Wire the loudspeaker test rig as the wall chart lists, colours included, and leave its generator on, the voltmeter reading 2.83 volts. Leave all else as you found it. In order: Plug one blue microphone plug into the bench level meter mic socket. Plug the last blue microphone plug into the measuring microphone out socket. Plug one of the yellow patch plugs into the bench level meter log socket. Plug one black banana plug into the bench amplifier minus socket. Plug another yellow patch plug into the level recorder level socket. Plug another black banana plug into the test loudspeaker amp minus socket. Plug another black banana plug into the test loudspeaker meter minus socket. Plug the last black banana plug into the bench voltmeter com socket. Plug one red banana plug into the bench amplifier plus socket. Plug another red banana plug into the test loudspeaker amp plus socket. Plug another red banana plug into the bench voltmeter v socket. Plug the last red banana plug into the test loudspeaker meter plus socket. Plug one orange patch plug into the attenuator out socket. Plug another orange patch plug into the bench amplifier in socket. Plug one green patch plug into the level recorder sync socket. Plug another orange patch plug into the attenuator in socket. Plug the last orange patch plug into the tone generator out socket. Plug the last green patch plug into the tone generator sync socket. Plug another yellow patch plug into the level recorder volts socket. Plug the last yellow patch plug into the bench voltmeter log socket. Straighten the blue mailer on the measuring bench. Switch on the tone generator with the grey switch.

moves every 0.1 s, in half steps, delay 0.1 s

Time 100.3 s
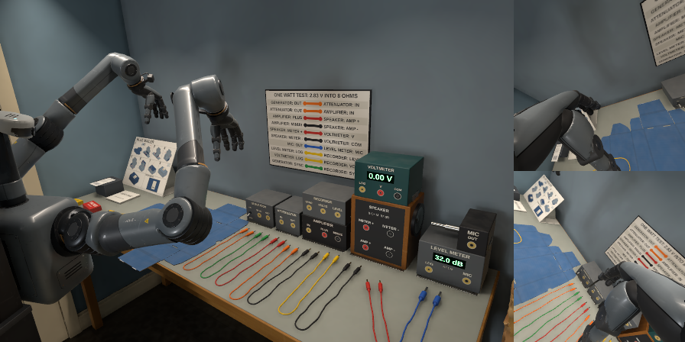C518 R468565504500600501528499596096t517487622i529606624m506607625r482607621e452581418 L397547579500600500471500404096t517513622i529394623m506393625r482393621e321545522

hold
B500500498
B500500492
B500500482
B500500473
R502500496 B500500465
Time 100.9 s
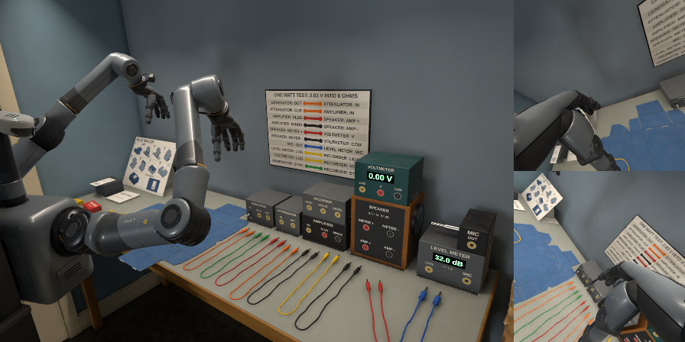C518 R469565501501600500530499595096t517487622i529606623m506607625r482607621e452581415 L400547577500600500469500405096t517513622i529394623m506393625r482393621e323545522

L504500496 B500500458
R500500496 B500500450
B500500443
L500498498 B500500438
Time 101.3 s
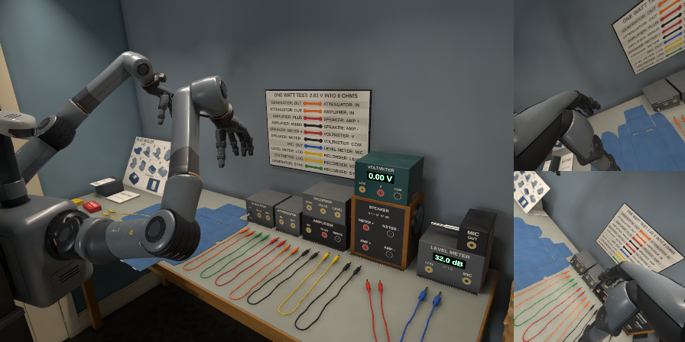C518 R475565483500600500542499591096t517487622i529606623m506607625r482607621e447581400 L416547567500600500458500409096t517513622i529394623m506393625r482393621e333545522

B500500433
B500500428
B500500423
B500500420
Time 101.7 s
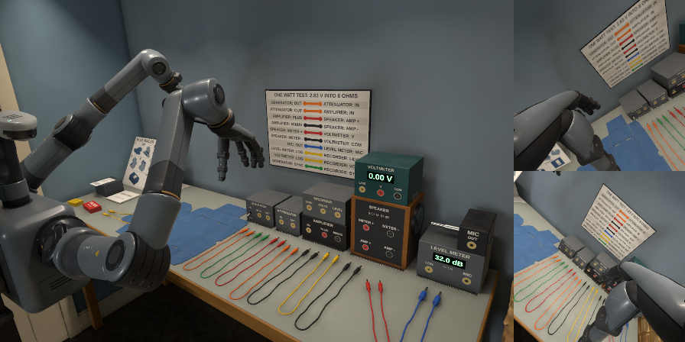C518 R480565453501600500559499581096t517487622i529606623m506607625r482607621e436581377 L439547547500600500441500419096t517513622i529394623m506393625r482393621e349545519

B500500418
R498498498 B500500417
B500500416
B500500416
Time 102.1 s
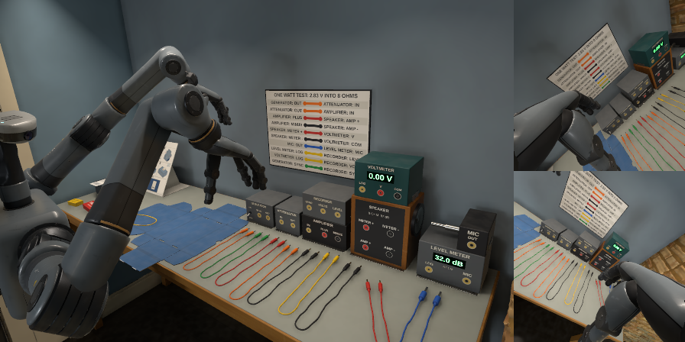C518 R478565416501600500577499564096t517487622i529606623m506607625r482607621e417581353 L461547517500600500423500436096t517513622i529394623m506393625r482393621e366545512

B500500417
R500500500 B500500419
B500500423
B500500428
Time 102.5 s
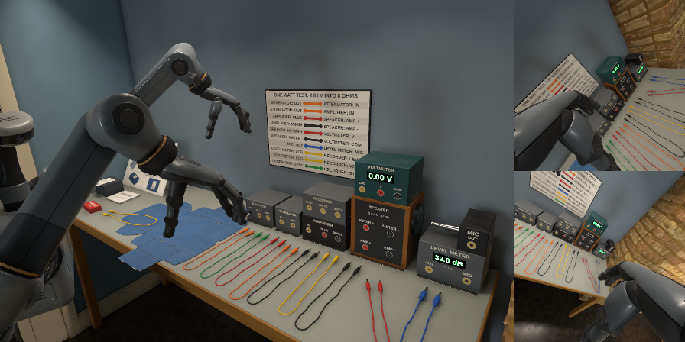C518 R466565380501600500590499543096t517487622i529606623m506607625r482607621e392581334 L475547483500600500410500457096t517513622i529394623m506393625r482393621e382545501

B500500432
B500500438
B500500445
R500500502 B500500452
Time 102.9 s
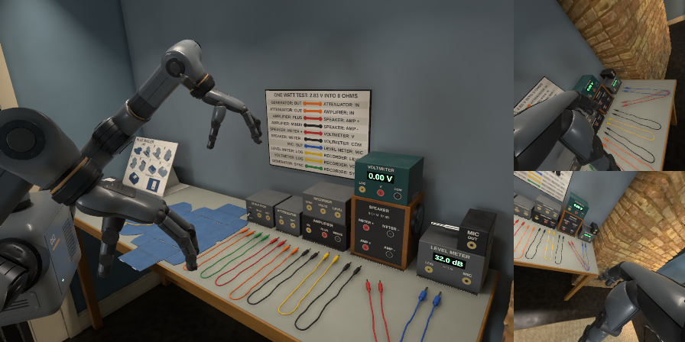C518 R450565353501600500597499524096t517487622i529606623m506607625r482607621e368581324 L480547452500600500403500476096t517513622i529394623m506393625r482393621e392545488

L500500504 B500500458
B500500466
B500500475
R502498504 B500500483
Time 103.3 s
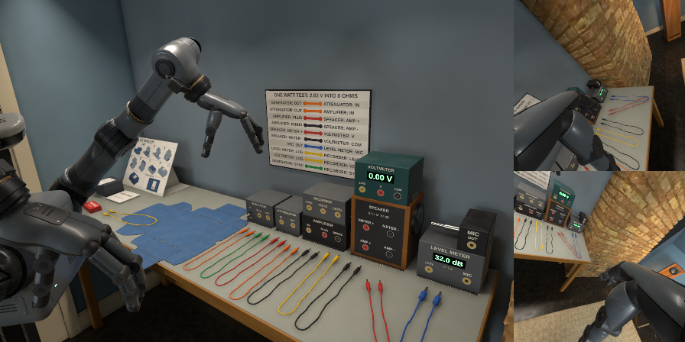C518 R438565338501600500599499511096t517487622i529606623m506607625r482607621e352581320 L479547432500600500401500489096t517513622i529394623m506393625r482393621e398545480

L502500504 B500500491
R502500504 B503500498
L500500504 B512500501
B525500501
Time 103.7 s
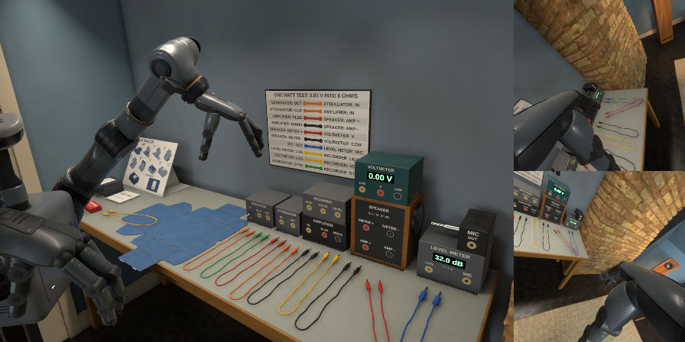C518 R434565335501600500600499508096t517487622i529606623m506607625r482607621e349581319 L479547427500600500400500493096t517513622i529394623m506393625r482393621e399545478

B537500501
B546500501
B554500501
B561500500
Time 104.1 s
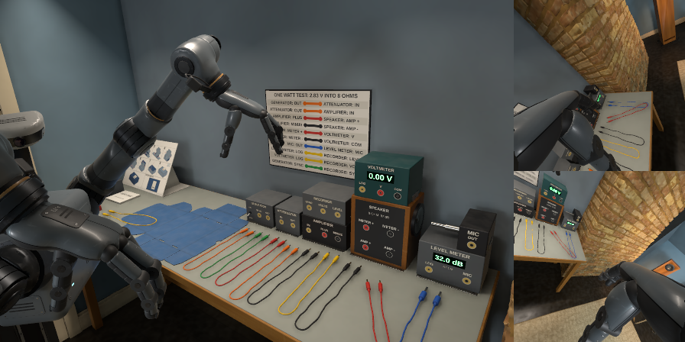C518 R449565337501600500600499508096t517487622i529606623m506607625r482607621e363581320 L493547429500600500400500492096t517513622i529394623m506393625r482393621e414545480

B565500500
B564500500
R502500500 B564500500
B560500500
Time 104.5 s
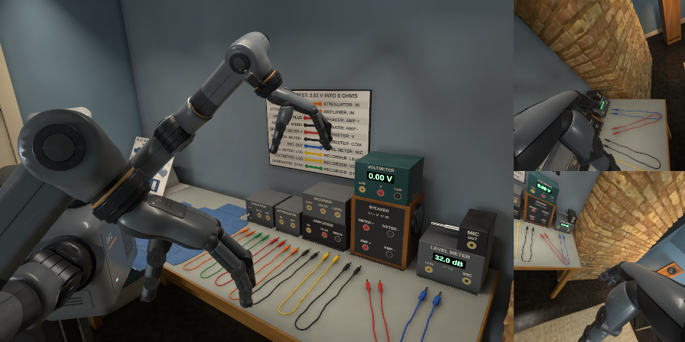C518 R477565339501600500600499508096t517487622i529606623m506607625r482607621e390581322 L521547431500600500400500492096t517513622i529394623m506393625r482393621e441545482

B554500500
B546500500
B535500500
B524500500
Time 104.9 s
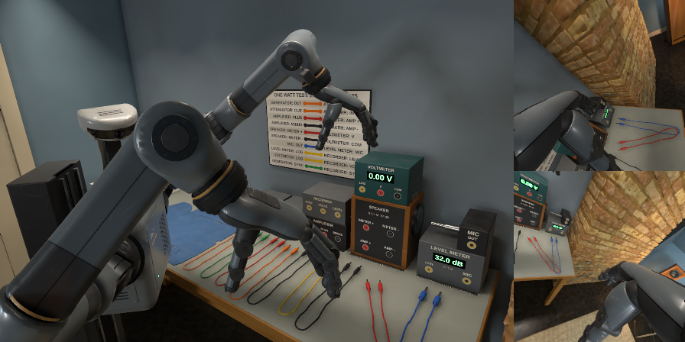C518 R501566341500600500600500508096t517487622i529606623m506607625r482607621e414581324 L545547434500600500400500492096t517513622i529394623m506393625r482393621e464545484

B512500500
B503500504
B499500515
B499500530
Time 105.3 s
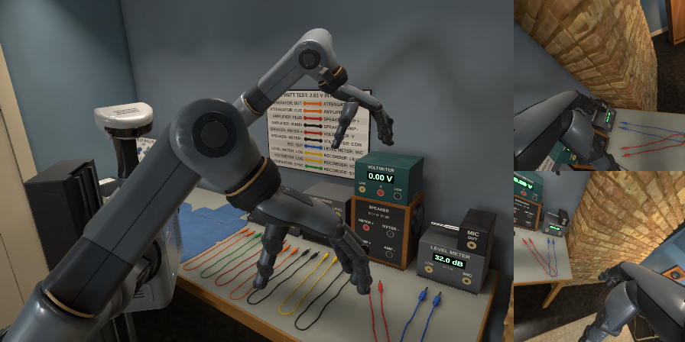C518 R508565342500600500600500508096t517487622i529606623m506607625r482607621e421581325 L551547434500600500400500492096t517513622i529394623m506393625r482393621e471545485

R504500504 L503500506 B500500545
B500500556
R505500506 B500500565
R500498504 L498500504 B500500571
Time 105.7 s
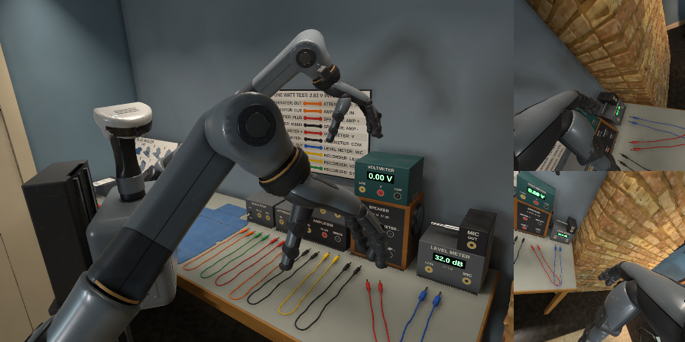C518 R519565355501600500598499520096t517487622i529606623m506607625r482607621e435581328 L552547452500600500402500480096t517513622i529394623m506393625r482393621e466545493

B500500575
B500500576
B501500578
B502500575
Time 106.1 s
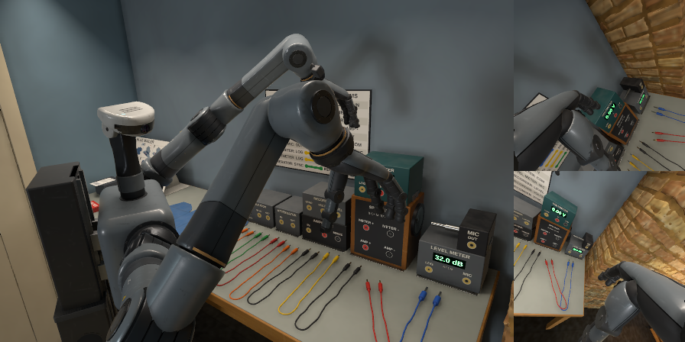C518 R536565382501600500592499540096t517487622i529606623m506607625r482607621e460581338 L547547484500600500408500460096t517513622i529394623m506393625r482393621e455545506

B501500568
B501500558
B500500545
B500500530
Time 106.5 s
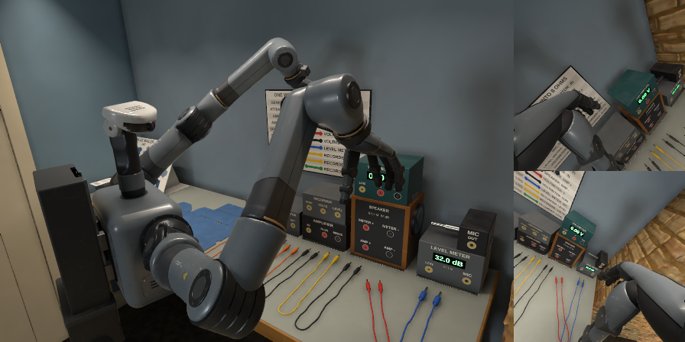C518 R547565411501600500582500558096t517487622i529606623m506607625r482607621e481581353 L538547513500600500418500443096t517513622i529394623m506393625r482393621e443545517

R499500494 L501498494 B499500515
L503500494
L503500494
R498500496
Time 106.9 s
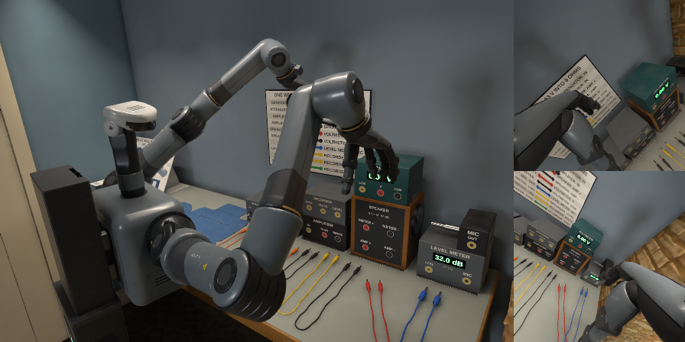C518 R549565421501600500578499563096t517487622i529606623m506607625r482607621e487581358 L534547522500600500422500438096t517513622i529394623m506393625r482393621e439545519

hold
hold
hold
hold
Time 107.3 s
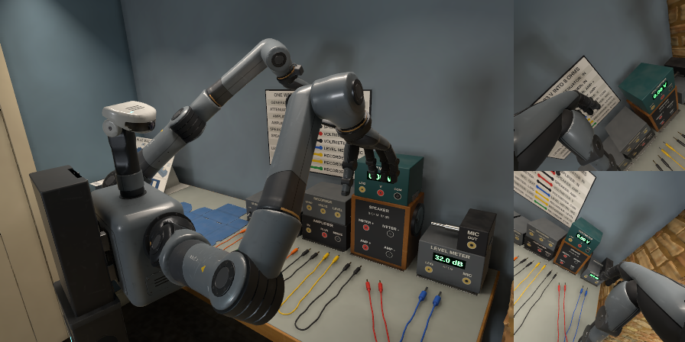C518 R549565419501600500578499562096t517487622i529606623m506607625r482607621e487581357 L534547520500600500422500438096t517513622i529394623m506393625r482393621e439545518

hold
hold
hold
Rm500499500
Rm500485500r501492501
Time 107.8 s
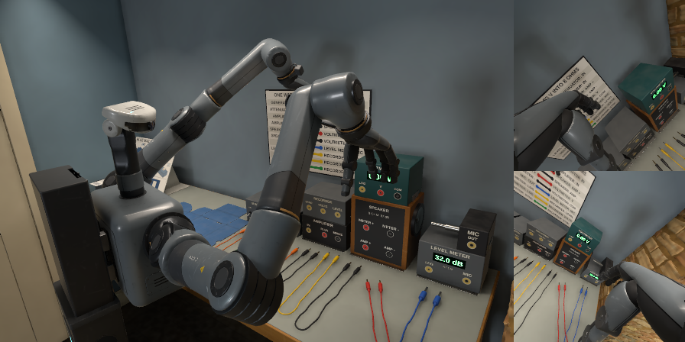C518 R549565419501600500578499562096t517487622i529606623m506607625r482607621e486581357 L534547520500600500421500438096t517513622i529394623m506393625r482393621e440545518

Rm500453486r503463497
Ri500499500m500446466r505438472
Rm500460455r504448451
Rm500483466r501475456
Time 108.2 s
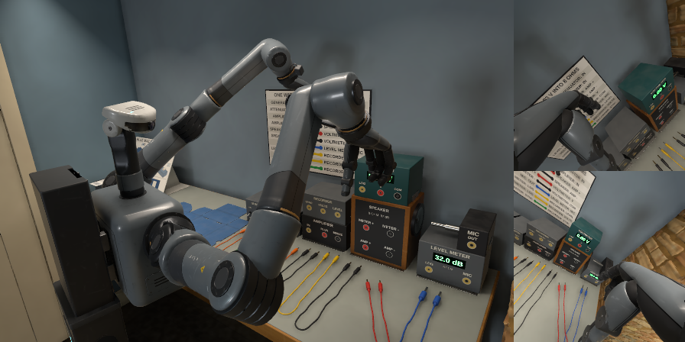C518 R549565419501600500578499562075t517487622i529605624m506554600r487552605e487581357 L534547520500600500421500438096t517513622i529394623m506393625r482393621e440545518

Rr500495477
hold
Rr500500495
R504502500t500505502i499490502m500500499
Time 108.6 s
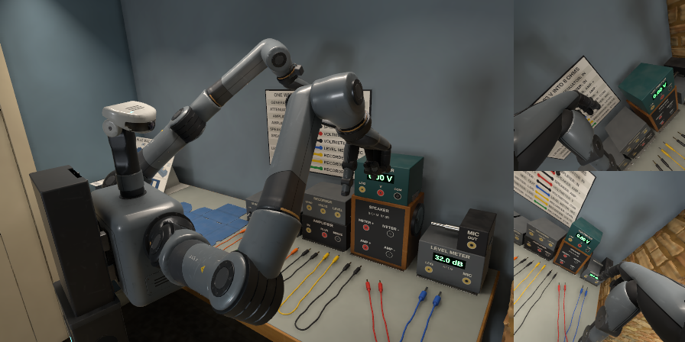C518 R549565419501600500578499562071t517487622i529605624m506544576r487540571e487581357 L534547520500600500421500438096t517513622i529394623m506393625r482393621e440545518

R514504501t500511502i498484500
R516504501t500511501i499485497r500500499
R508502501t500510500i499489491
Rt500509495i499489485 L500500498
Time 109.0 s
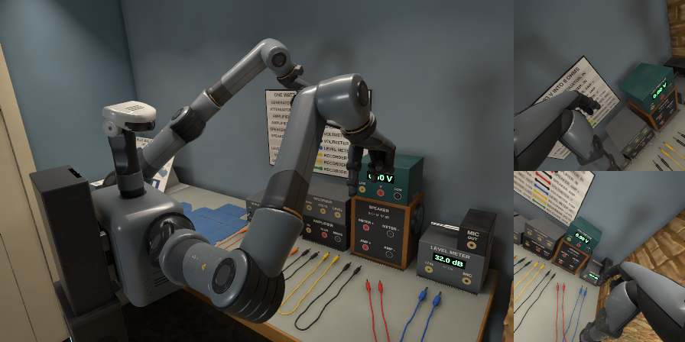C518 R551566419500600500578499562051t517498624i527587622m506544575r487540567e487581358 L534547520500600500421500438096t517513622i529394623m506393625r482393621e440545518

Rt500512488i499489488
Rt500512485i499489494
Rt500511489i499490499
Rt500510495i499489500
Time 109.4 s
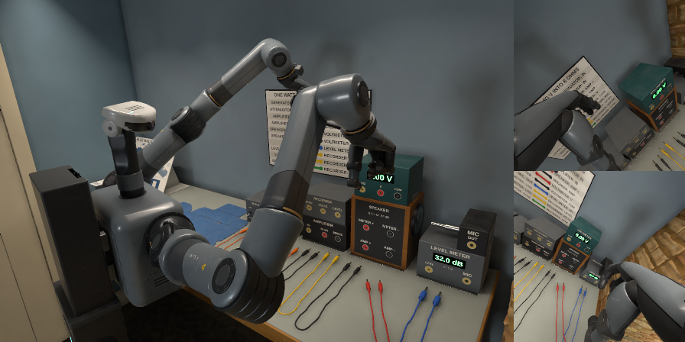C518 R551566419501600500578499562028t517514611i526573609m506544575r487540567e487581358 L534547520500600500421500438096t517513622i529394623m506393625r482393621e440545517

R500500500t500510499i499495500
R506500497500502498500t500511499i500496499
R514502495503504494500t500501499i500497499r500500499
R525504492503506490500t500496499i500499500 L500500502
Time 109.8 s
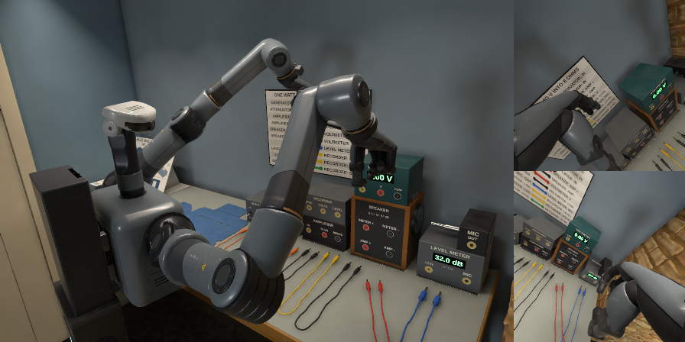C518 R552566419502600501579498561012t517526608i526564609m506544575r487540567e487581358 L534547520500600500421500438096t517513622i529394623m506393625r482393621e440545517

R535506489503508486500t500499500
R544506484504510482500t500503500
R550506480504512478500r500500501
R556508477504512474500t500505500e497530492
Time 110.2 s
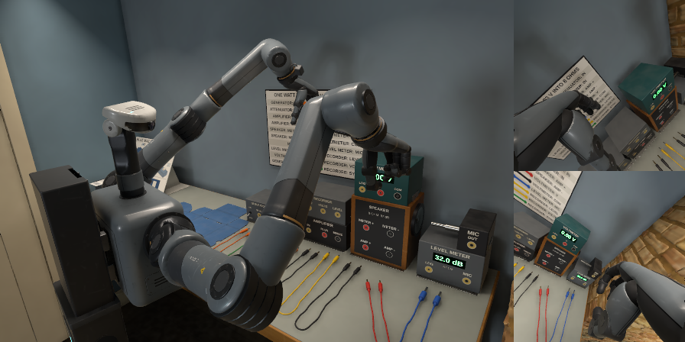C518 R561567416513599503582488556012t517525608i525564609m506544575r487540566e486583356 L534547520500600500421500438096t517513622i529394623m506393625r482393621e440545518

R563508473505512468500t501507498i500493497m500500499r500500499e499538492
R567508470503512466500t500499500i500499500r500500499e495532492
R571506470499512462500t500500499i500499500m500499500e495536492
R571504472496510457500t499499501i500503501m500500501r500500501e493538491
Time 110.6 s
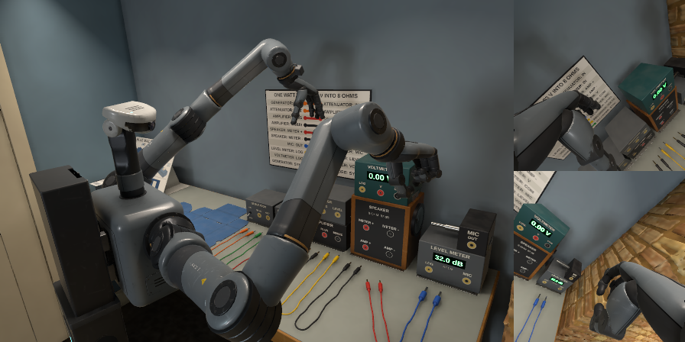C518 R576569410535594503582468548007t518529607i525561608m506544574r487540566e485589355 L534547520500600500421500438096t517513622i529394623m506393625r482393621e440545517

R570502476494506453500t500501501i500502501e495540494
R568502484490502451500e500540498 L498500500
R565496496484498448500e506540505
R561492511479494444500e506534505
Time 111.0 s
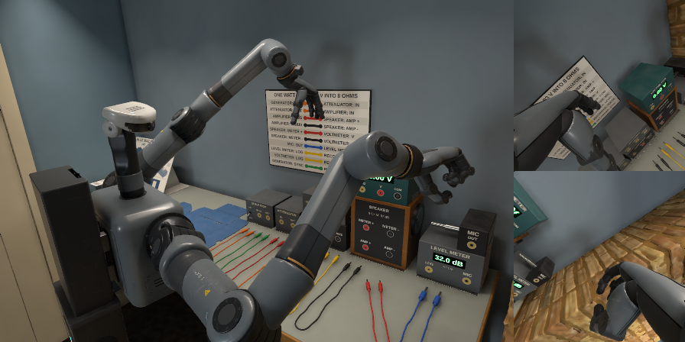C518 R592568405564576496568445548008t517529608i525563609m506544575r487540567e485597354 L534547520500600500421500438096t517513622i529394623m506393625r482393621e440545517

R557490533471488441500e511530509
R549492554463482441500e517528514
R540496576457474440500e525522518
R528506597449468441500e526516520
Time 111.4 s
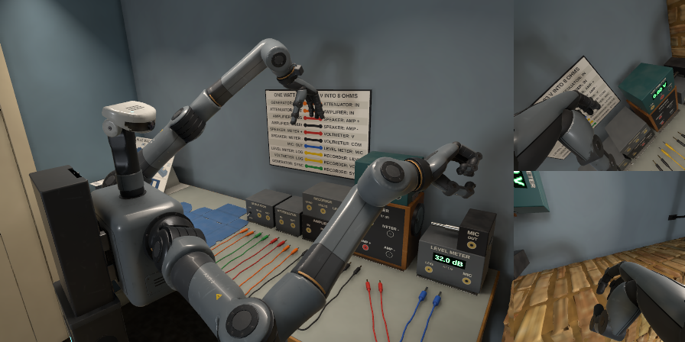C518 R604565414591541490536436568008t517529608i525563609m506544575r487540567e488603356 L534547520500600500421500438096t517513622i529394623m506393625r482393621e439545518

R512522615443464445500e530506523
R497544630436456446500e528506523
R480574637430450450500e530502523
R464604635424444455500e528494523
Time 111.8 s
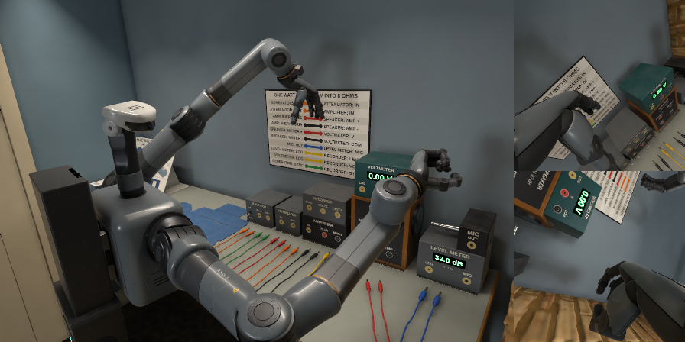C518 R606570440600501509492468594008t517529608i525563609m506544575r487540567e494605360 L534547520500600500421500438096t517513622i529394623m506393625r482393621e439545518

R453632624417442459500e528488523
R447650600411442460500e528480523 L500500498
R450654568407442460500e526472522
R461642531405444458500e524456520
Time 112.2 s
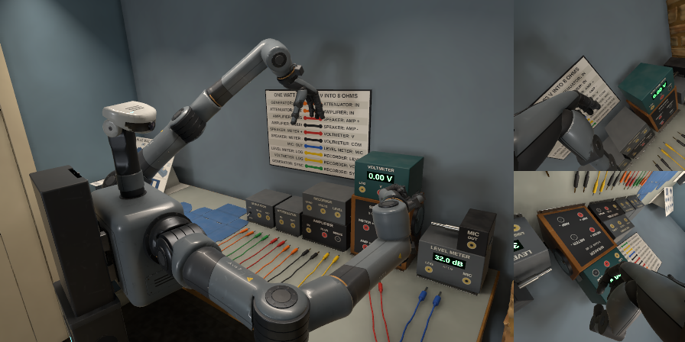C518 R596599466585491552454536581008t517529608i525563609m506544575r487540567e499603365 L534547520500600500421500438096t517513622i529394623m506393625r482393621e439545518

R479624492404448451500
R498594458406450446500
R512568435409450442500e509438515
R521548422415448442500e503438512
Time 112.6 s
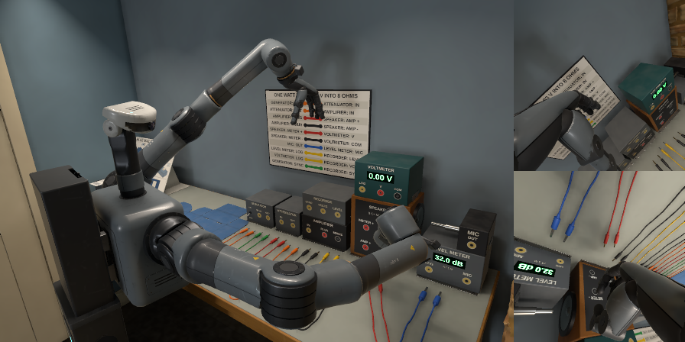C518 R592624464559511580461591516008t517529608i525563609m506544575r487540567e503594369 L534547520500600500421500438096t517513622i529394623m506393625r482393621e440545518

R521530422424446447500e501452510
R518522429434446456500e499472506
R515520439441446463500e501480506 L500498500
R510518449448448469500e501484506
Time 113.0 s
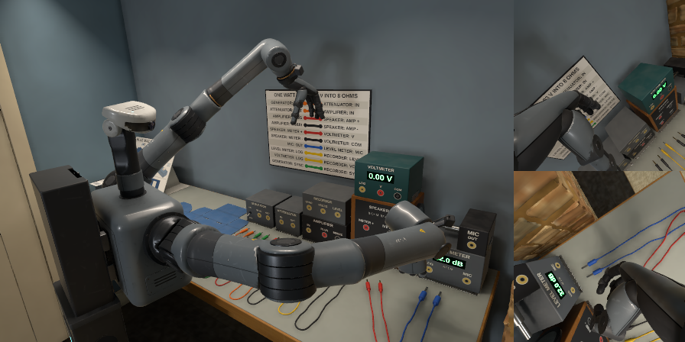C518 R595632448534539585503590457008t517529608i525563609m506544575r487540567e503583371 L534547520500600500421500438096t517513622i529394623m506393625r482393621e440545518

R508516455452450474500e501486506
R506514458458454478500e502490504
R505512460461458483500e502490504
R503512462463462487500
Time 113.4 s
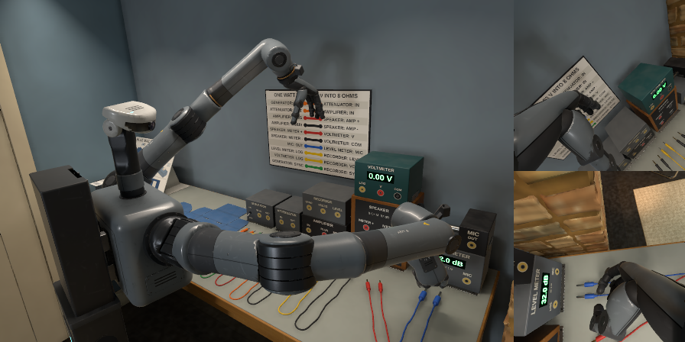C518 R596636437514563576538568437008t517529608i525563609m506544575r487540567e503580372 L534547520500600500421500438096t517513622i529394623m506393625r482393621e440545517

R503510466467464489500
R503510468471468491500
R501506470474472494500
R500504474478476494500e498490502
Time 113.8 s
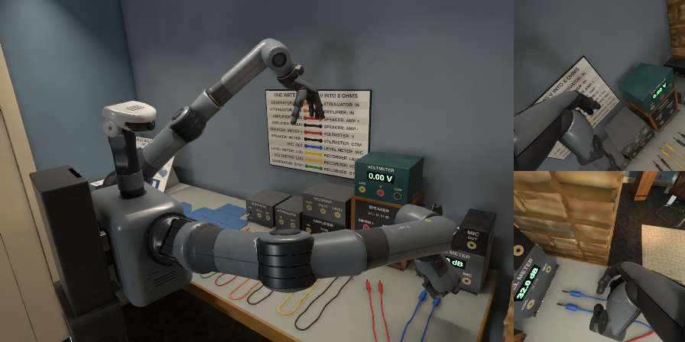C518 R596639429501579561559548436008t517529608i525563609m506544575r487540567e504580372 L534547520500600500421500438096t517513622i529394623m506393625r482393621e440545517

R500504478482482496500
R501502484488486497500
R501504488490490499500
R501500494
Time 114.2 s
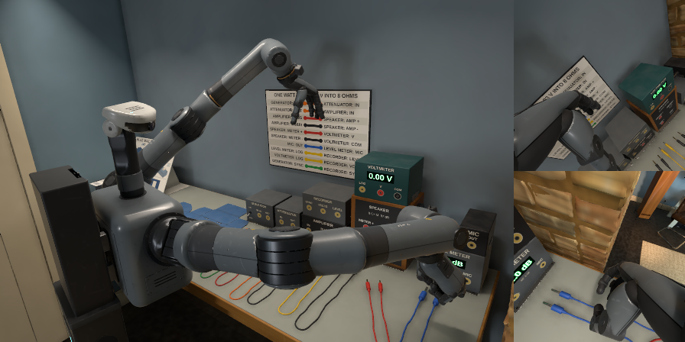C518 R596640424496586550569539439008t517529608i525563609m506544575r487540567e503578372 L534547520500600500421500438096t517513622i529394623m506393625r482393621e440545517

hold
hold
R498500500
R500502500
R505512506
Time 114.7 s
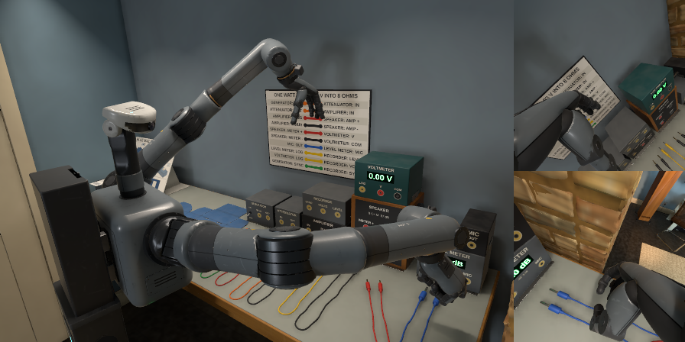C518 R596640424495587549569538439008t517529608i525563609m506544575r487540567e503578372 L534547520500600500421500438096t517513622i529394623m506393625r482393621e440545517

R511524513
R515534517
R516536519
R515532517
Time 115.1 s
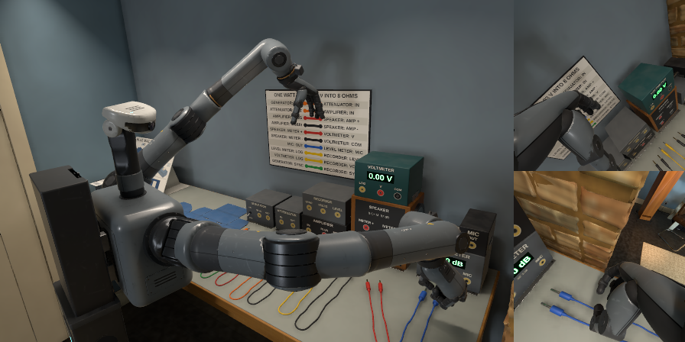C518 R599646427495587549569538439008t517529608i525563609m506544575r487540567e506581374 L534547520500600500421500438096t517513622i529394623m506393625r482393621e440545517

R511524515
R505514508
R502504502
hold
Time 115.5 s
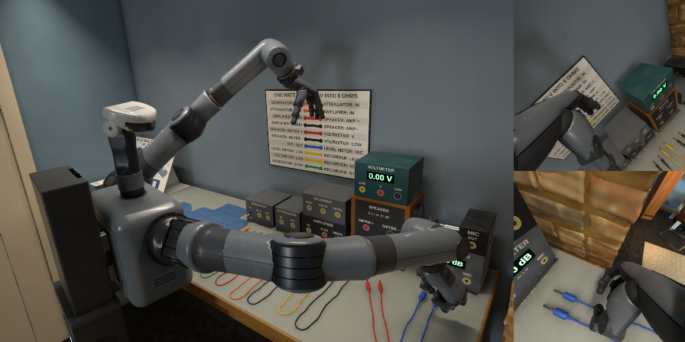C518 R601650429495587549569538439008t517529608i525563609m506544575r487540567e509584377 L534547520500600500421500438096t517513622i529394623m506393625r482393621e440545517

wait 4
R498498498
hold
hold
hold
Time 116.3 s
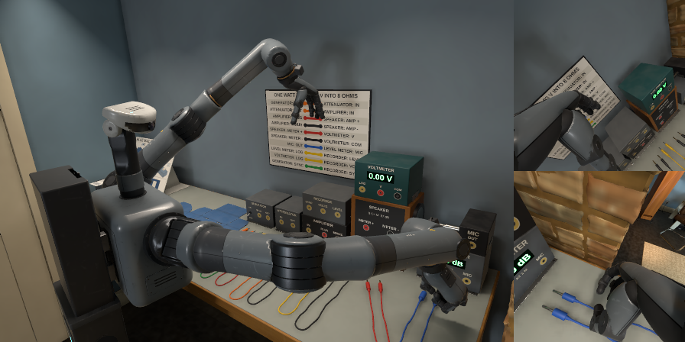C518 R601650429495587549569538439008t517529608i525563609m506544575r487540567e509584377 L534547520500600500421500438096t517513622i529394623m506393625r482393621e440545517

R507508513496502496500
R512516527493506493500
R517524540491510493500
R520528544489512491500
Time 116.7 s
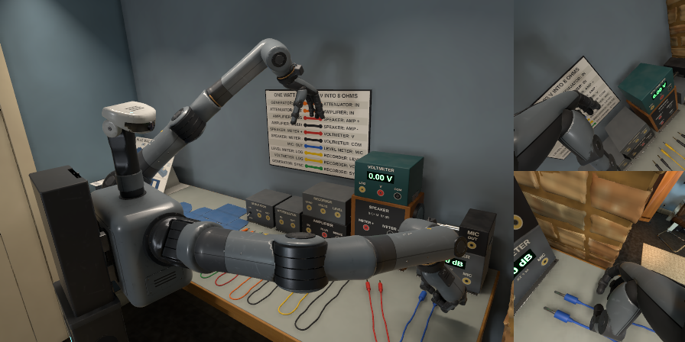C518 R602652431498588547569535437008t517529608i525563609m506544575r487540567e510585379 L534547520500600500421500438096t517513622i529394623m506393625r482393621e440545517

R520530544487512491500
R517530538489512491500
R512530527493508493500
R505532514 L498500500
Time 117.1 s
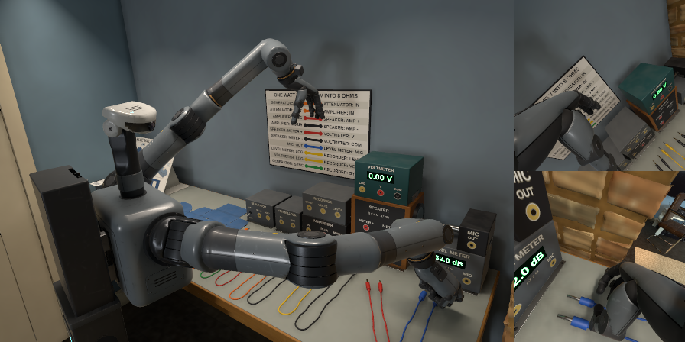C518 R607658440507592539565526428008t517529608i525563609m506544575r487540567e516590387 L534547520500600500421500438096t517513622i529394623m506393625r482393621e440545517

R502526502
R500518498 L500500498
R500510500
hold
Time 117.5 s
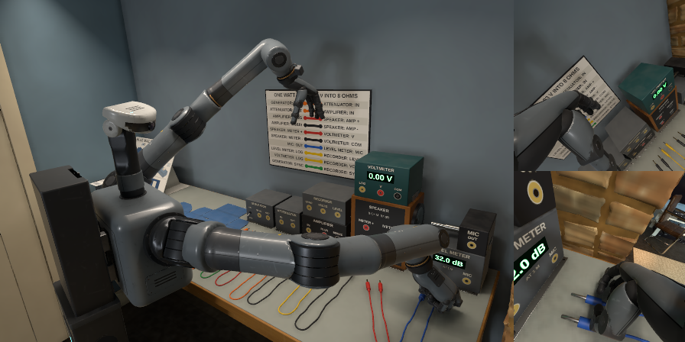C518 R608664442509592538564524427008t517529608i525563609m506544575r487540567e518592390 L534547520500600500422500438096t517513622i529394623m506393625r482393621e440545517

hold
hold
R500498502 L498498502
hold
R500502500
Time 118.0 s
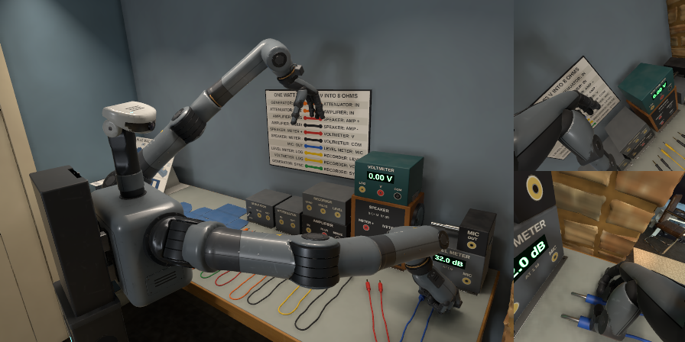C518 R608664442509592538564524427008t517529608i525563609m506544575r487540567e518593390 L534547520500600500421500438096t517513622i529394623m506393625r482393621e440545517

R498508500
R498510500
R500510500
R500508500e502496504
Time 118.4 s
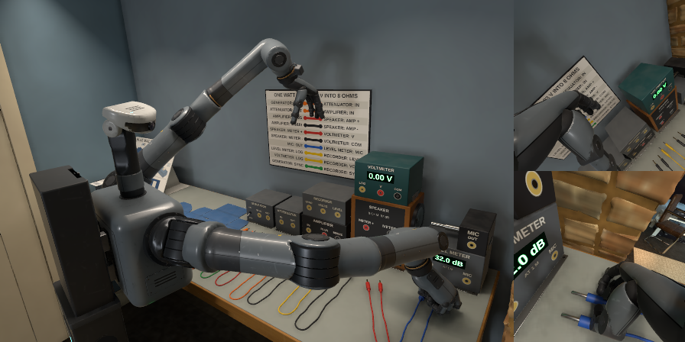C518 R608665442509592538564524427008t517529608i525563609m506544575r487540567e518593390 L534547520500600500421500438096t517513622i529394623m506393625r482393621e440545517

R500508500
R500500500
hold
hold
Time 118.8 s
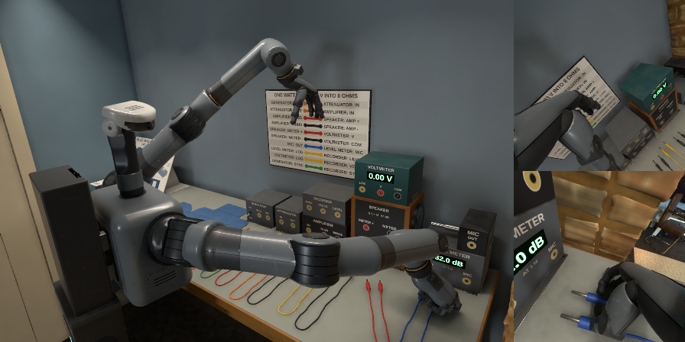C518 R608666442509592538564524427008t517529608i525563609m506544575r487540567e518593391 L534547520500600500421500438096t517513622i529394623m506393625r482393621e439545518

R500500498
Ri500501500
hold
Rt500503500i500497500
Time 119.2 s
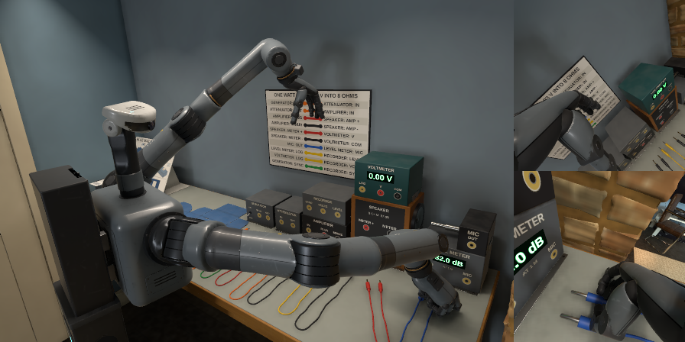C518 R608666442509592538564524427008t517529608i525563609m506544575r487540567e518593391 L534547520500600500421500438096t517513622i529394623m506393625r482393621e440545518

Rt500505500i500495500
hold
Ri500495500
Rt500499499i500499499m500500499
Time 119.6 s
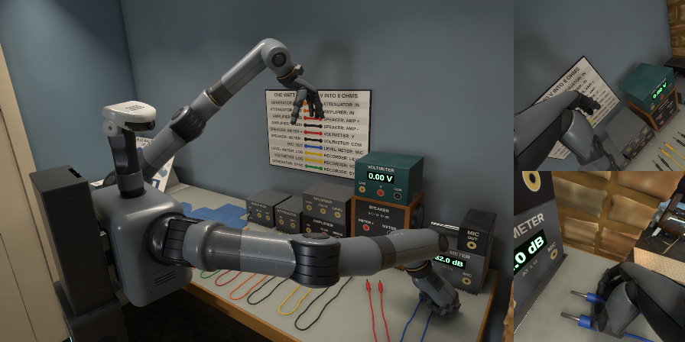C518 R608666442509592538564524427002t518533608i525560609m506544575r487540567e518593391 L534547520500600500421500438096t517513622i529394623m506393625r482393621e439545518

Rt500500498i500499498m500500497r500500497
Rt500502498i500497498
Rt500503499m500500497r500500497
Ri500498500m500500497r500500497
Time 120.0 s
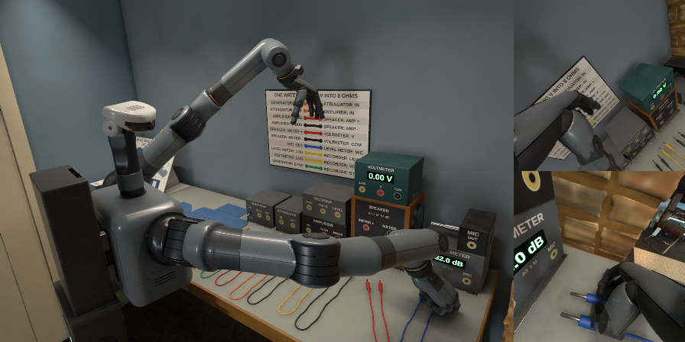C518 R608666442509592538564524427002t517532607i525558608m506544573r487540565e518593391 L534547520500600500421500438096t517513622i529394623m506393625r482393621e440545518

Rr500501498
Rm500500498
Ri500498499
hold
hold
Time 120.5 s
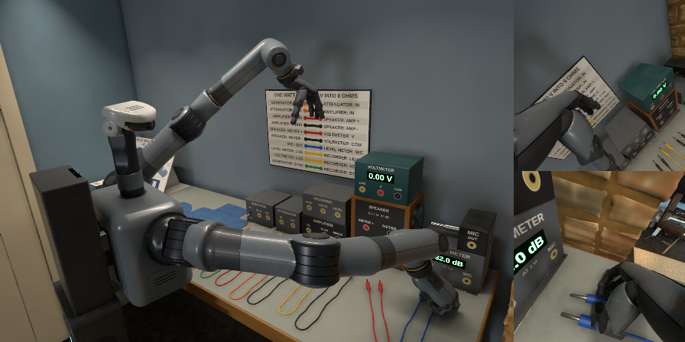C518 R608666442509592538564524427002t517533607i525558609m506544569r487541562e518593391 L534547520500600500421500438096t517513622i529394623m506393625r482393621e440545518

R500500502
hold
hold
hold
R504500496495494492500
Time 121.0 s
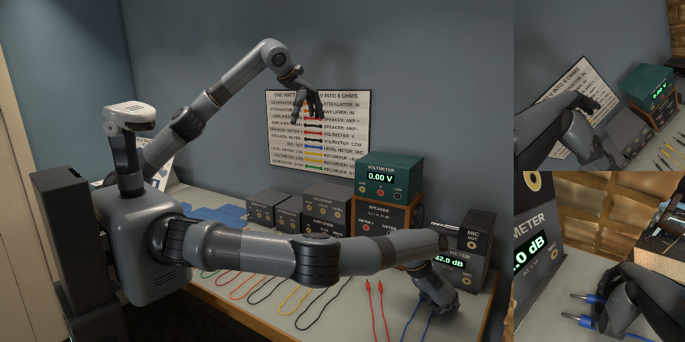C518 R608666442509592538564524427002t517533607i525558609m506544569r487541562e518593391 L534547520500600500421500438096t517513622i529394623m506393625r482393621e440545518

R510500495489486483500
R515500493487484483500
R515502491487486487500
R515502491491490491500
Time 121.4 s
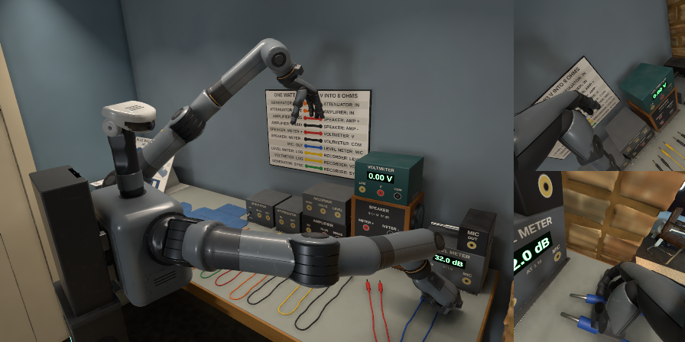C518 R610666441515593533571513431002t517533607i525558609m506544569r487541562e518592390 L534547520500600500421500438096t517513622i529394623m506393625r482393621e440545518

R513502493497496494500
hold
R502500498
hold
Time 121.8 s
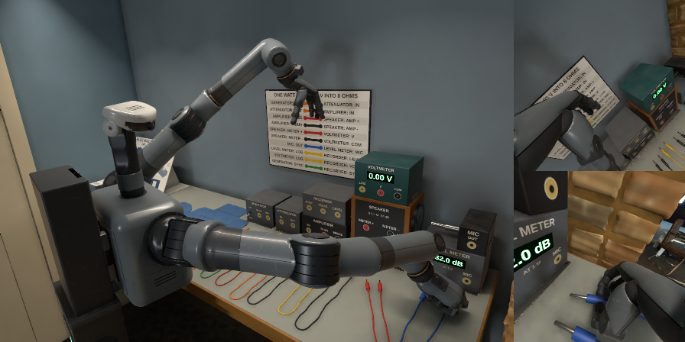C518 R613666439518594530575507434002t517533607i525558609m506544569r487541562e518592390 L534547520500600500421500438096t517513622i529394623m506393625r482393621e439545518

hold
hold
Rt501504499i500495498r500500499
Rt501507498i499492496m500500499r500500498
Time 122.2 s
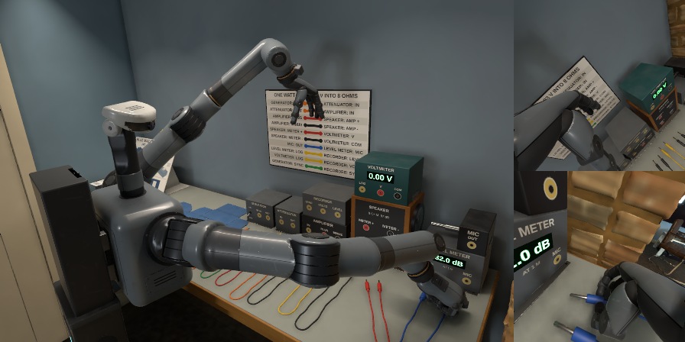C518 R613666439518594530575507434002t517533607i525558609m506544569r487541562e518592390 L534547520500600500421500438096t517513622i529394623m506393625r482393621e439545518

Rt502509497i499491495m500500497r500500497
hold
Rt502510496i499490494m500500497r500501498
Rt511508497i499490495r500501498
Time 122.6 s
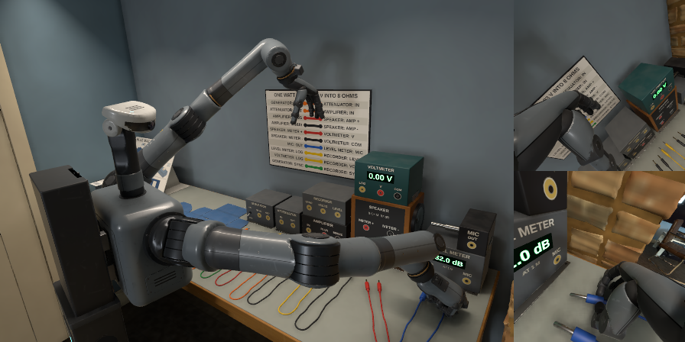C518 R613666439518594530575507434001t517533607i525558609m506544567r487541559e518592390 L534547520500600500421500438096t517513622i529394623m506393625r482393621e440545518

Rt512508497
Rt511508496m500500499
Rt509509496
R500498500t508509496i499491494
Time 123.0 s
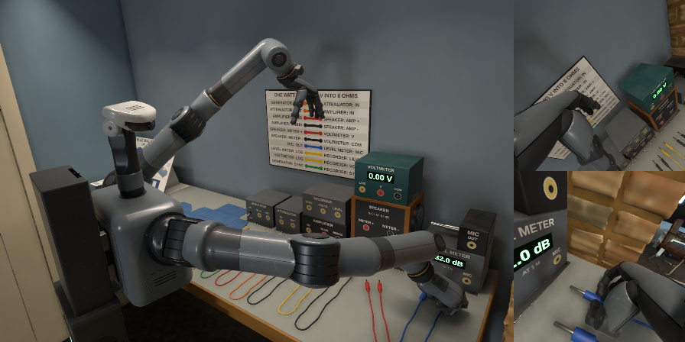C518 R613666439518594530575507434002t527532608i525558610m506544565r487542557e518592390 L534547520500600500421500438096t517513622i529394623m506393625r482393621e440545518

Rt504509496
Rt497508497i499492495
hold
hold
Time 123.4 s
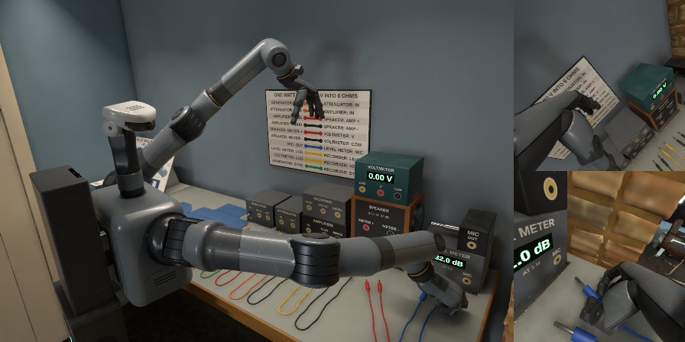C518 R613666439518594530575507434001t534533607i525557609m506544564r487542557e518592390 L534547520500600500421500438096t517513622i529394623m506393625r482393621e440545518

hold
hold
R500486500
R500472500500498500500
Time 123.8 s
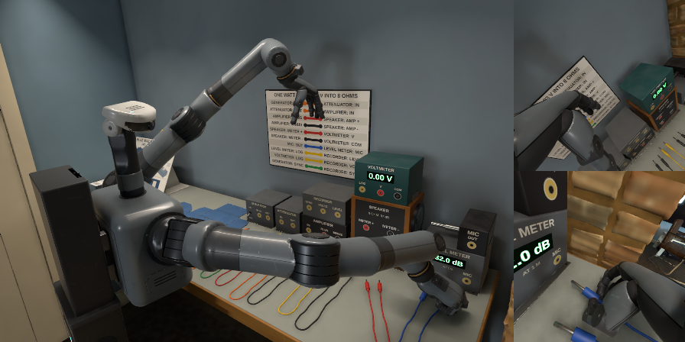C518 R613666439518594530575507434001t530533608i525557609m506544564r487542557e518592390 L534547520500600500421500438096t517513622i529394623m506393625r482393621e439545518

R508470497498490500500
R515478493496482498500
R519490492494476495500
R521498490494472495500
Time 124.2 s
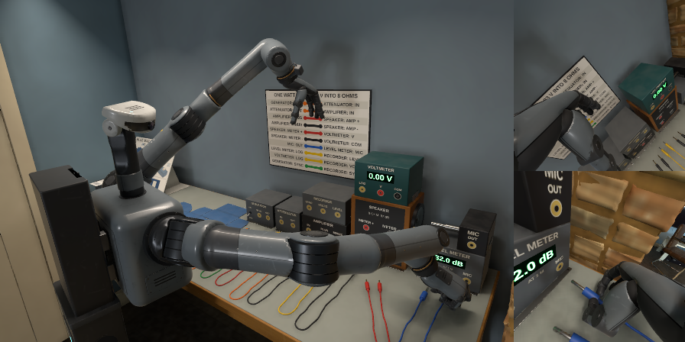C518 R614661438516594530579506439001t530533608i525557609m506544564r487542557e517591389 L534547520500600500421500438096t517513622i529394623m506393625r482393621e439545518

R521502492492468495500
R521502492492468495500
R519502494494472495500
R520500496496476496500
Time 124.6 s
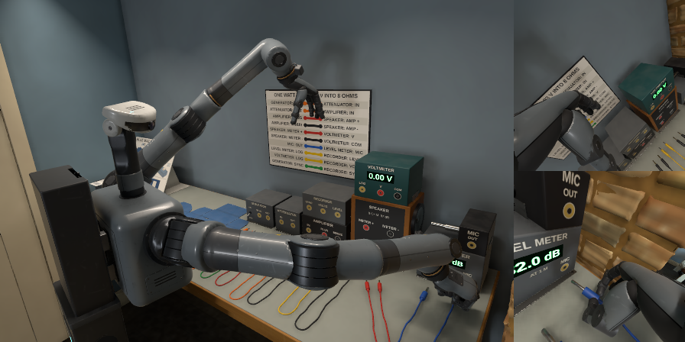C518 R619661436512595528591500459001t530533608i525557609m506544564r487542557e517592388 L534547520500600500421500438096t517513622i529394623m506393625r482393621e440545518

R520502504496484498500
R517502510
R511500511
hold
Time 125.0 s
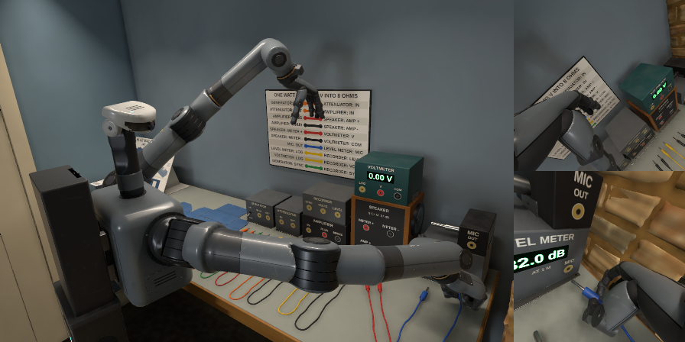C518 R623662437511596526595498470002t530533608i525557609m506544564r487542557e518595391 L534547520500600500421500438096t517513622i529394623m506393625r482393621e440545518

hold
hold
hold
R502500502500504500500
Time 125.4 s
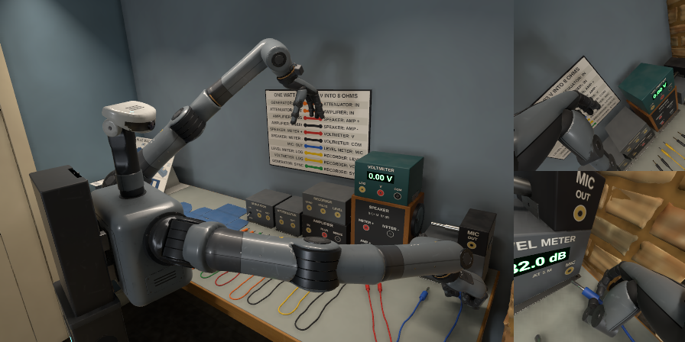C518 R623661437511596526595498470002t530532608i525557609m506544564r487542557e518595391 L534547520500600500421500438096t517513622i529394623m506393625r482393621e439545518

R501498506500510500500
R501498508500512500500
R503498506500512500500
R503500506500512500500
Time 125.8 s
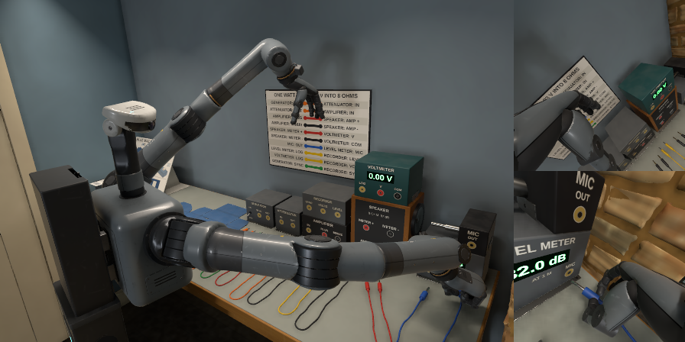C518 R624661438512596526593498464002t530532608i525557609m506544564r487542557e519595393 L534547520500600500421500438096t517513622i529394623m506393625r482393621e440545518

R503500508500512500500
R503498508500512500500
R503498508500512498500
R503498506498512500500
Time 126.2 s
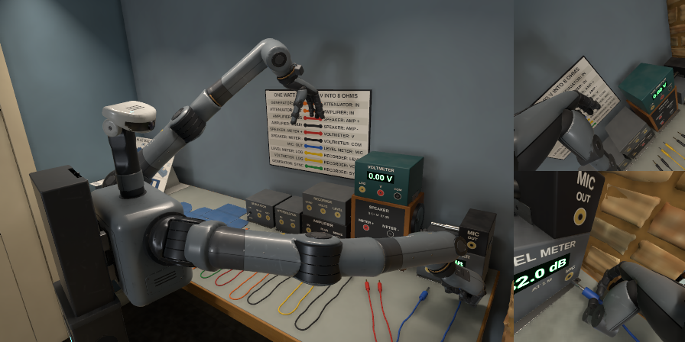C518 R625661440515596525590498456002t530532608i525557609m506544564r487542557e520595396 L534547520500600500421500438096t517513622i529394623m506393625r482393621e439545518

R503498508498512500500
R505498508
R505500508
R507500509
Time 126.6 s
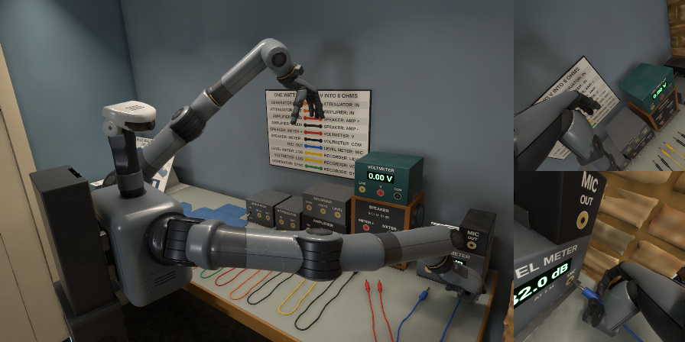C518 R626661441517596523586497449002t530532608i525557609m506544564r487542557e521595399 L534547520500600500421500438096t517513622i529394623m506393625r482393621e439545518

R507500509
R507498513
R507498515
R509498517
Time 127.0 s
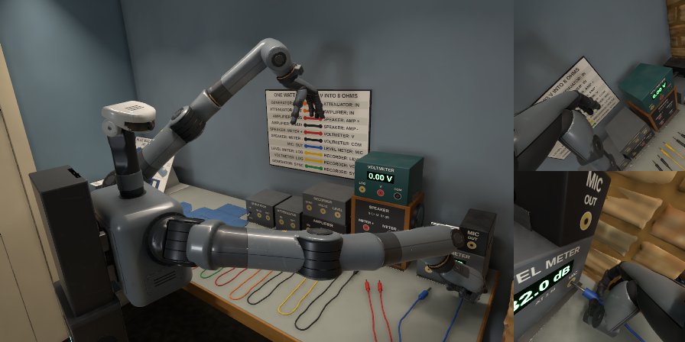C518 R627661442517596523586497449002t529532608i525557609m506544564r487542557e522596401 L534547520500600500421500438096t517513622i529394623m506393625r482393621e440545518

R500500502500500500500 B500500500
hold
hold
hold
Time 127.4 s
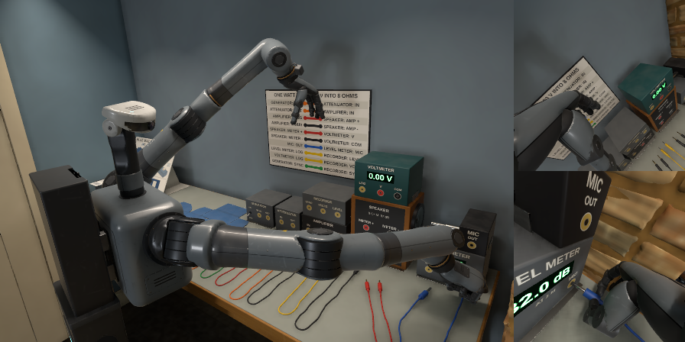C518 R627661442517596523586497449002t529532608i525557609m506544564r487542557e522596401 L534547520500600500421500438096t517513622i529394623m506393625r482393621e440545518

hold
hold
hold
R502500502
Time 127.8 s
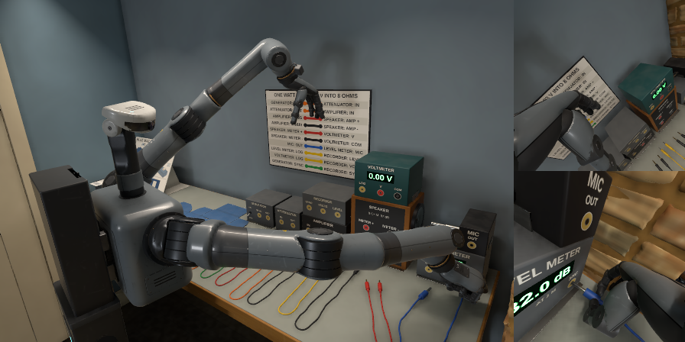C518 R627661442517596523586497449002t529532608i525557609m506544564r487542557e522596401 L534547520500600500421500438096t517513622i529394623m506393625r482393621e440545518

R504500504
hold
hold
hold
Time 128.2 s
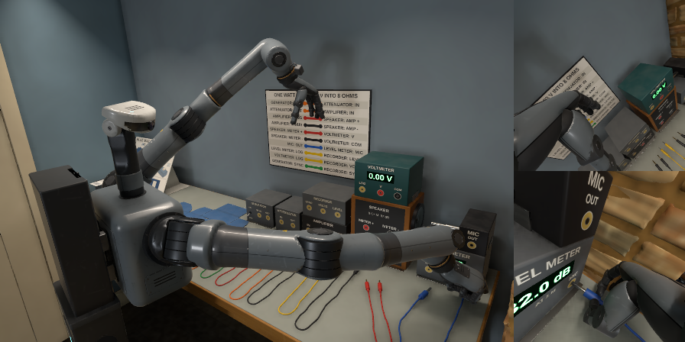C518 R628661442517596523586497449002t529532608i525557609m506544564r487542557e522596402 L534547520500600500421500438096t517513622i529394623m506393625r482393621e440545518

hold
R500500502
R500500504
R498500502
R498496500
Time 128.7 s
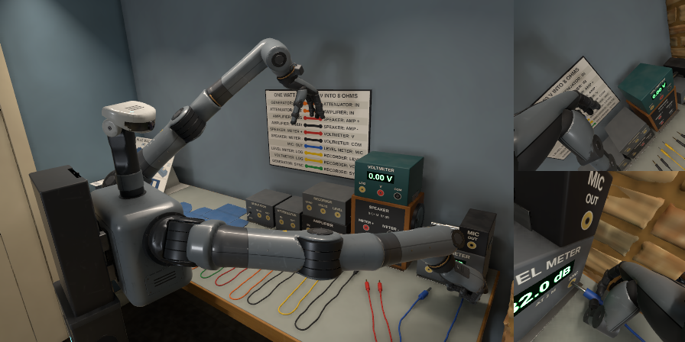C518 R628662442517596523586497449002t529532608i525557609m506544564r487542557e522596402 L534547520500600500421500438096t517513622i529394623m506393625r482393621e440545518

R502496500
R504498502
R504500504
R501500506
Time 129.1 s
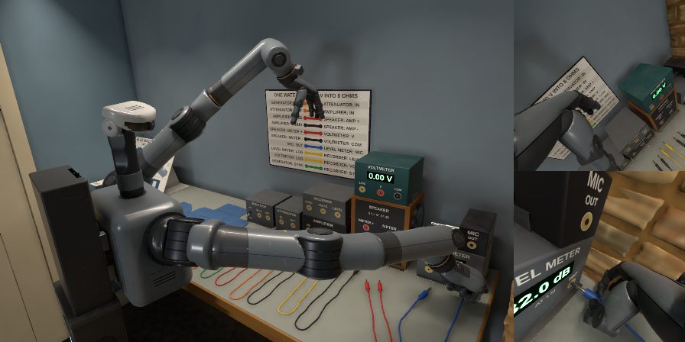C518 R628661442517596523586497449002t529532608i525557609m506544564r487542557e522596402 L534547520500600500421500438096t517513622i529394623m506393625r482393621e440545518

hold
R500498502
R502498500
hold
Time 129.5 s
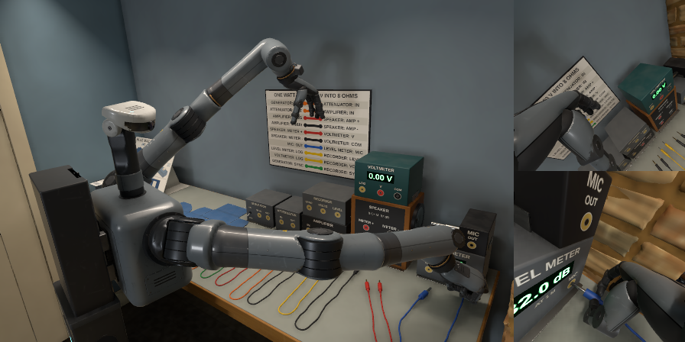C518 R628661442517596523586497449002t529532608i525557609m506544564r487542557e522596402 L534547520500600500421500438096t517513622i529394623m506393625r482393621e440545518

R500504500
hold
R500502502
R504500502
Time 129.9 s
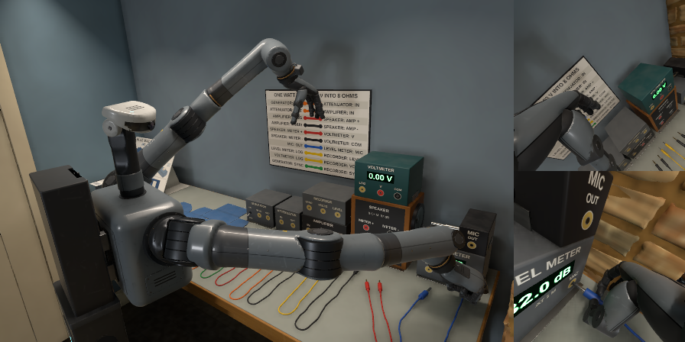C518 R628662442517596523586497449002t529532608i525557609m506544564r487542557e522597402 L534547520500600500421500438096t517513622i529394623m506393625r482393621e440545518

R504498502
R504498504
R504500504
R506498503498500502500
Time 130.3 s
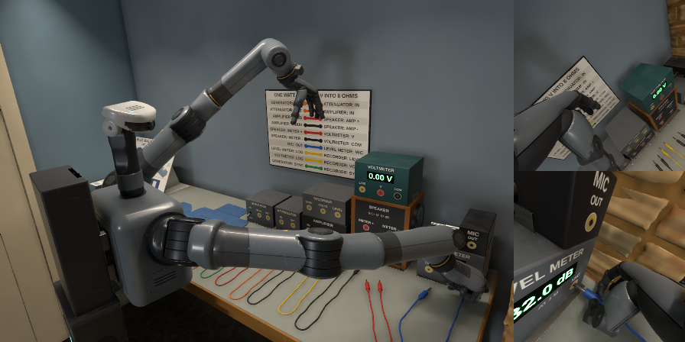C518 R629662443517596523586497449002t529532608i525557609m506544564r487542557e522597403 L534547520500600500421500438096t517513622i529394623m506393625r482393621e440545518

R506498503
R505500508
hold
R505500508
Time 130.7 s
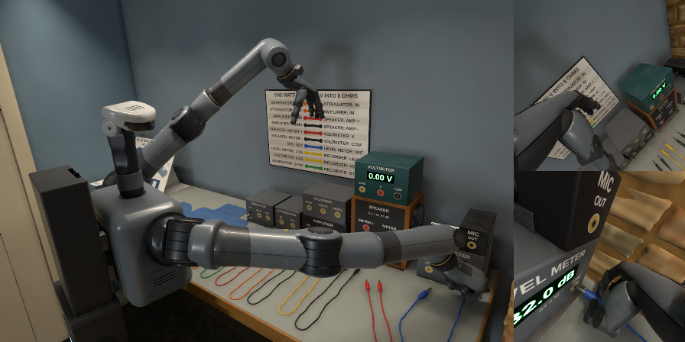C518 R629662443516596522586497449002t528532608i525557609m506544564r487542557e523598405 L534547520500600500421500438096t517513622i529394623m506393625r482393621e440545518

R505500506500498502500
R505498508
R503500510500498500500
R503500510502498498500
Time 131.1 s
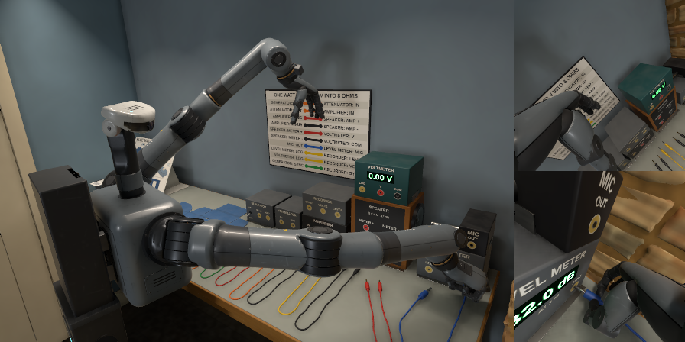C518 R630661443515597521586498450002t528532608i525557609m506544564r487542557e523598406 L534547520500600500421500438096t517513622i529394623m506393625r482393621e440545518

L502502504
R501500510502498498500
R502502502500500500500 L502502502 B500500500
hold
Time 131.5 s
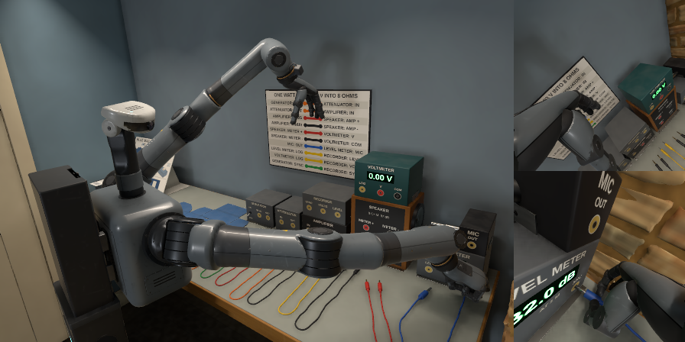C518 R630662444516596522587497451002t528532608i525557609m506544564r487542557e523598405 L534547520500600500421500438096t517513622i529394623m506393625r482393621e440545518

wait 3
Rt502508497i500494496
Rt501503499i500497499 L502500502
R502500502t500499500i500501500
Rt500499500
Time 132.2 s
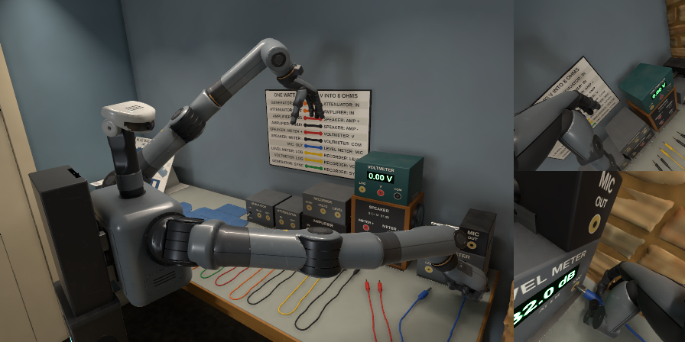C518 R630662443515596522587497450002t528531608i525557609m506544564r487542557e523598406 L534547520500600500421500438096t517513622i529394623m506393625r482393621e440545518

R500502502t500498500i500502500
Rt500498500i500503500
Rt500497500i500504500
hold
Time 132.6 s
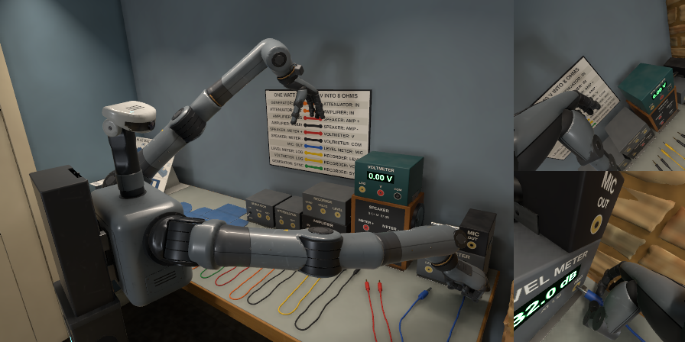C518 R630662444515596522587497451006t528529608i525559609m506544564r487542557e523598406 L534547520500600500421500438096t517513622i529394623m506393625r482393621e440545518

R500500496 L500500498
Rt496501500i500502500m500499504r500499504
R500500500t494502500m500500506r500499505 L500500500
Rt496502500m500500505r500499504
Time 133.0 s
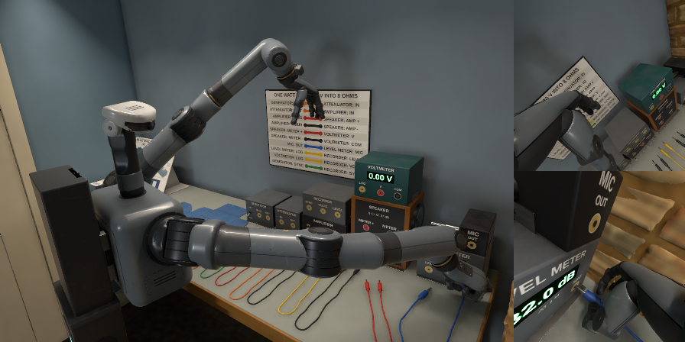C518 R630662443515596522587498450009t527527608i525562609m506544565r487542558e523598405 L534547520500600500421500438096t517513622i529394623m506393625r482393621e440545518

R498498500t497502500
R496498500504510496500
R494500497511522493500t498501500
R492500499515528491500
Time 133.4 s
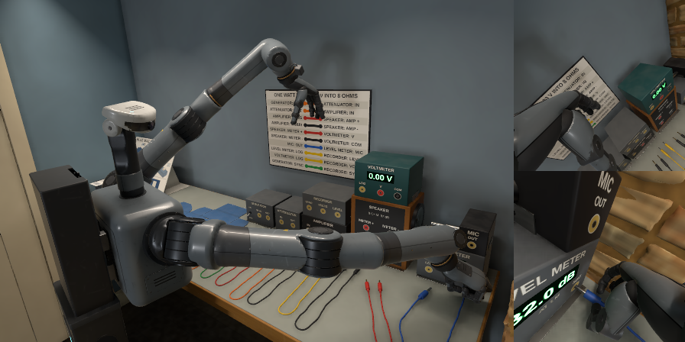C518 R630662443517596523585497448008t522529608i525563609m506544570r487541562e523598405 L534547520500600500421500438096t517513622i529394623m506393625r482393621e440545518

R490500499517528491500
R492500499515528489500
R492500501515528489500t499500500m500500502r500500502
R492500503515528491500t498500500m500500503r500499503
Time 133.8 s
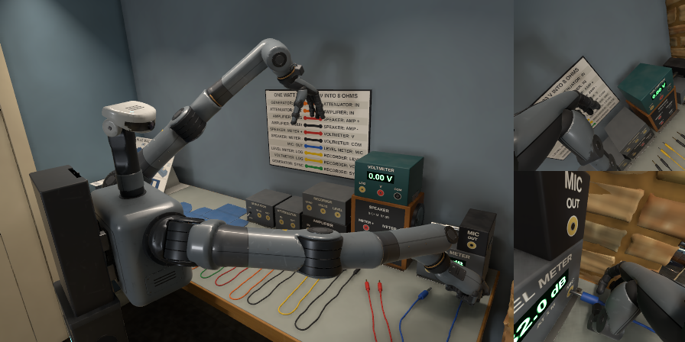C518 R628662443529591529572499431008t521529608i525563609m506544570r487541562e522596402 L534547520500600500421500438096t517513622i529394623m506393625r482393621e440545518

R492500499515530491500m500500504r500499503
R492500499515530491500t498500500r500500503
R492498501515528491500
R494498501511518493500
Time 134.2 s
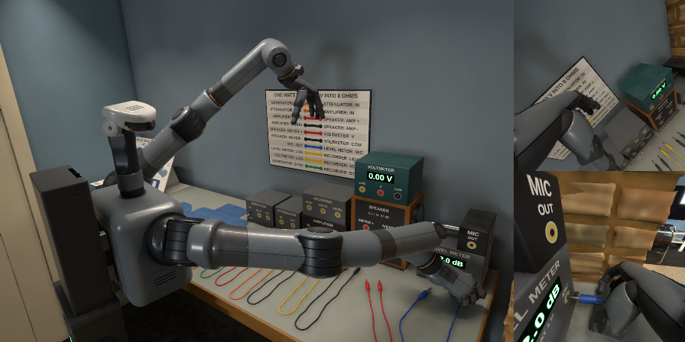C518 R627661443542585531556503417008t519529608i525563609m506544574r487540566e522595402 L534547520500600500421500438096t517513622i529394623m506393625r482393621e440545518

hold
hold
R500500500500500500500
hold
Rt500501500i500498500
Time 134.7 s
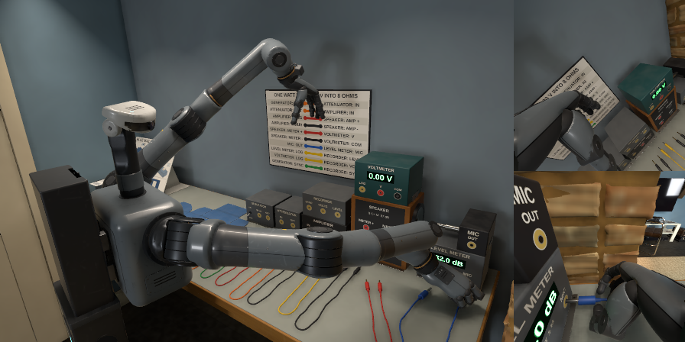C518 R627661444548582532549505413008t518529608i525563609m506544574r487540567e522595401 L534547520500600500421500438096t517513622i529394623m506393625r482393621e440545518

Rt499505500i499495500
hold
Ri500495500
Rt500502500
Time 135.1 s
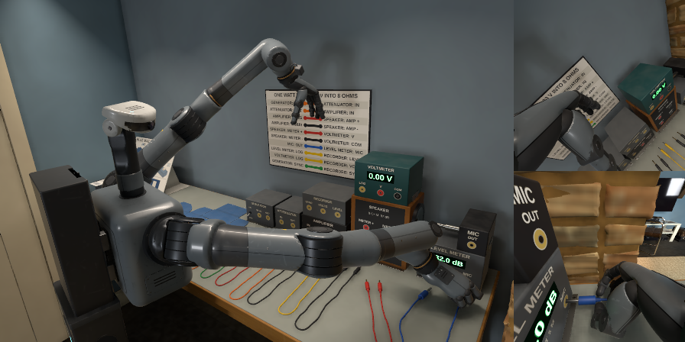C518 R627661444548582532549505413001t517533608i525559609m506544574r487540567e522595402 L534547520500600500421500438096t517513622i529394623m506393625r482393621e440545518

Rt501503500
Rt500499499
Rt501503498i500495498m500500499r500500499
Rm500500498r500500497
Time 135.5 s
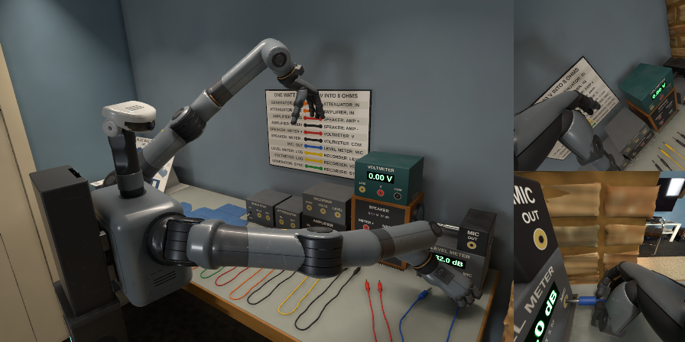C518 R627661444548582532549505413000t517535608i525556609m506544574r487540567e522595402 L534547520500600500421500438096t517513622i529394623m506393625r482393621e440545518

Rm500500497
Rt499501501i500503501m500500501r500500501
Rt499500501
hold
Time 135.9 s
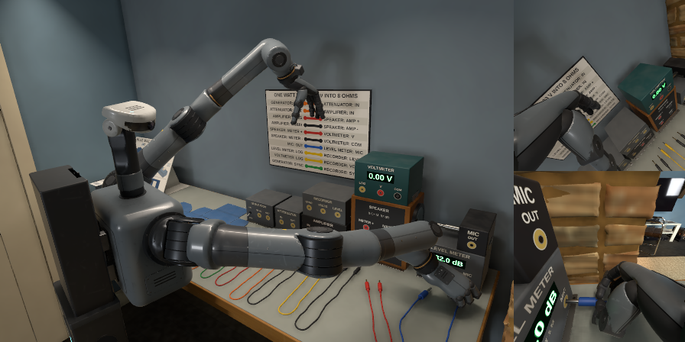C518 R627661444548582532549505413000t517537607i525554608m506544573r487540565e522595401 L534547520500600500421500438096t517513622i529394623m506393625r482393621e440545518

Rm500500501
hold
hold
Rt500498500i500502500
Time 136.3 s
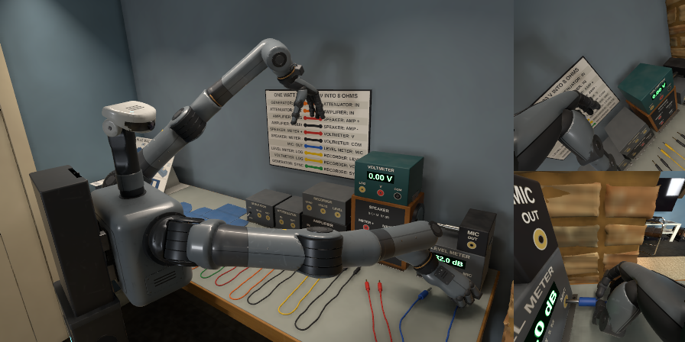C518 R627661444548582532549505413000t517537607i525556609m506544575r487541566e522595401 L534547520500600500421500438096t517513622i529394623m506393625r482393621e440545518

Rt500492500i500507500
Ri501507500
Rt500494500
Rt501496500
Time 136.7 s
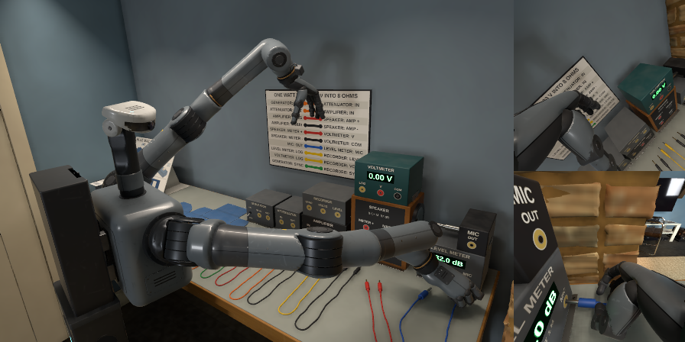C518 R627661443548582532549505413005t517531607i525562609m506544575r487541566e522595401 L534547520500600500421500438096t517513622i529394623m506393625r482393621e440545518

Rt501497501
hold
Rt500500501
Rt500501500
R496496498
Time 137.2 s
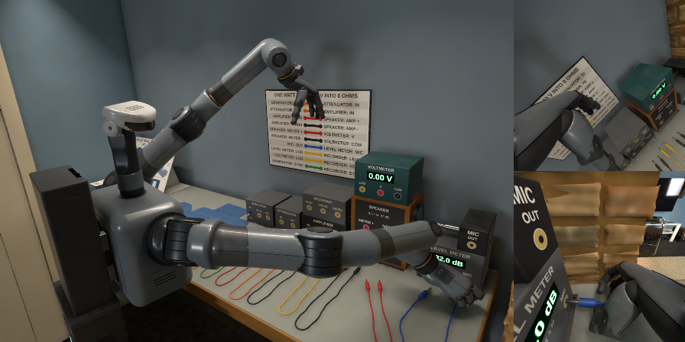C518 R627661444548582532549505413009t518528608i525563609m506544575r487541566e522595401 L534547520500600500421500438096t517513622i529394623m506393625r482393621e440545518

R495492494
R495494494
hold
hold
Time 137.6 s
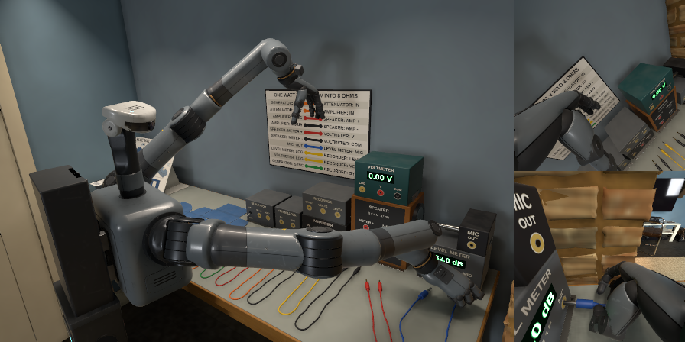C518 R626660443548582532549505413008t518529608i525563609m506544575r487541566e521595400 L534547520500600500421500438096t517513622i529394623m506393625r482393621e440545518

hold
Rt500504500i500496500
R500498500i500495500
Rt500504500i500495500
Rt500503500i500496500
Ri500497500
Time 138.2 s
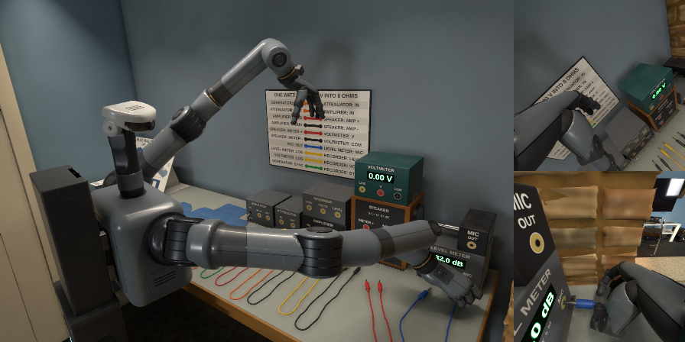C518 R626660443548582532549505413002t518532608i525559609m506544575r487541566e521595400 L534547520500600500421500438096t517513622i529394623m506393625r482393621e440545518

Rt500503500
Rt500499500
Rt500503498i500496498m500500499r500500499
Rt500500499i500499500m500500501r500500501
Rt500504499i500497499m500500499r500500499
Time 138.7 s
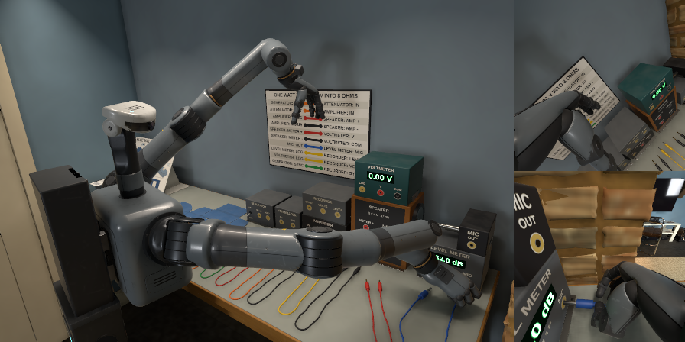C518 R626660443548582532549505413000t518535608i525555608m506544575r487541566e521595400 L534547520500600500421500438096t517513622i529394623m506393625r482393621e440545518

Rt499501501i500502501m500500501r500500501
hold
R500500502t500500501
R504500504
R505500506
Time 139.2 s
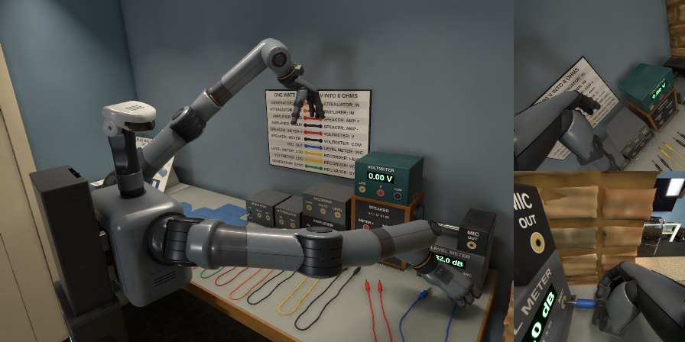C518 R626660443548582532549505413000t517537608i525555609m506544575r487540567e521595400 L534547520500600500421500438096t517513622i529394623m506393625r482393621e440545518

R507500509
R507498511
R507498511
R509500513
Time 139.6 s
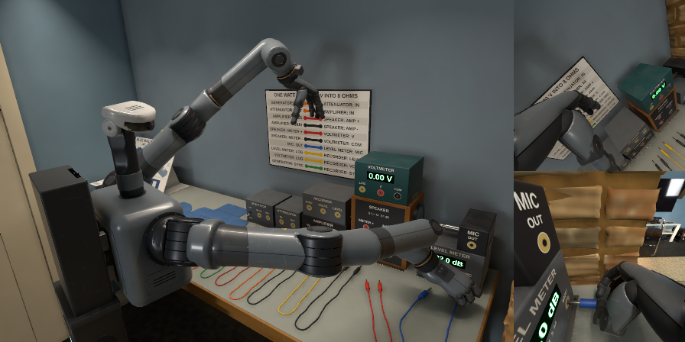C518 R627660444548582532549505413000t516538607i525555609m506544575r487541567e522595402 L534547520500600500421500438096t517513622i529394623m506393625r482393621e440545518

R509502513
R511502515t502497501
R512502519t503497502 L502502504
R512502523t504496503
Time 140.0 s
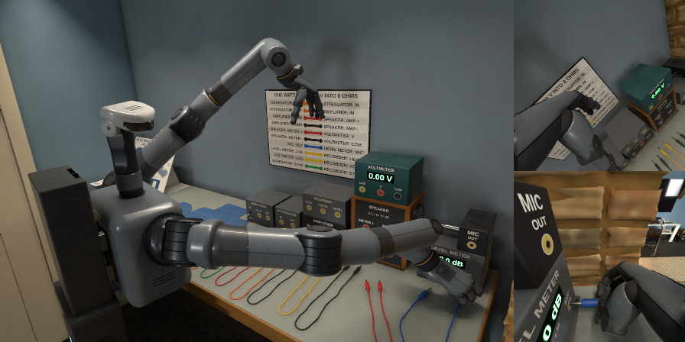C518 R628660444548582531548505413000t514540605i525555609m506544575r487541567e522596404 L534547519500600500421500439096t517513622i529394623m506393625r482393621e440545517

R514502525t505495504
R516504527t507494505
R517504532 L505504506
R519504534t508493506 L507504509
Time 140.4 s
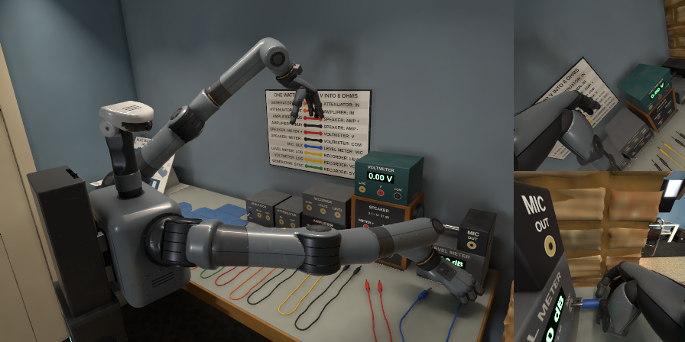C518 R629660445548582531548505412000t513540604i525556609m506544575r487541567e523597406 L533546519501600500421501439096t517513622i529394623m506393625r482393621e440545518

R519508532t508493505
Rt499500500
R500506500t497503498 L501498492
R499508494t496503498i500500502 L503498488
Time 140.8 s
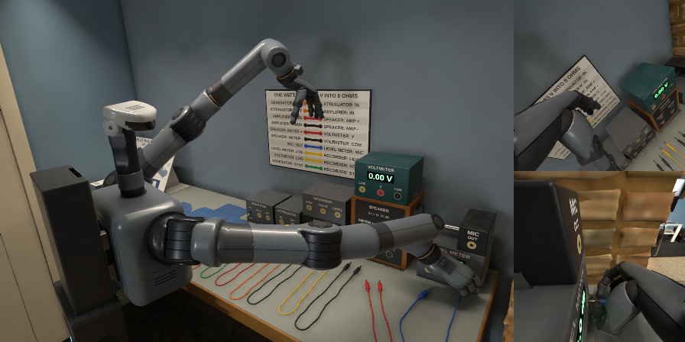C518 R632659451548582532549505413000t520534610i525556608m506544575r487541567e524598411 L534547521500600500422500438096t517513622i529394623m506393625r482393621e439545519

R501510494i500500502
R500508496t499501499 L504502500
hold
Rt500502499i500502502
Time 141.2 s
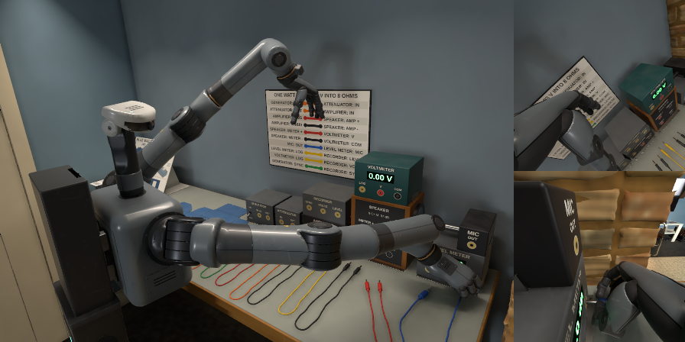C518 R632659450548582532549505413000t517536608i525554608m506544575r487541567e524598411 L534547520500600500421500438096t517513622i529394623m506393625r482393621e440545517

R502506500i500503502
R504504502 L502502500
R506500505t500502499 L502502502
R507498507i500502502
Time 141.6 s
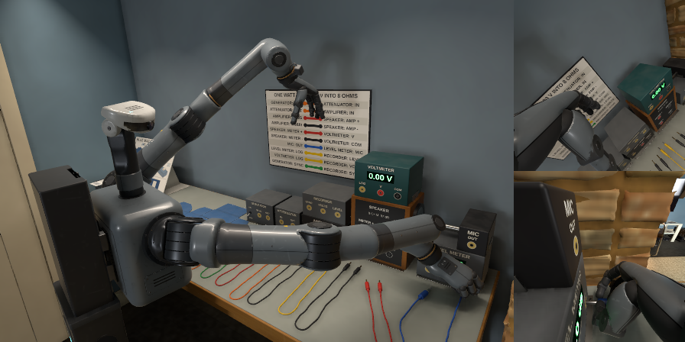C518 R632659450548582532549505413000t517536608i525556609m506544575r487541567e524598411 L534547519500600500421500438096t517513622i529394623m506393625r482393621e440545517

R505500508t501502499 L502500502
Ri500499500 L500500502
Rt501502500i500499499
hold
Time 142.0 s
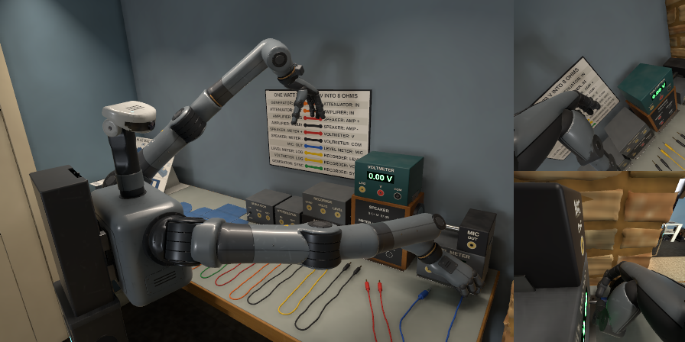C518 R633659451548582532549505413000t517537607i525557610m506544575r487541567e524598413 L534547520500600500421500438096t517513622i529394623m506393625r482393621e440545517

Ri500499499
hold
R502502500
R504506502
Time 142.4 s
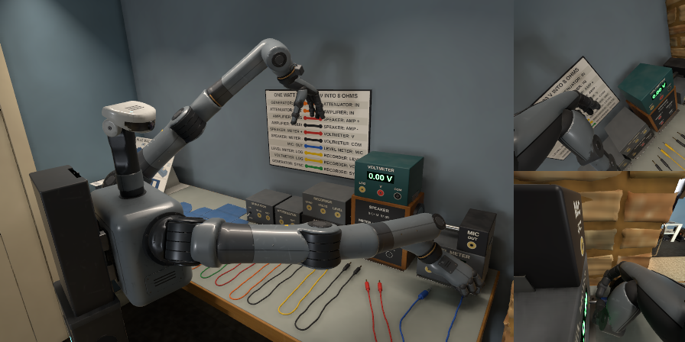C518 R633659451548582532549505413000t517538608i525556609m506544575r487541567e524598413 L534547520500600500421500438096t517513622i529394623m506393625r482393621e440545518

R506510505t501501500
R505512506t500499500
R504510504
hold
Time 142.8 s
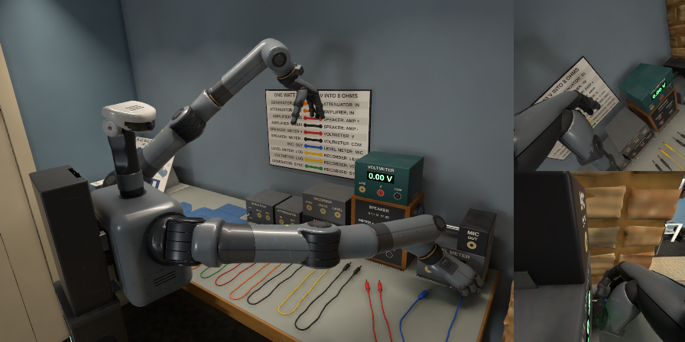C518 R634660452548582532549505413000t518537607i525555609m506544575r487541567e524599415 L534547520500600500421500438096t517513622i529394623m506393625r482393621e440545518

hold
hold
R498494500t500494500i501506500
R493482493t500489501i501508500
R483482483t500492500r500499500
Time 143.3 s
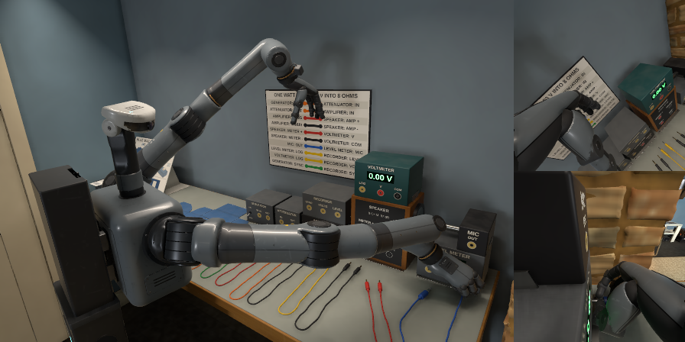C518 R634660452548582532549505413000t518536607i525557609m506544575r487541567e524599415 L534547520500600500421500438096t517513622i529394623m506393625r482393621e440545518

R476490474t500497500
R473500470
R475506470
R478510474r500501500
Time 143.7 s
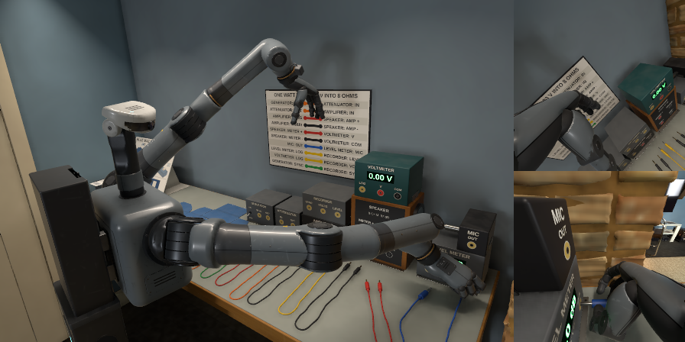C518 R629658447548582532549505413008t518529608i525563609m506544575r487540567e523596406 L534547520500600500421500438096t517513622i529394623m506393625r482393621e440545518

R484512481
R491508489
hold
hold
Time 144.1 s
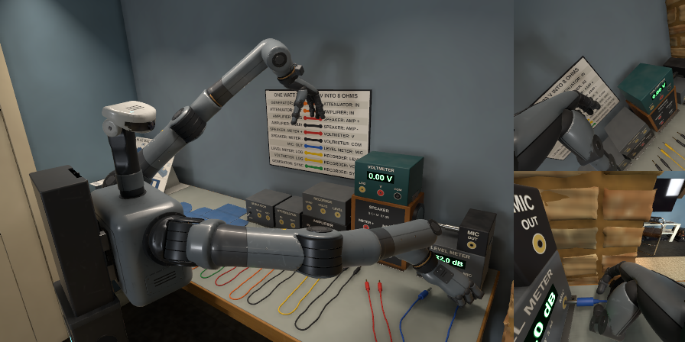C518 R626660443548582532549505413008t518529608i525563609m506544575r487541567e521595400 L534547520500600500421500438096t517513622i529394623m506393625r482393621e440545518

hold
R500508500
R502516498
R502518498
R502514500
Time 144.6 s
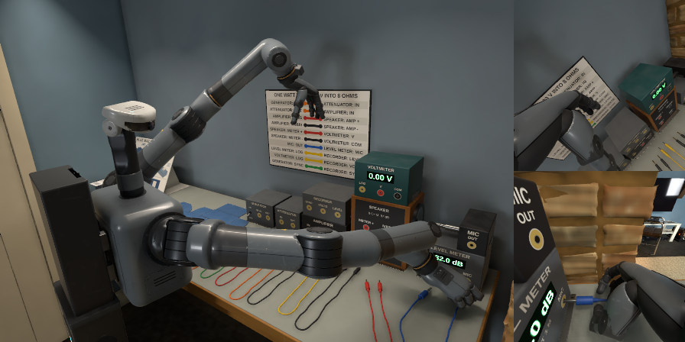C518 R626662443548582532549505413008t518529608i525563609m506544575r487541567e522595401 L534547520500600500421500438096t517513622i529394623m506393625r482393621e440545518

R500508500
hold
hold
hold
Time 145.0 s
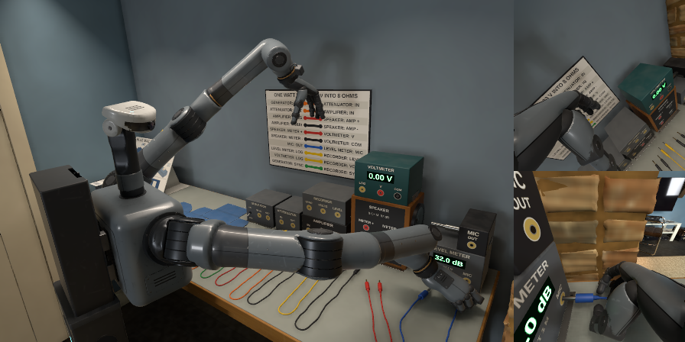C518 R626664443548582532549505413008t518529608i525563609m506544575r487541567e522596401 L534547520500600500421500438096t517513622i529394623m506393625r482393621e440545518

Rt500504500i500496500
Rt500505500i500495500
Ri500495500
Ri500495500
Rt500502500
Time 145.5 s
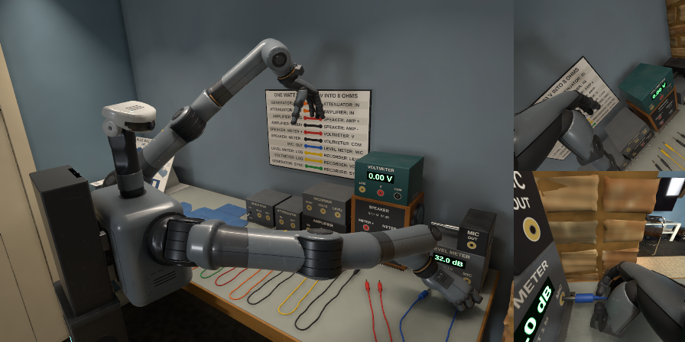C518 R626664443548582532549505413001t518533608i525558609m506544575r487541567e522596401 L534547520500600500421500438096t517513622i529394623m506393625r482393621e440545518

Rt500503500
Rt500499499i500499499
R500500500t500502498i500496498m500500499r500500499
Rt500504498i499493497m500500497r500500497
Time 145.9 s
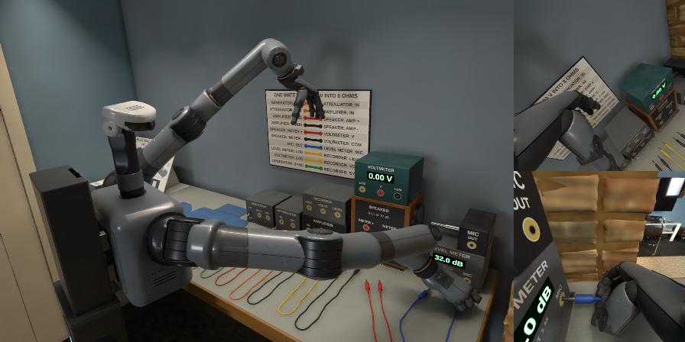C518 R626664443548582532549505413000t518535607i525555609m506544575r487541567e522596401 L534547520500600500421500438096t517513622i529394623m506393625r482393621e440545518

Rt500505498
Ri500496498m500500497r500500497
Rt501503500i500497499m500500497r500500497
Rt500502500i500498499m500500497r500500497
Rm500500497r500500497
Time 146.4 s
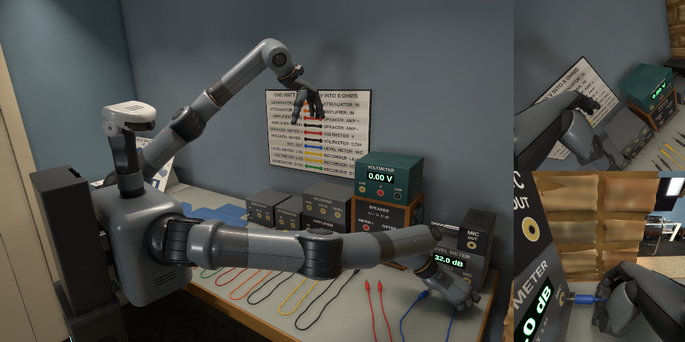C518 R626664443548582532549505413000t517536607i524552608m506544571r487541563e522596401 L534547520500600500421500438096t517513622i529394623m506393625r482393621e440545518

Ri500498499m500500497r500501498
R500496500t500501500m500500499r500501500
R500494502m500500501r500500501
R502494504i500499500m500500502r500499502
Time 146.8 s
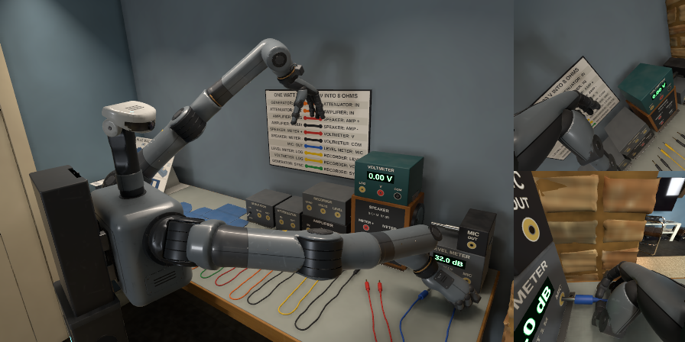C518 R626663443548582532549505413000t517536607i524553609m506544568r487541560e522596401 L534547520500600500421500438096t517513622i529394623m506393625r482393621e440545518

R504494504t500501500m500500503r500499502
R505496506r500500502
R507498511m500500502r500500502
R509500513m500500502r500500502
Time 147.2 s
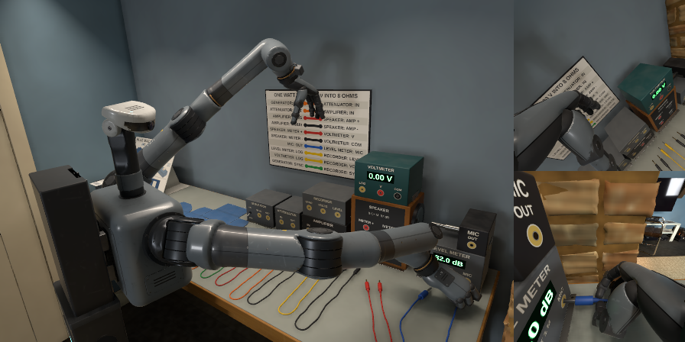C518 R627662443548582532549505413000t516536607i524553609m506544571r487541563e522596402 L534547520500600500421500438096t517513622i529394623m506393625r482393621e440545518

R509500513
R509500515r500500501
R511498517m500500501
R512500521r500500501
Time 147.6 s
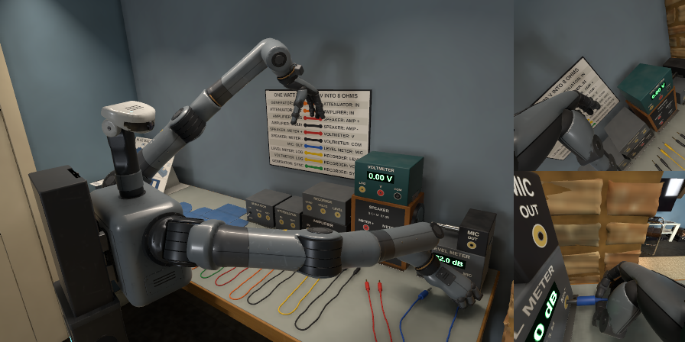C518 R628662444548582532548505413000t516536608i524553609m506544573r487541564e522597404 L534547519500600500421500439096t517513622i529394623m506393625r482393621e440545518

R510502521 L502502504
R498500502 B500500500
R498500502 L504502502
hold
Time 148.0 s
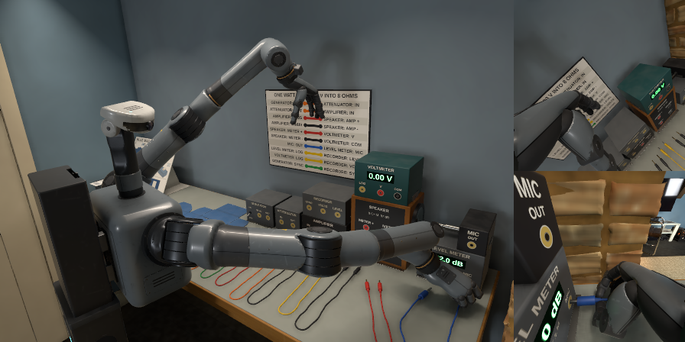C518 R628662445548582532549506413000t516535608i525553609m506544573r487541565e522597405 L534547519500600500421500439096t517513622i529394623m506393625r482393621e440545518

hold
hold
hold
R502500504 L502500500
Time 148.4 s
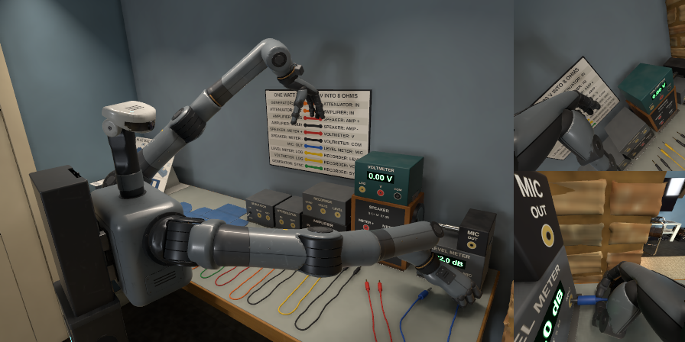C518 R628662445548582532549505413000t516535608i524553609m506544573r487541565e523597405 L534547520500600500421500438096t517513622i529394623m506393625r482393621e440545518

R503500506
R507500511
R507500513
R509500515
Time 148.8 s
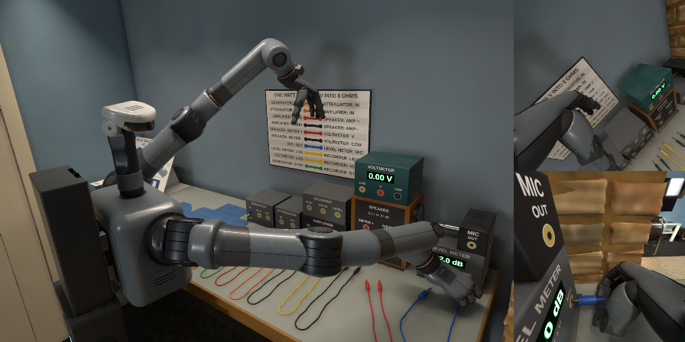C518 R629662445548582532549505413000t516535608i524553609m506544573r487541565e523597406 L534547519500600500421500438096t517513622i529394623m506393625r482393621e440545517

R511500517 L502502504
R510500519
R512500523 L501502506
R514500525
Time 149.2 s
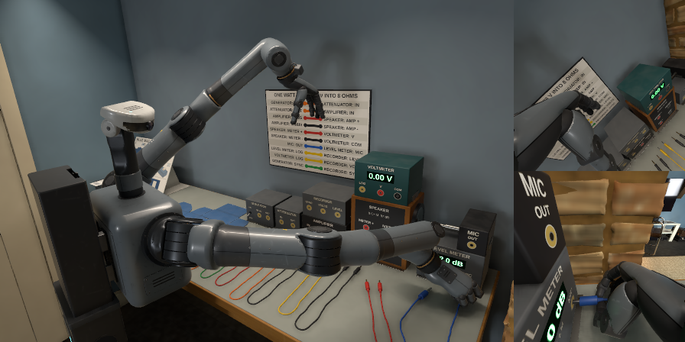C518 R630662445548582531548505413000t515536607i524553609m506544573r487541565e523598407 L534547519500600500421500439096t517513622i529394623m506393625r482393621e440545517

R516500527 L503504506
hold
R507502517
R503500510
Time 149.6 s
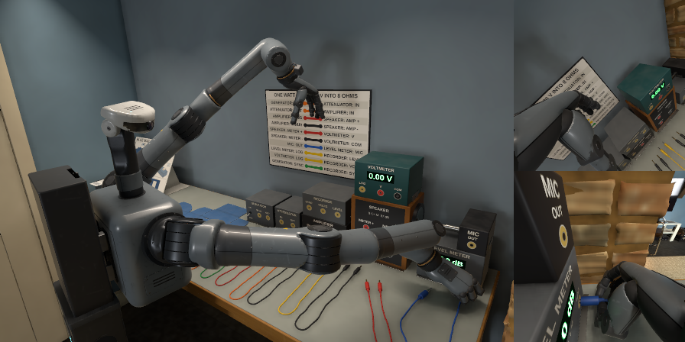C518 R631662448548582532549505413000t514536607i525555610m506544573r487541565e523599410 L534547519500600500421500439096t517513622i529394623m506393625r482393621e440545518

hold
R503502508 L504502500
R505502510
R507502513
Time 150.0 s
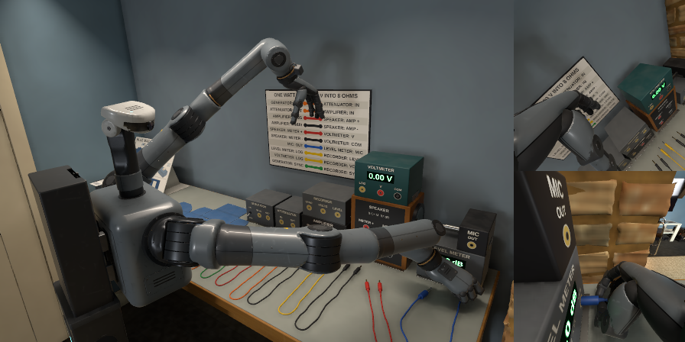C518 R631662448548582532549505413000t514536607i525555610m506544573r487541565e524599410 L534547520500600500421500438096t517513622i529394623m506393625r482393621e440545518

R509500517 L502500502
R510500519
R510502519
hold
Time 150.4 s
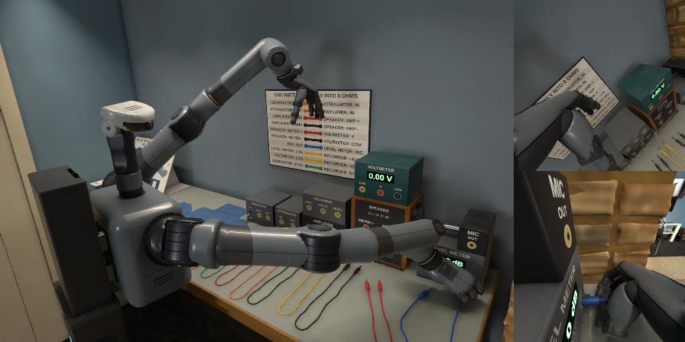C518 R632662448548582531548505413000t513536606i525555610m506544573r487541565e524599412 L534546519500600500421500439096t517513622i529394623m506393625r482393621e440545517

hold
R507502513t505500501
R505502510t504498501i500500499m500500501
R503502508t504495501i501505499r500500501
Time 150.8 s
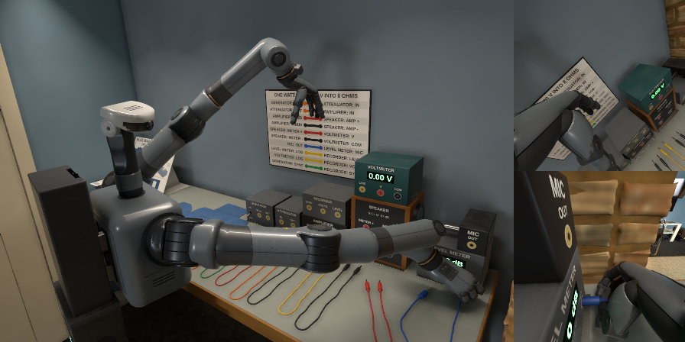C518 R632662448548582532549505413000t512536606i525555610m506544573r487541565e524599412 L534546519500600500421500439096t517513622i529394623m506393625r482393621e440545517

R501502508t504494502i501508499m500500502
Rt504493502
R501498506t505495502
R492482499t502498500
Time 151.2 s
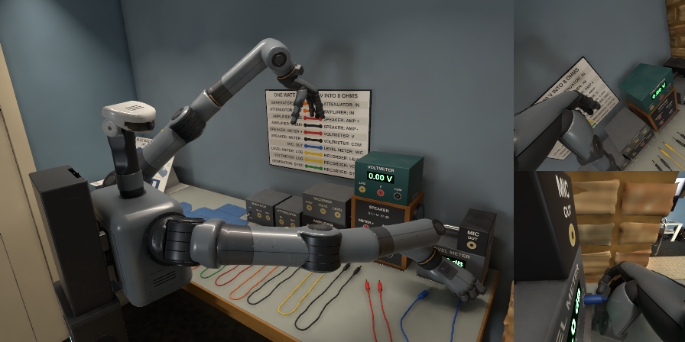C518 R632662450548582532549505413007t516530608i525563609m506544574r487541566e524599411 L534547520500600500421500438096t517513622i529394623m506393625r482393621e440545518

R479464490m500500501 L500500498
R458452478501494508500 L500500498
R438450473505488516500t499501500
R428464470508482523500 L498498496
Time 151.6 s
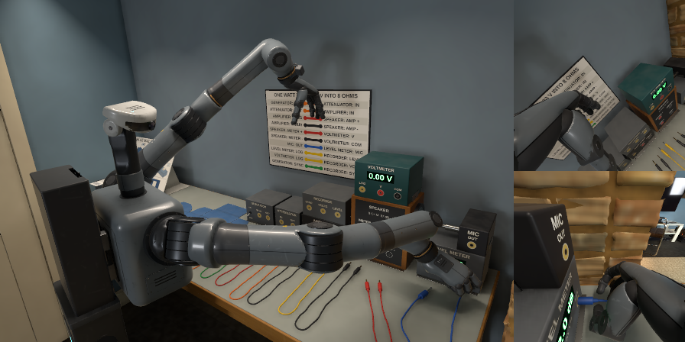C518 R626654447544583534552508415008t518529608i525563609m506544575r487541566e522594404 L535547520500600500421500438096t517513622i529394623m506393625r482393621e440545517

R430484474510478527500
R428496474509478531500
R426498477507476531500
R427496480508478529500 L500500504
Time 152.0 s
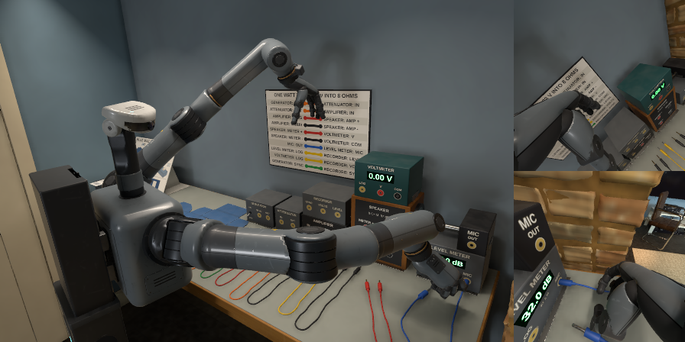C518 R609651442522587544560524424008t517529608i525563609m506544575r487541566e516587387 L535547519500600500421500438096t517513622i529394623m506393625r482393621e440545517

R435496482506482525500 L498500504
R445496483504484518500
R457496486505488514500
R475498492503494510500 L500500500
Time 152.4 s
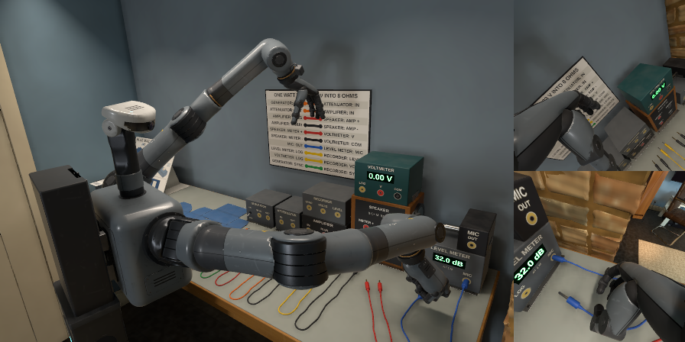C518 R596651438502587549565536433008t517530608i525563609m506544575r487541566e510583378 L534547520500600500421500439096t517513622i529394623m506393625r482393621e440545517

hold
hold
R500500500
R500502502498500500500
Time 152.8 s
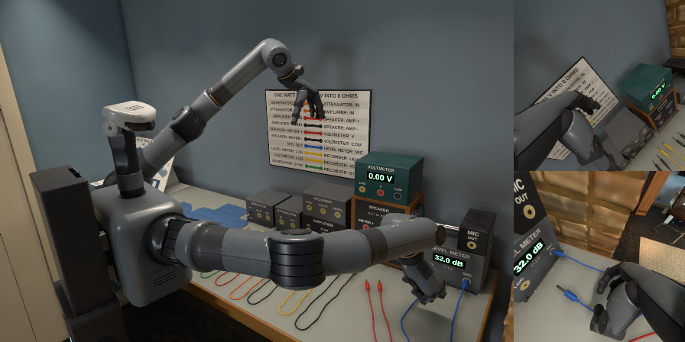C518 R593651438499587550565539434008t517530608i525563609m506544575r487541566e508582376 L535547520500600500421500439096t517513622i529394623m506393625r482393621e440545518

R505508510492508495500
R510518523485516491500
R513522533479520486500
R515524535477524486500
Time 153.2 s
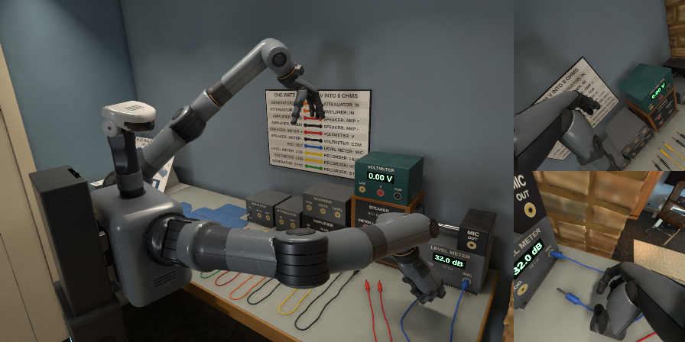C518 R595653440506590543561531427008t517530608i525563609m506544575r487541566e510584379 L534547519500600500421500438096t517513622i529394623m506393625r482393621e440545518

R517524534477524486500
R516524529477522486500
R512526525481518486500
R510532521487514489500
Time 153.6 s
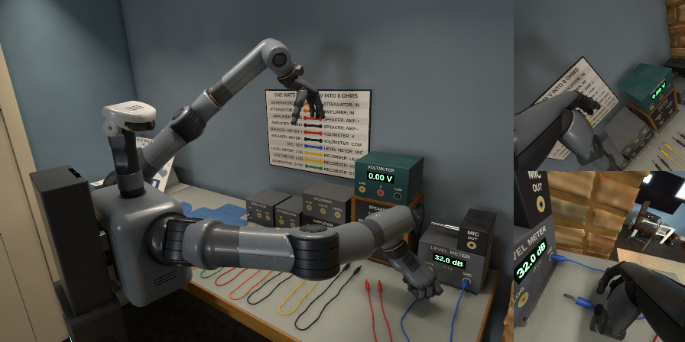C518 R599659447521594526550512414008t517530608i525563609m506544575r487541566e518589391 L535547520500600500421500438096t517513622i529394623m506393625r482393621e440545518

R507536515492508495500
R503536506
R502528500
R500520500
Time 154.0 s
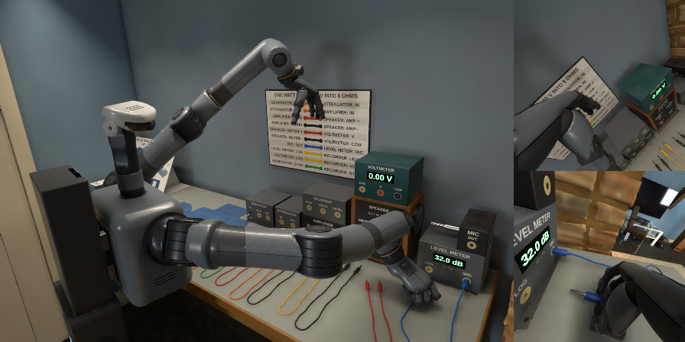C518 R601666449525595520546507411008t517530608i525563609m506544575r487541566e521593398 L535547520500600500421500438096t517513622i529394623m506393625r482393621e440545518

R500510500
hold
R500506500500500500500t500499500
hold
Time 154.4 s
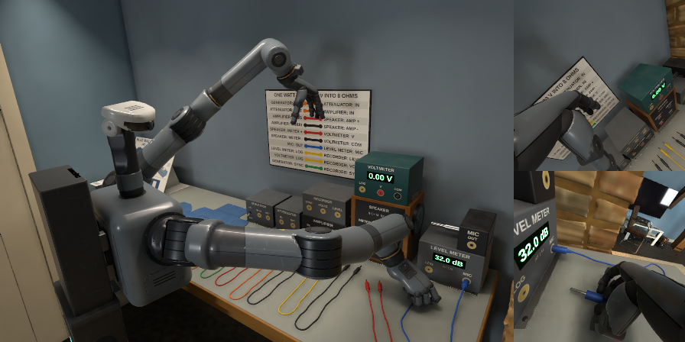C518 R601667449526595520546506411007t517530607i525563609m506544575r487541566e521594398 L534547520500600500421500439096t517513622i529394623m506393625r482393621e440545518

hold
hold
R498502500t500504500i499495500
R498498500
R500498500
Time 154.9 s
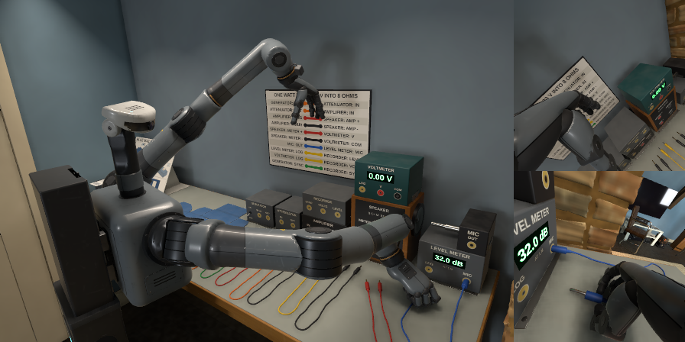C518 R601667449526594520546506411005t517531607i525561609m506544575r487541566e521594398 L534547520500600500421500438096t517513622i529394623m506393625r482393621e440545518

Rt500498500i500500499
Rt501506497i499493496m500500498r500500499
Rt503514493i499486492m500500497r500500497
Rt504519490i499483489m500500497
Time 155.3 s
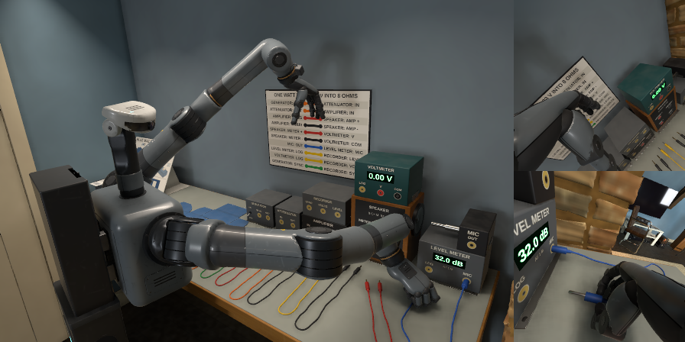C518 R601667449526595520546507411002t517532606i525558608m506544574r487541566e521594398 L534547520500600500421500438096t517513622i529394623m506393625r482393621e440545518

Rt504518491i499485490m500500497r500500497
Rt504519491i499483490m500500497r500500497
Rt505518492m500500497
Rm500500497r500500497
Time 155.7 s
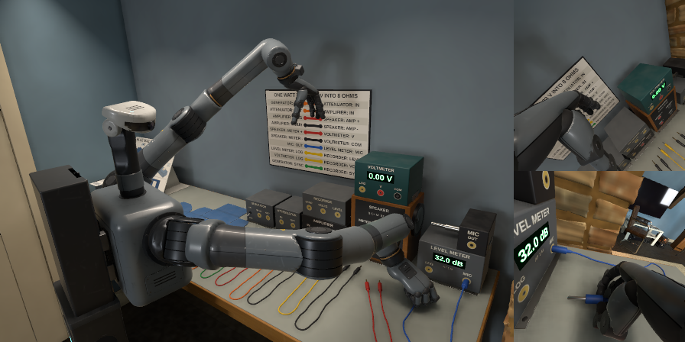C518 R601667449526595520546507411000t515535606i525557608m506544570r487541562e521594398 L535547520500600500421500438096t517513622i529394623m506393625r482393621e440545518

Rt506519491i499482488m500500497
Rt513518491r500500498
hold
Rt513518491m500500499
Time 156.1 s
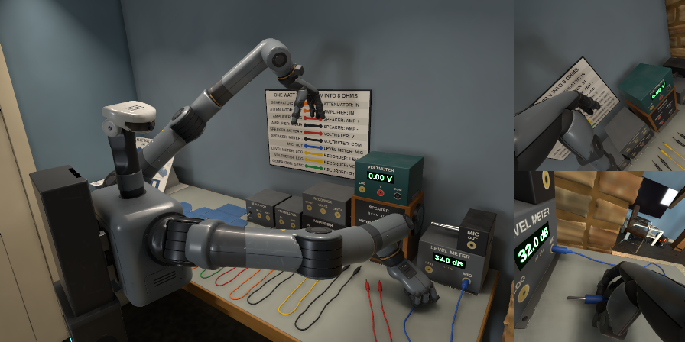C518 R601667449526595520546507411000t518534607i525557608m506544567r487541559e521594398 L535547520500600500421500438096t517513622i529394623m506393625r482393621e440545518

Rt511519490
Rt510519490
Rt506519490
hold
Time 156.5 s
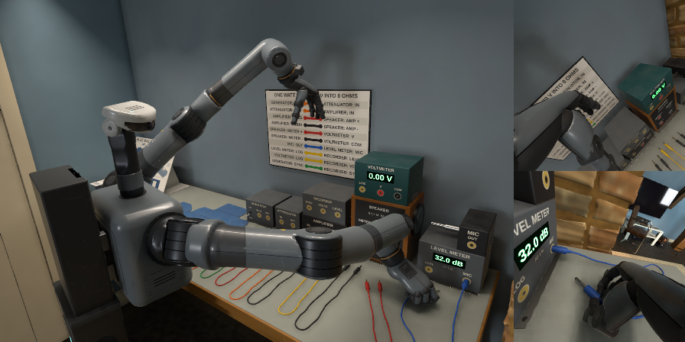C518 R601667449526595520546507411001t531533606i525557609m506544566r487541559e521594398 L535547520500600500421500438096t517513622i529394623m506393625r482393621e440545518

hold
hold
hold
R500480500
R500462500500498500500
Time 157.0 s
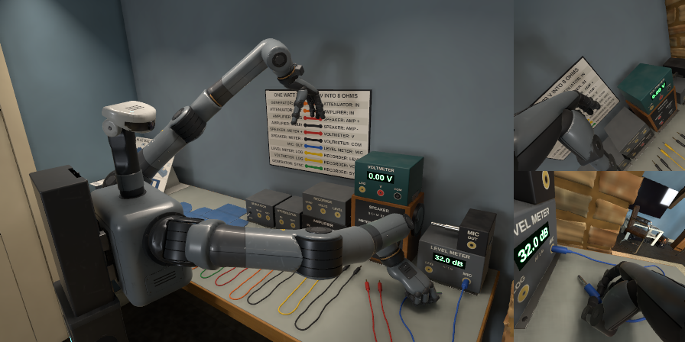C518 R601667449525595520546507411001t532533606i525557609m506544566r487541559e521594398 L535547520500600500421500438096t517513622i529394623m506393625r482393621e440545518

R505452494500488498500
R509450487500478498500
R518446477500468500500
R524448474502464500500
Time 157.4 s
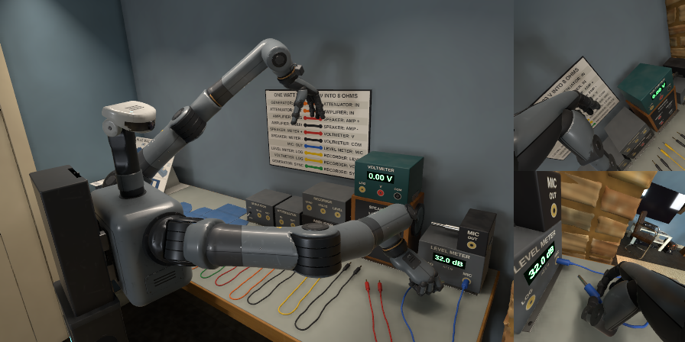C518 R602656447524594523556506417001t532533606i525557609m506544566r487541559e519590394 L534547520500600500421500438096t517513622i529394623m506393625r482393621e440545518

R528454476502462498500
R530458479502462498500
R534460479502462498500
R538460479502462498500
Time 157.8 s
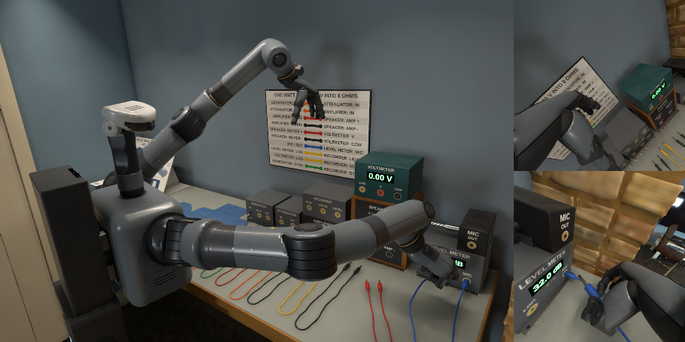C518 R608647442517594530577506436001t533533606i525557609m506544566r487541559e515585386 L535547520500600500421500439096t517513622i529394623m506393625r482393621e440545518

R536462479502462498500
R534466481502462498500
R538462483502464498500
R539462485500470498500
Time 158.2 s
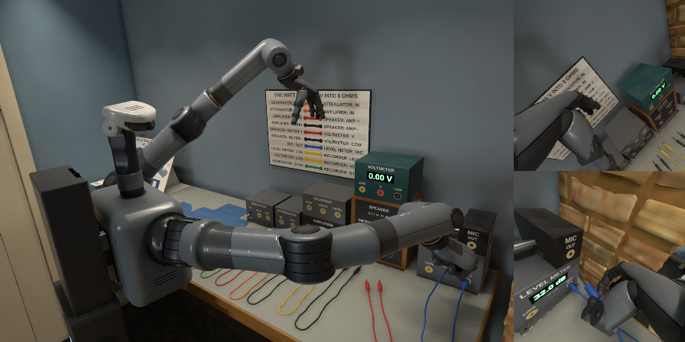C518 R616639438508594534592506461001t533534606i525557609m506544566r487541559e514585384 L534547520500600500421500439096t517513622i529394623m506393625r482393621e440545518

R532472497500480498500
R523486508500490498500
R513494511
hold
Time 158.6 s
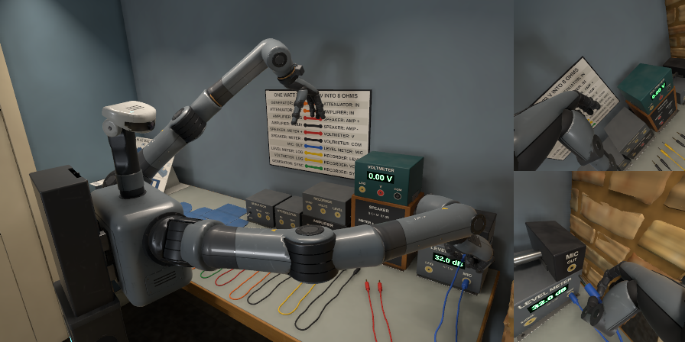C518 R622634438505594535596505473001t533534606i525557609m506544566r487541559e516587387 L535547520500600500421500438096t517513622i529394623m506393625r482393621e440545518

hold
R498500498
hold
hold
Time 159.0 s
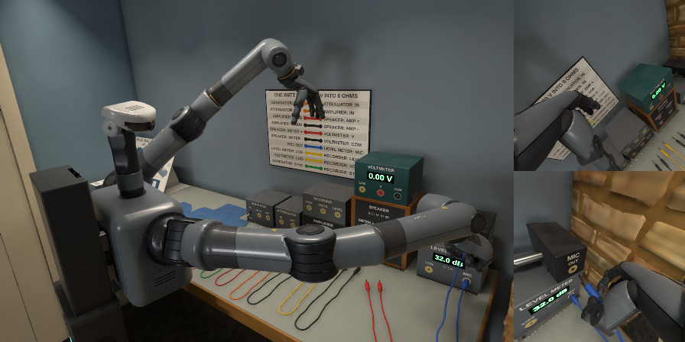C518 R622633438505594535596505472001t533534606i525557609m506544566r487541559e516587388 L534547520500600500421500438096t517513622i529394623m506393625r482393621e440545518

hold
R504500502502496500500
R510500505502492500500
R511500507500492498500
R511500507500492498500
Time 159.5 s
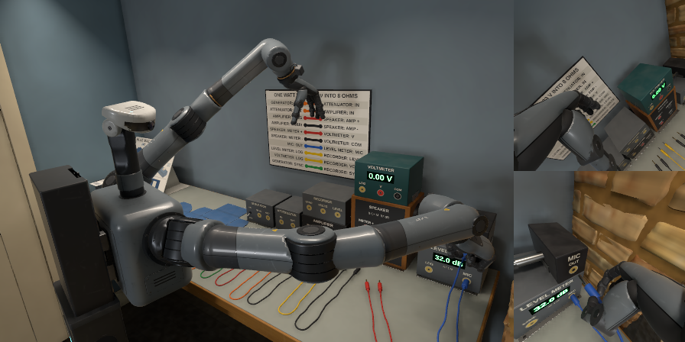C518 R623634439504593536597506475001t533534606i525557609m506544566r487541559e517588389 L534547520500600500421500438096t517513622i529394623m506393625r482393621e440545518

R510500505502492498500
R507500507502494500500
R507500507500496500500
R509498509
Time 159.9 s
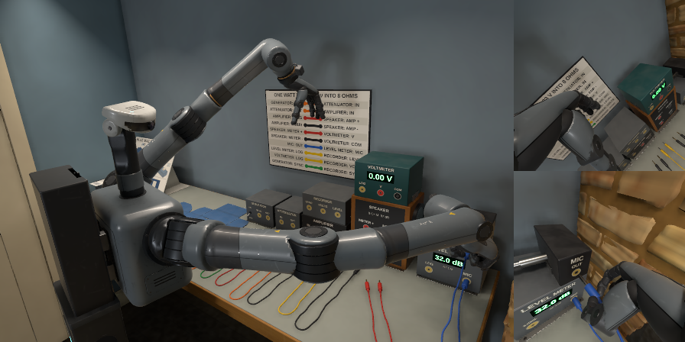C518 R625634440502593537598505481001t533534606i525557609m506544566r487541559e518590392 L535547520500600500421500438096t517513622i529394623m506393625r482393621e440545518

R507500511
R507500509
R507500509
R507498509
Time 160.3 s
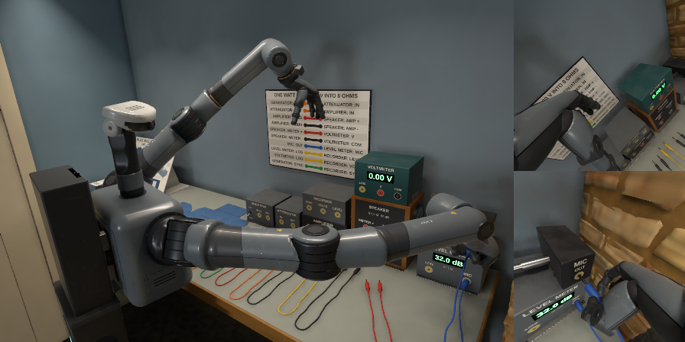C518 R627634442502593536598505482001t533534606i525557609m506544566r487541559e520591395 L535547520500600500421500438096t517513622i529394623m506393625r482393621e440545518

R505498508
R505500508
R507500509
R509500511
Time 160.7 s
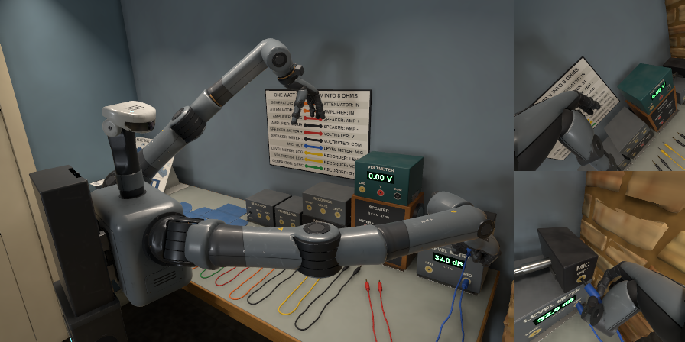C518 R628634444502593536598505481001t533533606i525557609m506544566r487541559e521592398 L534547520500600500421500439096t517513622i529394623m506393625r482393621e440545518

R509500515
R502502502
R498500500
hold
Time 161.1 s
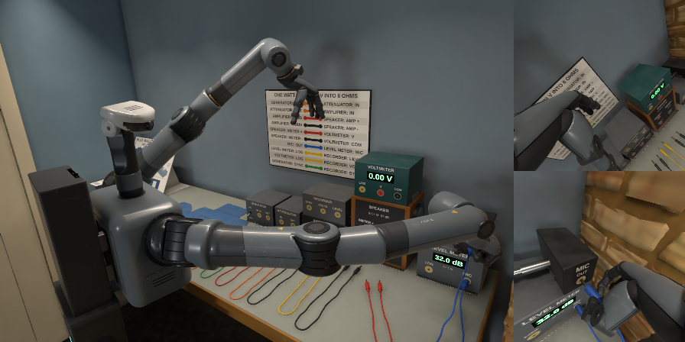C518 R629634444503593536598505482001t532533606i525557609m506544566r487541559e521592399 L534547519500600500421500439096t517513622i529394623m506393625r482393621e440545517

R500500502
hold
hold
R501498512
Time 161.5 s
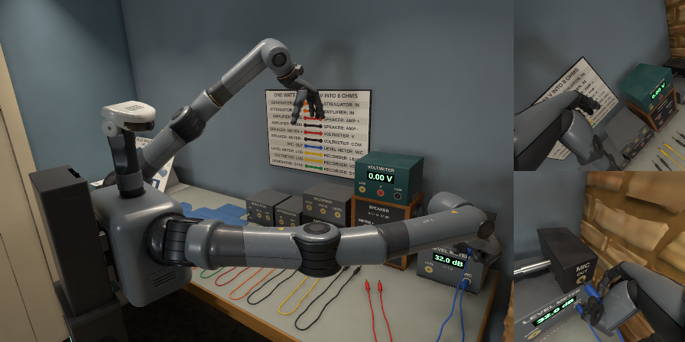C518 R629634444502593536598505482001t533533606i525557609m506544566r487541559e521592398 L534547519500600500421500438096t517513622i529394623m506393625r482393621e440545518

R505496516 L502500500
R506496519
R509500517
R509500517
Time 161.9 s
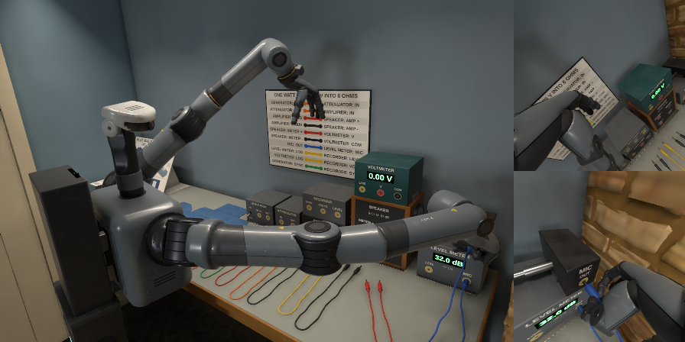C518 R629633445502593536598505481001t533533606i525556609m506544566r487541559e521592400 L535547519500600500421500439096t517513622i529394623m506393625r482393621e440545517

R510498519
R512500525 L501502506
R514500527
R516500527
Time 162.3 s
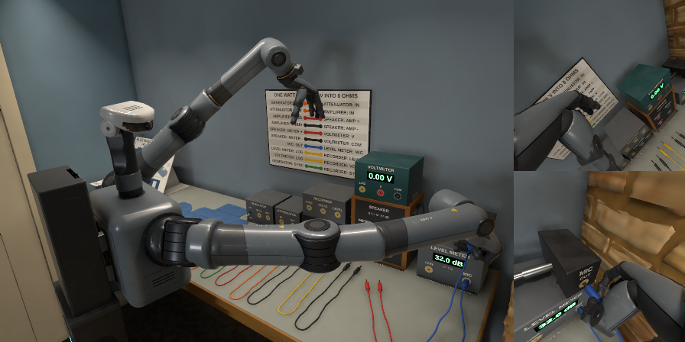C518 R630633446502593536598505481001t533532606i525555608m506544566r487541559e522592404 L534546518500600500421501439096t517513622i529394623m506393625r482393621e440545517

R514500527
L502502504
hold
hold
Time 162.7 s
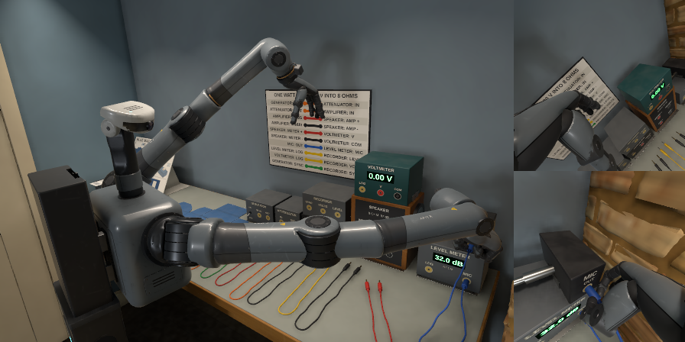C518 R632634448503593536598505481001t534532606i525555608m506544566r487541559e523593408 L534546519500600500421500439096t517513622i529394623m506393625r482393621e440545517

hold
R505500514t498515494i499488491
R503500514t500505498i500495497
R501500512t500499500i500501500
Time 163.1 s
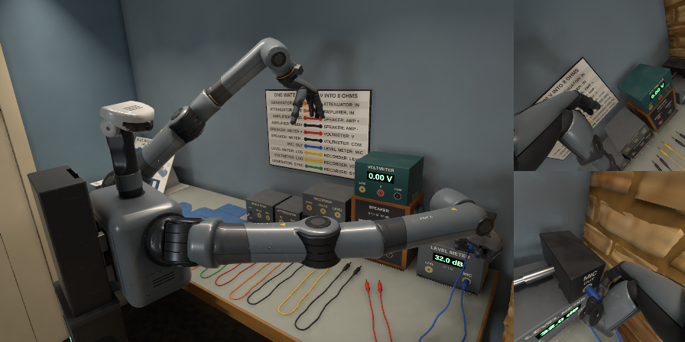C518 R632634448503593536598505481001t534532606i525555608m506544566r487541559e523593408 L534546519500600500421500439096t517513622i529394623m506393625r482393621e440545518

R499500512t500499500
R497500512t500499500i500502500 L502502504
R495496506i500502500 L500500502
R494480497t500499500 L500500498
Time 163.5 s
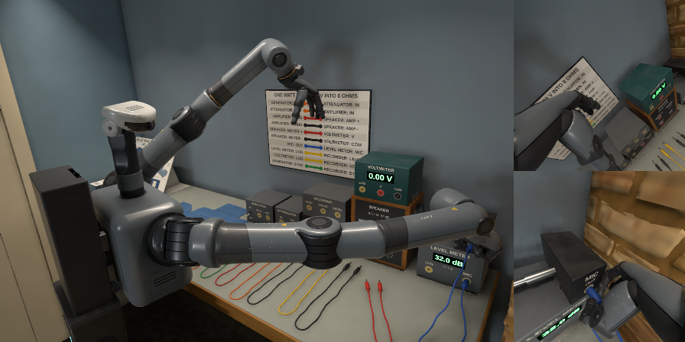C518 R632634449503593536598505481004t534529606i525556608m506544566r487541559e523593407 L534547520500600500421500438096t517513622i529394623m506393625r482393621e440545518

R487464491500500500500
R462466499502504502500t500501500
R433484514501510506500t499502500 L496498500
R413506529503514510500t493502501i500503500m500500504r500500504
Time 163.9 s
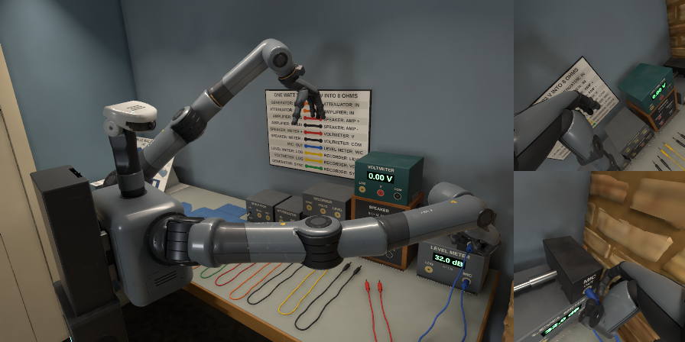C518 R629629448502593537598505480006t534529606i525558609m506544566r487541559e521589401 L535547520500600500421500438096t517513622i529394623m506393625r482393621e440545517

R406520542503514510500t491501501m500500506r500499506
R401528550503514512500t488501501i500503500m500500506r500499506 L502500500
R401526552503514512500t492500501m500500505r500500504
R399526551503516512500t494500500
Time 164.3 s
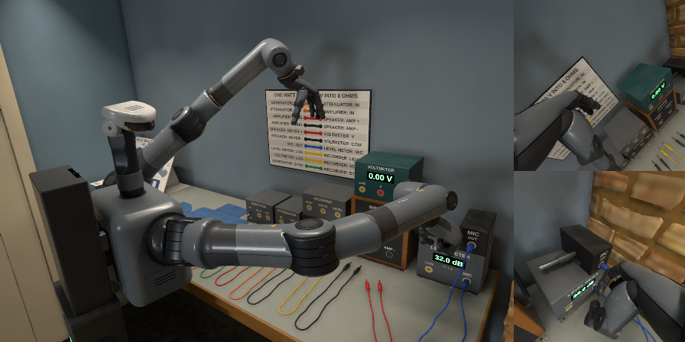C518 R609632456501592539595512470005t524531607i525561609m506544572r487540564e516584388 L535547519500600500421500438096t517513622i529394623m506393625r482393621e440545517

R401524552503516510500t496500500 L498500502
R401524554503514510500r500500501
R401526554505514512500 L500500504
R403526554505516512500
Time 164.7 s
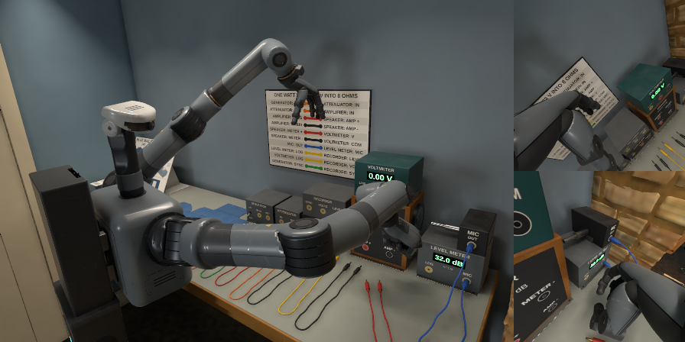C518 R588637467499591542589519460005t518531607i525562609m506544575r487540566e514582385 L535547519500600500421500439096t517513622i529394623m506393625r482393621e440545517

R401526552503516512500
R401524552503514510500 L498500500
R401526552503514510500e514500527
R403526552503514510500e516504529
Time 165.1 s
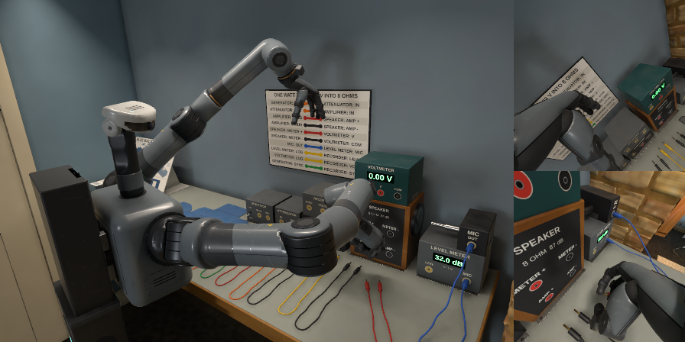C518 R567643479497589545582528450006t517531607i525562609m506544575r487540567e515583387 L535547519500600500421500439096t517513622i529394623m506393625r482393621e440545517

R407522548503514510500
R414522543503514510500
R426518538501512508500
R441514531501508506500
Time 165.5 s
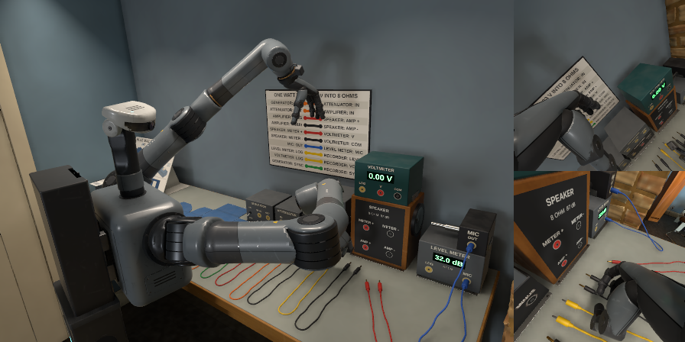C518 R547648489496588548574535443006t517531607i525562609m506544575r487540567e519585394 L534547520500600500421500438096t517513622i529394623m506393625r482393621e440545518

R456510522501506506500
R475506512
hold
hold
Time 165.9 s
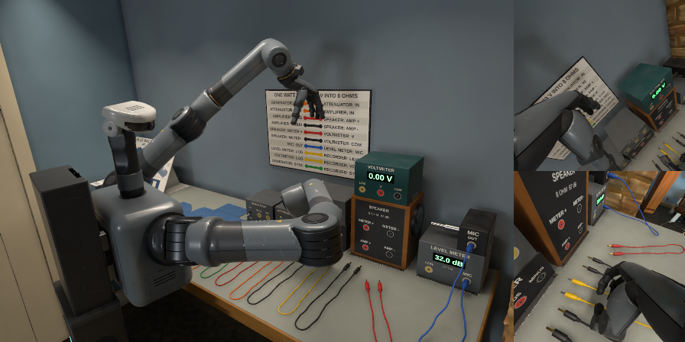C518 R537650494495587549570538439006t517531607i525562609m506544575r487540567e521587399 L534547520500600500421500438096t517513622i529394623m506393625r482393621e440545518

hold
R505508508494512495500
R508516519489524489500
R508520527485528487500
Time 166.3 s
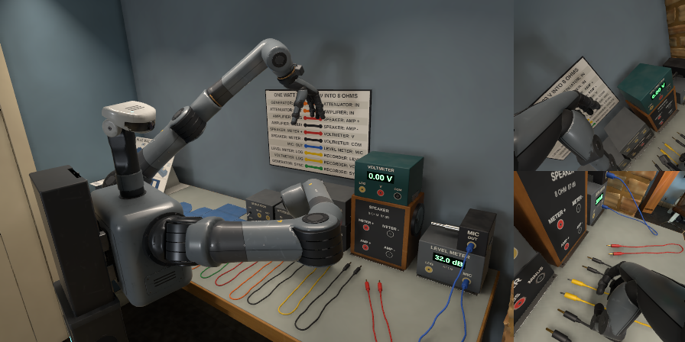C518 R538651495498588548568536436006t517531607i525562609m506544575r487540567e521588401 L534547519500600500421500438096t517513622i529394623m506393625r482393621e440545518

R510520527483528486500
R510520525483528486500
R510518523485528487500 L500498498
R508518523485528487500
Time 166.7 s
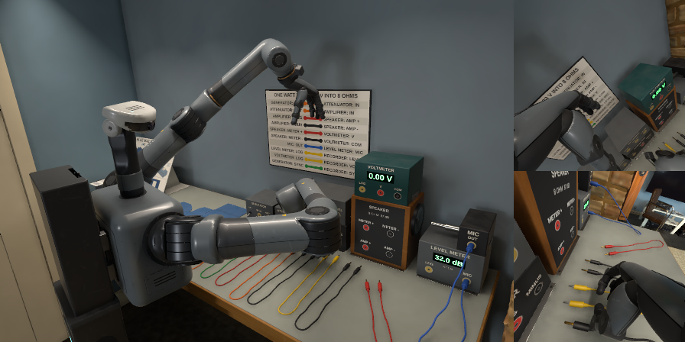C518 R541655500516592536556522420006t517531607i525562609m506544575r487540567e524591418 L534547520500600500421500438096t517513622i529394623m506393625r482393621e440545518

R508518523485528487500
R506522521487524487500e492504570
R507524517489520489500e486496563
R507526513495512494500
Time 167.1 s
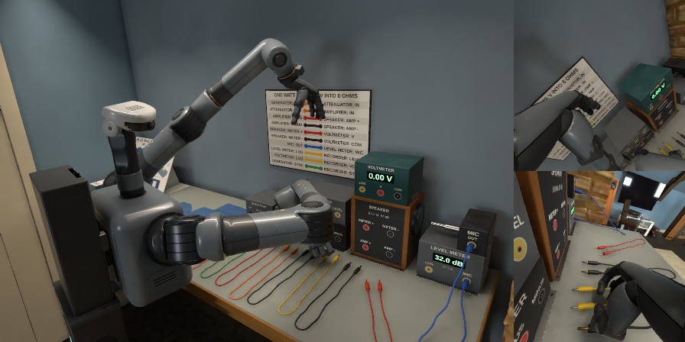C518 R543660504530593521540508409006t517531607i525562609m506544575r487540567e523594433 L535547520500600500421500439096t517513622i529394623m506393625r482393621e440545517

R503530506
R502528502
R502522500
R500512500
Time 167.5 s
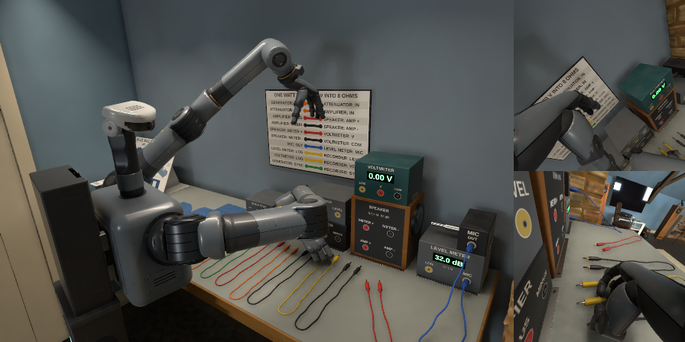C518 R544666506534592517535505406005t517531607i525562609m506544575r487540567e522596439 L535547520500600500421500438096t517513622i529394623m506393625r482393621e440545517

hold
Rt499499501
hold
Rt498499501
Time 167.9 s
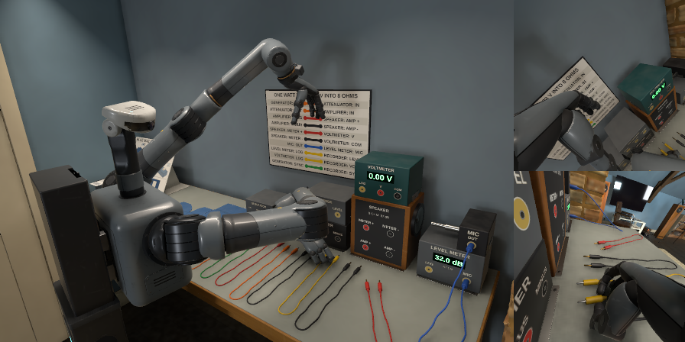C518 R545667506534592518535505406005t518531607i525562609m506544575r487540567e522596439 L535547520500600500421500439096t517513622i529394623m506393625r482393621e440545517

hold
hold
hold
Rt499502500i500499500
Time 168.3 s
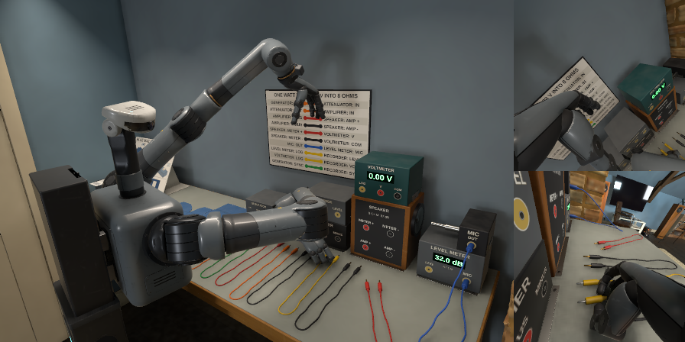C518 R545667506534592518535505406006t518531608i525562609m506544575r487540567e522596439 L535547520500600500421500438096t517513622i529394623m506393625r482393621e440545517

Rt499505500i499496501
hold
Rt500504500i500495500
Rt500501499i500499499
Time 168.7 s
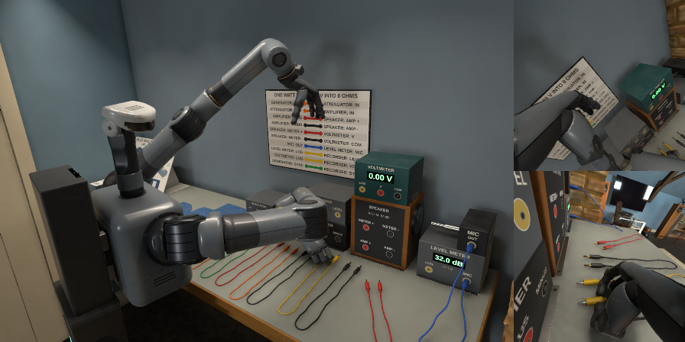C518 R544667506534592518535505406002t518533608i525559610m506544575r487540567e522596439 L534547520500600500421500438096t517513622i529394623m506393625r482393621e440545517

Rt500501498i500498498m500500499r500500499
Rm500500497r500500497
Ri500498499
Rt499502499i500498500m500500497r500500497
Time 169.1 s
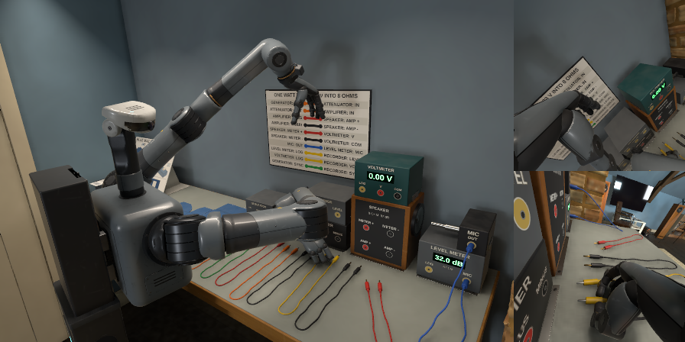C518 R544667506534592518535505406001t518533607i525557608m506544573r487540565e522596439 L535547520500600500421500438096t517513622i529394623m506393625r482393621e440545517

Rm500500497r500501498
Rr500501498
hold
R498496498
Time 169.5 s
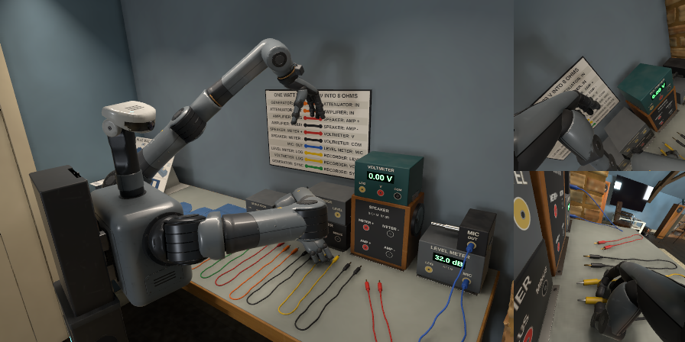C518 R544667506534592518535505406001t518533607i525556609m506544569r487541562e522596439 L534547520500600500421500438096t517513622i529394623m506393625r482393621e440545517

R498490498
R497488494500492500500t500503499
R493490491500484502500
R489494487500478502500
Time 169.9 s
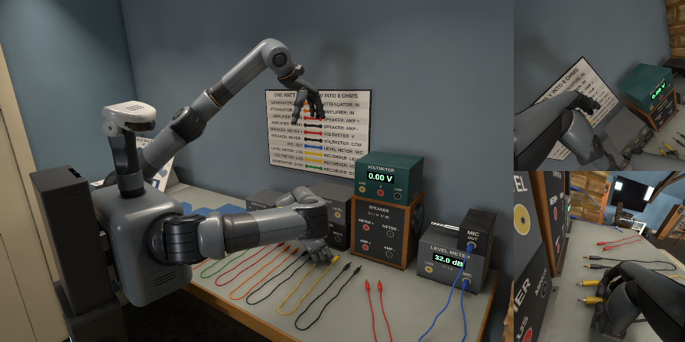C518 R544665506533592518537505407000t517533607i525556609m506544569r487541562e522595438 L535547520500600500421500439096t517513622i529394623m506393625r482393621e440545517

R485498485502474500500i500498499
R485498483502472500500
R486498481502472502500
R486498481502472502500
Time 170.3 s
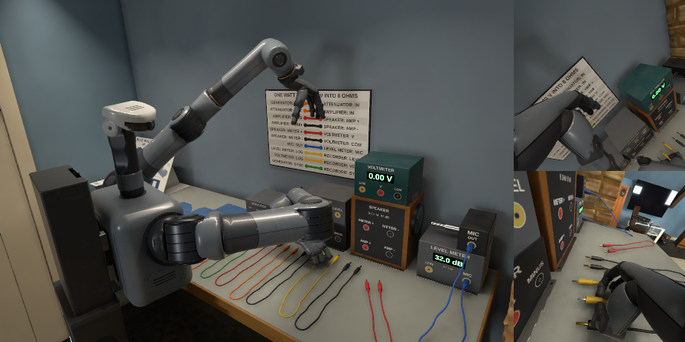C518 R541665503529593525554506416000t517534607i525556609m506544569r487541562e524593431 L535547520500600500421500439096t517513622i529394623m506393625r482393621e440545517

R483500483500472502500
R485502487500472502500
R491502487502476502500
R493508489502484500500
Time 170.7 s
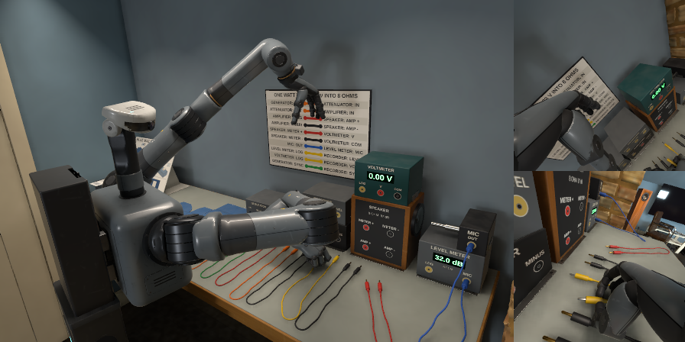C518 R538665499521593530570507429000t517534607i525556609m506544569r487541562e524590422 L535547520500600500421500439096t517513622i529394623m506393625r482393621e440545517

R495514494
R498516498
R498514500
R498512498
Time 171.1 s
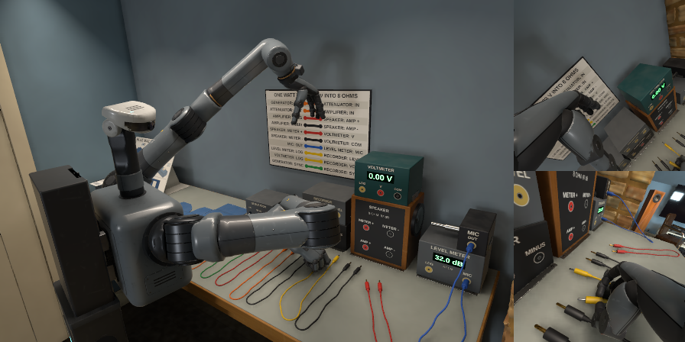C518 R537667498519592533575508434000t517534607i525556608m506544569r487541562e524590419 L535547519500600500421500438096t517513622i529394623m506393625r482393621e440545517

hold
hold
R500508500
Rt501506499i500494498
R500506498t502513495i499489494m500500499r500500499
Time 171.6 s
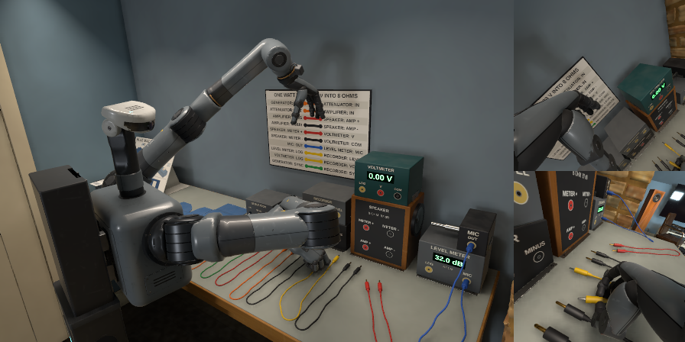C518 R537668498519592533575508434000t517534606i525556608m506544569r487541562e524590419 L534547520500600500421500438096t517513622i529394623m506393625r482393621e440545517

Rt503520490i498483489m500500498r500501498
Ri499482488m500500497r500500497
Rm500500497r500501497
Rt511519490
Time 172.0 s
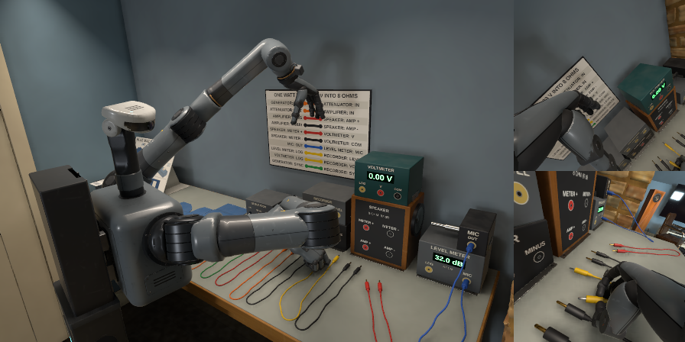C518 R537667498519592533575508434000t517535607i525555608m506544567r487542560e524590419 L534547520500600500421500438096t517513622i529394623m506393625r482393621e440545517

Rt513519490
hold
Rt511519490
Rt506518490
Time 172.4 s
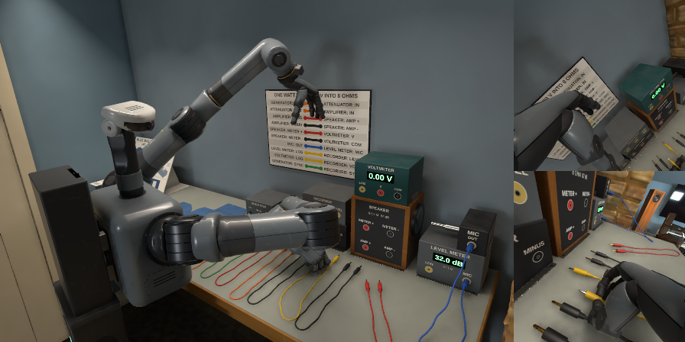C518 R537668498519592533575508434000t525535607i525556609m506544565r487542558e524590419 L534547519500600500421500439096t517513622i529394623m506393625r482393621e440545517

Rt501518490
hold
hold
R500506502
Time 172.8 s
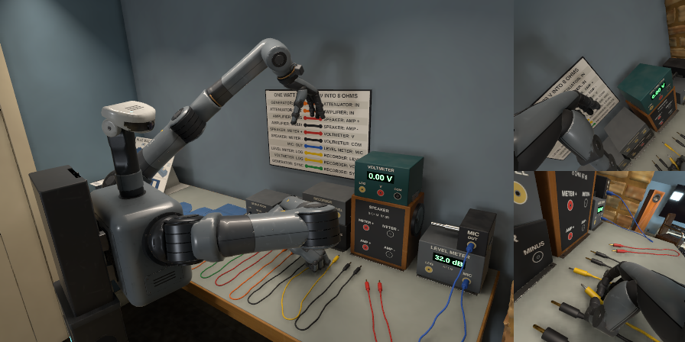C518 R537668498520592533575508434000t528535607i525556609m506544565r487542558e524590419 L534547519500600500421500439096t517513622i529394623m506393625r482393621e440545517

hold
hold
R500490502
R500470498
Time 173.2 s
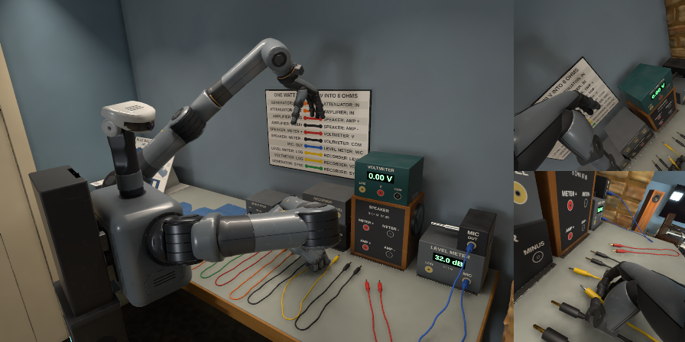C518 R537668498520592533575507434000t527535607i525556609m506544565r487542558e524590419 L534547519500600500421500439096t517513622i529394623m506393625r482393621e440545517

R506448478500498502500 L500500502
R512436453500496504500 L498500498
R516436429500496504500
R521440416500496504500
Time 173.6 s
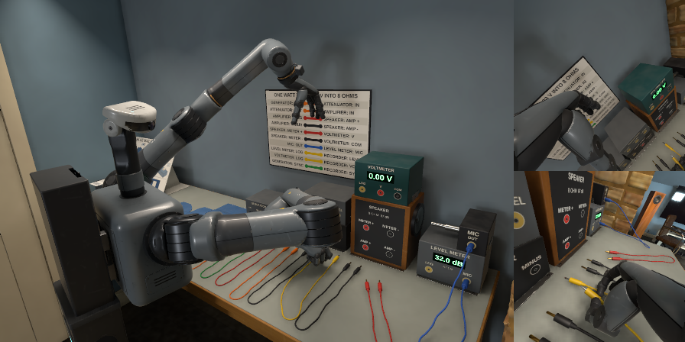C518 R538658493518593533576509435000t527535607i525556609m506544565r487542558e523585412 L535547520500600500421500438096t517513622i529394623m506393625r482393621e440545517

R526442410500494504500
R526446410500494504500
R532456408500494504500
R538468405499494506500
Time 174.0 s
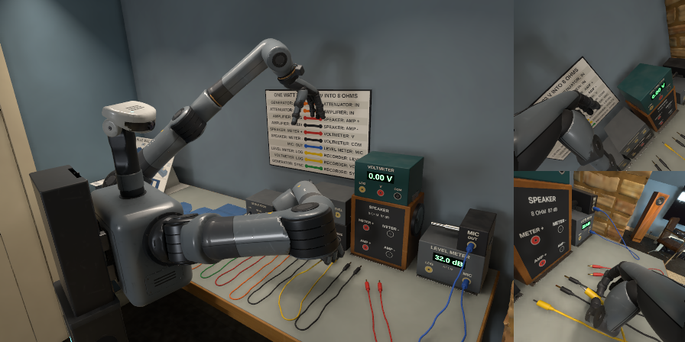C518 R543646474514593534578511438000t527535607i525556609m506544565r487542558e514576388 L535547519500600500421500438096t517513622i529394623m506393625r482393621e440545517

R547484404499494506500
R552496404497494506500
R558510407497494506500
R560518411500494504500
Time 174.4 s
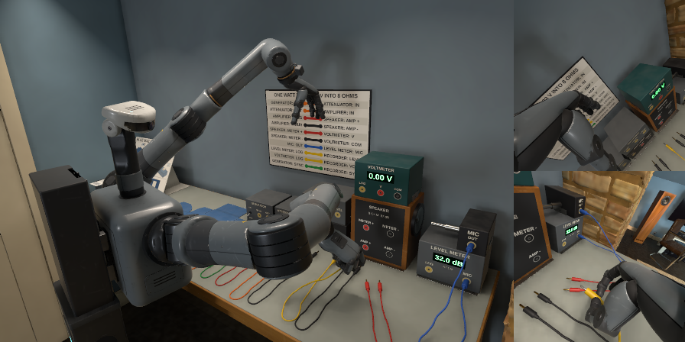C518 R552641453508594533580514442000t527535607i525555609m506544565r487542558e499572370 L534547519500600500421500439096t517513622i529394623m506393625r482393621e440545517

R564526415500494504500
R565528421500494504500
R576536434499492506500
R586540457499492506500
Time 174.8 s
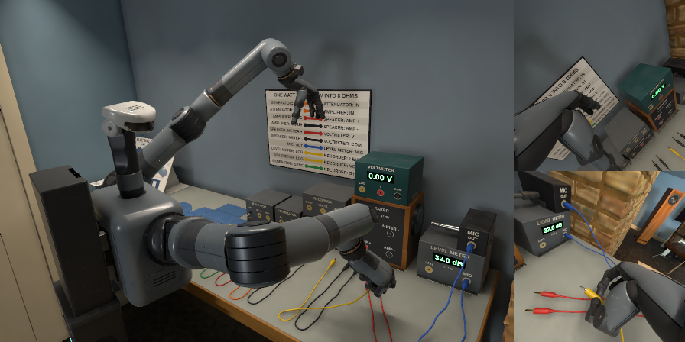C518 R565647435503594533583516446000t527535607i525555609m506544565r487542558e491571365 L534547519500600500421500439096t517513622i529394623m506393625r482393621e440545517

R589542498499492506500
R587540536500492504500
R578536567498494504500e578534571 L500500504
R569532582498494504500e573530581
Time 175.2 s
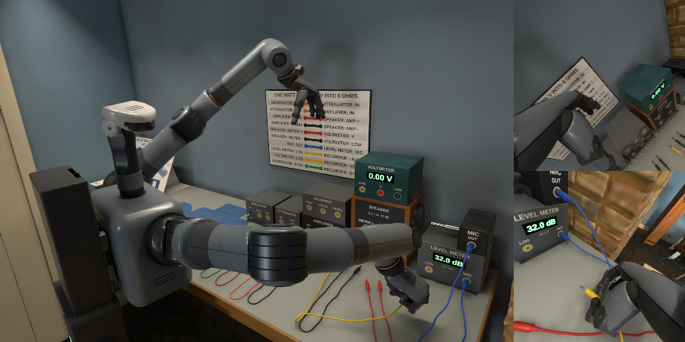C518 R584655432496594533585520451000t527535607i525556609m506544565r487542558e502576372 L535547519500600500421500439096t517513622i529394623m506393625r482393621e440545518

R563526588500494502500e565532584
R555526579500494502500e553534581 L498500500
R548518568
R541510558500500500500
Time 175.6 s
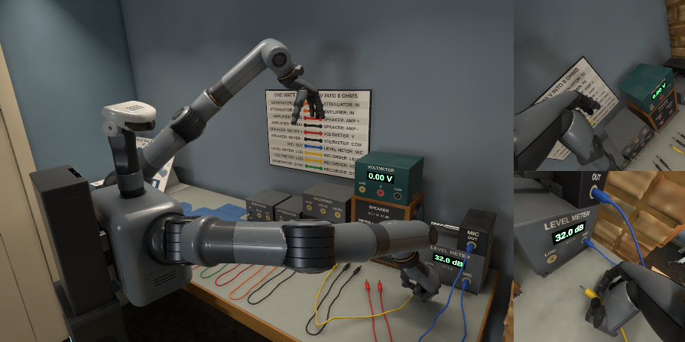C518 R598662449491595531586523455000t527535607i525556609m506544565r487542558e516583389 L534547520500600500421500438096t517513622i529394623m506393625r482393621e440545518

R532504545
R521500532
R510500519
L500500498
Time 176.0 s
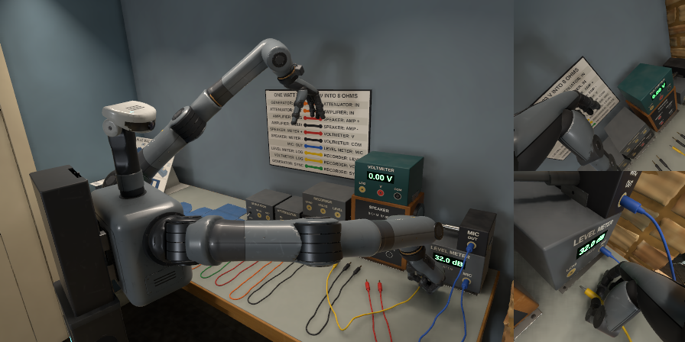C518 R606663458491595531586523455000t527535607i525556609m506544565r487542558e521588400 L535547520500600500421500438096t517513622i529394623m506393625r482393621e440545518

hold
hold
R500498500
R502498502500502498500
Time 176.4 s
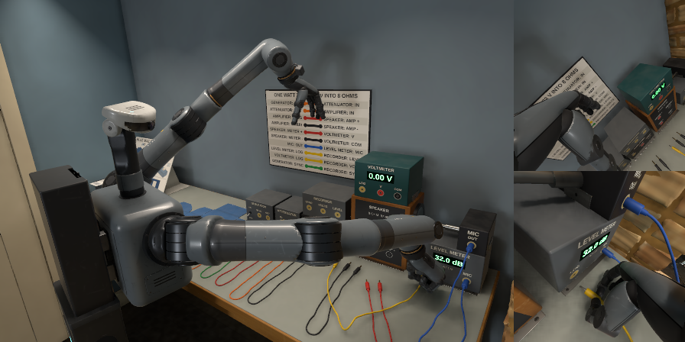C518 R606663459491595531586523455000t527535607i525556609m506544565r487542558e521588401 L535547519500600500421500439096t517513622i529394623m506393625r482393621e440545517

R503496506502504498500
R505496506502504500500
R505496506500504500500
R505498506500504498500
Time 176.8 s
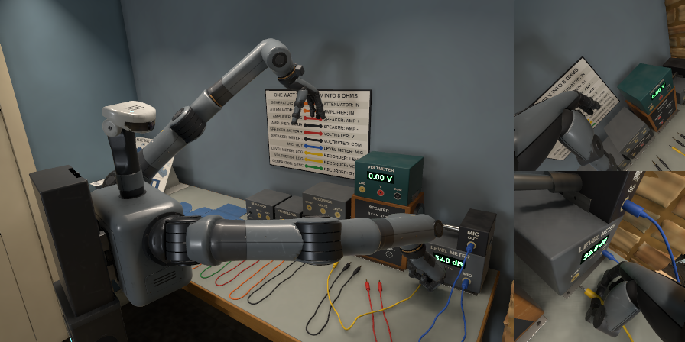C518 R607662460492594532585523453000t527535607i525556609m506544565r487542558e522588402 L535547519500600500421500439096t517513622i529394623m506393625r482393621e440545517

R505498506502506498500
R506498505502506498500
R506496505500504498500
R505496506500504498500
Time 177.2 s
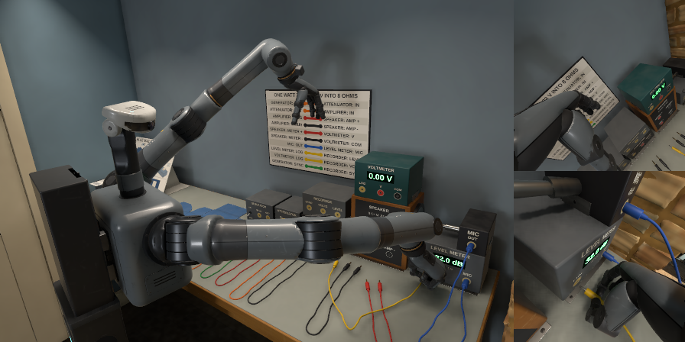C518 R608662461495594533584522450000t527535607i525556609m506544565r487542558e522589403 L535547520500600500421500438096t517513622i529394623m506393625r482393621e440545517

R503498506502504500500
R505500506
R505500506500502500500
R505500508
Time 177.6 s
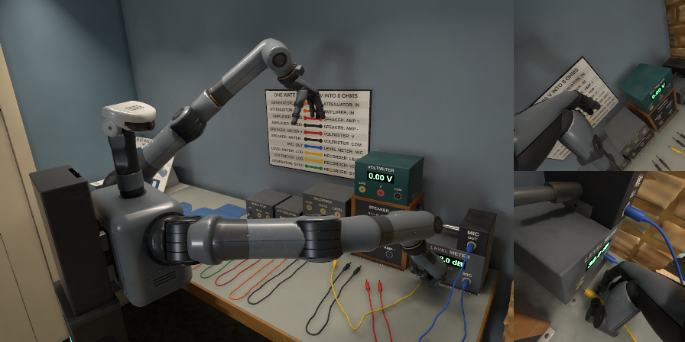C518 R610662462496594534583523449000t527535607i525556609m506544565r487542558e522589405 L535547520500600500421500438096t517513622i529394623m506393625r482393621e440545517

R505500508
R507498511
R507498513 L498500502
R507498515
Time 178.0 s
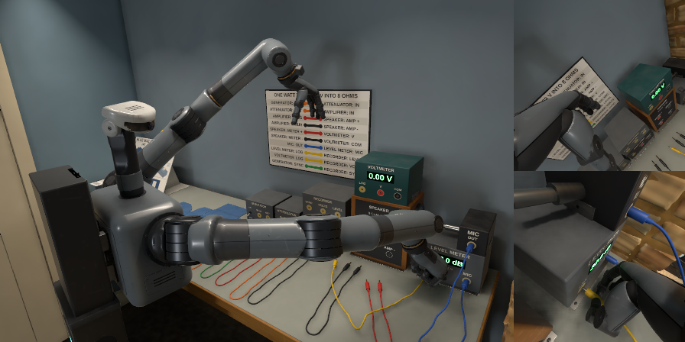C518 R611662463496594534582522448000t526535607i525556609m506544565r487542558e523590407 L535547519500600500421500439096t517513622i529394623m506393625r482393621e440545517

R507500515
hold
R498500502500500500500 B500500500
hold
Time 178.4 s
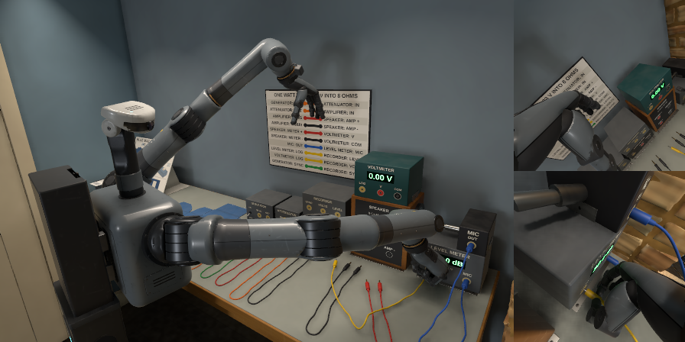C518 R611662464496594534582522448000t526535607i525556609m506544565r487542558e523591409 L534547519500600500421500439096t517513622i529394623m506393625r482393621e440545518

R500500502
R500498502
hold
hold
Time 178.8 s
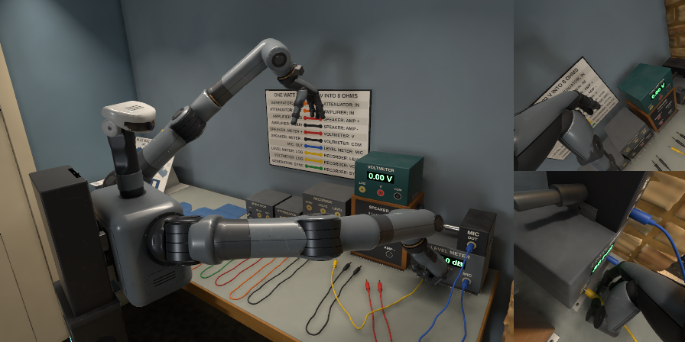C518 R611662464496594534582522448000t526535607i525556609m506544565r487542558e523590409 L534547519500600500421500439096t517513622i529394623m506393625r482393621e440545518

R501498506500498498500
R505498510
R509498515
R510498519
R510500521
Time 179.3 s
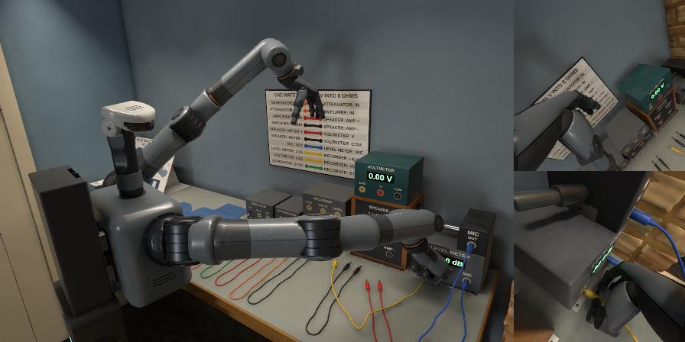C518 R612662464496594533582522448000t525535607i525556609m506544565r487542558e523591409 L534547519500600500421500439096t517513622i529394623m506393625r482393621e440545518

R512500525 L503502506
R514500527502498500500
R515500531 L503504508
R513500531
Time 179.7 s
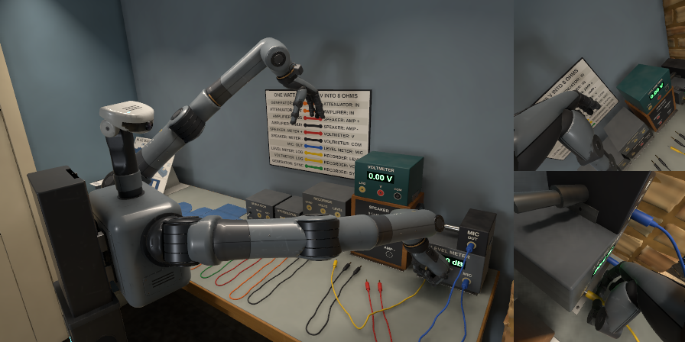C518 R613662464496594533582522447000t523534607i525555609m506544565r487542558e523592411 L534546518501600500421501439096t517513622i529394623m506393625r482393621e440545518

L507506511
R510500527
L507504509
R504504504498500502500 B500500500
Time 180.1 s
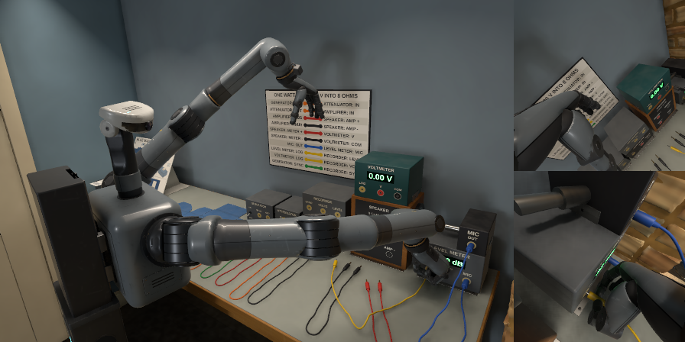C518 R613662465497594534582522448000t522534606i525555609m506544565r487542558e524592412 L534547518501600500421501439096t517513622i529394623m506393625r482393621e440545518

hold
R505506506498500502500
hold
R505504506 L506502499
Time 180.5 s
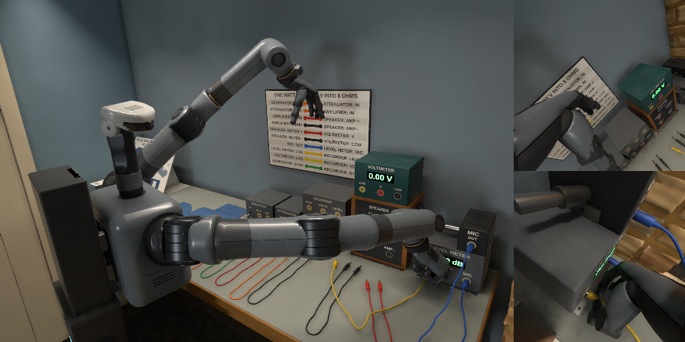C518 R613662465497594533582522447000t524534606i525555609m506544565r487542558e524592411 L534547520500600500421500439096t517513622i529394623m506393625r482393621e440545518

R505504506
R504504504 L506504503
R502502502
R502502502
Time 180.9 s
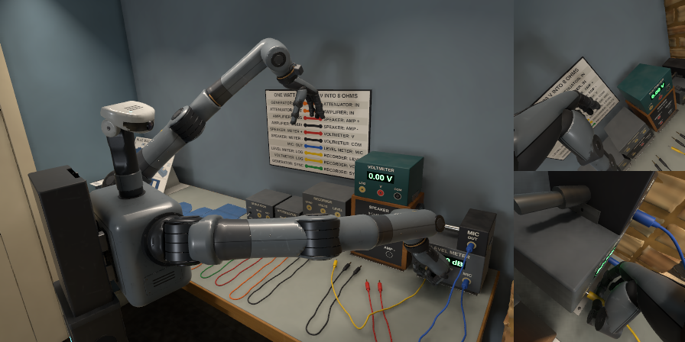C518 R613662465496594534582522448000t524534606i525555609m506544565r487542558e524592411 L534547519500600500421500439096t517513622i529394623m506393625r482393621e440545518

R500502502
R498502500
hold
R500500500
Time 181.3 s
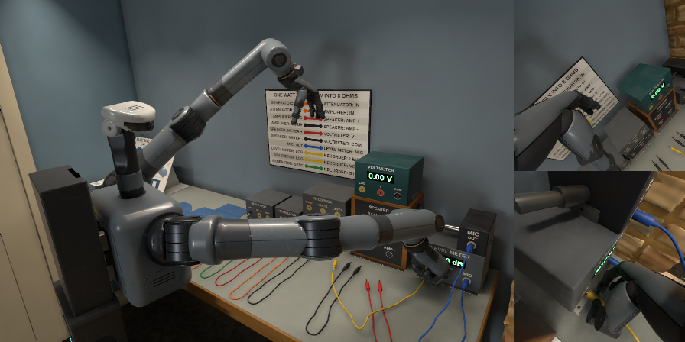C518 R613662465496594534582522448000t525534606i525555609m506544565r487542558e523591410 L534547519500600500421500439096t517513622i529394623m506393625r482393621e440545518

hold
R500502502
R502502504
R501502506
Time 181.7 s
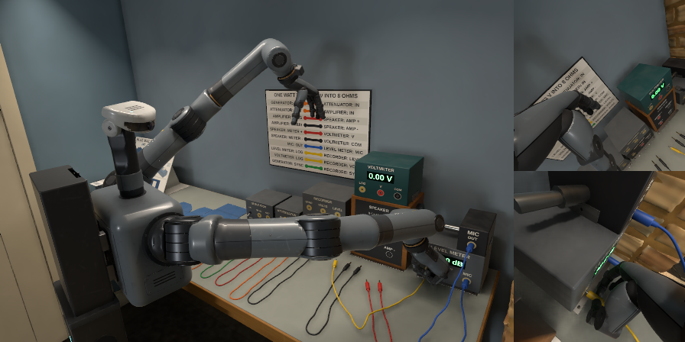C518 R612662465496594533582522448000t525534607i525555609m506544565r487542558e523591410 L535547519500600500421500439096t517513622i529394623m506393625r482393621e440545518

R503502510 L500500502
R505504512
hold
hold
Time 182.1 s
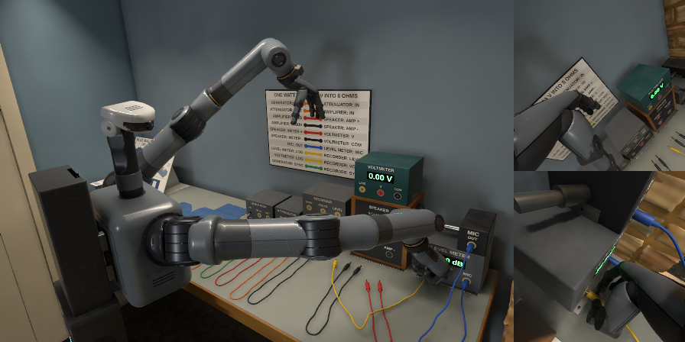C518 R613662465496594533582522447000t524534607i525555609m506544565r487542558e523592411 L534547519500600500421500439096t517513622i529394623m506393625r482393621e440545518

R503502510 L503502506
R503502512
Rt502511495i499490493
R503502510t500501500i500499500
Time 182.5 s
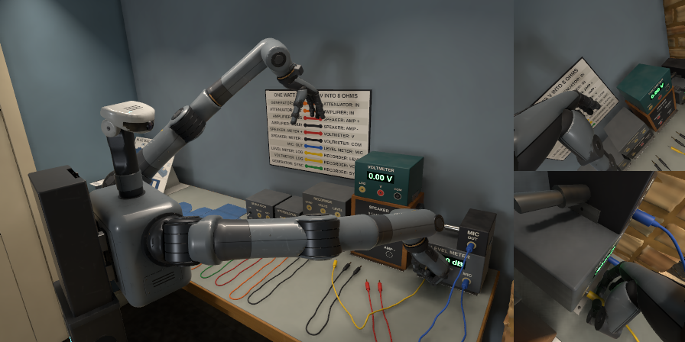C518 R613662465496594533582522447000t524534607i525555609m506544565r487542558e523592411 L534547519500600500421500439096t517513622i529394623m506393625r482393621e440545518

R501502508t500499500i500501500
Rt501499500i500501500
R497504506500504498500t501498500i500502500 L502502502
R492502499501516490500t501498500i500502500 L500502500
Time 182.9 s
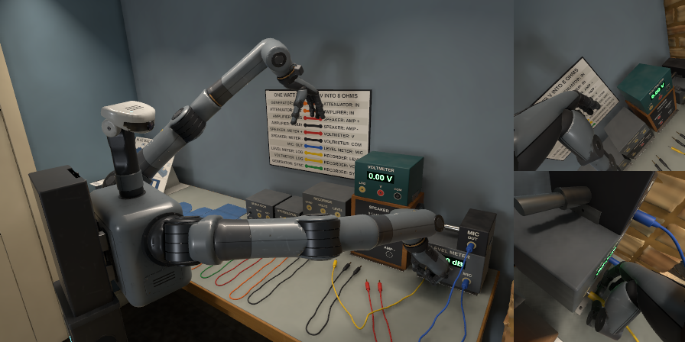C518 R613662466497594535582522448002t524532607i525557609m506544565r487542558e523592411 L534547519500600500421500439096t517513622i529394623m506393625r482393621e440545519

R490500497501526484500t500497501i500502500
R490498497504530482500t500498500i500502500
R491496493506530482500t500500499i500501499 L500498496
R491498491506528480500t500503499
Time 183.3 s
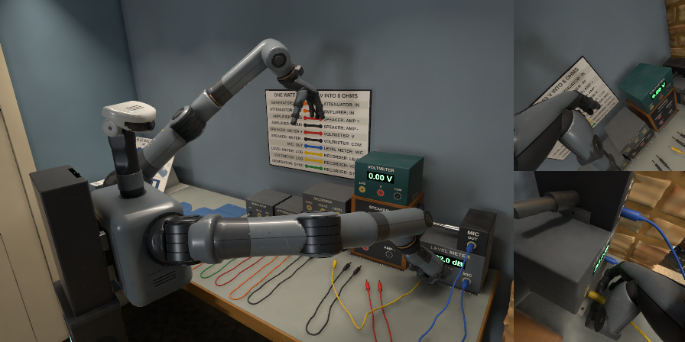C518 R612662466512592536575515436006t524529607i525560609m506544565r487542558e523588408 L534547520500600500421500439096t517513622i529394623m506393625r482393621e440545519

R491500493504528480500
R490502495504528482500t498501500i500502500m500500502r500499502
R490500499506528482500t496500501m500500505r500499505
R490500499506530480500t495499501m500500506r500498506
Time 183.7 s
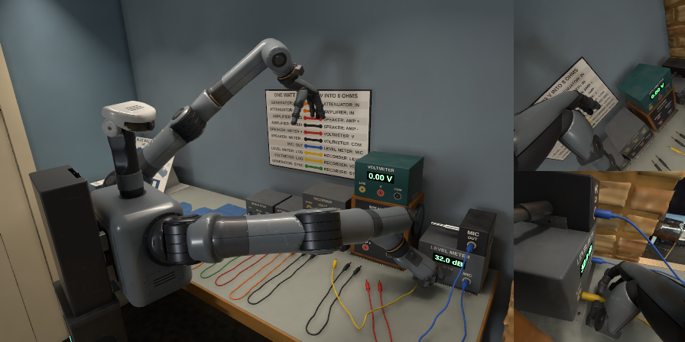C518 R611662464533588535562508422004t524531606i525560608m506544566r487542558e522586407 L534547519500600500421500439096t517513622i529394623m506393625r482393621e440545518

R492500499503524484500t496499501m500500506r500499505
R496500500503512492500t497499500m500500504r500500504 L500500500
R500500502t498500500m500500503 L500500502
R500500502
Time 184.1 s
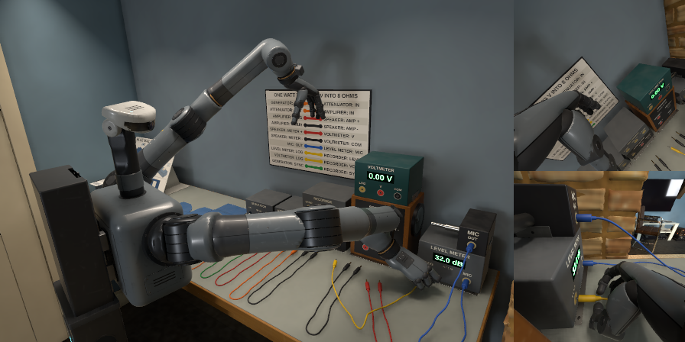C518 R610661464548582532549505413005t519531607i525562609m506544573r487540565e523586409 L535547519500600500421500439096t517513622i529394623m506393625r482393621e440545518

Rr500500501
hold
Rt500502500i500498500
Rt500505500i500496500
Ri500496500
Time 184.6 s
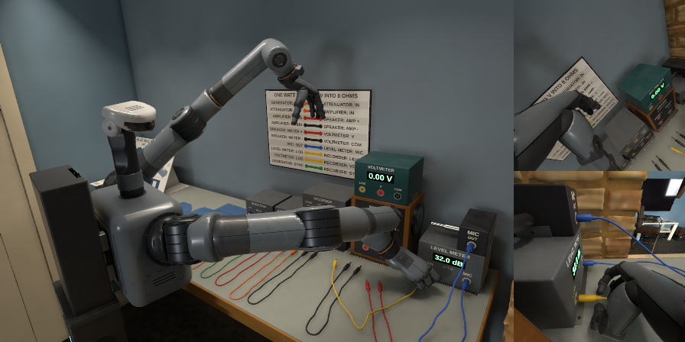C518 R610661464547582532549506413005t518531607i525561609m506544575r487541567e523586409 L535547519500600500421500439096t517513622i529394623m506393625r482393621e440545518

Ri500496500
Rt500502500
Rt500501499i500497499r500500499
Rt501507497i500492496m500500497r500500497
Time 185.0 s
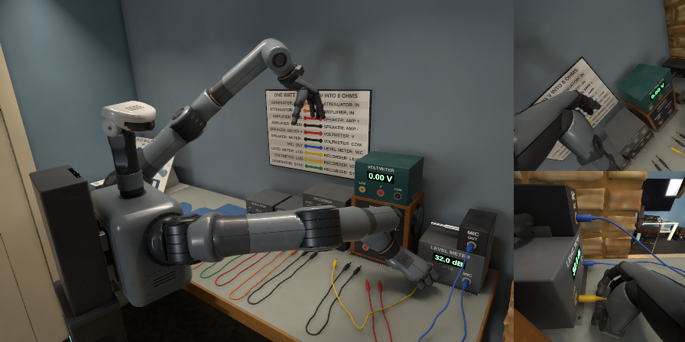C518 R610661464547582532549506413000t518536607i525557609m506544575r487541567e523586409 L535547519500600500421500439096t517513622i529394623m506393625r482393621e440545518

Rt501511494i499488493
Rt501507497i499492495m500500497r500500497
Ri499492496m500500497r500500497
Rt501505498i499493497m500500497r500500497
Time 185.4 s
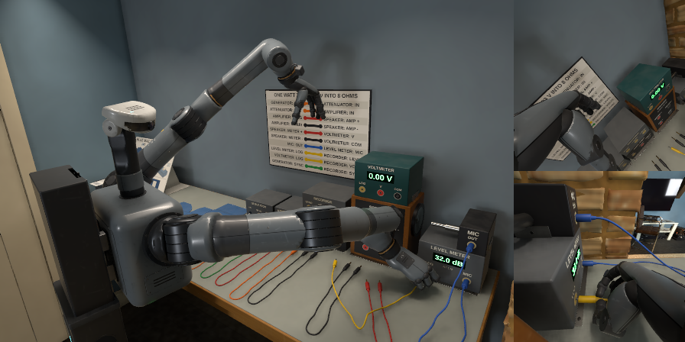C518 R610662463547582532549506413000t517538606i525556608m506544572r487541564e523586409 L535547519500600500421500439096t517513622i529394623m506393625r482393621e440545518

Rt501504498i499494497m500500497r500500497
Rm500500497r500500497
R501498506t501503499i500495498m500500497
R505498508t501502499i500496498m500500497r500501498
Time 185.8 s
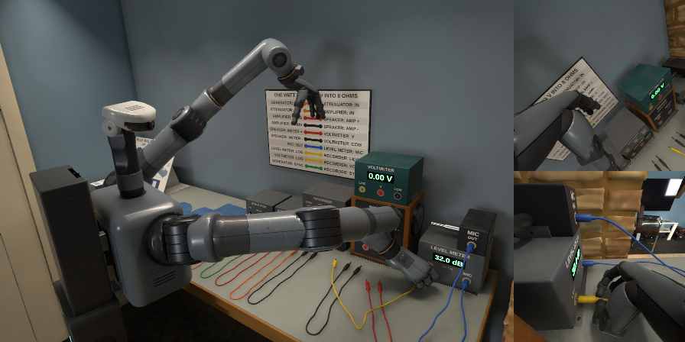C518 R610661463548582532549506413000t517538607i525556609m506544568r487541560e523586409 L535547519500600500421500439096t517513622i529394623m506393625r482393621e440545518

R507500513m500501498
R507500513t501501500m500501500r500501500
R509498515i500497498m500500502r500500501
R511500517i500496498r500500502
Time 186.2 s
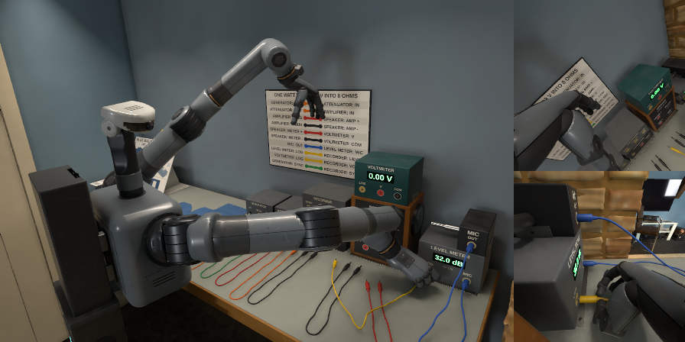C518 R611661464548582532549505413000t517538606i525556609m506545565r487542558e523586410 L534547519500600500421500439096t517513622i529394623m506393625r482393621e440545518

R510500521 L499502506
R512500525t502502500i500495498
R512498527m500500499r500500499
R512500523m500500498r500501498
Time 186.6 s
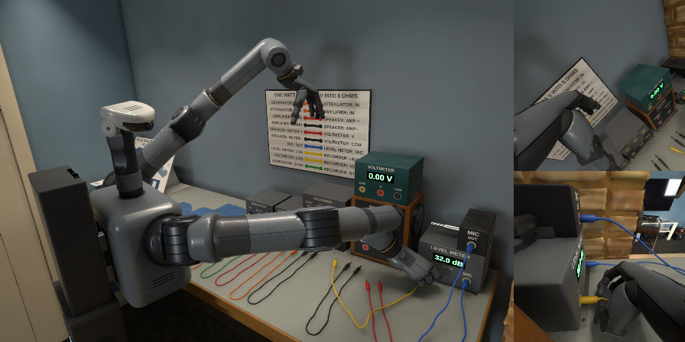C518 R612661465548582531548505413000t515538606i525556609m506544567r487542560e523587412 L534547519500600500421500439096t517513622i529394623m506393625r482393621e440545519

R512500523t503502500i500494498
R510502523t503501501i499495499
hold
Rm500500501r500499501
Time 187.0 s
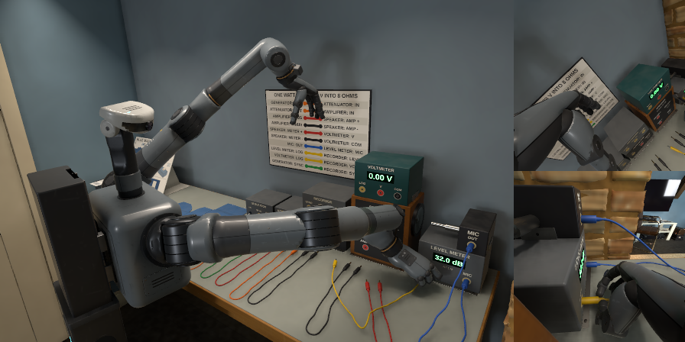C518 R612661465548582531548505412000t513539605i525556608m506544565r486543558e523588413 L534547518500600500421501439096t517513622i529394623m506393625r482393621e440545519

hold
R506502519t504499501i500497499m500500503r500499503
R505502516t503495502i500502500m500500506r500499505
R503504514t503492502i501505500m500499507r500499506
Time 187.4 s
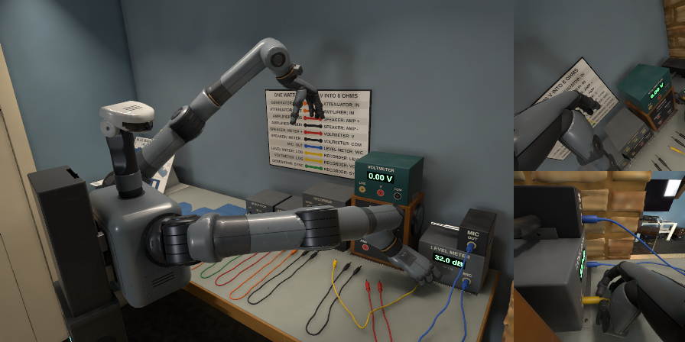C518 R612661465548582531548505413000t513539605i525557609m506544566r487542559e523587413 L534547519500600500421500439096t517513622i529394623m506393625r482393621e440545519

R501502512t503491503i501505501m500500506r500499505 L504502504
R501500508t503489504i500504501 L504502502
R498500500t503495502i500502500m500501502r500500502
R491486491t502499500 L500500498
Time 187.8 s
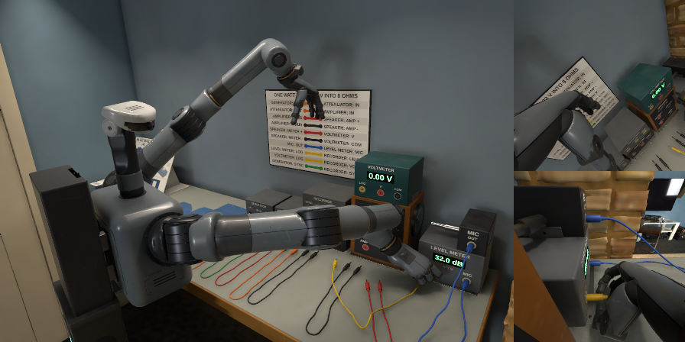C518 R613661468547582532549506413006t515531607i525563610m506544574r487540566e524587413 L534547520500600500421500439096t517513622i529394623m506393625r482393621e440545519

R481468486i500499499m500500501r500500501 L500498496
R462454493500500502500 L500498496
R443452507500498504500i500498500
R428468522501490508500
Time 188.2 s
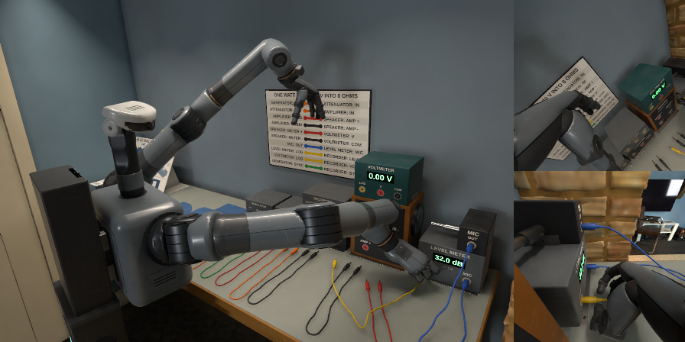C518 R608655466547582532550506413007t517530607i525563609m506544575r487540567e522583408 L535547519500600500421500439096t517513622i529394623m506393625r482393621e440545518

R417486531505484514500
R410496538504484518500 L500500502
R404498542502484518500e493484487
R402498544503484516500e493480491 L498500502
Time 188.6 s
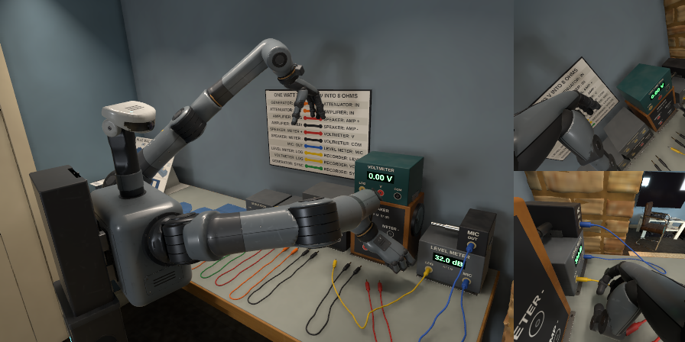C518 R590651472537585538556513418006t517530607i525562609m506544575r487540567e520578401 L535547519500600500421500439096t517513622i529394623m506393625r482393621e440545517

R400498543505486516500 L498500504
R400500541505486516500 L498500504
R402500540503486516500
R402500540503486516500
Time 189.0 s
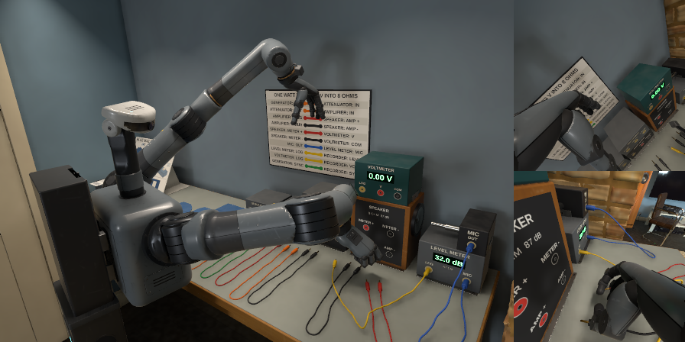C518 R569651481523587544563521425006t517530607i525562609m506544575r487540567e519576400 L534547519500600500421500439096t517513622i529394623m506393625r482393621e440545518

R400500540503486516500
R402498540505484516500
R406498540504482518500
R419500535503484516500
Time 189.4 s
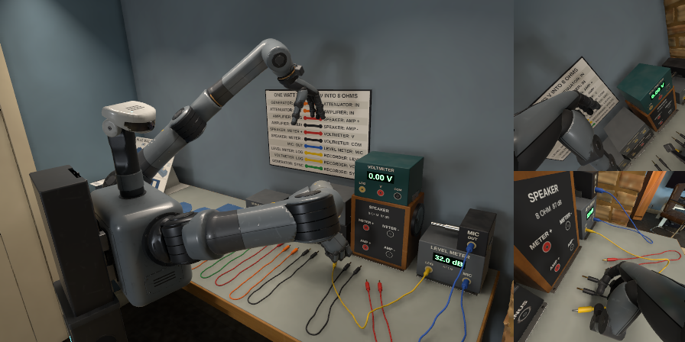C518 R547651490508588548568531433006t517530607i525562609m506544575r487540567e519575401 L535547519500600500421500439096t517513622i529394623m506393625r482393621e440545518

R429500528503488512500
R444500523e504496518
R456498518502496504500e502492520
R473498510
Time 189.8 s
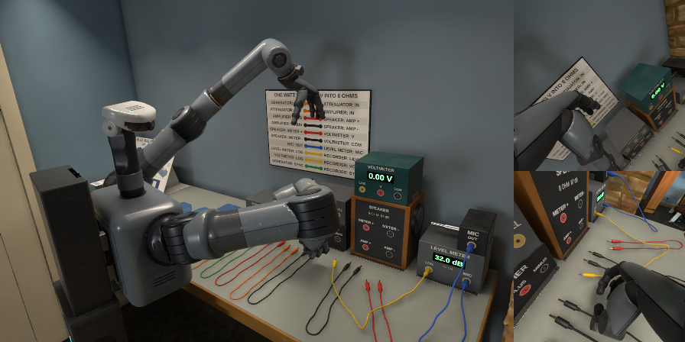C518 R531651497496587550570538440006t517530607i525562609m506544575r487540567e520575405 L535547519500600500421500439096t517513622i529394623m506393625r482393621e440545519

hold
hold
hold
hold
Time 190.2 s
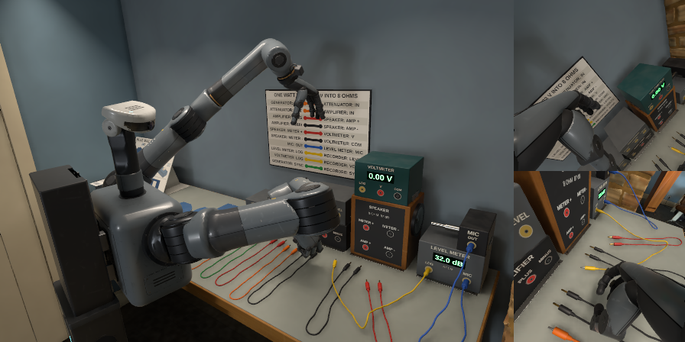C518 R528651498494587550570539441006t517530607i525562609m506544575r487540567e520574406 L534547520500600500421500439096t517513622i529394623m506393625r482393621e440545519

hold
R507510513496506496500
R514520523495512492500
R519528536493516489500
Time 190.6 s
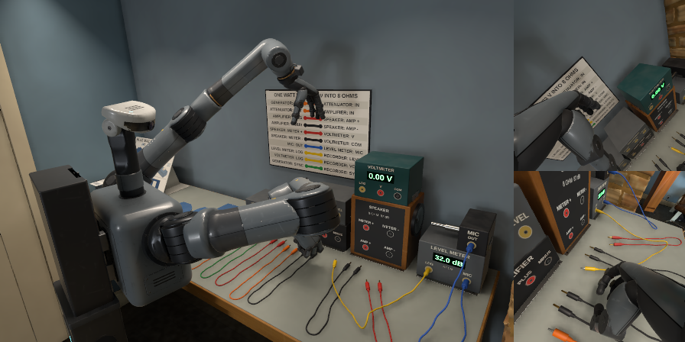C518 R529651499496587549570537439006t517530607i525562609m506544575r487540567e521575408 L534547519500600500421500439096t517513622i529394623m506393625r482393621e440545519

R520532542491518487500
R519536538493516487500
R516538529495514490500
R511538517497508494500
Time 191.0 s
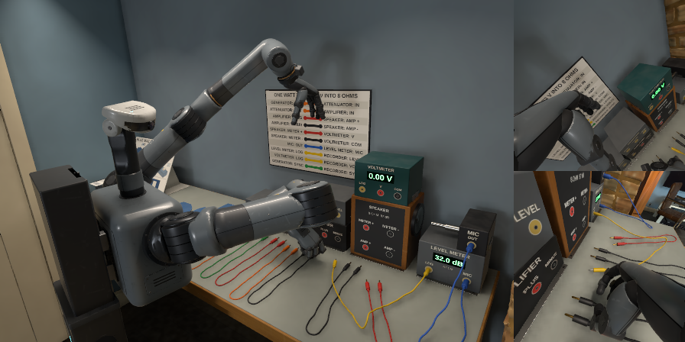C518 R533658507509589544565528429006t517530607i525562609m506544575r487540567e522578423 L535547520500600500421500439096t517513622i529394623m506393625r482393621e440545519

R505534508
R502526502
R500520500500500500500
R500510500
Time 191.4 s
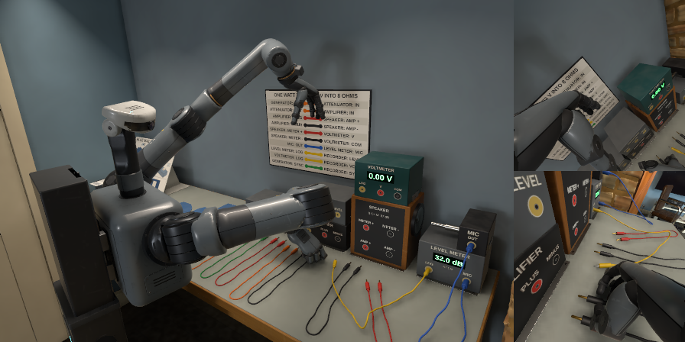C518 R535666509513590542563525426006t517530607i525562609m506544575r487540567e523582429 L535547519500600500421500439096t517513622i529394623m506393625r482393621e440545519

hold
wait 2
Rt500504500i500496500
hold
Ri500495500
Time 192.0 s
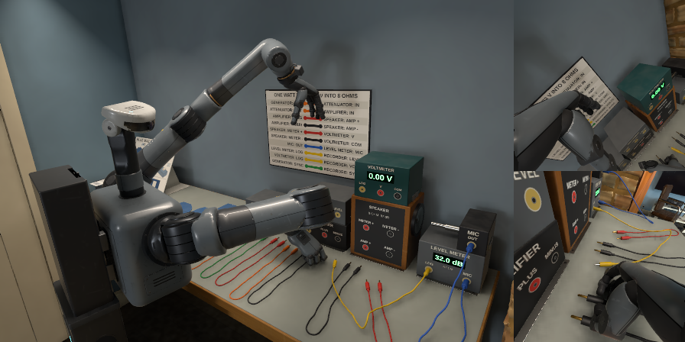C518 R535667509514590542563525426005t517531608i525561609m506544575r487540567e523583429 L534547519500600500421500439096t517513622i529394623m506393625r482393621e440545519

Rt500503500i500495500
Rt500498500i500495500
Rt500500499i500499499m500500499r500500499
Rt500501499m500500497r500500497
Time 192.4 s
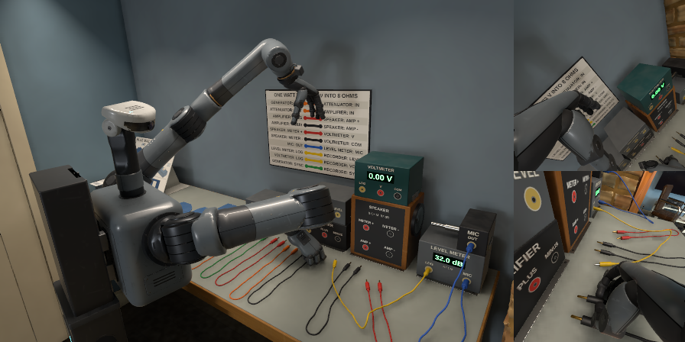C518 R535667509513590542563525426000t517533608i525556609m506544575r487540567e523583429 L534547519500600500421500439096t517513622i529394623m506393625r482393621e440545519

Rt501505499i500499499
Rm500500497r500500497
Rm500500497r500500497
Rt500502499i500497499m500500497
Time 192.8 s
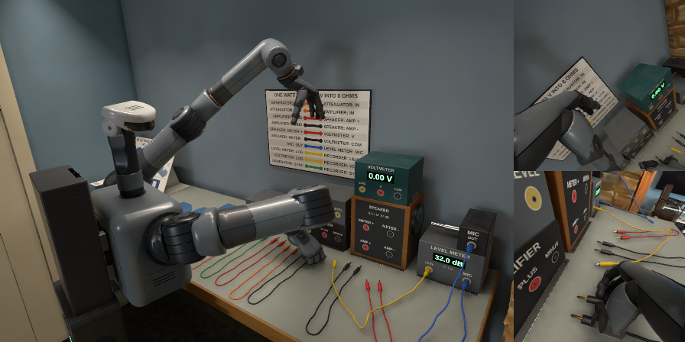C518 R535667509513590542563525426000t517534607i525556609m506544572r487540564e523583430 L534547520500600500421500439096t517513622i529394623m506393625r482393621e440545519

R502502498498496498500r500501498
R505502492493490491500
R507502489489486489500
R507504487487486489500
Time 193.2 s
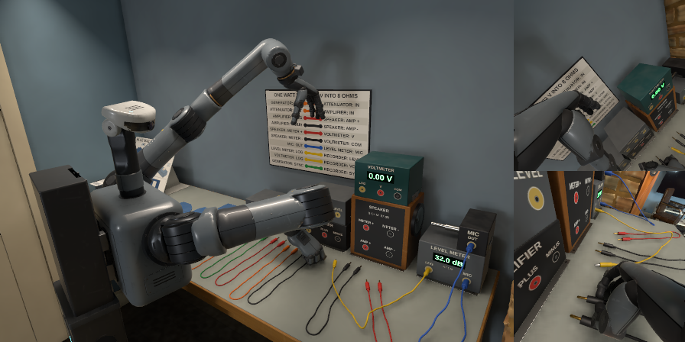C518 R535667508514591540566521428000t517533607i525555609m506544569r487541561e523582430 L534547519500600500421500439096t517513622i529394623m506393625r482393621e440545519

R507506487489486489500
R507508489491490489500
R507508491495494494500
R505508494496496498500
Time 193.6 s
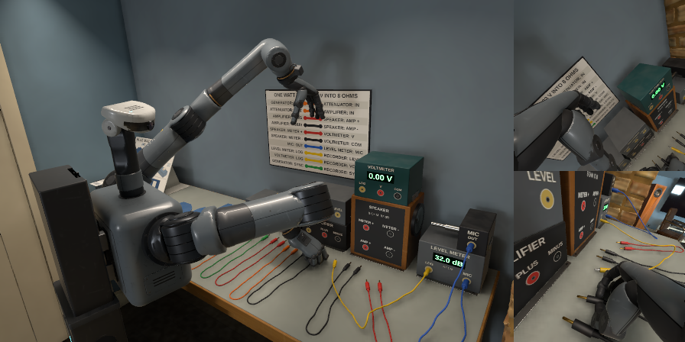C518 R537667506518592534574510433000t517533607i525555609m506544569r487541561e522581430 L534547520500600500421500439096t517513622i529394623m506393625r482393621e440545519

hold
hold
R500506498t500505499i500497498
Rt501512496i499492495
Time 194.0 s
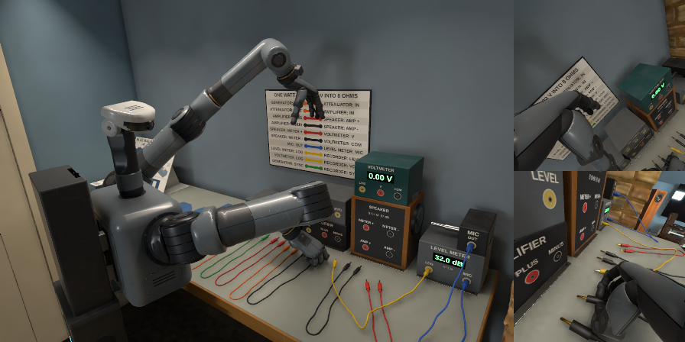C518 R537667505519592533575508435000t517533607i525555608m506544569r487541561e522581430 L534547520500600500421500439096t517513622i529394623m506393625r482393621e440545519

Rt503519492i499486491m500500498r500500499
Rt503522490i498483488m500500497r500501498
R502506496t503521489m500500497r500501497
R502506496m500500497
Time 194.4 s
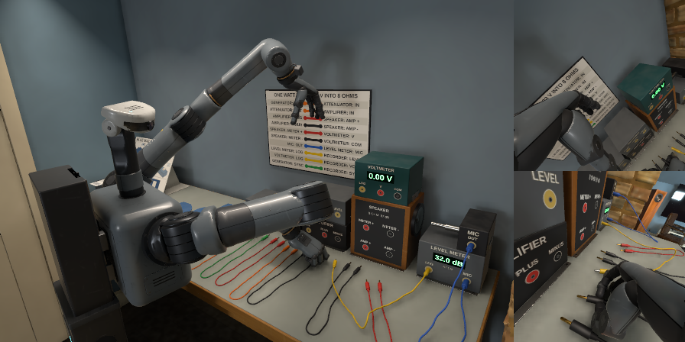C518 R537667506519592533575508435000t517534607i525555609m506544567r487542560e522581431 L534547520500600500421500439096t517513622i529394623m506393625r482393621e440545519

Rt508519490i499482487r500501498
Rt513518490
Rr500500499
Rt513518490
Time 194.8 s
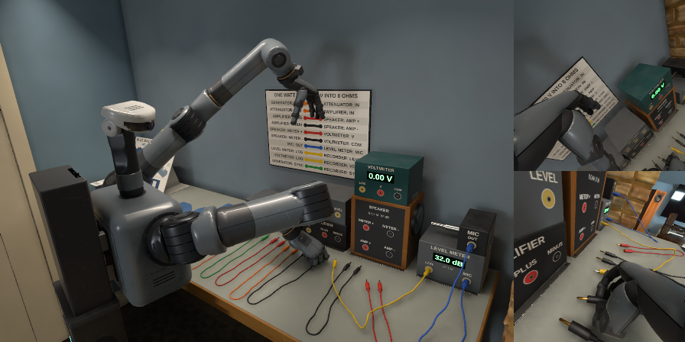C518 R537667505519593533575508434000t518535607i525555608m506544565r486543557e522581430 L534547519500600500421500439096t517513622i529394623m506393625r482393621e440545519

Rt511519490
Rt510519490
Rt506519490
hold
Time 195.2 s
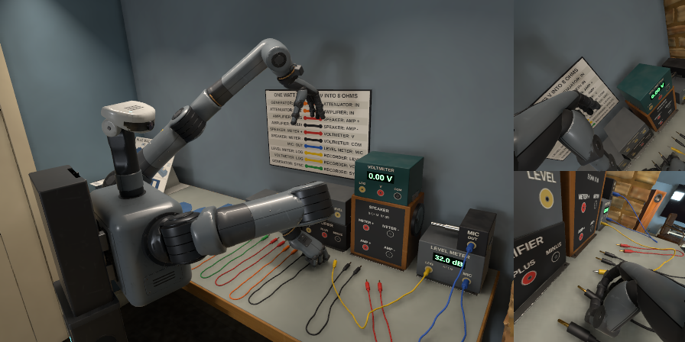C518 R538667505519592533575508434000t529534607i525555609m506544565r486543557e522581430 L534547519500600500421500439096t517513622i529394623m506393625r482393621e440545519

hold
hold
Rt502518490
Rt503518490
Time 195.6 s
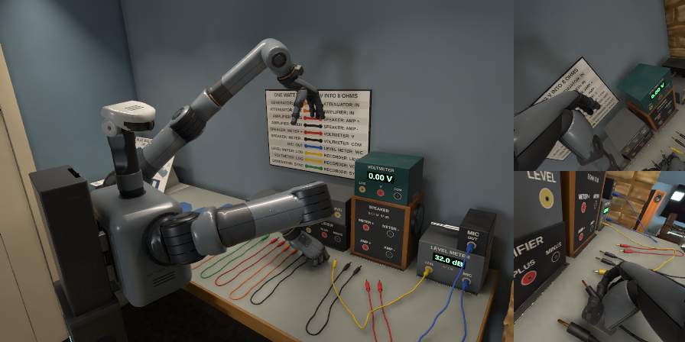C518 R538667505519592533575508434000t532535607i525555609m506544565r486543557e522581430 L534547519500600500421500439096t517513622i529394623m506393625r482393621e440545519

hold
Rt498517492i499484488
Rt492515493
Ri499487490
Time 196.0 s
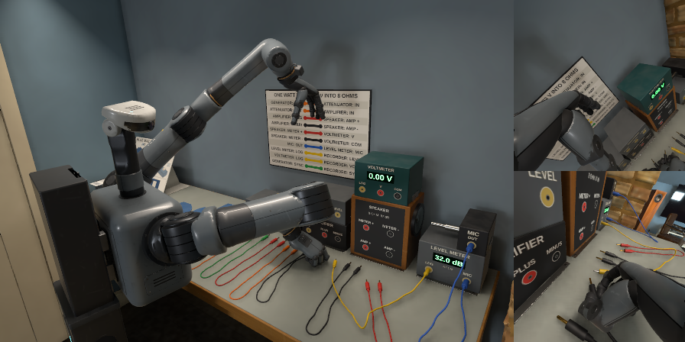C518 R538668505519593533575508434000t540537605i524552608m506544565r486543557e522581430 L534547519500600500421500439096t517513622i529394623m506393625r482393621e440545519

hold
hold
hold
hold
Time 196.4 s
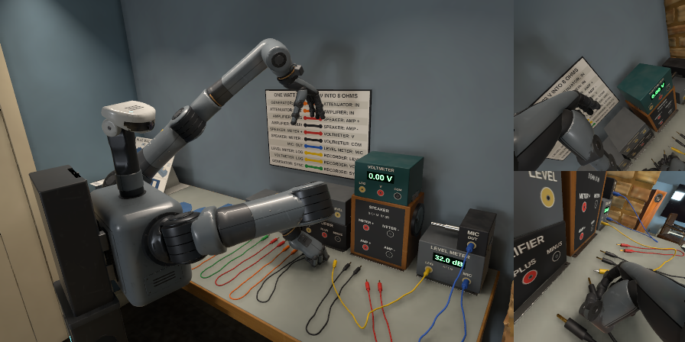C518 R538668505519592533575508434000t538536606i524553608m506544565r486543557e522581430 L534547519500600500421500439096t517513622i529394623m506393625r482393621e440545519

hold
R500484502
R502468500
R506460499500490500500
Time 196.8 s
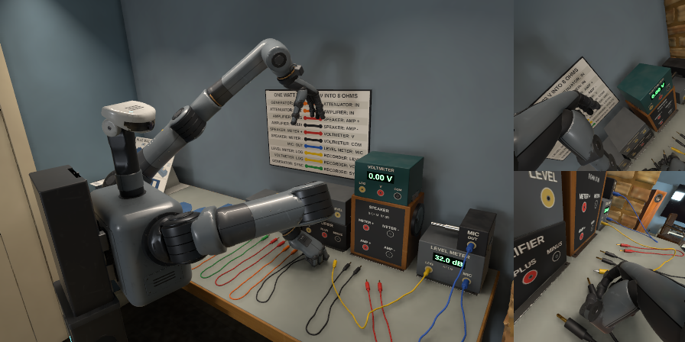C518 R537667505519593533575508434000t537536606i524553608m506544565r486543557e522581430 L534547520500600500421500439096t517513622i529394623m506393625r482393621e440545519

R508462497500476500500
R512468497500468498500
R514476497500466498500
R514478497498464500500
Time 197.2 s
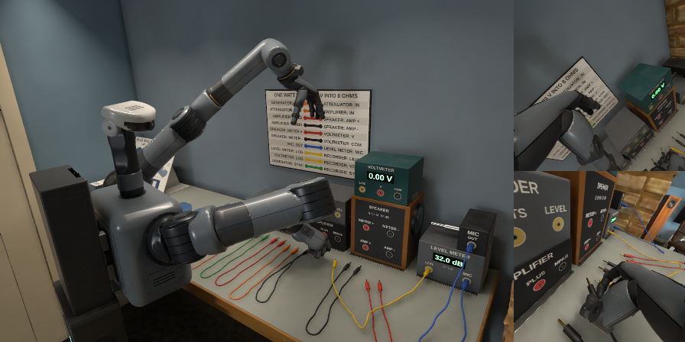C518 R539659505514593535584508446000t537536606i524553608m506544565r486543557e522576423 L534547519500600500421500439096t517513622i529394623m506393625r482393621e440545519

R514480497498462500500
R516486497500462498500
R516492497500462498500e492488459
R518500498500462498500
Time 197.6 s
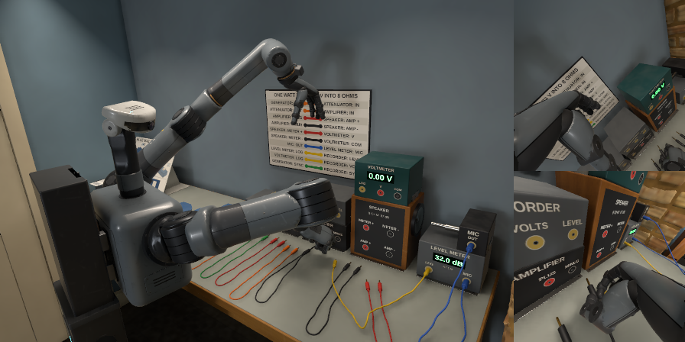C518 R542655504505593537596506472000t536536606i524553608m506544565r486543557e521573413 L534547520500600500421500439096t517513622i529394623m506393625r482393621e440545519

R520506502500462498500
R520514502500464498500
R522518502500462498500
R520518502500462500500
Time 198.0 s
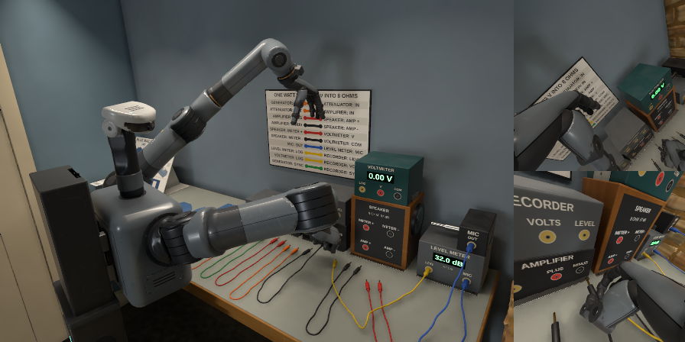C518 R546656504496593536600504499000t536536606i524553608m506544565r486543557e520573407 L534547519500600500421500439096t517513622i529394623m506393625r482393621e440545518

R518516504500466500500
R519512510502480500500
R521510516
R513504513
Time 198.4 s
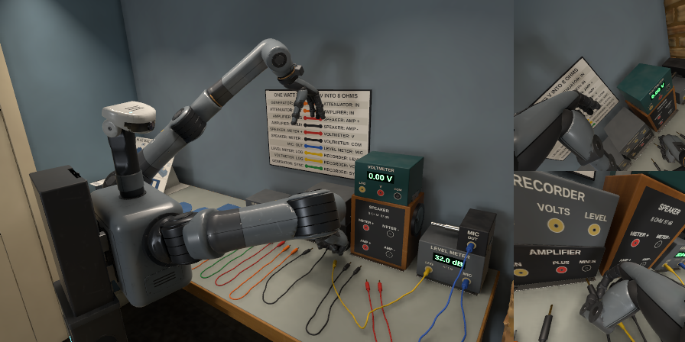C518 R550660505488593534597504523000t536536606i524553608m506544565r486543557e520576404 L535547519500600500421500439096t517513622i529394623m506393625r482393621e440545518

R504502504500500498500
hold
hold
hold
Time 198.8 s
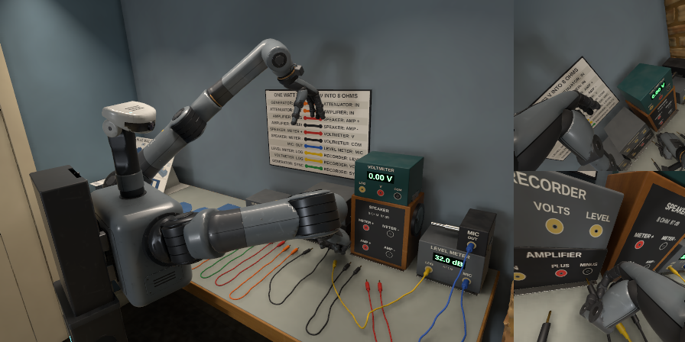C518 R552660507489593534597503523000t536536606i525553608m506544565r486543557e520576406 L534547520500600500421500439096t517513622i529394623m506393625r482393621e440545518

hold
R500500502500504502500
R502498504498510502500
R501498506498514502500
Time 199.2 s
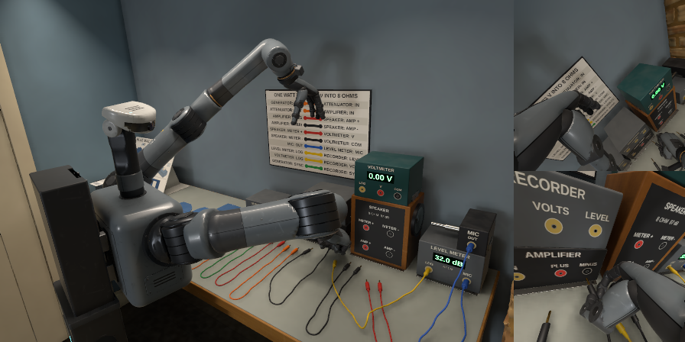C518 R552660507489593534598504522000t536536606i525553608m506544565r486543557e520576406 L535547520500600500421500439096t517513622i529394623m506393625r482393621e440545518

R501498506498516502500
R501498506496518502500
R503496506496518502500
R503498508498512502500
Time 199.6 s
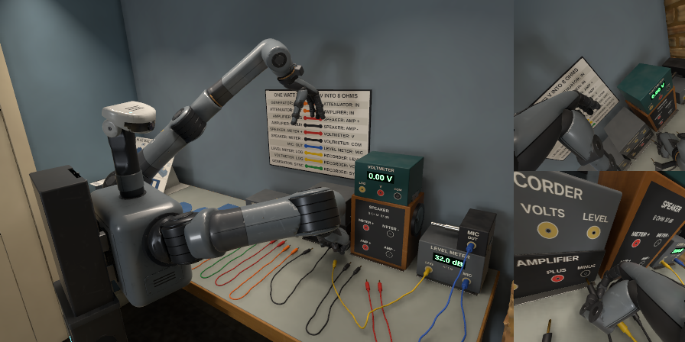C518 R552660508491594533599506510000t536536606i525553609m506544565r486543557e521576410 L534547519500600500421500439096t517513622i529394623m506393625r482393621e440545518

R505498508
R505500508
R505500506
R505500506
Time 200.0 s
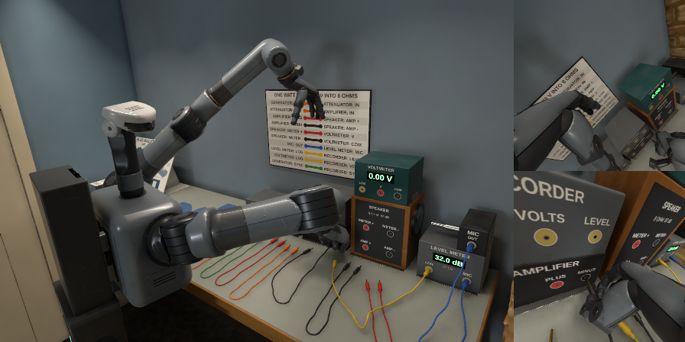C518 R553660510492594533600507505000t536536606i525553609m506544565r486543557e522576413 L534547519500600500421500439096t517513622i529394623m506393625r482393621e440545518

R507500509
R507498509
R505498508
R505498506
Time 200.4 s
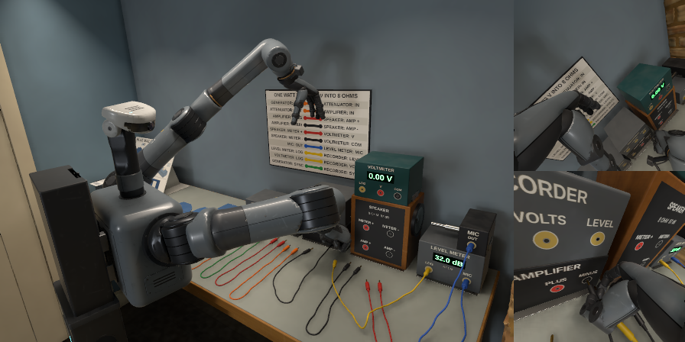C518 R555660511492594533600507505000t536536606i525553609m506544565r486543557e522577414 L534547519500600500421500439096t517513622i529394623m506393625r482393621e440545518

hold
hold
hold
Rt497511495i499490493
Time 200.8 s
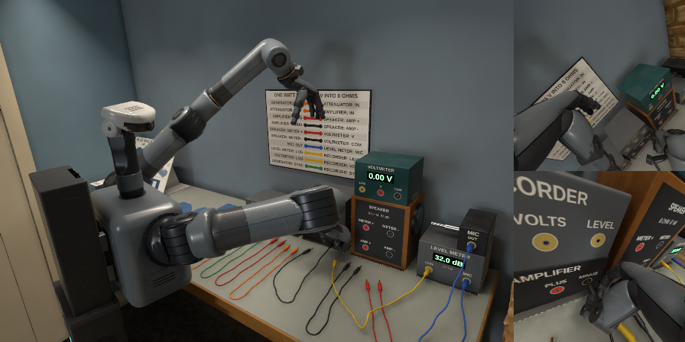C518 R555660512492594533600507505000t536535606i524553608m506544565r486543557e522577414 L534547519500600500421500439096t517513622i529394623m506393625r482393621e440545518

Rt499503499i500497499
Rt500499500i500501500
Rt500499500i500501500
Rt500498499i500502499
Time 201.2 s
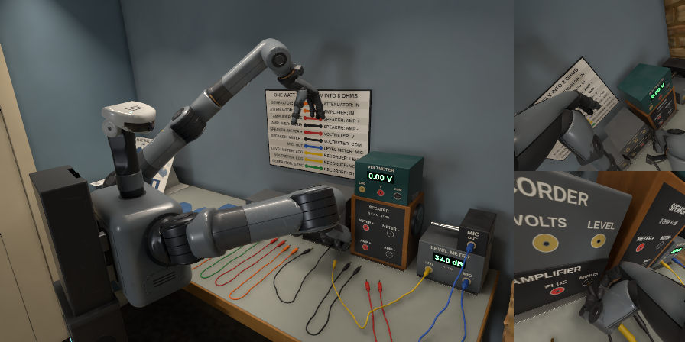C518 R555660512492594533600506505000t536534607i525554609m506544565r486543557e522577415 L534547519500600500421500439096t517513622i529394623m506393625r482393621e440545518

Rt500498500i500503500
Rt497495501i501508500m500500503r500499503
R498500500t486495501i501508500m500500506r500499505
Rt488497501i501505500m500500506r500499505
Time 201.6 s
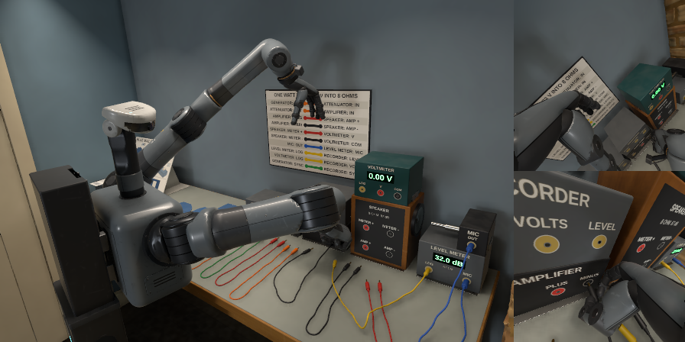C518 R555660512492594533600506505004t536531607i525558609m506544565r487542557e522577415 L534547520500600500421500439096t517513622i529394623m506393625r482393621e440545518

Rt488501500m500500506r500499505
Rt493502500m500500504r500499505
R504500496500502500500t494501499i500501500m500500503r500499504 L502500498
R502500496500506500500t497503499i500497499m500500501r500500501
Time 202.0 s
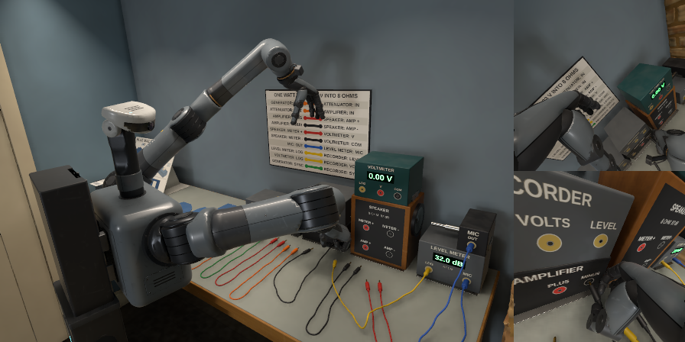C518 R555660512492594533600507505008t521529608i525562608m506544573r487541564e522577415 L534547520500600500421500439096t517513622i529394623m506393625r482393621e440545518

R501498494502520498500t498505498i499495498m500500497r500500497e499492510
R497498494506532497500
R494498495508536495500m500500497r500500497
R492500497506536495500t499503499i500498499m500500497r500500497
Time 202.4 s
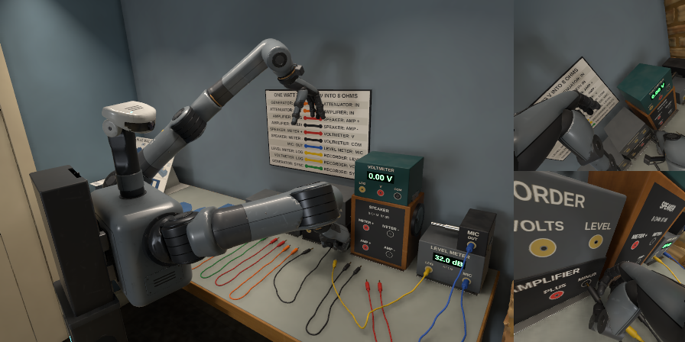C518 R555660512498593536600505492005t519530607i525560608m506544572r487540563e522576417 L535547519500600500421500439096t517513622i529394623m506393625r482393621e440545518

R492498499506536495500t499501500i500499500m500500497 L498500500
R490498499508538495500m500500497r500501498
R492498499508538495500m500500499r500501500
R492500497506536495500m500500501r500500501
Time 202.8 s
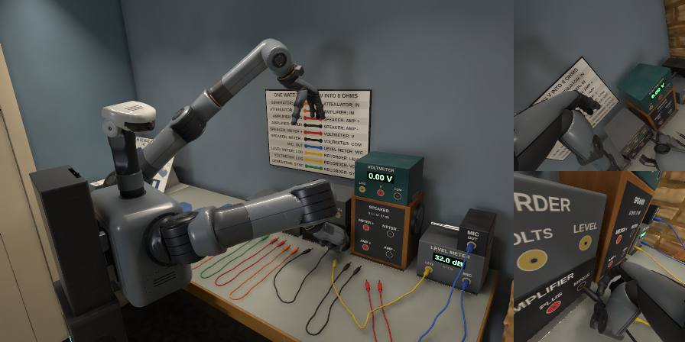C518 R554659512512591540594503465003t518532607i525559608m506544568r487541560e522577422 L535547519500600500421500439096t517513622i529394623m506393625r482393621e440545518

R494500499506536495500t499498501i500503501m500500507r500500506
R494500499506538495500
R494500499506538495500m500500505r500499504
R492500499506536495500
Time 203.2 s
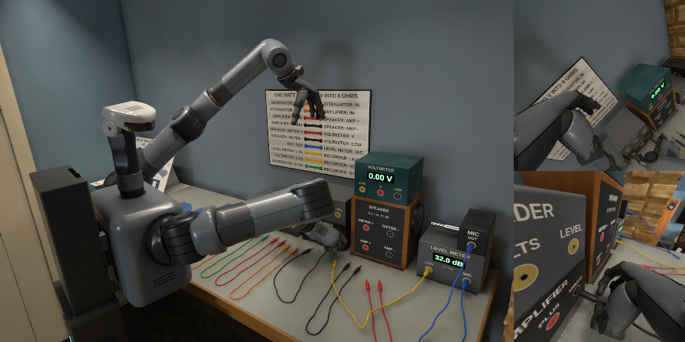C518 R553659511527587540580502440005t517531607i525561609m506544573r487541565e522579429 L535547519500600500421500439096t517513622i529394623m506393625r482393621e440545518

R492498501506536495500
R494498501508536495500
R494498501508538495500
R494500499506532497500
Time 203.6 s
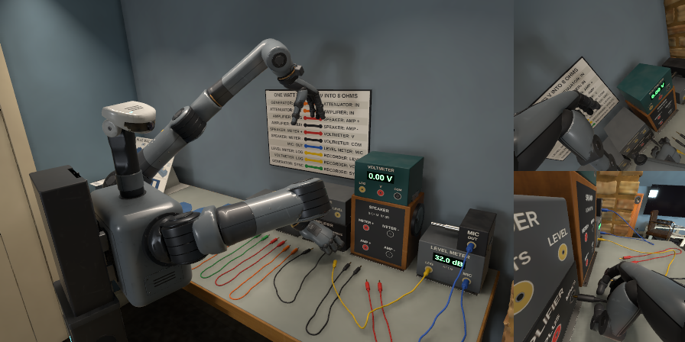C518 R552658511541584536561504421006t517530608i525562609m506544575r487540566e521581436 L534547519500600500421500439096t517513622i529394623m506393625r482393621e440545518

R496500500502518498500
hold
hold
Rt500505500i500496500
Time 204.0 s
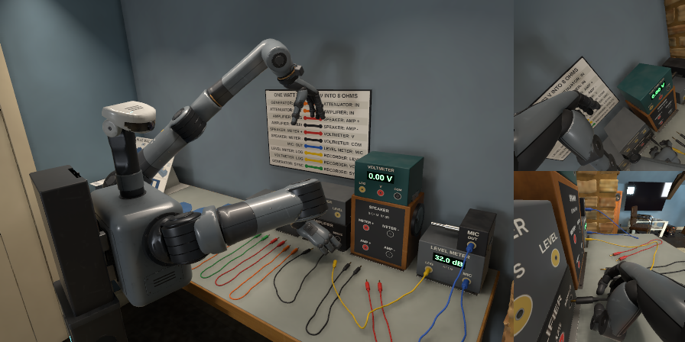C518 R552658511548582532548505413006t517530608i525562609m506544575r487540566e521583440 L534547520500600500421500439096t517513622i529394623m506393625r482393621e440545518

R500500500t500506500i499495500
Ri499495500
Rt500499499i500499499
Rt501503498i500495497m500500498r500500499
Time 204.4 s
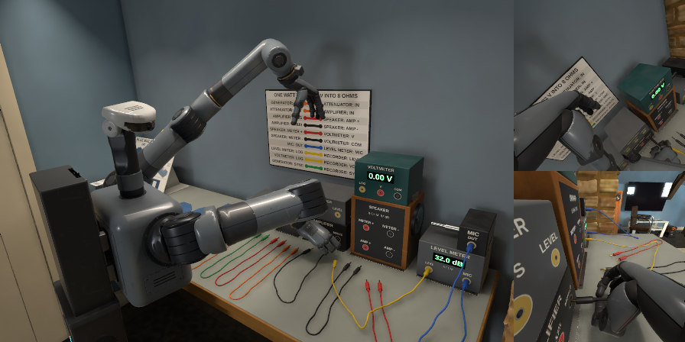C518 R552658511547582532549505413000t517536608i525557609m506544575r487540566e521583440 L534547520500600500421500439096t517513622i529394623m506393625r482393621e440545518

Rt500501500i500499500m500501500r500501500
Rt501502499i500497499m500500499
Rt501505498i500495498m500500497r500500498
Rr500500497
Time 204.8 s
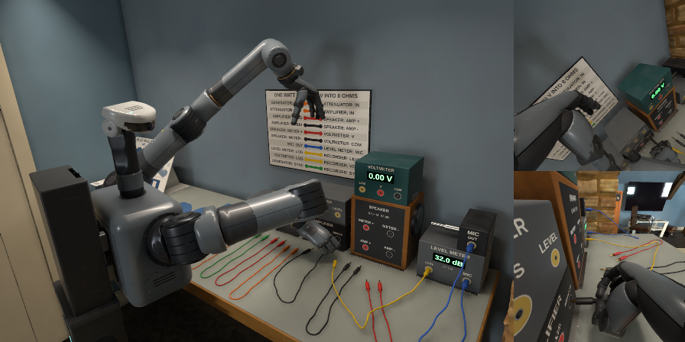C518 R552658511547582532549505413000t518537607i525554608m506544574r487541566e521583440 L534547519500600500421500439096t517513622i529394623m506393625r482393621e440545518

Rm500500497
Ri500496498m500500497r500500497
Rt501503499m500500497r500500497
R502500502t500503499i500497499m500500497
R504500504t500502499m500500497r500500497
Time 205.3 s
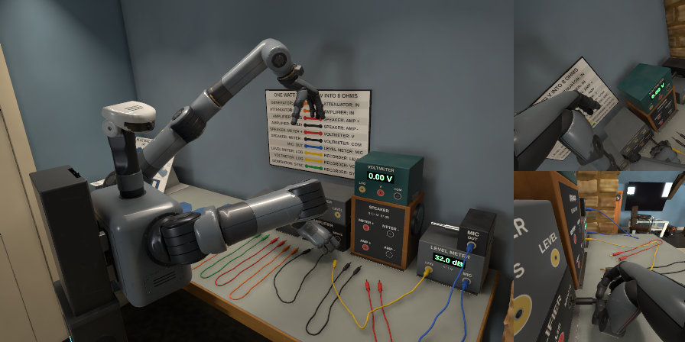C518 R551658511547582532549505413000t518537607i525554608m506544569r487541562e521583440 L534547519500600500421500439096t517513622i529394623m506393625r482393621e440545518

R507500509i500498499r500501498
R509500511t501501500
R507502511i500499500m500500502r500501501
R507502509t500499501i500500501m500500503r500500502
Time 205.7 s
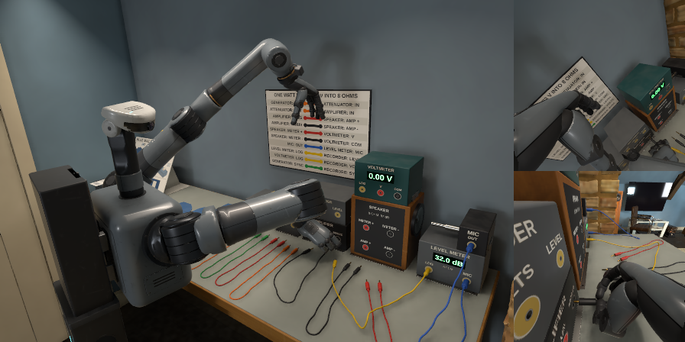C518 R553658512548582532549505413000t517538606i524553607m506544566r487541559e520583441 L534547519500600500421500439096t517513622i529394623m506393625r482393621e440545518

R511502511i500501501m500500504r500499503
R513502513i500503501m500500503r500499503
R515504515m500500503
R517504517r500500502
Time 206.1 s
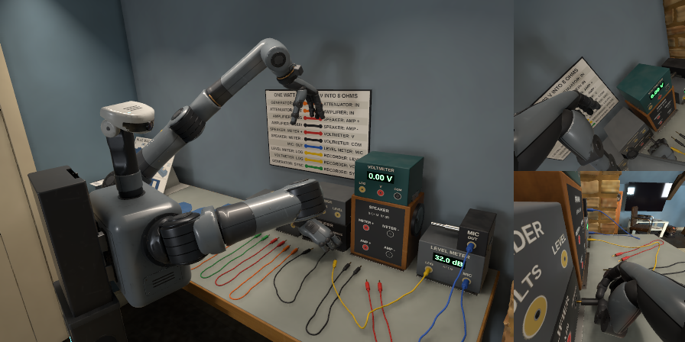C518 R553658513547582531549505413000t515539605i524553607m506544570r487541562e520584442 L534547519500600500421500439096t517513622i529394623m506393625r482393621e440545518

R517504517i500501502
R517504517t505499502i500499501m500500499r500500499
Rt505499502i500498501m500500497r500500497
Ri500499501
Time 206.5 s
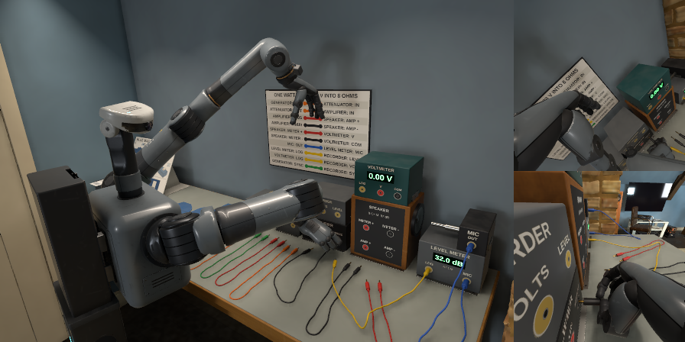C518 R554658514547582531549505413000t512541604i525553606m506544572r487541564e520584443 L534547518501600500421501439096t517513622i529394623m506393625r482393621e440545518

R515506513m500500497r500500497
R515506513t506496503i500502502r500501498 L505504506
R517506516r500501500
Rm500500501r500500502 L507504507
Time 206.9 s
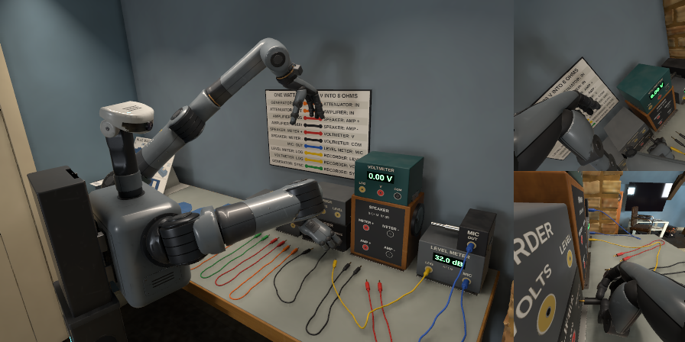C518 R554658514547582531549505413000t511542603i524552606m506544568r487541560e520584443 L534547519501600500421501439096t517513622i529394623m506393625r482393621e440545518

Rt506495504m500500502r500500503
R517506514m500500503r500499503
Ri500503502m500500503
hold
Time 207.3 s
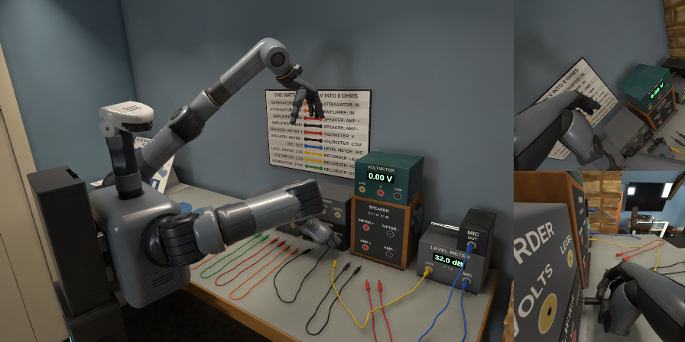C518 R554658514547582531549505413000t511542603i524552606m506544570r487541563e520584443 L534547519501600500421501439096t517513622i529394623m506393625r482393621e440545518

Rt504495504i500503503r500500501
R515506511t503493504i500505503m500500501r500500502
R511506507t503490504i501508503m500500503r500500502
R510506505t503489504i501509503m500500503r500500502
R506508503t504489505i501509503r500500502
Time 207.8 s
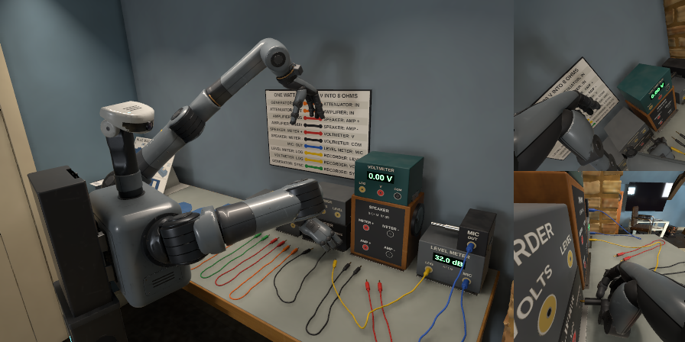C518 R554658514548582532549505413000t511540603i525557608m506544573r487540565e520584443 L534547519500600500421500439096t517513622i529394623m506393625r482393621e440545518

R502510500t505489506i500504501
R498514498t505489506i500501500
R499514494502500498500t507489505 L504502500
R497514490t504497501
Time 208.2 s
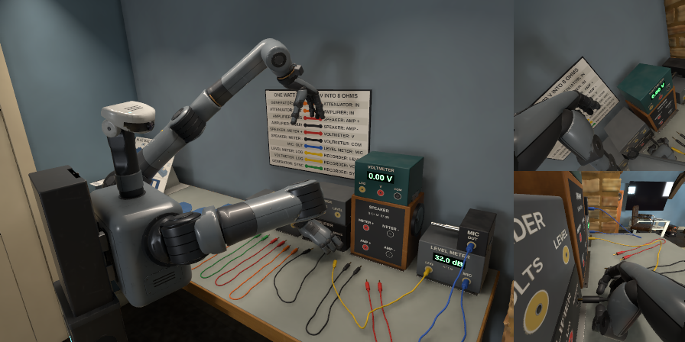C518 R553660514548582532549506413008t516529608i525563609m506544575r487540567e520584442 L534547520500600500421500439096t517513622i529394623m506393625r482393621e440545518

Rt501502499
R497500494t499504499
R498500498t499503499m500500501
hold
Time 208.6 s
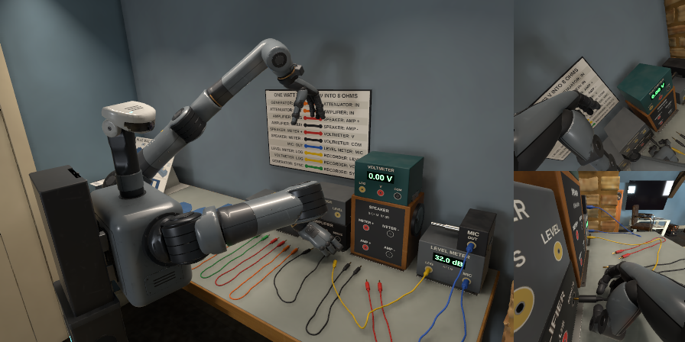C518 R553661512548581533549506413007t517529608i525563609m506544574r487540567e521585441 L534547519500600500421500439096t517513622i529394623m506393625r482393621e440545518

hold
hold
Rt500503500i500495500
R498500502 L498500502
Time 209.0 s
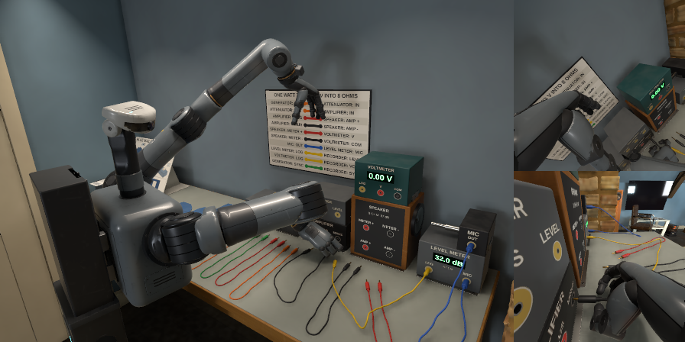C518 R553661512548581532549506413006t517530608i525562609m506544575r487540567e521585441 L535547519500600500421500439096t517513622i529394623m506393625r482393621e440545518

Rt500503500i500495500
Rt500503500i500497500
Rt500503500
Rt500503500
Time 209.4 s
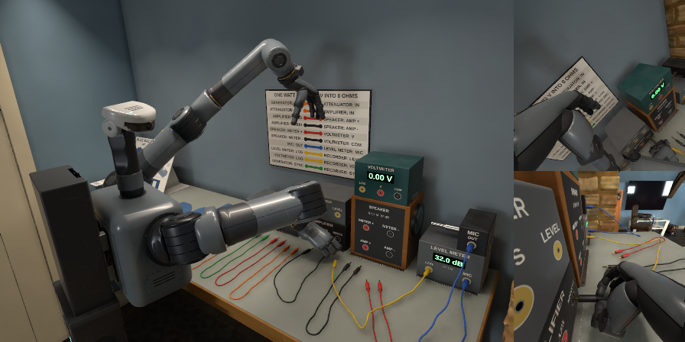C518 R553661512548582532549506413000t517534608i525556609m506544575r487540567e521585441 L534547519500600500421500439096t517513622i529394623m506393625r482393621e440545518

Rt500501499i500497499m500500499r500500499
Rt501504497i500494497m500500497r500500497
Rt501502498i500495498
Rt500501499i500498499m500500497r500500497
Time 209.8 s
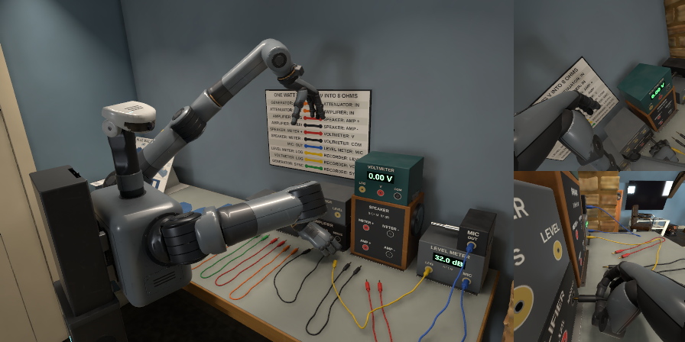C518 R553661512548582532549506413000t517536607i525554608m506544573r487540565e521585441 L535547519500600500421500439096t517513622i529394623m506393625r482393621e440545518

Rt500501500m500500497r500500497
Rm500500497
R500498500r500501498
R502494502
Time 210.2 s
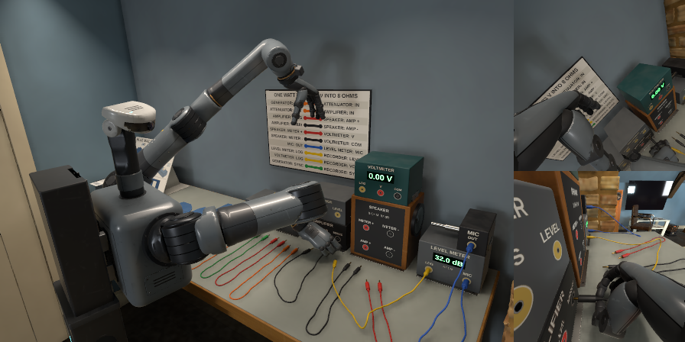C518 R553661512548581532549506413000t517535607i525553608m506544569r487540562e521585441 L535547519500600500421500439096t517513622i529394623m506393625r482393621e440545518

R502492502
R504492504
R505494506i500499500m500500501r500500501
R507498511
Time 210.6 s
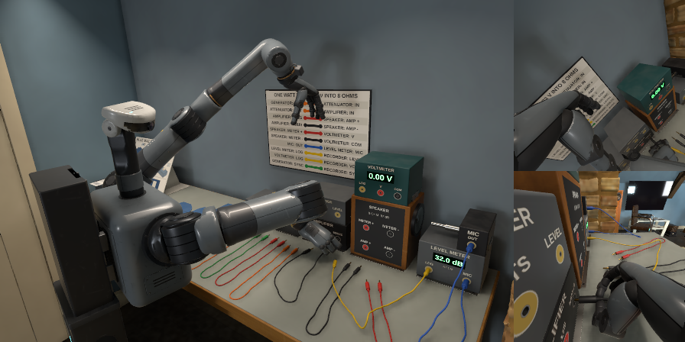C518 R553660513548582532549506413000t517536607i525553608m506544569r487541561e520584441 L534547519500600500421500439096t517513622i529394623m506393625r482393621e440545518

R509500511t501501500
R511498513500500500500m500500501r500499501
R513498515t501500500m500500502r500499502
R513500517i500499500
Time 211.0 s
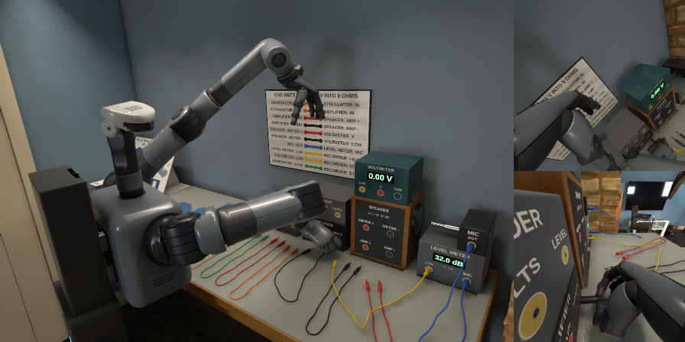C518 R554660513548582532549505413000t516536607i525554608m506544570r487541562e520585442 L534547519500600500421500439096t517513622i529394623m506393625r482393621e440545518

R514500519
R517500517i500497499
R513500513t503503500i500496498
R507498509m500500499r500500499
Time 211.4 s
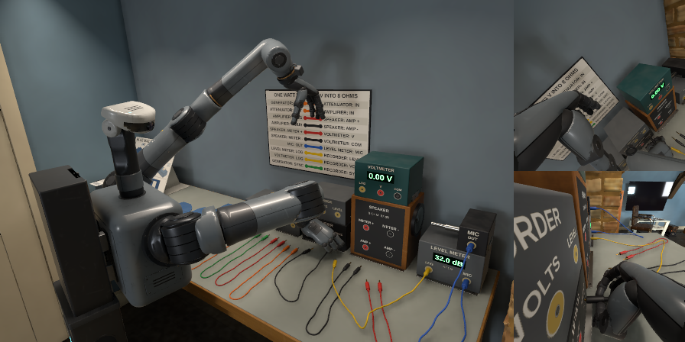C518 R556660516548582532549505413000t516534608i525556610m506544571r487540564e520585444 L534547519500600500421500439096t517513622i529394623m506393625r482393621e440545518

Rr500501498
Rt502503499
hold
hold
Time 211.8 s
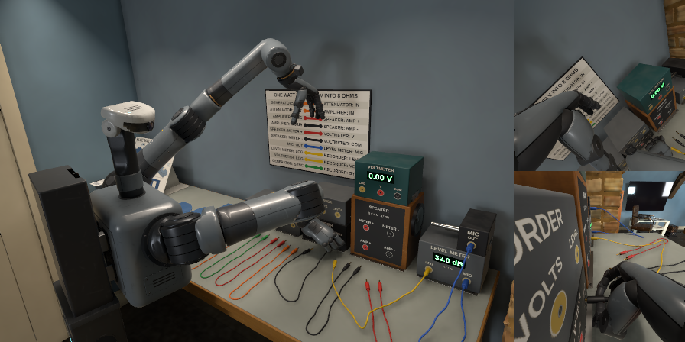C518 R556660516548582532549505413000t516534608i525556610m506544570r487541562e520585444 L534547519500600500421500439096t517513622i529394623m506393625r482393621e440545518

Rt502501499i500499499m500499501r500499501
R503498506t502498499i501504499m500500502r500499504
Rt502497499i501506499r500499505
R502500504t501497500i500506500m500500503
R494500495i500503500m500500503r500500502
R489498489m500500504
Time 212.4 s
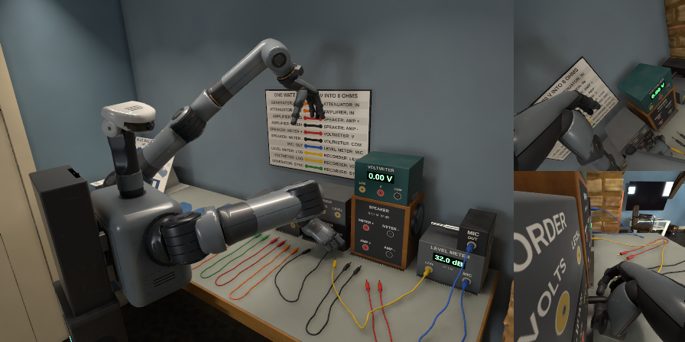C518 R556659516548582532549506413005t517531607i525561609m506544571r487540566e520585444 L534547519500600500421500439096t517513622i529394623m506393625r482393621e440545518

R485496487m500500505r500500501
R485494485 L500498498
Rm500500502r500500499
Rm500500499r500500499
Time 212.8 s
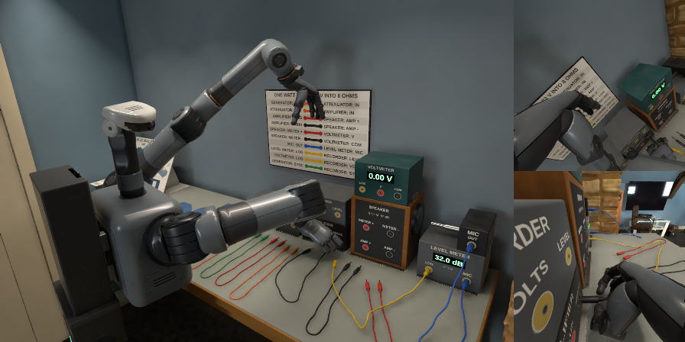C518 R553658514548582532549506413007t517530608i525562609m506544577r487540568e520584442 L535547520500600500421500439096t517513622i529394623m506393625r482393621e440545518

R500500500m500500498
hold
R498500502t501503500i500497500
Rt500505500i499495500 L498500500
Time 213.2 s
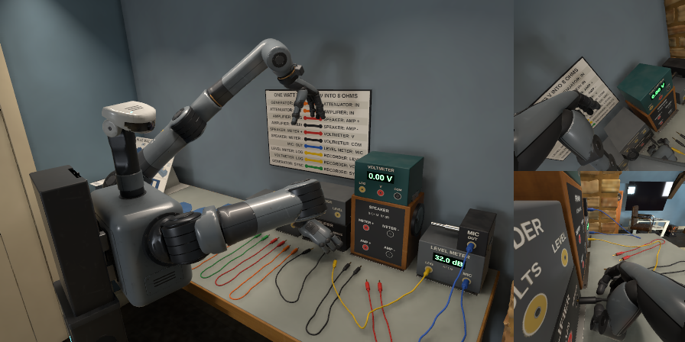C518 R553658513548582532549506413007t517530608i525562609m506544575r487540567e520584442 L535547520500600500421500439096t517513622i529394623m506393625r482393621e440545518

hold
Rt500503500i500496500
Rt500503500
Rt500499499i500498499
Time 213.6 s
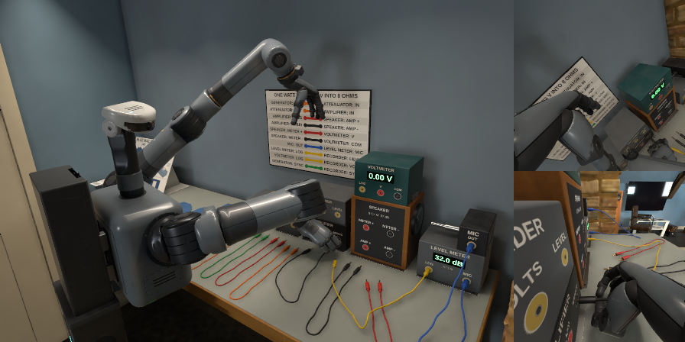C518 R553658513548582532549506413000t517535608i525557609m506544575r487540567e520584442 L534547519500600500421500439096t517513622i529394623m506393625r482393621e440545518

Rt501503497i500495497m500500497r500500498
Rt501506496i499493496r500500497
Rt501507497i499492496m500500497r500500497
Rm500500497r500500497
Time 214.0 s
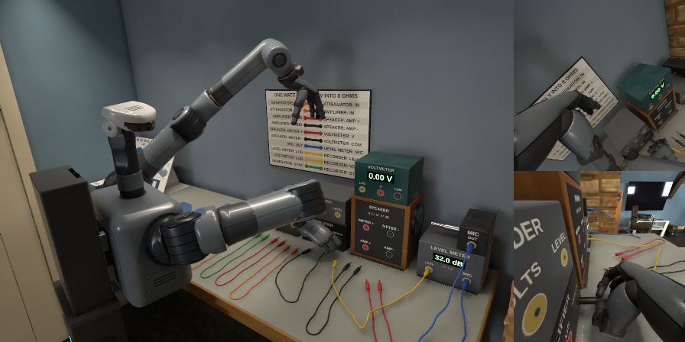C518 R553658513548582532549506413000t517536606i525555608m506544573r487540564e520584442 L535547519500600500421500439096t517513622i529394623m506393625r482393621e440545518

Rm500500497r500500497
Rt502506498i500494497m500500497r500500497
Rt501505498m500500497r500500497
R500500502t501504498i499495497m500500497r500500497
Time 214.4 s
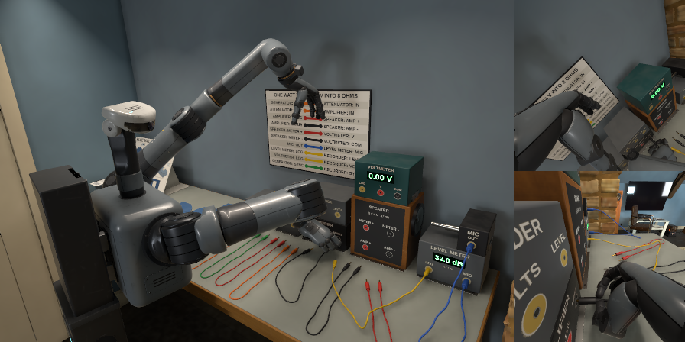C518 R553658513548582532549506413000t517536607i525555609m506544569r487540561e520584442 L534547519500600500421500439096t517513622i529394623m506393625r482393621e440545518

R502502504t501503499i500496498m500500497
R503502506t501502499m500500497r500501498
R505502508
R507502511r500502500
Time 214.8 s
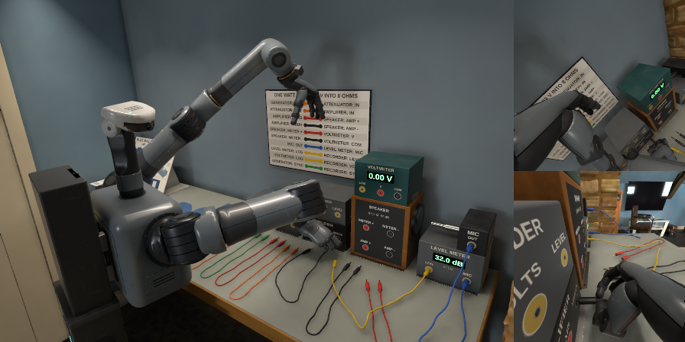C518 R553658513548582532549506413000t516536607i525555609m506544565r487541558e520584442 L534547519500600500421500439096t517513622i529394623m506393625r482393621e440545518

R507502511m500500501
R509502513t502503500m500500501
R511500513i500494497
R513500515t503503500m500500499r500500499
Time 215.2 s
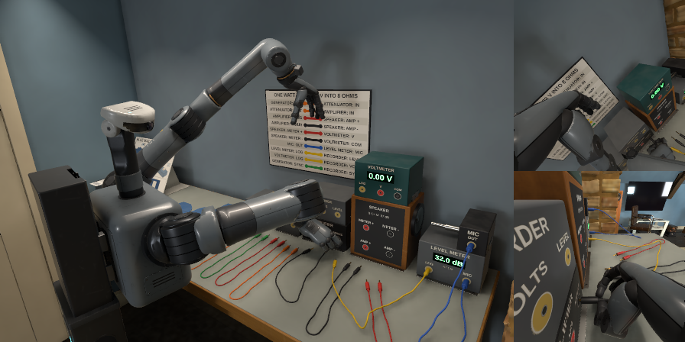C518 R554658514548582532549506413000t515538606i525557609m506544565r487542558e520584443 L534547519500600500421500439096t517513622i529394623m506393625r482393621e440545518

R515502517
R517502517500500500500t504502500m500501498
R517502517
hold
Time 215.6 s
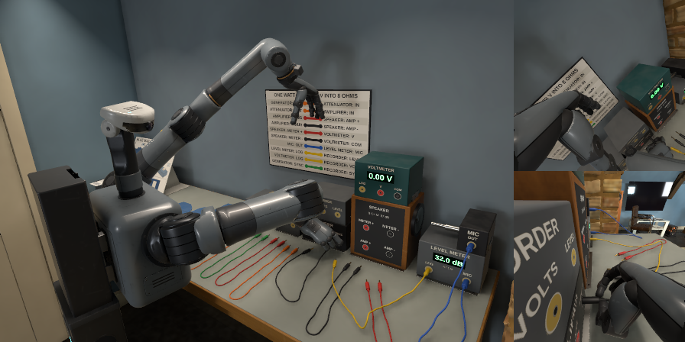C518 R555658515548582532549506413000t513539605i525557610m506545564r486542557e520585444 L534547519500600500421500439096t517513622i529394623m506393625r482393621e440545518

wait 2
R511502513
Lm500502500
Lm500519499r501511502
Lm500544486r504542495
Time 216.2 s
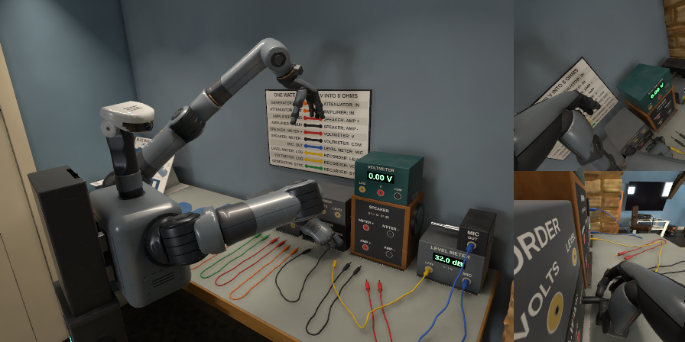C518 R555658515548582532549506413000t513539605i525557610m506545563r486542557e520585444 L534547519500600500421500439096t517513622i529394623m506393625r482393621e440545518

Li500501500m500554464r505563468
Lm500540458r503550450
Lm500517470r501522458
hold
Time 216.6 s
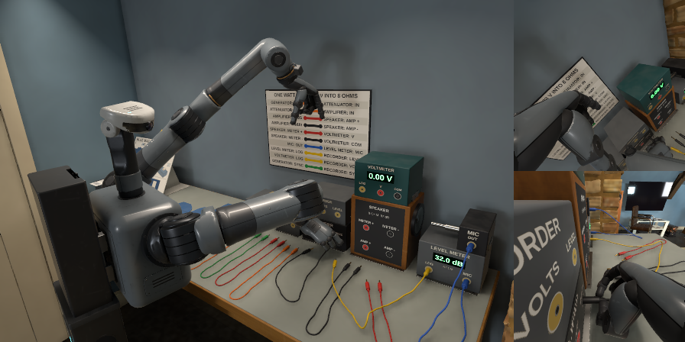C518 R555658515548582532549506413000t513539605i525557610m506545563r486542557e520585444 L534547519500600500421500439073t517513622i529395624m506452591r487457591e440545518

Lm500501494r500501493
Li500501501m500500496r500499495
L499504508t500494502i499511502m500500497
L491504513t500489502i498516500
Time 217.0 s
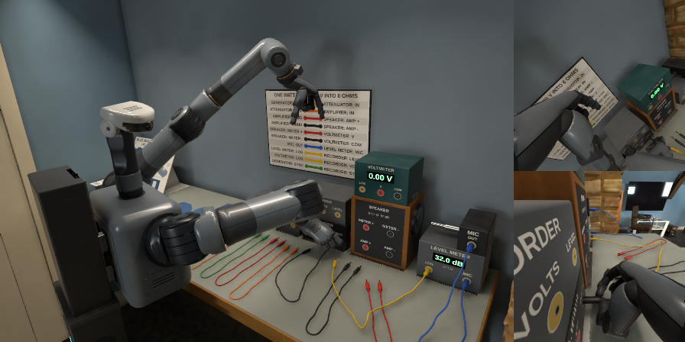C518 R555658515548582532549506413000t512539605i525557610m506545563r486542557e520585444 L534547519500600500421500439071t517513622i529395624m506456576r487461569e440545518

L491504515t500488501i499513498
L497504512t500489499i499510492
Lt500490494i499511486
Lt500488486i499511487
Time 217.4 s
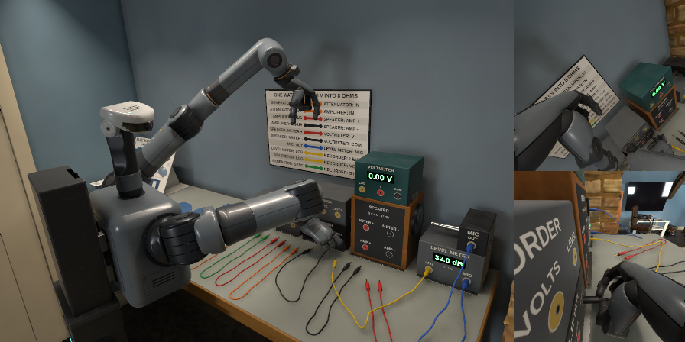C518 R555658516548582532549505413000t512539605i525557610m506545563r486542557e520585444 L532547520501600500421501439048t517499624i527414622m506456575r487459567e438545523

Lt500489485i499510492
Lt500490490i499510498
Lt500490496i499511500
L507504509t500490499i499507500
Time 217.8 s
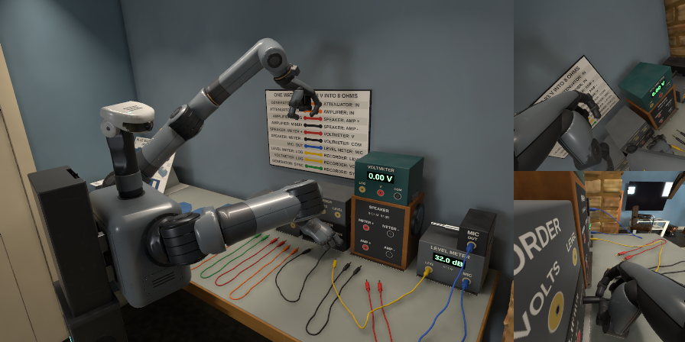C518 R555658516548582532549506413000t512539605i525557610m506545563r486542557e520585444 L532547520500600500421500439026t517484609i526428609m506456575r487459567e438545523

L509506511t500490500i499505500
Lt500492500i500503500
Lt500499500i500502499
Lt500499498i499508497m500500498r500500498
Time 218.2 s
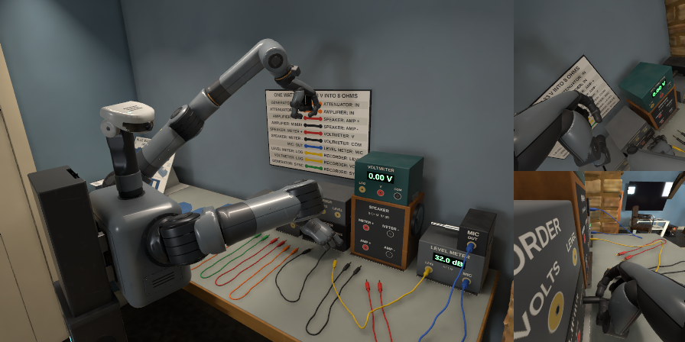C518 R555658516548582532549506413000t512539605i525557610m506545563r486542557e520585444 L532547521500600500421500439010t517472608i525437609m506456575r487459567e438545523

Lt500502500i500501500m500501500r500500499
Lt500499500i500500501
L503504508t501493498i500504498m500500499r500500499
L503504514496500500500t500499500i500498500m500499500r500500501
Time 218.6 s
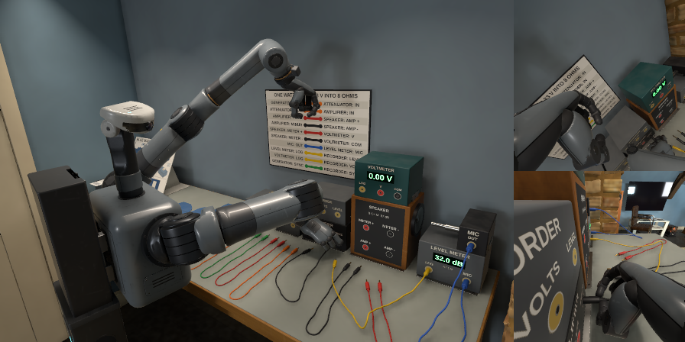C518 R555658516548582532549506413000t512539605i525557610m506545563r486542557e520585444 L532547521500600500421500439008t517472607i525440609m506457575r487459566e438545523

L504506522494498497500t500499501i500497501
L503508530490498495500m500500501
L501512538486498495500
L498514548485496493500
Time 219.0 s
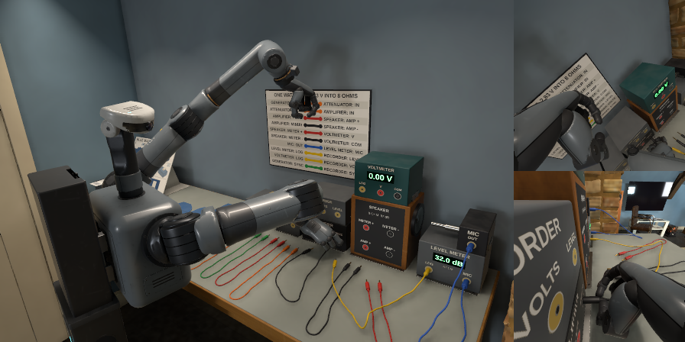C518 R555658516548582532549506413000t512539605i525557610m506545563r486542557e520585444 L532548524502600496421500438006t517470608i525438609m506456575r487460567e437545527

L495516556483494492500
L490518563479492490500
L484522571477492490500
L475526578475490490500
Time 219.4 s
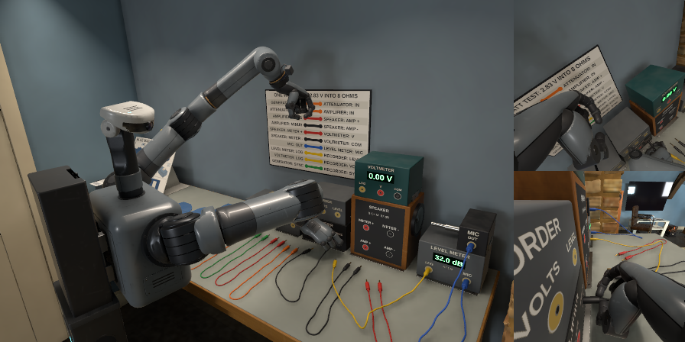C518 R555658516548582532549506413000t512539605i525557610m506545563r486542557e520585444 L531550534509598484424496435006t517469608i525438609m506456575r487459567e433549540

L469530584473486488500
L460538589473482488500
L450544592475478490500
L439554597475474492500
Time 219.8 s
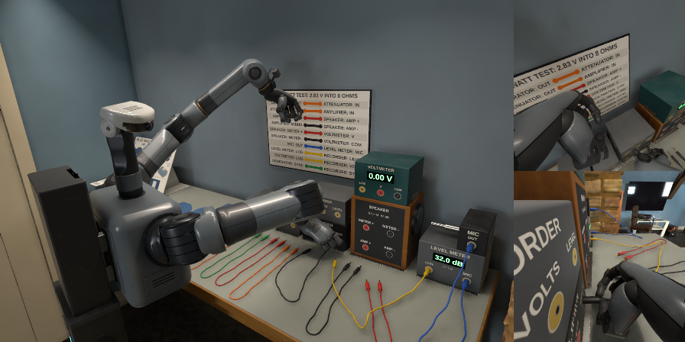C518 R555658516548582532549506413000t512539605i525557610m506545563r486542557e520585444 L524556550521592467430490429006t517469608i525438609m506456575r487459567e421557558

L429562600476468494500
L417574603480462498500
L407582600484458501500
L397592597486454503500
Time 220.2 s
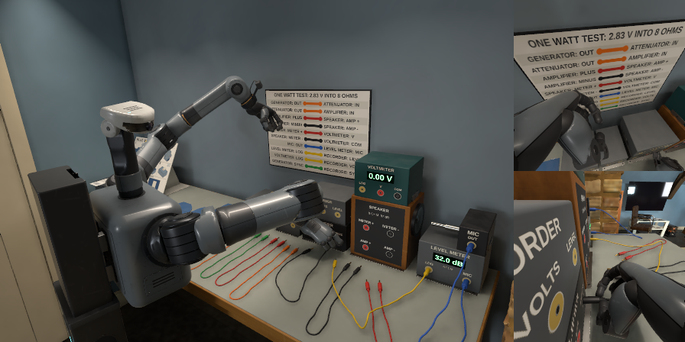C518 R555658516548582532549506413000t512539605i525557610m506545563r486542557e520585444 L508568570535584459448481417006t517469608i525438609m506456575r487459567e400567573

L390598591489450507500
L380604584493446509500e382526500
L373604573499446512500e385518486
L368600565503444514500e392506473
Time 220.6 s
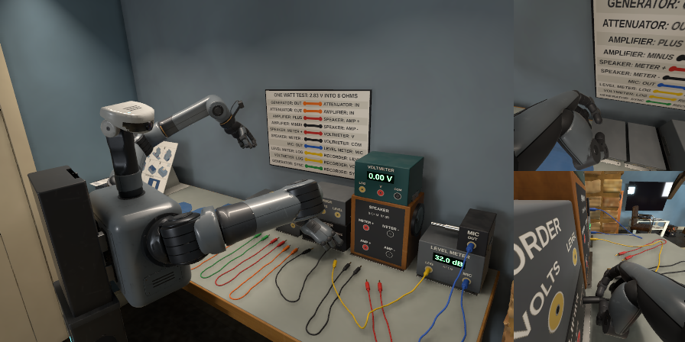C518 R555658516548582532549506413000t512539605i525557610m506545563r486542557e520585444 L484589589547582468483473405006t517469608i525438609m506456575r487459567e373574576

L363596556507444517500e401494461
L359590548510444519500e410484454
L358580538516446519500e420476447
L363568528518450520500e435470444
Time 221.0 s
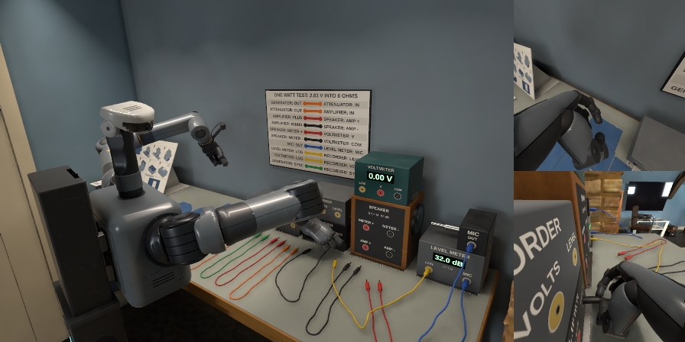C518 R555658516548582532549506413000t512539605i525557610m506545563r486542557e520585444 L454609602547588492526478406006t517469608i525438609m506456575r487459567e351573567

L372556517521456518500
L381546510521462518500
L391534503521466518500e470462447
L404526498521472518500e482460450
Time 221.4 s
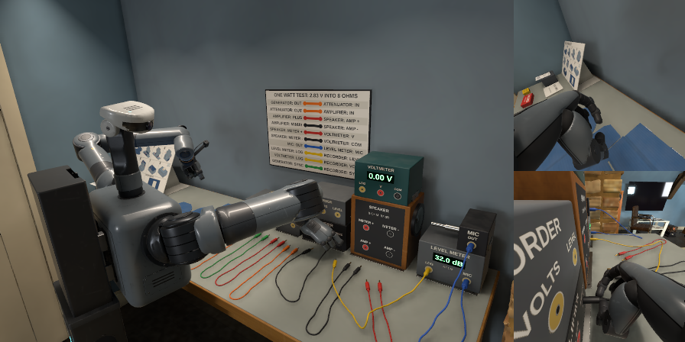C518 R555658516548582532549506413000t512539605i525557610m506545563r486542557e520585444 L424622606534592520557496418006t517469608i525438609m506456575r487459567e338565554

L418520493519476516500e490462455
L428514492517480514500e494466459
L443510491515486511500e497472466
L455508492511488509500e500476474
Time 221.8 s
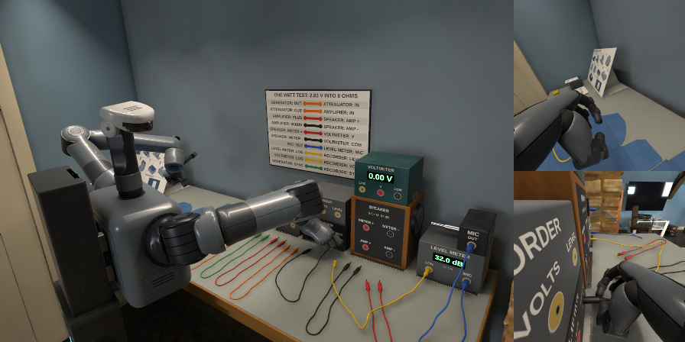C518 R555658516548582532549506413000t512539605i525557610m506545563r486542557e520585444 L404626605519590538571514431006t517469608i525438609m506456575r487459567e335557544

L466506493507492509500e504482480
L478504496505494506500e503488488
L490502501
hold
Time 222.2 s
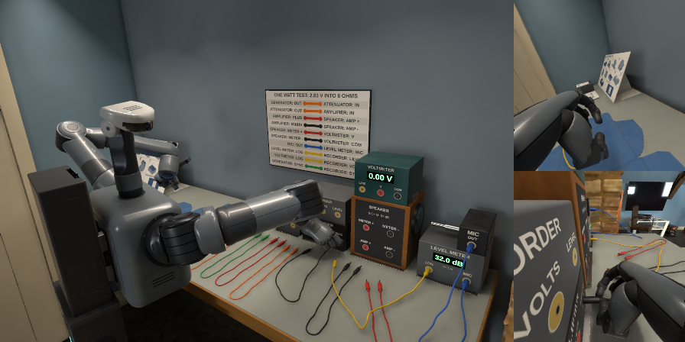C518 R555658516548582532549506413000t512539605i525557610m506545563r486542557e520585444 L395627603512588546575523437006t517469608i525438609m506456575r487459567e335552538

L502504504500500502500
hold
hold
hold
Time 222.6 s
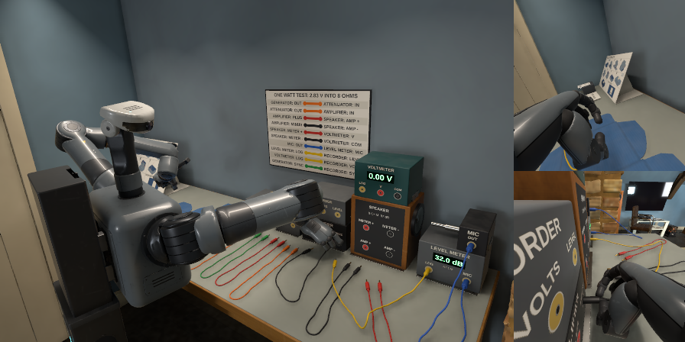C518 R555658516548582532549506413000t512539605i525557610m506545563r486542557e520585444 L395627603511588546575524438006t517469608i525438609m506456575r487459567e335552538

hold
L504502502
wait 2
Rt504501501
R509502511t504500501i499494497m500499501
R507502509t504496502i500499498m500499505r500499504
R505502506t505493503i500504499m500500508r500499505
R504502504t505492503i501505500m500499510r500497507
R504500504t503491504i500505501r500499506
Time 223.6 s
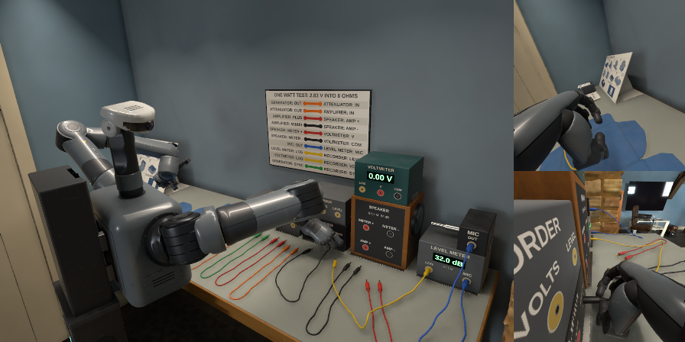C518 R555659516548582532549506413000t513539604i525558608m506544568r487541560e520585444 L395627603511588546575524438006t517469608i525438609m506456575r487459567e335552538

R504496504t504490504
R496480502t505489505i500501500
R485466489498498502500t503496502r500500501
R481462460501490506500t500501500i500499500 L500498498
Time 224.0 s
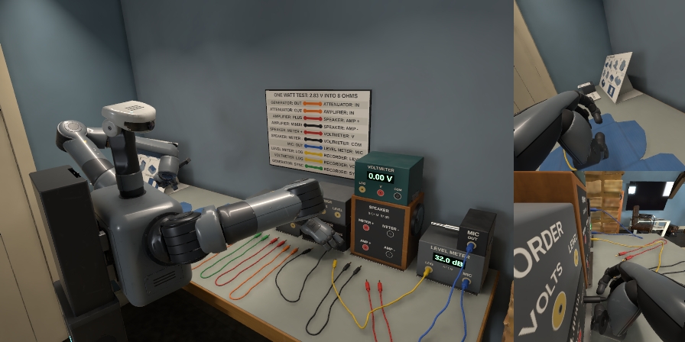C518 R554657516548582532549506413008t517529608i525563609m506543575r487540566e520584443 L395627603511588546575524438006t517469608i525438609m506456575r487459567e335552538

R483472438505482512500t499503499
R489484437504474518500 L502498496
R495494445502470520500
R496498449502470522500
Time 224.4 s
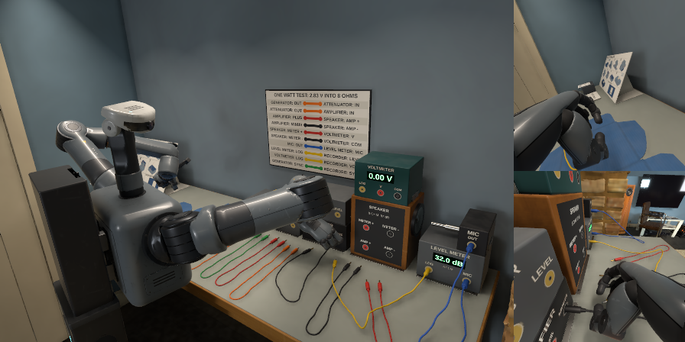C518 R550651506536584540559512420006t517530608i525562609m506543575r487540567e522577427 L395627603511588546575524438006t517469608i525438609m506456575r487459567e335552538

R494498449502470522500e488482403
R495496447502468522500
R494496449504468522500 L496498500
R496498449502470522500 L498498500
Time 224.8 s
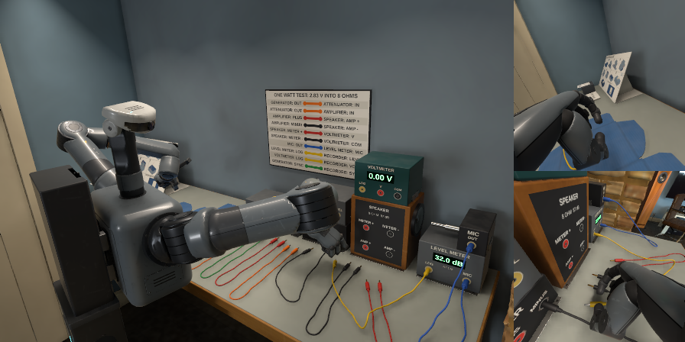C518 R548651495513588546573523436006t517530608i525562609m506543575r487540567e520574406 L396628603511588546575524438006t517469608i525438609m506456575r487459567e335552539

R496498451500472518500
R496498453501476516500
R495498459501480514500
R498498474
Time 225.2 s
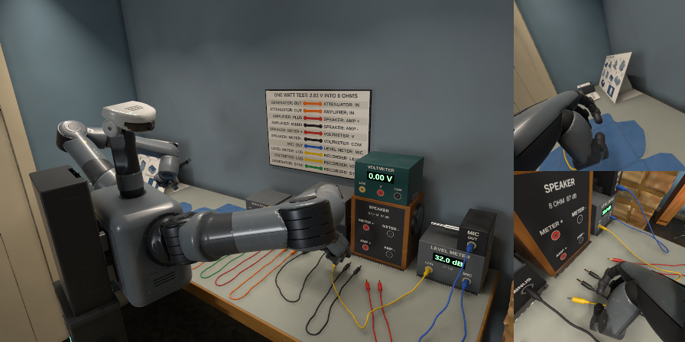C518 R547650484490587547581535452006t517530608i525562609m506543575r487540567e514574391 L395627603511588546574524438006t517469608i525438609m506456575r487459567e335552538

hold
R500502500500500502500
hold
hold
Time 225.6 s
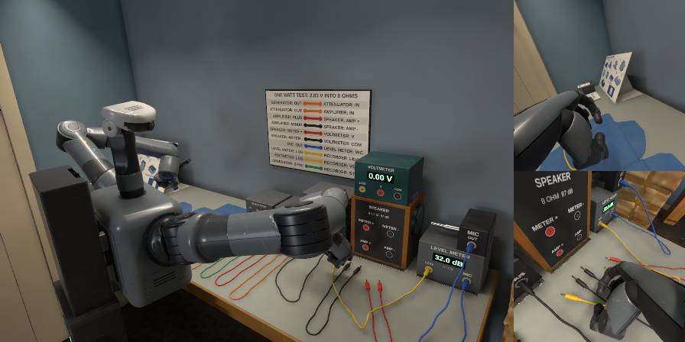C518 R546650481485587547581538456006t517530608i525562609m506543575r487540567e512574387 L395627603511588546574524438006t517469608i525438609m506456575r487459567e335552538

hold
hold
hold
R502500498
hold
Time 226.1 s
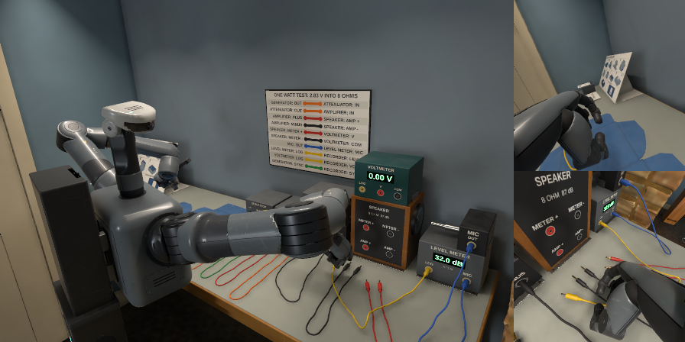C518 R546650481485587547581538456006t517530608i525562609m506543575r487540567e513574387 L395627603511588546575524438006t517469608i525438609m506456575r487459567e335552538

R500500498
hold
hold
R503508512497492490500t500499500i500501500
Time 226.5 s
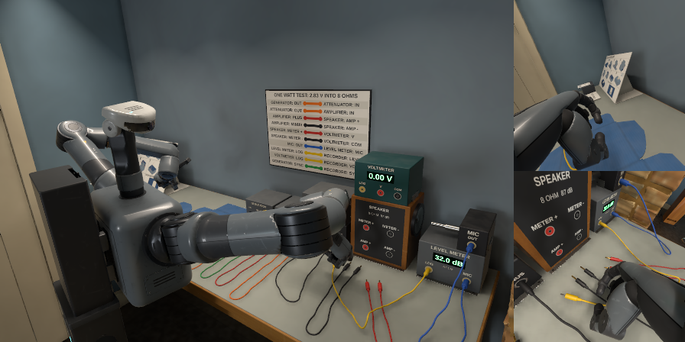C518 R546650481485587547581538456006t517530608i525562609m506543575r487540567e512574387 L395627603511588546575524438006t517469608i525438609m506456575r487459567e335552538

R508518525494484477500
R509524531492480473500
R510526529492480471500
R508524529492480471500
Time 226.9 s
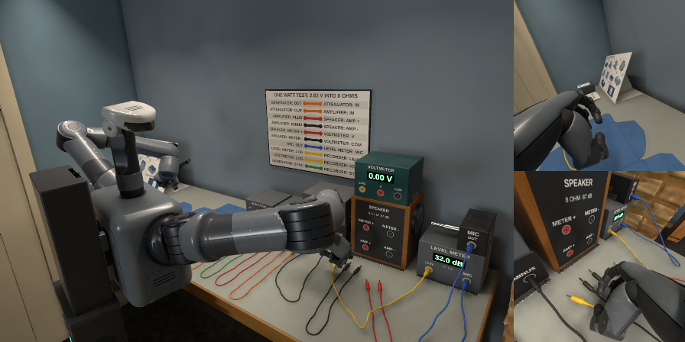C518 R548654486493591542591523465007t517530608i525563609m506543575r487540567e515575391 L395627603511588546575524438006t517469608i525438609m506456575r487459567e335552538

R508522529492480471500
R508524525494484473500
R506528521496488480500
R503534512497492490500
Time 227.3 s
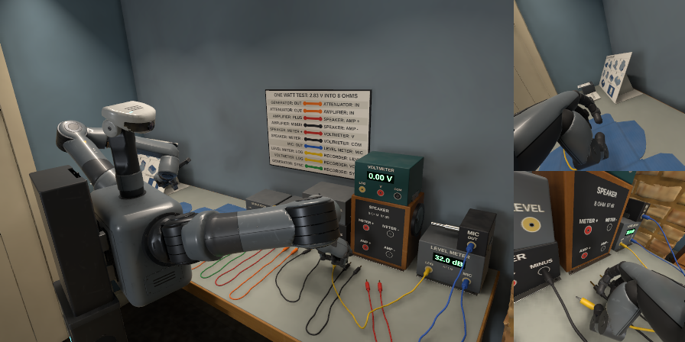C518 R551660491506593537597503477007t517530608i525563609m506543575r487540567e518577399 L395627603511588546575524438006t517469608i525438609m506456575r487459567e335552538

R503536506e508508521
R502530502
R500520504
R500512500
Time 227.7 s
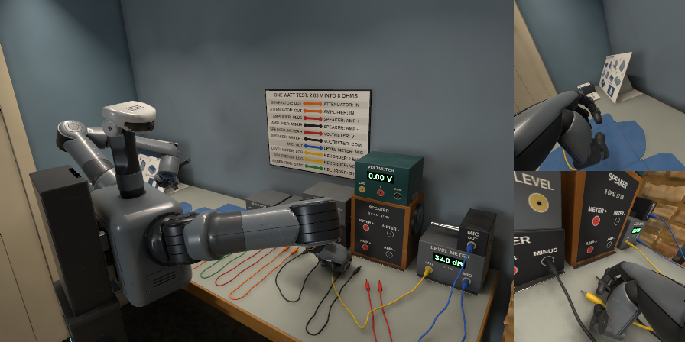C518 R551667493508593536598500479007t517530608i525563609m506543575r487540567e520579403 L395627603511588546575524438006t517469608i525438609m506456575r487459567e335552538

hold
R500504500500500500500m500501500
hold
hold
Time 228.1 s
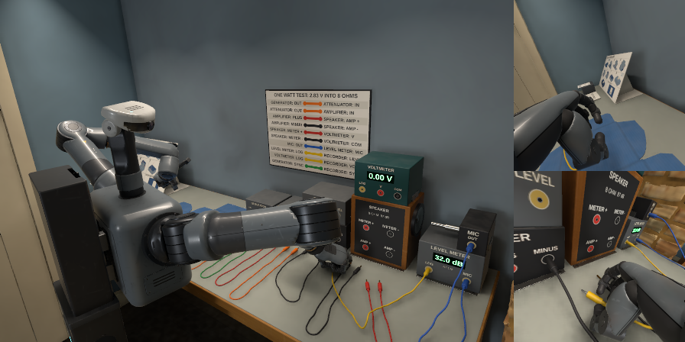C518 R551667493509593536598499479007t517530608i525563609m506544575r487540567e521580404 L395627603511588546575524438006t517469608i525438609m506456575r487459567e335552538

Rt500505500i500495500
hold
Ri500495500
Rt500502500i500494500
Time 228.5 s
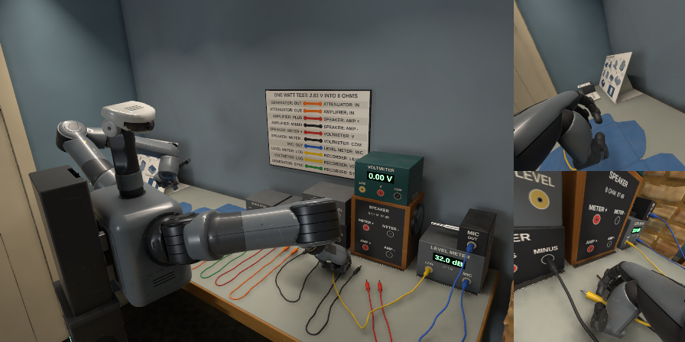C518 R551667493509593536598499479001t517533608i525559609m506544575r487540567e521580404 L395627603511588546575524438006t517469608i525438609m506456575r487459567e335552538

Rt501505497i500493496m500500499r500500499
Rt502512493i499487491m500500497r500500497
Rt503519489i499483486
Rt504517490i499484488m500500497r500500497
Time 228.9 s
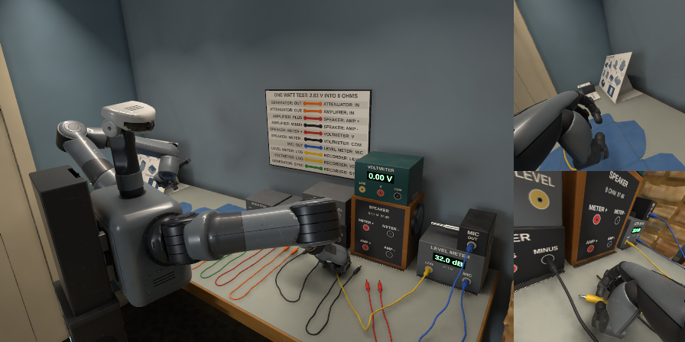C518 R551667493509593536598499479000t517535606i525556609m506544573r487540565e521580404 L395627603511588546575524438006t517469608i525438609m506456575r487459567e335552538

Rt505519490i499482487m500500497r500500497
Rm500500497r500500497
Rm500500497r500500497
Rm500500497r500500497
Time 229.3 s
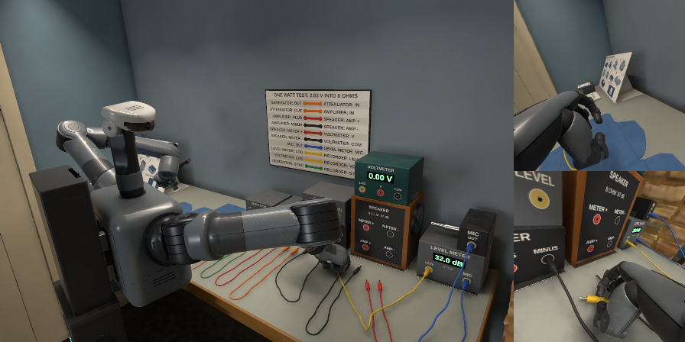C518 R551667493509593536598499479000t515536606i525555608m506544569r487540561e521580404 L395627603511588546575524438006t517469608i525438609m506456575r487459567e335552538

hold
Rt513517491i499482488m500500498r500501498
hold
Ri499482487
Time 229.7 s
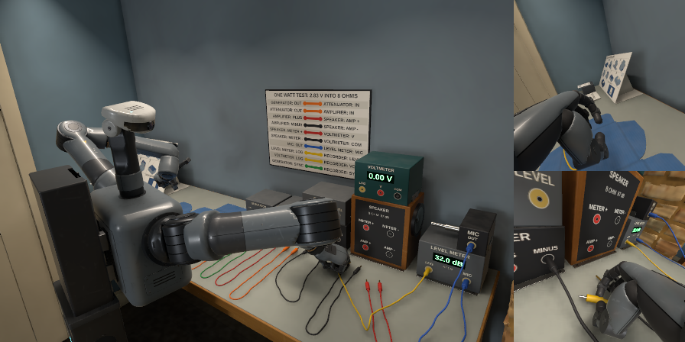C518 R551667493509593536598499479000t518535607i525555609m506544566r487541558e521580404 L395627603511588546575524438006t517469608i525438609m506456575r487459567e335552538

Rt511518490
hold
hold
hold
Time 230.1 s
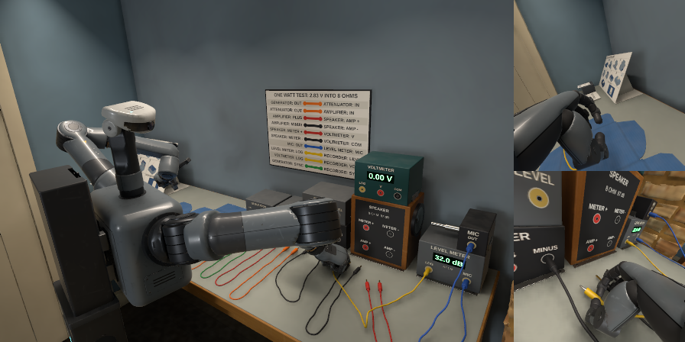C518 R551667493509593536598499479000t528534607i525556609m506544566r487541558e521580404 L395627603511588546575524438006t517469608i525438609m506456575r487459567e335552538

hold
hold
hold
hold
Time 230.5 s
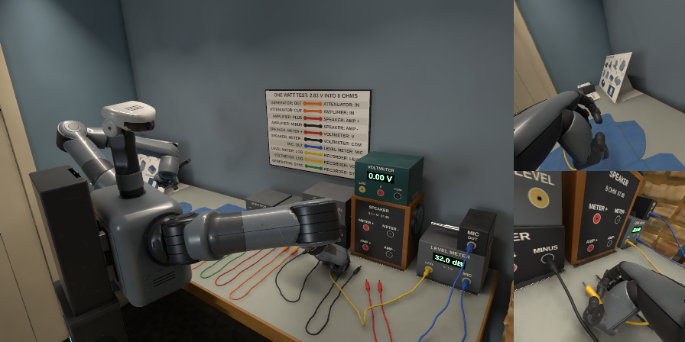C518 R551667493509593536598499479000t531535607i525555609m506544566r487541558e521580404 L395627603511588546575524438006t517469608i525438609m506456575r487459567e335552538

hold
hold
hold
hold
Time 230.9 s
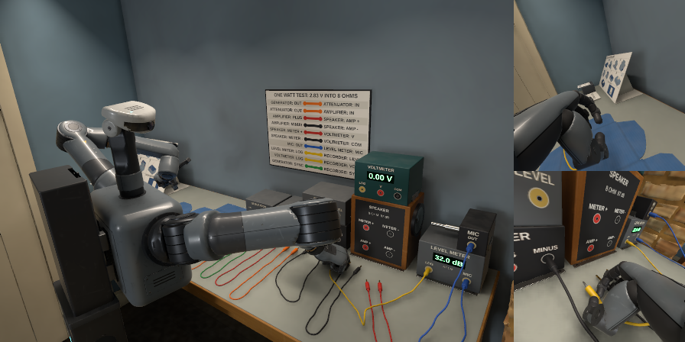C518 R551667493509593536598499479000t531535607i525555609m506544566r487541558e521580404 L395627603511588546575524438006t517469608i525438609m506456575r487459567e335552538

hold
hold
hold
hold
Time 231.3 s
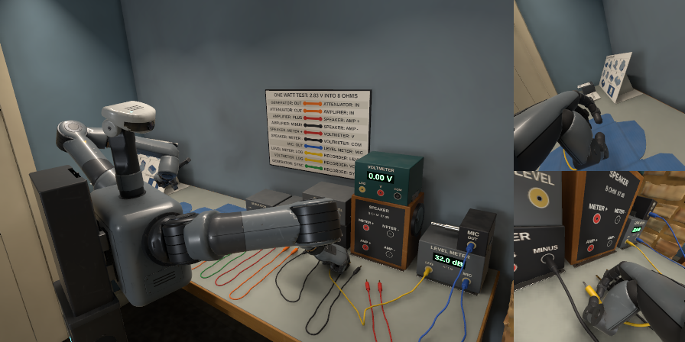C518 R551667493509593536598499479000t531535607i525555609m506544566r487541558e521580404 L395627603511588546575524438006t517469608i525438609m506456575r487459567e335552538

R500482500
R500460500
R499434506498502502500
R497418514494504505500
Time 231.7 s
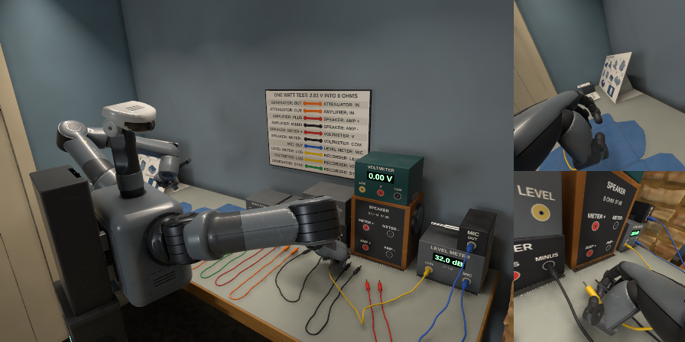C518 R551662493508593536598499479000t531535607i525555609m506544566r487541558e520578402 L395627603511588546574524438006t517469608i525438609m506456575r487459567e335552538

R491410531489504509500
R490410545489504509500
R492422549489504509500
R494440542491502507500
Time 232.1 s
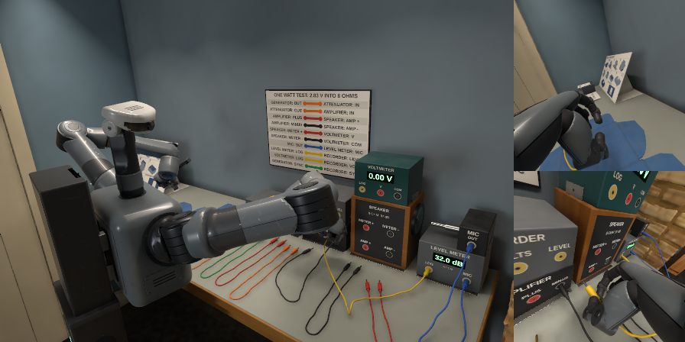C518 R549643500504595529597503475000t531535607i525555609m506544566r487541558e519572405 L395627603511588546575524438006t517469608i525438609m506456575r487459567e335552538

R503464534494502503500
R510482525
R509494515500500500500e499492514
R504498504
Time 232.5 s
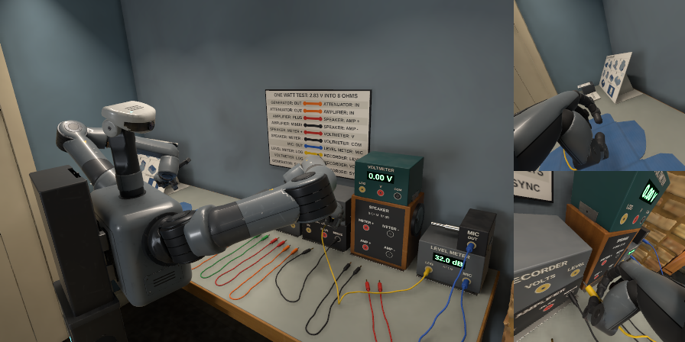C518 R550636507502597525596505474000t531535607i525555609m506544566r487541558e520570414 L395627603511588546575524438006t517469608i525438609m506456575r487459567e335552538

hold
hold
hold
R504500504
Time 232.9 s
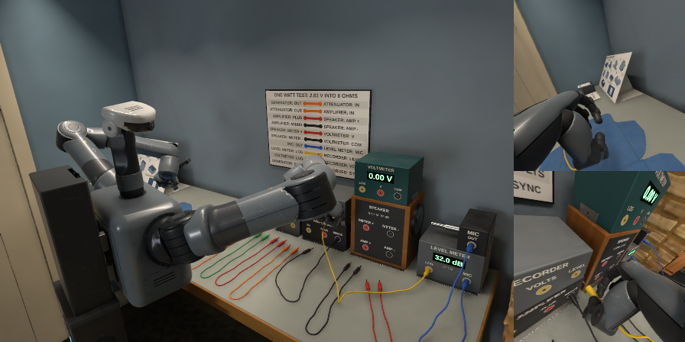C518 R550636507502597526596505474000t531535607i525555609m506544566r487541558e520569414 L395627603511588546575524438006t517469608i525438609m506456575r487459567e335552538

R505498506
R505498508500498502500
R505498508
R505498508
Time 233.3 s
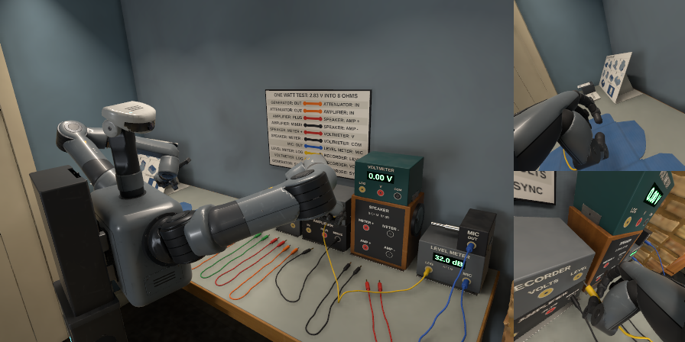C518 R551635508501597526597506475000t532535607i525555609m506544566r487541558e520569415 L395627603511588546575524438006t517469608i525438609m506456575r487459567e335552538

R505498508
R505498508
R505500508
R505498506498500500500
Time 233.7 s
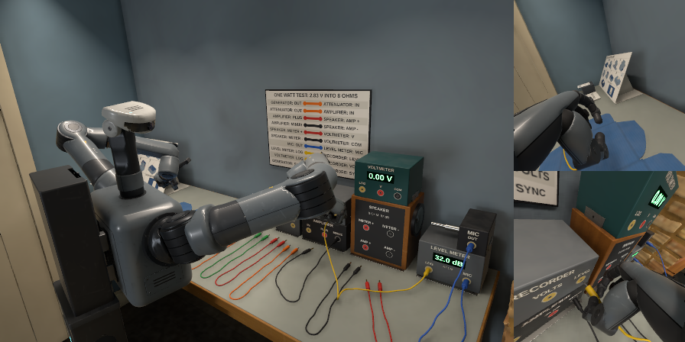C518 R552635510501597526597506475000t532535607i525555609m506544566r487541558e520570417 L395627603511588546575524438006t517469608i525438609m506456575r487459567e335552538

R505498506
R505500508
R507500509
R507498507
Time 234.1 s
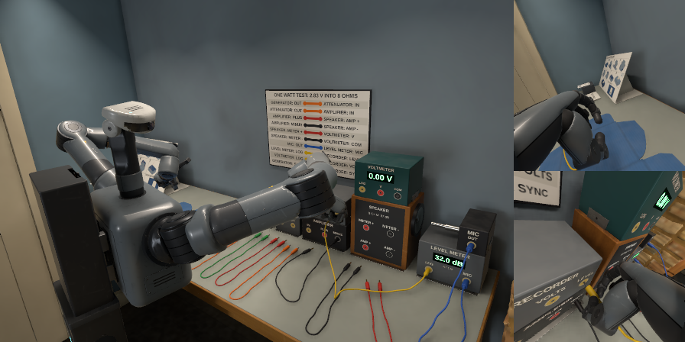C518 R553635512501597524597506475000t532535607i525555609m506544566r487541558e520570419 L395627603511588546575524438006t517469608i525438609m506456575r487459567e335552538

R507498509
R509500511
R509500511
R507498509502500500500
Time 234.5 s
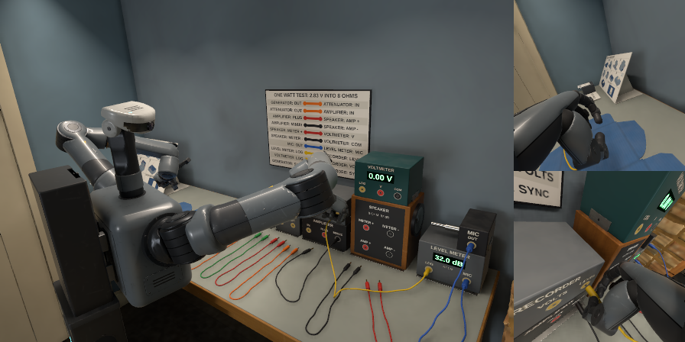C518 R554635513501597524597506475000t531535607i525555609m506544566r487541558e520570420 L395627603511588546574524438006t517469608i525438609m506456575r487459567e335552538

R500500500500500500500
R500500500500500500500
hold
hold
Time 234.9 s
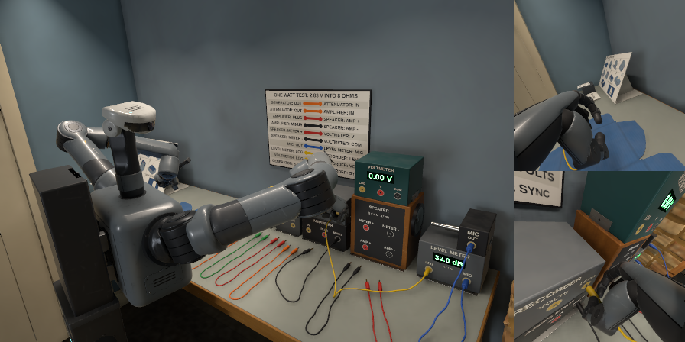C518 R554635513501597524597506475000t532535607i525555609m506544566r487541558e520570420 L395627603511588546574524438006t517469608i525438609m506456575r487459567e335552538

hold
hold
R504498504
R507500507
R511500511
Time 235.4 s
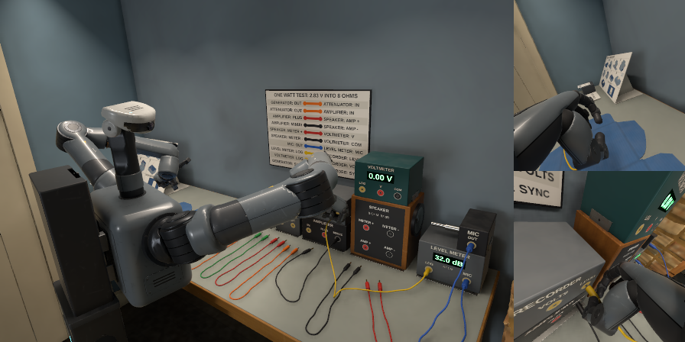C518 R554635513500597524597506475000t532535607i525555609m506544566r487541558e520570421 L395627603511588546575524438006t517469608i525438609m506456575r487459567e335552538

R513500515
R515500517
R517500517
R515500517
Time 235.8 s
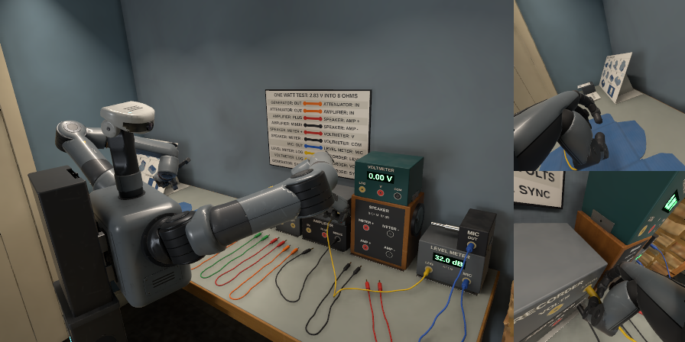C518 R556636514500597524597506475000t531534607i525554609m506544566r487541558e520571422 L395627603511588546574524438006t517469608i525438609m506456575r487459567e335552538

R516500519
hold
R514500519502500500500
L503504506
hold
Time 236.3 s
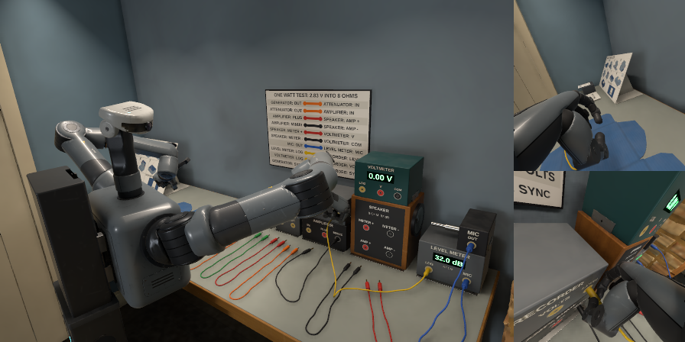C518 R556636514500597525597506475000t531533606i524553608m506544566r487541558e521572423 L395627602511588547574524438006t517469608i525438609m506456575r487459567e335552538

hold
R511498515t500516494i499487491
R509498513t500505498i500495497
R505500510t500499500i500501500
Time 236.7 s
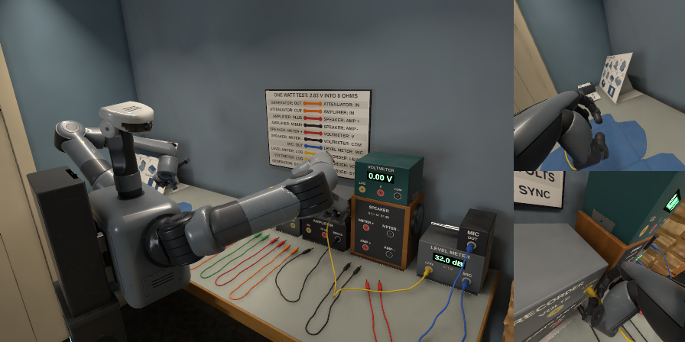C518 R556636514500597525597506475000t531533607i524553609m506544566r487541558e521571422 L395627602511588547574524438006t517469608i525438609m506456575r487459567e335552538

R503500506t500499500 L505504506
Rt500499500i500502500
R500498504t500498501i500503500
R499482494t500497500i500504500 L504500500
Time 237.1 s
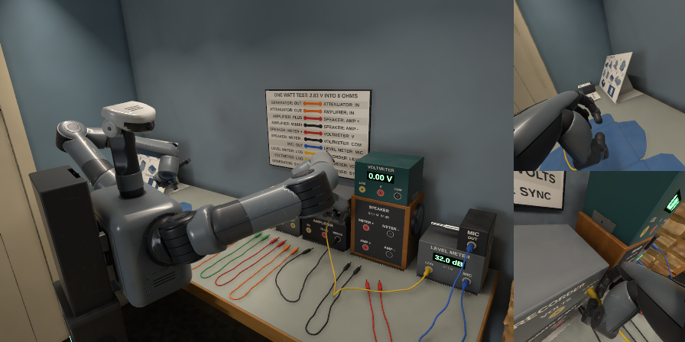C518 R556636515501597525597506475002t531531607i525554609m506544566r487541558e521571422 L395627603511588546575524438006t517469608i525438609m506456575r487459567e335552538

R493466485500502500500i500504500
R476462478502508502500t500500499 L502500500
R454474472503514508500t499502500i500502499m500500501r500500501
R440492475507524513500t493503501i500504500m500499505r500499505
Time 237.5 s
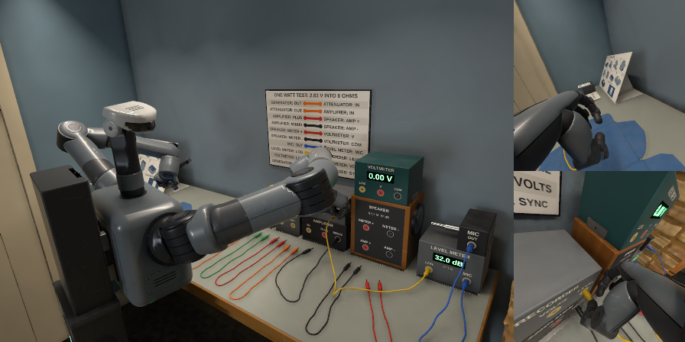C518 R554630512501597526596507473007t531528607i525559609m506544566r487541558e520569419 L395627603511588546575524438006t517469608i525438609m506456575r487459567e335552538

R431510480509530515500t490502501i500503500m500500506r500499505 L502500500
R433526484511530515500t490501501m500500506r500499506
R439538487511530513500m500500504r500500504 L500500500
R445546489513530513500t497500500m500500503r500500503
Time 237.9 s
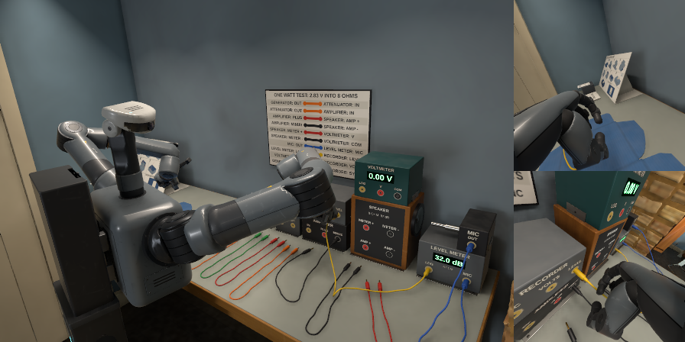C518 R540632508497594533588518456005t521531608i525562609m506544572r487540563e519569415 L396627603511588546575524438006t517469608i525438609m506456575r487459567e335553539

R447554489513532513500t498500500 L498500498
R453554490513530511500r500500501e506516505 L498500500
R457554492513526509500e503512506
R464546493511522509500e504514504 L498500500
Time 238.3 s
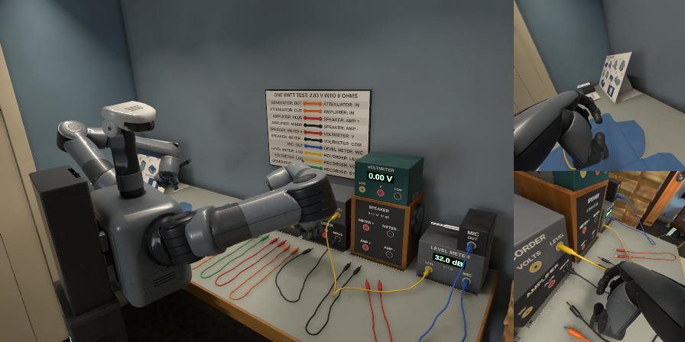C518 R529642506498590543573531439005t518531608i525562609m506544575r487540566e521572416 L396627603511588546574524438006t517469608i525438609m506456575r487459567e335552538

R473534492507518507500
R484518495504510504500
hold
hold
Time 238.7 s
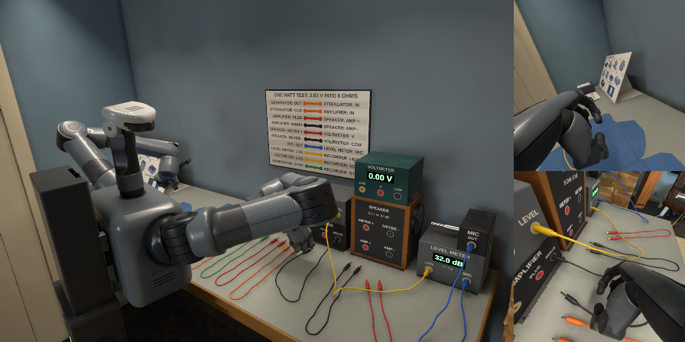C518 R523650505500587549563538433005t518531608i525562609m506544575r487540566e521574417 L395627603511588546574524438006t517469608i525438609m506456575r487459567e335552538

R500500500
hold
hold
R505510512493512493500
R510520523487524489500
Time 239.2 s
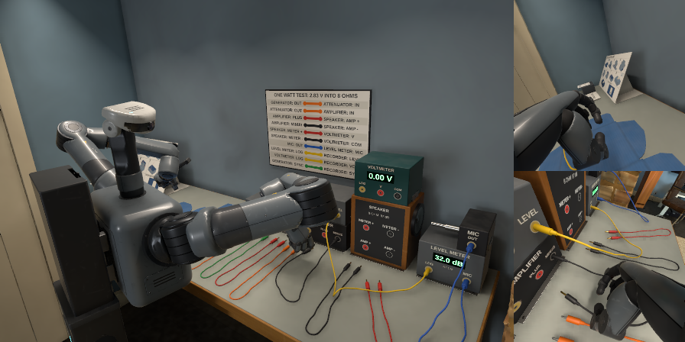C518 R523650505501587549563537432005t518531608i525562609m506544575r487540566e521575417 L395627603511588546574524438006t517469608i525438609m506456575r487459567e335552538

R511524531483530486500
R513524531481530486500
R511524531481530486500
R512524529483530486500
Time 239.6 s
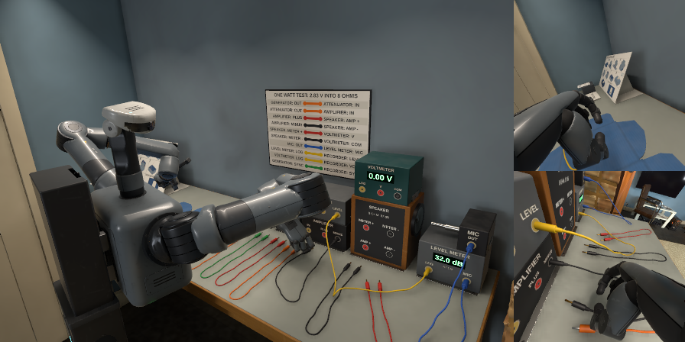C518 R526655511519592535549522416005t518531608i525562609m506544575r487540566e521577434 L395627603511588546575524438006t517469608i525438609m506456575r487459567e335552538

R510526525485528487500
R510526519487524487500
R507532513491514491500
R505536508
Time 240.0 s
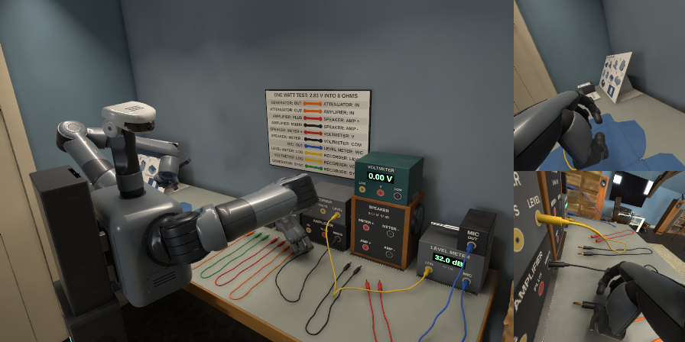C518 R529661516533592520533508406005t518531608i525562609m506544575r487540566e517583451 L395627603511588546575524438006t517469608i525438609m506456575r487459567e335552538

R504534504
R502524502
R500512500
hold
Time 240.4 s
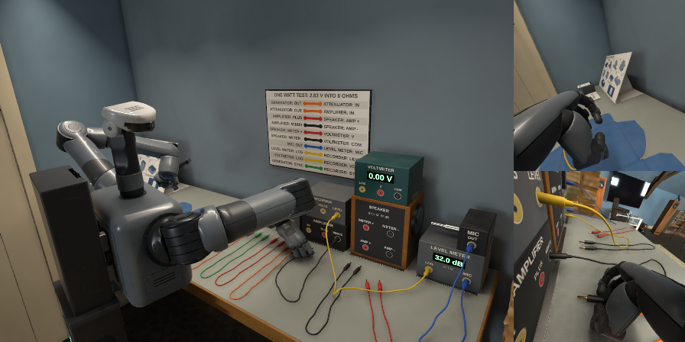C518 R530667517533592519532508406005t518531607i525562609m506544575r487540566e516587454 L395627603511588546575524438006t517469608i525438609m506456575r487459567e335552538

hold
Rt499499500
hold
hold
Rt498499501
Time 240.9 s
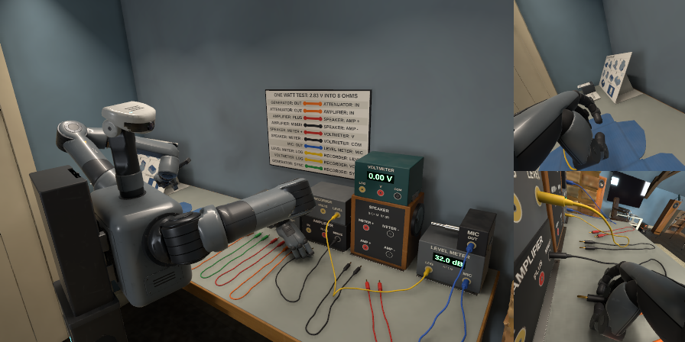C518 R530667517533592519532508406005t518531607i525562609m506544575r487540566e516587454 L395627603511588546575524438006t517469608i525438609m506456575r487459567e335552538

Rt499503501i500497501
Rt499504500i499496500
Ri499495500
Rt500503500i500495500
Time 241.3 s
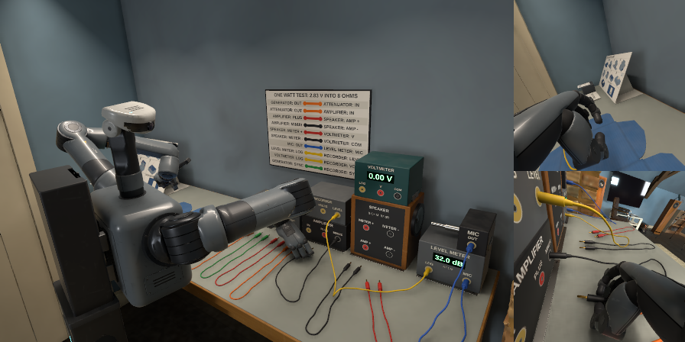C518 R530667517533592519532508406003t518533607i525559609m506544575r487540566e516587454 L395627603511588546575524438006t517469608i525438609m506456575r487459567e335552538

Rt500499500i500499499
Rt501507496i500493495m500500498r500500499
R500504500t502515492i499486490m500500497r500500497
Rt503518490i499484489m500500497
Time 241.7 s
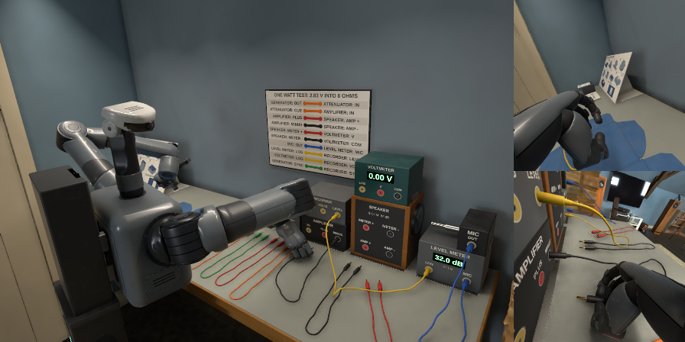C518 R530667517533592519532508406000t518534607i525557608m506544574r487540566e516587454 L395627603511588546575524438006t517469608i525438609m506456575r487459567e335552538

Rt503517492i499485491m500500497r500500497
Rt504517491i499485490m500500497r500500497
Rm500500497r500500497
Rt504517491m500500497r500500497
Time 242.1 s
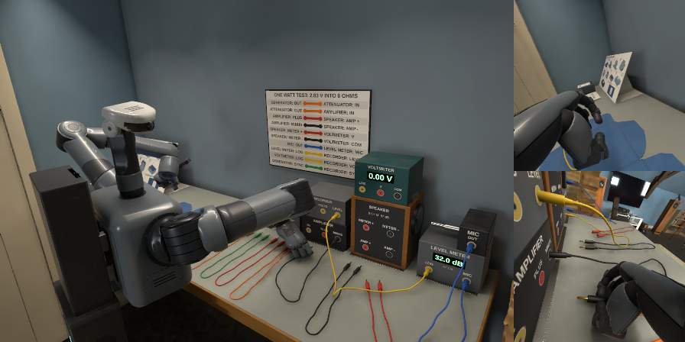C518 R530667517533592519532508406000t517535606i525555607m506544570r487540562e516587454 L395627603511588546575524438006t517469608i525438609m506456575r487459567e335552538

Rm500500497r500500497
Rt511516492
Rt512515492
Rt512516492
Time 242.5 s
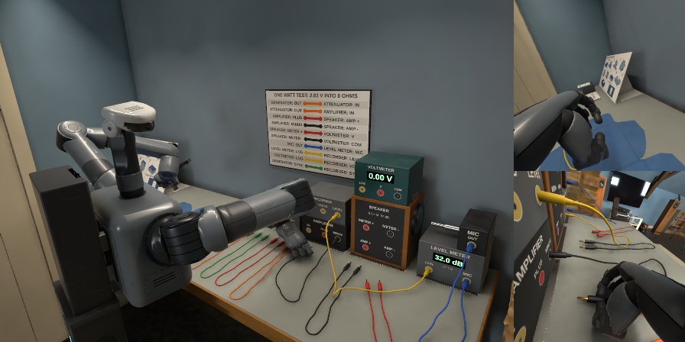C518 R530667517533592519532508406000t518535606i525555608m506544566r487540559e516587454 L395627603511588546575524438006t517469608i525438609m506456575r487459567e335552538

Rt511516491
Rt506516492
Rt501516492
hold
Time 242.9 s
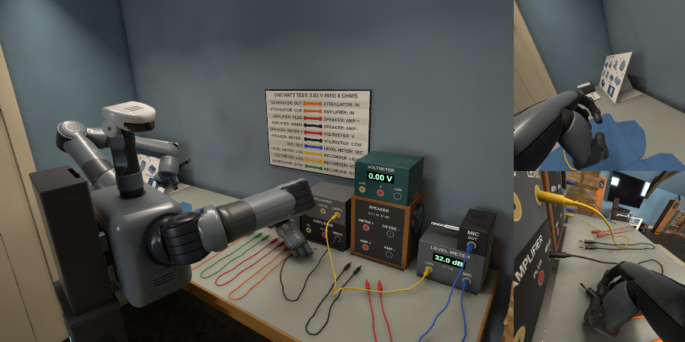C518 R530667517533592519532508406000t530535606i525556608m506544566r487540558e516587454 L395627603511588546575524438006t517469608i525438609m506456575r487459567e335552538

hold
hold
hold
R502486500
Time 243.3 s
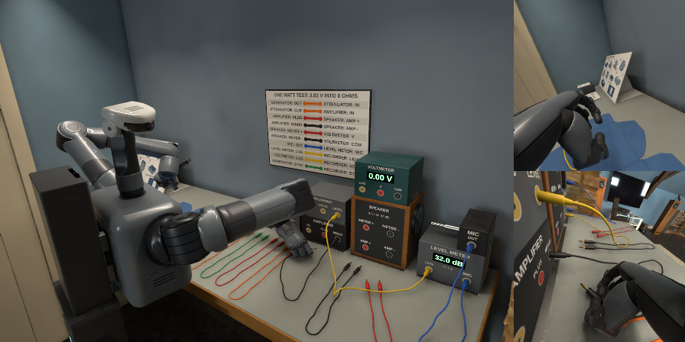C518 R530667517533592519532508406000t528535606i525556608m506544566r487540558e516587454 L395627603511588546575524438006t517469608i525438609m506456575r487459567e335552538

R500468496
R490456479498496500500
R480454456494492501500
R468462431490488501500
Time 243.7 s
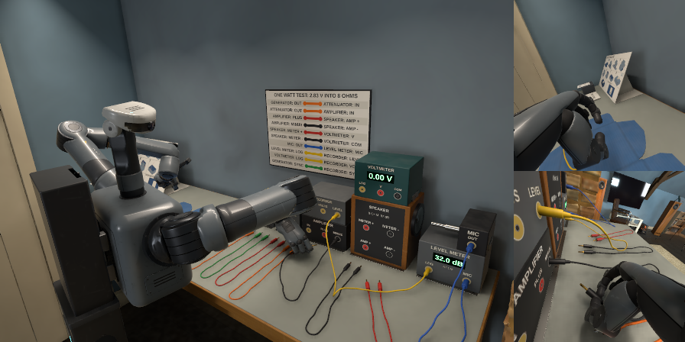C518 R529662515533592519534507406000t528535606i525556608m506544566r487540558e516584452 L395627603511588546574524438006t517469608i525438609m506456575r487459567e335552538

R461468416488484501500e508450451
R462474406486482501500e505442444
R470474403484482503500e503452440
R487478400482482502500
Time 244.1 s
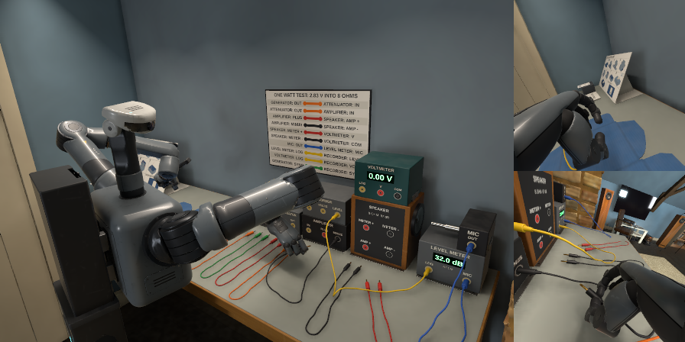C518 R521655498531594515544500410000t528535606i525556608m506544566r487540558e519574441 L395627603511588546575524438006t517469608i525438609m506456575r487459567e335552538

R505480398484480501500
R523486400484480499500
R539488403484480499500
R552492410484482499500
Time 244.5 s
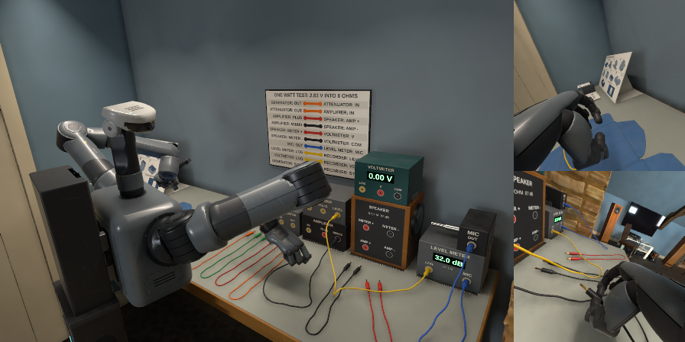C518 R521651476529595509557490418000t528535606i525556608m506544566r487540558e519567423 L395627603511588546575524438006t517469608i525438609m506456575r487459567e335552538

R561496417484482497500
R574500430482480494500
R585504443482478494500
R595510466484480495500
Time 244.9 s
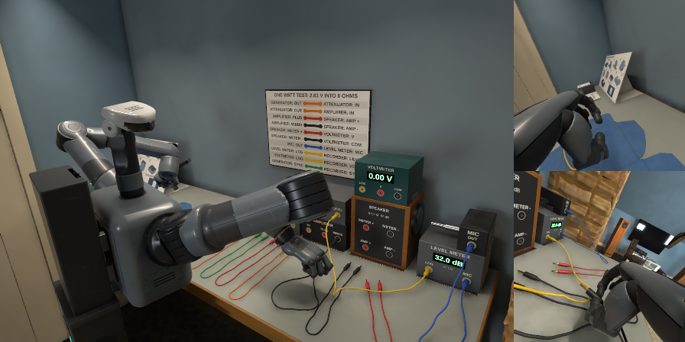C518 R534650458530595502568480429000t528535606i525556608m506544566r487540558e516565402 L395627603511588546574524438006t517469608i525438609m506456575r487459567e335552538

R599514489487480493500
R601518511485480493500
R600520527487480493500
R597522541487480491500
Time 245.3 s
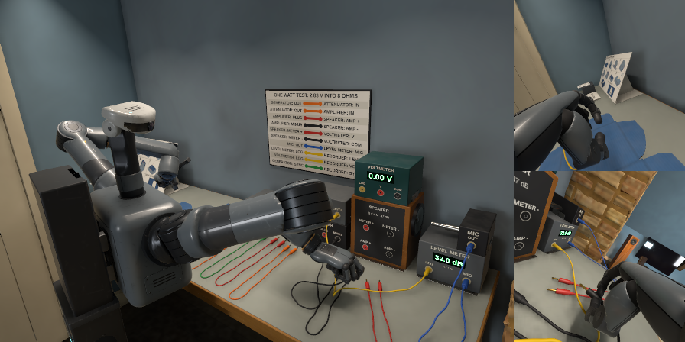C518 R555653454534594496577470443000t528535606i525556608m506544566r487540558e515567397 L395627603511588546574524438006t517469608i525438609m506456575r487459567e335552538

R590522550489480491500
R577520563489480491500
R564516568491482491500e516512570
R551512565495486494500
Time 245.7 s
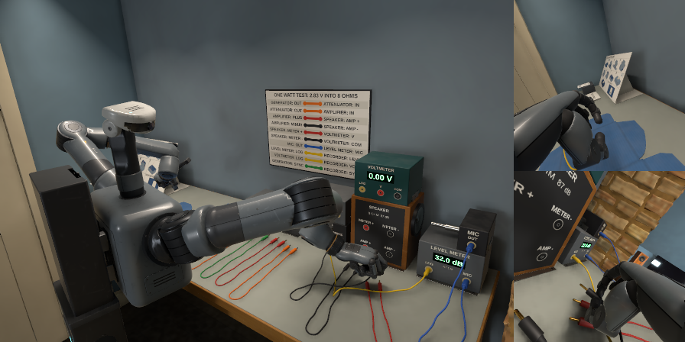C518 R575657464540591491582461458000t528535606i525556608m506544566r487540558e519571409 L395627603511588546574524438006t517469608i525438609m506456575r487459567e335552538

R541506556
R531504541
R521502530
R513500517
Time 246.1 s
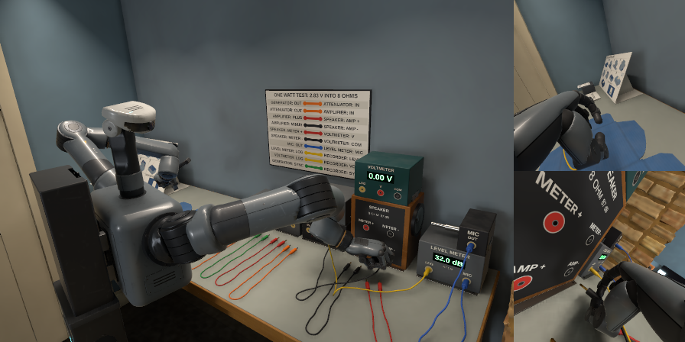C518 R584659475542590491583457464000t528535606i525556608m506544566r487540558e521574420 L395627603511588546575524438006t517469608i525438609m506456575r487459567e335552538

hold
hold
hold
Rt502516492
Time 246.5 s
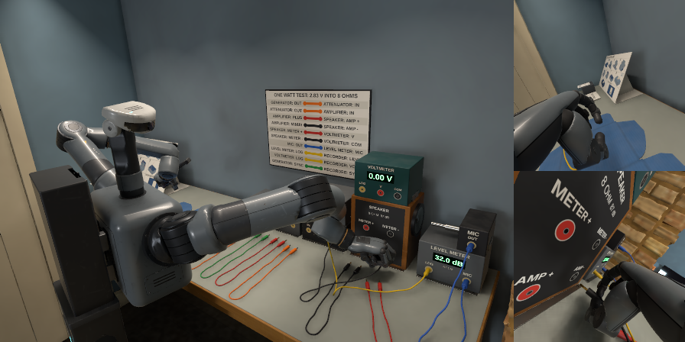C518 R586659477543590491583457464000t528535606i525556608m506544566r487540558e522575422 L395627603511588546575524438006t517469608i525438609m506456575r487459567e335552538

hold
hold
Rt501516492
Rt500516492
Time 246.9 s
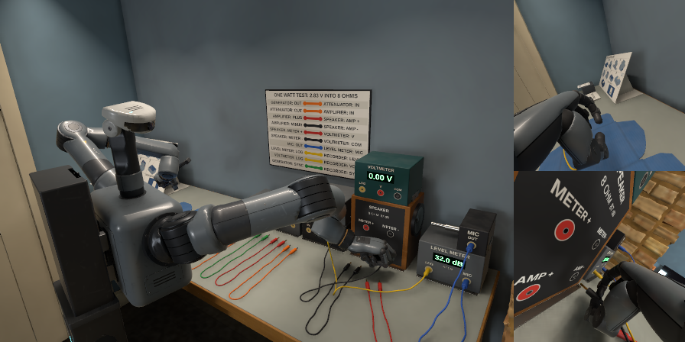C518 R586659477543590491583457464000t528535606i525556608m506544566r487540558e522575422 L395627603511588546575524438006t517469608i525438609m506456575r487459567e335552538

hold
hold
hold
hold
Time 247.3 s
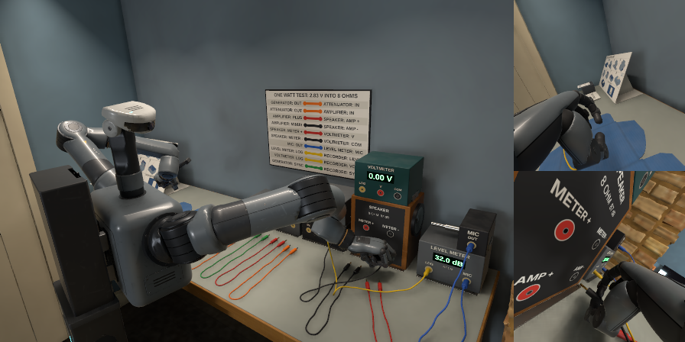C518 R586659477543590491583457464000t528535606i525556608m506544566r487540558e522575422 L395627603511588546575524438006t517469608i525438609m506456575r487459567e335552538

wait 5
Rt502516492
hold
hold
hold
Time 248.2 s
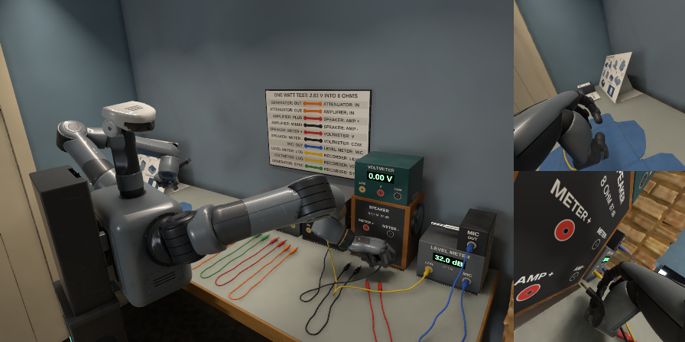C518 R586659477543590491583457464000t529535606i525556608m506544566r487540558e522575422 L395627603511588546575524438006t517469608i525438609m506456575r487459567e335552538

hold
Rt500516492
hold
hold
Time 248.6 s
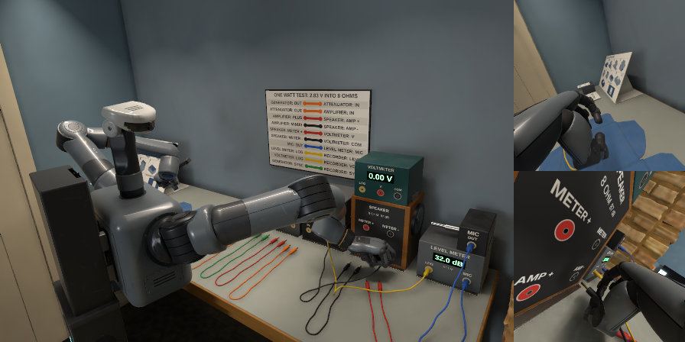C518 R586659477543590491583457464000t529535606i525556608m506544566r487540558e522575422 L395627603511588546575524438006t517469608i525438609m506456575r487459567e335552538

hold
hold
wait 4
R500500502
R502498504498500502500
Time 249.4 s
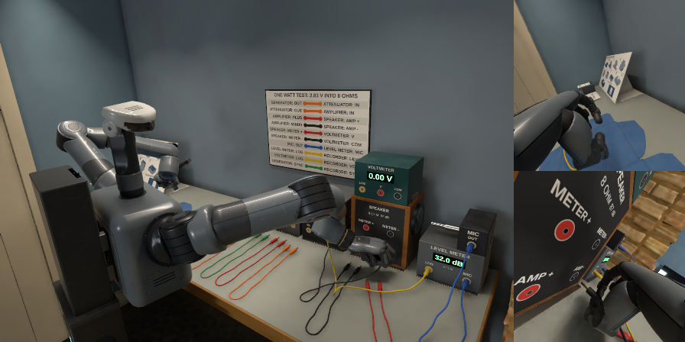C518 R586659477543590491583457464000t529535606i525556608m506544566r487540558e522575422 L395627603511588546575524438006t517469608i525438609m506456575r487459567e335552538

R503498506
R505498508498500502500
R505498508498500502500
R505498506498500502500
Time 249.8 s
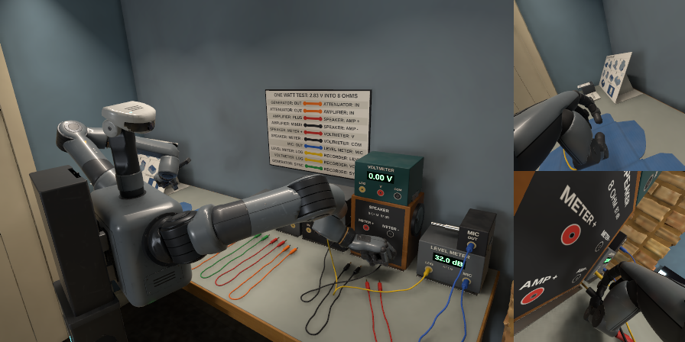C518 R586658479542590490583458465000t529535606i525556608m506544566r487540558e522575423 L395627603511588546575524438006t517469608i525438609m506456575r487459567e335552538

R503498506498500502500
R505500506
R505500508
R505500508
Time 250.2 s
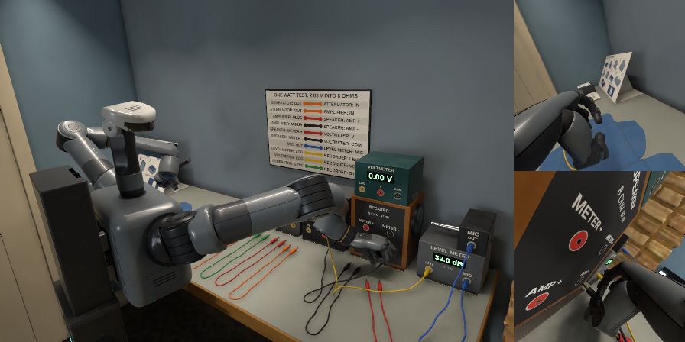C518 R588658480541591489584458465000t529535606i525556608m506544566r487540558e522575425 L395627603511588546575524438006t517469608i525438609m506456575r487459567e335552538

R507500507
R507500507
R505500506
R507498509
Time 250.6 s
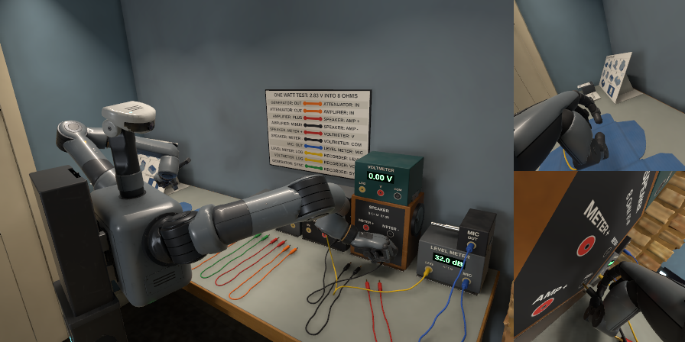C518 R589658482541591489584458465000t529535606i525556608m506544566r487540558e522576426 L395627603511588546575524438006t517469608i525438609m506456575r487459567e335552538

R507498509
hold
hold
hold
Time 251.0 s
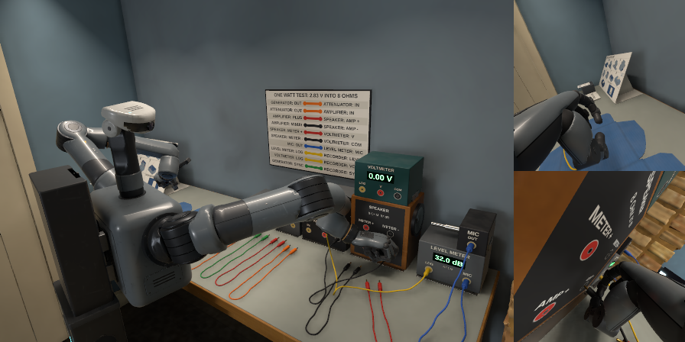C518 R590658482541591489584458465000t529535606i525556608m506544566r487540558e522577427 L395627603511588546574524438006t517469608i525438609m506456575r487459567e335552538

hold
Rt500509496i499491494
Rt500501500i500499500
Rt500499500i500501500
Rt500499500i500501500
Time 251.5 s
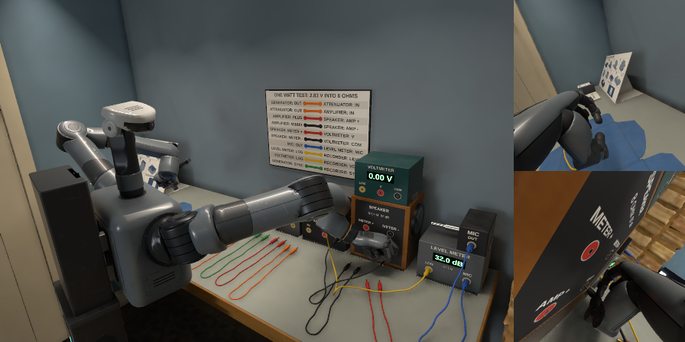C518 R590658483541591489584458465000t529534607i525557609m506544566r487540558e522577427 L395627603511588546575524438006t517469608i525438609m506456575r487459567e335552538

Rt500498499i500502499
Rt500498500i500502500
Rt501498500i500502500
R500500498t498499500i500503500m500500502r500500502
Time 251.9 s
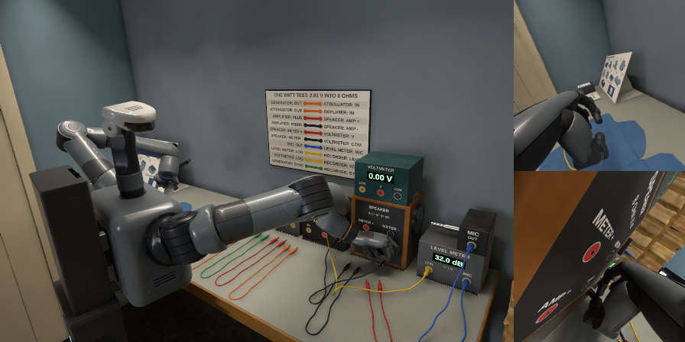C518 R590658483541591489584458465003t529531607i525559609m506544566r487540558e522577428 L395627603511588546575524438006t517469608i525438609m506456575r487459567e335552538

Rt493500501m500500505r500500505
Rt492500501m500500506r500500506
R500500498t493500501m500500505r500500505
L502500500
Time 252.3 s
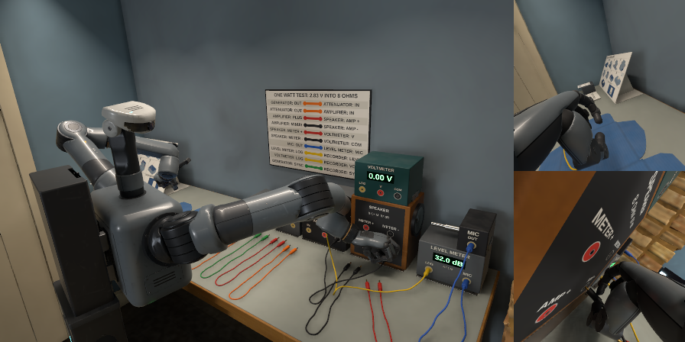C518 R590658483541591489584458465005t522531607i525562609m506544572r487540564e522577428 L395627603511588546575524438006t517469608i525438609m506456575r487459567e335552538

R498500498504504500500
R498500498516512499500
R496502496524518500500
R494502495528520500500
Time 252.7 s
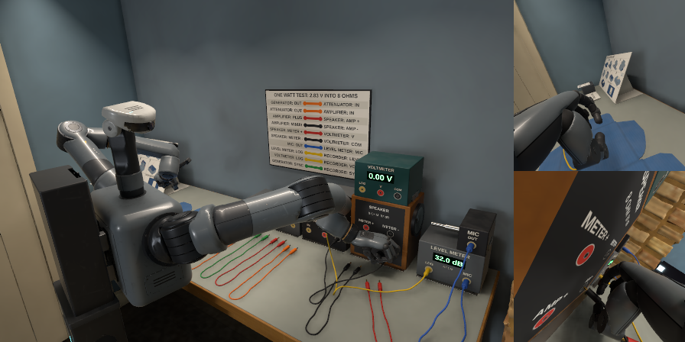C518 R589658483540591494582461457006t519531608i525562609m506544573r487540565e522577427 L395627603511588546575524438006t517469608i525438609m506456575r487459567e335552539

R496502496528520498500
R496502500528520498500t499500500m500500501 L498498500
R494502499528520500500r500500501
R494502497526520500500t499500500m500500501 L498500500
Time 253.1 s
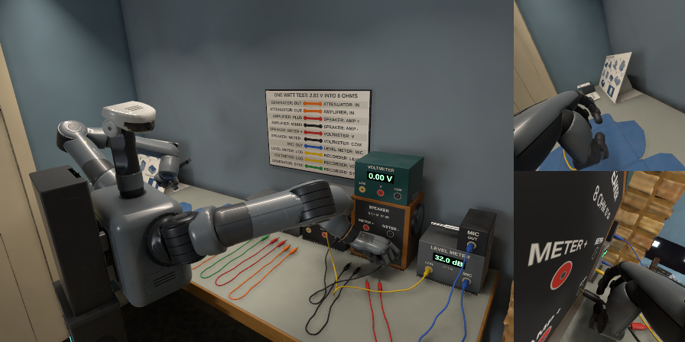C518 R588659482541591507574472438005t519531608i525562609m506544574r487540565e522578424 L395627603511588546574524438006t517469608i525438609m506456575r487459567e335552538

R496502496526520500500t499500500
R496502498528520500500
R496500498528520498500
R494502495526520500500
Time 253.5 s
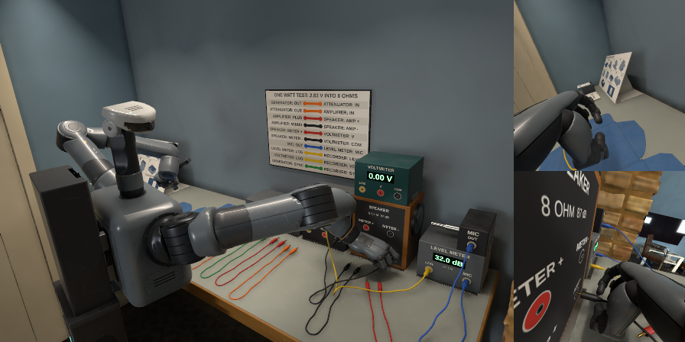C518 R588659482543588520563486424005t518531608i525562609m506544574r487540566e523579421 L395627603511588546574524438006t517469608i525438609m506456575r487459567e335552538

R494502497528520500500
R496502498528520498500
R496502498522516500500
R498502500510508501500
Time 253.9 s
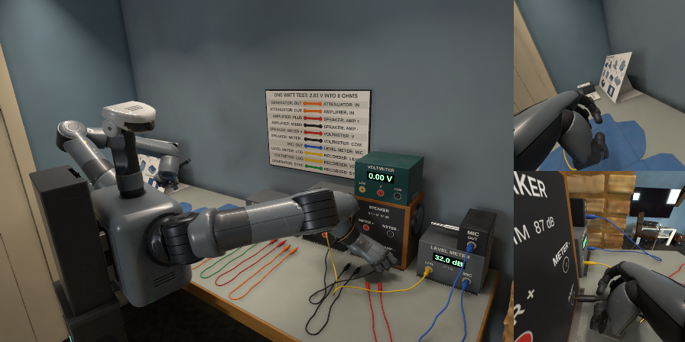C518 R587659482547583530551503414005t518531608i525562609m506544574r487540566e523580417 L395627603511588546575524438006t517469608i525438609m506456575r487459567e335552538

R500500500
R500500500500500500500
hold
Rt500505500i500496501
hold
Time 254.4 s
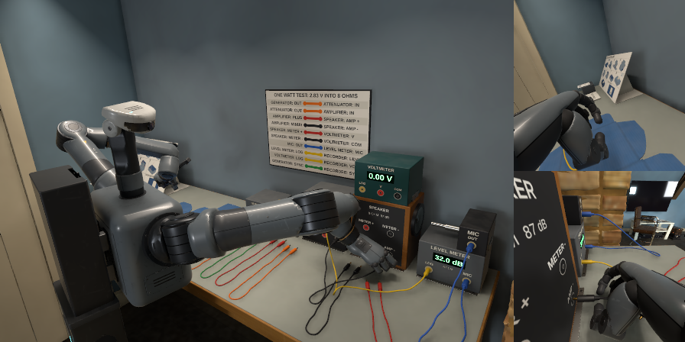C518 R587659482548582532549505413005t518531608i525562609m506544574r487540566e523580417 L395627603511588546575524438006t517469608i525438609m506456575r487459567e335552538

R502500498i500495500
Rt500503500
Rt500502499i500496498
Rt500499500i500499500
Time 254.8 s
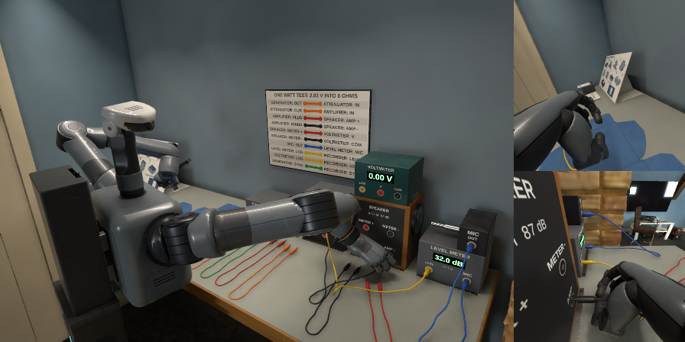C518 R587659482548582532549505413000t518536608i525556609m506544574r487540566e523581417 L395627603511588546575524438006t517469608i525438609m506456575r487459567e335552538

Rt500500499i500498499
Rt501504498i500496498m500500498r500500498
Rt501507497i500494497m500500497r500500497
Rt501505498m500500497r500500497
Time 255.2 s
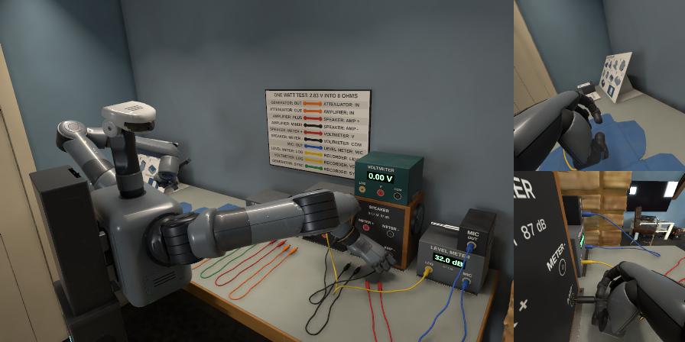C518 R587659482548582532549505413000t518537607i525554608m506544573r487540565e523581417 L395627603511588546575524438006t517469608i525438609m506456575r487459567e335552538

Ri500496498m500500497r500500497
R500498500t500503499i500497499m500500497r500500497
R500496502t500502499i500498499m500500497r500500497
R502496504m500500497r500501498
R505498506t500501500i500499500
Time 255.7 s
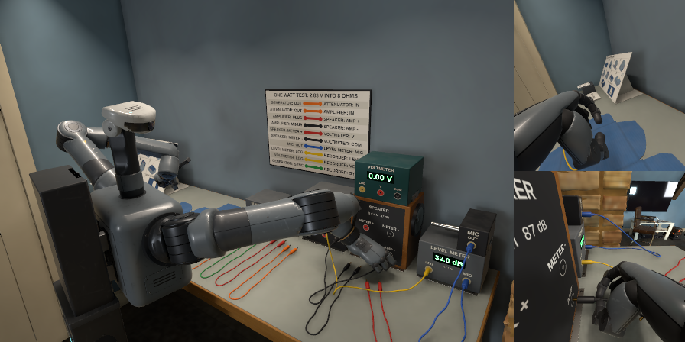C518 R587659482548582532549505413000t517537607i525554608m506544569r487540561e523580417 L395627603511588546575524438006t517469608i525438609m506456575r487459567e335552538

R507498509m500500501r500501501
R509500511m500500502r500500502
R509500513i500499500m500500503r500500503
R511500515t501500500m500500503
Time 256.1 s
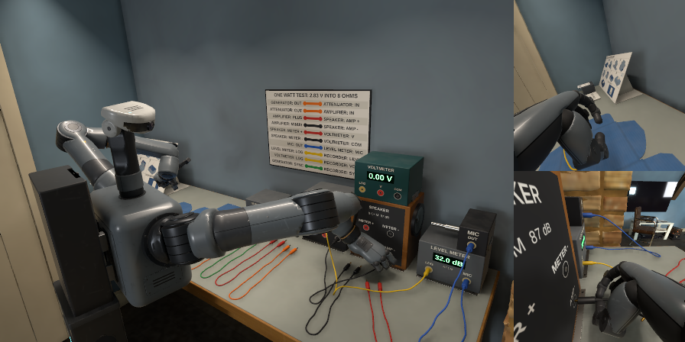C518 R588659482548582531549505413000t517537607i525554608m506544568r487541561e523581418 L395627603511588546574524438006t517469608i525438609m506456575r487459567e335552538

R512500519r500500502
R514500521m500500502 L502502502
R516498525t501501499
R512500521t501502499i500498500m500500499 L502502504
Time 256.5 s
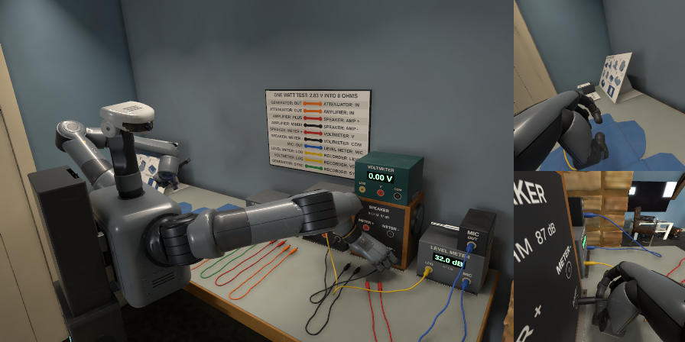C518 R589659483548582531548505413000t517536607i525554608m506544572r487541563e523582419 L395627603511588546574524437006t517469608i525438609m506456575r487459567e335552538

Rt501503499i500497500m500500498r500500498
R512500521t501505498i500496499m500500497r500500497
Ri500495499m500500497 L504504504
Rm500500497r500500497
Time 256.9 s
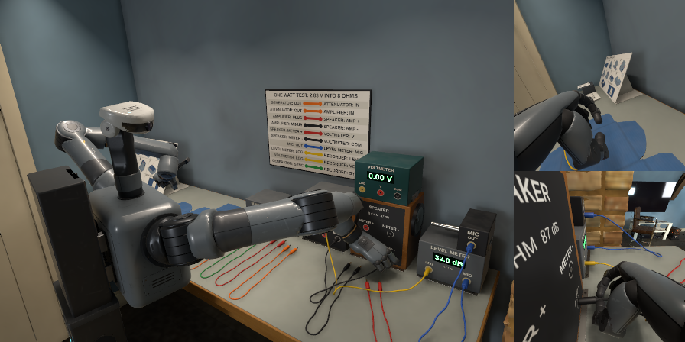C518 R589659484548582531548505412000t517537607i525555607m506544570r487541562e523582420 L395627602511588547574524437006t517469608i525438609m506456575r487459567e335552538

R512498521m500500497
R510498521
R509498517t501500500i500500501m500500502r500500502
R507498515t500495501i500505502m500500506r500499506
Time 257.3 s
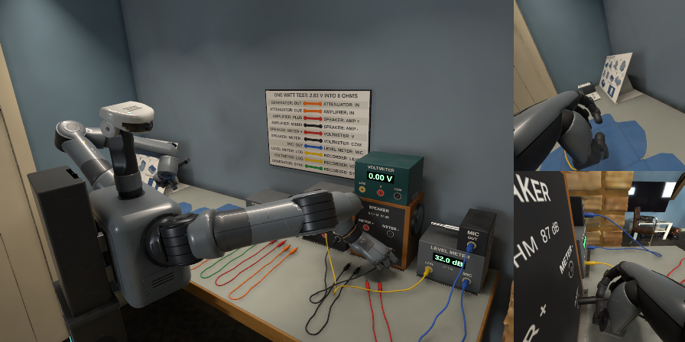C518 R589659484548582531548505412000t517538607i525555607m506544566r487541559e523582420 L395627602511588547574524438006t517469608i525438609m506456575r487459567e335552538

R505498512t500493501i500507502m500499507
R505498508i500507502m500500506r500500505 L506502505
Ri500506502
R502494500 L506500501
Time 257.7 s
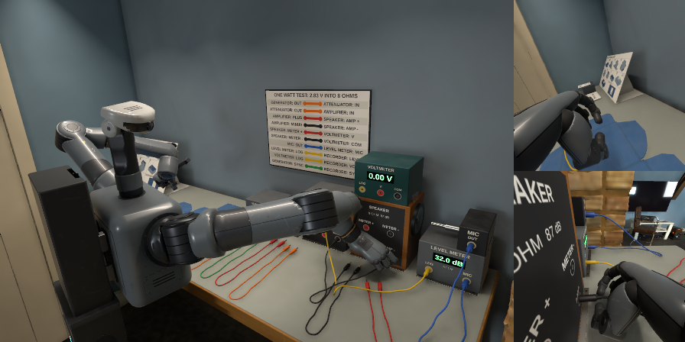C518 R589658485548582532549505413004t517532607i525561608m506543574r487540565e523581420 L395627603511588546575524438006t517469608i525438609m506456575r487459567e335552538

R487474489i500500501 L504500498
R470458477502498504500i500499500 L502498498
R450462470503490510500i500498500
R444474469506482519500 L502500498500502500500
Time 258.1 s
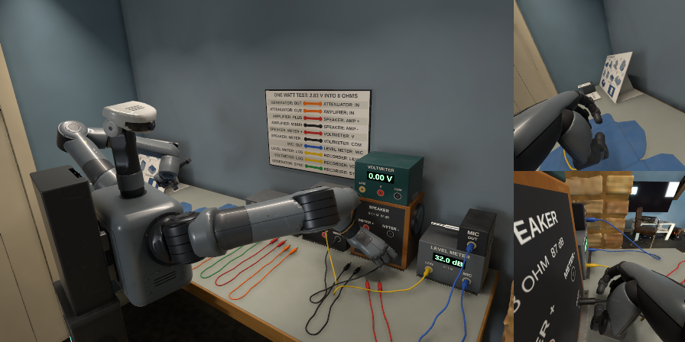C518 R586654484547582533550506414006t517530608i525563609m506544575r487541567e522578416 L395627603510588546575524438006t517469608i525438609m506456575r487459567e335553539

R450486472508478525500 L502500498
R452494476508474527500
R452498478506472527500 L498500500
R450500478506474527500 L496500500
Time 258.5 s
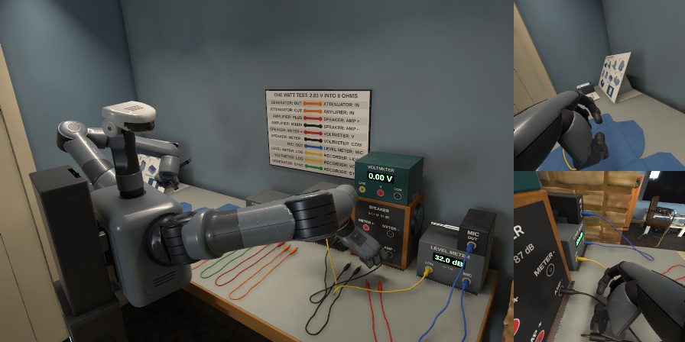C518 R574650477528586542561519423006t517530608i525562609m506544575r487541567e518574399 L396627603511588546574524437006t517469608i525438609m506456575r487459567e335552539

R452500480506476527500 L496500500500498500500
R455498482506478525500 L496500500
R459498482504480520500
R469498485503486512500
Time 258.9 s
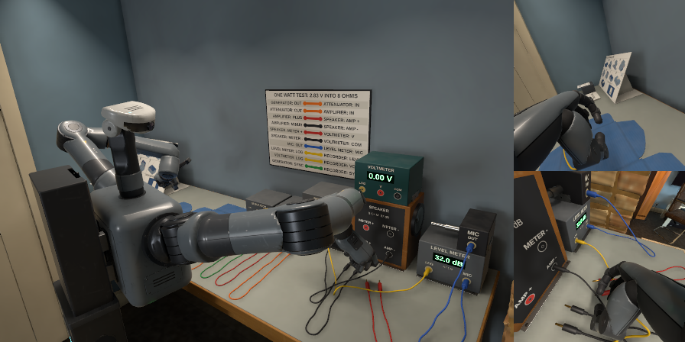C518 R563650473503587549568534435006t517530608i525562609m506544575r487541567e513574388 L395627603511588546574524438006t517469608i525438609m506456575r487459567e335552538

R485500493501494506500
R496500498
hold
hold
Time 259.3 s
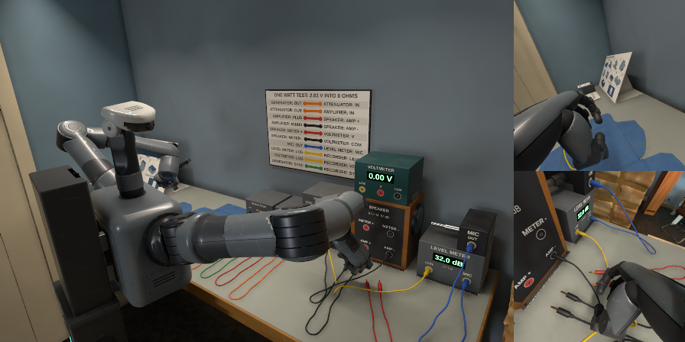C518 R558650471495587550570539440006t517530608i525562609m506544575r487541567e511574384 L395627603511588546574524438006t517469608i525438609m506456575r487459567e335552538

R505510510496506496500e512494525
R510522525493510489500e524496546
R515530537487514485500 L500500502
R514538541485518483500
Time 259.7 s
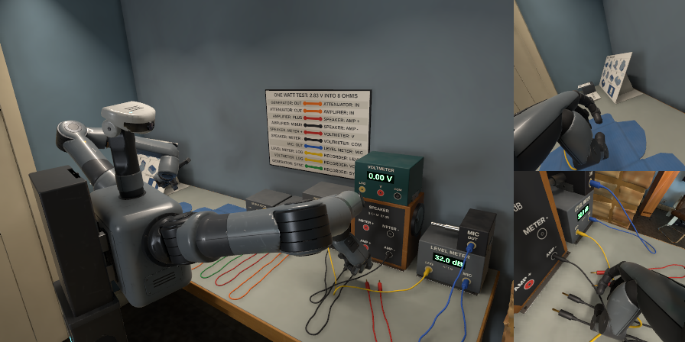C518 R560652474500588548569535437006t517530608i525562609m506544575r487541567e513573389 L395627603511588546575524438006t517469608i525438609m506456575r487459567e335552538

R515538539487516483500
R512538529489514485500
R507536515 L502498498
R503536506498504496500
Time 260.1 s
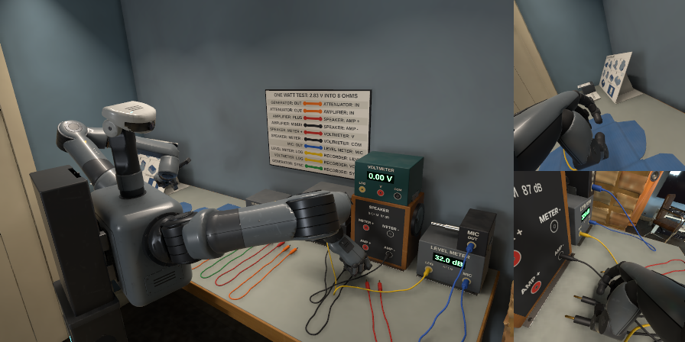C518 R563660481515591538565520426006t517530608i525562609m506544575r487541567e520576404 L395627603511588546575524438006t517469608i525438609m506456575r487459567e335552538

R504530500
R502520502
R500510500
hold
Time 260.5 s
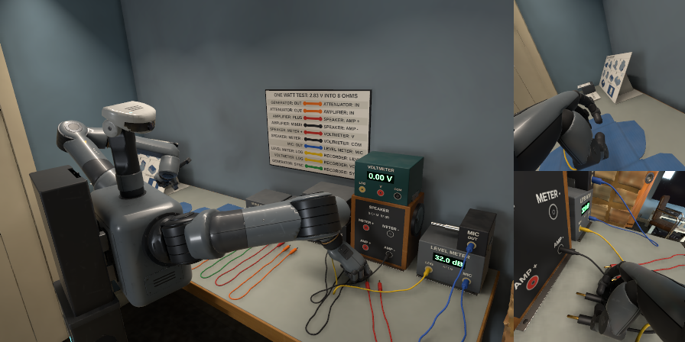C518 R564666482517591537564519425005t517531607i525562609m506544575r487541567e521578408 L395627603511588546575524438006t517469608i525438609m506456575r487459567e335552538

R498506502 L498502500
hold
Rt500499501
hold
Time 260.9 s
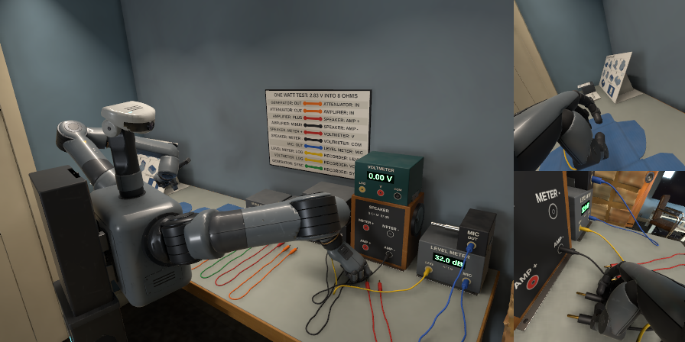C518 R564666482517591538564519425005t517531607i525562609m506544575r487541567e521579408 L395627603511588546574524438006t517469608i525438609m506456575r487459567e335552538

hold
R502504504
R503504506t499498501
hold
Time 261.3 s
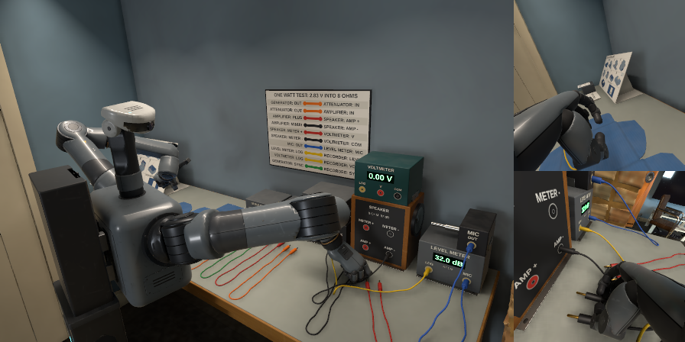C518 R564666483517591538564519425005t518532607i525562609m506544575r487541567e521579408 L395627603511588546574524438006t517469608i525438609m506456575r487459567e335552538

hold
Rt499498501
hold
hold
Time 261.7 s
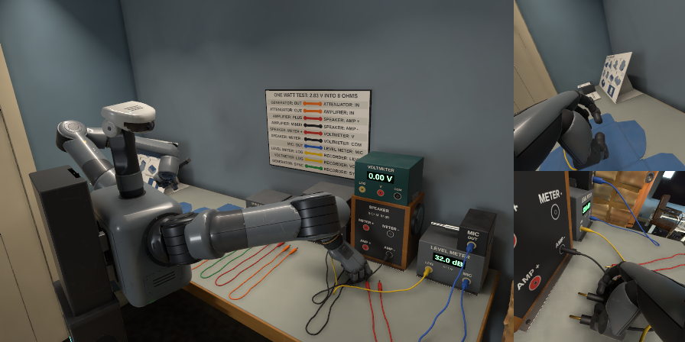C518 R565666483517591538563519425005t517531607i525562609m506544575r487541567e521579408 L395627603511588546575524438006t517469608i525438609m506456575r487459567e335552538

hold
hold
R500504500
hold
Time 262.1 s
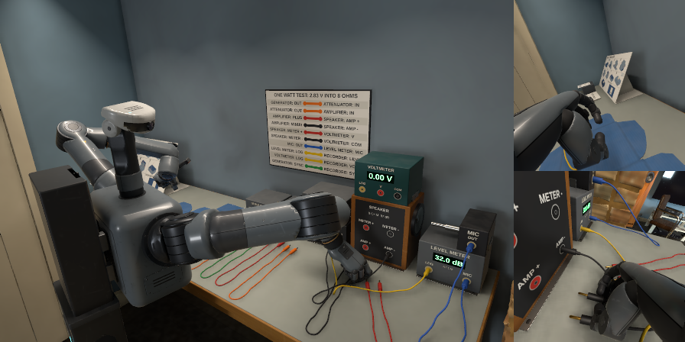C518 R565666483517591538563519425006t517530607i525562609m506544575r487541567e521579409 L395627603511588546575524438006t517469608i525438609m506456575r487459567e335552538

Rt500501501i500498500
Rt500505500i500495500
hold
Rt500504500i500495500
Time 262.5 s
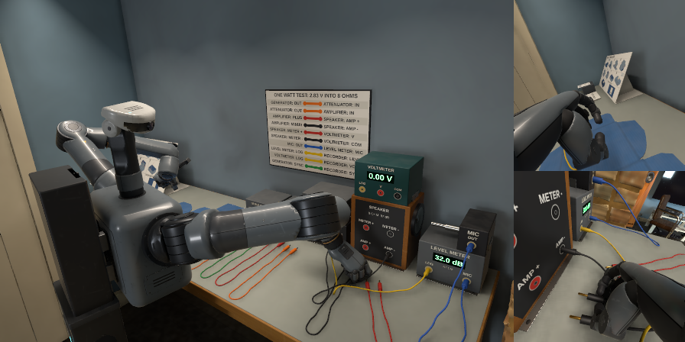C518 R565666483517591538563519425003t517532608i525560609m506544575r487541567e521579408 L395627603511588546575524438006t517469608i525438609m506456575r487459567e335552538

Ri500495500
Rt500499500i500498499
Rt500502499i500497498m500500498r500500498
Ri500497498m500500497r500500497
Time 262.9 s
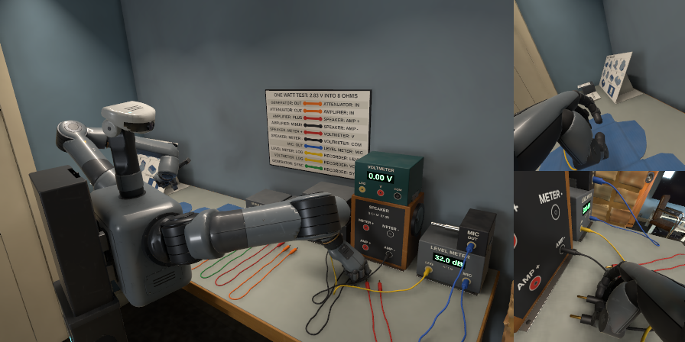C518 R565666483517591538563519425000t518534608i525556610m506544575r487541567e521579409 L395627603511588546575524438006t517469608i525438609m506456575r487459567e335552538

Rm500500497r500500497
Rm500500497r500500497
hold
hold
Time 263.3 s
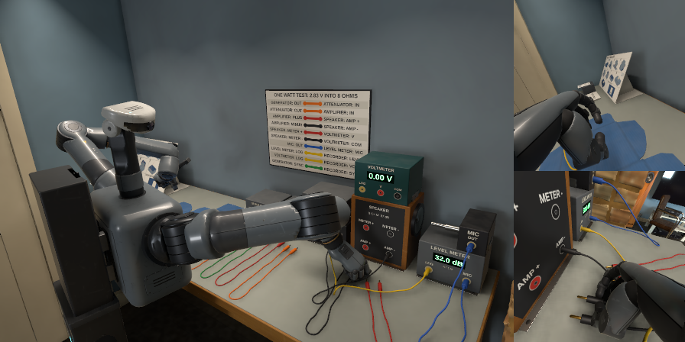C518 R565667483517591538563519425000t518534608i525556609m506544571r487541563e521579409 L395627603511588546575524438006t517469608i525438609m506456575r487459567e335552538

R504504502m500500498
R510506503496500500500
R512506503492506495500
R514506503489512493500 L502500502
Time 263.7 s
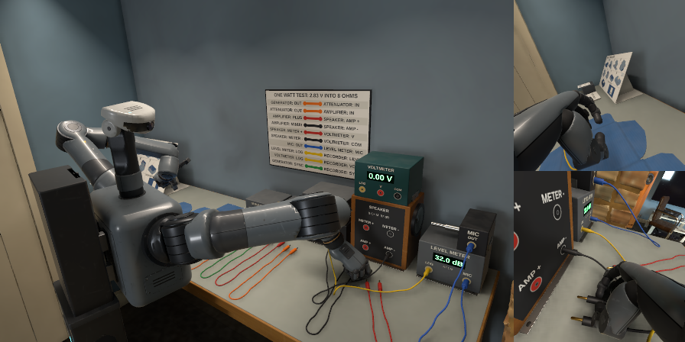C518 R566667483518592536563517424000t517534608i525556609m506544569r487541562e522579409 L395627603511588546575524438006t517469608i525438609m506456575r487459567e335552538

R516508505489512493500
R516512505491510493500
R512514503492506495500
R512516503
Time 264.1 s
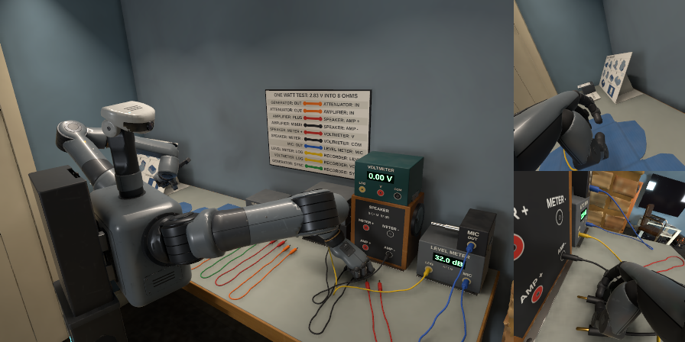C518 R569667484525592529557510419000t517534607i525556609m506544569r487541562e523580416 L395627603511588546575524438006t517469608i525438609m506456575r487459567e335552538

hold
L504500500
hold
hold
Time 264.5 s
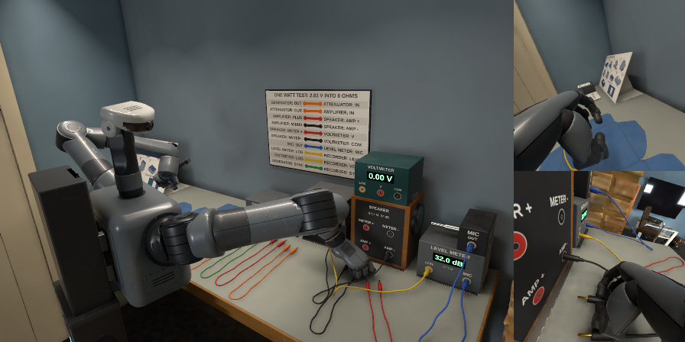C518 R570667484526593527557508418000t517534607i525555608m506544569r487541562e523581417 L395627603511588546575524438006t517469608i525438609m506456575r487459567e335552538

R504508500
Rt501507498i499493497
Rt502514494i499487493r500501499
Rt503518492i499484490m500501498r500501498
Rr500500497
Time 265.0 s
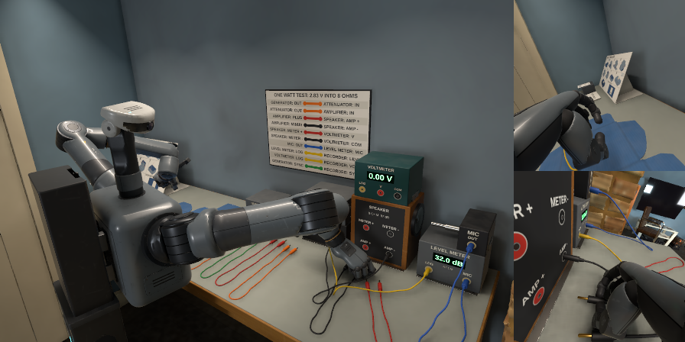C518 R570667484526593527557508418000t516534607i525555608m506544569r487541561e523581417 L395627603511588546575524438006t517469608i525438609m506456575r487459567e335552538

R502508500t504518491i499484489m500500497r500501497
Rt511517492i499483489m500500498
Rt513517492
hold
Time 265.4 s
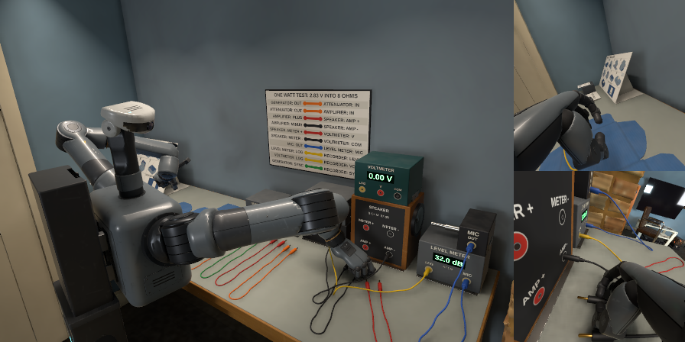C518 R570667484526593527557508418000t518534607i525555609m506544566r487542558e523581418 L395627603511588546575524438006t517469608i525438609m506456575r487459567e335552538

Rt512518491
hold
Rt505518491
hold
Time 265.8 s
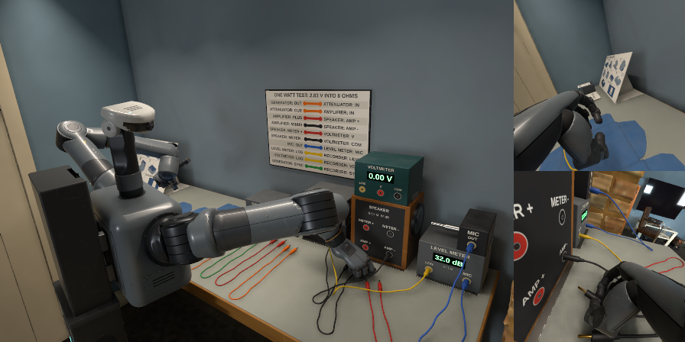C518 R570667484526593527557508418000t529534607i525555609m506545565r487542558e523581418 L395627603511588546575524438006t517469608i525438609m506456575r487459567e335552538

hold
hold
hold
Rt503518491
Rt504518491
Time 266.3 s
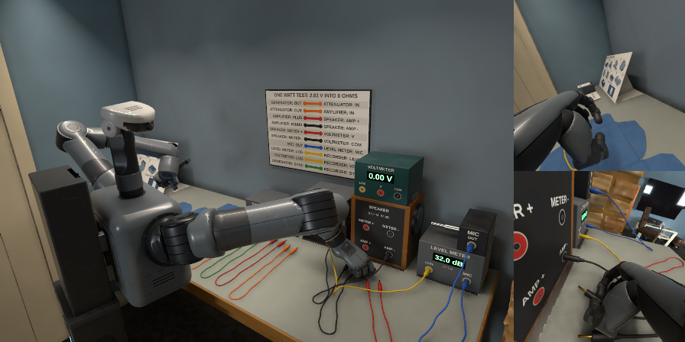C518 R570667484527593527557507418000t529534607i525555609m506545565r487542558e523581418 L395627603511588546575524438006t517469608i525438609m506456575r487459567e335552538

hold
hold
Rt498516492
Rt495516492i499484489
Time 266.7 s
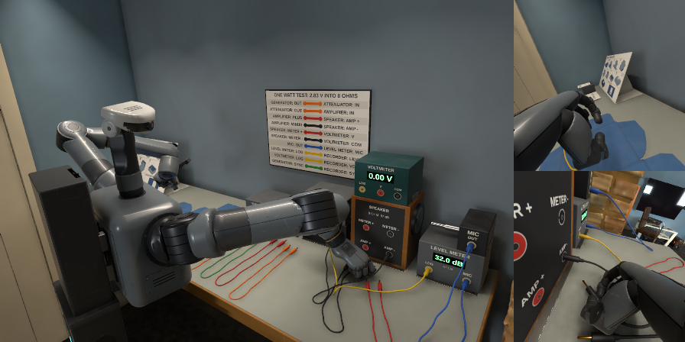C518 R570667484527593527557507418000t534535607i525554609m506545565r487542558e523581418 L395627603511588546575524438006t517469608i525438609m506456575r487459567e335552538

hold
hold
hold
R500488502
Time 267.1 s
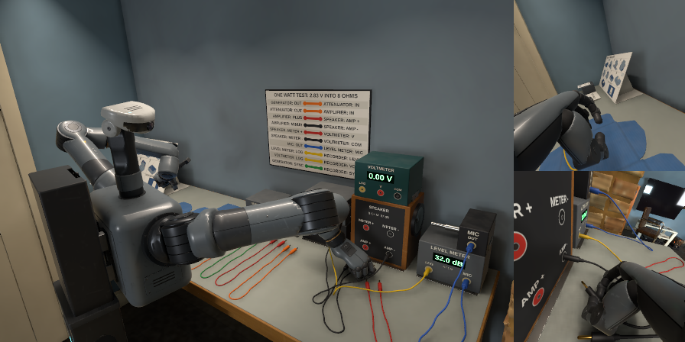C518 R570667484527593527557507418000t532535607i525554609m506545565r487542558e523581417 L395627603511588546575524438006t517469608i525438609m506456575r487459567e335552538

R502468500
R504448496500492500500
R503438492500482502500
R505430488498472502500
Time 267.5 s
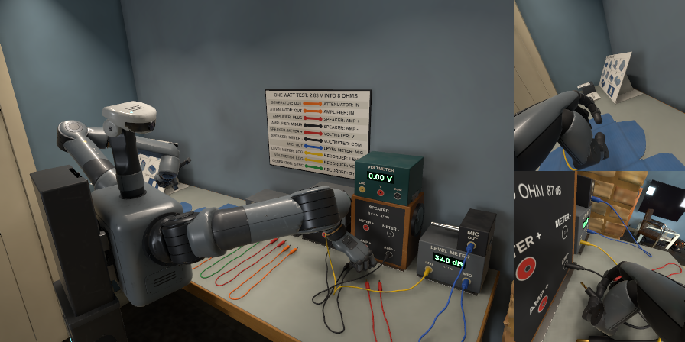C518 R571660484525593528560508421000t532535607i525554609m506545565r487542558e522578415 L395627603511588546575524438006t517469608i525438609m506456575r487459567e335552538

R509426485496466502500
R511424485496464502500 L502500498
R511426487498462502500
R511434487496462502500
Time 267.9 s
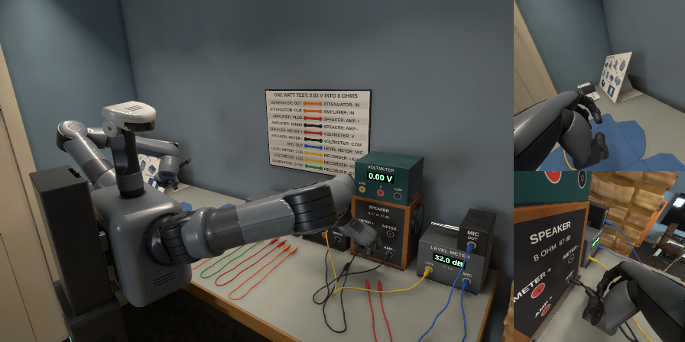C518 R572644481516594530578506438000t531535607i525554609m506545565r487542558e518572403 L395627603511588546575524438006t517469608i525438609m506456575r487459567e335552538

R517442485496462502500
R532462483498462502500 L498500502
R548490478496464502500
R542524482496464502500e495506486
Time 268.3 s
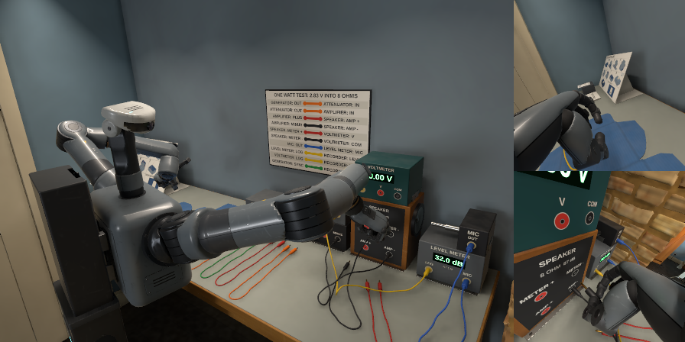C518 R577634477506595531592506462000t531535607i525554609m506545565r487542558e514570393 L395627603511588546575524438006t517469608i525438609m506456575r487459567e335552538

R527546490498466500500
R518540502498478500500
R515524511
R509510511 L500500500
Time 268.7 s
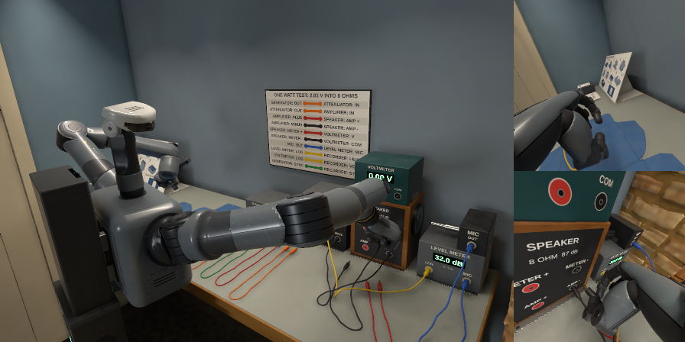C518 R583641476500596529598506481000t531535607i525554609m506545565r487542558e514572392 L395627603511588546574524438006t517469608i525438609m506456575r487459567e335552538

hold
hold
hold
hold
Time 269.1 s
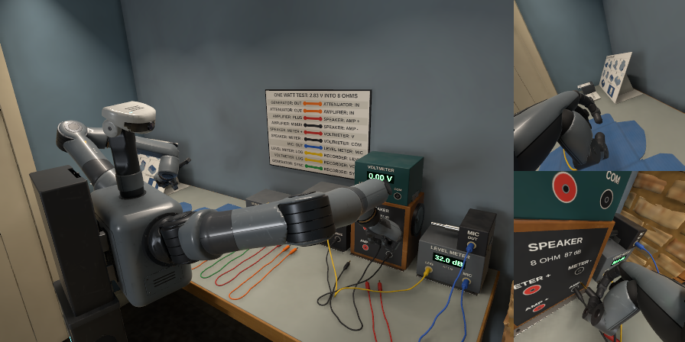C518 R584642477500596529598506481000t531535607i525554609m506545565r487542558e515572393 L395627603511588546575524438006t517469608i525438609m506456575r487459567e335552538

hold
R502498502500504500500
R504496504498510500500
R505494506498512502500
R505496506498512502500
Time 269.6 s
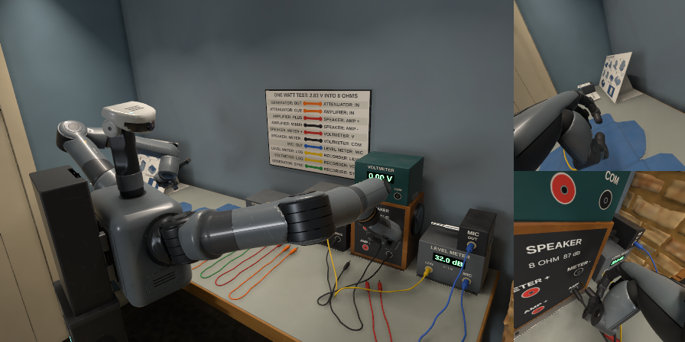C518 R584641477501596528597506478000t531534607i525554609m506545565r487542558e516572395 L395627603511588546575524438006t517469608i525438609m506456575r487459567e335552538

R507496507498512502500
R505496506498512502500
R505494506498512502500
R505496506498512500500
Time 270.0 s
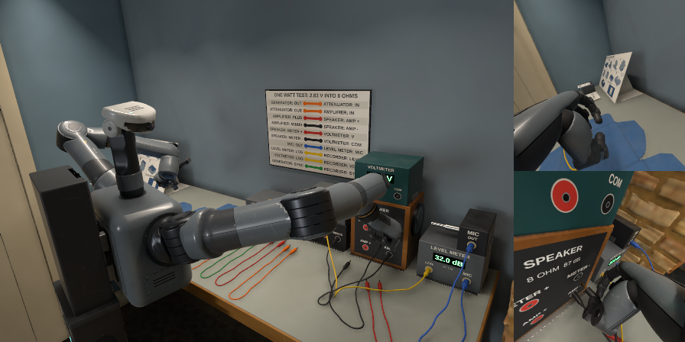C518 R585641479502596527595507469000t531535607i525554609m506545565r487542558e517572399 L395627603511588546575524438006t517469608i525438609m506456575r487459567e335552538

R505498506498508500500
R507500507
R505500508
R505500506
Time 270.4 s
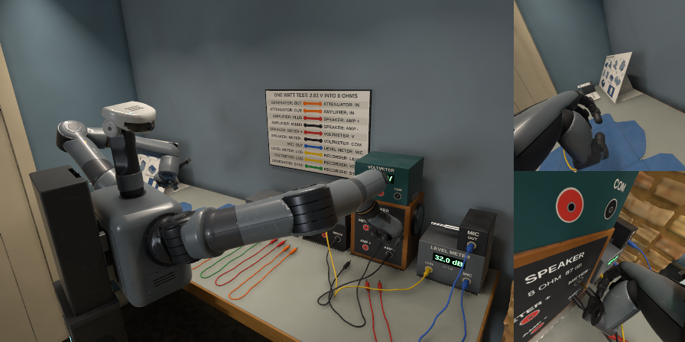C518 R587640480503597526593507463000t531535607i525555610m506545565r487542558e518572402 L395627603511588546575524438006t517469608i525438609m506456575r487459567e335552538

R507500507
R507500509
R507500509
R507498509
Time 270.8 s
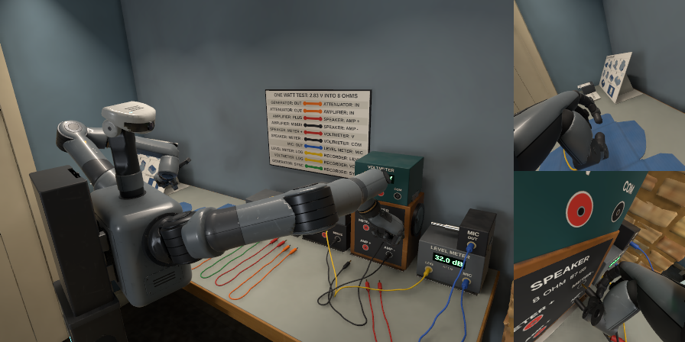C518 R588640482503597525593507463000t531534607i525554610m506545565r487542558e519572404 L395627603511588546575524438006t517469608i525438609m506456575r487459567e335552538

hold
hold
hold
hold
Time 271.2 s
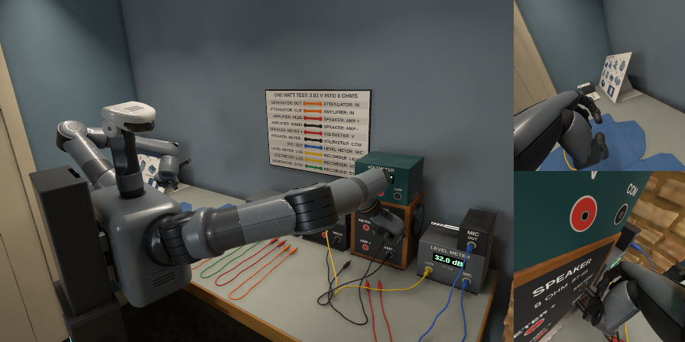C518 R589640482503597525593507463000t531534607i525555610m506545565r487542558e519572405 L395627603511588546574524438006t517469608i525438609m506456575r487459567e335552538

R504500504
R505502508
R507502513
R507500513
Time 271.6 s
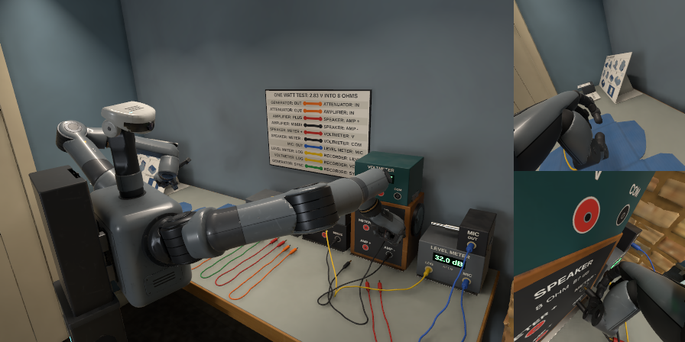C518 R589640483503597525593507463000t531534607i525554610m506545565r487542558e519573406 L395627603511588546575524438006t517469608i525438609m506456575r487459567e335552538

R509500515
R511502517
R513502517
R512502519
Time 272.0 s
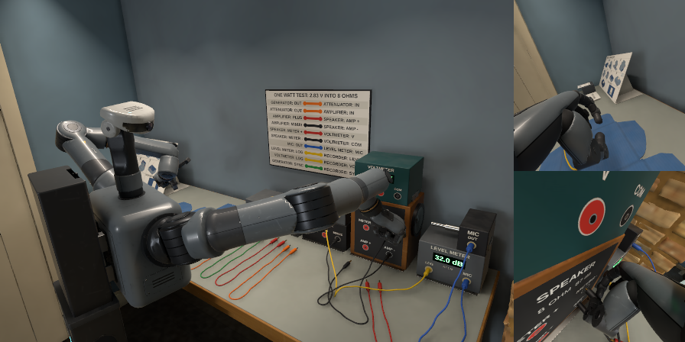C518 R590640483503597525593507463000t530533607i525554609m506545565r487542558e520573407 L395627603511588546574524438006t517469608i525438609m506456575r487459567e335552538

R512502521
L502502504
L502502502
hold
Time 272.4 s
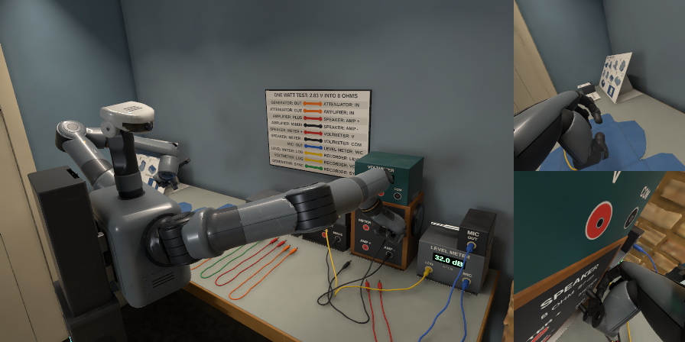C518 R591640484503597525593507463000t529533607i524553609m506545565r487542558e520573408 L395627603511588546574524438006t517469608i525438609m506456575r487459567e335552538

Rt500514494i499488492
R507502513t500505498i500496497
R505502510t500499500i500501500
R501502508t500499500
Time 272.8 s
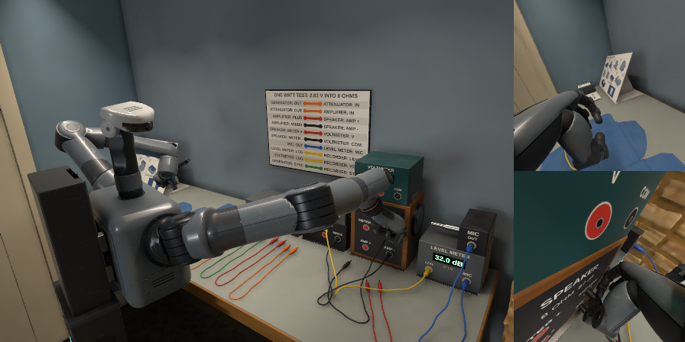C518 R591640485503597526593507463001t529532607i525554609m506545565r487542558e520573408 L395627602511588546575524438006t517469608i525438609m506456575r487459567e335552538

R498502504t500498500i500502500 L504502504
R498502504500498502500t500498500i500502500
R500498500t501496500i501504500 L504500502
R497482492t501497500
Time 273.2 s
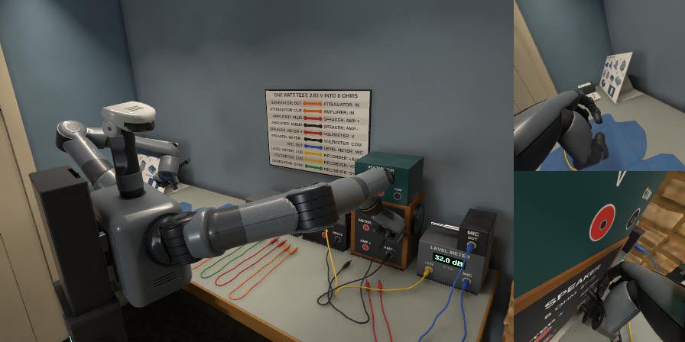C518 R591640485503596526593507463004t529530607i525556609m506545565r487542558e520573408 L395627603511588546575524438006t517469608i525438609m506456575r487459567e335552538

R489464485t501500500i500503500
R470452477502504502500t500503500 L502500498
R448450475504508504500t494503501i500504500m500499504r500499504
R422468477507514511500t492502501i500503500m500500506r500499505 L500500498
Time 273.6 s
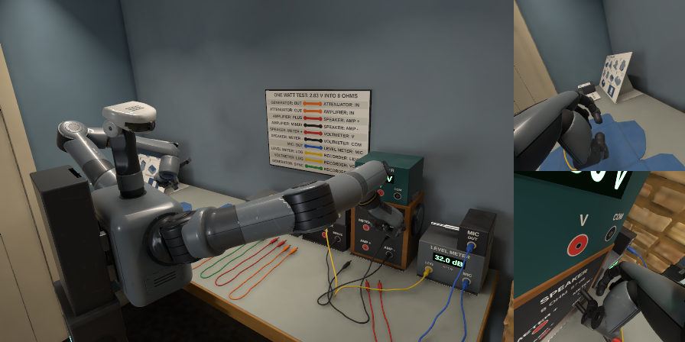C518 R586633482503596527592508462006t530529607i525560609m506544565r487542558e518571403 L395627603510588546575524438006t517469608i525438609m506456575r487459567e335552539

R405488482513520515500t492500501m500500506r500499505
R395500483515522517500t493500500m500500505r500499505
R393510483513522517500e476492454 L498500500
R403534484513522517500m500500502e483500466
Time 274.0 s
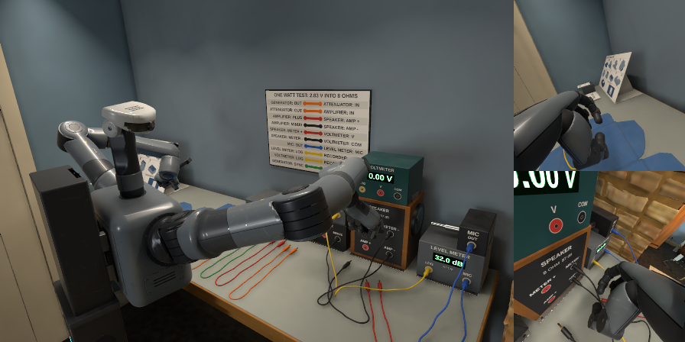C518 R566630478498593536584521451006t520530608i525562609m506544573r487541565e513568392 L396627603511588546575524438006t517469608i525438609m506456575r487459567e335553539

R423556487515522515500t499500500e488506475
R452572494513518513500t499500500m500500501 L498500500
R480574500511514509500
R494564499507510507500
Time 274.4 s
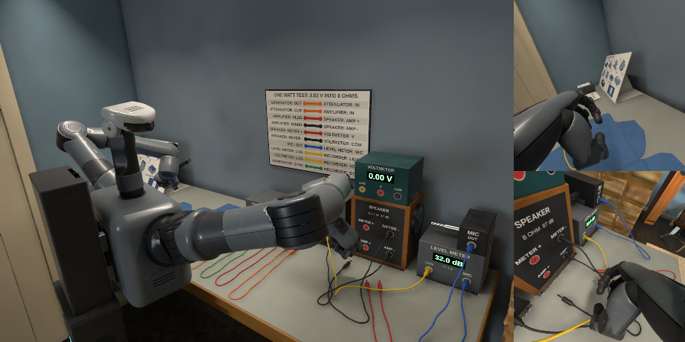C518 R552642476495589546574534442006t518531608i525562609m506544574r487540566e510569386 L395627603511588546574524438006t517469608i525438609m506456575r487459567e335552538

R496548500506508505500
R498526500504504502500
hold
hold
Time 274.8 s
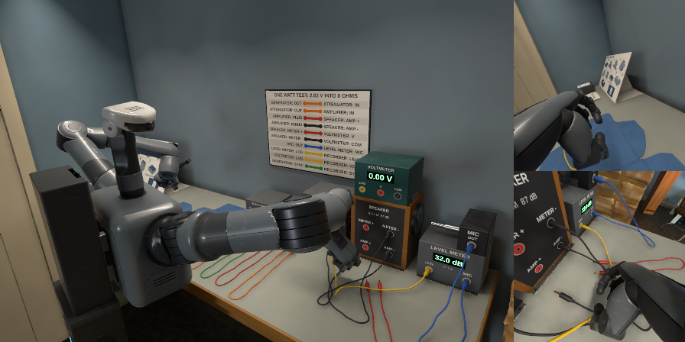C518 R551651476495587550570538440006t517531608i525562609m506544575r487540566e512572387 L395627603511588546574524438006t517469608i525438609m506456575r487459567e335552538

hold
R505508510496504496500
R510518525491510489500
R515526537485514485500
R516530544484516481500
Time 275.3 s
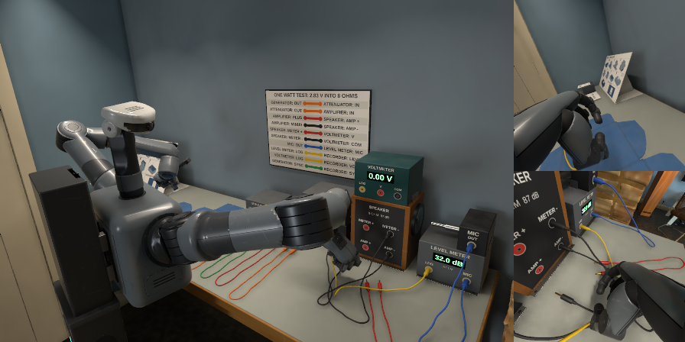C518 R553653478500588547569534436006t517531608i525562609m506544575r487540566e514572392 L395627603511588546575524438006t517469608i525438609m506456575r487459567e335552538

R518532546482518478500 L500500502
R516532544482518480500
R513534537485514483500
R510534527491510487500
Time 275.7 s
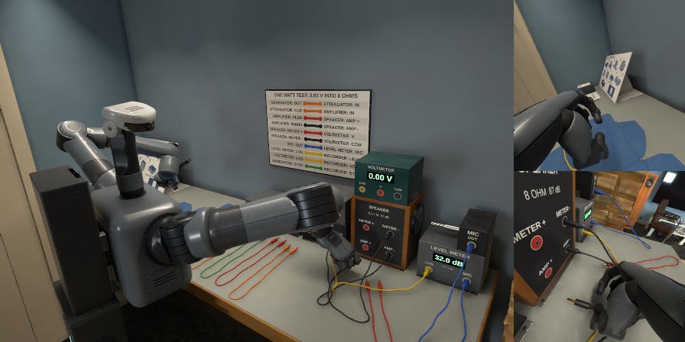C518 R557659488518592534564516425006t517531608i525562609m506544575r487540566e521574412 L395627603511588546575524438006t517469608i525438609m506456575r487459567e335552538

R507534513 L502500498
R504534502498502498500
R502528500
R502518500
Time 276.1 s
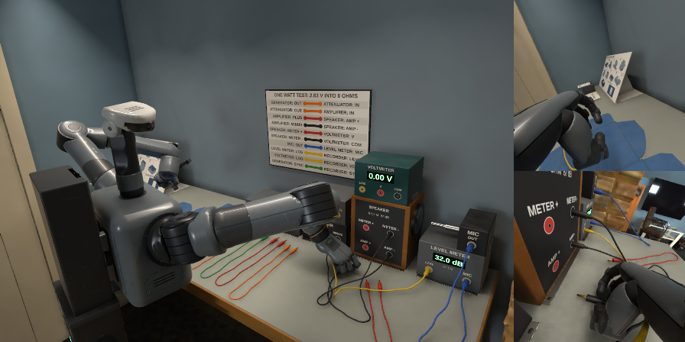C518 R559667491525593529561508421006t517531608i525562609m506544575r487540566e522579422 L395627603511588546575524438006t517469608i525438609m506456575r487459567e335552538

R500516502 L500500502
L502500502
Rt500499501
Rt500501500i500498500m500500499
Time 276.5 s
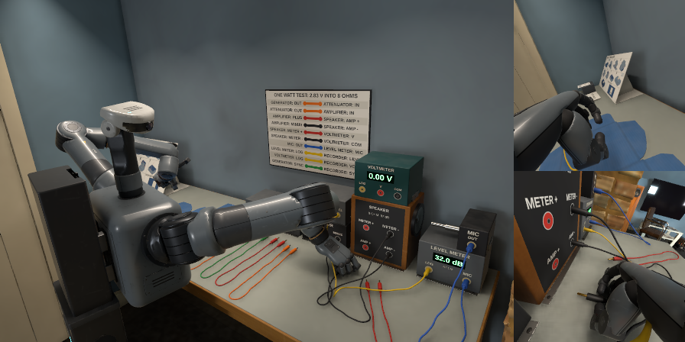C518 R559667491526592529561508421006t518531607i525563608m506544575r487540566e523579423 L395627603511588546575524438006t517469608i525438609m506456575r487459567e335552538

Rt500504499i499496499m500500497r500500497
Rt500505499i499495498
Rm500500497r500500497
Rt500500501i500500501m500500497r500500497 L502500500
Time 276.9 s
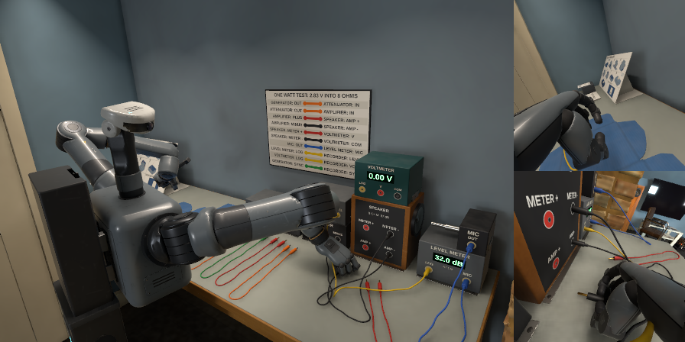C518 R559668492526592529561508421001t518534605i525559606m506544572r487541564e523579423 L395627603511588546575524438006t517469608i525438609m506456575r487459567e335552538

Rt499499502i500501502m500500497
Rm500500497r500501498
hold
hold
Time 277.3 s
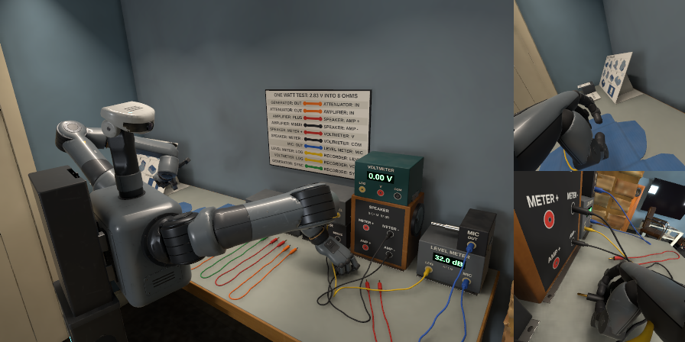C518 R559668492526592529561508421000t518534605i525558607m506544568r487541561e523579423 L395627603511588546575524438006t517469608i525438609m506456575r487459567e335552538

R502514498500486502500
R502518498500474502500
R502524496500472502500e499496484
R502528496498476504500
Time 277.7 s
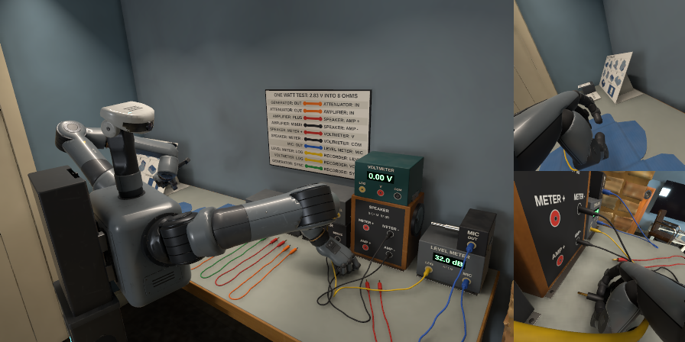C518 R559668492522592532569508429001t519534605i525558606m506544568r487541560e522579420 L395627603511588546575524438006t517469608i525438609m506456575r487459567e335552538

R502528498498486504500
hold
hold
R502522498t498502501i500499502m500500502r500500501
R502516498t499509498i499494499m500500501
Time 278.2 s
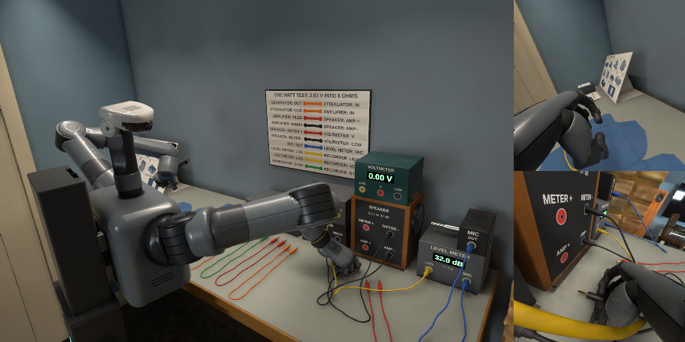C518 R559668492519592533575508434001t520533605i525558606m506544568r487541560e522578418 L394627603511588546575524438006t517469608i525438609m506456575r487459567e335552538

Rt500516495i499488495m500500499r500500499
R500516498t502518492i499485492m500500497r500501497
Rt502518492m500500497
R500516498i499484491m500500497r500501498
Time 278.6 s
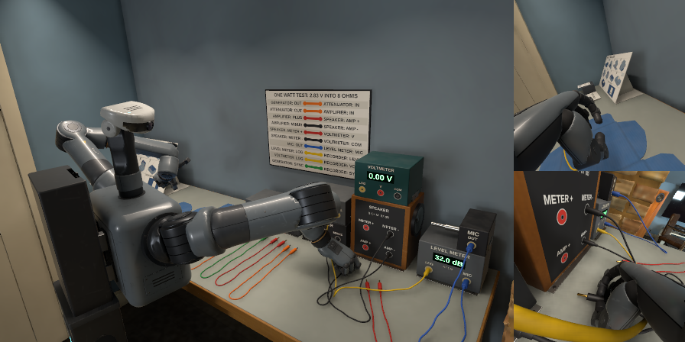C518 R559668492519592533575508434000t518536605i525557606m506544567r487542560e522577418 L395627603511588546575524438006t517469608i525438609m506456575r487459567e335552538

Rm500501498r500500498
hold
hold
R500514498
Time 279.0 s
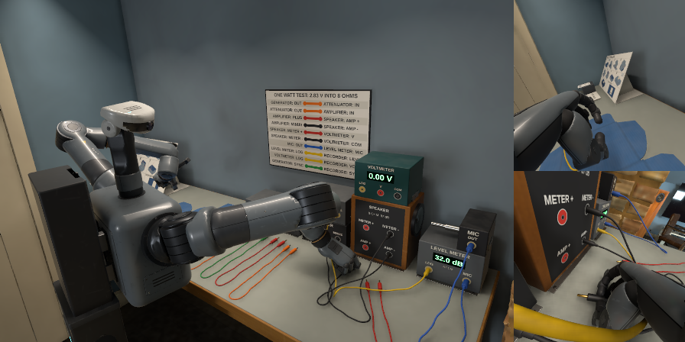C518 R559668492519593533575508434000t518536605i525556606m506545564r486542557e522577418 L395627603511588546575524438006t517469608i525438609m506456575r487459567e335552538

R500510498
hold
hold
hold
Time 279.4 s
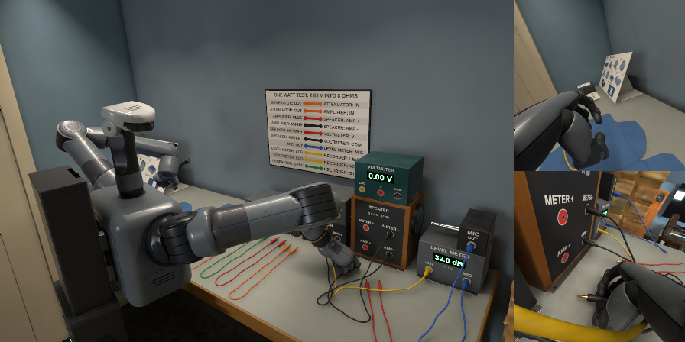C518 R559668492518593533575508434000t517536605i525556607m506545564r486542557e522577418 L395627603511588546575524438006t517469608i525438609m506456575r487459567e335552538

hold
hold
R500508498
R500506496
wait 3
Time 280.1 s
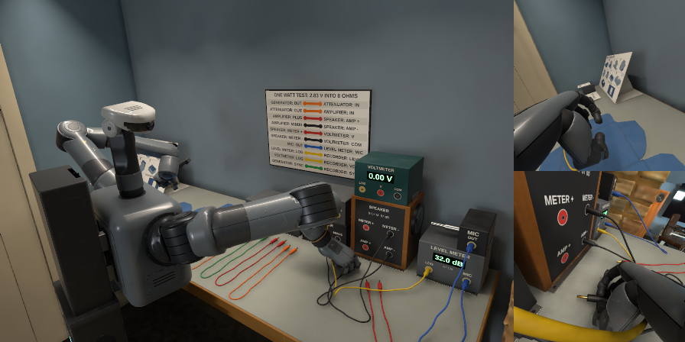C518 R559668492518593533575508434000t517536605i525556607m506545564r486542557e522577418 L395627603511588546575524438006t517469608i525438609m506456575r487459567e335552538

Rt512516492m500500499r500501500
hold
Rt512516492i499485490
Rt510516491
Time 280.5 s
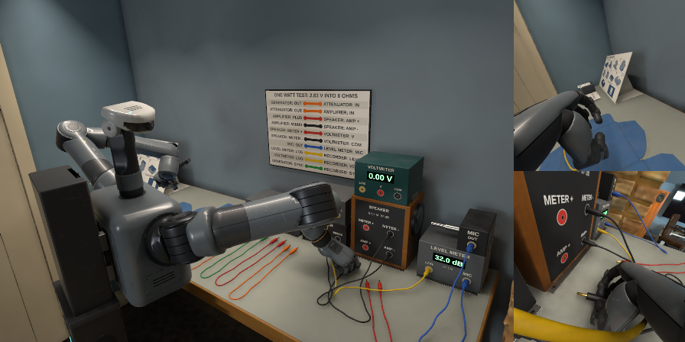C518 R559668491518593533575508434000t522535606i525556607m506545563r486543557e522577418 L395627603511588546575524438006t517469608i525438609m506456575r487459567e335552538

Rt508516492
Rt504517492
hold
hold
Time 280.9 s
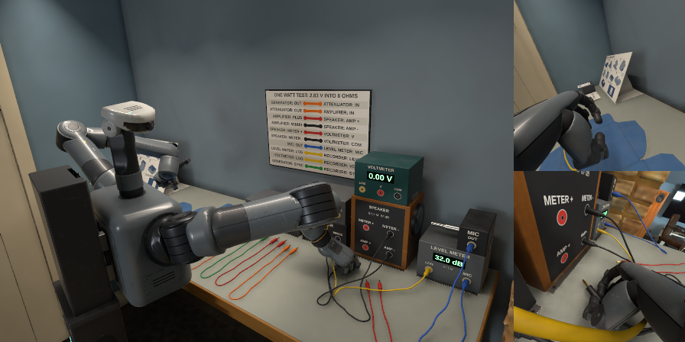C518 R559668491518593533575508434000t532535605i525556607m506545563r486543557e522577418 L395627603511588546575524438006t517469608i525438609m506456575r487459567e335552538

hold
R500488498
R502468498
R504436498498494502500
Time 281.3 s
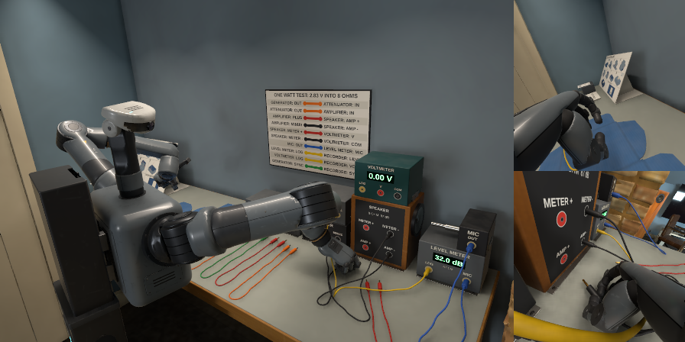C518 R559666491518593533575508434000t532536606i525556608m506545563r486543557e522577417 L395627603511588546575524438006t517469608i525438609m506456575r487459567e335552538

R505414494496490504500
R513400489496488504500
R524396482494488503500
R539402471492484503500
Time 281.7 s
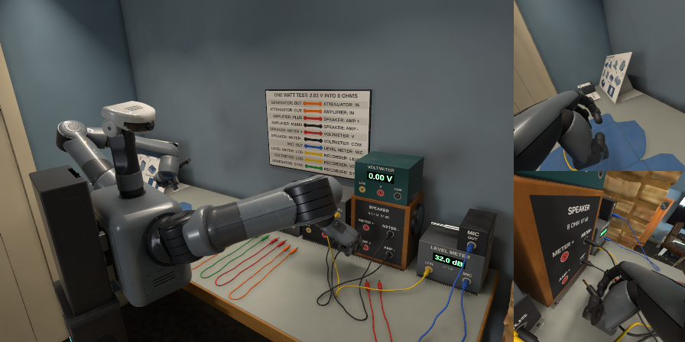C518 R561647489514594531579508440000t532536606i525556608m506545563r486543557e519570410 L395627603511588546575524438006t517469608i525438609m506456575r487459567e335552538

R549406466490482503500
R556408461490482505500
R558412461492484505500e483482470
R558416461492482503500e484484477
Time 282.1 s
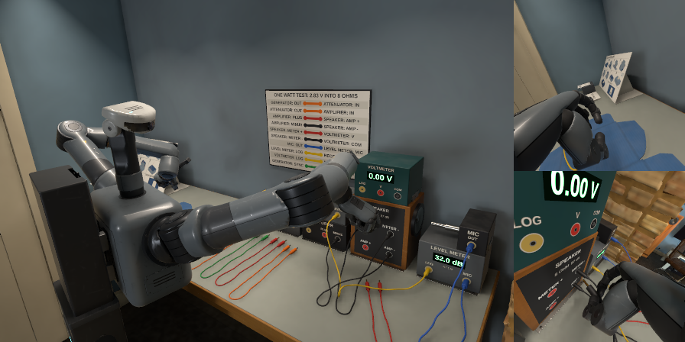C518 R571627481507596525586507449000t532536606i525556608m506545563r486543557e515566401 L395627603511588546575524438006t517469608i525438609m506456575r487459567e335552538

R553422462492482503500e489488485
R545434468492488501500
R538444475496492500500
R531466493498496500500
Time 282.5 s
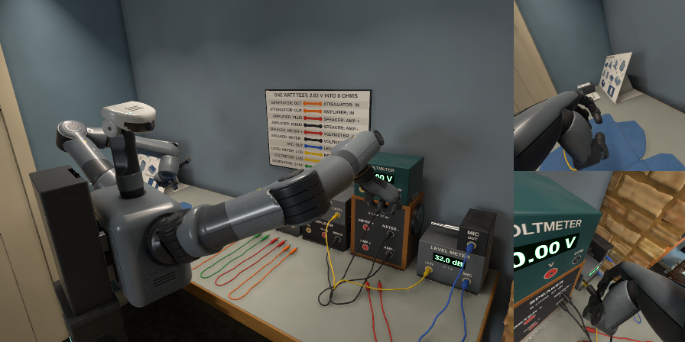C518 R582611474503598520591506459000t532536606i525556608m506545563r486543557e513563397 L395627603511588546575524438006t517469608i525438609m506456575r487459567e335552538

R523484508
R513496511
R503500506
hold
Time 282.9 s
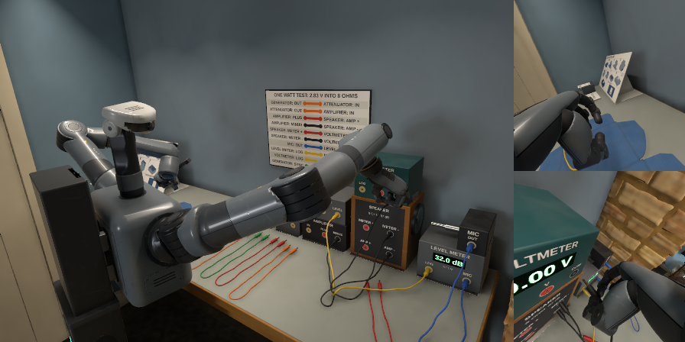C518 R586608474502598520591506460000t532536606i525556608m506545563r486543557e513562399 L395627603511588546575524438006t517469608i525438609m506456575r487459567e335552538

hold
hold
hold
hold
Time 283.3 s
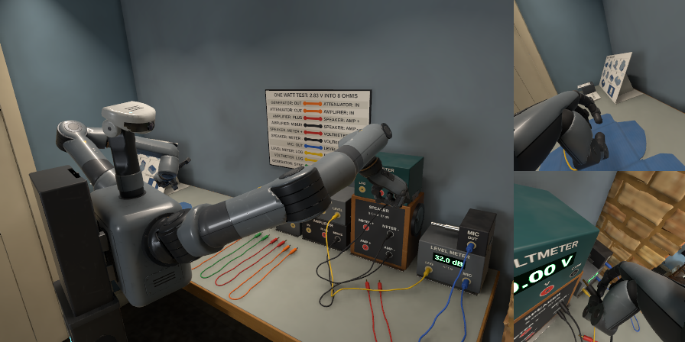C518 R586608474503598520591506460000t532536606i525556608m506545563r486543557e513562400 L395627603511588546575524438006t517469608i525438609m506456575r487459567e335552538

hold
R502500502500496500500
R506498505502490500500
R508498505502486498500
R508498505502486498500
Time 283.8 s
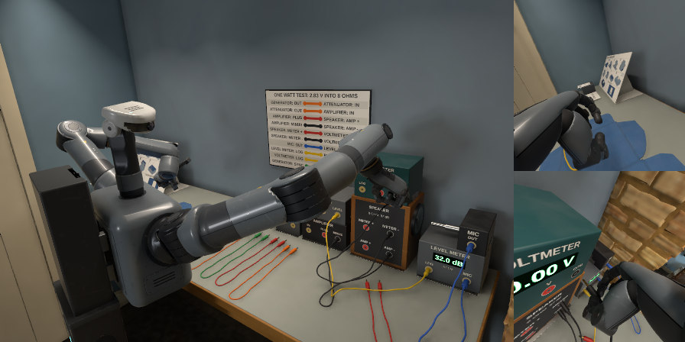C518 R586608475502598520593506463000t532536606i525556608m506545563r486543557e514562399 L395627603511588546575524438006t517469608i525438609m506456575r487459567e335552538

R507498507502488498500
R507500507502488498500
R507500509502492498500
R507500507
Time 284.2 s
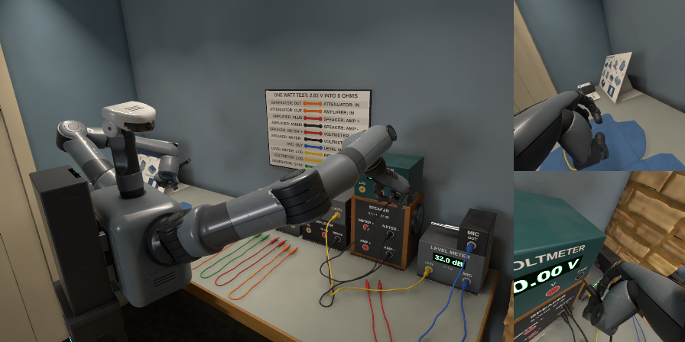C518 R588607477501598522596505472000t532536606i525556608m506545563r486543557e514563399 L395627603511588546575524438006t517469608i525438609m506456575r487459567e335552538

R507500509
R505500508
R505500508
R505500506
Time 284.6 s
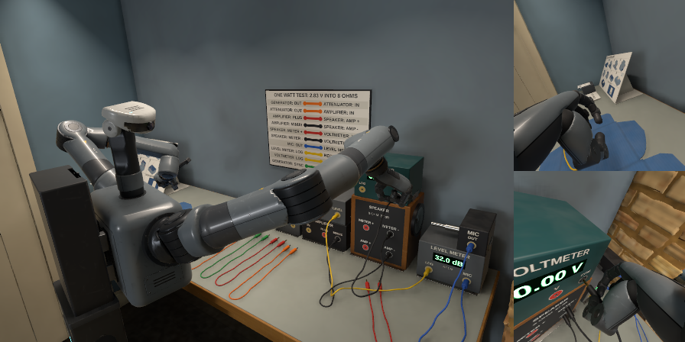C518 R590607478501598522596505473000t532536606i525556608m506545563r486543557e514564400 L395627603511588546575524438006t517469608i525438609m506456575r487459567e335552538

R505500506
R507500509
hold
hold
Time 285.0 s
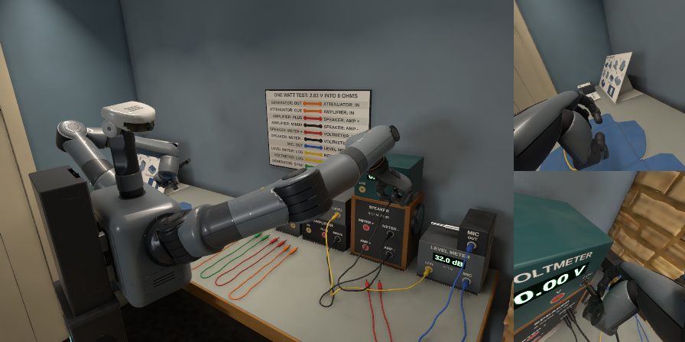C518 R591607479501598522596505473000t532536606i525556608m506545563r486543557e515564402 L395627603511588546575524438006t517469608i525438609m506456575r487459567e335552538

hold
hold
hold
hold
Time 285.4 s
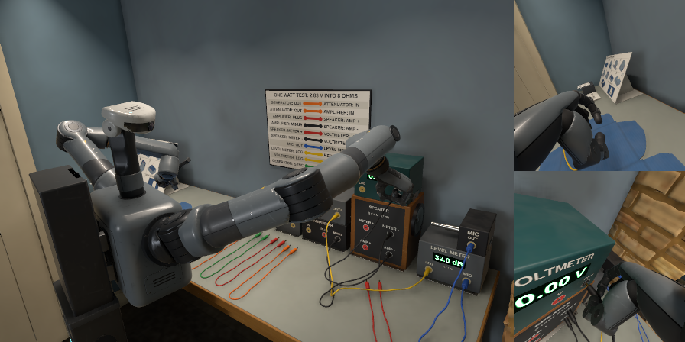C518 R591607480502597522596505473000t532536606i525556608m506545563r486543557e515564402 L395627603511588546575524438006t517469608i525438609m506456575r487459567e335552538

R502500502
hold
hold
R504502504
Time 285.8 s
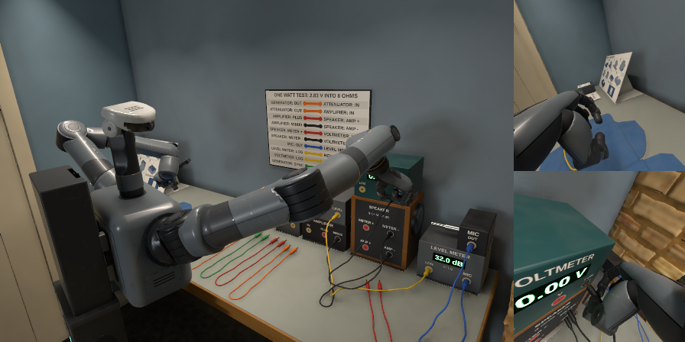C518 R591607480502597522596505473000t532536606i525556608m506545563r486543557e515564402 L395627603511588546575524438006t517469608i525438609m506456575r487459567e335552538

R507502509
R509502511
R511502513
R511502515
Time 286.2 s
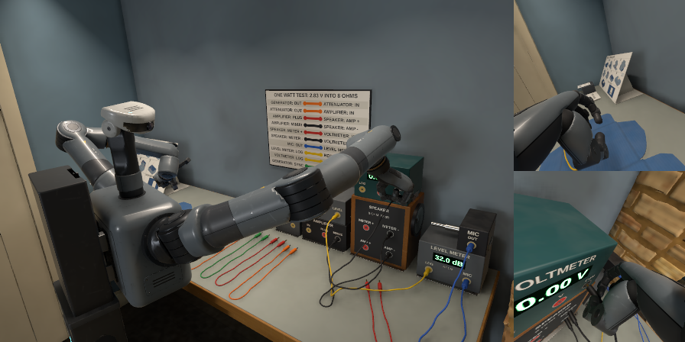C518 R592608480501598522596505473000t531536606i525556608m506545563r486543557e516564404 L395627603511588546575524438006t517469608i525438609m506456575r487459567e335552538

R513502517
R514504519
R516504521
R514504519 L504504504
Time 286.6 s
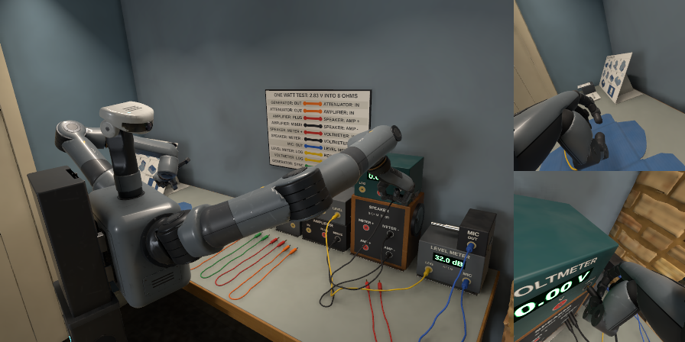C518 R593608481502597522596504473000t531535606i525556608m506545563r486543557e516564405 L395627602511588546574524438006t517469608i525438609m506456575r487459567e335552538

R511502515500498500500
hold
hold
hold
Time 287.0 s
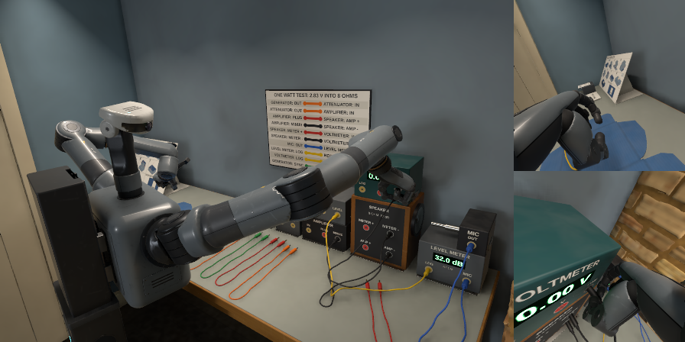C518 R593608482502597522596505473000t531534606i525555607m506545563r486543557e516565406 L395627602511588546574524438006t517469608i525438609m506456575r487459567e335552538

hold
hold
hold
R507502513t500513495i499490493 L507502507
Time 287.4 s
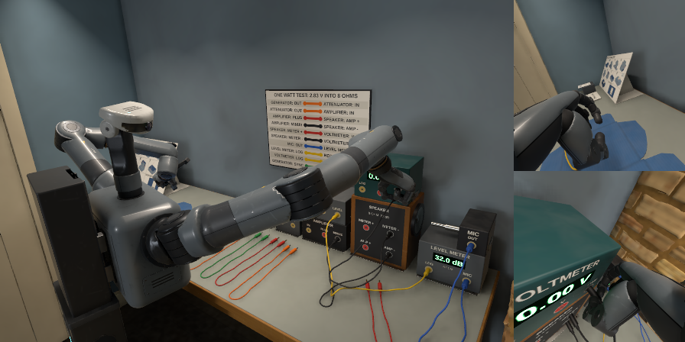C518 R593608482502597522596505473000t531534606i525555607m506545563r486543557e516565406 L394627602511588547575524438006t517469608i525438609m506456575r487459567e335552538

R505502510t500504499i500497498
R503502510t500499500i500501500
R501502508t500499500
Rt500498500i500502500
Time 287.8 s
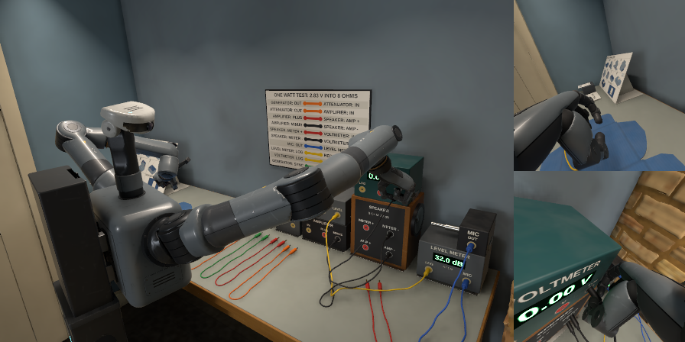C518 R593608482502597523596504474001t531533606i525556608m506545563r486543557e516564406 L395627603511588546575524438006t517469608i525438609m506456575r487459567e335552538

R500500502 L502502500
R497484494i500502500 L504502500
R485468485500500502500t500499500
R455472484502504504500t501500500
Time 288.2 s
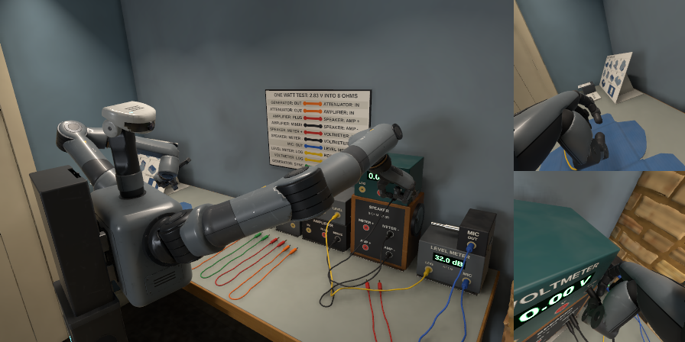C518 R593605482501597523596505474004t531531606i525559608m506545563r486543557e516564405 L395627603510588546575524438006t517469608i525438609m506456575r487459567e335552538

R425488485502510504500t496501501i500502501m500499503r500499503
R404506494503512506500t492500501i500503501m500500506r500498506
R396520501505512508500t492499501m500500506r500497507e481492462 L502500500
R391526505505512508500t492499501m500500506r500498506e483492468
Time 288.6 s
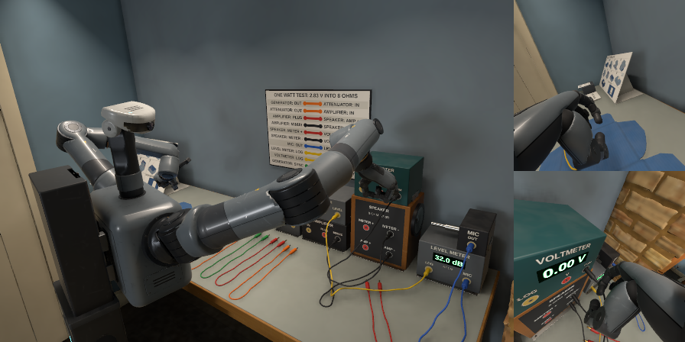C518 R576604479500597525594509468004t525532607i525561608m506544568r487541561e513562397 L395627603511588546575524438006t517469608i525438609m506456575r487459567e335552539

R389528506505512508500t494499501m500500505 L500500500
R389526506505512510500m500500504r500500502 L496500500
R389526506505512510500t498500500m500500503
R391532511505514510500t499500500r500500501 L498500500
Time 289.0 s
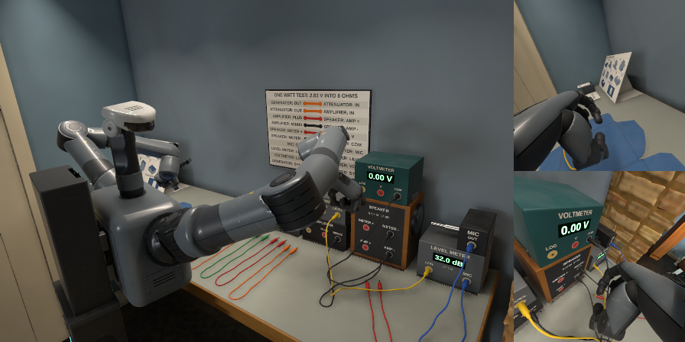C518 R552610481497595530590516460006t519530608i525562609m506544574r487540566e509561390 L396627603511588546575524438006t517469608i525438609m506456575r487459567e335552539

R394538519505514510500t499500500 L498500500
R403546532505512508500
R414554545507512509500e516490548
R425562556507514509500e522490566
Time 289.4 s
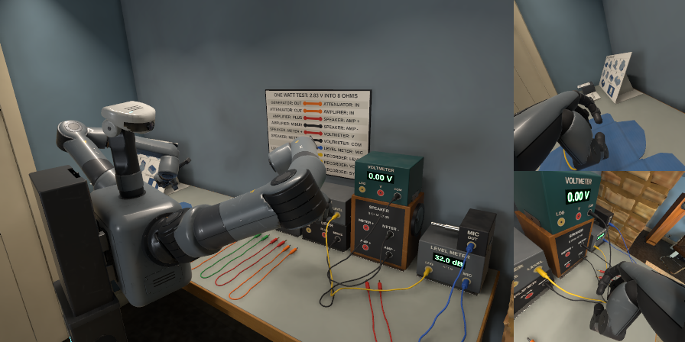C518 R531618486495593535585523452006t517530608i525562609m506544575r487540566e510561392 L395627603511588546574524438006t517469608i525438609m506456575r487459567e335552538

R436564563507514507500e525496580
R440570567507512507500e526506589
R444568567509512507500e520510592
R444566565509512507500
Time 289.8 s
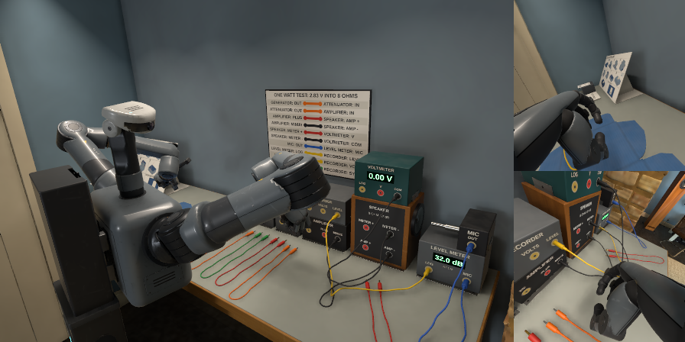C518 R517633501494591541578530445006t517530608i525562609m506544575r487540566e515560409 L395627603511588546575524438006t517469608i525438609m506456575r487459567e335552538

R444564563508512505500
R449558558508510505500
R457550551508508505500
R466540539506508505500
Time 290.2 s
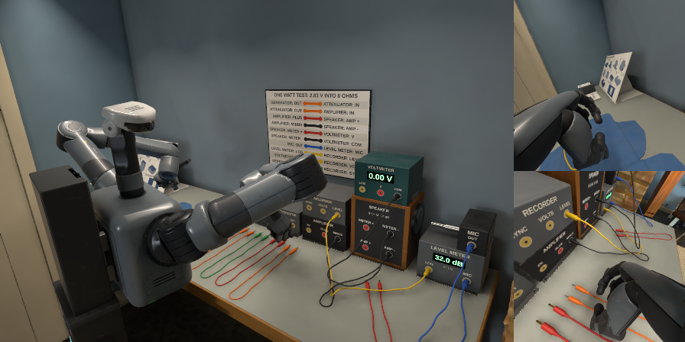C518 R506646514494588547572536441006t517530608i525562609m506544575r487540566e518564429 L395627603511588546575524438006t517469608i525438609m506456575r487459567e335552538

R475528528504506502500
R487514515
hold
hold
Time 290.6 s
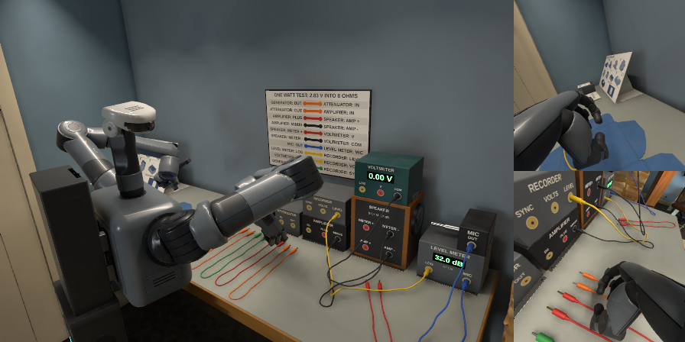C518 R501651520495587549570538439006t517530608i525562609m506544575r487540566e517568438 L395627603511588546575524438006t517469608i525438609m506456575r487459567e335552538

hold
hold
R499506516494514495500
R497514530489526491500
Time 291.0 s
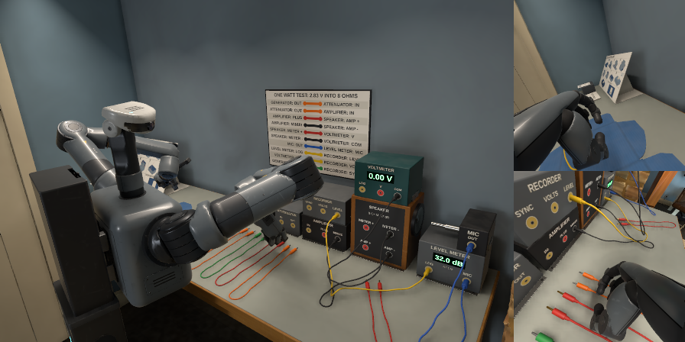C518 R502651520496587548569537438006t517530608i525562609m506544575r487540566e517568438 L395627603511588546575524438006t517469608i525438609m506456575r487459567e335552538

R495516538485532489500
R495516538485534487500
R497516536485532487500
R497516536485532487500
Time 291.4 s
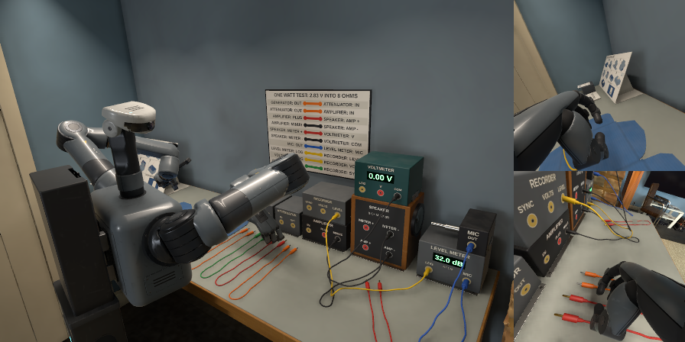C518 R501655528514592538555524420006t517530608i525562609m506544575r487540567e512571455 L395627603511588546575524438006t517469608i525438609m506456575r487459567e335552538

R497518536485532489500
R497518536485532489500
R497518532487532487500
R498518526489528489500
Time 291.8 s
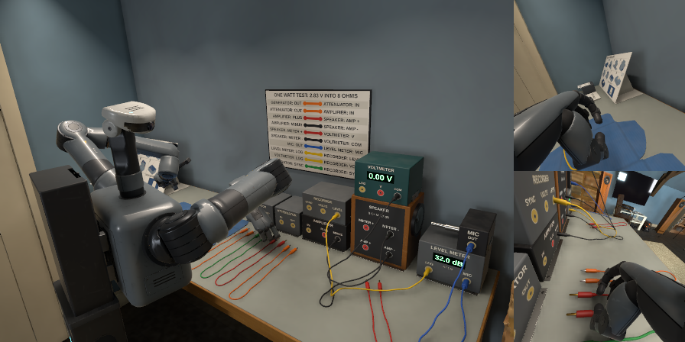C518 R501659535529593521535510407006t517530608i525562609m506544575r487540567e502578471 L395627603511588546575524438006t517469608i525438609m506456575r487459567e335552538

R498526520493516493500
R501534514
R503532506
R502524502
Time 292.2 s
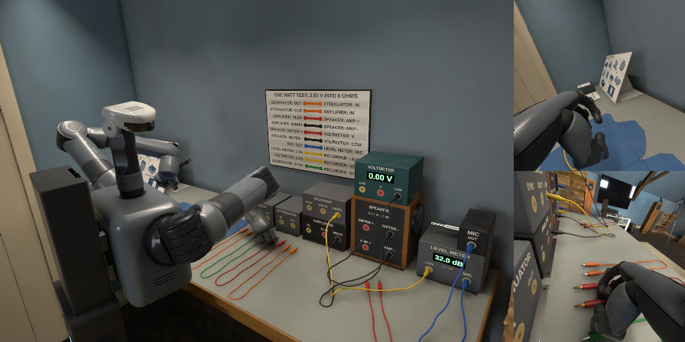C518 R501665538535593513525504403006t517530608i525562609m506544575r487540567e494587480 L395627603511588546575524438006t517469608i525438609m506456575r487459567e335552538

hold
R500502500
hold
hold
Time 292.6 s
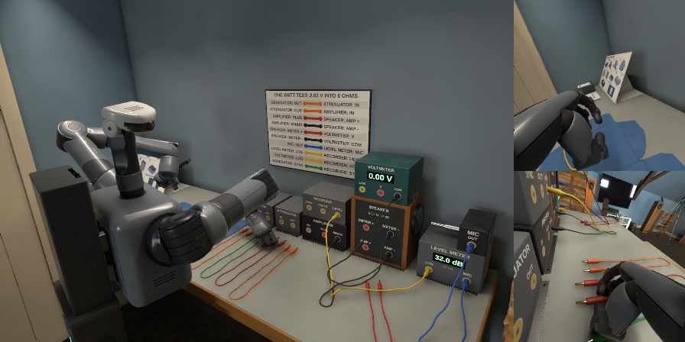C518 R501667539535593514525505403006t517530608i525562609m506544575r487540567e493588480 L395627603511588546575524438006t517469608i525438609m506456575r487459567e335552538

R500502500
R500504500
R500508500
R500510498
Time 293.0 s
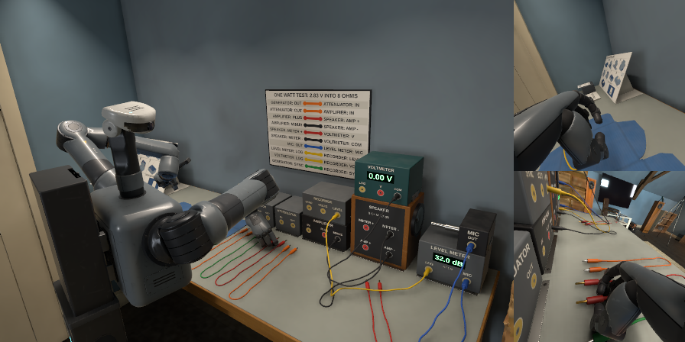C518 R501667539535593514525505403006t518531607i525562609m506544575r487540567e493589480 L395627603511588546575524438006t517469608i525438609m506456575r487459567e335552538

R500498498
R502498498
hold
hold
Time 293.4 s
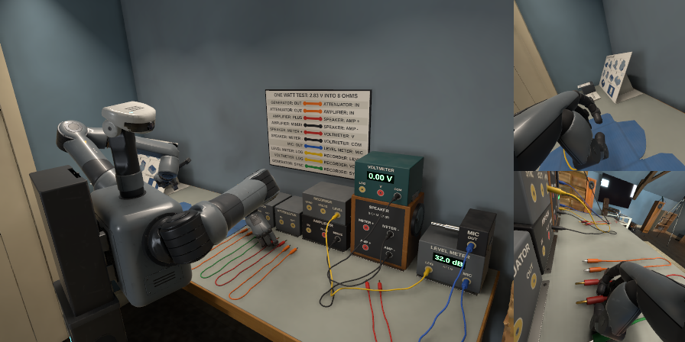C518 R502667539535593514525505403006t518530607i525562609m506544575r487540567e493589480 L395627603511588546575524438006t517469608i525438609m506456575r487459567e335552538

hold
hold
Rt500504500i500497500
Rt500505500i500496500
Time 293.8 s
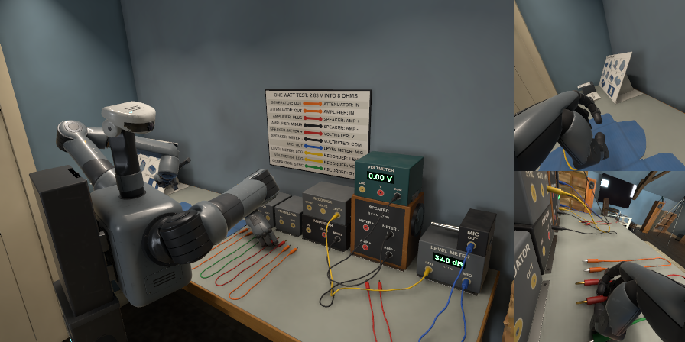C518 R502667539535593514525505403006t518531607i525561609m506544575r487540567e493589480 L395627603511588546575524438006t517469608i525438609m506456575r487459567e335552538

R500502498i500495500
Rt499500500i500500501
Rt500504498i499496497m500500499r500500499
Rt501512494i499489493m500500497r500500497
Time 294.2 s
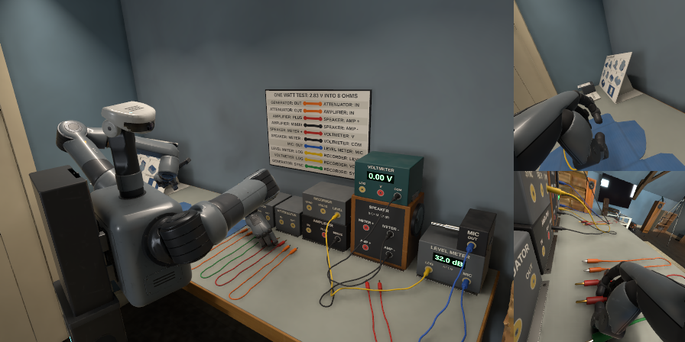C518 R502667538535593514525505403001t517534607i525559609m506544575r487540566e493588480 L395627603511588546575524438006t517469608i525438609m506456575r487459567e335552538

Rt503519490i498482488
Rm500500497r500500497
Rt503514493i499487492m500500497r500500497
Rt503509496i499491495m500500497r500500497
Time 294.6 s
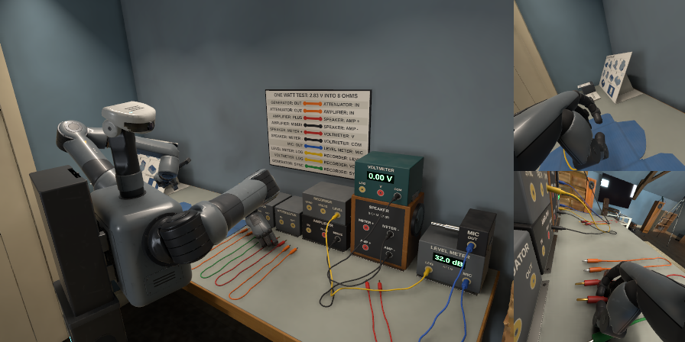C518 R502667538535593514525505403000t516536606i525556608m506544571r487540563e493589480 L395627603511588546575524438006t517469608i525438609m506456575r487459567e335552538

Rt503507497i500493496m500500497r500500497
Rm500500497r500500497
Rt502509496i499491495m500500497
Rt511508496r500501498
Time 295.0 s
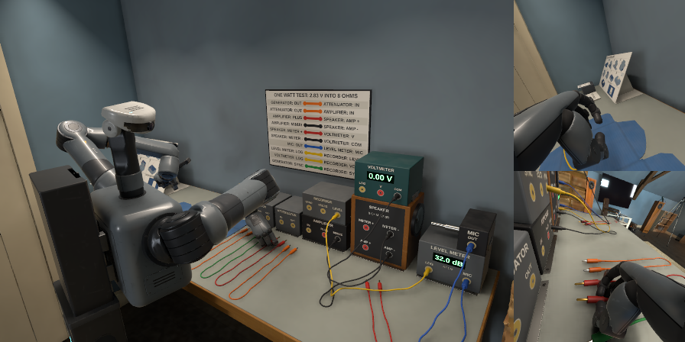C518 R501667538535593514525505403000t516536606i525556608m506544567r487540559e493589480 L395627603511588546575524438006t517469608i525438609m506456575r487459567e335552538

hold
Rt511508496
Rt509509495i499490494
Rt508508496
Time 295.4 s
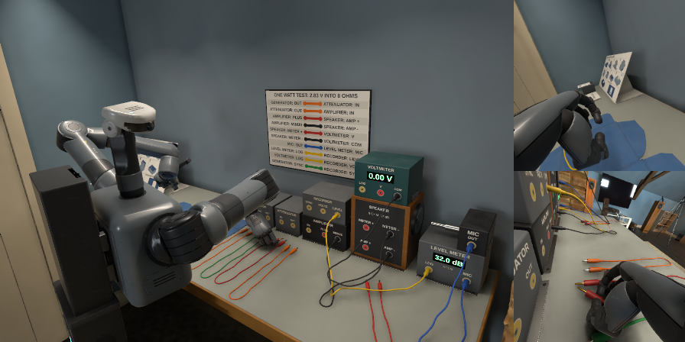C518 R502667538535593514525505403000t526535607i525557609m506544566r487541558e493589480 L395627603511588546575524438006t517469608i525438609m506456575r487459567e335552538

Rt504508496i499490494
hold
hold
hold
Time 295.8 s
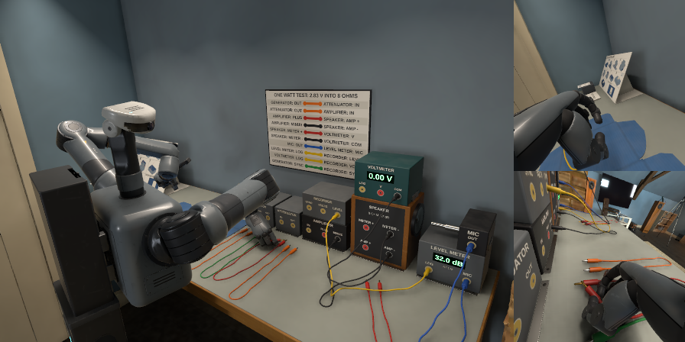C518 R502667538535593514525505403000t532535606i525556608m506544566r487541558e493589480 L395627603511588546575524438006t517469608i525438609m506456575r487459567e335552538

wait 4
R500500502
hold
hold
R500482498
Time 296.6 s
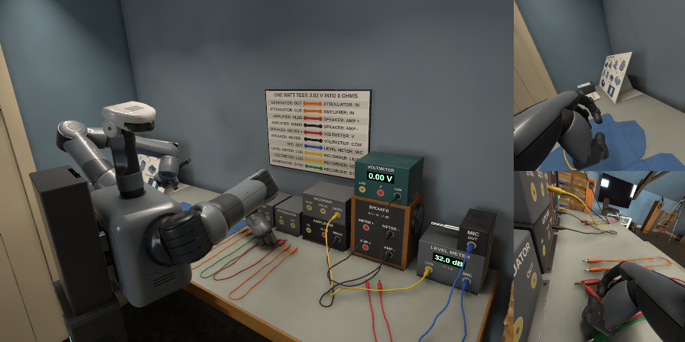C518 R502667539535593514525505403000t532535606i525556608m506544566r487541558e493589480 L395627603511588546575524438006t517469608i525438609m506456575r487459567e335552538

R500462496500498500500
R505450492498490502500
R513450485494478501500
R530456473492470503500
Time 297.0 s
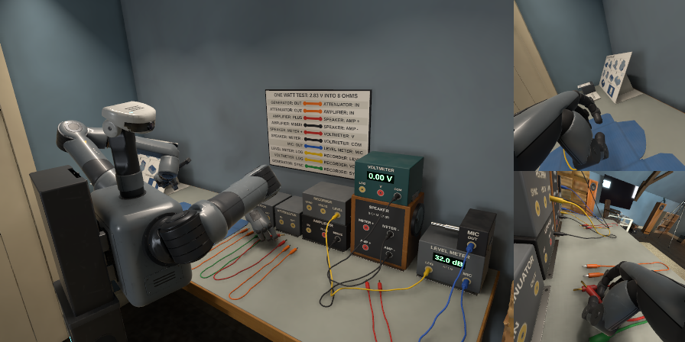C518 R502661538534593514528504404000t532535606i525556608m506544566r487541558e495584479 L395627603511588546575524438006t517469608i525438609m506456575r487459567e335552538

R545468462490466503500
R545484464488466501500
R541496471488466499500
R538502475488464499500
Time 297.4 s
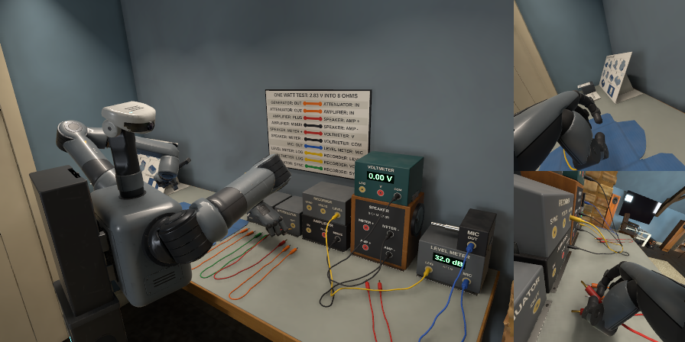C518 R510654531529594515551498414000t532535606i525556608m506544566r487541558e502575470 L395627603511588546575524438006t517469608i525438609m506456575r487459567e335552538

R542506474488464497500
R549508470490464497500
R553510464490464497500
R553510464488466499500
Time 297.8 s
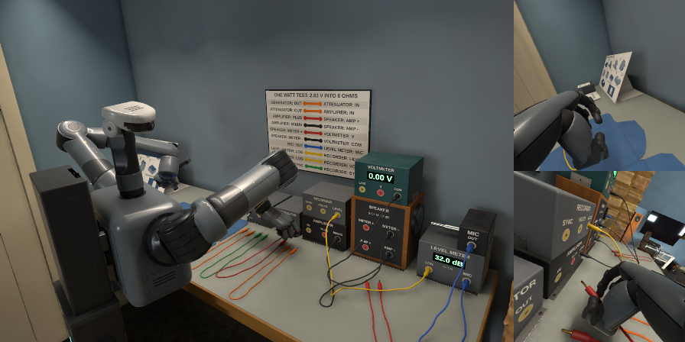C518 R519655525527595515572490431000t532535606i525556608m506544566r487541558e507570463 L395627603511588546575524438006t517469608i525438609m506456575r487459567e335552538

R553510466488466499500
R549510468490464497500
R545508472490466497500
R540506477490472499500
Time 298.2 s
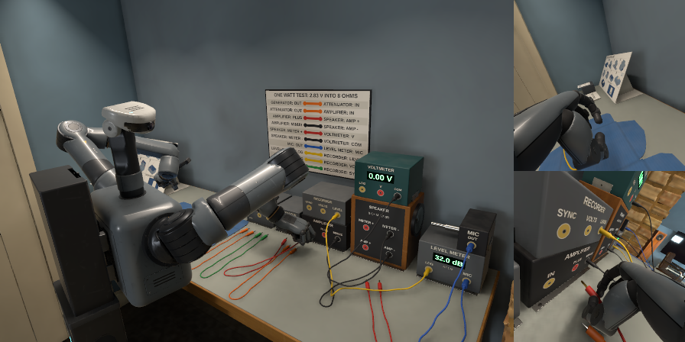C518 R530658518524596513587484454000t532535606i525556608m506544566r487541558e511567453 L395627603511588546575524438006t517469608i525438609m506456575r487459567e335552538

R536506483494478499500
R531506493496488500500
R526502504
R516502505
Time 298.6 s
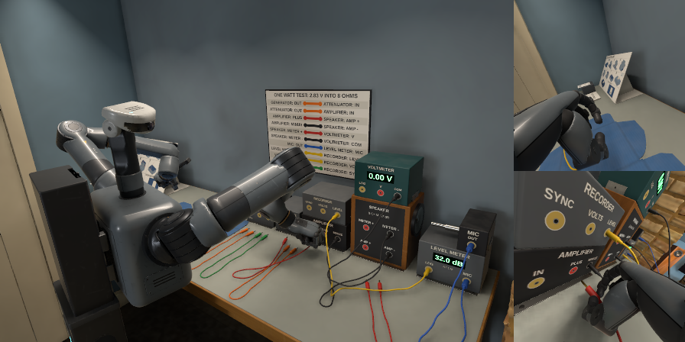C518 R538659514523597512594482470000t532535606i525556608m506544566r487541558e514565446 L395627603511588546575524438006t517469608i525438609m506456575r487459567e335552538

R506500503
hold
hold
hold
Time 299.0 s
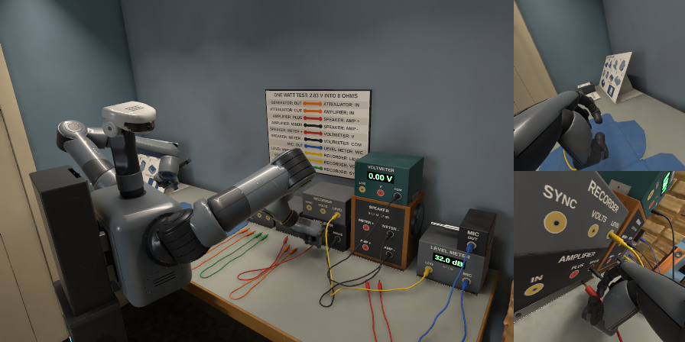C518 R540659515523597511594482470000t532535606i525556608m506544566r487541558e514566447 L395627603511588546575524438006t517469608i525438609m506456575r487459567e335552538

R500500502
R503500506500498500500
R505498510498498502500
R505498510
R505498508498500502500
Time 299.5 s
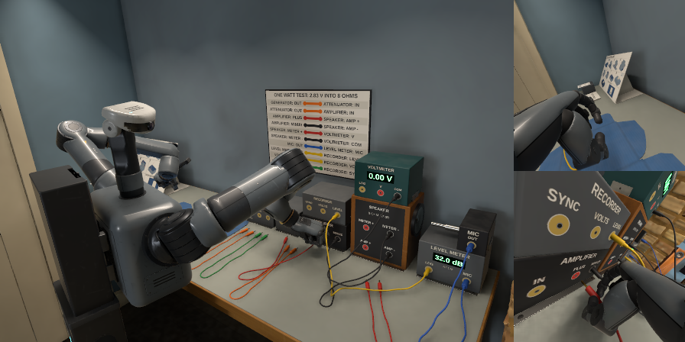C518 R541659516522597511594482471000t532535606i525556608m506544566r487541558e514566447 L395627603511588546575524438006t517469608i525438609m506456575r487459567e335552538

R507498509498500502500
R507498509
R507500509
R505500508
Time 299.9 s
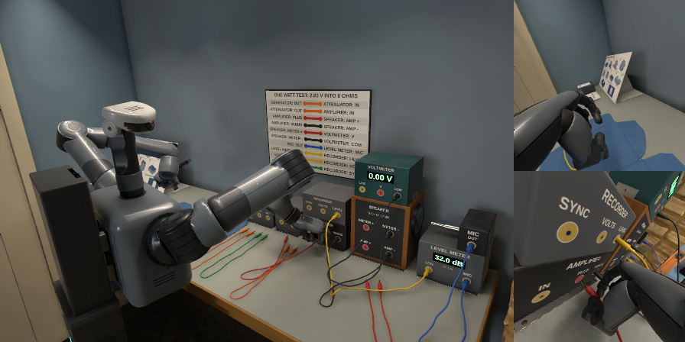C518 R542658518521597510594482471000t532535606i525556608m506544566r487541558e513567448 L395627603511588546575524438006t517469608i525438609m506456575r487459567e335552538

R505500506
R505500506
R507500507
R507498509
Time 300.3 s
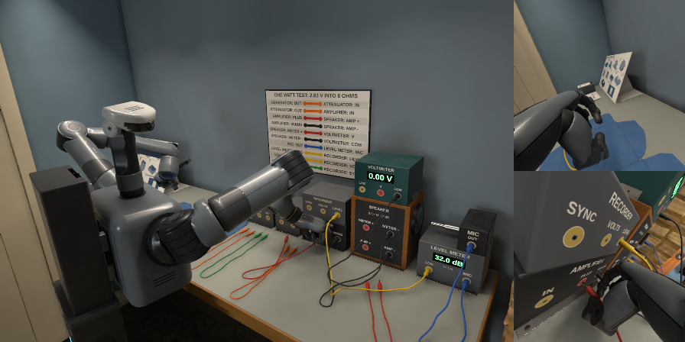C518 R543659520521597510594482471000t532535606i525556608m506544566r487541558e513568449 L395627603511588546575524438006t517469608i525438609m506456575r487459567e335552538

R507498509
R507498509
R505500506
hold
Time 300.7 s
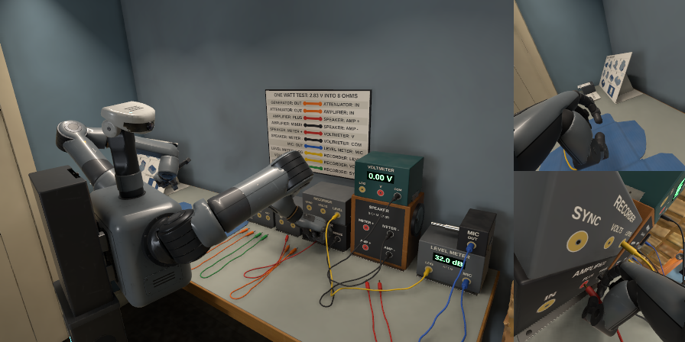C518 R544658521521597510594482471000t532534606i525555608m506544566r487541558e513569450 L395627603511588546575524438006t517469608i525438609m506456575r487459567e335552538

hold
hold
R506500505
R507502507
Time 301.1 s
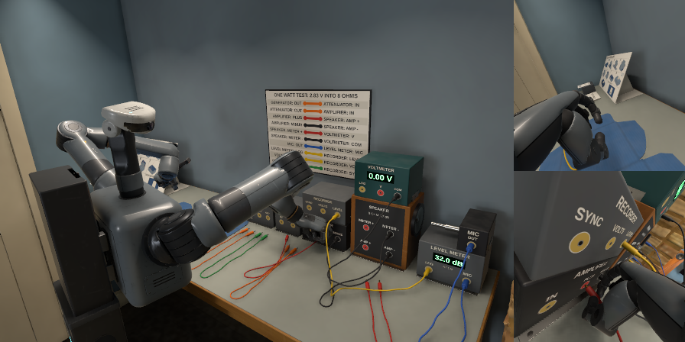C518 R545659521521597510594482471000t532534606i525555608m506544566r487541558e513569450 L395627603511588546575524438006t517469608i525438609m506456575r487459567e335552538

R509502511
R511502513
R513500515
R513500515
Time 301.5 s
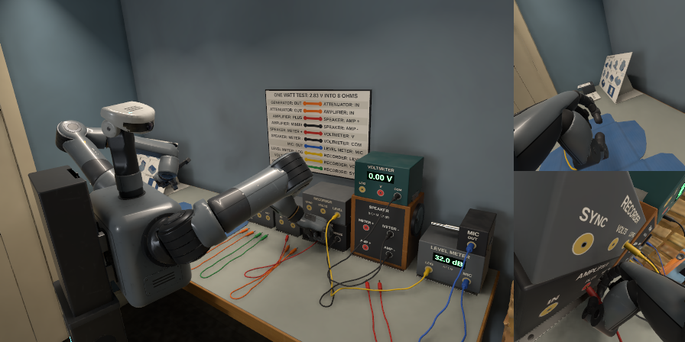C518 R545659522521597509594482471000t532534606i525555608m506544566r487541558e513570451 L395627603511588546575524438006t517469608i525438609m506456575r487459567e335552538

R515502517
R515502517
R511502515
L502502504
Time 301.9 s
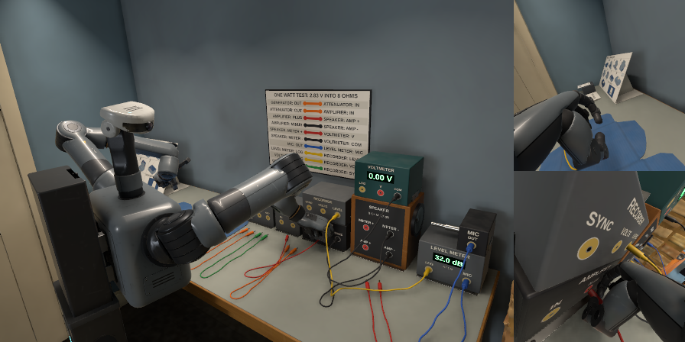C518 R547659523521597510594482470000t531533606i525554608m506544566r487541558e513570452 L395627602511588546574524438006t517469608i525438609m506456575r487459567e335552538

hold
hold
R511500515498504502500
R509502515500512502500
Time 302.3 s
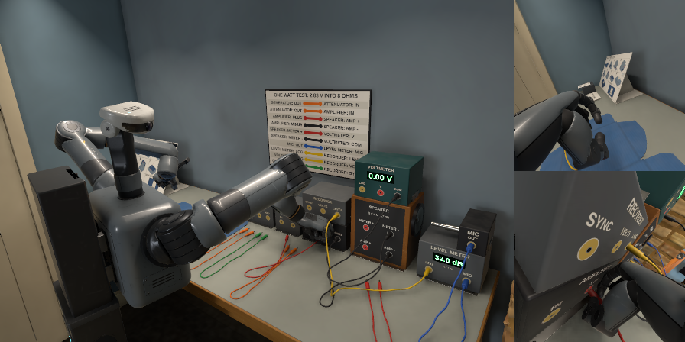C518 R547659523522597510594482470000t531533606i525554608m506544566r487541558e513571452 L395627602511588546574524438006t517469608i525438609m506456575r487459567e335552538

R509502515500514500500
R509502515500514500500
R509502511 L506502505
hold
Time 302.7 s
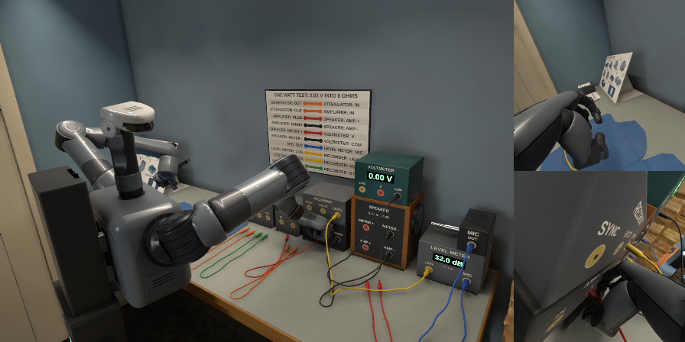C518 R547659524523597509590482461000t531533606i525554608m506544566r487541558e512572455 L395627603511588546575524438006t517469608i525438609m506456575r487459567e335552538

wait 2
R507502509t501505499i500496498
R505502508t499500500i500499500
R503502506t500499500i500501500
R502502504t500498500i500502500 L502502502
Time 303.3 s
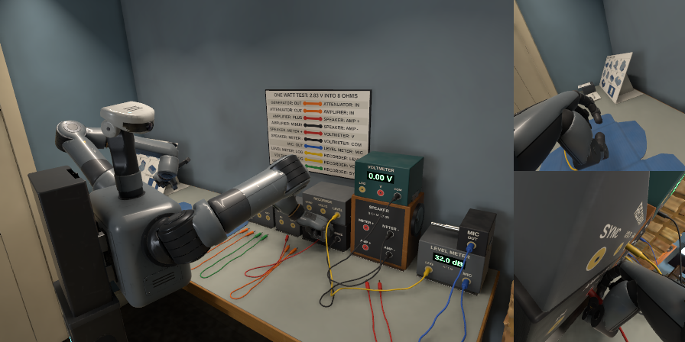C518 R547659524523597509590482460000t531533606i525555608m506544566r487541558e512572455 L395627603511588546575524438006t517469608i525438609m506456575r487459567e335552538

R502502504498500500500i500503500
R500500502t500498500i500503500
R496484498t500498500 L502500500
R489470493500500502500t500499500i500502500
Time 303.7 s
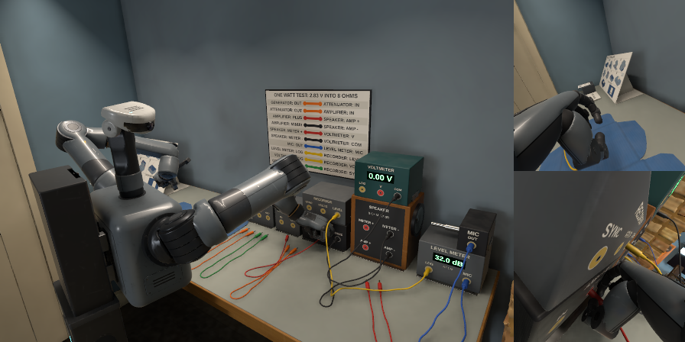C518 R547659524523597508590482459003t531531606i525557608m506544566r487541558e512572455 L395627603511588546575524438006t517469608i525438609m506456575r487459567e335552538

R471464489503502506500t500501500 L502500500
R455468490507504511500t496502500i500503500m500500503r500499503
R444478495513506517500t492501501m500500505r500499505
R438490499518508522500i500502501m500500506r500499506e506486474
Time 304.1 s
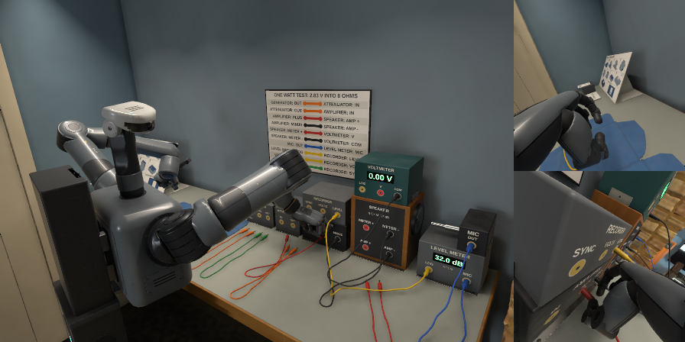C518 R541652523520597511590487458005t530531606i525559608m506544566r487541558e512567451 L395627603511588546575524438006t517469608i525438609m506456575r487459567e335552538

R436496500520510524500t492500501i500501501m500500505r500500505e506490474
R432496502522510526500t494500501m500500504r500500504
R430498502522510524500
R429498504522508522500 L498500500
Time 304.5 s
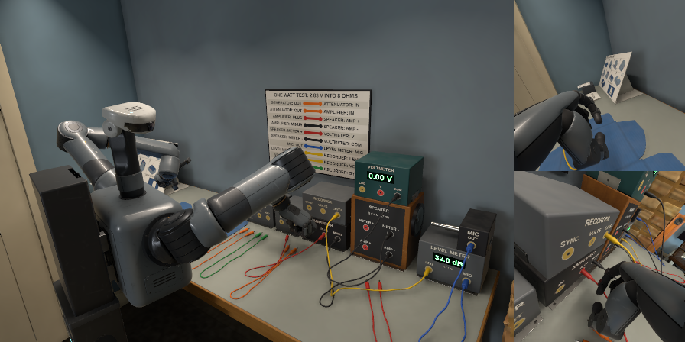C518 R526651523504597525587509452005t520531607i525562609m506544573r487540565e514565445 L395627603511588546575524438006t517469608i525438609m506456575r487459567e335552538

R434500502522508522500t499500500 L498500500
R440500501522508520500
R450498502519506516500
R460498501513504511500
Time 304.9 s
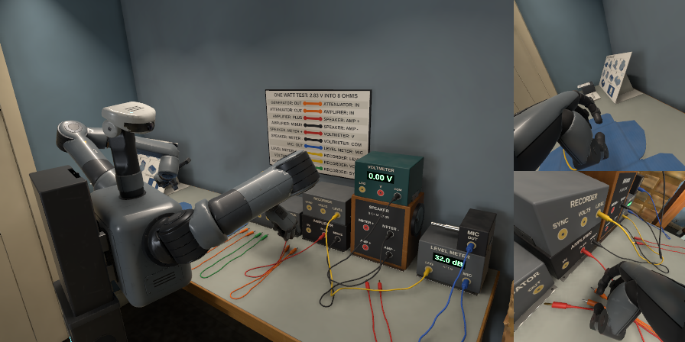C518 R511651524492591541581530450005t518531608i525562609m506544574r487540566e516566440 L395627603511588546575524438006t517469608i525438609m506456575r487459567e335552538

R478500500507502507500
hold
hold
hold
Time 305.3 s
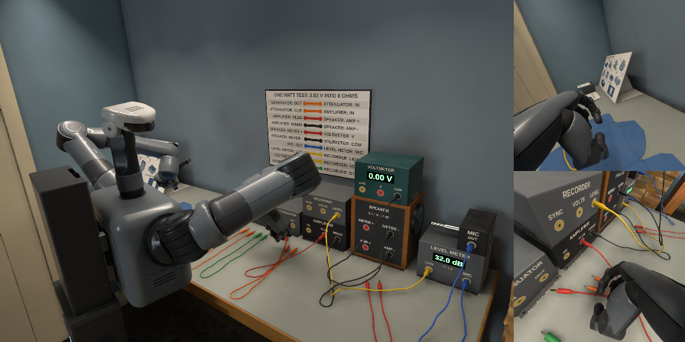C518 R506650525488587547578538451005t518531608i525562609m506544574r487540566e516566439 L395627603511588546575524438006t517469608i525438609m506456575r487459567e335552538

R507506515496494496500
R513514531495486488500
R518522544492480481500
R522524552490478479500
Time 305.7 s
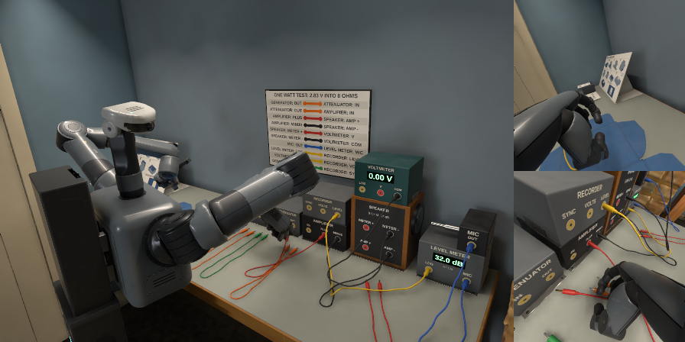C518 R508653529490589544584532455005t518531608i525562609m506544574r487540566e516567442 L395627603511588546575524438006t517469608i525438609m506456575r487459567e335552538

R523524556490476477500
R523526554492476477500
R520528546492476479500
R515528533494482481500
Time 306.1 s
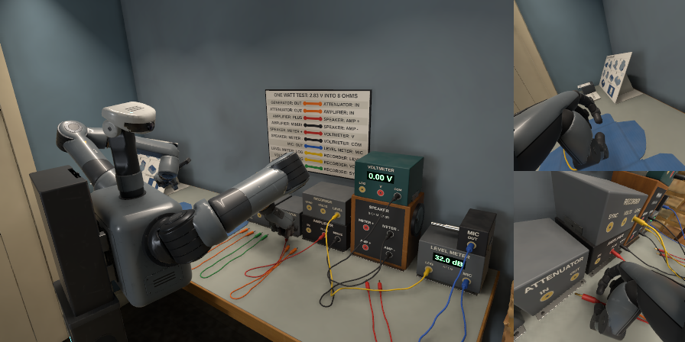C518 R513658541498594535594514469005t518531608i525562609m506544574r487540566e511570455 L395627603511588546575524438006t517469608i525438609m506456575r487459567e335552538

R509532513497490490500
R501534494
R499528488
R497520490
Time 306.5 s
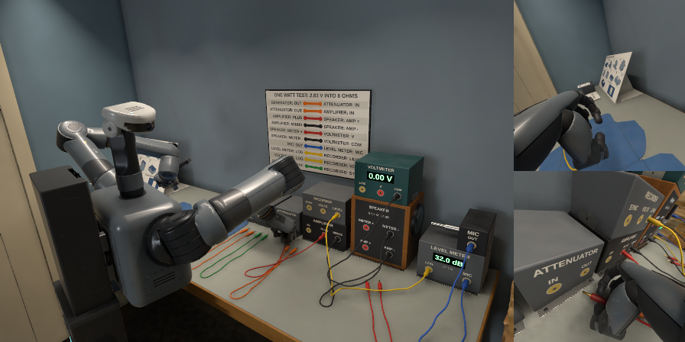C518 R514665542501595533597507475005t518531608i525562609m506544574r487540566e509574460 L395627603511588546575524438006t517469608i525438609m506456575r487459567e335552538

hold
R498502498
hold
hold
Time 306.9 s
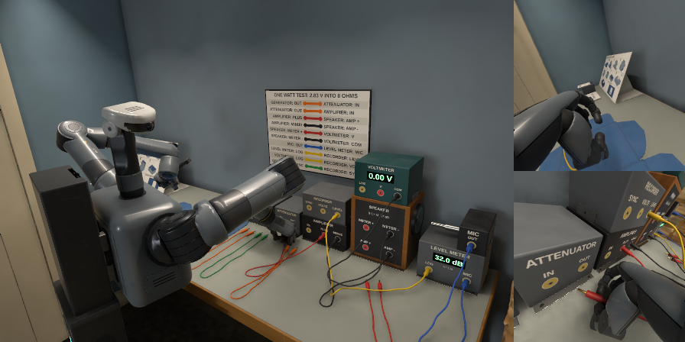C518 R514667542501594533597507475005t518531608i525562609m506544574r487540566e510575460 L395627603511588546575524438006t517469608i525438609m506456575r487459567e335552538

Ri500501500
R500502500
R500506500
R500510500
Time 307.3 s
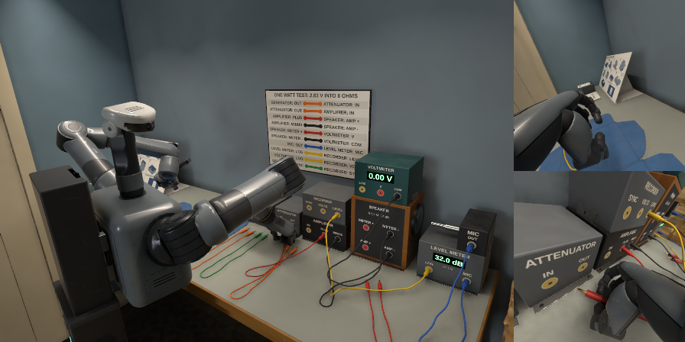C518 R514667542501594533597507475005t518531608i525562609m506544574r487540566e510575460 L395627603511588546575524438006t517469608i525438609m506456575r487459567e335552538

R500500500 B500500500
hold
hold
hold
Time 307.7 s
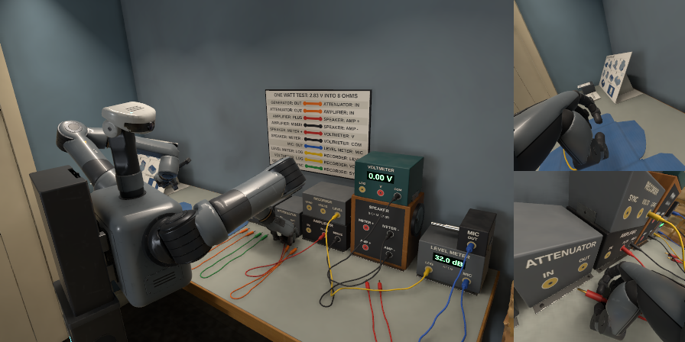C518 R514667542501594533597507475006t518531608i525562609m506544574r487540566e510575460 L395627603511588546575524438006t517469608i525438609m506456575r487459567e335552538

hold
hold
R502500504
R503500506
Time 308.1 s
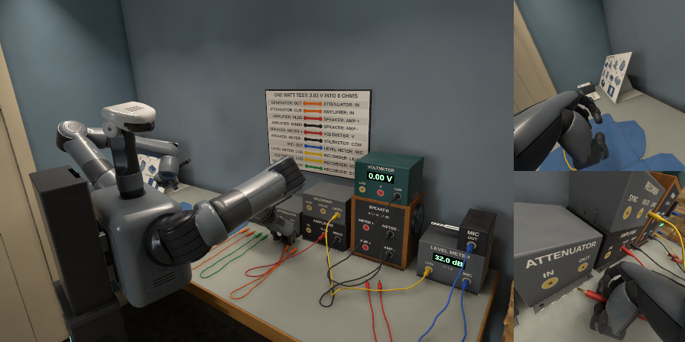C518 R514667542501594533597507475006t518531608i525562609m506544574r487540566e510575460 L395627603511588546575524438006t517469608i525438609m506456575r487459567e335552538

hold
R500500502
hold
hold
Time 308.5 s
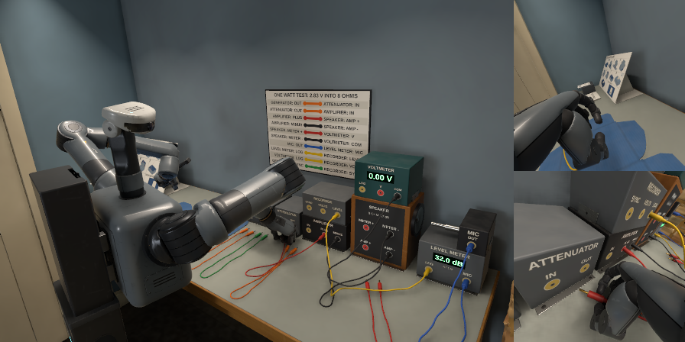C518 R514667542501594533597508475006t518531608i525562609m506544574r487540566e510575461 L395627603511588546575524438006t517469608i525438609m506456575r487459567e335552538

Ri500499500
Rt500504500i500496500
R500502500t500505500i500495500
Ri500495500
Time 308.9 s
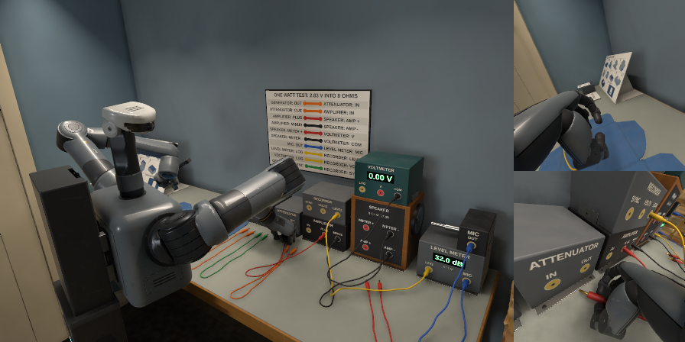C518 R514667543501594533597508475003t518533608i525560609m506544574r487540566e510575461 L395627603511588546575524438006t517469608i525438609m506456575r487459567e335552538

Rt500499499i500499499
Rt501507496i499492495m500500498r500501499
Rt502515491i499486490m500500497r500500497
Rt503519490i499483489m500500497
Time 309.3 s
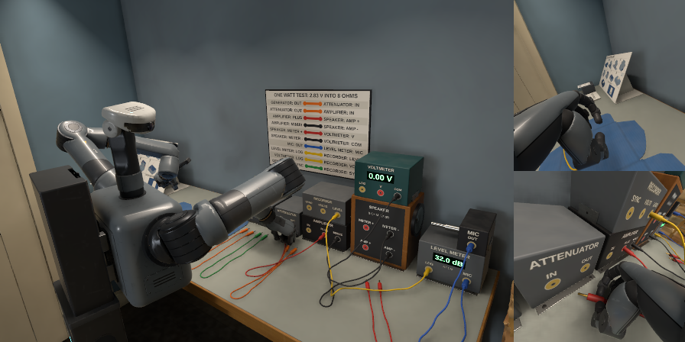C518 R514667543501594533597508475000t517535606i525557608m506544573r487540566e510576461 L395627603511588546575524438006t517469608i525438609m506456575r487459567e335552538

Rt503514493i499487492m500500497r500500497
Rt504510496i499490495m500500497r500500497
Rt504506498i500493497m500500497r500500497
Rm500500497r500500497
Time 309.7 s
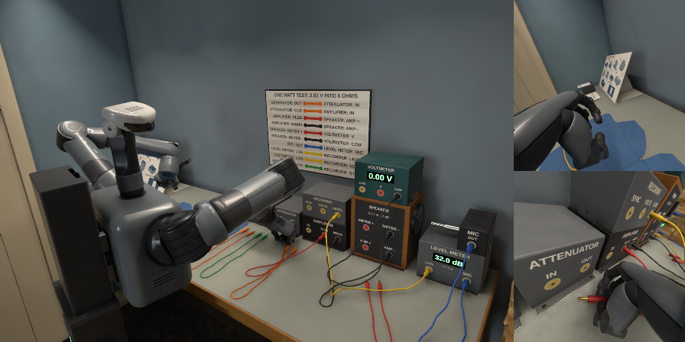C518 R514667543501594533597507475000t516536606i525556608m506544569r487540561e510576461 L395627603511588546575524438006t517469608i525438609m506456575r487459567e335552538

Rt511506498
Rt511506497
Rt511506497m500500499
Rt509507496
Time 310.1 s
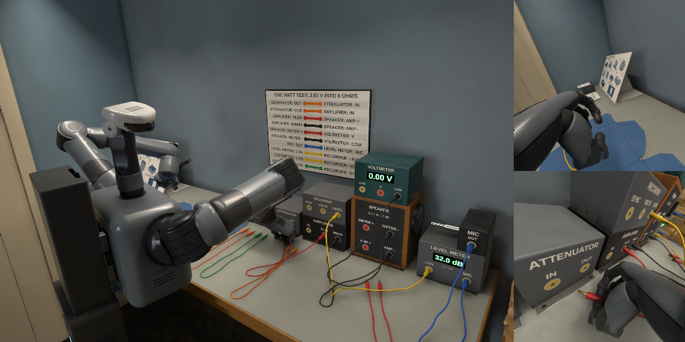C518 R514667543501594533597507475000t524535607i525557609m506544567r487540559e510575461 L395627603511588546575524438006t517469608i525438609m506456575r487459567e335552538

Rt508507496
Rt503507497
hold
hold
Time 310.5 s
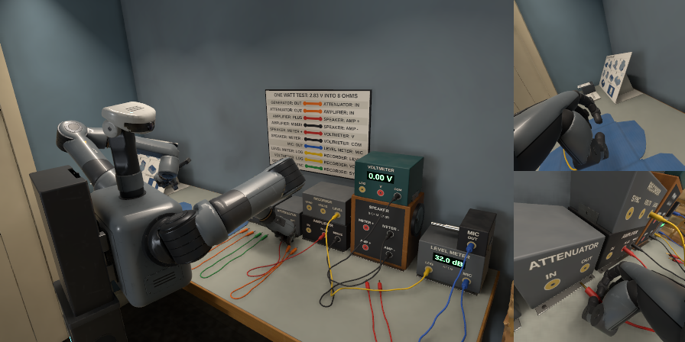C518 R514667543501594533597507475000t532534607i525556609m506544566r487540559e510575461 L395627603511588546575524438006t517469608i525438609m506456575r487459567e335552538

hold
hold
R499486490
R496470478
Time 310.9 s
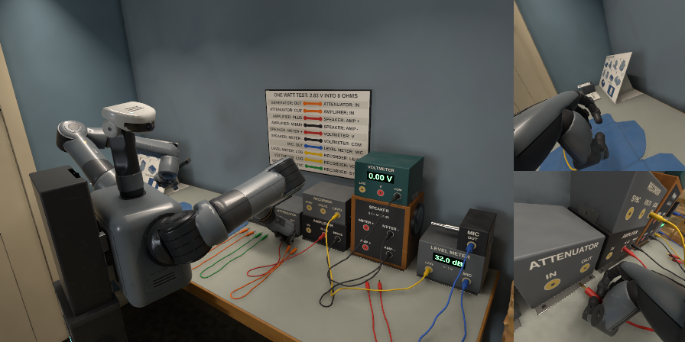C518 R514667542501594533597508475000t531534607i525556609m506544566r487540559e510575461 L395627603511588546575524438006t517469608i525438609m506456575r487459567e335552538

R492456457
R485450437
R481448420498502500500
R478454406496504500500
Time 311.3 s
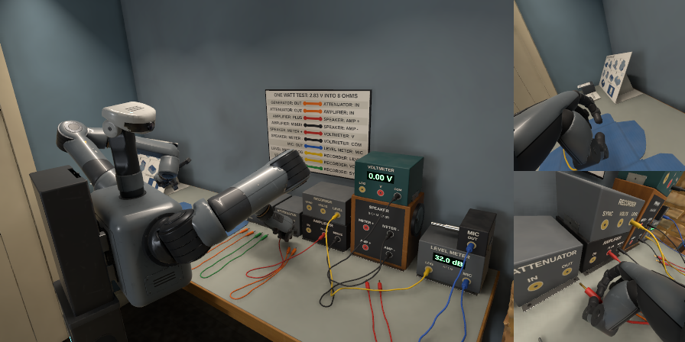C518 R512658532501594533597507475000t531534607i525556609m506544566r487540559e512568453 L395627603511588546575524438006t517469608i525438609m506456575r487459567e335552538

R479460400
R483464398498504500500
R491468395496504500500
R501472394496504500500
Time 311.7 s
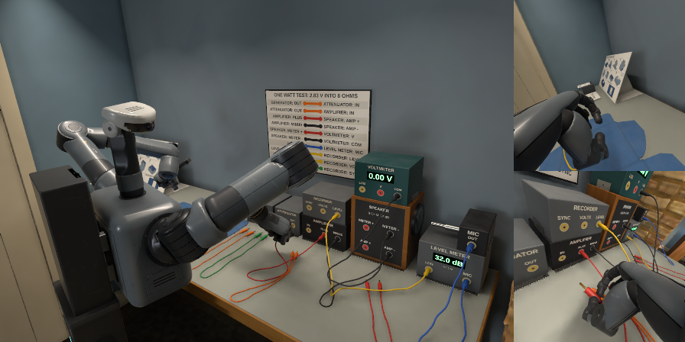C518 R508649510503595532596507472000t531534607i525556609m506544566r487540559e514559436 L395627603511588546575524438006t517469608i525438609m506456575r487459567e335552538

R511480393496504500500e497482391
R521488391496504502500e490492381
R531494394498504502500e483508372
R539498397498504500500
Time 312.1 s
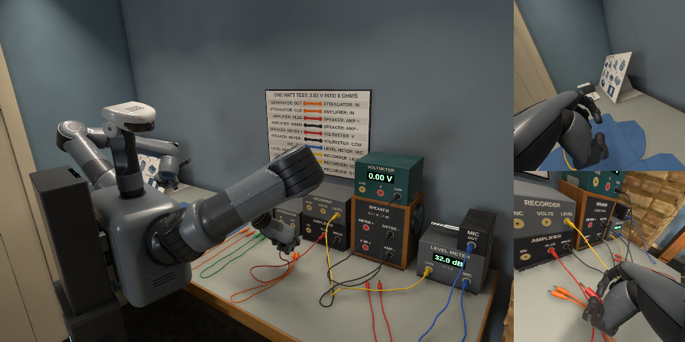C518 R511645487503595530595507470000t531534607i525556609m506544566r487540559e513555413 L395627603511588546575524438006t517469608i525438609m506456575r487459567e335552538

R552504406496504500500
R567510420496504500500
R583518445496504500500
R597524470496506500500
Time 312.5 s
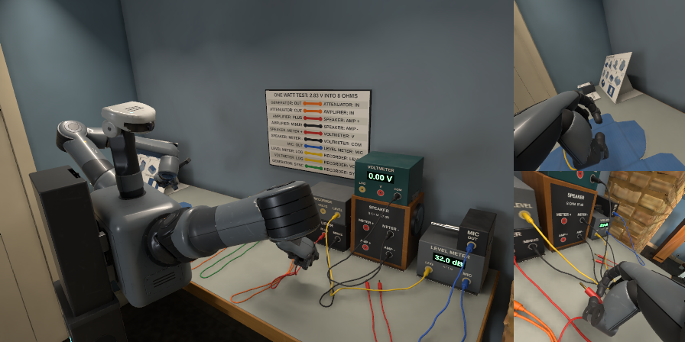C518 R523647468504596529594506467000t531534607i525556609m506544566r487540559e506563384 L395627603511588546574524438006t517469608i525438609m506456575r487459567e335552538

R602528499
R601530521498504500500e528490549
R597530539498504500500
R592530552498504498500
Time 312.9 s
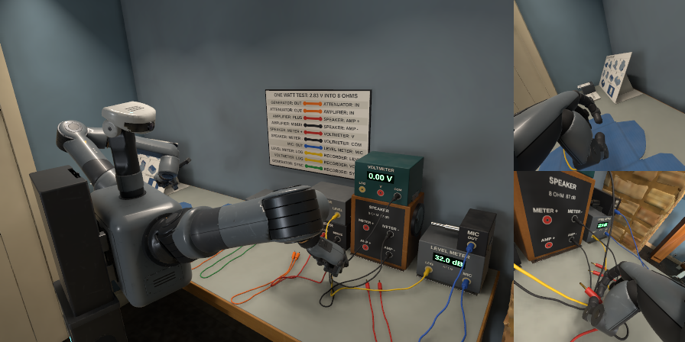C518 R545653469504596527593506464000t531534607i525556609m506544566r487540559e508565385 L395627603511588546575524438006t517469608i525438609m506456575r487459567e335552538

R577530565
R564528572500504498500
R552520569
R541512558e516508566
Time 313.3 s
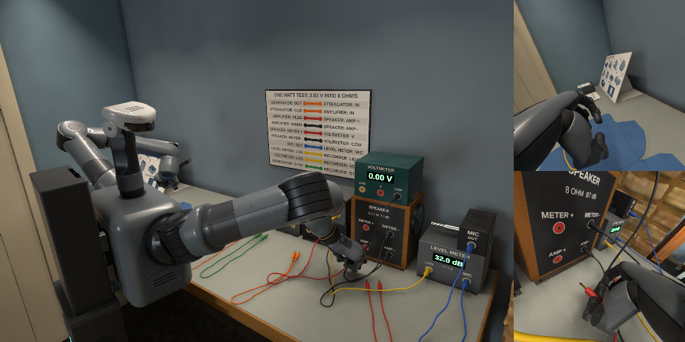C518 R561659482505597525592505462000t531534607i525556609m506544566r487540559e516566404 L395627603511588546575524438006t517469608i525438609m506456575r487459567e335552538

R530504545
R521500530
R511498515
hold
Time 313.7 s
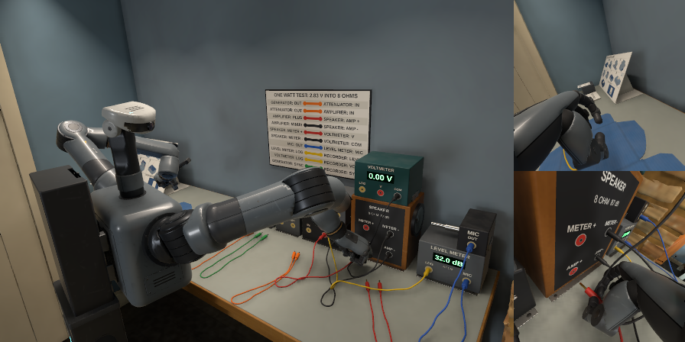C518 R568660490506597525592505461000t531534607i525556609m506544566r487540559e519568414 L395627603511588546575524438006t517469608i525438609m506456575r487459567e335552538

hold
R500500500
hold
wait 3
R502498502500502502500
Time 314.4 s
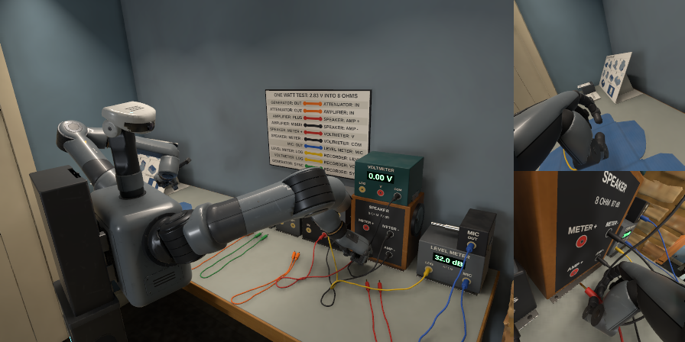C518 R568660490506596526592505462000t531534607i525556609m506544566r487540559e519568415 L395627603511588546575524438006t517469608i525438609m506456575r487459567e335552538

R506498505
R507496507498502502500
R507496507498504500500
R507496507498504500500
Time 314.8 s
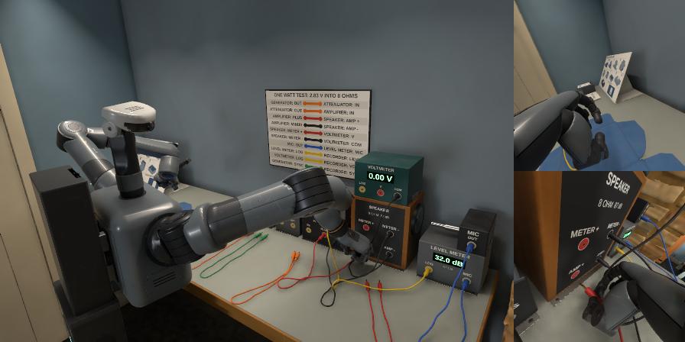C518 R569660491505597525591505460000t531534607i525556609m506544566r487540559e519568416 L395627603511588546575524438006t517469608i525438609m506456575r487459567e335552538

R505496506498504502500
R507496507
R507496507500504500500
R507498507
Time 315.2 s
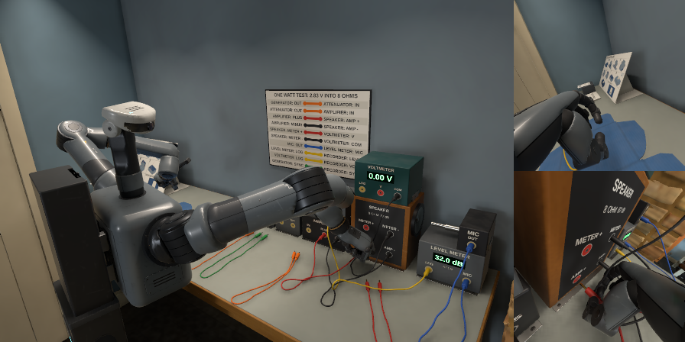C518 R570659493505597523590506457000t531534607i525556609m506544566r487540559e520569418 L395627603511588546575524438006t517469608i525438609m506456575r487459567e335552538

R507498507
R505500506
R505500506
R507500507
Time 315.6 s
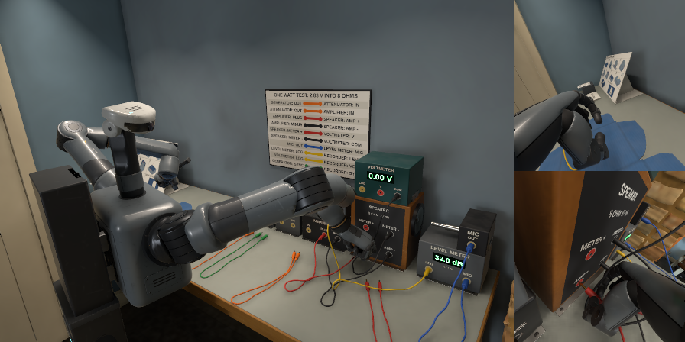C518 R572659494505597523590506456000t531534607i525556609m506544566r487540559e520569420 L395627603511588546575524438006t517469608i525438609m506456575r487459567e335552538

R507500507
R507500509
R507498509
hold
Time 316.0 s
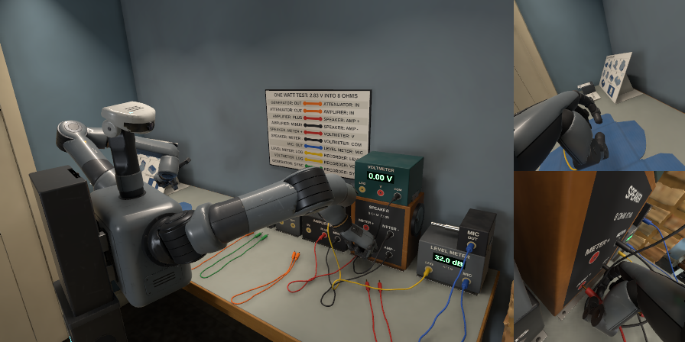C518 R573659495505597523590505456000t531534607i525556609m506544566r487540559e520570422 L395627603511588546575524438006t517469608i525438609m506456575r487459567e335552538

R503500506
hold
hold
hold
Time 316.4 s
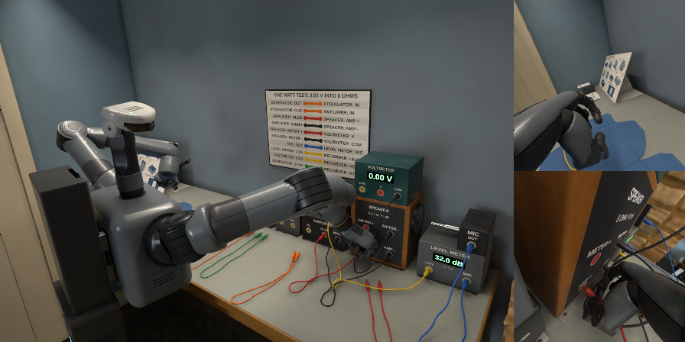C518 R574659496506597523590505456000t531534607i525556609m506544566r487540559e520570422 L395627603511588546574524438006t517469608i525438609m506456575r487459567e335552538

R504500504
R507502509
R509502511
R509500513
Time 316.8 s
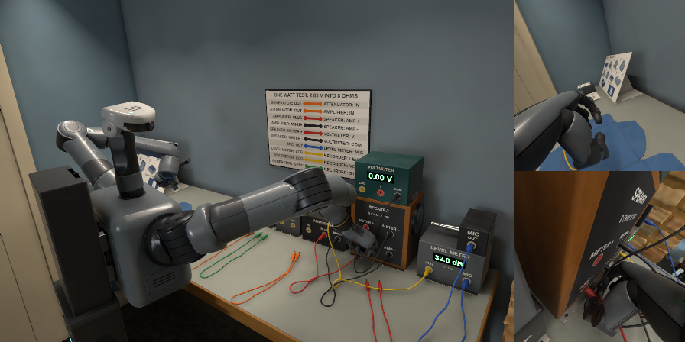C518 R574659496505597523590505456000t530534607i525556609m506544566r487540559e520571423 L395627603511588546575524438006t517469608i525438609m506456575r487459567e335552538

R509500515
R511500517
R513500517
R511502515
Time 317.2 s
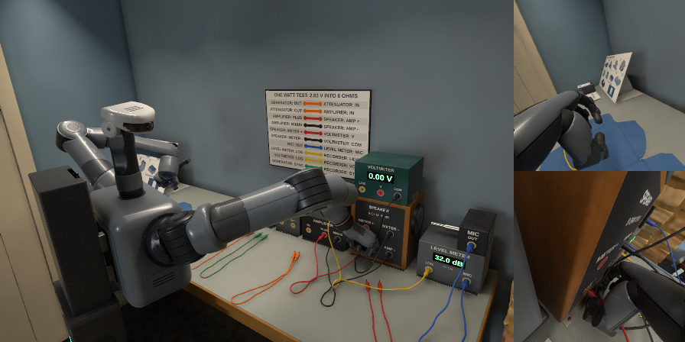C518 R576659498505597523590505456000t530534607i525556609m506544566r487540559e520572425 L395627603511588546574524438006t517469608i525438609m506456575r487459567e335552538

hold
R505500508
hold
hold
R505500508t489496501i501507500m500500506r500499506
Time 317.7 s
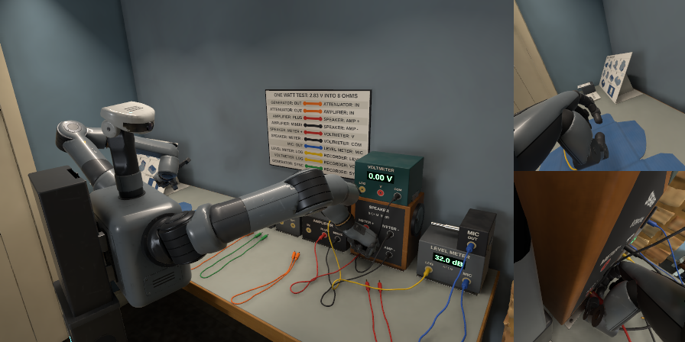C518 R576659499506597523590505456000t530534607i525556608m506544566r487540559e521572425 L395627603511588546575524438006t517469608i525438609m506456575r487459567e335552538

Rt487495501i501509500
Rt487495501i501509500m500500506r500500506
Rt489497500m500500504r500501503
R506498503t498500500i501506502
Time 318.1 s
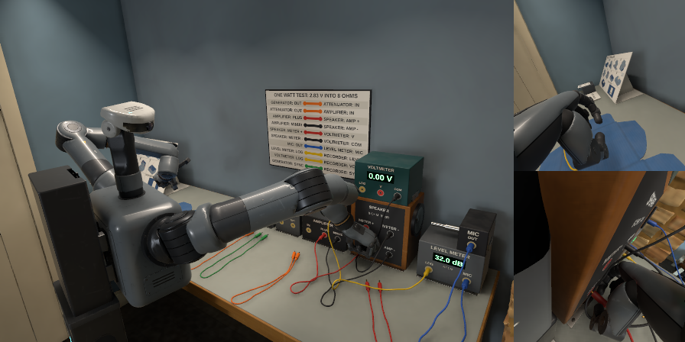C518 R576659499506597524589505456007t516529608i525561608m506544573r487539566e521572426 L395627603511588546575524438006t517469608i525438609m506456575r487459567e335552538

Rt502501500
R504498500502504498500t504502500
R500498498509518493500
R495500494511528489500
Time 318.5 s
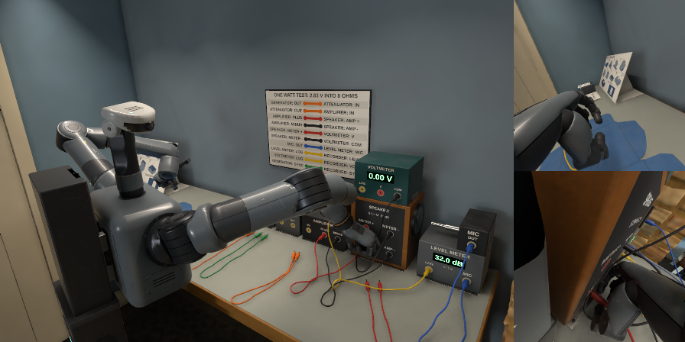C518 R576659499509596526588505453008t516530608i526565609m506544575r487540567e521572426 L395627603511588546575524438006t517469608i525438609m506456575r487459567e335552538

R489502491513532487500i500499500
R487500489513532487500i500496500
R489500491513532487500
R489500493513534487500i500497499 L502500500
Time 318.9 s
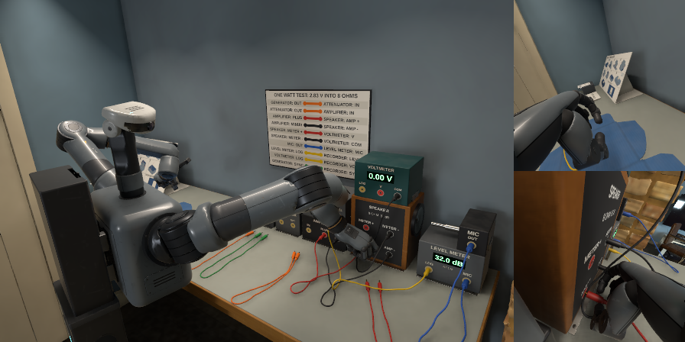C518 R574659498524592531575503434007t517531607i525564610m506544575r487540567e520571427 L395627603511588546575524438006t517469608i525438609m506456575r487459567e335552538

R489502493513532487500 L502500500
R489502493513532485500e496498522
R489502493513532485500 L498500500
R490500495511526489500
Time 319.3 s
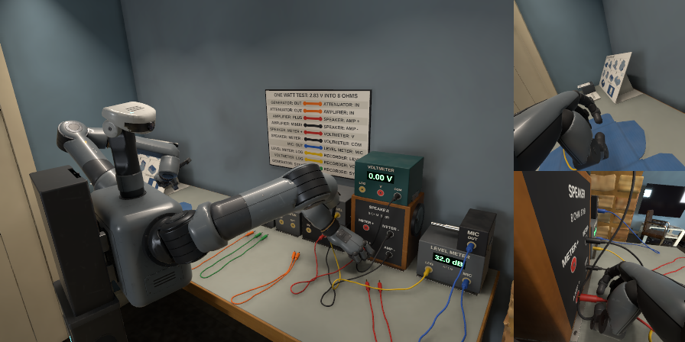C518 R573659496542585533557504418005t517531607i525562609m506544575r487540567e520571431 L395627603511588546575524438006t517469608i525438609m506456575r487459567e335552538

hold
hold
L500498498
R500500500500500500500
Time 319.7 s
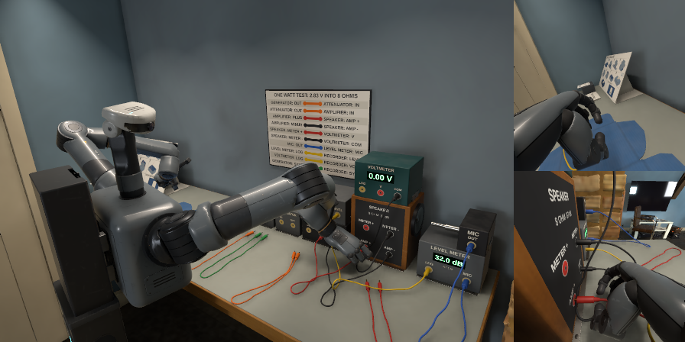C518 R572659496547582532550505413005t517531607i525562609m506544575r487540567e519571433 L395627603511588546575524438006t517469608i525438609m506456575r487459567e335552538

Rt500502500i499497500
R500502500t500503500i499495500
R502502500t500503500
Rt500503500i499496500
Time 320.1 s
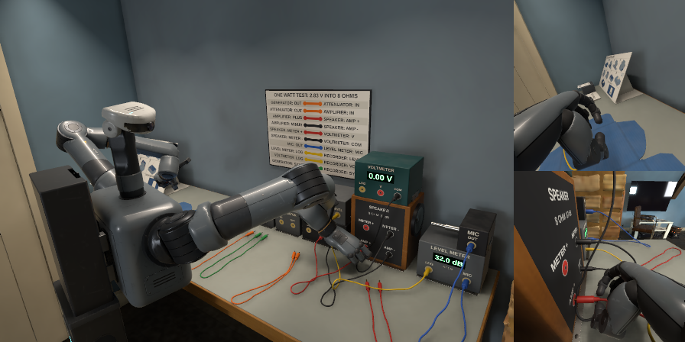C518 R572659496547582532550505413002t517533608i525558609m506544575r487540567e519571433 L395627603511588546575524438006t517469608i525438609m506456575r487459567e335552538

Rt500503500
Rt500499500i500499500
Rt501503498i500496498m500500499r500500499
Rt501506497i499493497m500500497r500500497
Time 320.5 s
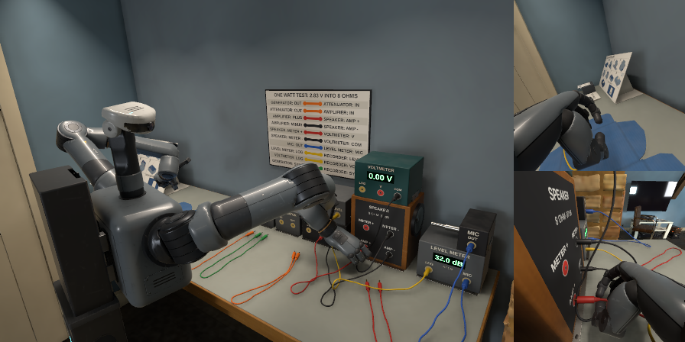C518 R572659496547582532550505413000t517535608i525556609m506544575r487540567e519571433 L395627603511588546575524438006t517469608i525438609m506456575r487459567e335552538

R502498502
R504498504i500496498m500500497r500500497
R503498506t501504499m500500497r500500497
R507498509t501503499i500497499m500500497r500500497
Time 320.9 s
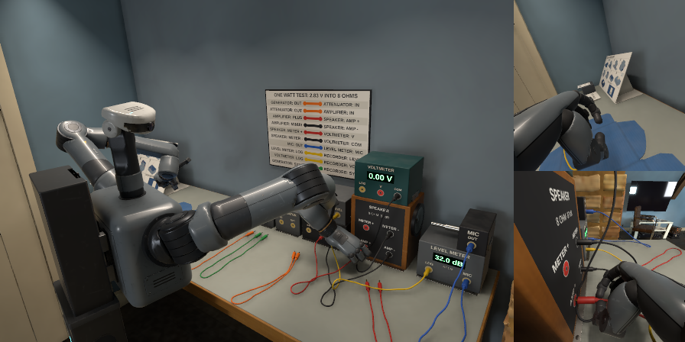C518 R572659496547582532550505413000t517537606i525553608m506544571r487540563e519571433 L395627603511588546575524438006t517469608i525438609m506456575r487459567e335552538

R509500511i500497499m500500497r500500497
R511500515t501501500i500498500m500500497
R515500517r500501498
R516498521r500501500
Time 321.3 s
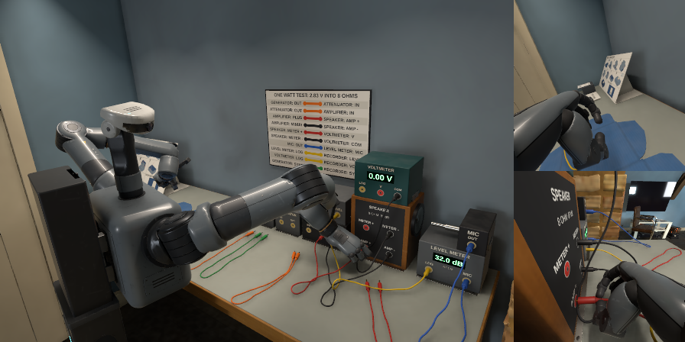C518 R573659496547582532549505413000t517537606i525554608m506544567r487540560e519572434 L395627603511588546574524438006t517469608i525438609m506456575r487459567e335552538

R516500523 L502502504
R518500526m500500501 L502504504
R520500528t501502500i500497500m500501500
Rt501503499i500496500m500500499r500501499
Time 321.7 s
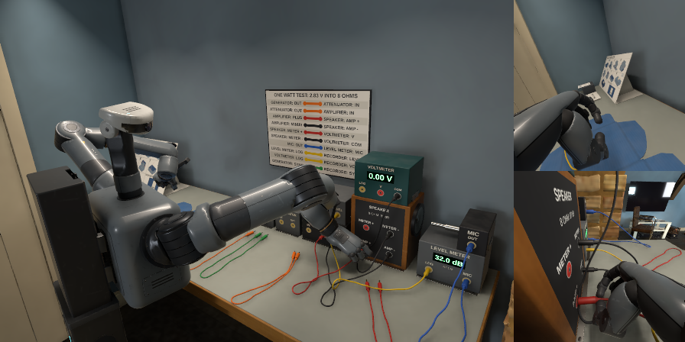C518 R573659496548582531549505413000t517537606i525554607m506544567r487541560e519573434 L395627602511588547574524438006t517469608i525438609m506456575r487459567e335552538

Rt501504499m500500498r500501498
R518498528t501505498i499494499m500500497r500501498 L505504506
Rr500501498
hold
hold
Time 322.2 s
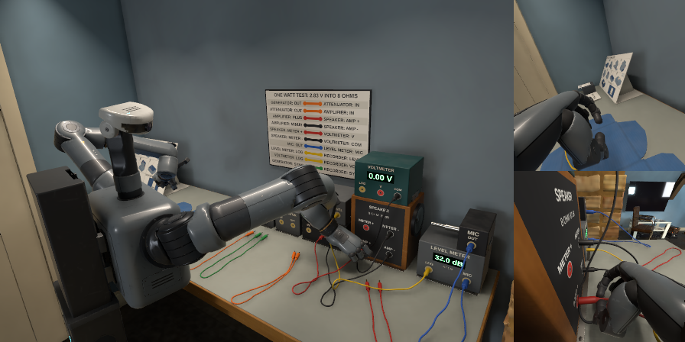C518 R573659497548582531548505413000t516538606i525554606m506544564r486543558e519573435 L394627602511588547574524438006t517469608i525438609m506456575r487459567e335552538

R520500528
hold
Rt502505498
Ri499493499
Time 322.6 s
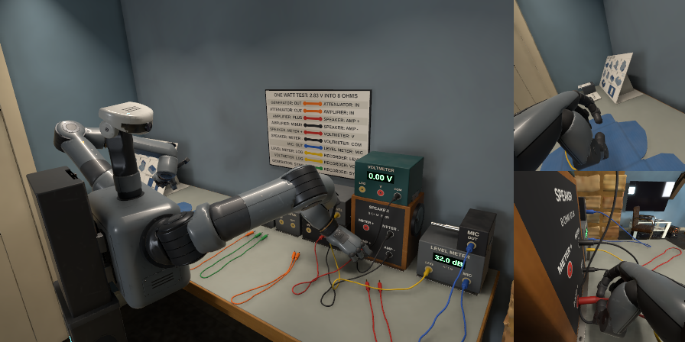C518 R574659497548582532548505413000t516538606i525554606m506544564r486543557e519573435 L394627602511588547574524438006t517469608i525438609m506456575r487459567e335552538

Rt502506498
R518500526
L507504509
hold
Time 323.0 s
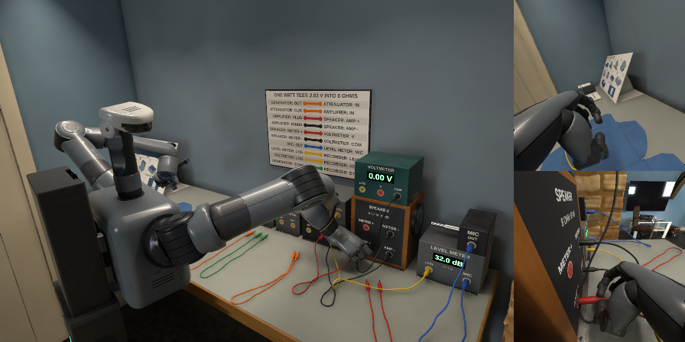C518 R574659497548582532549505413000t516538606i525554606m506544564r486543557e519573435 L394627602511588547575524438006t517469608i525438609m506456575r487459567e335552538

hold
hold
hold
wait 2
R518500524 L507504507
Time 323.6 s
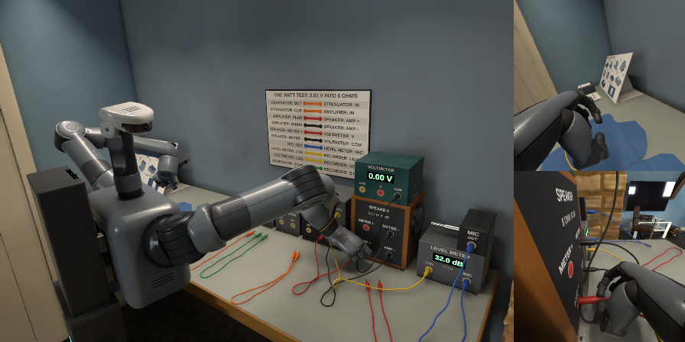C518 R574659497548582532549505413000t516538606i525554606m506544564r486543557e520573435 L394627602511588547575524438006t517469608i525438609m506456575r487459567e335552538

hold
hold
R516500523t503505498
R514498521t503503499i500495500m500500501
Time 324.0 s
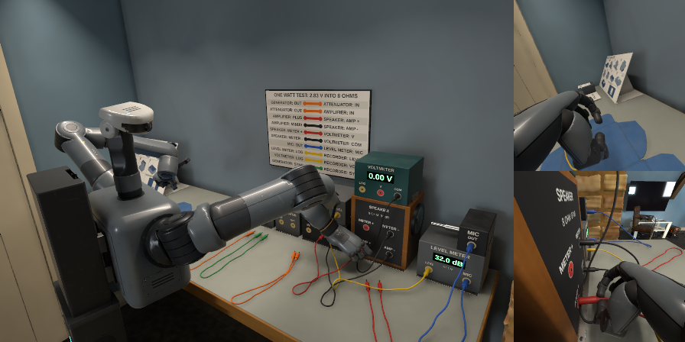C518 R574659497548582532549505413000t516538606i525554606m506544564r486543557e520573435 L395627602511588547575524438006t517469608i525438609m506456575r487459567e335552538

R512498519t502498501i500501502m500499505r500498504
R511496517t502493502i501507503m500498508r500497508
R509496517500496502500t501492502i501508503m500499508r500498508
R511494515498486504500i501509503m500501507r500500507
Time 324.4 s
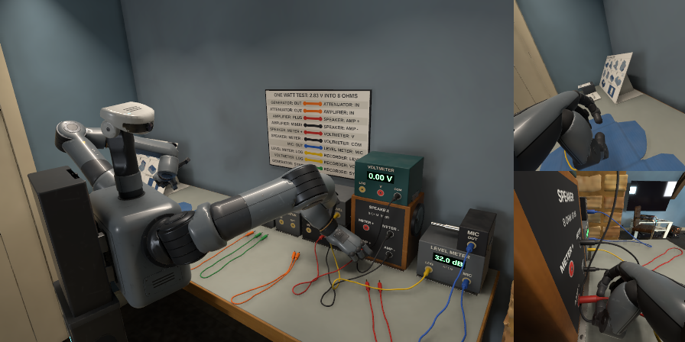C518 R574658498547582533550506413000t517534607i525558607m506543570r487540563e520572434 L395627603511588546575524438006t517469608i525438609m506456575r487459567e335552538

R505500506493476507500t500497500r500500504 L502502502
R504496498493474507500i500502501m500501502r500500503 L502500498
R504496498495476508500i500499500 L504498496
R508500503495480508500
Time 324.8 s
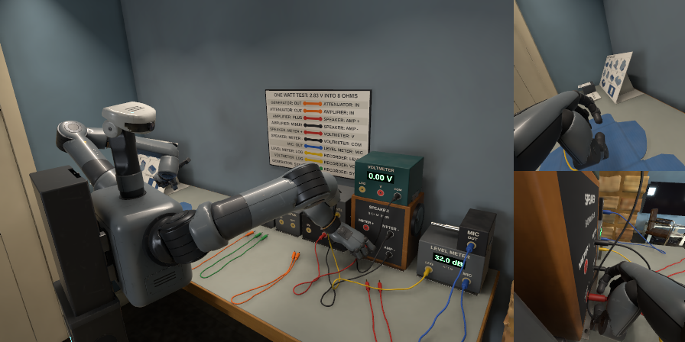C518 R575658500538585536563505422008t517530607i526565610m506544575r487540568e520571432 L395627603510588546575524438006t517469608i525438609m506456575r487459567e335552538

R509502507497486506500
R507502507500492502500r500500499
L498500500
R500500502
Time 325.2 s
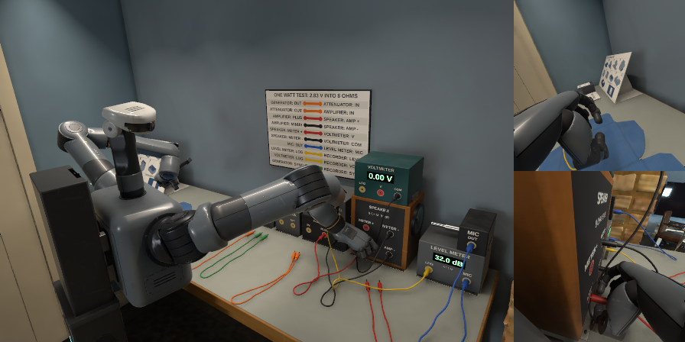C518 R576658501532587538569506428008t517530607i525563609m506544575r487540568e520571429 L396627603511588546575524438006t517469608i525438609m506456575r487459567e335553539

R498500502r500500499 L498500500
R498500504i500499500 L496500500
Rt500504500i500495500
hold
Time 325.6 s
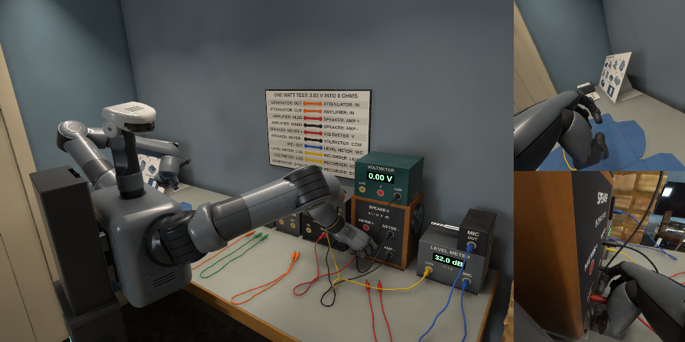C518 R576658501532587538569506428007t517530607i525563609m506544575r487540567e520571429 L395627603511588546574524438006t517469608i525438609m506456575r487459567e335552538

Rt500504500i500495500
Ri500499500
Rt500502500
Rt500503500
Rt500504500
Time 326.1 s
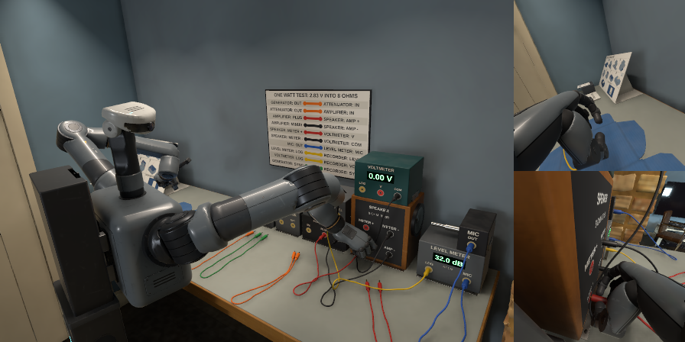C518 R576658501532587538569506428000t517535608i525559610m506544575r487540567e520571429 L395627603511588546574524438006t517469608i525438609m506456575r487459567e335552538

Rt500504500
Rt501504498i500494497m500500499r500500499
Rt502511493i499486492m500500497r500500497
Rt503518489i498480487
Rt503519488i498479486m500500497r500500497
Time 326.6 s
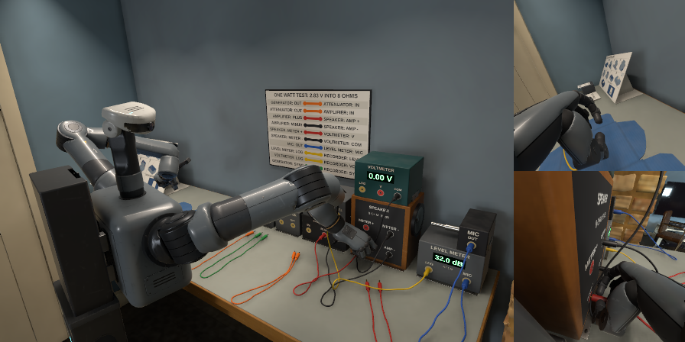C518 R576658501532587538569506428000t517538607i525559610m506544574r487540566e520571429 L395627603511588546575524438006t517469608i525438609m506456575r487459567e335552538

Rm500500497r500500497 L500500500
Rm500500497r500500497
Rm500500497r500500497
Rm500500497r500500497
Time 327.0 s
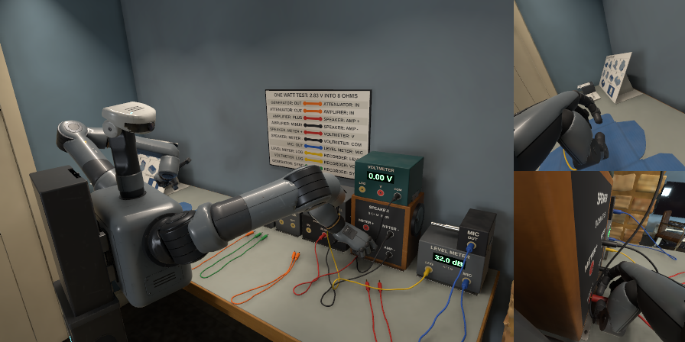C518 R576658501532587538569506428000t517538607i525559609m506544570r487540562e520571429 L395627603511588546575524438006t517469608i525438609m506456575r487459567e335552538

hold
R496500502m500500497r500501498
R492500497
R490500495m500500497r500501498
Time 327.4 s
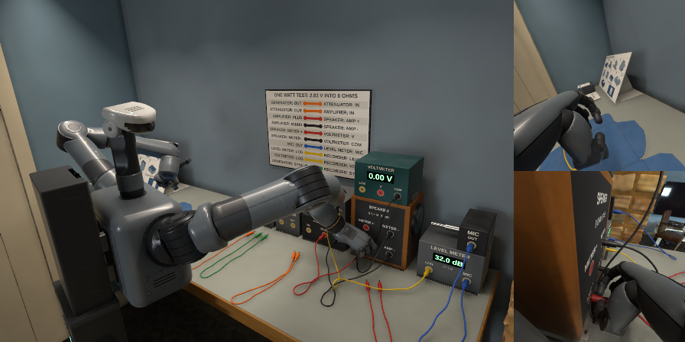C518 R576658501532587538569506428000t517538607i525559610m506544566r487541558e520571429 L395627603511588546575524438006t517469608i525438609m506456575r487459567e335552538

R489500493
R489498493
hold
hold
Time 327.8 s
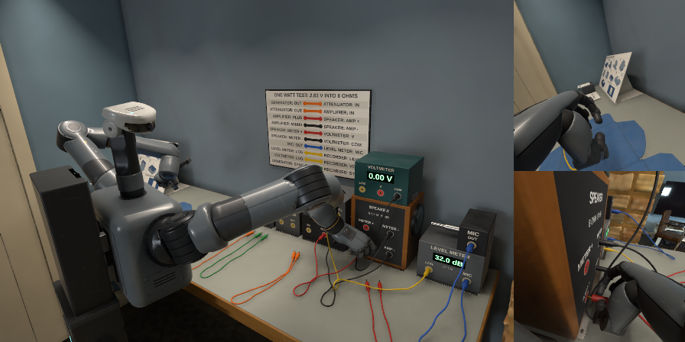C518 R575658499532587538569506428000t516538607i525559610m506544564r487542557e520571428 L395627603511588546575524438006t517469608i525438609m506456575r487459567e335552538

hold
hold
R498500504
R499500508
R501498510
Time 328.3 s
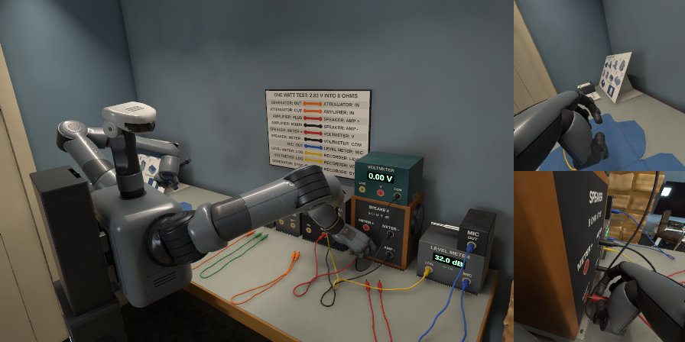C518 R575658499532587538569506428000t516538607i525559610m506544564r487542557e520571428 L395627603511588546575524438006t517469608i525438609m506456575r487459567e335552538

R503500512
R503500512500498500500
hold
hold
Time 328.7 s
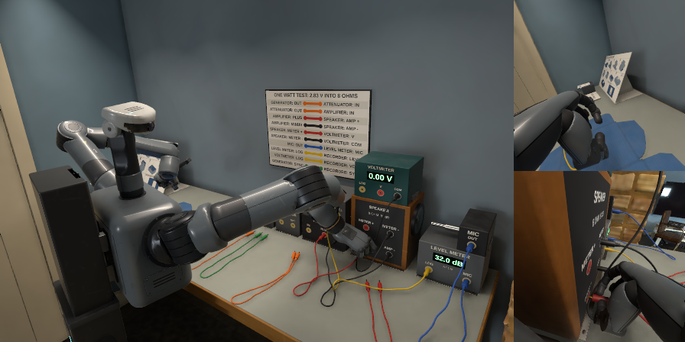C518 R576658500532587538569506428000t515539607i525559610m506544564r487542557e520571429 L395627603511588546574524438006t517469608i525438609m506456575r487459567e335552538

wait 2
R500500502500500500500
hold
R500500502
hold
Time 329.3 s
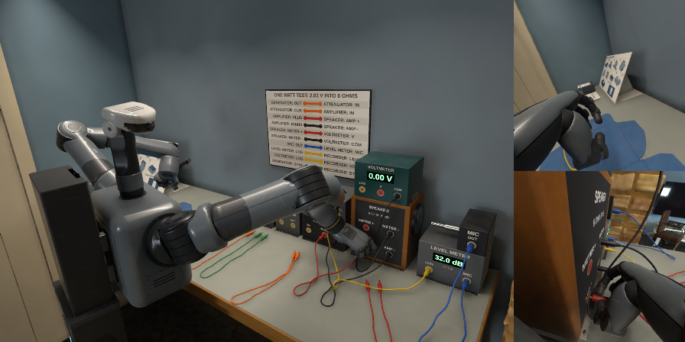C518 R576658500532587537568506427000t515539607i525559610m506544564r487542557e520571429 L395627603511588546575524438006t517469608i525438609m506456575r487459567e335552538

hold
R500500500500500500500
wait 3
R500500502t505517489m500501500r500501500
R497498506500498500500t504509494i499487491m500500503r500500503
R497498506500496500500t503498499i500498497m500499509r500499505
Rt502492501i500503499m500500508r500497507
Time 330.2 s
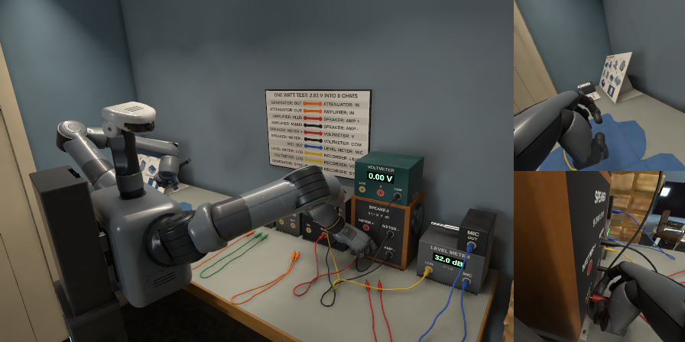C518 R576658500532587537568506427000t515538607i525559610m506545564r487542557e520571429 L395627603511588546575524438006t517469608i525438609m506456575r487459567e335552538

Rt501492501i500504499m500500506r500498507
Rt500493501m500500504r500500505
Rt500498501
Ri500500501
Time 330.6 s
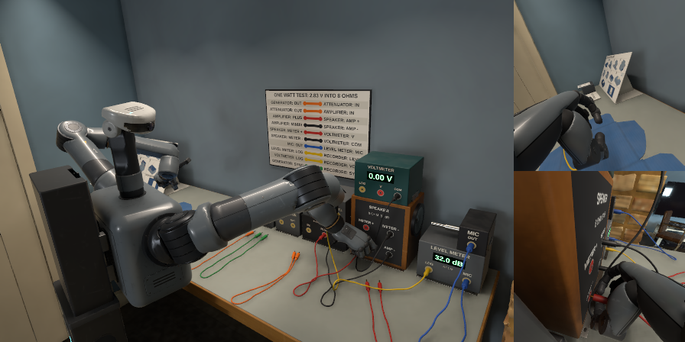C518 R575658501532587538569506428006t517530607i525562608m506544574r487540566e520571429 L395627603511588546575524438006t517469608i525438609m506456575r487459567e335552538

Rt500501500
hold
R498500498500504498500
R493500491502512496500
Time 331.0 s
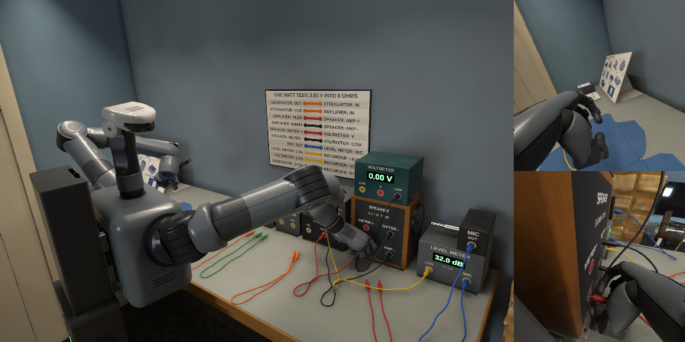C518 R576658501532587538569506428006t517530608i525562609m506544575r487540567e520571429 L395627603511588546575524438006t517469608i525438609m506456575r487459567e335552538

R487502487505520494500
R485502485505522492500
R485502485505522492500
R485504485503522492500
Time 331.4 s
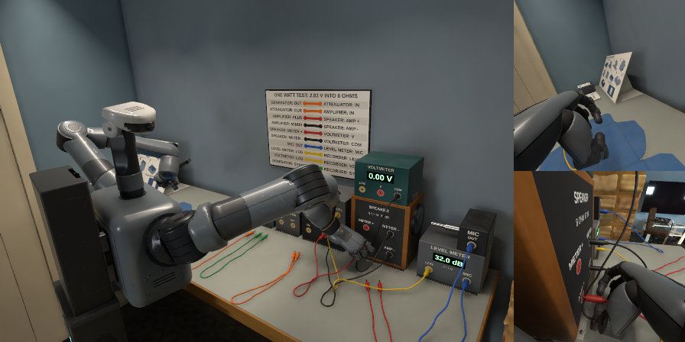C518 R573658498541584536559505419006t517530607i525562609m506544575r487540567e520571430 L395627603511588546575524438006t517469608i525438609m506456575r487459567e335552538

R487504487503520494500
hold
hold
hold
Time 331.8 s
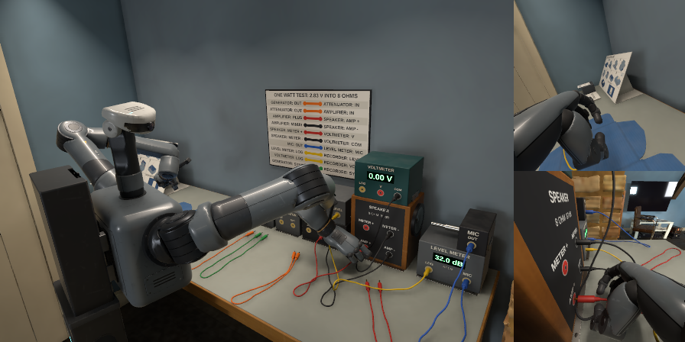C518 R571658496547582532550505414006t517530607i525562609m506544575r487540567e520572432 L395627603511588546575524438006t517469608i525438609m506456575r487459567e335552538

R502500498t500502500i500497500
R504502496t500504500i499495500
Rt500504500i499495500
Rt500503500i500496500
Rt500503500
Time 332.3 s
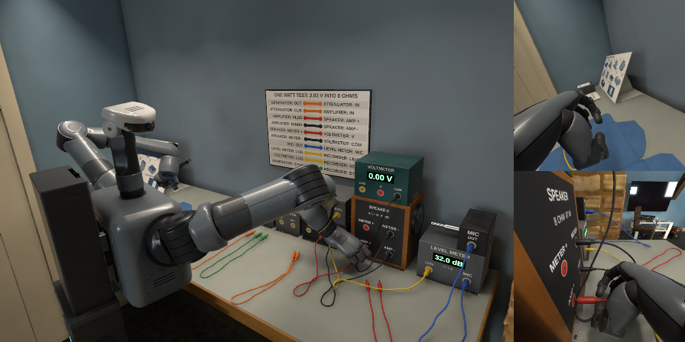C518 R572659495547582532550505414000t517534608i525557609m506544575r487540567e520572432 L395627603511588546575524438006t517469608i525438609m506456575r487459567e335552538

Rt500503500
R500498500t501501499i500497498m500500499
R502498500t500501500i500500499m500501500
R504498502t500501500
R504500504i500501501
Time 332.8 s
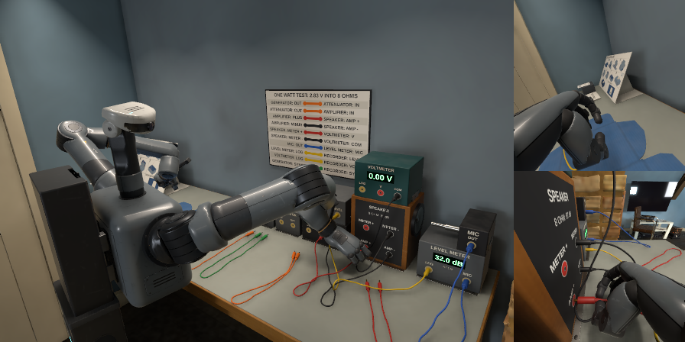C518 R572659495547582532550505414000t518536607i525555608m506544574r487540567e520572432 L395627603511588546575524438006t517469608i525438609m506456575r487459567e335552538

R505500506
R507500509t500501500m500499500
R509500511
R511500513t502500501
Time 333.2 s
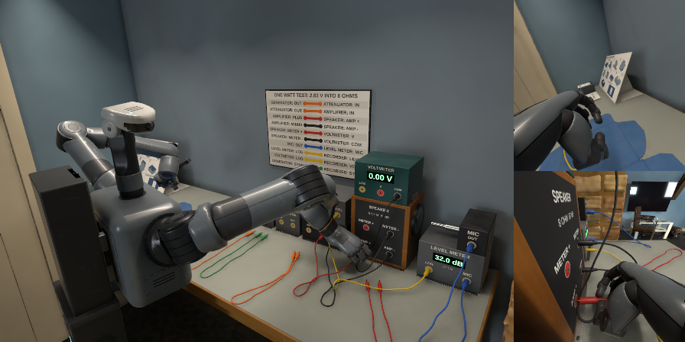C518 R573658496547582532550505413000t516537607i525556609m506544575r487540567e520572433 L395627603511588546575524438006t517469608i525438609m506456575r487459567e335552538

R513500515t503500501i500499499
R513500517t505499502
R514500519i500498499 L502502502
R516502519t507498502
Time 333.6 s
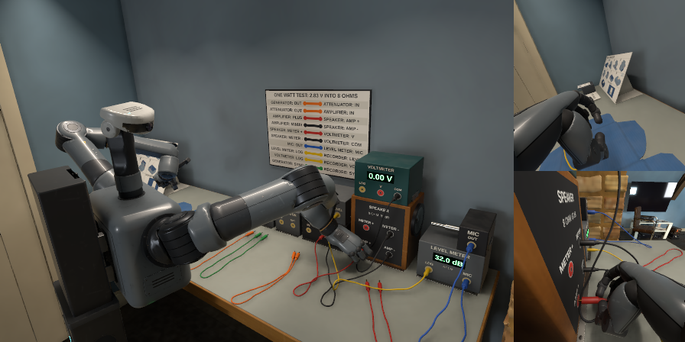C518 R573658497547582532550505413000t513539606i525557609m506543575r487540567e520573434 L395627603511588546574524438006t517469608i525438609m506456575r487459567e335552538

R517502517i500497499
Rt509497503 L504502504
Rt507498502i500498499 L504502504
R511502513t504501501i500496498m500500499r500500499
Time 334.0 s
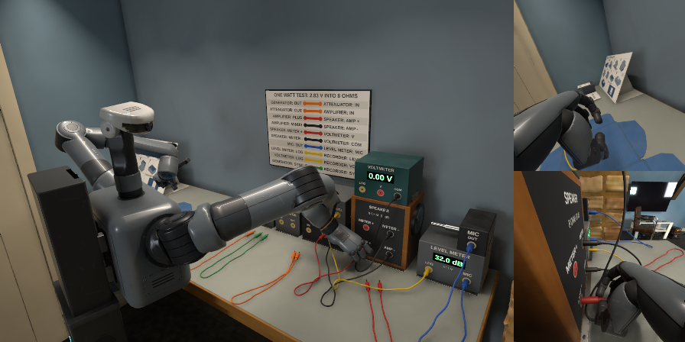C518 R574658498547582532550505413000t514538606i525557609m506543575r487540567e520573435 L395627603511588546574524438006t517469608i525438609m506456575r487459567e335552538

Rt504503499i500495497m500500497r500500497
R511502513
R511502511m500500497r500500497
Rm500500497r500500497
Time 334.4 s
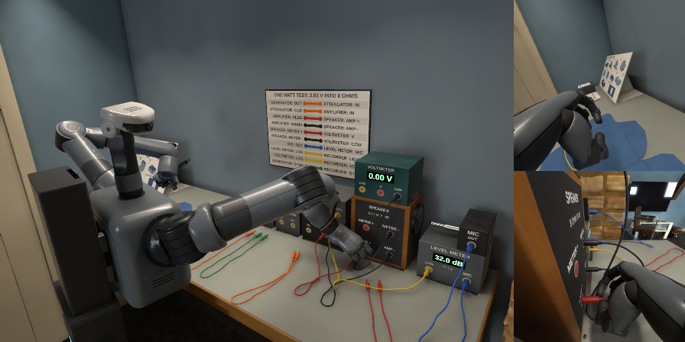C518 R574658498547582532550505413000t513539605i525557609m506544572r487540564e520573435 L395627603511588546575524438006t517469608i525438609m506456575r487459567e335552538

R511502509t505503500i500493497m500500497 L506502503
R509502507t505501501i500496498m500500499r500500499
R507502507t503496502i500501499m500500503r500500503
R506502505t503492502i501504500m500500505r500500505
R504502502t503491502i501505500m500500505
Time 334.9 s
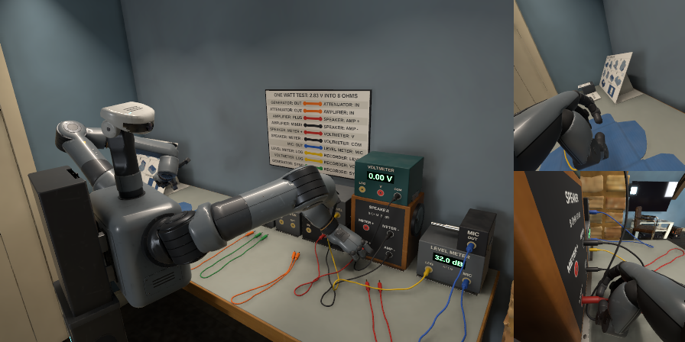C518 R574658498547582532550505413000t513539605i525558609m506544570r487540562e520573434 L395627603511588546575524438006t517469608i525438609m506456575r487459567e335552538

Rt504490503
R501498506t505491504
R494482501t505491504
R483464490t501498501
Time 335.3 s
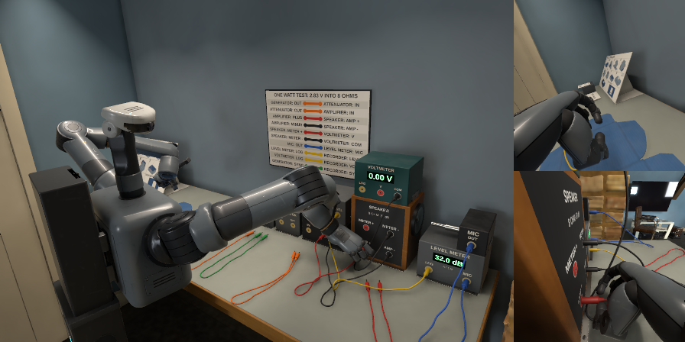C518 R575658498547582533550505414006t517531607i525562609m506543575r487541566e520573434 L395627603511588546575524438006t517469608i525438609m506456575r487459567e335552538

R472444471502492504500t499502499
R466438453503484510500 L500498498
R474444431503478514500
R487460415503474516500t500501500
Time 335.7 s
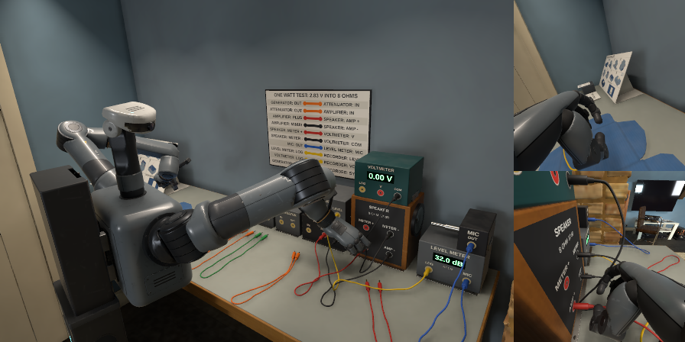C518 R569648493543583536555508417007t518529608i525563609m506543575r487541566e518565423 L395628603511588546575524438006t517469608i525438609m506456575r487459567e335552538

R501478414504472518500
R511488419502468520500
R520494413502466522500 L498500500
R524498404502466522500 L498500500
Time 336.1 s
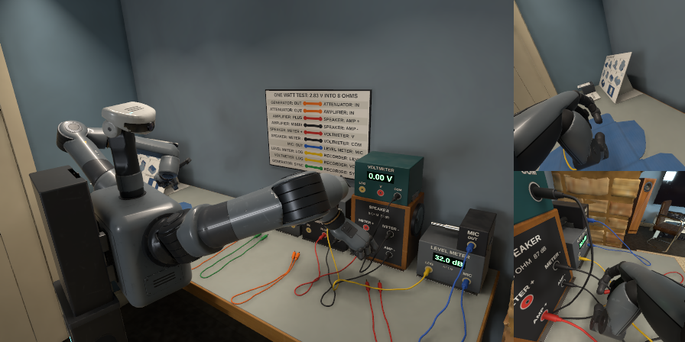C518 R568642475523587545569518430006t517530608i525563609m506543575r487541566e512564395 L395627603511588546575524438006t517469608i525438609m506456575r487459567e335552538

R526500406502468520500
R523504420502468520500
R520514429500472518500
R517524439499476514500
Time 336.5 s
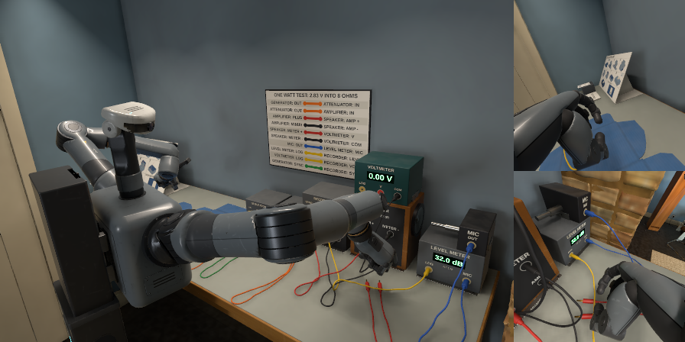C518 R572643456498587548580531449006t517530608i525563609m506543575r487541566e503570376 L395627603511588546574524438006t517469608i525438609m506456575r487459567e335552538

R512534459499482510500
R504538480499486508500
R501528494499492506500
hold
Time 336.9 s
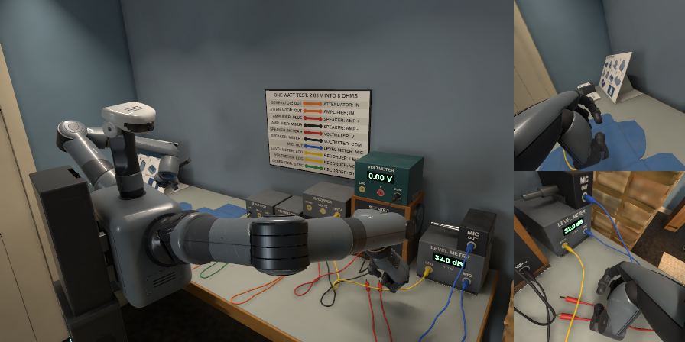C518 R573649447483587546584538460006t517530608i525563609m506543575r487541566e501573373 L395627603511588546575524438006t517469608i525438609m506456575r487459567e335552538

hold
hold
R500500500
hold
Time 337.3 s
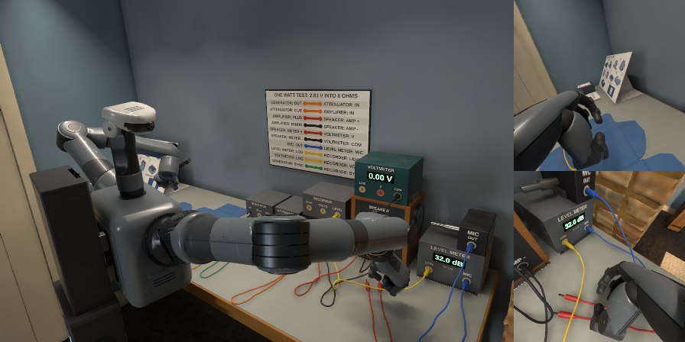C518 R573651447481587546584539461006t517530608i525563609m506543575r487541566e502573373 L395627603511588546575524438006t517469608i525438609m506456575r487459567e335552538

R500502502
hold
hold
hold
R503508512499500494500
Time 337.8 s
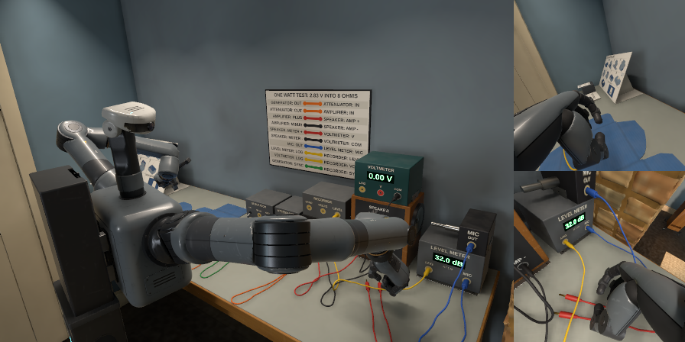C518 R573651447482587546584538461006t517530608i525563609m506543575r487541566e502573374 L395627603511588546575524438006t517469608i525438609m506456575r487459567e335552538

R504520526497500488500
R505528541495500484500
R506534549494500479500
R508538545494502479500e532490549
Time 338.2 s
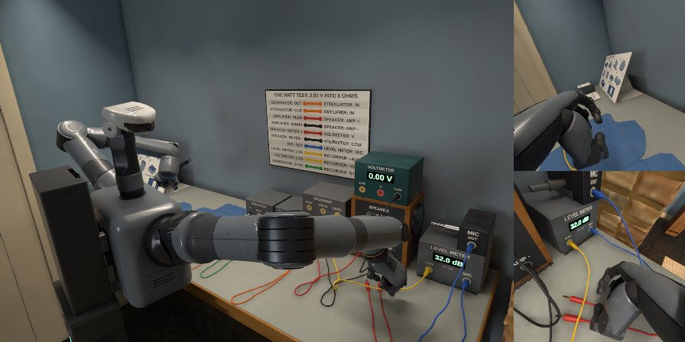C518 R574655452488589544587531461006t517530608i525563609m506543575r487541566e505572377 L395627603511588546575524438006t517469608i525438609m506456575r487459567e335552538

R507540537494502481500
R504536524
R499536510
R500528502
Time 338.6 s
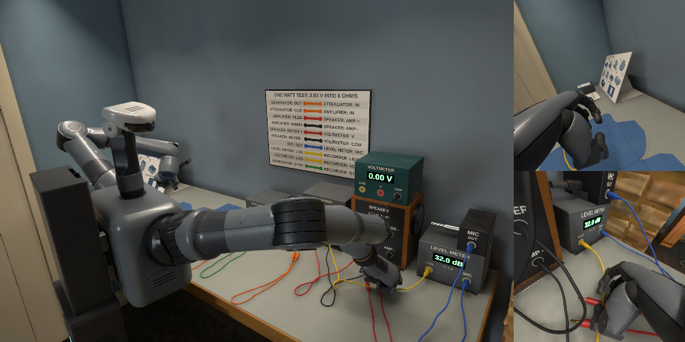C518 R576663460499591541589519459006t517530608i525563609m506543575r487541566e511571387 L395627603511588546575524438006t517469608i525438609m506456575r487459567e335552538

R502520500
hold
Rt500502499i500498499m500500499r500500499
Rt500504498i500495498m500500497r500500497
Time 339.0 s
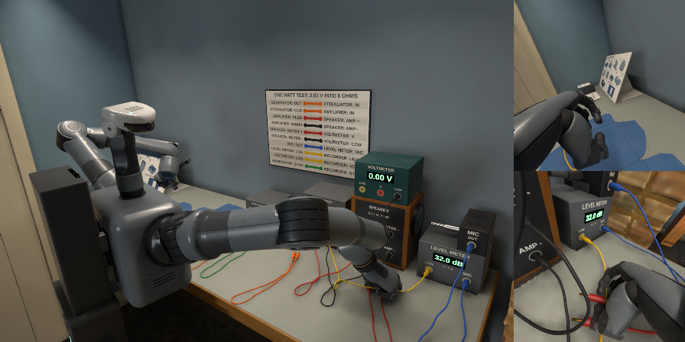C518 R577667461500591541589519459006t518531607i525563609m506543575r487541566e513572389 L395627603511588546575524438006t517469608i525438609m506456575r487459567e335552538

hold
R498504500t500503500m500500497r500500497
R498504500500500498500t499497502i500504502m500500502r500500503
hold
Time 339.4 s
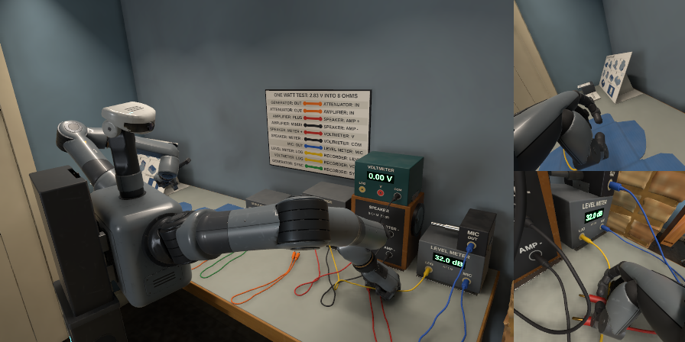C518 R576667461500591541589519459001t518534606i525558607m506544572r487541563e513572389 L395627603511588546575524438006t517469608i525438609m506456575r487459567e335552538

Rt498495502
Rt499496502r500500501
hold
hold
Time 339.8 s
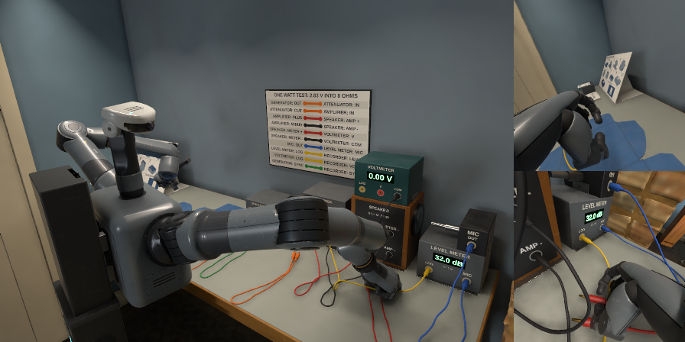C518 R577667461500591541589518459006t518531607i525562609m506544575r487541567e513572389 L395627603511588546575524438006t517469608i525438609m506456575r487459567e335552538

hold
hold
Rt499502500i500498500
Rt500506500i500495500
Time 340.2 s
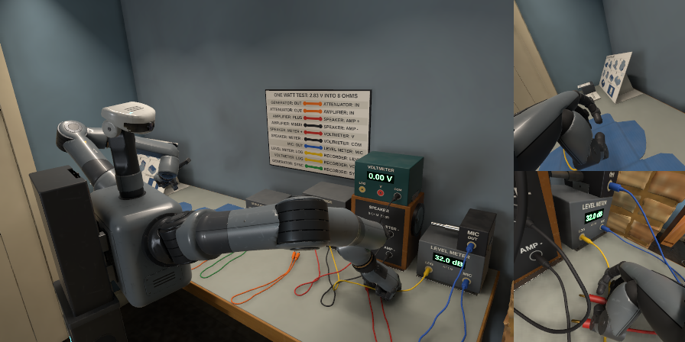C518 R576667461500591541589518459007t517529608i525562609m506544575r487540567e513572389 L395627603511588546575524438006t517469608i525438609m506456575r487459567e335552538

hold
Ri500495500
R500504498t500503499i500495500
Rt500499499i500499499
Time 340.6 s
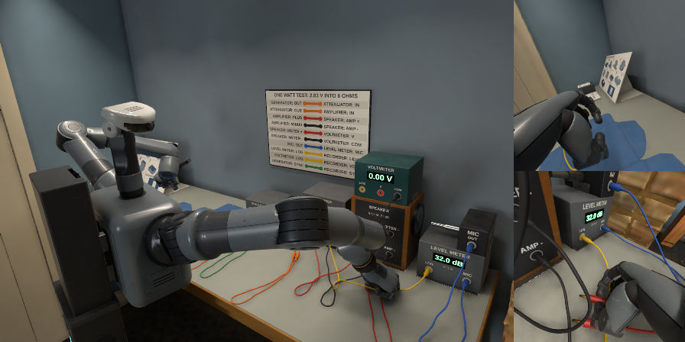C518 R576667461500591541589518459000t518534608i525558609m506544575r487540567e513572389 L395627603511588546575524438006t517469608i525438609m506456575r487459567e335552538

Rt500502498i500497498m500500498r500500498
Rm500500497r500500497
Rm500500497r500500497
Rm500500497r500500497
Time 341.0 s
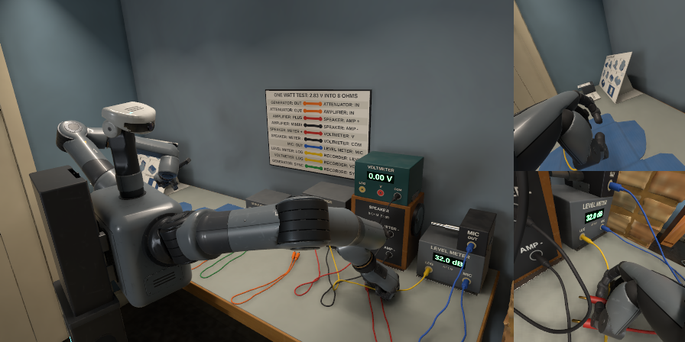C518 R576667461500591541589518459000t518534607i525556608m506544573r487540565e513572389 L395627603511588546575524438006t517469608i525438609m506456575r487459567e335552538

Rm500500497
Rr500501498
R500496500
R502488500
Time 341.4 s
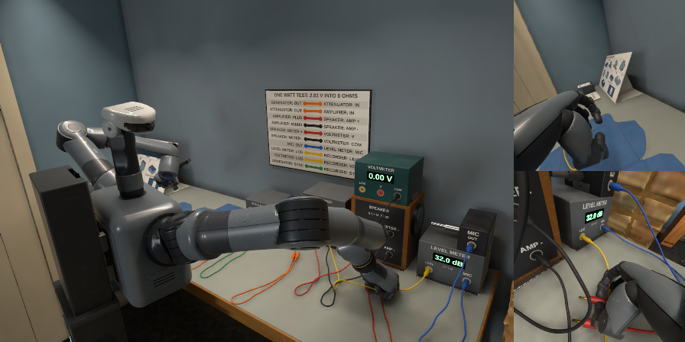C518 R576667461500591541589518459000t518534607i525556609m506544569r487541562e513572389 L395627603511588546575524438006t517469608i525438609m506456575r487459567e335552538

R505488506498508498500
R507492515495520494500
R508498521493526489500
R508500523493526489500
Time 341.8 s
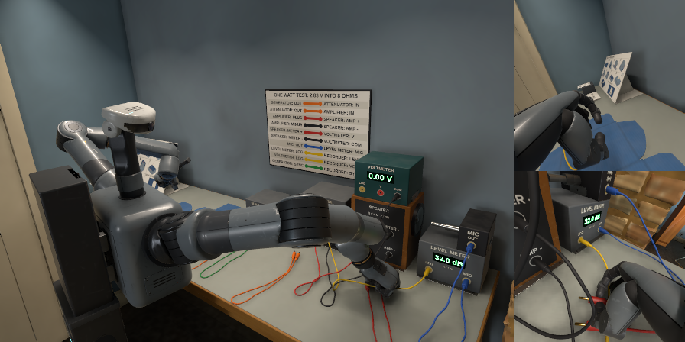C518 R577665462505592539587516453000t517534607i525556609m506544569r487541561e514571391 L395627603511588546575524438006t517469608i525438609m506456575r487459567e335552538

R507508517495520492500
R505514510496510496500
R504518504498504498500e508500525
R502514502
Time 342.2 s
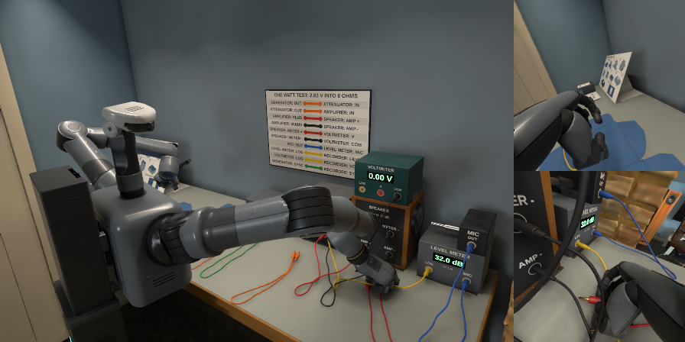C518 R579667466515593535580509440000t517534607i525556609m506544569r487541561e517572400 L395627603511588546575524438006t517469608i525438609m506456575r487459567e335552538

R500512500
hold
hold
Rt501504500i500497500
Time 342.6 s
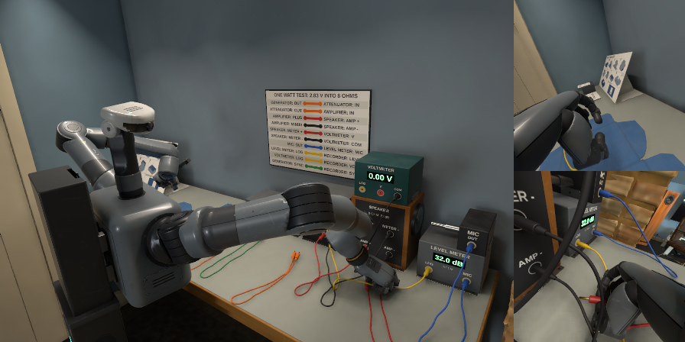C518 R580667466517592535579508440000t517534606i525555608m506544569r487541561e517571401 L395627603511588546575524438006t517469608i525438609m506456575r487459567e335552538

Rt501510497i499492496
Rt503517493i499486492m500500499r500500499
Rt504521490i499482488m500500497r500500497
hold
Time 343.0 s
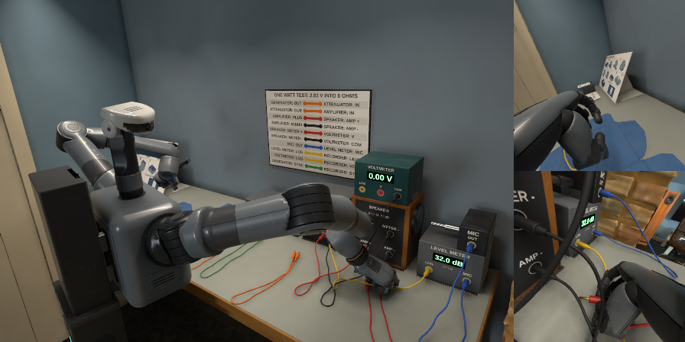C518 R579667466517592535579508440000t517534606i525555608m506544568r487541561e517571401 L395627603511588546575524438006t517469608i525438609m506456575r487459567e335552538

Rt504520490m500500497r500501497
Rt508519490
Rt513519490
hold
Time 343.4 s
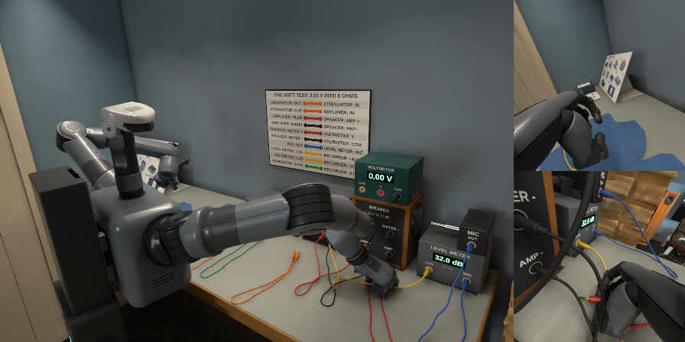C518 R579667466517592534579508440000t517535606i525555608m506544565r487542557e517571401 L395627603511588546575524438006t517469608i525438609m506456575r487459567e335552538

Rt512519490
Rt511519489
hold
Rt503519490
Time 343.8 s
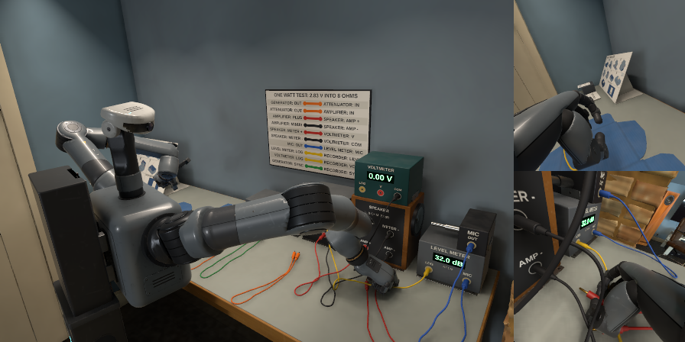C518 R580667466517592534579508440000t529534607i525555609m506544565r486542557e517571401 L395627603511588546575524438006t517469608i525438609m506456575r487459567e335552538

hold
hold
hold
hold
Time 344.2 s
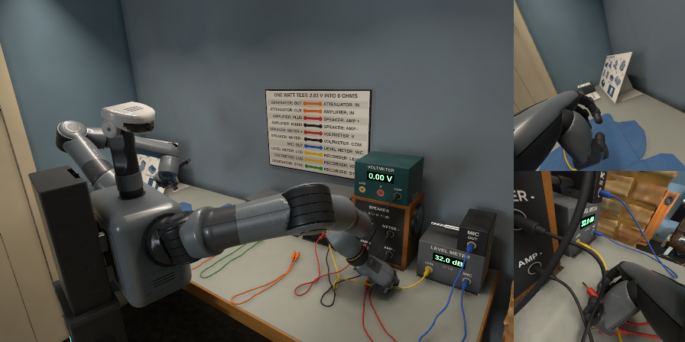C518 R580667466517592534579508440000t532535606i525554608m506544565r486542557e517571401 L395627603511588546575524438006t517469608i525438609m506456575r487459567e335552538

hold
hold
hold
hold
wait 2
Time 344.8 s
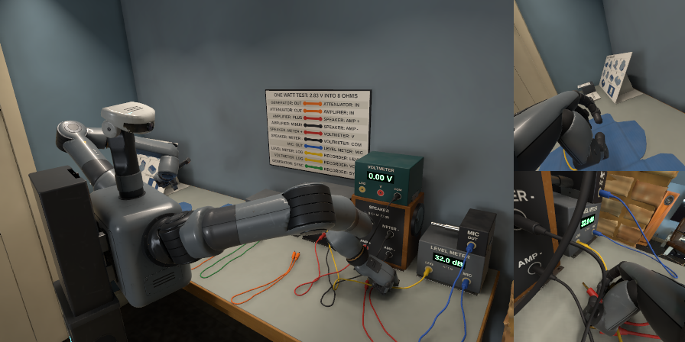C518 R580668466517592534579508440000t532535606i525554608m506544565r486542557e517571401 L395627603511588546575524438006t517469608i525438609m506456575r487459567e335552538

hold
hold
hold
hold
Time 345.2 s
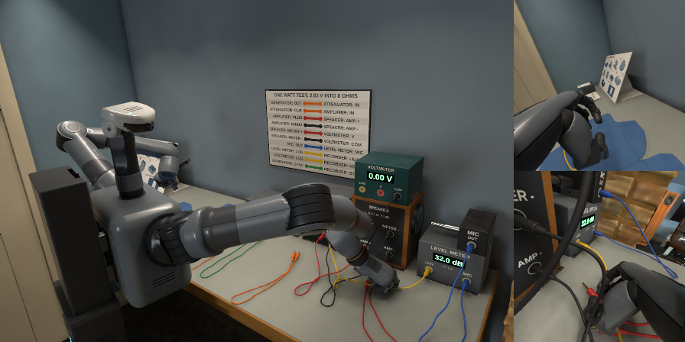C518 R580668466517592534579508440000t532535606i525554608m506544565r486542557e517571401 L395627603511588546575524438006t517469608i525438609m506456575r487459567e335552538

R498508500
hold
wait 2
Rt497518490
Rt496519490
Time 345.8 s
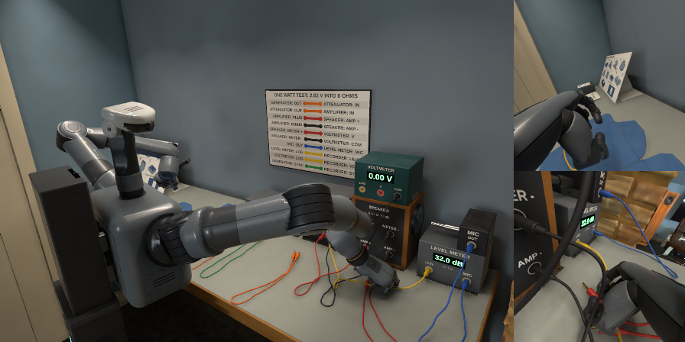C518 R580668466517592534579508440000t532535606i525554608m506544565r486542557e517571401 L395627603511588546575524438006t517469608i525438609m506456575r487459567e335552538

Rt495519490
Rt495519490
hold
hold
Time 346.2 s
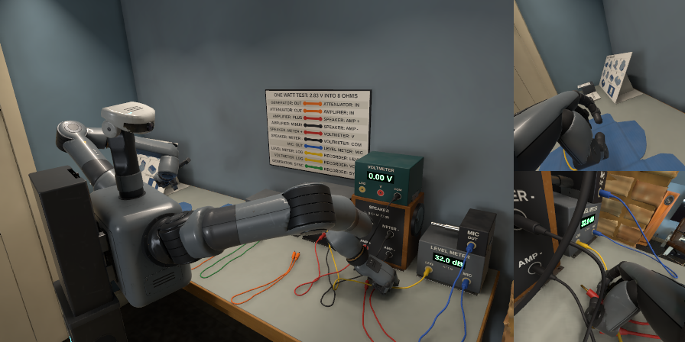C518 R580667466517592534579508440000t528534607i525555608m506544565r486542557e517571401 L395627603511588546575524438006t517469608i525438609m506456575r487459567e335552538

hold
hold
R493498489
R484486479
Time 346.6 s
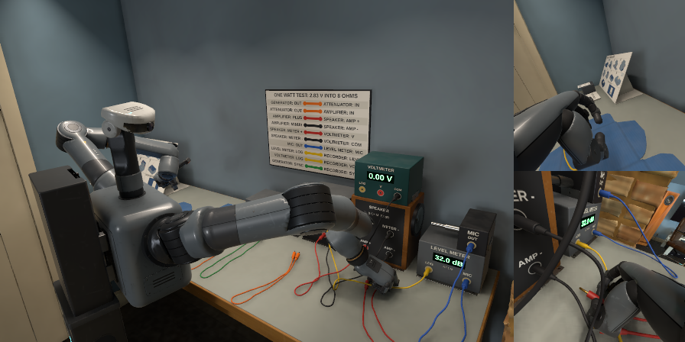C518 R580667466517592534579508440000t526534607i525555608m506544565r486542557e517571401 L395627603511588546575524438006t517469608i525438609m506456575r487459567e335552538

R479466464
R478450452
R489438439494498499500e459500418
R504430432488496497500
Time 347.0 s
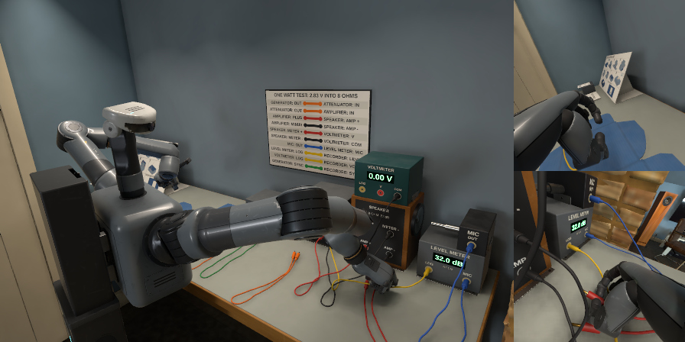C518 R576661459517592534580508440000t526534607i525555608m506544565r486542557e513569391 L395627603511588546575524438006t517469608i525438609m506456575r487459567e335552538

R509422439488494497500
R504414456488494497500
R494406479486494497500
R486402503486494495500
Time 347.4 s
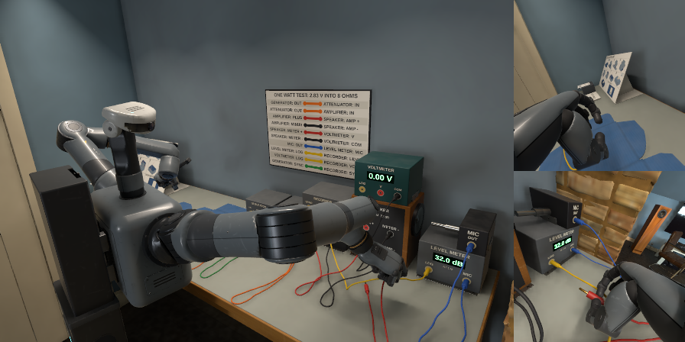C518 R576644446518595527582501442000t526534607i525555608m506544565r486542557e503570376 L395627603511588546575524438006t517469608i525438609m506456575r487459567e335552538

R480402522486496495500
R477406536488496497500
R480412548486494497500
R483418559486494495500e520462546
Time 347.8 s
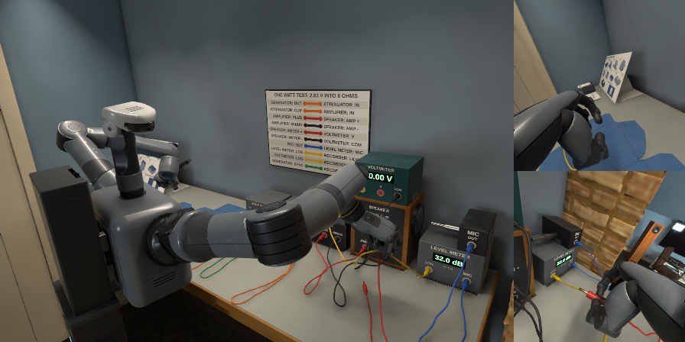C518 R572624449520596519584493446000t525534607i525555609m506544565r486542557e501568375 L395627603511588546575524438006t517469608i525438609m506456575r487459567e335552538

R490434573486494495500
R497452586488496495500
R506476591488496495500
R516492588488496495500
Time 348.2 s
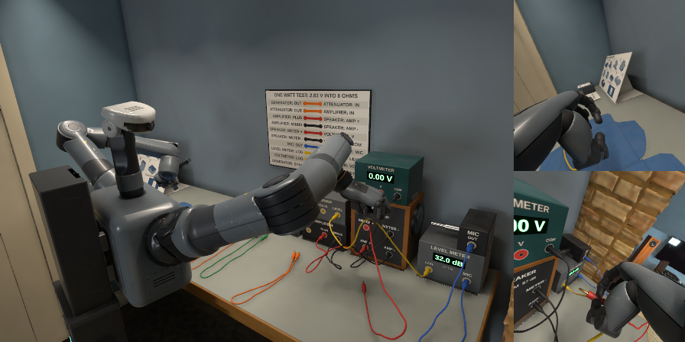C518 R570609464523597511585485450000t525534607i525555609m506544565r486542557e507560388 L395627603511588546575524438006t517469608i525438609m506456575r487459567e335552538

R522500574
R523502556498498498500
R523502538
R520500526
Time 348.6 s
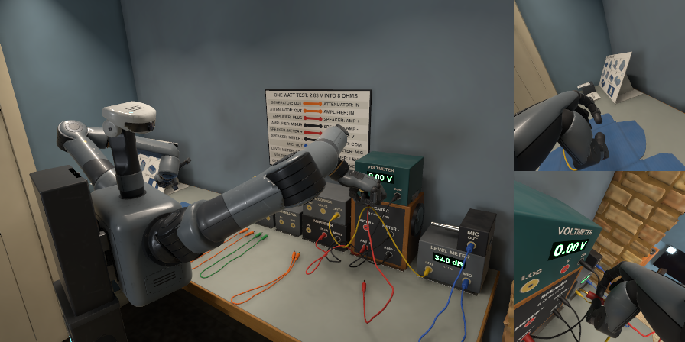C518 R575608480525597505586481453000t525534607i525555609m506544565r486542557e512556406 L395628603511588546575524438006t517469608i525438609m506456575r487459567e335552538

R511498513
hold
hold
hold
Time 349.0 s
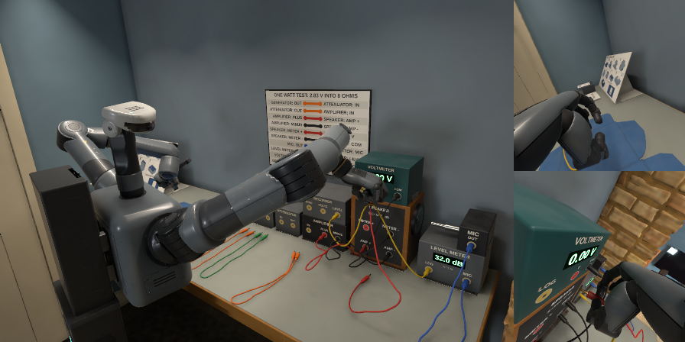C518 R577608484525597506586480453000t525534607i525555609m506544565r486542557e513556409 L395627603511588546575524438006t517469608i525438609m506456575r487459567e335552538

R500500498502500500500
hold
R500500500
hold
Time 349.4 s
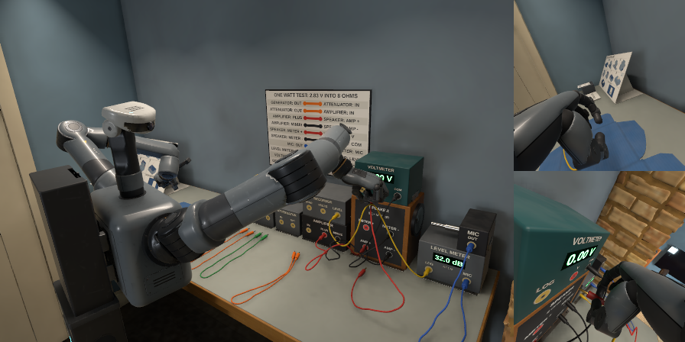C518 R577608483525597507586481453000t525535607i525555609m506544565r486542557e513557409 L395627603511588546575524438006t517469608i525438609m506456575r487459567e335552538

hold
hold
R502498502500504500500
R504496504500508498500e499494516
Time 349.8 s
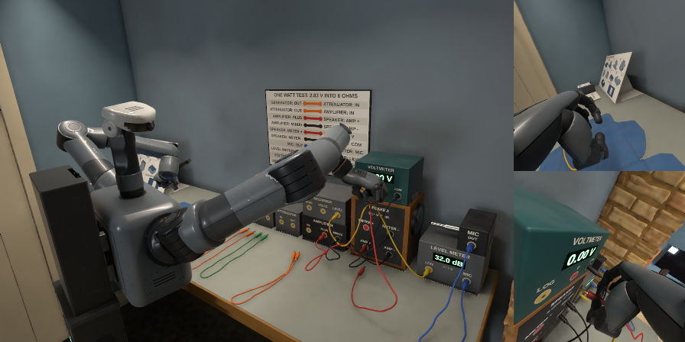C518 R577608484525597507586481453000t525535607i525555609m506544565r486542557e513557409 L395627603511588546575524438006t517469608i525438609m506456575r487459567e335552538

R505496506502510498500e498492520
R503496506502512498500
R504496504502512498500
R506496505502510498500
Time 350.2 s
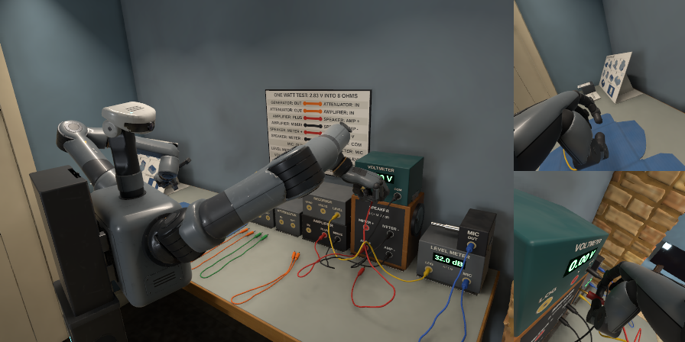C518 R578607485527596506582481447000t525535607i525555609m506544565r486542557e513555413 L395627603511588546575524438006t517469608i525438609m506456575r487459567e335552538

R507496507502510498500
R505496506502512498500
R505498506500508498500
R505500506
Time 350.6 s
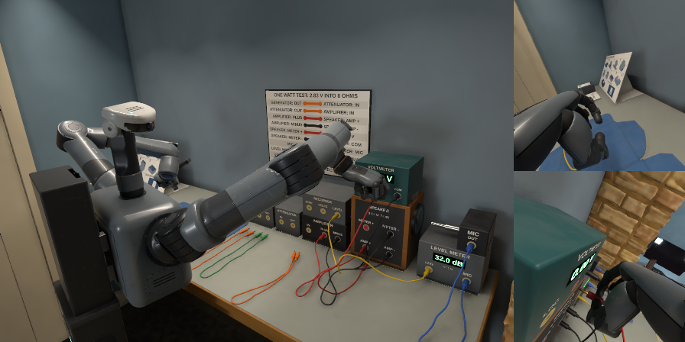C518 R580607486528596505577481440000t525535607i525555609m506544565r486542557e513555417 L395627603511588546575524438006t517469608i525438609m506456575r487459567e335552538

R507500507
R507500507
R507500507
R507500507
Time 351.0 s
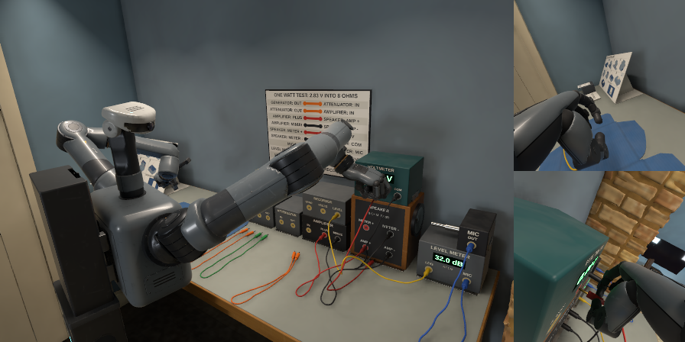C518 R581607488529596505576480439000t525535607i525555609m506544565r486542557e514556419 L395627603511588546575524438006t517469608i525438609m506456575r487459567e335552538

R505498508
R505498508
R505498508
hold
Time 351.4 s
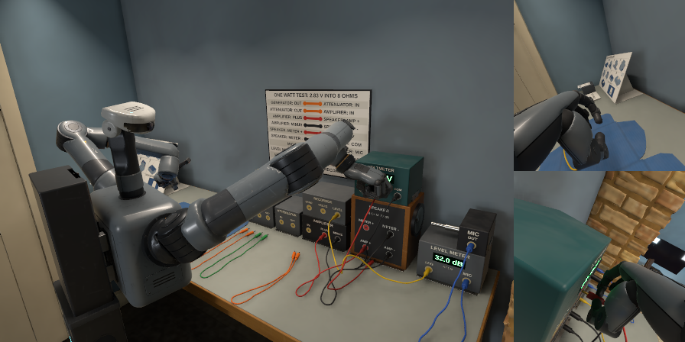C518 R582607488529596504576480439000t525535607i525555609m506544565r486542557e514556421 L395627603511588546575524438006t517469608i525438609m506456575r487459567e335552538

R503500506
L500500502
R501500506
Rt505517490i499484488
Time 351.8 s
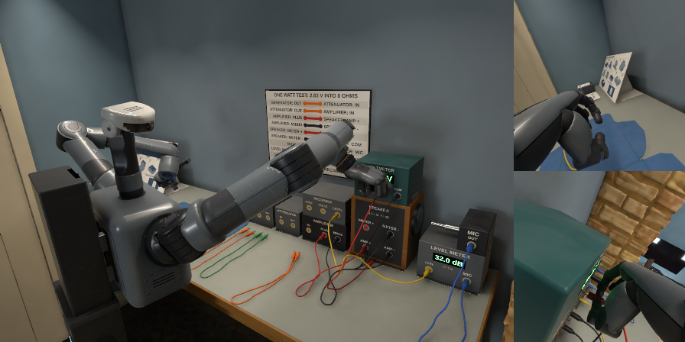C518 R582606489529596505576480438000t524535607i525555609m506544565r486542557e514556421 L395627603511588546574524438006t517469608i525438609m506456575r487459567e335552538

Rt503508496i499492495
Rt499500500i500499500
Rt498499500i500501500
R502500500t499499500i500502500 L502500500
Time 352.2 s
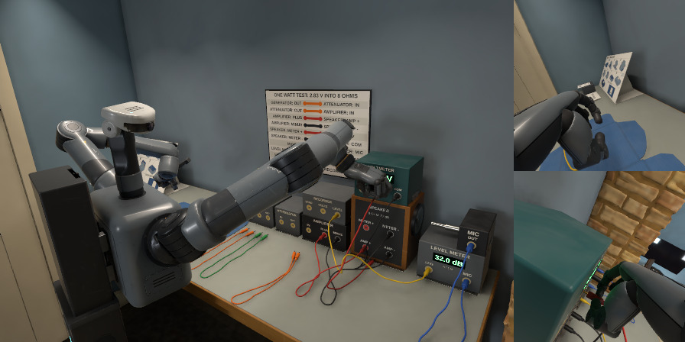C518 R582606489529596505576480439000t526533607i525556609m506544565r486542557e514556421 L395627603511588546575524438006t517469608i525438609m506456575r487459567e335552538

Rt500498499i500502499
Rt500496500i500503500
Ri500503500
Rt497499500i500504500m500500503r500499503
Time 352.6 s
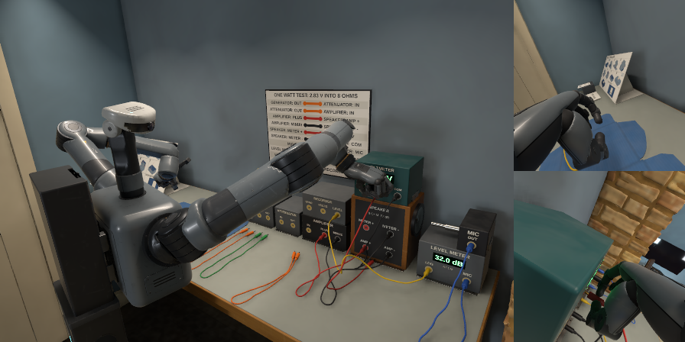C518 R583606490529596505577480439004t524531607i525558609m506544565r486542557e514556422 L395627603511588546575524438006t517469608i525438609m506456575r487459567e335552538

R500500496t495501500m500500506r500498506 L502500500
Rm500500506r500498506
Rt496501500m500500506r500499505
R498500502r500500503 L498500500
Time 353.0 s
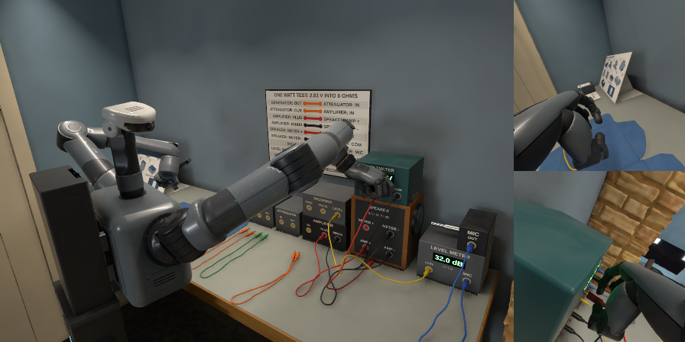C518 R583606489529596505577480439006t520530607i525562609m506543570r487540563e514556421 L395627603511588546575524438006t517469608i525438609m506456575r487459567e335552538

R496500500508508497500
R492502495519516490500
R491504493525520486500r500500501
R491502493527522486500m500500501
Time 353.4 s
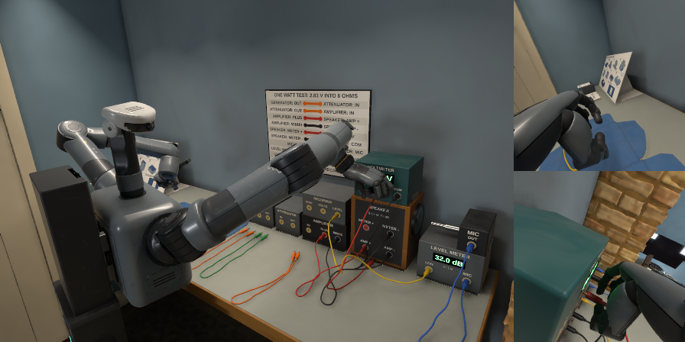C518 R582607489533594509572481433006t518530607i525562609m506543574r487540565e514556420 L395627603511588546575524438006t517469608i525438609m506456575r487459567e335552538

R491502493527522486500
R490504495527522486500
R490504495525522488500
R491504493525522488500
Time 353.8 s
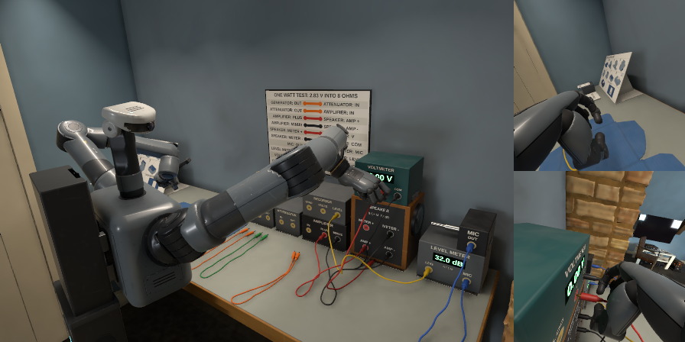C518 R580607488545587522559490420006t518530607i525562609m506543575r487540566e514557416 L395627603511588546574524438006t517469608i525438609m506456575r487459567e335552538

R494504495519514492500
R498502498508506497500
hold
R500500500498500500500
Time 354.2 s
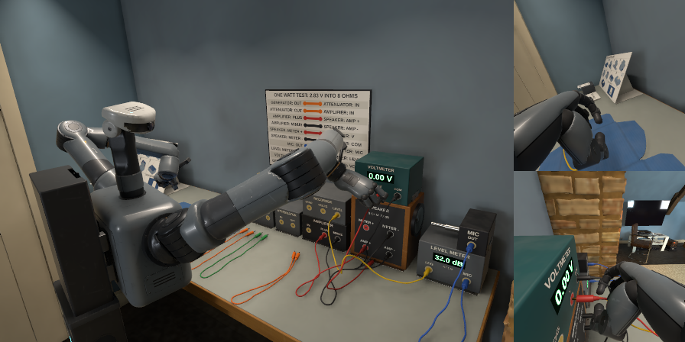C518 R579607488553580528549498413006t518530607i525562609m506543575r487540566e514557414 L395627603511588546575524438006t517469608i525438609m506456575r487459567e335552538

Ri500499500
Rt500504500i500495500
R502498498
Ri500495500
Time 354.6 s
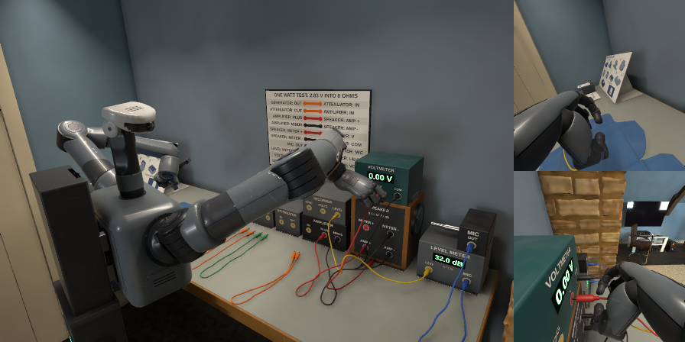C518 R579608488553580527549497413004t518531607i525561609m506543575r487540566e514557415 L395627603511588546575524438006t517469608i525438609m506456575r487459567e335552538

Rt500503501
Rt500502500
Rt500499500
Rt500501498i500497498m500500499
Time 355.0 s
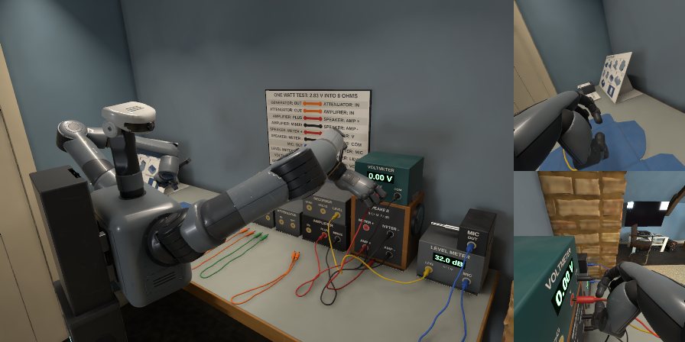C518 R580607488553580527549497413000t518535608i525556609m506543575r487540566e514557415 L395627603511588546575524438006t517469608i525438609m506456575r487459567e335552538

R500498500t500502500i500499500m500501500
R502496502t500502499i500498499
R504494504t500504499i500497498m500500498r500500498
R505496506i500496497m500500497r500500497
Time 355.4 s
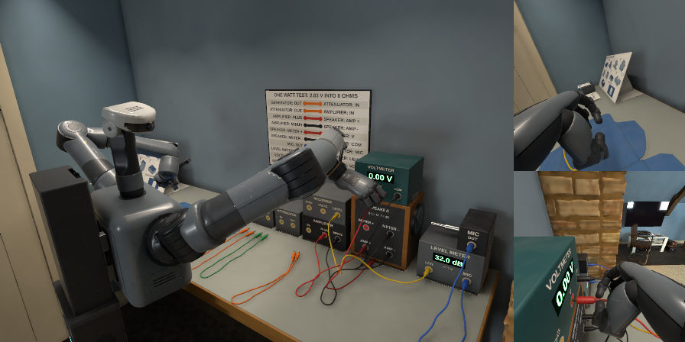C518 R580607488553580527549497413000t517536607i525555609m506544574r487540566e514557415 L395627603511588546575524438006t517469608i525438609m506456575r487459567e335552538

R505500508i500497499m500500497
R507500509m500500497r500500497
R509500511m500500497r500500497
R511502513t502502499i500498500m500500497
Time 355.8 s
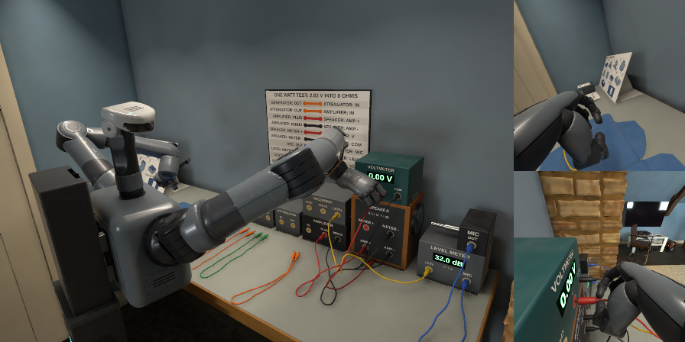C518 R580606488553580527549497413000t516537607i525554608m506544571r487540563e514557416 L395627603511588546575524438006t517469608i525438609m506456575r487459567e335552538

R511502517m500500497r500501498
R512502519 L502502502
R514502521i500499500
R514502523t501502499i500498500
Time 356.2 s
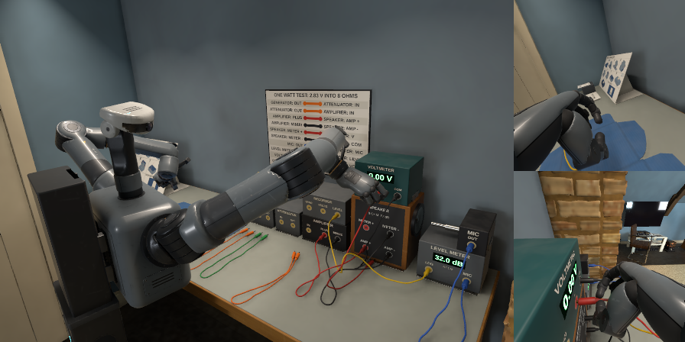C518 R581606489553580527548497413000t517537607i525554608m506544567r487541560e514558417 L395627603511588546574524438006t517469608i525438609m506456575r487459567e335552538

R514502521m500500501 L502502504
R514502521t501503499i500496500m500501500
Rt501504498i499495499m500500498r500501498
Rm500500497
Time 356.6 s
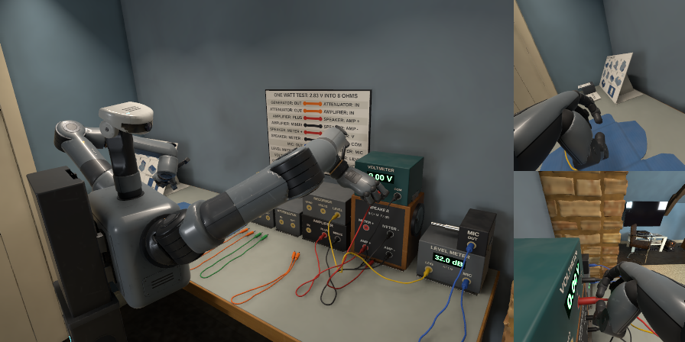C518 R582606489553580527548497412000t517537607i525555607m506544567r487541560e515558419 L394627602511588547574524438006t517469608i525438609m506456575r487459567e335552538

Rr500501498
Rt502504498
R512500521t502503499i500497500m500500501
R511500517t501498500i500502501m500499505r500498504
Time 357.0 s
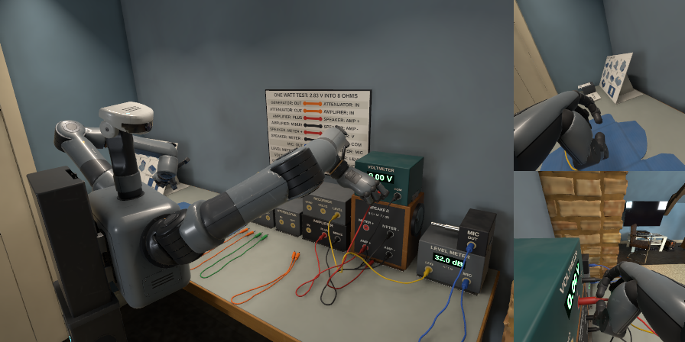C518 R582606489553580527548497412000t516537607i525555607m506544564r486543557e515558419 L394627602511588547574524438006t517469608i525438609m506456575r487459567e335552538

R507500515t501494501i501506502m500500506r500500506
R505500510t500493501i500507502m500500506r500498507
R505500508i500507503m500500506r500499505 L506504505
R508500505i500506503r500499504 L506502503
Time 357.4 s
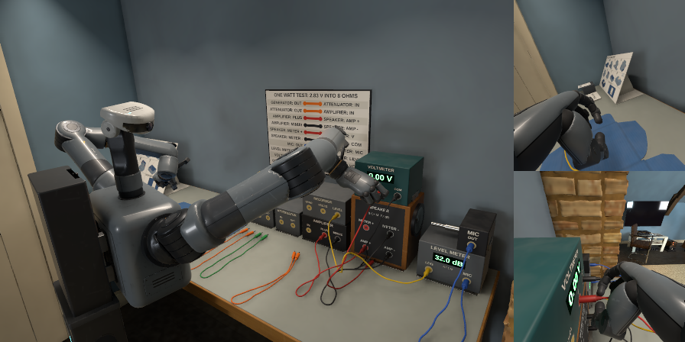C518 R581606490553580527549497413002t517533607i525559607m506544571r487541563e515558418 L394627603511588546575524438006t517469608i525438609m506456575r487459567e335552538

R496492496i500501501r500500502 L506500501
R485470487i500499500
R470476477 L500498498
R459502468502498504500 L502500498
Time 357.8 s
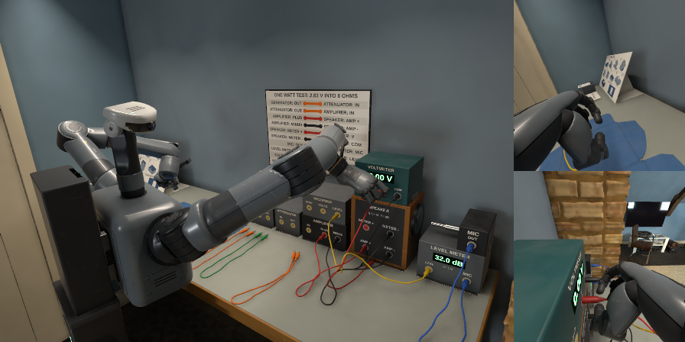C518 R581604491553580528550497413007t517530607i525563609m506544575r487540567e514557417 L395627603510588546575524438006t517469608i525438609m506456575r487459567e335552538

R453532462503490512500e491500441
R453552458504482520500 L502500500
R450564453506480525500
R446570453506480525500 L496498498
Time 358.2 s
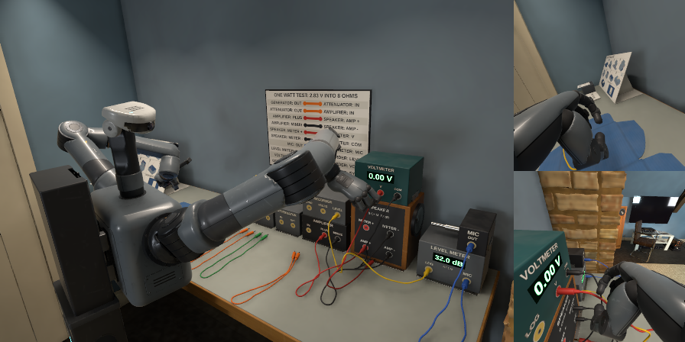C518 R571609483544583533555503417006t517530607i525562609m506544575r487540567e512557405 L396627603511588546575524438006t517469608i525438609m506456575r487459567e335552539

R448574457504480524500 L494500499
R451576460506478527500
R461582466506480525500
R470588473502482520500
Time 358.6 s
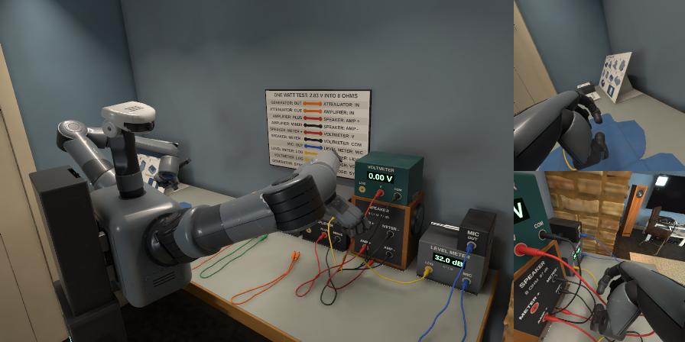C518 R559625473523588542566517427006t517530607i525562609m506544575r487540567e509563389 L395627603511588546574524438006t517469608i525438609m506456575r487459567e335552538

R481586484501484516500
R493578493503486516500 L498500500
R498562498503490514500
R500548498501492510500e505504506
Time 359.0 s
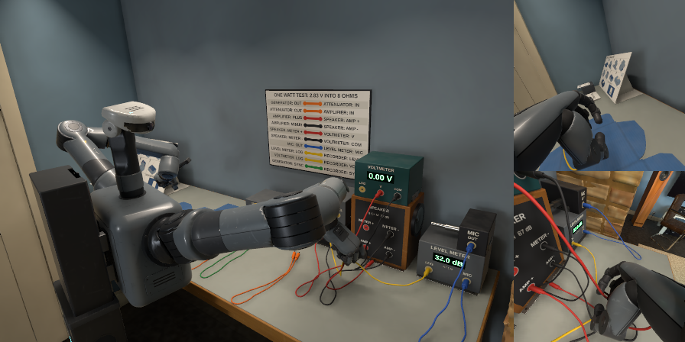C518 R554644470506589545571528435006t517530607i525562609m506544575r487540567e509568384 L395627603511588546574524438006t517469608i525438609m506456575r487459567e335552538

R500530498
R500512498500498502500 L502498500
hold
hold
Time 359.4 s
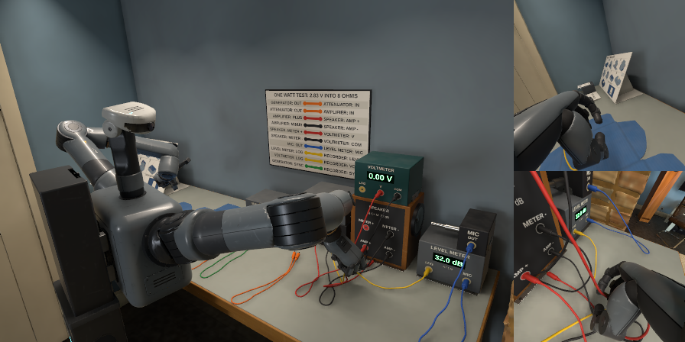C518 R554651470500589545572532438006t517530607i525562609m506544575r487540567e509569385 L395627603511588546575524438006t517469608i525438609m506456575r487459567e335552538

L500500500
hold
R500498500
hold
Rm500501501
hold
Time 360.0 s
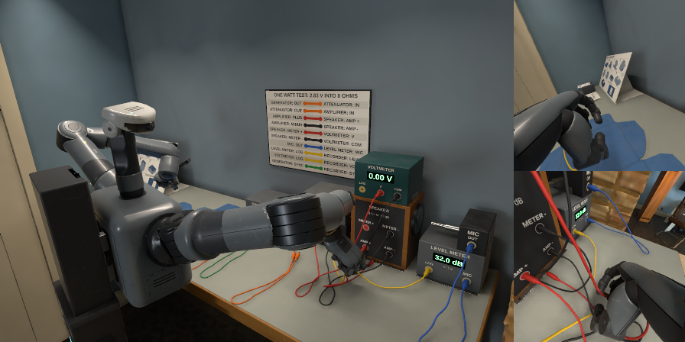C518 R554651470500589545572532438007t517530607i525562609m506544575r487540567e509569385 L395627603511588546575524438006t517469608i525438609m506456575r487459567e335552538

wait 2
Ri500498500
Ri499493501
hold
Ri499496502
Ri500500503
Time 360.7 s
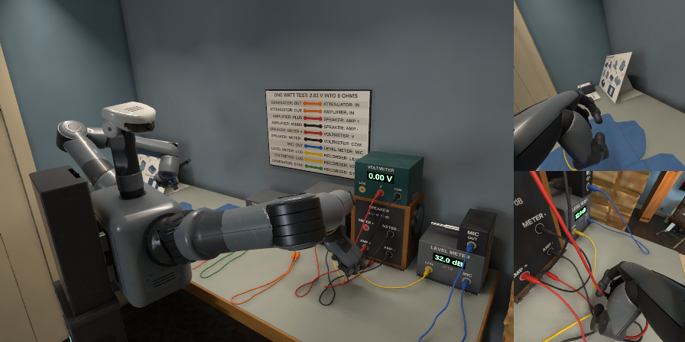C518 R554651470500589545572532438004t517530607i525557610m506544576r487540567e509569385 L395627603511588546575524438006t517469608i525438609m506456575r487459567e335552538

Ri500501503
Ri500502503
Ri500503503
Ri500503503
Ri500503503
Ri500503503
Ri500503503
Ri500503503
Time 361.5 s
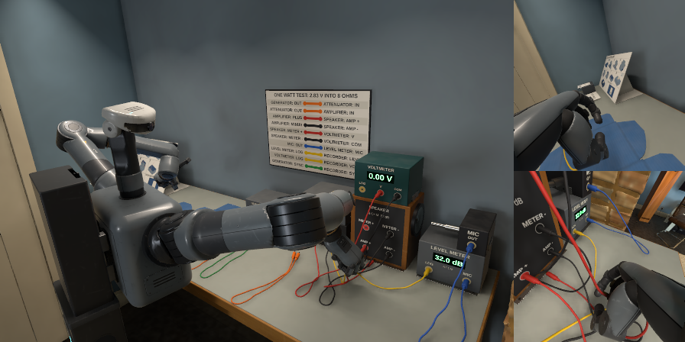C518 R554651470500589545572532438007t517530607i525563619m506544576r487540567e509569385 L395627603511588546575524438006t517469608i525438609m506456575r487459567e335552538

Ri500504502
Ri500504502
Ri500504502
Ri500503502
R501490494i500503502
R501472486i500503502
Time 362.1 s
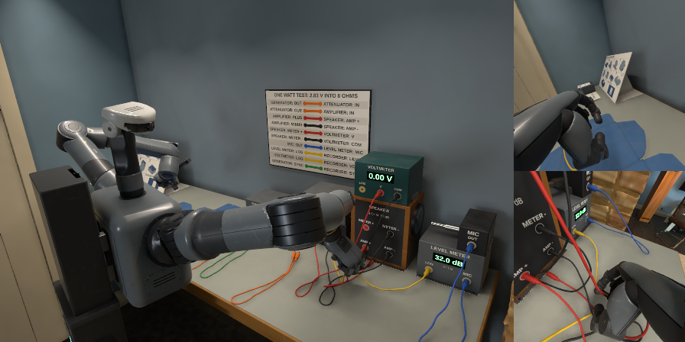C518 R554650470499589545572532438010t517530607i526569623m506544576r487540567e509569385 L395627603511588546575524438006t517469608i525438609m506456575r487459567e335552538

R500454476
R499438470
R488444481
R465468511
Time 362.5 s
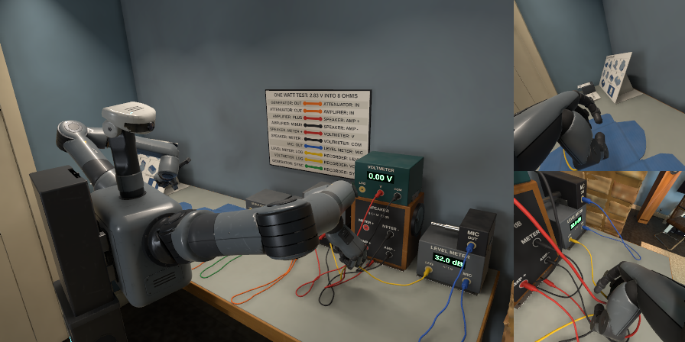C518 R554640464500589546572532438011t517530607i526572625m506545576r487540567e505569379 L395627603511588546575524438006t517469608i525438609m506456575r487459567e335552538

R453496536
R453518550496502498500
R468534549488504495500
R488544541479508488500e546482596
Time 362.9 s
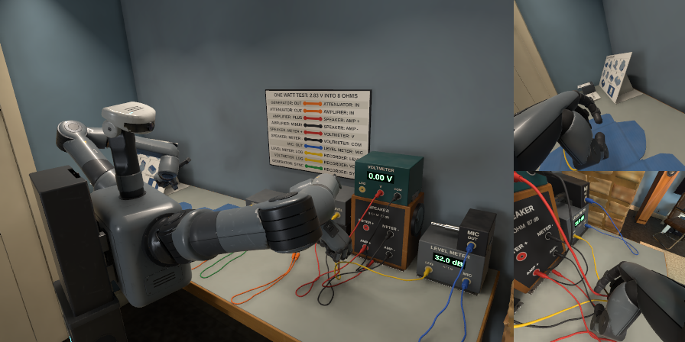C518 R544640472501590544572530437011t517530607i526572625m506545576r487540567e506568382 L395627603511588546575524438006t517469608i525438609m506456575r487459567e335552538

R509548535471510483500e544482612
R517546530470512481500
R526544522473510484500
R537538511485506491500 L500500500
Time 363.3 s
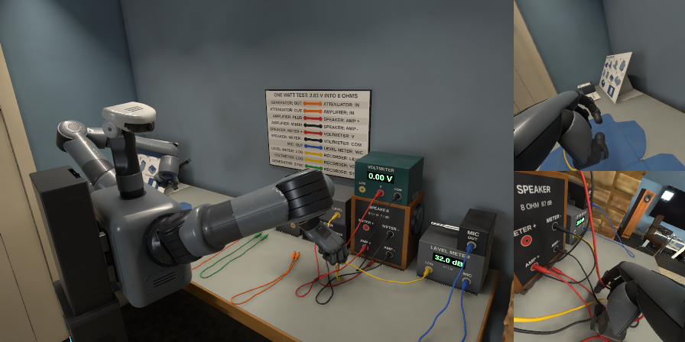C518 R547650479515596524569507428011t517530607i526572625m506545576r487540567e516565404 L395627603511588546575524438006t517469608i525438609m506456575r487459567e335552538

R544530502
R539520493
R527510494
R510504497
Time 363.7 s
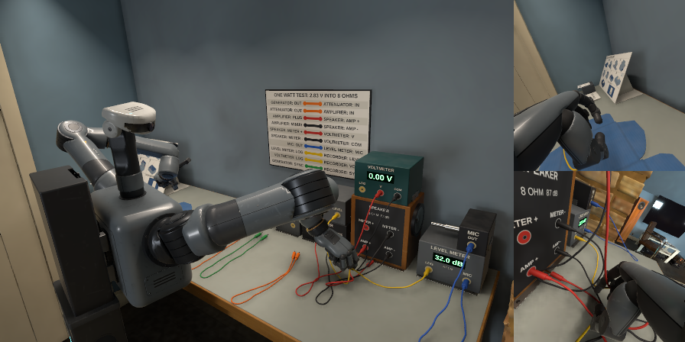C518 R555656479518597519567503426011t517530607i526572625m506545576r487540567e518568412 L395627603511588546575524438006t517469608i525438609m506456575r487459567e335552538

hold
hold
hold
hold
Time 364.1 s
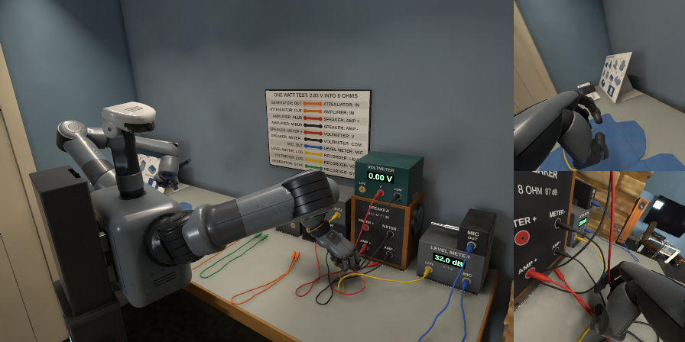C518 R556656479518596520568503426011t517530607i526572625m506545576r487540567e519568412 L395627603511588546575524438006t517469608i525438609m506456575r487459567e335552538

hold
R500510500
R500520500
R500526500
R500526500
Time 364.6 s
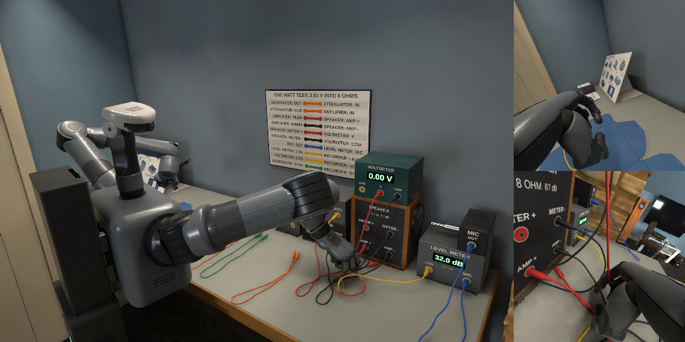C518 R556658479518596520568503426011t517530607i526572625m506545576r487540567e519569412 L395627603511588546575524438006t517469608i525438609m506456575r487459567e335552538

R500522500
R500516500
hold
hold
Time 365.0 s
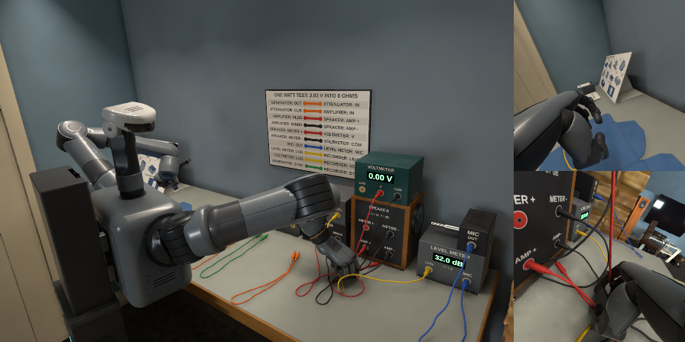C518 R556663479518596520568502426011t517530607i526572625m506545576r487540567e520571414 L395627603511588546575524438006t517469608i525438609m506456575r487459567e335552538

hold
R500502500
R500506500
R500508500
R500500500
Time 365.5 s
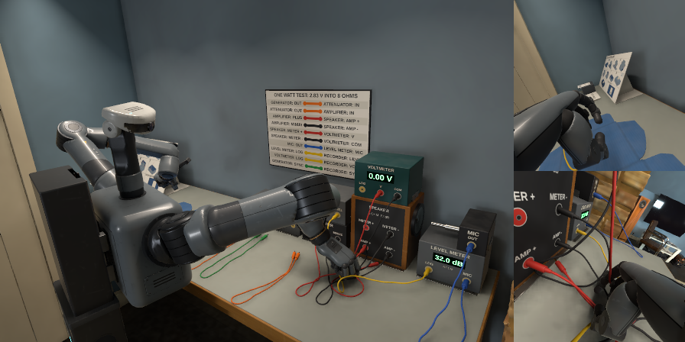C518 R556663479518596520568502426011t517530607i526572625m506545576r487540567e520571414 L395627603511588546575524438006t517469608i525438609m506456575r487459567e335552538

Ri500501499
hold
hold
Ri500500501
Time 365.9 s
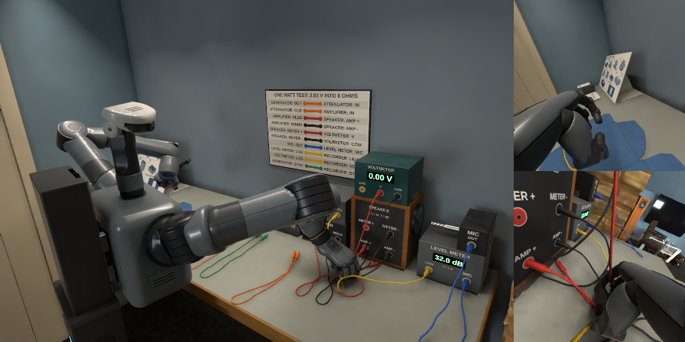C518 R556663479518596520568502426012t517530607i526572624m506545576r487540567e520571414 L395627603511588546575524438006t517469608i525438609m506456575r487459567e335552538

hold
hold
R500492502i500499500
R499486506
R500488520
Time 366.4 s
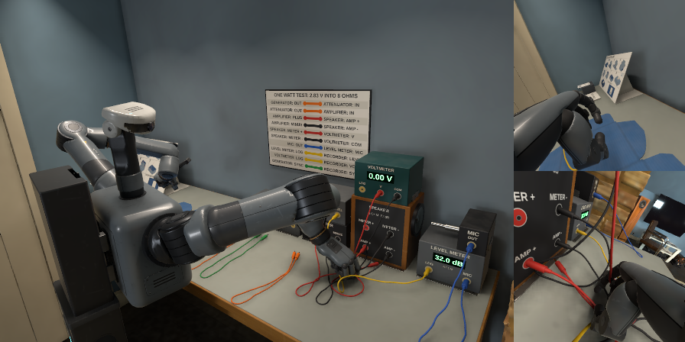C518 R556663479518596520568503426012t517530607i526572625m506545576r487540567e520571414 L395627603511588546575524438006t517469608i525438609m506456575r487459567e335552538

R501494532
R501500534
R502504528
R503510516
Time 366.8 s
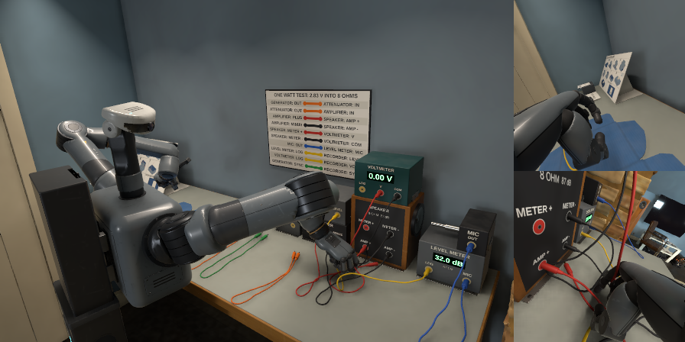C518 R556661484518596519568502426012t517530607i526572625m506545576r487540567e520571418 L395627603511588546575524438006t517469608i525438609m506456575r487459567e335552538

R501512506
R500508502500500500500
hold
hold
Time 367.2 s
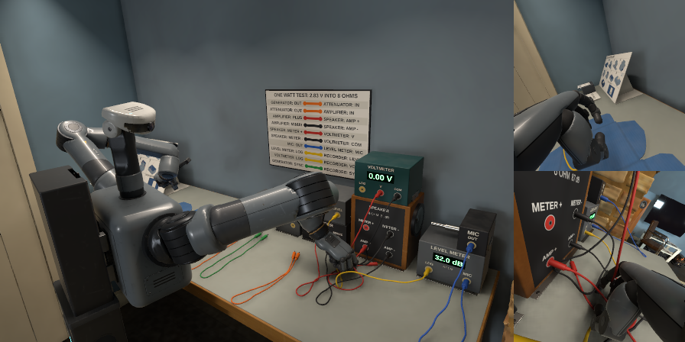C518 R557663487518596519568502426011t517530607i526572625m506545576r487540567e521572421 L395627603511588546575524438006t517469608i525438609m506456575r487459567e335552538

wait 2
R500504500
R500506500
R500500500
hold
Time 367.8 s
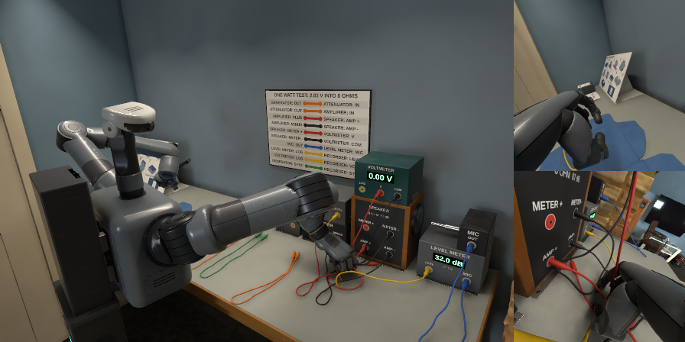C518 R556663487518596519567502426011t517530607i526572625m506545576r487540567e521573421 L395627603511588546575524438006t517469608i525438609m506456575r487459567e335552538

hold
hold
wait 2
R499488490
R498474480
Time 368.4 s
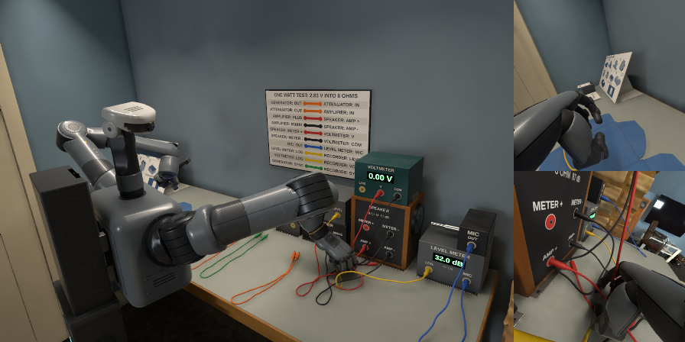C518 R556663487518597519568502426011t517530607i526572625m506545576r487540567e521573421 L395627603511588546575524438006t517469608i525438609m506456575r487459567e335552538

R497460470
R495454463
R497450460500498498500
R500450458500496498500
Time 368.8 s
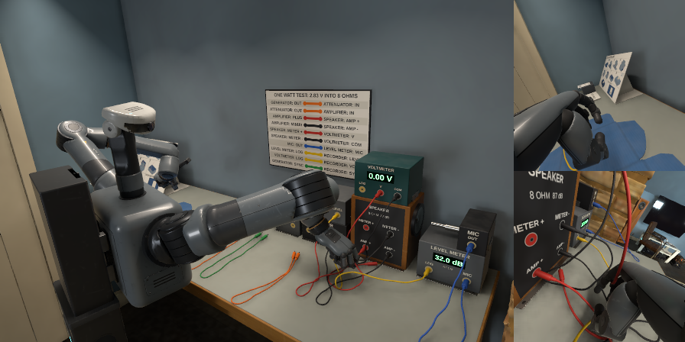C518 R556654480518596520568503426011t517530607i526572625m506545576r487540567e519569413 L395627603511588546575524438006t517469608i525438609m506456575r487459567e335552538

R502450458502494496500
R504452458502494496500
R506452458502494496500
R506452458502494496500
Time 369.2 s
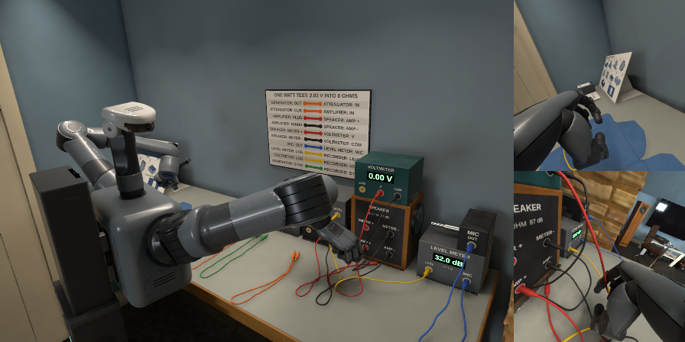C518 R556643471520596522571502430011t517530607i526572625m506545576r487540567e514565399 L395627603511588546575524438006t517469608i525438609m506456575r487459567e335552538

R504454458502492496500
R503456460502494496500
R503462468502496496500
R502474476502496496500
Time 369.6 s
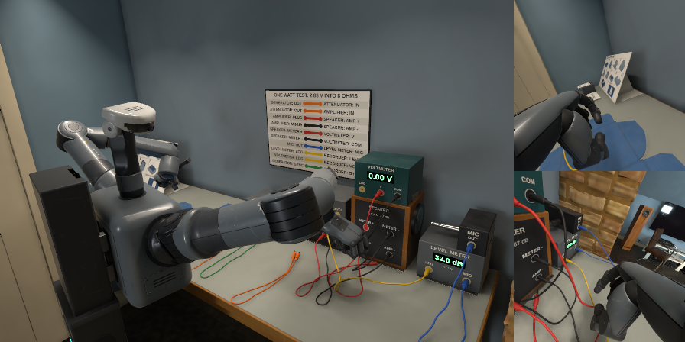C518 R557634462521594525574501433011t517530607i526572625m506545576r487540567e508565385 L395627603511588546575524438006t517469608i525438609m506456575r487459567e335552538

R503486488
hold
hold
hold
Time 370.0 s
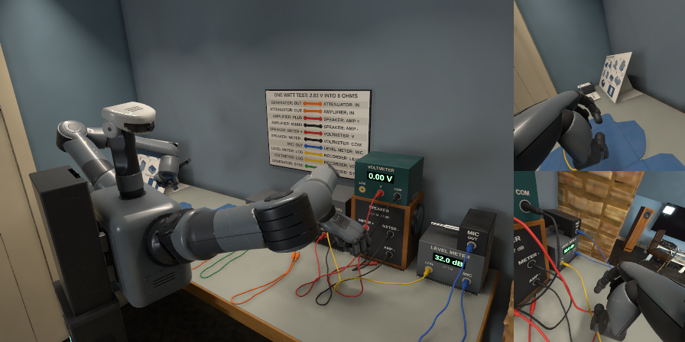C518 R557631460522594526575501434011t517530607i526572625m506545576r487540567e505566381 L395627603511588546575524438006t517469608i525438609m506456575r487459567e335552538

R491504513498502500500
R479506528496502500500
R472510546494504499500e525476558
R467512555492506497500
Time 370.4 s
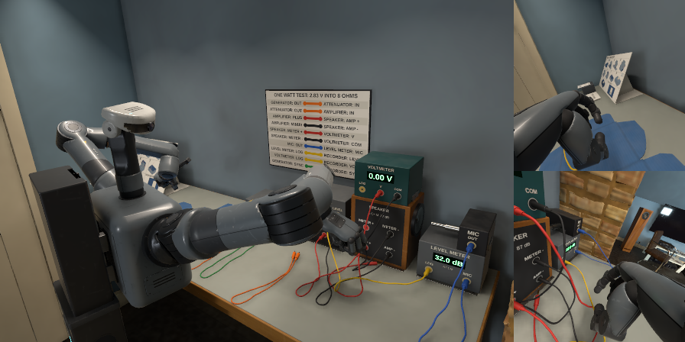C518 R554632464523594524575499433011t517530607i526572625m506545576r487540567e507565384 L395627603511588546575524438006t517469608i525438609m506456575r487459567e335552538

R463514561492506497500
R462518563492504499500
R473524562492504499500
R485534561494504497500
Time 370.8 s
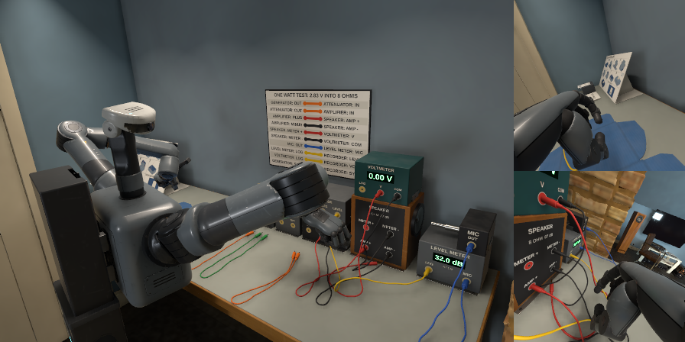C518 R547635477525595518572494431011t517530607i526572625m506545576r487540567e513561402 L395627603511588546575524438006t517469608i525438609m506456575r487459567e335552538

R501544556496504498500
R518550548
R527554540
R531554535
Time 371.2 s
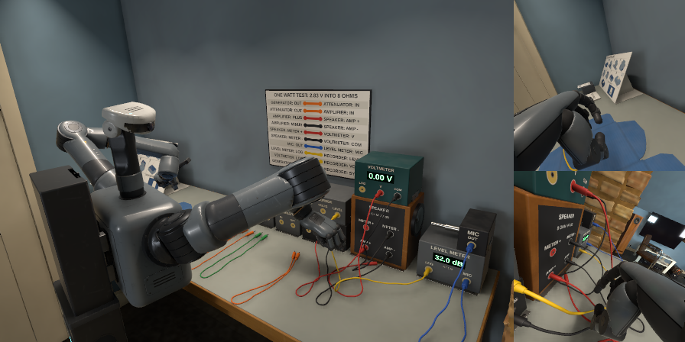C518 R549645488527595514570491429011t517530607i526572625m506545576r487540567e517564419 L395627603511588546575524438006t517469608i525438609m506456575r487459567e335552538

R529552531
R526548526502498500500
R519542514
R514536503
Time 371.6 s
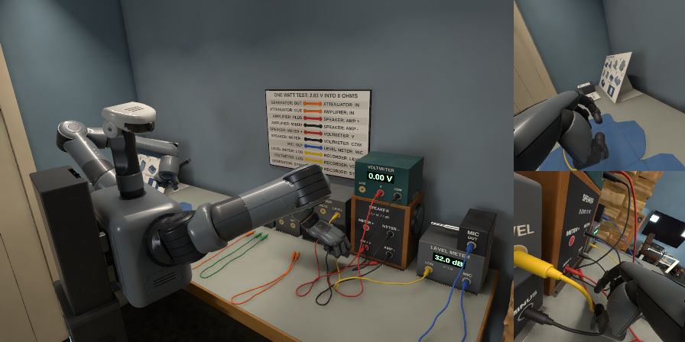C518 R555656495526595515570492429011t517530607i526572625m506545576r487540567e520570429 L395627603511588546575524438006t517469608i525438609m506456575r487459567e335552538

R508528497
R506520497
R502510498
hold
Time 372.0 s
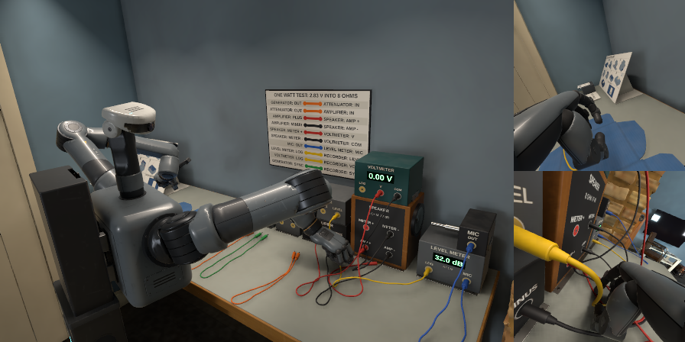C518 R556662495526595515570492429011t517530607i526572625m506545576r487540567e520574430 L395627603511588546575524438006t517469608i525438609m506456575r487459567e335552538

hold
R500500498
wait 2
R500504500
R500508500
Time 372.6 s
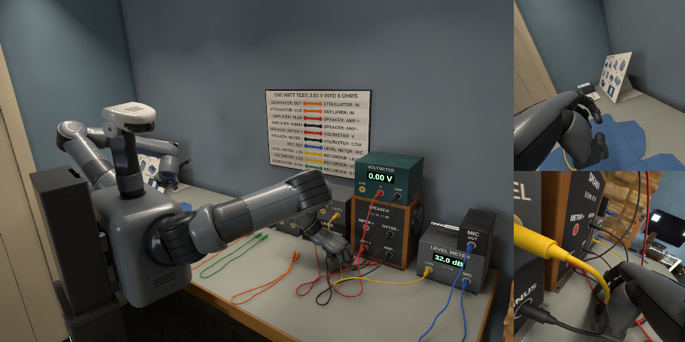C518 R556662494526595515570492429011t517530607i526572625m506545576r487540567e521574430 L395627603511588546575524438006t517469608i525438609m506456575r487459567e335552538

R500510500
R500508500
hold
hold
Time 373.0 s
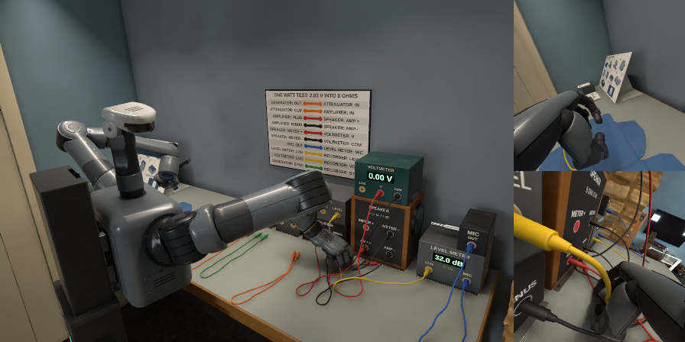C518 R556663495526595515570492429011t517530607i526572625m506545576r487540567e521575431 L395627603511588546575524438006t517469608i525438609m506456575r487459567e335552538

hold
R492502501
R484504503
R477504508
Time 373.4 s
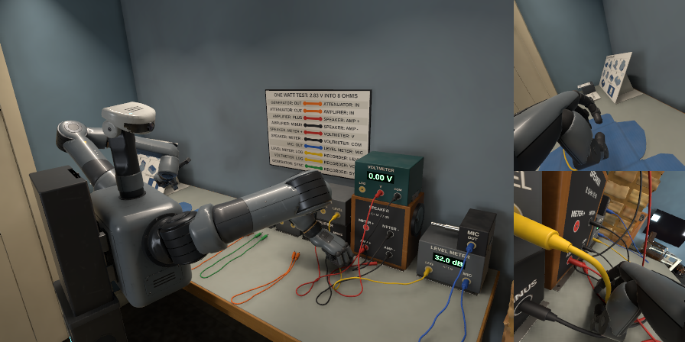C518 R556663495527595515570492429012t517530607i526573625m506545576r487540567e521575431 L395627603511588546575524438006t517469608i525438609m506456575r487459567e335552538

R471504510
R467504511e496496518
R465504513
R465504513
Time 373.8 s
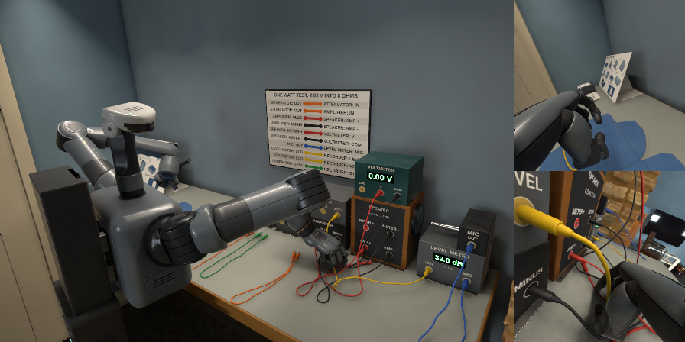C518 R551663496527595515570491429013t517530607i526575625m506545576r487540567e520574433 L395627603511588546575524438006t517469608i525438609m506456575r487459567e335552538

R465502511
R463502505
R464502497
R469502485
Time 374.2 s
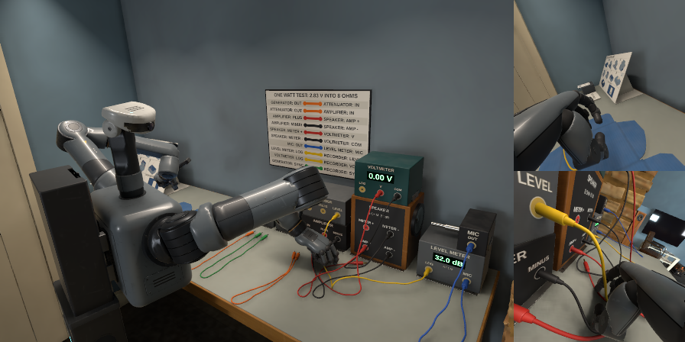C518 R544663498527595515570491429013t517530607i526575625m506545576r487540567e519574436 L395627603511588546575524438006t517469608i525438609m506456575r487459567e335552538

R474502476
R481502470
R487502469
R491502467
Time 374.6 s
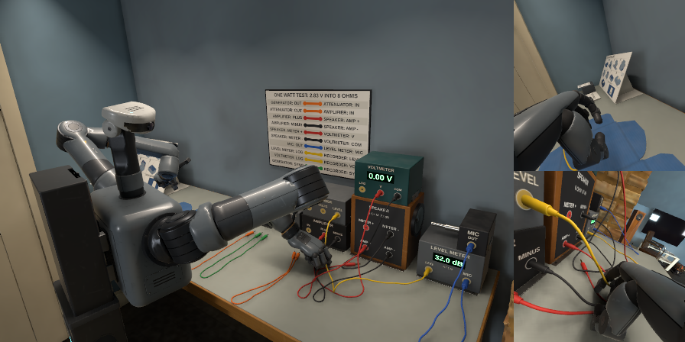C518 R538663494527595515571492430012t517530607i526572625m506545576r487540567e520573434 L395627603511588546575524438006t517469608i525438609m506456575r487459567e335552538

R495502469
R498502474
R498502478
R499502486
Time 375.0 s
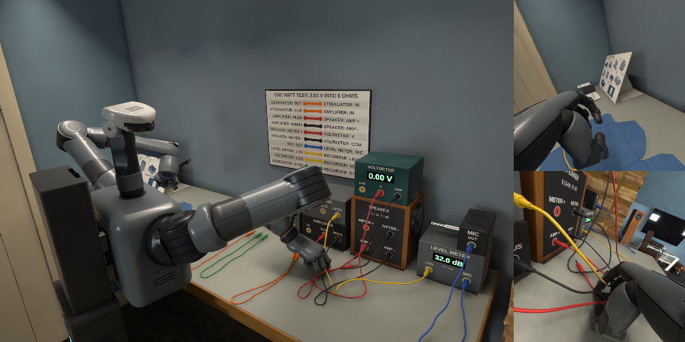C518 R537664488527595515571492430011t517530608i526571625m506545576r487540567e520571429 L395627603511588546575524438006t517469608i525438609m506456575r487459567e335552538

hold
hold
R506502495
R513502491
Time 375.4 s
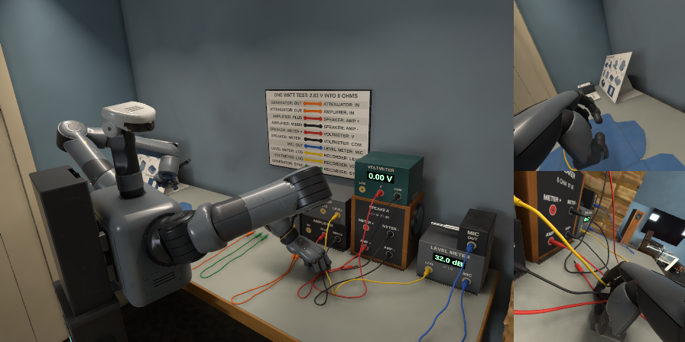C518 R537664487526595515571492430011t517530607i526570625m506545576r487540567e520571428 L395627603511588546575524438006t517469608i525438609m506456575r487459567e335552538

R517502487
R519502484
R519502484
R519502486
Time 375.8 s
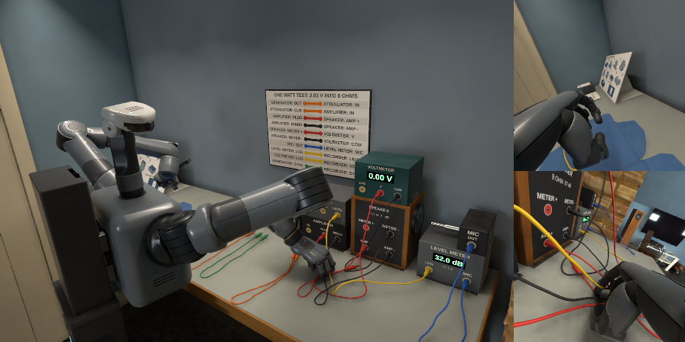C518 R540664484526595515571492430010t517530608i526569624m506545576r487540567e520571425 L395627603511588546575524438006t517469608i525438609m506456575r487459567e335552538

R517502489
R513502491
R508502495
hold
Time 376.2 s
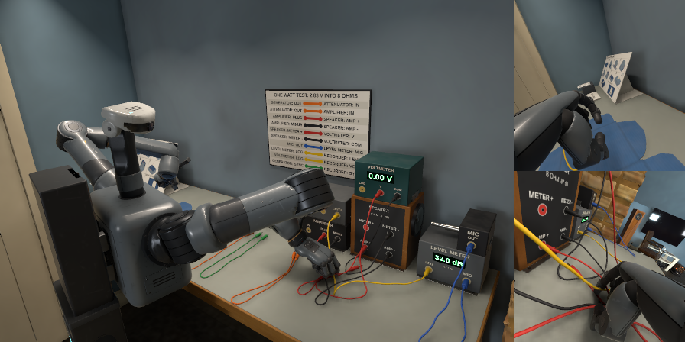C518 R543664482526595515570492430010t517530608i526569624m506545576r487540567e520571422 L395627603511588546575524438006t517469608i525438609m506456575r487459567e335552538

hold
R502486498
R504470498
R506456499504504502500
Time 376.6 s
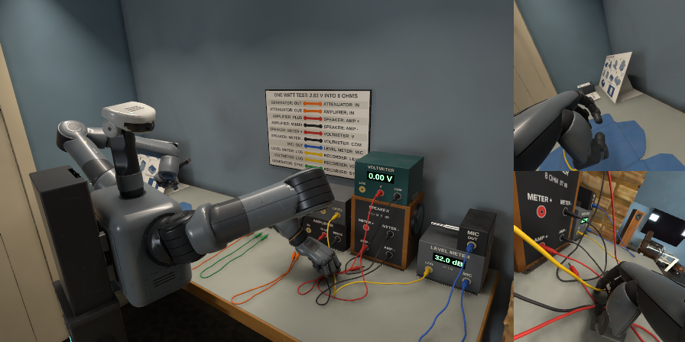C518 R543662482526595515570492430011t517530608i526571625m506545576r487540567e520570421 L395627603511588546575524438006t517469608i525438609m506456575r487459567e335552538

R510454495509508507500
R515460491515512509500
R510478495513510507500
R504494498
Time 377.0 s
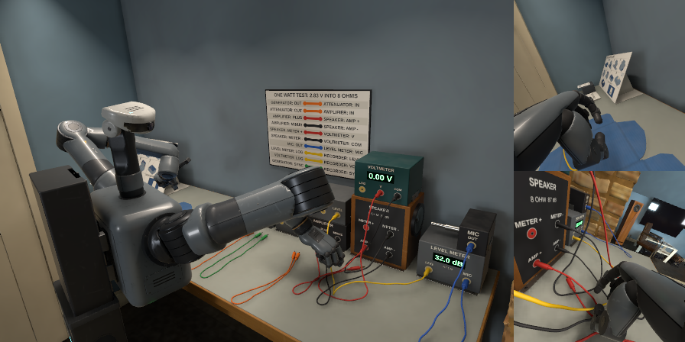C518 R545653481523595521566501425011t517530608i526571625m506545576r487540567e519567414 L395627603511588546575524438006t517469608i525438609m506456575r487459567e335552538

hold
hold
R506492503510506505500i501514495m500499499
R512486503517514510500i501509487
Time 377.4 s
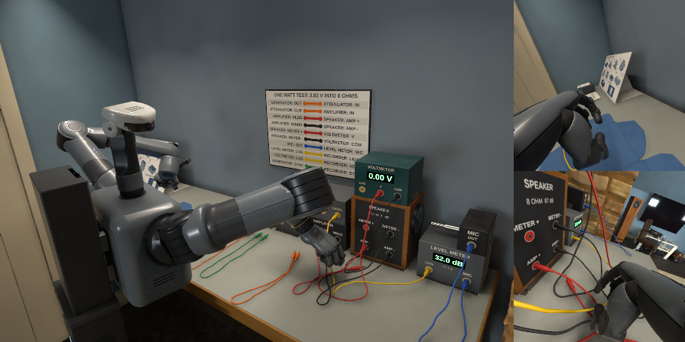C518 R545653481522595523565503424012t517530607i526572625m506545576r487540567e518567413 L395627603511588546575524438006t517469608i525438609m506456575r487459567e335552538

R516486503521516512500i500502485
R516486503521516512500i500494490
R514484505521516512500i499491496
R512486505517514512500i499490499
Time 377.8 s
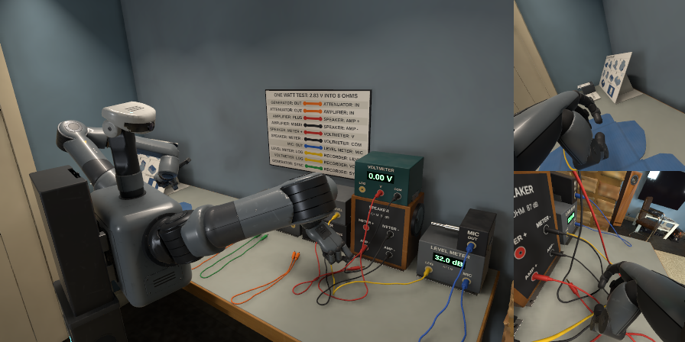C518 R549649482517592535554520419013t517530607i527575609m506544575r487540567e518568407 L395627603511588546575524438006t517469608i525438609m506456575r487459567e335552538

R508492503511508507500t500498500i499493500
Rt501502498i500497498m500500499r500500499
R500500500t501497500i500498500m500500501r500499500
Rt500500501i499496501m500500501r500499500
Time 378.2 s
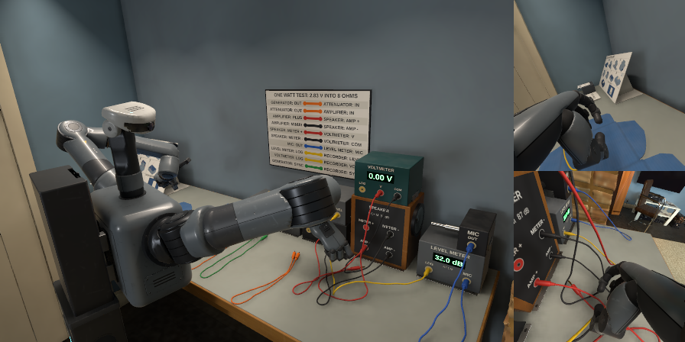C518 R550648483515590540549529418008t517530607i526566608m506544574r487540566e517568404 L395627603511588546575524438006t517469608i525438609m506456575r487459567e335552538

Rt500501501i500496501r500500501
Rt500504499i499496498m500500499r500501499
Rt501512495i499490494m500500497r500500497
Rt500498500i500499500m500500499r500501500
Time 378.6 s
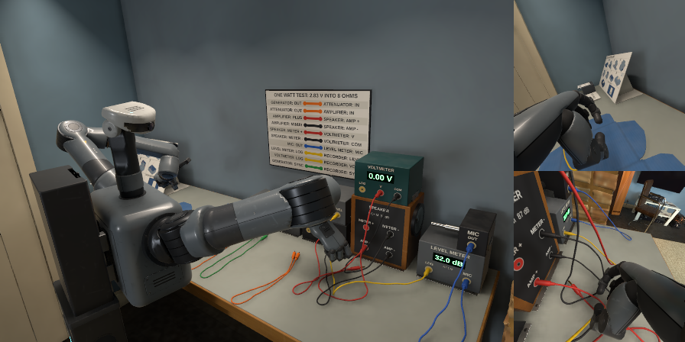C518 R550648483515590540549528418004t518532607i525561608m506544575r487540566e517568404 L395627603511588546575524438006t517469608i525438609m506456575r487459567e335552538

R502500500498502500500t500501499i500497500m500500499r500500499
R509508507494508497500t499495502i500505503m500500502r500500502
R517516516491514493500
R524522522489518491500m500500501
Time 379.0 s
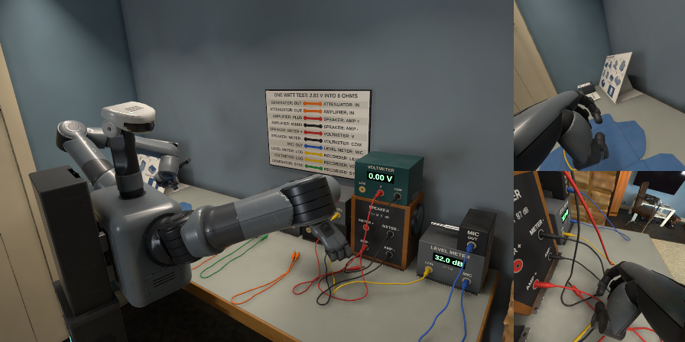C518 R551649484518591537546526415003t517532606i525560608m506544574r487540566e518568406 L395627603511588546575524438006t517469608i525438609m506456575r487459567e335552538

R530524527487522491500
R530526527483526490500
R526528524483528488500
R518536520489520491500
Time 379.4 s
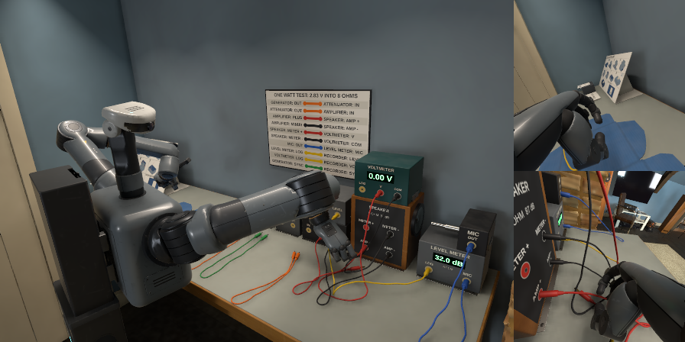C518 R558654489530593523532513406005t517531607i525562609m506544575r487540567e521572422 L395627603511588546575524438006t517469608i525438609m506456575r487459567e335552538

R511542511494510495500
R506538501
R507532493
R513518487
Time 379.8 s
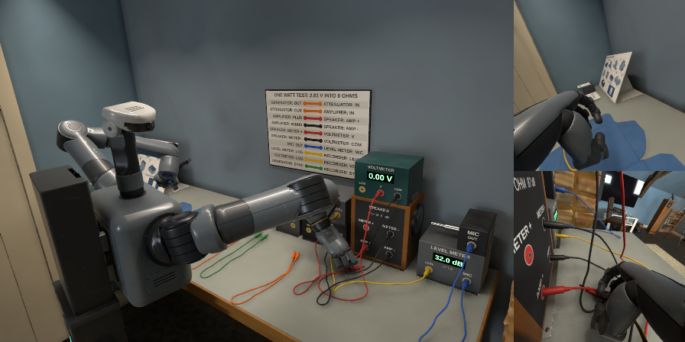C518 R560662491534593516525508404005t517531607i525562609m506544575r487540567e521578432 L395627603511588546575524438006t517469608i525438609m506456575r487459567e335552538

R519510484
R516510483i500501501
R507514487
R503516490
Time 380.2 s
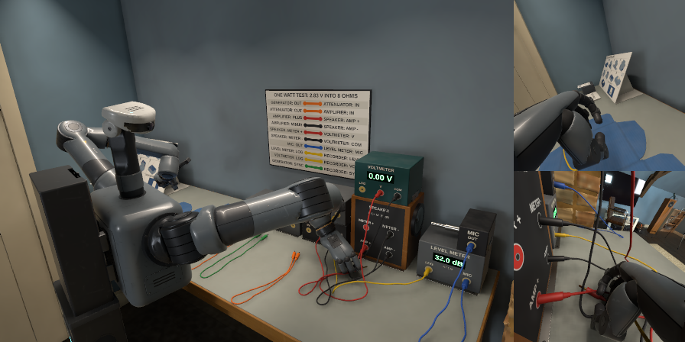C518 R564665488534592517525508404004t517531607i525560608m506544575r487540567e522579431 L395627603511588546575524438006t517469608i525438609m506456575r487459567e335552538

R503520494
Ri500505504
hold
R498516498i500507506
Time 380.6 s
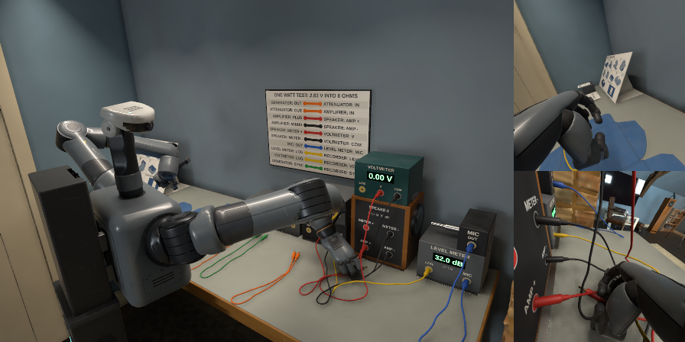C518 R564665487535592517525508404003t517531607i525558605m506544575r487540567e522579430 L395627603511588546575524438006t517469608i525438609m506456575r487459567e335552538

Ri500508507
Ri500509507
Ri501510508
Ri501511508
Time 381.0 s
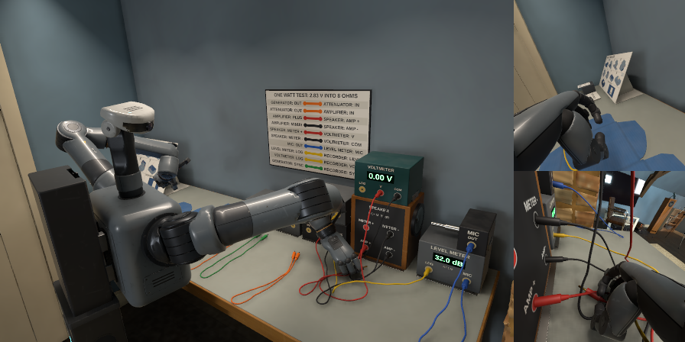C518 R564665487535592517525508404004t517531607i525559606m506544575r487540567e522579430 L395627603511588546575524438006t517469608i525438609m506456575r487459567e335552538

hold
R500508498i501512508
R500496498i501513508
R512490499i501512507
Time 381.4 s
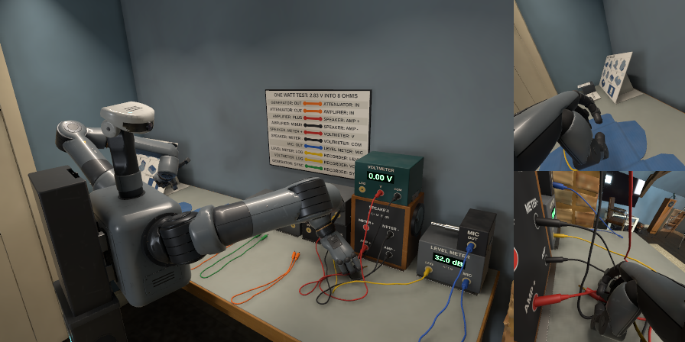C518 R563664487535592517525508404005t517531607i525562609m506544575r487540567e522579430 L395627603511588546575524438006t517469608i525438609m506456575r487459567e335552538

R526488502
R520494504i500502500
R504510502i500499499
R494520499i500497498
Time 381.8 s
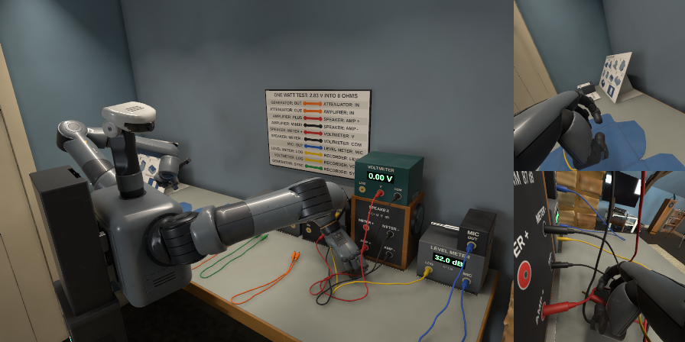C518 R567663487534593517525508404010t517531607i526571614m506544575r487540567e522579430 L395627603511588546575524438006t517469608i525438609m506456575r487459567e335552538

R492518497i499496498e499500506
R494512497i499496497
Ri500496498
Ri500497498
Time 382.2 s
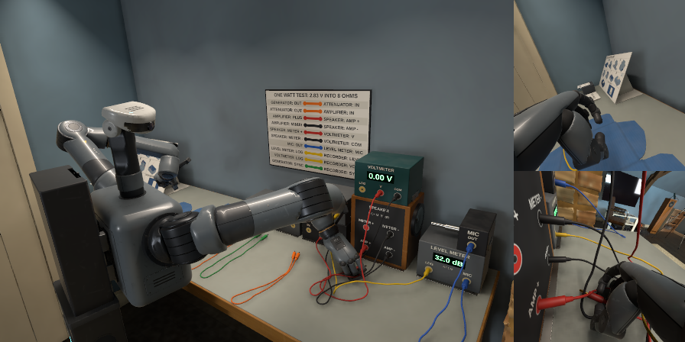C518 R566666487534592517525508404007t517531607i526565610m506544575r487540567e522579431 L395627603511588546575524438006t517469608i525438609m506456575r487459567e335552538

Ri500497499
Ri500498499
hold
Ri500498500
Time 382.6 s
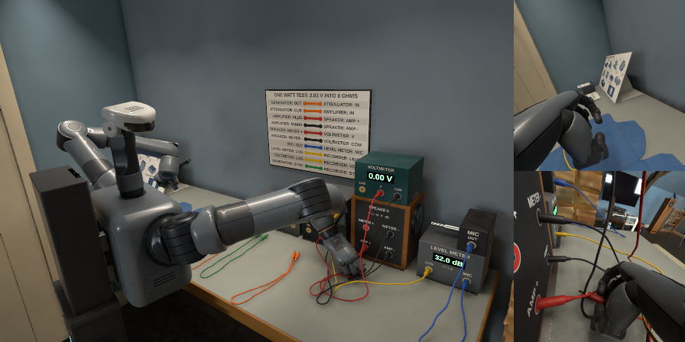C518 R566666487534593517525508404005t517531607i525562609m506544575r487540567e522579431 L395627603511588546575524438006t517469608i525438609m506456575r487459567e335552538

Rt500503500i499495500
Rt500504500
Ri499495500
Rt500503501i499495500
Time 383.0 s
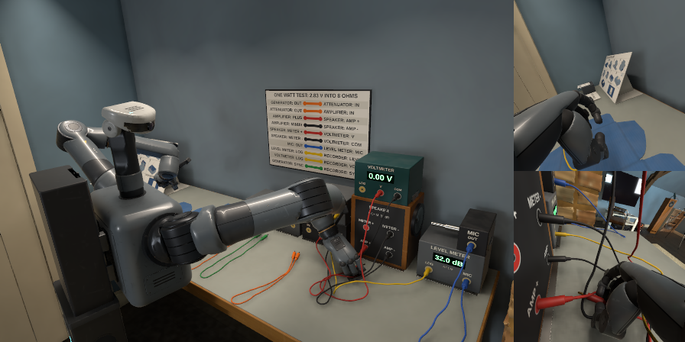C518 R566666487534593517525508404001t517534607i525558609m506544575r487540567e522579431 L395627603511588546575524438006t517469608i525438609m506456575r487459567e335552538

Rt500499500i500499499
Rt501502499i500497498m500500498r500500498
Ri500496498m500500497r500500497
Rm500500497r500500497
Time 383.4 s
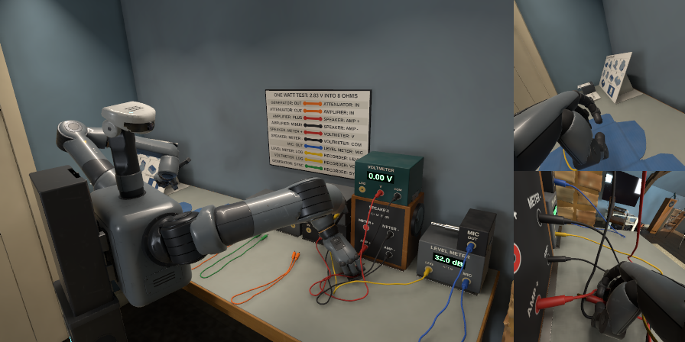C518 R566666487534593517525508404000t517534607i525556609m506544574r487540566e522579431 L395627603511588546575524438006t517469608i525438609m506456575r487459567e335552538

Ri500497499m500500497r500500497
Rm500500497
Rr500501498
R502502498500492500500
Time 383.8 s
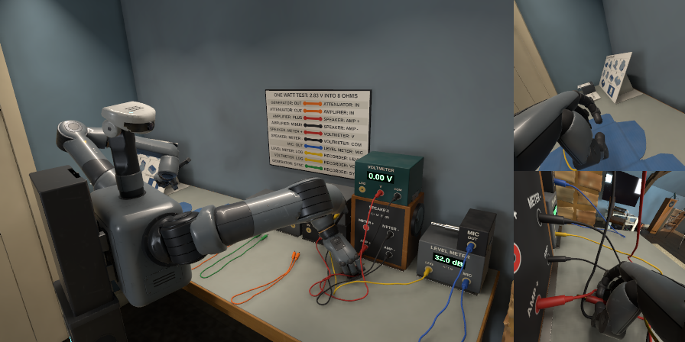C518 R566666487534592517525508404000t517534608i525556609m506544570r487540562e522579431 L395627603511588546575524438006t517469608i525438609m506456575r487459567e335552538

R506504495500480500500
R511504493500474500500
R515504491500472500500
R517504489500474500500
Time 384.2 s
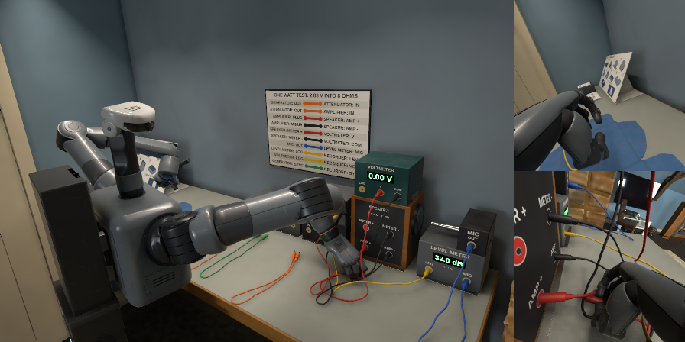C518 R567667487531592521539508408000t517533607i525555609m506544569r487541561e522578428 L395627603511588546575524438006t517469608i525438609m506456575r487459567e335552538

R517506489500484500500
R517508489500492500500
R517510489
R513510491
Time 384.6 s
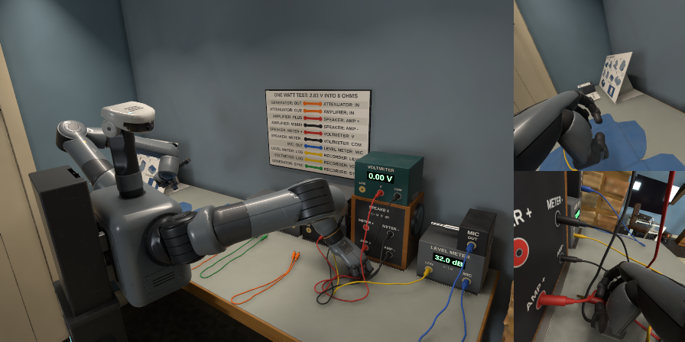C518 R570667485529592525549508413000t517533607i525555609m506544569r487541561e522577424 L395627603511588546575524438006t517469608i525438609m506456575r487459567e335552538

hold
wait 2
Rt501509497i500494497
Rt501511496i499492495
Rt501512496m500500499
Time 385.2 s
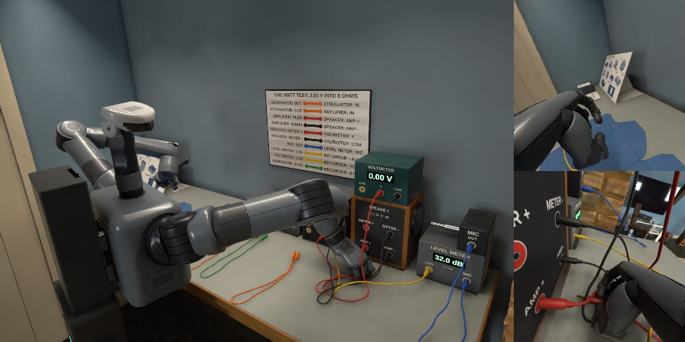C518 R570667485529592525549508413000t517532607i525554608m506544569r487541561e522577423 L395627603511588546575524438006t517469608i525438609m506456575r487459567e335552538

Ri500491495r500500499
R504508496t502513495i499491494
Ri499490494
Rt511512495m500500499
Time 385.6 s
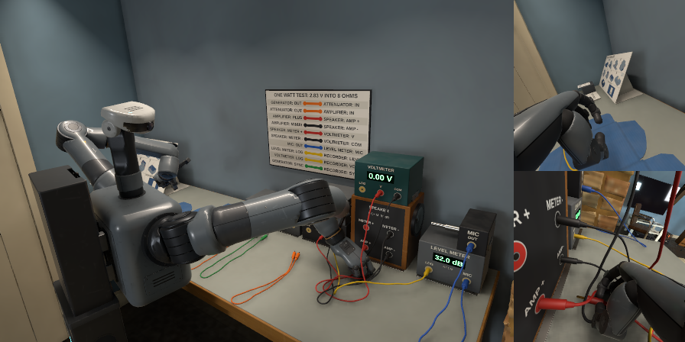C518 R571667485529592525549508413000t516533607i525554608m506544568r487541561e522577423 L395627603511588546575524438006t517469608i525438609m506456575r487459567e335552538

Rt512512495
Rt512512495
Rt510513494
Rt508513494
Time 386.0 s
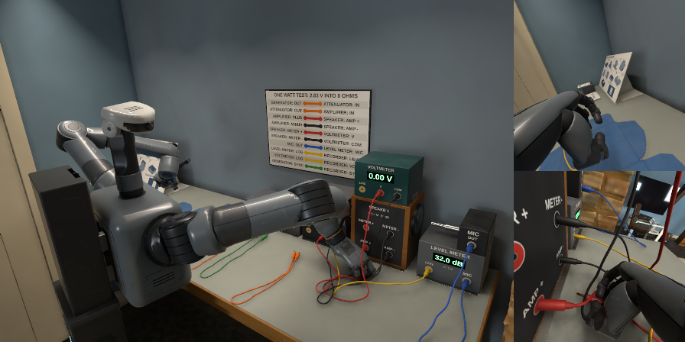C518 R571667484529592525549508413001t526532608i525554609m506544568r487541560e522577423 L395627603511588546575524438006t517469608i525438609m506456575r487459567e335552538

Rt503513494
hold
hold
hold
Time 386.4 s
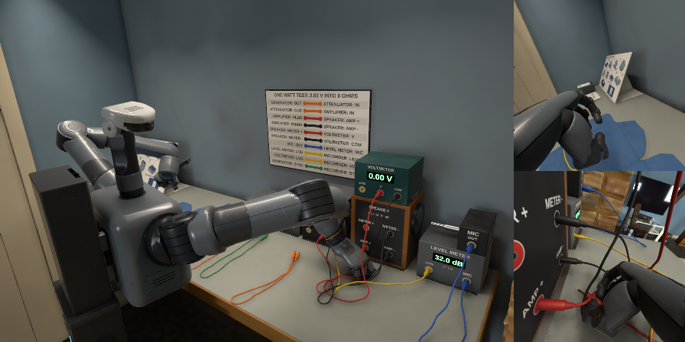C518 R571667484529592525549508413001t530531608i525554608m506544568r487541560e522577423 L395627603511588546575524438006t517469608i525438609m506456575r487459567e335552538

hold
R496498496
R487492493
R475492488500494500500
R467492485500490500500
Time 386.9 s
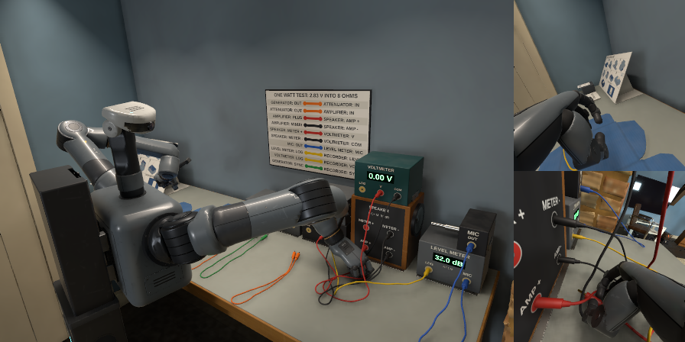C518 R569666484529592525549508413001t530531608i525554609m506544568r487541560e522577422 L395627603511588546575524438006t517469608i525438609m506456575r487459567e335552538

R461496483500486500500
R459498482500484500500
R459500484500480502500
R463500487500474502500
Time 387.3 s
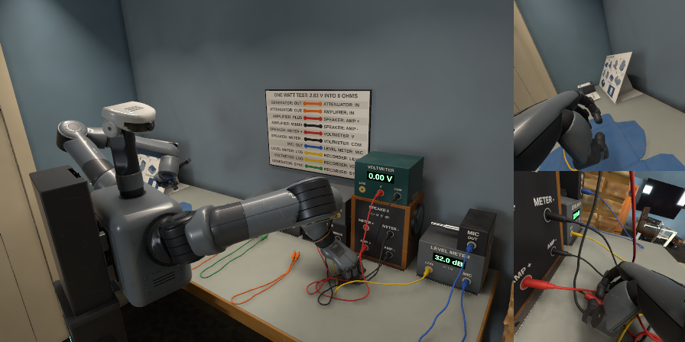C518 R560665481526592528559507420001t530532608i525554609m506544568r487541560e521574416 L395627603511588546575524438006t517469608i525438609m506456575r487459567e335552538

R467496491502470500500
R470496493502468500500
R472496496500466500500
R474496496500466500500
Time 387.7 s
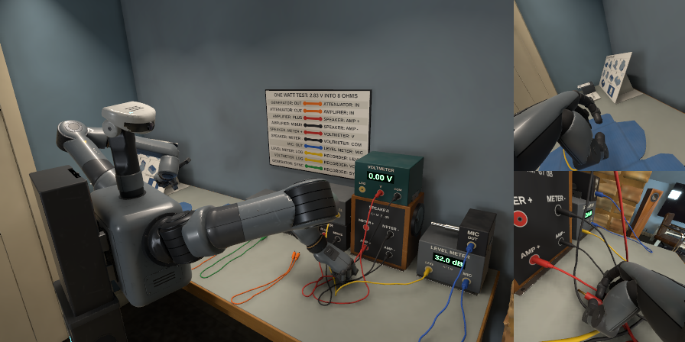C518 R553665479519592533576508435001t530532608i525554609m506544568r487541560e519571408 L395627603511588546575524438006t517469608i525438609m506456575r487459567e335552538

R476496496500466500500e487488467
R478496498500470500500
R484498499500482502500
R492500497500494502500
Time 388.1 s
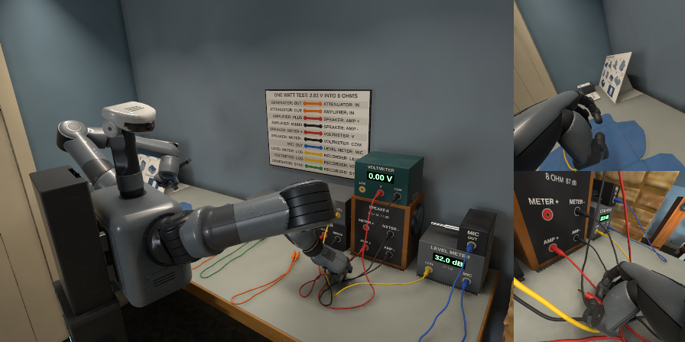C518 R548664479511592537589508454001t530532608i525554609m506544568r487541560e517569401 L395627603511588546575524438006t517469608i525438609m506456575r487459567e335552538

R498502498
hold
hold
R496500500500516500500
R492500501500530500500
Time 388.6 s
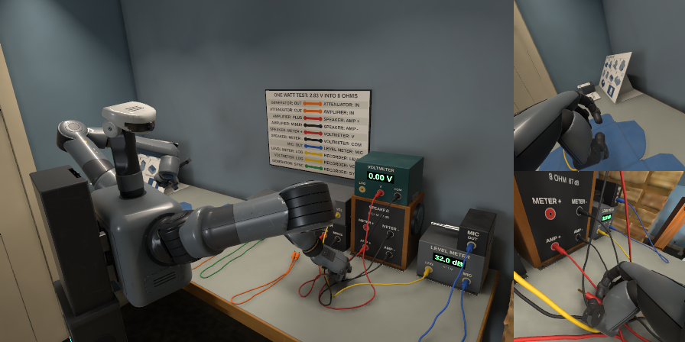C518 R548664479510592537589508455001t531532608i525555609m506544568r487541560e516569400 L395627603511588546575524438006t517469608i525438609m506456575r487459567e335552538

R492502503500536500500
R492502503500538500500
R492500503498538500500
R492498503498538500500
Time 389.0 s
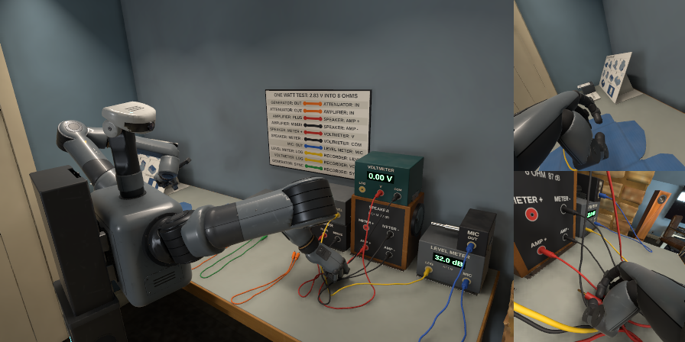C518 R547664479519592534576508435001t530532608i525554609m506544568r487541560e518570407 L395627603511588546575524438006t517469608i525438609m506456575r487459567e335552538

R494500503500538500500
R494500505500536500500
R492500505500536500500
R492500503500538500500
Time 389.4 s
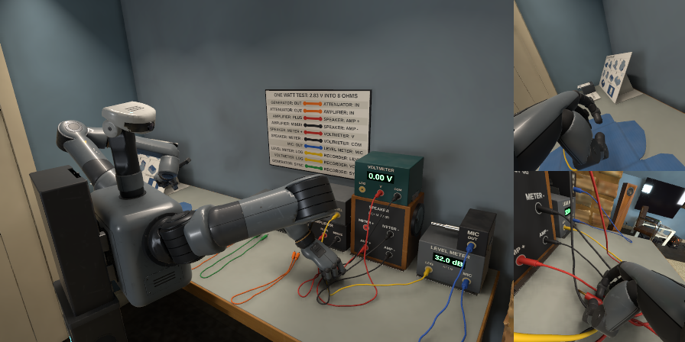C518 R546664480527592527555508417001t530532608i525554609m506544568r487541560e520572415 L395627603511588546575524438006t517469608i525438609m506456575r487459567e335552538

R492498503500538500500
R494494503500536500500
R500480502500524500500e498494518
R506466503
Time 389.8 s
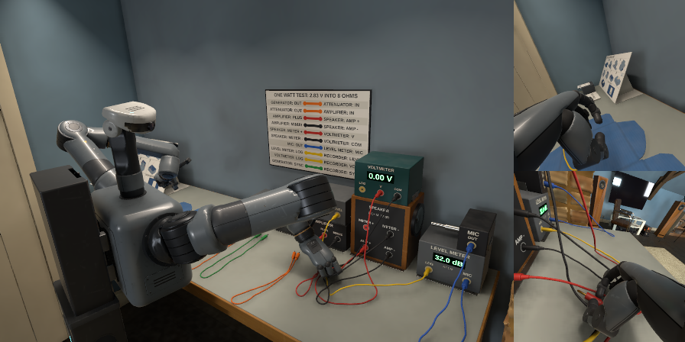C518 R546663481533592519532508405001t530532608i525555609m506544568r487541560e521574422 L395627603511588546575524438006t517469608i525438609m506456575r487459567e335552538

R510458503
R512456503
R512462503
R510472503
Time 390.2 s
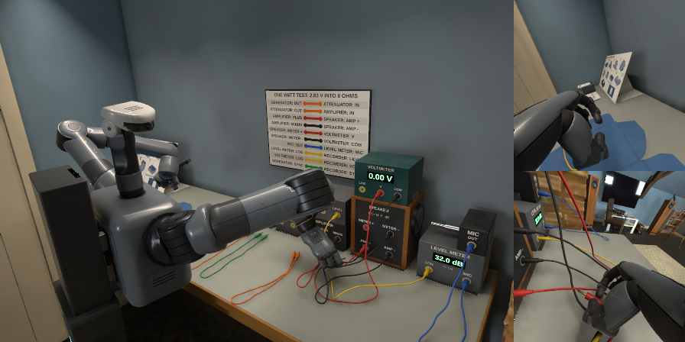C518 R547655481534592518528508404001t530532608i525555609m506544567r487541560e520570421 L395627603511588546575524438006t517469608i525438609m506456575r487459567e335552538

R506484503
hold
hold
hold
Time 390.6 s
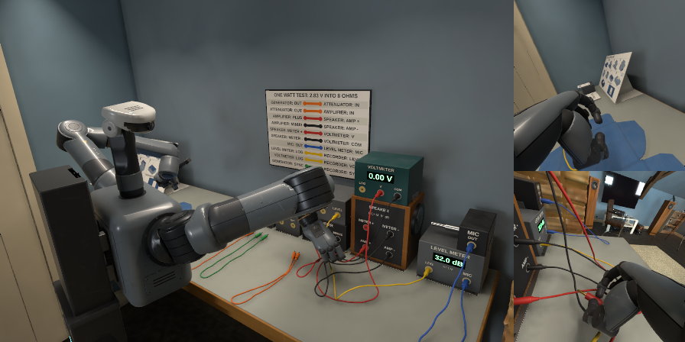C518 R549651482534592518527508404001t530532608i525555609m506544567r487541560e520569420 L395627603511588546575524438006t517469608i525438609m506456575r487459567e335552538

hold
hold
hold
hold
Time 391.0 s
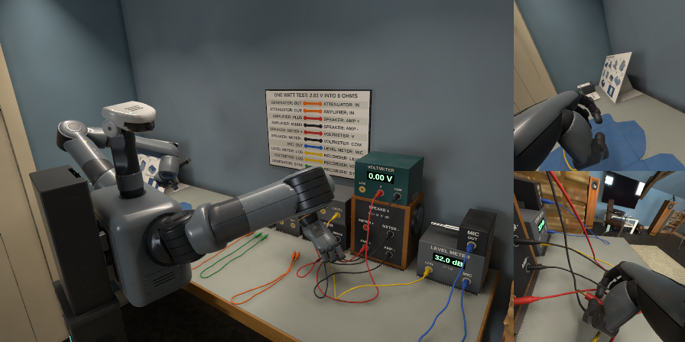C518 R549651482534592518527508404001t530532608i525555609m506544567r487541560e520569420 L395627603511588546575524438006t517469608i525438609m506456575r487459567e335552538

hold
hold
hold
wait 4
R504486502498488502500
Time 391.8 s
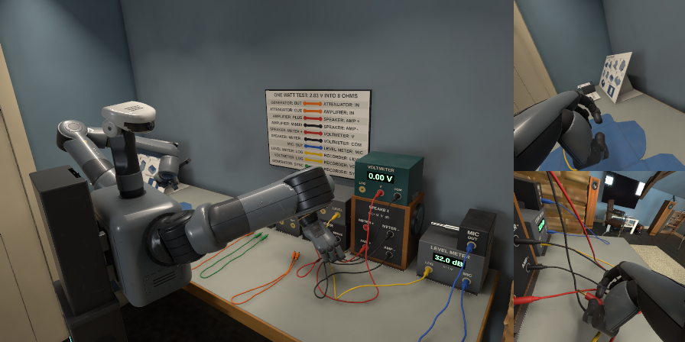C518 R549651482534592518528508404001t530532608i525555609m506544567r487541560e520569420 L395627603511588546575524438006t517469608i525438609m506456575r487459567e335552538

R510472505497478506500
R513464507497472506500
R515464507495468506500
R519466508495466506500
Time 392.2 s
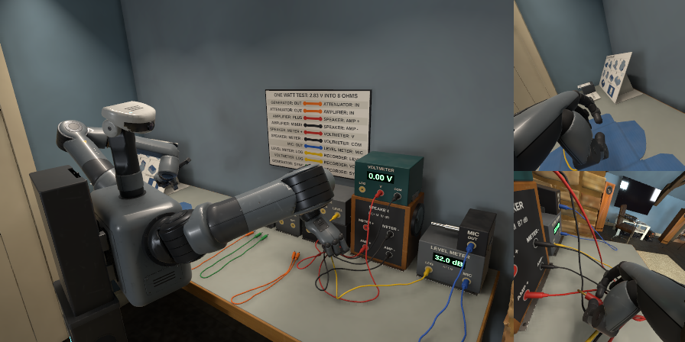C518 R551645483528594521543507410001t530532608i525555609m506544567r487541560e519567417 L395627603511588546575524438006t517469608i525438609m506456575r487459567e335552538

R524470506495468506500
R532478505495468506500
R540484503495468506500
R544492506495468506500
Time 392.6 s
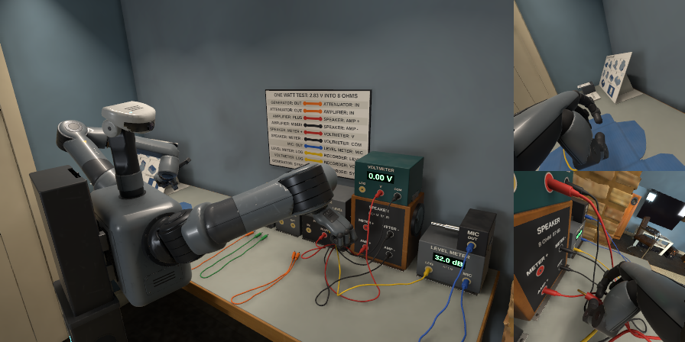C518 R556640484518596522563506423001t530532608i525555609m506544567r487541560e517565412 L395627603511588546575524438006t517469608i525438609m506456575r487459567e335552538

R545496508494468503500
R543498516496478502500
R540498524500490502500
R530498527
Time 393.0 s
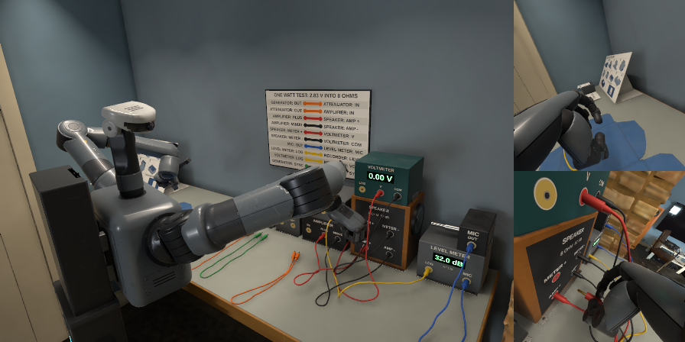C518 R565639487511597522576506436001t530532608i525555609m506544567r487541560e518566411 L395627603511588546575524438006t517469608i525438609m506456575r487459567e335552538

R520500522
R509500513500500498500
hold
hold
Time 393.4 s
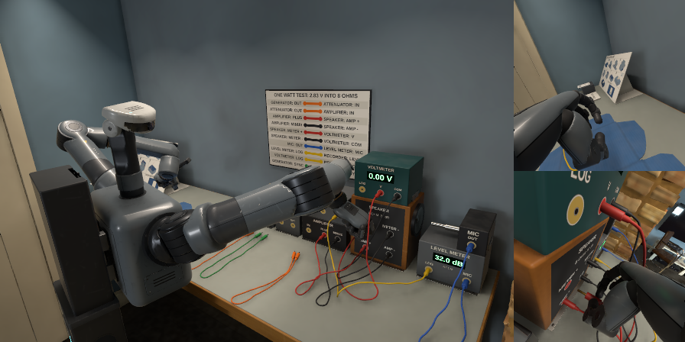C518 R569639491511597522577506436001t530532608i525555609m506544567r487541560e519567415 L395627603511588546575524438006t517469608i525438609m506456575r487459567e335552538

R500500498
hold
hold
R502500502502498500500e498494502
R504500504504496498500
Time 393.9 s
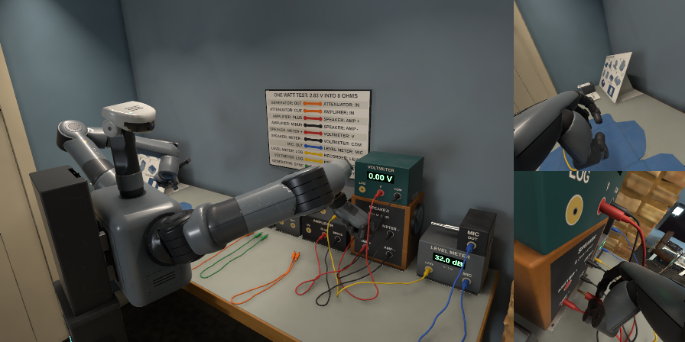C518 R569639491511597522577506437001t530532608i525555609m506544567r487541560e519567415 L395627603511588546575524438006t517469608i525438609m506456575r487459567e335552538

R505500506504496496500
R508502505505496494500
R508502505506494495500
R508502505506494495500
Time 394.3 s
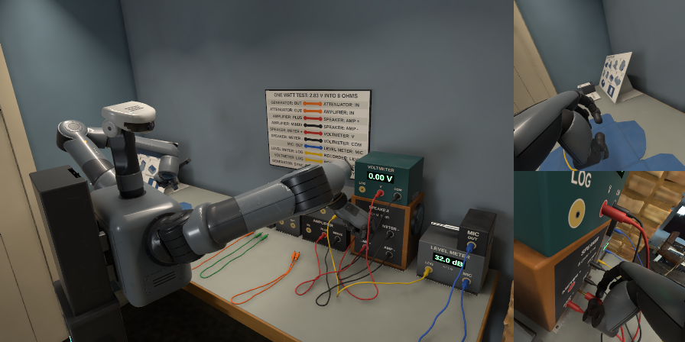C518 R571639492513596526579505439001t530532608i525555609m506544567r487541560e518566415 L395627603511588546575524438006t517469608i525438609m506456575r487459567e335552538

R505500506
R505500508
R507500509
R507500507
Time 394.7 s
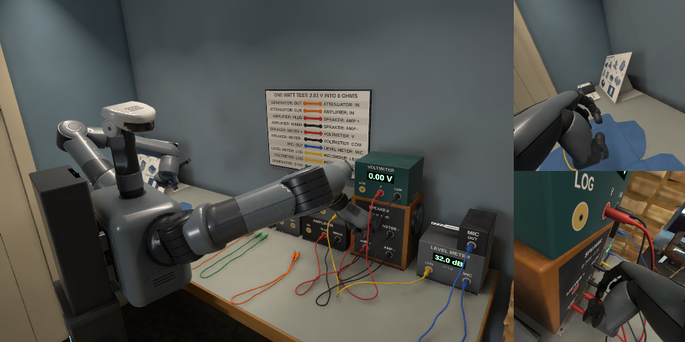C518 R572639494514595528581505441001t530532608i525555609m506544567r487541560e519567415 L395627603511588546575524438006t517469608i525438609m506456575r487459567e335552538

R507500507
R505500508
R505498508
R507498509
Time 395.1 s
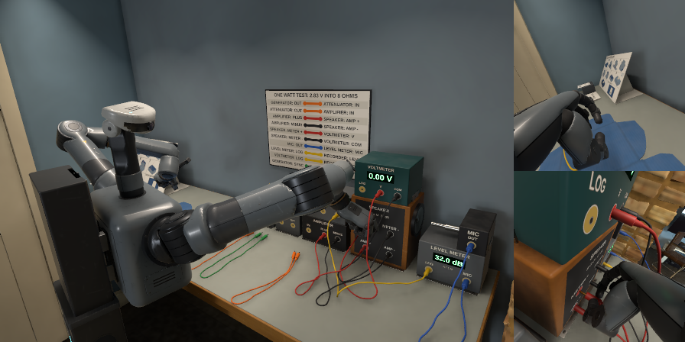C518 R574639495514595528581505441001t530532608i525555609m506544567r487541560e519567417 L395627603511588546575524438006t517469608i525438609m506456575r487459567e335552538

R505498508
R503498506
hold
hold
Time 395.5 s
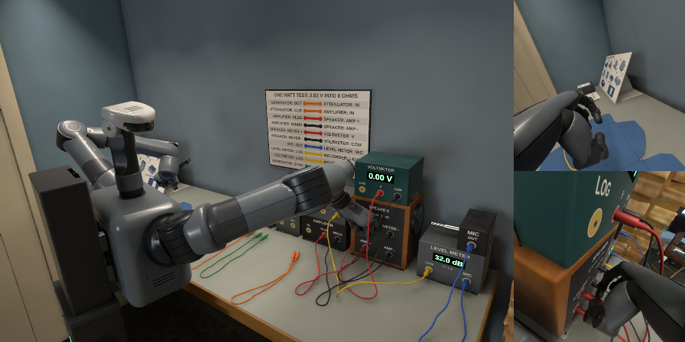C518 R574639496514595528581505441000t529532608i525555609m506544567r487541560e519568417 L395627603511588546574524438006t517469608i525438609m506456575r487459567e335552538

hold
hold
hold
R501498506
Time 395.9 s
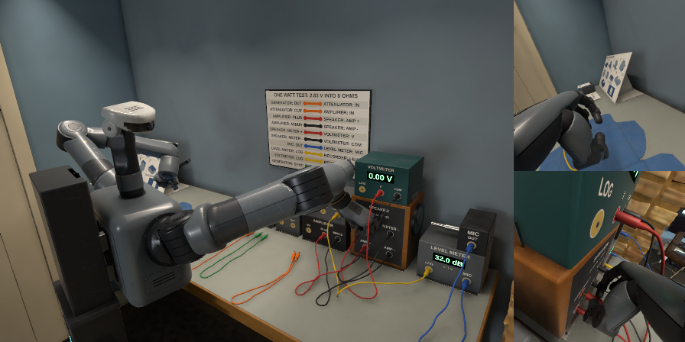C518 R574639496514595528581505441000t529532608i525554609m506544567r487541560e519568418 L395627603511588546575524438006t517469608i525438609m506456575r487459567e335552538

R505498510
R507498513
R507498513
R509500515
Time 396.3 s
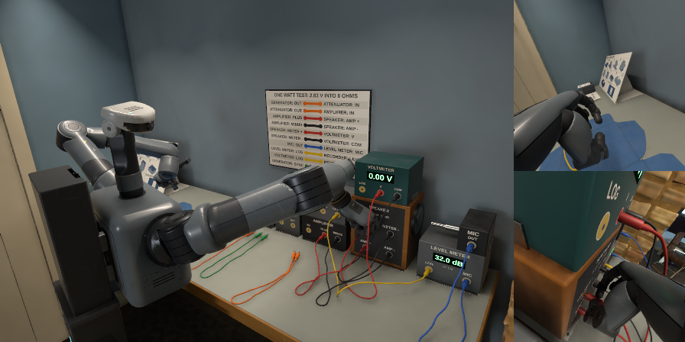C518 R575639497514595528580505441000t528532609i525555609m506544567r487541560e519568419 L395627603511588546575524438006t517469608i525438609m506456575r487459567e335552538

R511500515
R511500517
R511500517
hold
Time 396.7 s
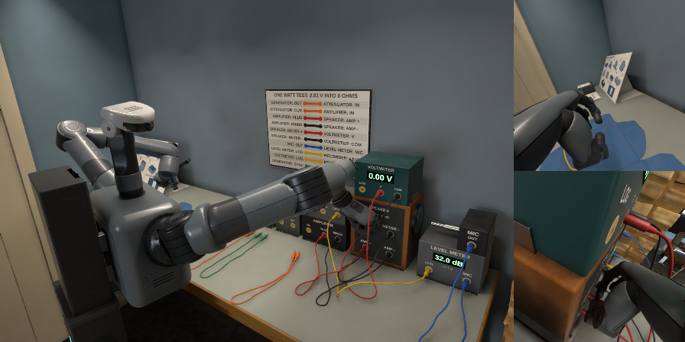C518 R576639499514595528580505441001t528532609i525555609m506544567r487541560e519569421 L395627603511588546574524438006t517469608i525438609m506456575r487459567e335552538

R505500510
hold
hold
hold
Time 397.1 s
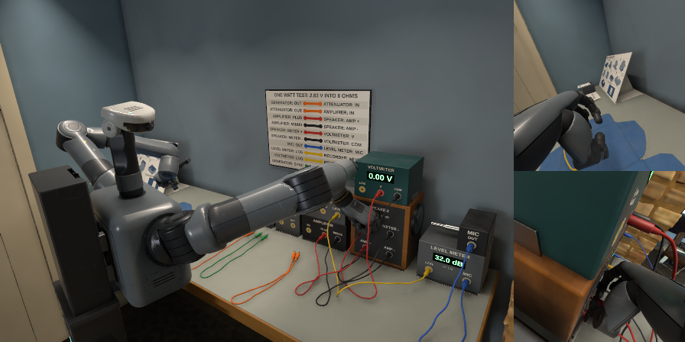C518 R577639500514595528580505441001t528532608i525555609m506544567r487541560e520569422 L395627603511588546575524438006t517469608i525438609m506456575r487459567e335552538

Rt502509496i500492495
Rt501503499i500497499
R502498504t500499500i500501500
Rt500498500i500501500
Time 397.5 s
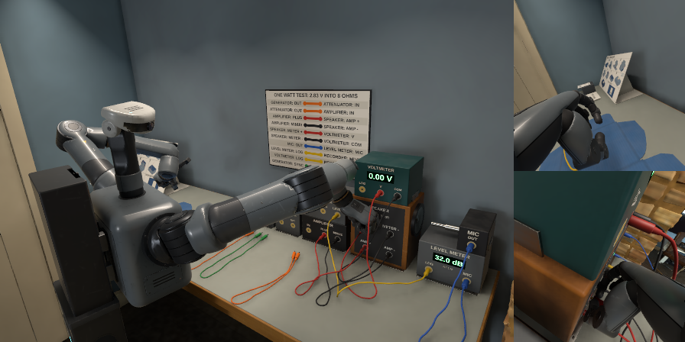C518 R577639500514595528581505441001t528532608i525555610m506544567r487541560e520569422 L395627603511588546575524438006t517469608i525438609m506456575r487459567e335552538

Rt500497500i500502500
Rt500497500i500503500
R500500498t500496500i500504500 L502500500
Rt500499500i500504500
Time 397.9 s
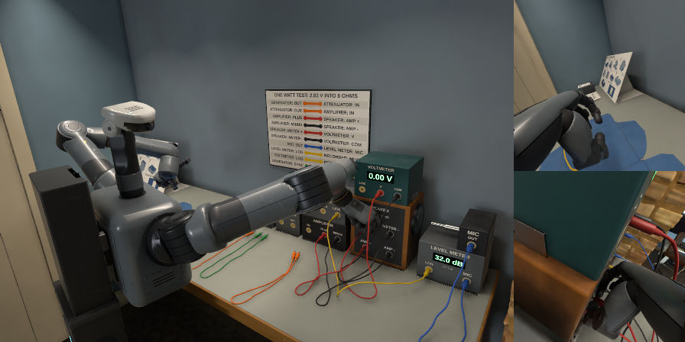C518 R577639501514595528581505441005t528529608i525557609m506544567r487541560e520569422 L395627603511588546575524438006t517469608i525438609m506456575r487459567e335552538

Ri500504500
Rt500501500
hold
hold
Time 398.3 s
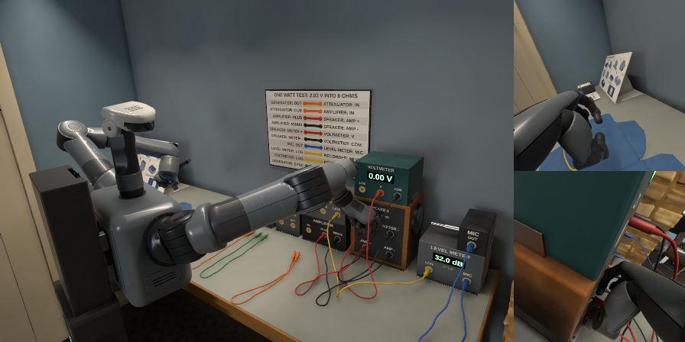C518 R577639500514595528581505441007t528529608i525561609m506544567r487541560e520569422 L395627603511588546575524438006t517469608i525438609m506456575r487459567e335552539

R500500498502502498500
R492502495506512495500
R487502493509522489500i500499500 L498500500
R485502489511528485500t495501500i500501500m500500503r500499503
R483502488513530485500t492501500i500501500m500500505r500499504
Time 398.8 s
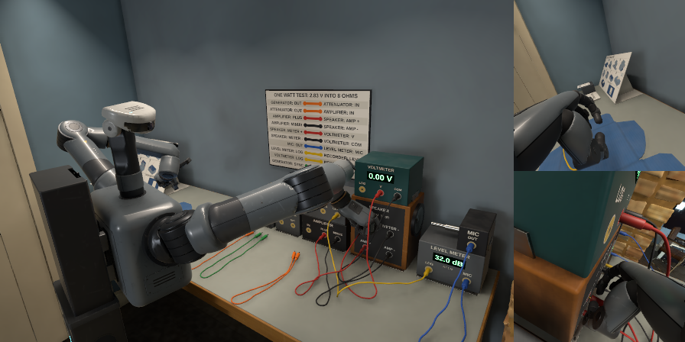C518 R576639499521593530576504435007t528529608i525562609m506544567r487541560e519568421 L395627603511588546575524438006t517469608i525438609m506456575r487459567e335552539

R483504488513530485500t492501500m500500506r500500505
R485504489511530485500t495501499r500500503 L500498498
R485504489511528485500t497501499r500500502
R485502491511526487500m500500501
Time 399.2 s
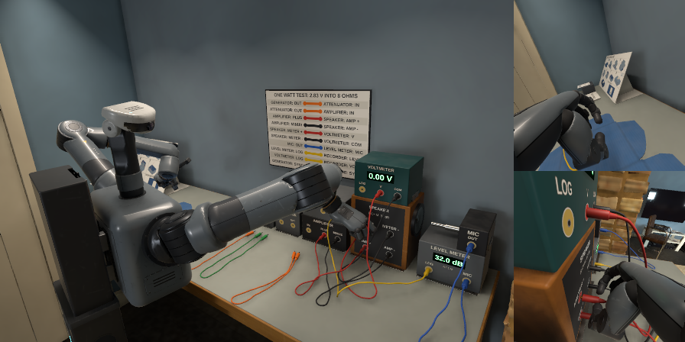C518 R573640497539586533560504420006t519530608i525563609m506543574r487540566e519568422 L395627603511588546575524438006t517469608i525438609m506456575r487459567e335552538

R490502495507516493500
R498500498502506498500
hold
hold
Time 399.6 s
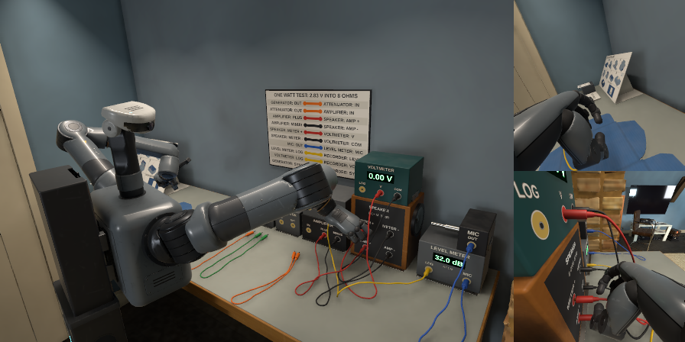C518 R572640496548582532550505413006t518531607i525563609m506543574r487540566e519568423 L395627603511588546575524438006t517469608i525438609m506456575r487459567e335552538

R500502498t500502500i500497499
R502502498t499504500i499494499
R502502498
Rt500503500i500496500 L500500500
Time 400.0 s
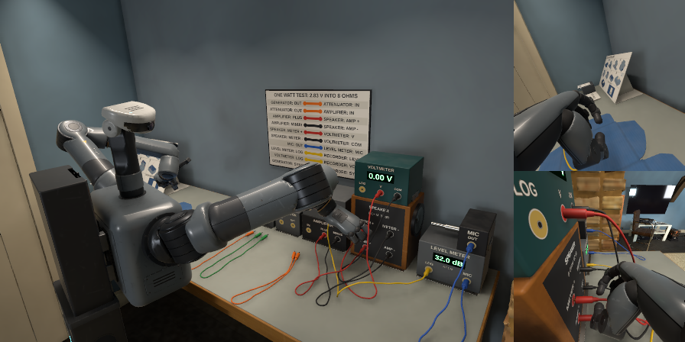C518 R572640495548582532550505413003t518532607i525560609m506543574r487540566e519568423 L395627603511588546575524438006t517469608i525438609m506456575r487459567e335552538

Rt500502500
Rt501500500i500501500
Rt501502499i500497499
R502498502t500501500i500499500
R504498504t500502499i500498499
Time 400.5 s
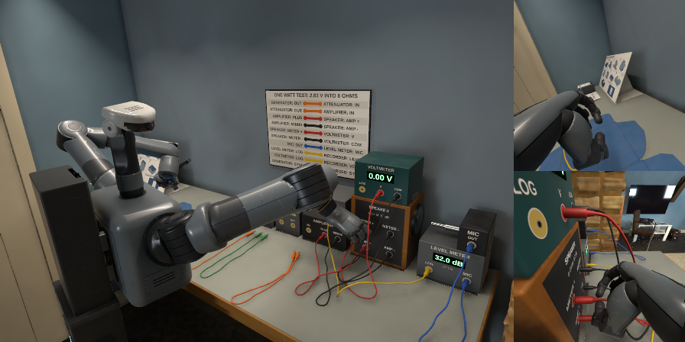C518 R572640495548582532550505413000t518535607i525556608m506543574r487540566e519568423 L395627603511588546575524438006t517469608i525438609m506456575r487459567e335552538

R504498504t501505498i500496498m500500497r500500497
R505498506t501505498
R507500509m500500497r500500497
R509500511m500500497r500500497
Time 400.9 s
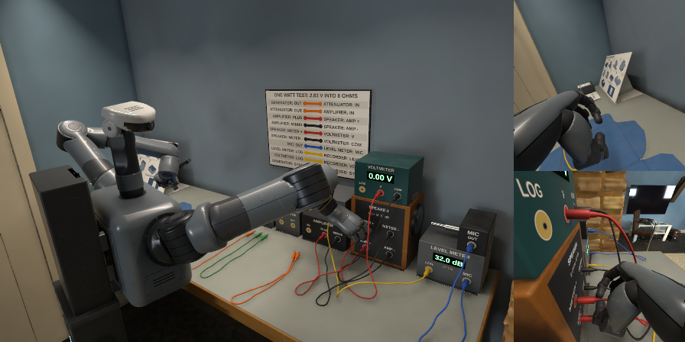C518 R573640496548582532549505413000t517537607i525554608m506544572r487540564e519568424 L395627603511588546575524438006t517469608i525438609m506456575r487459567e335552538

R511500513m500500497r500500497
R513500517t501503499m500500497r500500497
R514500521i500497500m500500497r500500497
R516500523m500500497 L502502504
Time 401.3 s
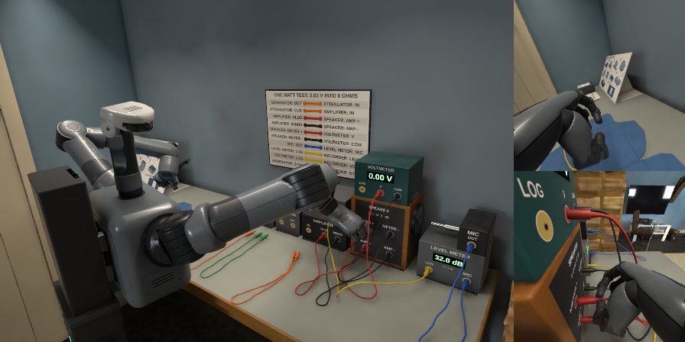C518 R573640496548582532549505413000t517538606i525554607m506544569r487540560e519569425 L395627603511588546574524438006t517469608i525438609m506456575r487459567e335552538

R518500526i500496499m500500497r500501498
R520500526t502504499 L503504506
R518500524m500501498r500501499 L503504506
Rr500501499
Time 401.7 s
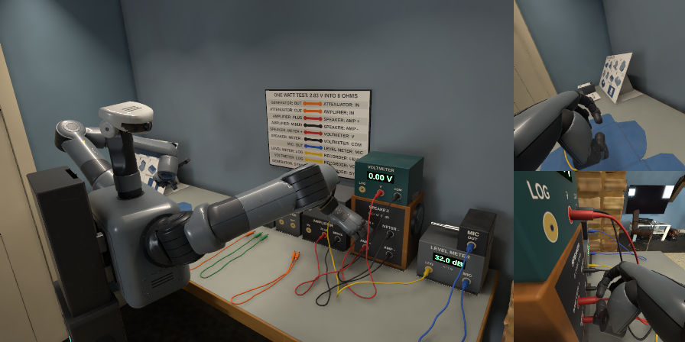C518 R574640497548582531548505413000t516538606i525554606m506544565r487541558e519569426 L395627603511588546574524437006t517469608i525438609m506456575r487459567e335552538

Rt502505498i500494499r500501499
Rr500501499
R513500517t502502499i500497500m500500502r500500502 L507504507
R509500515t501496501i500503502m500499507r500498506
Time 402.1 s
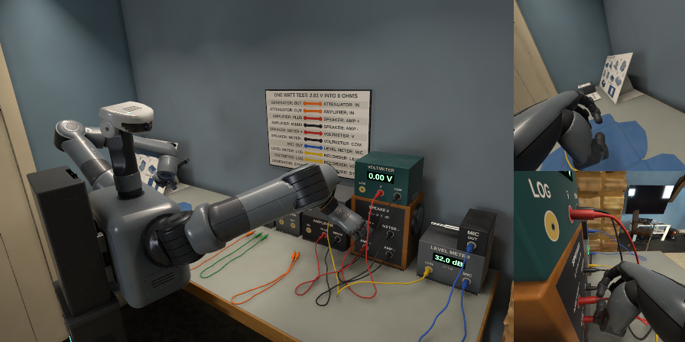C518 R574640497548582532549505413000t516538606i525555606m506545564r486542557e519569426 L394627602511588547575524438006t517469608i525438609m506456575r487459567e335552538

R507500513t501493502i501507503m500500508r500499506
R505500506t500492502m500500506r500499506 L506504505
Rt500495501i501506503m500500505r500499505
R508498503500500500500i500506503
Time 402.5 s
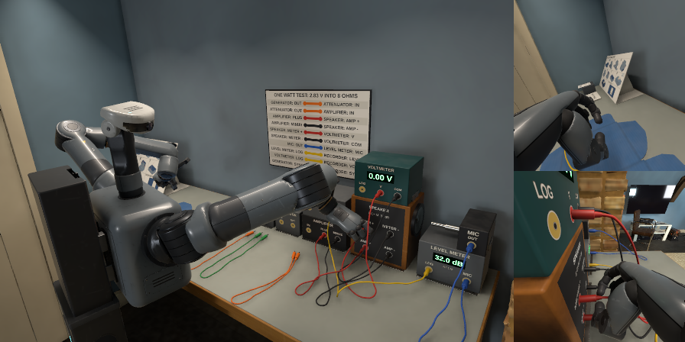C518 R573640498548582532550505413003t517532608i525559607m506544572r487541563e520569426 L394627603511588546575524438006t517469608i525438609m506456575r487459567e335552538

R497486494i500502501r500500502 L504500500
R483466483i500499500e492476479 L504498498
R467462469502494504500 L502498498
R456470456501488508500
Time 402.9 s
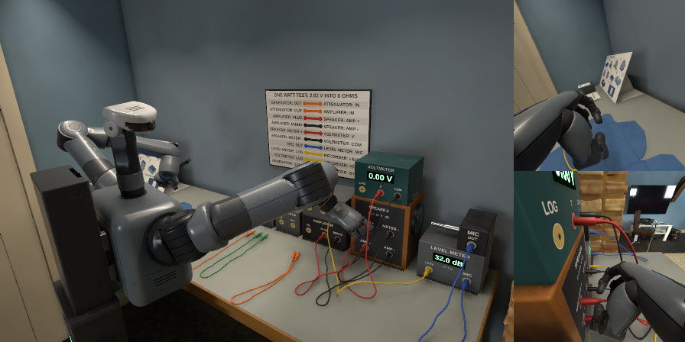C518 R573636497548582533550505413007t517530608i525563609m506544575r487540567e519566424 L395627603510588546575524438006t517469608i525438609m506456575r487459567e335552539

R445486441503482512500 L500500498500502500500
R435498436503476514500
R424510449505472516500 L500498498500500500500
R418516473504470518500 L498500500
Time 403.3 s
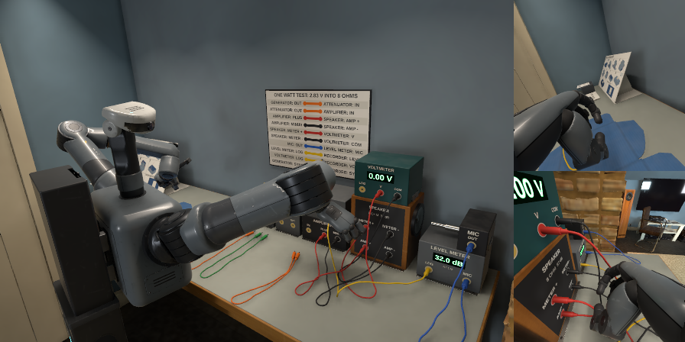C518 R560633485537584540560511421006t517530608i525562609m506544575r487540567e515563405 L396627603511588546574524437006t517469608i525438609m506456575r487459567e335552539

R422522499500468520500 L496502502
R430528520498468520500 L496502502
R429534534500470520500e503498508 L498500502
R424536542500470520500
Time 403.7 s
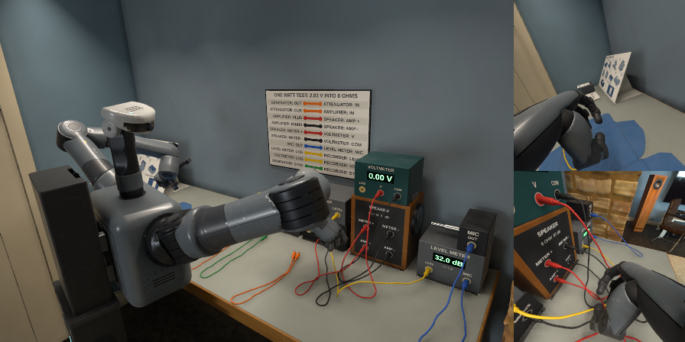C518 R543638484515587547574521436006t517530608i525562609m506544575r487540567e512565394 L395627603511588546574524437006t517469608i525438609m506456575r487459567e335552538

R424534542500470520500 L498498500500498500500
R428534540500470518500
R439530533501474516500 L502500500
R449524528501478514500 L502500500
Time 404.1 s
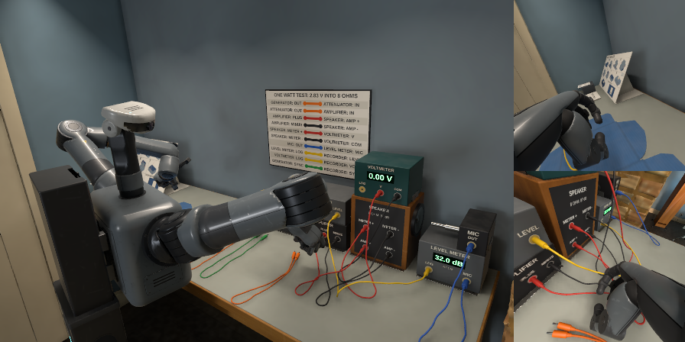C518 R526645493492588547583532454006t517530608i525562609m506544575r487540567e515565400 L395627603511588546575523438006t517469608i525438609m506456575r487459567e335552538

R458518520501486510500
R467514513499494506500
R479508508500498502500
hold
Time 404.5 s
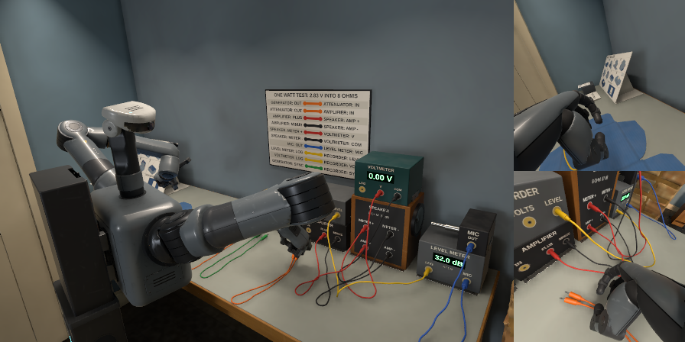C518 R516650498481587546585538463006t517530608i525562609m506544575r487540567e517566404 L395627603510588546575524438006t517469608i525438609m506456575r487459567e335552539

R500500500
hold
hold
hold
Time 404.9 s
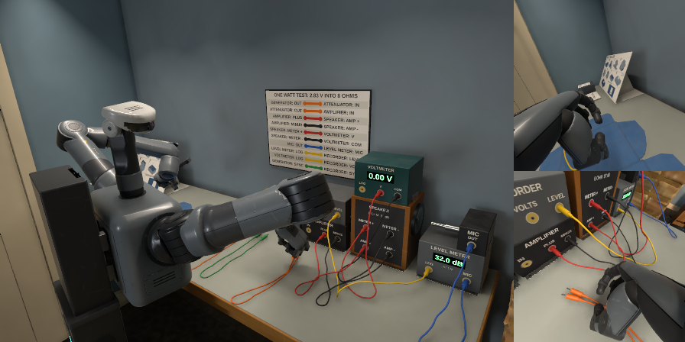C518 R515650498481587546585538463006t517530608i525562609m506544575r487540567e517567405 L395627603510588546575524438006t517469608i525438609m506456575r487459567e335552538

R503506512491502487500t500501500i500499500e504488543
R504512524482506474500t501504498i500495498m500500499r500500499e506482587
R503514532479508468500t500502500i500497500m500500501r500500499
R503514532479506468500t500502499i500498499m500500499
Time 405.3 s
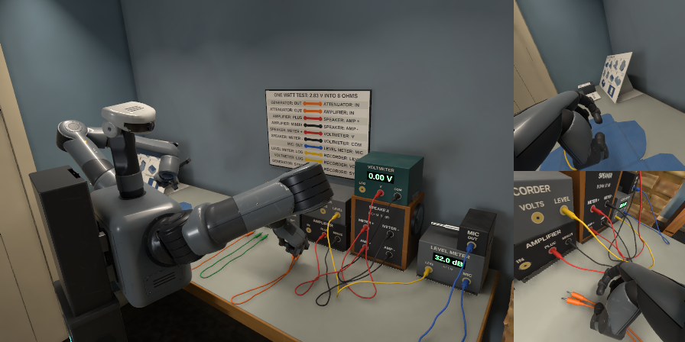C518 R517652501492592539587525458003t518532607i525559608m506544574r487540566e518565414 L395627603510588546575524438006t517469608i525438609m506456575r487459567e335552538

R503516530479506468500t501507497i500493496m500500498r500500498
R504516528479508468500t500499500i500500501m500500501r500500501
R503516530479508468500t500502499i500497499m500500499r500500499
R501518530479506468500t499498502i500503502m500500501r500500501
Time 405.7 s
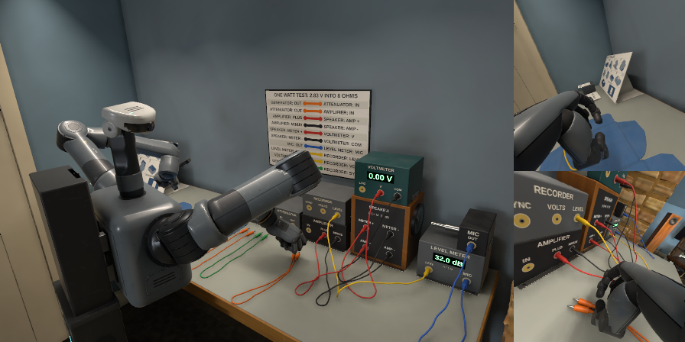C518 R518655507516596524588497452000t518535606i525556608m506544574r487540566e516565437 L395627603510588546575524438006t517469608i525438609m506456575r487459567e335552538

R502518526479506470500i500502501r500500501
R502520518480506472500
R499528506489504483500
R497536492
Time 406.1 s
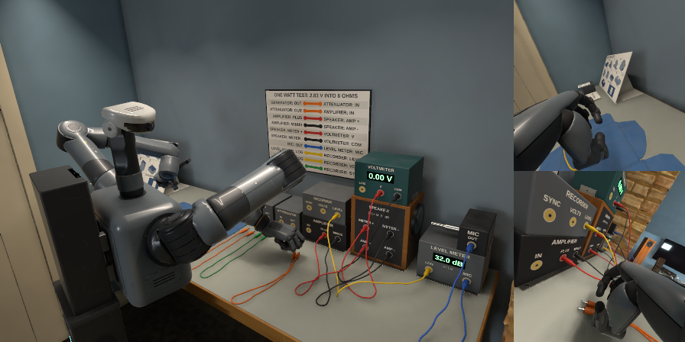C518 R519659512537593508582472450000t517534607i525558609m506544575r487540567e510569457 L395627603510588546575524438006t517469608i525438609m506456575r487459567e335552538

R497532488
R497522490
R499510494
hold
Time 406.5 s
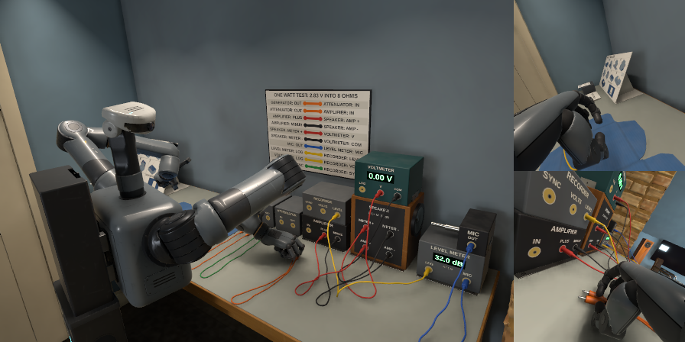C518 R519665510538592508582471450000t517534607i525558609m506544575r487540567e509573460 L395627603510588546575524438006t517469608i525438609m506456575r487459567e335552538

hold
hold
hold
R500502500i500501501
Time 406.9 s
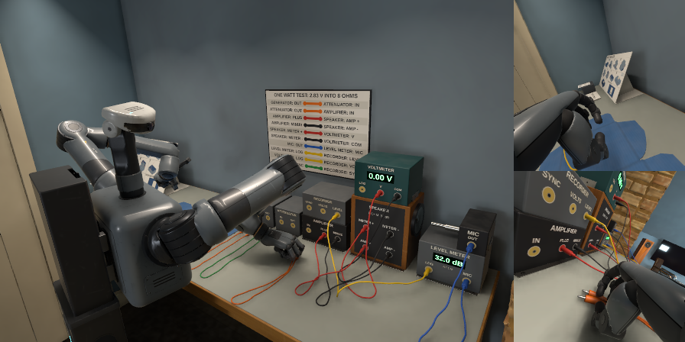C518 R519665510538592508582471450000t517534607i525558609m506544575r487540567e510573460 L395627603511588546575524438006t517469608i525438609m506456575r487459567e335552538

hold
hold
hold
hold
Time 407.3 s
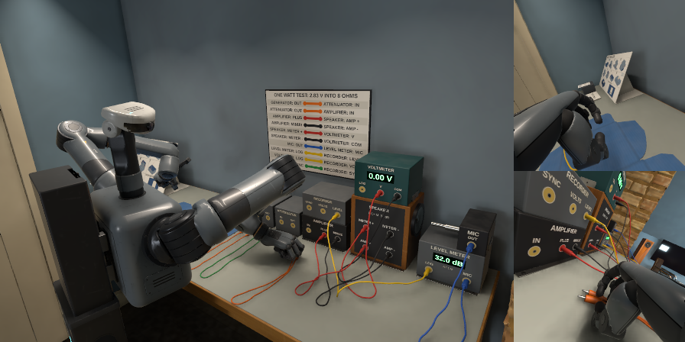C518 R519665510538592508582471450000t517534608i525558609m506544575r487540567e510573460 L395627603511588546575524438006t517469608i525438609m506456575r487459567e335552538

Rt500505500i500496500
Ri500495500
Rt500501500
Rt501501499i500499499r500500499
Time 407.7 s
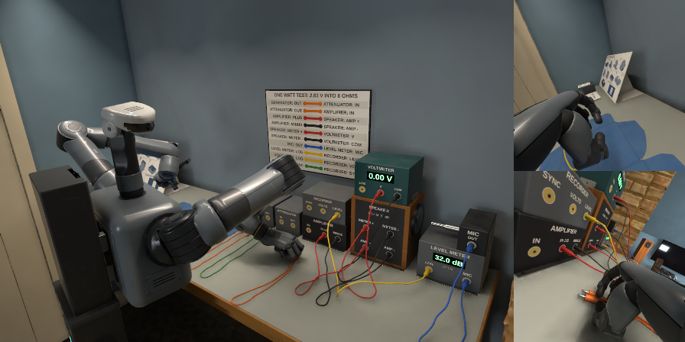C518 R519665510538592508582471450000t517536608i525556609m506544575r487540567e509573460 L395627603511588546575523438006t517469608i525438609m506456575r487459567e335552538

Rt501502498i500498498m500500497r500500497
Ri500499499
Rm500500497r500500497
Rm500500497
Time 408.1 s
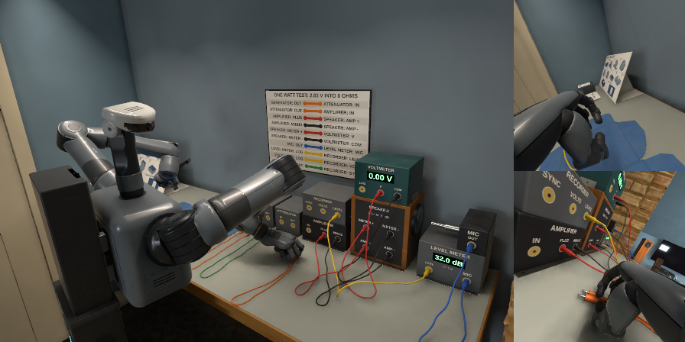C518 R519665510538592508582471450000t517535608i525557609m506544572r487540564e510573460 L395627603511588546575524438006t517469608i525438609m506456575r487459567e335552538

hold
R500502502502500502500r500501498
R495504508507502507500
R489504511515506511500
R487506515521508516500
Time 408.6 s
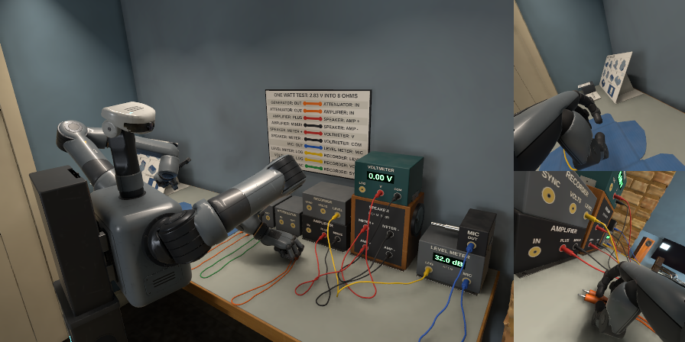C518 R518665510536593510582474449000t517535607i525557609m506544569r487541561e510573459 L395627603511588546575524438006t517469608i525438609m506456575r487459567e335552538

R484506517523508518500
R484508517522506520500
R486506517523506518500
R491508513521508518500
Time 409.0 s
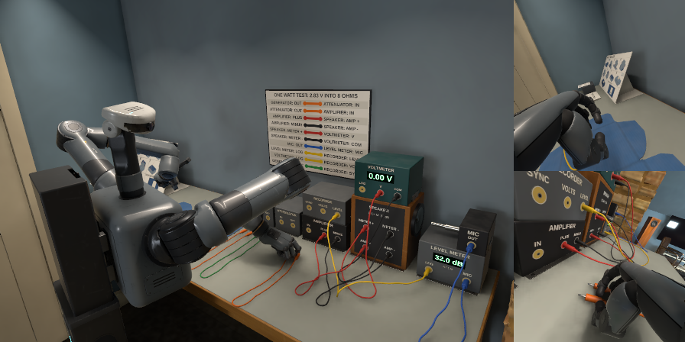C518 R515666514526594523581492442000t517536607i525558609m506544569r487541561e513574455 L395627603511588546575523438006t517469608i525438609m506456575r487459567e335552538

R493508509517506516500
R491508509509502509500
R491510509504500504500
R493510507502500502500
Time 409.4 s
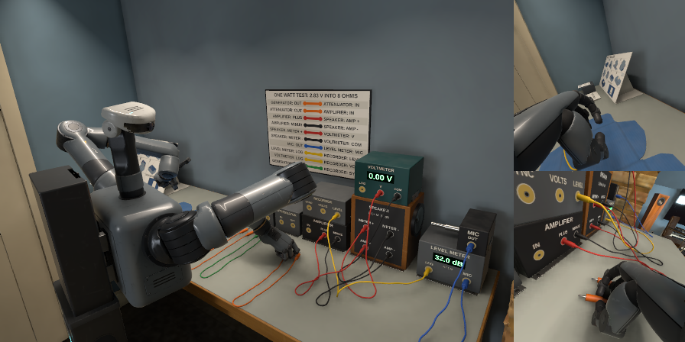C518 R513667517518593533579507438000t518536607i525558609m506544569r487541561e515575451 L395627603511588546575524438006t517469608i525438609m506456575r487459567e335552538

hold
hold
hold
R500506500t500503500i500495498
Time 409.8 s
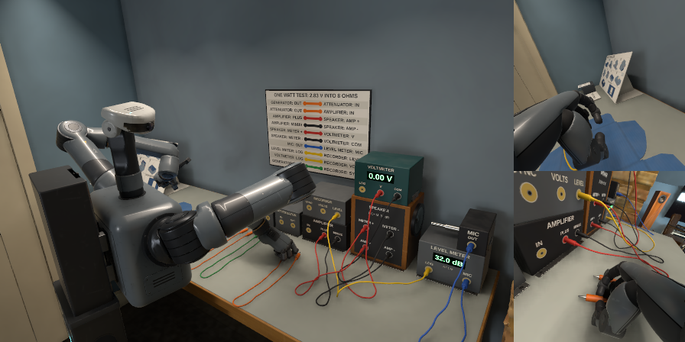C518 R512667517517592534578508438000t518536607i525558609m506544569r487541561e515576451 L395627603511588546575524438006t517469608i525438609m506456575r487459567e335552538

R500504500t501509497i499490495
Rt503516493i499484490m500500498r500500499
Rt503520489i498481487m500500497r500501498
Rm500500497r500501497
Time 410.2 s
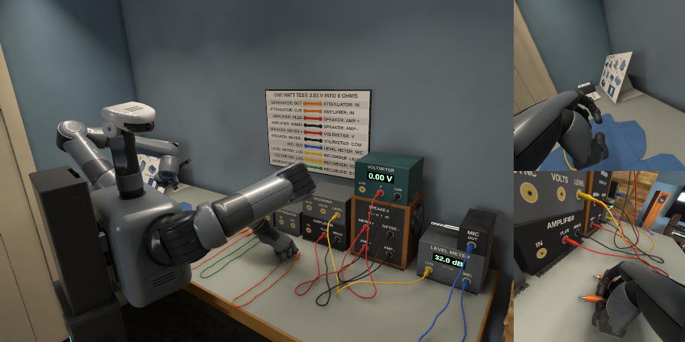C518 R512667518517592534578508439000t517536607i525557608m506544569r487541561e515576451 L395627603511588546575524438006t517469608i525438609m506456575r487459567e335552538

Rm500500497
Rt512518490r500500498
hold
Rt513517491
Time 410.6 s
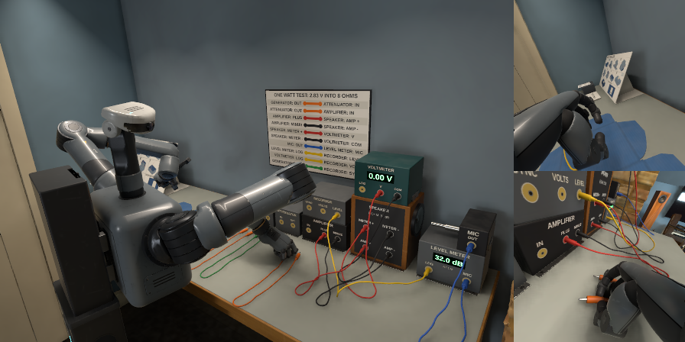C518 R512667518517592534578508439000t516537606i525556608m506544565r487542558e515576451 L395627603511588546575523438006t517469608i525438609m506456575r487459567e335552538

Rt512518490
hold
hold
hold
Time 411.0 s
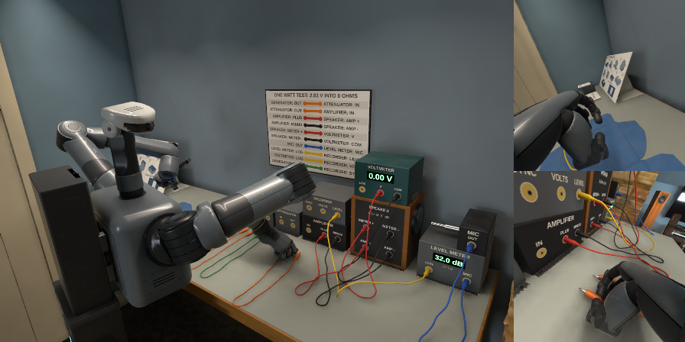C518 R512667517517592534578508439000t527535607i525557609m506544565r487542557e515576451 L395627603511588546575524438006t517469608i525438609m506456575r487459567e335552538

hold
hold
hold
hold
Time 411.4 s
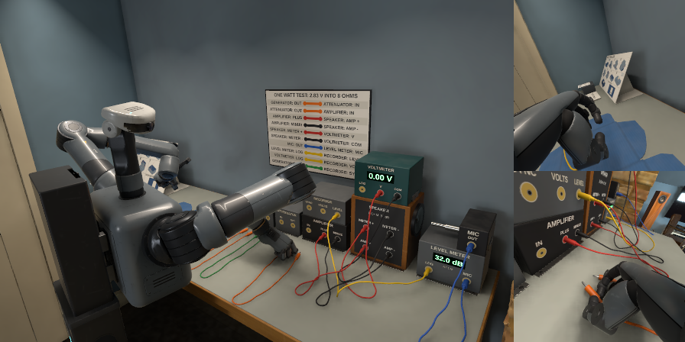C518 R512667517517592534578508439000t532536607i525556609m506544565r487542557e515576451 L395627603511588546575524438006t517469608i525438609m506456575r487459567e335552538

R500502500
R500486500
R502466502498498500500
R503442512496492502500
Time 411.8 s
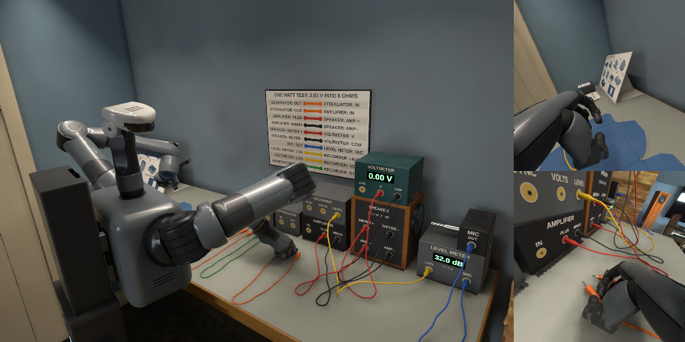C518 R512666517517593534579508439000t532536607i525556609m506544565r487542557e515575451 L395627603510588546575524438006t517469608i525438609m506456575r487459567e335552538

R502432524494484503500
R500462548490476505500
R498500570488470505500
R497522576488472503500
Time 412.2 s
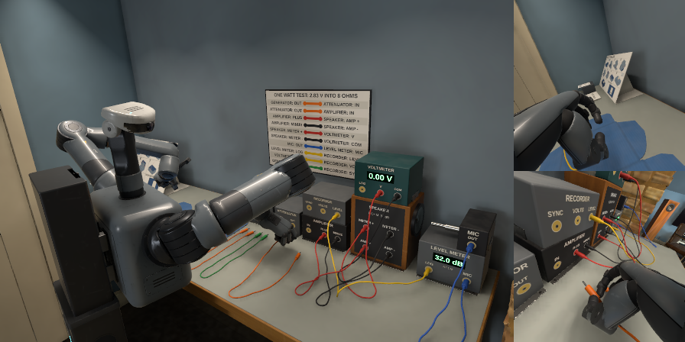C518 R512655523511594531585507447000t532536607i525556609m506544565r487542557e514570450 L395627603511588546575524438006t517469608i525438609m506456575r487459567e335552538

R500524568490478503500
R506516549496486502500
R509508531
R507504515
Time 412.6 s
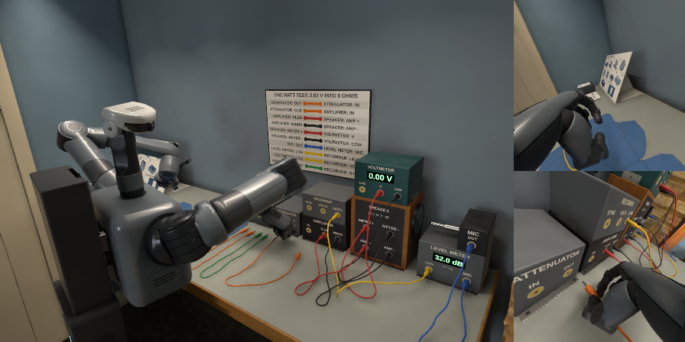C518 R512660537505597524592505461000t533536607i525555608m506544565r487542557e510575459 L395627604510588546575523438006t517469608i525438609m506456575r487459567e335552538

hold
hold
hold
hold
R504498502500496498500
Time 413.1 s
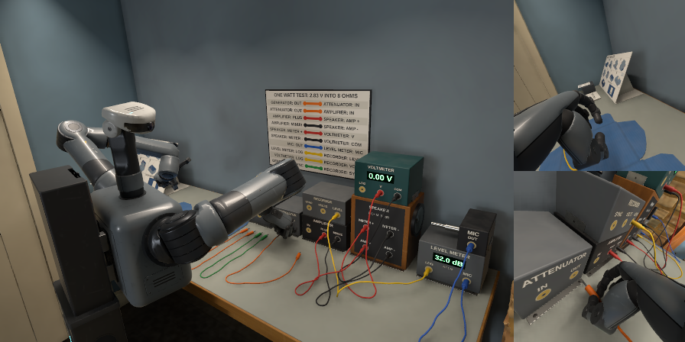C518 R513660539505597525592505462000t533536607i525555608m506544565r487542557e510576460 L395627603511588546575524438006t517469608i525438609m506456575r487459567e335552538

R506498505502492498500
R505498506502492498500
R505498506502492498500
R505498506502490498500
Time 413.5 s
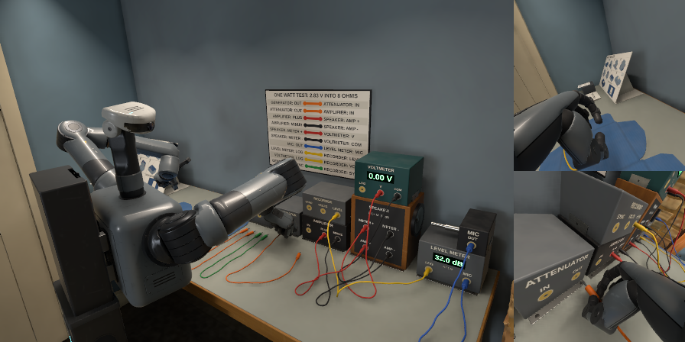C518 R514660540505596526594505466000t533536607i525555608m506544565r487542557e510575460 L395627603511588546575524438006t517469608i525438609m506456575r487459567e335552538

R505498506502490498500
R507498507502490498500
R507498507502492498500
R505498506
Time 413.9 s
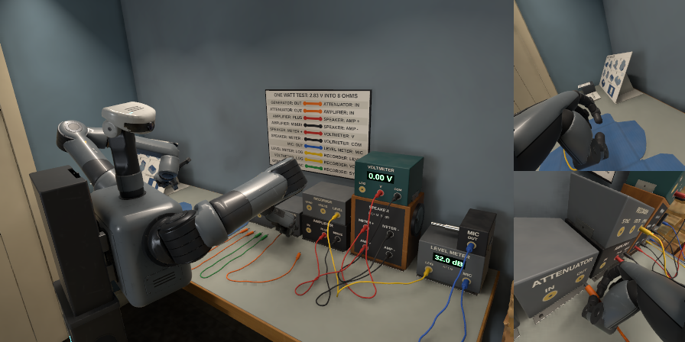C518 R515659542504596528596504473000t533536607i525555608m506544565r487542557e511575459 L395627603511588546575524438006t517469608i525438609m506456575r487459567e335552538

R505498506500498500500
R505500506
R505500506
R507500509
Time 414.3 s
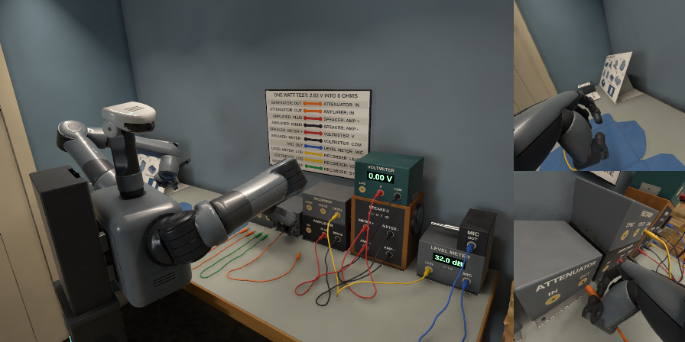C518 R517659543504596528597504475000t533536607i525555608m506544565r487542557e511575459 L395627603511588546575524438006t517469608i525438609m506456575r487459567e335552538

R509500509
R509500509
R509500509
R507500507
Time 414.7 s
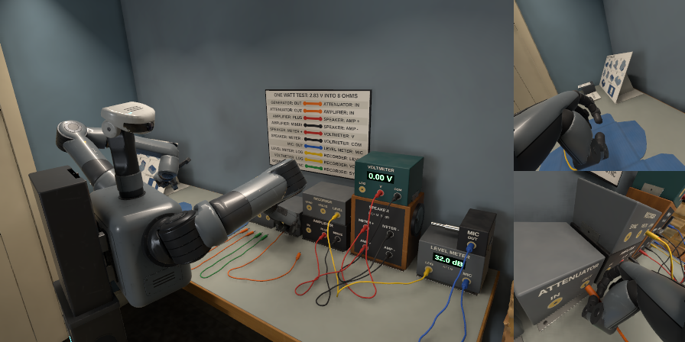C518 R518659544504596528597504475000t533536607i525555608m506544565r487542557e510576460 L395627603511588546575524438006t517469608i525438609m506456575r487459567e335552538

hold
hold
hold
R509500509
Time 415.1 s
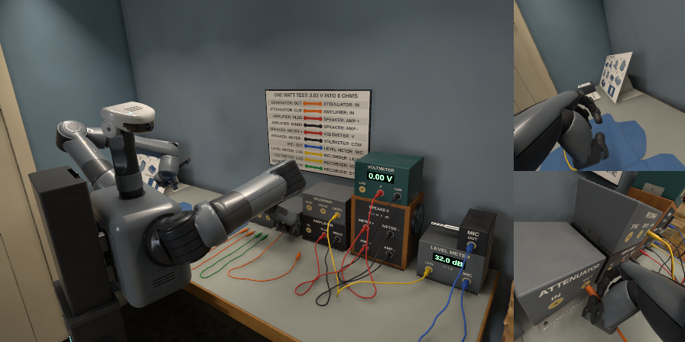C518 R518659545504596528597504475000t533536607i525555608m506544565r487542557e510576460 L395627603511588546575524438006t517469608i525438609m506456575r487459567e335552538

R515500513
R517500516
R519500518
R517500517
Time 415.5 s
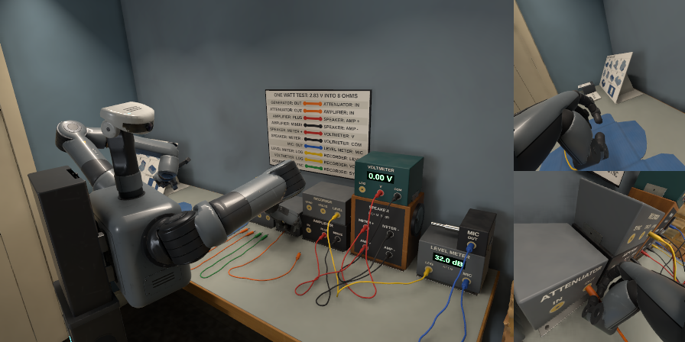C518 R519659546504596528597504475000t532535607i525554608m506544565r487542557e510577460 L395627603511588546575524438006t517469608i525438609m506456575r487459567e335552538

R518500520
hold
hold
L503504506
hold
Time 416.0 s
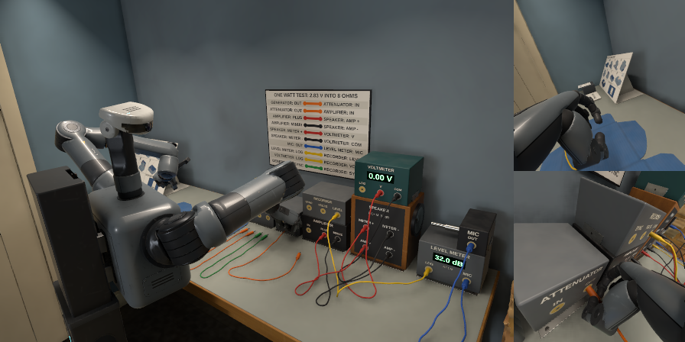C518 R519659546504596528597504475000t532534606i525554608m506544565r487542557e510577461 L395627602511588546575524438006t517469608i525438609m506456575r487459567e335552538

Rt499515493i499488491
R513500515t500505498i500495497
R511500513t500499500i500501500
R507500509t500499500
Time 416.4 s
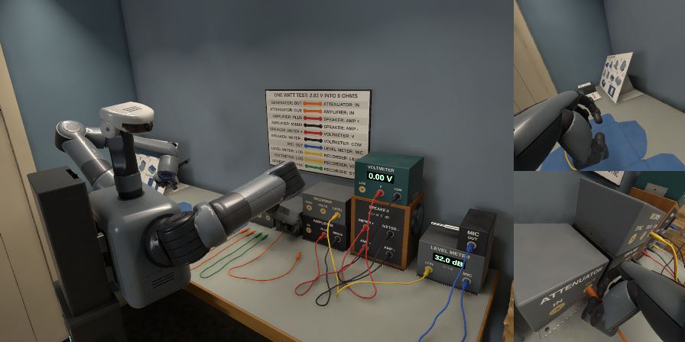C518 R520659546504596528597503475000t532533606i525554608m506544565r487542557e510577461 L395627603511588546575524438006t517469608i525438609m506456575r487459567e335552538

R503500506t500499500i500502500 L504504504
Rt500499501i500503500
R504496504t500498501i500504500
R500484498 L502500502
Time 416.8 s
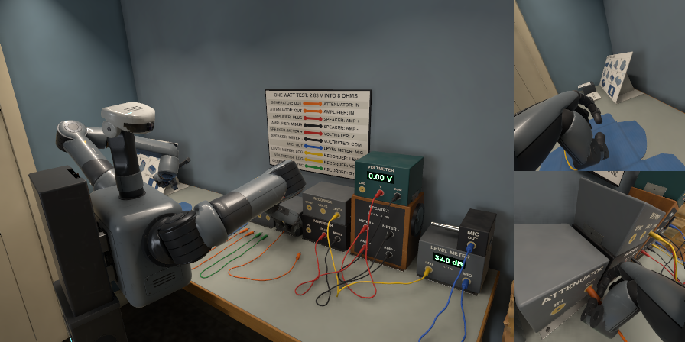C518 R519660546504596529597503475002t532531607i525555608m506544565r487542557e510577461 L395627603511588546575524438006t517469608i525438609m506456575r487459567e335552538

R499468486500500502500i500503500 L504500502
R497462466502502504500t500501500i500502500
R495466443503506508500t495502500i500504500m500500503r500499503e519464447 L500500498500502500500
R497478421505512512500t492501501i500503501m500500506r500499505
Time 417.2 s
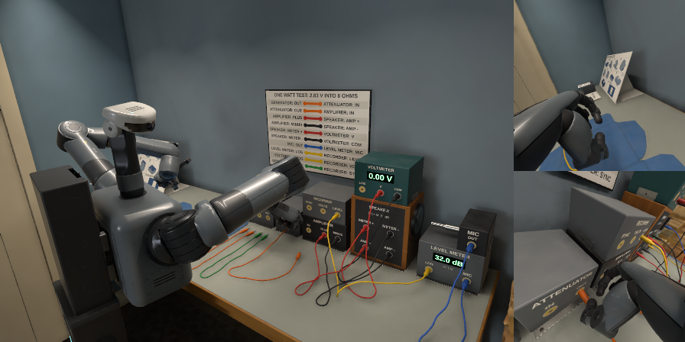C518 R519654541502596529596506474005t532530607i525559608m506544565r487542557e512573456 L395627604510588546575523438006t517469608i525438609m506456575r487459567e335552539

R500488408507516517500t492500501m500499507r500499505
R501496402508518521500t492500500m500500506r500499506 L502500498
R501498402510518521500t493500500
R500498404510518519500m500501502r500500503
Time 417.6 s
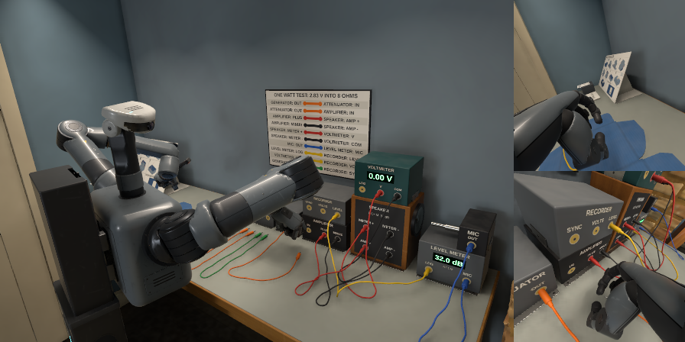C518 R518651522494593536591520463005t521531608i525562609m506543573r487540564e517568438 L395627603511588546574523437006t517469608i525438609m506456575r487459567e335552538

R498496409511518517500 L498498500
R497496421509516515500t499500500m500500501r500500501 L496500500
R500498434507512513500
R501500448505510510500
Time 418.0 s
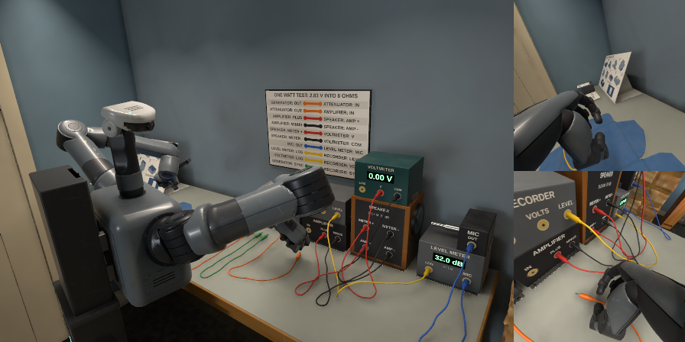C518 R518650504489589545583533455005t518531608i525562609m506544574r487540566e519568416 L395627603511588546574523437006t517469608i525438609m506456575r487459567e335552538

R499500460505508506500
R500500478
R501500492500500502500
hold
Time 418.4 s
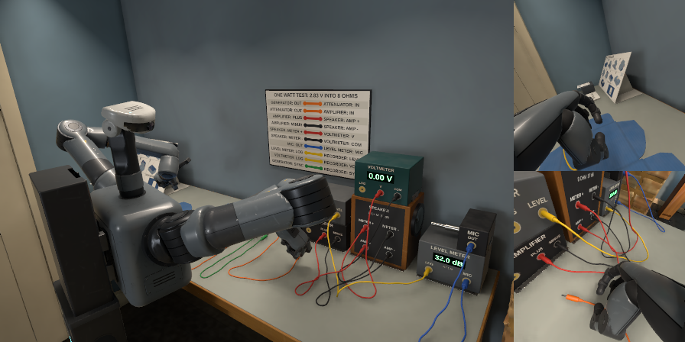C518 R518650497487587548580538453005t518531608i525562609m506544575r487540567e518568405 L395627603511588546574524437006t517469608i525438609m506456575r487459567e335552538

hold
R503510512495500492500
R508522527492500481500
R511532539488500473500e510498591 L500500502
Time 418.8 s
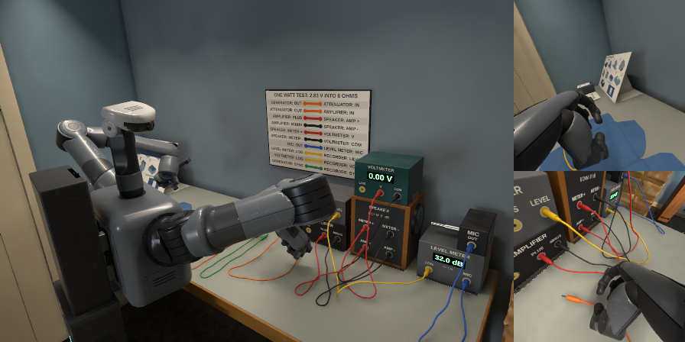C518 R518652498490588546581534452005t518531608i525562609m506544575r487540567e518568408 L395627603511588546574524437006t517469608i525438609m506456575r487459567e335552538

R510538543487500469500
R509536537488500471500
R508536529490500477500
R507538517493500487500
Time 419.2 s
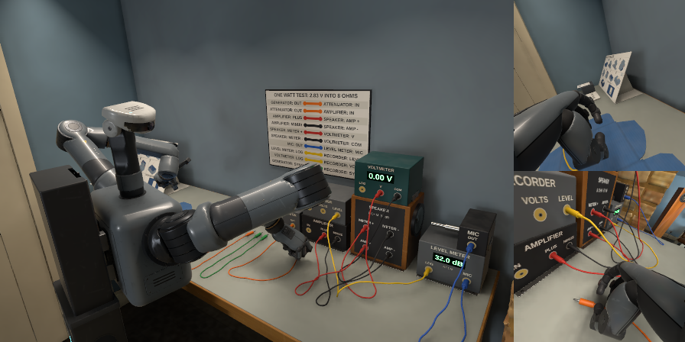C518 R521660506509592538586512450005t518531608i525562609m506544575r487540567e520570427 L395627603511588546574523437006t517469608i525438609m506456575r487459567e335552538

R503538508
R502530504
R500522502
hold
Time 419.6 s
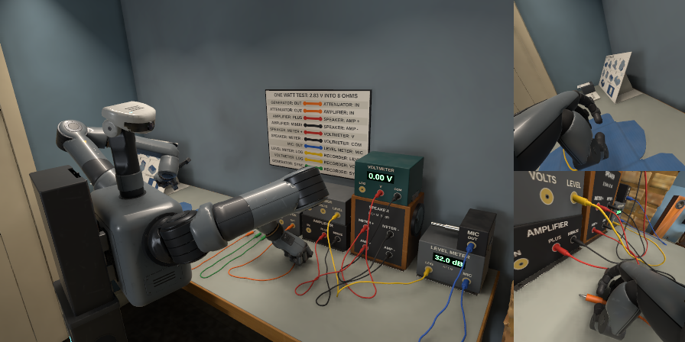C518 R522667508512593536586508450005t518531608i525562609m506544575r487540567e520574436 L395627603511588546574524437006t517469608i525438609m506456575r487459567e335552538

R500504498
Rt499499500i500501500
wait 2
Rt499504501i499496501
hold
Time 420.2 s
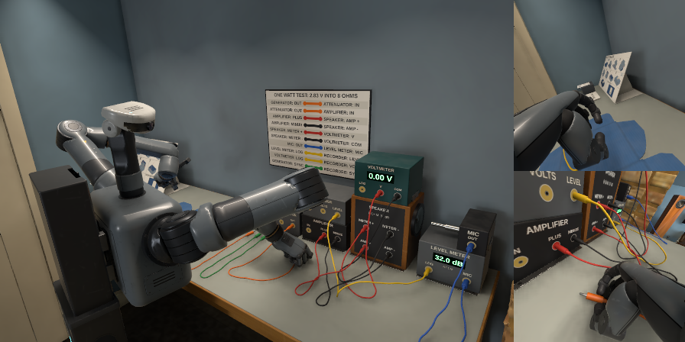C518 R522668508512593536586508450005t518531607i525561608m506544575r487540567e520575436 L395627603511588546574523437006t517469608i525438609m506456575r487459567e335552538

R500504498500500500500i500496500
Rt500503500i500497500
Rt500502499i500496498
R502504498t501510495i499489494m500500497r500500497
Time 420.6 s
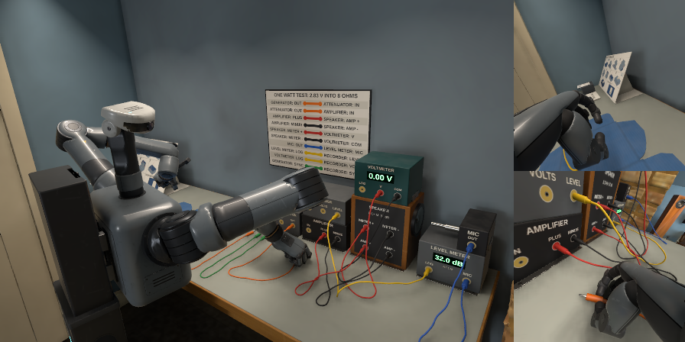C518 R522667508512592536586508450000t518534607i525558609m506544575r487540567e520574436 L395627603511588546574523437006t517469608i525438609m506456575r487459567e335552538

Rt503517491i499483489
Rt503518490i499483488m500500497r500500497
Rt504519490i499483488m500500497r500500497
Rm500500497r500500497
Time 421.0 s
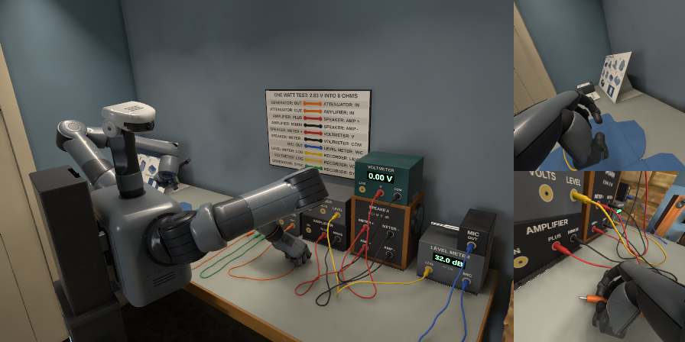C518 R522668508512593536586508450000t516536606i525555608m506544571r487540563e520575436 L395627603511588546574523437006t517469608i525438609m506456575r487459567e335552538

Rm500500497r500500497
Rm500500497r500500497
hold
Rt513517491m500500498
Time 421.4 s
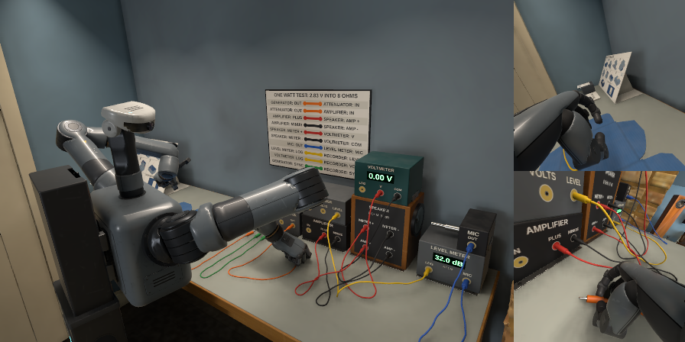C518 R522668508512593536586508450000t516536606i525555608m506544567r487540559e520575436 L395627603511588546574523437006t517469608i525438609m506456575r487459567e335552538

hold
hold
Rt510518490i499482488
Rt506518491
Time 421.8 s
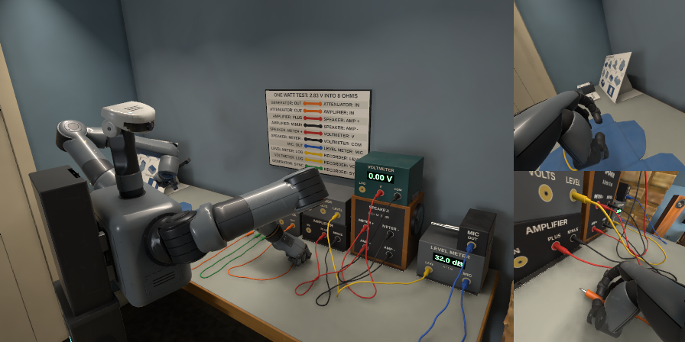C518 R522667508512593536586508450000t525535607i525556609m506544566r487540559e520575436 L395627603511588546574523437006t517469608i525438609m506456575r487459567e335552538

Rt501519491
hold
hold
hold
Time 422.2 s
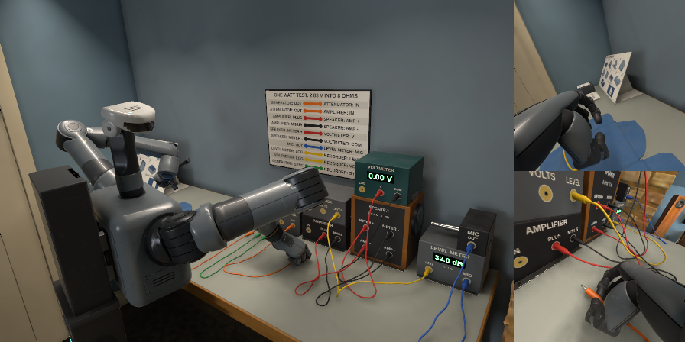C518 R522667508512593536586508450000t526535607i525556609m506544566r487540559e520574436 L395627603511588546574523437006t517469608i525438609m506456575r487459567e335552538

hold
Rt505518491
Rt507518490
Rt508518490
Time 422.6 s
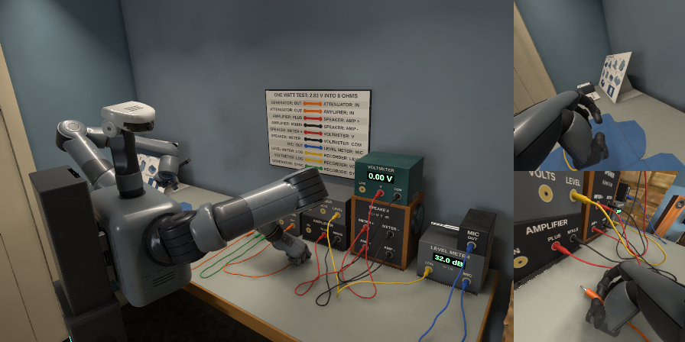C518 R522667508512593536586508450000t527535607i525556609m506544566r487540559e520574436 L395627603511588546574523437006t517469608i525438609m506456575r487459567e335552538

hold
Rt500518491i499483488
Rt493517492i499484489
hold
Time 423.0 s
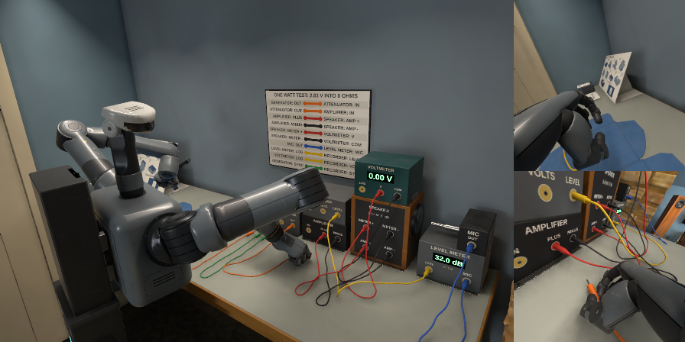C518 R522668508512593536586508450000t536536606i525554608m506544566r487540559e520575436 L395627603511588546574524437006t517469608i525438609m506456575r487459567e335552538

hold
hold
hold
Rt498518491
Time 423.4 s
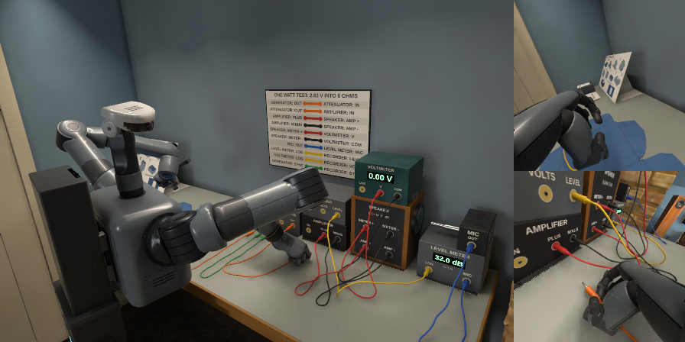C518 R522667508512593536586508450000t530535607i525555609m506544566r487540559e520574436 L395627603511588546574523437006t517469608i525438609m506456575r487459567e335552538

hold
hold
hold
hold
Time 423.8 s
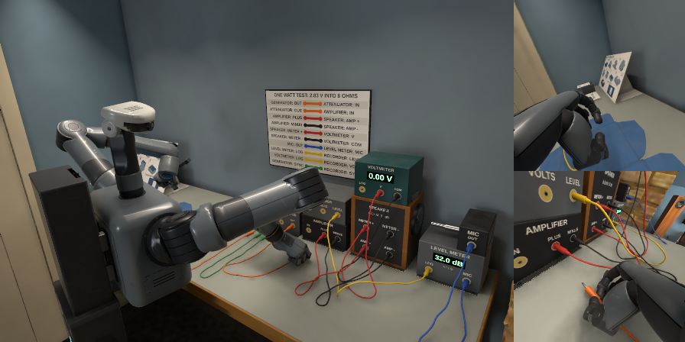C518 R522667508513593536586508450000t530535607i525555609m506544566r487540559e520574436 L395627603511588546574523437006t517469608i525438609m506456575r487459567e335552538

hold
hold
hold
Rt502518491
hold
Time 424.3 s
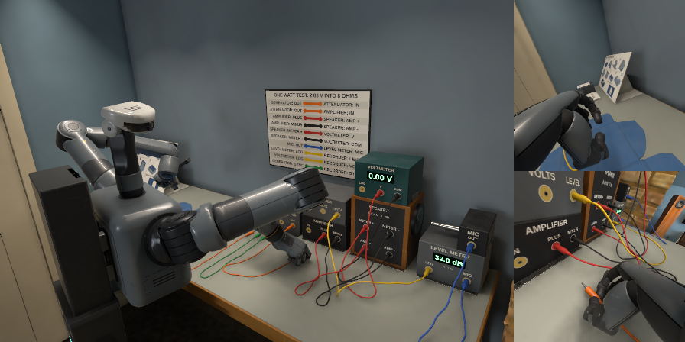C518 R522667508513593536586508450000t530535607i525555609m506544566r487540559e520574436 L395627603511588546574523437006t517469608i525438609m506456575r487459567e335552538

hold
Rt499518491
Rt496517491
Rt494517491
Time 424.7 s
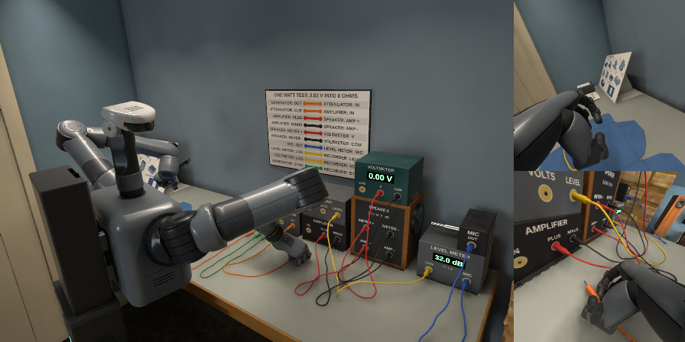C518 R522667508512593536586508450000t533535607i525555609m506544566r487540559e520574436 L395627603511588546574523437006t517469608i525438609m506456575r487459567e335552538

hold
hold
hold
hold
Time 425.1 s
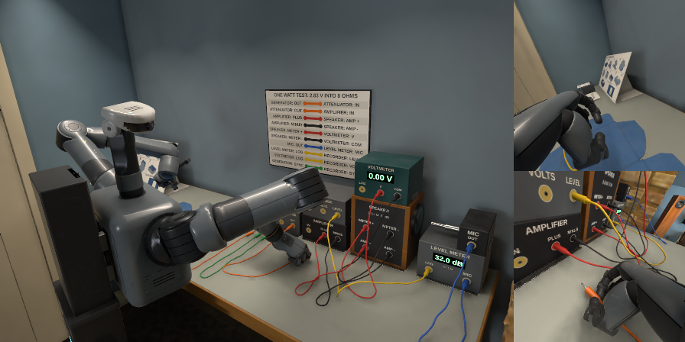C518 R522667508512593536586508450000t529535607i525555609m506544566r487540559e520574436 L395627603511588546574523437006t517469608i525438609m506456575r487459567e335552538

hold
hold
hold
hold
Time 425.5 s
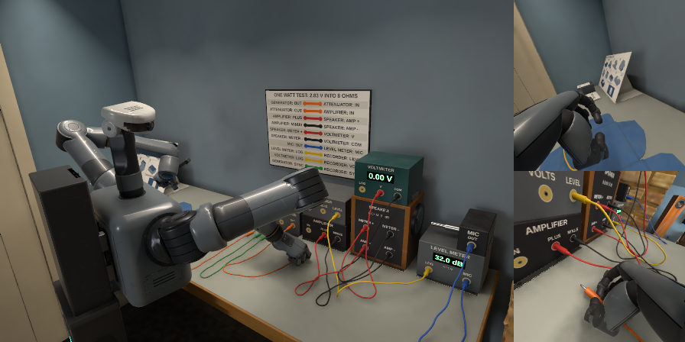C518 R522667508512593536586508450000t528535607i525555609m506544566r487540559e520574436 L395627603511588546574523437006t517469608i525438609m506456575r487459567e335552538

hold
hold
hold
hold
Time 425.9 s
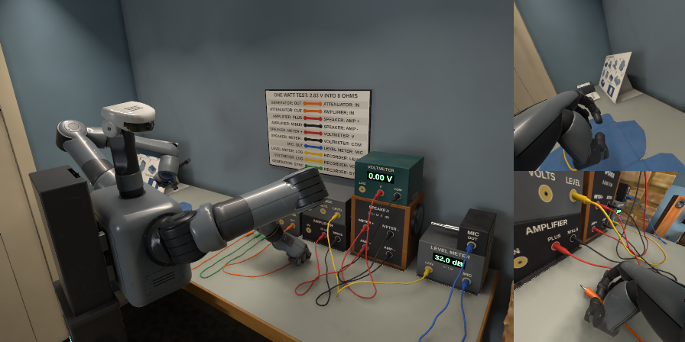C518 R522667508512593536586508450000t528535607i525555609m506544566r487540559e520574436 L395627603511588546574523437006t517469608i525438609m506456575r487459567e335552538

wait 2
R500486500
R502464502
R503438512496498502500
R504426526492498503500
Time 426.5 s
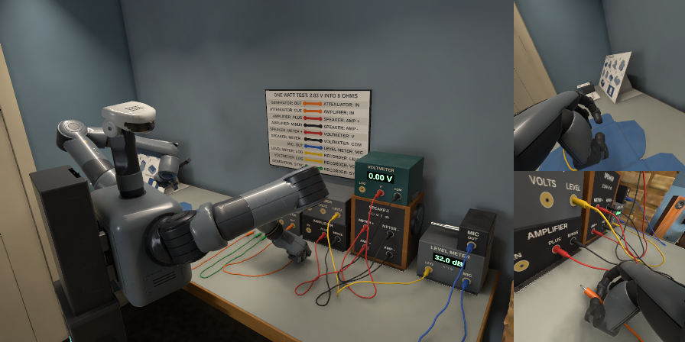C518 R522664508512593536586508450000t528535607i525555609m506544566r487540559e520573435 L395627603511588546574524437006t517469608i525438609m506456575r487459567e335552538

R509446555490496505500
R513480579488494505500
R512518571488496505500
R510540547490496503500
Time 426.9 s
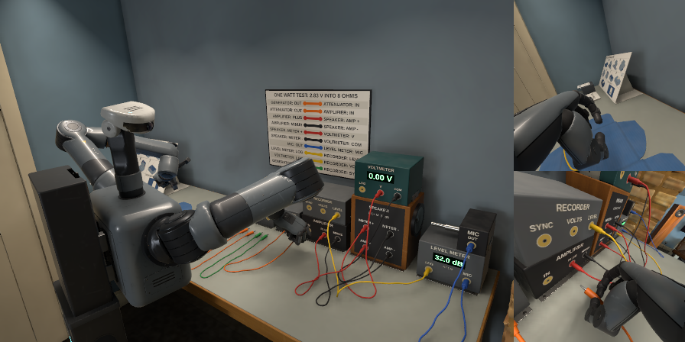C518 R524653519509595529587507452000t528535607i525555609m506544566r487540559e517570441 L395627603511588546574524437006t517469608i525438609m506456575r487459567e335552538

R512536529494496501500
R514518519
R509506511
R504502504
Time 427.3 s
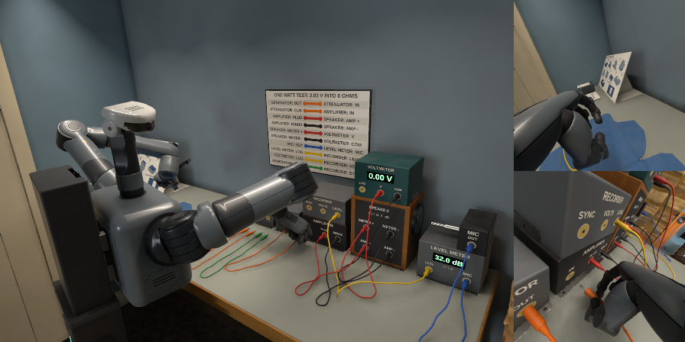C518 R526660527506597523588506453000t528535607i525555609m506544566r487540559e516575449 L395627603511588546574524437006t517469608i525438609m506456575r487459567e335552538

hold
hold
R500500498
hold
R500500498
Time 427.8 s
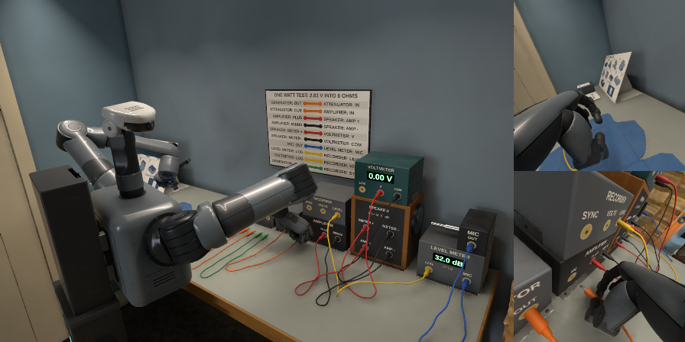C518 R527660527506597524588506453000t528535607i525555609m506544566r487540559e516576450 L395627603511588546574524437006t517469608i525438609m506456575r487459567e335552538

hold
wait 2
R502498502500502500500
R504496504498504502500
R505498506498504502500
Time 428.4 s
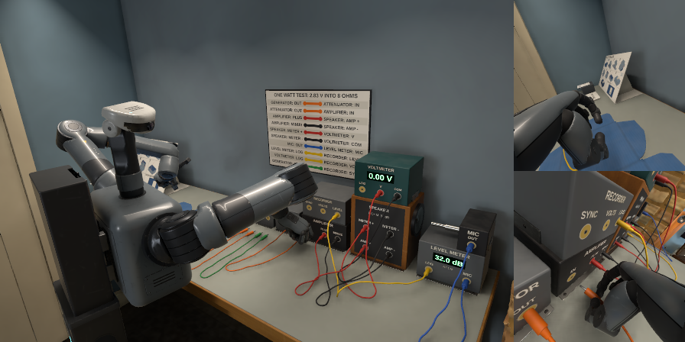C518 R527660527507597524588506453000t527535607i525555609m506544566r487540559e516576450 L395627603511588546574524437006t517469608i525438609m506456575r487459567e335552538

R505498508498504502500
R503496508498506502500
R503496506
R505496506498504502500
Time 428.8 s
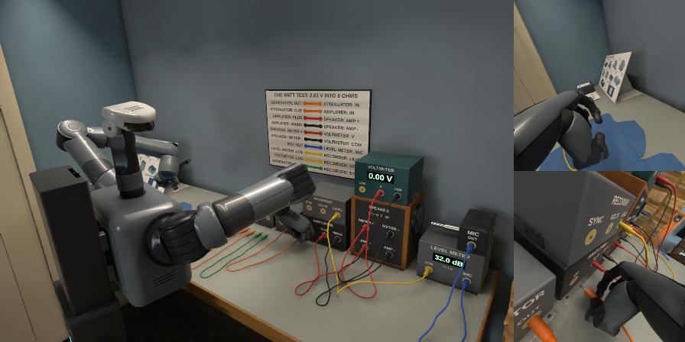C518 R528659529506597522586506449000t527535607i525555609m506544566r487540559e515576452 L395627603511588546574524437006t517469608i525438609m506456575r487459567e335552538

R505498506498504502500
R505498508
R505500508
R507500507
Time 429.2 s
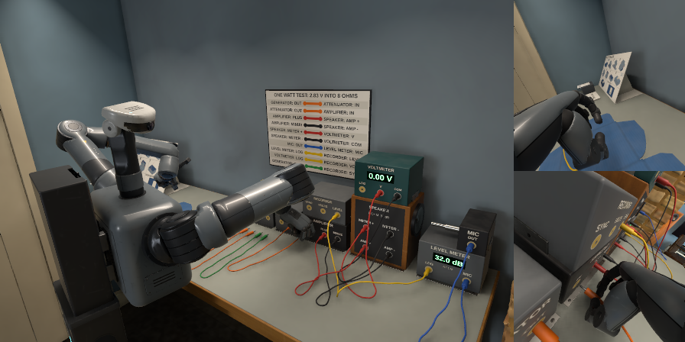C518 R529659530505598520585506447000t527535607i525555609m506544566r487540559e514577453 L395627603511588546574524437006t517469608i525438609m506456575r487459567e335552538

R505500506
R505500506
R507500509
R507500509
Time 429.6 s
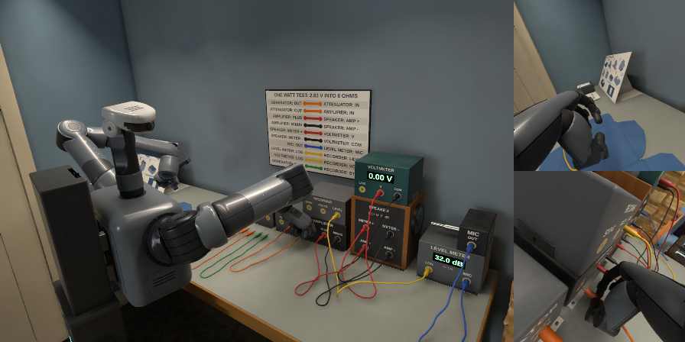C518 R530659532505598520585506447000t527535607i525555609m506544566r487540559e514578455 L395627603511588546574524437006t517469608i525438609m506456575r487459567e335552538

R507498509
hold
R504500504
hold
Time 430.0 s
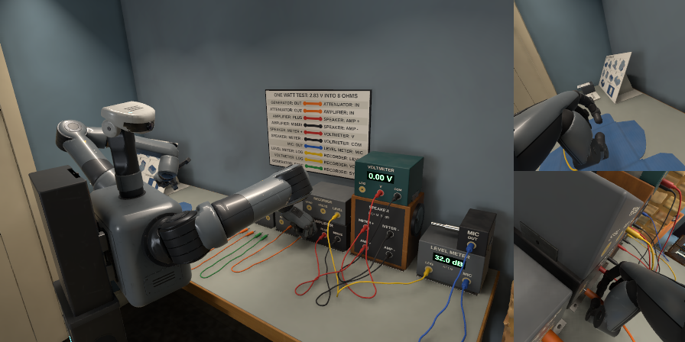C518 R531659533505598520585506447000t527535607i525555610m506544566r487540559e514578455 L395627603511588546574524437006t517469608i525438609m506456575r487459567e335552538

hold
R505500508
R507500513
R511500515
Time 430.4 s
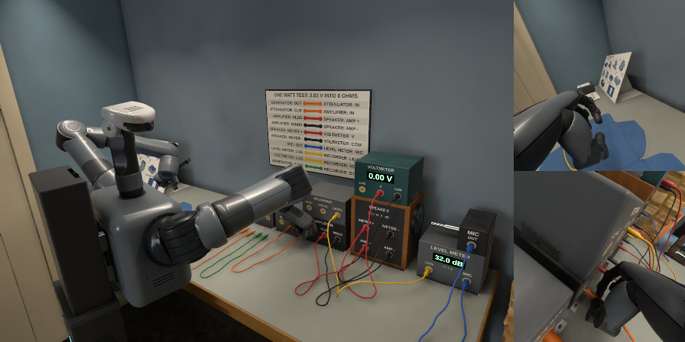C518 R531659533505598520585506447000t526535608i525555610m506544566r487540559e513579456 L395627603511588546574524437006t517469608i525438609m506456575r487459567e335552538

R513500515
R515500517
R516502519
R513502515
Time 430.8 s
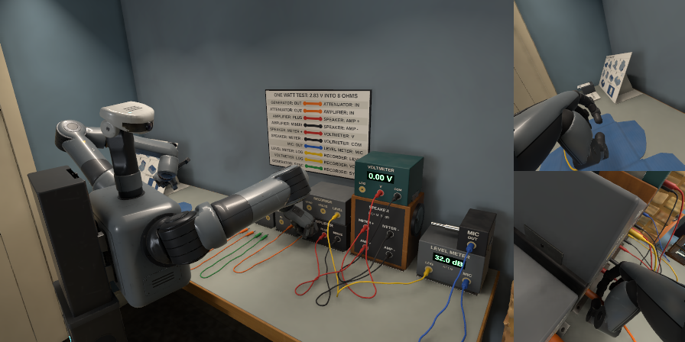C518 R533659535505598520584506447000t525535607i525555609m506544566r487540559e513579457 L395627603511588546574524437006t517469608i525438609m506456575r487459567e335552538

R511500515 L502502502500498500500
hold
hold
R509500513t505513493i499487491
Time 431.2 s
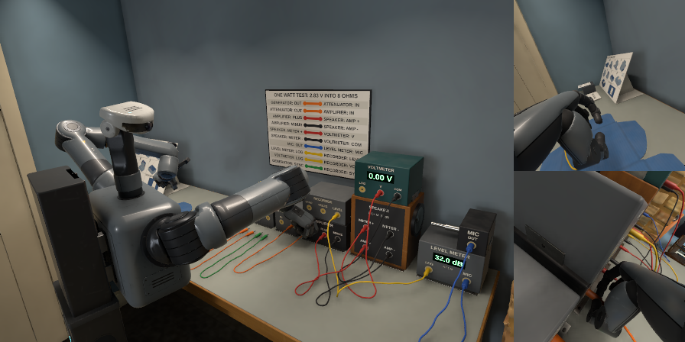C518 R533659535506598520584506447000t525534607i525555609m506544566r487540559e513580457 L395627602511588546575524438006t517469608i525438609m506456575r487459567e335552538

R509500511t502505498i500495497
R507500509t499500500i500501500
R507500507502502500500t499499500 L504502504
R500502502506512495500t500498500i500502500 L504502504
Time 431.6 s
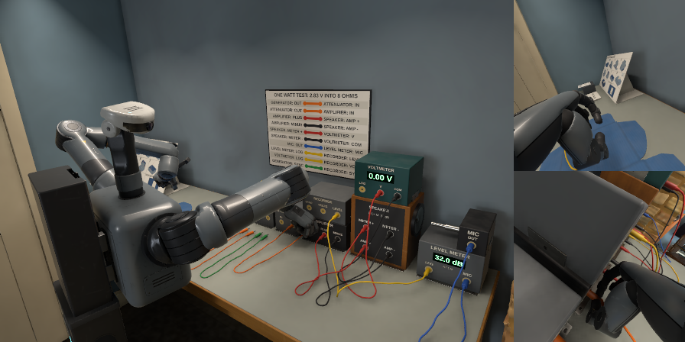C518 R533659536506598521585506447001t525533607i525557610m506544566r487540559e513579457 L395627603511588546575524438006t517469608i525438609m506456575r487459567e335552538

R492504495511522487500t500498500i500502500
R491502491514526483500t500496501i500503500 L500500498
R491502489514528483500t500498500 L500500498500502500500
R491502491513528485500t500500499i500502500 L502500498
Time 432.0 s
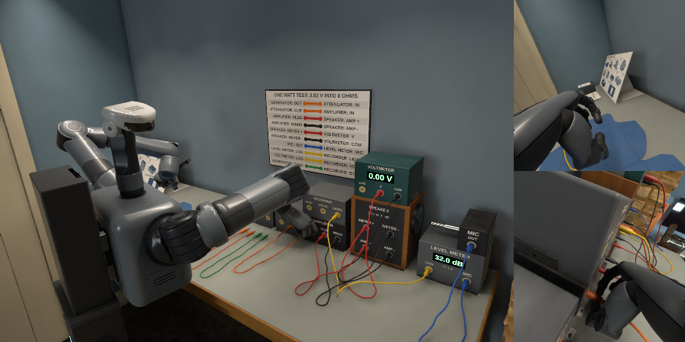C518 R532659535518594528576504435005t525530608i525560610m506544566r487540559e512579458 L395627603511588546575523438006t517469608i525438609m506456575r487459567e335552538

R493504491513528485500t496502500i500503500m500500504r500500504
R493504491514528483500t495501500i500502499m500500506r500500505 L502500500
R491504493514528483500t495500500m500500506r500500506
R488502495514526483500t497500500m500500504
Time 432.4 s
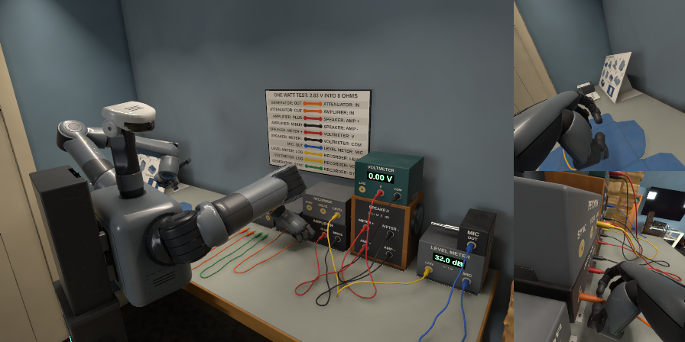C518 R531660533536588532561504421006t521531608i525562609m506544571r487540563e510580461 L395627603511588546574524437006t517469608i525438609m506456575r487459567e335552539

R490502495513524485500t498500500m500500503 L498498500
R494502497509516491500r500500501
R498500502t499500500r500500501 L498500500
R498500502m500500501 L498500500
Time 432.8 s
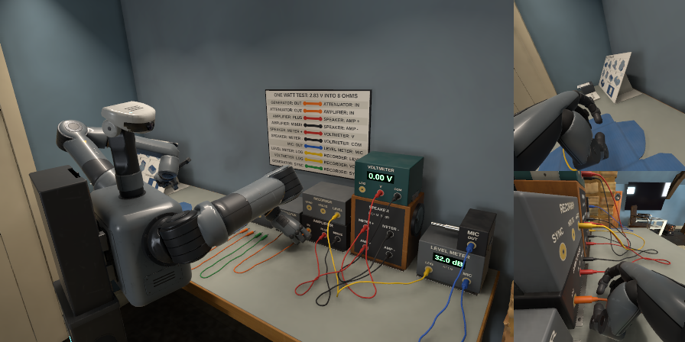C518 R530660533548581532549506413006t518531607i525562609m506544574r487540566e508582464 L395627603511588546574523437006t517469608i525438609m506456575r487459567e335552538

hold
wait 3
R500500502
hold
hold
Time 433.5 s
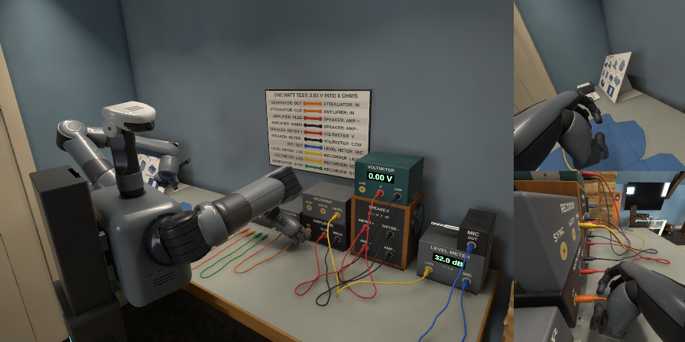C518 R530660533548582532549506413006t518531608i525562609m506543575r487540566e508582465 L395627603511588546574524437006t517469608i525438609m506456575r487459567e335552538

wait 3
Rm500501500
hold
hold
R500496498
R492482495m500499500
R483466490e499470492
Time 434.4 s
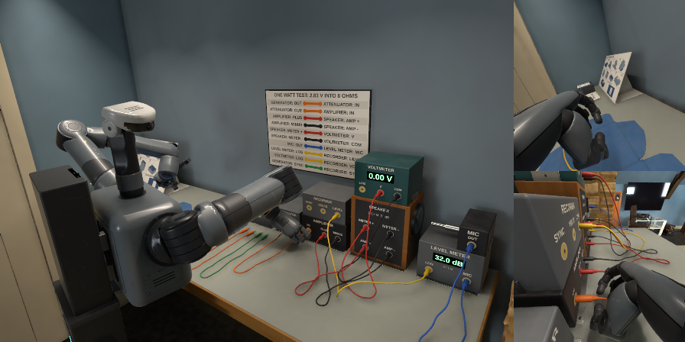C518 R530659533548582532549506413006t518530608i525562609m506544575r487540566e508582465 L395627603511588546574524437006t517469608i525438609m506456575r487459567e335552538

R471448481501494506500
R462438477503488510500
R446444479505484516500
R431458484504482520500
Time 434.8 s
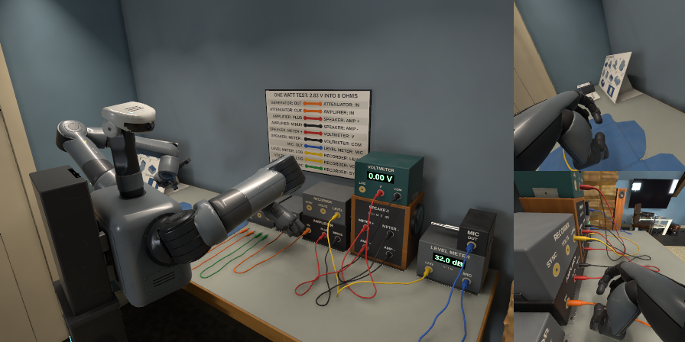C518 R522648529541583537554510416006t518530608i525562609m506544575r487540566e510573459 L395627603511588546574523437006t517469608i525438609m506456575r487459567e335552538

R426480496504480522500
R427500508504478524500
R424516516504476526500
R420520517506478525500
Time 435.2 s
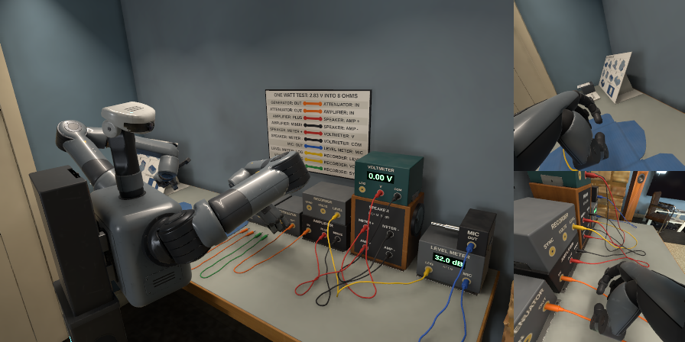C518 R505645529520587544564523426006t518530608i525562609m506543575r487540566e512569453 L395627603511588546574523437006t517469608i525438609m506456575r487459567e335552538

R426518516504480522500
R435516512502484518500
R449514510503486514500
R461510509503490512500
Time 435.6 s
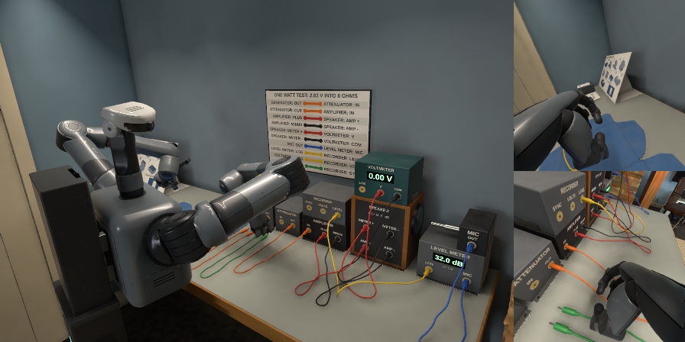C518 R489649533501588548569534436006t518530608i525562609m506543575r487540566e512573455 L395627603511588546574524437006t517469608i525438609m506456575r487459567e335552538

R480504504
hold
R500500500
hold
R502502502
R505510510498502498500
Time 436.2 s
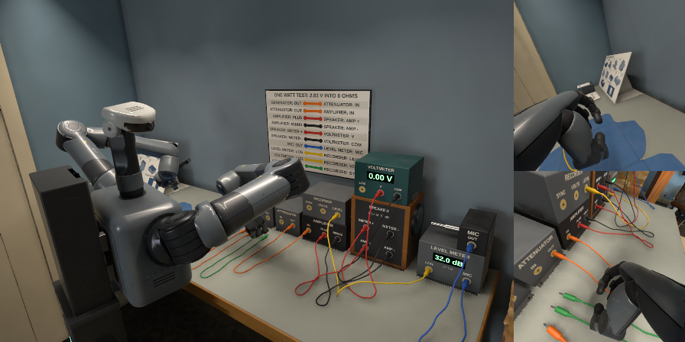C518 R485650534496587549569538439006t518530608i525562609m506543575r487540566e512574456 L395627603511588546574524437006t517469608i525438609m506456575r487459567e335552538

R512518523497504494500
R517528538495506490500
R520534546493508487500
R518538542493508487500
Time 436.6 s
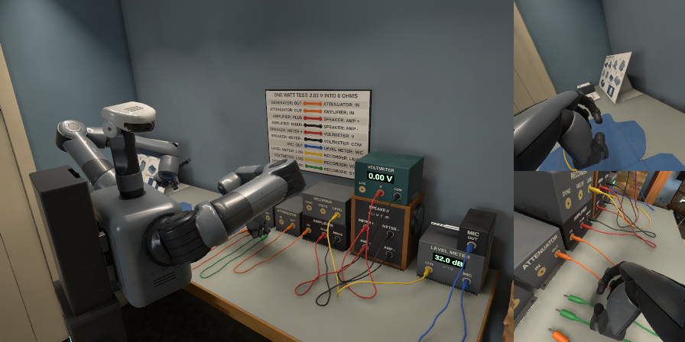C518 R488654539501588547569533436006t518530608i525562609m506543575r487540566e509577462 L395627603511588546574524437006t517469608i525438609m506456575r487459567e335552538

R515540535495508490500
R510540523
R507536509
R504528502502500498500
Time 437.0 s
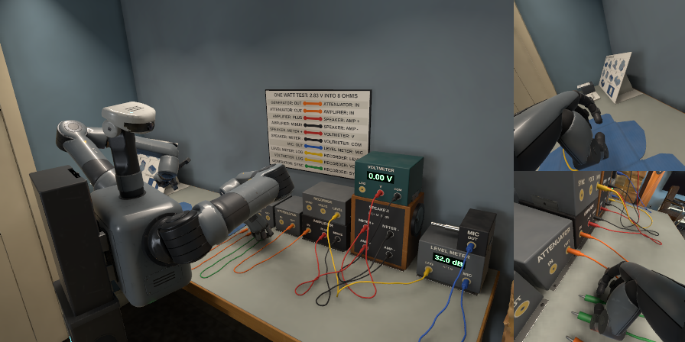C518 R491663546509590542568526431006t518530608i525562609m506543575r487540566e503582471 L395627603511588546574524437006t517469608i525438609m506456575r487459567e335552538

R500520500
R500510500
hold
hold
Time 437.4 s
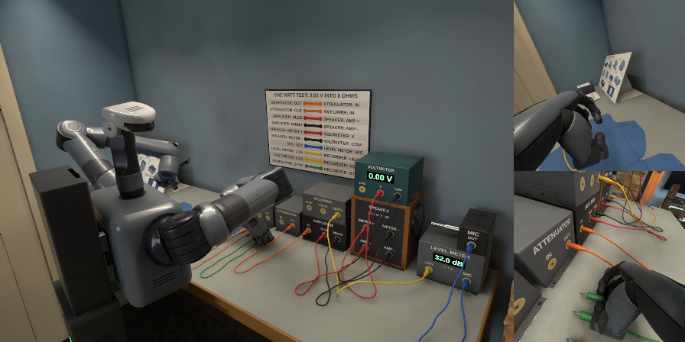C518 R492667547510590543568526431006t518531607i525562608m506543575r487540566e503585472 L395627603511588546574524437006t517469608i525438609m506456575r487459567e335552538

Ri500500501
hold
hold
Rt500503500i500497500
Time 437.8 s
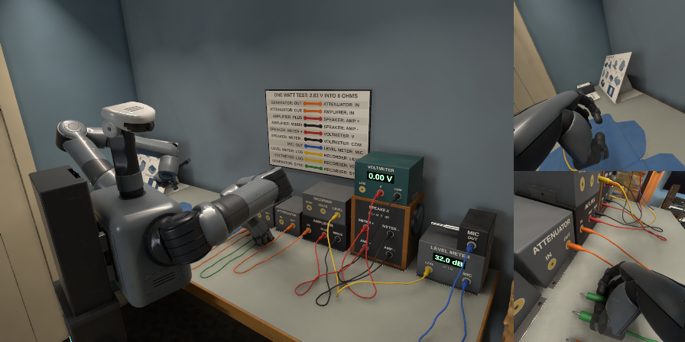C518 R492667547510590543568525431005t518531607i525562609m506543575r487540566e503585472 L395627603511588546574524437006t517469608i525438609m506456575r487459567e335552538

Rt500504500i500496500
Rt500504500i500496500
Rt500503500i500496500
Rt500503500i500496500
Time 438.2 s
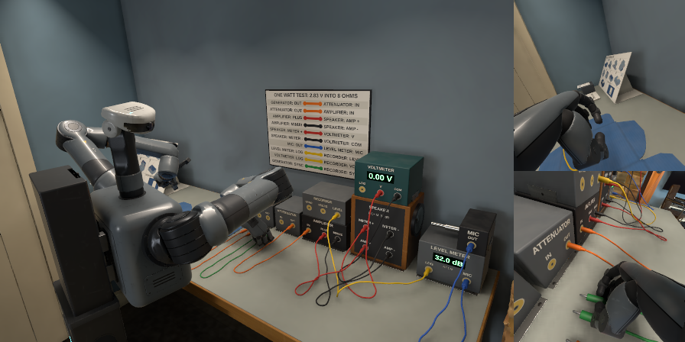C518 R492667547510590543568525431001t518534607i525558608m506543575r487540566e503585472 L395627603511588546574524437006t517469608i525438609m506456575r487459567e335552538

Rt500499500i500499500
Rt500500499i500499499m500500498r500500498
Rt500502499i500498499m500500497r500500497
Rm500500497r500500497
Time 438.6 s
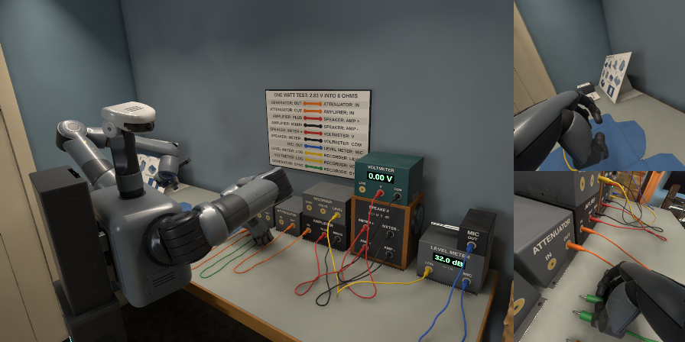C518 R492667547510590543568526431000t518534608i525557609m506543574r487540566e503585472 L395627603511588546574524437006t517469608i525438609m506456575r487459567e335552538

Rm500500497r500500498
Rm500500497r500501498
hold
R504502496494496495500
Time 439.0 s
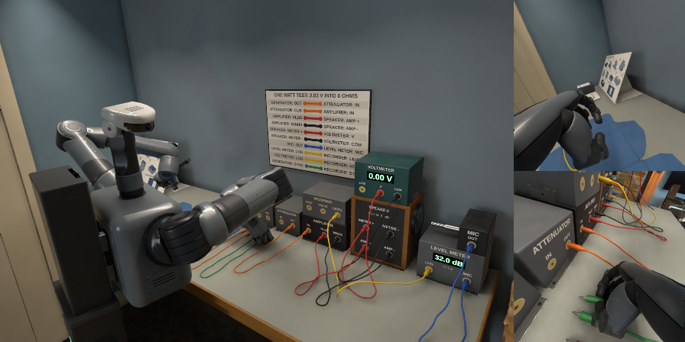C518 R492667547510590543568525431000t517535607i525557609m506544570r487541562e503585472 L395627603511588546574524437006t517469608i525438609m506456575r487459567e335552538

R509504493489492489500
R513504489485492485500
R513506489483490483500
R513510489487492489500
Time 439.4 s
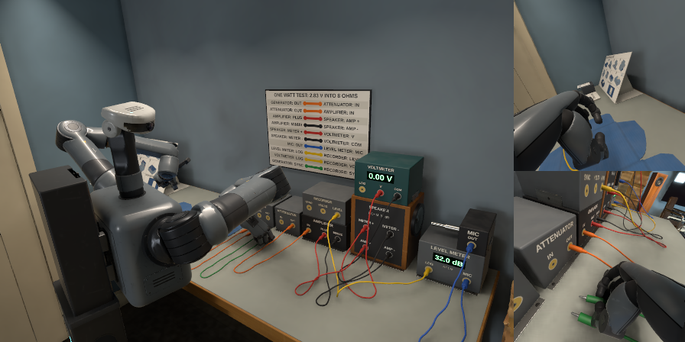C518 R494667545515591538572516433000t518534607i525556609m506544569r487541562e501584473 L395627603511588546574524437006t517469608i525438609m506456575r487459567e335552538

R511514493
R506512495
hold
hold
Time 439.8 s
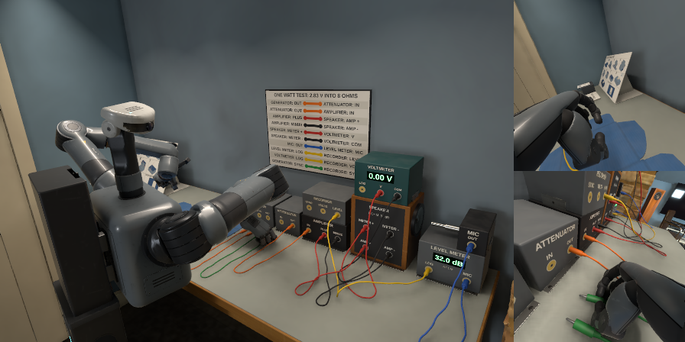C518 R495667544518592534575510435000t518534607i525556608m506544569r487541562e500583474 L395627603511588546574523437006t517469608i525438609m506456575r487459567e335552538

hold
Rt500504499i500496499
R504506498t500511496i499491495
Rt502518492i499485491m500501498r500500498
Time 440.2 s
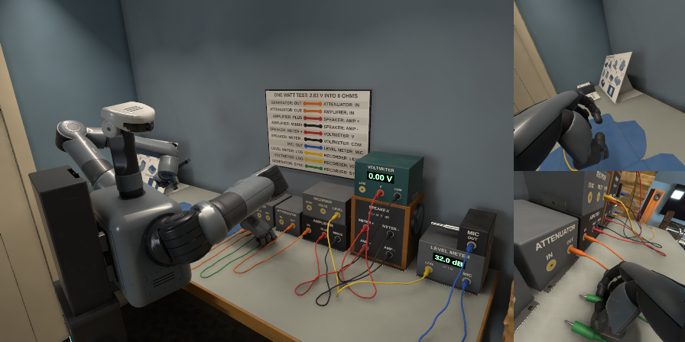C518 R496667544518592533575509435000t518534607i525556608m506544569r487541562e500583474 L395627603511588546574523437006t517469608i525438609m506456575r487459567e335552538

Rt503521489i499482487m500500497r500500497
R502506496i499483488m500500497
Rm500500497r500501498
Rt508520490r500501498
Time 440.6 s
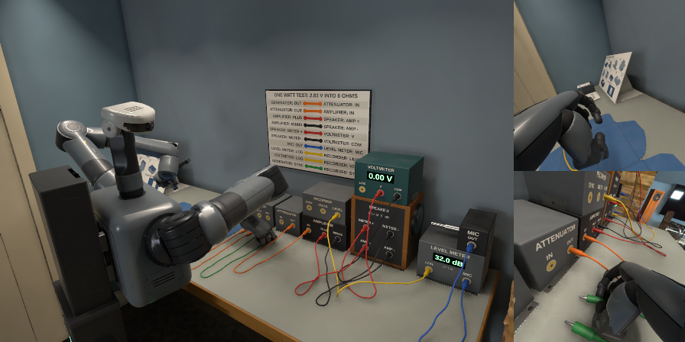C518 R496667544518593533575509434000t516535606i525555608m506544566r487541559e500583474 L395627603511588546574523437006t517469608i525438609m506456575r487459567e335552538

Rt513519490
hold
Rt512519490
Rt511519489i499482487
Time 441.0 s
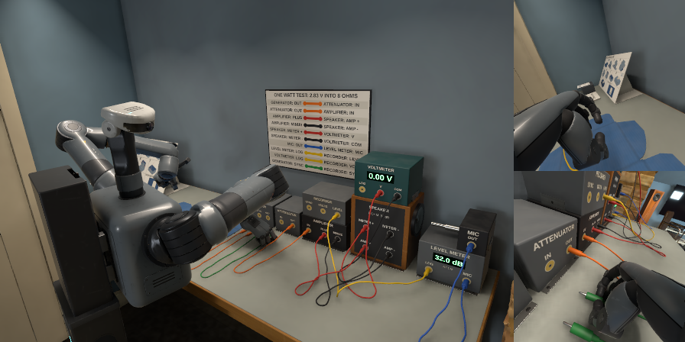C518 R496667543518593533575509434000t523534607i525556609m506544565r487542557e500583474 L395627603511588546574524437006t517469608i525438609m506456575r487459567e335552538

Rt509519490
Rt504519490
R502504500500500500500
hold
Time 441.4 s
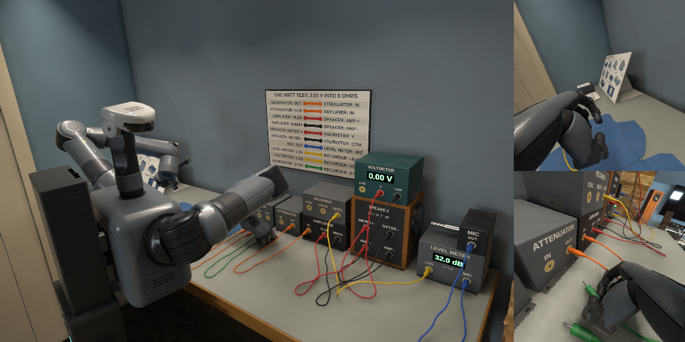C518 R496667543518593533575509434000t533535606i525555608m506544564r487542557e500583474 L395627603511588546574524437006t517469608i525438609m506456575r487459567e335552538

R500504502
hold
hold
R500488500
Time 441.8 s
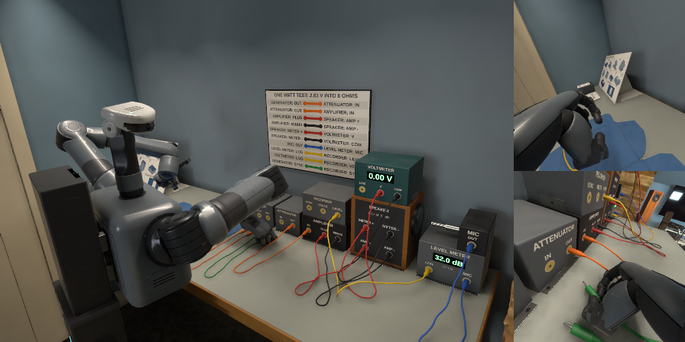C518 R496668543519593533575508434000t533535606i525555608m506544564r487542557e500583474 L395627603511588546574524437006t517469608i525438609m506456575r487459567e335552538

R502472498
R517458491498494500500
R532450481498486502500
R549444468496478502500
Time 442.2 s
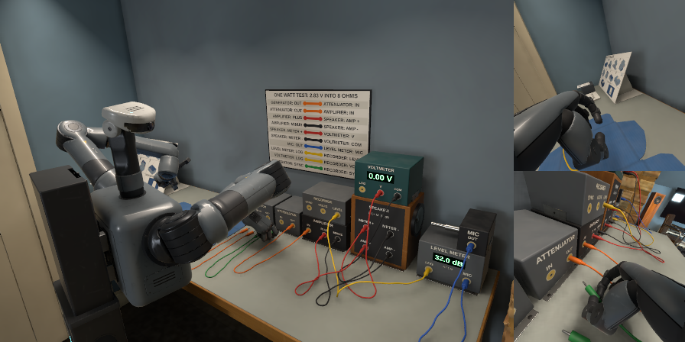C518 R498661542518593533577508437000t533535606i525555608m506544564r487542557e501580472 L395627604511588546574523437006t517469608i525438609m506456575r487459567e335552538

R562444459494472501500
R570442456494470501500
R570442456494470503500
R564444459492472501500
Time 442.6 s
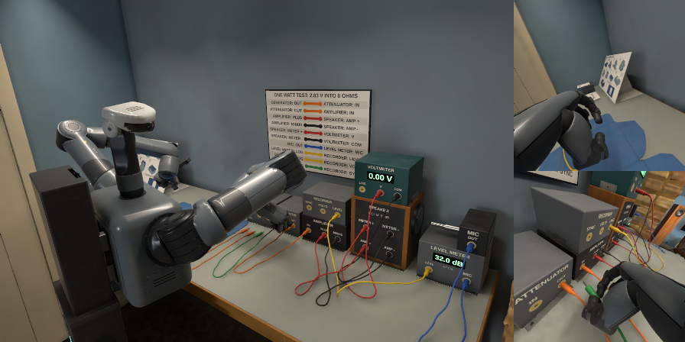C518 R511649534509594532588507454000t533535606i525555608m506544564r487542557e510570457 L395627603511588546574523437006t517469608i525438609m506456575r487459567e335552538

R559450465492474501500
R553458472494476501500
R544466480496480500500
R533480495
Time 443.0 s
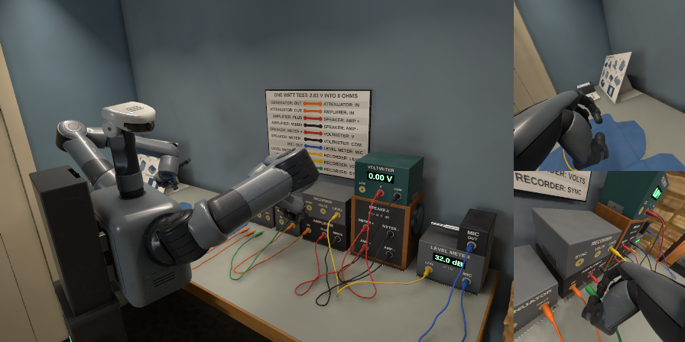C518 R523639526503596528596506471000t533535606i525555608m506544564r487542557e515564440 L395627603511588546574523437006t517469608i525438609m506456575r487459567e335552538

R526490506
R513496509500500500500
hold
hold
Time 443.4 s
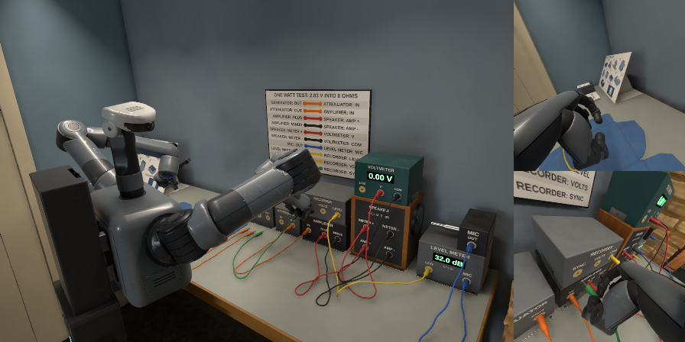C518 R528636527502596528596505474000t533535606i525555608m506544564r487542557e516563437 L395627603511588546574524437006t517469608i525438609m506456575r487459567e335552538

R500500498500500500500
hold
hold
R502498504
R505498506
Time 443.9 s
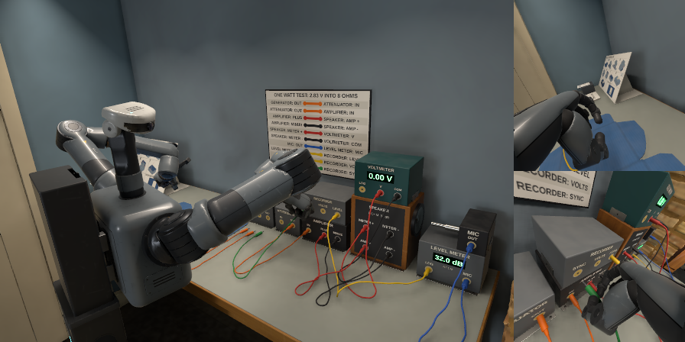C518 R528637527502596527596505474000t533535606i525555608m506544564r487542557e516563437 L395627603511588546574524437006t517469608i525438609m506456575r487459567e335552538

R507496507500498500500
R507496507
R507496507
R507498507
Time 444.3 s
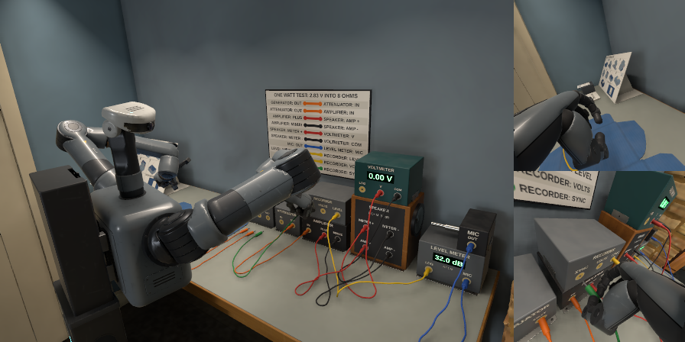C518 R529636528502596527597505475000t533535606i525555608m506544564r487542557e515564437 L395627603511588546574524437006t517469608i525438609m506456575r487459567e335552538

R507498507
R505500506
R505500506
R505500508
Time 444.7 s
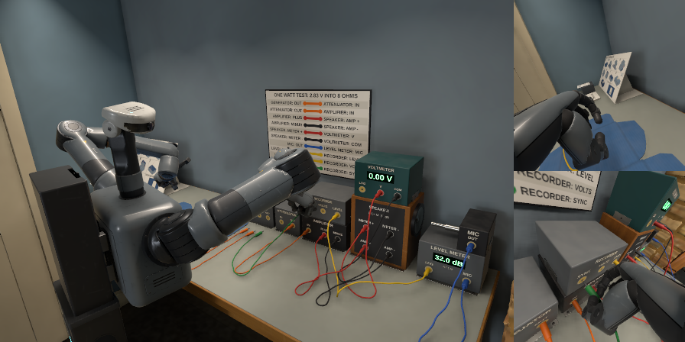C518 R530635530502596527597505474000t533535606i525555608m506544564r487542557e515564439 L395627603511588546574524437006t517469608i525438609m506456575r487459567e335552538

R507500509
R507500507
R507498509
R509498511
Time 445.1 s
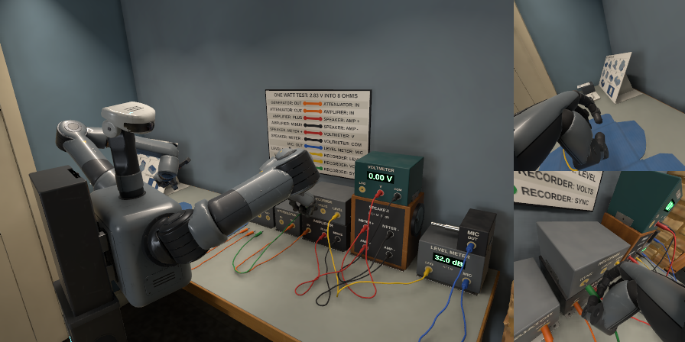C518 R531636531502596527597505474000t533535606i525555608m506544564r487542557e515565440 L395627603511588546574524437006t517469608i525438609m506456575r487459567e335552538

hold
hold
hold
R507500507
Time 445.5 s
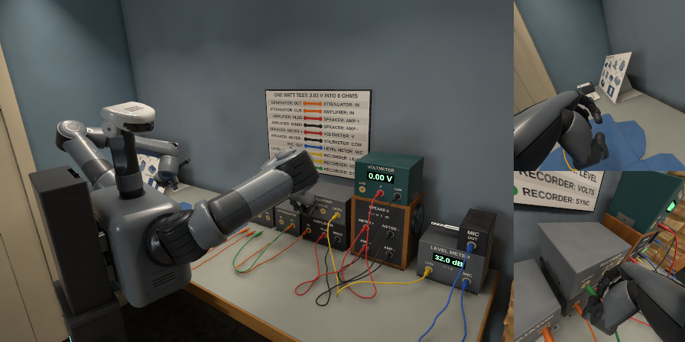C518 R532636532502596527597505474000t533535606i525555608m506544564r487542557e515565440 L395627603511588546574524437006t517469608i525438609m506456575r487459567e335552538

R511500511
R513500513
R515500517
R516500519
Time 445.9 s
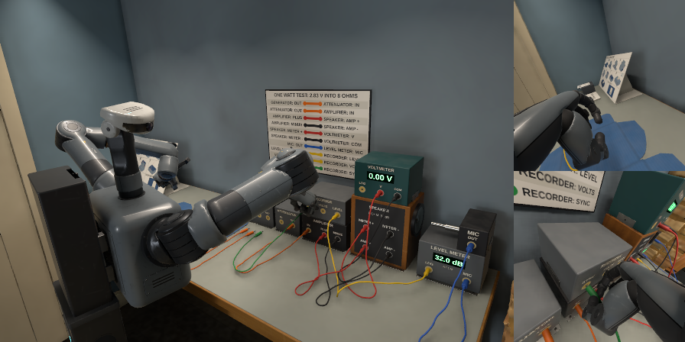C518 R533636532502596527597505474000t532535606i525555608m506544564r487542557e515565441 L395627603511588546574524437006t517469608i525438609m506456575r487459567e335552538

R515502517
hold
hold
L504504504
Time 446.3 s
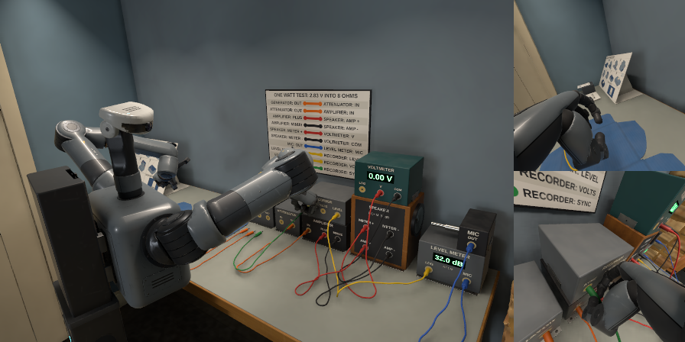C518 R534636533502596527597505475000t532534606i525554608m506544564r487542557e515566442 L395627602511588546574524437006t517469608i525438609m506456575r487459567e335552538

L504504504
Rt499515494i499487491 L506502505498498500500
R511502513t500505498i500495497 L510496503491498491500
R509502511t500499500i500501500 L516490499482500480500
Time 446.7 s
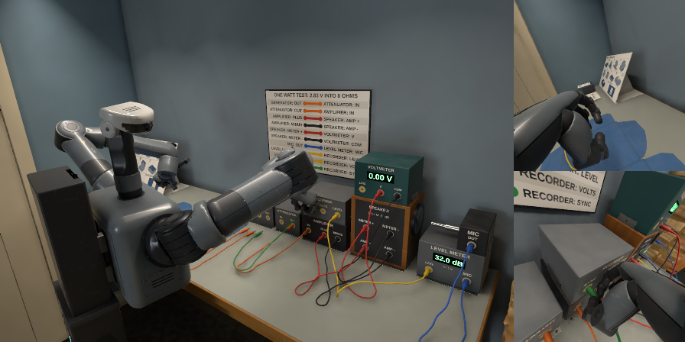C518 R534636533502596527597505475000t532534606i525554608m506544564r487542557e515566442 L395627602511588546575523438006t517469608i525438609m506456575r487459567e335552538

R505502508t500499500 L520484498476500474500e475506468
R502502504t500499500i500503500 L520482498476500472500e470520477
Rt500498500i500503500 L518484498476500474500e469528483
R502498504i500504500e496494502 L516484495476500474500e473528488
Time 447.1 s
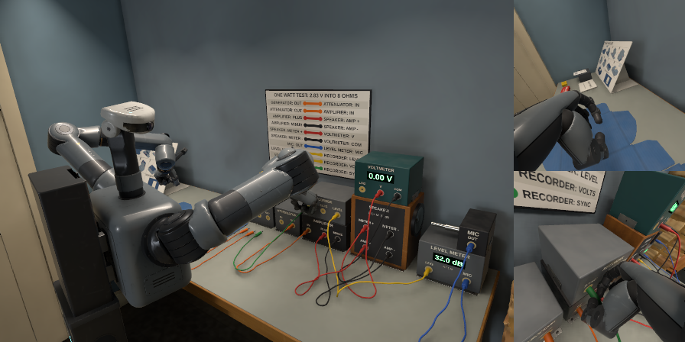C518 R534636533502596528596505474001t532531606i525555608m506544564r487542557e515565442 L399623601527591533577501436006t517469608i525438609m506456575r487459567e330553532

R500482496t500498501 L519484494476500474500e479522488
R493468487i500503501 L521484492478500474500
R471470489502504504500t500501500i500502500 L521484492478500474500
R446482497503510506500t495502500i500503500m500500503r500499503 L517482491480500474500
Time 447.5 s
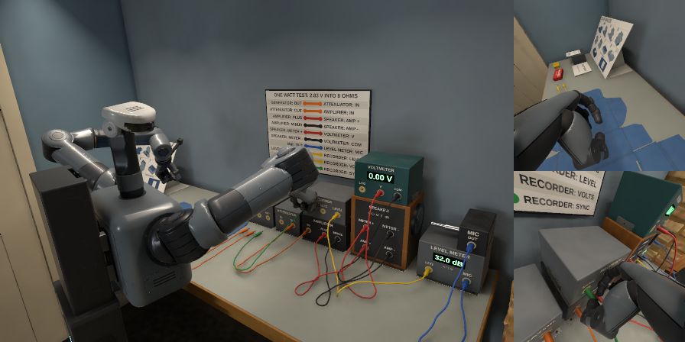C518 R533633533502596528597505474005t532529607i525559608m506544564r487542557e515563440 L403620599544588517575475439006t517469608i525438609m506456575r487459567e326558530

R425498514505514508500t492501501i500503500m500500506r500499505 L508490495487500485500
R410514524505518510500t492500501m500500506r500499505
R403522530507518513500t492500501m500500506r500499505
R401524530509518513500t493500500m500500505r500499505 L500500502
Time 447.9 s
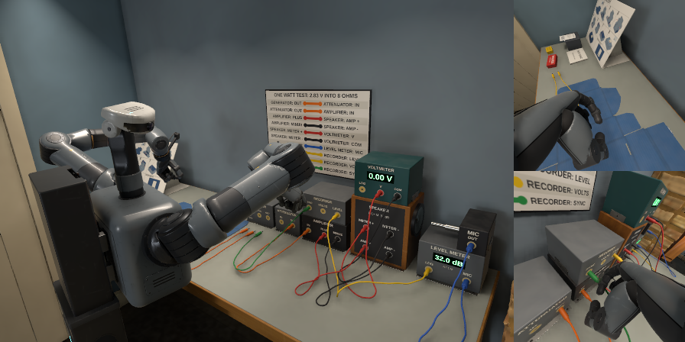C518 R518632535500595532593512465006t525531607i525562608m506544570r487541562e513562445 L406617597554584509571461442006t517469608i525438609m506456575r487459567e324559529

R403522528509520511500
R401522528507520511500
R401520530507520513500 L496500500
R403522530509520513500
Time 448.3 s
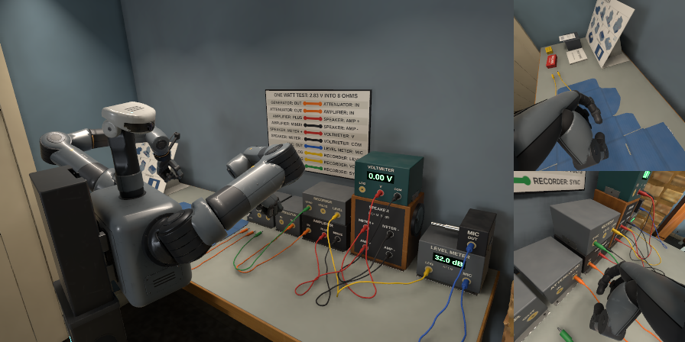C518 R496637541497592538585522453006t518531607i525562609m506544575r487540566e508565457 L406617598554584509571461442006t517469608i525438609m506456575r487459567e325559529

R409524526509520513500e467514551
R416526523509518511500
R430532518509514509500
R442538515507510507500
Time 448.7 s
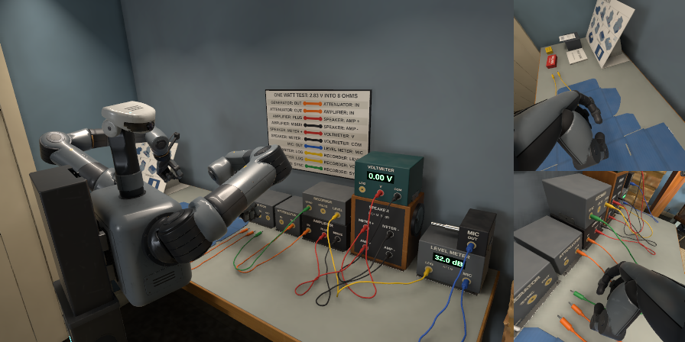C518 R477642547495589545575533443006t518531607i525562609m506544575r487540567e501568468 L406617598554584509571461442006t517469608i525438609m506456575r487459567e324559529

R461536513506508505500
R475534508504506502500
R488520503502504502500
hold
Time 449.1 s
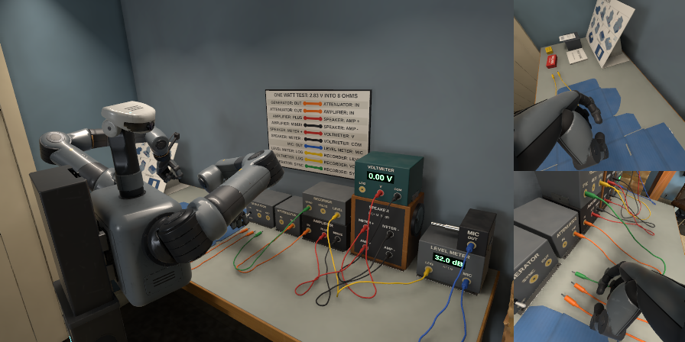C518 R467650551495587549570538439006t518531607i525562609m506544575r487540567e497573475 L406617598554584509571461442006t517469608i525438609m506456575r487459567e324559529

hold
hold
hold
hold
L498498496
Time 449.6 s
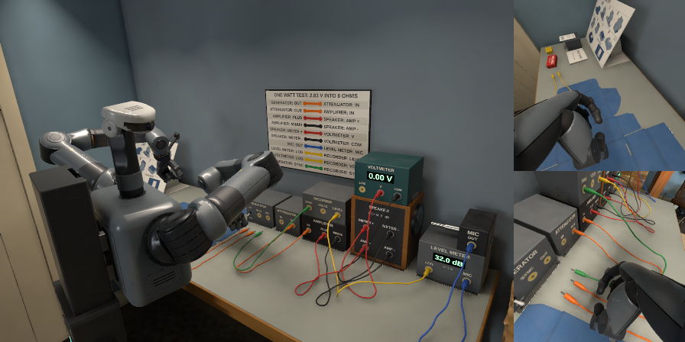C518 R466650551495587549569538439006t518531607i525562609m506544575r487540567e496574475 L406617598554584509571461442006t517469608i525438609m506456575r487459567e324559529

L498496496
R502500498 L500498496
hold
hold
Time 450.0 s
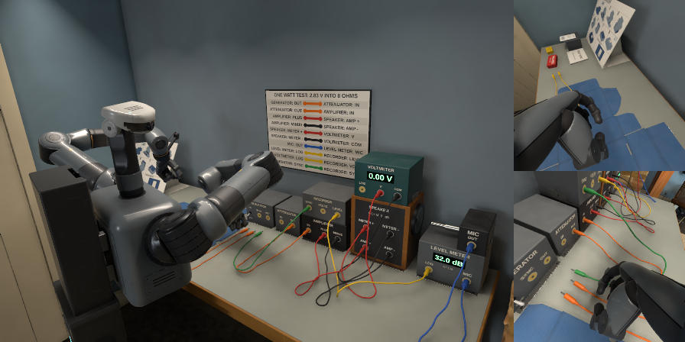C518 R467650551495587549569538439006t518531607i525562609m506544575r487540567e497574475 L405617597554584509571461442006t517469608i525438609m506456575r487459567e324559528

hold
Re506514499
Re516540497
Re520562498
Re518572498
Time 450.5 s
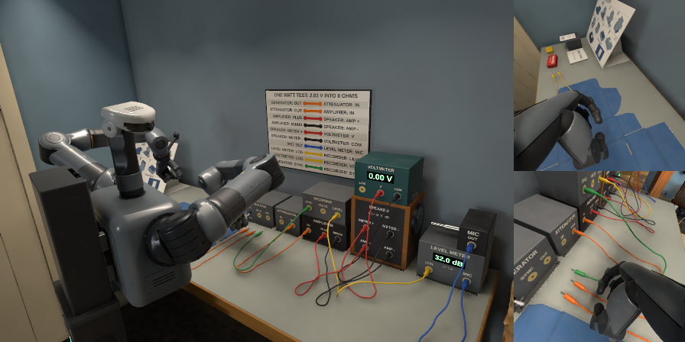C518 R466650550495587549569538439006t518531607i525562609m506544575r487540567e498578475 L405617597554584509571461442006t517469608i525438609m506456575r487459567e324559528

R500500500e514570495
Re510570495
R500502504498500496500t499498500i500501500e500558500
R507510515493498485500e476518520 Le498502500
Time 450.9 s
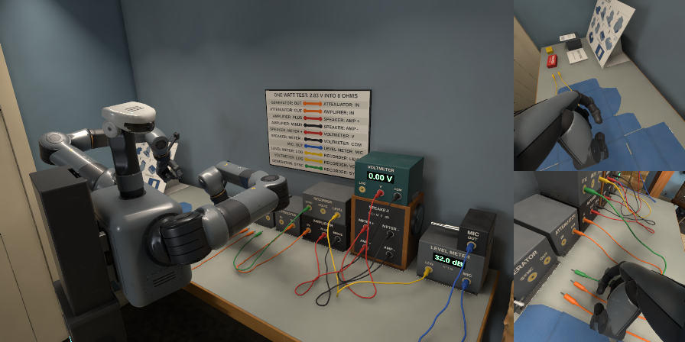C518 R467650550495587549569538439006t518531607i525562609m506544575r487540567e501593474 L405617597554584509571461442006t517469608i525438609m506456575r487459567e324559528

R510518527486496477500t500499500
R511522533482496472500
R511522533481496470500
R512524529481496470500
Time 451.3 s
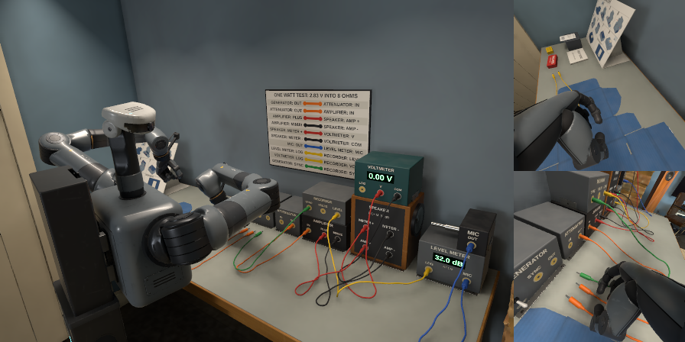C518 R469654555507591540575522438007t517529607i525563609m506544575r487540567e493594480 L405617597554584509571461442006t517469608i525438609m506456575r487459567e324560528

R512522527482496472500
R510524525486496475500
R508528521490498481500
R505532512495500490500e467528511
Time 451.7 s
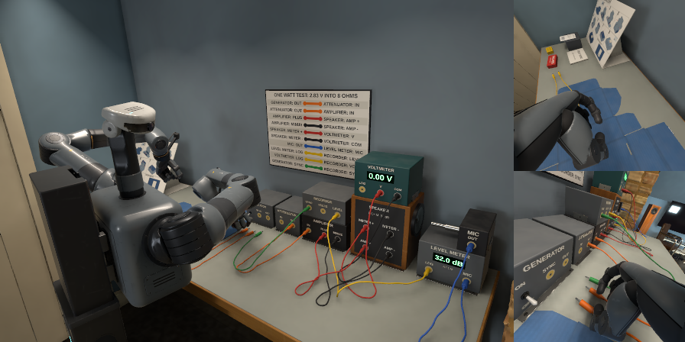C518 R472659561525593528579498438007t517529607i525563609m506544575r487540567e479595488 L405617597554584509571461442006t517469608i525438609m506456575r487459567e324559528

R503532506e488534501
R504528502e498528496
R502520500e498520498
hold
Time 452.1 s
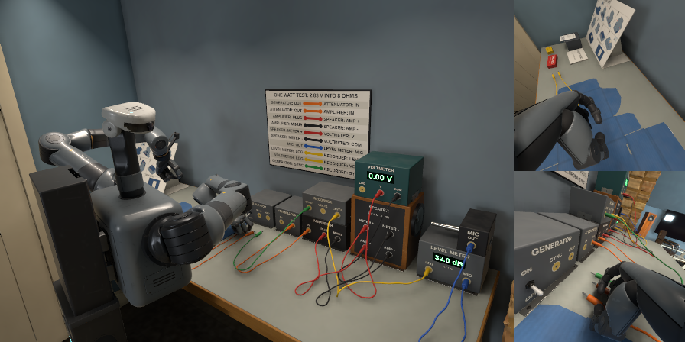C518 R473665563529592525578492438007t517529607i525563609m506544575r487540567e474601490 L405617597554584509571461442006t517469608i525438609m506456575r487459567e324559528

hold
Ri500501501 L500498500
hold
hold
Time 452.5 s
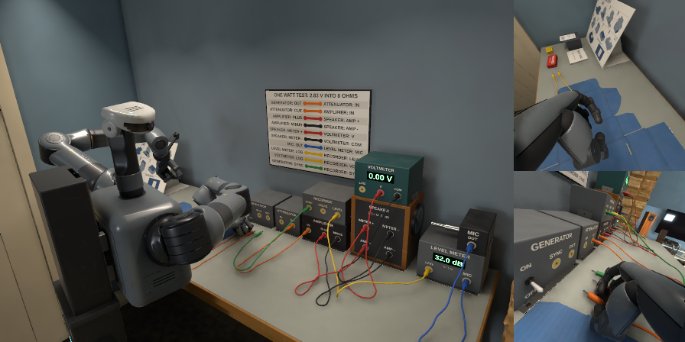C518 R473667563529592526578492438007t518530607i525563609m506544575r487540567e474602490 L405617597554584509571461442006t517469608i525438609m506456575r487459567e324559528

hold
hold
Rt500505500i500495500
hold
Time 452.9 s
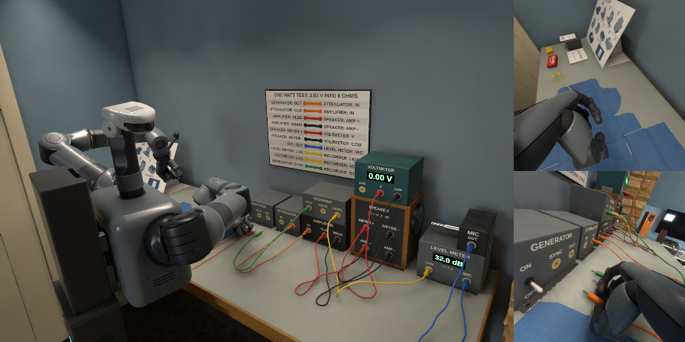C518 R473667563529592526578492438008t518530607i525563609m506544575r487540567e474602490 L405617597554584509571461442006t517469608i525438609m506456575r487459567e324559528

Ri500495500
Ri500495500
Rt500498500i500499499
Rt500499499i500499498m500500498r500500499
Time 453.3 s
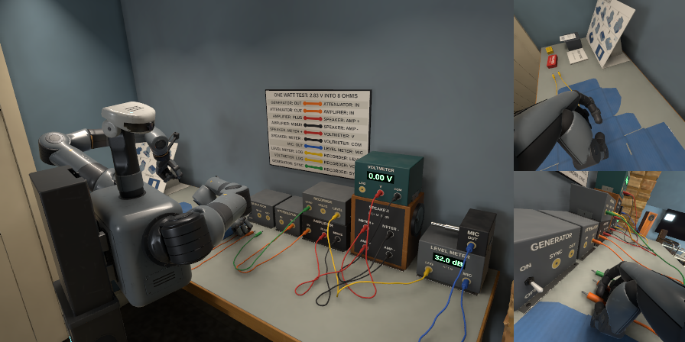C518 R473667563529592526578493438001t518533608i525558609m506544575r487540567e474602490 L405617597554584509571461442006t517469608i525438609m506456575r487459567e324559528

Rt500500499m500500497r500500497
Rt500502500i500497500m500500497
Rt500502500m500500497r500500497
Ri500498500m500500497r500501498
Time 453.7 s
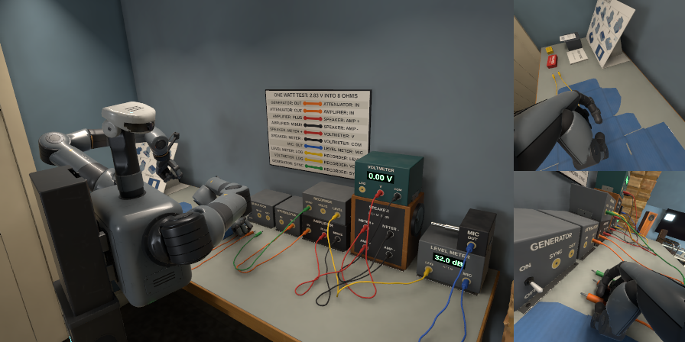C518 R473667563529592526578493438001t518533607i525557608m506544572r487540564e474602490 L405617597554584509571461442006t517469608i525438609m506456575r487459567e324559528

Ri500498499r500501498
R500502500502498504500t500502500
R498502504507496511500
R495504506511496515500e527492490
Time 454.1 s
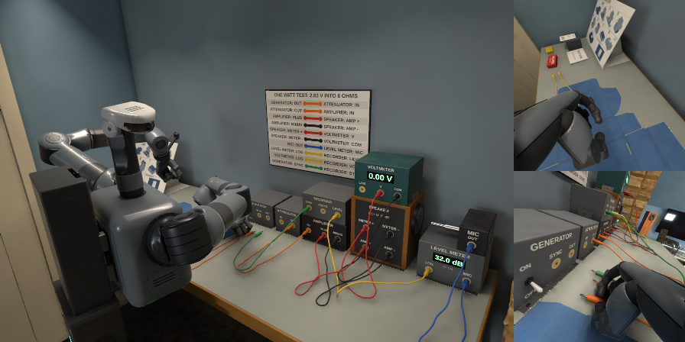C518 R473667563528592526579494439000t517533607i525556609m506544569r487541562e475602489 L405617597554584509571461442006t517469608i525438609m506456575r487459567e324559528

R495504506511496515500
R495506508507496513500
R493508507503498508500
R495508506502500504500
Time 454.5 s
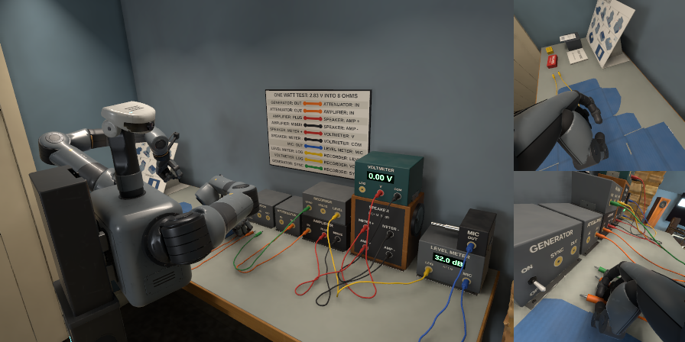C518 R472667564518593533581506441000t517534607i525556608m506544569r487541562e480601488 L406617597554584509571461442006t517469608i525438609m506456575r487459567e324559528

hold
hold
hold
Rt501506498i499493497
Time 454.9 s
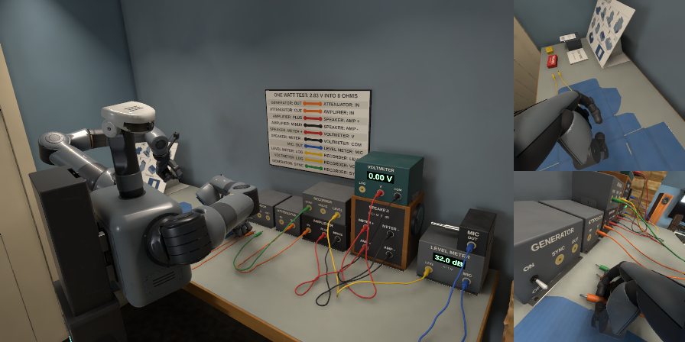C518 R471667565516593534580508441000t517534607i525556608m506544569r487541562e480601487 L405617597554584509571461442006t517469608i525438609m506456575r487459567e324559528

Rt502512495i499488493m500500499r500500499
Ri499487493
Rt502512495m500500498r500501498
Rt503513495i499487492
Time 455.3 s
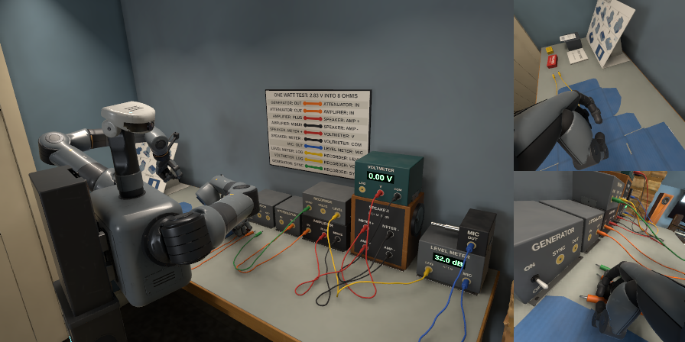C518 R471667565516593534580508441000t517535607i525556608m506544568r487541561e480601487 L405617597554584509571461442006t517469608i525438609m506456575r487459567e324559528

Rt503513494i499486491
Rt512512494m500500499
hold
Rt512512494
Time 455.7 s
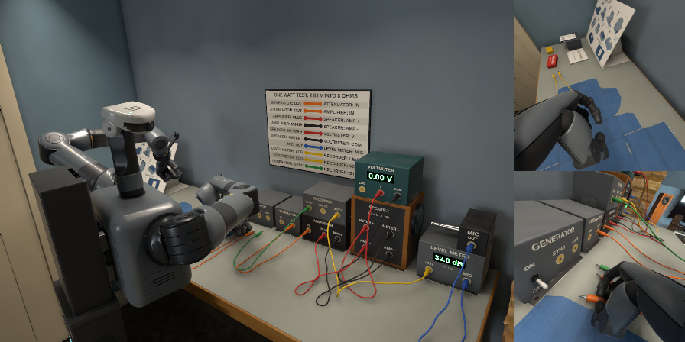C518 R471668565516593534580508441000t520534607i525555608m506544567r487542559e480601487 L405617597554584509571461442006t517469608i525438609m506456575r487459567e324559528

Rt510513494
Rt508513494
Rt504513494
hold
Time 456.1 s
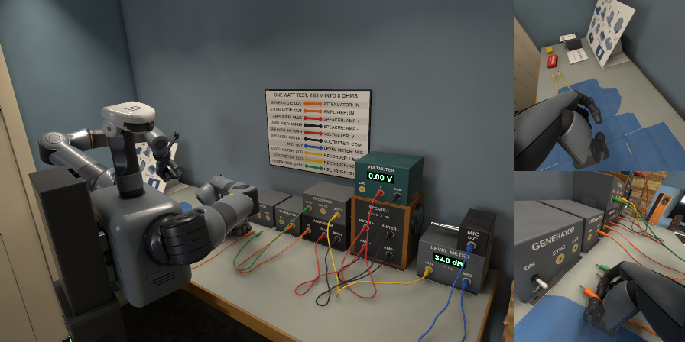C518 R471668565516593534580508441000t532534607i525555609m506544566r487542559e480602487 L405617597554584509571461442006t517469608i525438609m506456575r487459567e324559528

hold
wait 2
R500486502e500480502
R500470498500498500500e506462501
R502452480496496498500e523456492
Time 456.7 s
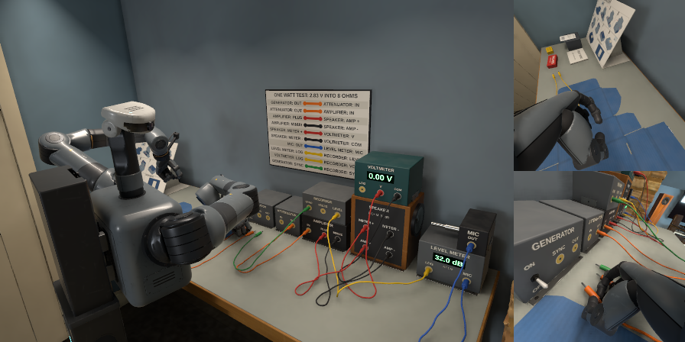C518 R471667565516593534580508441000t533534607i525555609m506544566r487542559e480600488 L405617597554584509571461442006t517469608i525438609m506456575r487459567e324559528

R502444458492492497500e535446485 Le500500500
R508446434488488495500e542428476
R517454417484486495500e545420468
R536470415483484492500e544420460
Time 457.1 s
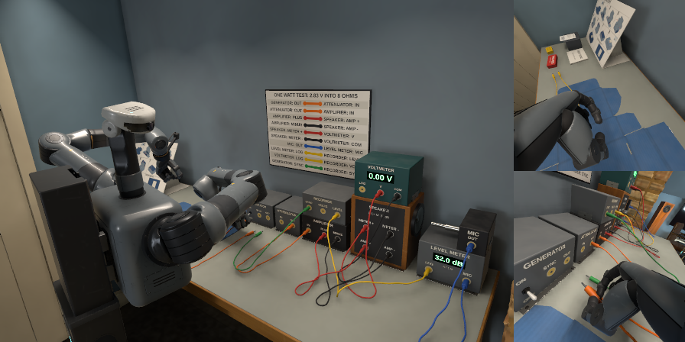C518 R472656557516594531584503446000t533534607i525555609m506544566r487542559e486588485 L405617597554584509571461442006t517469608i525438609m506456575r487459567e324559528

R557486423483484492500e544438456
R576502438481484490500e546468456
R586516459481482490500e537486465
R583530495483482490500
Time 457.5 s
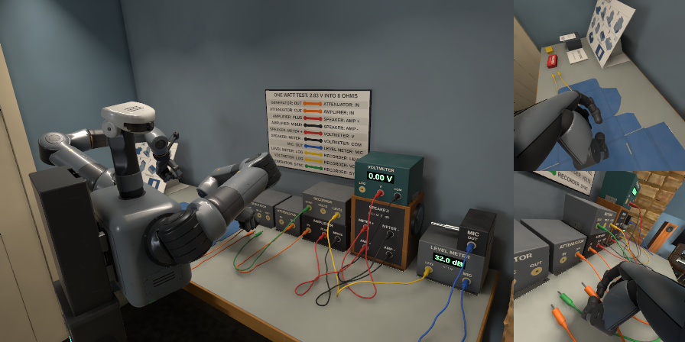C518 R483652540519596522590492457000t533534607i525555609m506544566r487542559e496575475 L405617597554584509571461442006t517469608i525438609m506456575r487459567e324559528

R570534524487486491500
R555528537491490493500
R545516540494494495500
R533506533
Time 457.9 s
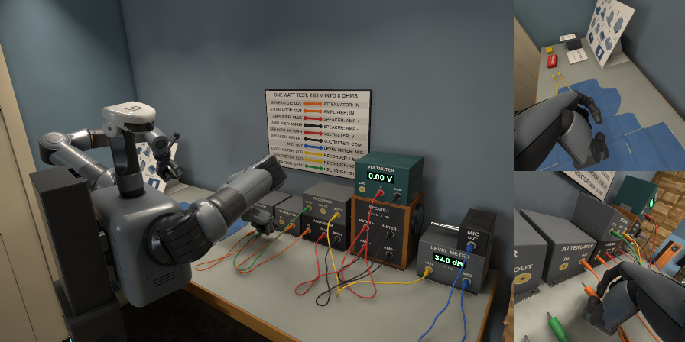C518 R498659542523596514593483468000t533534607i525555609m506544566r487542559e498577474 L405617597554584509571461442006t517469608i525438609m506456575r487459567e324559528

R522502524
R511500513
hold
hold
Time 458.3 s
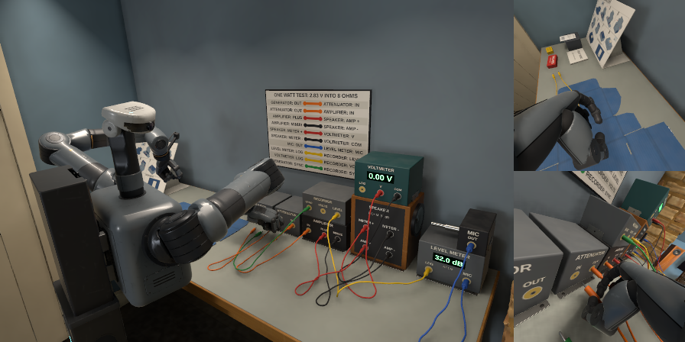C518 R504659548523596513593482469000t533534607i525555609m506544566r487542559e497579476 L405617597554584509571461442006t517469608i525438609m506456575r487459567e324559528

hold
hold
R504500504
R505498508
R505498508
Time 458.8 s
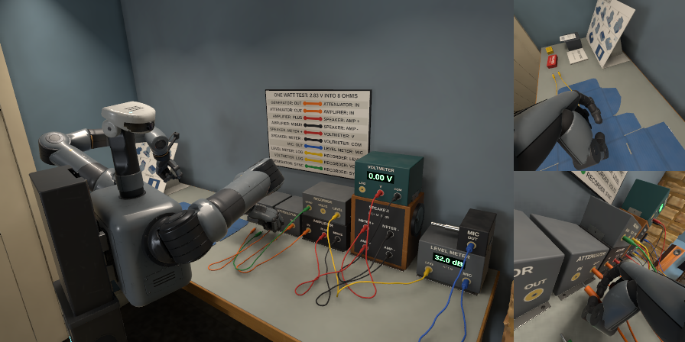C518 R504659549524596513593481469000t533534607i525555609m506544566r487542559e497579476 L405617597554584509571461442006t517469608i525438609m506456575r487459567e324559528

R505498508500498502500
R505498508
R505498508
R505498508
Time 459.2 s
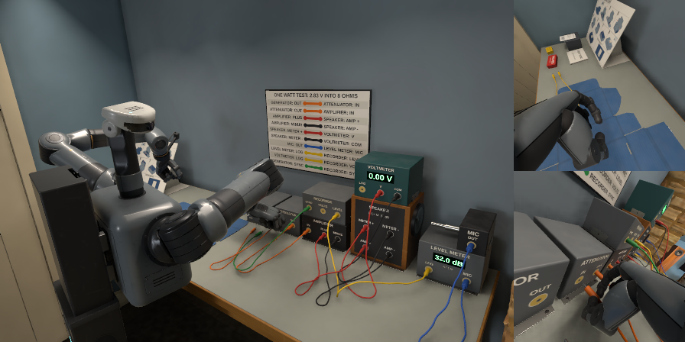C518 R506659551523597513594482470000t533534607i525555609m506544566r487542559e496580477 L405617597554584509571461442006t517469608i525438609m506456575r487459567e324559528

R505500508
R507500507
R507500507
R507498507
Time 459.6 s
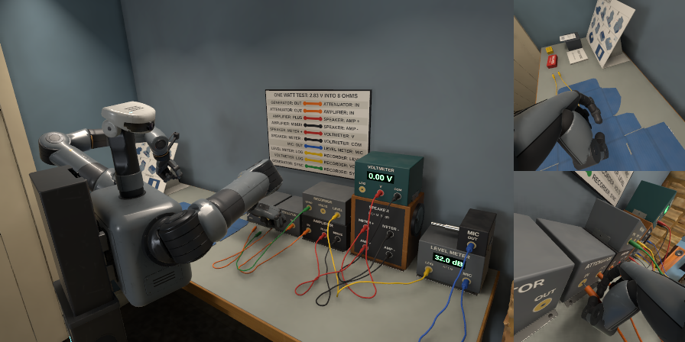C518 R507659552523597513594482470000t533534607i525555609m506544566r487542559e496581477 L405617597554584509571461442006t517469608i525438609m506456575r487459567e324559528

R509498509500500500500
R509500511
R509500511
hold
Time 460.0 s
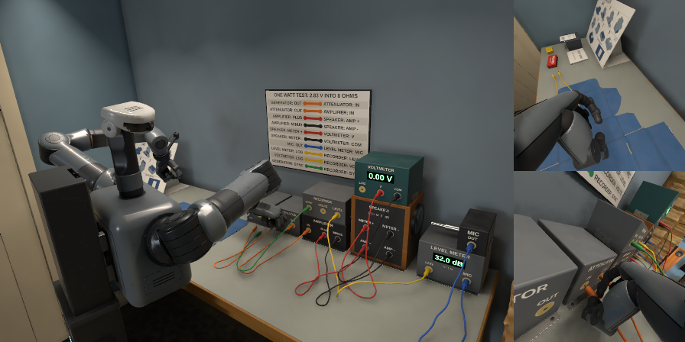C518 R508659553522597513594482470000t533534607i525554608m506544566r487542559e495581478 L405617597554584509571461442006t517469608i525438609m506456575r487459567e324559528

R500500500500500500500 B500500500
hold
hold
hold
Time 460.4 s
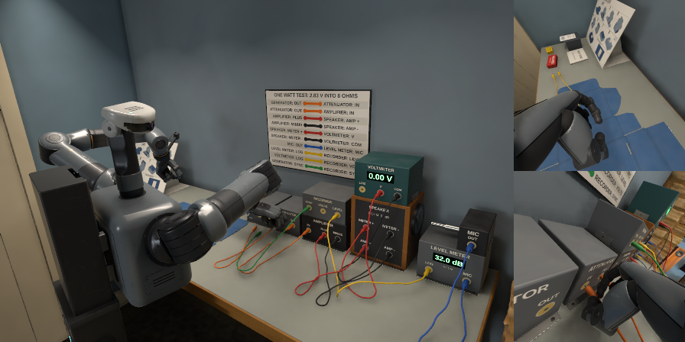C518 R508659553522597513594482470000t533534607i525554608m506544566r487542559e495581478 L405617597554584509571461442006t517469608i525438609m506456575r487459567e324559528

hold
R502500500
hold
R506498503
R510498505
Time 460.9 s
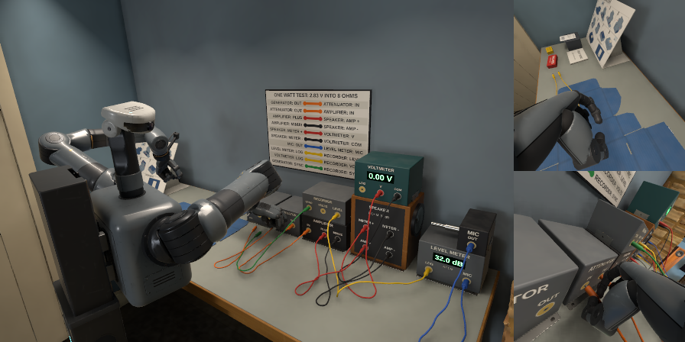C518 R508659553522597513594482470000t533534607i525554608m506544566r487542559e495581478 L405617597554584509571461442006t517469608i525438609m506456575r487459567e324559528

R511498509
R513500513
R515500515
R517500516
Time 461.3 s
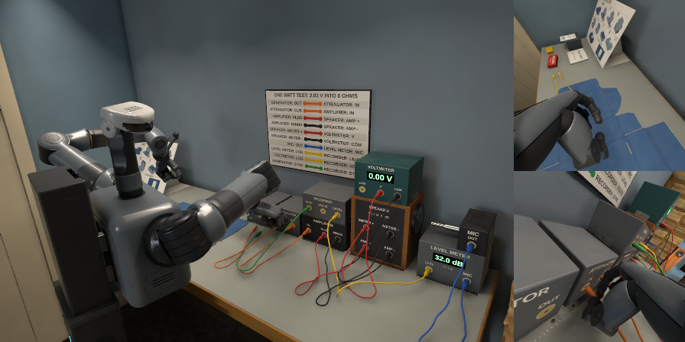C518 R508659554522597512594482470000t532534606i525554608m506544566r487542559e495582478 L405617597554584509571461441006t517469608i525438609m506456575r487459567e324559528

R517502516
R517502516
R517502517
hold
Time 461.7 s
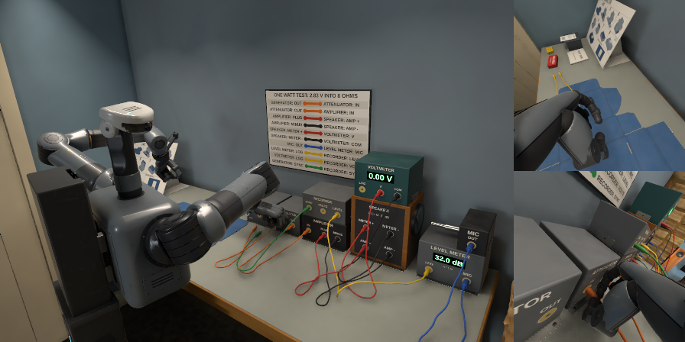C518 R509659555522597512594482470000t531533606i525553608m506544566r487542559e494582479 L405616596554584509571461441006t517469608i525438609m506456575r487459567e324559528

R517500516
R515500515 L503504506
Rt500512496i499490493
R513502513t500505498i500495497
R509502509t500499500i500501500
R508502505
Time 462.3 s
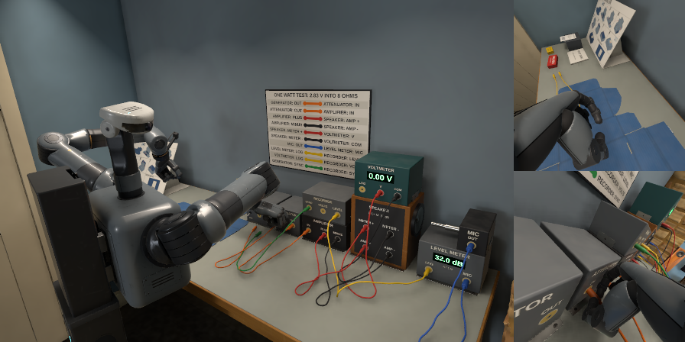C518 R510659555522597513594482470000t531532606i525553608m506544566r487542559e494583479 L405616596554584509571461441006t517469608i525438609m506456575r487459567e324559528

R504502502t500499500i500502500
Rt500498500i500503500
R504500500t500497500i500504500
R498486498t501497500
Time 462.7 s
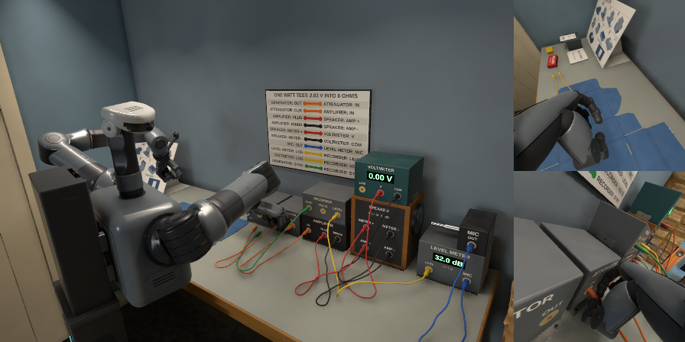C518 R510659555523597513594482470002t531530606i525555608m506544566r487542559e495582479 L405617597554584509571461442006t517469608i525438609m506456575r487459567e324559528

R491468491t500499500i500503500 L504500500
R473460482502504504500t500502500i500502500
R454464472505508510500t495503501i500504500m500500503r500499502
R454476474511514515500t492502501m500500505r500499505
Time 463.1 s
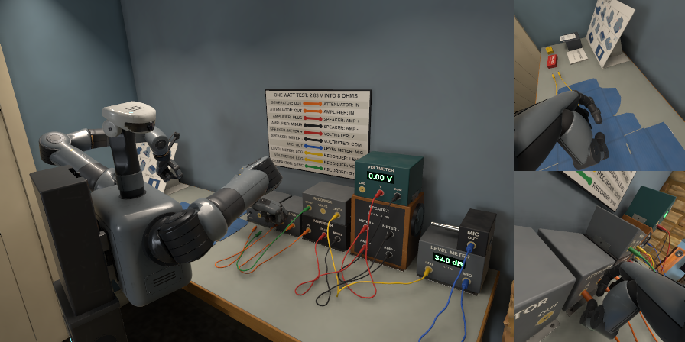C518 R507654554522597513593483469006t531529606i525559608m506544566r487542559e496578477 L406617597554584509571461442006t517469608i525438609m506456575r487459567e324559528

R466488481516520519500t492501501m500500506r500499505
R469498483520522522500t492500501i500501501m500500505r500499504
R467500483520520520500t494500501r500499503
R461500483520520520500t496500500m500500502r500500502 L498500500
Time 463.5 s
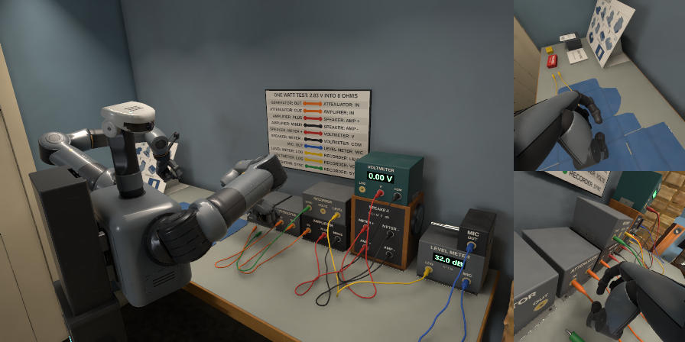C518 R498651549511597523590500456006t522531607i525562608m506544573r487541565e500576472 L406617597554584509571461442006t517469608i525438609m506456575r487459567e324559528

R456500480520522522500t498500500
R456500478520522522500
R456500478520520520500
R458500478518520520500
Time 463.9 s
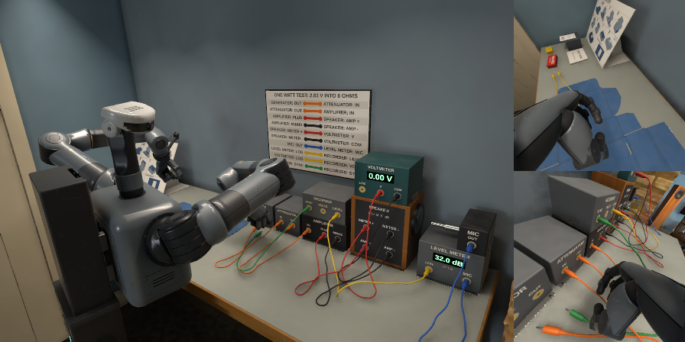C518 R488650545501593537580521444006t518530608i525562609m506544575r487540567e505577468 L405617597554584509571461442006t517469608i525438609m506456575r487459567e324559528

R461500483517518517500
R477500488511510511500
R490500495
hold
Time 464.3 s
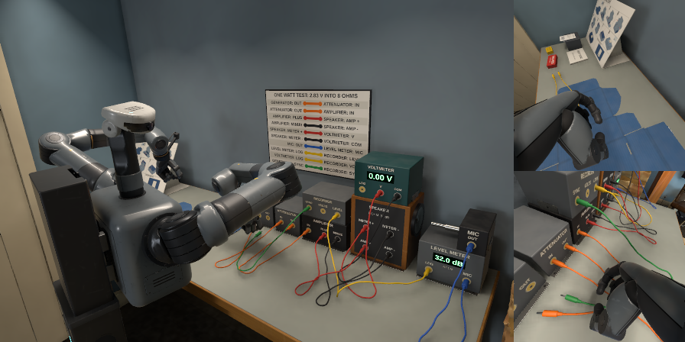C518 R480650542496587549570537439006t518530608i525562609m506544575r487540567e508579464 L405617597554584509571461442006t517469608i525438609m506456575r487459567e324559528

hold
R505510512495502494500
R510522525489504485500
R515532537484504477500 L500500500
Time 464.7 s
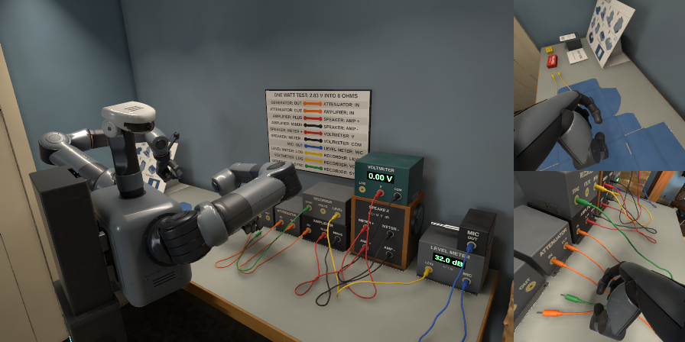C518 R481651543498588548570536438006t518530608i525562609m506544575r487540567e507579465 L405617597554584509571461442006t517469608i525438609m506456575r487459567e324559528

R516536544480506472500
R515536539482506476500
R512536529486504481500
R509536517493502487500
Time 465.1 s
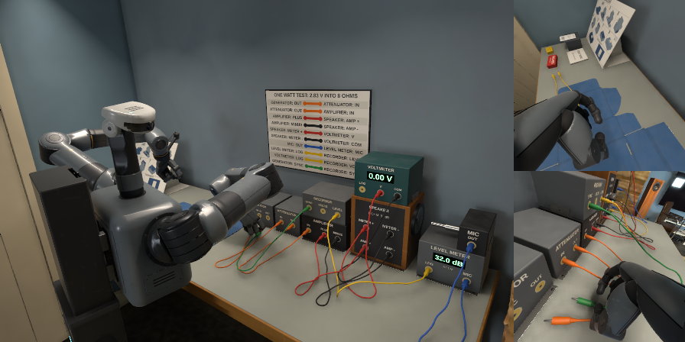C518 R485659551515592535572515432006t518530608i525562609m506544575r487540567e495583478 L405617597554584509571461442006t517469608i525438609m506456575r487459567e324559528

R505536508
R502530502
R502522500
R500512500
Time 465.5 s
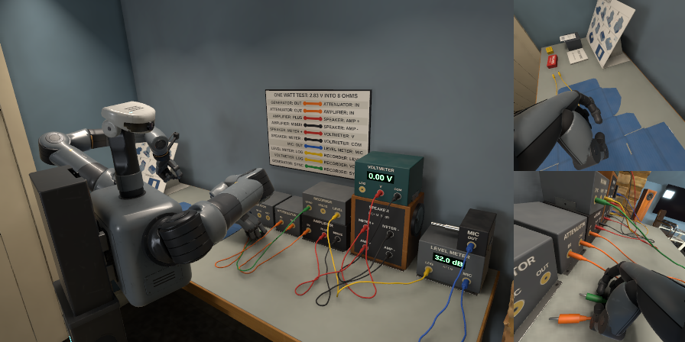C518 R486666554520593532571508431006t518530608i525562609m506544575r487540567e490588483 L405617597554584509571461442006t517469608i525438609m506456575r487459567e324559528

hold
Rt499500500
hold
hold
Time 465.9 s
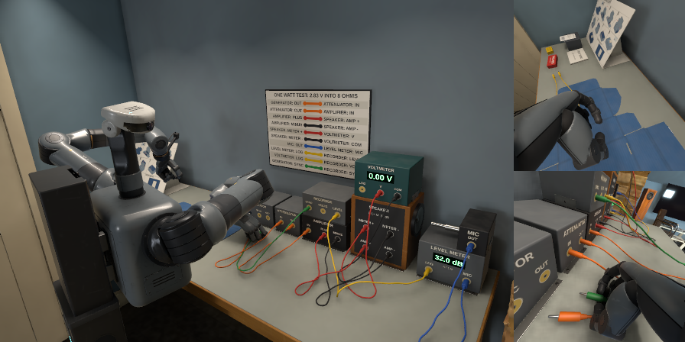C518 R486667554521592532571508431006t518531607i525562609m506544575r487540567e490589483 L405617597554584509571461442006t517469608i525438609m506456575r487459567e324559528

hold
Rt499504500i499495500
hold
Rt500504500i500495500
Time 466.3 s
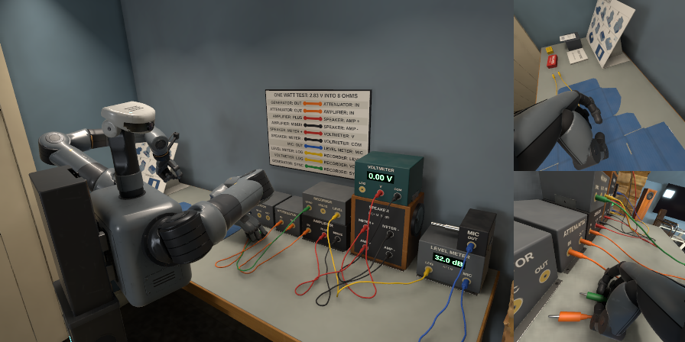C518 R486667554521592532571508431005t517531607i525561609m506544575r487540567e490589483 L405617597554584509571461442006t517469608i525438609m506456575r487459567e324559528

Rt500503500i500495500
Rt500502499i500496498
Rt501510495i499489493m500500498r500500498
Rt503518490i499483488m500500497r500500497
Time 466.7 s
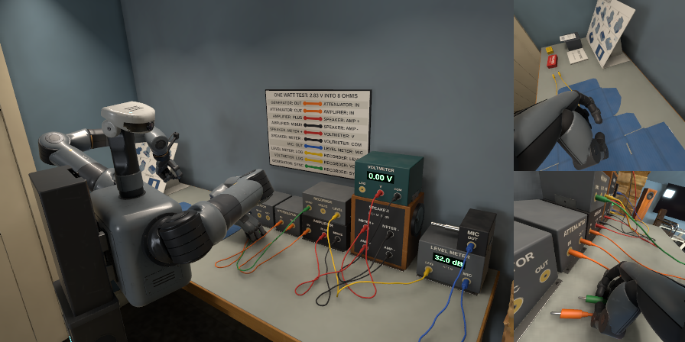C518 R486667554520592532571509431000t517533607i525556609m506544575r487540567e490589483 L405617597554584509571461442006t517469608i525438609m506456575r487459567e324559528

Rt503520489i498482487m500500497r500500497
R500502498t504520490i499483488m500500497r500500497
Rm500500497r500500497
Ri499482488m500500497r500500497
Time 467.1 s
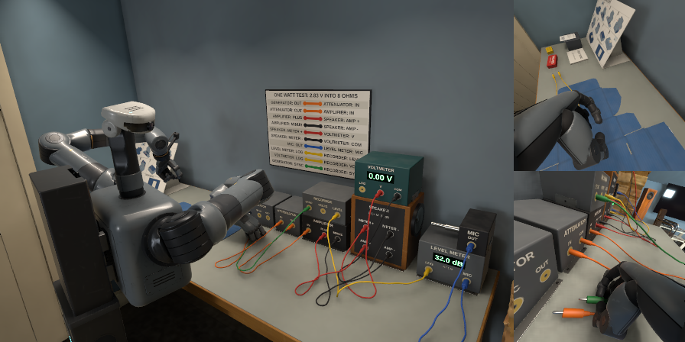C518 R486667554520592532571509431000t516535606i525554608m506544571r487541563e490589483 L405617597554584509571461442006t517469608i525438609m506456575r487459567e324559528

Rm500500497r500500497
hold
R500500498t505520489m500500497r500501497
R500490498
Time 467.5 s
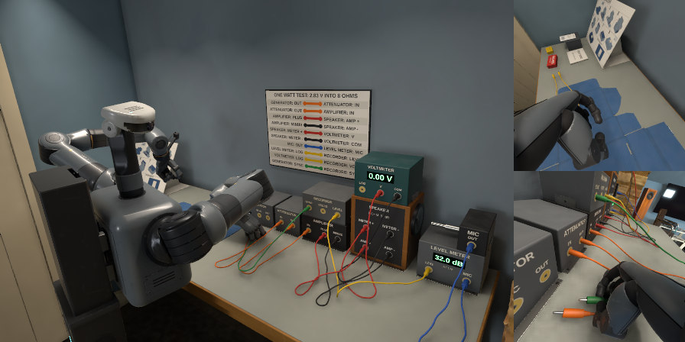C518 R486667554520592532571509431000t516535606i525554608m506544567r487541559e490589483 L405617597554584509571461442006t517469608i525438609m506456575r487459567e324559528

R498478500500498500500m500500497
R490468501t505515492i499485490r500501498
R482468502500494500500t505511495i499489493m500501498
R476480504500480500500t504509497i499491495r500501499
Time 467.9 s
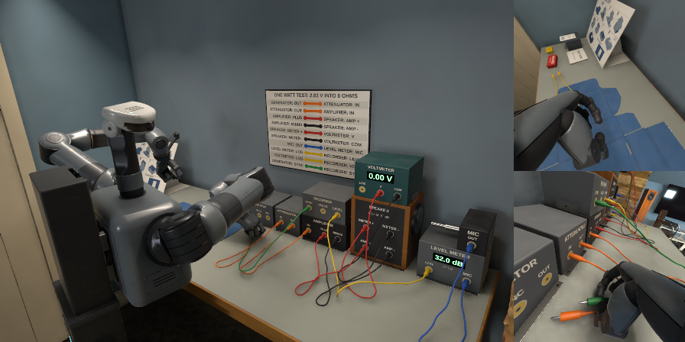C518 R485663554520592533572509431000t514536606i525554609m506544564r487542557e490587482 L406617597554584509571461442006t517469608i525438609m506456575r487459567e324559528

R471492506500470500500r500501500
R465496505500466500500
R459498506500466500500
R459500506500466500500
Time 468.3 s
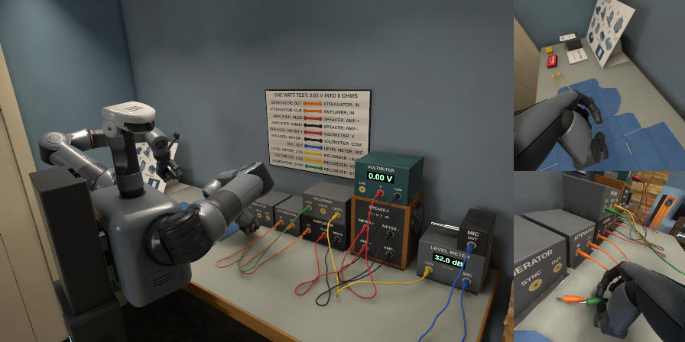C518 R479661555513593535584508446000t514536607i525555609m506545563r486543556e490583482 L405617597554584509571461442006t517469608i525438609m506456575r487459567e324559528

R463502507500468500500
R469508505500474500500
R476514504500482500500
R486524503
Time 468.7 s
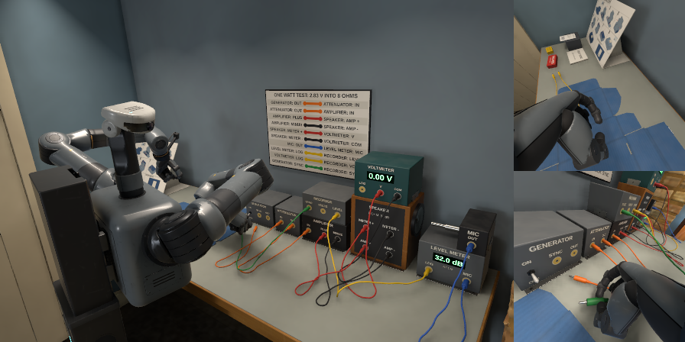C518 R471661557505593537594508467000t514536607i525555609m506545563r486543556e489581482 L405617597554584509571461442006t517469608i525438609m506456575r487459567e324559528

R494528501
R498524500
R500516498
hold
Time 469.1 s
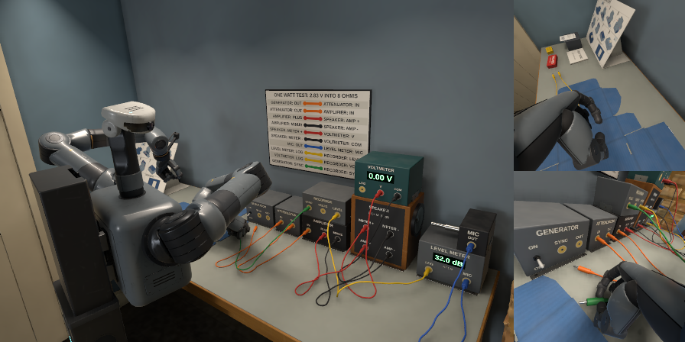C518 R468667557504593537595508470000t514536607i525555609m506545563r486543556e488584483 L405617597554584509571461442006t517469608i525438609m506456575r487459567e324559528

R500504498500498500500t504510495i499490494
Rt504512494i499488492
Rt505514493i499486491
R500500500t505516492i499485490
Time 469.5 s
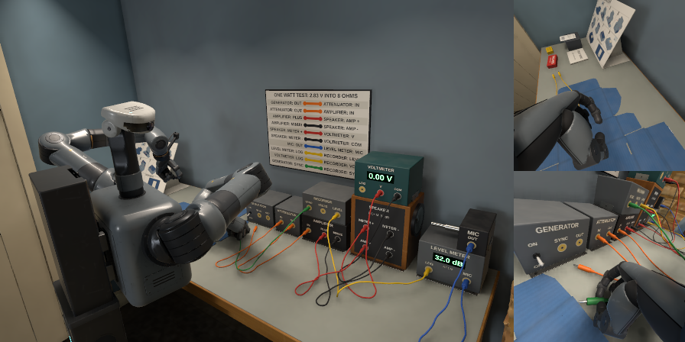C518 R468667557504593538595508471000t515536607i525555609m506545563r486543556e488584483 L405617597554584509571461442006t517469608i525438609m506456575r487459567e324559528

hold
hold
hold
Rt504512494i499489493
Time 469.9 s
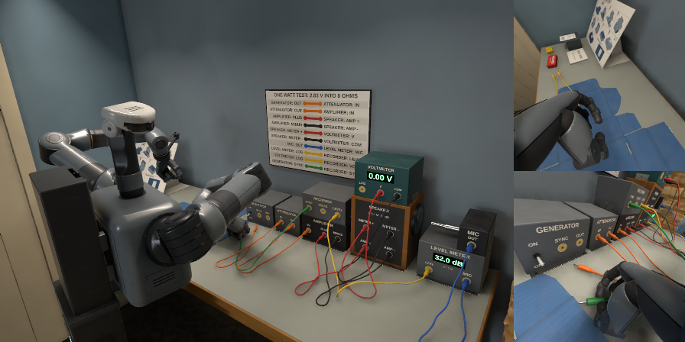C518 R468667557504593538595508471000t514536607i525554609m506545563r486543556e488584483 L405617597554584509571461442006t517469608i525438609m506456575r487459567e324559528

Rt501504498i499496498
Rt500499500i500501500
Rt500499500i500501500
Rt500498500i500502500
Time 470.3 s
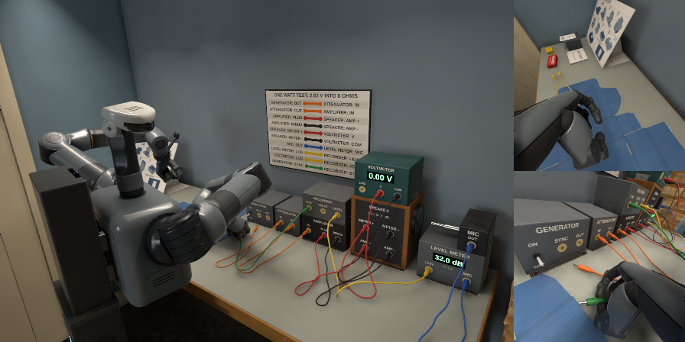C518 R468667557504593538595508471000t514535607i525556609m506545563r486543556e488584483 L405617597554584509571461442006t517469608i525438609m506456575r487459567e324559528

Rt500497500i500502500
Rt501494501i501506500m500500502r500499502
Rt503494501i501506499m500499506r500499505
Rt503495501i500504500m500500506r500499505
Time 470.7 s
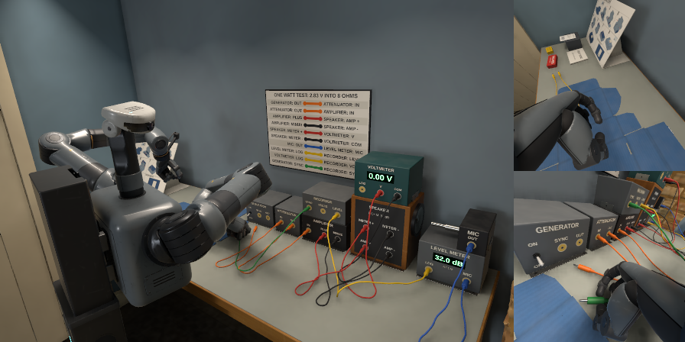C518 R468667557504593538595508471005t514531607i525560609m506545564r486542557e488584483 L405617597554584509571461442006t517469608i525438609m506456575r487459567e324559528

Rt503497500i500501500m500500506r500499505
Rt501501500m500500506r500499505
Rt500503500r500499504
Rm500500503r500499503
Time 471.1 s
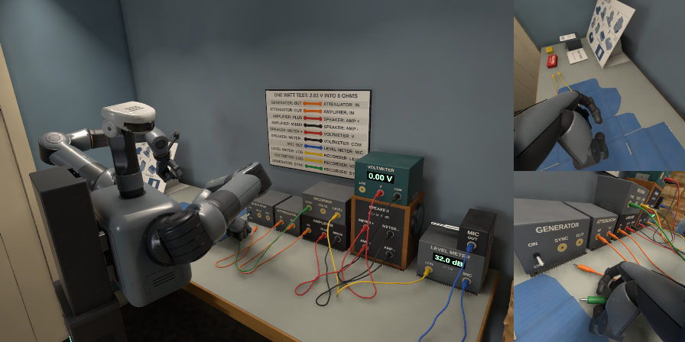C518 R468667557504593538595508471009t517528608i525563609m506544573r487541564e488584483 L405617597554584509571461442006t517469608i525438609m506456575r487459567e324559528

hold
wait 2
R500496500
R502484500
R502468498500502502500
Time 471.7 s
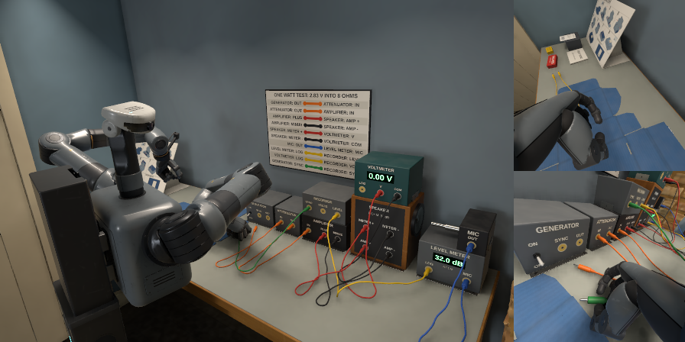C518 R468667557504593538595508471007t517530608i525562609m506544574r487540566e488584483 L405617597554584509571461442006t517469608i525438609m506456575r487459567e324559528

R508458495501506506500
R515456491503512510500
R519466490505518516500
R519476490508520521500
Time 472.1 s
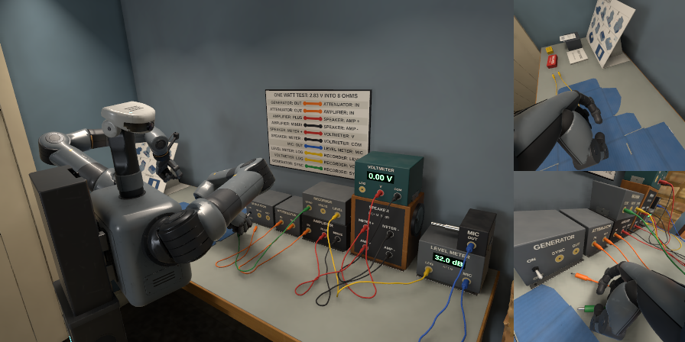C518 R470659556502592539593512467007t517530608i525562609m506544574r487540566e491580480 L405617597554584509571461442006t517469608i525438609m506456575r487459567e324559528

R519480490508522523500
R521476490508524523500
R521476488506522521500
R519478488506520519500
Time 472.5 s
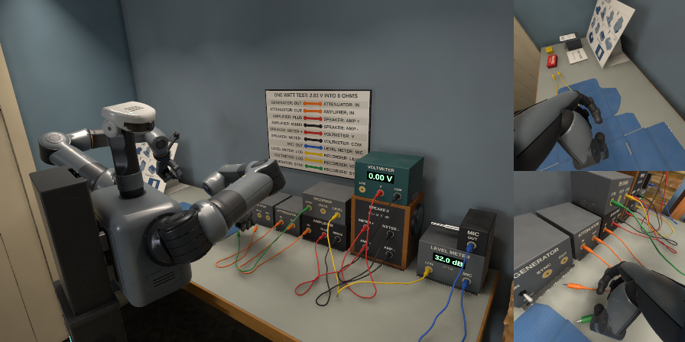C518 R474654554494589545584529453007t517530608i525562609m506544574r487540566e499579474 L405617597554584509571461442006t517469608i525438609m506456575r487459567e324559528

R513488493505512512500
hold
hold
R498500500
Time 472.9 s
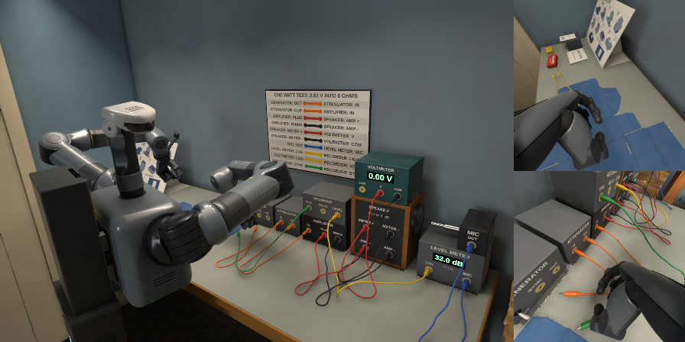C518 R477651553490587549576538447007t517530608i525562609m506544574r487540566e503580470 L406617597554584509571461442006t517469608i525438609m506456575r487459567e324559528

hold
hold
R507508511497496494500
R514516525495490486500
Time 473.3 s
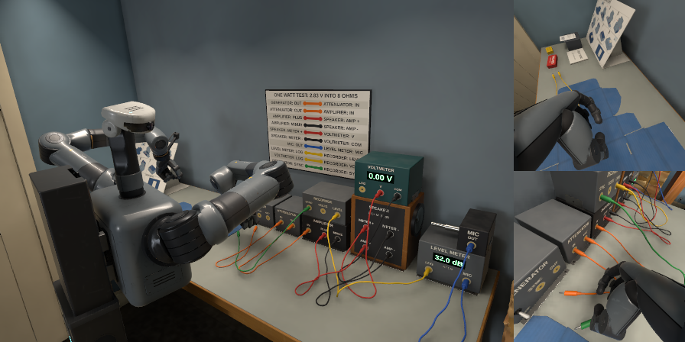C518 R476651553490587548576538447007t517530608i525562609m506544574r487540566e503580470 L405617597554584509571461442006t517469608i525438609m506456575r487459567e324559528

R519522538494486481500
R520524542492482477500
R524528544490482475500
R524528544490482475500
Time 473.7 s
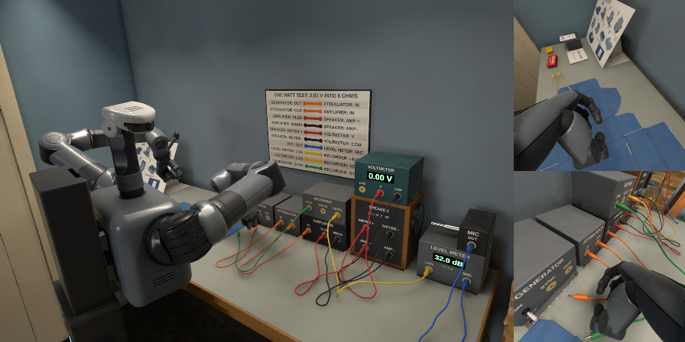C518 R480655560497590543585525453007t517530608i525562609m506544574r487540566e497581476 L405617597554584509571461442006t517469608i525438609m506456575r487459567e324559528

R519530534494484479500
R512532519497488486500
R506534501499494492500
R499530490
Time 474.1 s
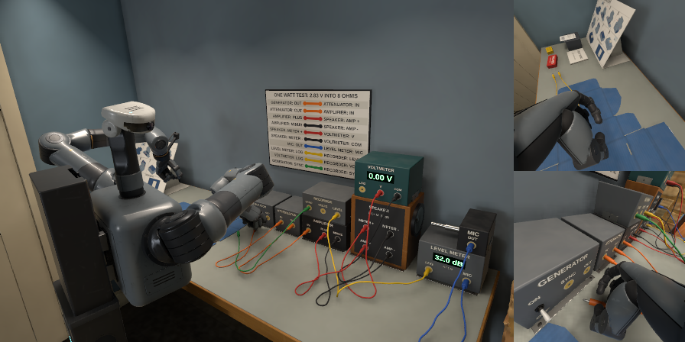C518 R485662567506593537592509462007t517530608i525562609m506544574r487540566e489585483 L405617597554584509571461442006t517469608i525438609m506456575r487459567e324559528

R497524488
R497518492
hold
R500504498
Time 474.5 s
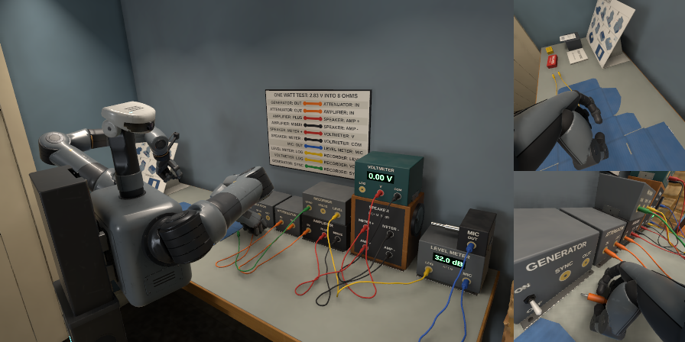C518 R485667565507592538593508463007t517530608i525562609m506544574r487540566e489587483 L405617597554584509571461442006t517469608i525438609m506456575r487459567e324559528

R500504498i500498499
Rt501502499i500496499m500500498r500500498
Rt500505498i499494498m500500497r500500497
Ri500496498m500500497r500500497
Ri500499500m500500497r500500497
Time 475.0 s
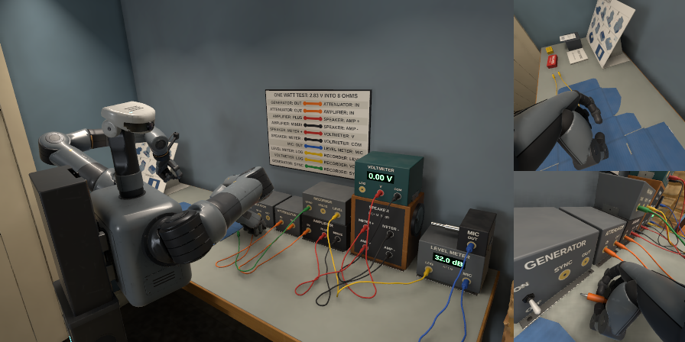C518 R485667565507592538593508463003t518532606i525559608m506544573r487540564e489587483 L405617597554584509571461442006t517469608i525438609m506456575r487459567e324559528

Rt500497502i500502502m500500497r500500497
Rt500498501i500501501r500501499
R500502500t501503500i500497499m500499500
Rt501509497i499492496m500500499r500501500
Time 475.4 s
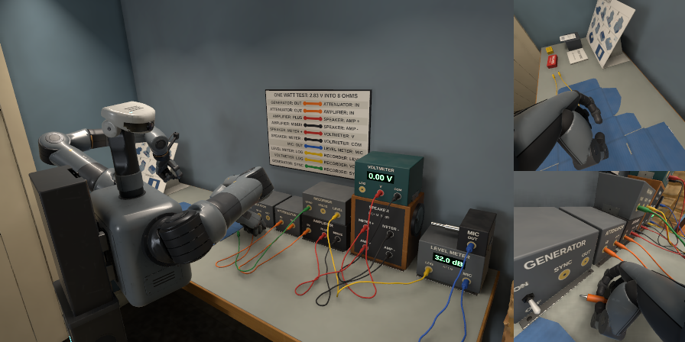C518 R485667565507592538593508463002t518533606i525558608m506544569r487540561e489587483 L405617597554584509571461442006t517469608i525438609m506456575r487459567e324559528

Rt502515493i499487492m500500498r500501498
Rt502516492i499486491m500500497r500500497
Rt503516491i499485490m500500497r500501497
Rt504518491i499483490m500500497
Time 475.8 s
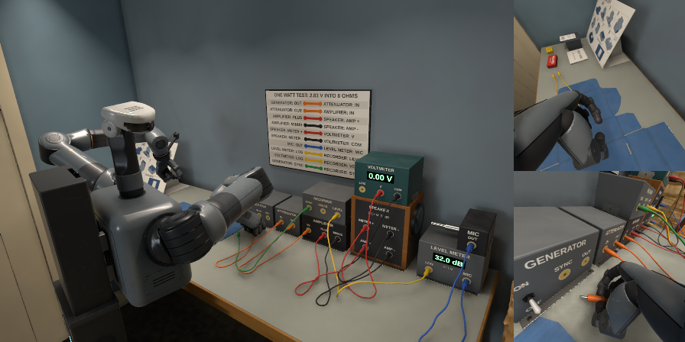C518 R485668565507592538593508463000t517535606i525556607m506544567r487542560e489587483 L405617597554584509571461442006t517469608i525438609m506456575r487459567e324559528

Rt504518491r500501498
Rm500501498
Rt512517491
hold
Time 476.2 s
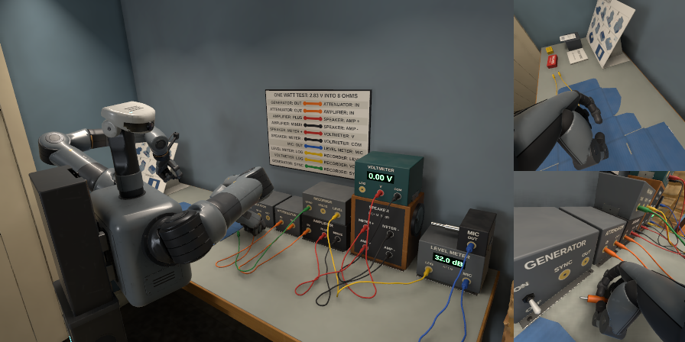C518 R485667565507592538593508463000t517536606i525556608m506544564r486543557e489587483 L405617597554584509571461442006t517469608i525438609m506456575r487459567e324559528

Rt512517491
Rt511517491
hold
Rt503517491
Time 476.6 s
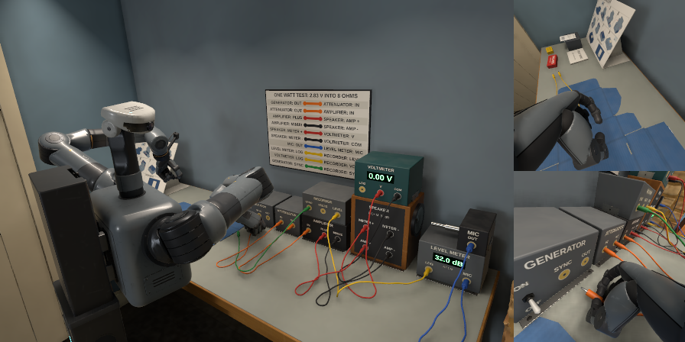C518 R485667565507592538593508463000t527535606i525556609m506545563r486543557e489587483 L405617597554584509571461442006t517469608i525438609m506456575r487459567e324559528

hold
hold
hold
hold
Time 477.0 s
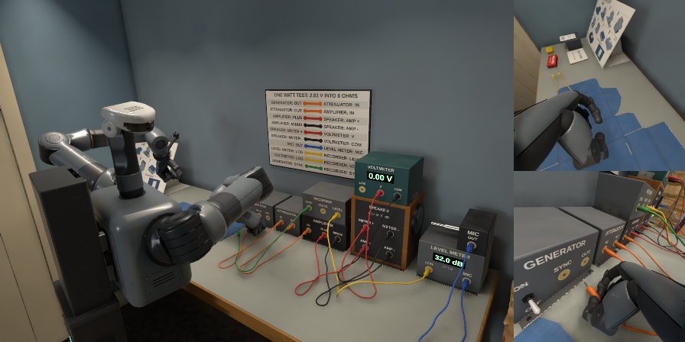C518 R485667565507592538592508463000t532535606i525556608m506545563r486543557e489587483 L405617597554584509571461442006t517469608i525438609m506456575r487459567e324559528

R500486500
R502472498498498500500
R507466491492492497500
R512470481484484495500
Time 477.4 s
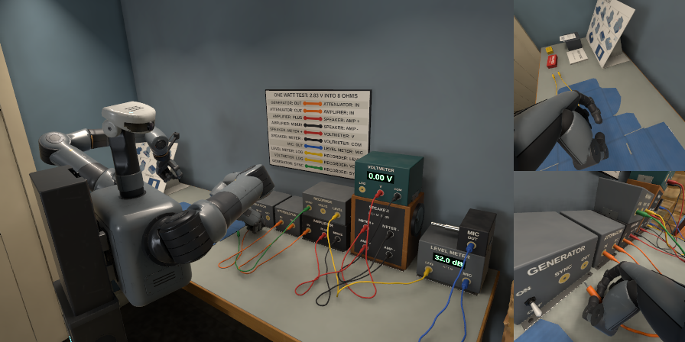C518 R485664564507593536593507464000t532535606i525556608m506545563r486543557e490585482 L405617597554584509571461442006t517469608i525438609m506456575r487459567e324559528

R514480477480478494500
R516488479478476494500
R517494491484482495500
R520496504492492497500
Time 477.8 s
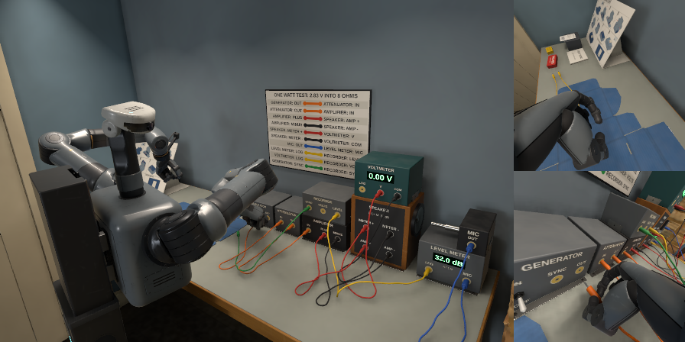C518 R488660560507597524598499478000t532535606i525556608m506545563r486543557e492581480 L405617597554584509571461442006t517469608i525438609m506456575r487459567e324559528

R512500505
hold
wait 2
R502498500
R504498504500502500500
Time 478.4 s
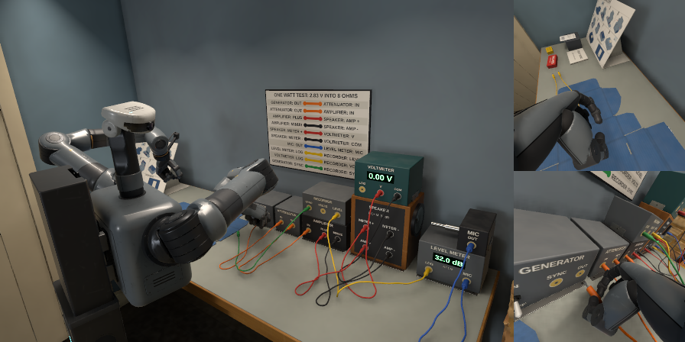C518 R490660560507597522598498480000t532535606i525556608m506545563r486543557e493580480 L405617597554584509571461442006t517469608i525438609m506456575r487459567e324559528

R507498507500504500500
R505500506500504500500
R507498507500504500500
R507498507500504500500
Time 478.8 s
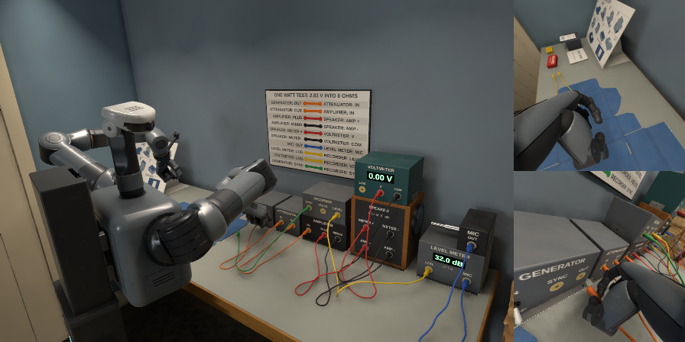C518 R491660561507597522598498478000t532535606i525556608m506545563r486543557e492581480 L405617597554584509571461442006t517469608i525438609m506456575r487459567e324559528

R507498507500504500500
R506498505
R505498506500502500500
R507498507
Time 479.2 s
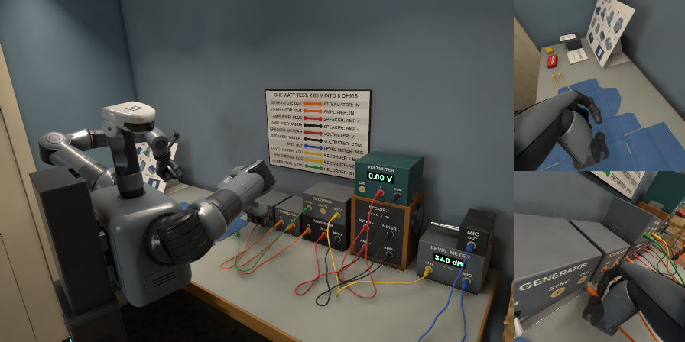C518 R493659563508597521597498476000t532535606i525556608m506545563r486543557e491582481 L405617597554584509571461442006t517469608i525438609m506456575r487459567e324559528

R507500507
R507500507
R507500509
R507498509
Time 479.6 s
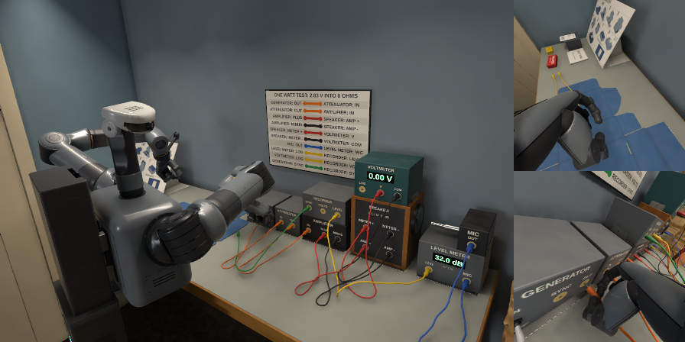C518 R494659564508597521597498475000t531535606i525556608m506545563r486543557e490583482 L405617597554584509571461442006t517469608i525438609m506456575r487459567e324559528

R509498509
R511500511
R507500509
R500500500500500500500
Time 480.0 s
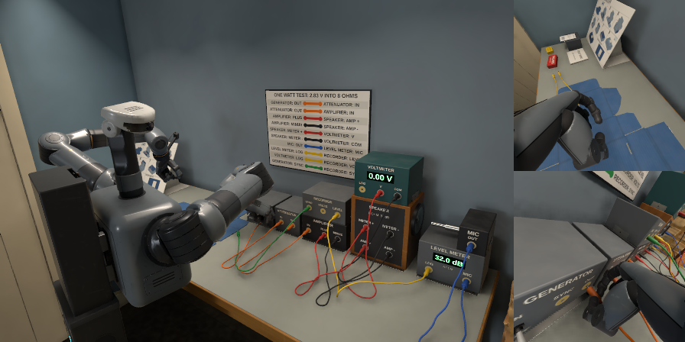C518 R495659566508597521597498475000t531535606i525556609m506545563r486543557e490584482 L405617597554584509571461442006t517469608i525438609m506456575r487459567e324559528

hold
hold
hold
hold
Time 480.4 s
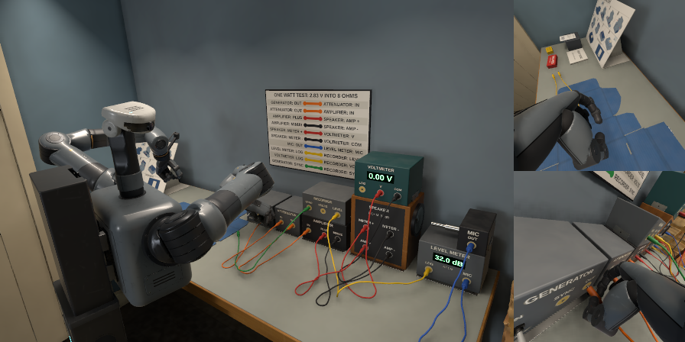C518 R495659566508597521597498475000t531535606i525556609m506545563r486543557e490583482 L405617597554584509571461442006t517469608i525438609m506456575r487459567e324559528

hold
R504498504
R507498509
R511498511
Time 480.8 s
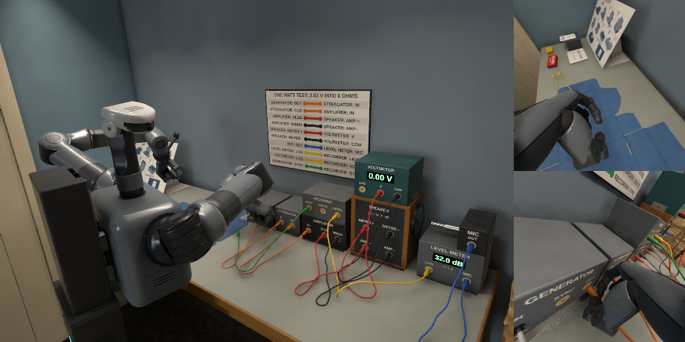C518 R495659566507598521597498475000t531535606i525556609m506545563r486543557e490583482 L405617597554584509571461442006t517469608i525438609m506456575r487459567e324559528

R513500515
R515500517
R517500517
R518502520502500500500
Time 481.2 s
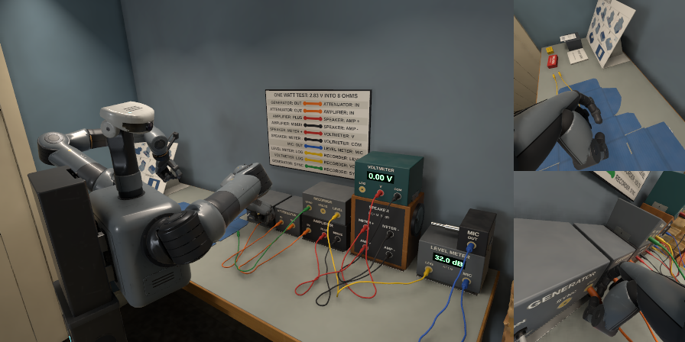C518 R495659567508597521597498475000t531535606i525555609m506545563r486543557e489584483 L405617596554584509571461441006t517469608i525438609m506456575r487459567e324559528

R520502522
hold
R520502520
hold
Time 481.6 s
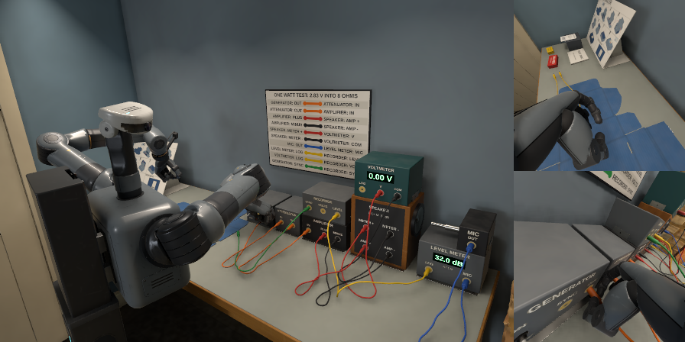C518 R496659567509597523596498473000t531534606i525555609m506545563r486543557e488585483 L405616596554584509571461441006t517469608i525438609m506456575r487459567e324559528

hold
R517502516t500509496i500492495
R513502511t500501500i500499500
R511502509t500499500i500501500
R507502507t500499500i500502500
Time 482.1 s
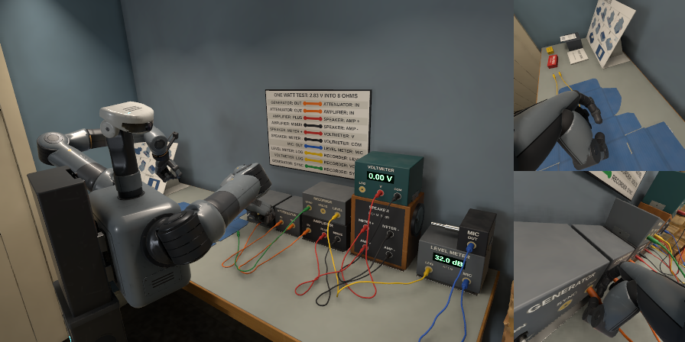C518 R496659567509597523596498473001t531533607i525555609m506545563r486543557e488585483 L405616596554584509571461441006t517469608i525438609m506456575r487459567e324559528

R507502507t500499500i500503500
R506498505496496502500t500498500i500504500
R502482498t500497501i501505500
R501462486498498502500t500497501 L504502500
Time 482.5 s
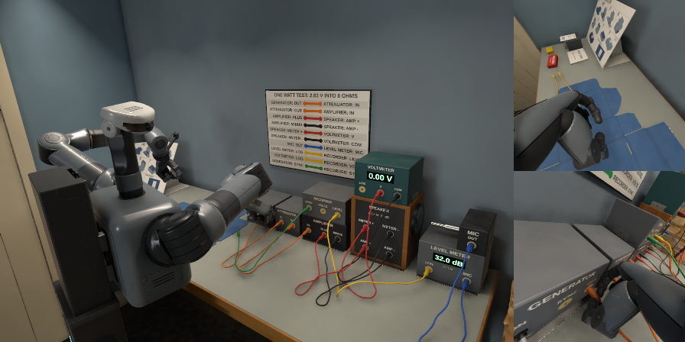C518 R495659567509597522596497474004t531531606i525557609m506545563r486543557e489584483 L405617597554584509571461442006t517469608i525438609m506456575r487459567e324559528

R506448456500504502500t500499500i500504500 L515508485500496500500e501508514
R510446427500512502500t498502500m500500501r500500501 L533518469500490500500e505516535
R520452407502516502500t493502500i500502500m500499505r500499505 L550526454500486502500e517512554
R529460400502516502500t490501501m500498507r500498506 L561534445498482502500e530508571
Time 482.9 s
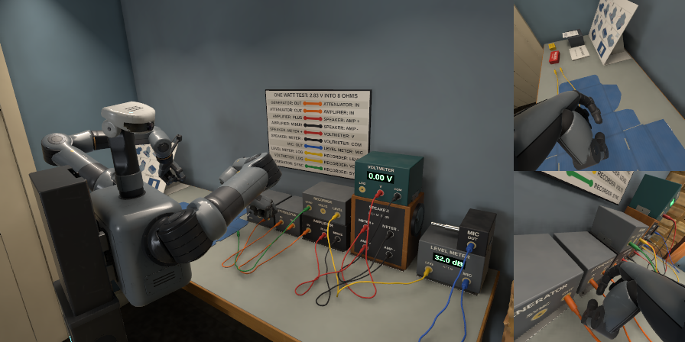C518 R497648556509597523595499469007t530530607i525562609m506545564r486543557e495576476 L410620593553584511574461445006t517469608i525438609m506456575r487459567e324561531

R531466394500516502500m500499508r500498507 L570540438498480502500
R529472396500516502500t494500500m500500506r500499505 L574542434498480502500
R526478406502522500500t496500500 L572544434498478500500
R524482414504528500500m500500502 L572544434498478500500
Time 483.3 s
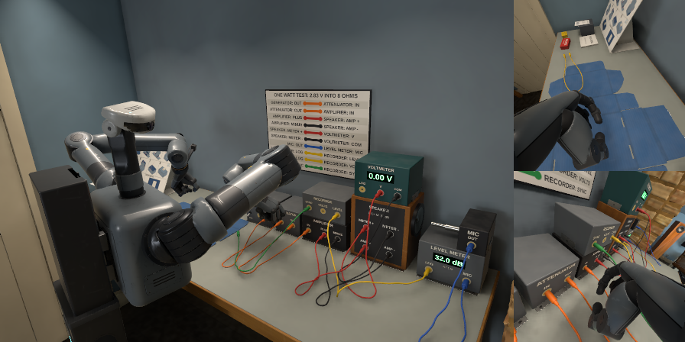C518 R503642534511596524590501457006t519531608i525562609m506544573r487540565e507566460 L425628579550585517582461457006t517469608i525438609m506456575r487459567e334564550

R526484406502528500500m500500501r500500501 L572544434498478500500
R529484396502526500500 L574544434496478500500
R532484390502526500500 L576544430496478502500e642578571
R532484390504524498500 L576542430498478502500e644562547
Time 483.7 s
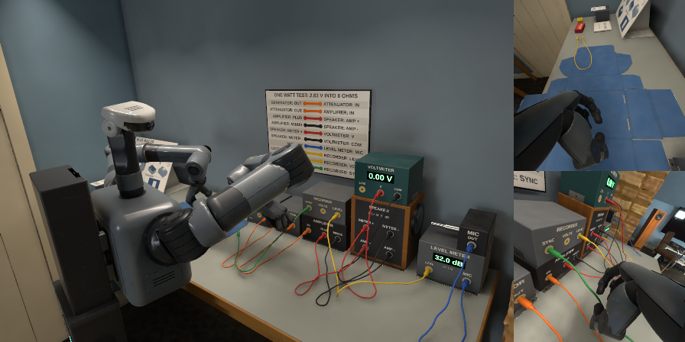C518 R509638514516596525580503441006t518531608i525562609m506544575r487540566e513563444 L440638565546586523588461472006t517469608i525438609m506456575r487459567e357580573

R530482388504524498500 L574542430498478500500e636536526
R530482390502524500500 L570540434498480500500e624508509
R530484390502524500500 L561536441498482500500e611494496
R529484392502524498500 L553532448498486500500e589488490
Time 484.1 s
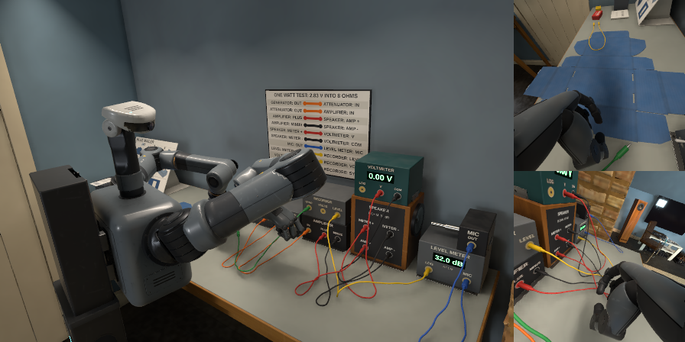C518 R515634490520594526569505428006t518531608i525562609m506544575r487540567e516560423 L455647551540587529591462487006t517469608i525438609m506456575r487459567e387588579

R530484390502524498500 L542526459498488500500e574486484
R529484392502524500500 L533518471498490500500e556486485
R529482392504524500500 L517510483
R530482390504524498500 L505502494
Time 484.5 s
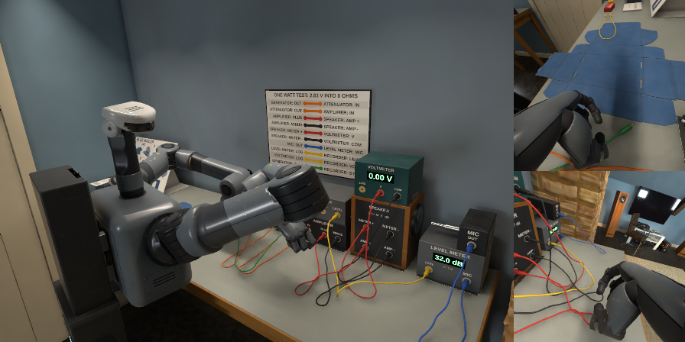C518 R522631467525594525556507417006t518531608i525562609m506544575r487540567e512561398 L464652543537587532592462496006t517469608i525438609m506456575r487459567e404586576

R527484392502522498500
R527484396502524498500
R527486402504528498500 L500500500
R526486408504530498500
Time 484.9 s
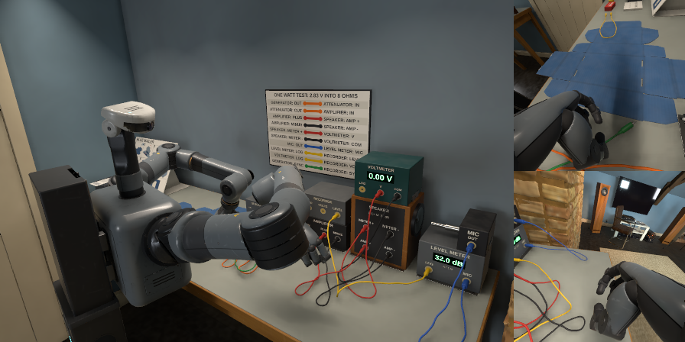C518 R528627444530592524540510409006t518531608i525562609m506544575r487540567e499568373 L464652543538587532592462496006t517469608i525438609m506456575r487459567e405586576

R526484408504526500500
R528482406502520498500e423548441
R529482400500516498500e416544449
R529484402502514498500e413524460
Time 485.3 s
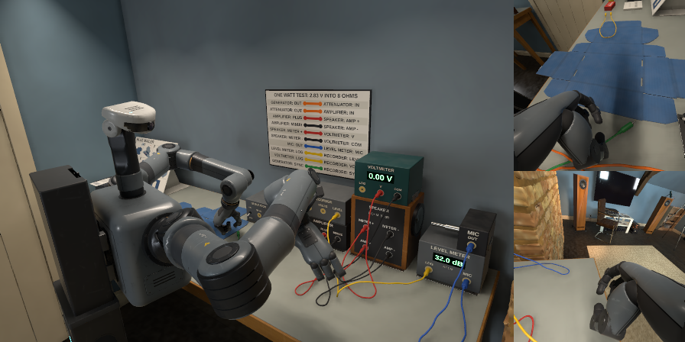C518 R534624424534591521524513404006t518531608i525562609m506544575r487540567e483577358 L464652543538587532592462496006t517469608i525438609m506456575r487459567e405586576

R526484408502516498500e420500473
R523484422500516496500e437488484
R517486441500514496500e454480494
R514490457500510498500e468482497
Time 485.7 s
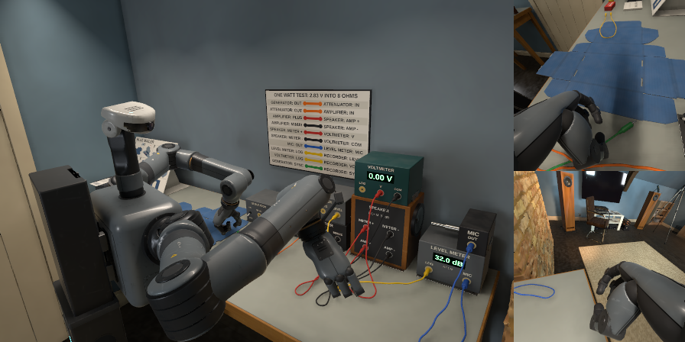C518 R540621404538591518513514402006t518531608i525562609m506544575r487540567e466579352 L464652543538587532592462495006t517469608i525438609m506456575r487459567e405586576

R508494477e484490499
hold
R500500500
hold
hold
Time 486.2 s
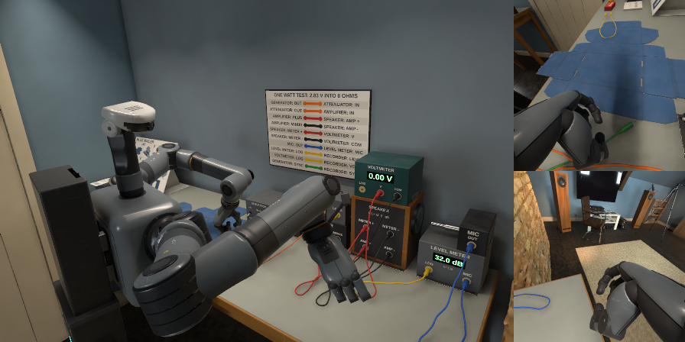C518 R541620400539590517510514402006t518531608i525562609m506544575r487540567e461577351 L464652543538587532592462495006t517469608i525438609m506456575r487459567e405586576

hold
L505510512499492510500
L512520525500482520500e531504491
L515528533502476526500e544490484
L515528533502476528500e550486478
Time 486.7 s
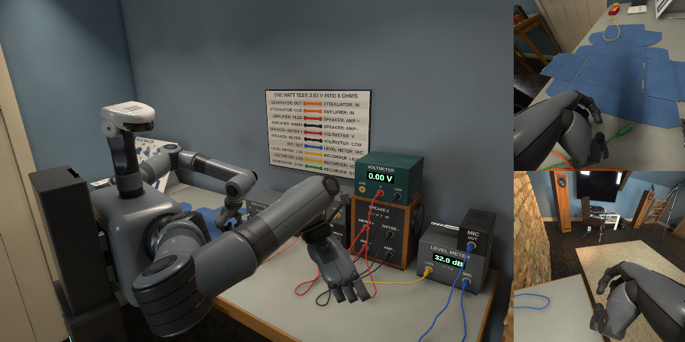C518 R541620400539590517510514402006t518531608i525562609m506544575r487540567e461577351 L464654546529590534595469502006t517469608i525438609m506456575r487459567e408586575

L513526531500476528500e552486474
L512524527500476526500e548488474
L508528523501484516500e540494477
L504532518501494506500
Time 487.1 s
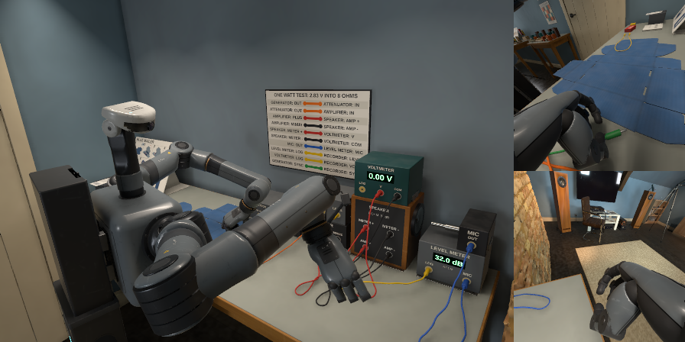C518 R541620400539590517510514402006t518531608i525562609m506544575r487540567e461577351 L467660553503593537597489520006t517469608i525438609m506456575r487459567e419583570

L501530510
L500524504
hold
L500502500
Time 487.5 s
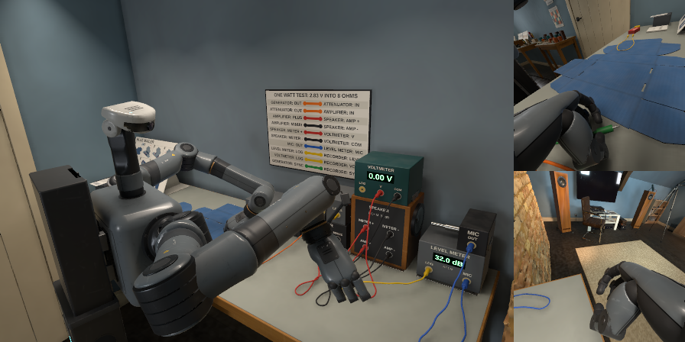C518 R541620400539590517510514402006t518531608i525562609m506544575r487540567e461577351 L467667555499593538597492522006t517469608i525438609m506456575r487459567e422585568

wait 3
L500500500
L500502500
L500506500
L500508500
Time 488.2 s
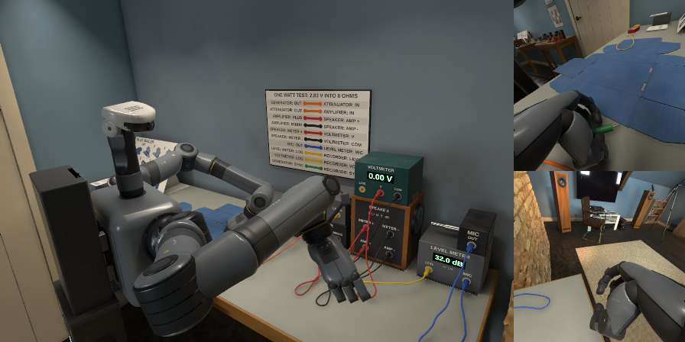C518 R541620400539590517510514402006t518531608i525562609m506544575r487540567e461577351 L467667555499593538597492522006t517469608i525438609m506456575r487459567e422585569

L500510500
L500510500
L500498500
hold
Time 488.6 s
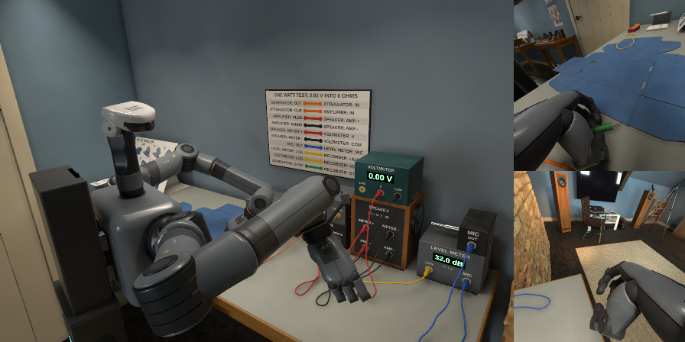C518 R541620400539590517510514402006t518531608i525562609m506544575r487540567e461577351 L468668555500593538597491522005t518469607i525438609m506456575r487459567e422586568

L500500502
hold
hold
hold
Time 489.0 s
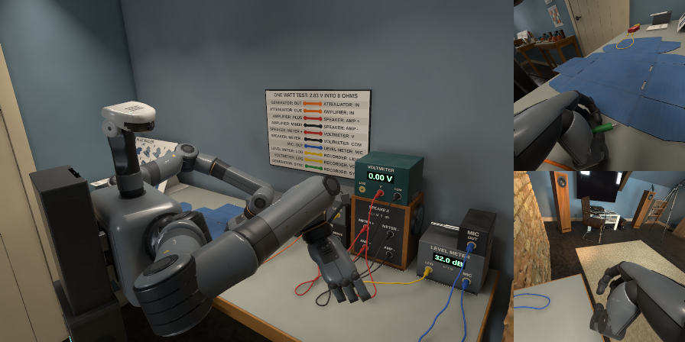C518 R541620400539590517510514402006t518531608i525562609m506544575r487540567e461577351 L468668555499593538597492522006t518469608i525438609m506456575r487459567e422586568

Lt500495500i500503500
Lt500494500i500505500
L498502500i500505500
Lt499500500i500505500
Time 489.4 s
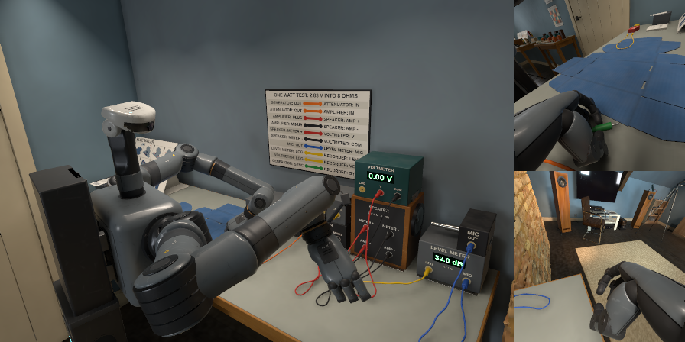C518 R541620400539590517510514402006t518531608i525562609m506544575r487540567e461577351 L467668555499593538597492522000t518465608i525441609m506456575r487459567e422586568

Lt500497498i500504497m500500499r500500499
Lt501489494i499511493m500500497r500500497
Lt503482489i499516488
Lt504482490i499516489m500500497r500500497
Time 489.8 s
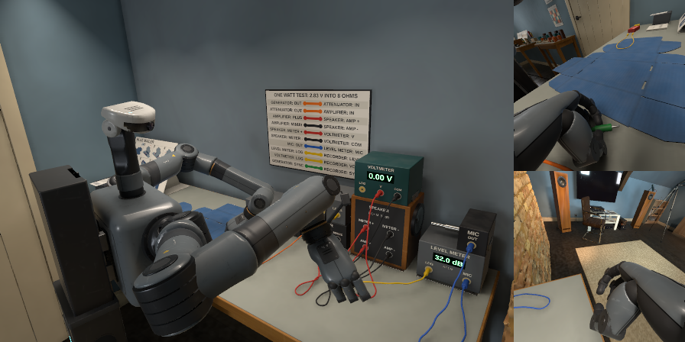C518 R541620400539590517510514402006t518531608i525562609m506544575r487540567e461577351 L467668555499593538597492522000t517464607i525444608m506456573r487459565e422586569

Lt504485493i499514492m500500497r500500497
Lt503490496i499510495m500500497r500500497
Lt503492497i499508496m500500497r500500497
Lt503491496m500500497r500500497
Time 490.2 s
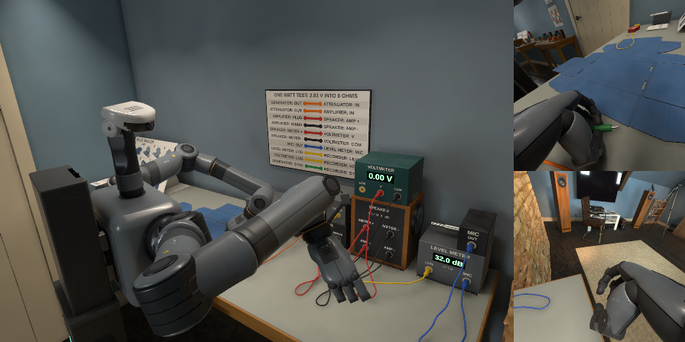C518 R541620400539590517510514402006t518531608i525562609m506544575r487540567e461577351 L467668555499593538597492522000t516464607i525444608m506456569r487459561e422586568

Lt503489495i499511494m500500497
Lt512489495i499511493r500499498
hold
Lt511489494r500500499
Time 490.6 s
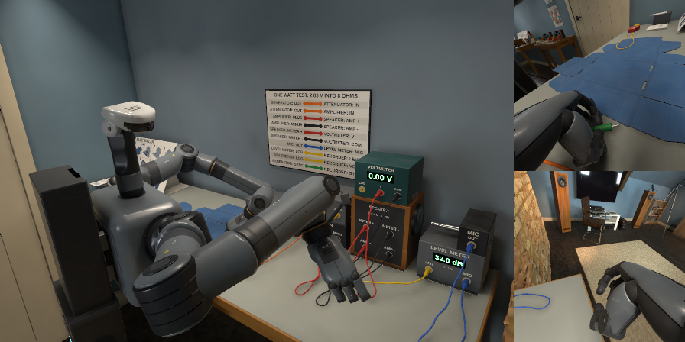C518 R541620400539590517510514402006t518531608i525562609m506544575r487540567e461577351 L467668555499593538597492522000t520465607i525444609m506456566r487459558e422586568

Lt510489494i499512492
Lt509489494
Lt506489495
hold
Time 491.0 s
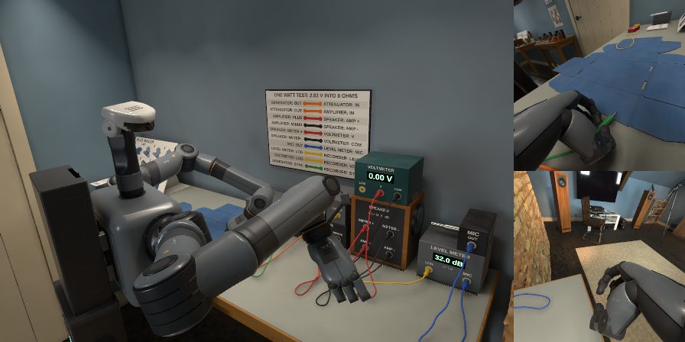C518 R541620400539590517510514402006t518531608i525562609m506544575r487540567e461577351 L467668555499593538597492522000t532465606i525444609m506456566r487459558e422586568

hold
hold
hold
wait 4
L500482500
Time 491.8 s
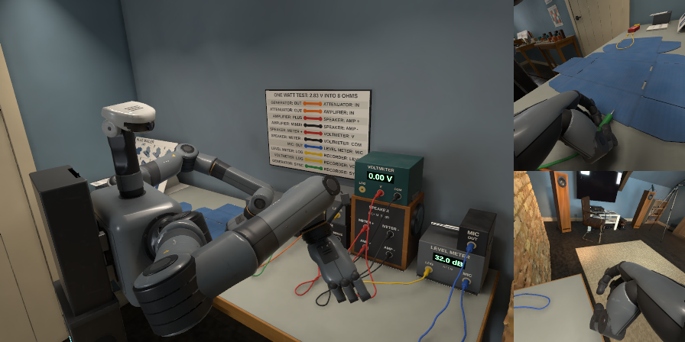C518 R541620400539590517510514402006t518531608i525562609m506544575r487540567e461577351 L467668555499593538597492522000t534464606i525444609m506456566r487459558e422586568

L500468502500502500500
L506468505500512502500
L509476507498526502500
L509488509498532504500
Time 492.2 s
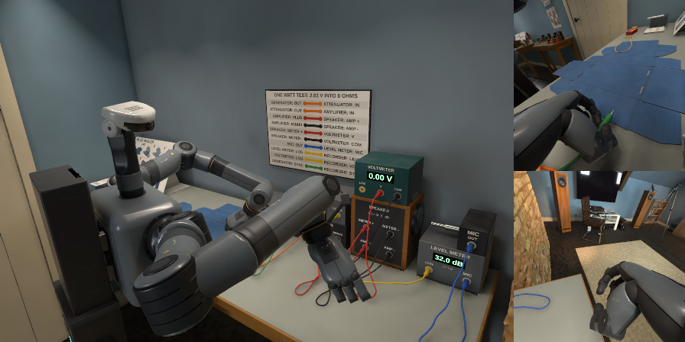C518 R541620400539590517510514402006t518531608i525562609m506544575r487540567e461577351 L468663556500593538598492518000t534464606i525444609m506456566r487459558e421583569

L505494508500536504500
L503498506500538504500
L503498506500536504500
L503498508500536504500
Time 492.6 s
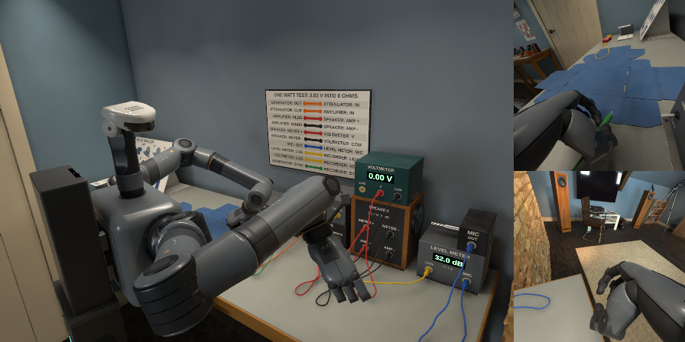C518 R541620400539590517510514402006t518531608i525562609m506544575r487540567e461577351 L469662557508593535600495492000t534464606i525444609m506456566r487459558e421580568

L503500508500536504500
L503500508500536504500
L505498508500536504500
L505498508500536504500
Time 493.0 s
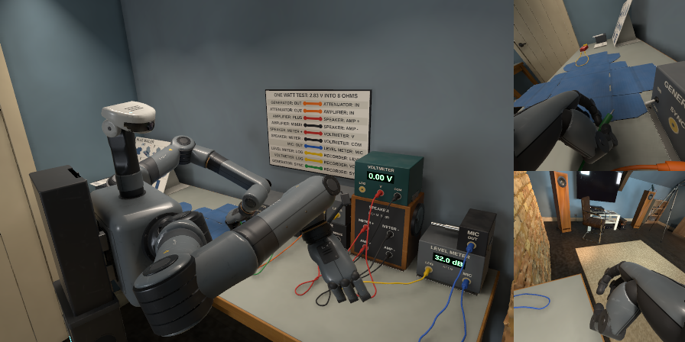C518 R541620400539590517510514402006t518531608i525562609m506544575r487540567e461577351 L470662559514594532594498466000t534464606i525444608m506456566r487459558e420578568

L505498510500536504500
L505498510500536504500
L505498510500536504500
L505498508500536504500
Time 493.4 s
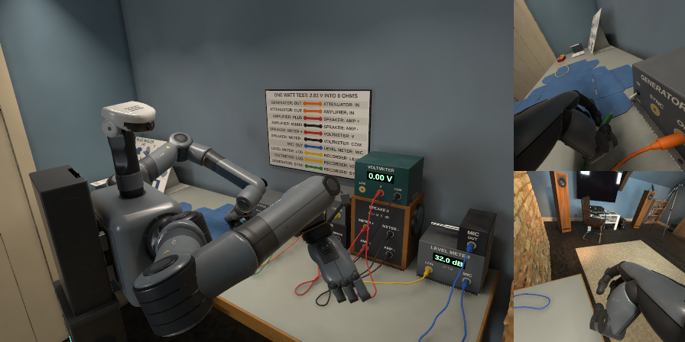C518 R541620400539590517510514402006t518531608i525562609m506544575r487540567e461577351 L472661561519594527581500441000t534464606i525444608m506456566r487459558e418575569

L505498508498538504500
L505498508498538504500
L505498510500536504500
L505498510500536504500
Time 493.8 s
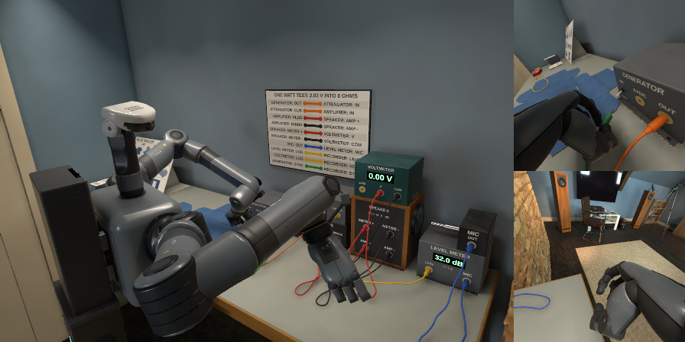C518 R541620400539590517510514402006t518531608i525562609m506544575r487540567e461577351 L473661563523595520561502421000t534464606i525445608m506456566r487459558e413572570

L505498508500536504500
L505498510500534502500
L507498513500530502500
L513498517500516502500e488490501
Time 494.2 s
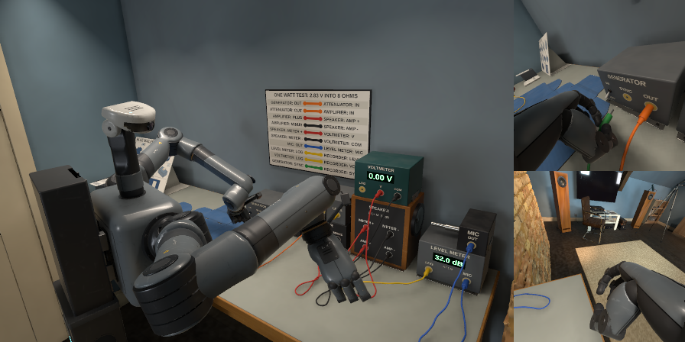C518 R541620400539590517510514402006t518531608i525562609m506544575r487540567e461577351 L475661565525596513538503408000t534464606i525445608m506456566r487459558e408569571

L516498519e500494498
L511500513
L504500504500500500500
hold
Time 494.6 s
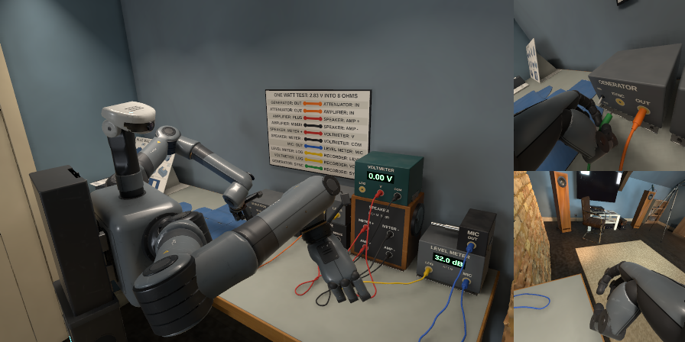C518 R541620400539590517510514402006t518531608i525562609m506544575r487540567e461577351 L477661568525596511531503405000t534464606i525445608m506456566r487459558e407568571

hold
L500500502500502500500
L503500506
L505500508500504500500
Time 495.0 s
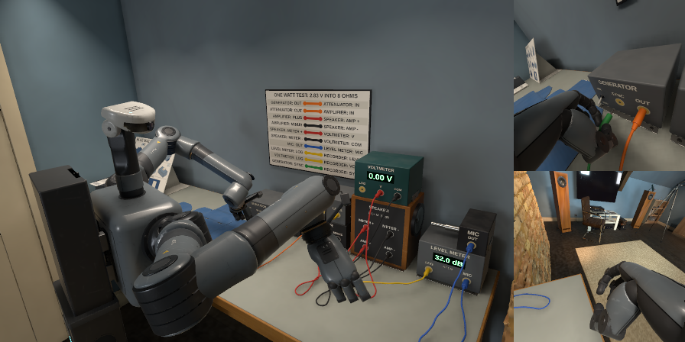C518 R541620400539590517510514402006t518531608i525562609m506544575r487540567e461577351 L477661568525596511530503405000t535464606i525445608m506456566r487459558e407568571

L505500508500504500500
L505500508500504500500
L505500508500506500500
L507500509
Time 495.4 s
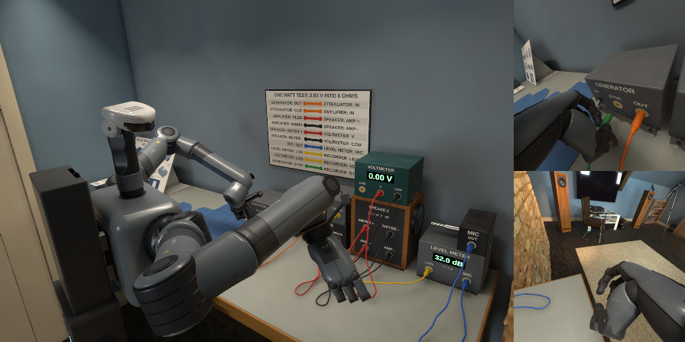C518 R541620400539590517510514402006t518531608i525562609m506544575r487540567e461577351 L478661570525596510528503404000t535464606i525445608m506456566r487459558e406568572

L507500509500504498500
L507500507500504498500
L505500506
L505500506
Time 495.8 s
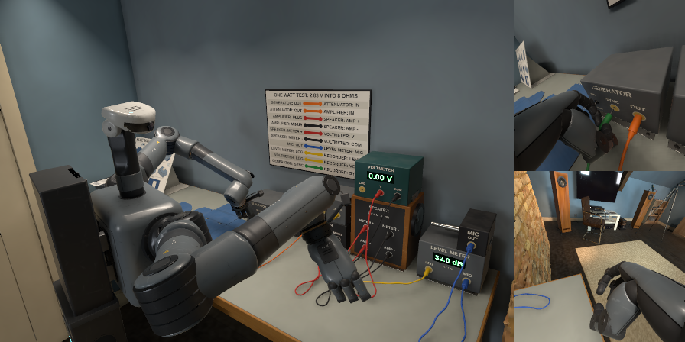C518 R541620400539590517510514402006t518531608i525562609m506544575r487540567e461577351 L480661572526596509524503403000t535464606i525444608m506456566r487459558e405568572

L505500508
L505500508
L507500509
L509500509
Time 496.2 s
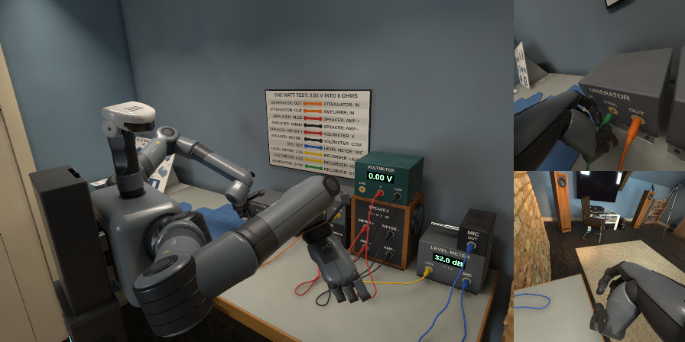C518 R541620400539590517510514402006t518531608i525562609m506544575r487540567e461577351 L481661573526596509524503403000t535464606i525445608m506456566r487459558e406569572

L509498511500500500500
L507500509
hold
L500500500
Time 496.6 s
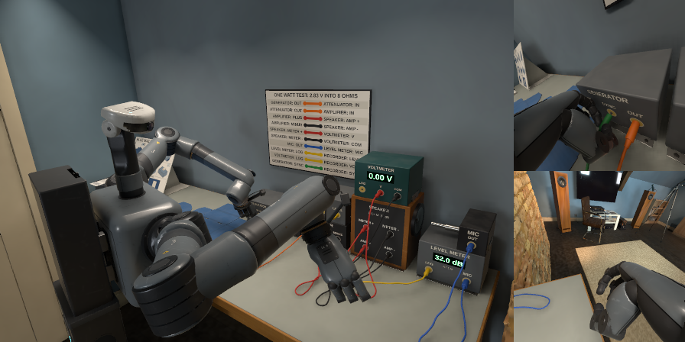C518 R541620400539590517510514402006t518531608i525562609m506544575r487540567e461577351 L482661574526596509524503403000t535465606i525445608m506456566r487459558e406569572

hold
hold
hold
hold
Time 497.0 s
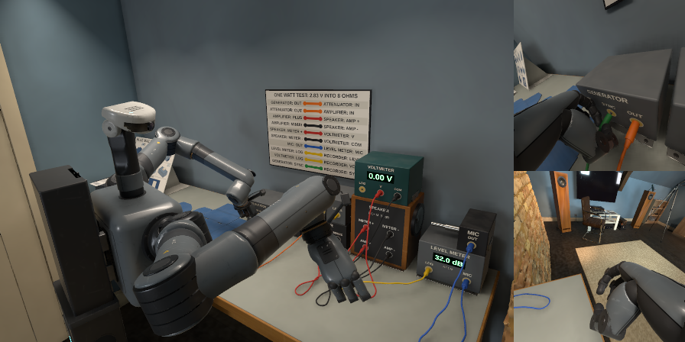C518 R541620400539590517510514402006t518531608i525562609m506544575r487540567e461577351 L482661574526596509524503403000t535465606i525445608m506456566r487459558e406569572

hold
Lt499492497i500508495
Lt500497499i500503498
Lt500501500i500499500
Lt500501500i500499500
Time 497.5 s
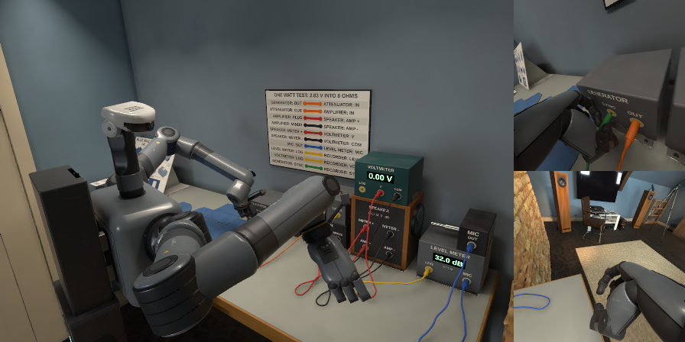C518 R541620400539590517510514402006t518531608i525562609m506544575r487540567e461577351 L482661574526596509524503403000t535465606i525444608m506456566r487459558e406569572

Lt500502500i500498500
Lt500502500i500498500
Lt499503500i500496500
L500500500
hold
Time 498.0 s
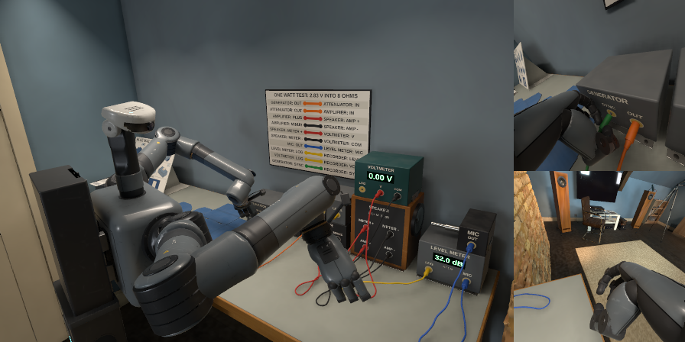C518 R541620400539590517510514402006t518531608i525562609m506544575r487540567e461577351 L482661574526596509524503403004t535469606i525441608m506456566r487459558e406569572

hold
Lt500499500
Lt500498500
L500500500500498500500
L500500498497488494500
L498500496493474487500
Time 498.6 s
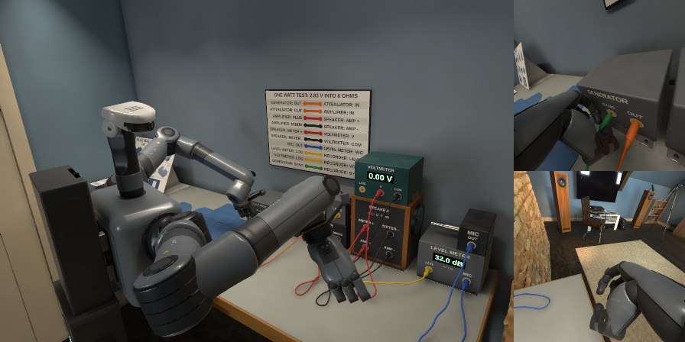C518 R541620400539590517510514402006t518531608i525562609m506544575r487540567e461577351 L482661574526596510525503403004t534468606i525440608m506456566r487459558e406569572

L498502496491468485500t497500500i500499500m500500502r500500502
L498502496491466485500t494500501m500500503r500501503
L498500496491466485500t496501501
L498500496491466483500t496501501
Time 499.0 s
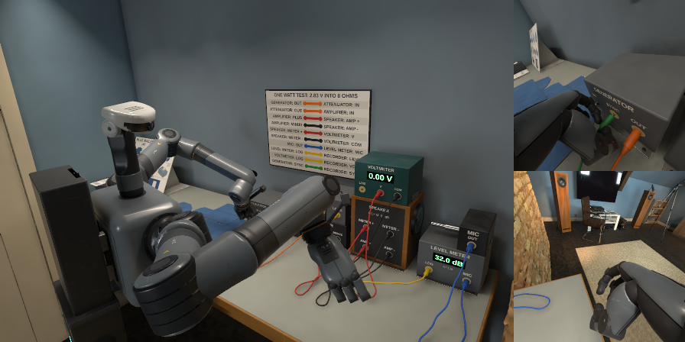C518 R541620400539590517510514402006t518531608i525562609m506544575r487540567e461577351 L482661574533594511545494411004t531468607i525439608m506456568r487459559e407571572

L498500496491466483500t497500500
L498502496491466485500t497500500
L500502496491468485500
L500500496491468483500t499499500
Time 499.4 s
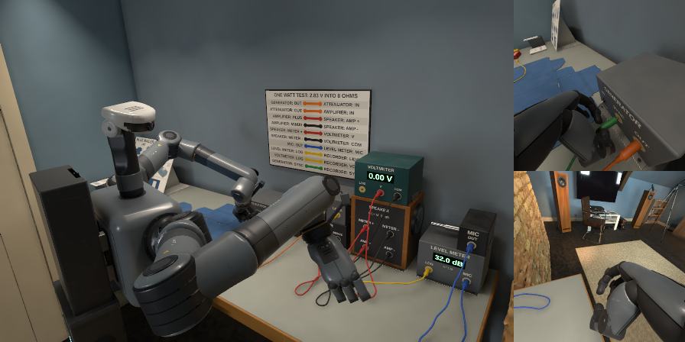C518 R541620400539590517510514402006t518531608i525562609m506544575r487540567e461577351 L482661573541590514565482426005t527469607i525439608m506456569r487460561e407573573

L498500496491466483500
L498500496491466485500t500499500
L498502496491466485500t501499499
L500502496493466485500
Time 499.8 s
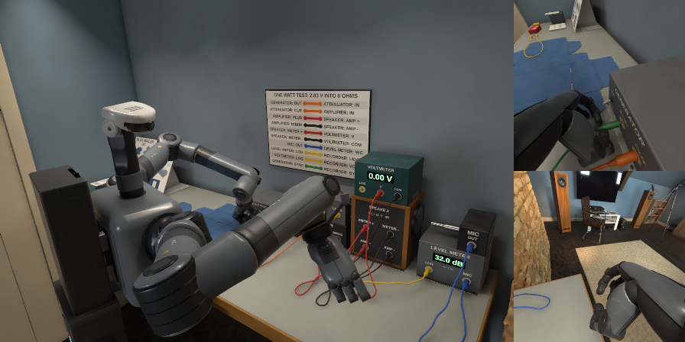C518 R541620400539590517510514402006t518531608i525562609m506544575r487540567e461577351 L482661572548586520578469446005t526469608i525439608m506456569r487460561e407575574

L500500496491466483500t501499499
L498500496491468485500
L498500498495480490500t501498499e498498500
hold
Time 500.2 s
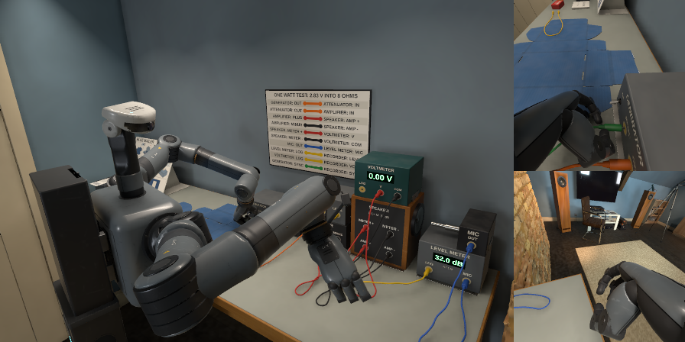C518 R541620400539590517510514402006t518531608i525562609m506544575r487540567e461577351 L483661571551582527585457469006t527470608i525439608m506456569r487460561e406577574

Lt502497499
hold
Lt492499500i500502501m500500506r500500506
Lt490500500i500504501
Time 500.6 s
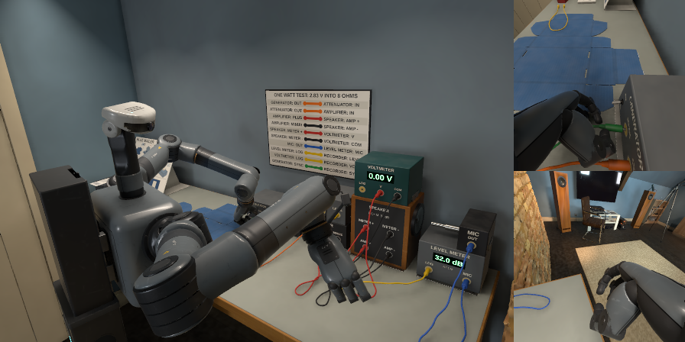C518 R541620400539590517510514402006t518531608i525562609m506544575r487540567e461577351 L483661571552581528585455472006t528470608i525439609m506456569r487460561e406577574

L498500504t491500500i499505500
L498500502t496498499i500502499
Lt500490497i500507496m500500498r500499499
Lt500496500i500501500m500500501r500500501
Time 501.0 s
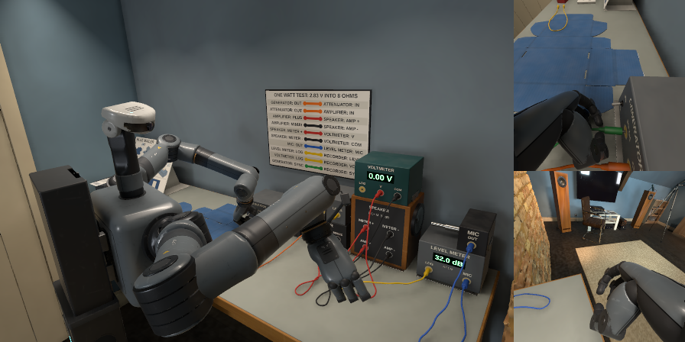C518 R541620400539590517510514402006t518531608i525562609m506544575r487540567e461577351 L482661571552581528585455472002t517468607i525443608m506456575r487460566e406577574

Lt500501501i500499501m500500501r500500501
L500498500t500497499i500503499m500500499r500500499
L502496502t501491496i499508495m500500497r500500497
L504496504t501489495i499510494m500500497r500500497
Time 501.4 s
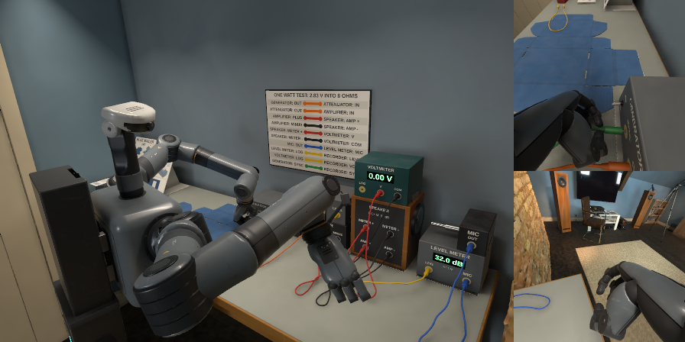C518 R541620400539590517510514402006t518531608i525562609m506544575r487540567e461577351 L482661571552581528585455472000t518465607i525446607m506456574r487460566e406577574

L504496504t501492497i499507497m500500497r500500497
L505498506t501496499i499504499m500500497r500500497
L509498511m500500497r500500497
L511500513m500500497r500500497
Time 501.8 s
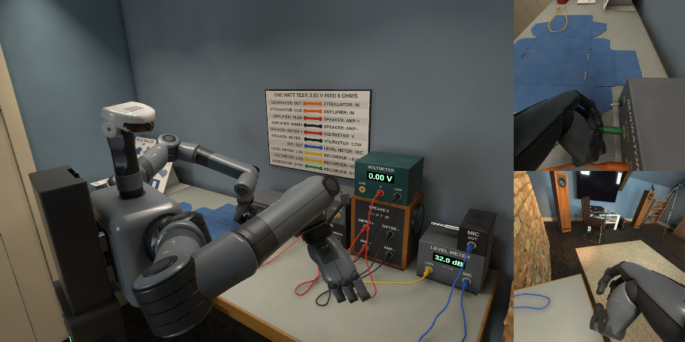C518 R541620400539590517510514402006t518531608i525562609m506544575r487540567e461577351 L483660572552581528585455472000t516463606i525447607m506456570r487460562e406577574

L513500515t502498499i500503499m500500497r500500497
L517500517t502499500i500502500m500500497r500499498
L518500520
L520500524r500499500
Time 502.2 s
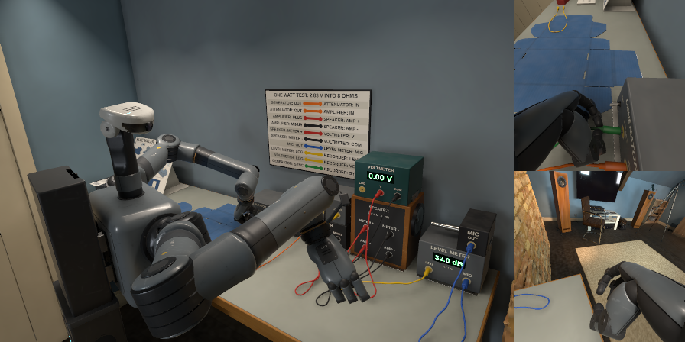C518 R540619400539590517510514402006t518531608i525562609m506544575r487540567e461577351 L483660572552581528585456472000t516463606i525446607m506456566r487459559e406577574

L518502522i500503500
L516500521
Lt501498499
Lr500499499
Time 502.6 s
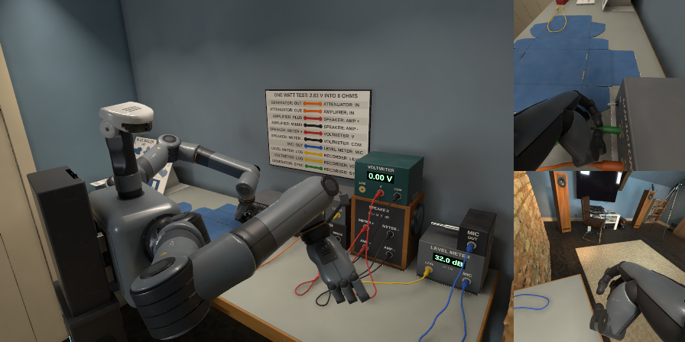C518 R540619399539590517510515402006t518531608i525562609m506544575r487540567e461577351 L484660573551581528585456472000t516463606i525446607m506456565r487458558e407577574

Li500504500
Lt502497499m500499499
L515500517t502499500i500501501m500500501r500501501
L513500515t501503501i500496502m500500506r500501505
L509502511t501506501i501492502r500501505
L505502508t500506501m500500506r500501506
Li501492503m500500505r500501505
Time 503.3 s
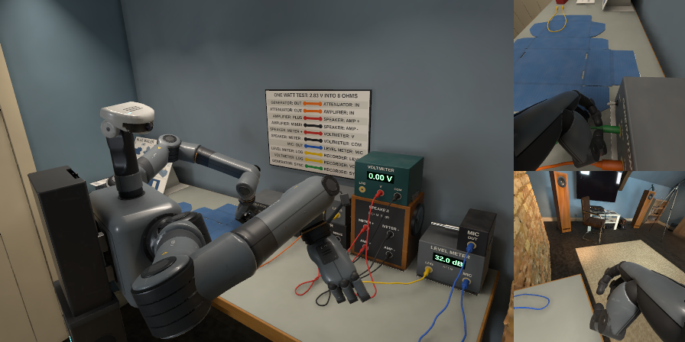C518 R541620400539590517510514402006t518531608i525562609m506544575r487540567e461577351 L484660573552581528585455472000t517465607i525444606m506456570r487459562e407577574

L498500500t500502500i500498501
L488480495t500501500
L477464492m500500501
L456458498500498500500
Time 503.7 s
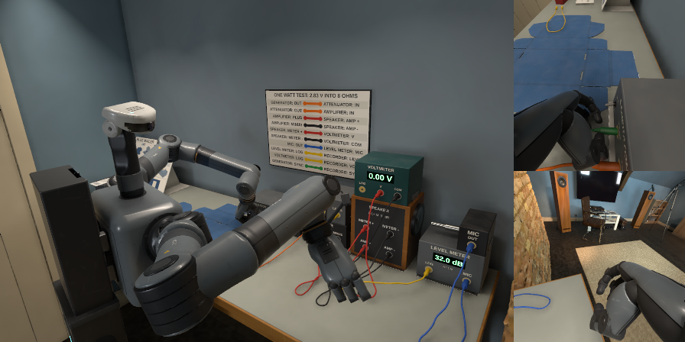C518 R541620400539590517510514402006t518531608i525562609m506544575r487540567e461577351 L484659574552581528585455472007t517470607i525437609m506456575r487460567e405576574

L433462508500494502500
L420474515498488502500t500499500
L418490517498482502500
L414498521498476502500
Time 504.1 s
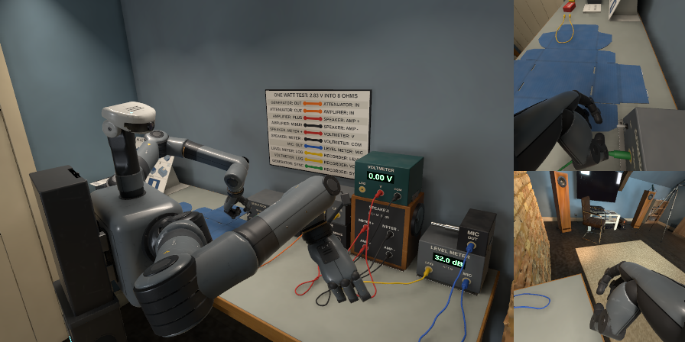C518 R541620400539590517510514402006t518531608i525562609m506544575r487540567e461577351 L471651575550581530586455476006t517470608i525438609m506456575r487460567e392572576

L410500522498474502500
L401500526498474502500
L395500527498476502500
L393500527498476502500
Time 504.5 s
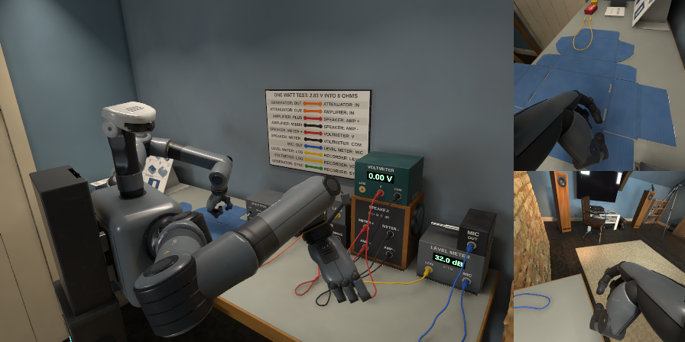C518 R541620400539590517510514402006t518531608i525562609m506544575r487540567e461577351 L451650580544582538589456493006t517469607i525438609m506456575r487460567e375572576

L393500527498476502500
L395500525498476502500
L395500527498476502500
L395500527498476502500
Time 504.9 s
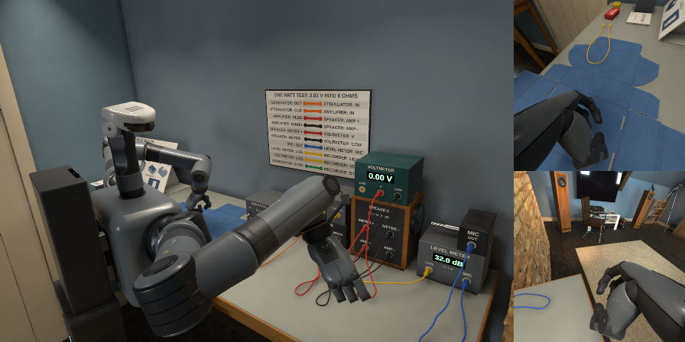C518 R541620400539590517510514402006t518531608i525562609m506544575r487540567e461577351 L427651586536583543589456509006t517469607i525438609m506456575r487460567e353572569

L393500527498478502500
L395500527498478502500
L393500527498476502500e427514433
L393500527498476502500e439516435
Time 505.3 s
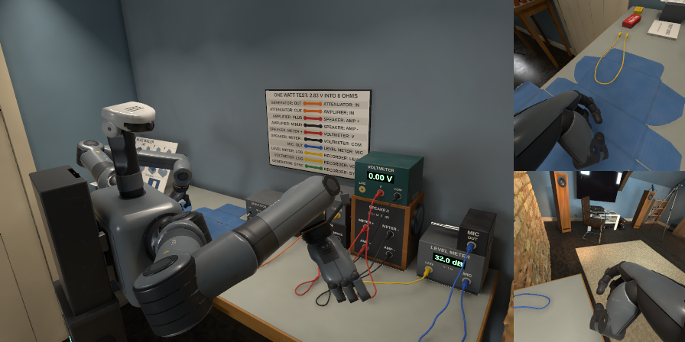C518 R541620400539590517510514402006t518531608i525562609m506544575r487540567e461577351 L404651593528584547587457525006t517469607i525438609m506456575r487460567e335574556

L395500527498476502500e447512435
L393500527498476502500e459508438
L393498527498476502500e465506441
L395498527498476502500e474502450
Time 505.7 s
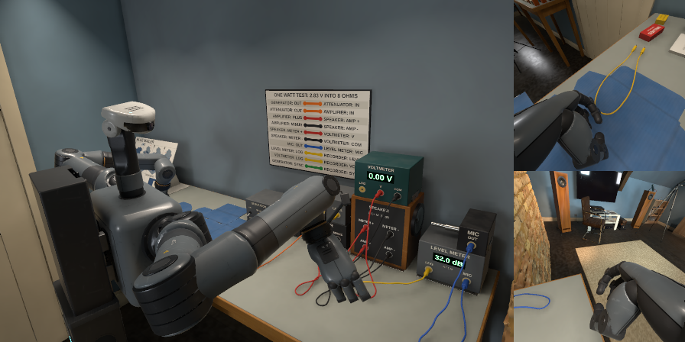C518 R541620400539590517510514402006t518531608i525562609m506544575r487540567e461577351 L381651599519585550581458541006t517469607i525438609m506456575r487460567e323577542

L393500529498476502500e480502456
L395500529500476502500e489488465
L393500527500476502500e494480471
L395498527498478502500e502474482
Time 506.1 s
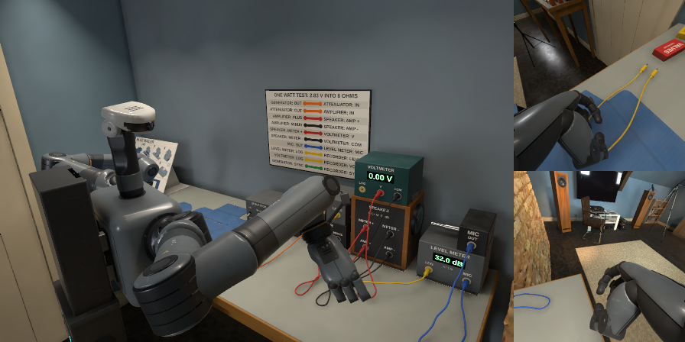C518 R541620400539590517510514402006t518531608i525562609m506544575r487540567e461577351 L357651605509585551573459555006t517469607i525438609m506456575r487460567e318576532

L397498527498476502500e503478490
L412498524498472502500e504490502
L428500520498470502500e505498512
L430502520498478502500e503502510
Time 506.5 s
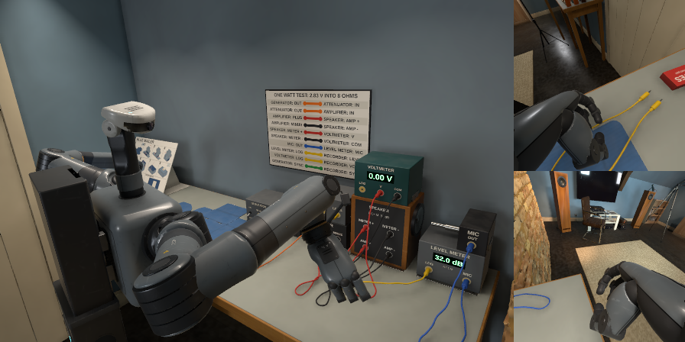C518 R541620400539590517510514402006t518531608i525562609m506544575r487540567e461577351 L336650611499586550561461568006t517469607i525438609m506456575r487460567e319572530

L428500520e502494500
L437502515502496500500e506484501
L451502510
L473502508500498502500
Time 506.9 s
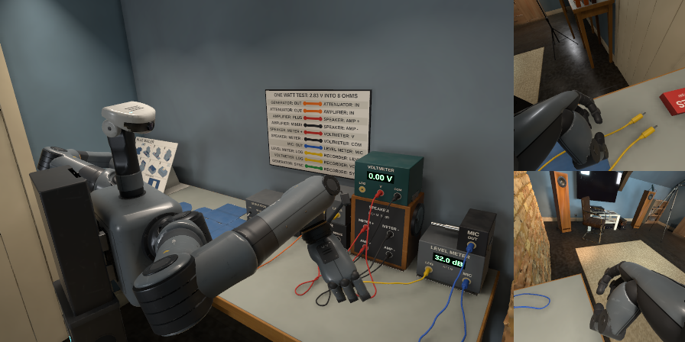C518 R541620400539590517510514402006t518531608i525562609m506544575r487540567e461577351 L320651615494587549554461575006t517469607i525438609m506456575r487460567e320571531

hold
hold
hold
L491506509496492502500
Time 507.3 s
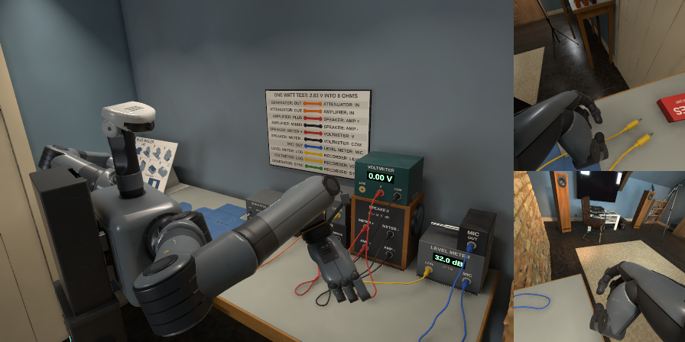C518 R541620400539590517510514402006t518531608i525562609m506544575r487540567e461577351 L317651616493587549553462575006t517469607i525438609m506456575r487460567e320570532

L480516522492486505500
L473526538487480511500
L468532543485474513500
L468530539483472513500
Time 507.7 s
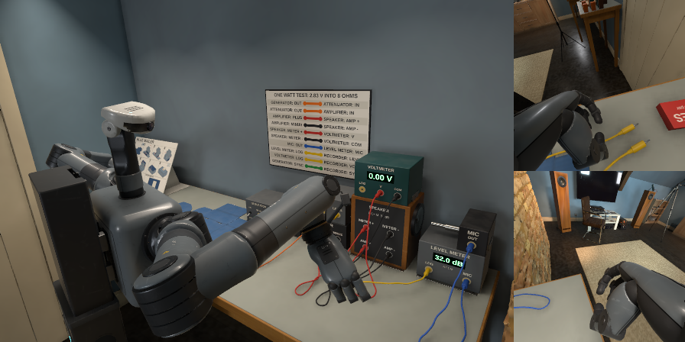C518 R541620400539590517510514402006t518531608i525562609m506544575r487540567e461577351 L313655620485589543547469582006t517469607i525438609m506456575r487460567e324571541

L473524534485474513500
L480524524491484507500
L486528517
L491524507
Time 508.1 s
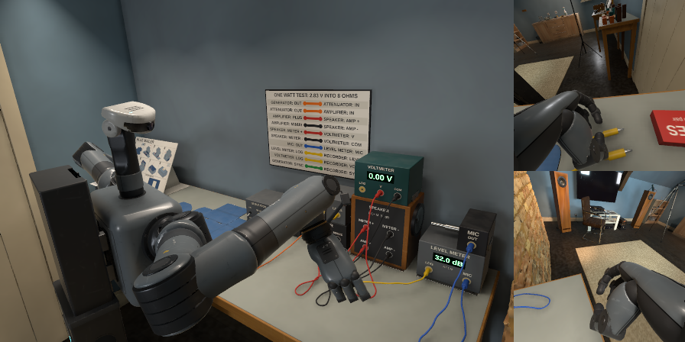C518 R541620400539590517510514402006t518531608i525562609m506544575r487540567e461577351 L307661627472591529534481592006t517469607i525438609m506456575r487460567e336576559

L496518502
L498512500
hold
hold
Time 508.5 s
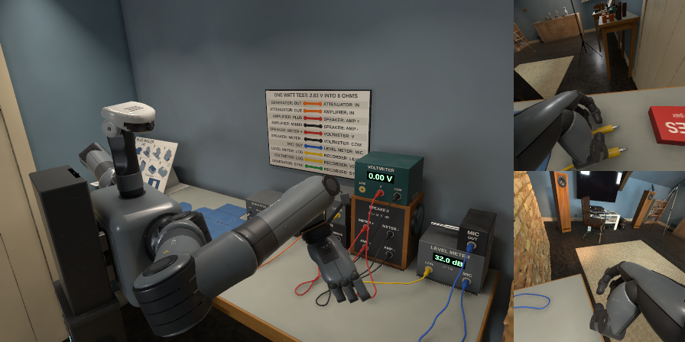C518 R541620400539590517510514402006t518531608i525562609m506544575r487540567e461577351 L305665628471591529534481592006t517469607i525438609m506456575r487460567e339578562

hold
L500500498
L500504500
L500508500
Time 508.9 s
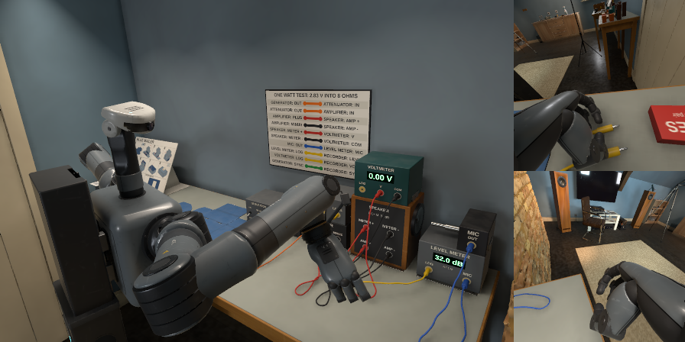C518 R541620400539590517510514402006t518531608i525562609m506544575r487540567e461577351 L306666628471591529534481592006t517469607i525438609m506456575r487460567e339578562

L500510500
L500510500
L500508500
L500508500
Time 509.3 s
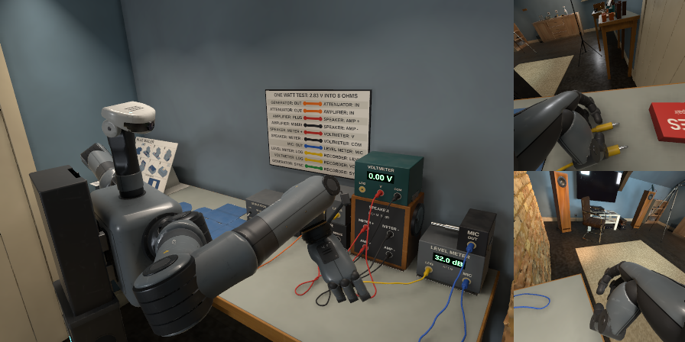C518 R541620400539590517510514402006t518531608i525562609m506544575r487540567e461577351 L306668629471591529534481592006t517469607i525438609m506456575r487460567e340578563

L500500500
hold
hold
hold
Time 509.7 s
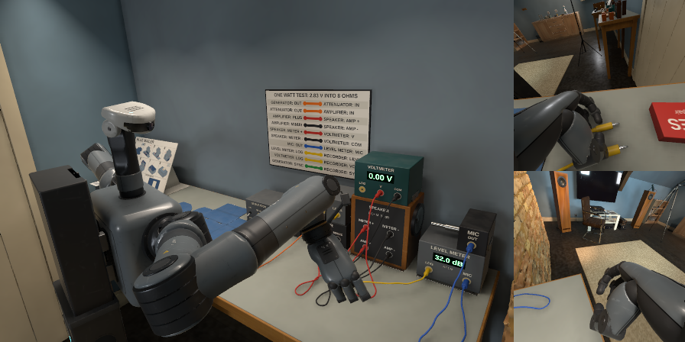C518 R541620400539590517510514402006t518531608i525562609m506544575r487540567e461577351 L306668629471591529534481592005t517469607i525438609m506456575r487460567e340578563

hold
hold
hold
Lt500499501i500503500
Lt500496500i499505500
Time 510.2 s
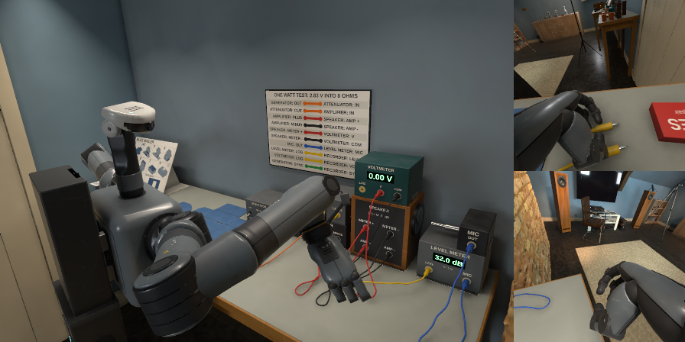C518 R541620400539590517510514402006t518531608i525562609m506544575r487540567e461577351 L306668629471591529534481592006t517469607i525438609m506456575r487460567e340578563

Li499505500
Lt500496500i499505500
hold
Lt500500499i500502499m500500499
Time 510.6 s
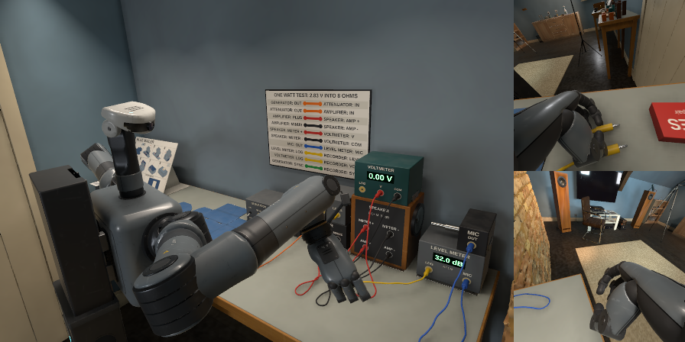C518 R541620400539590517510514402006t518531608i525562609m506544575r487540567e461577351 L306668629471591529534481592000t517466608i525443609m506456575r487460567e340578563

L500500500i500502498m500500497r500500498
Lt501497498i500504498r500500497
Li500503499m500500497r500500497
Lm500500497r500500497
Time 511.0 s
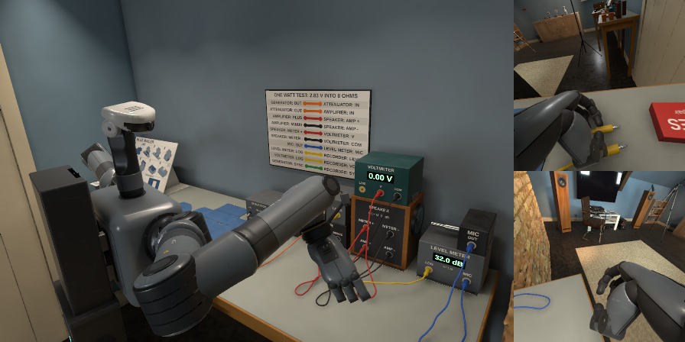C518 R541620400539590517510514402006t518531608i525562609m506544575r487540567e461577351 L306668629471591529534481592000t517467607i525444609m506456573r487460565e340578562

hold
hold
L500502496498506502500
L499502490494514503500
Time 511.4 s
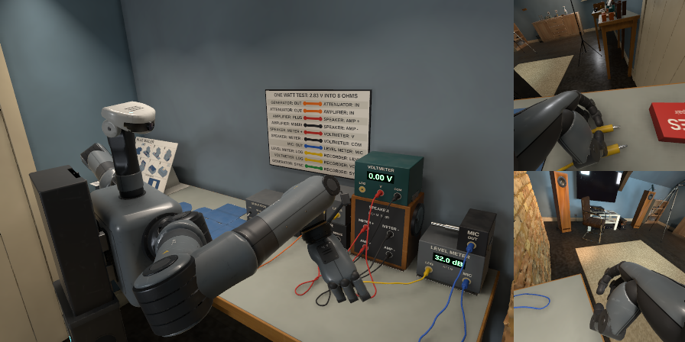C518 R541620400539590517510514402006t518531608i525562609m506544575r487540567e461577351 L306668629471591529534481592000t517466607i525444610m506456570r487460562e340578562

L497504484492520505500
L497506484490524505500
L499508486490522505500
L499510488492518505500
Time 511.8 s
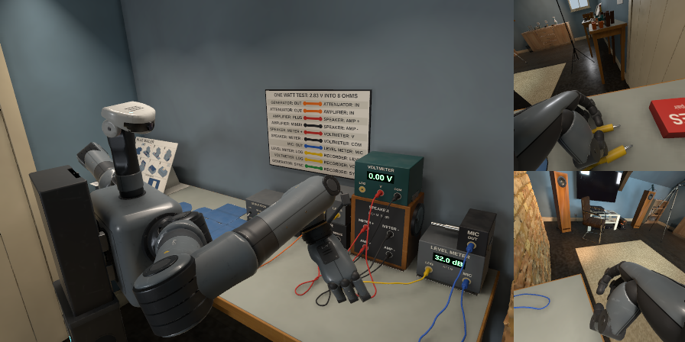C518 R541620400539590517510514402006t518531608i525562609m506544575r487540567e461577351 L305668626472592529547487587000t518466607i525444609m506456570r487460562e338577560

L499510490494512503500
Lt499497500m500500499r500499499
hold
hold
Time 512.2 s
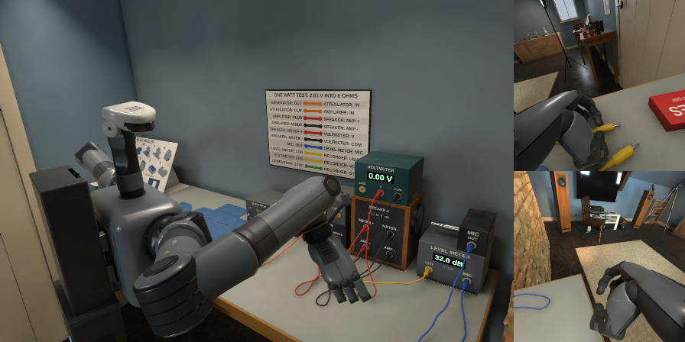C518 R541620400539590517510514402006t518531608i525562609m506544575r487540567e461577351 L305668624473592527555491583000t518467607i525445609m506456569r487459562e336576559

L498506498t499494499i500503499
Lt500488496i499509495
Lt501484493i499512492m500500499r500500499
Li499513492m500500498
Lt502484493r500500498
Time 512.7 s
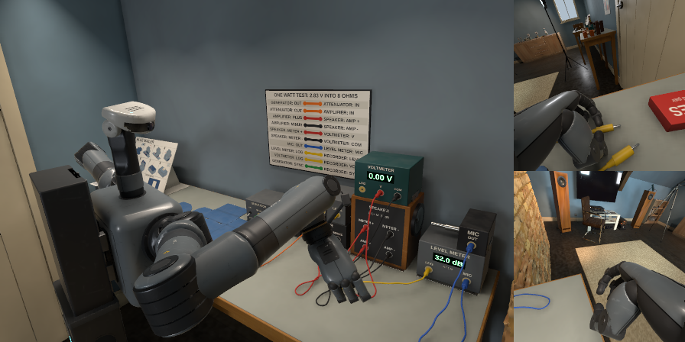C518 R541620400539590517510514402006t518531608i525562609m506544575r487540567e461577351 L305668624473592527555492583000t517466607i525445609m506456569r487459561e336576559

Li499514491m500500498
Lt511485493r500499499
Lt512485493
L498506498t512485493
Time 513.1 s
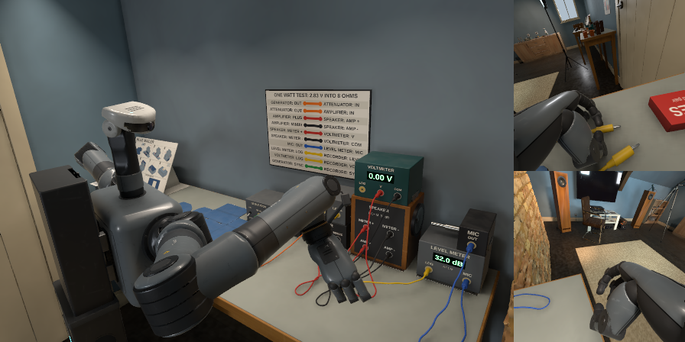C518 R541620400539590517510514402006t518531608i525562609m506544575r487540567e461577351 L305668624473592527555492583000t518466607i525446609m506456566r487458559e336576559

Lt511484493
Lt509485492
Lt504485492
hold
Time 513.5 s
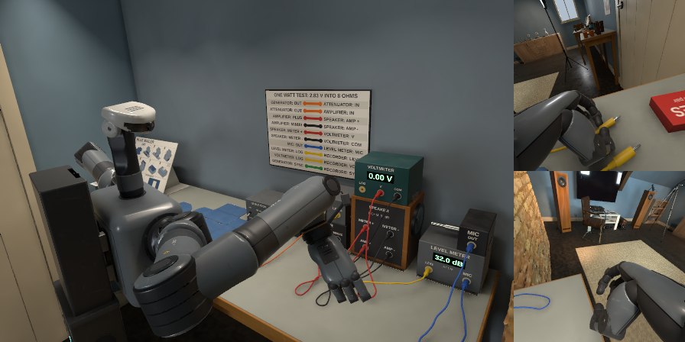C518 R541620400539590517510514402006t518531608i525562609m506544575r487540567e461577351 L305669624473592527555492583000t530467607i525445609m506456566r487458559e336576559

hold
hold
hold
L502488498
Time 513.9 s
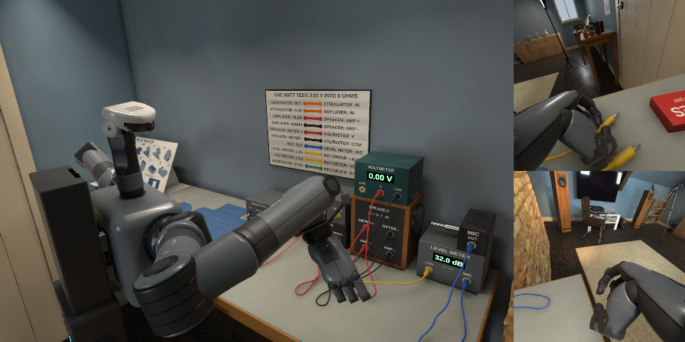C518 R541620400539590517510514402006t518531608i525562609m506544575r487540567e461577351 L305669624472592527555492583000t532466607i525445609m506456566r487458559e336576559

L510470495
L527454486500502500500
L544446476500506500500
L561450469500518500500
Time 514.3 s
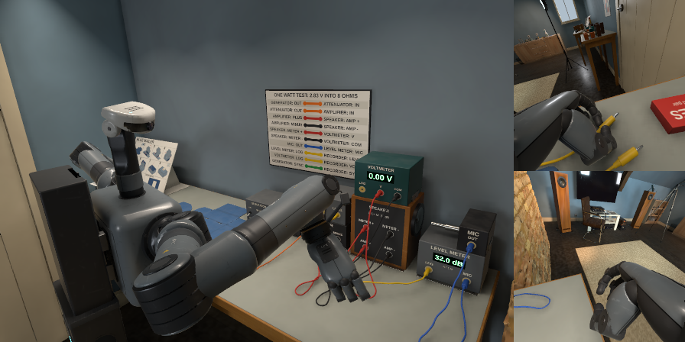C518 R541619400539590517510514402006t518531608i525562609m506544575r487540567e461577351 L308663622473592527555492583000t532466607i525445609m506456566r487458559e333574555

L571460466498528500500
L582462463498532500500
L590462460498532500500
L594462458498530500500
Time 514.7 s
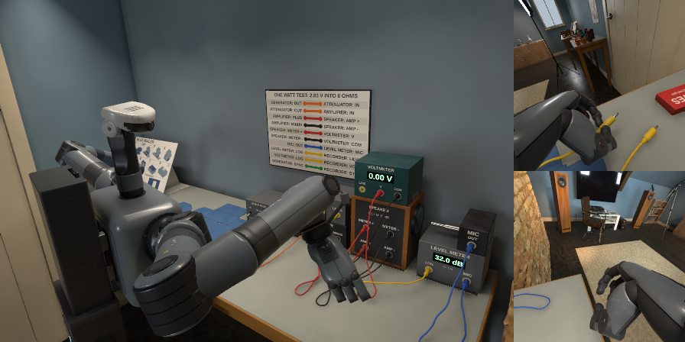C518 R541620400539590517510514402006t518531608i525562609m506544575r487540567e461577351 L323653615478593531569492571000t532466607i525445609m506456566r487458559e326570544

L594464456498526500500
L596468458498526500500
L596472458496528498500e497502494
L596476460496532498500e496504498
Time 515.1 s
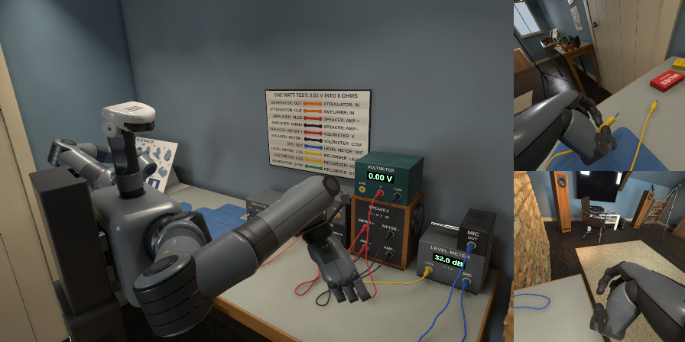C518 R541620400539590517510514402006t518531608i525562609m506544575r487540567e461577351 L343645606485593535583493555000t532466607i525445609m506456566r487458559e324567539

L594480460498536500500e501504506
L594484460498538500500e505504512
L594486460496536500500e510506523
L598486460496536500500e517506534
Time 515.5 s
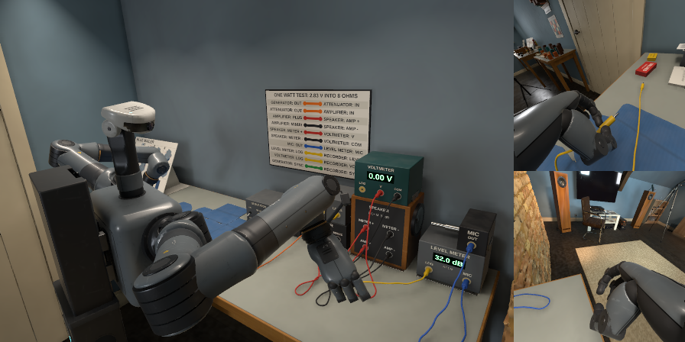C518 R541620400539590517510514402006t518531608i525562609m506544575r487540567e461577351 L364640597495593536595493532000t532466607i525445609m506456566r487458559e324568539

L598488460498534500500e524506542
L598488460498534500500e528506549
L598488460498536500500e537508555
L594488458498538500500
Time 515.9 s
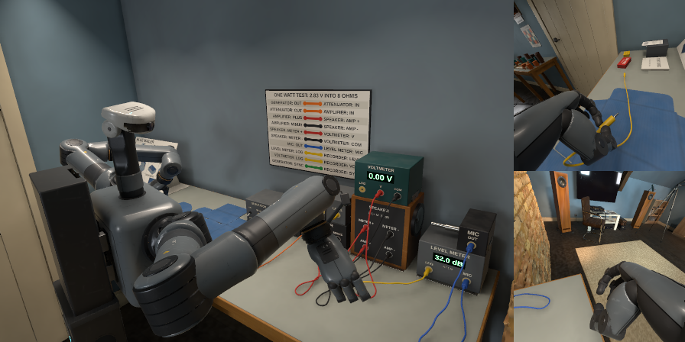C518 R541620400539590517510514402006t518531608i525562609m506544575r487540567e461577351 L386637588504594535600494505000t532466607i525445609m506456566r487458559e330569548

L594490456498538500500
L595490452498536500500
L595492450498534500500
L595492448498532500500
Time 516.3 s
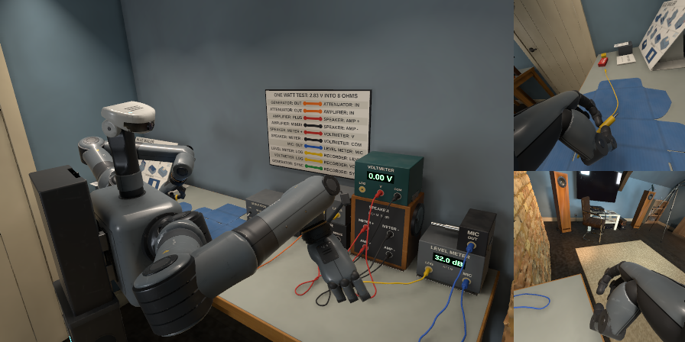C518 R541620400539590517510514402006t518531608i525562609m506544575r487540567e461577351 L406635578512594531597494478000t532466607i525445609m506456566r487458559e341571561

L593492446498532500500
L591492442498532500500e602506545
L590494440498532500500e608496533
L588494439500532500500e606490523
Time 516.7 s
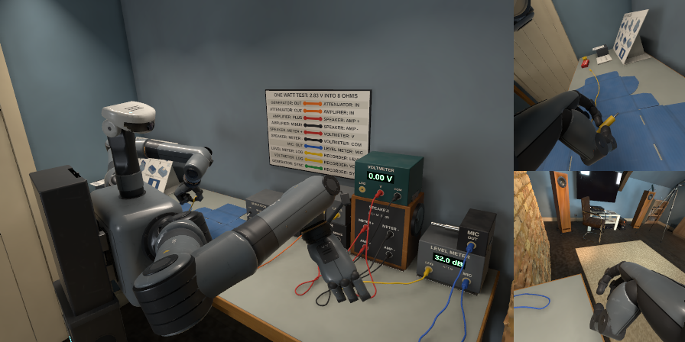C518 R541620400539590517510514402006t518531608i525562609m506544575r487540567e461577351 L427633566519595526589495455000t532466607i525445609m506456566r487458559e362573573

L581494443498532500500e600478507
L570496452498528500500e583468495
L558496459498524500500e567462488
L543496470498518500500e547466486
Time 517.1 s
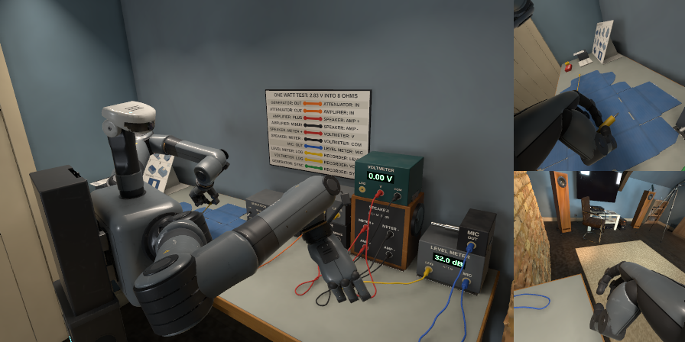C518 R541620400539590517510514402006t518531608i525562609m506544575r487540567e461577351 L444632553524595521577495436000t532466607i525445609m506456566r487458559e384569575

L530496479500514500500e531472487
L515498489e515484491
hold
L500500500498500498500
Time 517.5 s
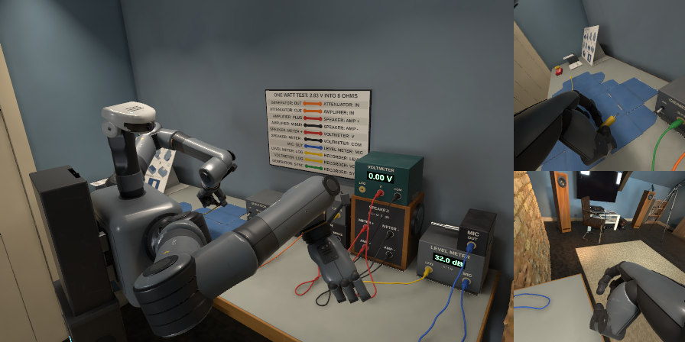C518 R541620400539590517510514402006t518531608i525562609m506544575r487540567e461577351 L451631548525595519570496429000t532466607i525445609m506456566r487458559e392563573

hold
hold
hold
hold
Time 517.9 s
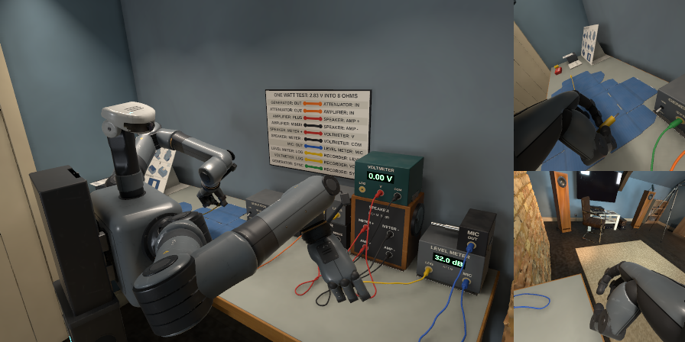C518 R541620400539590517510514402006t518531608i525562609m506544575r487540567e461577351 L451632548526595518570494429000t532466607i525445609m506456566r487458559e392563573

hold
hold
hold
hold
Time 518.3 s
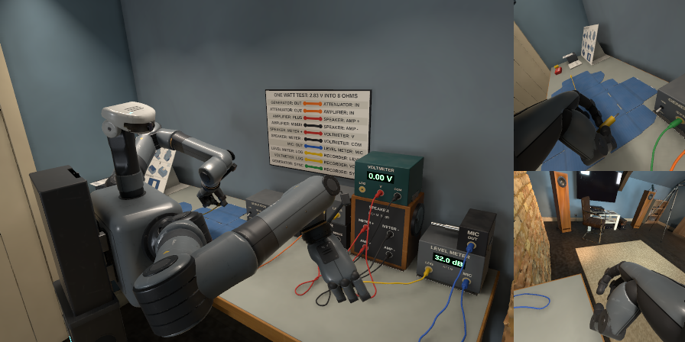C518 R541620400539590517510514402006t518531608i525562609m506544575r487540567e461577351 L451632548526595518570494429000t532466607i525445609m506456566r487458559e392563573

hold
hold
hold
hold
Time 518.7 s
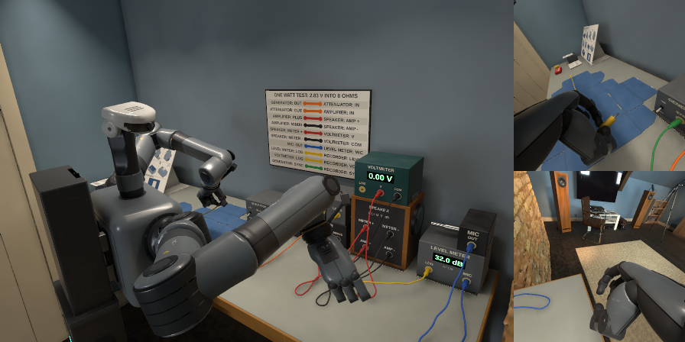C518 R541620400539590517510514402006t518531608i525562609m506544575r487540567e461577351 L451632548526595518570494429000t532466607i525445609m506456566r487458559e392563573

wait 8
B500500496
B500500483
R500500498 B500500464
L502498498 B500500449
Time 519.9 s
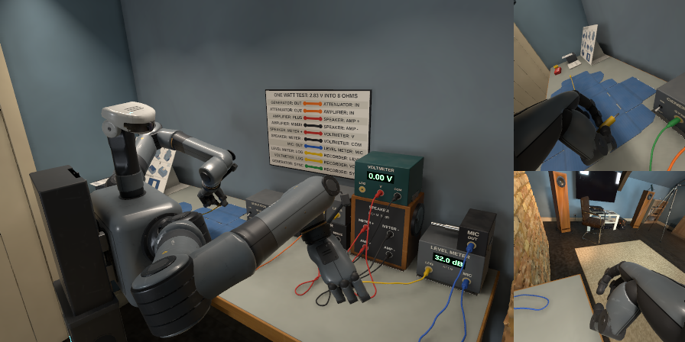C518 R540620398539590516509514401006t518531608i525562609m506544575r487540567e460577350 L453632548526595517569494428000t532466607i525445609m506456566r487458559e393563573

B500500445
R498500496 B500500452
R498500500 L500500500 B500500467
R500498504
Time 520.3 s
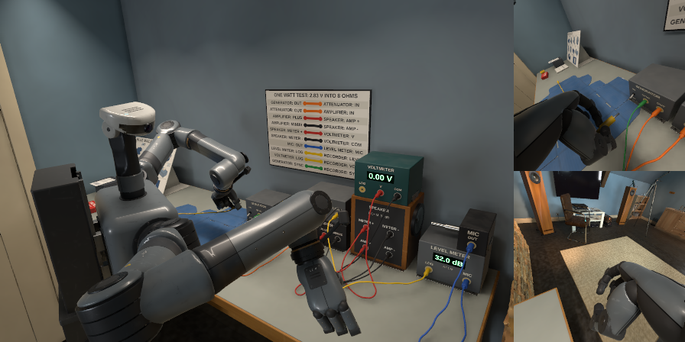C518 R531620377541590511494514401006t518531608i525562609m506544575r487540567e443577342 L467631538528595513557495418000t531466607i525445609m506456566r487458559e412563572

R501500506
R502500504
L498500502
hold
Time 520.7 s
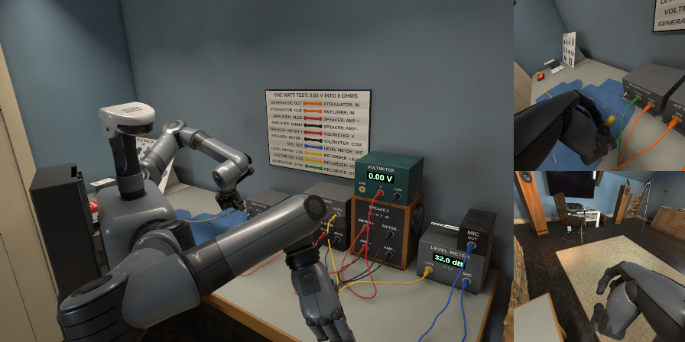C518 R528620374542590509491514401006t518531608i525562609m506544575r487540567e441577341 L469631536529595513555494416000t531466607i525446609m506456566r487458559e416563572

L500500500
hold
hold
hold
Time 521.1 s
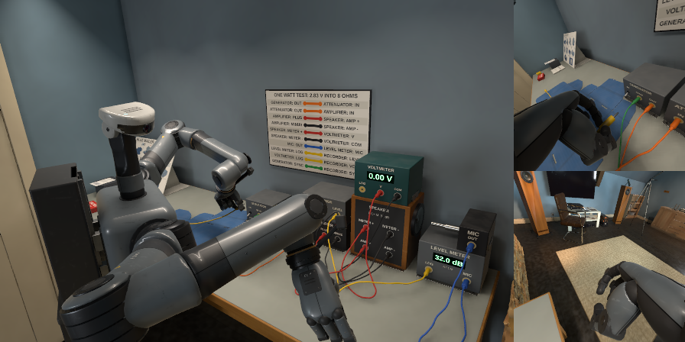C518 R529620374542590509491514401006t518531608i525562609m506544575r487540567e441577341 L469631537529595513555494417000t532466607i525446609m506456566r487458559e415563572

hold
hold
hold
hold
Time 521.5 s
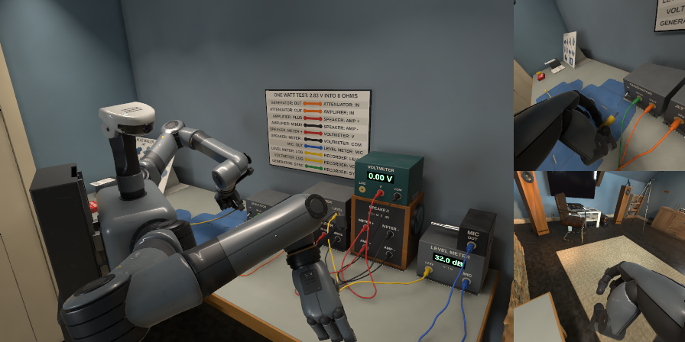C518 R529620375542590510492514401006t518531608i525562609m506544575r487540567e442577342 L469631537529595513555494417000t532466607i525446609m506456566r487458559e415563572

L489484511500500498500e474486500
L476464524502500496500e444474501
L463446535503502492500e413478506
L454436542503502492500
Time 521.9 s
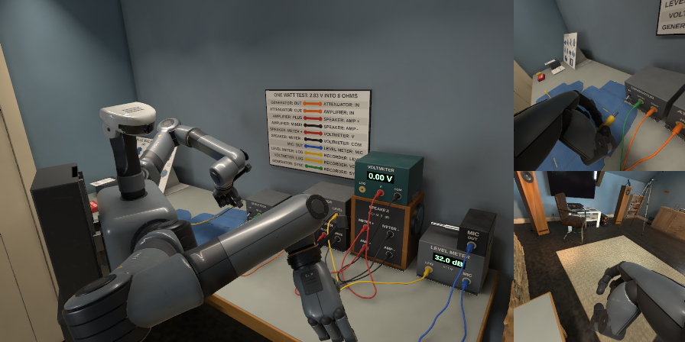C518 R529620375542590510492514401006t518531608i525562609m506544575r487540567e442577342 L467628540530594513555494417000t532466607i525446609m506456566r487458559e409561572

L449428550503500492500
L449424554505500490500
L447424554505500490500
L447422554505500490500
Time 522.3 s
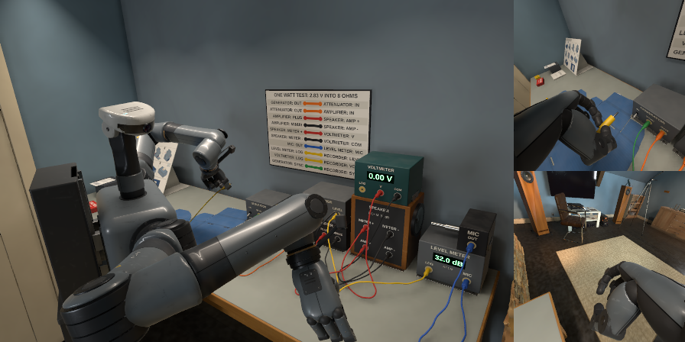C518 R529620375542590510492514401006t518531608i525562609m506544575r487540567e441577342 L457613550537592515553492416000t532466607i525446609m506456566r487458559e384561573

L447422552505502490500
L447422554505502490500
L449424552505500490500
L449424552505500490500e431534464
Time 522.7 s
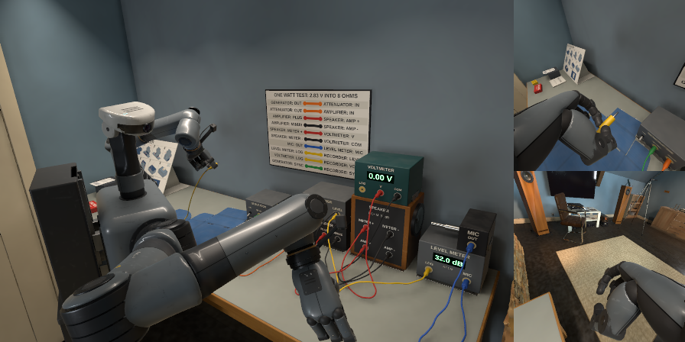C518 R529620374542590510492514401006t518531608i525562609m506544575r487540567e441577342 L445595562545588516551490415000t532466607i525446609m506456566r487458559e360570568

L449424552505500492500e437526462
L447424554505500492500e449516459
L447424554503500490500e451512458
L447424552503500490500e461506462
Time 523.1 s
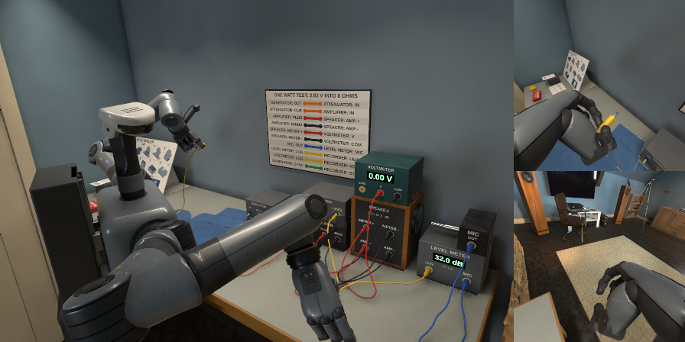C518 R529620374542590510492514401006t518531608i525562609m506544575r487540567e441577342 L434578573551584519550489414000t532466607i525446609m506456566r487458559e346576560

L447422552505500490500
L449422554505502488500
L449424554505502486500
L449422552507500487500
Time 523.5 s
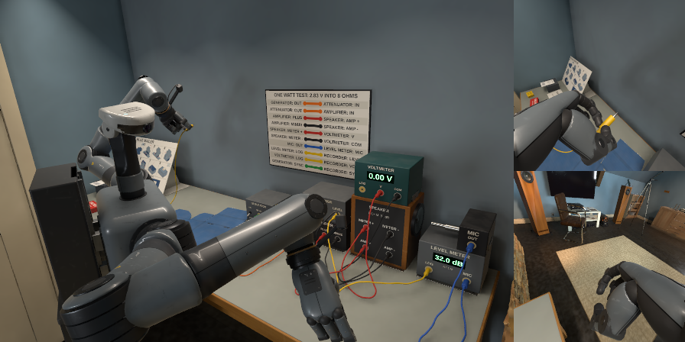C518 R529620374542590510492514401006t518531608i525562609m506544575r487540567e441577342 L423561585557580520548487413000t532466607i525446609m506456566r487458559e340578554

L451422552505500490500
L458418549503500494500e510472503
L472416544502500496500e516454499
L491422529504500496500e520450500
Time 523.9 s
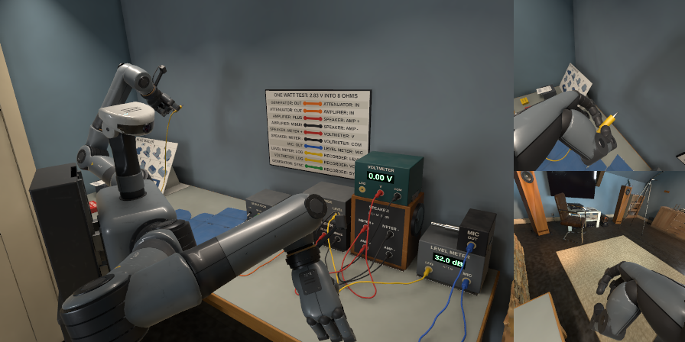C518 R529620375542590510492514401006t518531608i525562609m506544575r487540567e441577342 L413544596563574521546486412000t532466607i525446609m506456566r487458559e341575554

L528452496e518456498
L561486463e513462491
L570506454e507468487
L562508459e505472486
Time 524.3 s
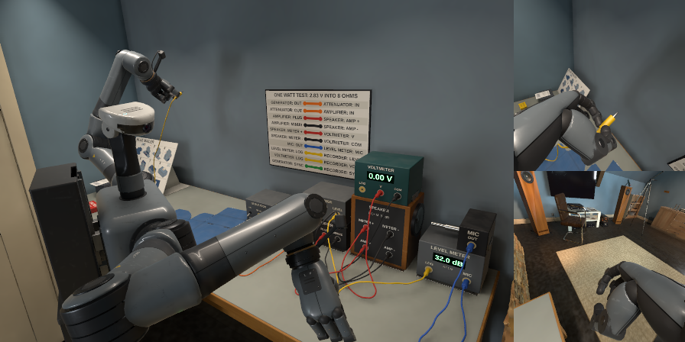C518 R529620375542590509492514401006t518531608i525562609m506544575r487540567e441577342 L417533597564573522546486412000t532466607i525446609m506456566r487458559e345566553

L545508470500500498500e501476484
L528506480e499482484
L513502489e499490490
Le498498496
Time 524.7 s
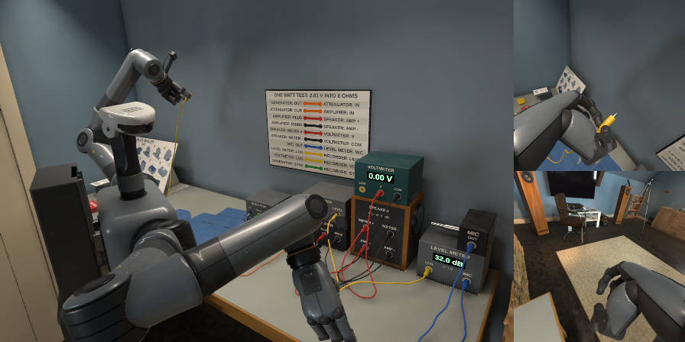C518 R529620374542590509492514401006t518531608i525562609m506544575r487540567e441577342 L427535590565573522546486412000t532466607i525446609m506456566r487458559e346560550

hold
hold
hold
L502500500
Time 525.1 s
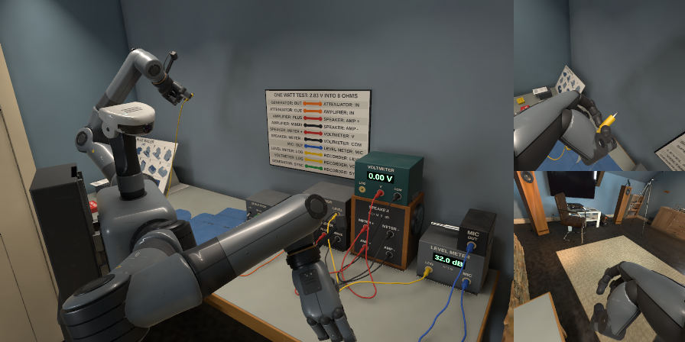C518 R529620374542590509492514401006t518531608i525562609m506544575r487540567e441577342 L428535589565573522546486412000t532466607i525446609m506456566r487458559e346560550

hold
hold
hold
hold
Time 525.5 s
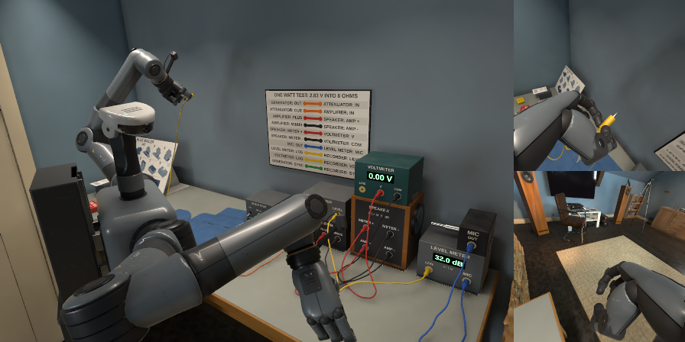C518 R529620374542590510492514401006t518531608i525562609m506544575r487540567e441577342 L428535589565573522546486412000t532466607i525446609m506456566r487458559e346560550

hold
hold
hold
hold
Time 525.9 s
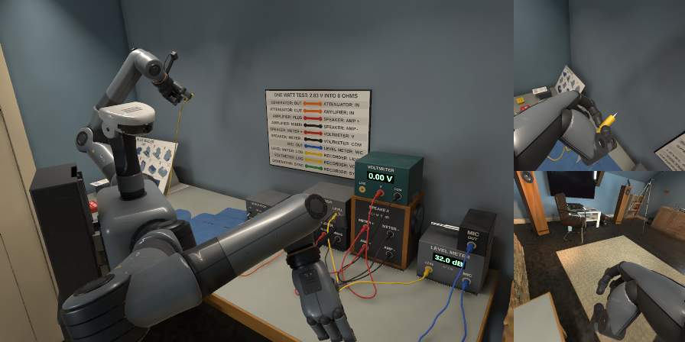C518 R529620374542590510492514401006t518531608i525562609m506544575r487540567e441577342 L428535589565573522546486412000t532466607i525446609m506456566r487458559e346560550

L503520494500500502500
L507544489497500506500
L511568485495500510500
L514584481495500514500
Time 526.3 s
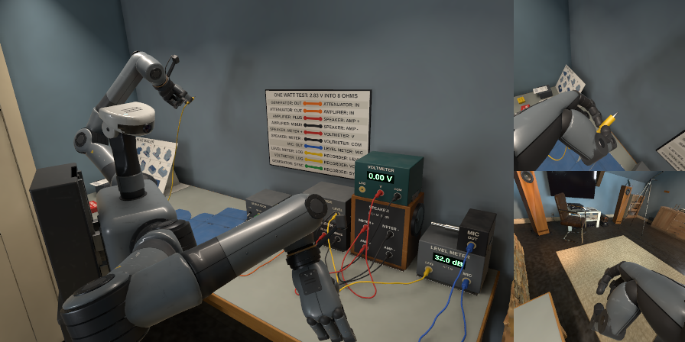C518 R529620374542590510492514401006t518531608i525562609m506544575r487540567e441577342 L429540588564574522546486412000t532466607i525446609m506456566r487458559e344561549

L514596479495500516500
L516602477493500515500
L516602477493502515500
L516602477493502515500
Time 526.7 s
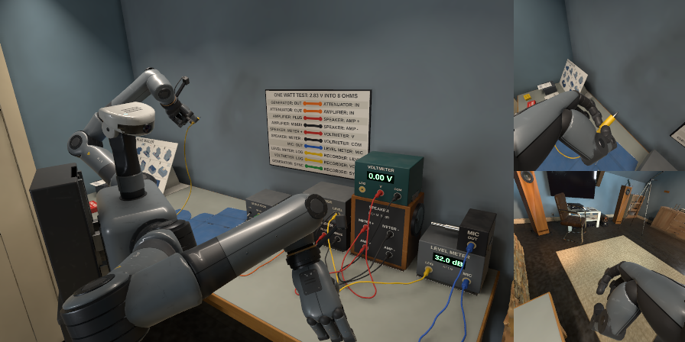C518 R529620374542590510492514401006t518531608i525562609m506544575r487540567e441577342 L432560584555581519548488413000t532466607i525446609m506456566r487458559e340563545

L516602475492500517500
L518602475492500517500
L523600472492500517500
L529598468492500517500e534494543
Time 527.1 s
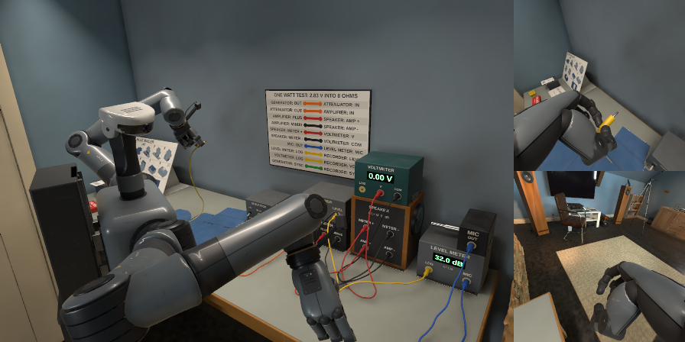C518 R529620374542590510492514401006t518531608i525562609m506544575r487540567e441577342 L435583578545588514549489413000t532466607i525446609m506456566r487458559e340562544

L536592461492502517500e554500567
L544586454493502515500
L553578446495500510500
L555568441496500504500
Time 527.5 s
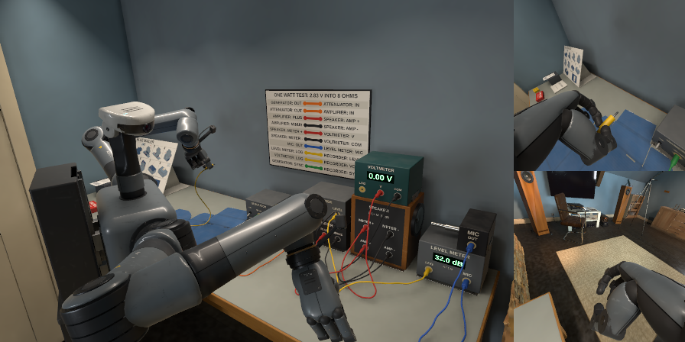C518 R529620374542590510492514401006t518531608i525562609m506544575r487540567e441577342 L442603570534594509549491414000t532466607i525446609m506456566r487458559e351562557

L551546448
L540528459498500500500
L535522463496500500500e575526533
L538522461e571500518
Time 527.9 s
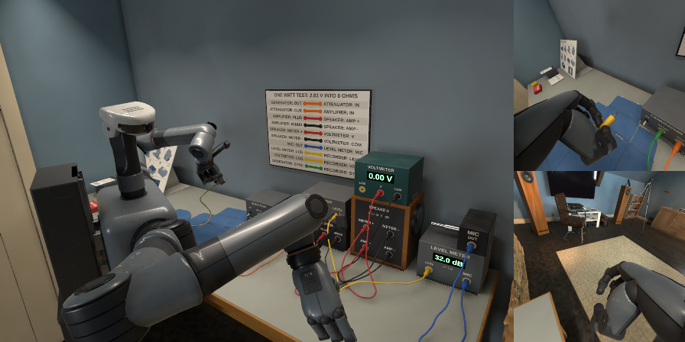C518 R529620375542590509492514401006t518531608i525562609m506544575r487540567e441577342 L452614559532595507550490414000t532466607i525446609m506456566r487458559e374574575

L551520446498500500500e595486512
L568524432e624482507
L577522426496502500500e631484493
L577520424e626484481
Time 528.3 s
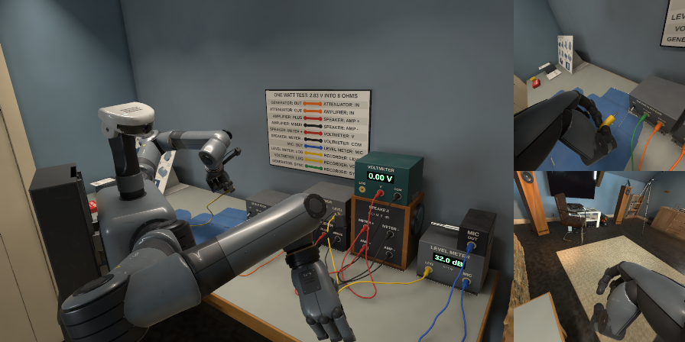C518 R529620375542590509492514401006t518531608i525562609m506544575r487540567e441577342 L463619547532595506550489414000t532466607i525446609m506456566r487458559e395572578

L577516424496500500500e619474466
L577512424496500500500e607460451
L581508425e596452438
L581504425498502500500e589448425
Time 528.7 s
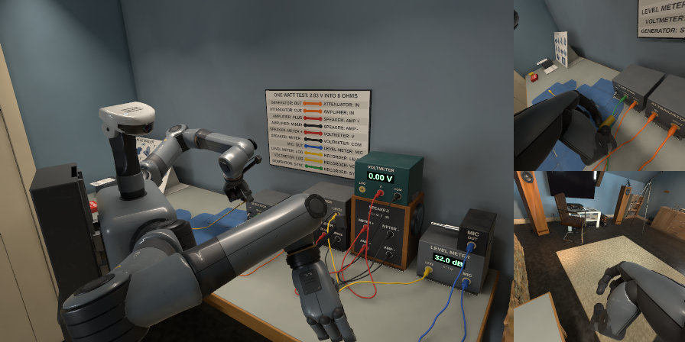C518 R529620375542590509492514401006t518531608i525562609m506544575r487540567e441577342 L480623531531595504550487414000t532466607i525446609m506456566r487458559e421566571

L581500427e580448415
L581496427e570450406
L582494429500500500500e566466405
L584490429e566490411
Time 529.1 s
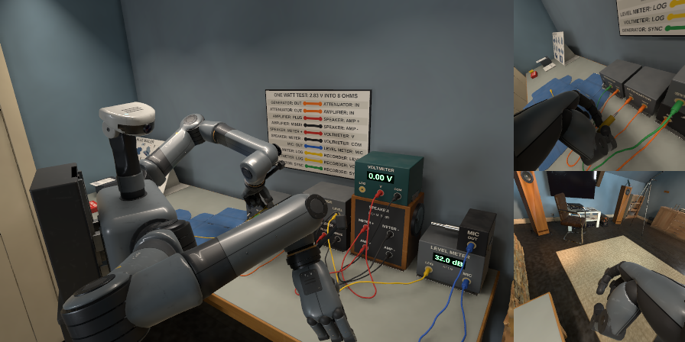C518 R529620374542590509491514401006t518531608i525562609m506544575r487540567e441577342 L497624515530595504550488414000t532466607i525446609m506456566r487458559e439555553

L585490427498502502500e560500409
L584492429498502502500e553502402
L586496435502502502500
L583502449504502504500
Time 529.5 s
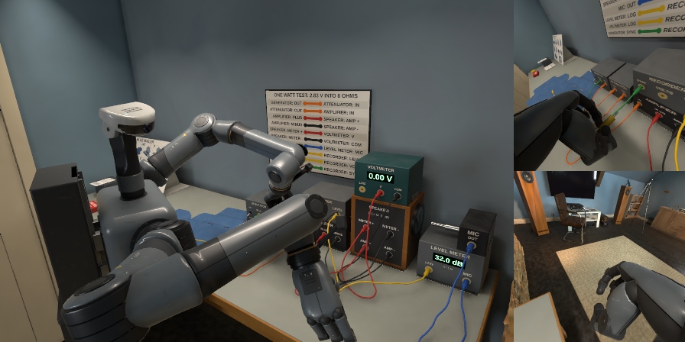C518 R529620375542590509491514401006t518531608i525562609m506544575r487540567e441577342 L516622500528596505551490414000t532466607i525446609m506456566r487458559e453554532

L564526498507502509500
L541550554511502515500
L523558582515500517500
L513554583515500517500
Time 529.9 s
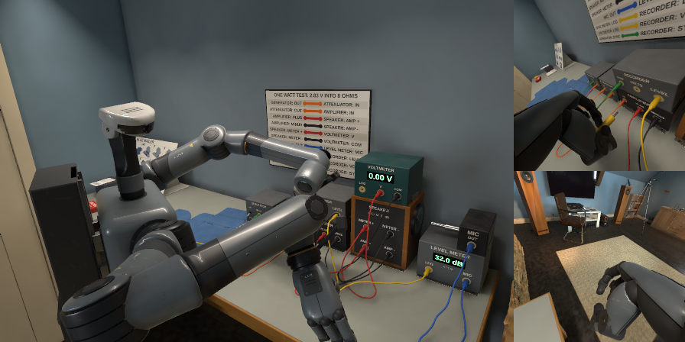C518 R529620374542590510491514401006t518531608i525562609m506544575r487540567e441577342 L529627498521597512551499414000t532466607i525446609m506456566r487458559e461563518

L516540572511502513500
L521524558
L522510544
L519502532
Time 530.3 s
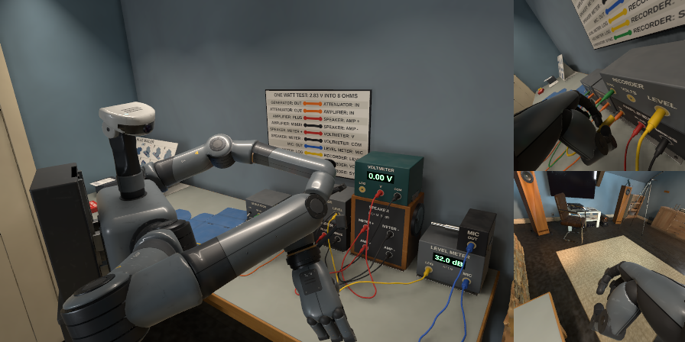C518 R529620374542590510492514401006t518531608i525562609m506544575r487540567e441577342 L533636514512597519550511414000t532466607i525446609m506456566r487458559e463570520

L511502515
hold
hold
hold
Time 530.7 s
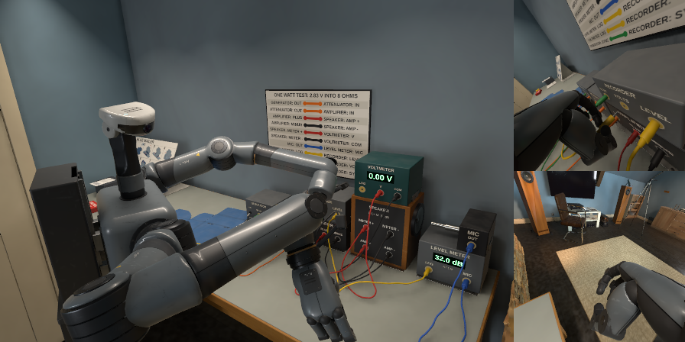C518 R529620375542590510492514401006t518531608i525562609m506544575r487540567e441577342 L536636518512597519550511414000t532466607i525446609m506456566r487458559e464572520

L500498502
L502498504500498502500
L506500505
L508500505498498502500
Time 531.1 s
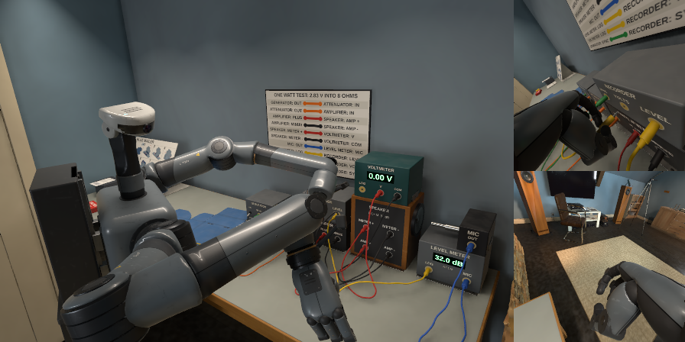C518 R529620374542590509492514401006t518531608i525562609m506544575r487540567e441577342 L536636519512597519550511414000t532466607i525446609m506456566r487458559e464572520

L508500505
L506500505498498502500
L505500506
L505500506
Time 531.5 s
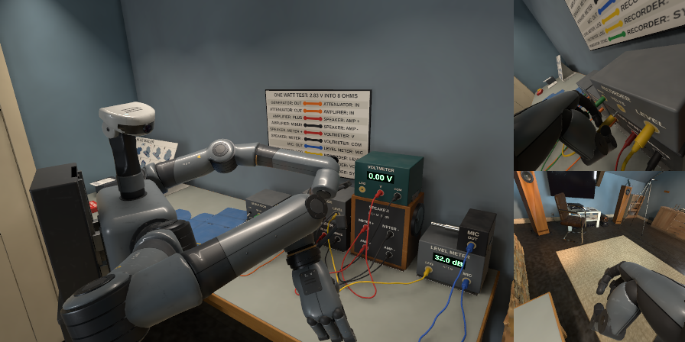C518 R529620374542590510492514401006t518531608i525562609m506544575r487540567e441577342 L537636520510598518551510415000t532466607i525446609m506456566r487458559e465574519

L507500507
L507500509
L505500508
L505500506
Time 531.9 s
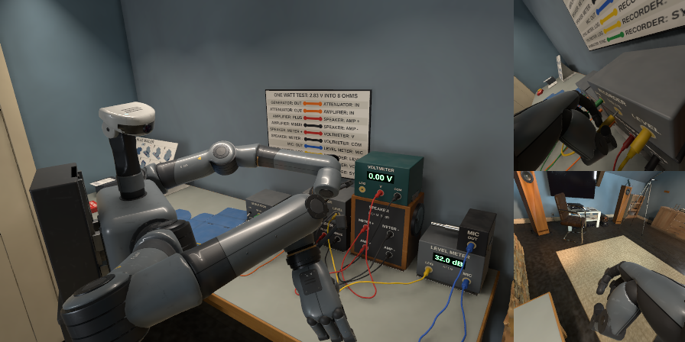C518 R529620374542590510492514401006t518531608i525562609m506544575r487540567e441577342 L539636521510598518551510415000t532466607i525446609m506456566r487458559e465575518

L507498507
L507498509
L507500511
hold
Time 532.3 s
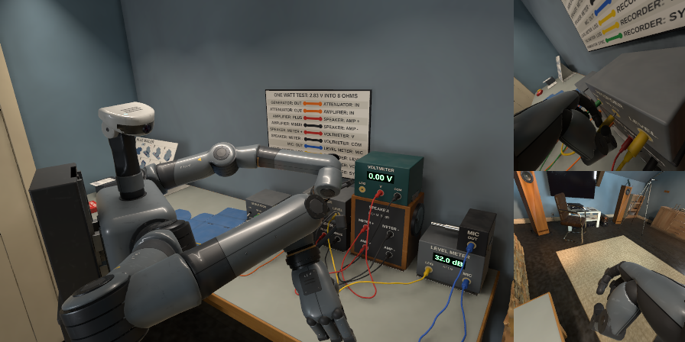C518 R529620374542590510492514401006t518531608i525562609m506544575r487540567e441577342 L540636522510598518551510415000t532466607i525446609m506456566r487458559e465576517

L503500508
L503500506
hold
hold
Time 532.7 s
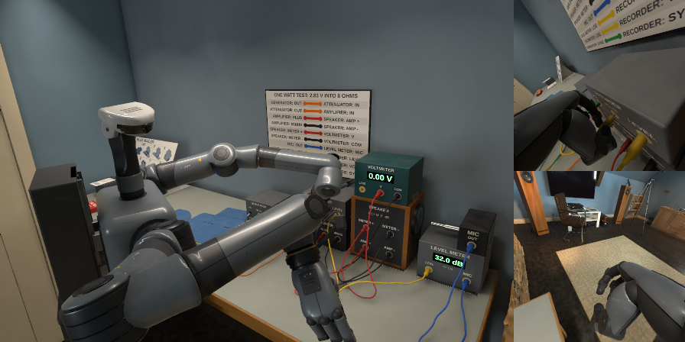C518 R529620374542590510492514401006t518531608i525562609m506544575r487540567e441577342 L540636523510598518551510415000t532466607i525446609m506456566r487458559e466576517

L505500510
L507502517
L510502519
L512502519
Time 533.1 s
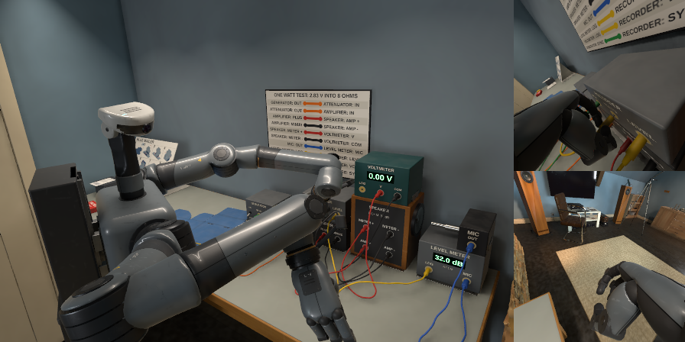C518 R529620374542590510492514401006t518531608i525562609m506544575r487540567e441577342 L541636523510598518551510414000t532466607i525446609m506456566r487458559e466577517

L514502521
L516502523
L512502519
hold
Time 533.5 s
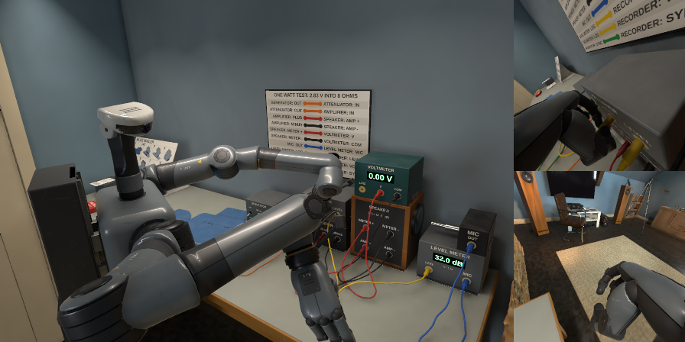C518 R528620374542590510492514401006t518531608i525562609m506544575r487540567e441577342 L542636524510598517551510414000t531466607i525446609m506456566r487458559e466578516

hold
hold
R500502526500494502500 L511502515t500492497i499507496
R492502549500486502500 L509502513t501500500i500501500
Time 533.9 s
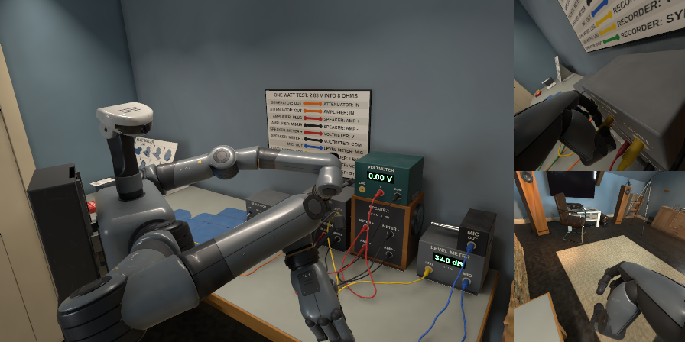C518 R528620374542590510492515401006t518531608i525562609m506544575r487540567e441577342 L542636524510598518551510414000t531467607i525446609m506456566r487458559e466578516

R486502573502478502500 L507502511t500501500i500499500
R480504589502472502500e526502500 L503504506t500501500i500498500
R475502598502470502500e542500502 Lt500502500i500498500
R473502602504468504500e554494505 L498498498t500503500i500497499
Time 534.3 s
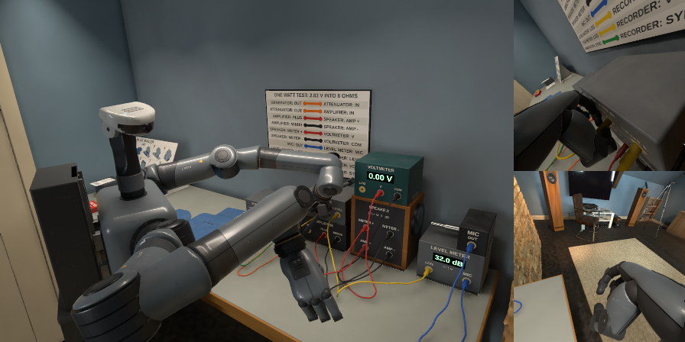C518 R524620391538591517509515402006t518531608i525562609m506544575r487540567e445577342 L542636526510598518551510415002t531469607i525444609m506456566r487458559e466578517

R473502602504468504500e560488507 L493482493t500504501i500497500
R473502600504468502500e565486514 L485464487t500502500
R474502588504472502500e563482519 L475466490498496496500t494500500i500496500m500500504r500501503
R477500574502476502500e554472523 L468476495499490492500t490498500m500500506r500501505
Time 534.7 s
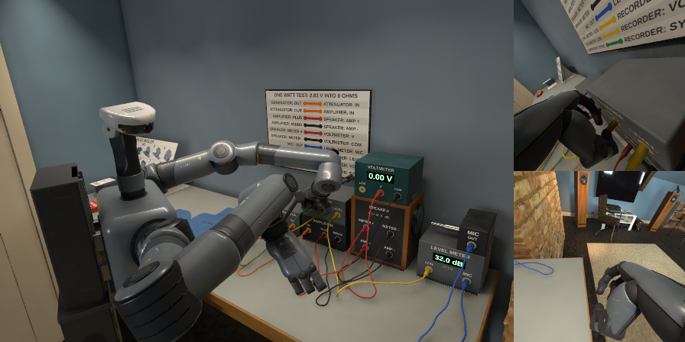C518 R519620413531591527531517407006t518531608i525562609m506544575r487540567e458575344 L540632524511598518552510415007t531472607i525441609m506456566r487458559e465575518

R482502569502478502500e548470524 L462482501497488490500t490498501m500500506r500501505
R479502580504474504500e565480532 L451488508495484486500t493498500m500500505r500501504
R474502594504470504500e589494542 L437494513496476480500t496499500r500501503
R473502604504466502500e601502557 L418496521496472476500
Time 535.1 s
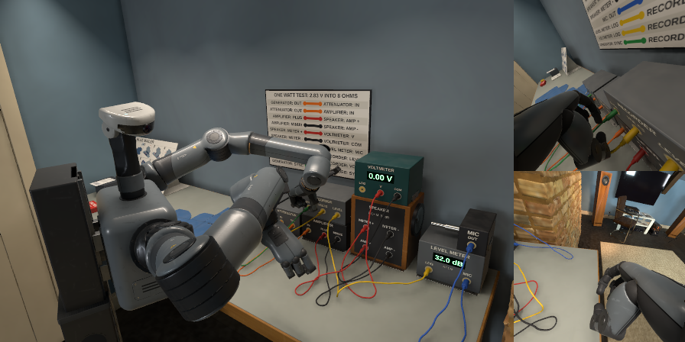C518 R514621430523591534548519414006t518531608i525562609m506544575r487540567e471569349 L531628524519597517561502421006t519470607i525438609m506456574r487460565e460566528

R473502604504468502500e599506567 L407500532494472475500t499500500m500500501
R473502606504468502500e596506577 L400504541494470477500
R473500604504466502500e581502585 L402508548497470484500
R469504602504464502500e567498584 L411510551499466492500
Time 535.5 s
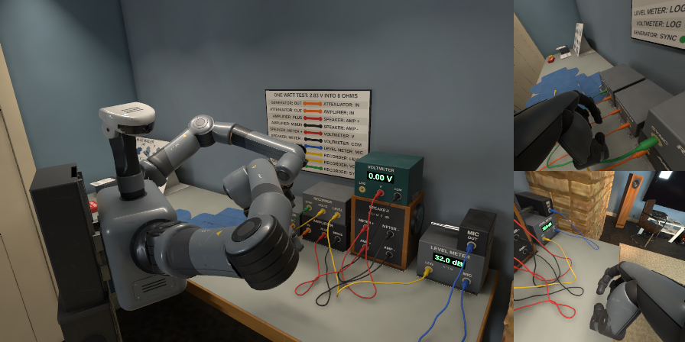C518 R507621454513591540567522429006t518531608i525562609m506544575r487540567e493570364 L511629532533592520575487436006t518470607i525438609m506456575r487460566e447557546

R467506600504464502500e557500585 L419512551498462498500e450492544
R463508597504464504500e551504587 L421516555500462502500
R457510597504464504500e543506586 L418516561500464502500
R450514594504462504500 L414518565500466502500
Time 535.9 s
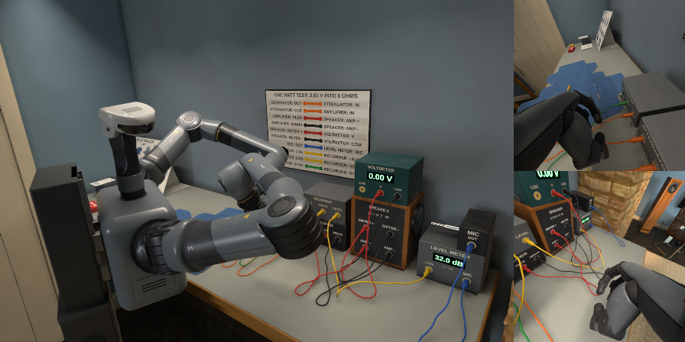C518 R499623475499590543583525449006t518531608i525562609m506544575r487540567e507570383 L493631544529591528589484457006t518470607i525438609m506456575r487460566e434554557

R444516591502462504500 L410518566500468502500
R442516587502464502500 L412518567500468502500
R438520585502462502500 L412518567500468502500
R433522580500462504500 L412516565500468502500
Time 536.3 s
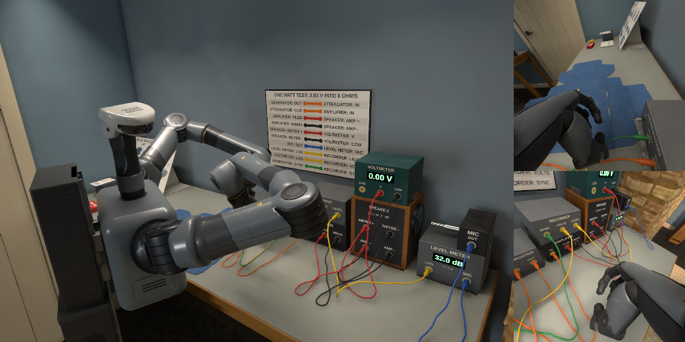C518 R487626495485590541593527474006t518531608i525562609m506544575r487540567e514572404 L474635558522592534597484480006t518470607i525438609m506456575r487460566e419556567

R429526576500464504500 L410516564500468502500
R426528570500464504500 L408514562500470502500e414516521
R422528567500464504500 L406512560500470502500
R422528565500464504500 L409510556500472500500
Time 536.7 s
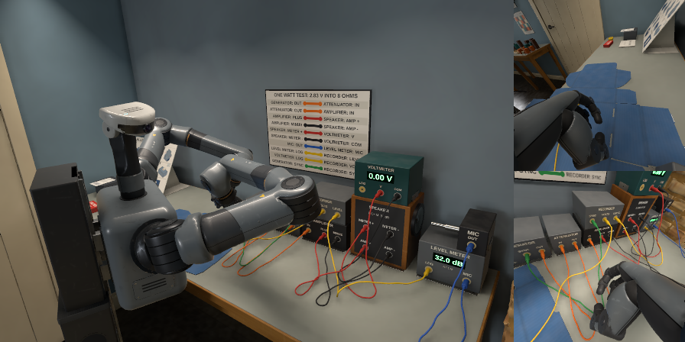C518 R470632511472590533596529500006t518531608i525562609m506544575r487540567e514576424 L454638572513592537599485503006t518470607i525438609m506456575r487460566e400560574

R424528566502462504500 L407510556502474500500
R424528566501462506500 L405506556502476502500
R424528566499462506500 L403504554500476502500
R424528568500464504500 L403504552500476502500
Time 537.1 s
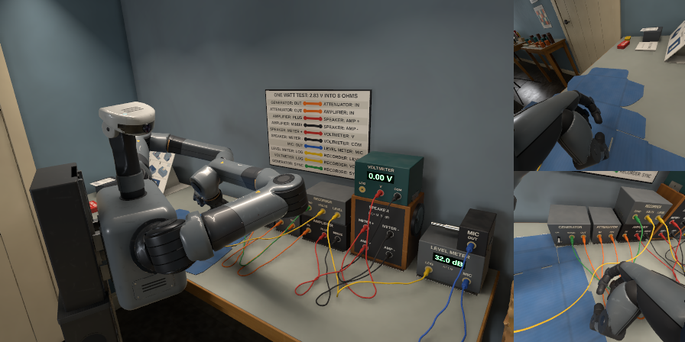C518 R453639526461589523591533526006t518531608i525562609m506544575r487540567e510580441 L434640585506592539596485522006t518470607i525438609m506456575r487460566e378567575

R424528568500464504500 L401504552502476502500
R422528567500462504500 L399502551502476502500e417534465
R424528564502464504500 L401500552502478502500e427518460
R433526558502468504500 L401500552502478502500e441504459
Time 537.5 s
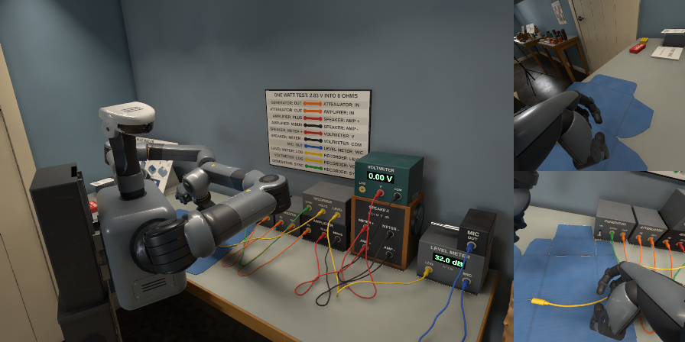C518 R436645540455589509579535549006t518531608i525562609m506544575r487540567e501585457 L412641596499592539591485538006t518470607i525438609m506456575r487460566e358577569

R443522551502472504500 L401500552502478500500e451492458
R456518542502478504500 L403502552500478500500e461482460
R467514531500482504500 L403502550500478502500e475474466
R482506519500490502500 L414500545502480502500e486474475
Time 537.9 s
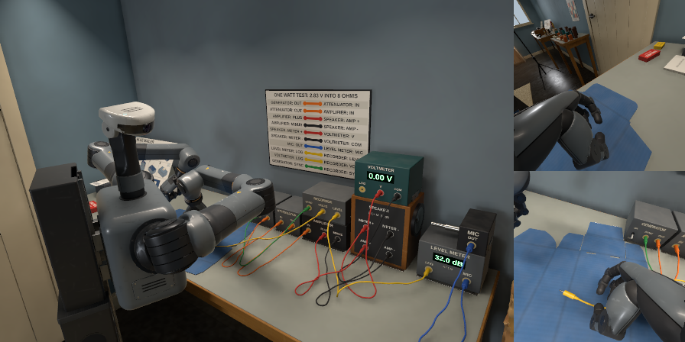C518 R423650550452588499567538564006t518531608i525562609m506544575r487540567e491591468 L390642608493592538584485553006t518470607i525438609m506456575r487460566e346575559

L426500538502482502500
L441500531502486500500
L456500522500490500500
L475500512500494500500
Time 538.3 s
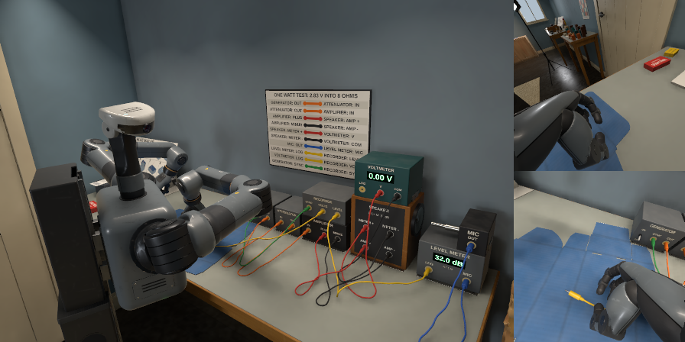C518 R422650551451587498565538566006t518531608i525562609m506544575r487540567e489592470 L375642615487592537577485563006t518470607i525438609m506456575r487460566e343572555

L492500503
hold
hold
L500498500
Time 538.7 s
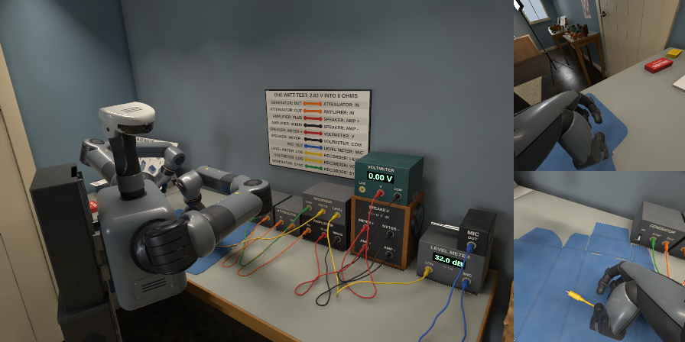C518 R422650551451587498565538566006t518531608i525562609m506544575r487540567e489592470 L373642616487592537575485564006t518470607i525438609m506456575r487460566e343572554

hold
Re502510500
Re502528498 Le500500500
Re500536498
R494506505506498497500
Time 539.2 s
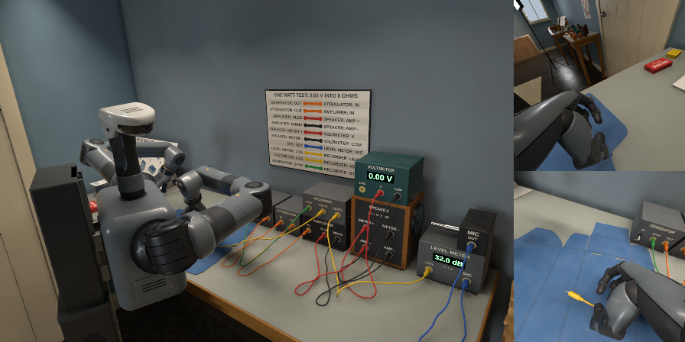C518 R422650551451587498565538566006t518531608i525562609m506544575r487540567e489595469 L373642617487592537576485564006t518470607i525438609m506456575r487460566e343572554

R483518511513498491500e487488511
R473528516519498486500e481482516
R468532521524496482500e474494520
R468532519526494482500 Le502498500
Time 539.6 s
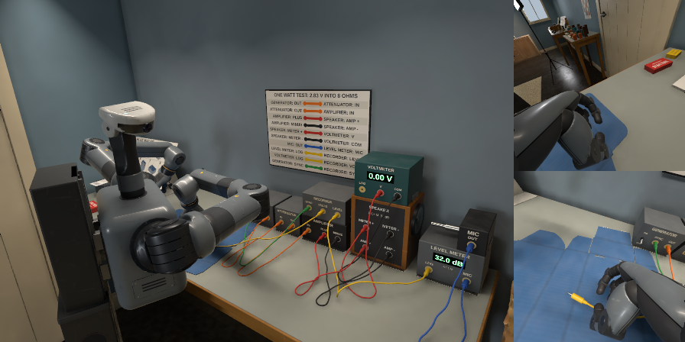C518 R419654554457590505566528569006t518531608i525562609m506544575r487540567e487595471 L373642617487592537576485564006t518470607i525438609m506456575r487460566e343571554

R475530516525496484500
R483530513517498489500e479514512
R487532509e488540505
R494526505502500498500e492538501
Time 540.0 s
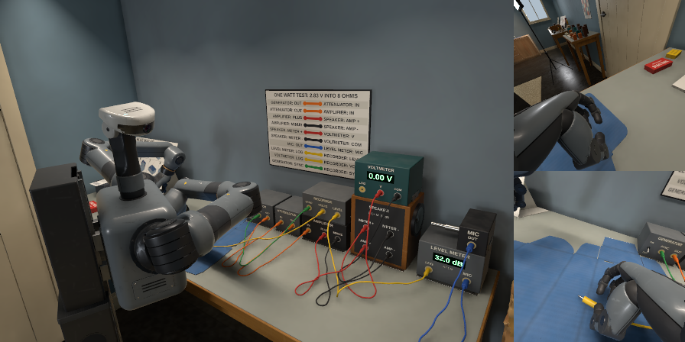C518 R414661558467592518566509575006t518531608i525562609m506544575r487540567e481596475 L373642616487592537575485564006t518470607i525438609m506456575r487460566e343571554

R498520502
R500512500
hold
hold
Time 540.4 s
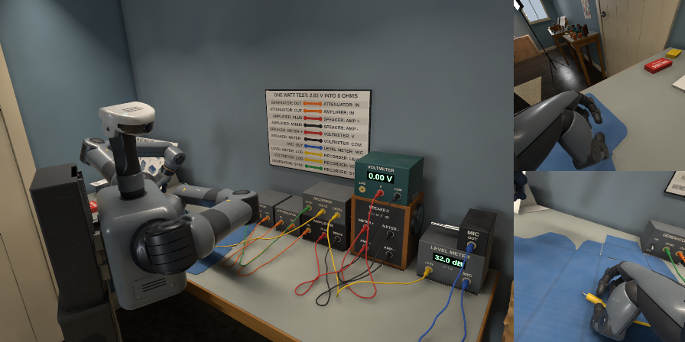C518 R413665559467593519566508575006t518531608i525562609m506544575r487540567e480601475 L373642617487592537576485564006t518470607i525438609m506456575r487460566e343571554

hold
R500504498
R500508498e496490504
R500508500e496490504
R500508500e498496502
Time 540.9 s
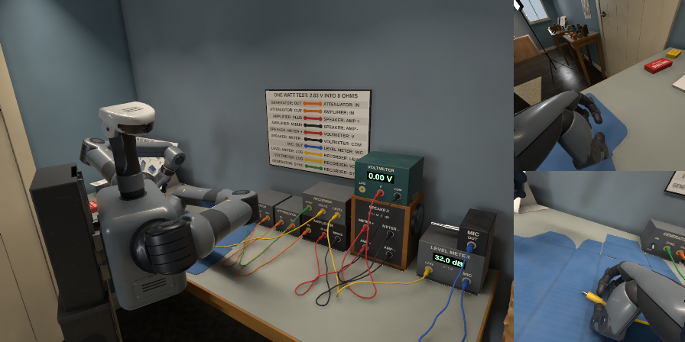C518 R413666559467593519566508575006t518531608i525562609m506544575r487540567e480600476 L373642617487592537576485564006t518470607i525438609m506456575r487460566e343571554

R500508500e502508498
R500508500e502518496
R500500500t499499500e500496500
hold
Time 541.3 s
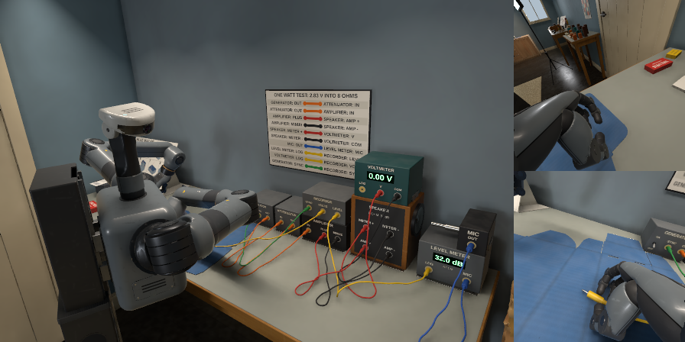C518 R413667559467592519566508575006t518531607i525562609m506544575r487540567e479602476 L373642616487592537576485564006t518470607i525438609m506456575r487460566e343571554

hold
hold
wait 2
Rt500504500i499496500
R500502498i499495500
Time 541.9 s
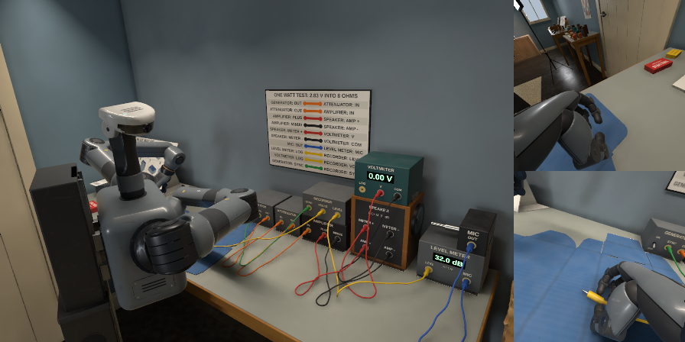C518 R413667559467593519566508575006t517530607i525562609m506544575r487540567e479600476 L373642617487592537576485564006t518470607i525438609m506456575r487460566e343571554

Rt500504500i499495500
Rt500500501i500499500
R502502500t501505497i500494496m500500499r500500499
Rt502513493i499487491m500500497r500500497
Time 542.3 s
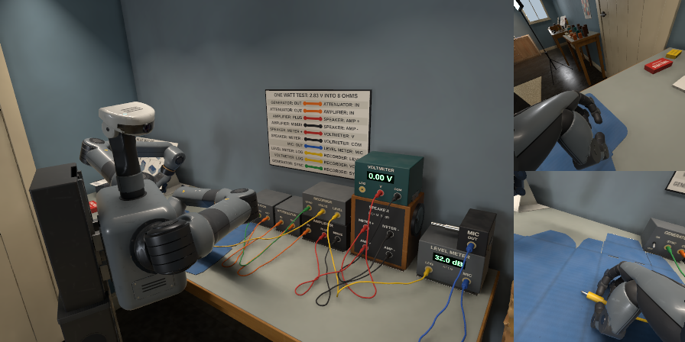C518 R413667559467592519566508575001t517533607i525558609m506544575r487540567e479600476 L373642616487592537575485564006t518470607i525438609m506456575r487460566e343571554

Rt503519490i499483488
Rt503513494i499488493m500500497r500500497
Rt503510496i499490495m500500497r500500497
Rt503506498i499493497m500500497r500500497
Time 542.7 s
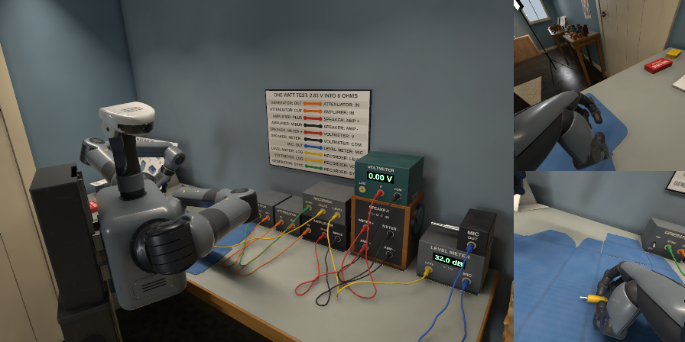C518 R413668559467593519566508575000t516536605i525556607m506544571r487540563e479600476 L373642617487592537576485564006t518470607i525438609m506456575r487460566e343571554

Rm500500497r500500497
Rt503507497i499492496m500500497r500500497
Rt511507497i499491495
hold
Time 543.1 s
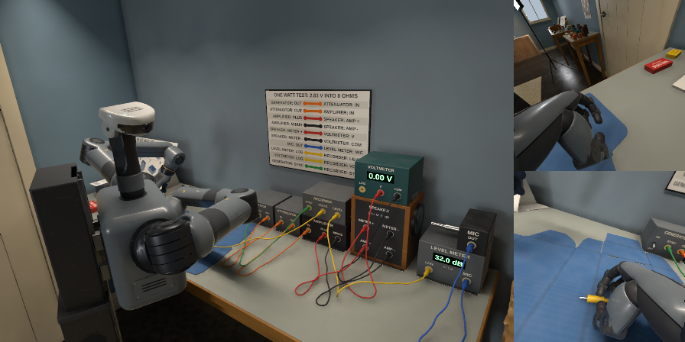C518 R413667559467593519566508575000t516536606i525556608m506544567r487540559e479600476 L373642617487592537576485564006t518470607i525438609m506456575r487460566e343571554

Rt511508497m500500499
Rt510508496
Rt509508496
hold
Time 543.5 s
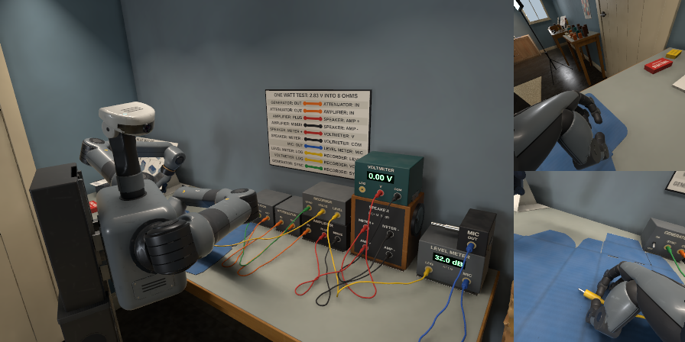C518 R413668559467593519566508575000t528534607i525556609m506544566r487540558e479600476 L373642617487592537576485564006t518470607i525438609m506456575r487460566e343571554

hold
hold
hold
hold
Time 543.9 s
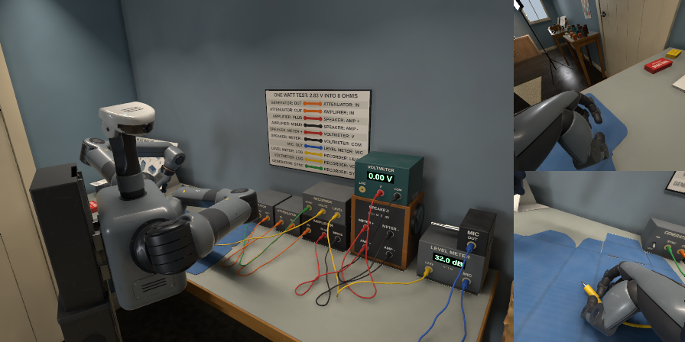C518 R413668559467593519566508575000t534534606i525555608m506544566r487540558e479600476 L373642617487592537576485564006t518470607i525438609m506456575r487460566e343571554

R500484500e500482502
R502466496e504468500
R517452487500504500500e512444495
R534446475500508500500e521424488
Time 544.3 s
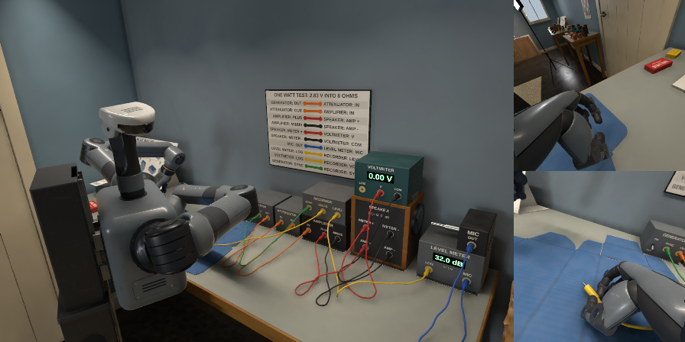C518 R413664559467593519566508575000t534534606i525555608m506544566r487540558e480597476 L373642617487592537576485564006t518470607i525438609m506456575r487460566e343571554

R554446460500514498500e530416475
R569448450498518496500
R577448444498520496500
R579446443498520496500
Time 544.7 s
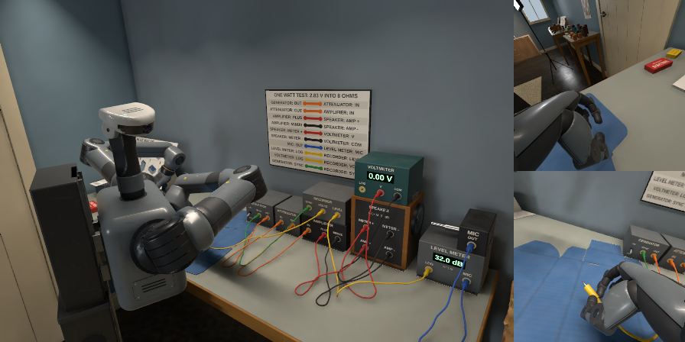C518 R424653551470593523573507568000t534534606i525555608m506544566r487540558e486581471 L373642617487592537575485564006t518470607i525438609m506456575r487460566e343571554

R577448442498520496500
R575450444498520496500
R577450444498520496500
R579448445498520496500
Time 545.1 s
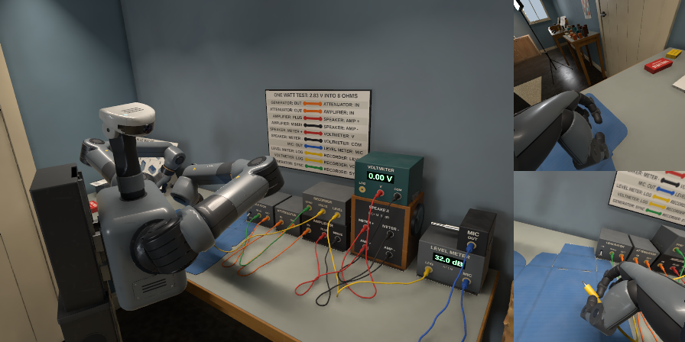C518 R440642539476593527582505557000t534534606i525555608m506544566r487540558e497572458 L373642617487592537575485564006t518470607i525438609m506456575r487460566e343571554

R579450445498518496500
R581454443498518496500
R581456443499520494500
R581458443499522494500
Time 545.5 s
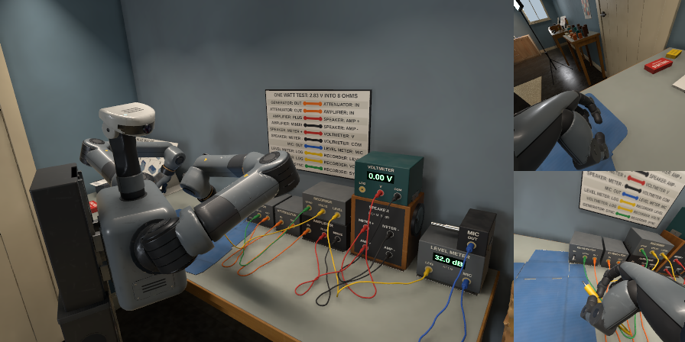C518 R457631527483594529590503545000t534534606i525555608m506544566r487540558e505565441 L373642617487592537575485564006t518470607i525438609m506456575r487460566e343571554

R583462443496524496500
R587464443496524496500
R587464445496522496500
R585466445496522496500
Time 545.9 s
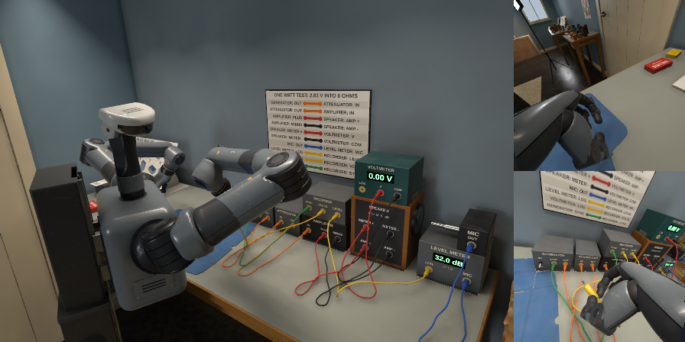C518 R475622515491595531596500529000t534534606i525555608m506544566r487540558e509562423 L373642617487592537575485564006t518470607i525438609m506456575r487460566e343571554

R587468443496522496500
R587468443496522496500
R585466443496520496500
R585466445498520496500
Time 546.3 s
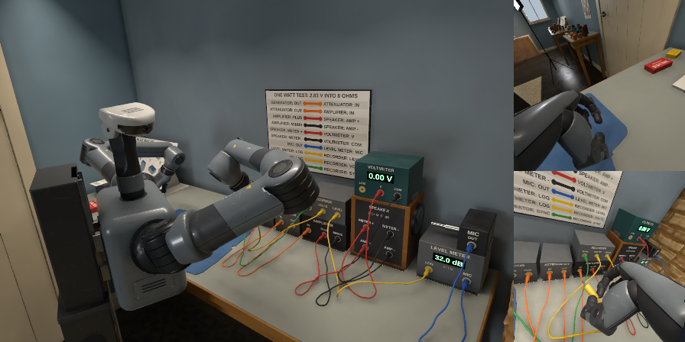C518 R494615503498595530599498513000t534534606i525555608m506544566r487540558e509561406 L373642617487592537575485564006t518470607i525438609m506456575r487460566e343571554

R585468445498524496500
R587470447496526496500
R590472454496528496500
R596476460497528494500
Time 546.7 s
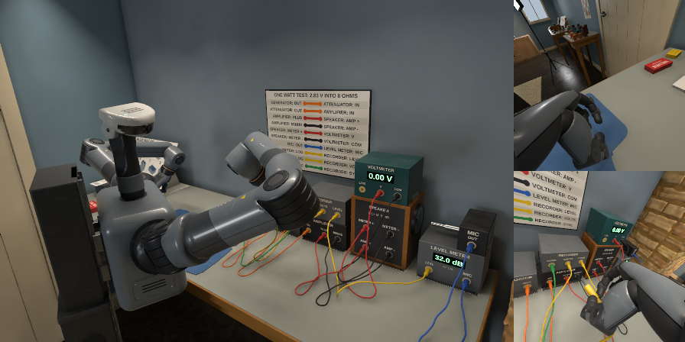C518 R513608491506596528600495496000t534534606i525555608m506544566r487540558e506561392 L373642616487592537575485564006t518470607i525438609m506456575r487460566e343571554

R599484472496522496500e495498488
R604492483496518496500
R605502495498518496500
R604510507498518498500
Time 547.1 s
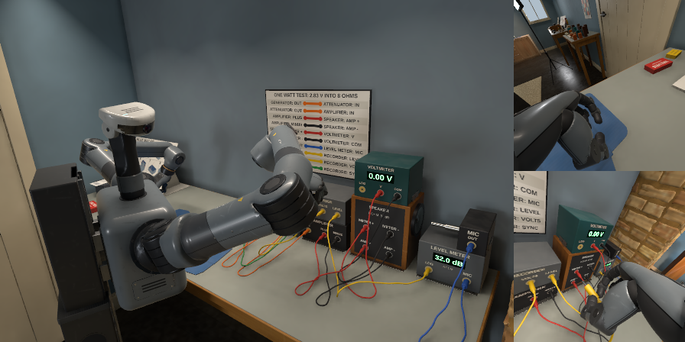C518 R534604484513596524598492479000t534534606i525555608m506544566r487540558e505562388 L373642616487592537575485564006t518470607i525438609m506456575r487460566e343571554

R599512517496520498500
R593512520496522496500
R576510525498514496500
R558506529
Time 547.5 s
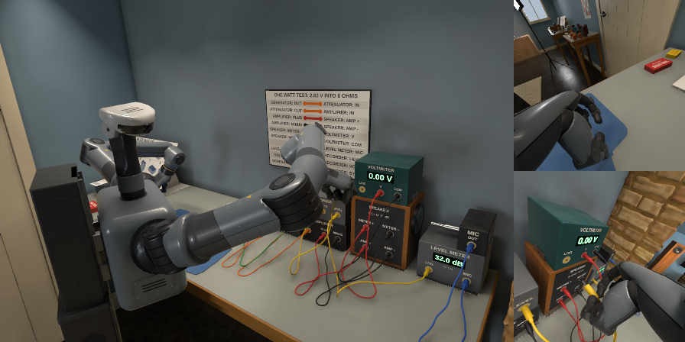C518 R556606486517597520593490465000t534534606i525555608m506544566r487540558e509564397 L373642617487592537576485564006t518470607i525438609m506456575r487460566e343571554

R538502529
R524500526
R511500517
hold
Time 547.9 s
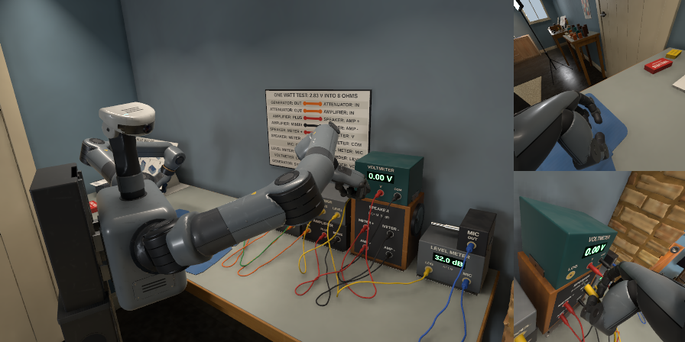C518 R566607492518596519592490463000t534534606i525555608m506544566r487540558e511566405 L373642616487592537576485564006t518470607i525438609m506456575r487460566e343571554

hold
hold
hold
R504500504500496500500
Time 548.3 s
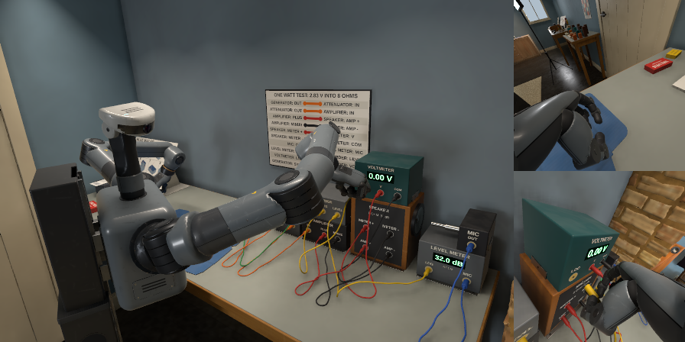C518 R566607492519596519592489463000t534534606i525555608m506544566r487540558e512566406 L373642616487592537575485564006t518470607i525438609m506456575r487460566e343571554

R505500506500492500500
R505502506500490500500
R506502505500490500500
R508502505500488500500
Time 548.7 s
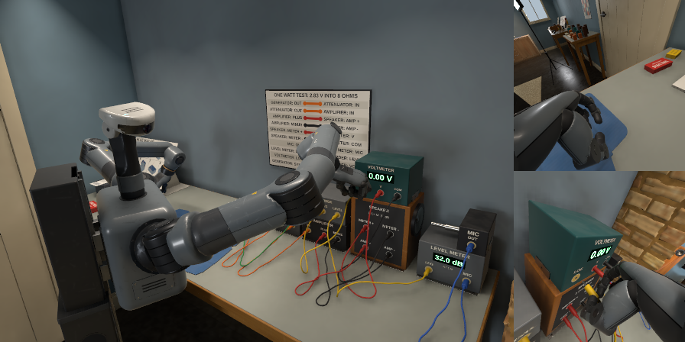C518 R567607494518596520594489468000t534534606i525555608m506544566r487540558e512567406 L373642617487592537576485564006t518470607i525438609m506456575r487460566e343571554

R507500507500488500500
R505500506500490502500
R507500507500490502500
R507500507
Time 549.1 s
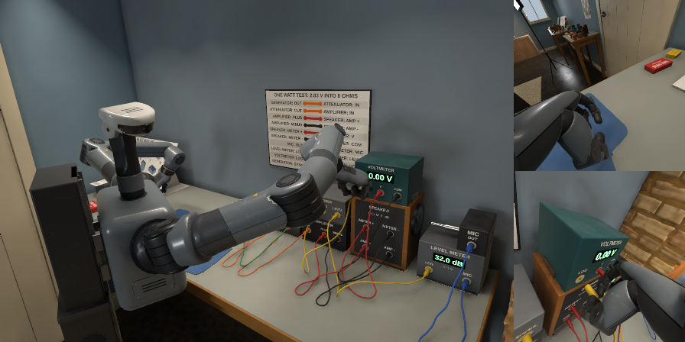C518 R569607495516597521596490476000t534534606i525555608m506544566r487540558e512567405 L373642617487592537576485564006t518470607i525438609m506456575r487460566e343571554

R505500508
R505500508
R505500506
R507500507
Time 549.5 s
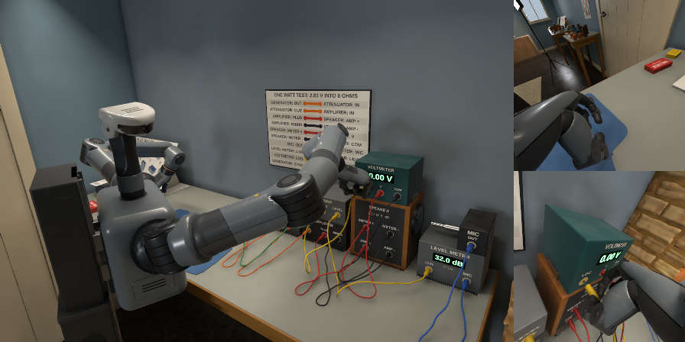C518 R570608497515597521597490478000t534534606i525555608m506544566r487540558e512568406 L373642617487592537576485564006t518470607i525438609m506456575r487460566e343571554

R509500509
R509500511
R509500511
R507500509
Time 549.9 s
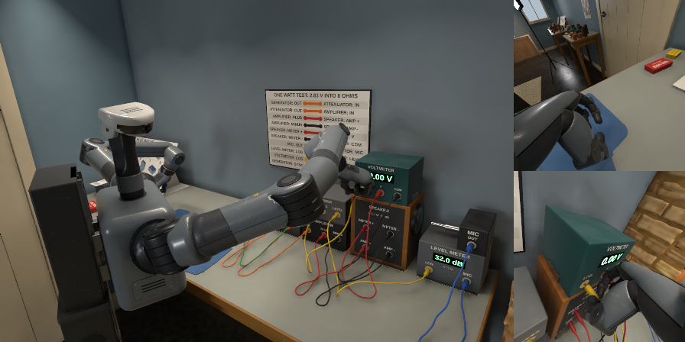C518 R571608498515597521597490478000t534534606i525554608m506544566r487540558e512568408 L373642616487592537576485564006t518470607i525438609m506456575r487460566e343571554

R500502500
hold
R500502502
hold
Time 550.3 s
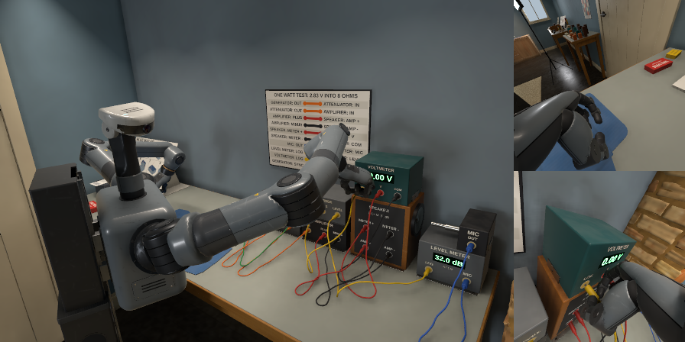C518 R571608498515597521597490478000t534534606i525554608m506544566r487540558e512568408 L373642617487592537576485564006t518470607i525438609m506456575r487460566e343571554

hold
hold
R503500506
R507500509
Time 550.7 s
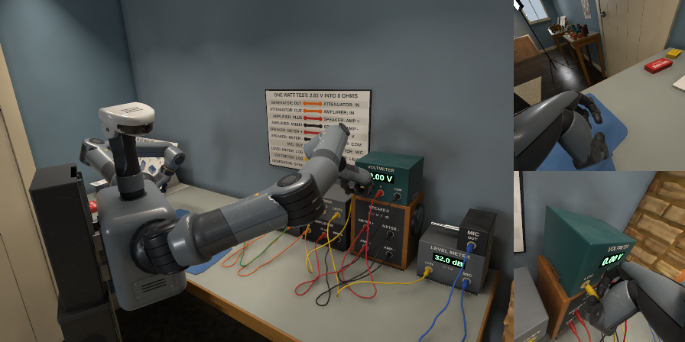C518 R571608498515597521597490478000t534534606i525554608m506544566r487540558e513568408 L373642616487592537576485564006t518470607i525438609m506456575r487460566e343571554

R511500513
R513502515
R513502517
R513502517
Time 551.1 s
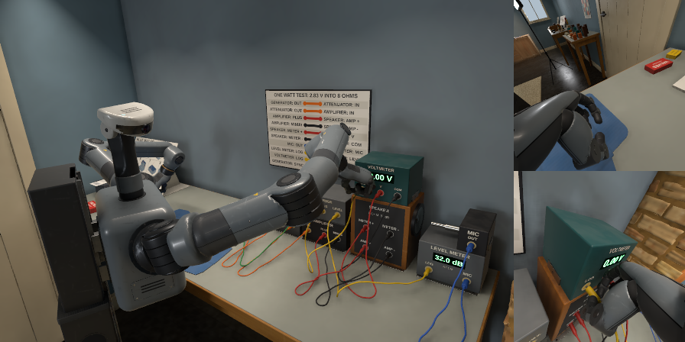C518 R572607499515597521597490478000t534533606i525554608m506544566r487540558e513569409 L373642616487592537576485564006t518470607i525438609m506456575r487460566e343571554

R515502517
R515502517
hold
R513502517 L504504504
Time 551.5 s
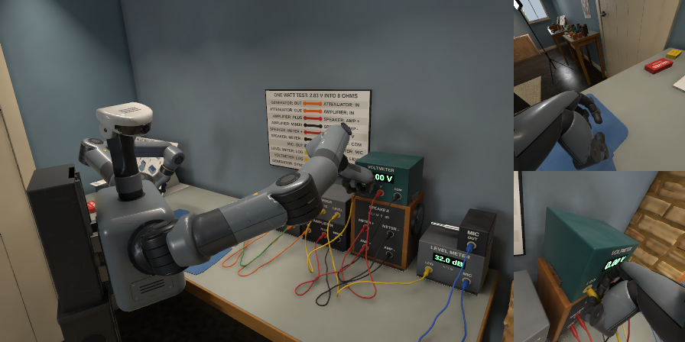C518 R573607499515596521597490478000t534532606i524552608m506544566r487540558e513569411 L373642616487592537576485564006t518470607i525438609m506456575r487460566e343571555

hold
R511502517
hold
R511502517498504502500 L503504506
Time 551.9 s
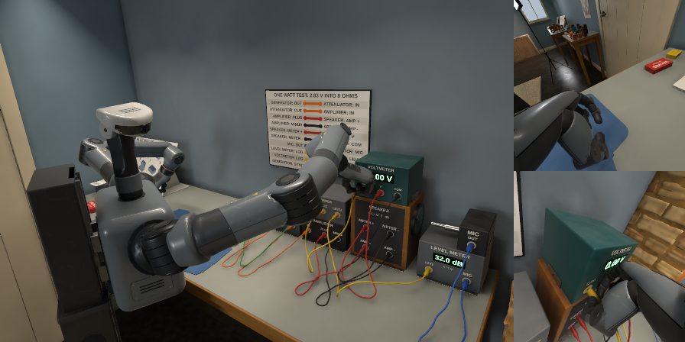C518 R573607500516596522597490476000t534532606i524552608m506544566r487540558e513569411 L373642616487592537576485563006t518470607i525438609m506456575r487460566e343571554

R511502517498510502500
R511502517496512502500
R511502515496512502500 L504502504
R511502513498508502500
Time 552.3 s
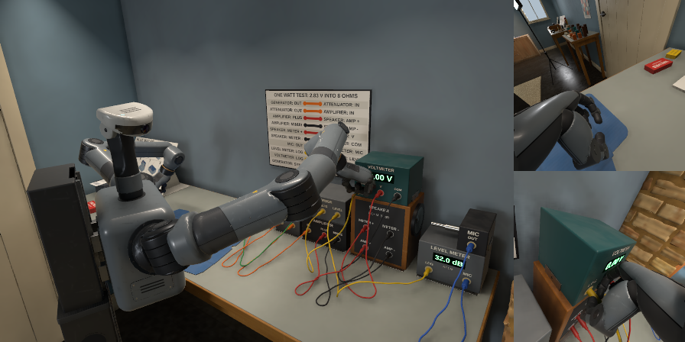C518 R573607500517596520594489469000t533532606i524552608m506544566r487540558e513569414 L373642616487592537576485564006t518470607i525438609m506456575r487460566e343571554

hold
hold
Li500504501
Li499507501
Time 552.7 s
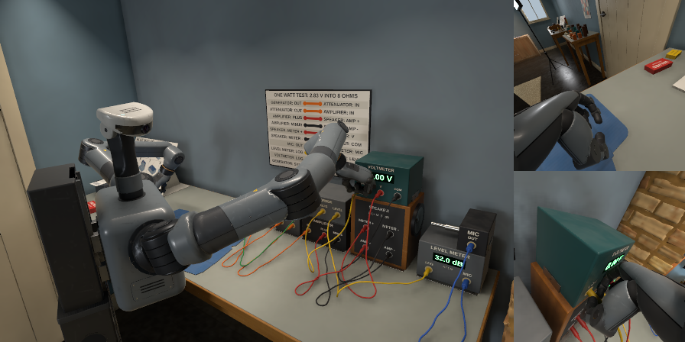C518 R573607500518596520594490466000t533533606i524553608m506544566r487540558e512568415 L372642616487592537576485564006t518470607i525438609m506456575r487460566e343571554

Li499506501
Li500503502
Li500500503
Li500498503
Li500497503
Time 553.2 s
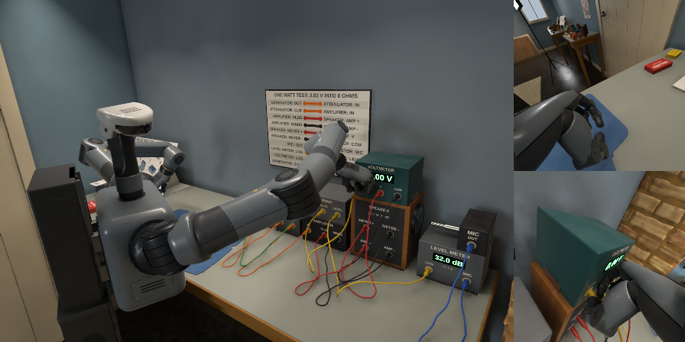C518 R573607500518596520594490466000t533533606i524553608m506544566r487540558e512568415 L372642616487592537576485564003t518469607i525444613m506456575r487460566e343571554

Li500497503
Li500497503
Li500497503
Li500497503
Li500497503
Li500497503
Li500497502
L505504506i500496502
L507506509i500496502
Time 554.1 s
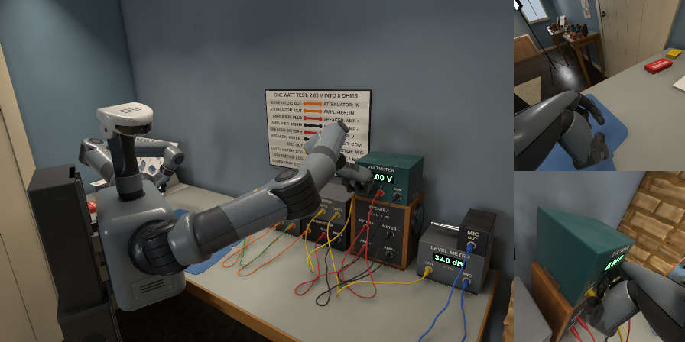C518 R573607500518596520594490466000t533533606i524553608m506544566r487540558e512568416 L372642616487592537576485564007t518470607i525435621m506456575r487460566e343571554

L507506507i500497502
Li500497502
L506504505i500497502
hold
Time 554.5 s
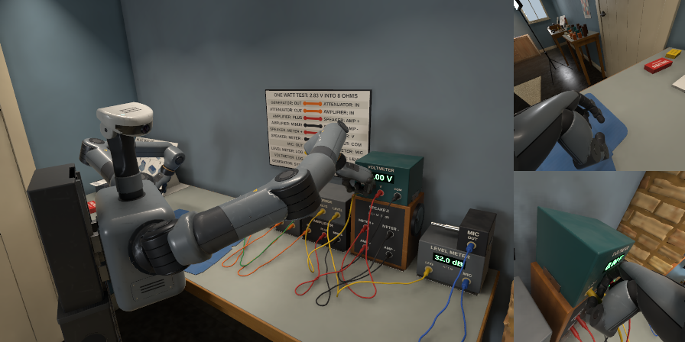C518 R573607500518596520594490466000t533533606i524553608m506544566r487540558e512568415 L373642616487592537576485564010t518470607i526429624m506456575r487460566e344571555

Rt500508498i500495496
R509504511t500503499i500498498 L513504493
R507504509t500499500i500501500 L522508476498502502500
R503504506t500499500 L532512459494504501500
R502504504t500498500i500502500 L539514447494506501500
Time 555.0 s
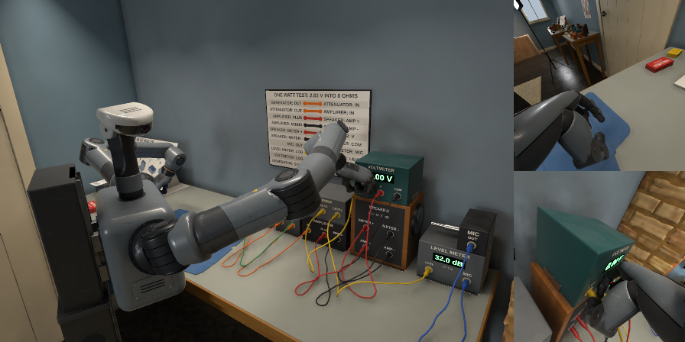C518 R573607500518596520594490466000t533532606i524553608m506544566r487540558e512568415 L375643614487592537576485563011t518470607i526428625m506456575r487460566e344571555

Rt500498500i500503500 L546518436494508501500
R502502502t500497500i500504500 L551520422492508501500
R498488498i500504500 L556520414490508501500
R491468489t501500500i500504501 L558522413490508501500
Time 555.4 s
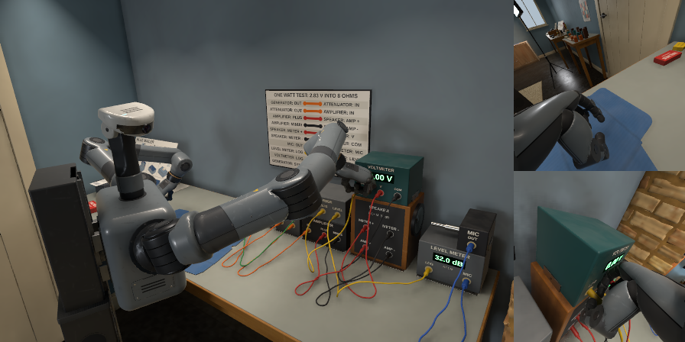C518 R573607500518596520594490466004t533529606i525555607m506544566r487540558e513568415 L384646599488593533579489560011t518470607i526428625m506456575r487460566e344570555

R473462470498498500500t500502500 L558522411492508501500
R453468444500498498500t496503501i501504501m500500502r500500502 L556520411492510501500
R438480426503494494500t490501502m500500505r500500505 L552516414492510501500
R429492418503490490500m500500506r500499506 L549516420492508501500
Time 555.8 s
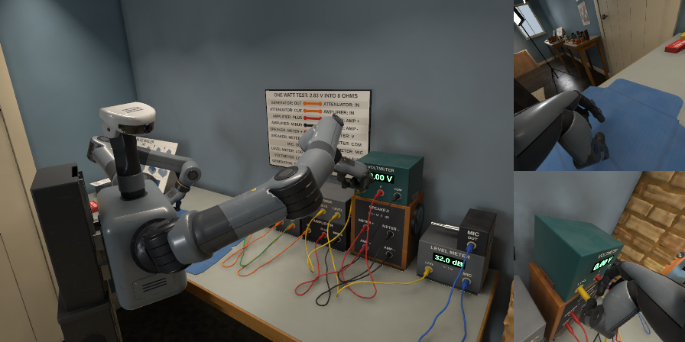C518 R567601495518596520594489468005t533530606i525559608m506544566r487540559e511565407 L396651580488595529583494555011t518470607i526428625m506456575r487460566e349571560

R427498415503490490500t492500501m500500506r500500505 L544518432492506501500
R427500417503490492500t493500500m500500504r500500503 L539522443492506499500
R432500426503490492500t494500500 L525530462494504499500
R439500435503492492500m500500501r500500501 L512536477
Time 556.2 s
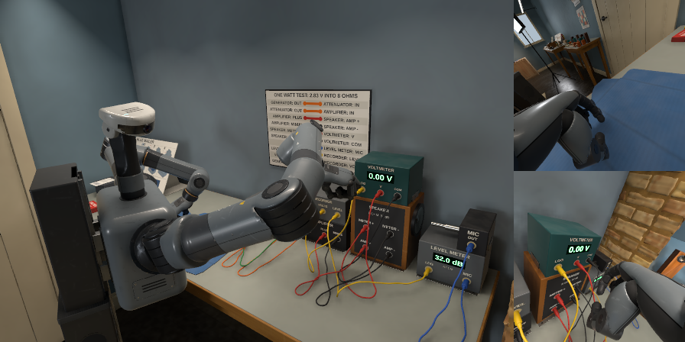C518 R552600478524594524595482474006t521530608i525562609m506543574r487540565e504564384 L405655565488596525586498550011t518470607i526428625m506456575r487460566e358573568

R452500448500494496500 L505534490
R465500463500498498500 L502526498
R480500478 L500516502
R493500493
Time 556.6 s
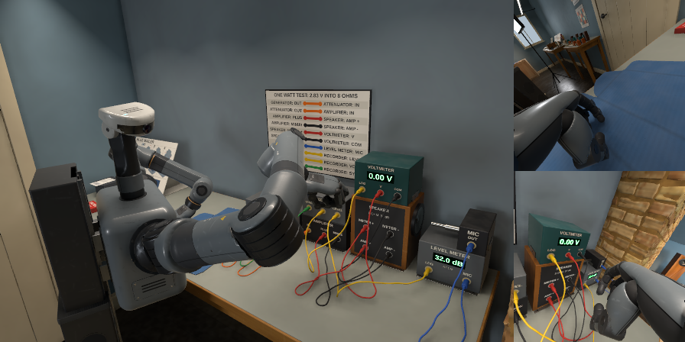C518 R542600466527592527595478478006t518530608i525562609m506543574r487540566e496565370 L407662561488597523587498550011t518470607i526428625m506456575r487460566e363575571

hold
hold
hold
hold
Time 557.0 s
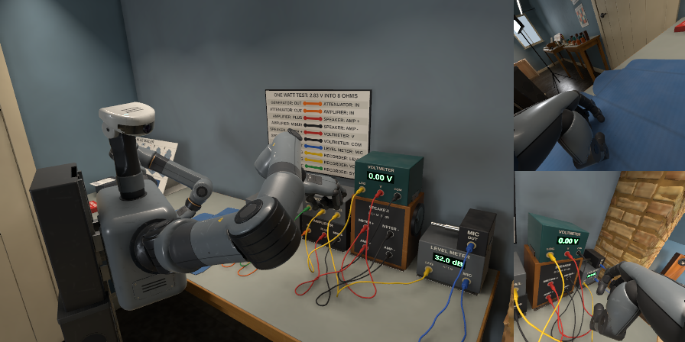C518 R541600465527592527595478478006t518530608i525562609m506543574r487540566e495565369 L407663562489597523587498550011t518470607i526428625m506456575r487460566e363575571

L498498498
R500500498 L496496496
hold
hold
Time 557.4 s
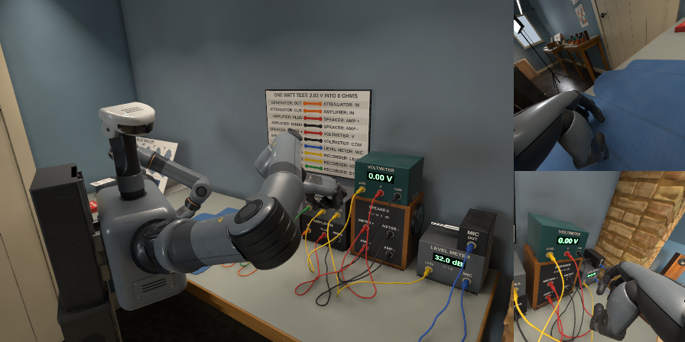C518 R541600465527592527595478478006t518530608i525562609m506543574r487540566e495565369 L407662561489597523587498550011t518470607i526428625m506456575r487460566e363575571

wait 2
L500502500
L500506500
L500508500
L500508500
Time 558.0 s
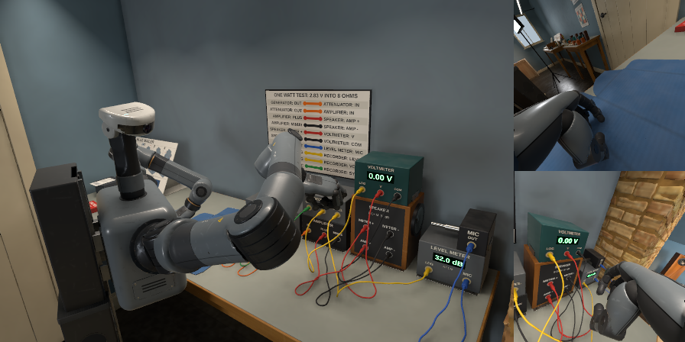C518 R541600465527592527595478478006t518530608i525562609m506543574r487540566e495565369 L407663561489597523587498550011t518470607i526428625m506456575r487460566e363575571

L500508500
L500500500i500499500
hold
hold
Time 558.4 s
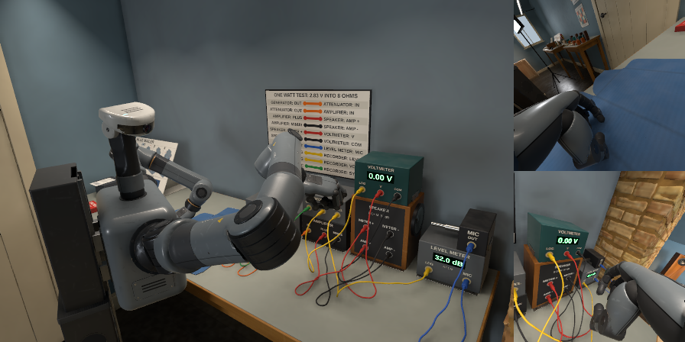C518 R541600465527592527595478478006t518530608i525562609m506543574r487540566e495565369 L407663561488597523587498550011t518470607i526428625m506456575r487460566e363575572

hold
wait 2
L495502506
L491504513500502500500i500500501
L484504521500504500500
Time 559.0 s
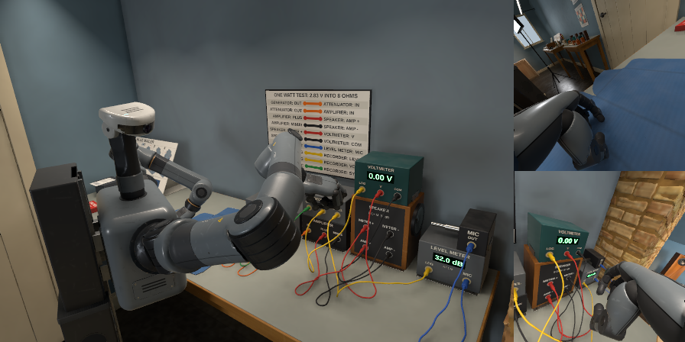C518 R541600465527592527595478478006t518530608i525562609m506543574r487540566e495565369 L406664562489597523587498550011t518470607i526428624m506456575r487460566e363575571

L480502526500506500500i500499501
L477504532500508500500i500497500
L477504534500508498500i500496500
L477504534502508498500i501495500
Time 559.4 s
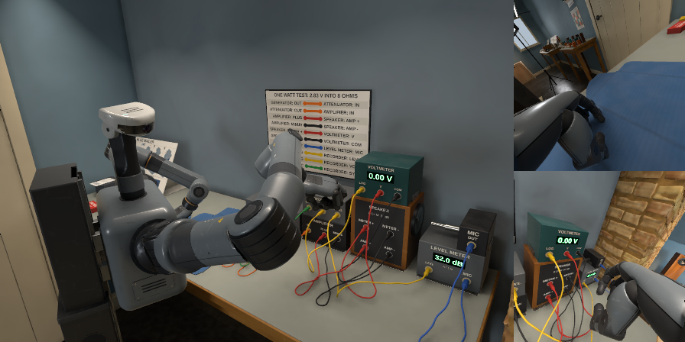C518 R541600465527592527595478478006t518530608i525562609m506543574r487540566e495565369 L403664566489597523589499546010t518470607i526429625m506456575r487460566e359573569

L479504536502510500500
L481502536500510500500
L485502537500508500500i500499500
L487502533502508500500i500502500
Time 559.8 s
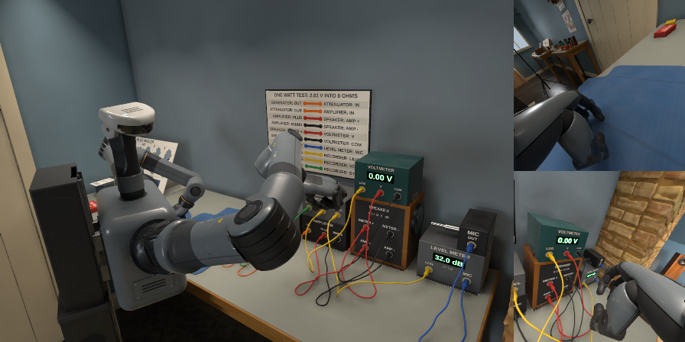C518 R541600465527592527595478478006t518530608i525562609m506543574r487540566e495565369 L398664573491597524591498540012t518470607i526426625m506456575r487460566e356572566

L492502527502508500500i500504500
L492502523500506500500i499506500
L494502520i499506500
L497502512500502498500
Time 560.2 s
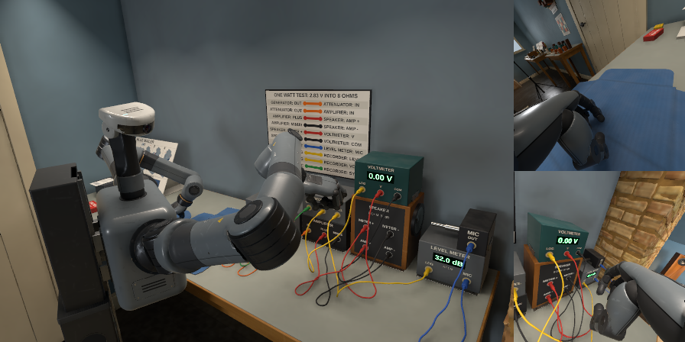C518 R541600465527592527595478478006t518530608i525562609m506543574r487540566e495565369 L396664580492597525593499536010t518470607i526429625m506456575r487460566e354571565

Li500501500
Li500496500
Li501492500
L502502502i501491500
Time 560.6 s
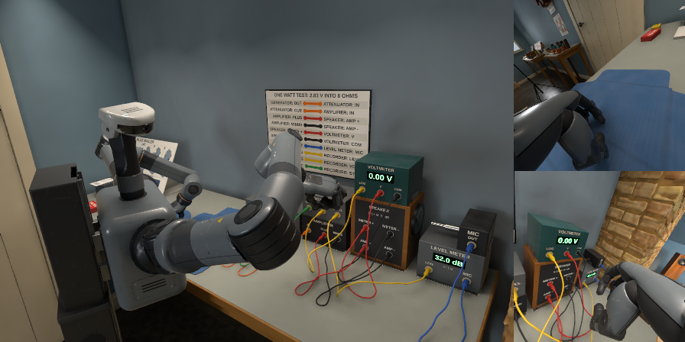C518 R541600465527592527595478478006t518530608i525562609m506543574r487540566e495565369 L396664581493597525594498535009t518469607i525432624m506456575r487460566e354571564

L508496505i501489500
L515488507i501491500
L519484510i500500501
L519484508i499506500
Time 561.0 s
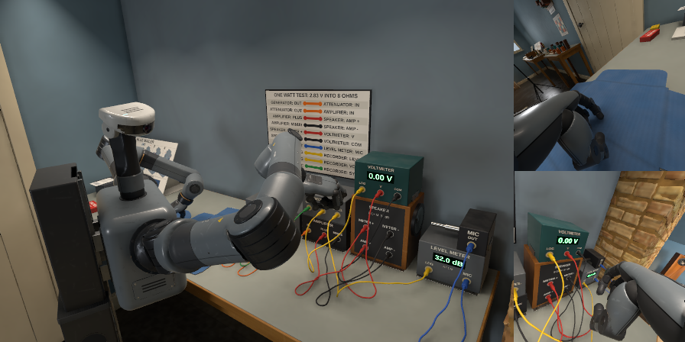C518 R541600465527592527595478478006t518530608i525562609m506543574r487540566e495565369 L398663582493597525594498535015t518470607i527420624m506456575r487460566e355571565

L514490505i499508500
hold
L500500500
hold
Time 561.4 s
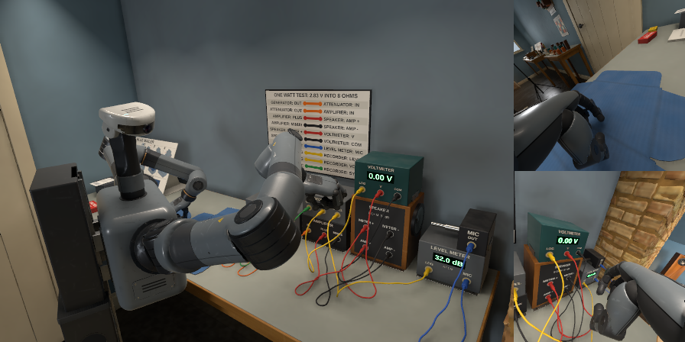C518 R541600465527592527595478478006t518530608i525562609m506543574r487540566e495565369 L401660583493597525594498535011t518470607i526427625m506456575r487460566e356572566

hold
hold
Li501486500
Li501487501
hold
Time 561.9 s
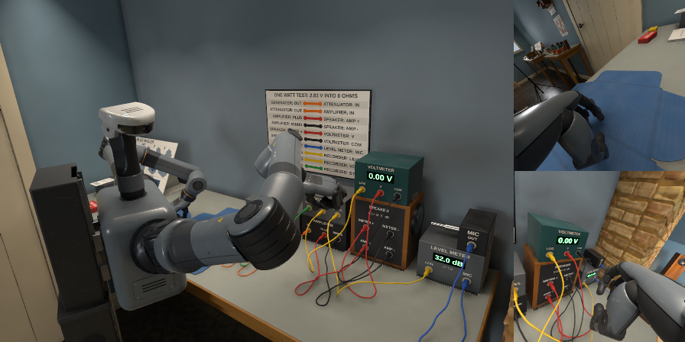C518 R541600465527592527595478478006t518530608i525562609m506543574r487540566e495565369 L400660583493597525594498535015t518469607i527420625m506456575r487460566e356571566

Li500496501
Li500496501
Li500496500
Li501495500
Li501495500
hold
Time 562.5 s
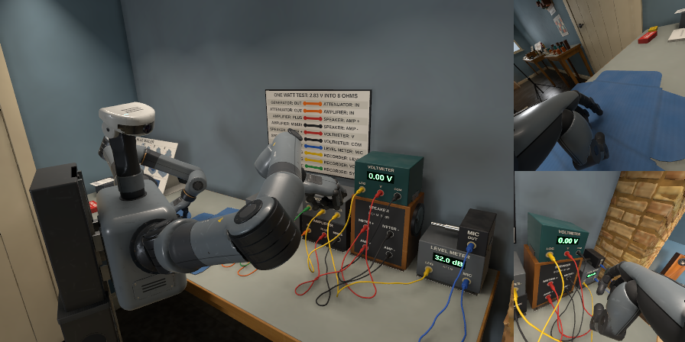C518 R541600465527592527595478478006t518530608i525562609m506543574r487540566e495565369 L400660583493597525594498535020t518469607i528409626m506456575r487460566e356571566

Li500496500
Li500496500
Li501496499
Li501494499
L500504500
L500510500
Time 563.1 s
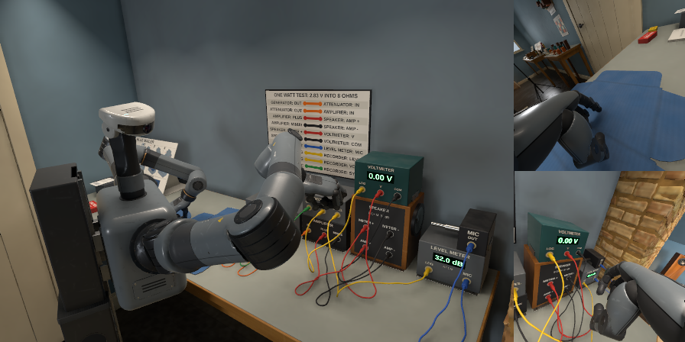C518 R541600465527592527595478478006t518530608i525562609m506543574r487540566e495565369 L400661583493597525594498535025t518470607i529399625m506456575r487460566e356571566

L500512500i500498499
L500512500
L500512500
L500510500i500501500
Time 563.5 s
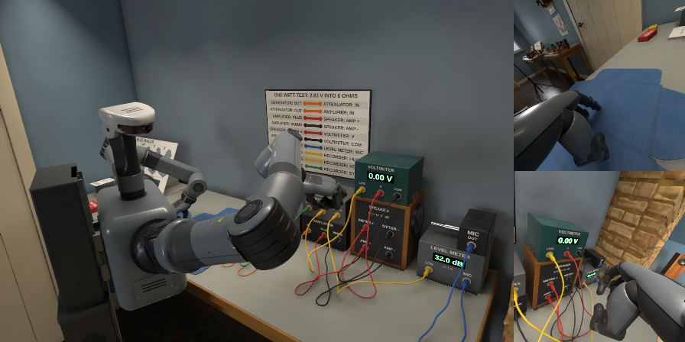C518 R541600465527592527595478478006t518530608i525562609m506543574r487540566e495565369 L400663583493597525594498535027t518470607i529397624m506456575r487460566e357572567

L500510500i500502501
L498510500i500502501
L498508498i500503501
L500500500 B500500500
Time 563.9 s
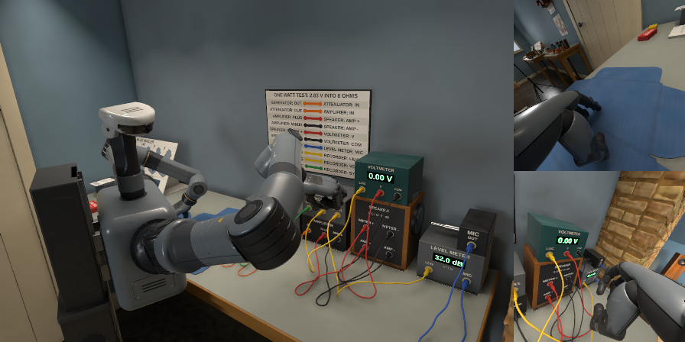C518 R541600465527592527595478478006t518530608i525562609m506543574r487540566e495565369 L401665583492597525594498535026t518470607i529398625m506456575r487460566e358572568

Li500504501
L500500500i499506502
Li499507502
Li500506501
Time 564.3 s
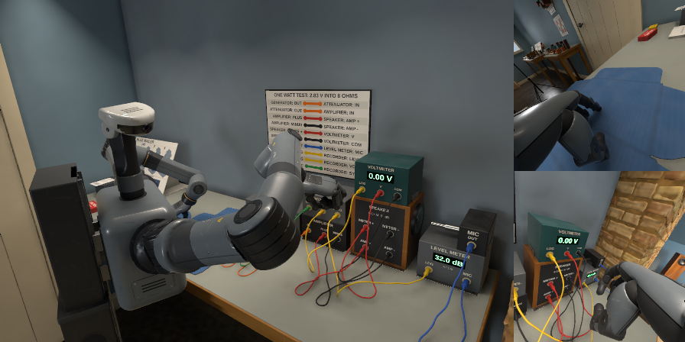C518 R541600465527592527595478478006t518530608i525562609m506543574r487540566e495565369 L400664583492597525594498535025t518470607i528400625m506456575r487460566e358572568

Li500501500
L500502504i500497499
L497504512500502500500i500500501
L492504519500504500500
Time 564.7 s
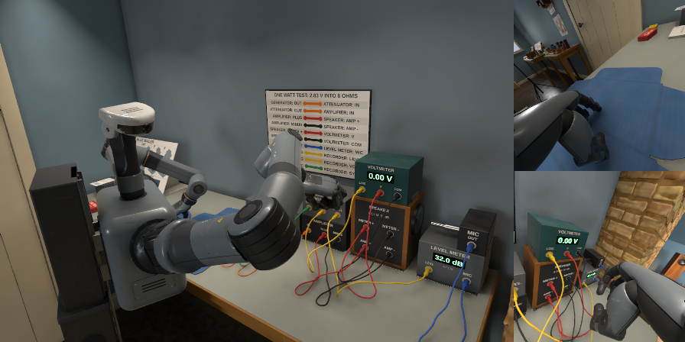C518 R541600465527592527595478478006t518530608i525562609m506543574r487540566e495565369 L400664584493597525594498535025t518470607i529399625m506456575r487460566e358572568

L488504525500506498500i500501500
L483502531500506498500i500497499
L483502535500508498500i501492497
L485504537500510498500i501490497
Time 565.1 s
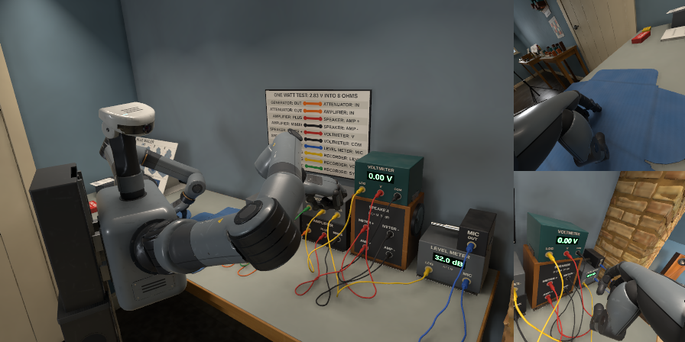C518 R541600465527592527595478478006t518530608i525562609m506543574r487540566e495565369 L398665589493597525595499531025t518470607i528400625m506456575r487460566e357572567

L485502537500510500500i501492497
L487502537502508500500i501493497
L489500537502508498500i500499499
L493498532500508498500i500505502
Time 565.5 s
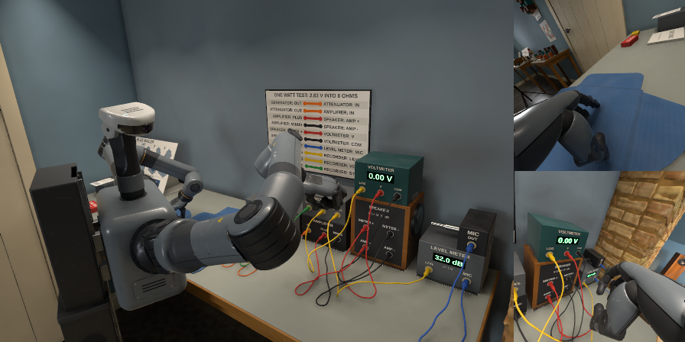C518 R541600465527592527595478478006t518530608i525562609m506543574r487540566e495565369 L395665597495597525597498525030t518470607i530390622m506456575r487460566e356571566

L494498528500508500500i499506503
L496500524500506500500i499506502
L496500520500504500500i499507502
L497502514500504500500i499508502
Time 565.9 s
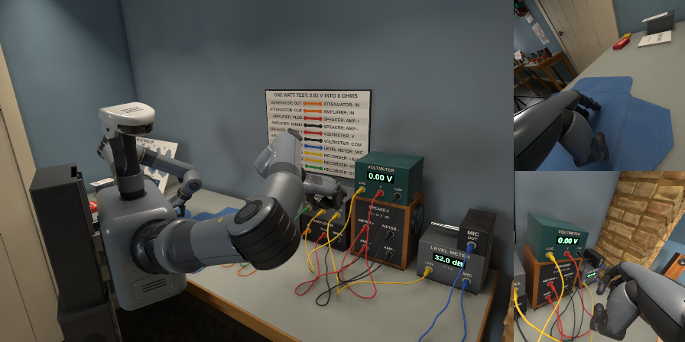C518 R541600465527592527595478478006t518530608i525562609m506543574r487540566e495565369 L394665603497597525598498520026t518469607i529397625m506456575r487460566e355571565

Li500503501
Li500497499
L502504502i501493498
Li501493498
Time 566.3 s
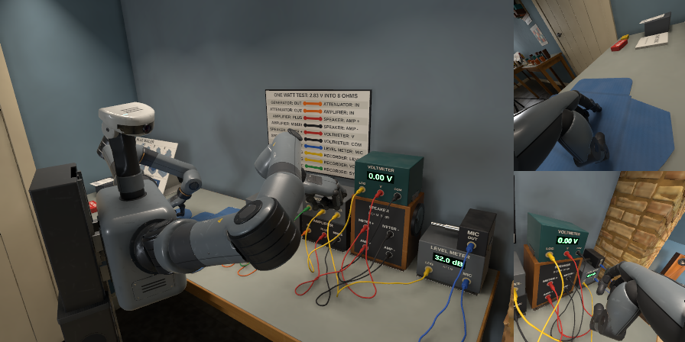C518 R541600465527592527595478478006t518530608i525562609m506543574r487540566e495565369 L393665604496597525598499519025t518470607i528401626m506456575r487460566e355571565

L498494500i501493498
L494476497i501494497
L483468492500494498500i500497499
L463476485500486500500i500501500
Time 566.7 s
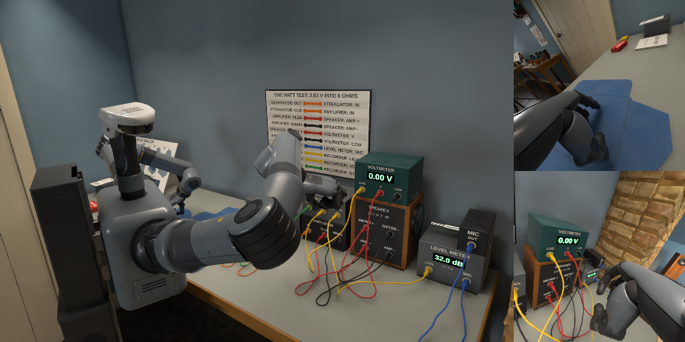C518 R541600465527592527595478478006t518530608i525562609m506543574r487540566e495565369 L393662604497597525598498519029t518470607i529393623m506456575r487460566e354570564

L442490477502478500500i500504502e467488465
L420496471502470500500e460486454
L409498466500466500500e458482448
L407498464500466500500e463480445
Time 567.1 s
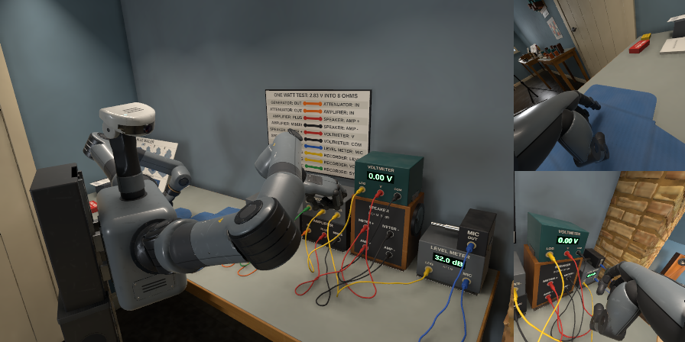C518 R541600465527592527595478478006t518530608i525562609m506543574r487540566e495565369 L378659599492596525593498537027t518470607i529396624m506456575r487460566e347567556

L409498464500466500500e469480445
L409498464500466500500e471482443
L418500469500468500500
L430500472500470500500
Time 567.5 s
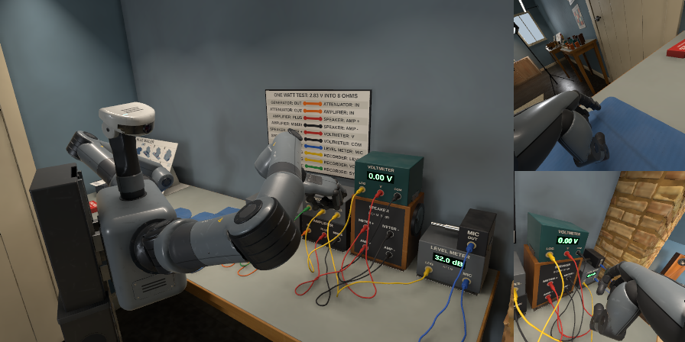C518 R541600465527592527595478478006t518530608i525562609m506543574r487540566e495565369 L358659591487596523581497559027t518470607i529396624m506456575r487460566e340563544

L444504479500476500500e502478480
L459514484500486500500e509482493
L475522490e510492505
L488524497e509498513
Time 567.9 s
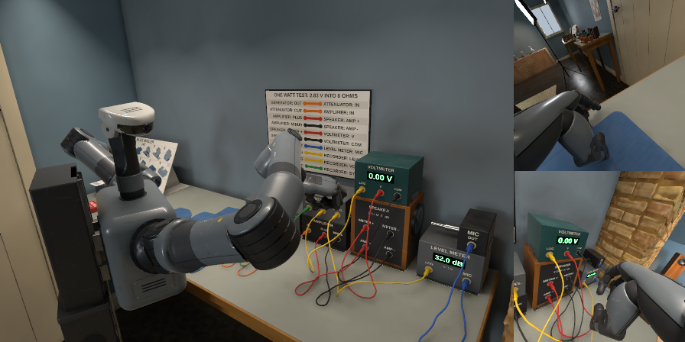C518 R541600465527592527595478478006t518530608i525562609m506543574r487540566e495565369 L347661587484596521571497570027t518470607i529396624m506456575r487460566e339559539

L496518500e509498515
hold
hold
hold
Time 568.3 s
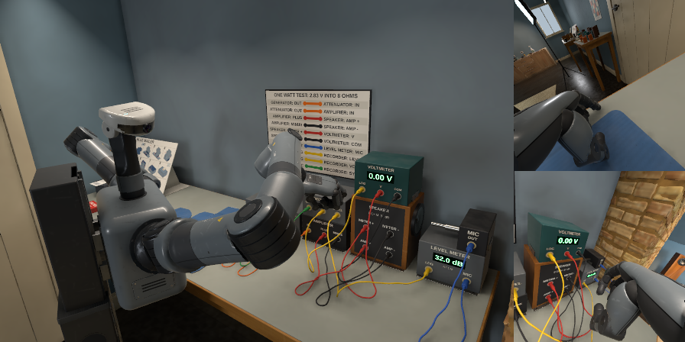C518 R541600465527592527595478478006t518530608i525562609m506543574r487540566e495565369 L346664587483596521571497570027t518470607i529396624m506456575r487460566e341558541

L500502500
L500506500
L500508500
L500508500
L500510500
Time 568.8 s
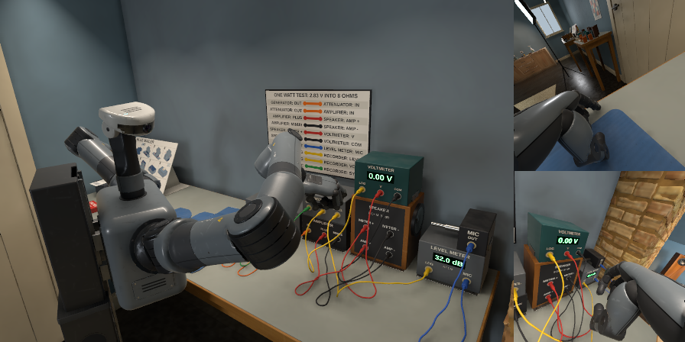C518 R541600465527592527595478478006t518530608i525562609m506543574r487540566e495565369 L346666587483596521571497570027t518470607i529396624m506456575r487460566e341559542

L500500500
Li500502500
Li500502501
Li500505501
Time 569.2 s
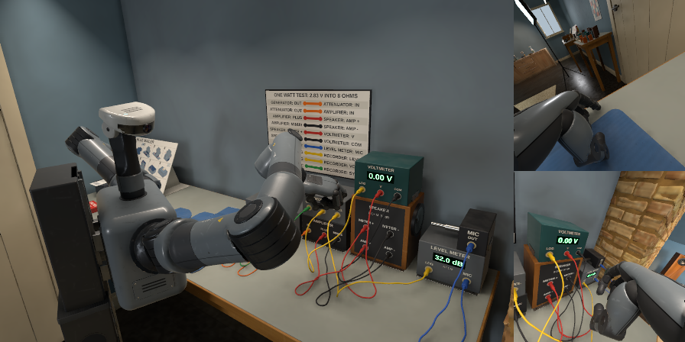C518 R541600465527592527595478478006t518530608i525562609m506543574r487540566e495565369 L346666587483596521571498570027t518470607i529396624m506456575r487460566e341559542

Li499507502
hold
Li499507502
L505502506500500498500
L509502513i499507502
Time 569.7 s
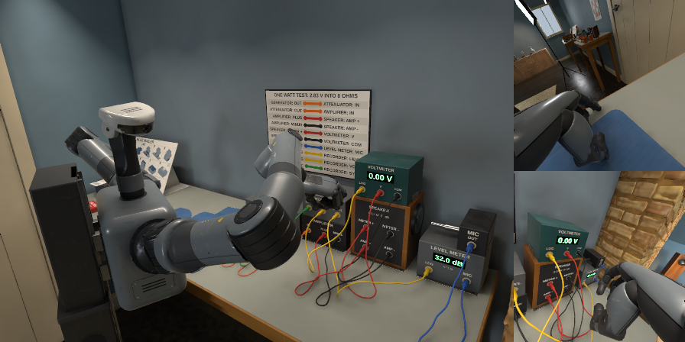C518 R541600465527592527595478478006t518530608i525562609m506543574r487540566e495565369 L346665586483596521571498570026t518470607i529399625m506456575r487460566e341559542

L510502521
L510502527i500504501
L505502531i500499500
L503502532i501495498
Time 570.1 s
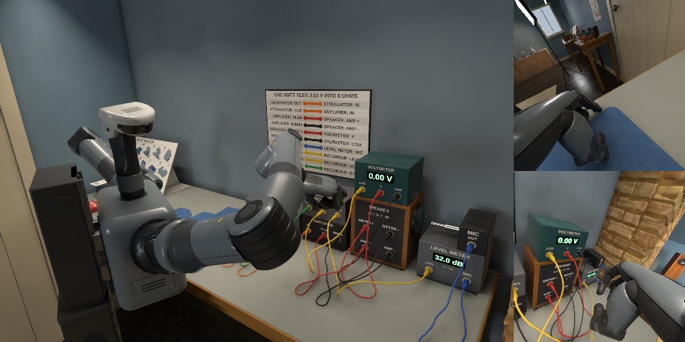C518 R541600465527592527595478478006t518530608i525562609m506543574r487540566e495565369 L348665590483596520571498570024t518470607i528401626m506456575r487460566e342560545

L501502534i501493498
L501502532
L499500532i500502501
L499500532i499506502
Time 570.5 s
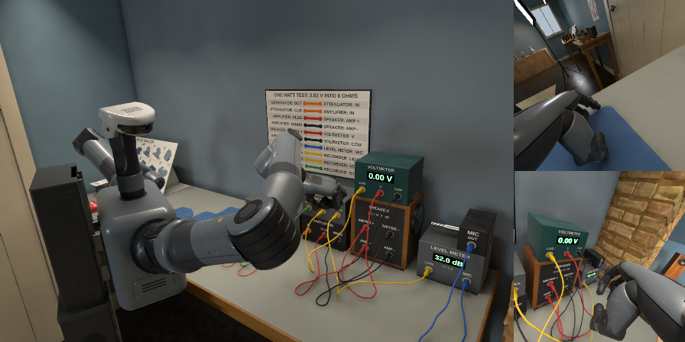C518 R541600465527592527595478478006t518530608i525562609m506543574r487540566e495565369 L348666597484597520571497570028t518470607i529393623m506456575r487460566e344561549

L501500530500500500500i499507502
L502500528i499508502
L502500526
L502500524i499507502
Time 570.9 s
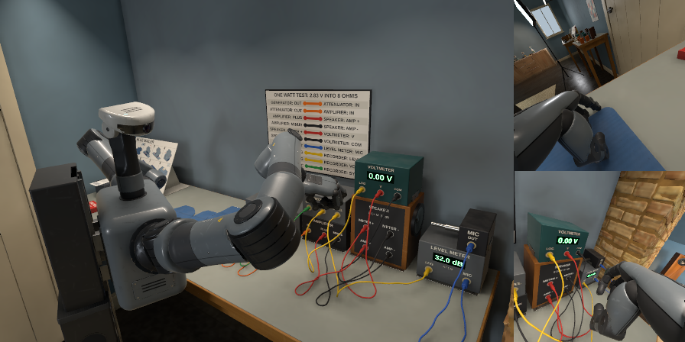C518 R541600465527592527595478478006t518530608i525562609m506543574r487540566e495565369 L348665603483597520571498570026t518469607i529398625m506456575r487460566e346563553

L500502520
L501502516i499506502
Li500503501
L500502504i500499499
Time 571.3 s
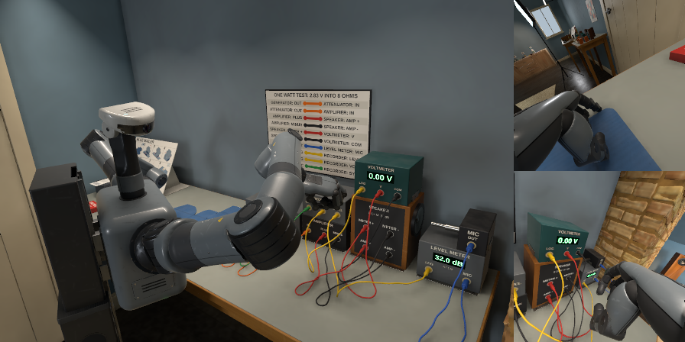C518 R541600465527592527595478478006t518530608i525562609m506543574r487540566e495565369 L349665608483597520571498570024t518470607i528401626m506456575r487460566e347564555

Li501493497
Li501488496
L500500500i501491497
L498482496i501492497
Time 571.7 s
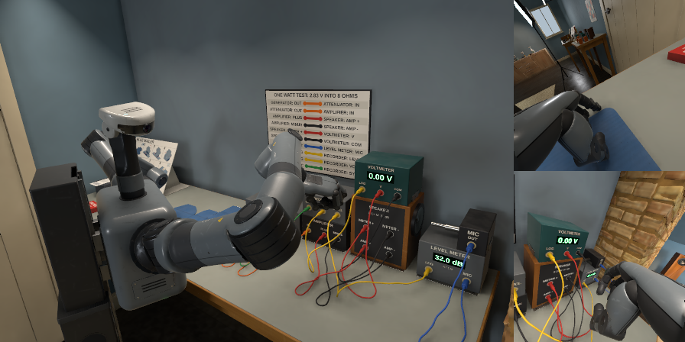C518 R541600465527592527595478478006t518530608i525562609m506543574r487540566e495565369 L349665608483597520571498570027t518470607i529395624m506456575r487460566e347564555

L501462492i500499500e482492474
L524458482502504498500i500503501
L553468472502508498500i500505502
L577478465500512498500
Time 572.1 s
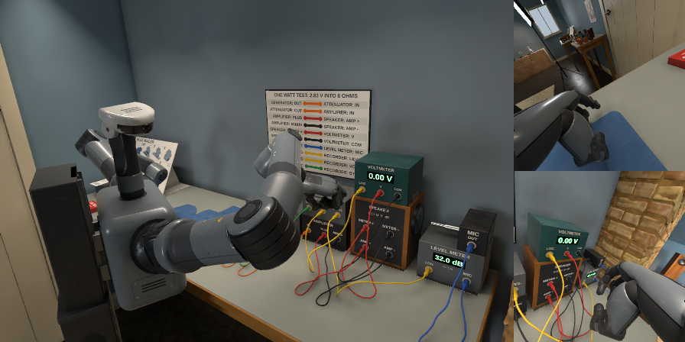C518 R541600465527592527595478478006t518530608i525562609m506543574r487540566e495565369 L352658606485596522573496569028t518469607i529394623m506456575r487460566e345563551

L594486462500514498500
L598488460502516498500
L598488458502516496500e507514517
L598490458500516496500
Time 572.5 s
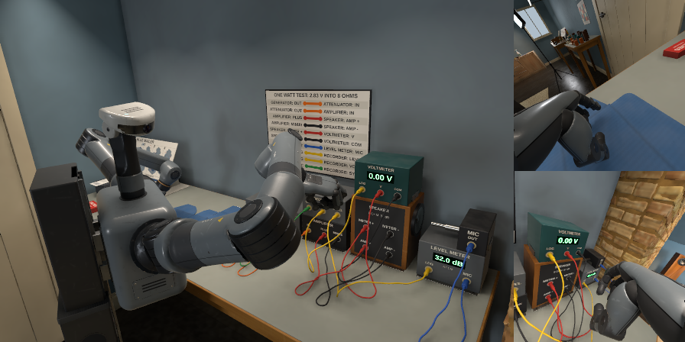C518 R541600465527592527595478478006t518530608i525562609m506543574r487540566e495565369 L372655597489596524580494560027t518470607i529396624m506456575r487460566e345562551

L598490460500516496500
L598490460500516496500
L598490458500516496500
L596492454502516496500
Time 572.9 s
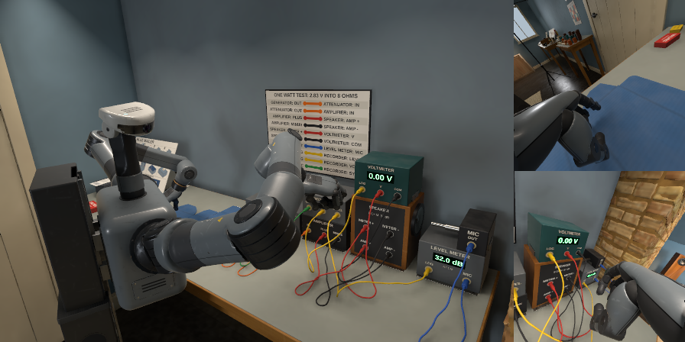C518 R541600465527592527595478478006t518530608i525562609m506543574r487540566e495565369 L393652588494596526586491550027t518470607i529396624m506456575r487460566e348565557

L595492452502516496500
L593494450500516496500
L591496446500516496500
L589498442500518496500
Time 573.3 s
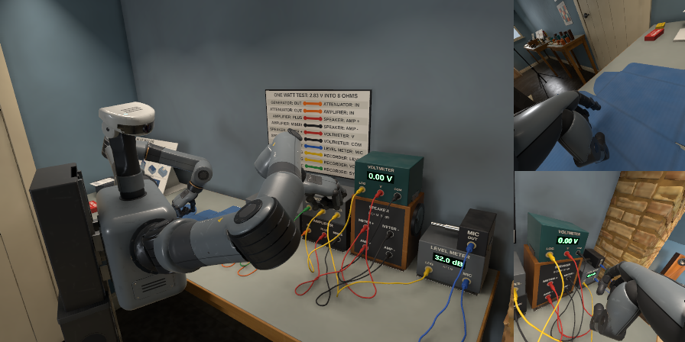C518 R541600465527592527595478478006t518530608i525562609m506543574r487540566e495565369 L414651577500596528591489539027t518470607i529396624m506456575r487460566e358570567

L588498439500520496500
L584500437501520494500
L582502435501520494500e585528534
L580504431501520494500e596524526
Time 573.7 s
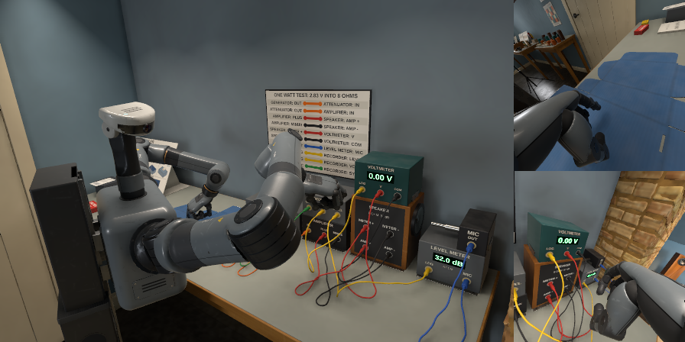C518 R541600465527592527595478478006t518530608i525562609m506543574r487540566e495565369 L433651564507596528596486525027t518470607i529396624m506456575r487460566e374578577

L580504429501520494500e607530517
L578504429500520496500e605534511
L576504428501522494500e606528499
L577506426499522494500e612510486
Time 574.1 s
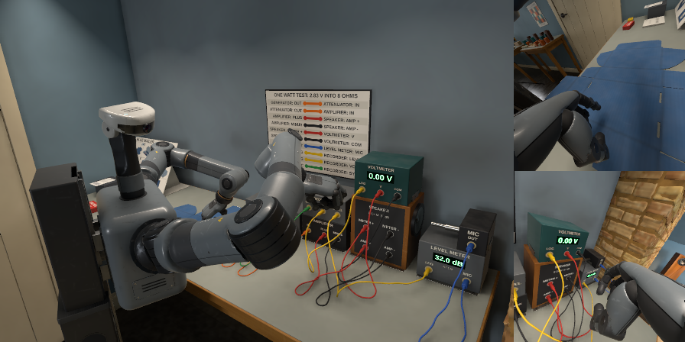C518 R541600465527592527595478478006t518530608i525562609m506543574r487540566e495565369 L450651548514595527598483510027t518470607i529396624m506456575r487460566e397584581

L575506428499520494500e606496477
L570506434501520494500e597486470
L559510445501520494500e579492469
L541524461498514496500
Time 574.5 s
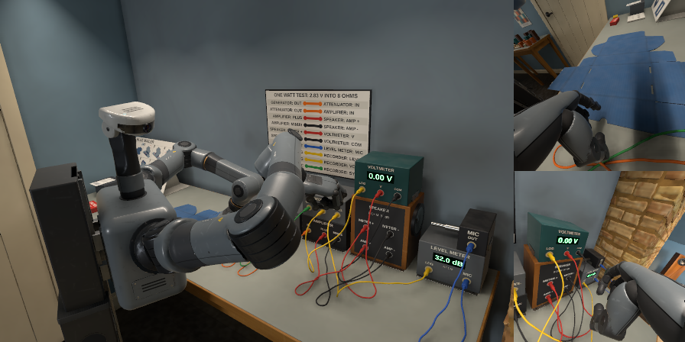C518 R541600465527592527595478478006t518530608i525562609m506543574r487540566e495565369 L466653533521594525598479495027t518470607i529396624m506456575r487460566e420585577

L524538478
L511538491
L502528498
L500516500
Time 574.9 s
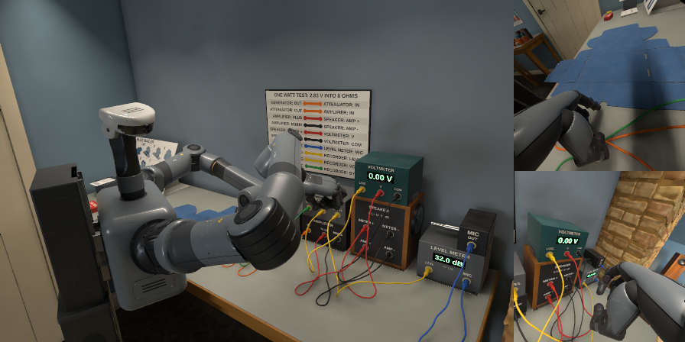C518 R541600465527592527595478478006t518530608i525562609m506543574r487540566e495565369 L471660529523594524597478491027t518470607i529396624m506456575r487460566e429588573

hold
hold
hold
L498502500
L500504500
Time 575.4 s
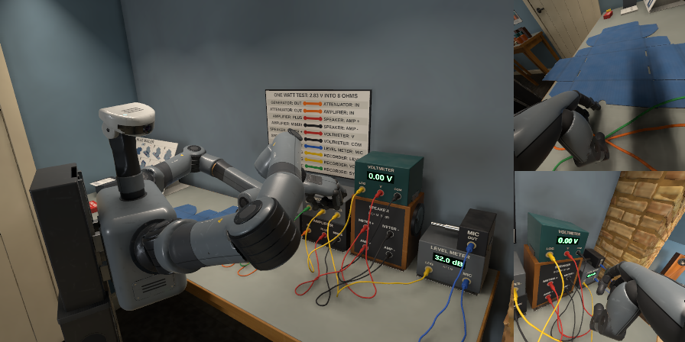C518 R541600465527592527595478478006t518530608i525562609m506543574r487540566e495565369 L471661529524594523597478491027t518470607i529396624m506456575r487460566e429589573

L500506500
L500508500
L500508500
L500500500
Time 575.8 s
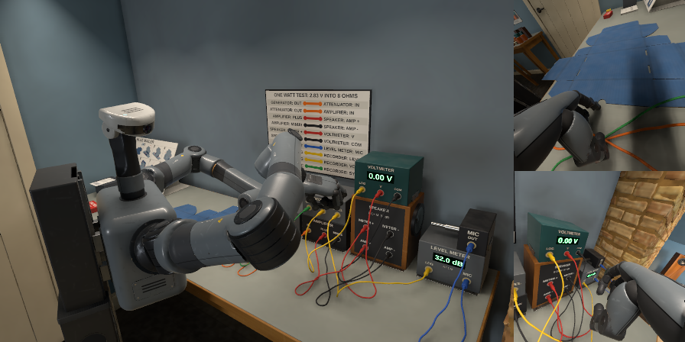C518 R541600465527592527595478478006t518530608i525562609m506543574r487540566e495565369 L471662529523594524597478491027t518470607i529396624m506456575r487460566e429589573

hold
Li500501500
hold
hold
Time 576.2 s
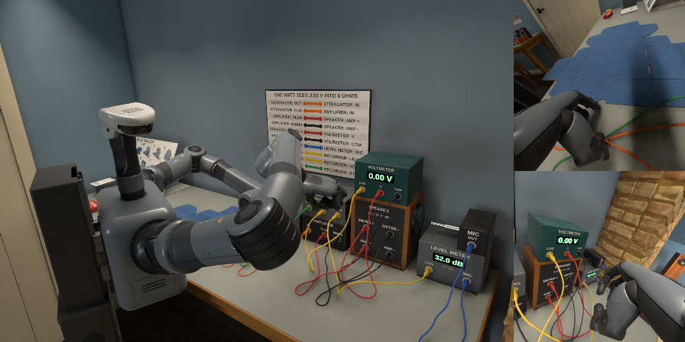C518 R541600465527592527595478478006t518530608i525562609m506543574r487540566e495565369 L471662529523594523597478491027t518470607i529396624m506456575r487460566e429589573

L500500500i500503501
L498500502i499507502
L495500508
L493502515i499507502
L486502521i499507502
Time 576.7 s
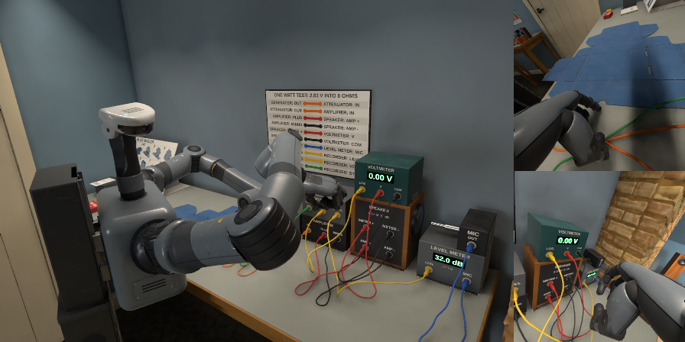C518 R541600465527592527595478478006t518530608i525562609m506543574r487540566e495565369 L470662530523594523597478491025t518470607i528400625m506456575r487460566e429589573

L482502523
L480504522i500498499
L478504522i501487496
L478504522i502485496
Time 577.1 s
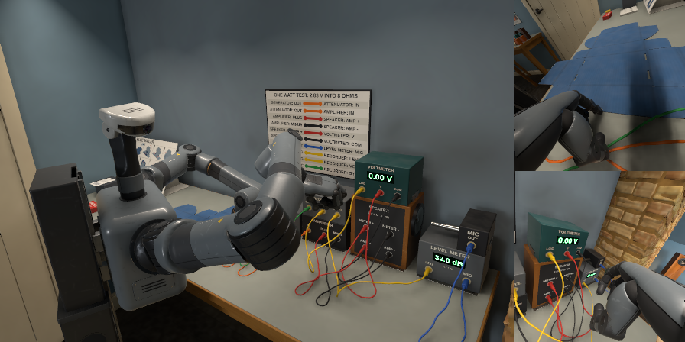C518 R541600465527592527595478478006t518530608i525562609m506543574r487540566e495565369 L467662534523594523597478491021t518470607i528408627m506456575r487460566e423588576

L478504522i502485495
L480502518i501491496
L485500515i500497499
L487500511i499506503
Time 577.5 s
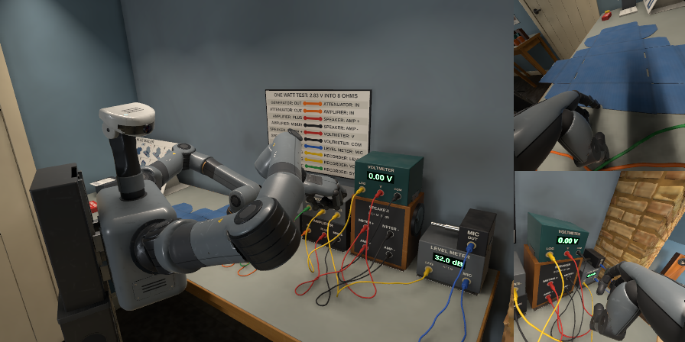C518 R541600465527592527595478478006t518530608i525562609m506543574r487540566e495565369 L463662538524594523597478491029t518469607i529392622m506456575r487460566e418587578

L491500507i499506503
Li499506502
L500500502i499508502
hold
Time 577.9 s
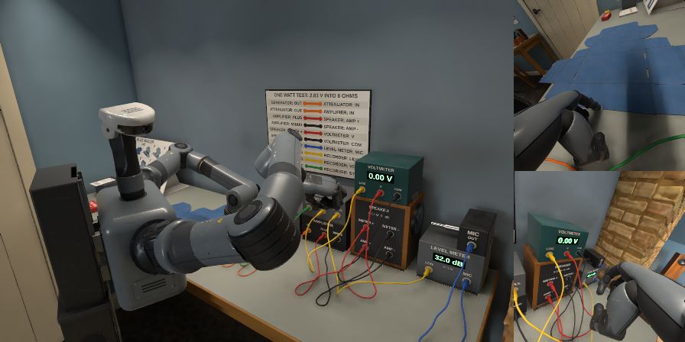C518 R541600465527592527595478478006t518530608i525562609m506543574r487540566e495565369 L461662540524594523597478491026t518470607i529397625m506456575r487460566e415586579

Li500499500
L502492500i500499498
L504476498i500504498
L503466508502502500500i499508498
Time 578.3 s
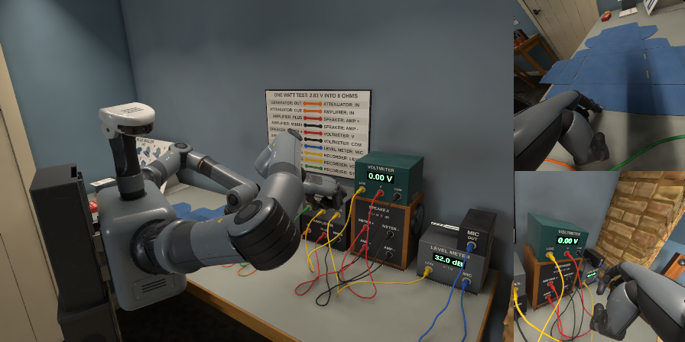C518 R541600465527592527595478478006t518530608i525562609m506543574r487540566e495565369 L461661540523594523597478491024t518470607i528403626m506456575r487460566e415586579

L503470530506508503500i499510492
L503482554508516505500i499512485
L503496581511524509500i499511486
L504506593513526509500t499505500i499510492
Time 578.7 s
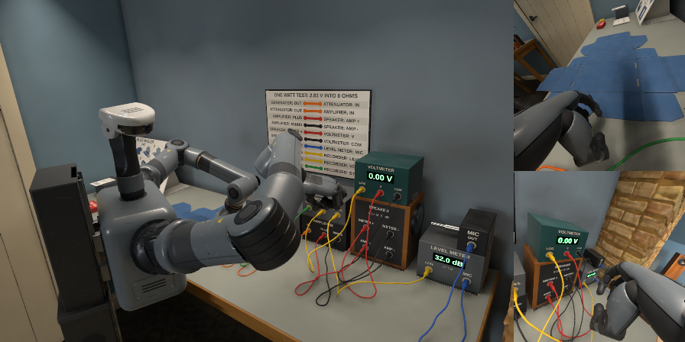C518 R541600465527592527595478478006t518530608i525562609m506543574r487540566e495565369 L462655546523594525597480484016t518470607i527418617m506456575r487460566e411583579

L502508595513528509500t500506500i499511498
L502510589513526507500t500507500i499511499
L505512579511524507500t500503500i500502500
L510518567510518505500t501492498i500505497m500500498r500500499
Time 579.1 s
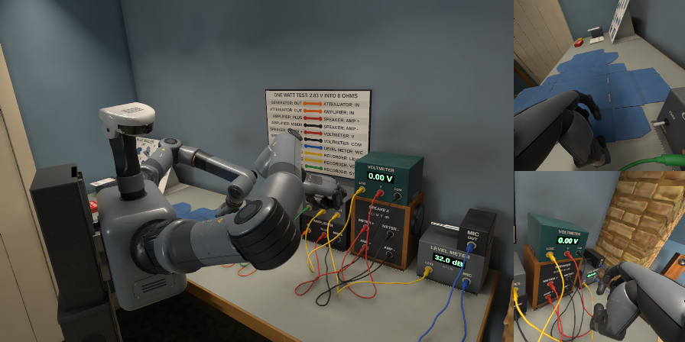C518 R541600465527592527595478478006t518530608i525562609m506543574r487540566e495565369 L462657566523593529593488464015t517475607i526432609m506456575r487460566e405581580

L517524554506508503500t500497500i500504500m500499500r500500501e504502500
L521528540t500497501m500500501e514504499
L520524528t500499501i500503501m500500501r500500501
L513516517t500498500
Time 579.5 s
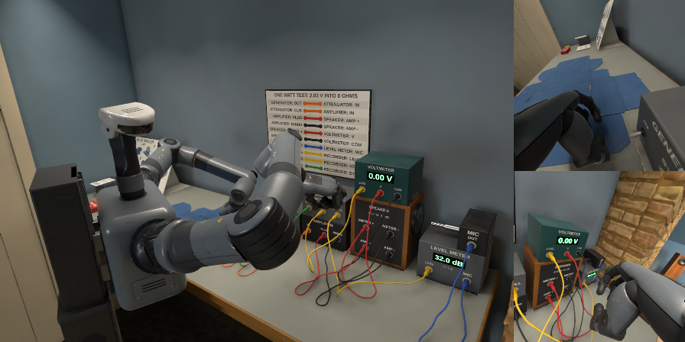C518 R541600465527592527595478478006t518530608i525562609m506543574r487540566e495565369 L466662578523592531590492456009t518472607i525436608m506456575r487460567e405582580

L505506506t500500499r500500499
Lt500493497i499508497m500500498r500500497
L500500498t499500500i500500501m500501500r500500499
Lt500496499i500503499m500500499r500500499
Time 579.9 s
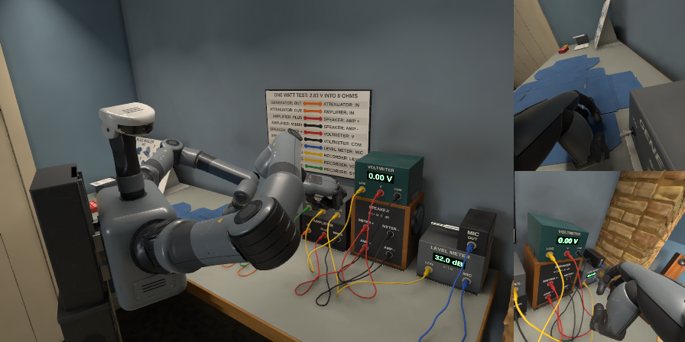C518 R541600465527592527595478478006t518530608i525562609m506543574r487540566e495565369 L468664581523592531590493456005t518469607i525440608m506456574r487460566e406583580

Lt500502502i501496502m500500501r500500502
L500500500i500497501
L505504506r500500501
L511510513
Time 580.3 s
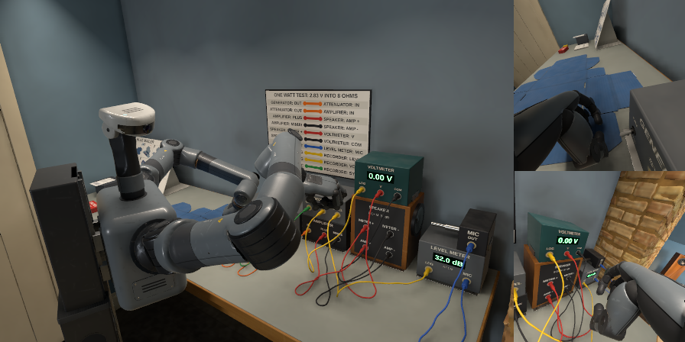C518 R541600465527592527595478478006t518530608i525562609m506543574r487540566e495565369 L468664581523592531590492456004t518468607i525439609m506456575r487460567e406583580

L515512517
L514510519
L516506519
L517502517
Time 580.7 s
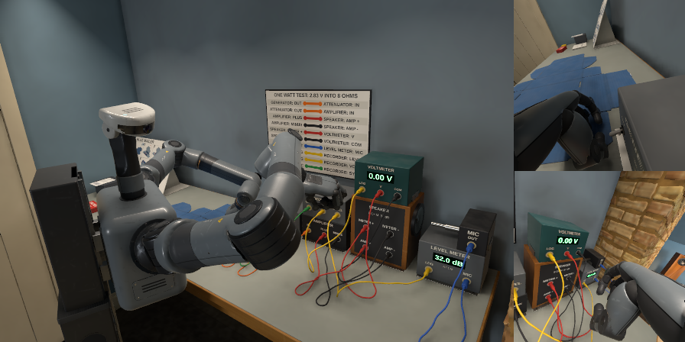C518 R541600465527592527595478478006t518530608i525562609m506543574r487540566e495565369 L470666584523592531590492456005t518469608i525438609m506456575r487460567e408584580

L515496515
L511490513
L505484506
L502482502
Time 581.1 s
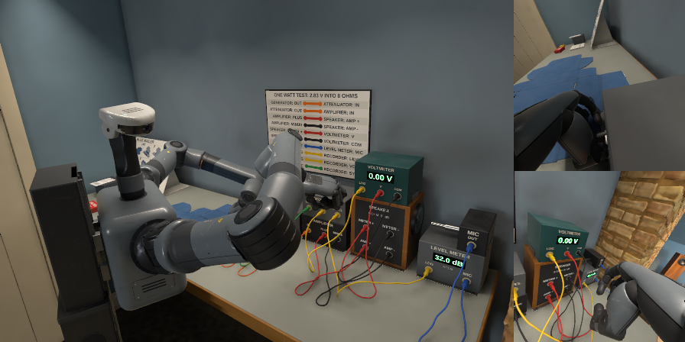C518 R541600465527592527595478478006t518530608i525562609m506543574r487540566e495565369 L474666588523592531590492456005t518469608i525438609m506456575r487460567e409584580

L500482500t500500499
L500484500
hold
L498498500
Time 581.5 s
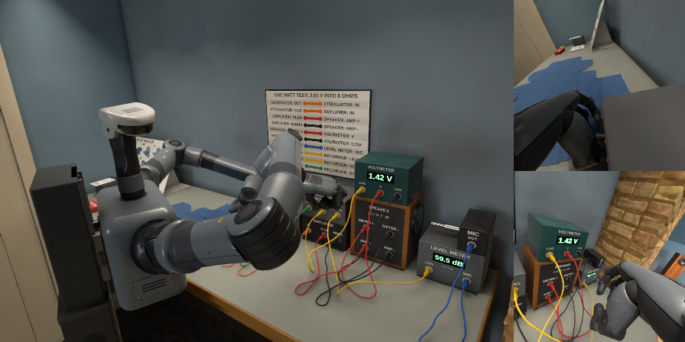C518 R541600465527592527595478478006t518530608i525562609m506543574r487540566e495565369 L474662588523592531590492456006t517469607i525438609m506456575r487460567e409583580

hold
hold
hold
hold
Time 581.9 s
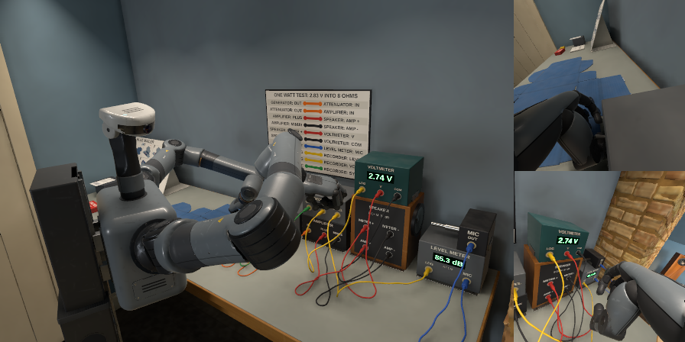C518 R541600465527592527595478478006t518530608i525562609m506543574r487540566e495565369 L474662588523592531590492456006t517470607i525438609m506456575r487460567e408583580

hold
hold
hold
L489498487t500504501i500496500
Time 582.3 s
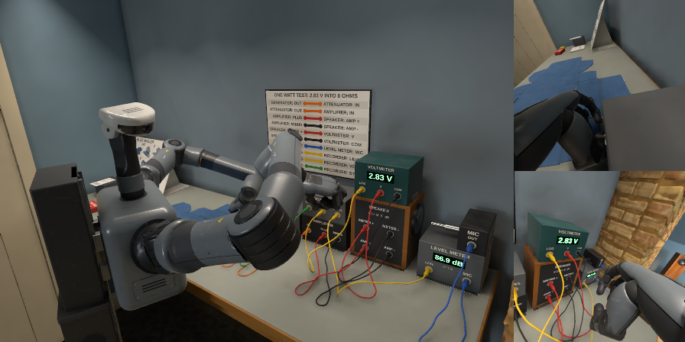C518 R541600465527592527595478478006t518530608i525562609m506543574r487540566e495565369 L474662588523592531590492456006t517470607i525438609m506456575r487460567e408583580

L476498472t500505501
L468490457t500504500
L466480447500502502500t500501500
L474468448499514506500
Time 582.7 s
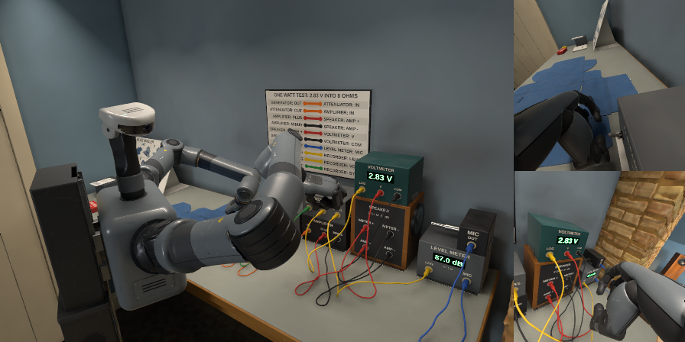C518 R541600465527592527595478478006t518530608i525562609m506543574r487540566e495565369 L469661582523592531590492456012t517474608i526434609m506456575r487460567e406582580

L484460450499526510500
L487448447499532514500
L485440440499532516500
L483436436499532514500e497464492
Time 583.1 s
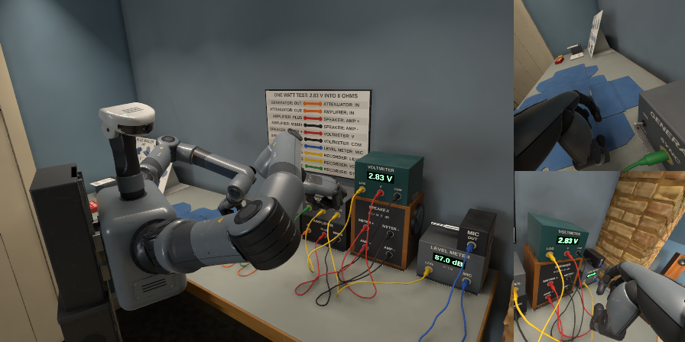C518 R541600465527592527595478478006t518530608i525562609m506543574r487540566e495565369 L465653571522594527581498442012t517474608i526434609m506456575r487460567e403578580

L484436434499532514500e503452486
L483438436499532514500e508442479
L483438436499532514500e506436474
L483436436499530514500e507432468
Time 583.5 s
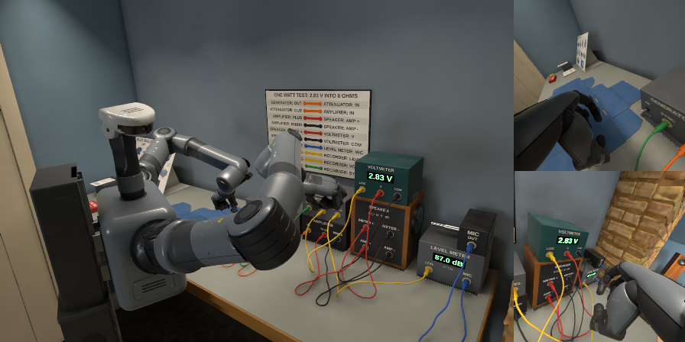C518 R541600465527592527595478478006t518530608i525562609m506543574r487540566e495565369 L461639557518596522565505424012t517474608i526434609m506456575r487460567e403568577

L485438437499530514500e505432466
L487444443499528514500e501438466
L488452451497524512500e497446468
L491460461497520510500e492454471
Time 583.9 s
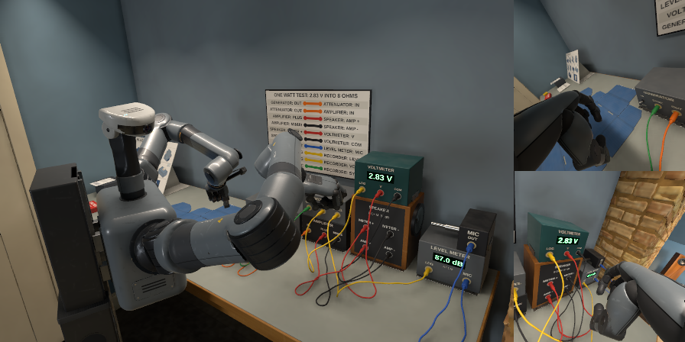C518 R541600465527592527595478478006t518530608i525562609m506543574r487540566e495565369 L457626543513597518545510411012t517474608i526434609m506456575r487460567e404554570

L493470469499516506500e494464475
L495484484500508504500e495482486
hold
hold
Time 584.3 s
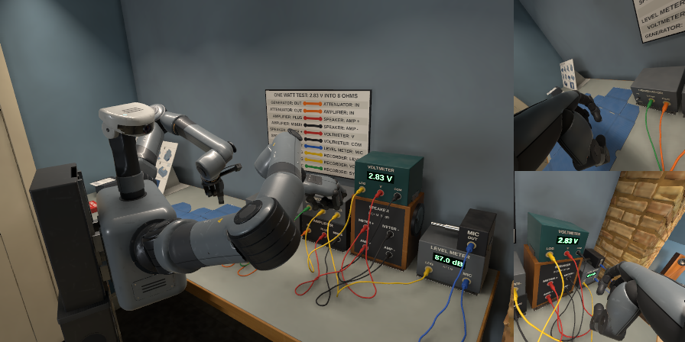C518 R541600465527592527595478478006t518530608i525562609m506543574r487540566e495565369 L455619537510598516534512407012t517474608i526434609m506456575r487460567e402547565

hold
hold
hold
hold
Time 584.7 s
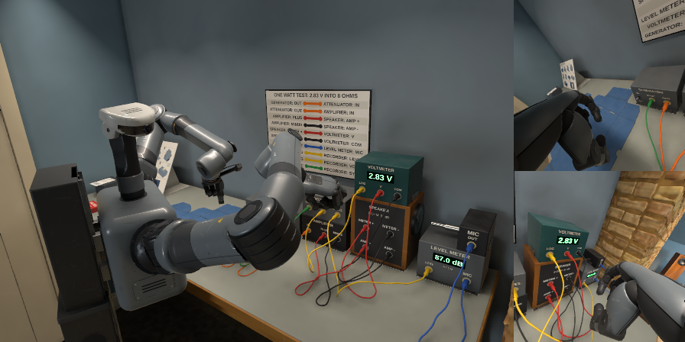C518 R541600465527592527595478478006t518530608i525562609m506543574r487540566e495565369 L455619537510598516534512407012t517474608i526434609m506456575r487460567e402547565

hold
hold
hold
hold
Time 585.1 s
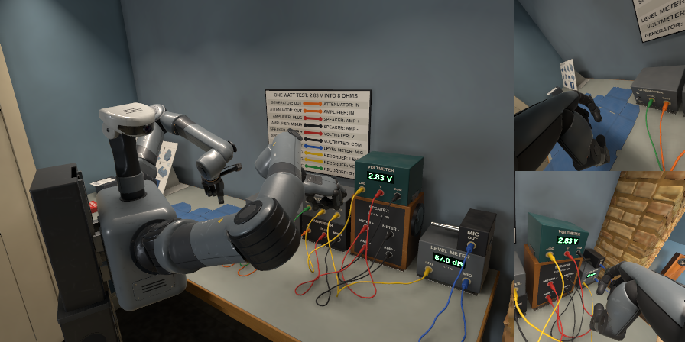C518 R541600465527592527595478478006t518530608i525562609m506543574r487540566e495565369 L455619537510598516534512407012t517474608i526434609m506456575r487460567e402547565

hold
hold
hold
hold
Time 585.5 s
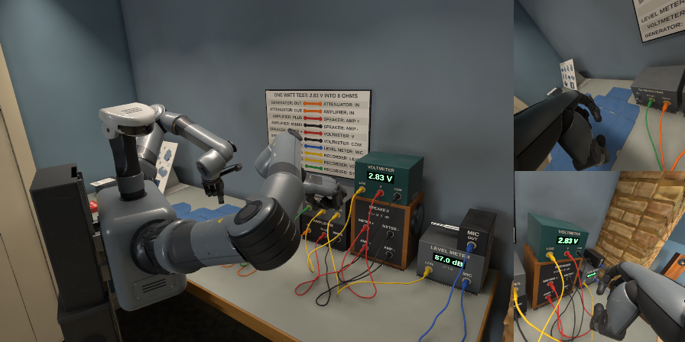C518 R541600465527592527595478478006t518530608i525562609m506543574r487540566e495565369 L455619537510598516534512407012t517474608i526434609m506456575r487460567e402547565

done
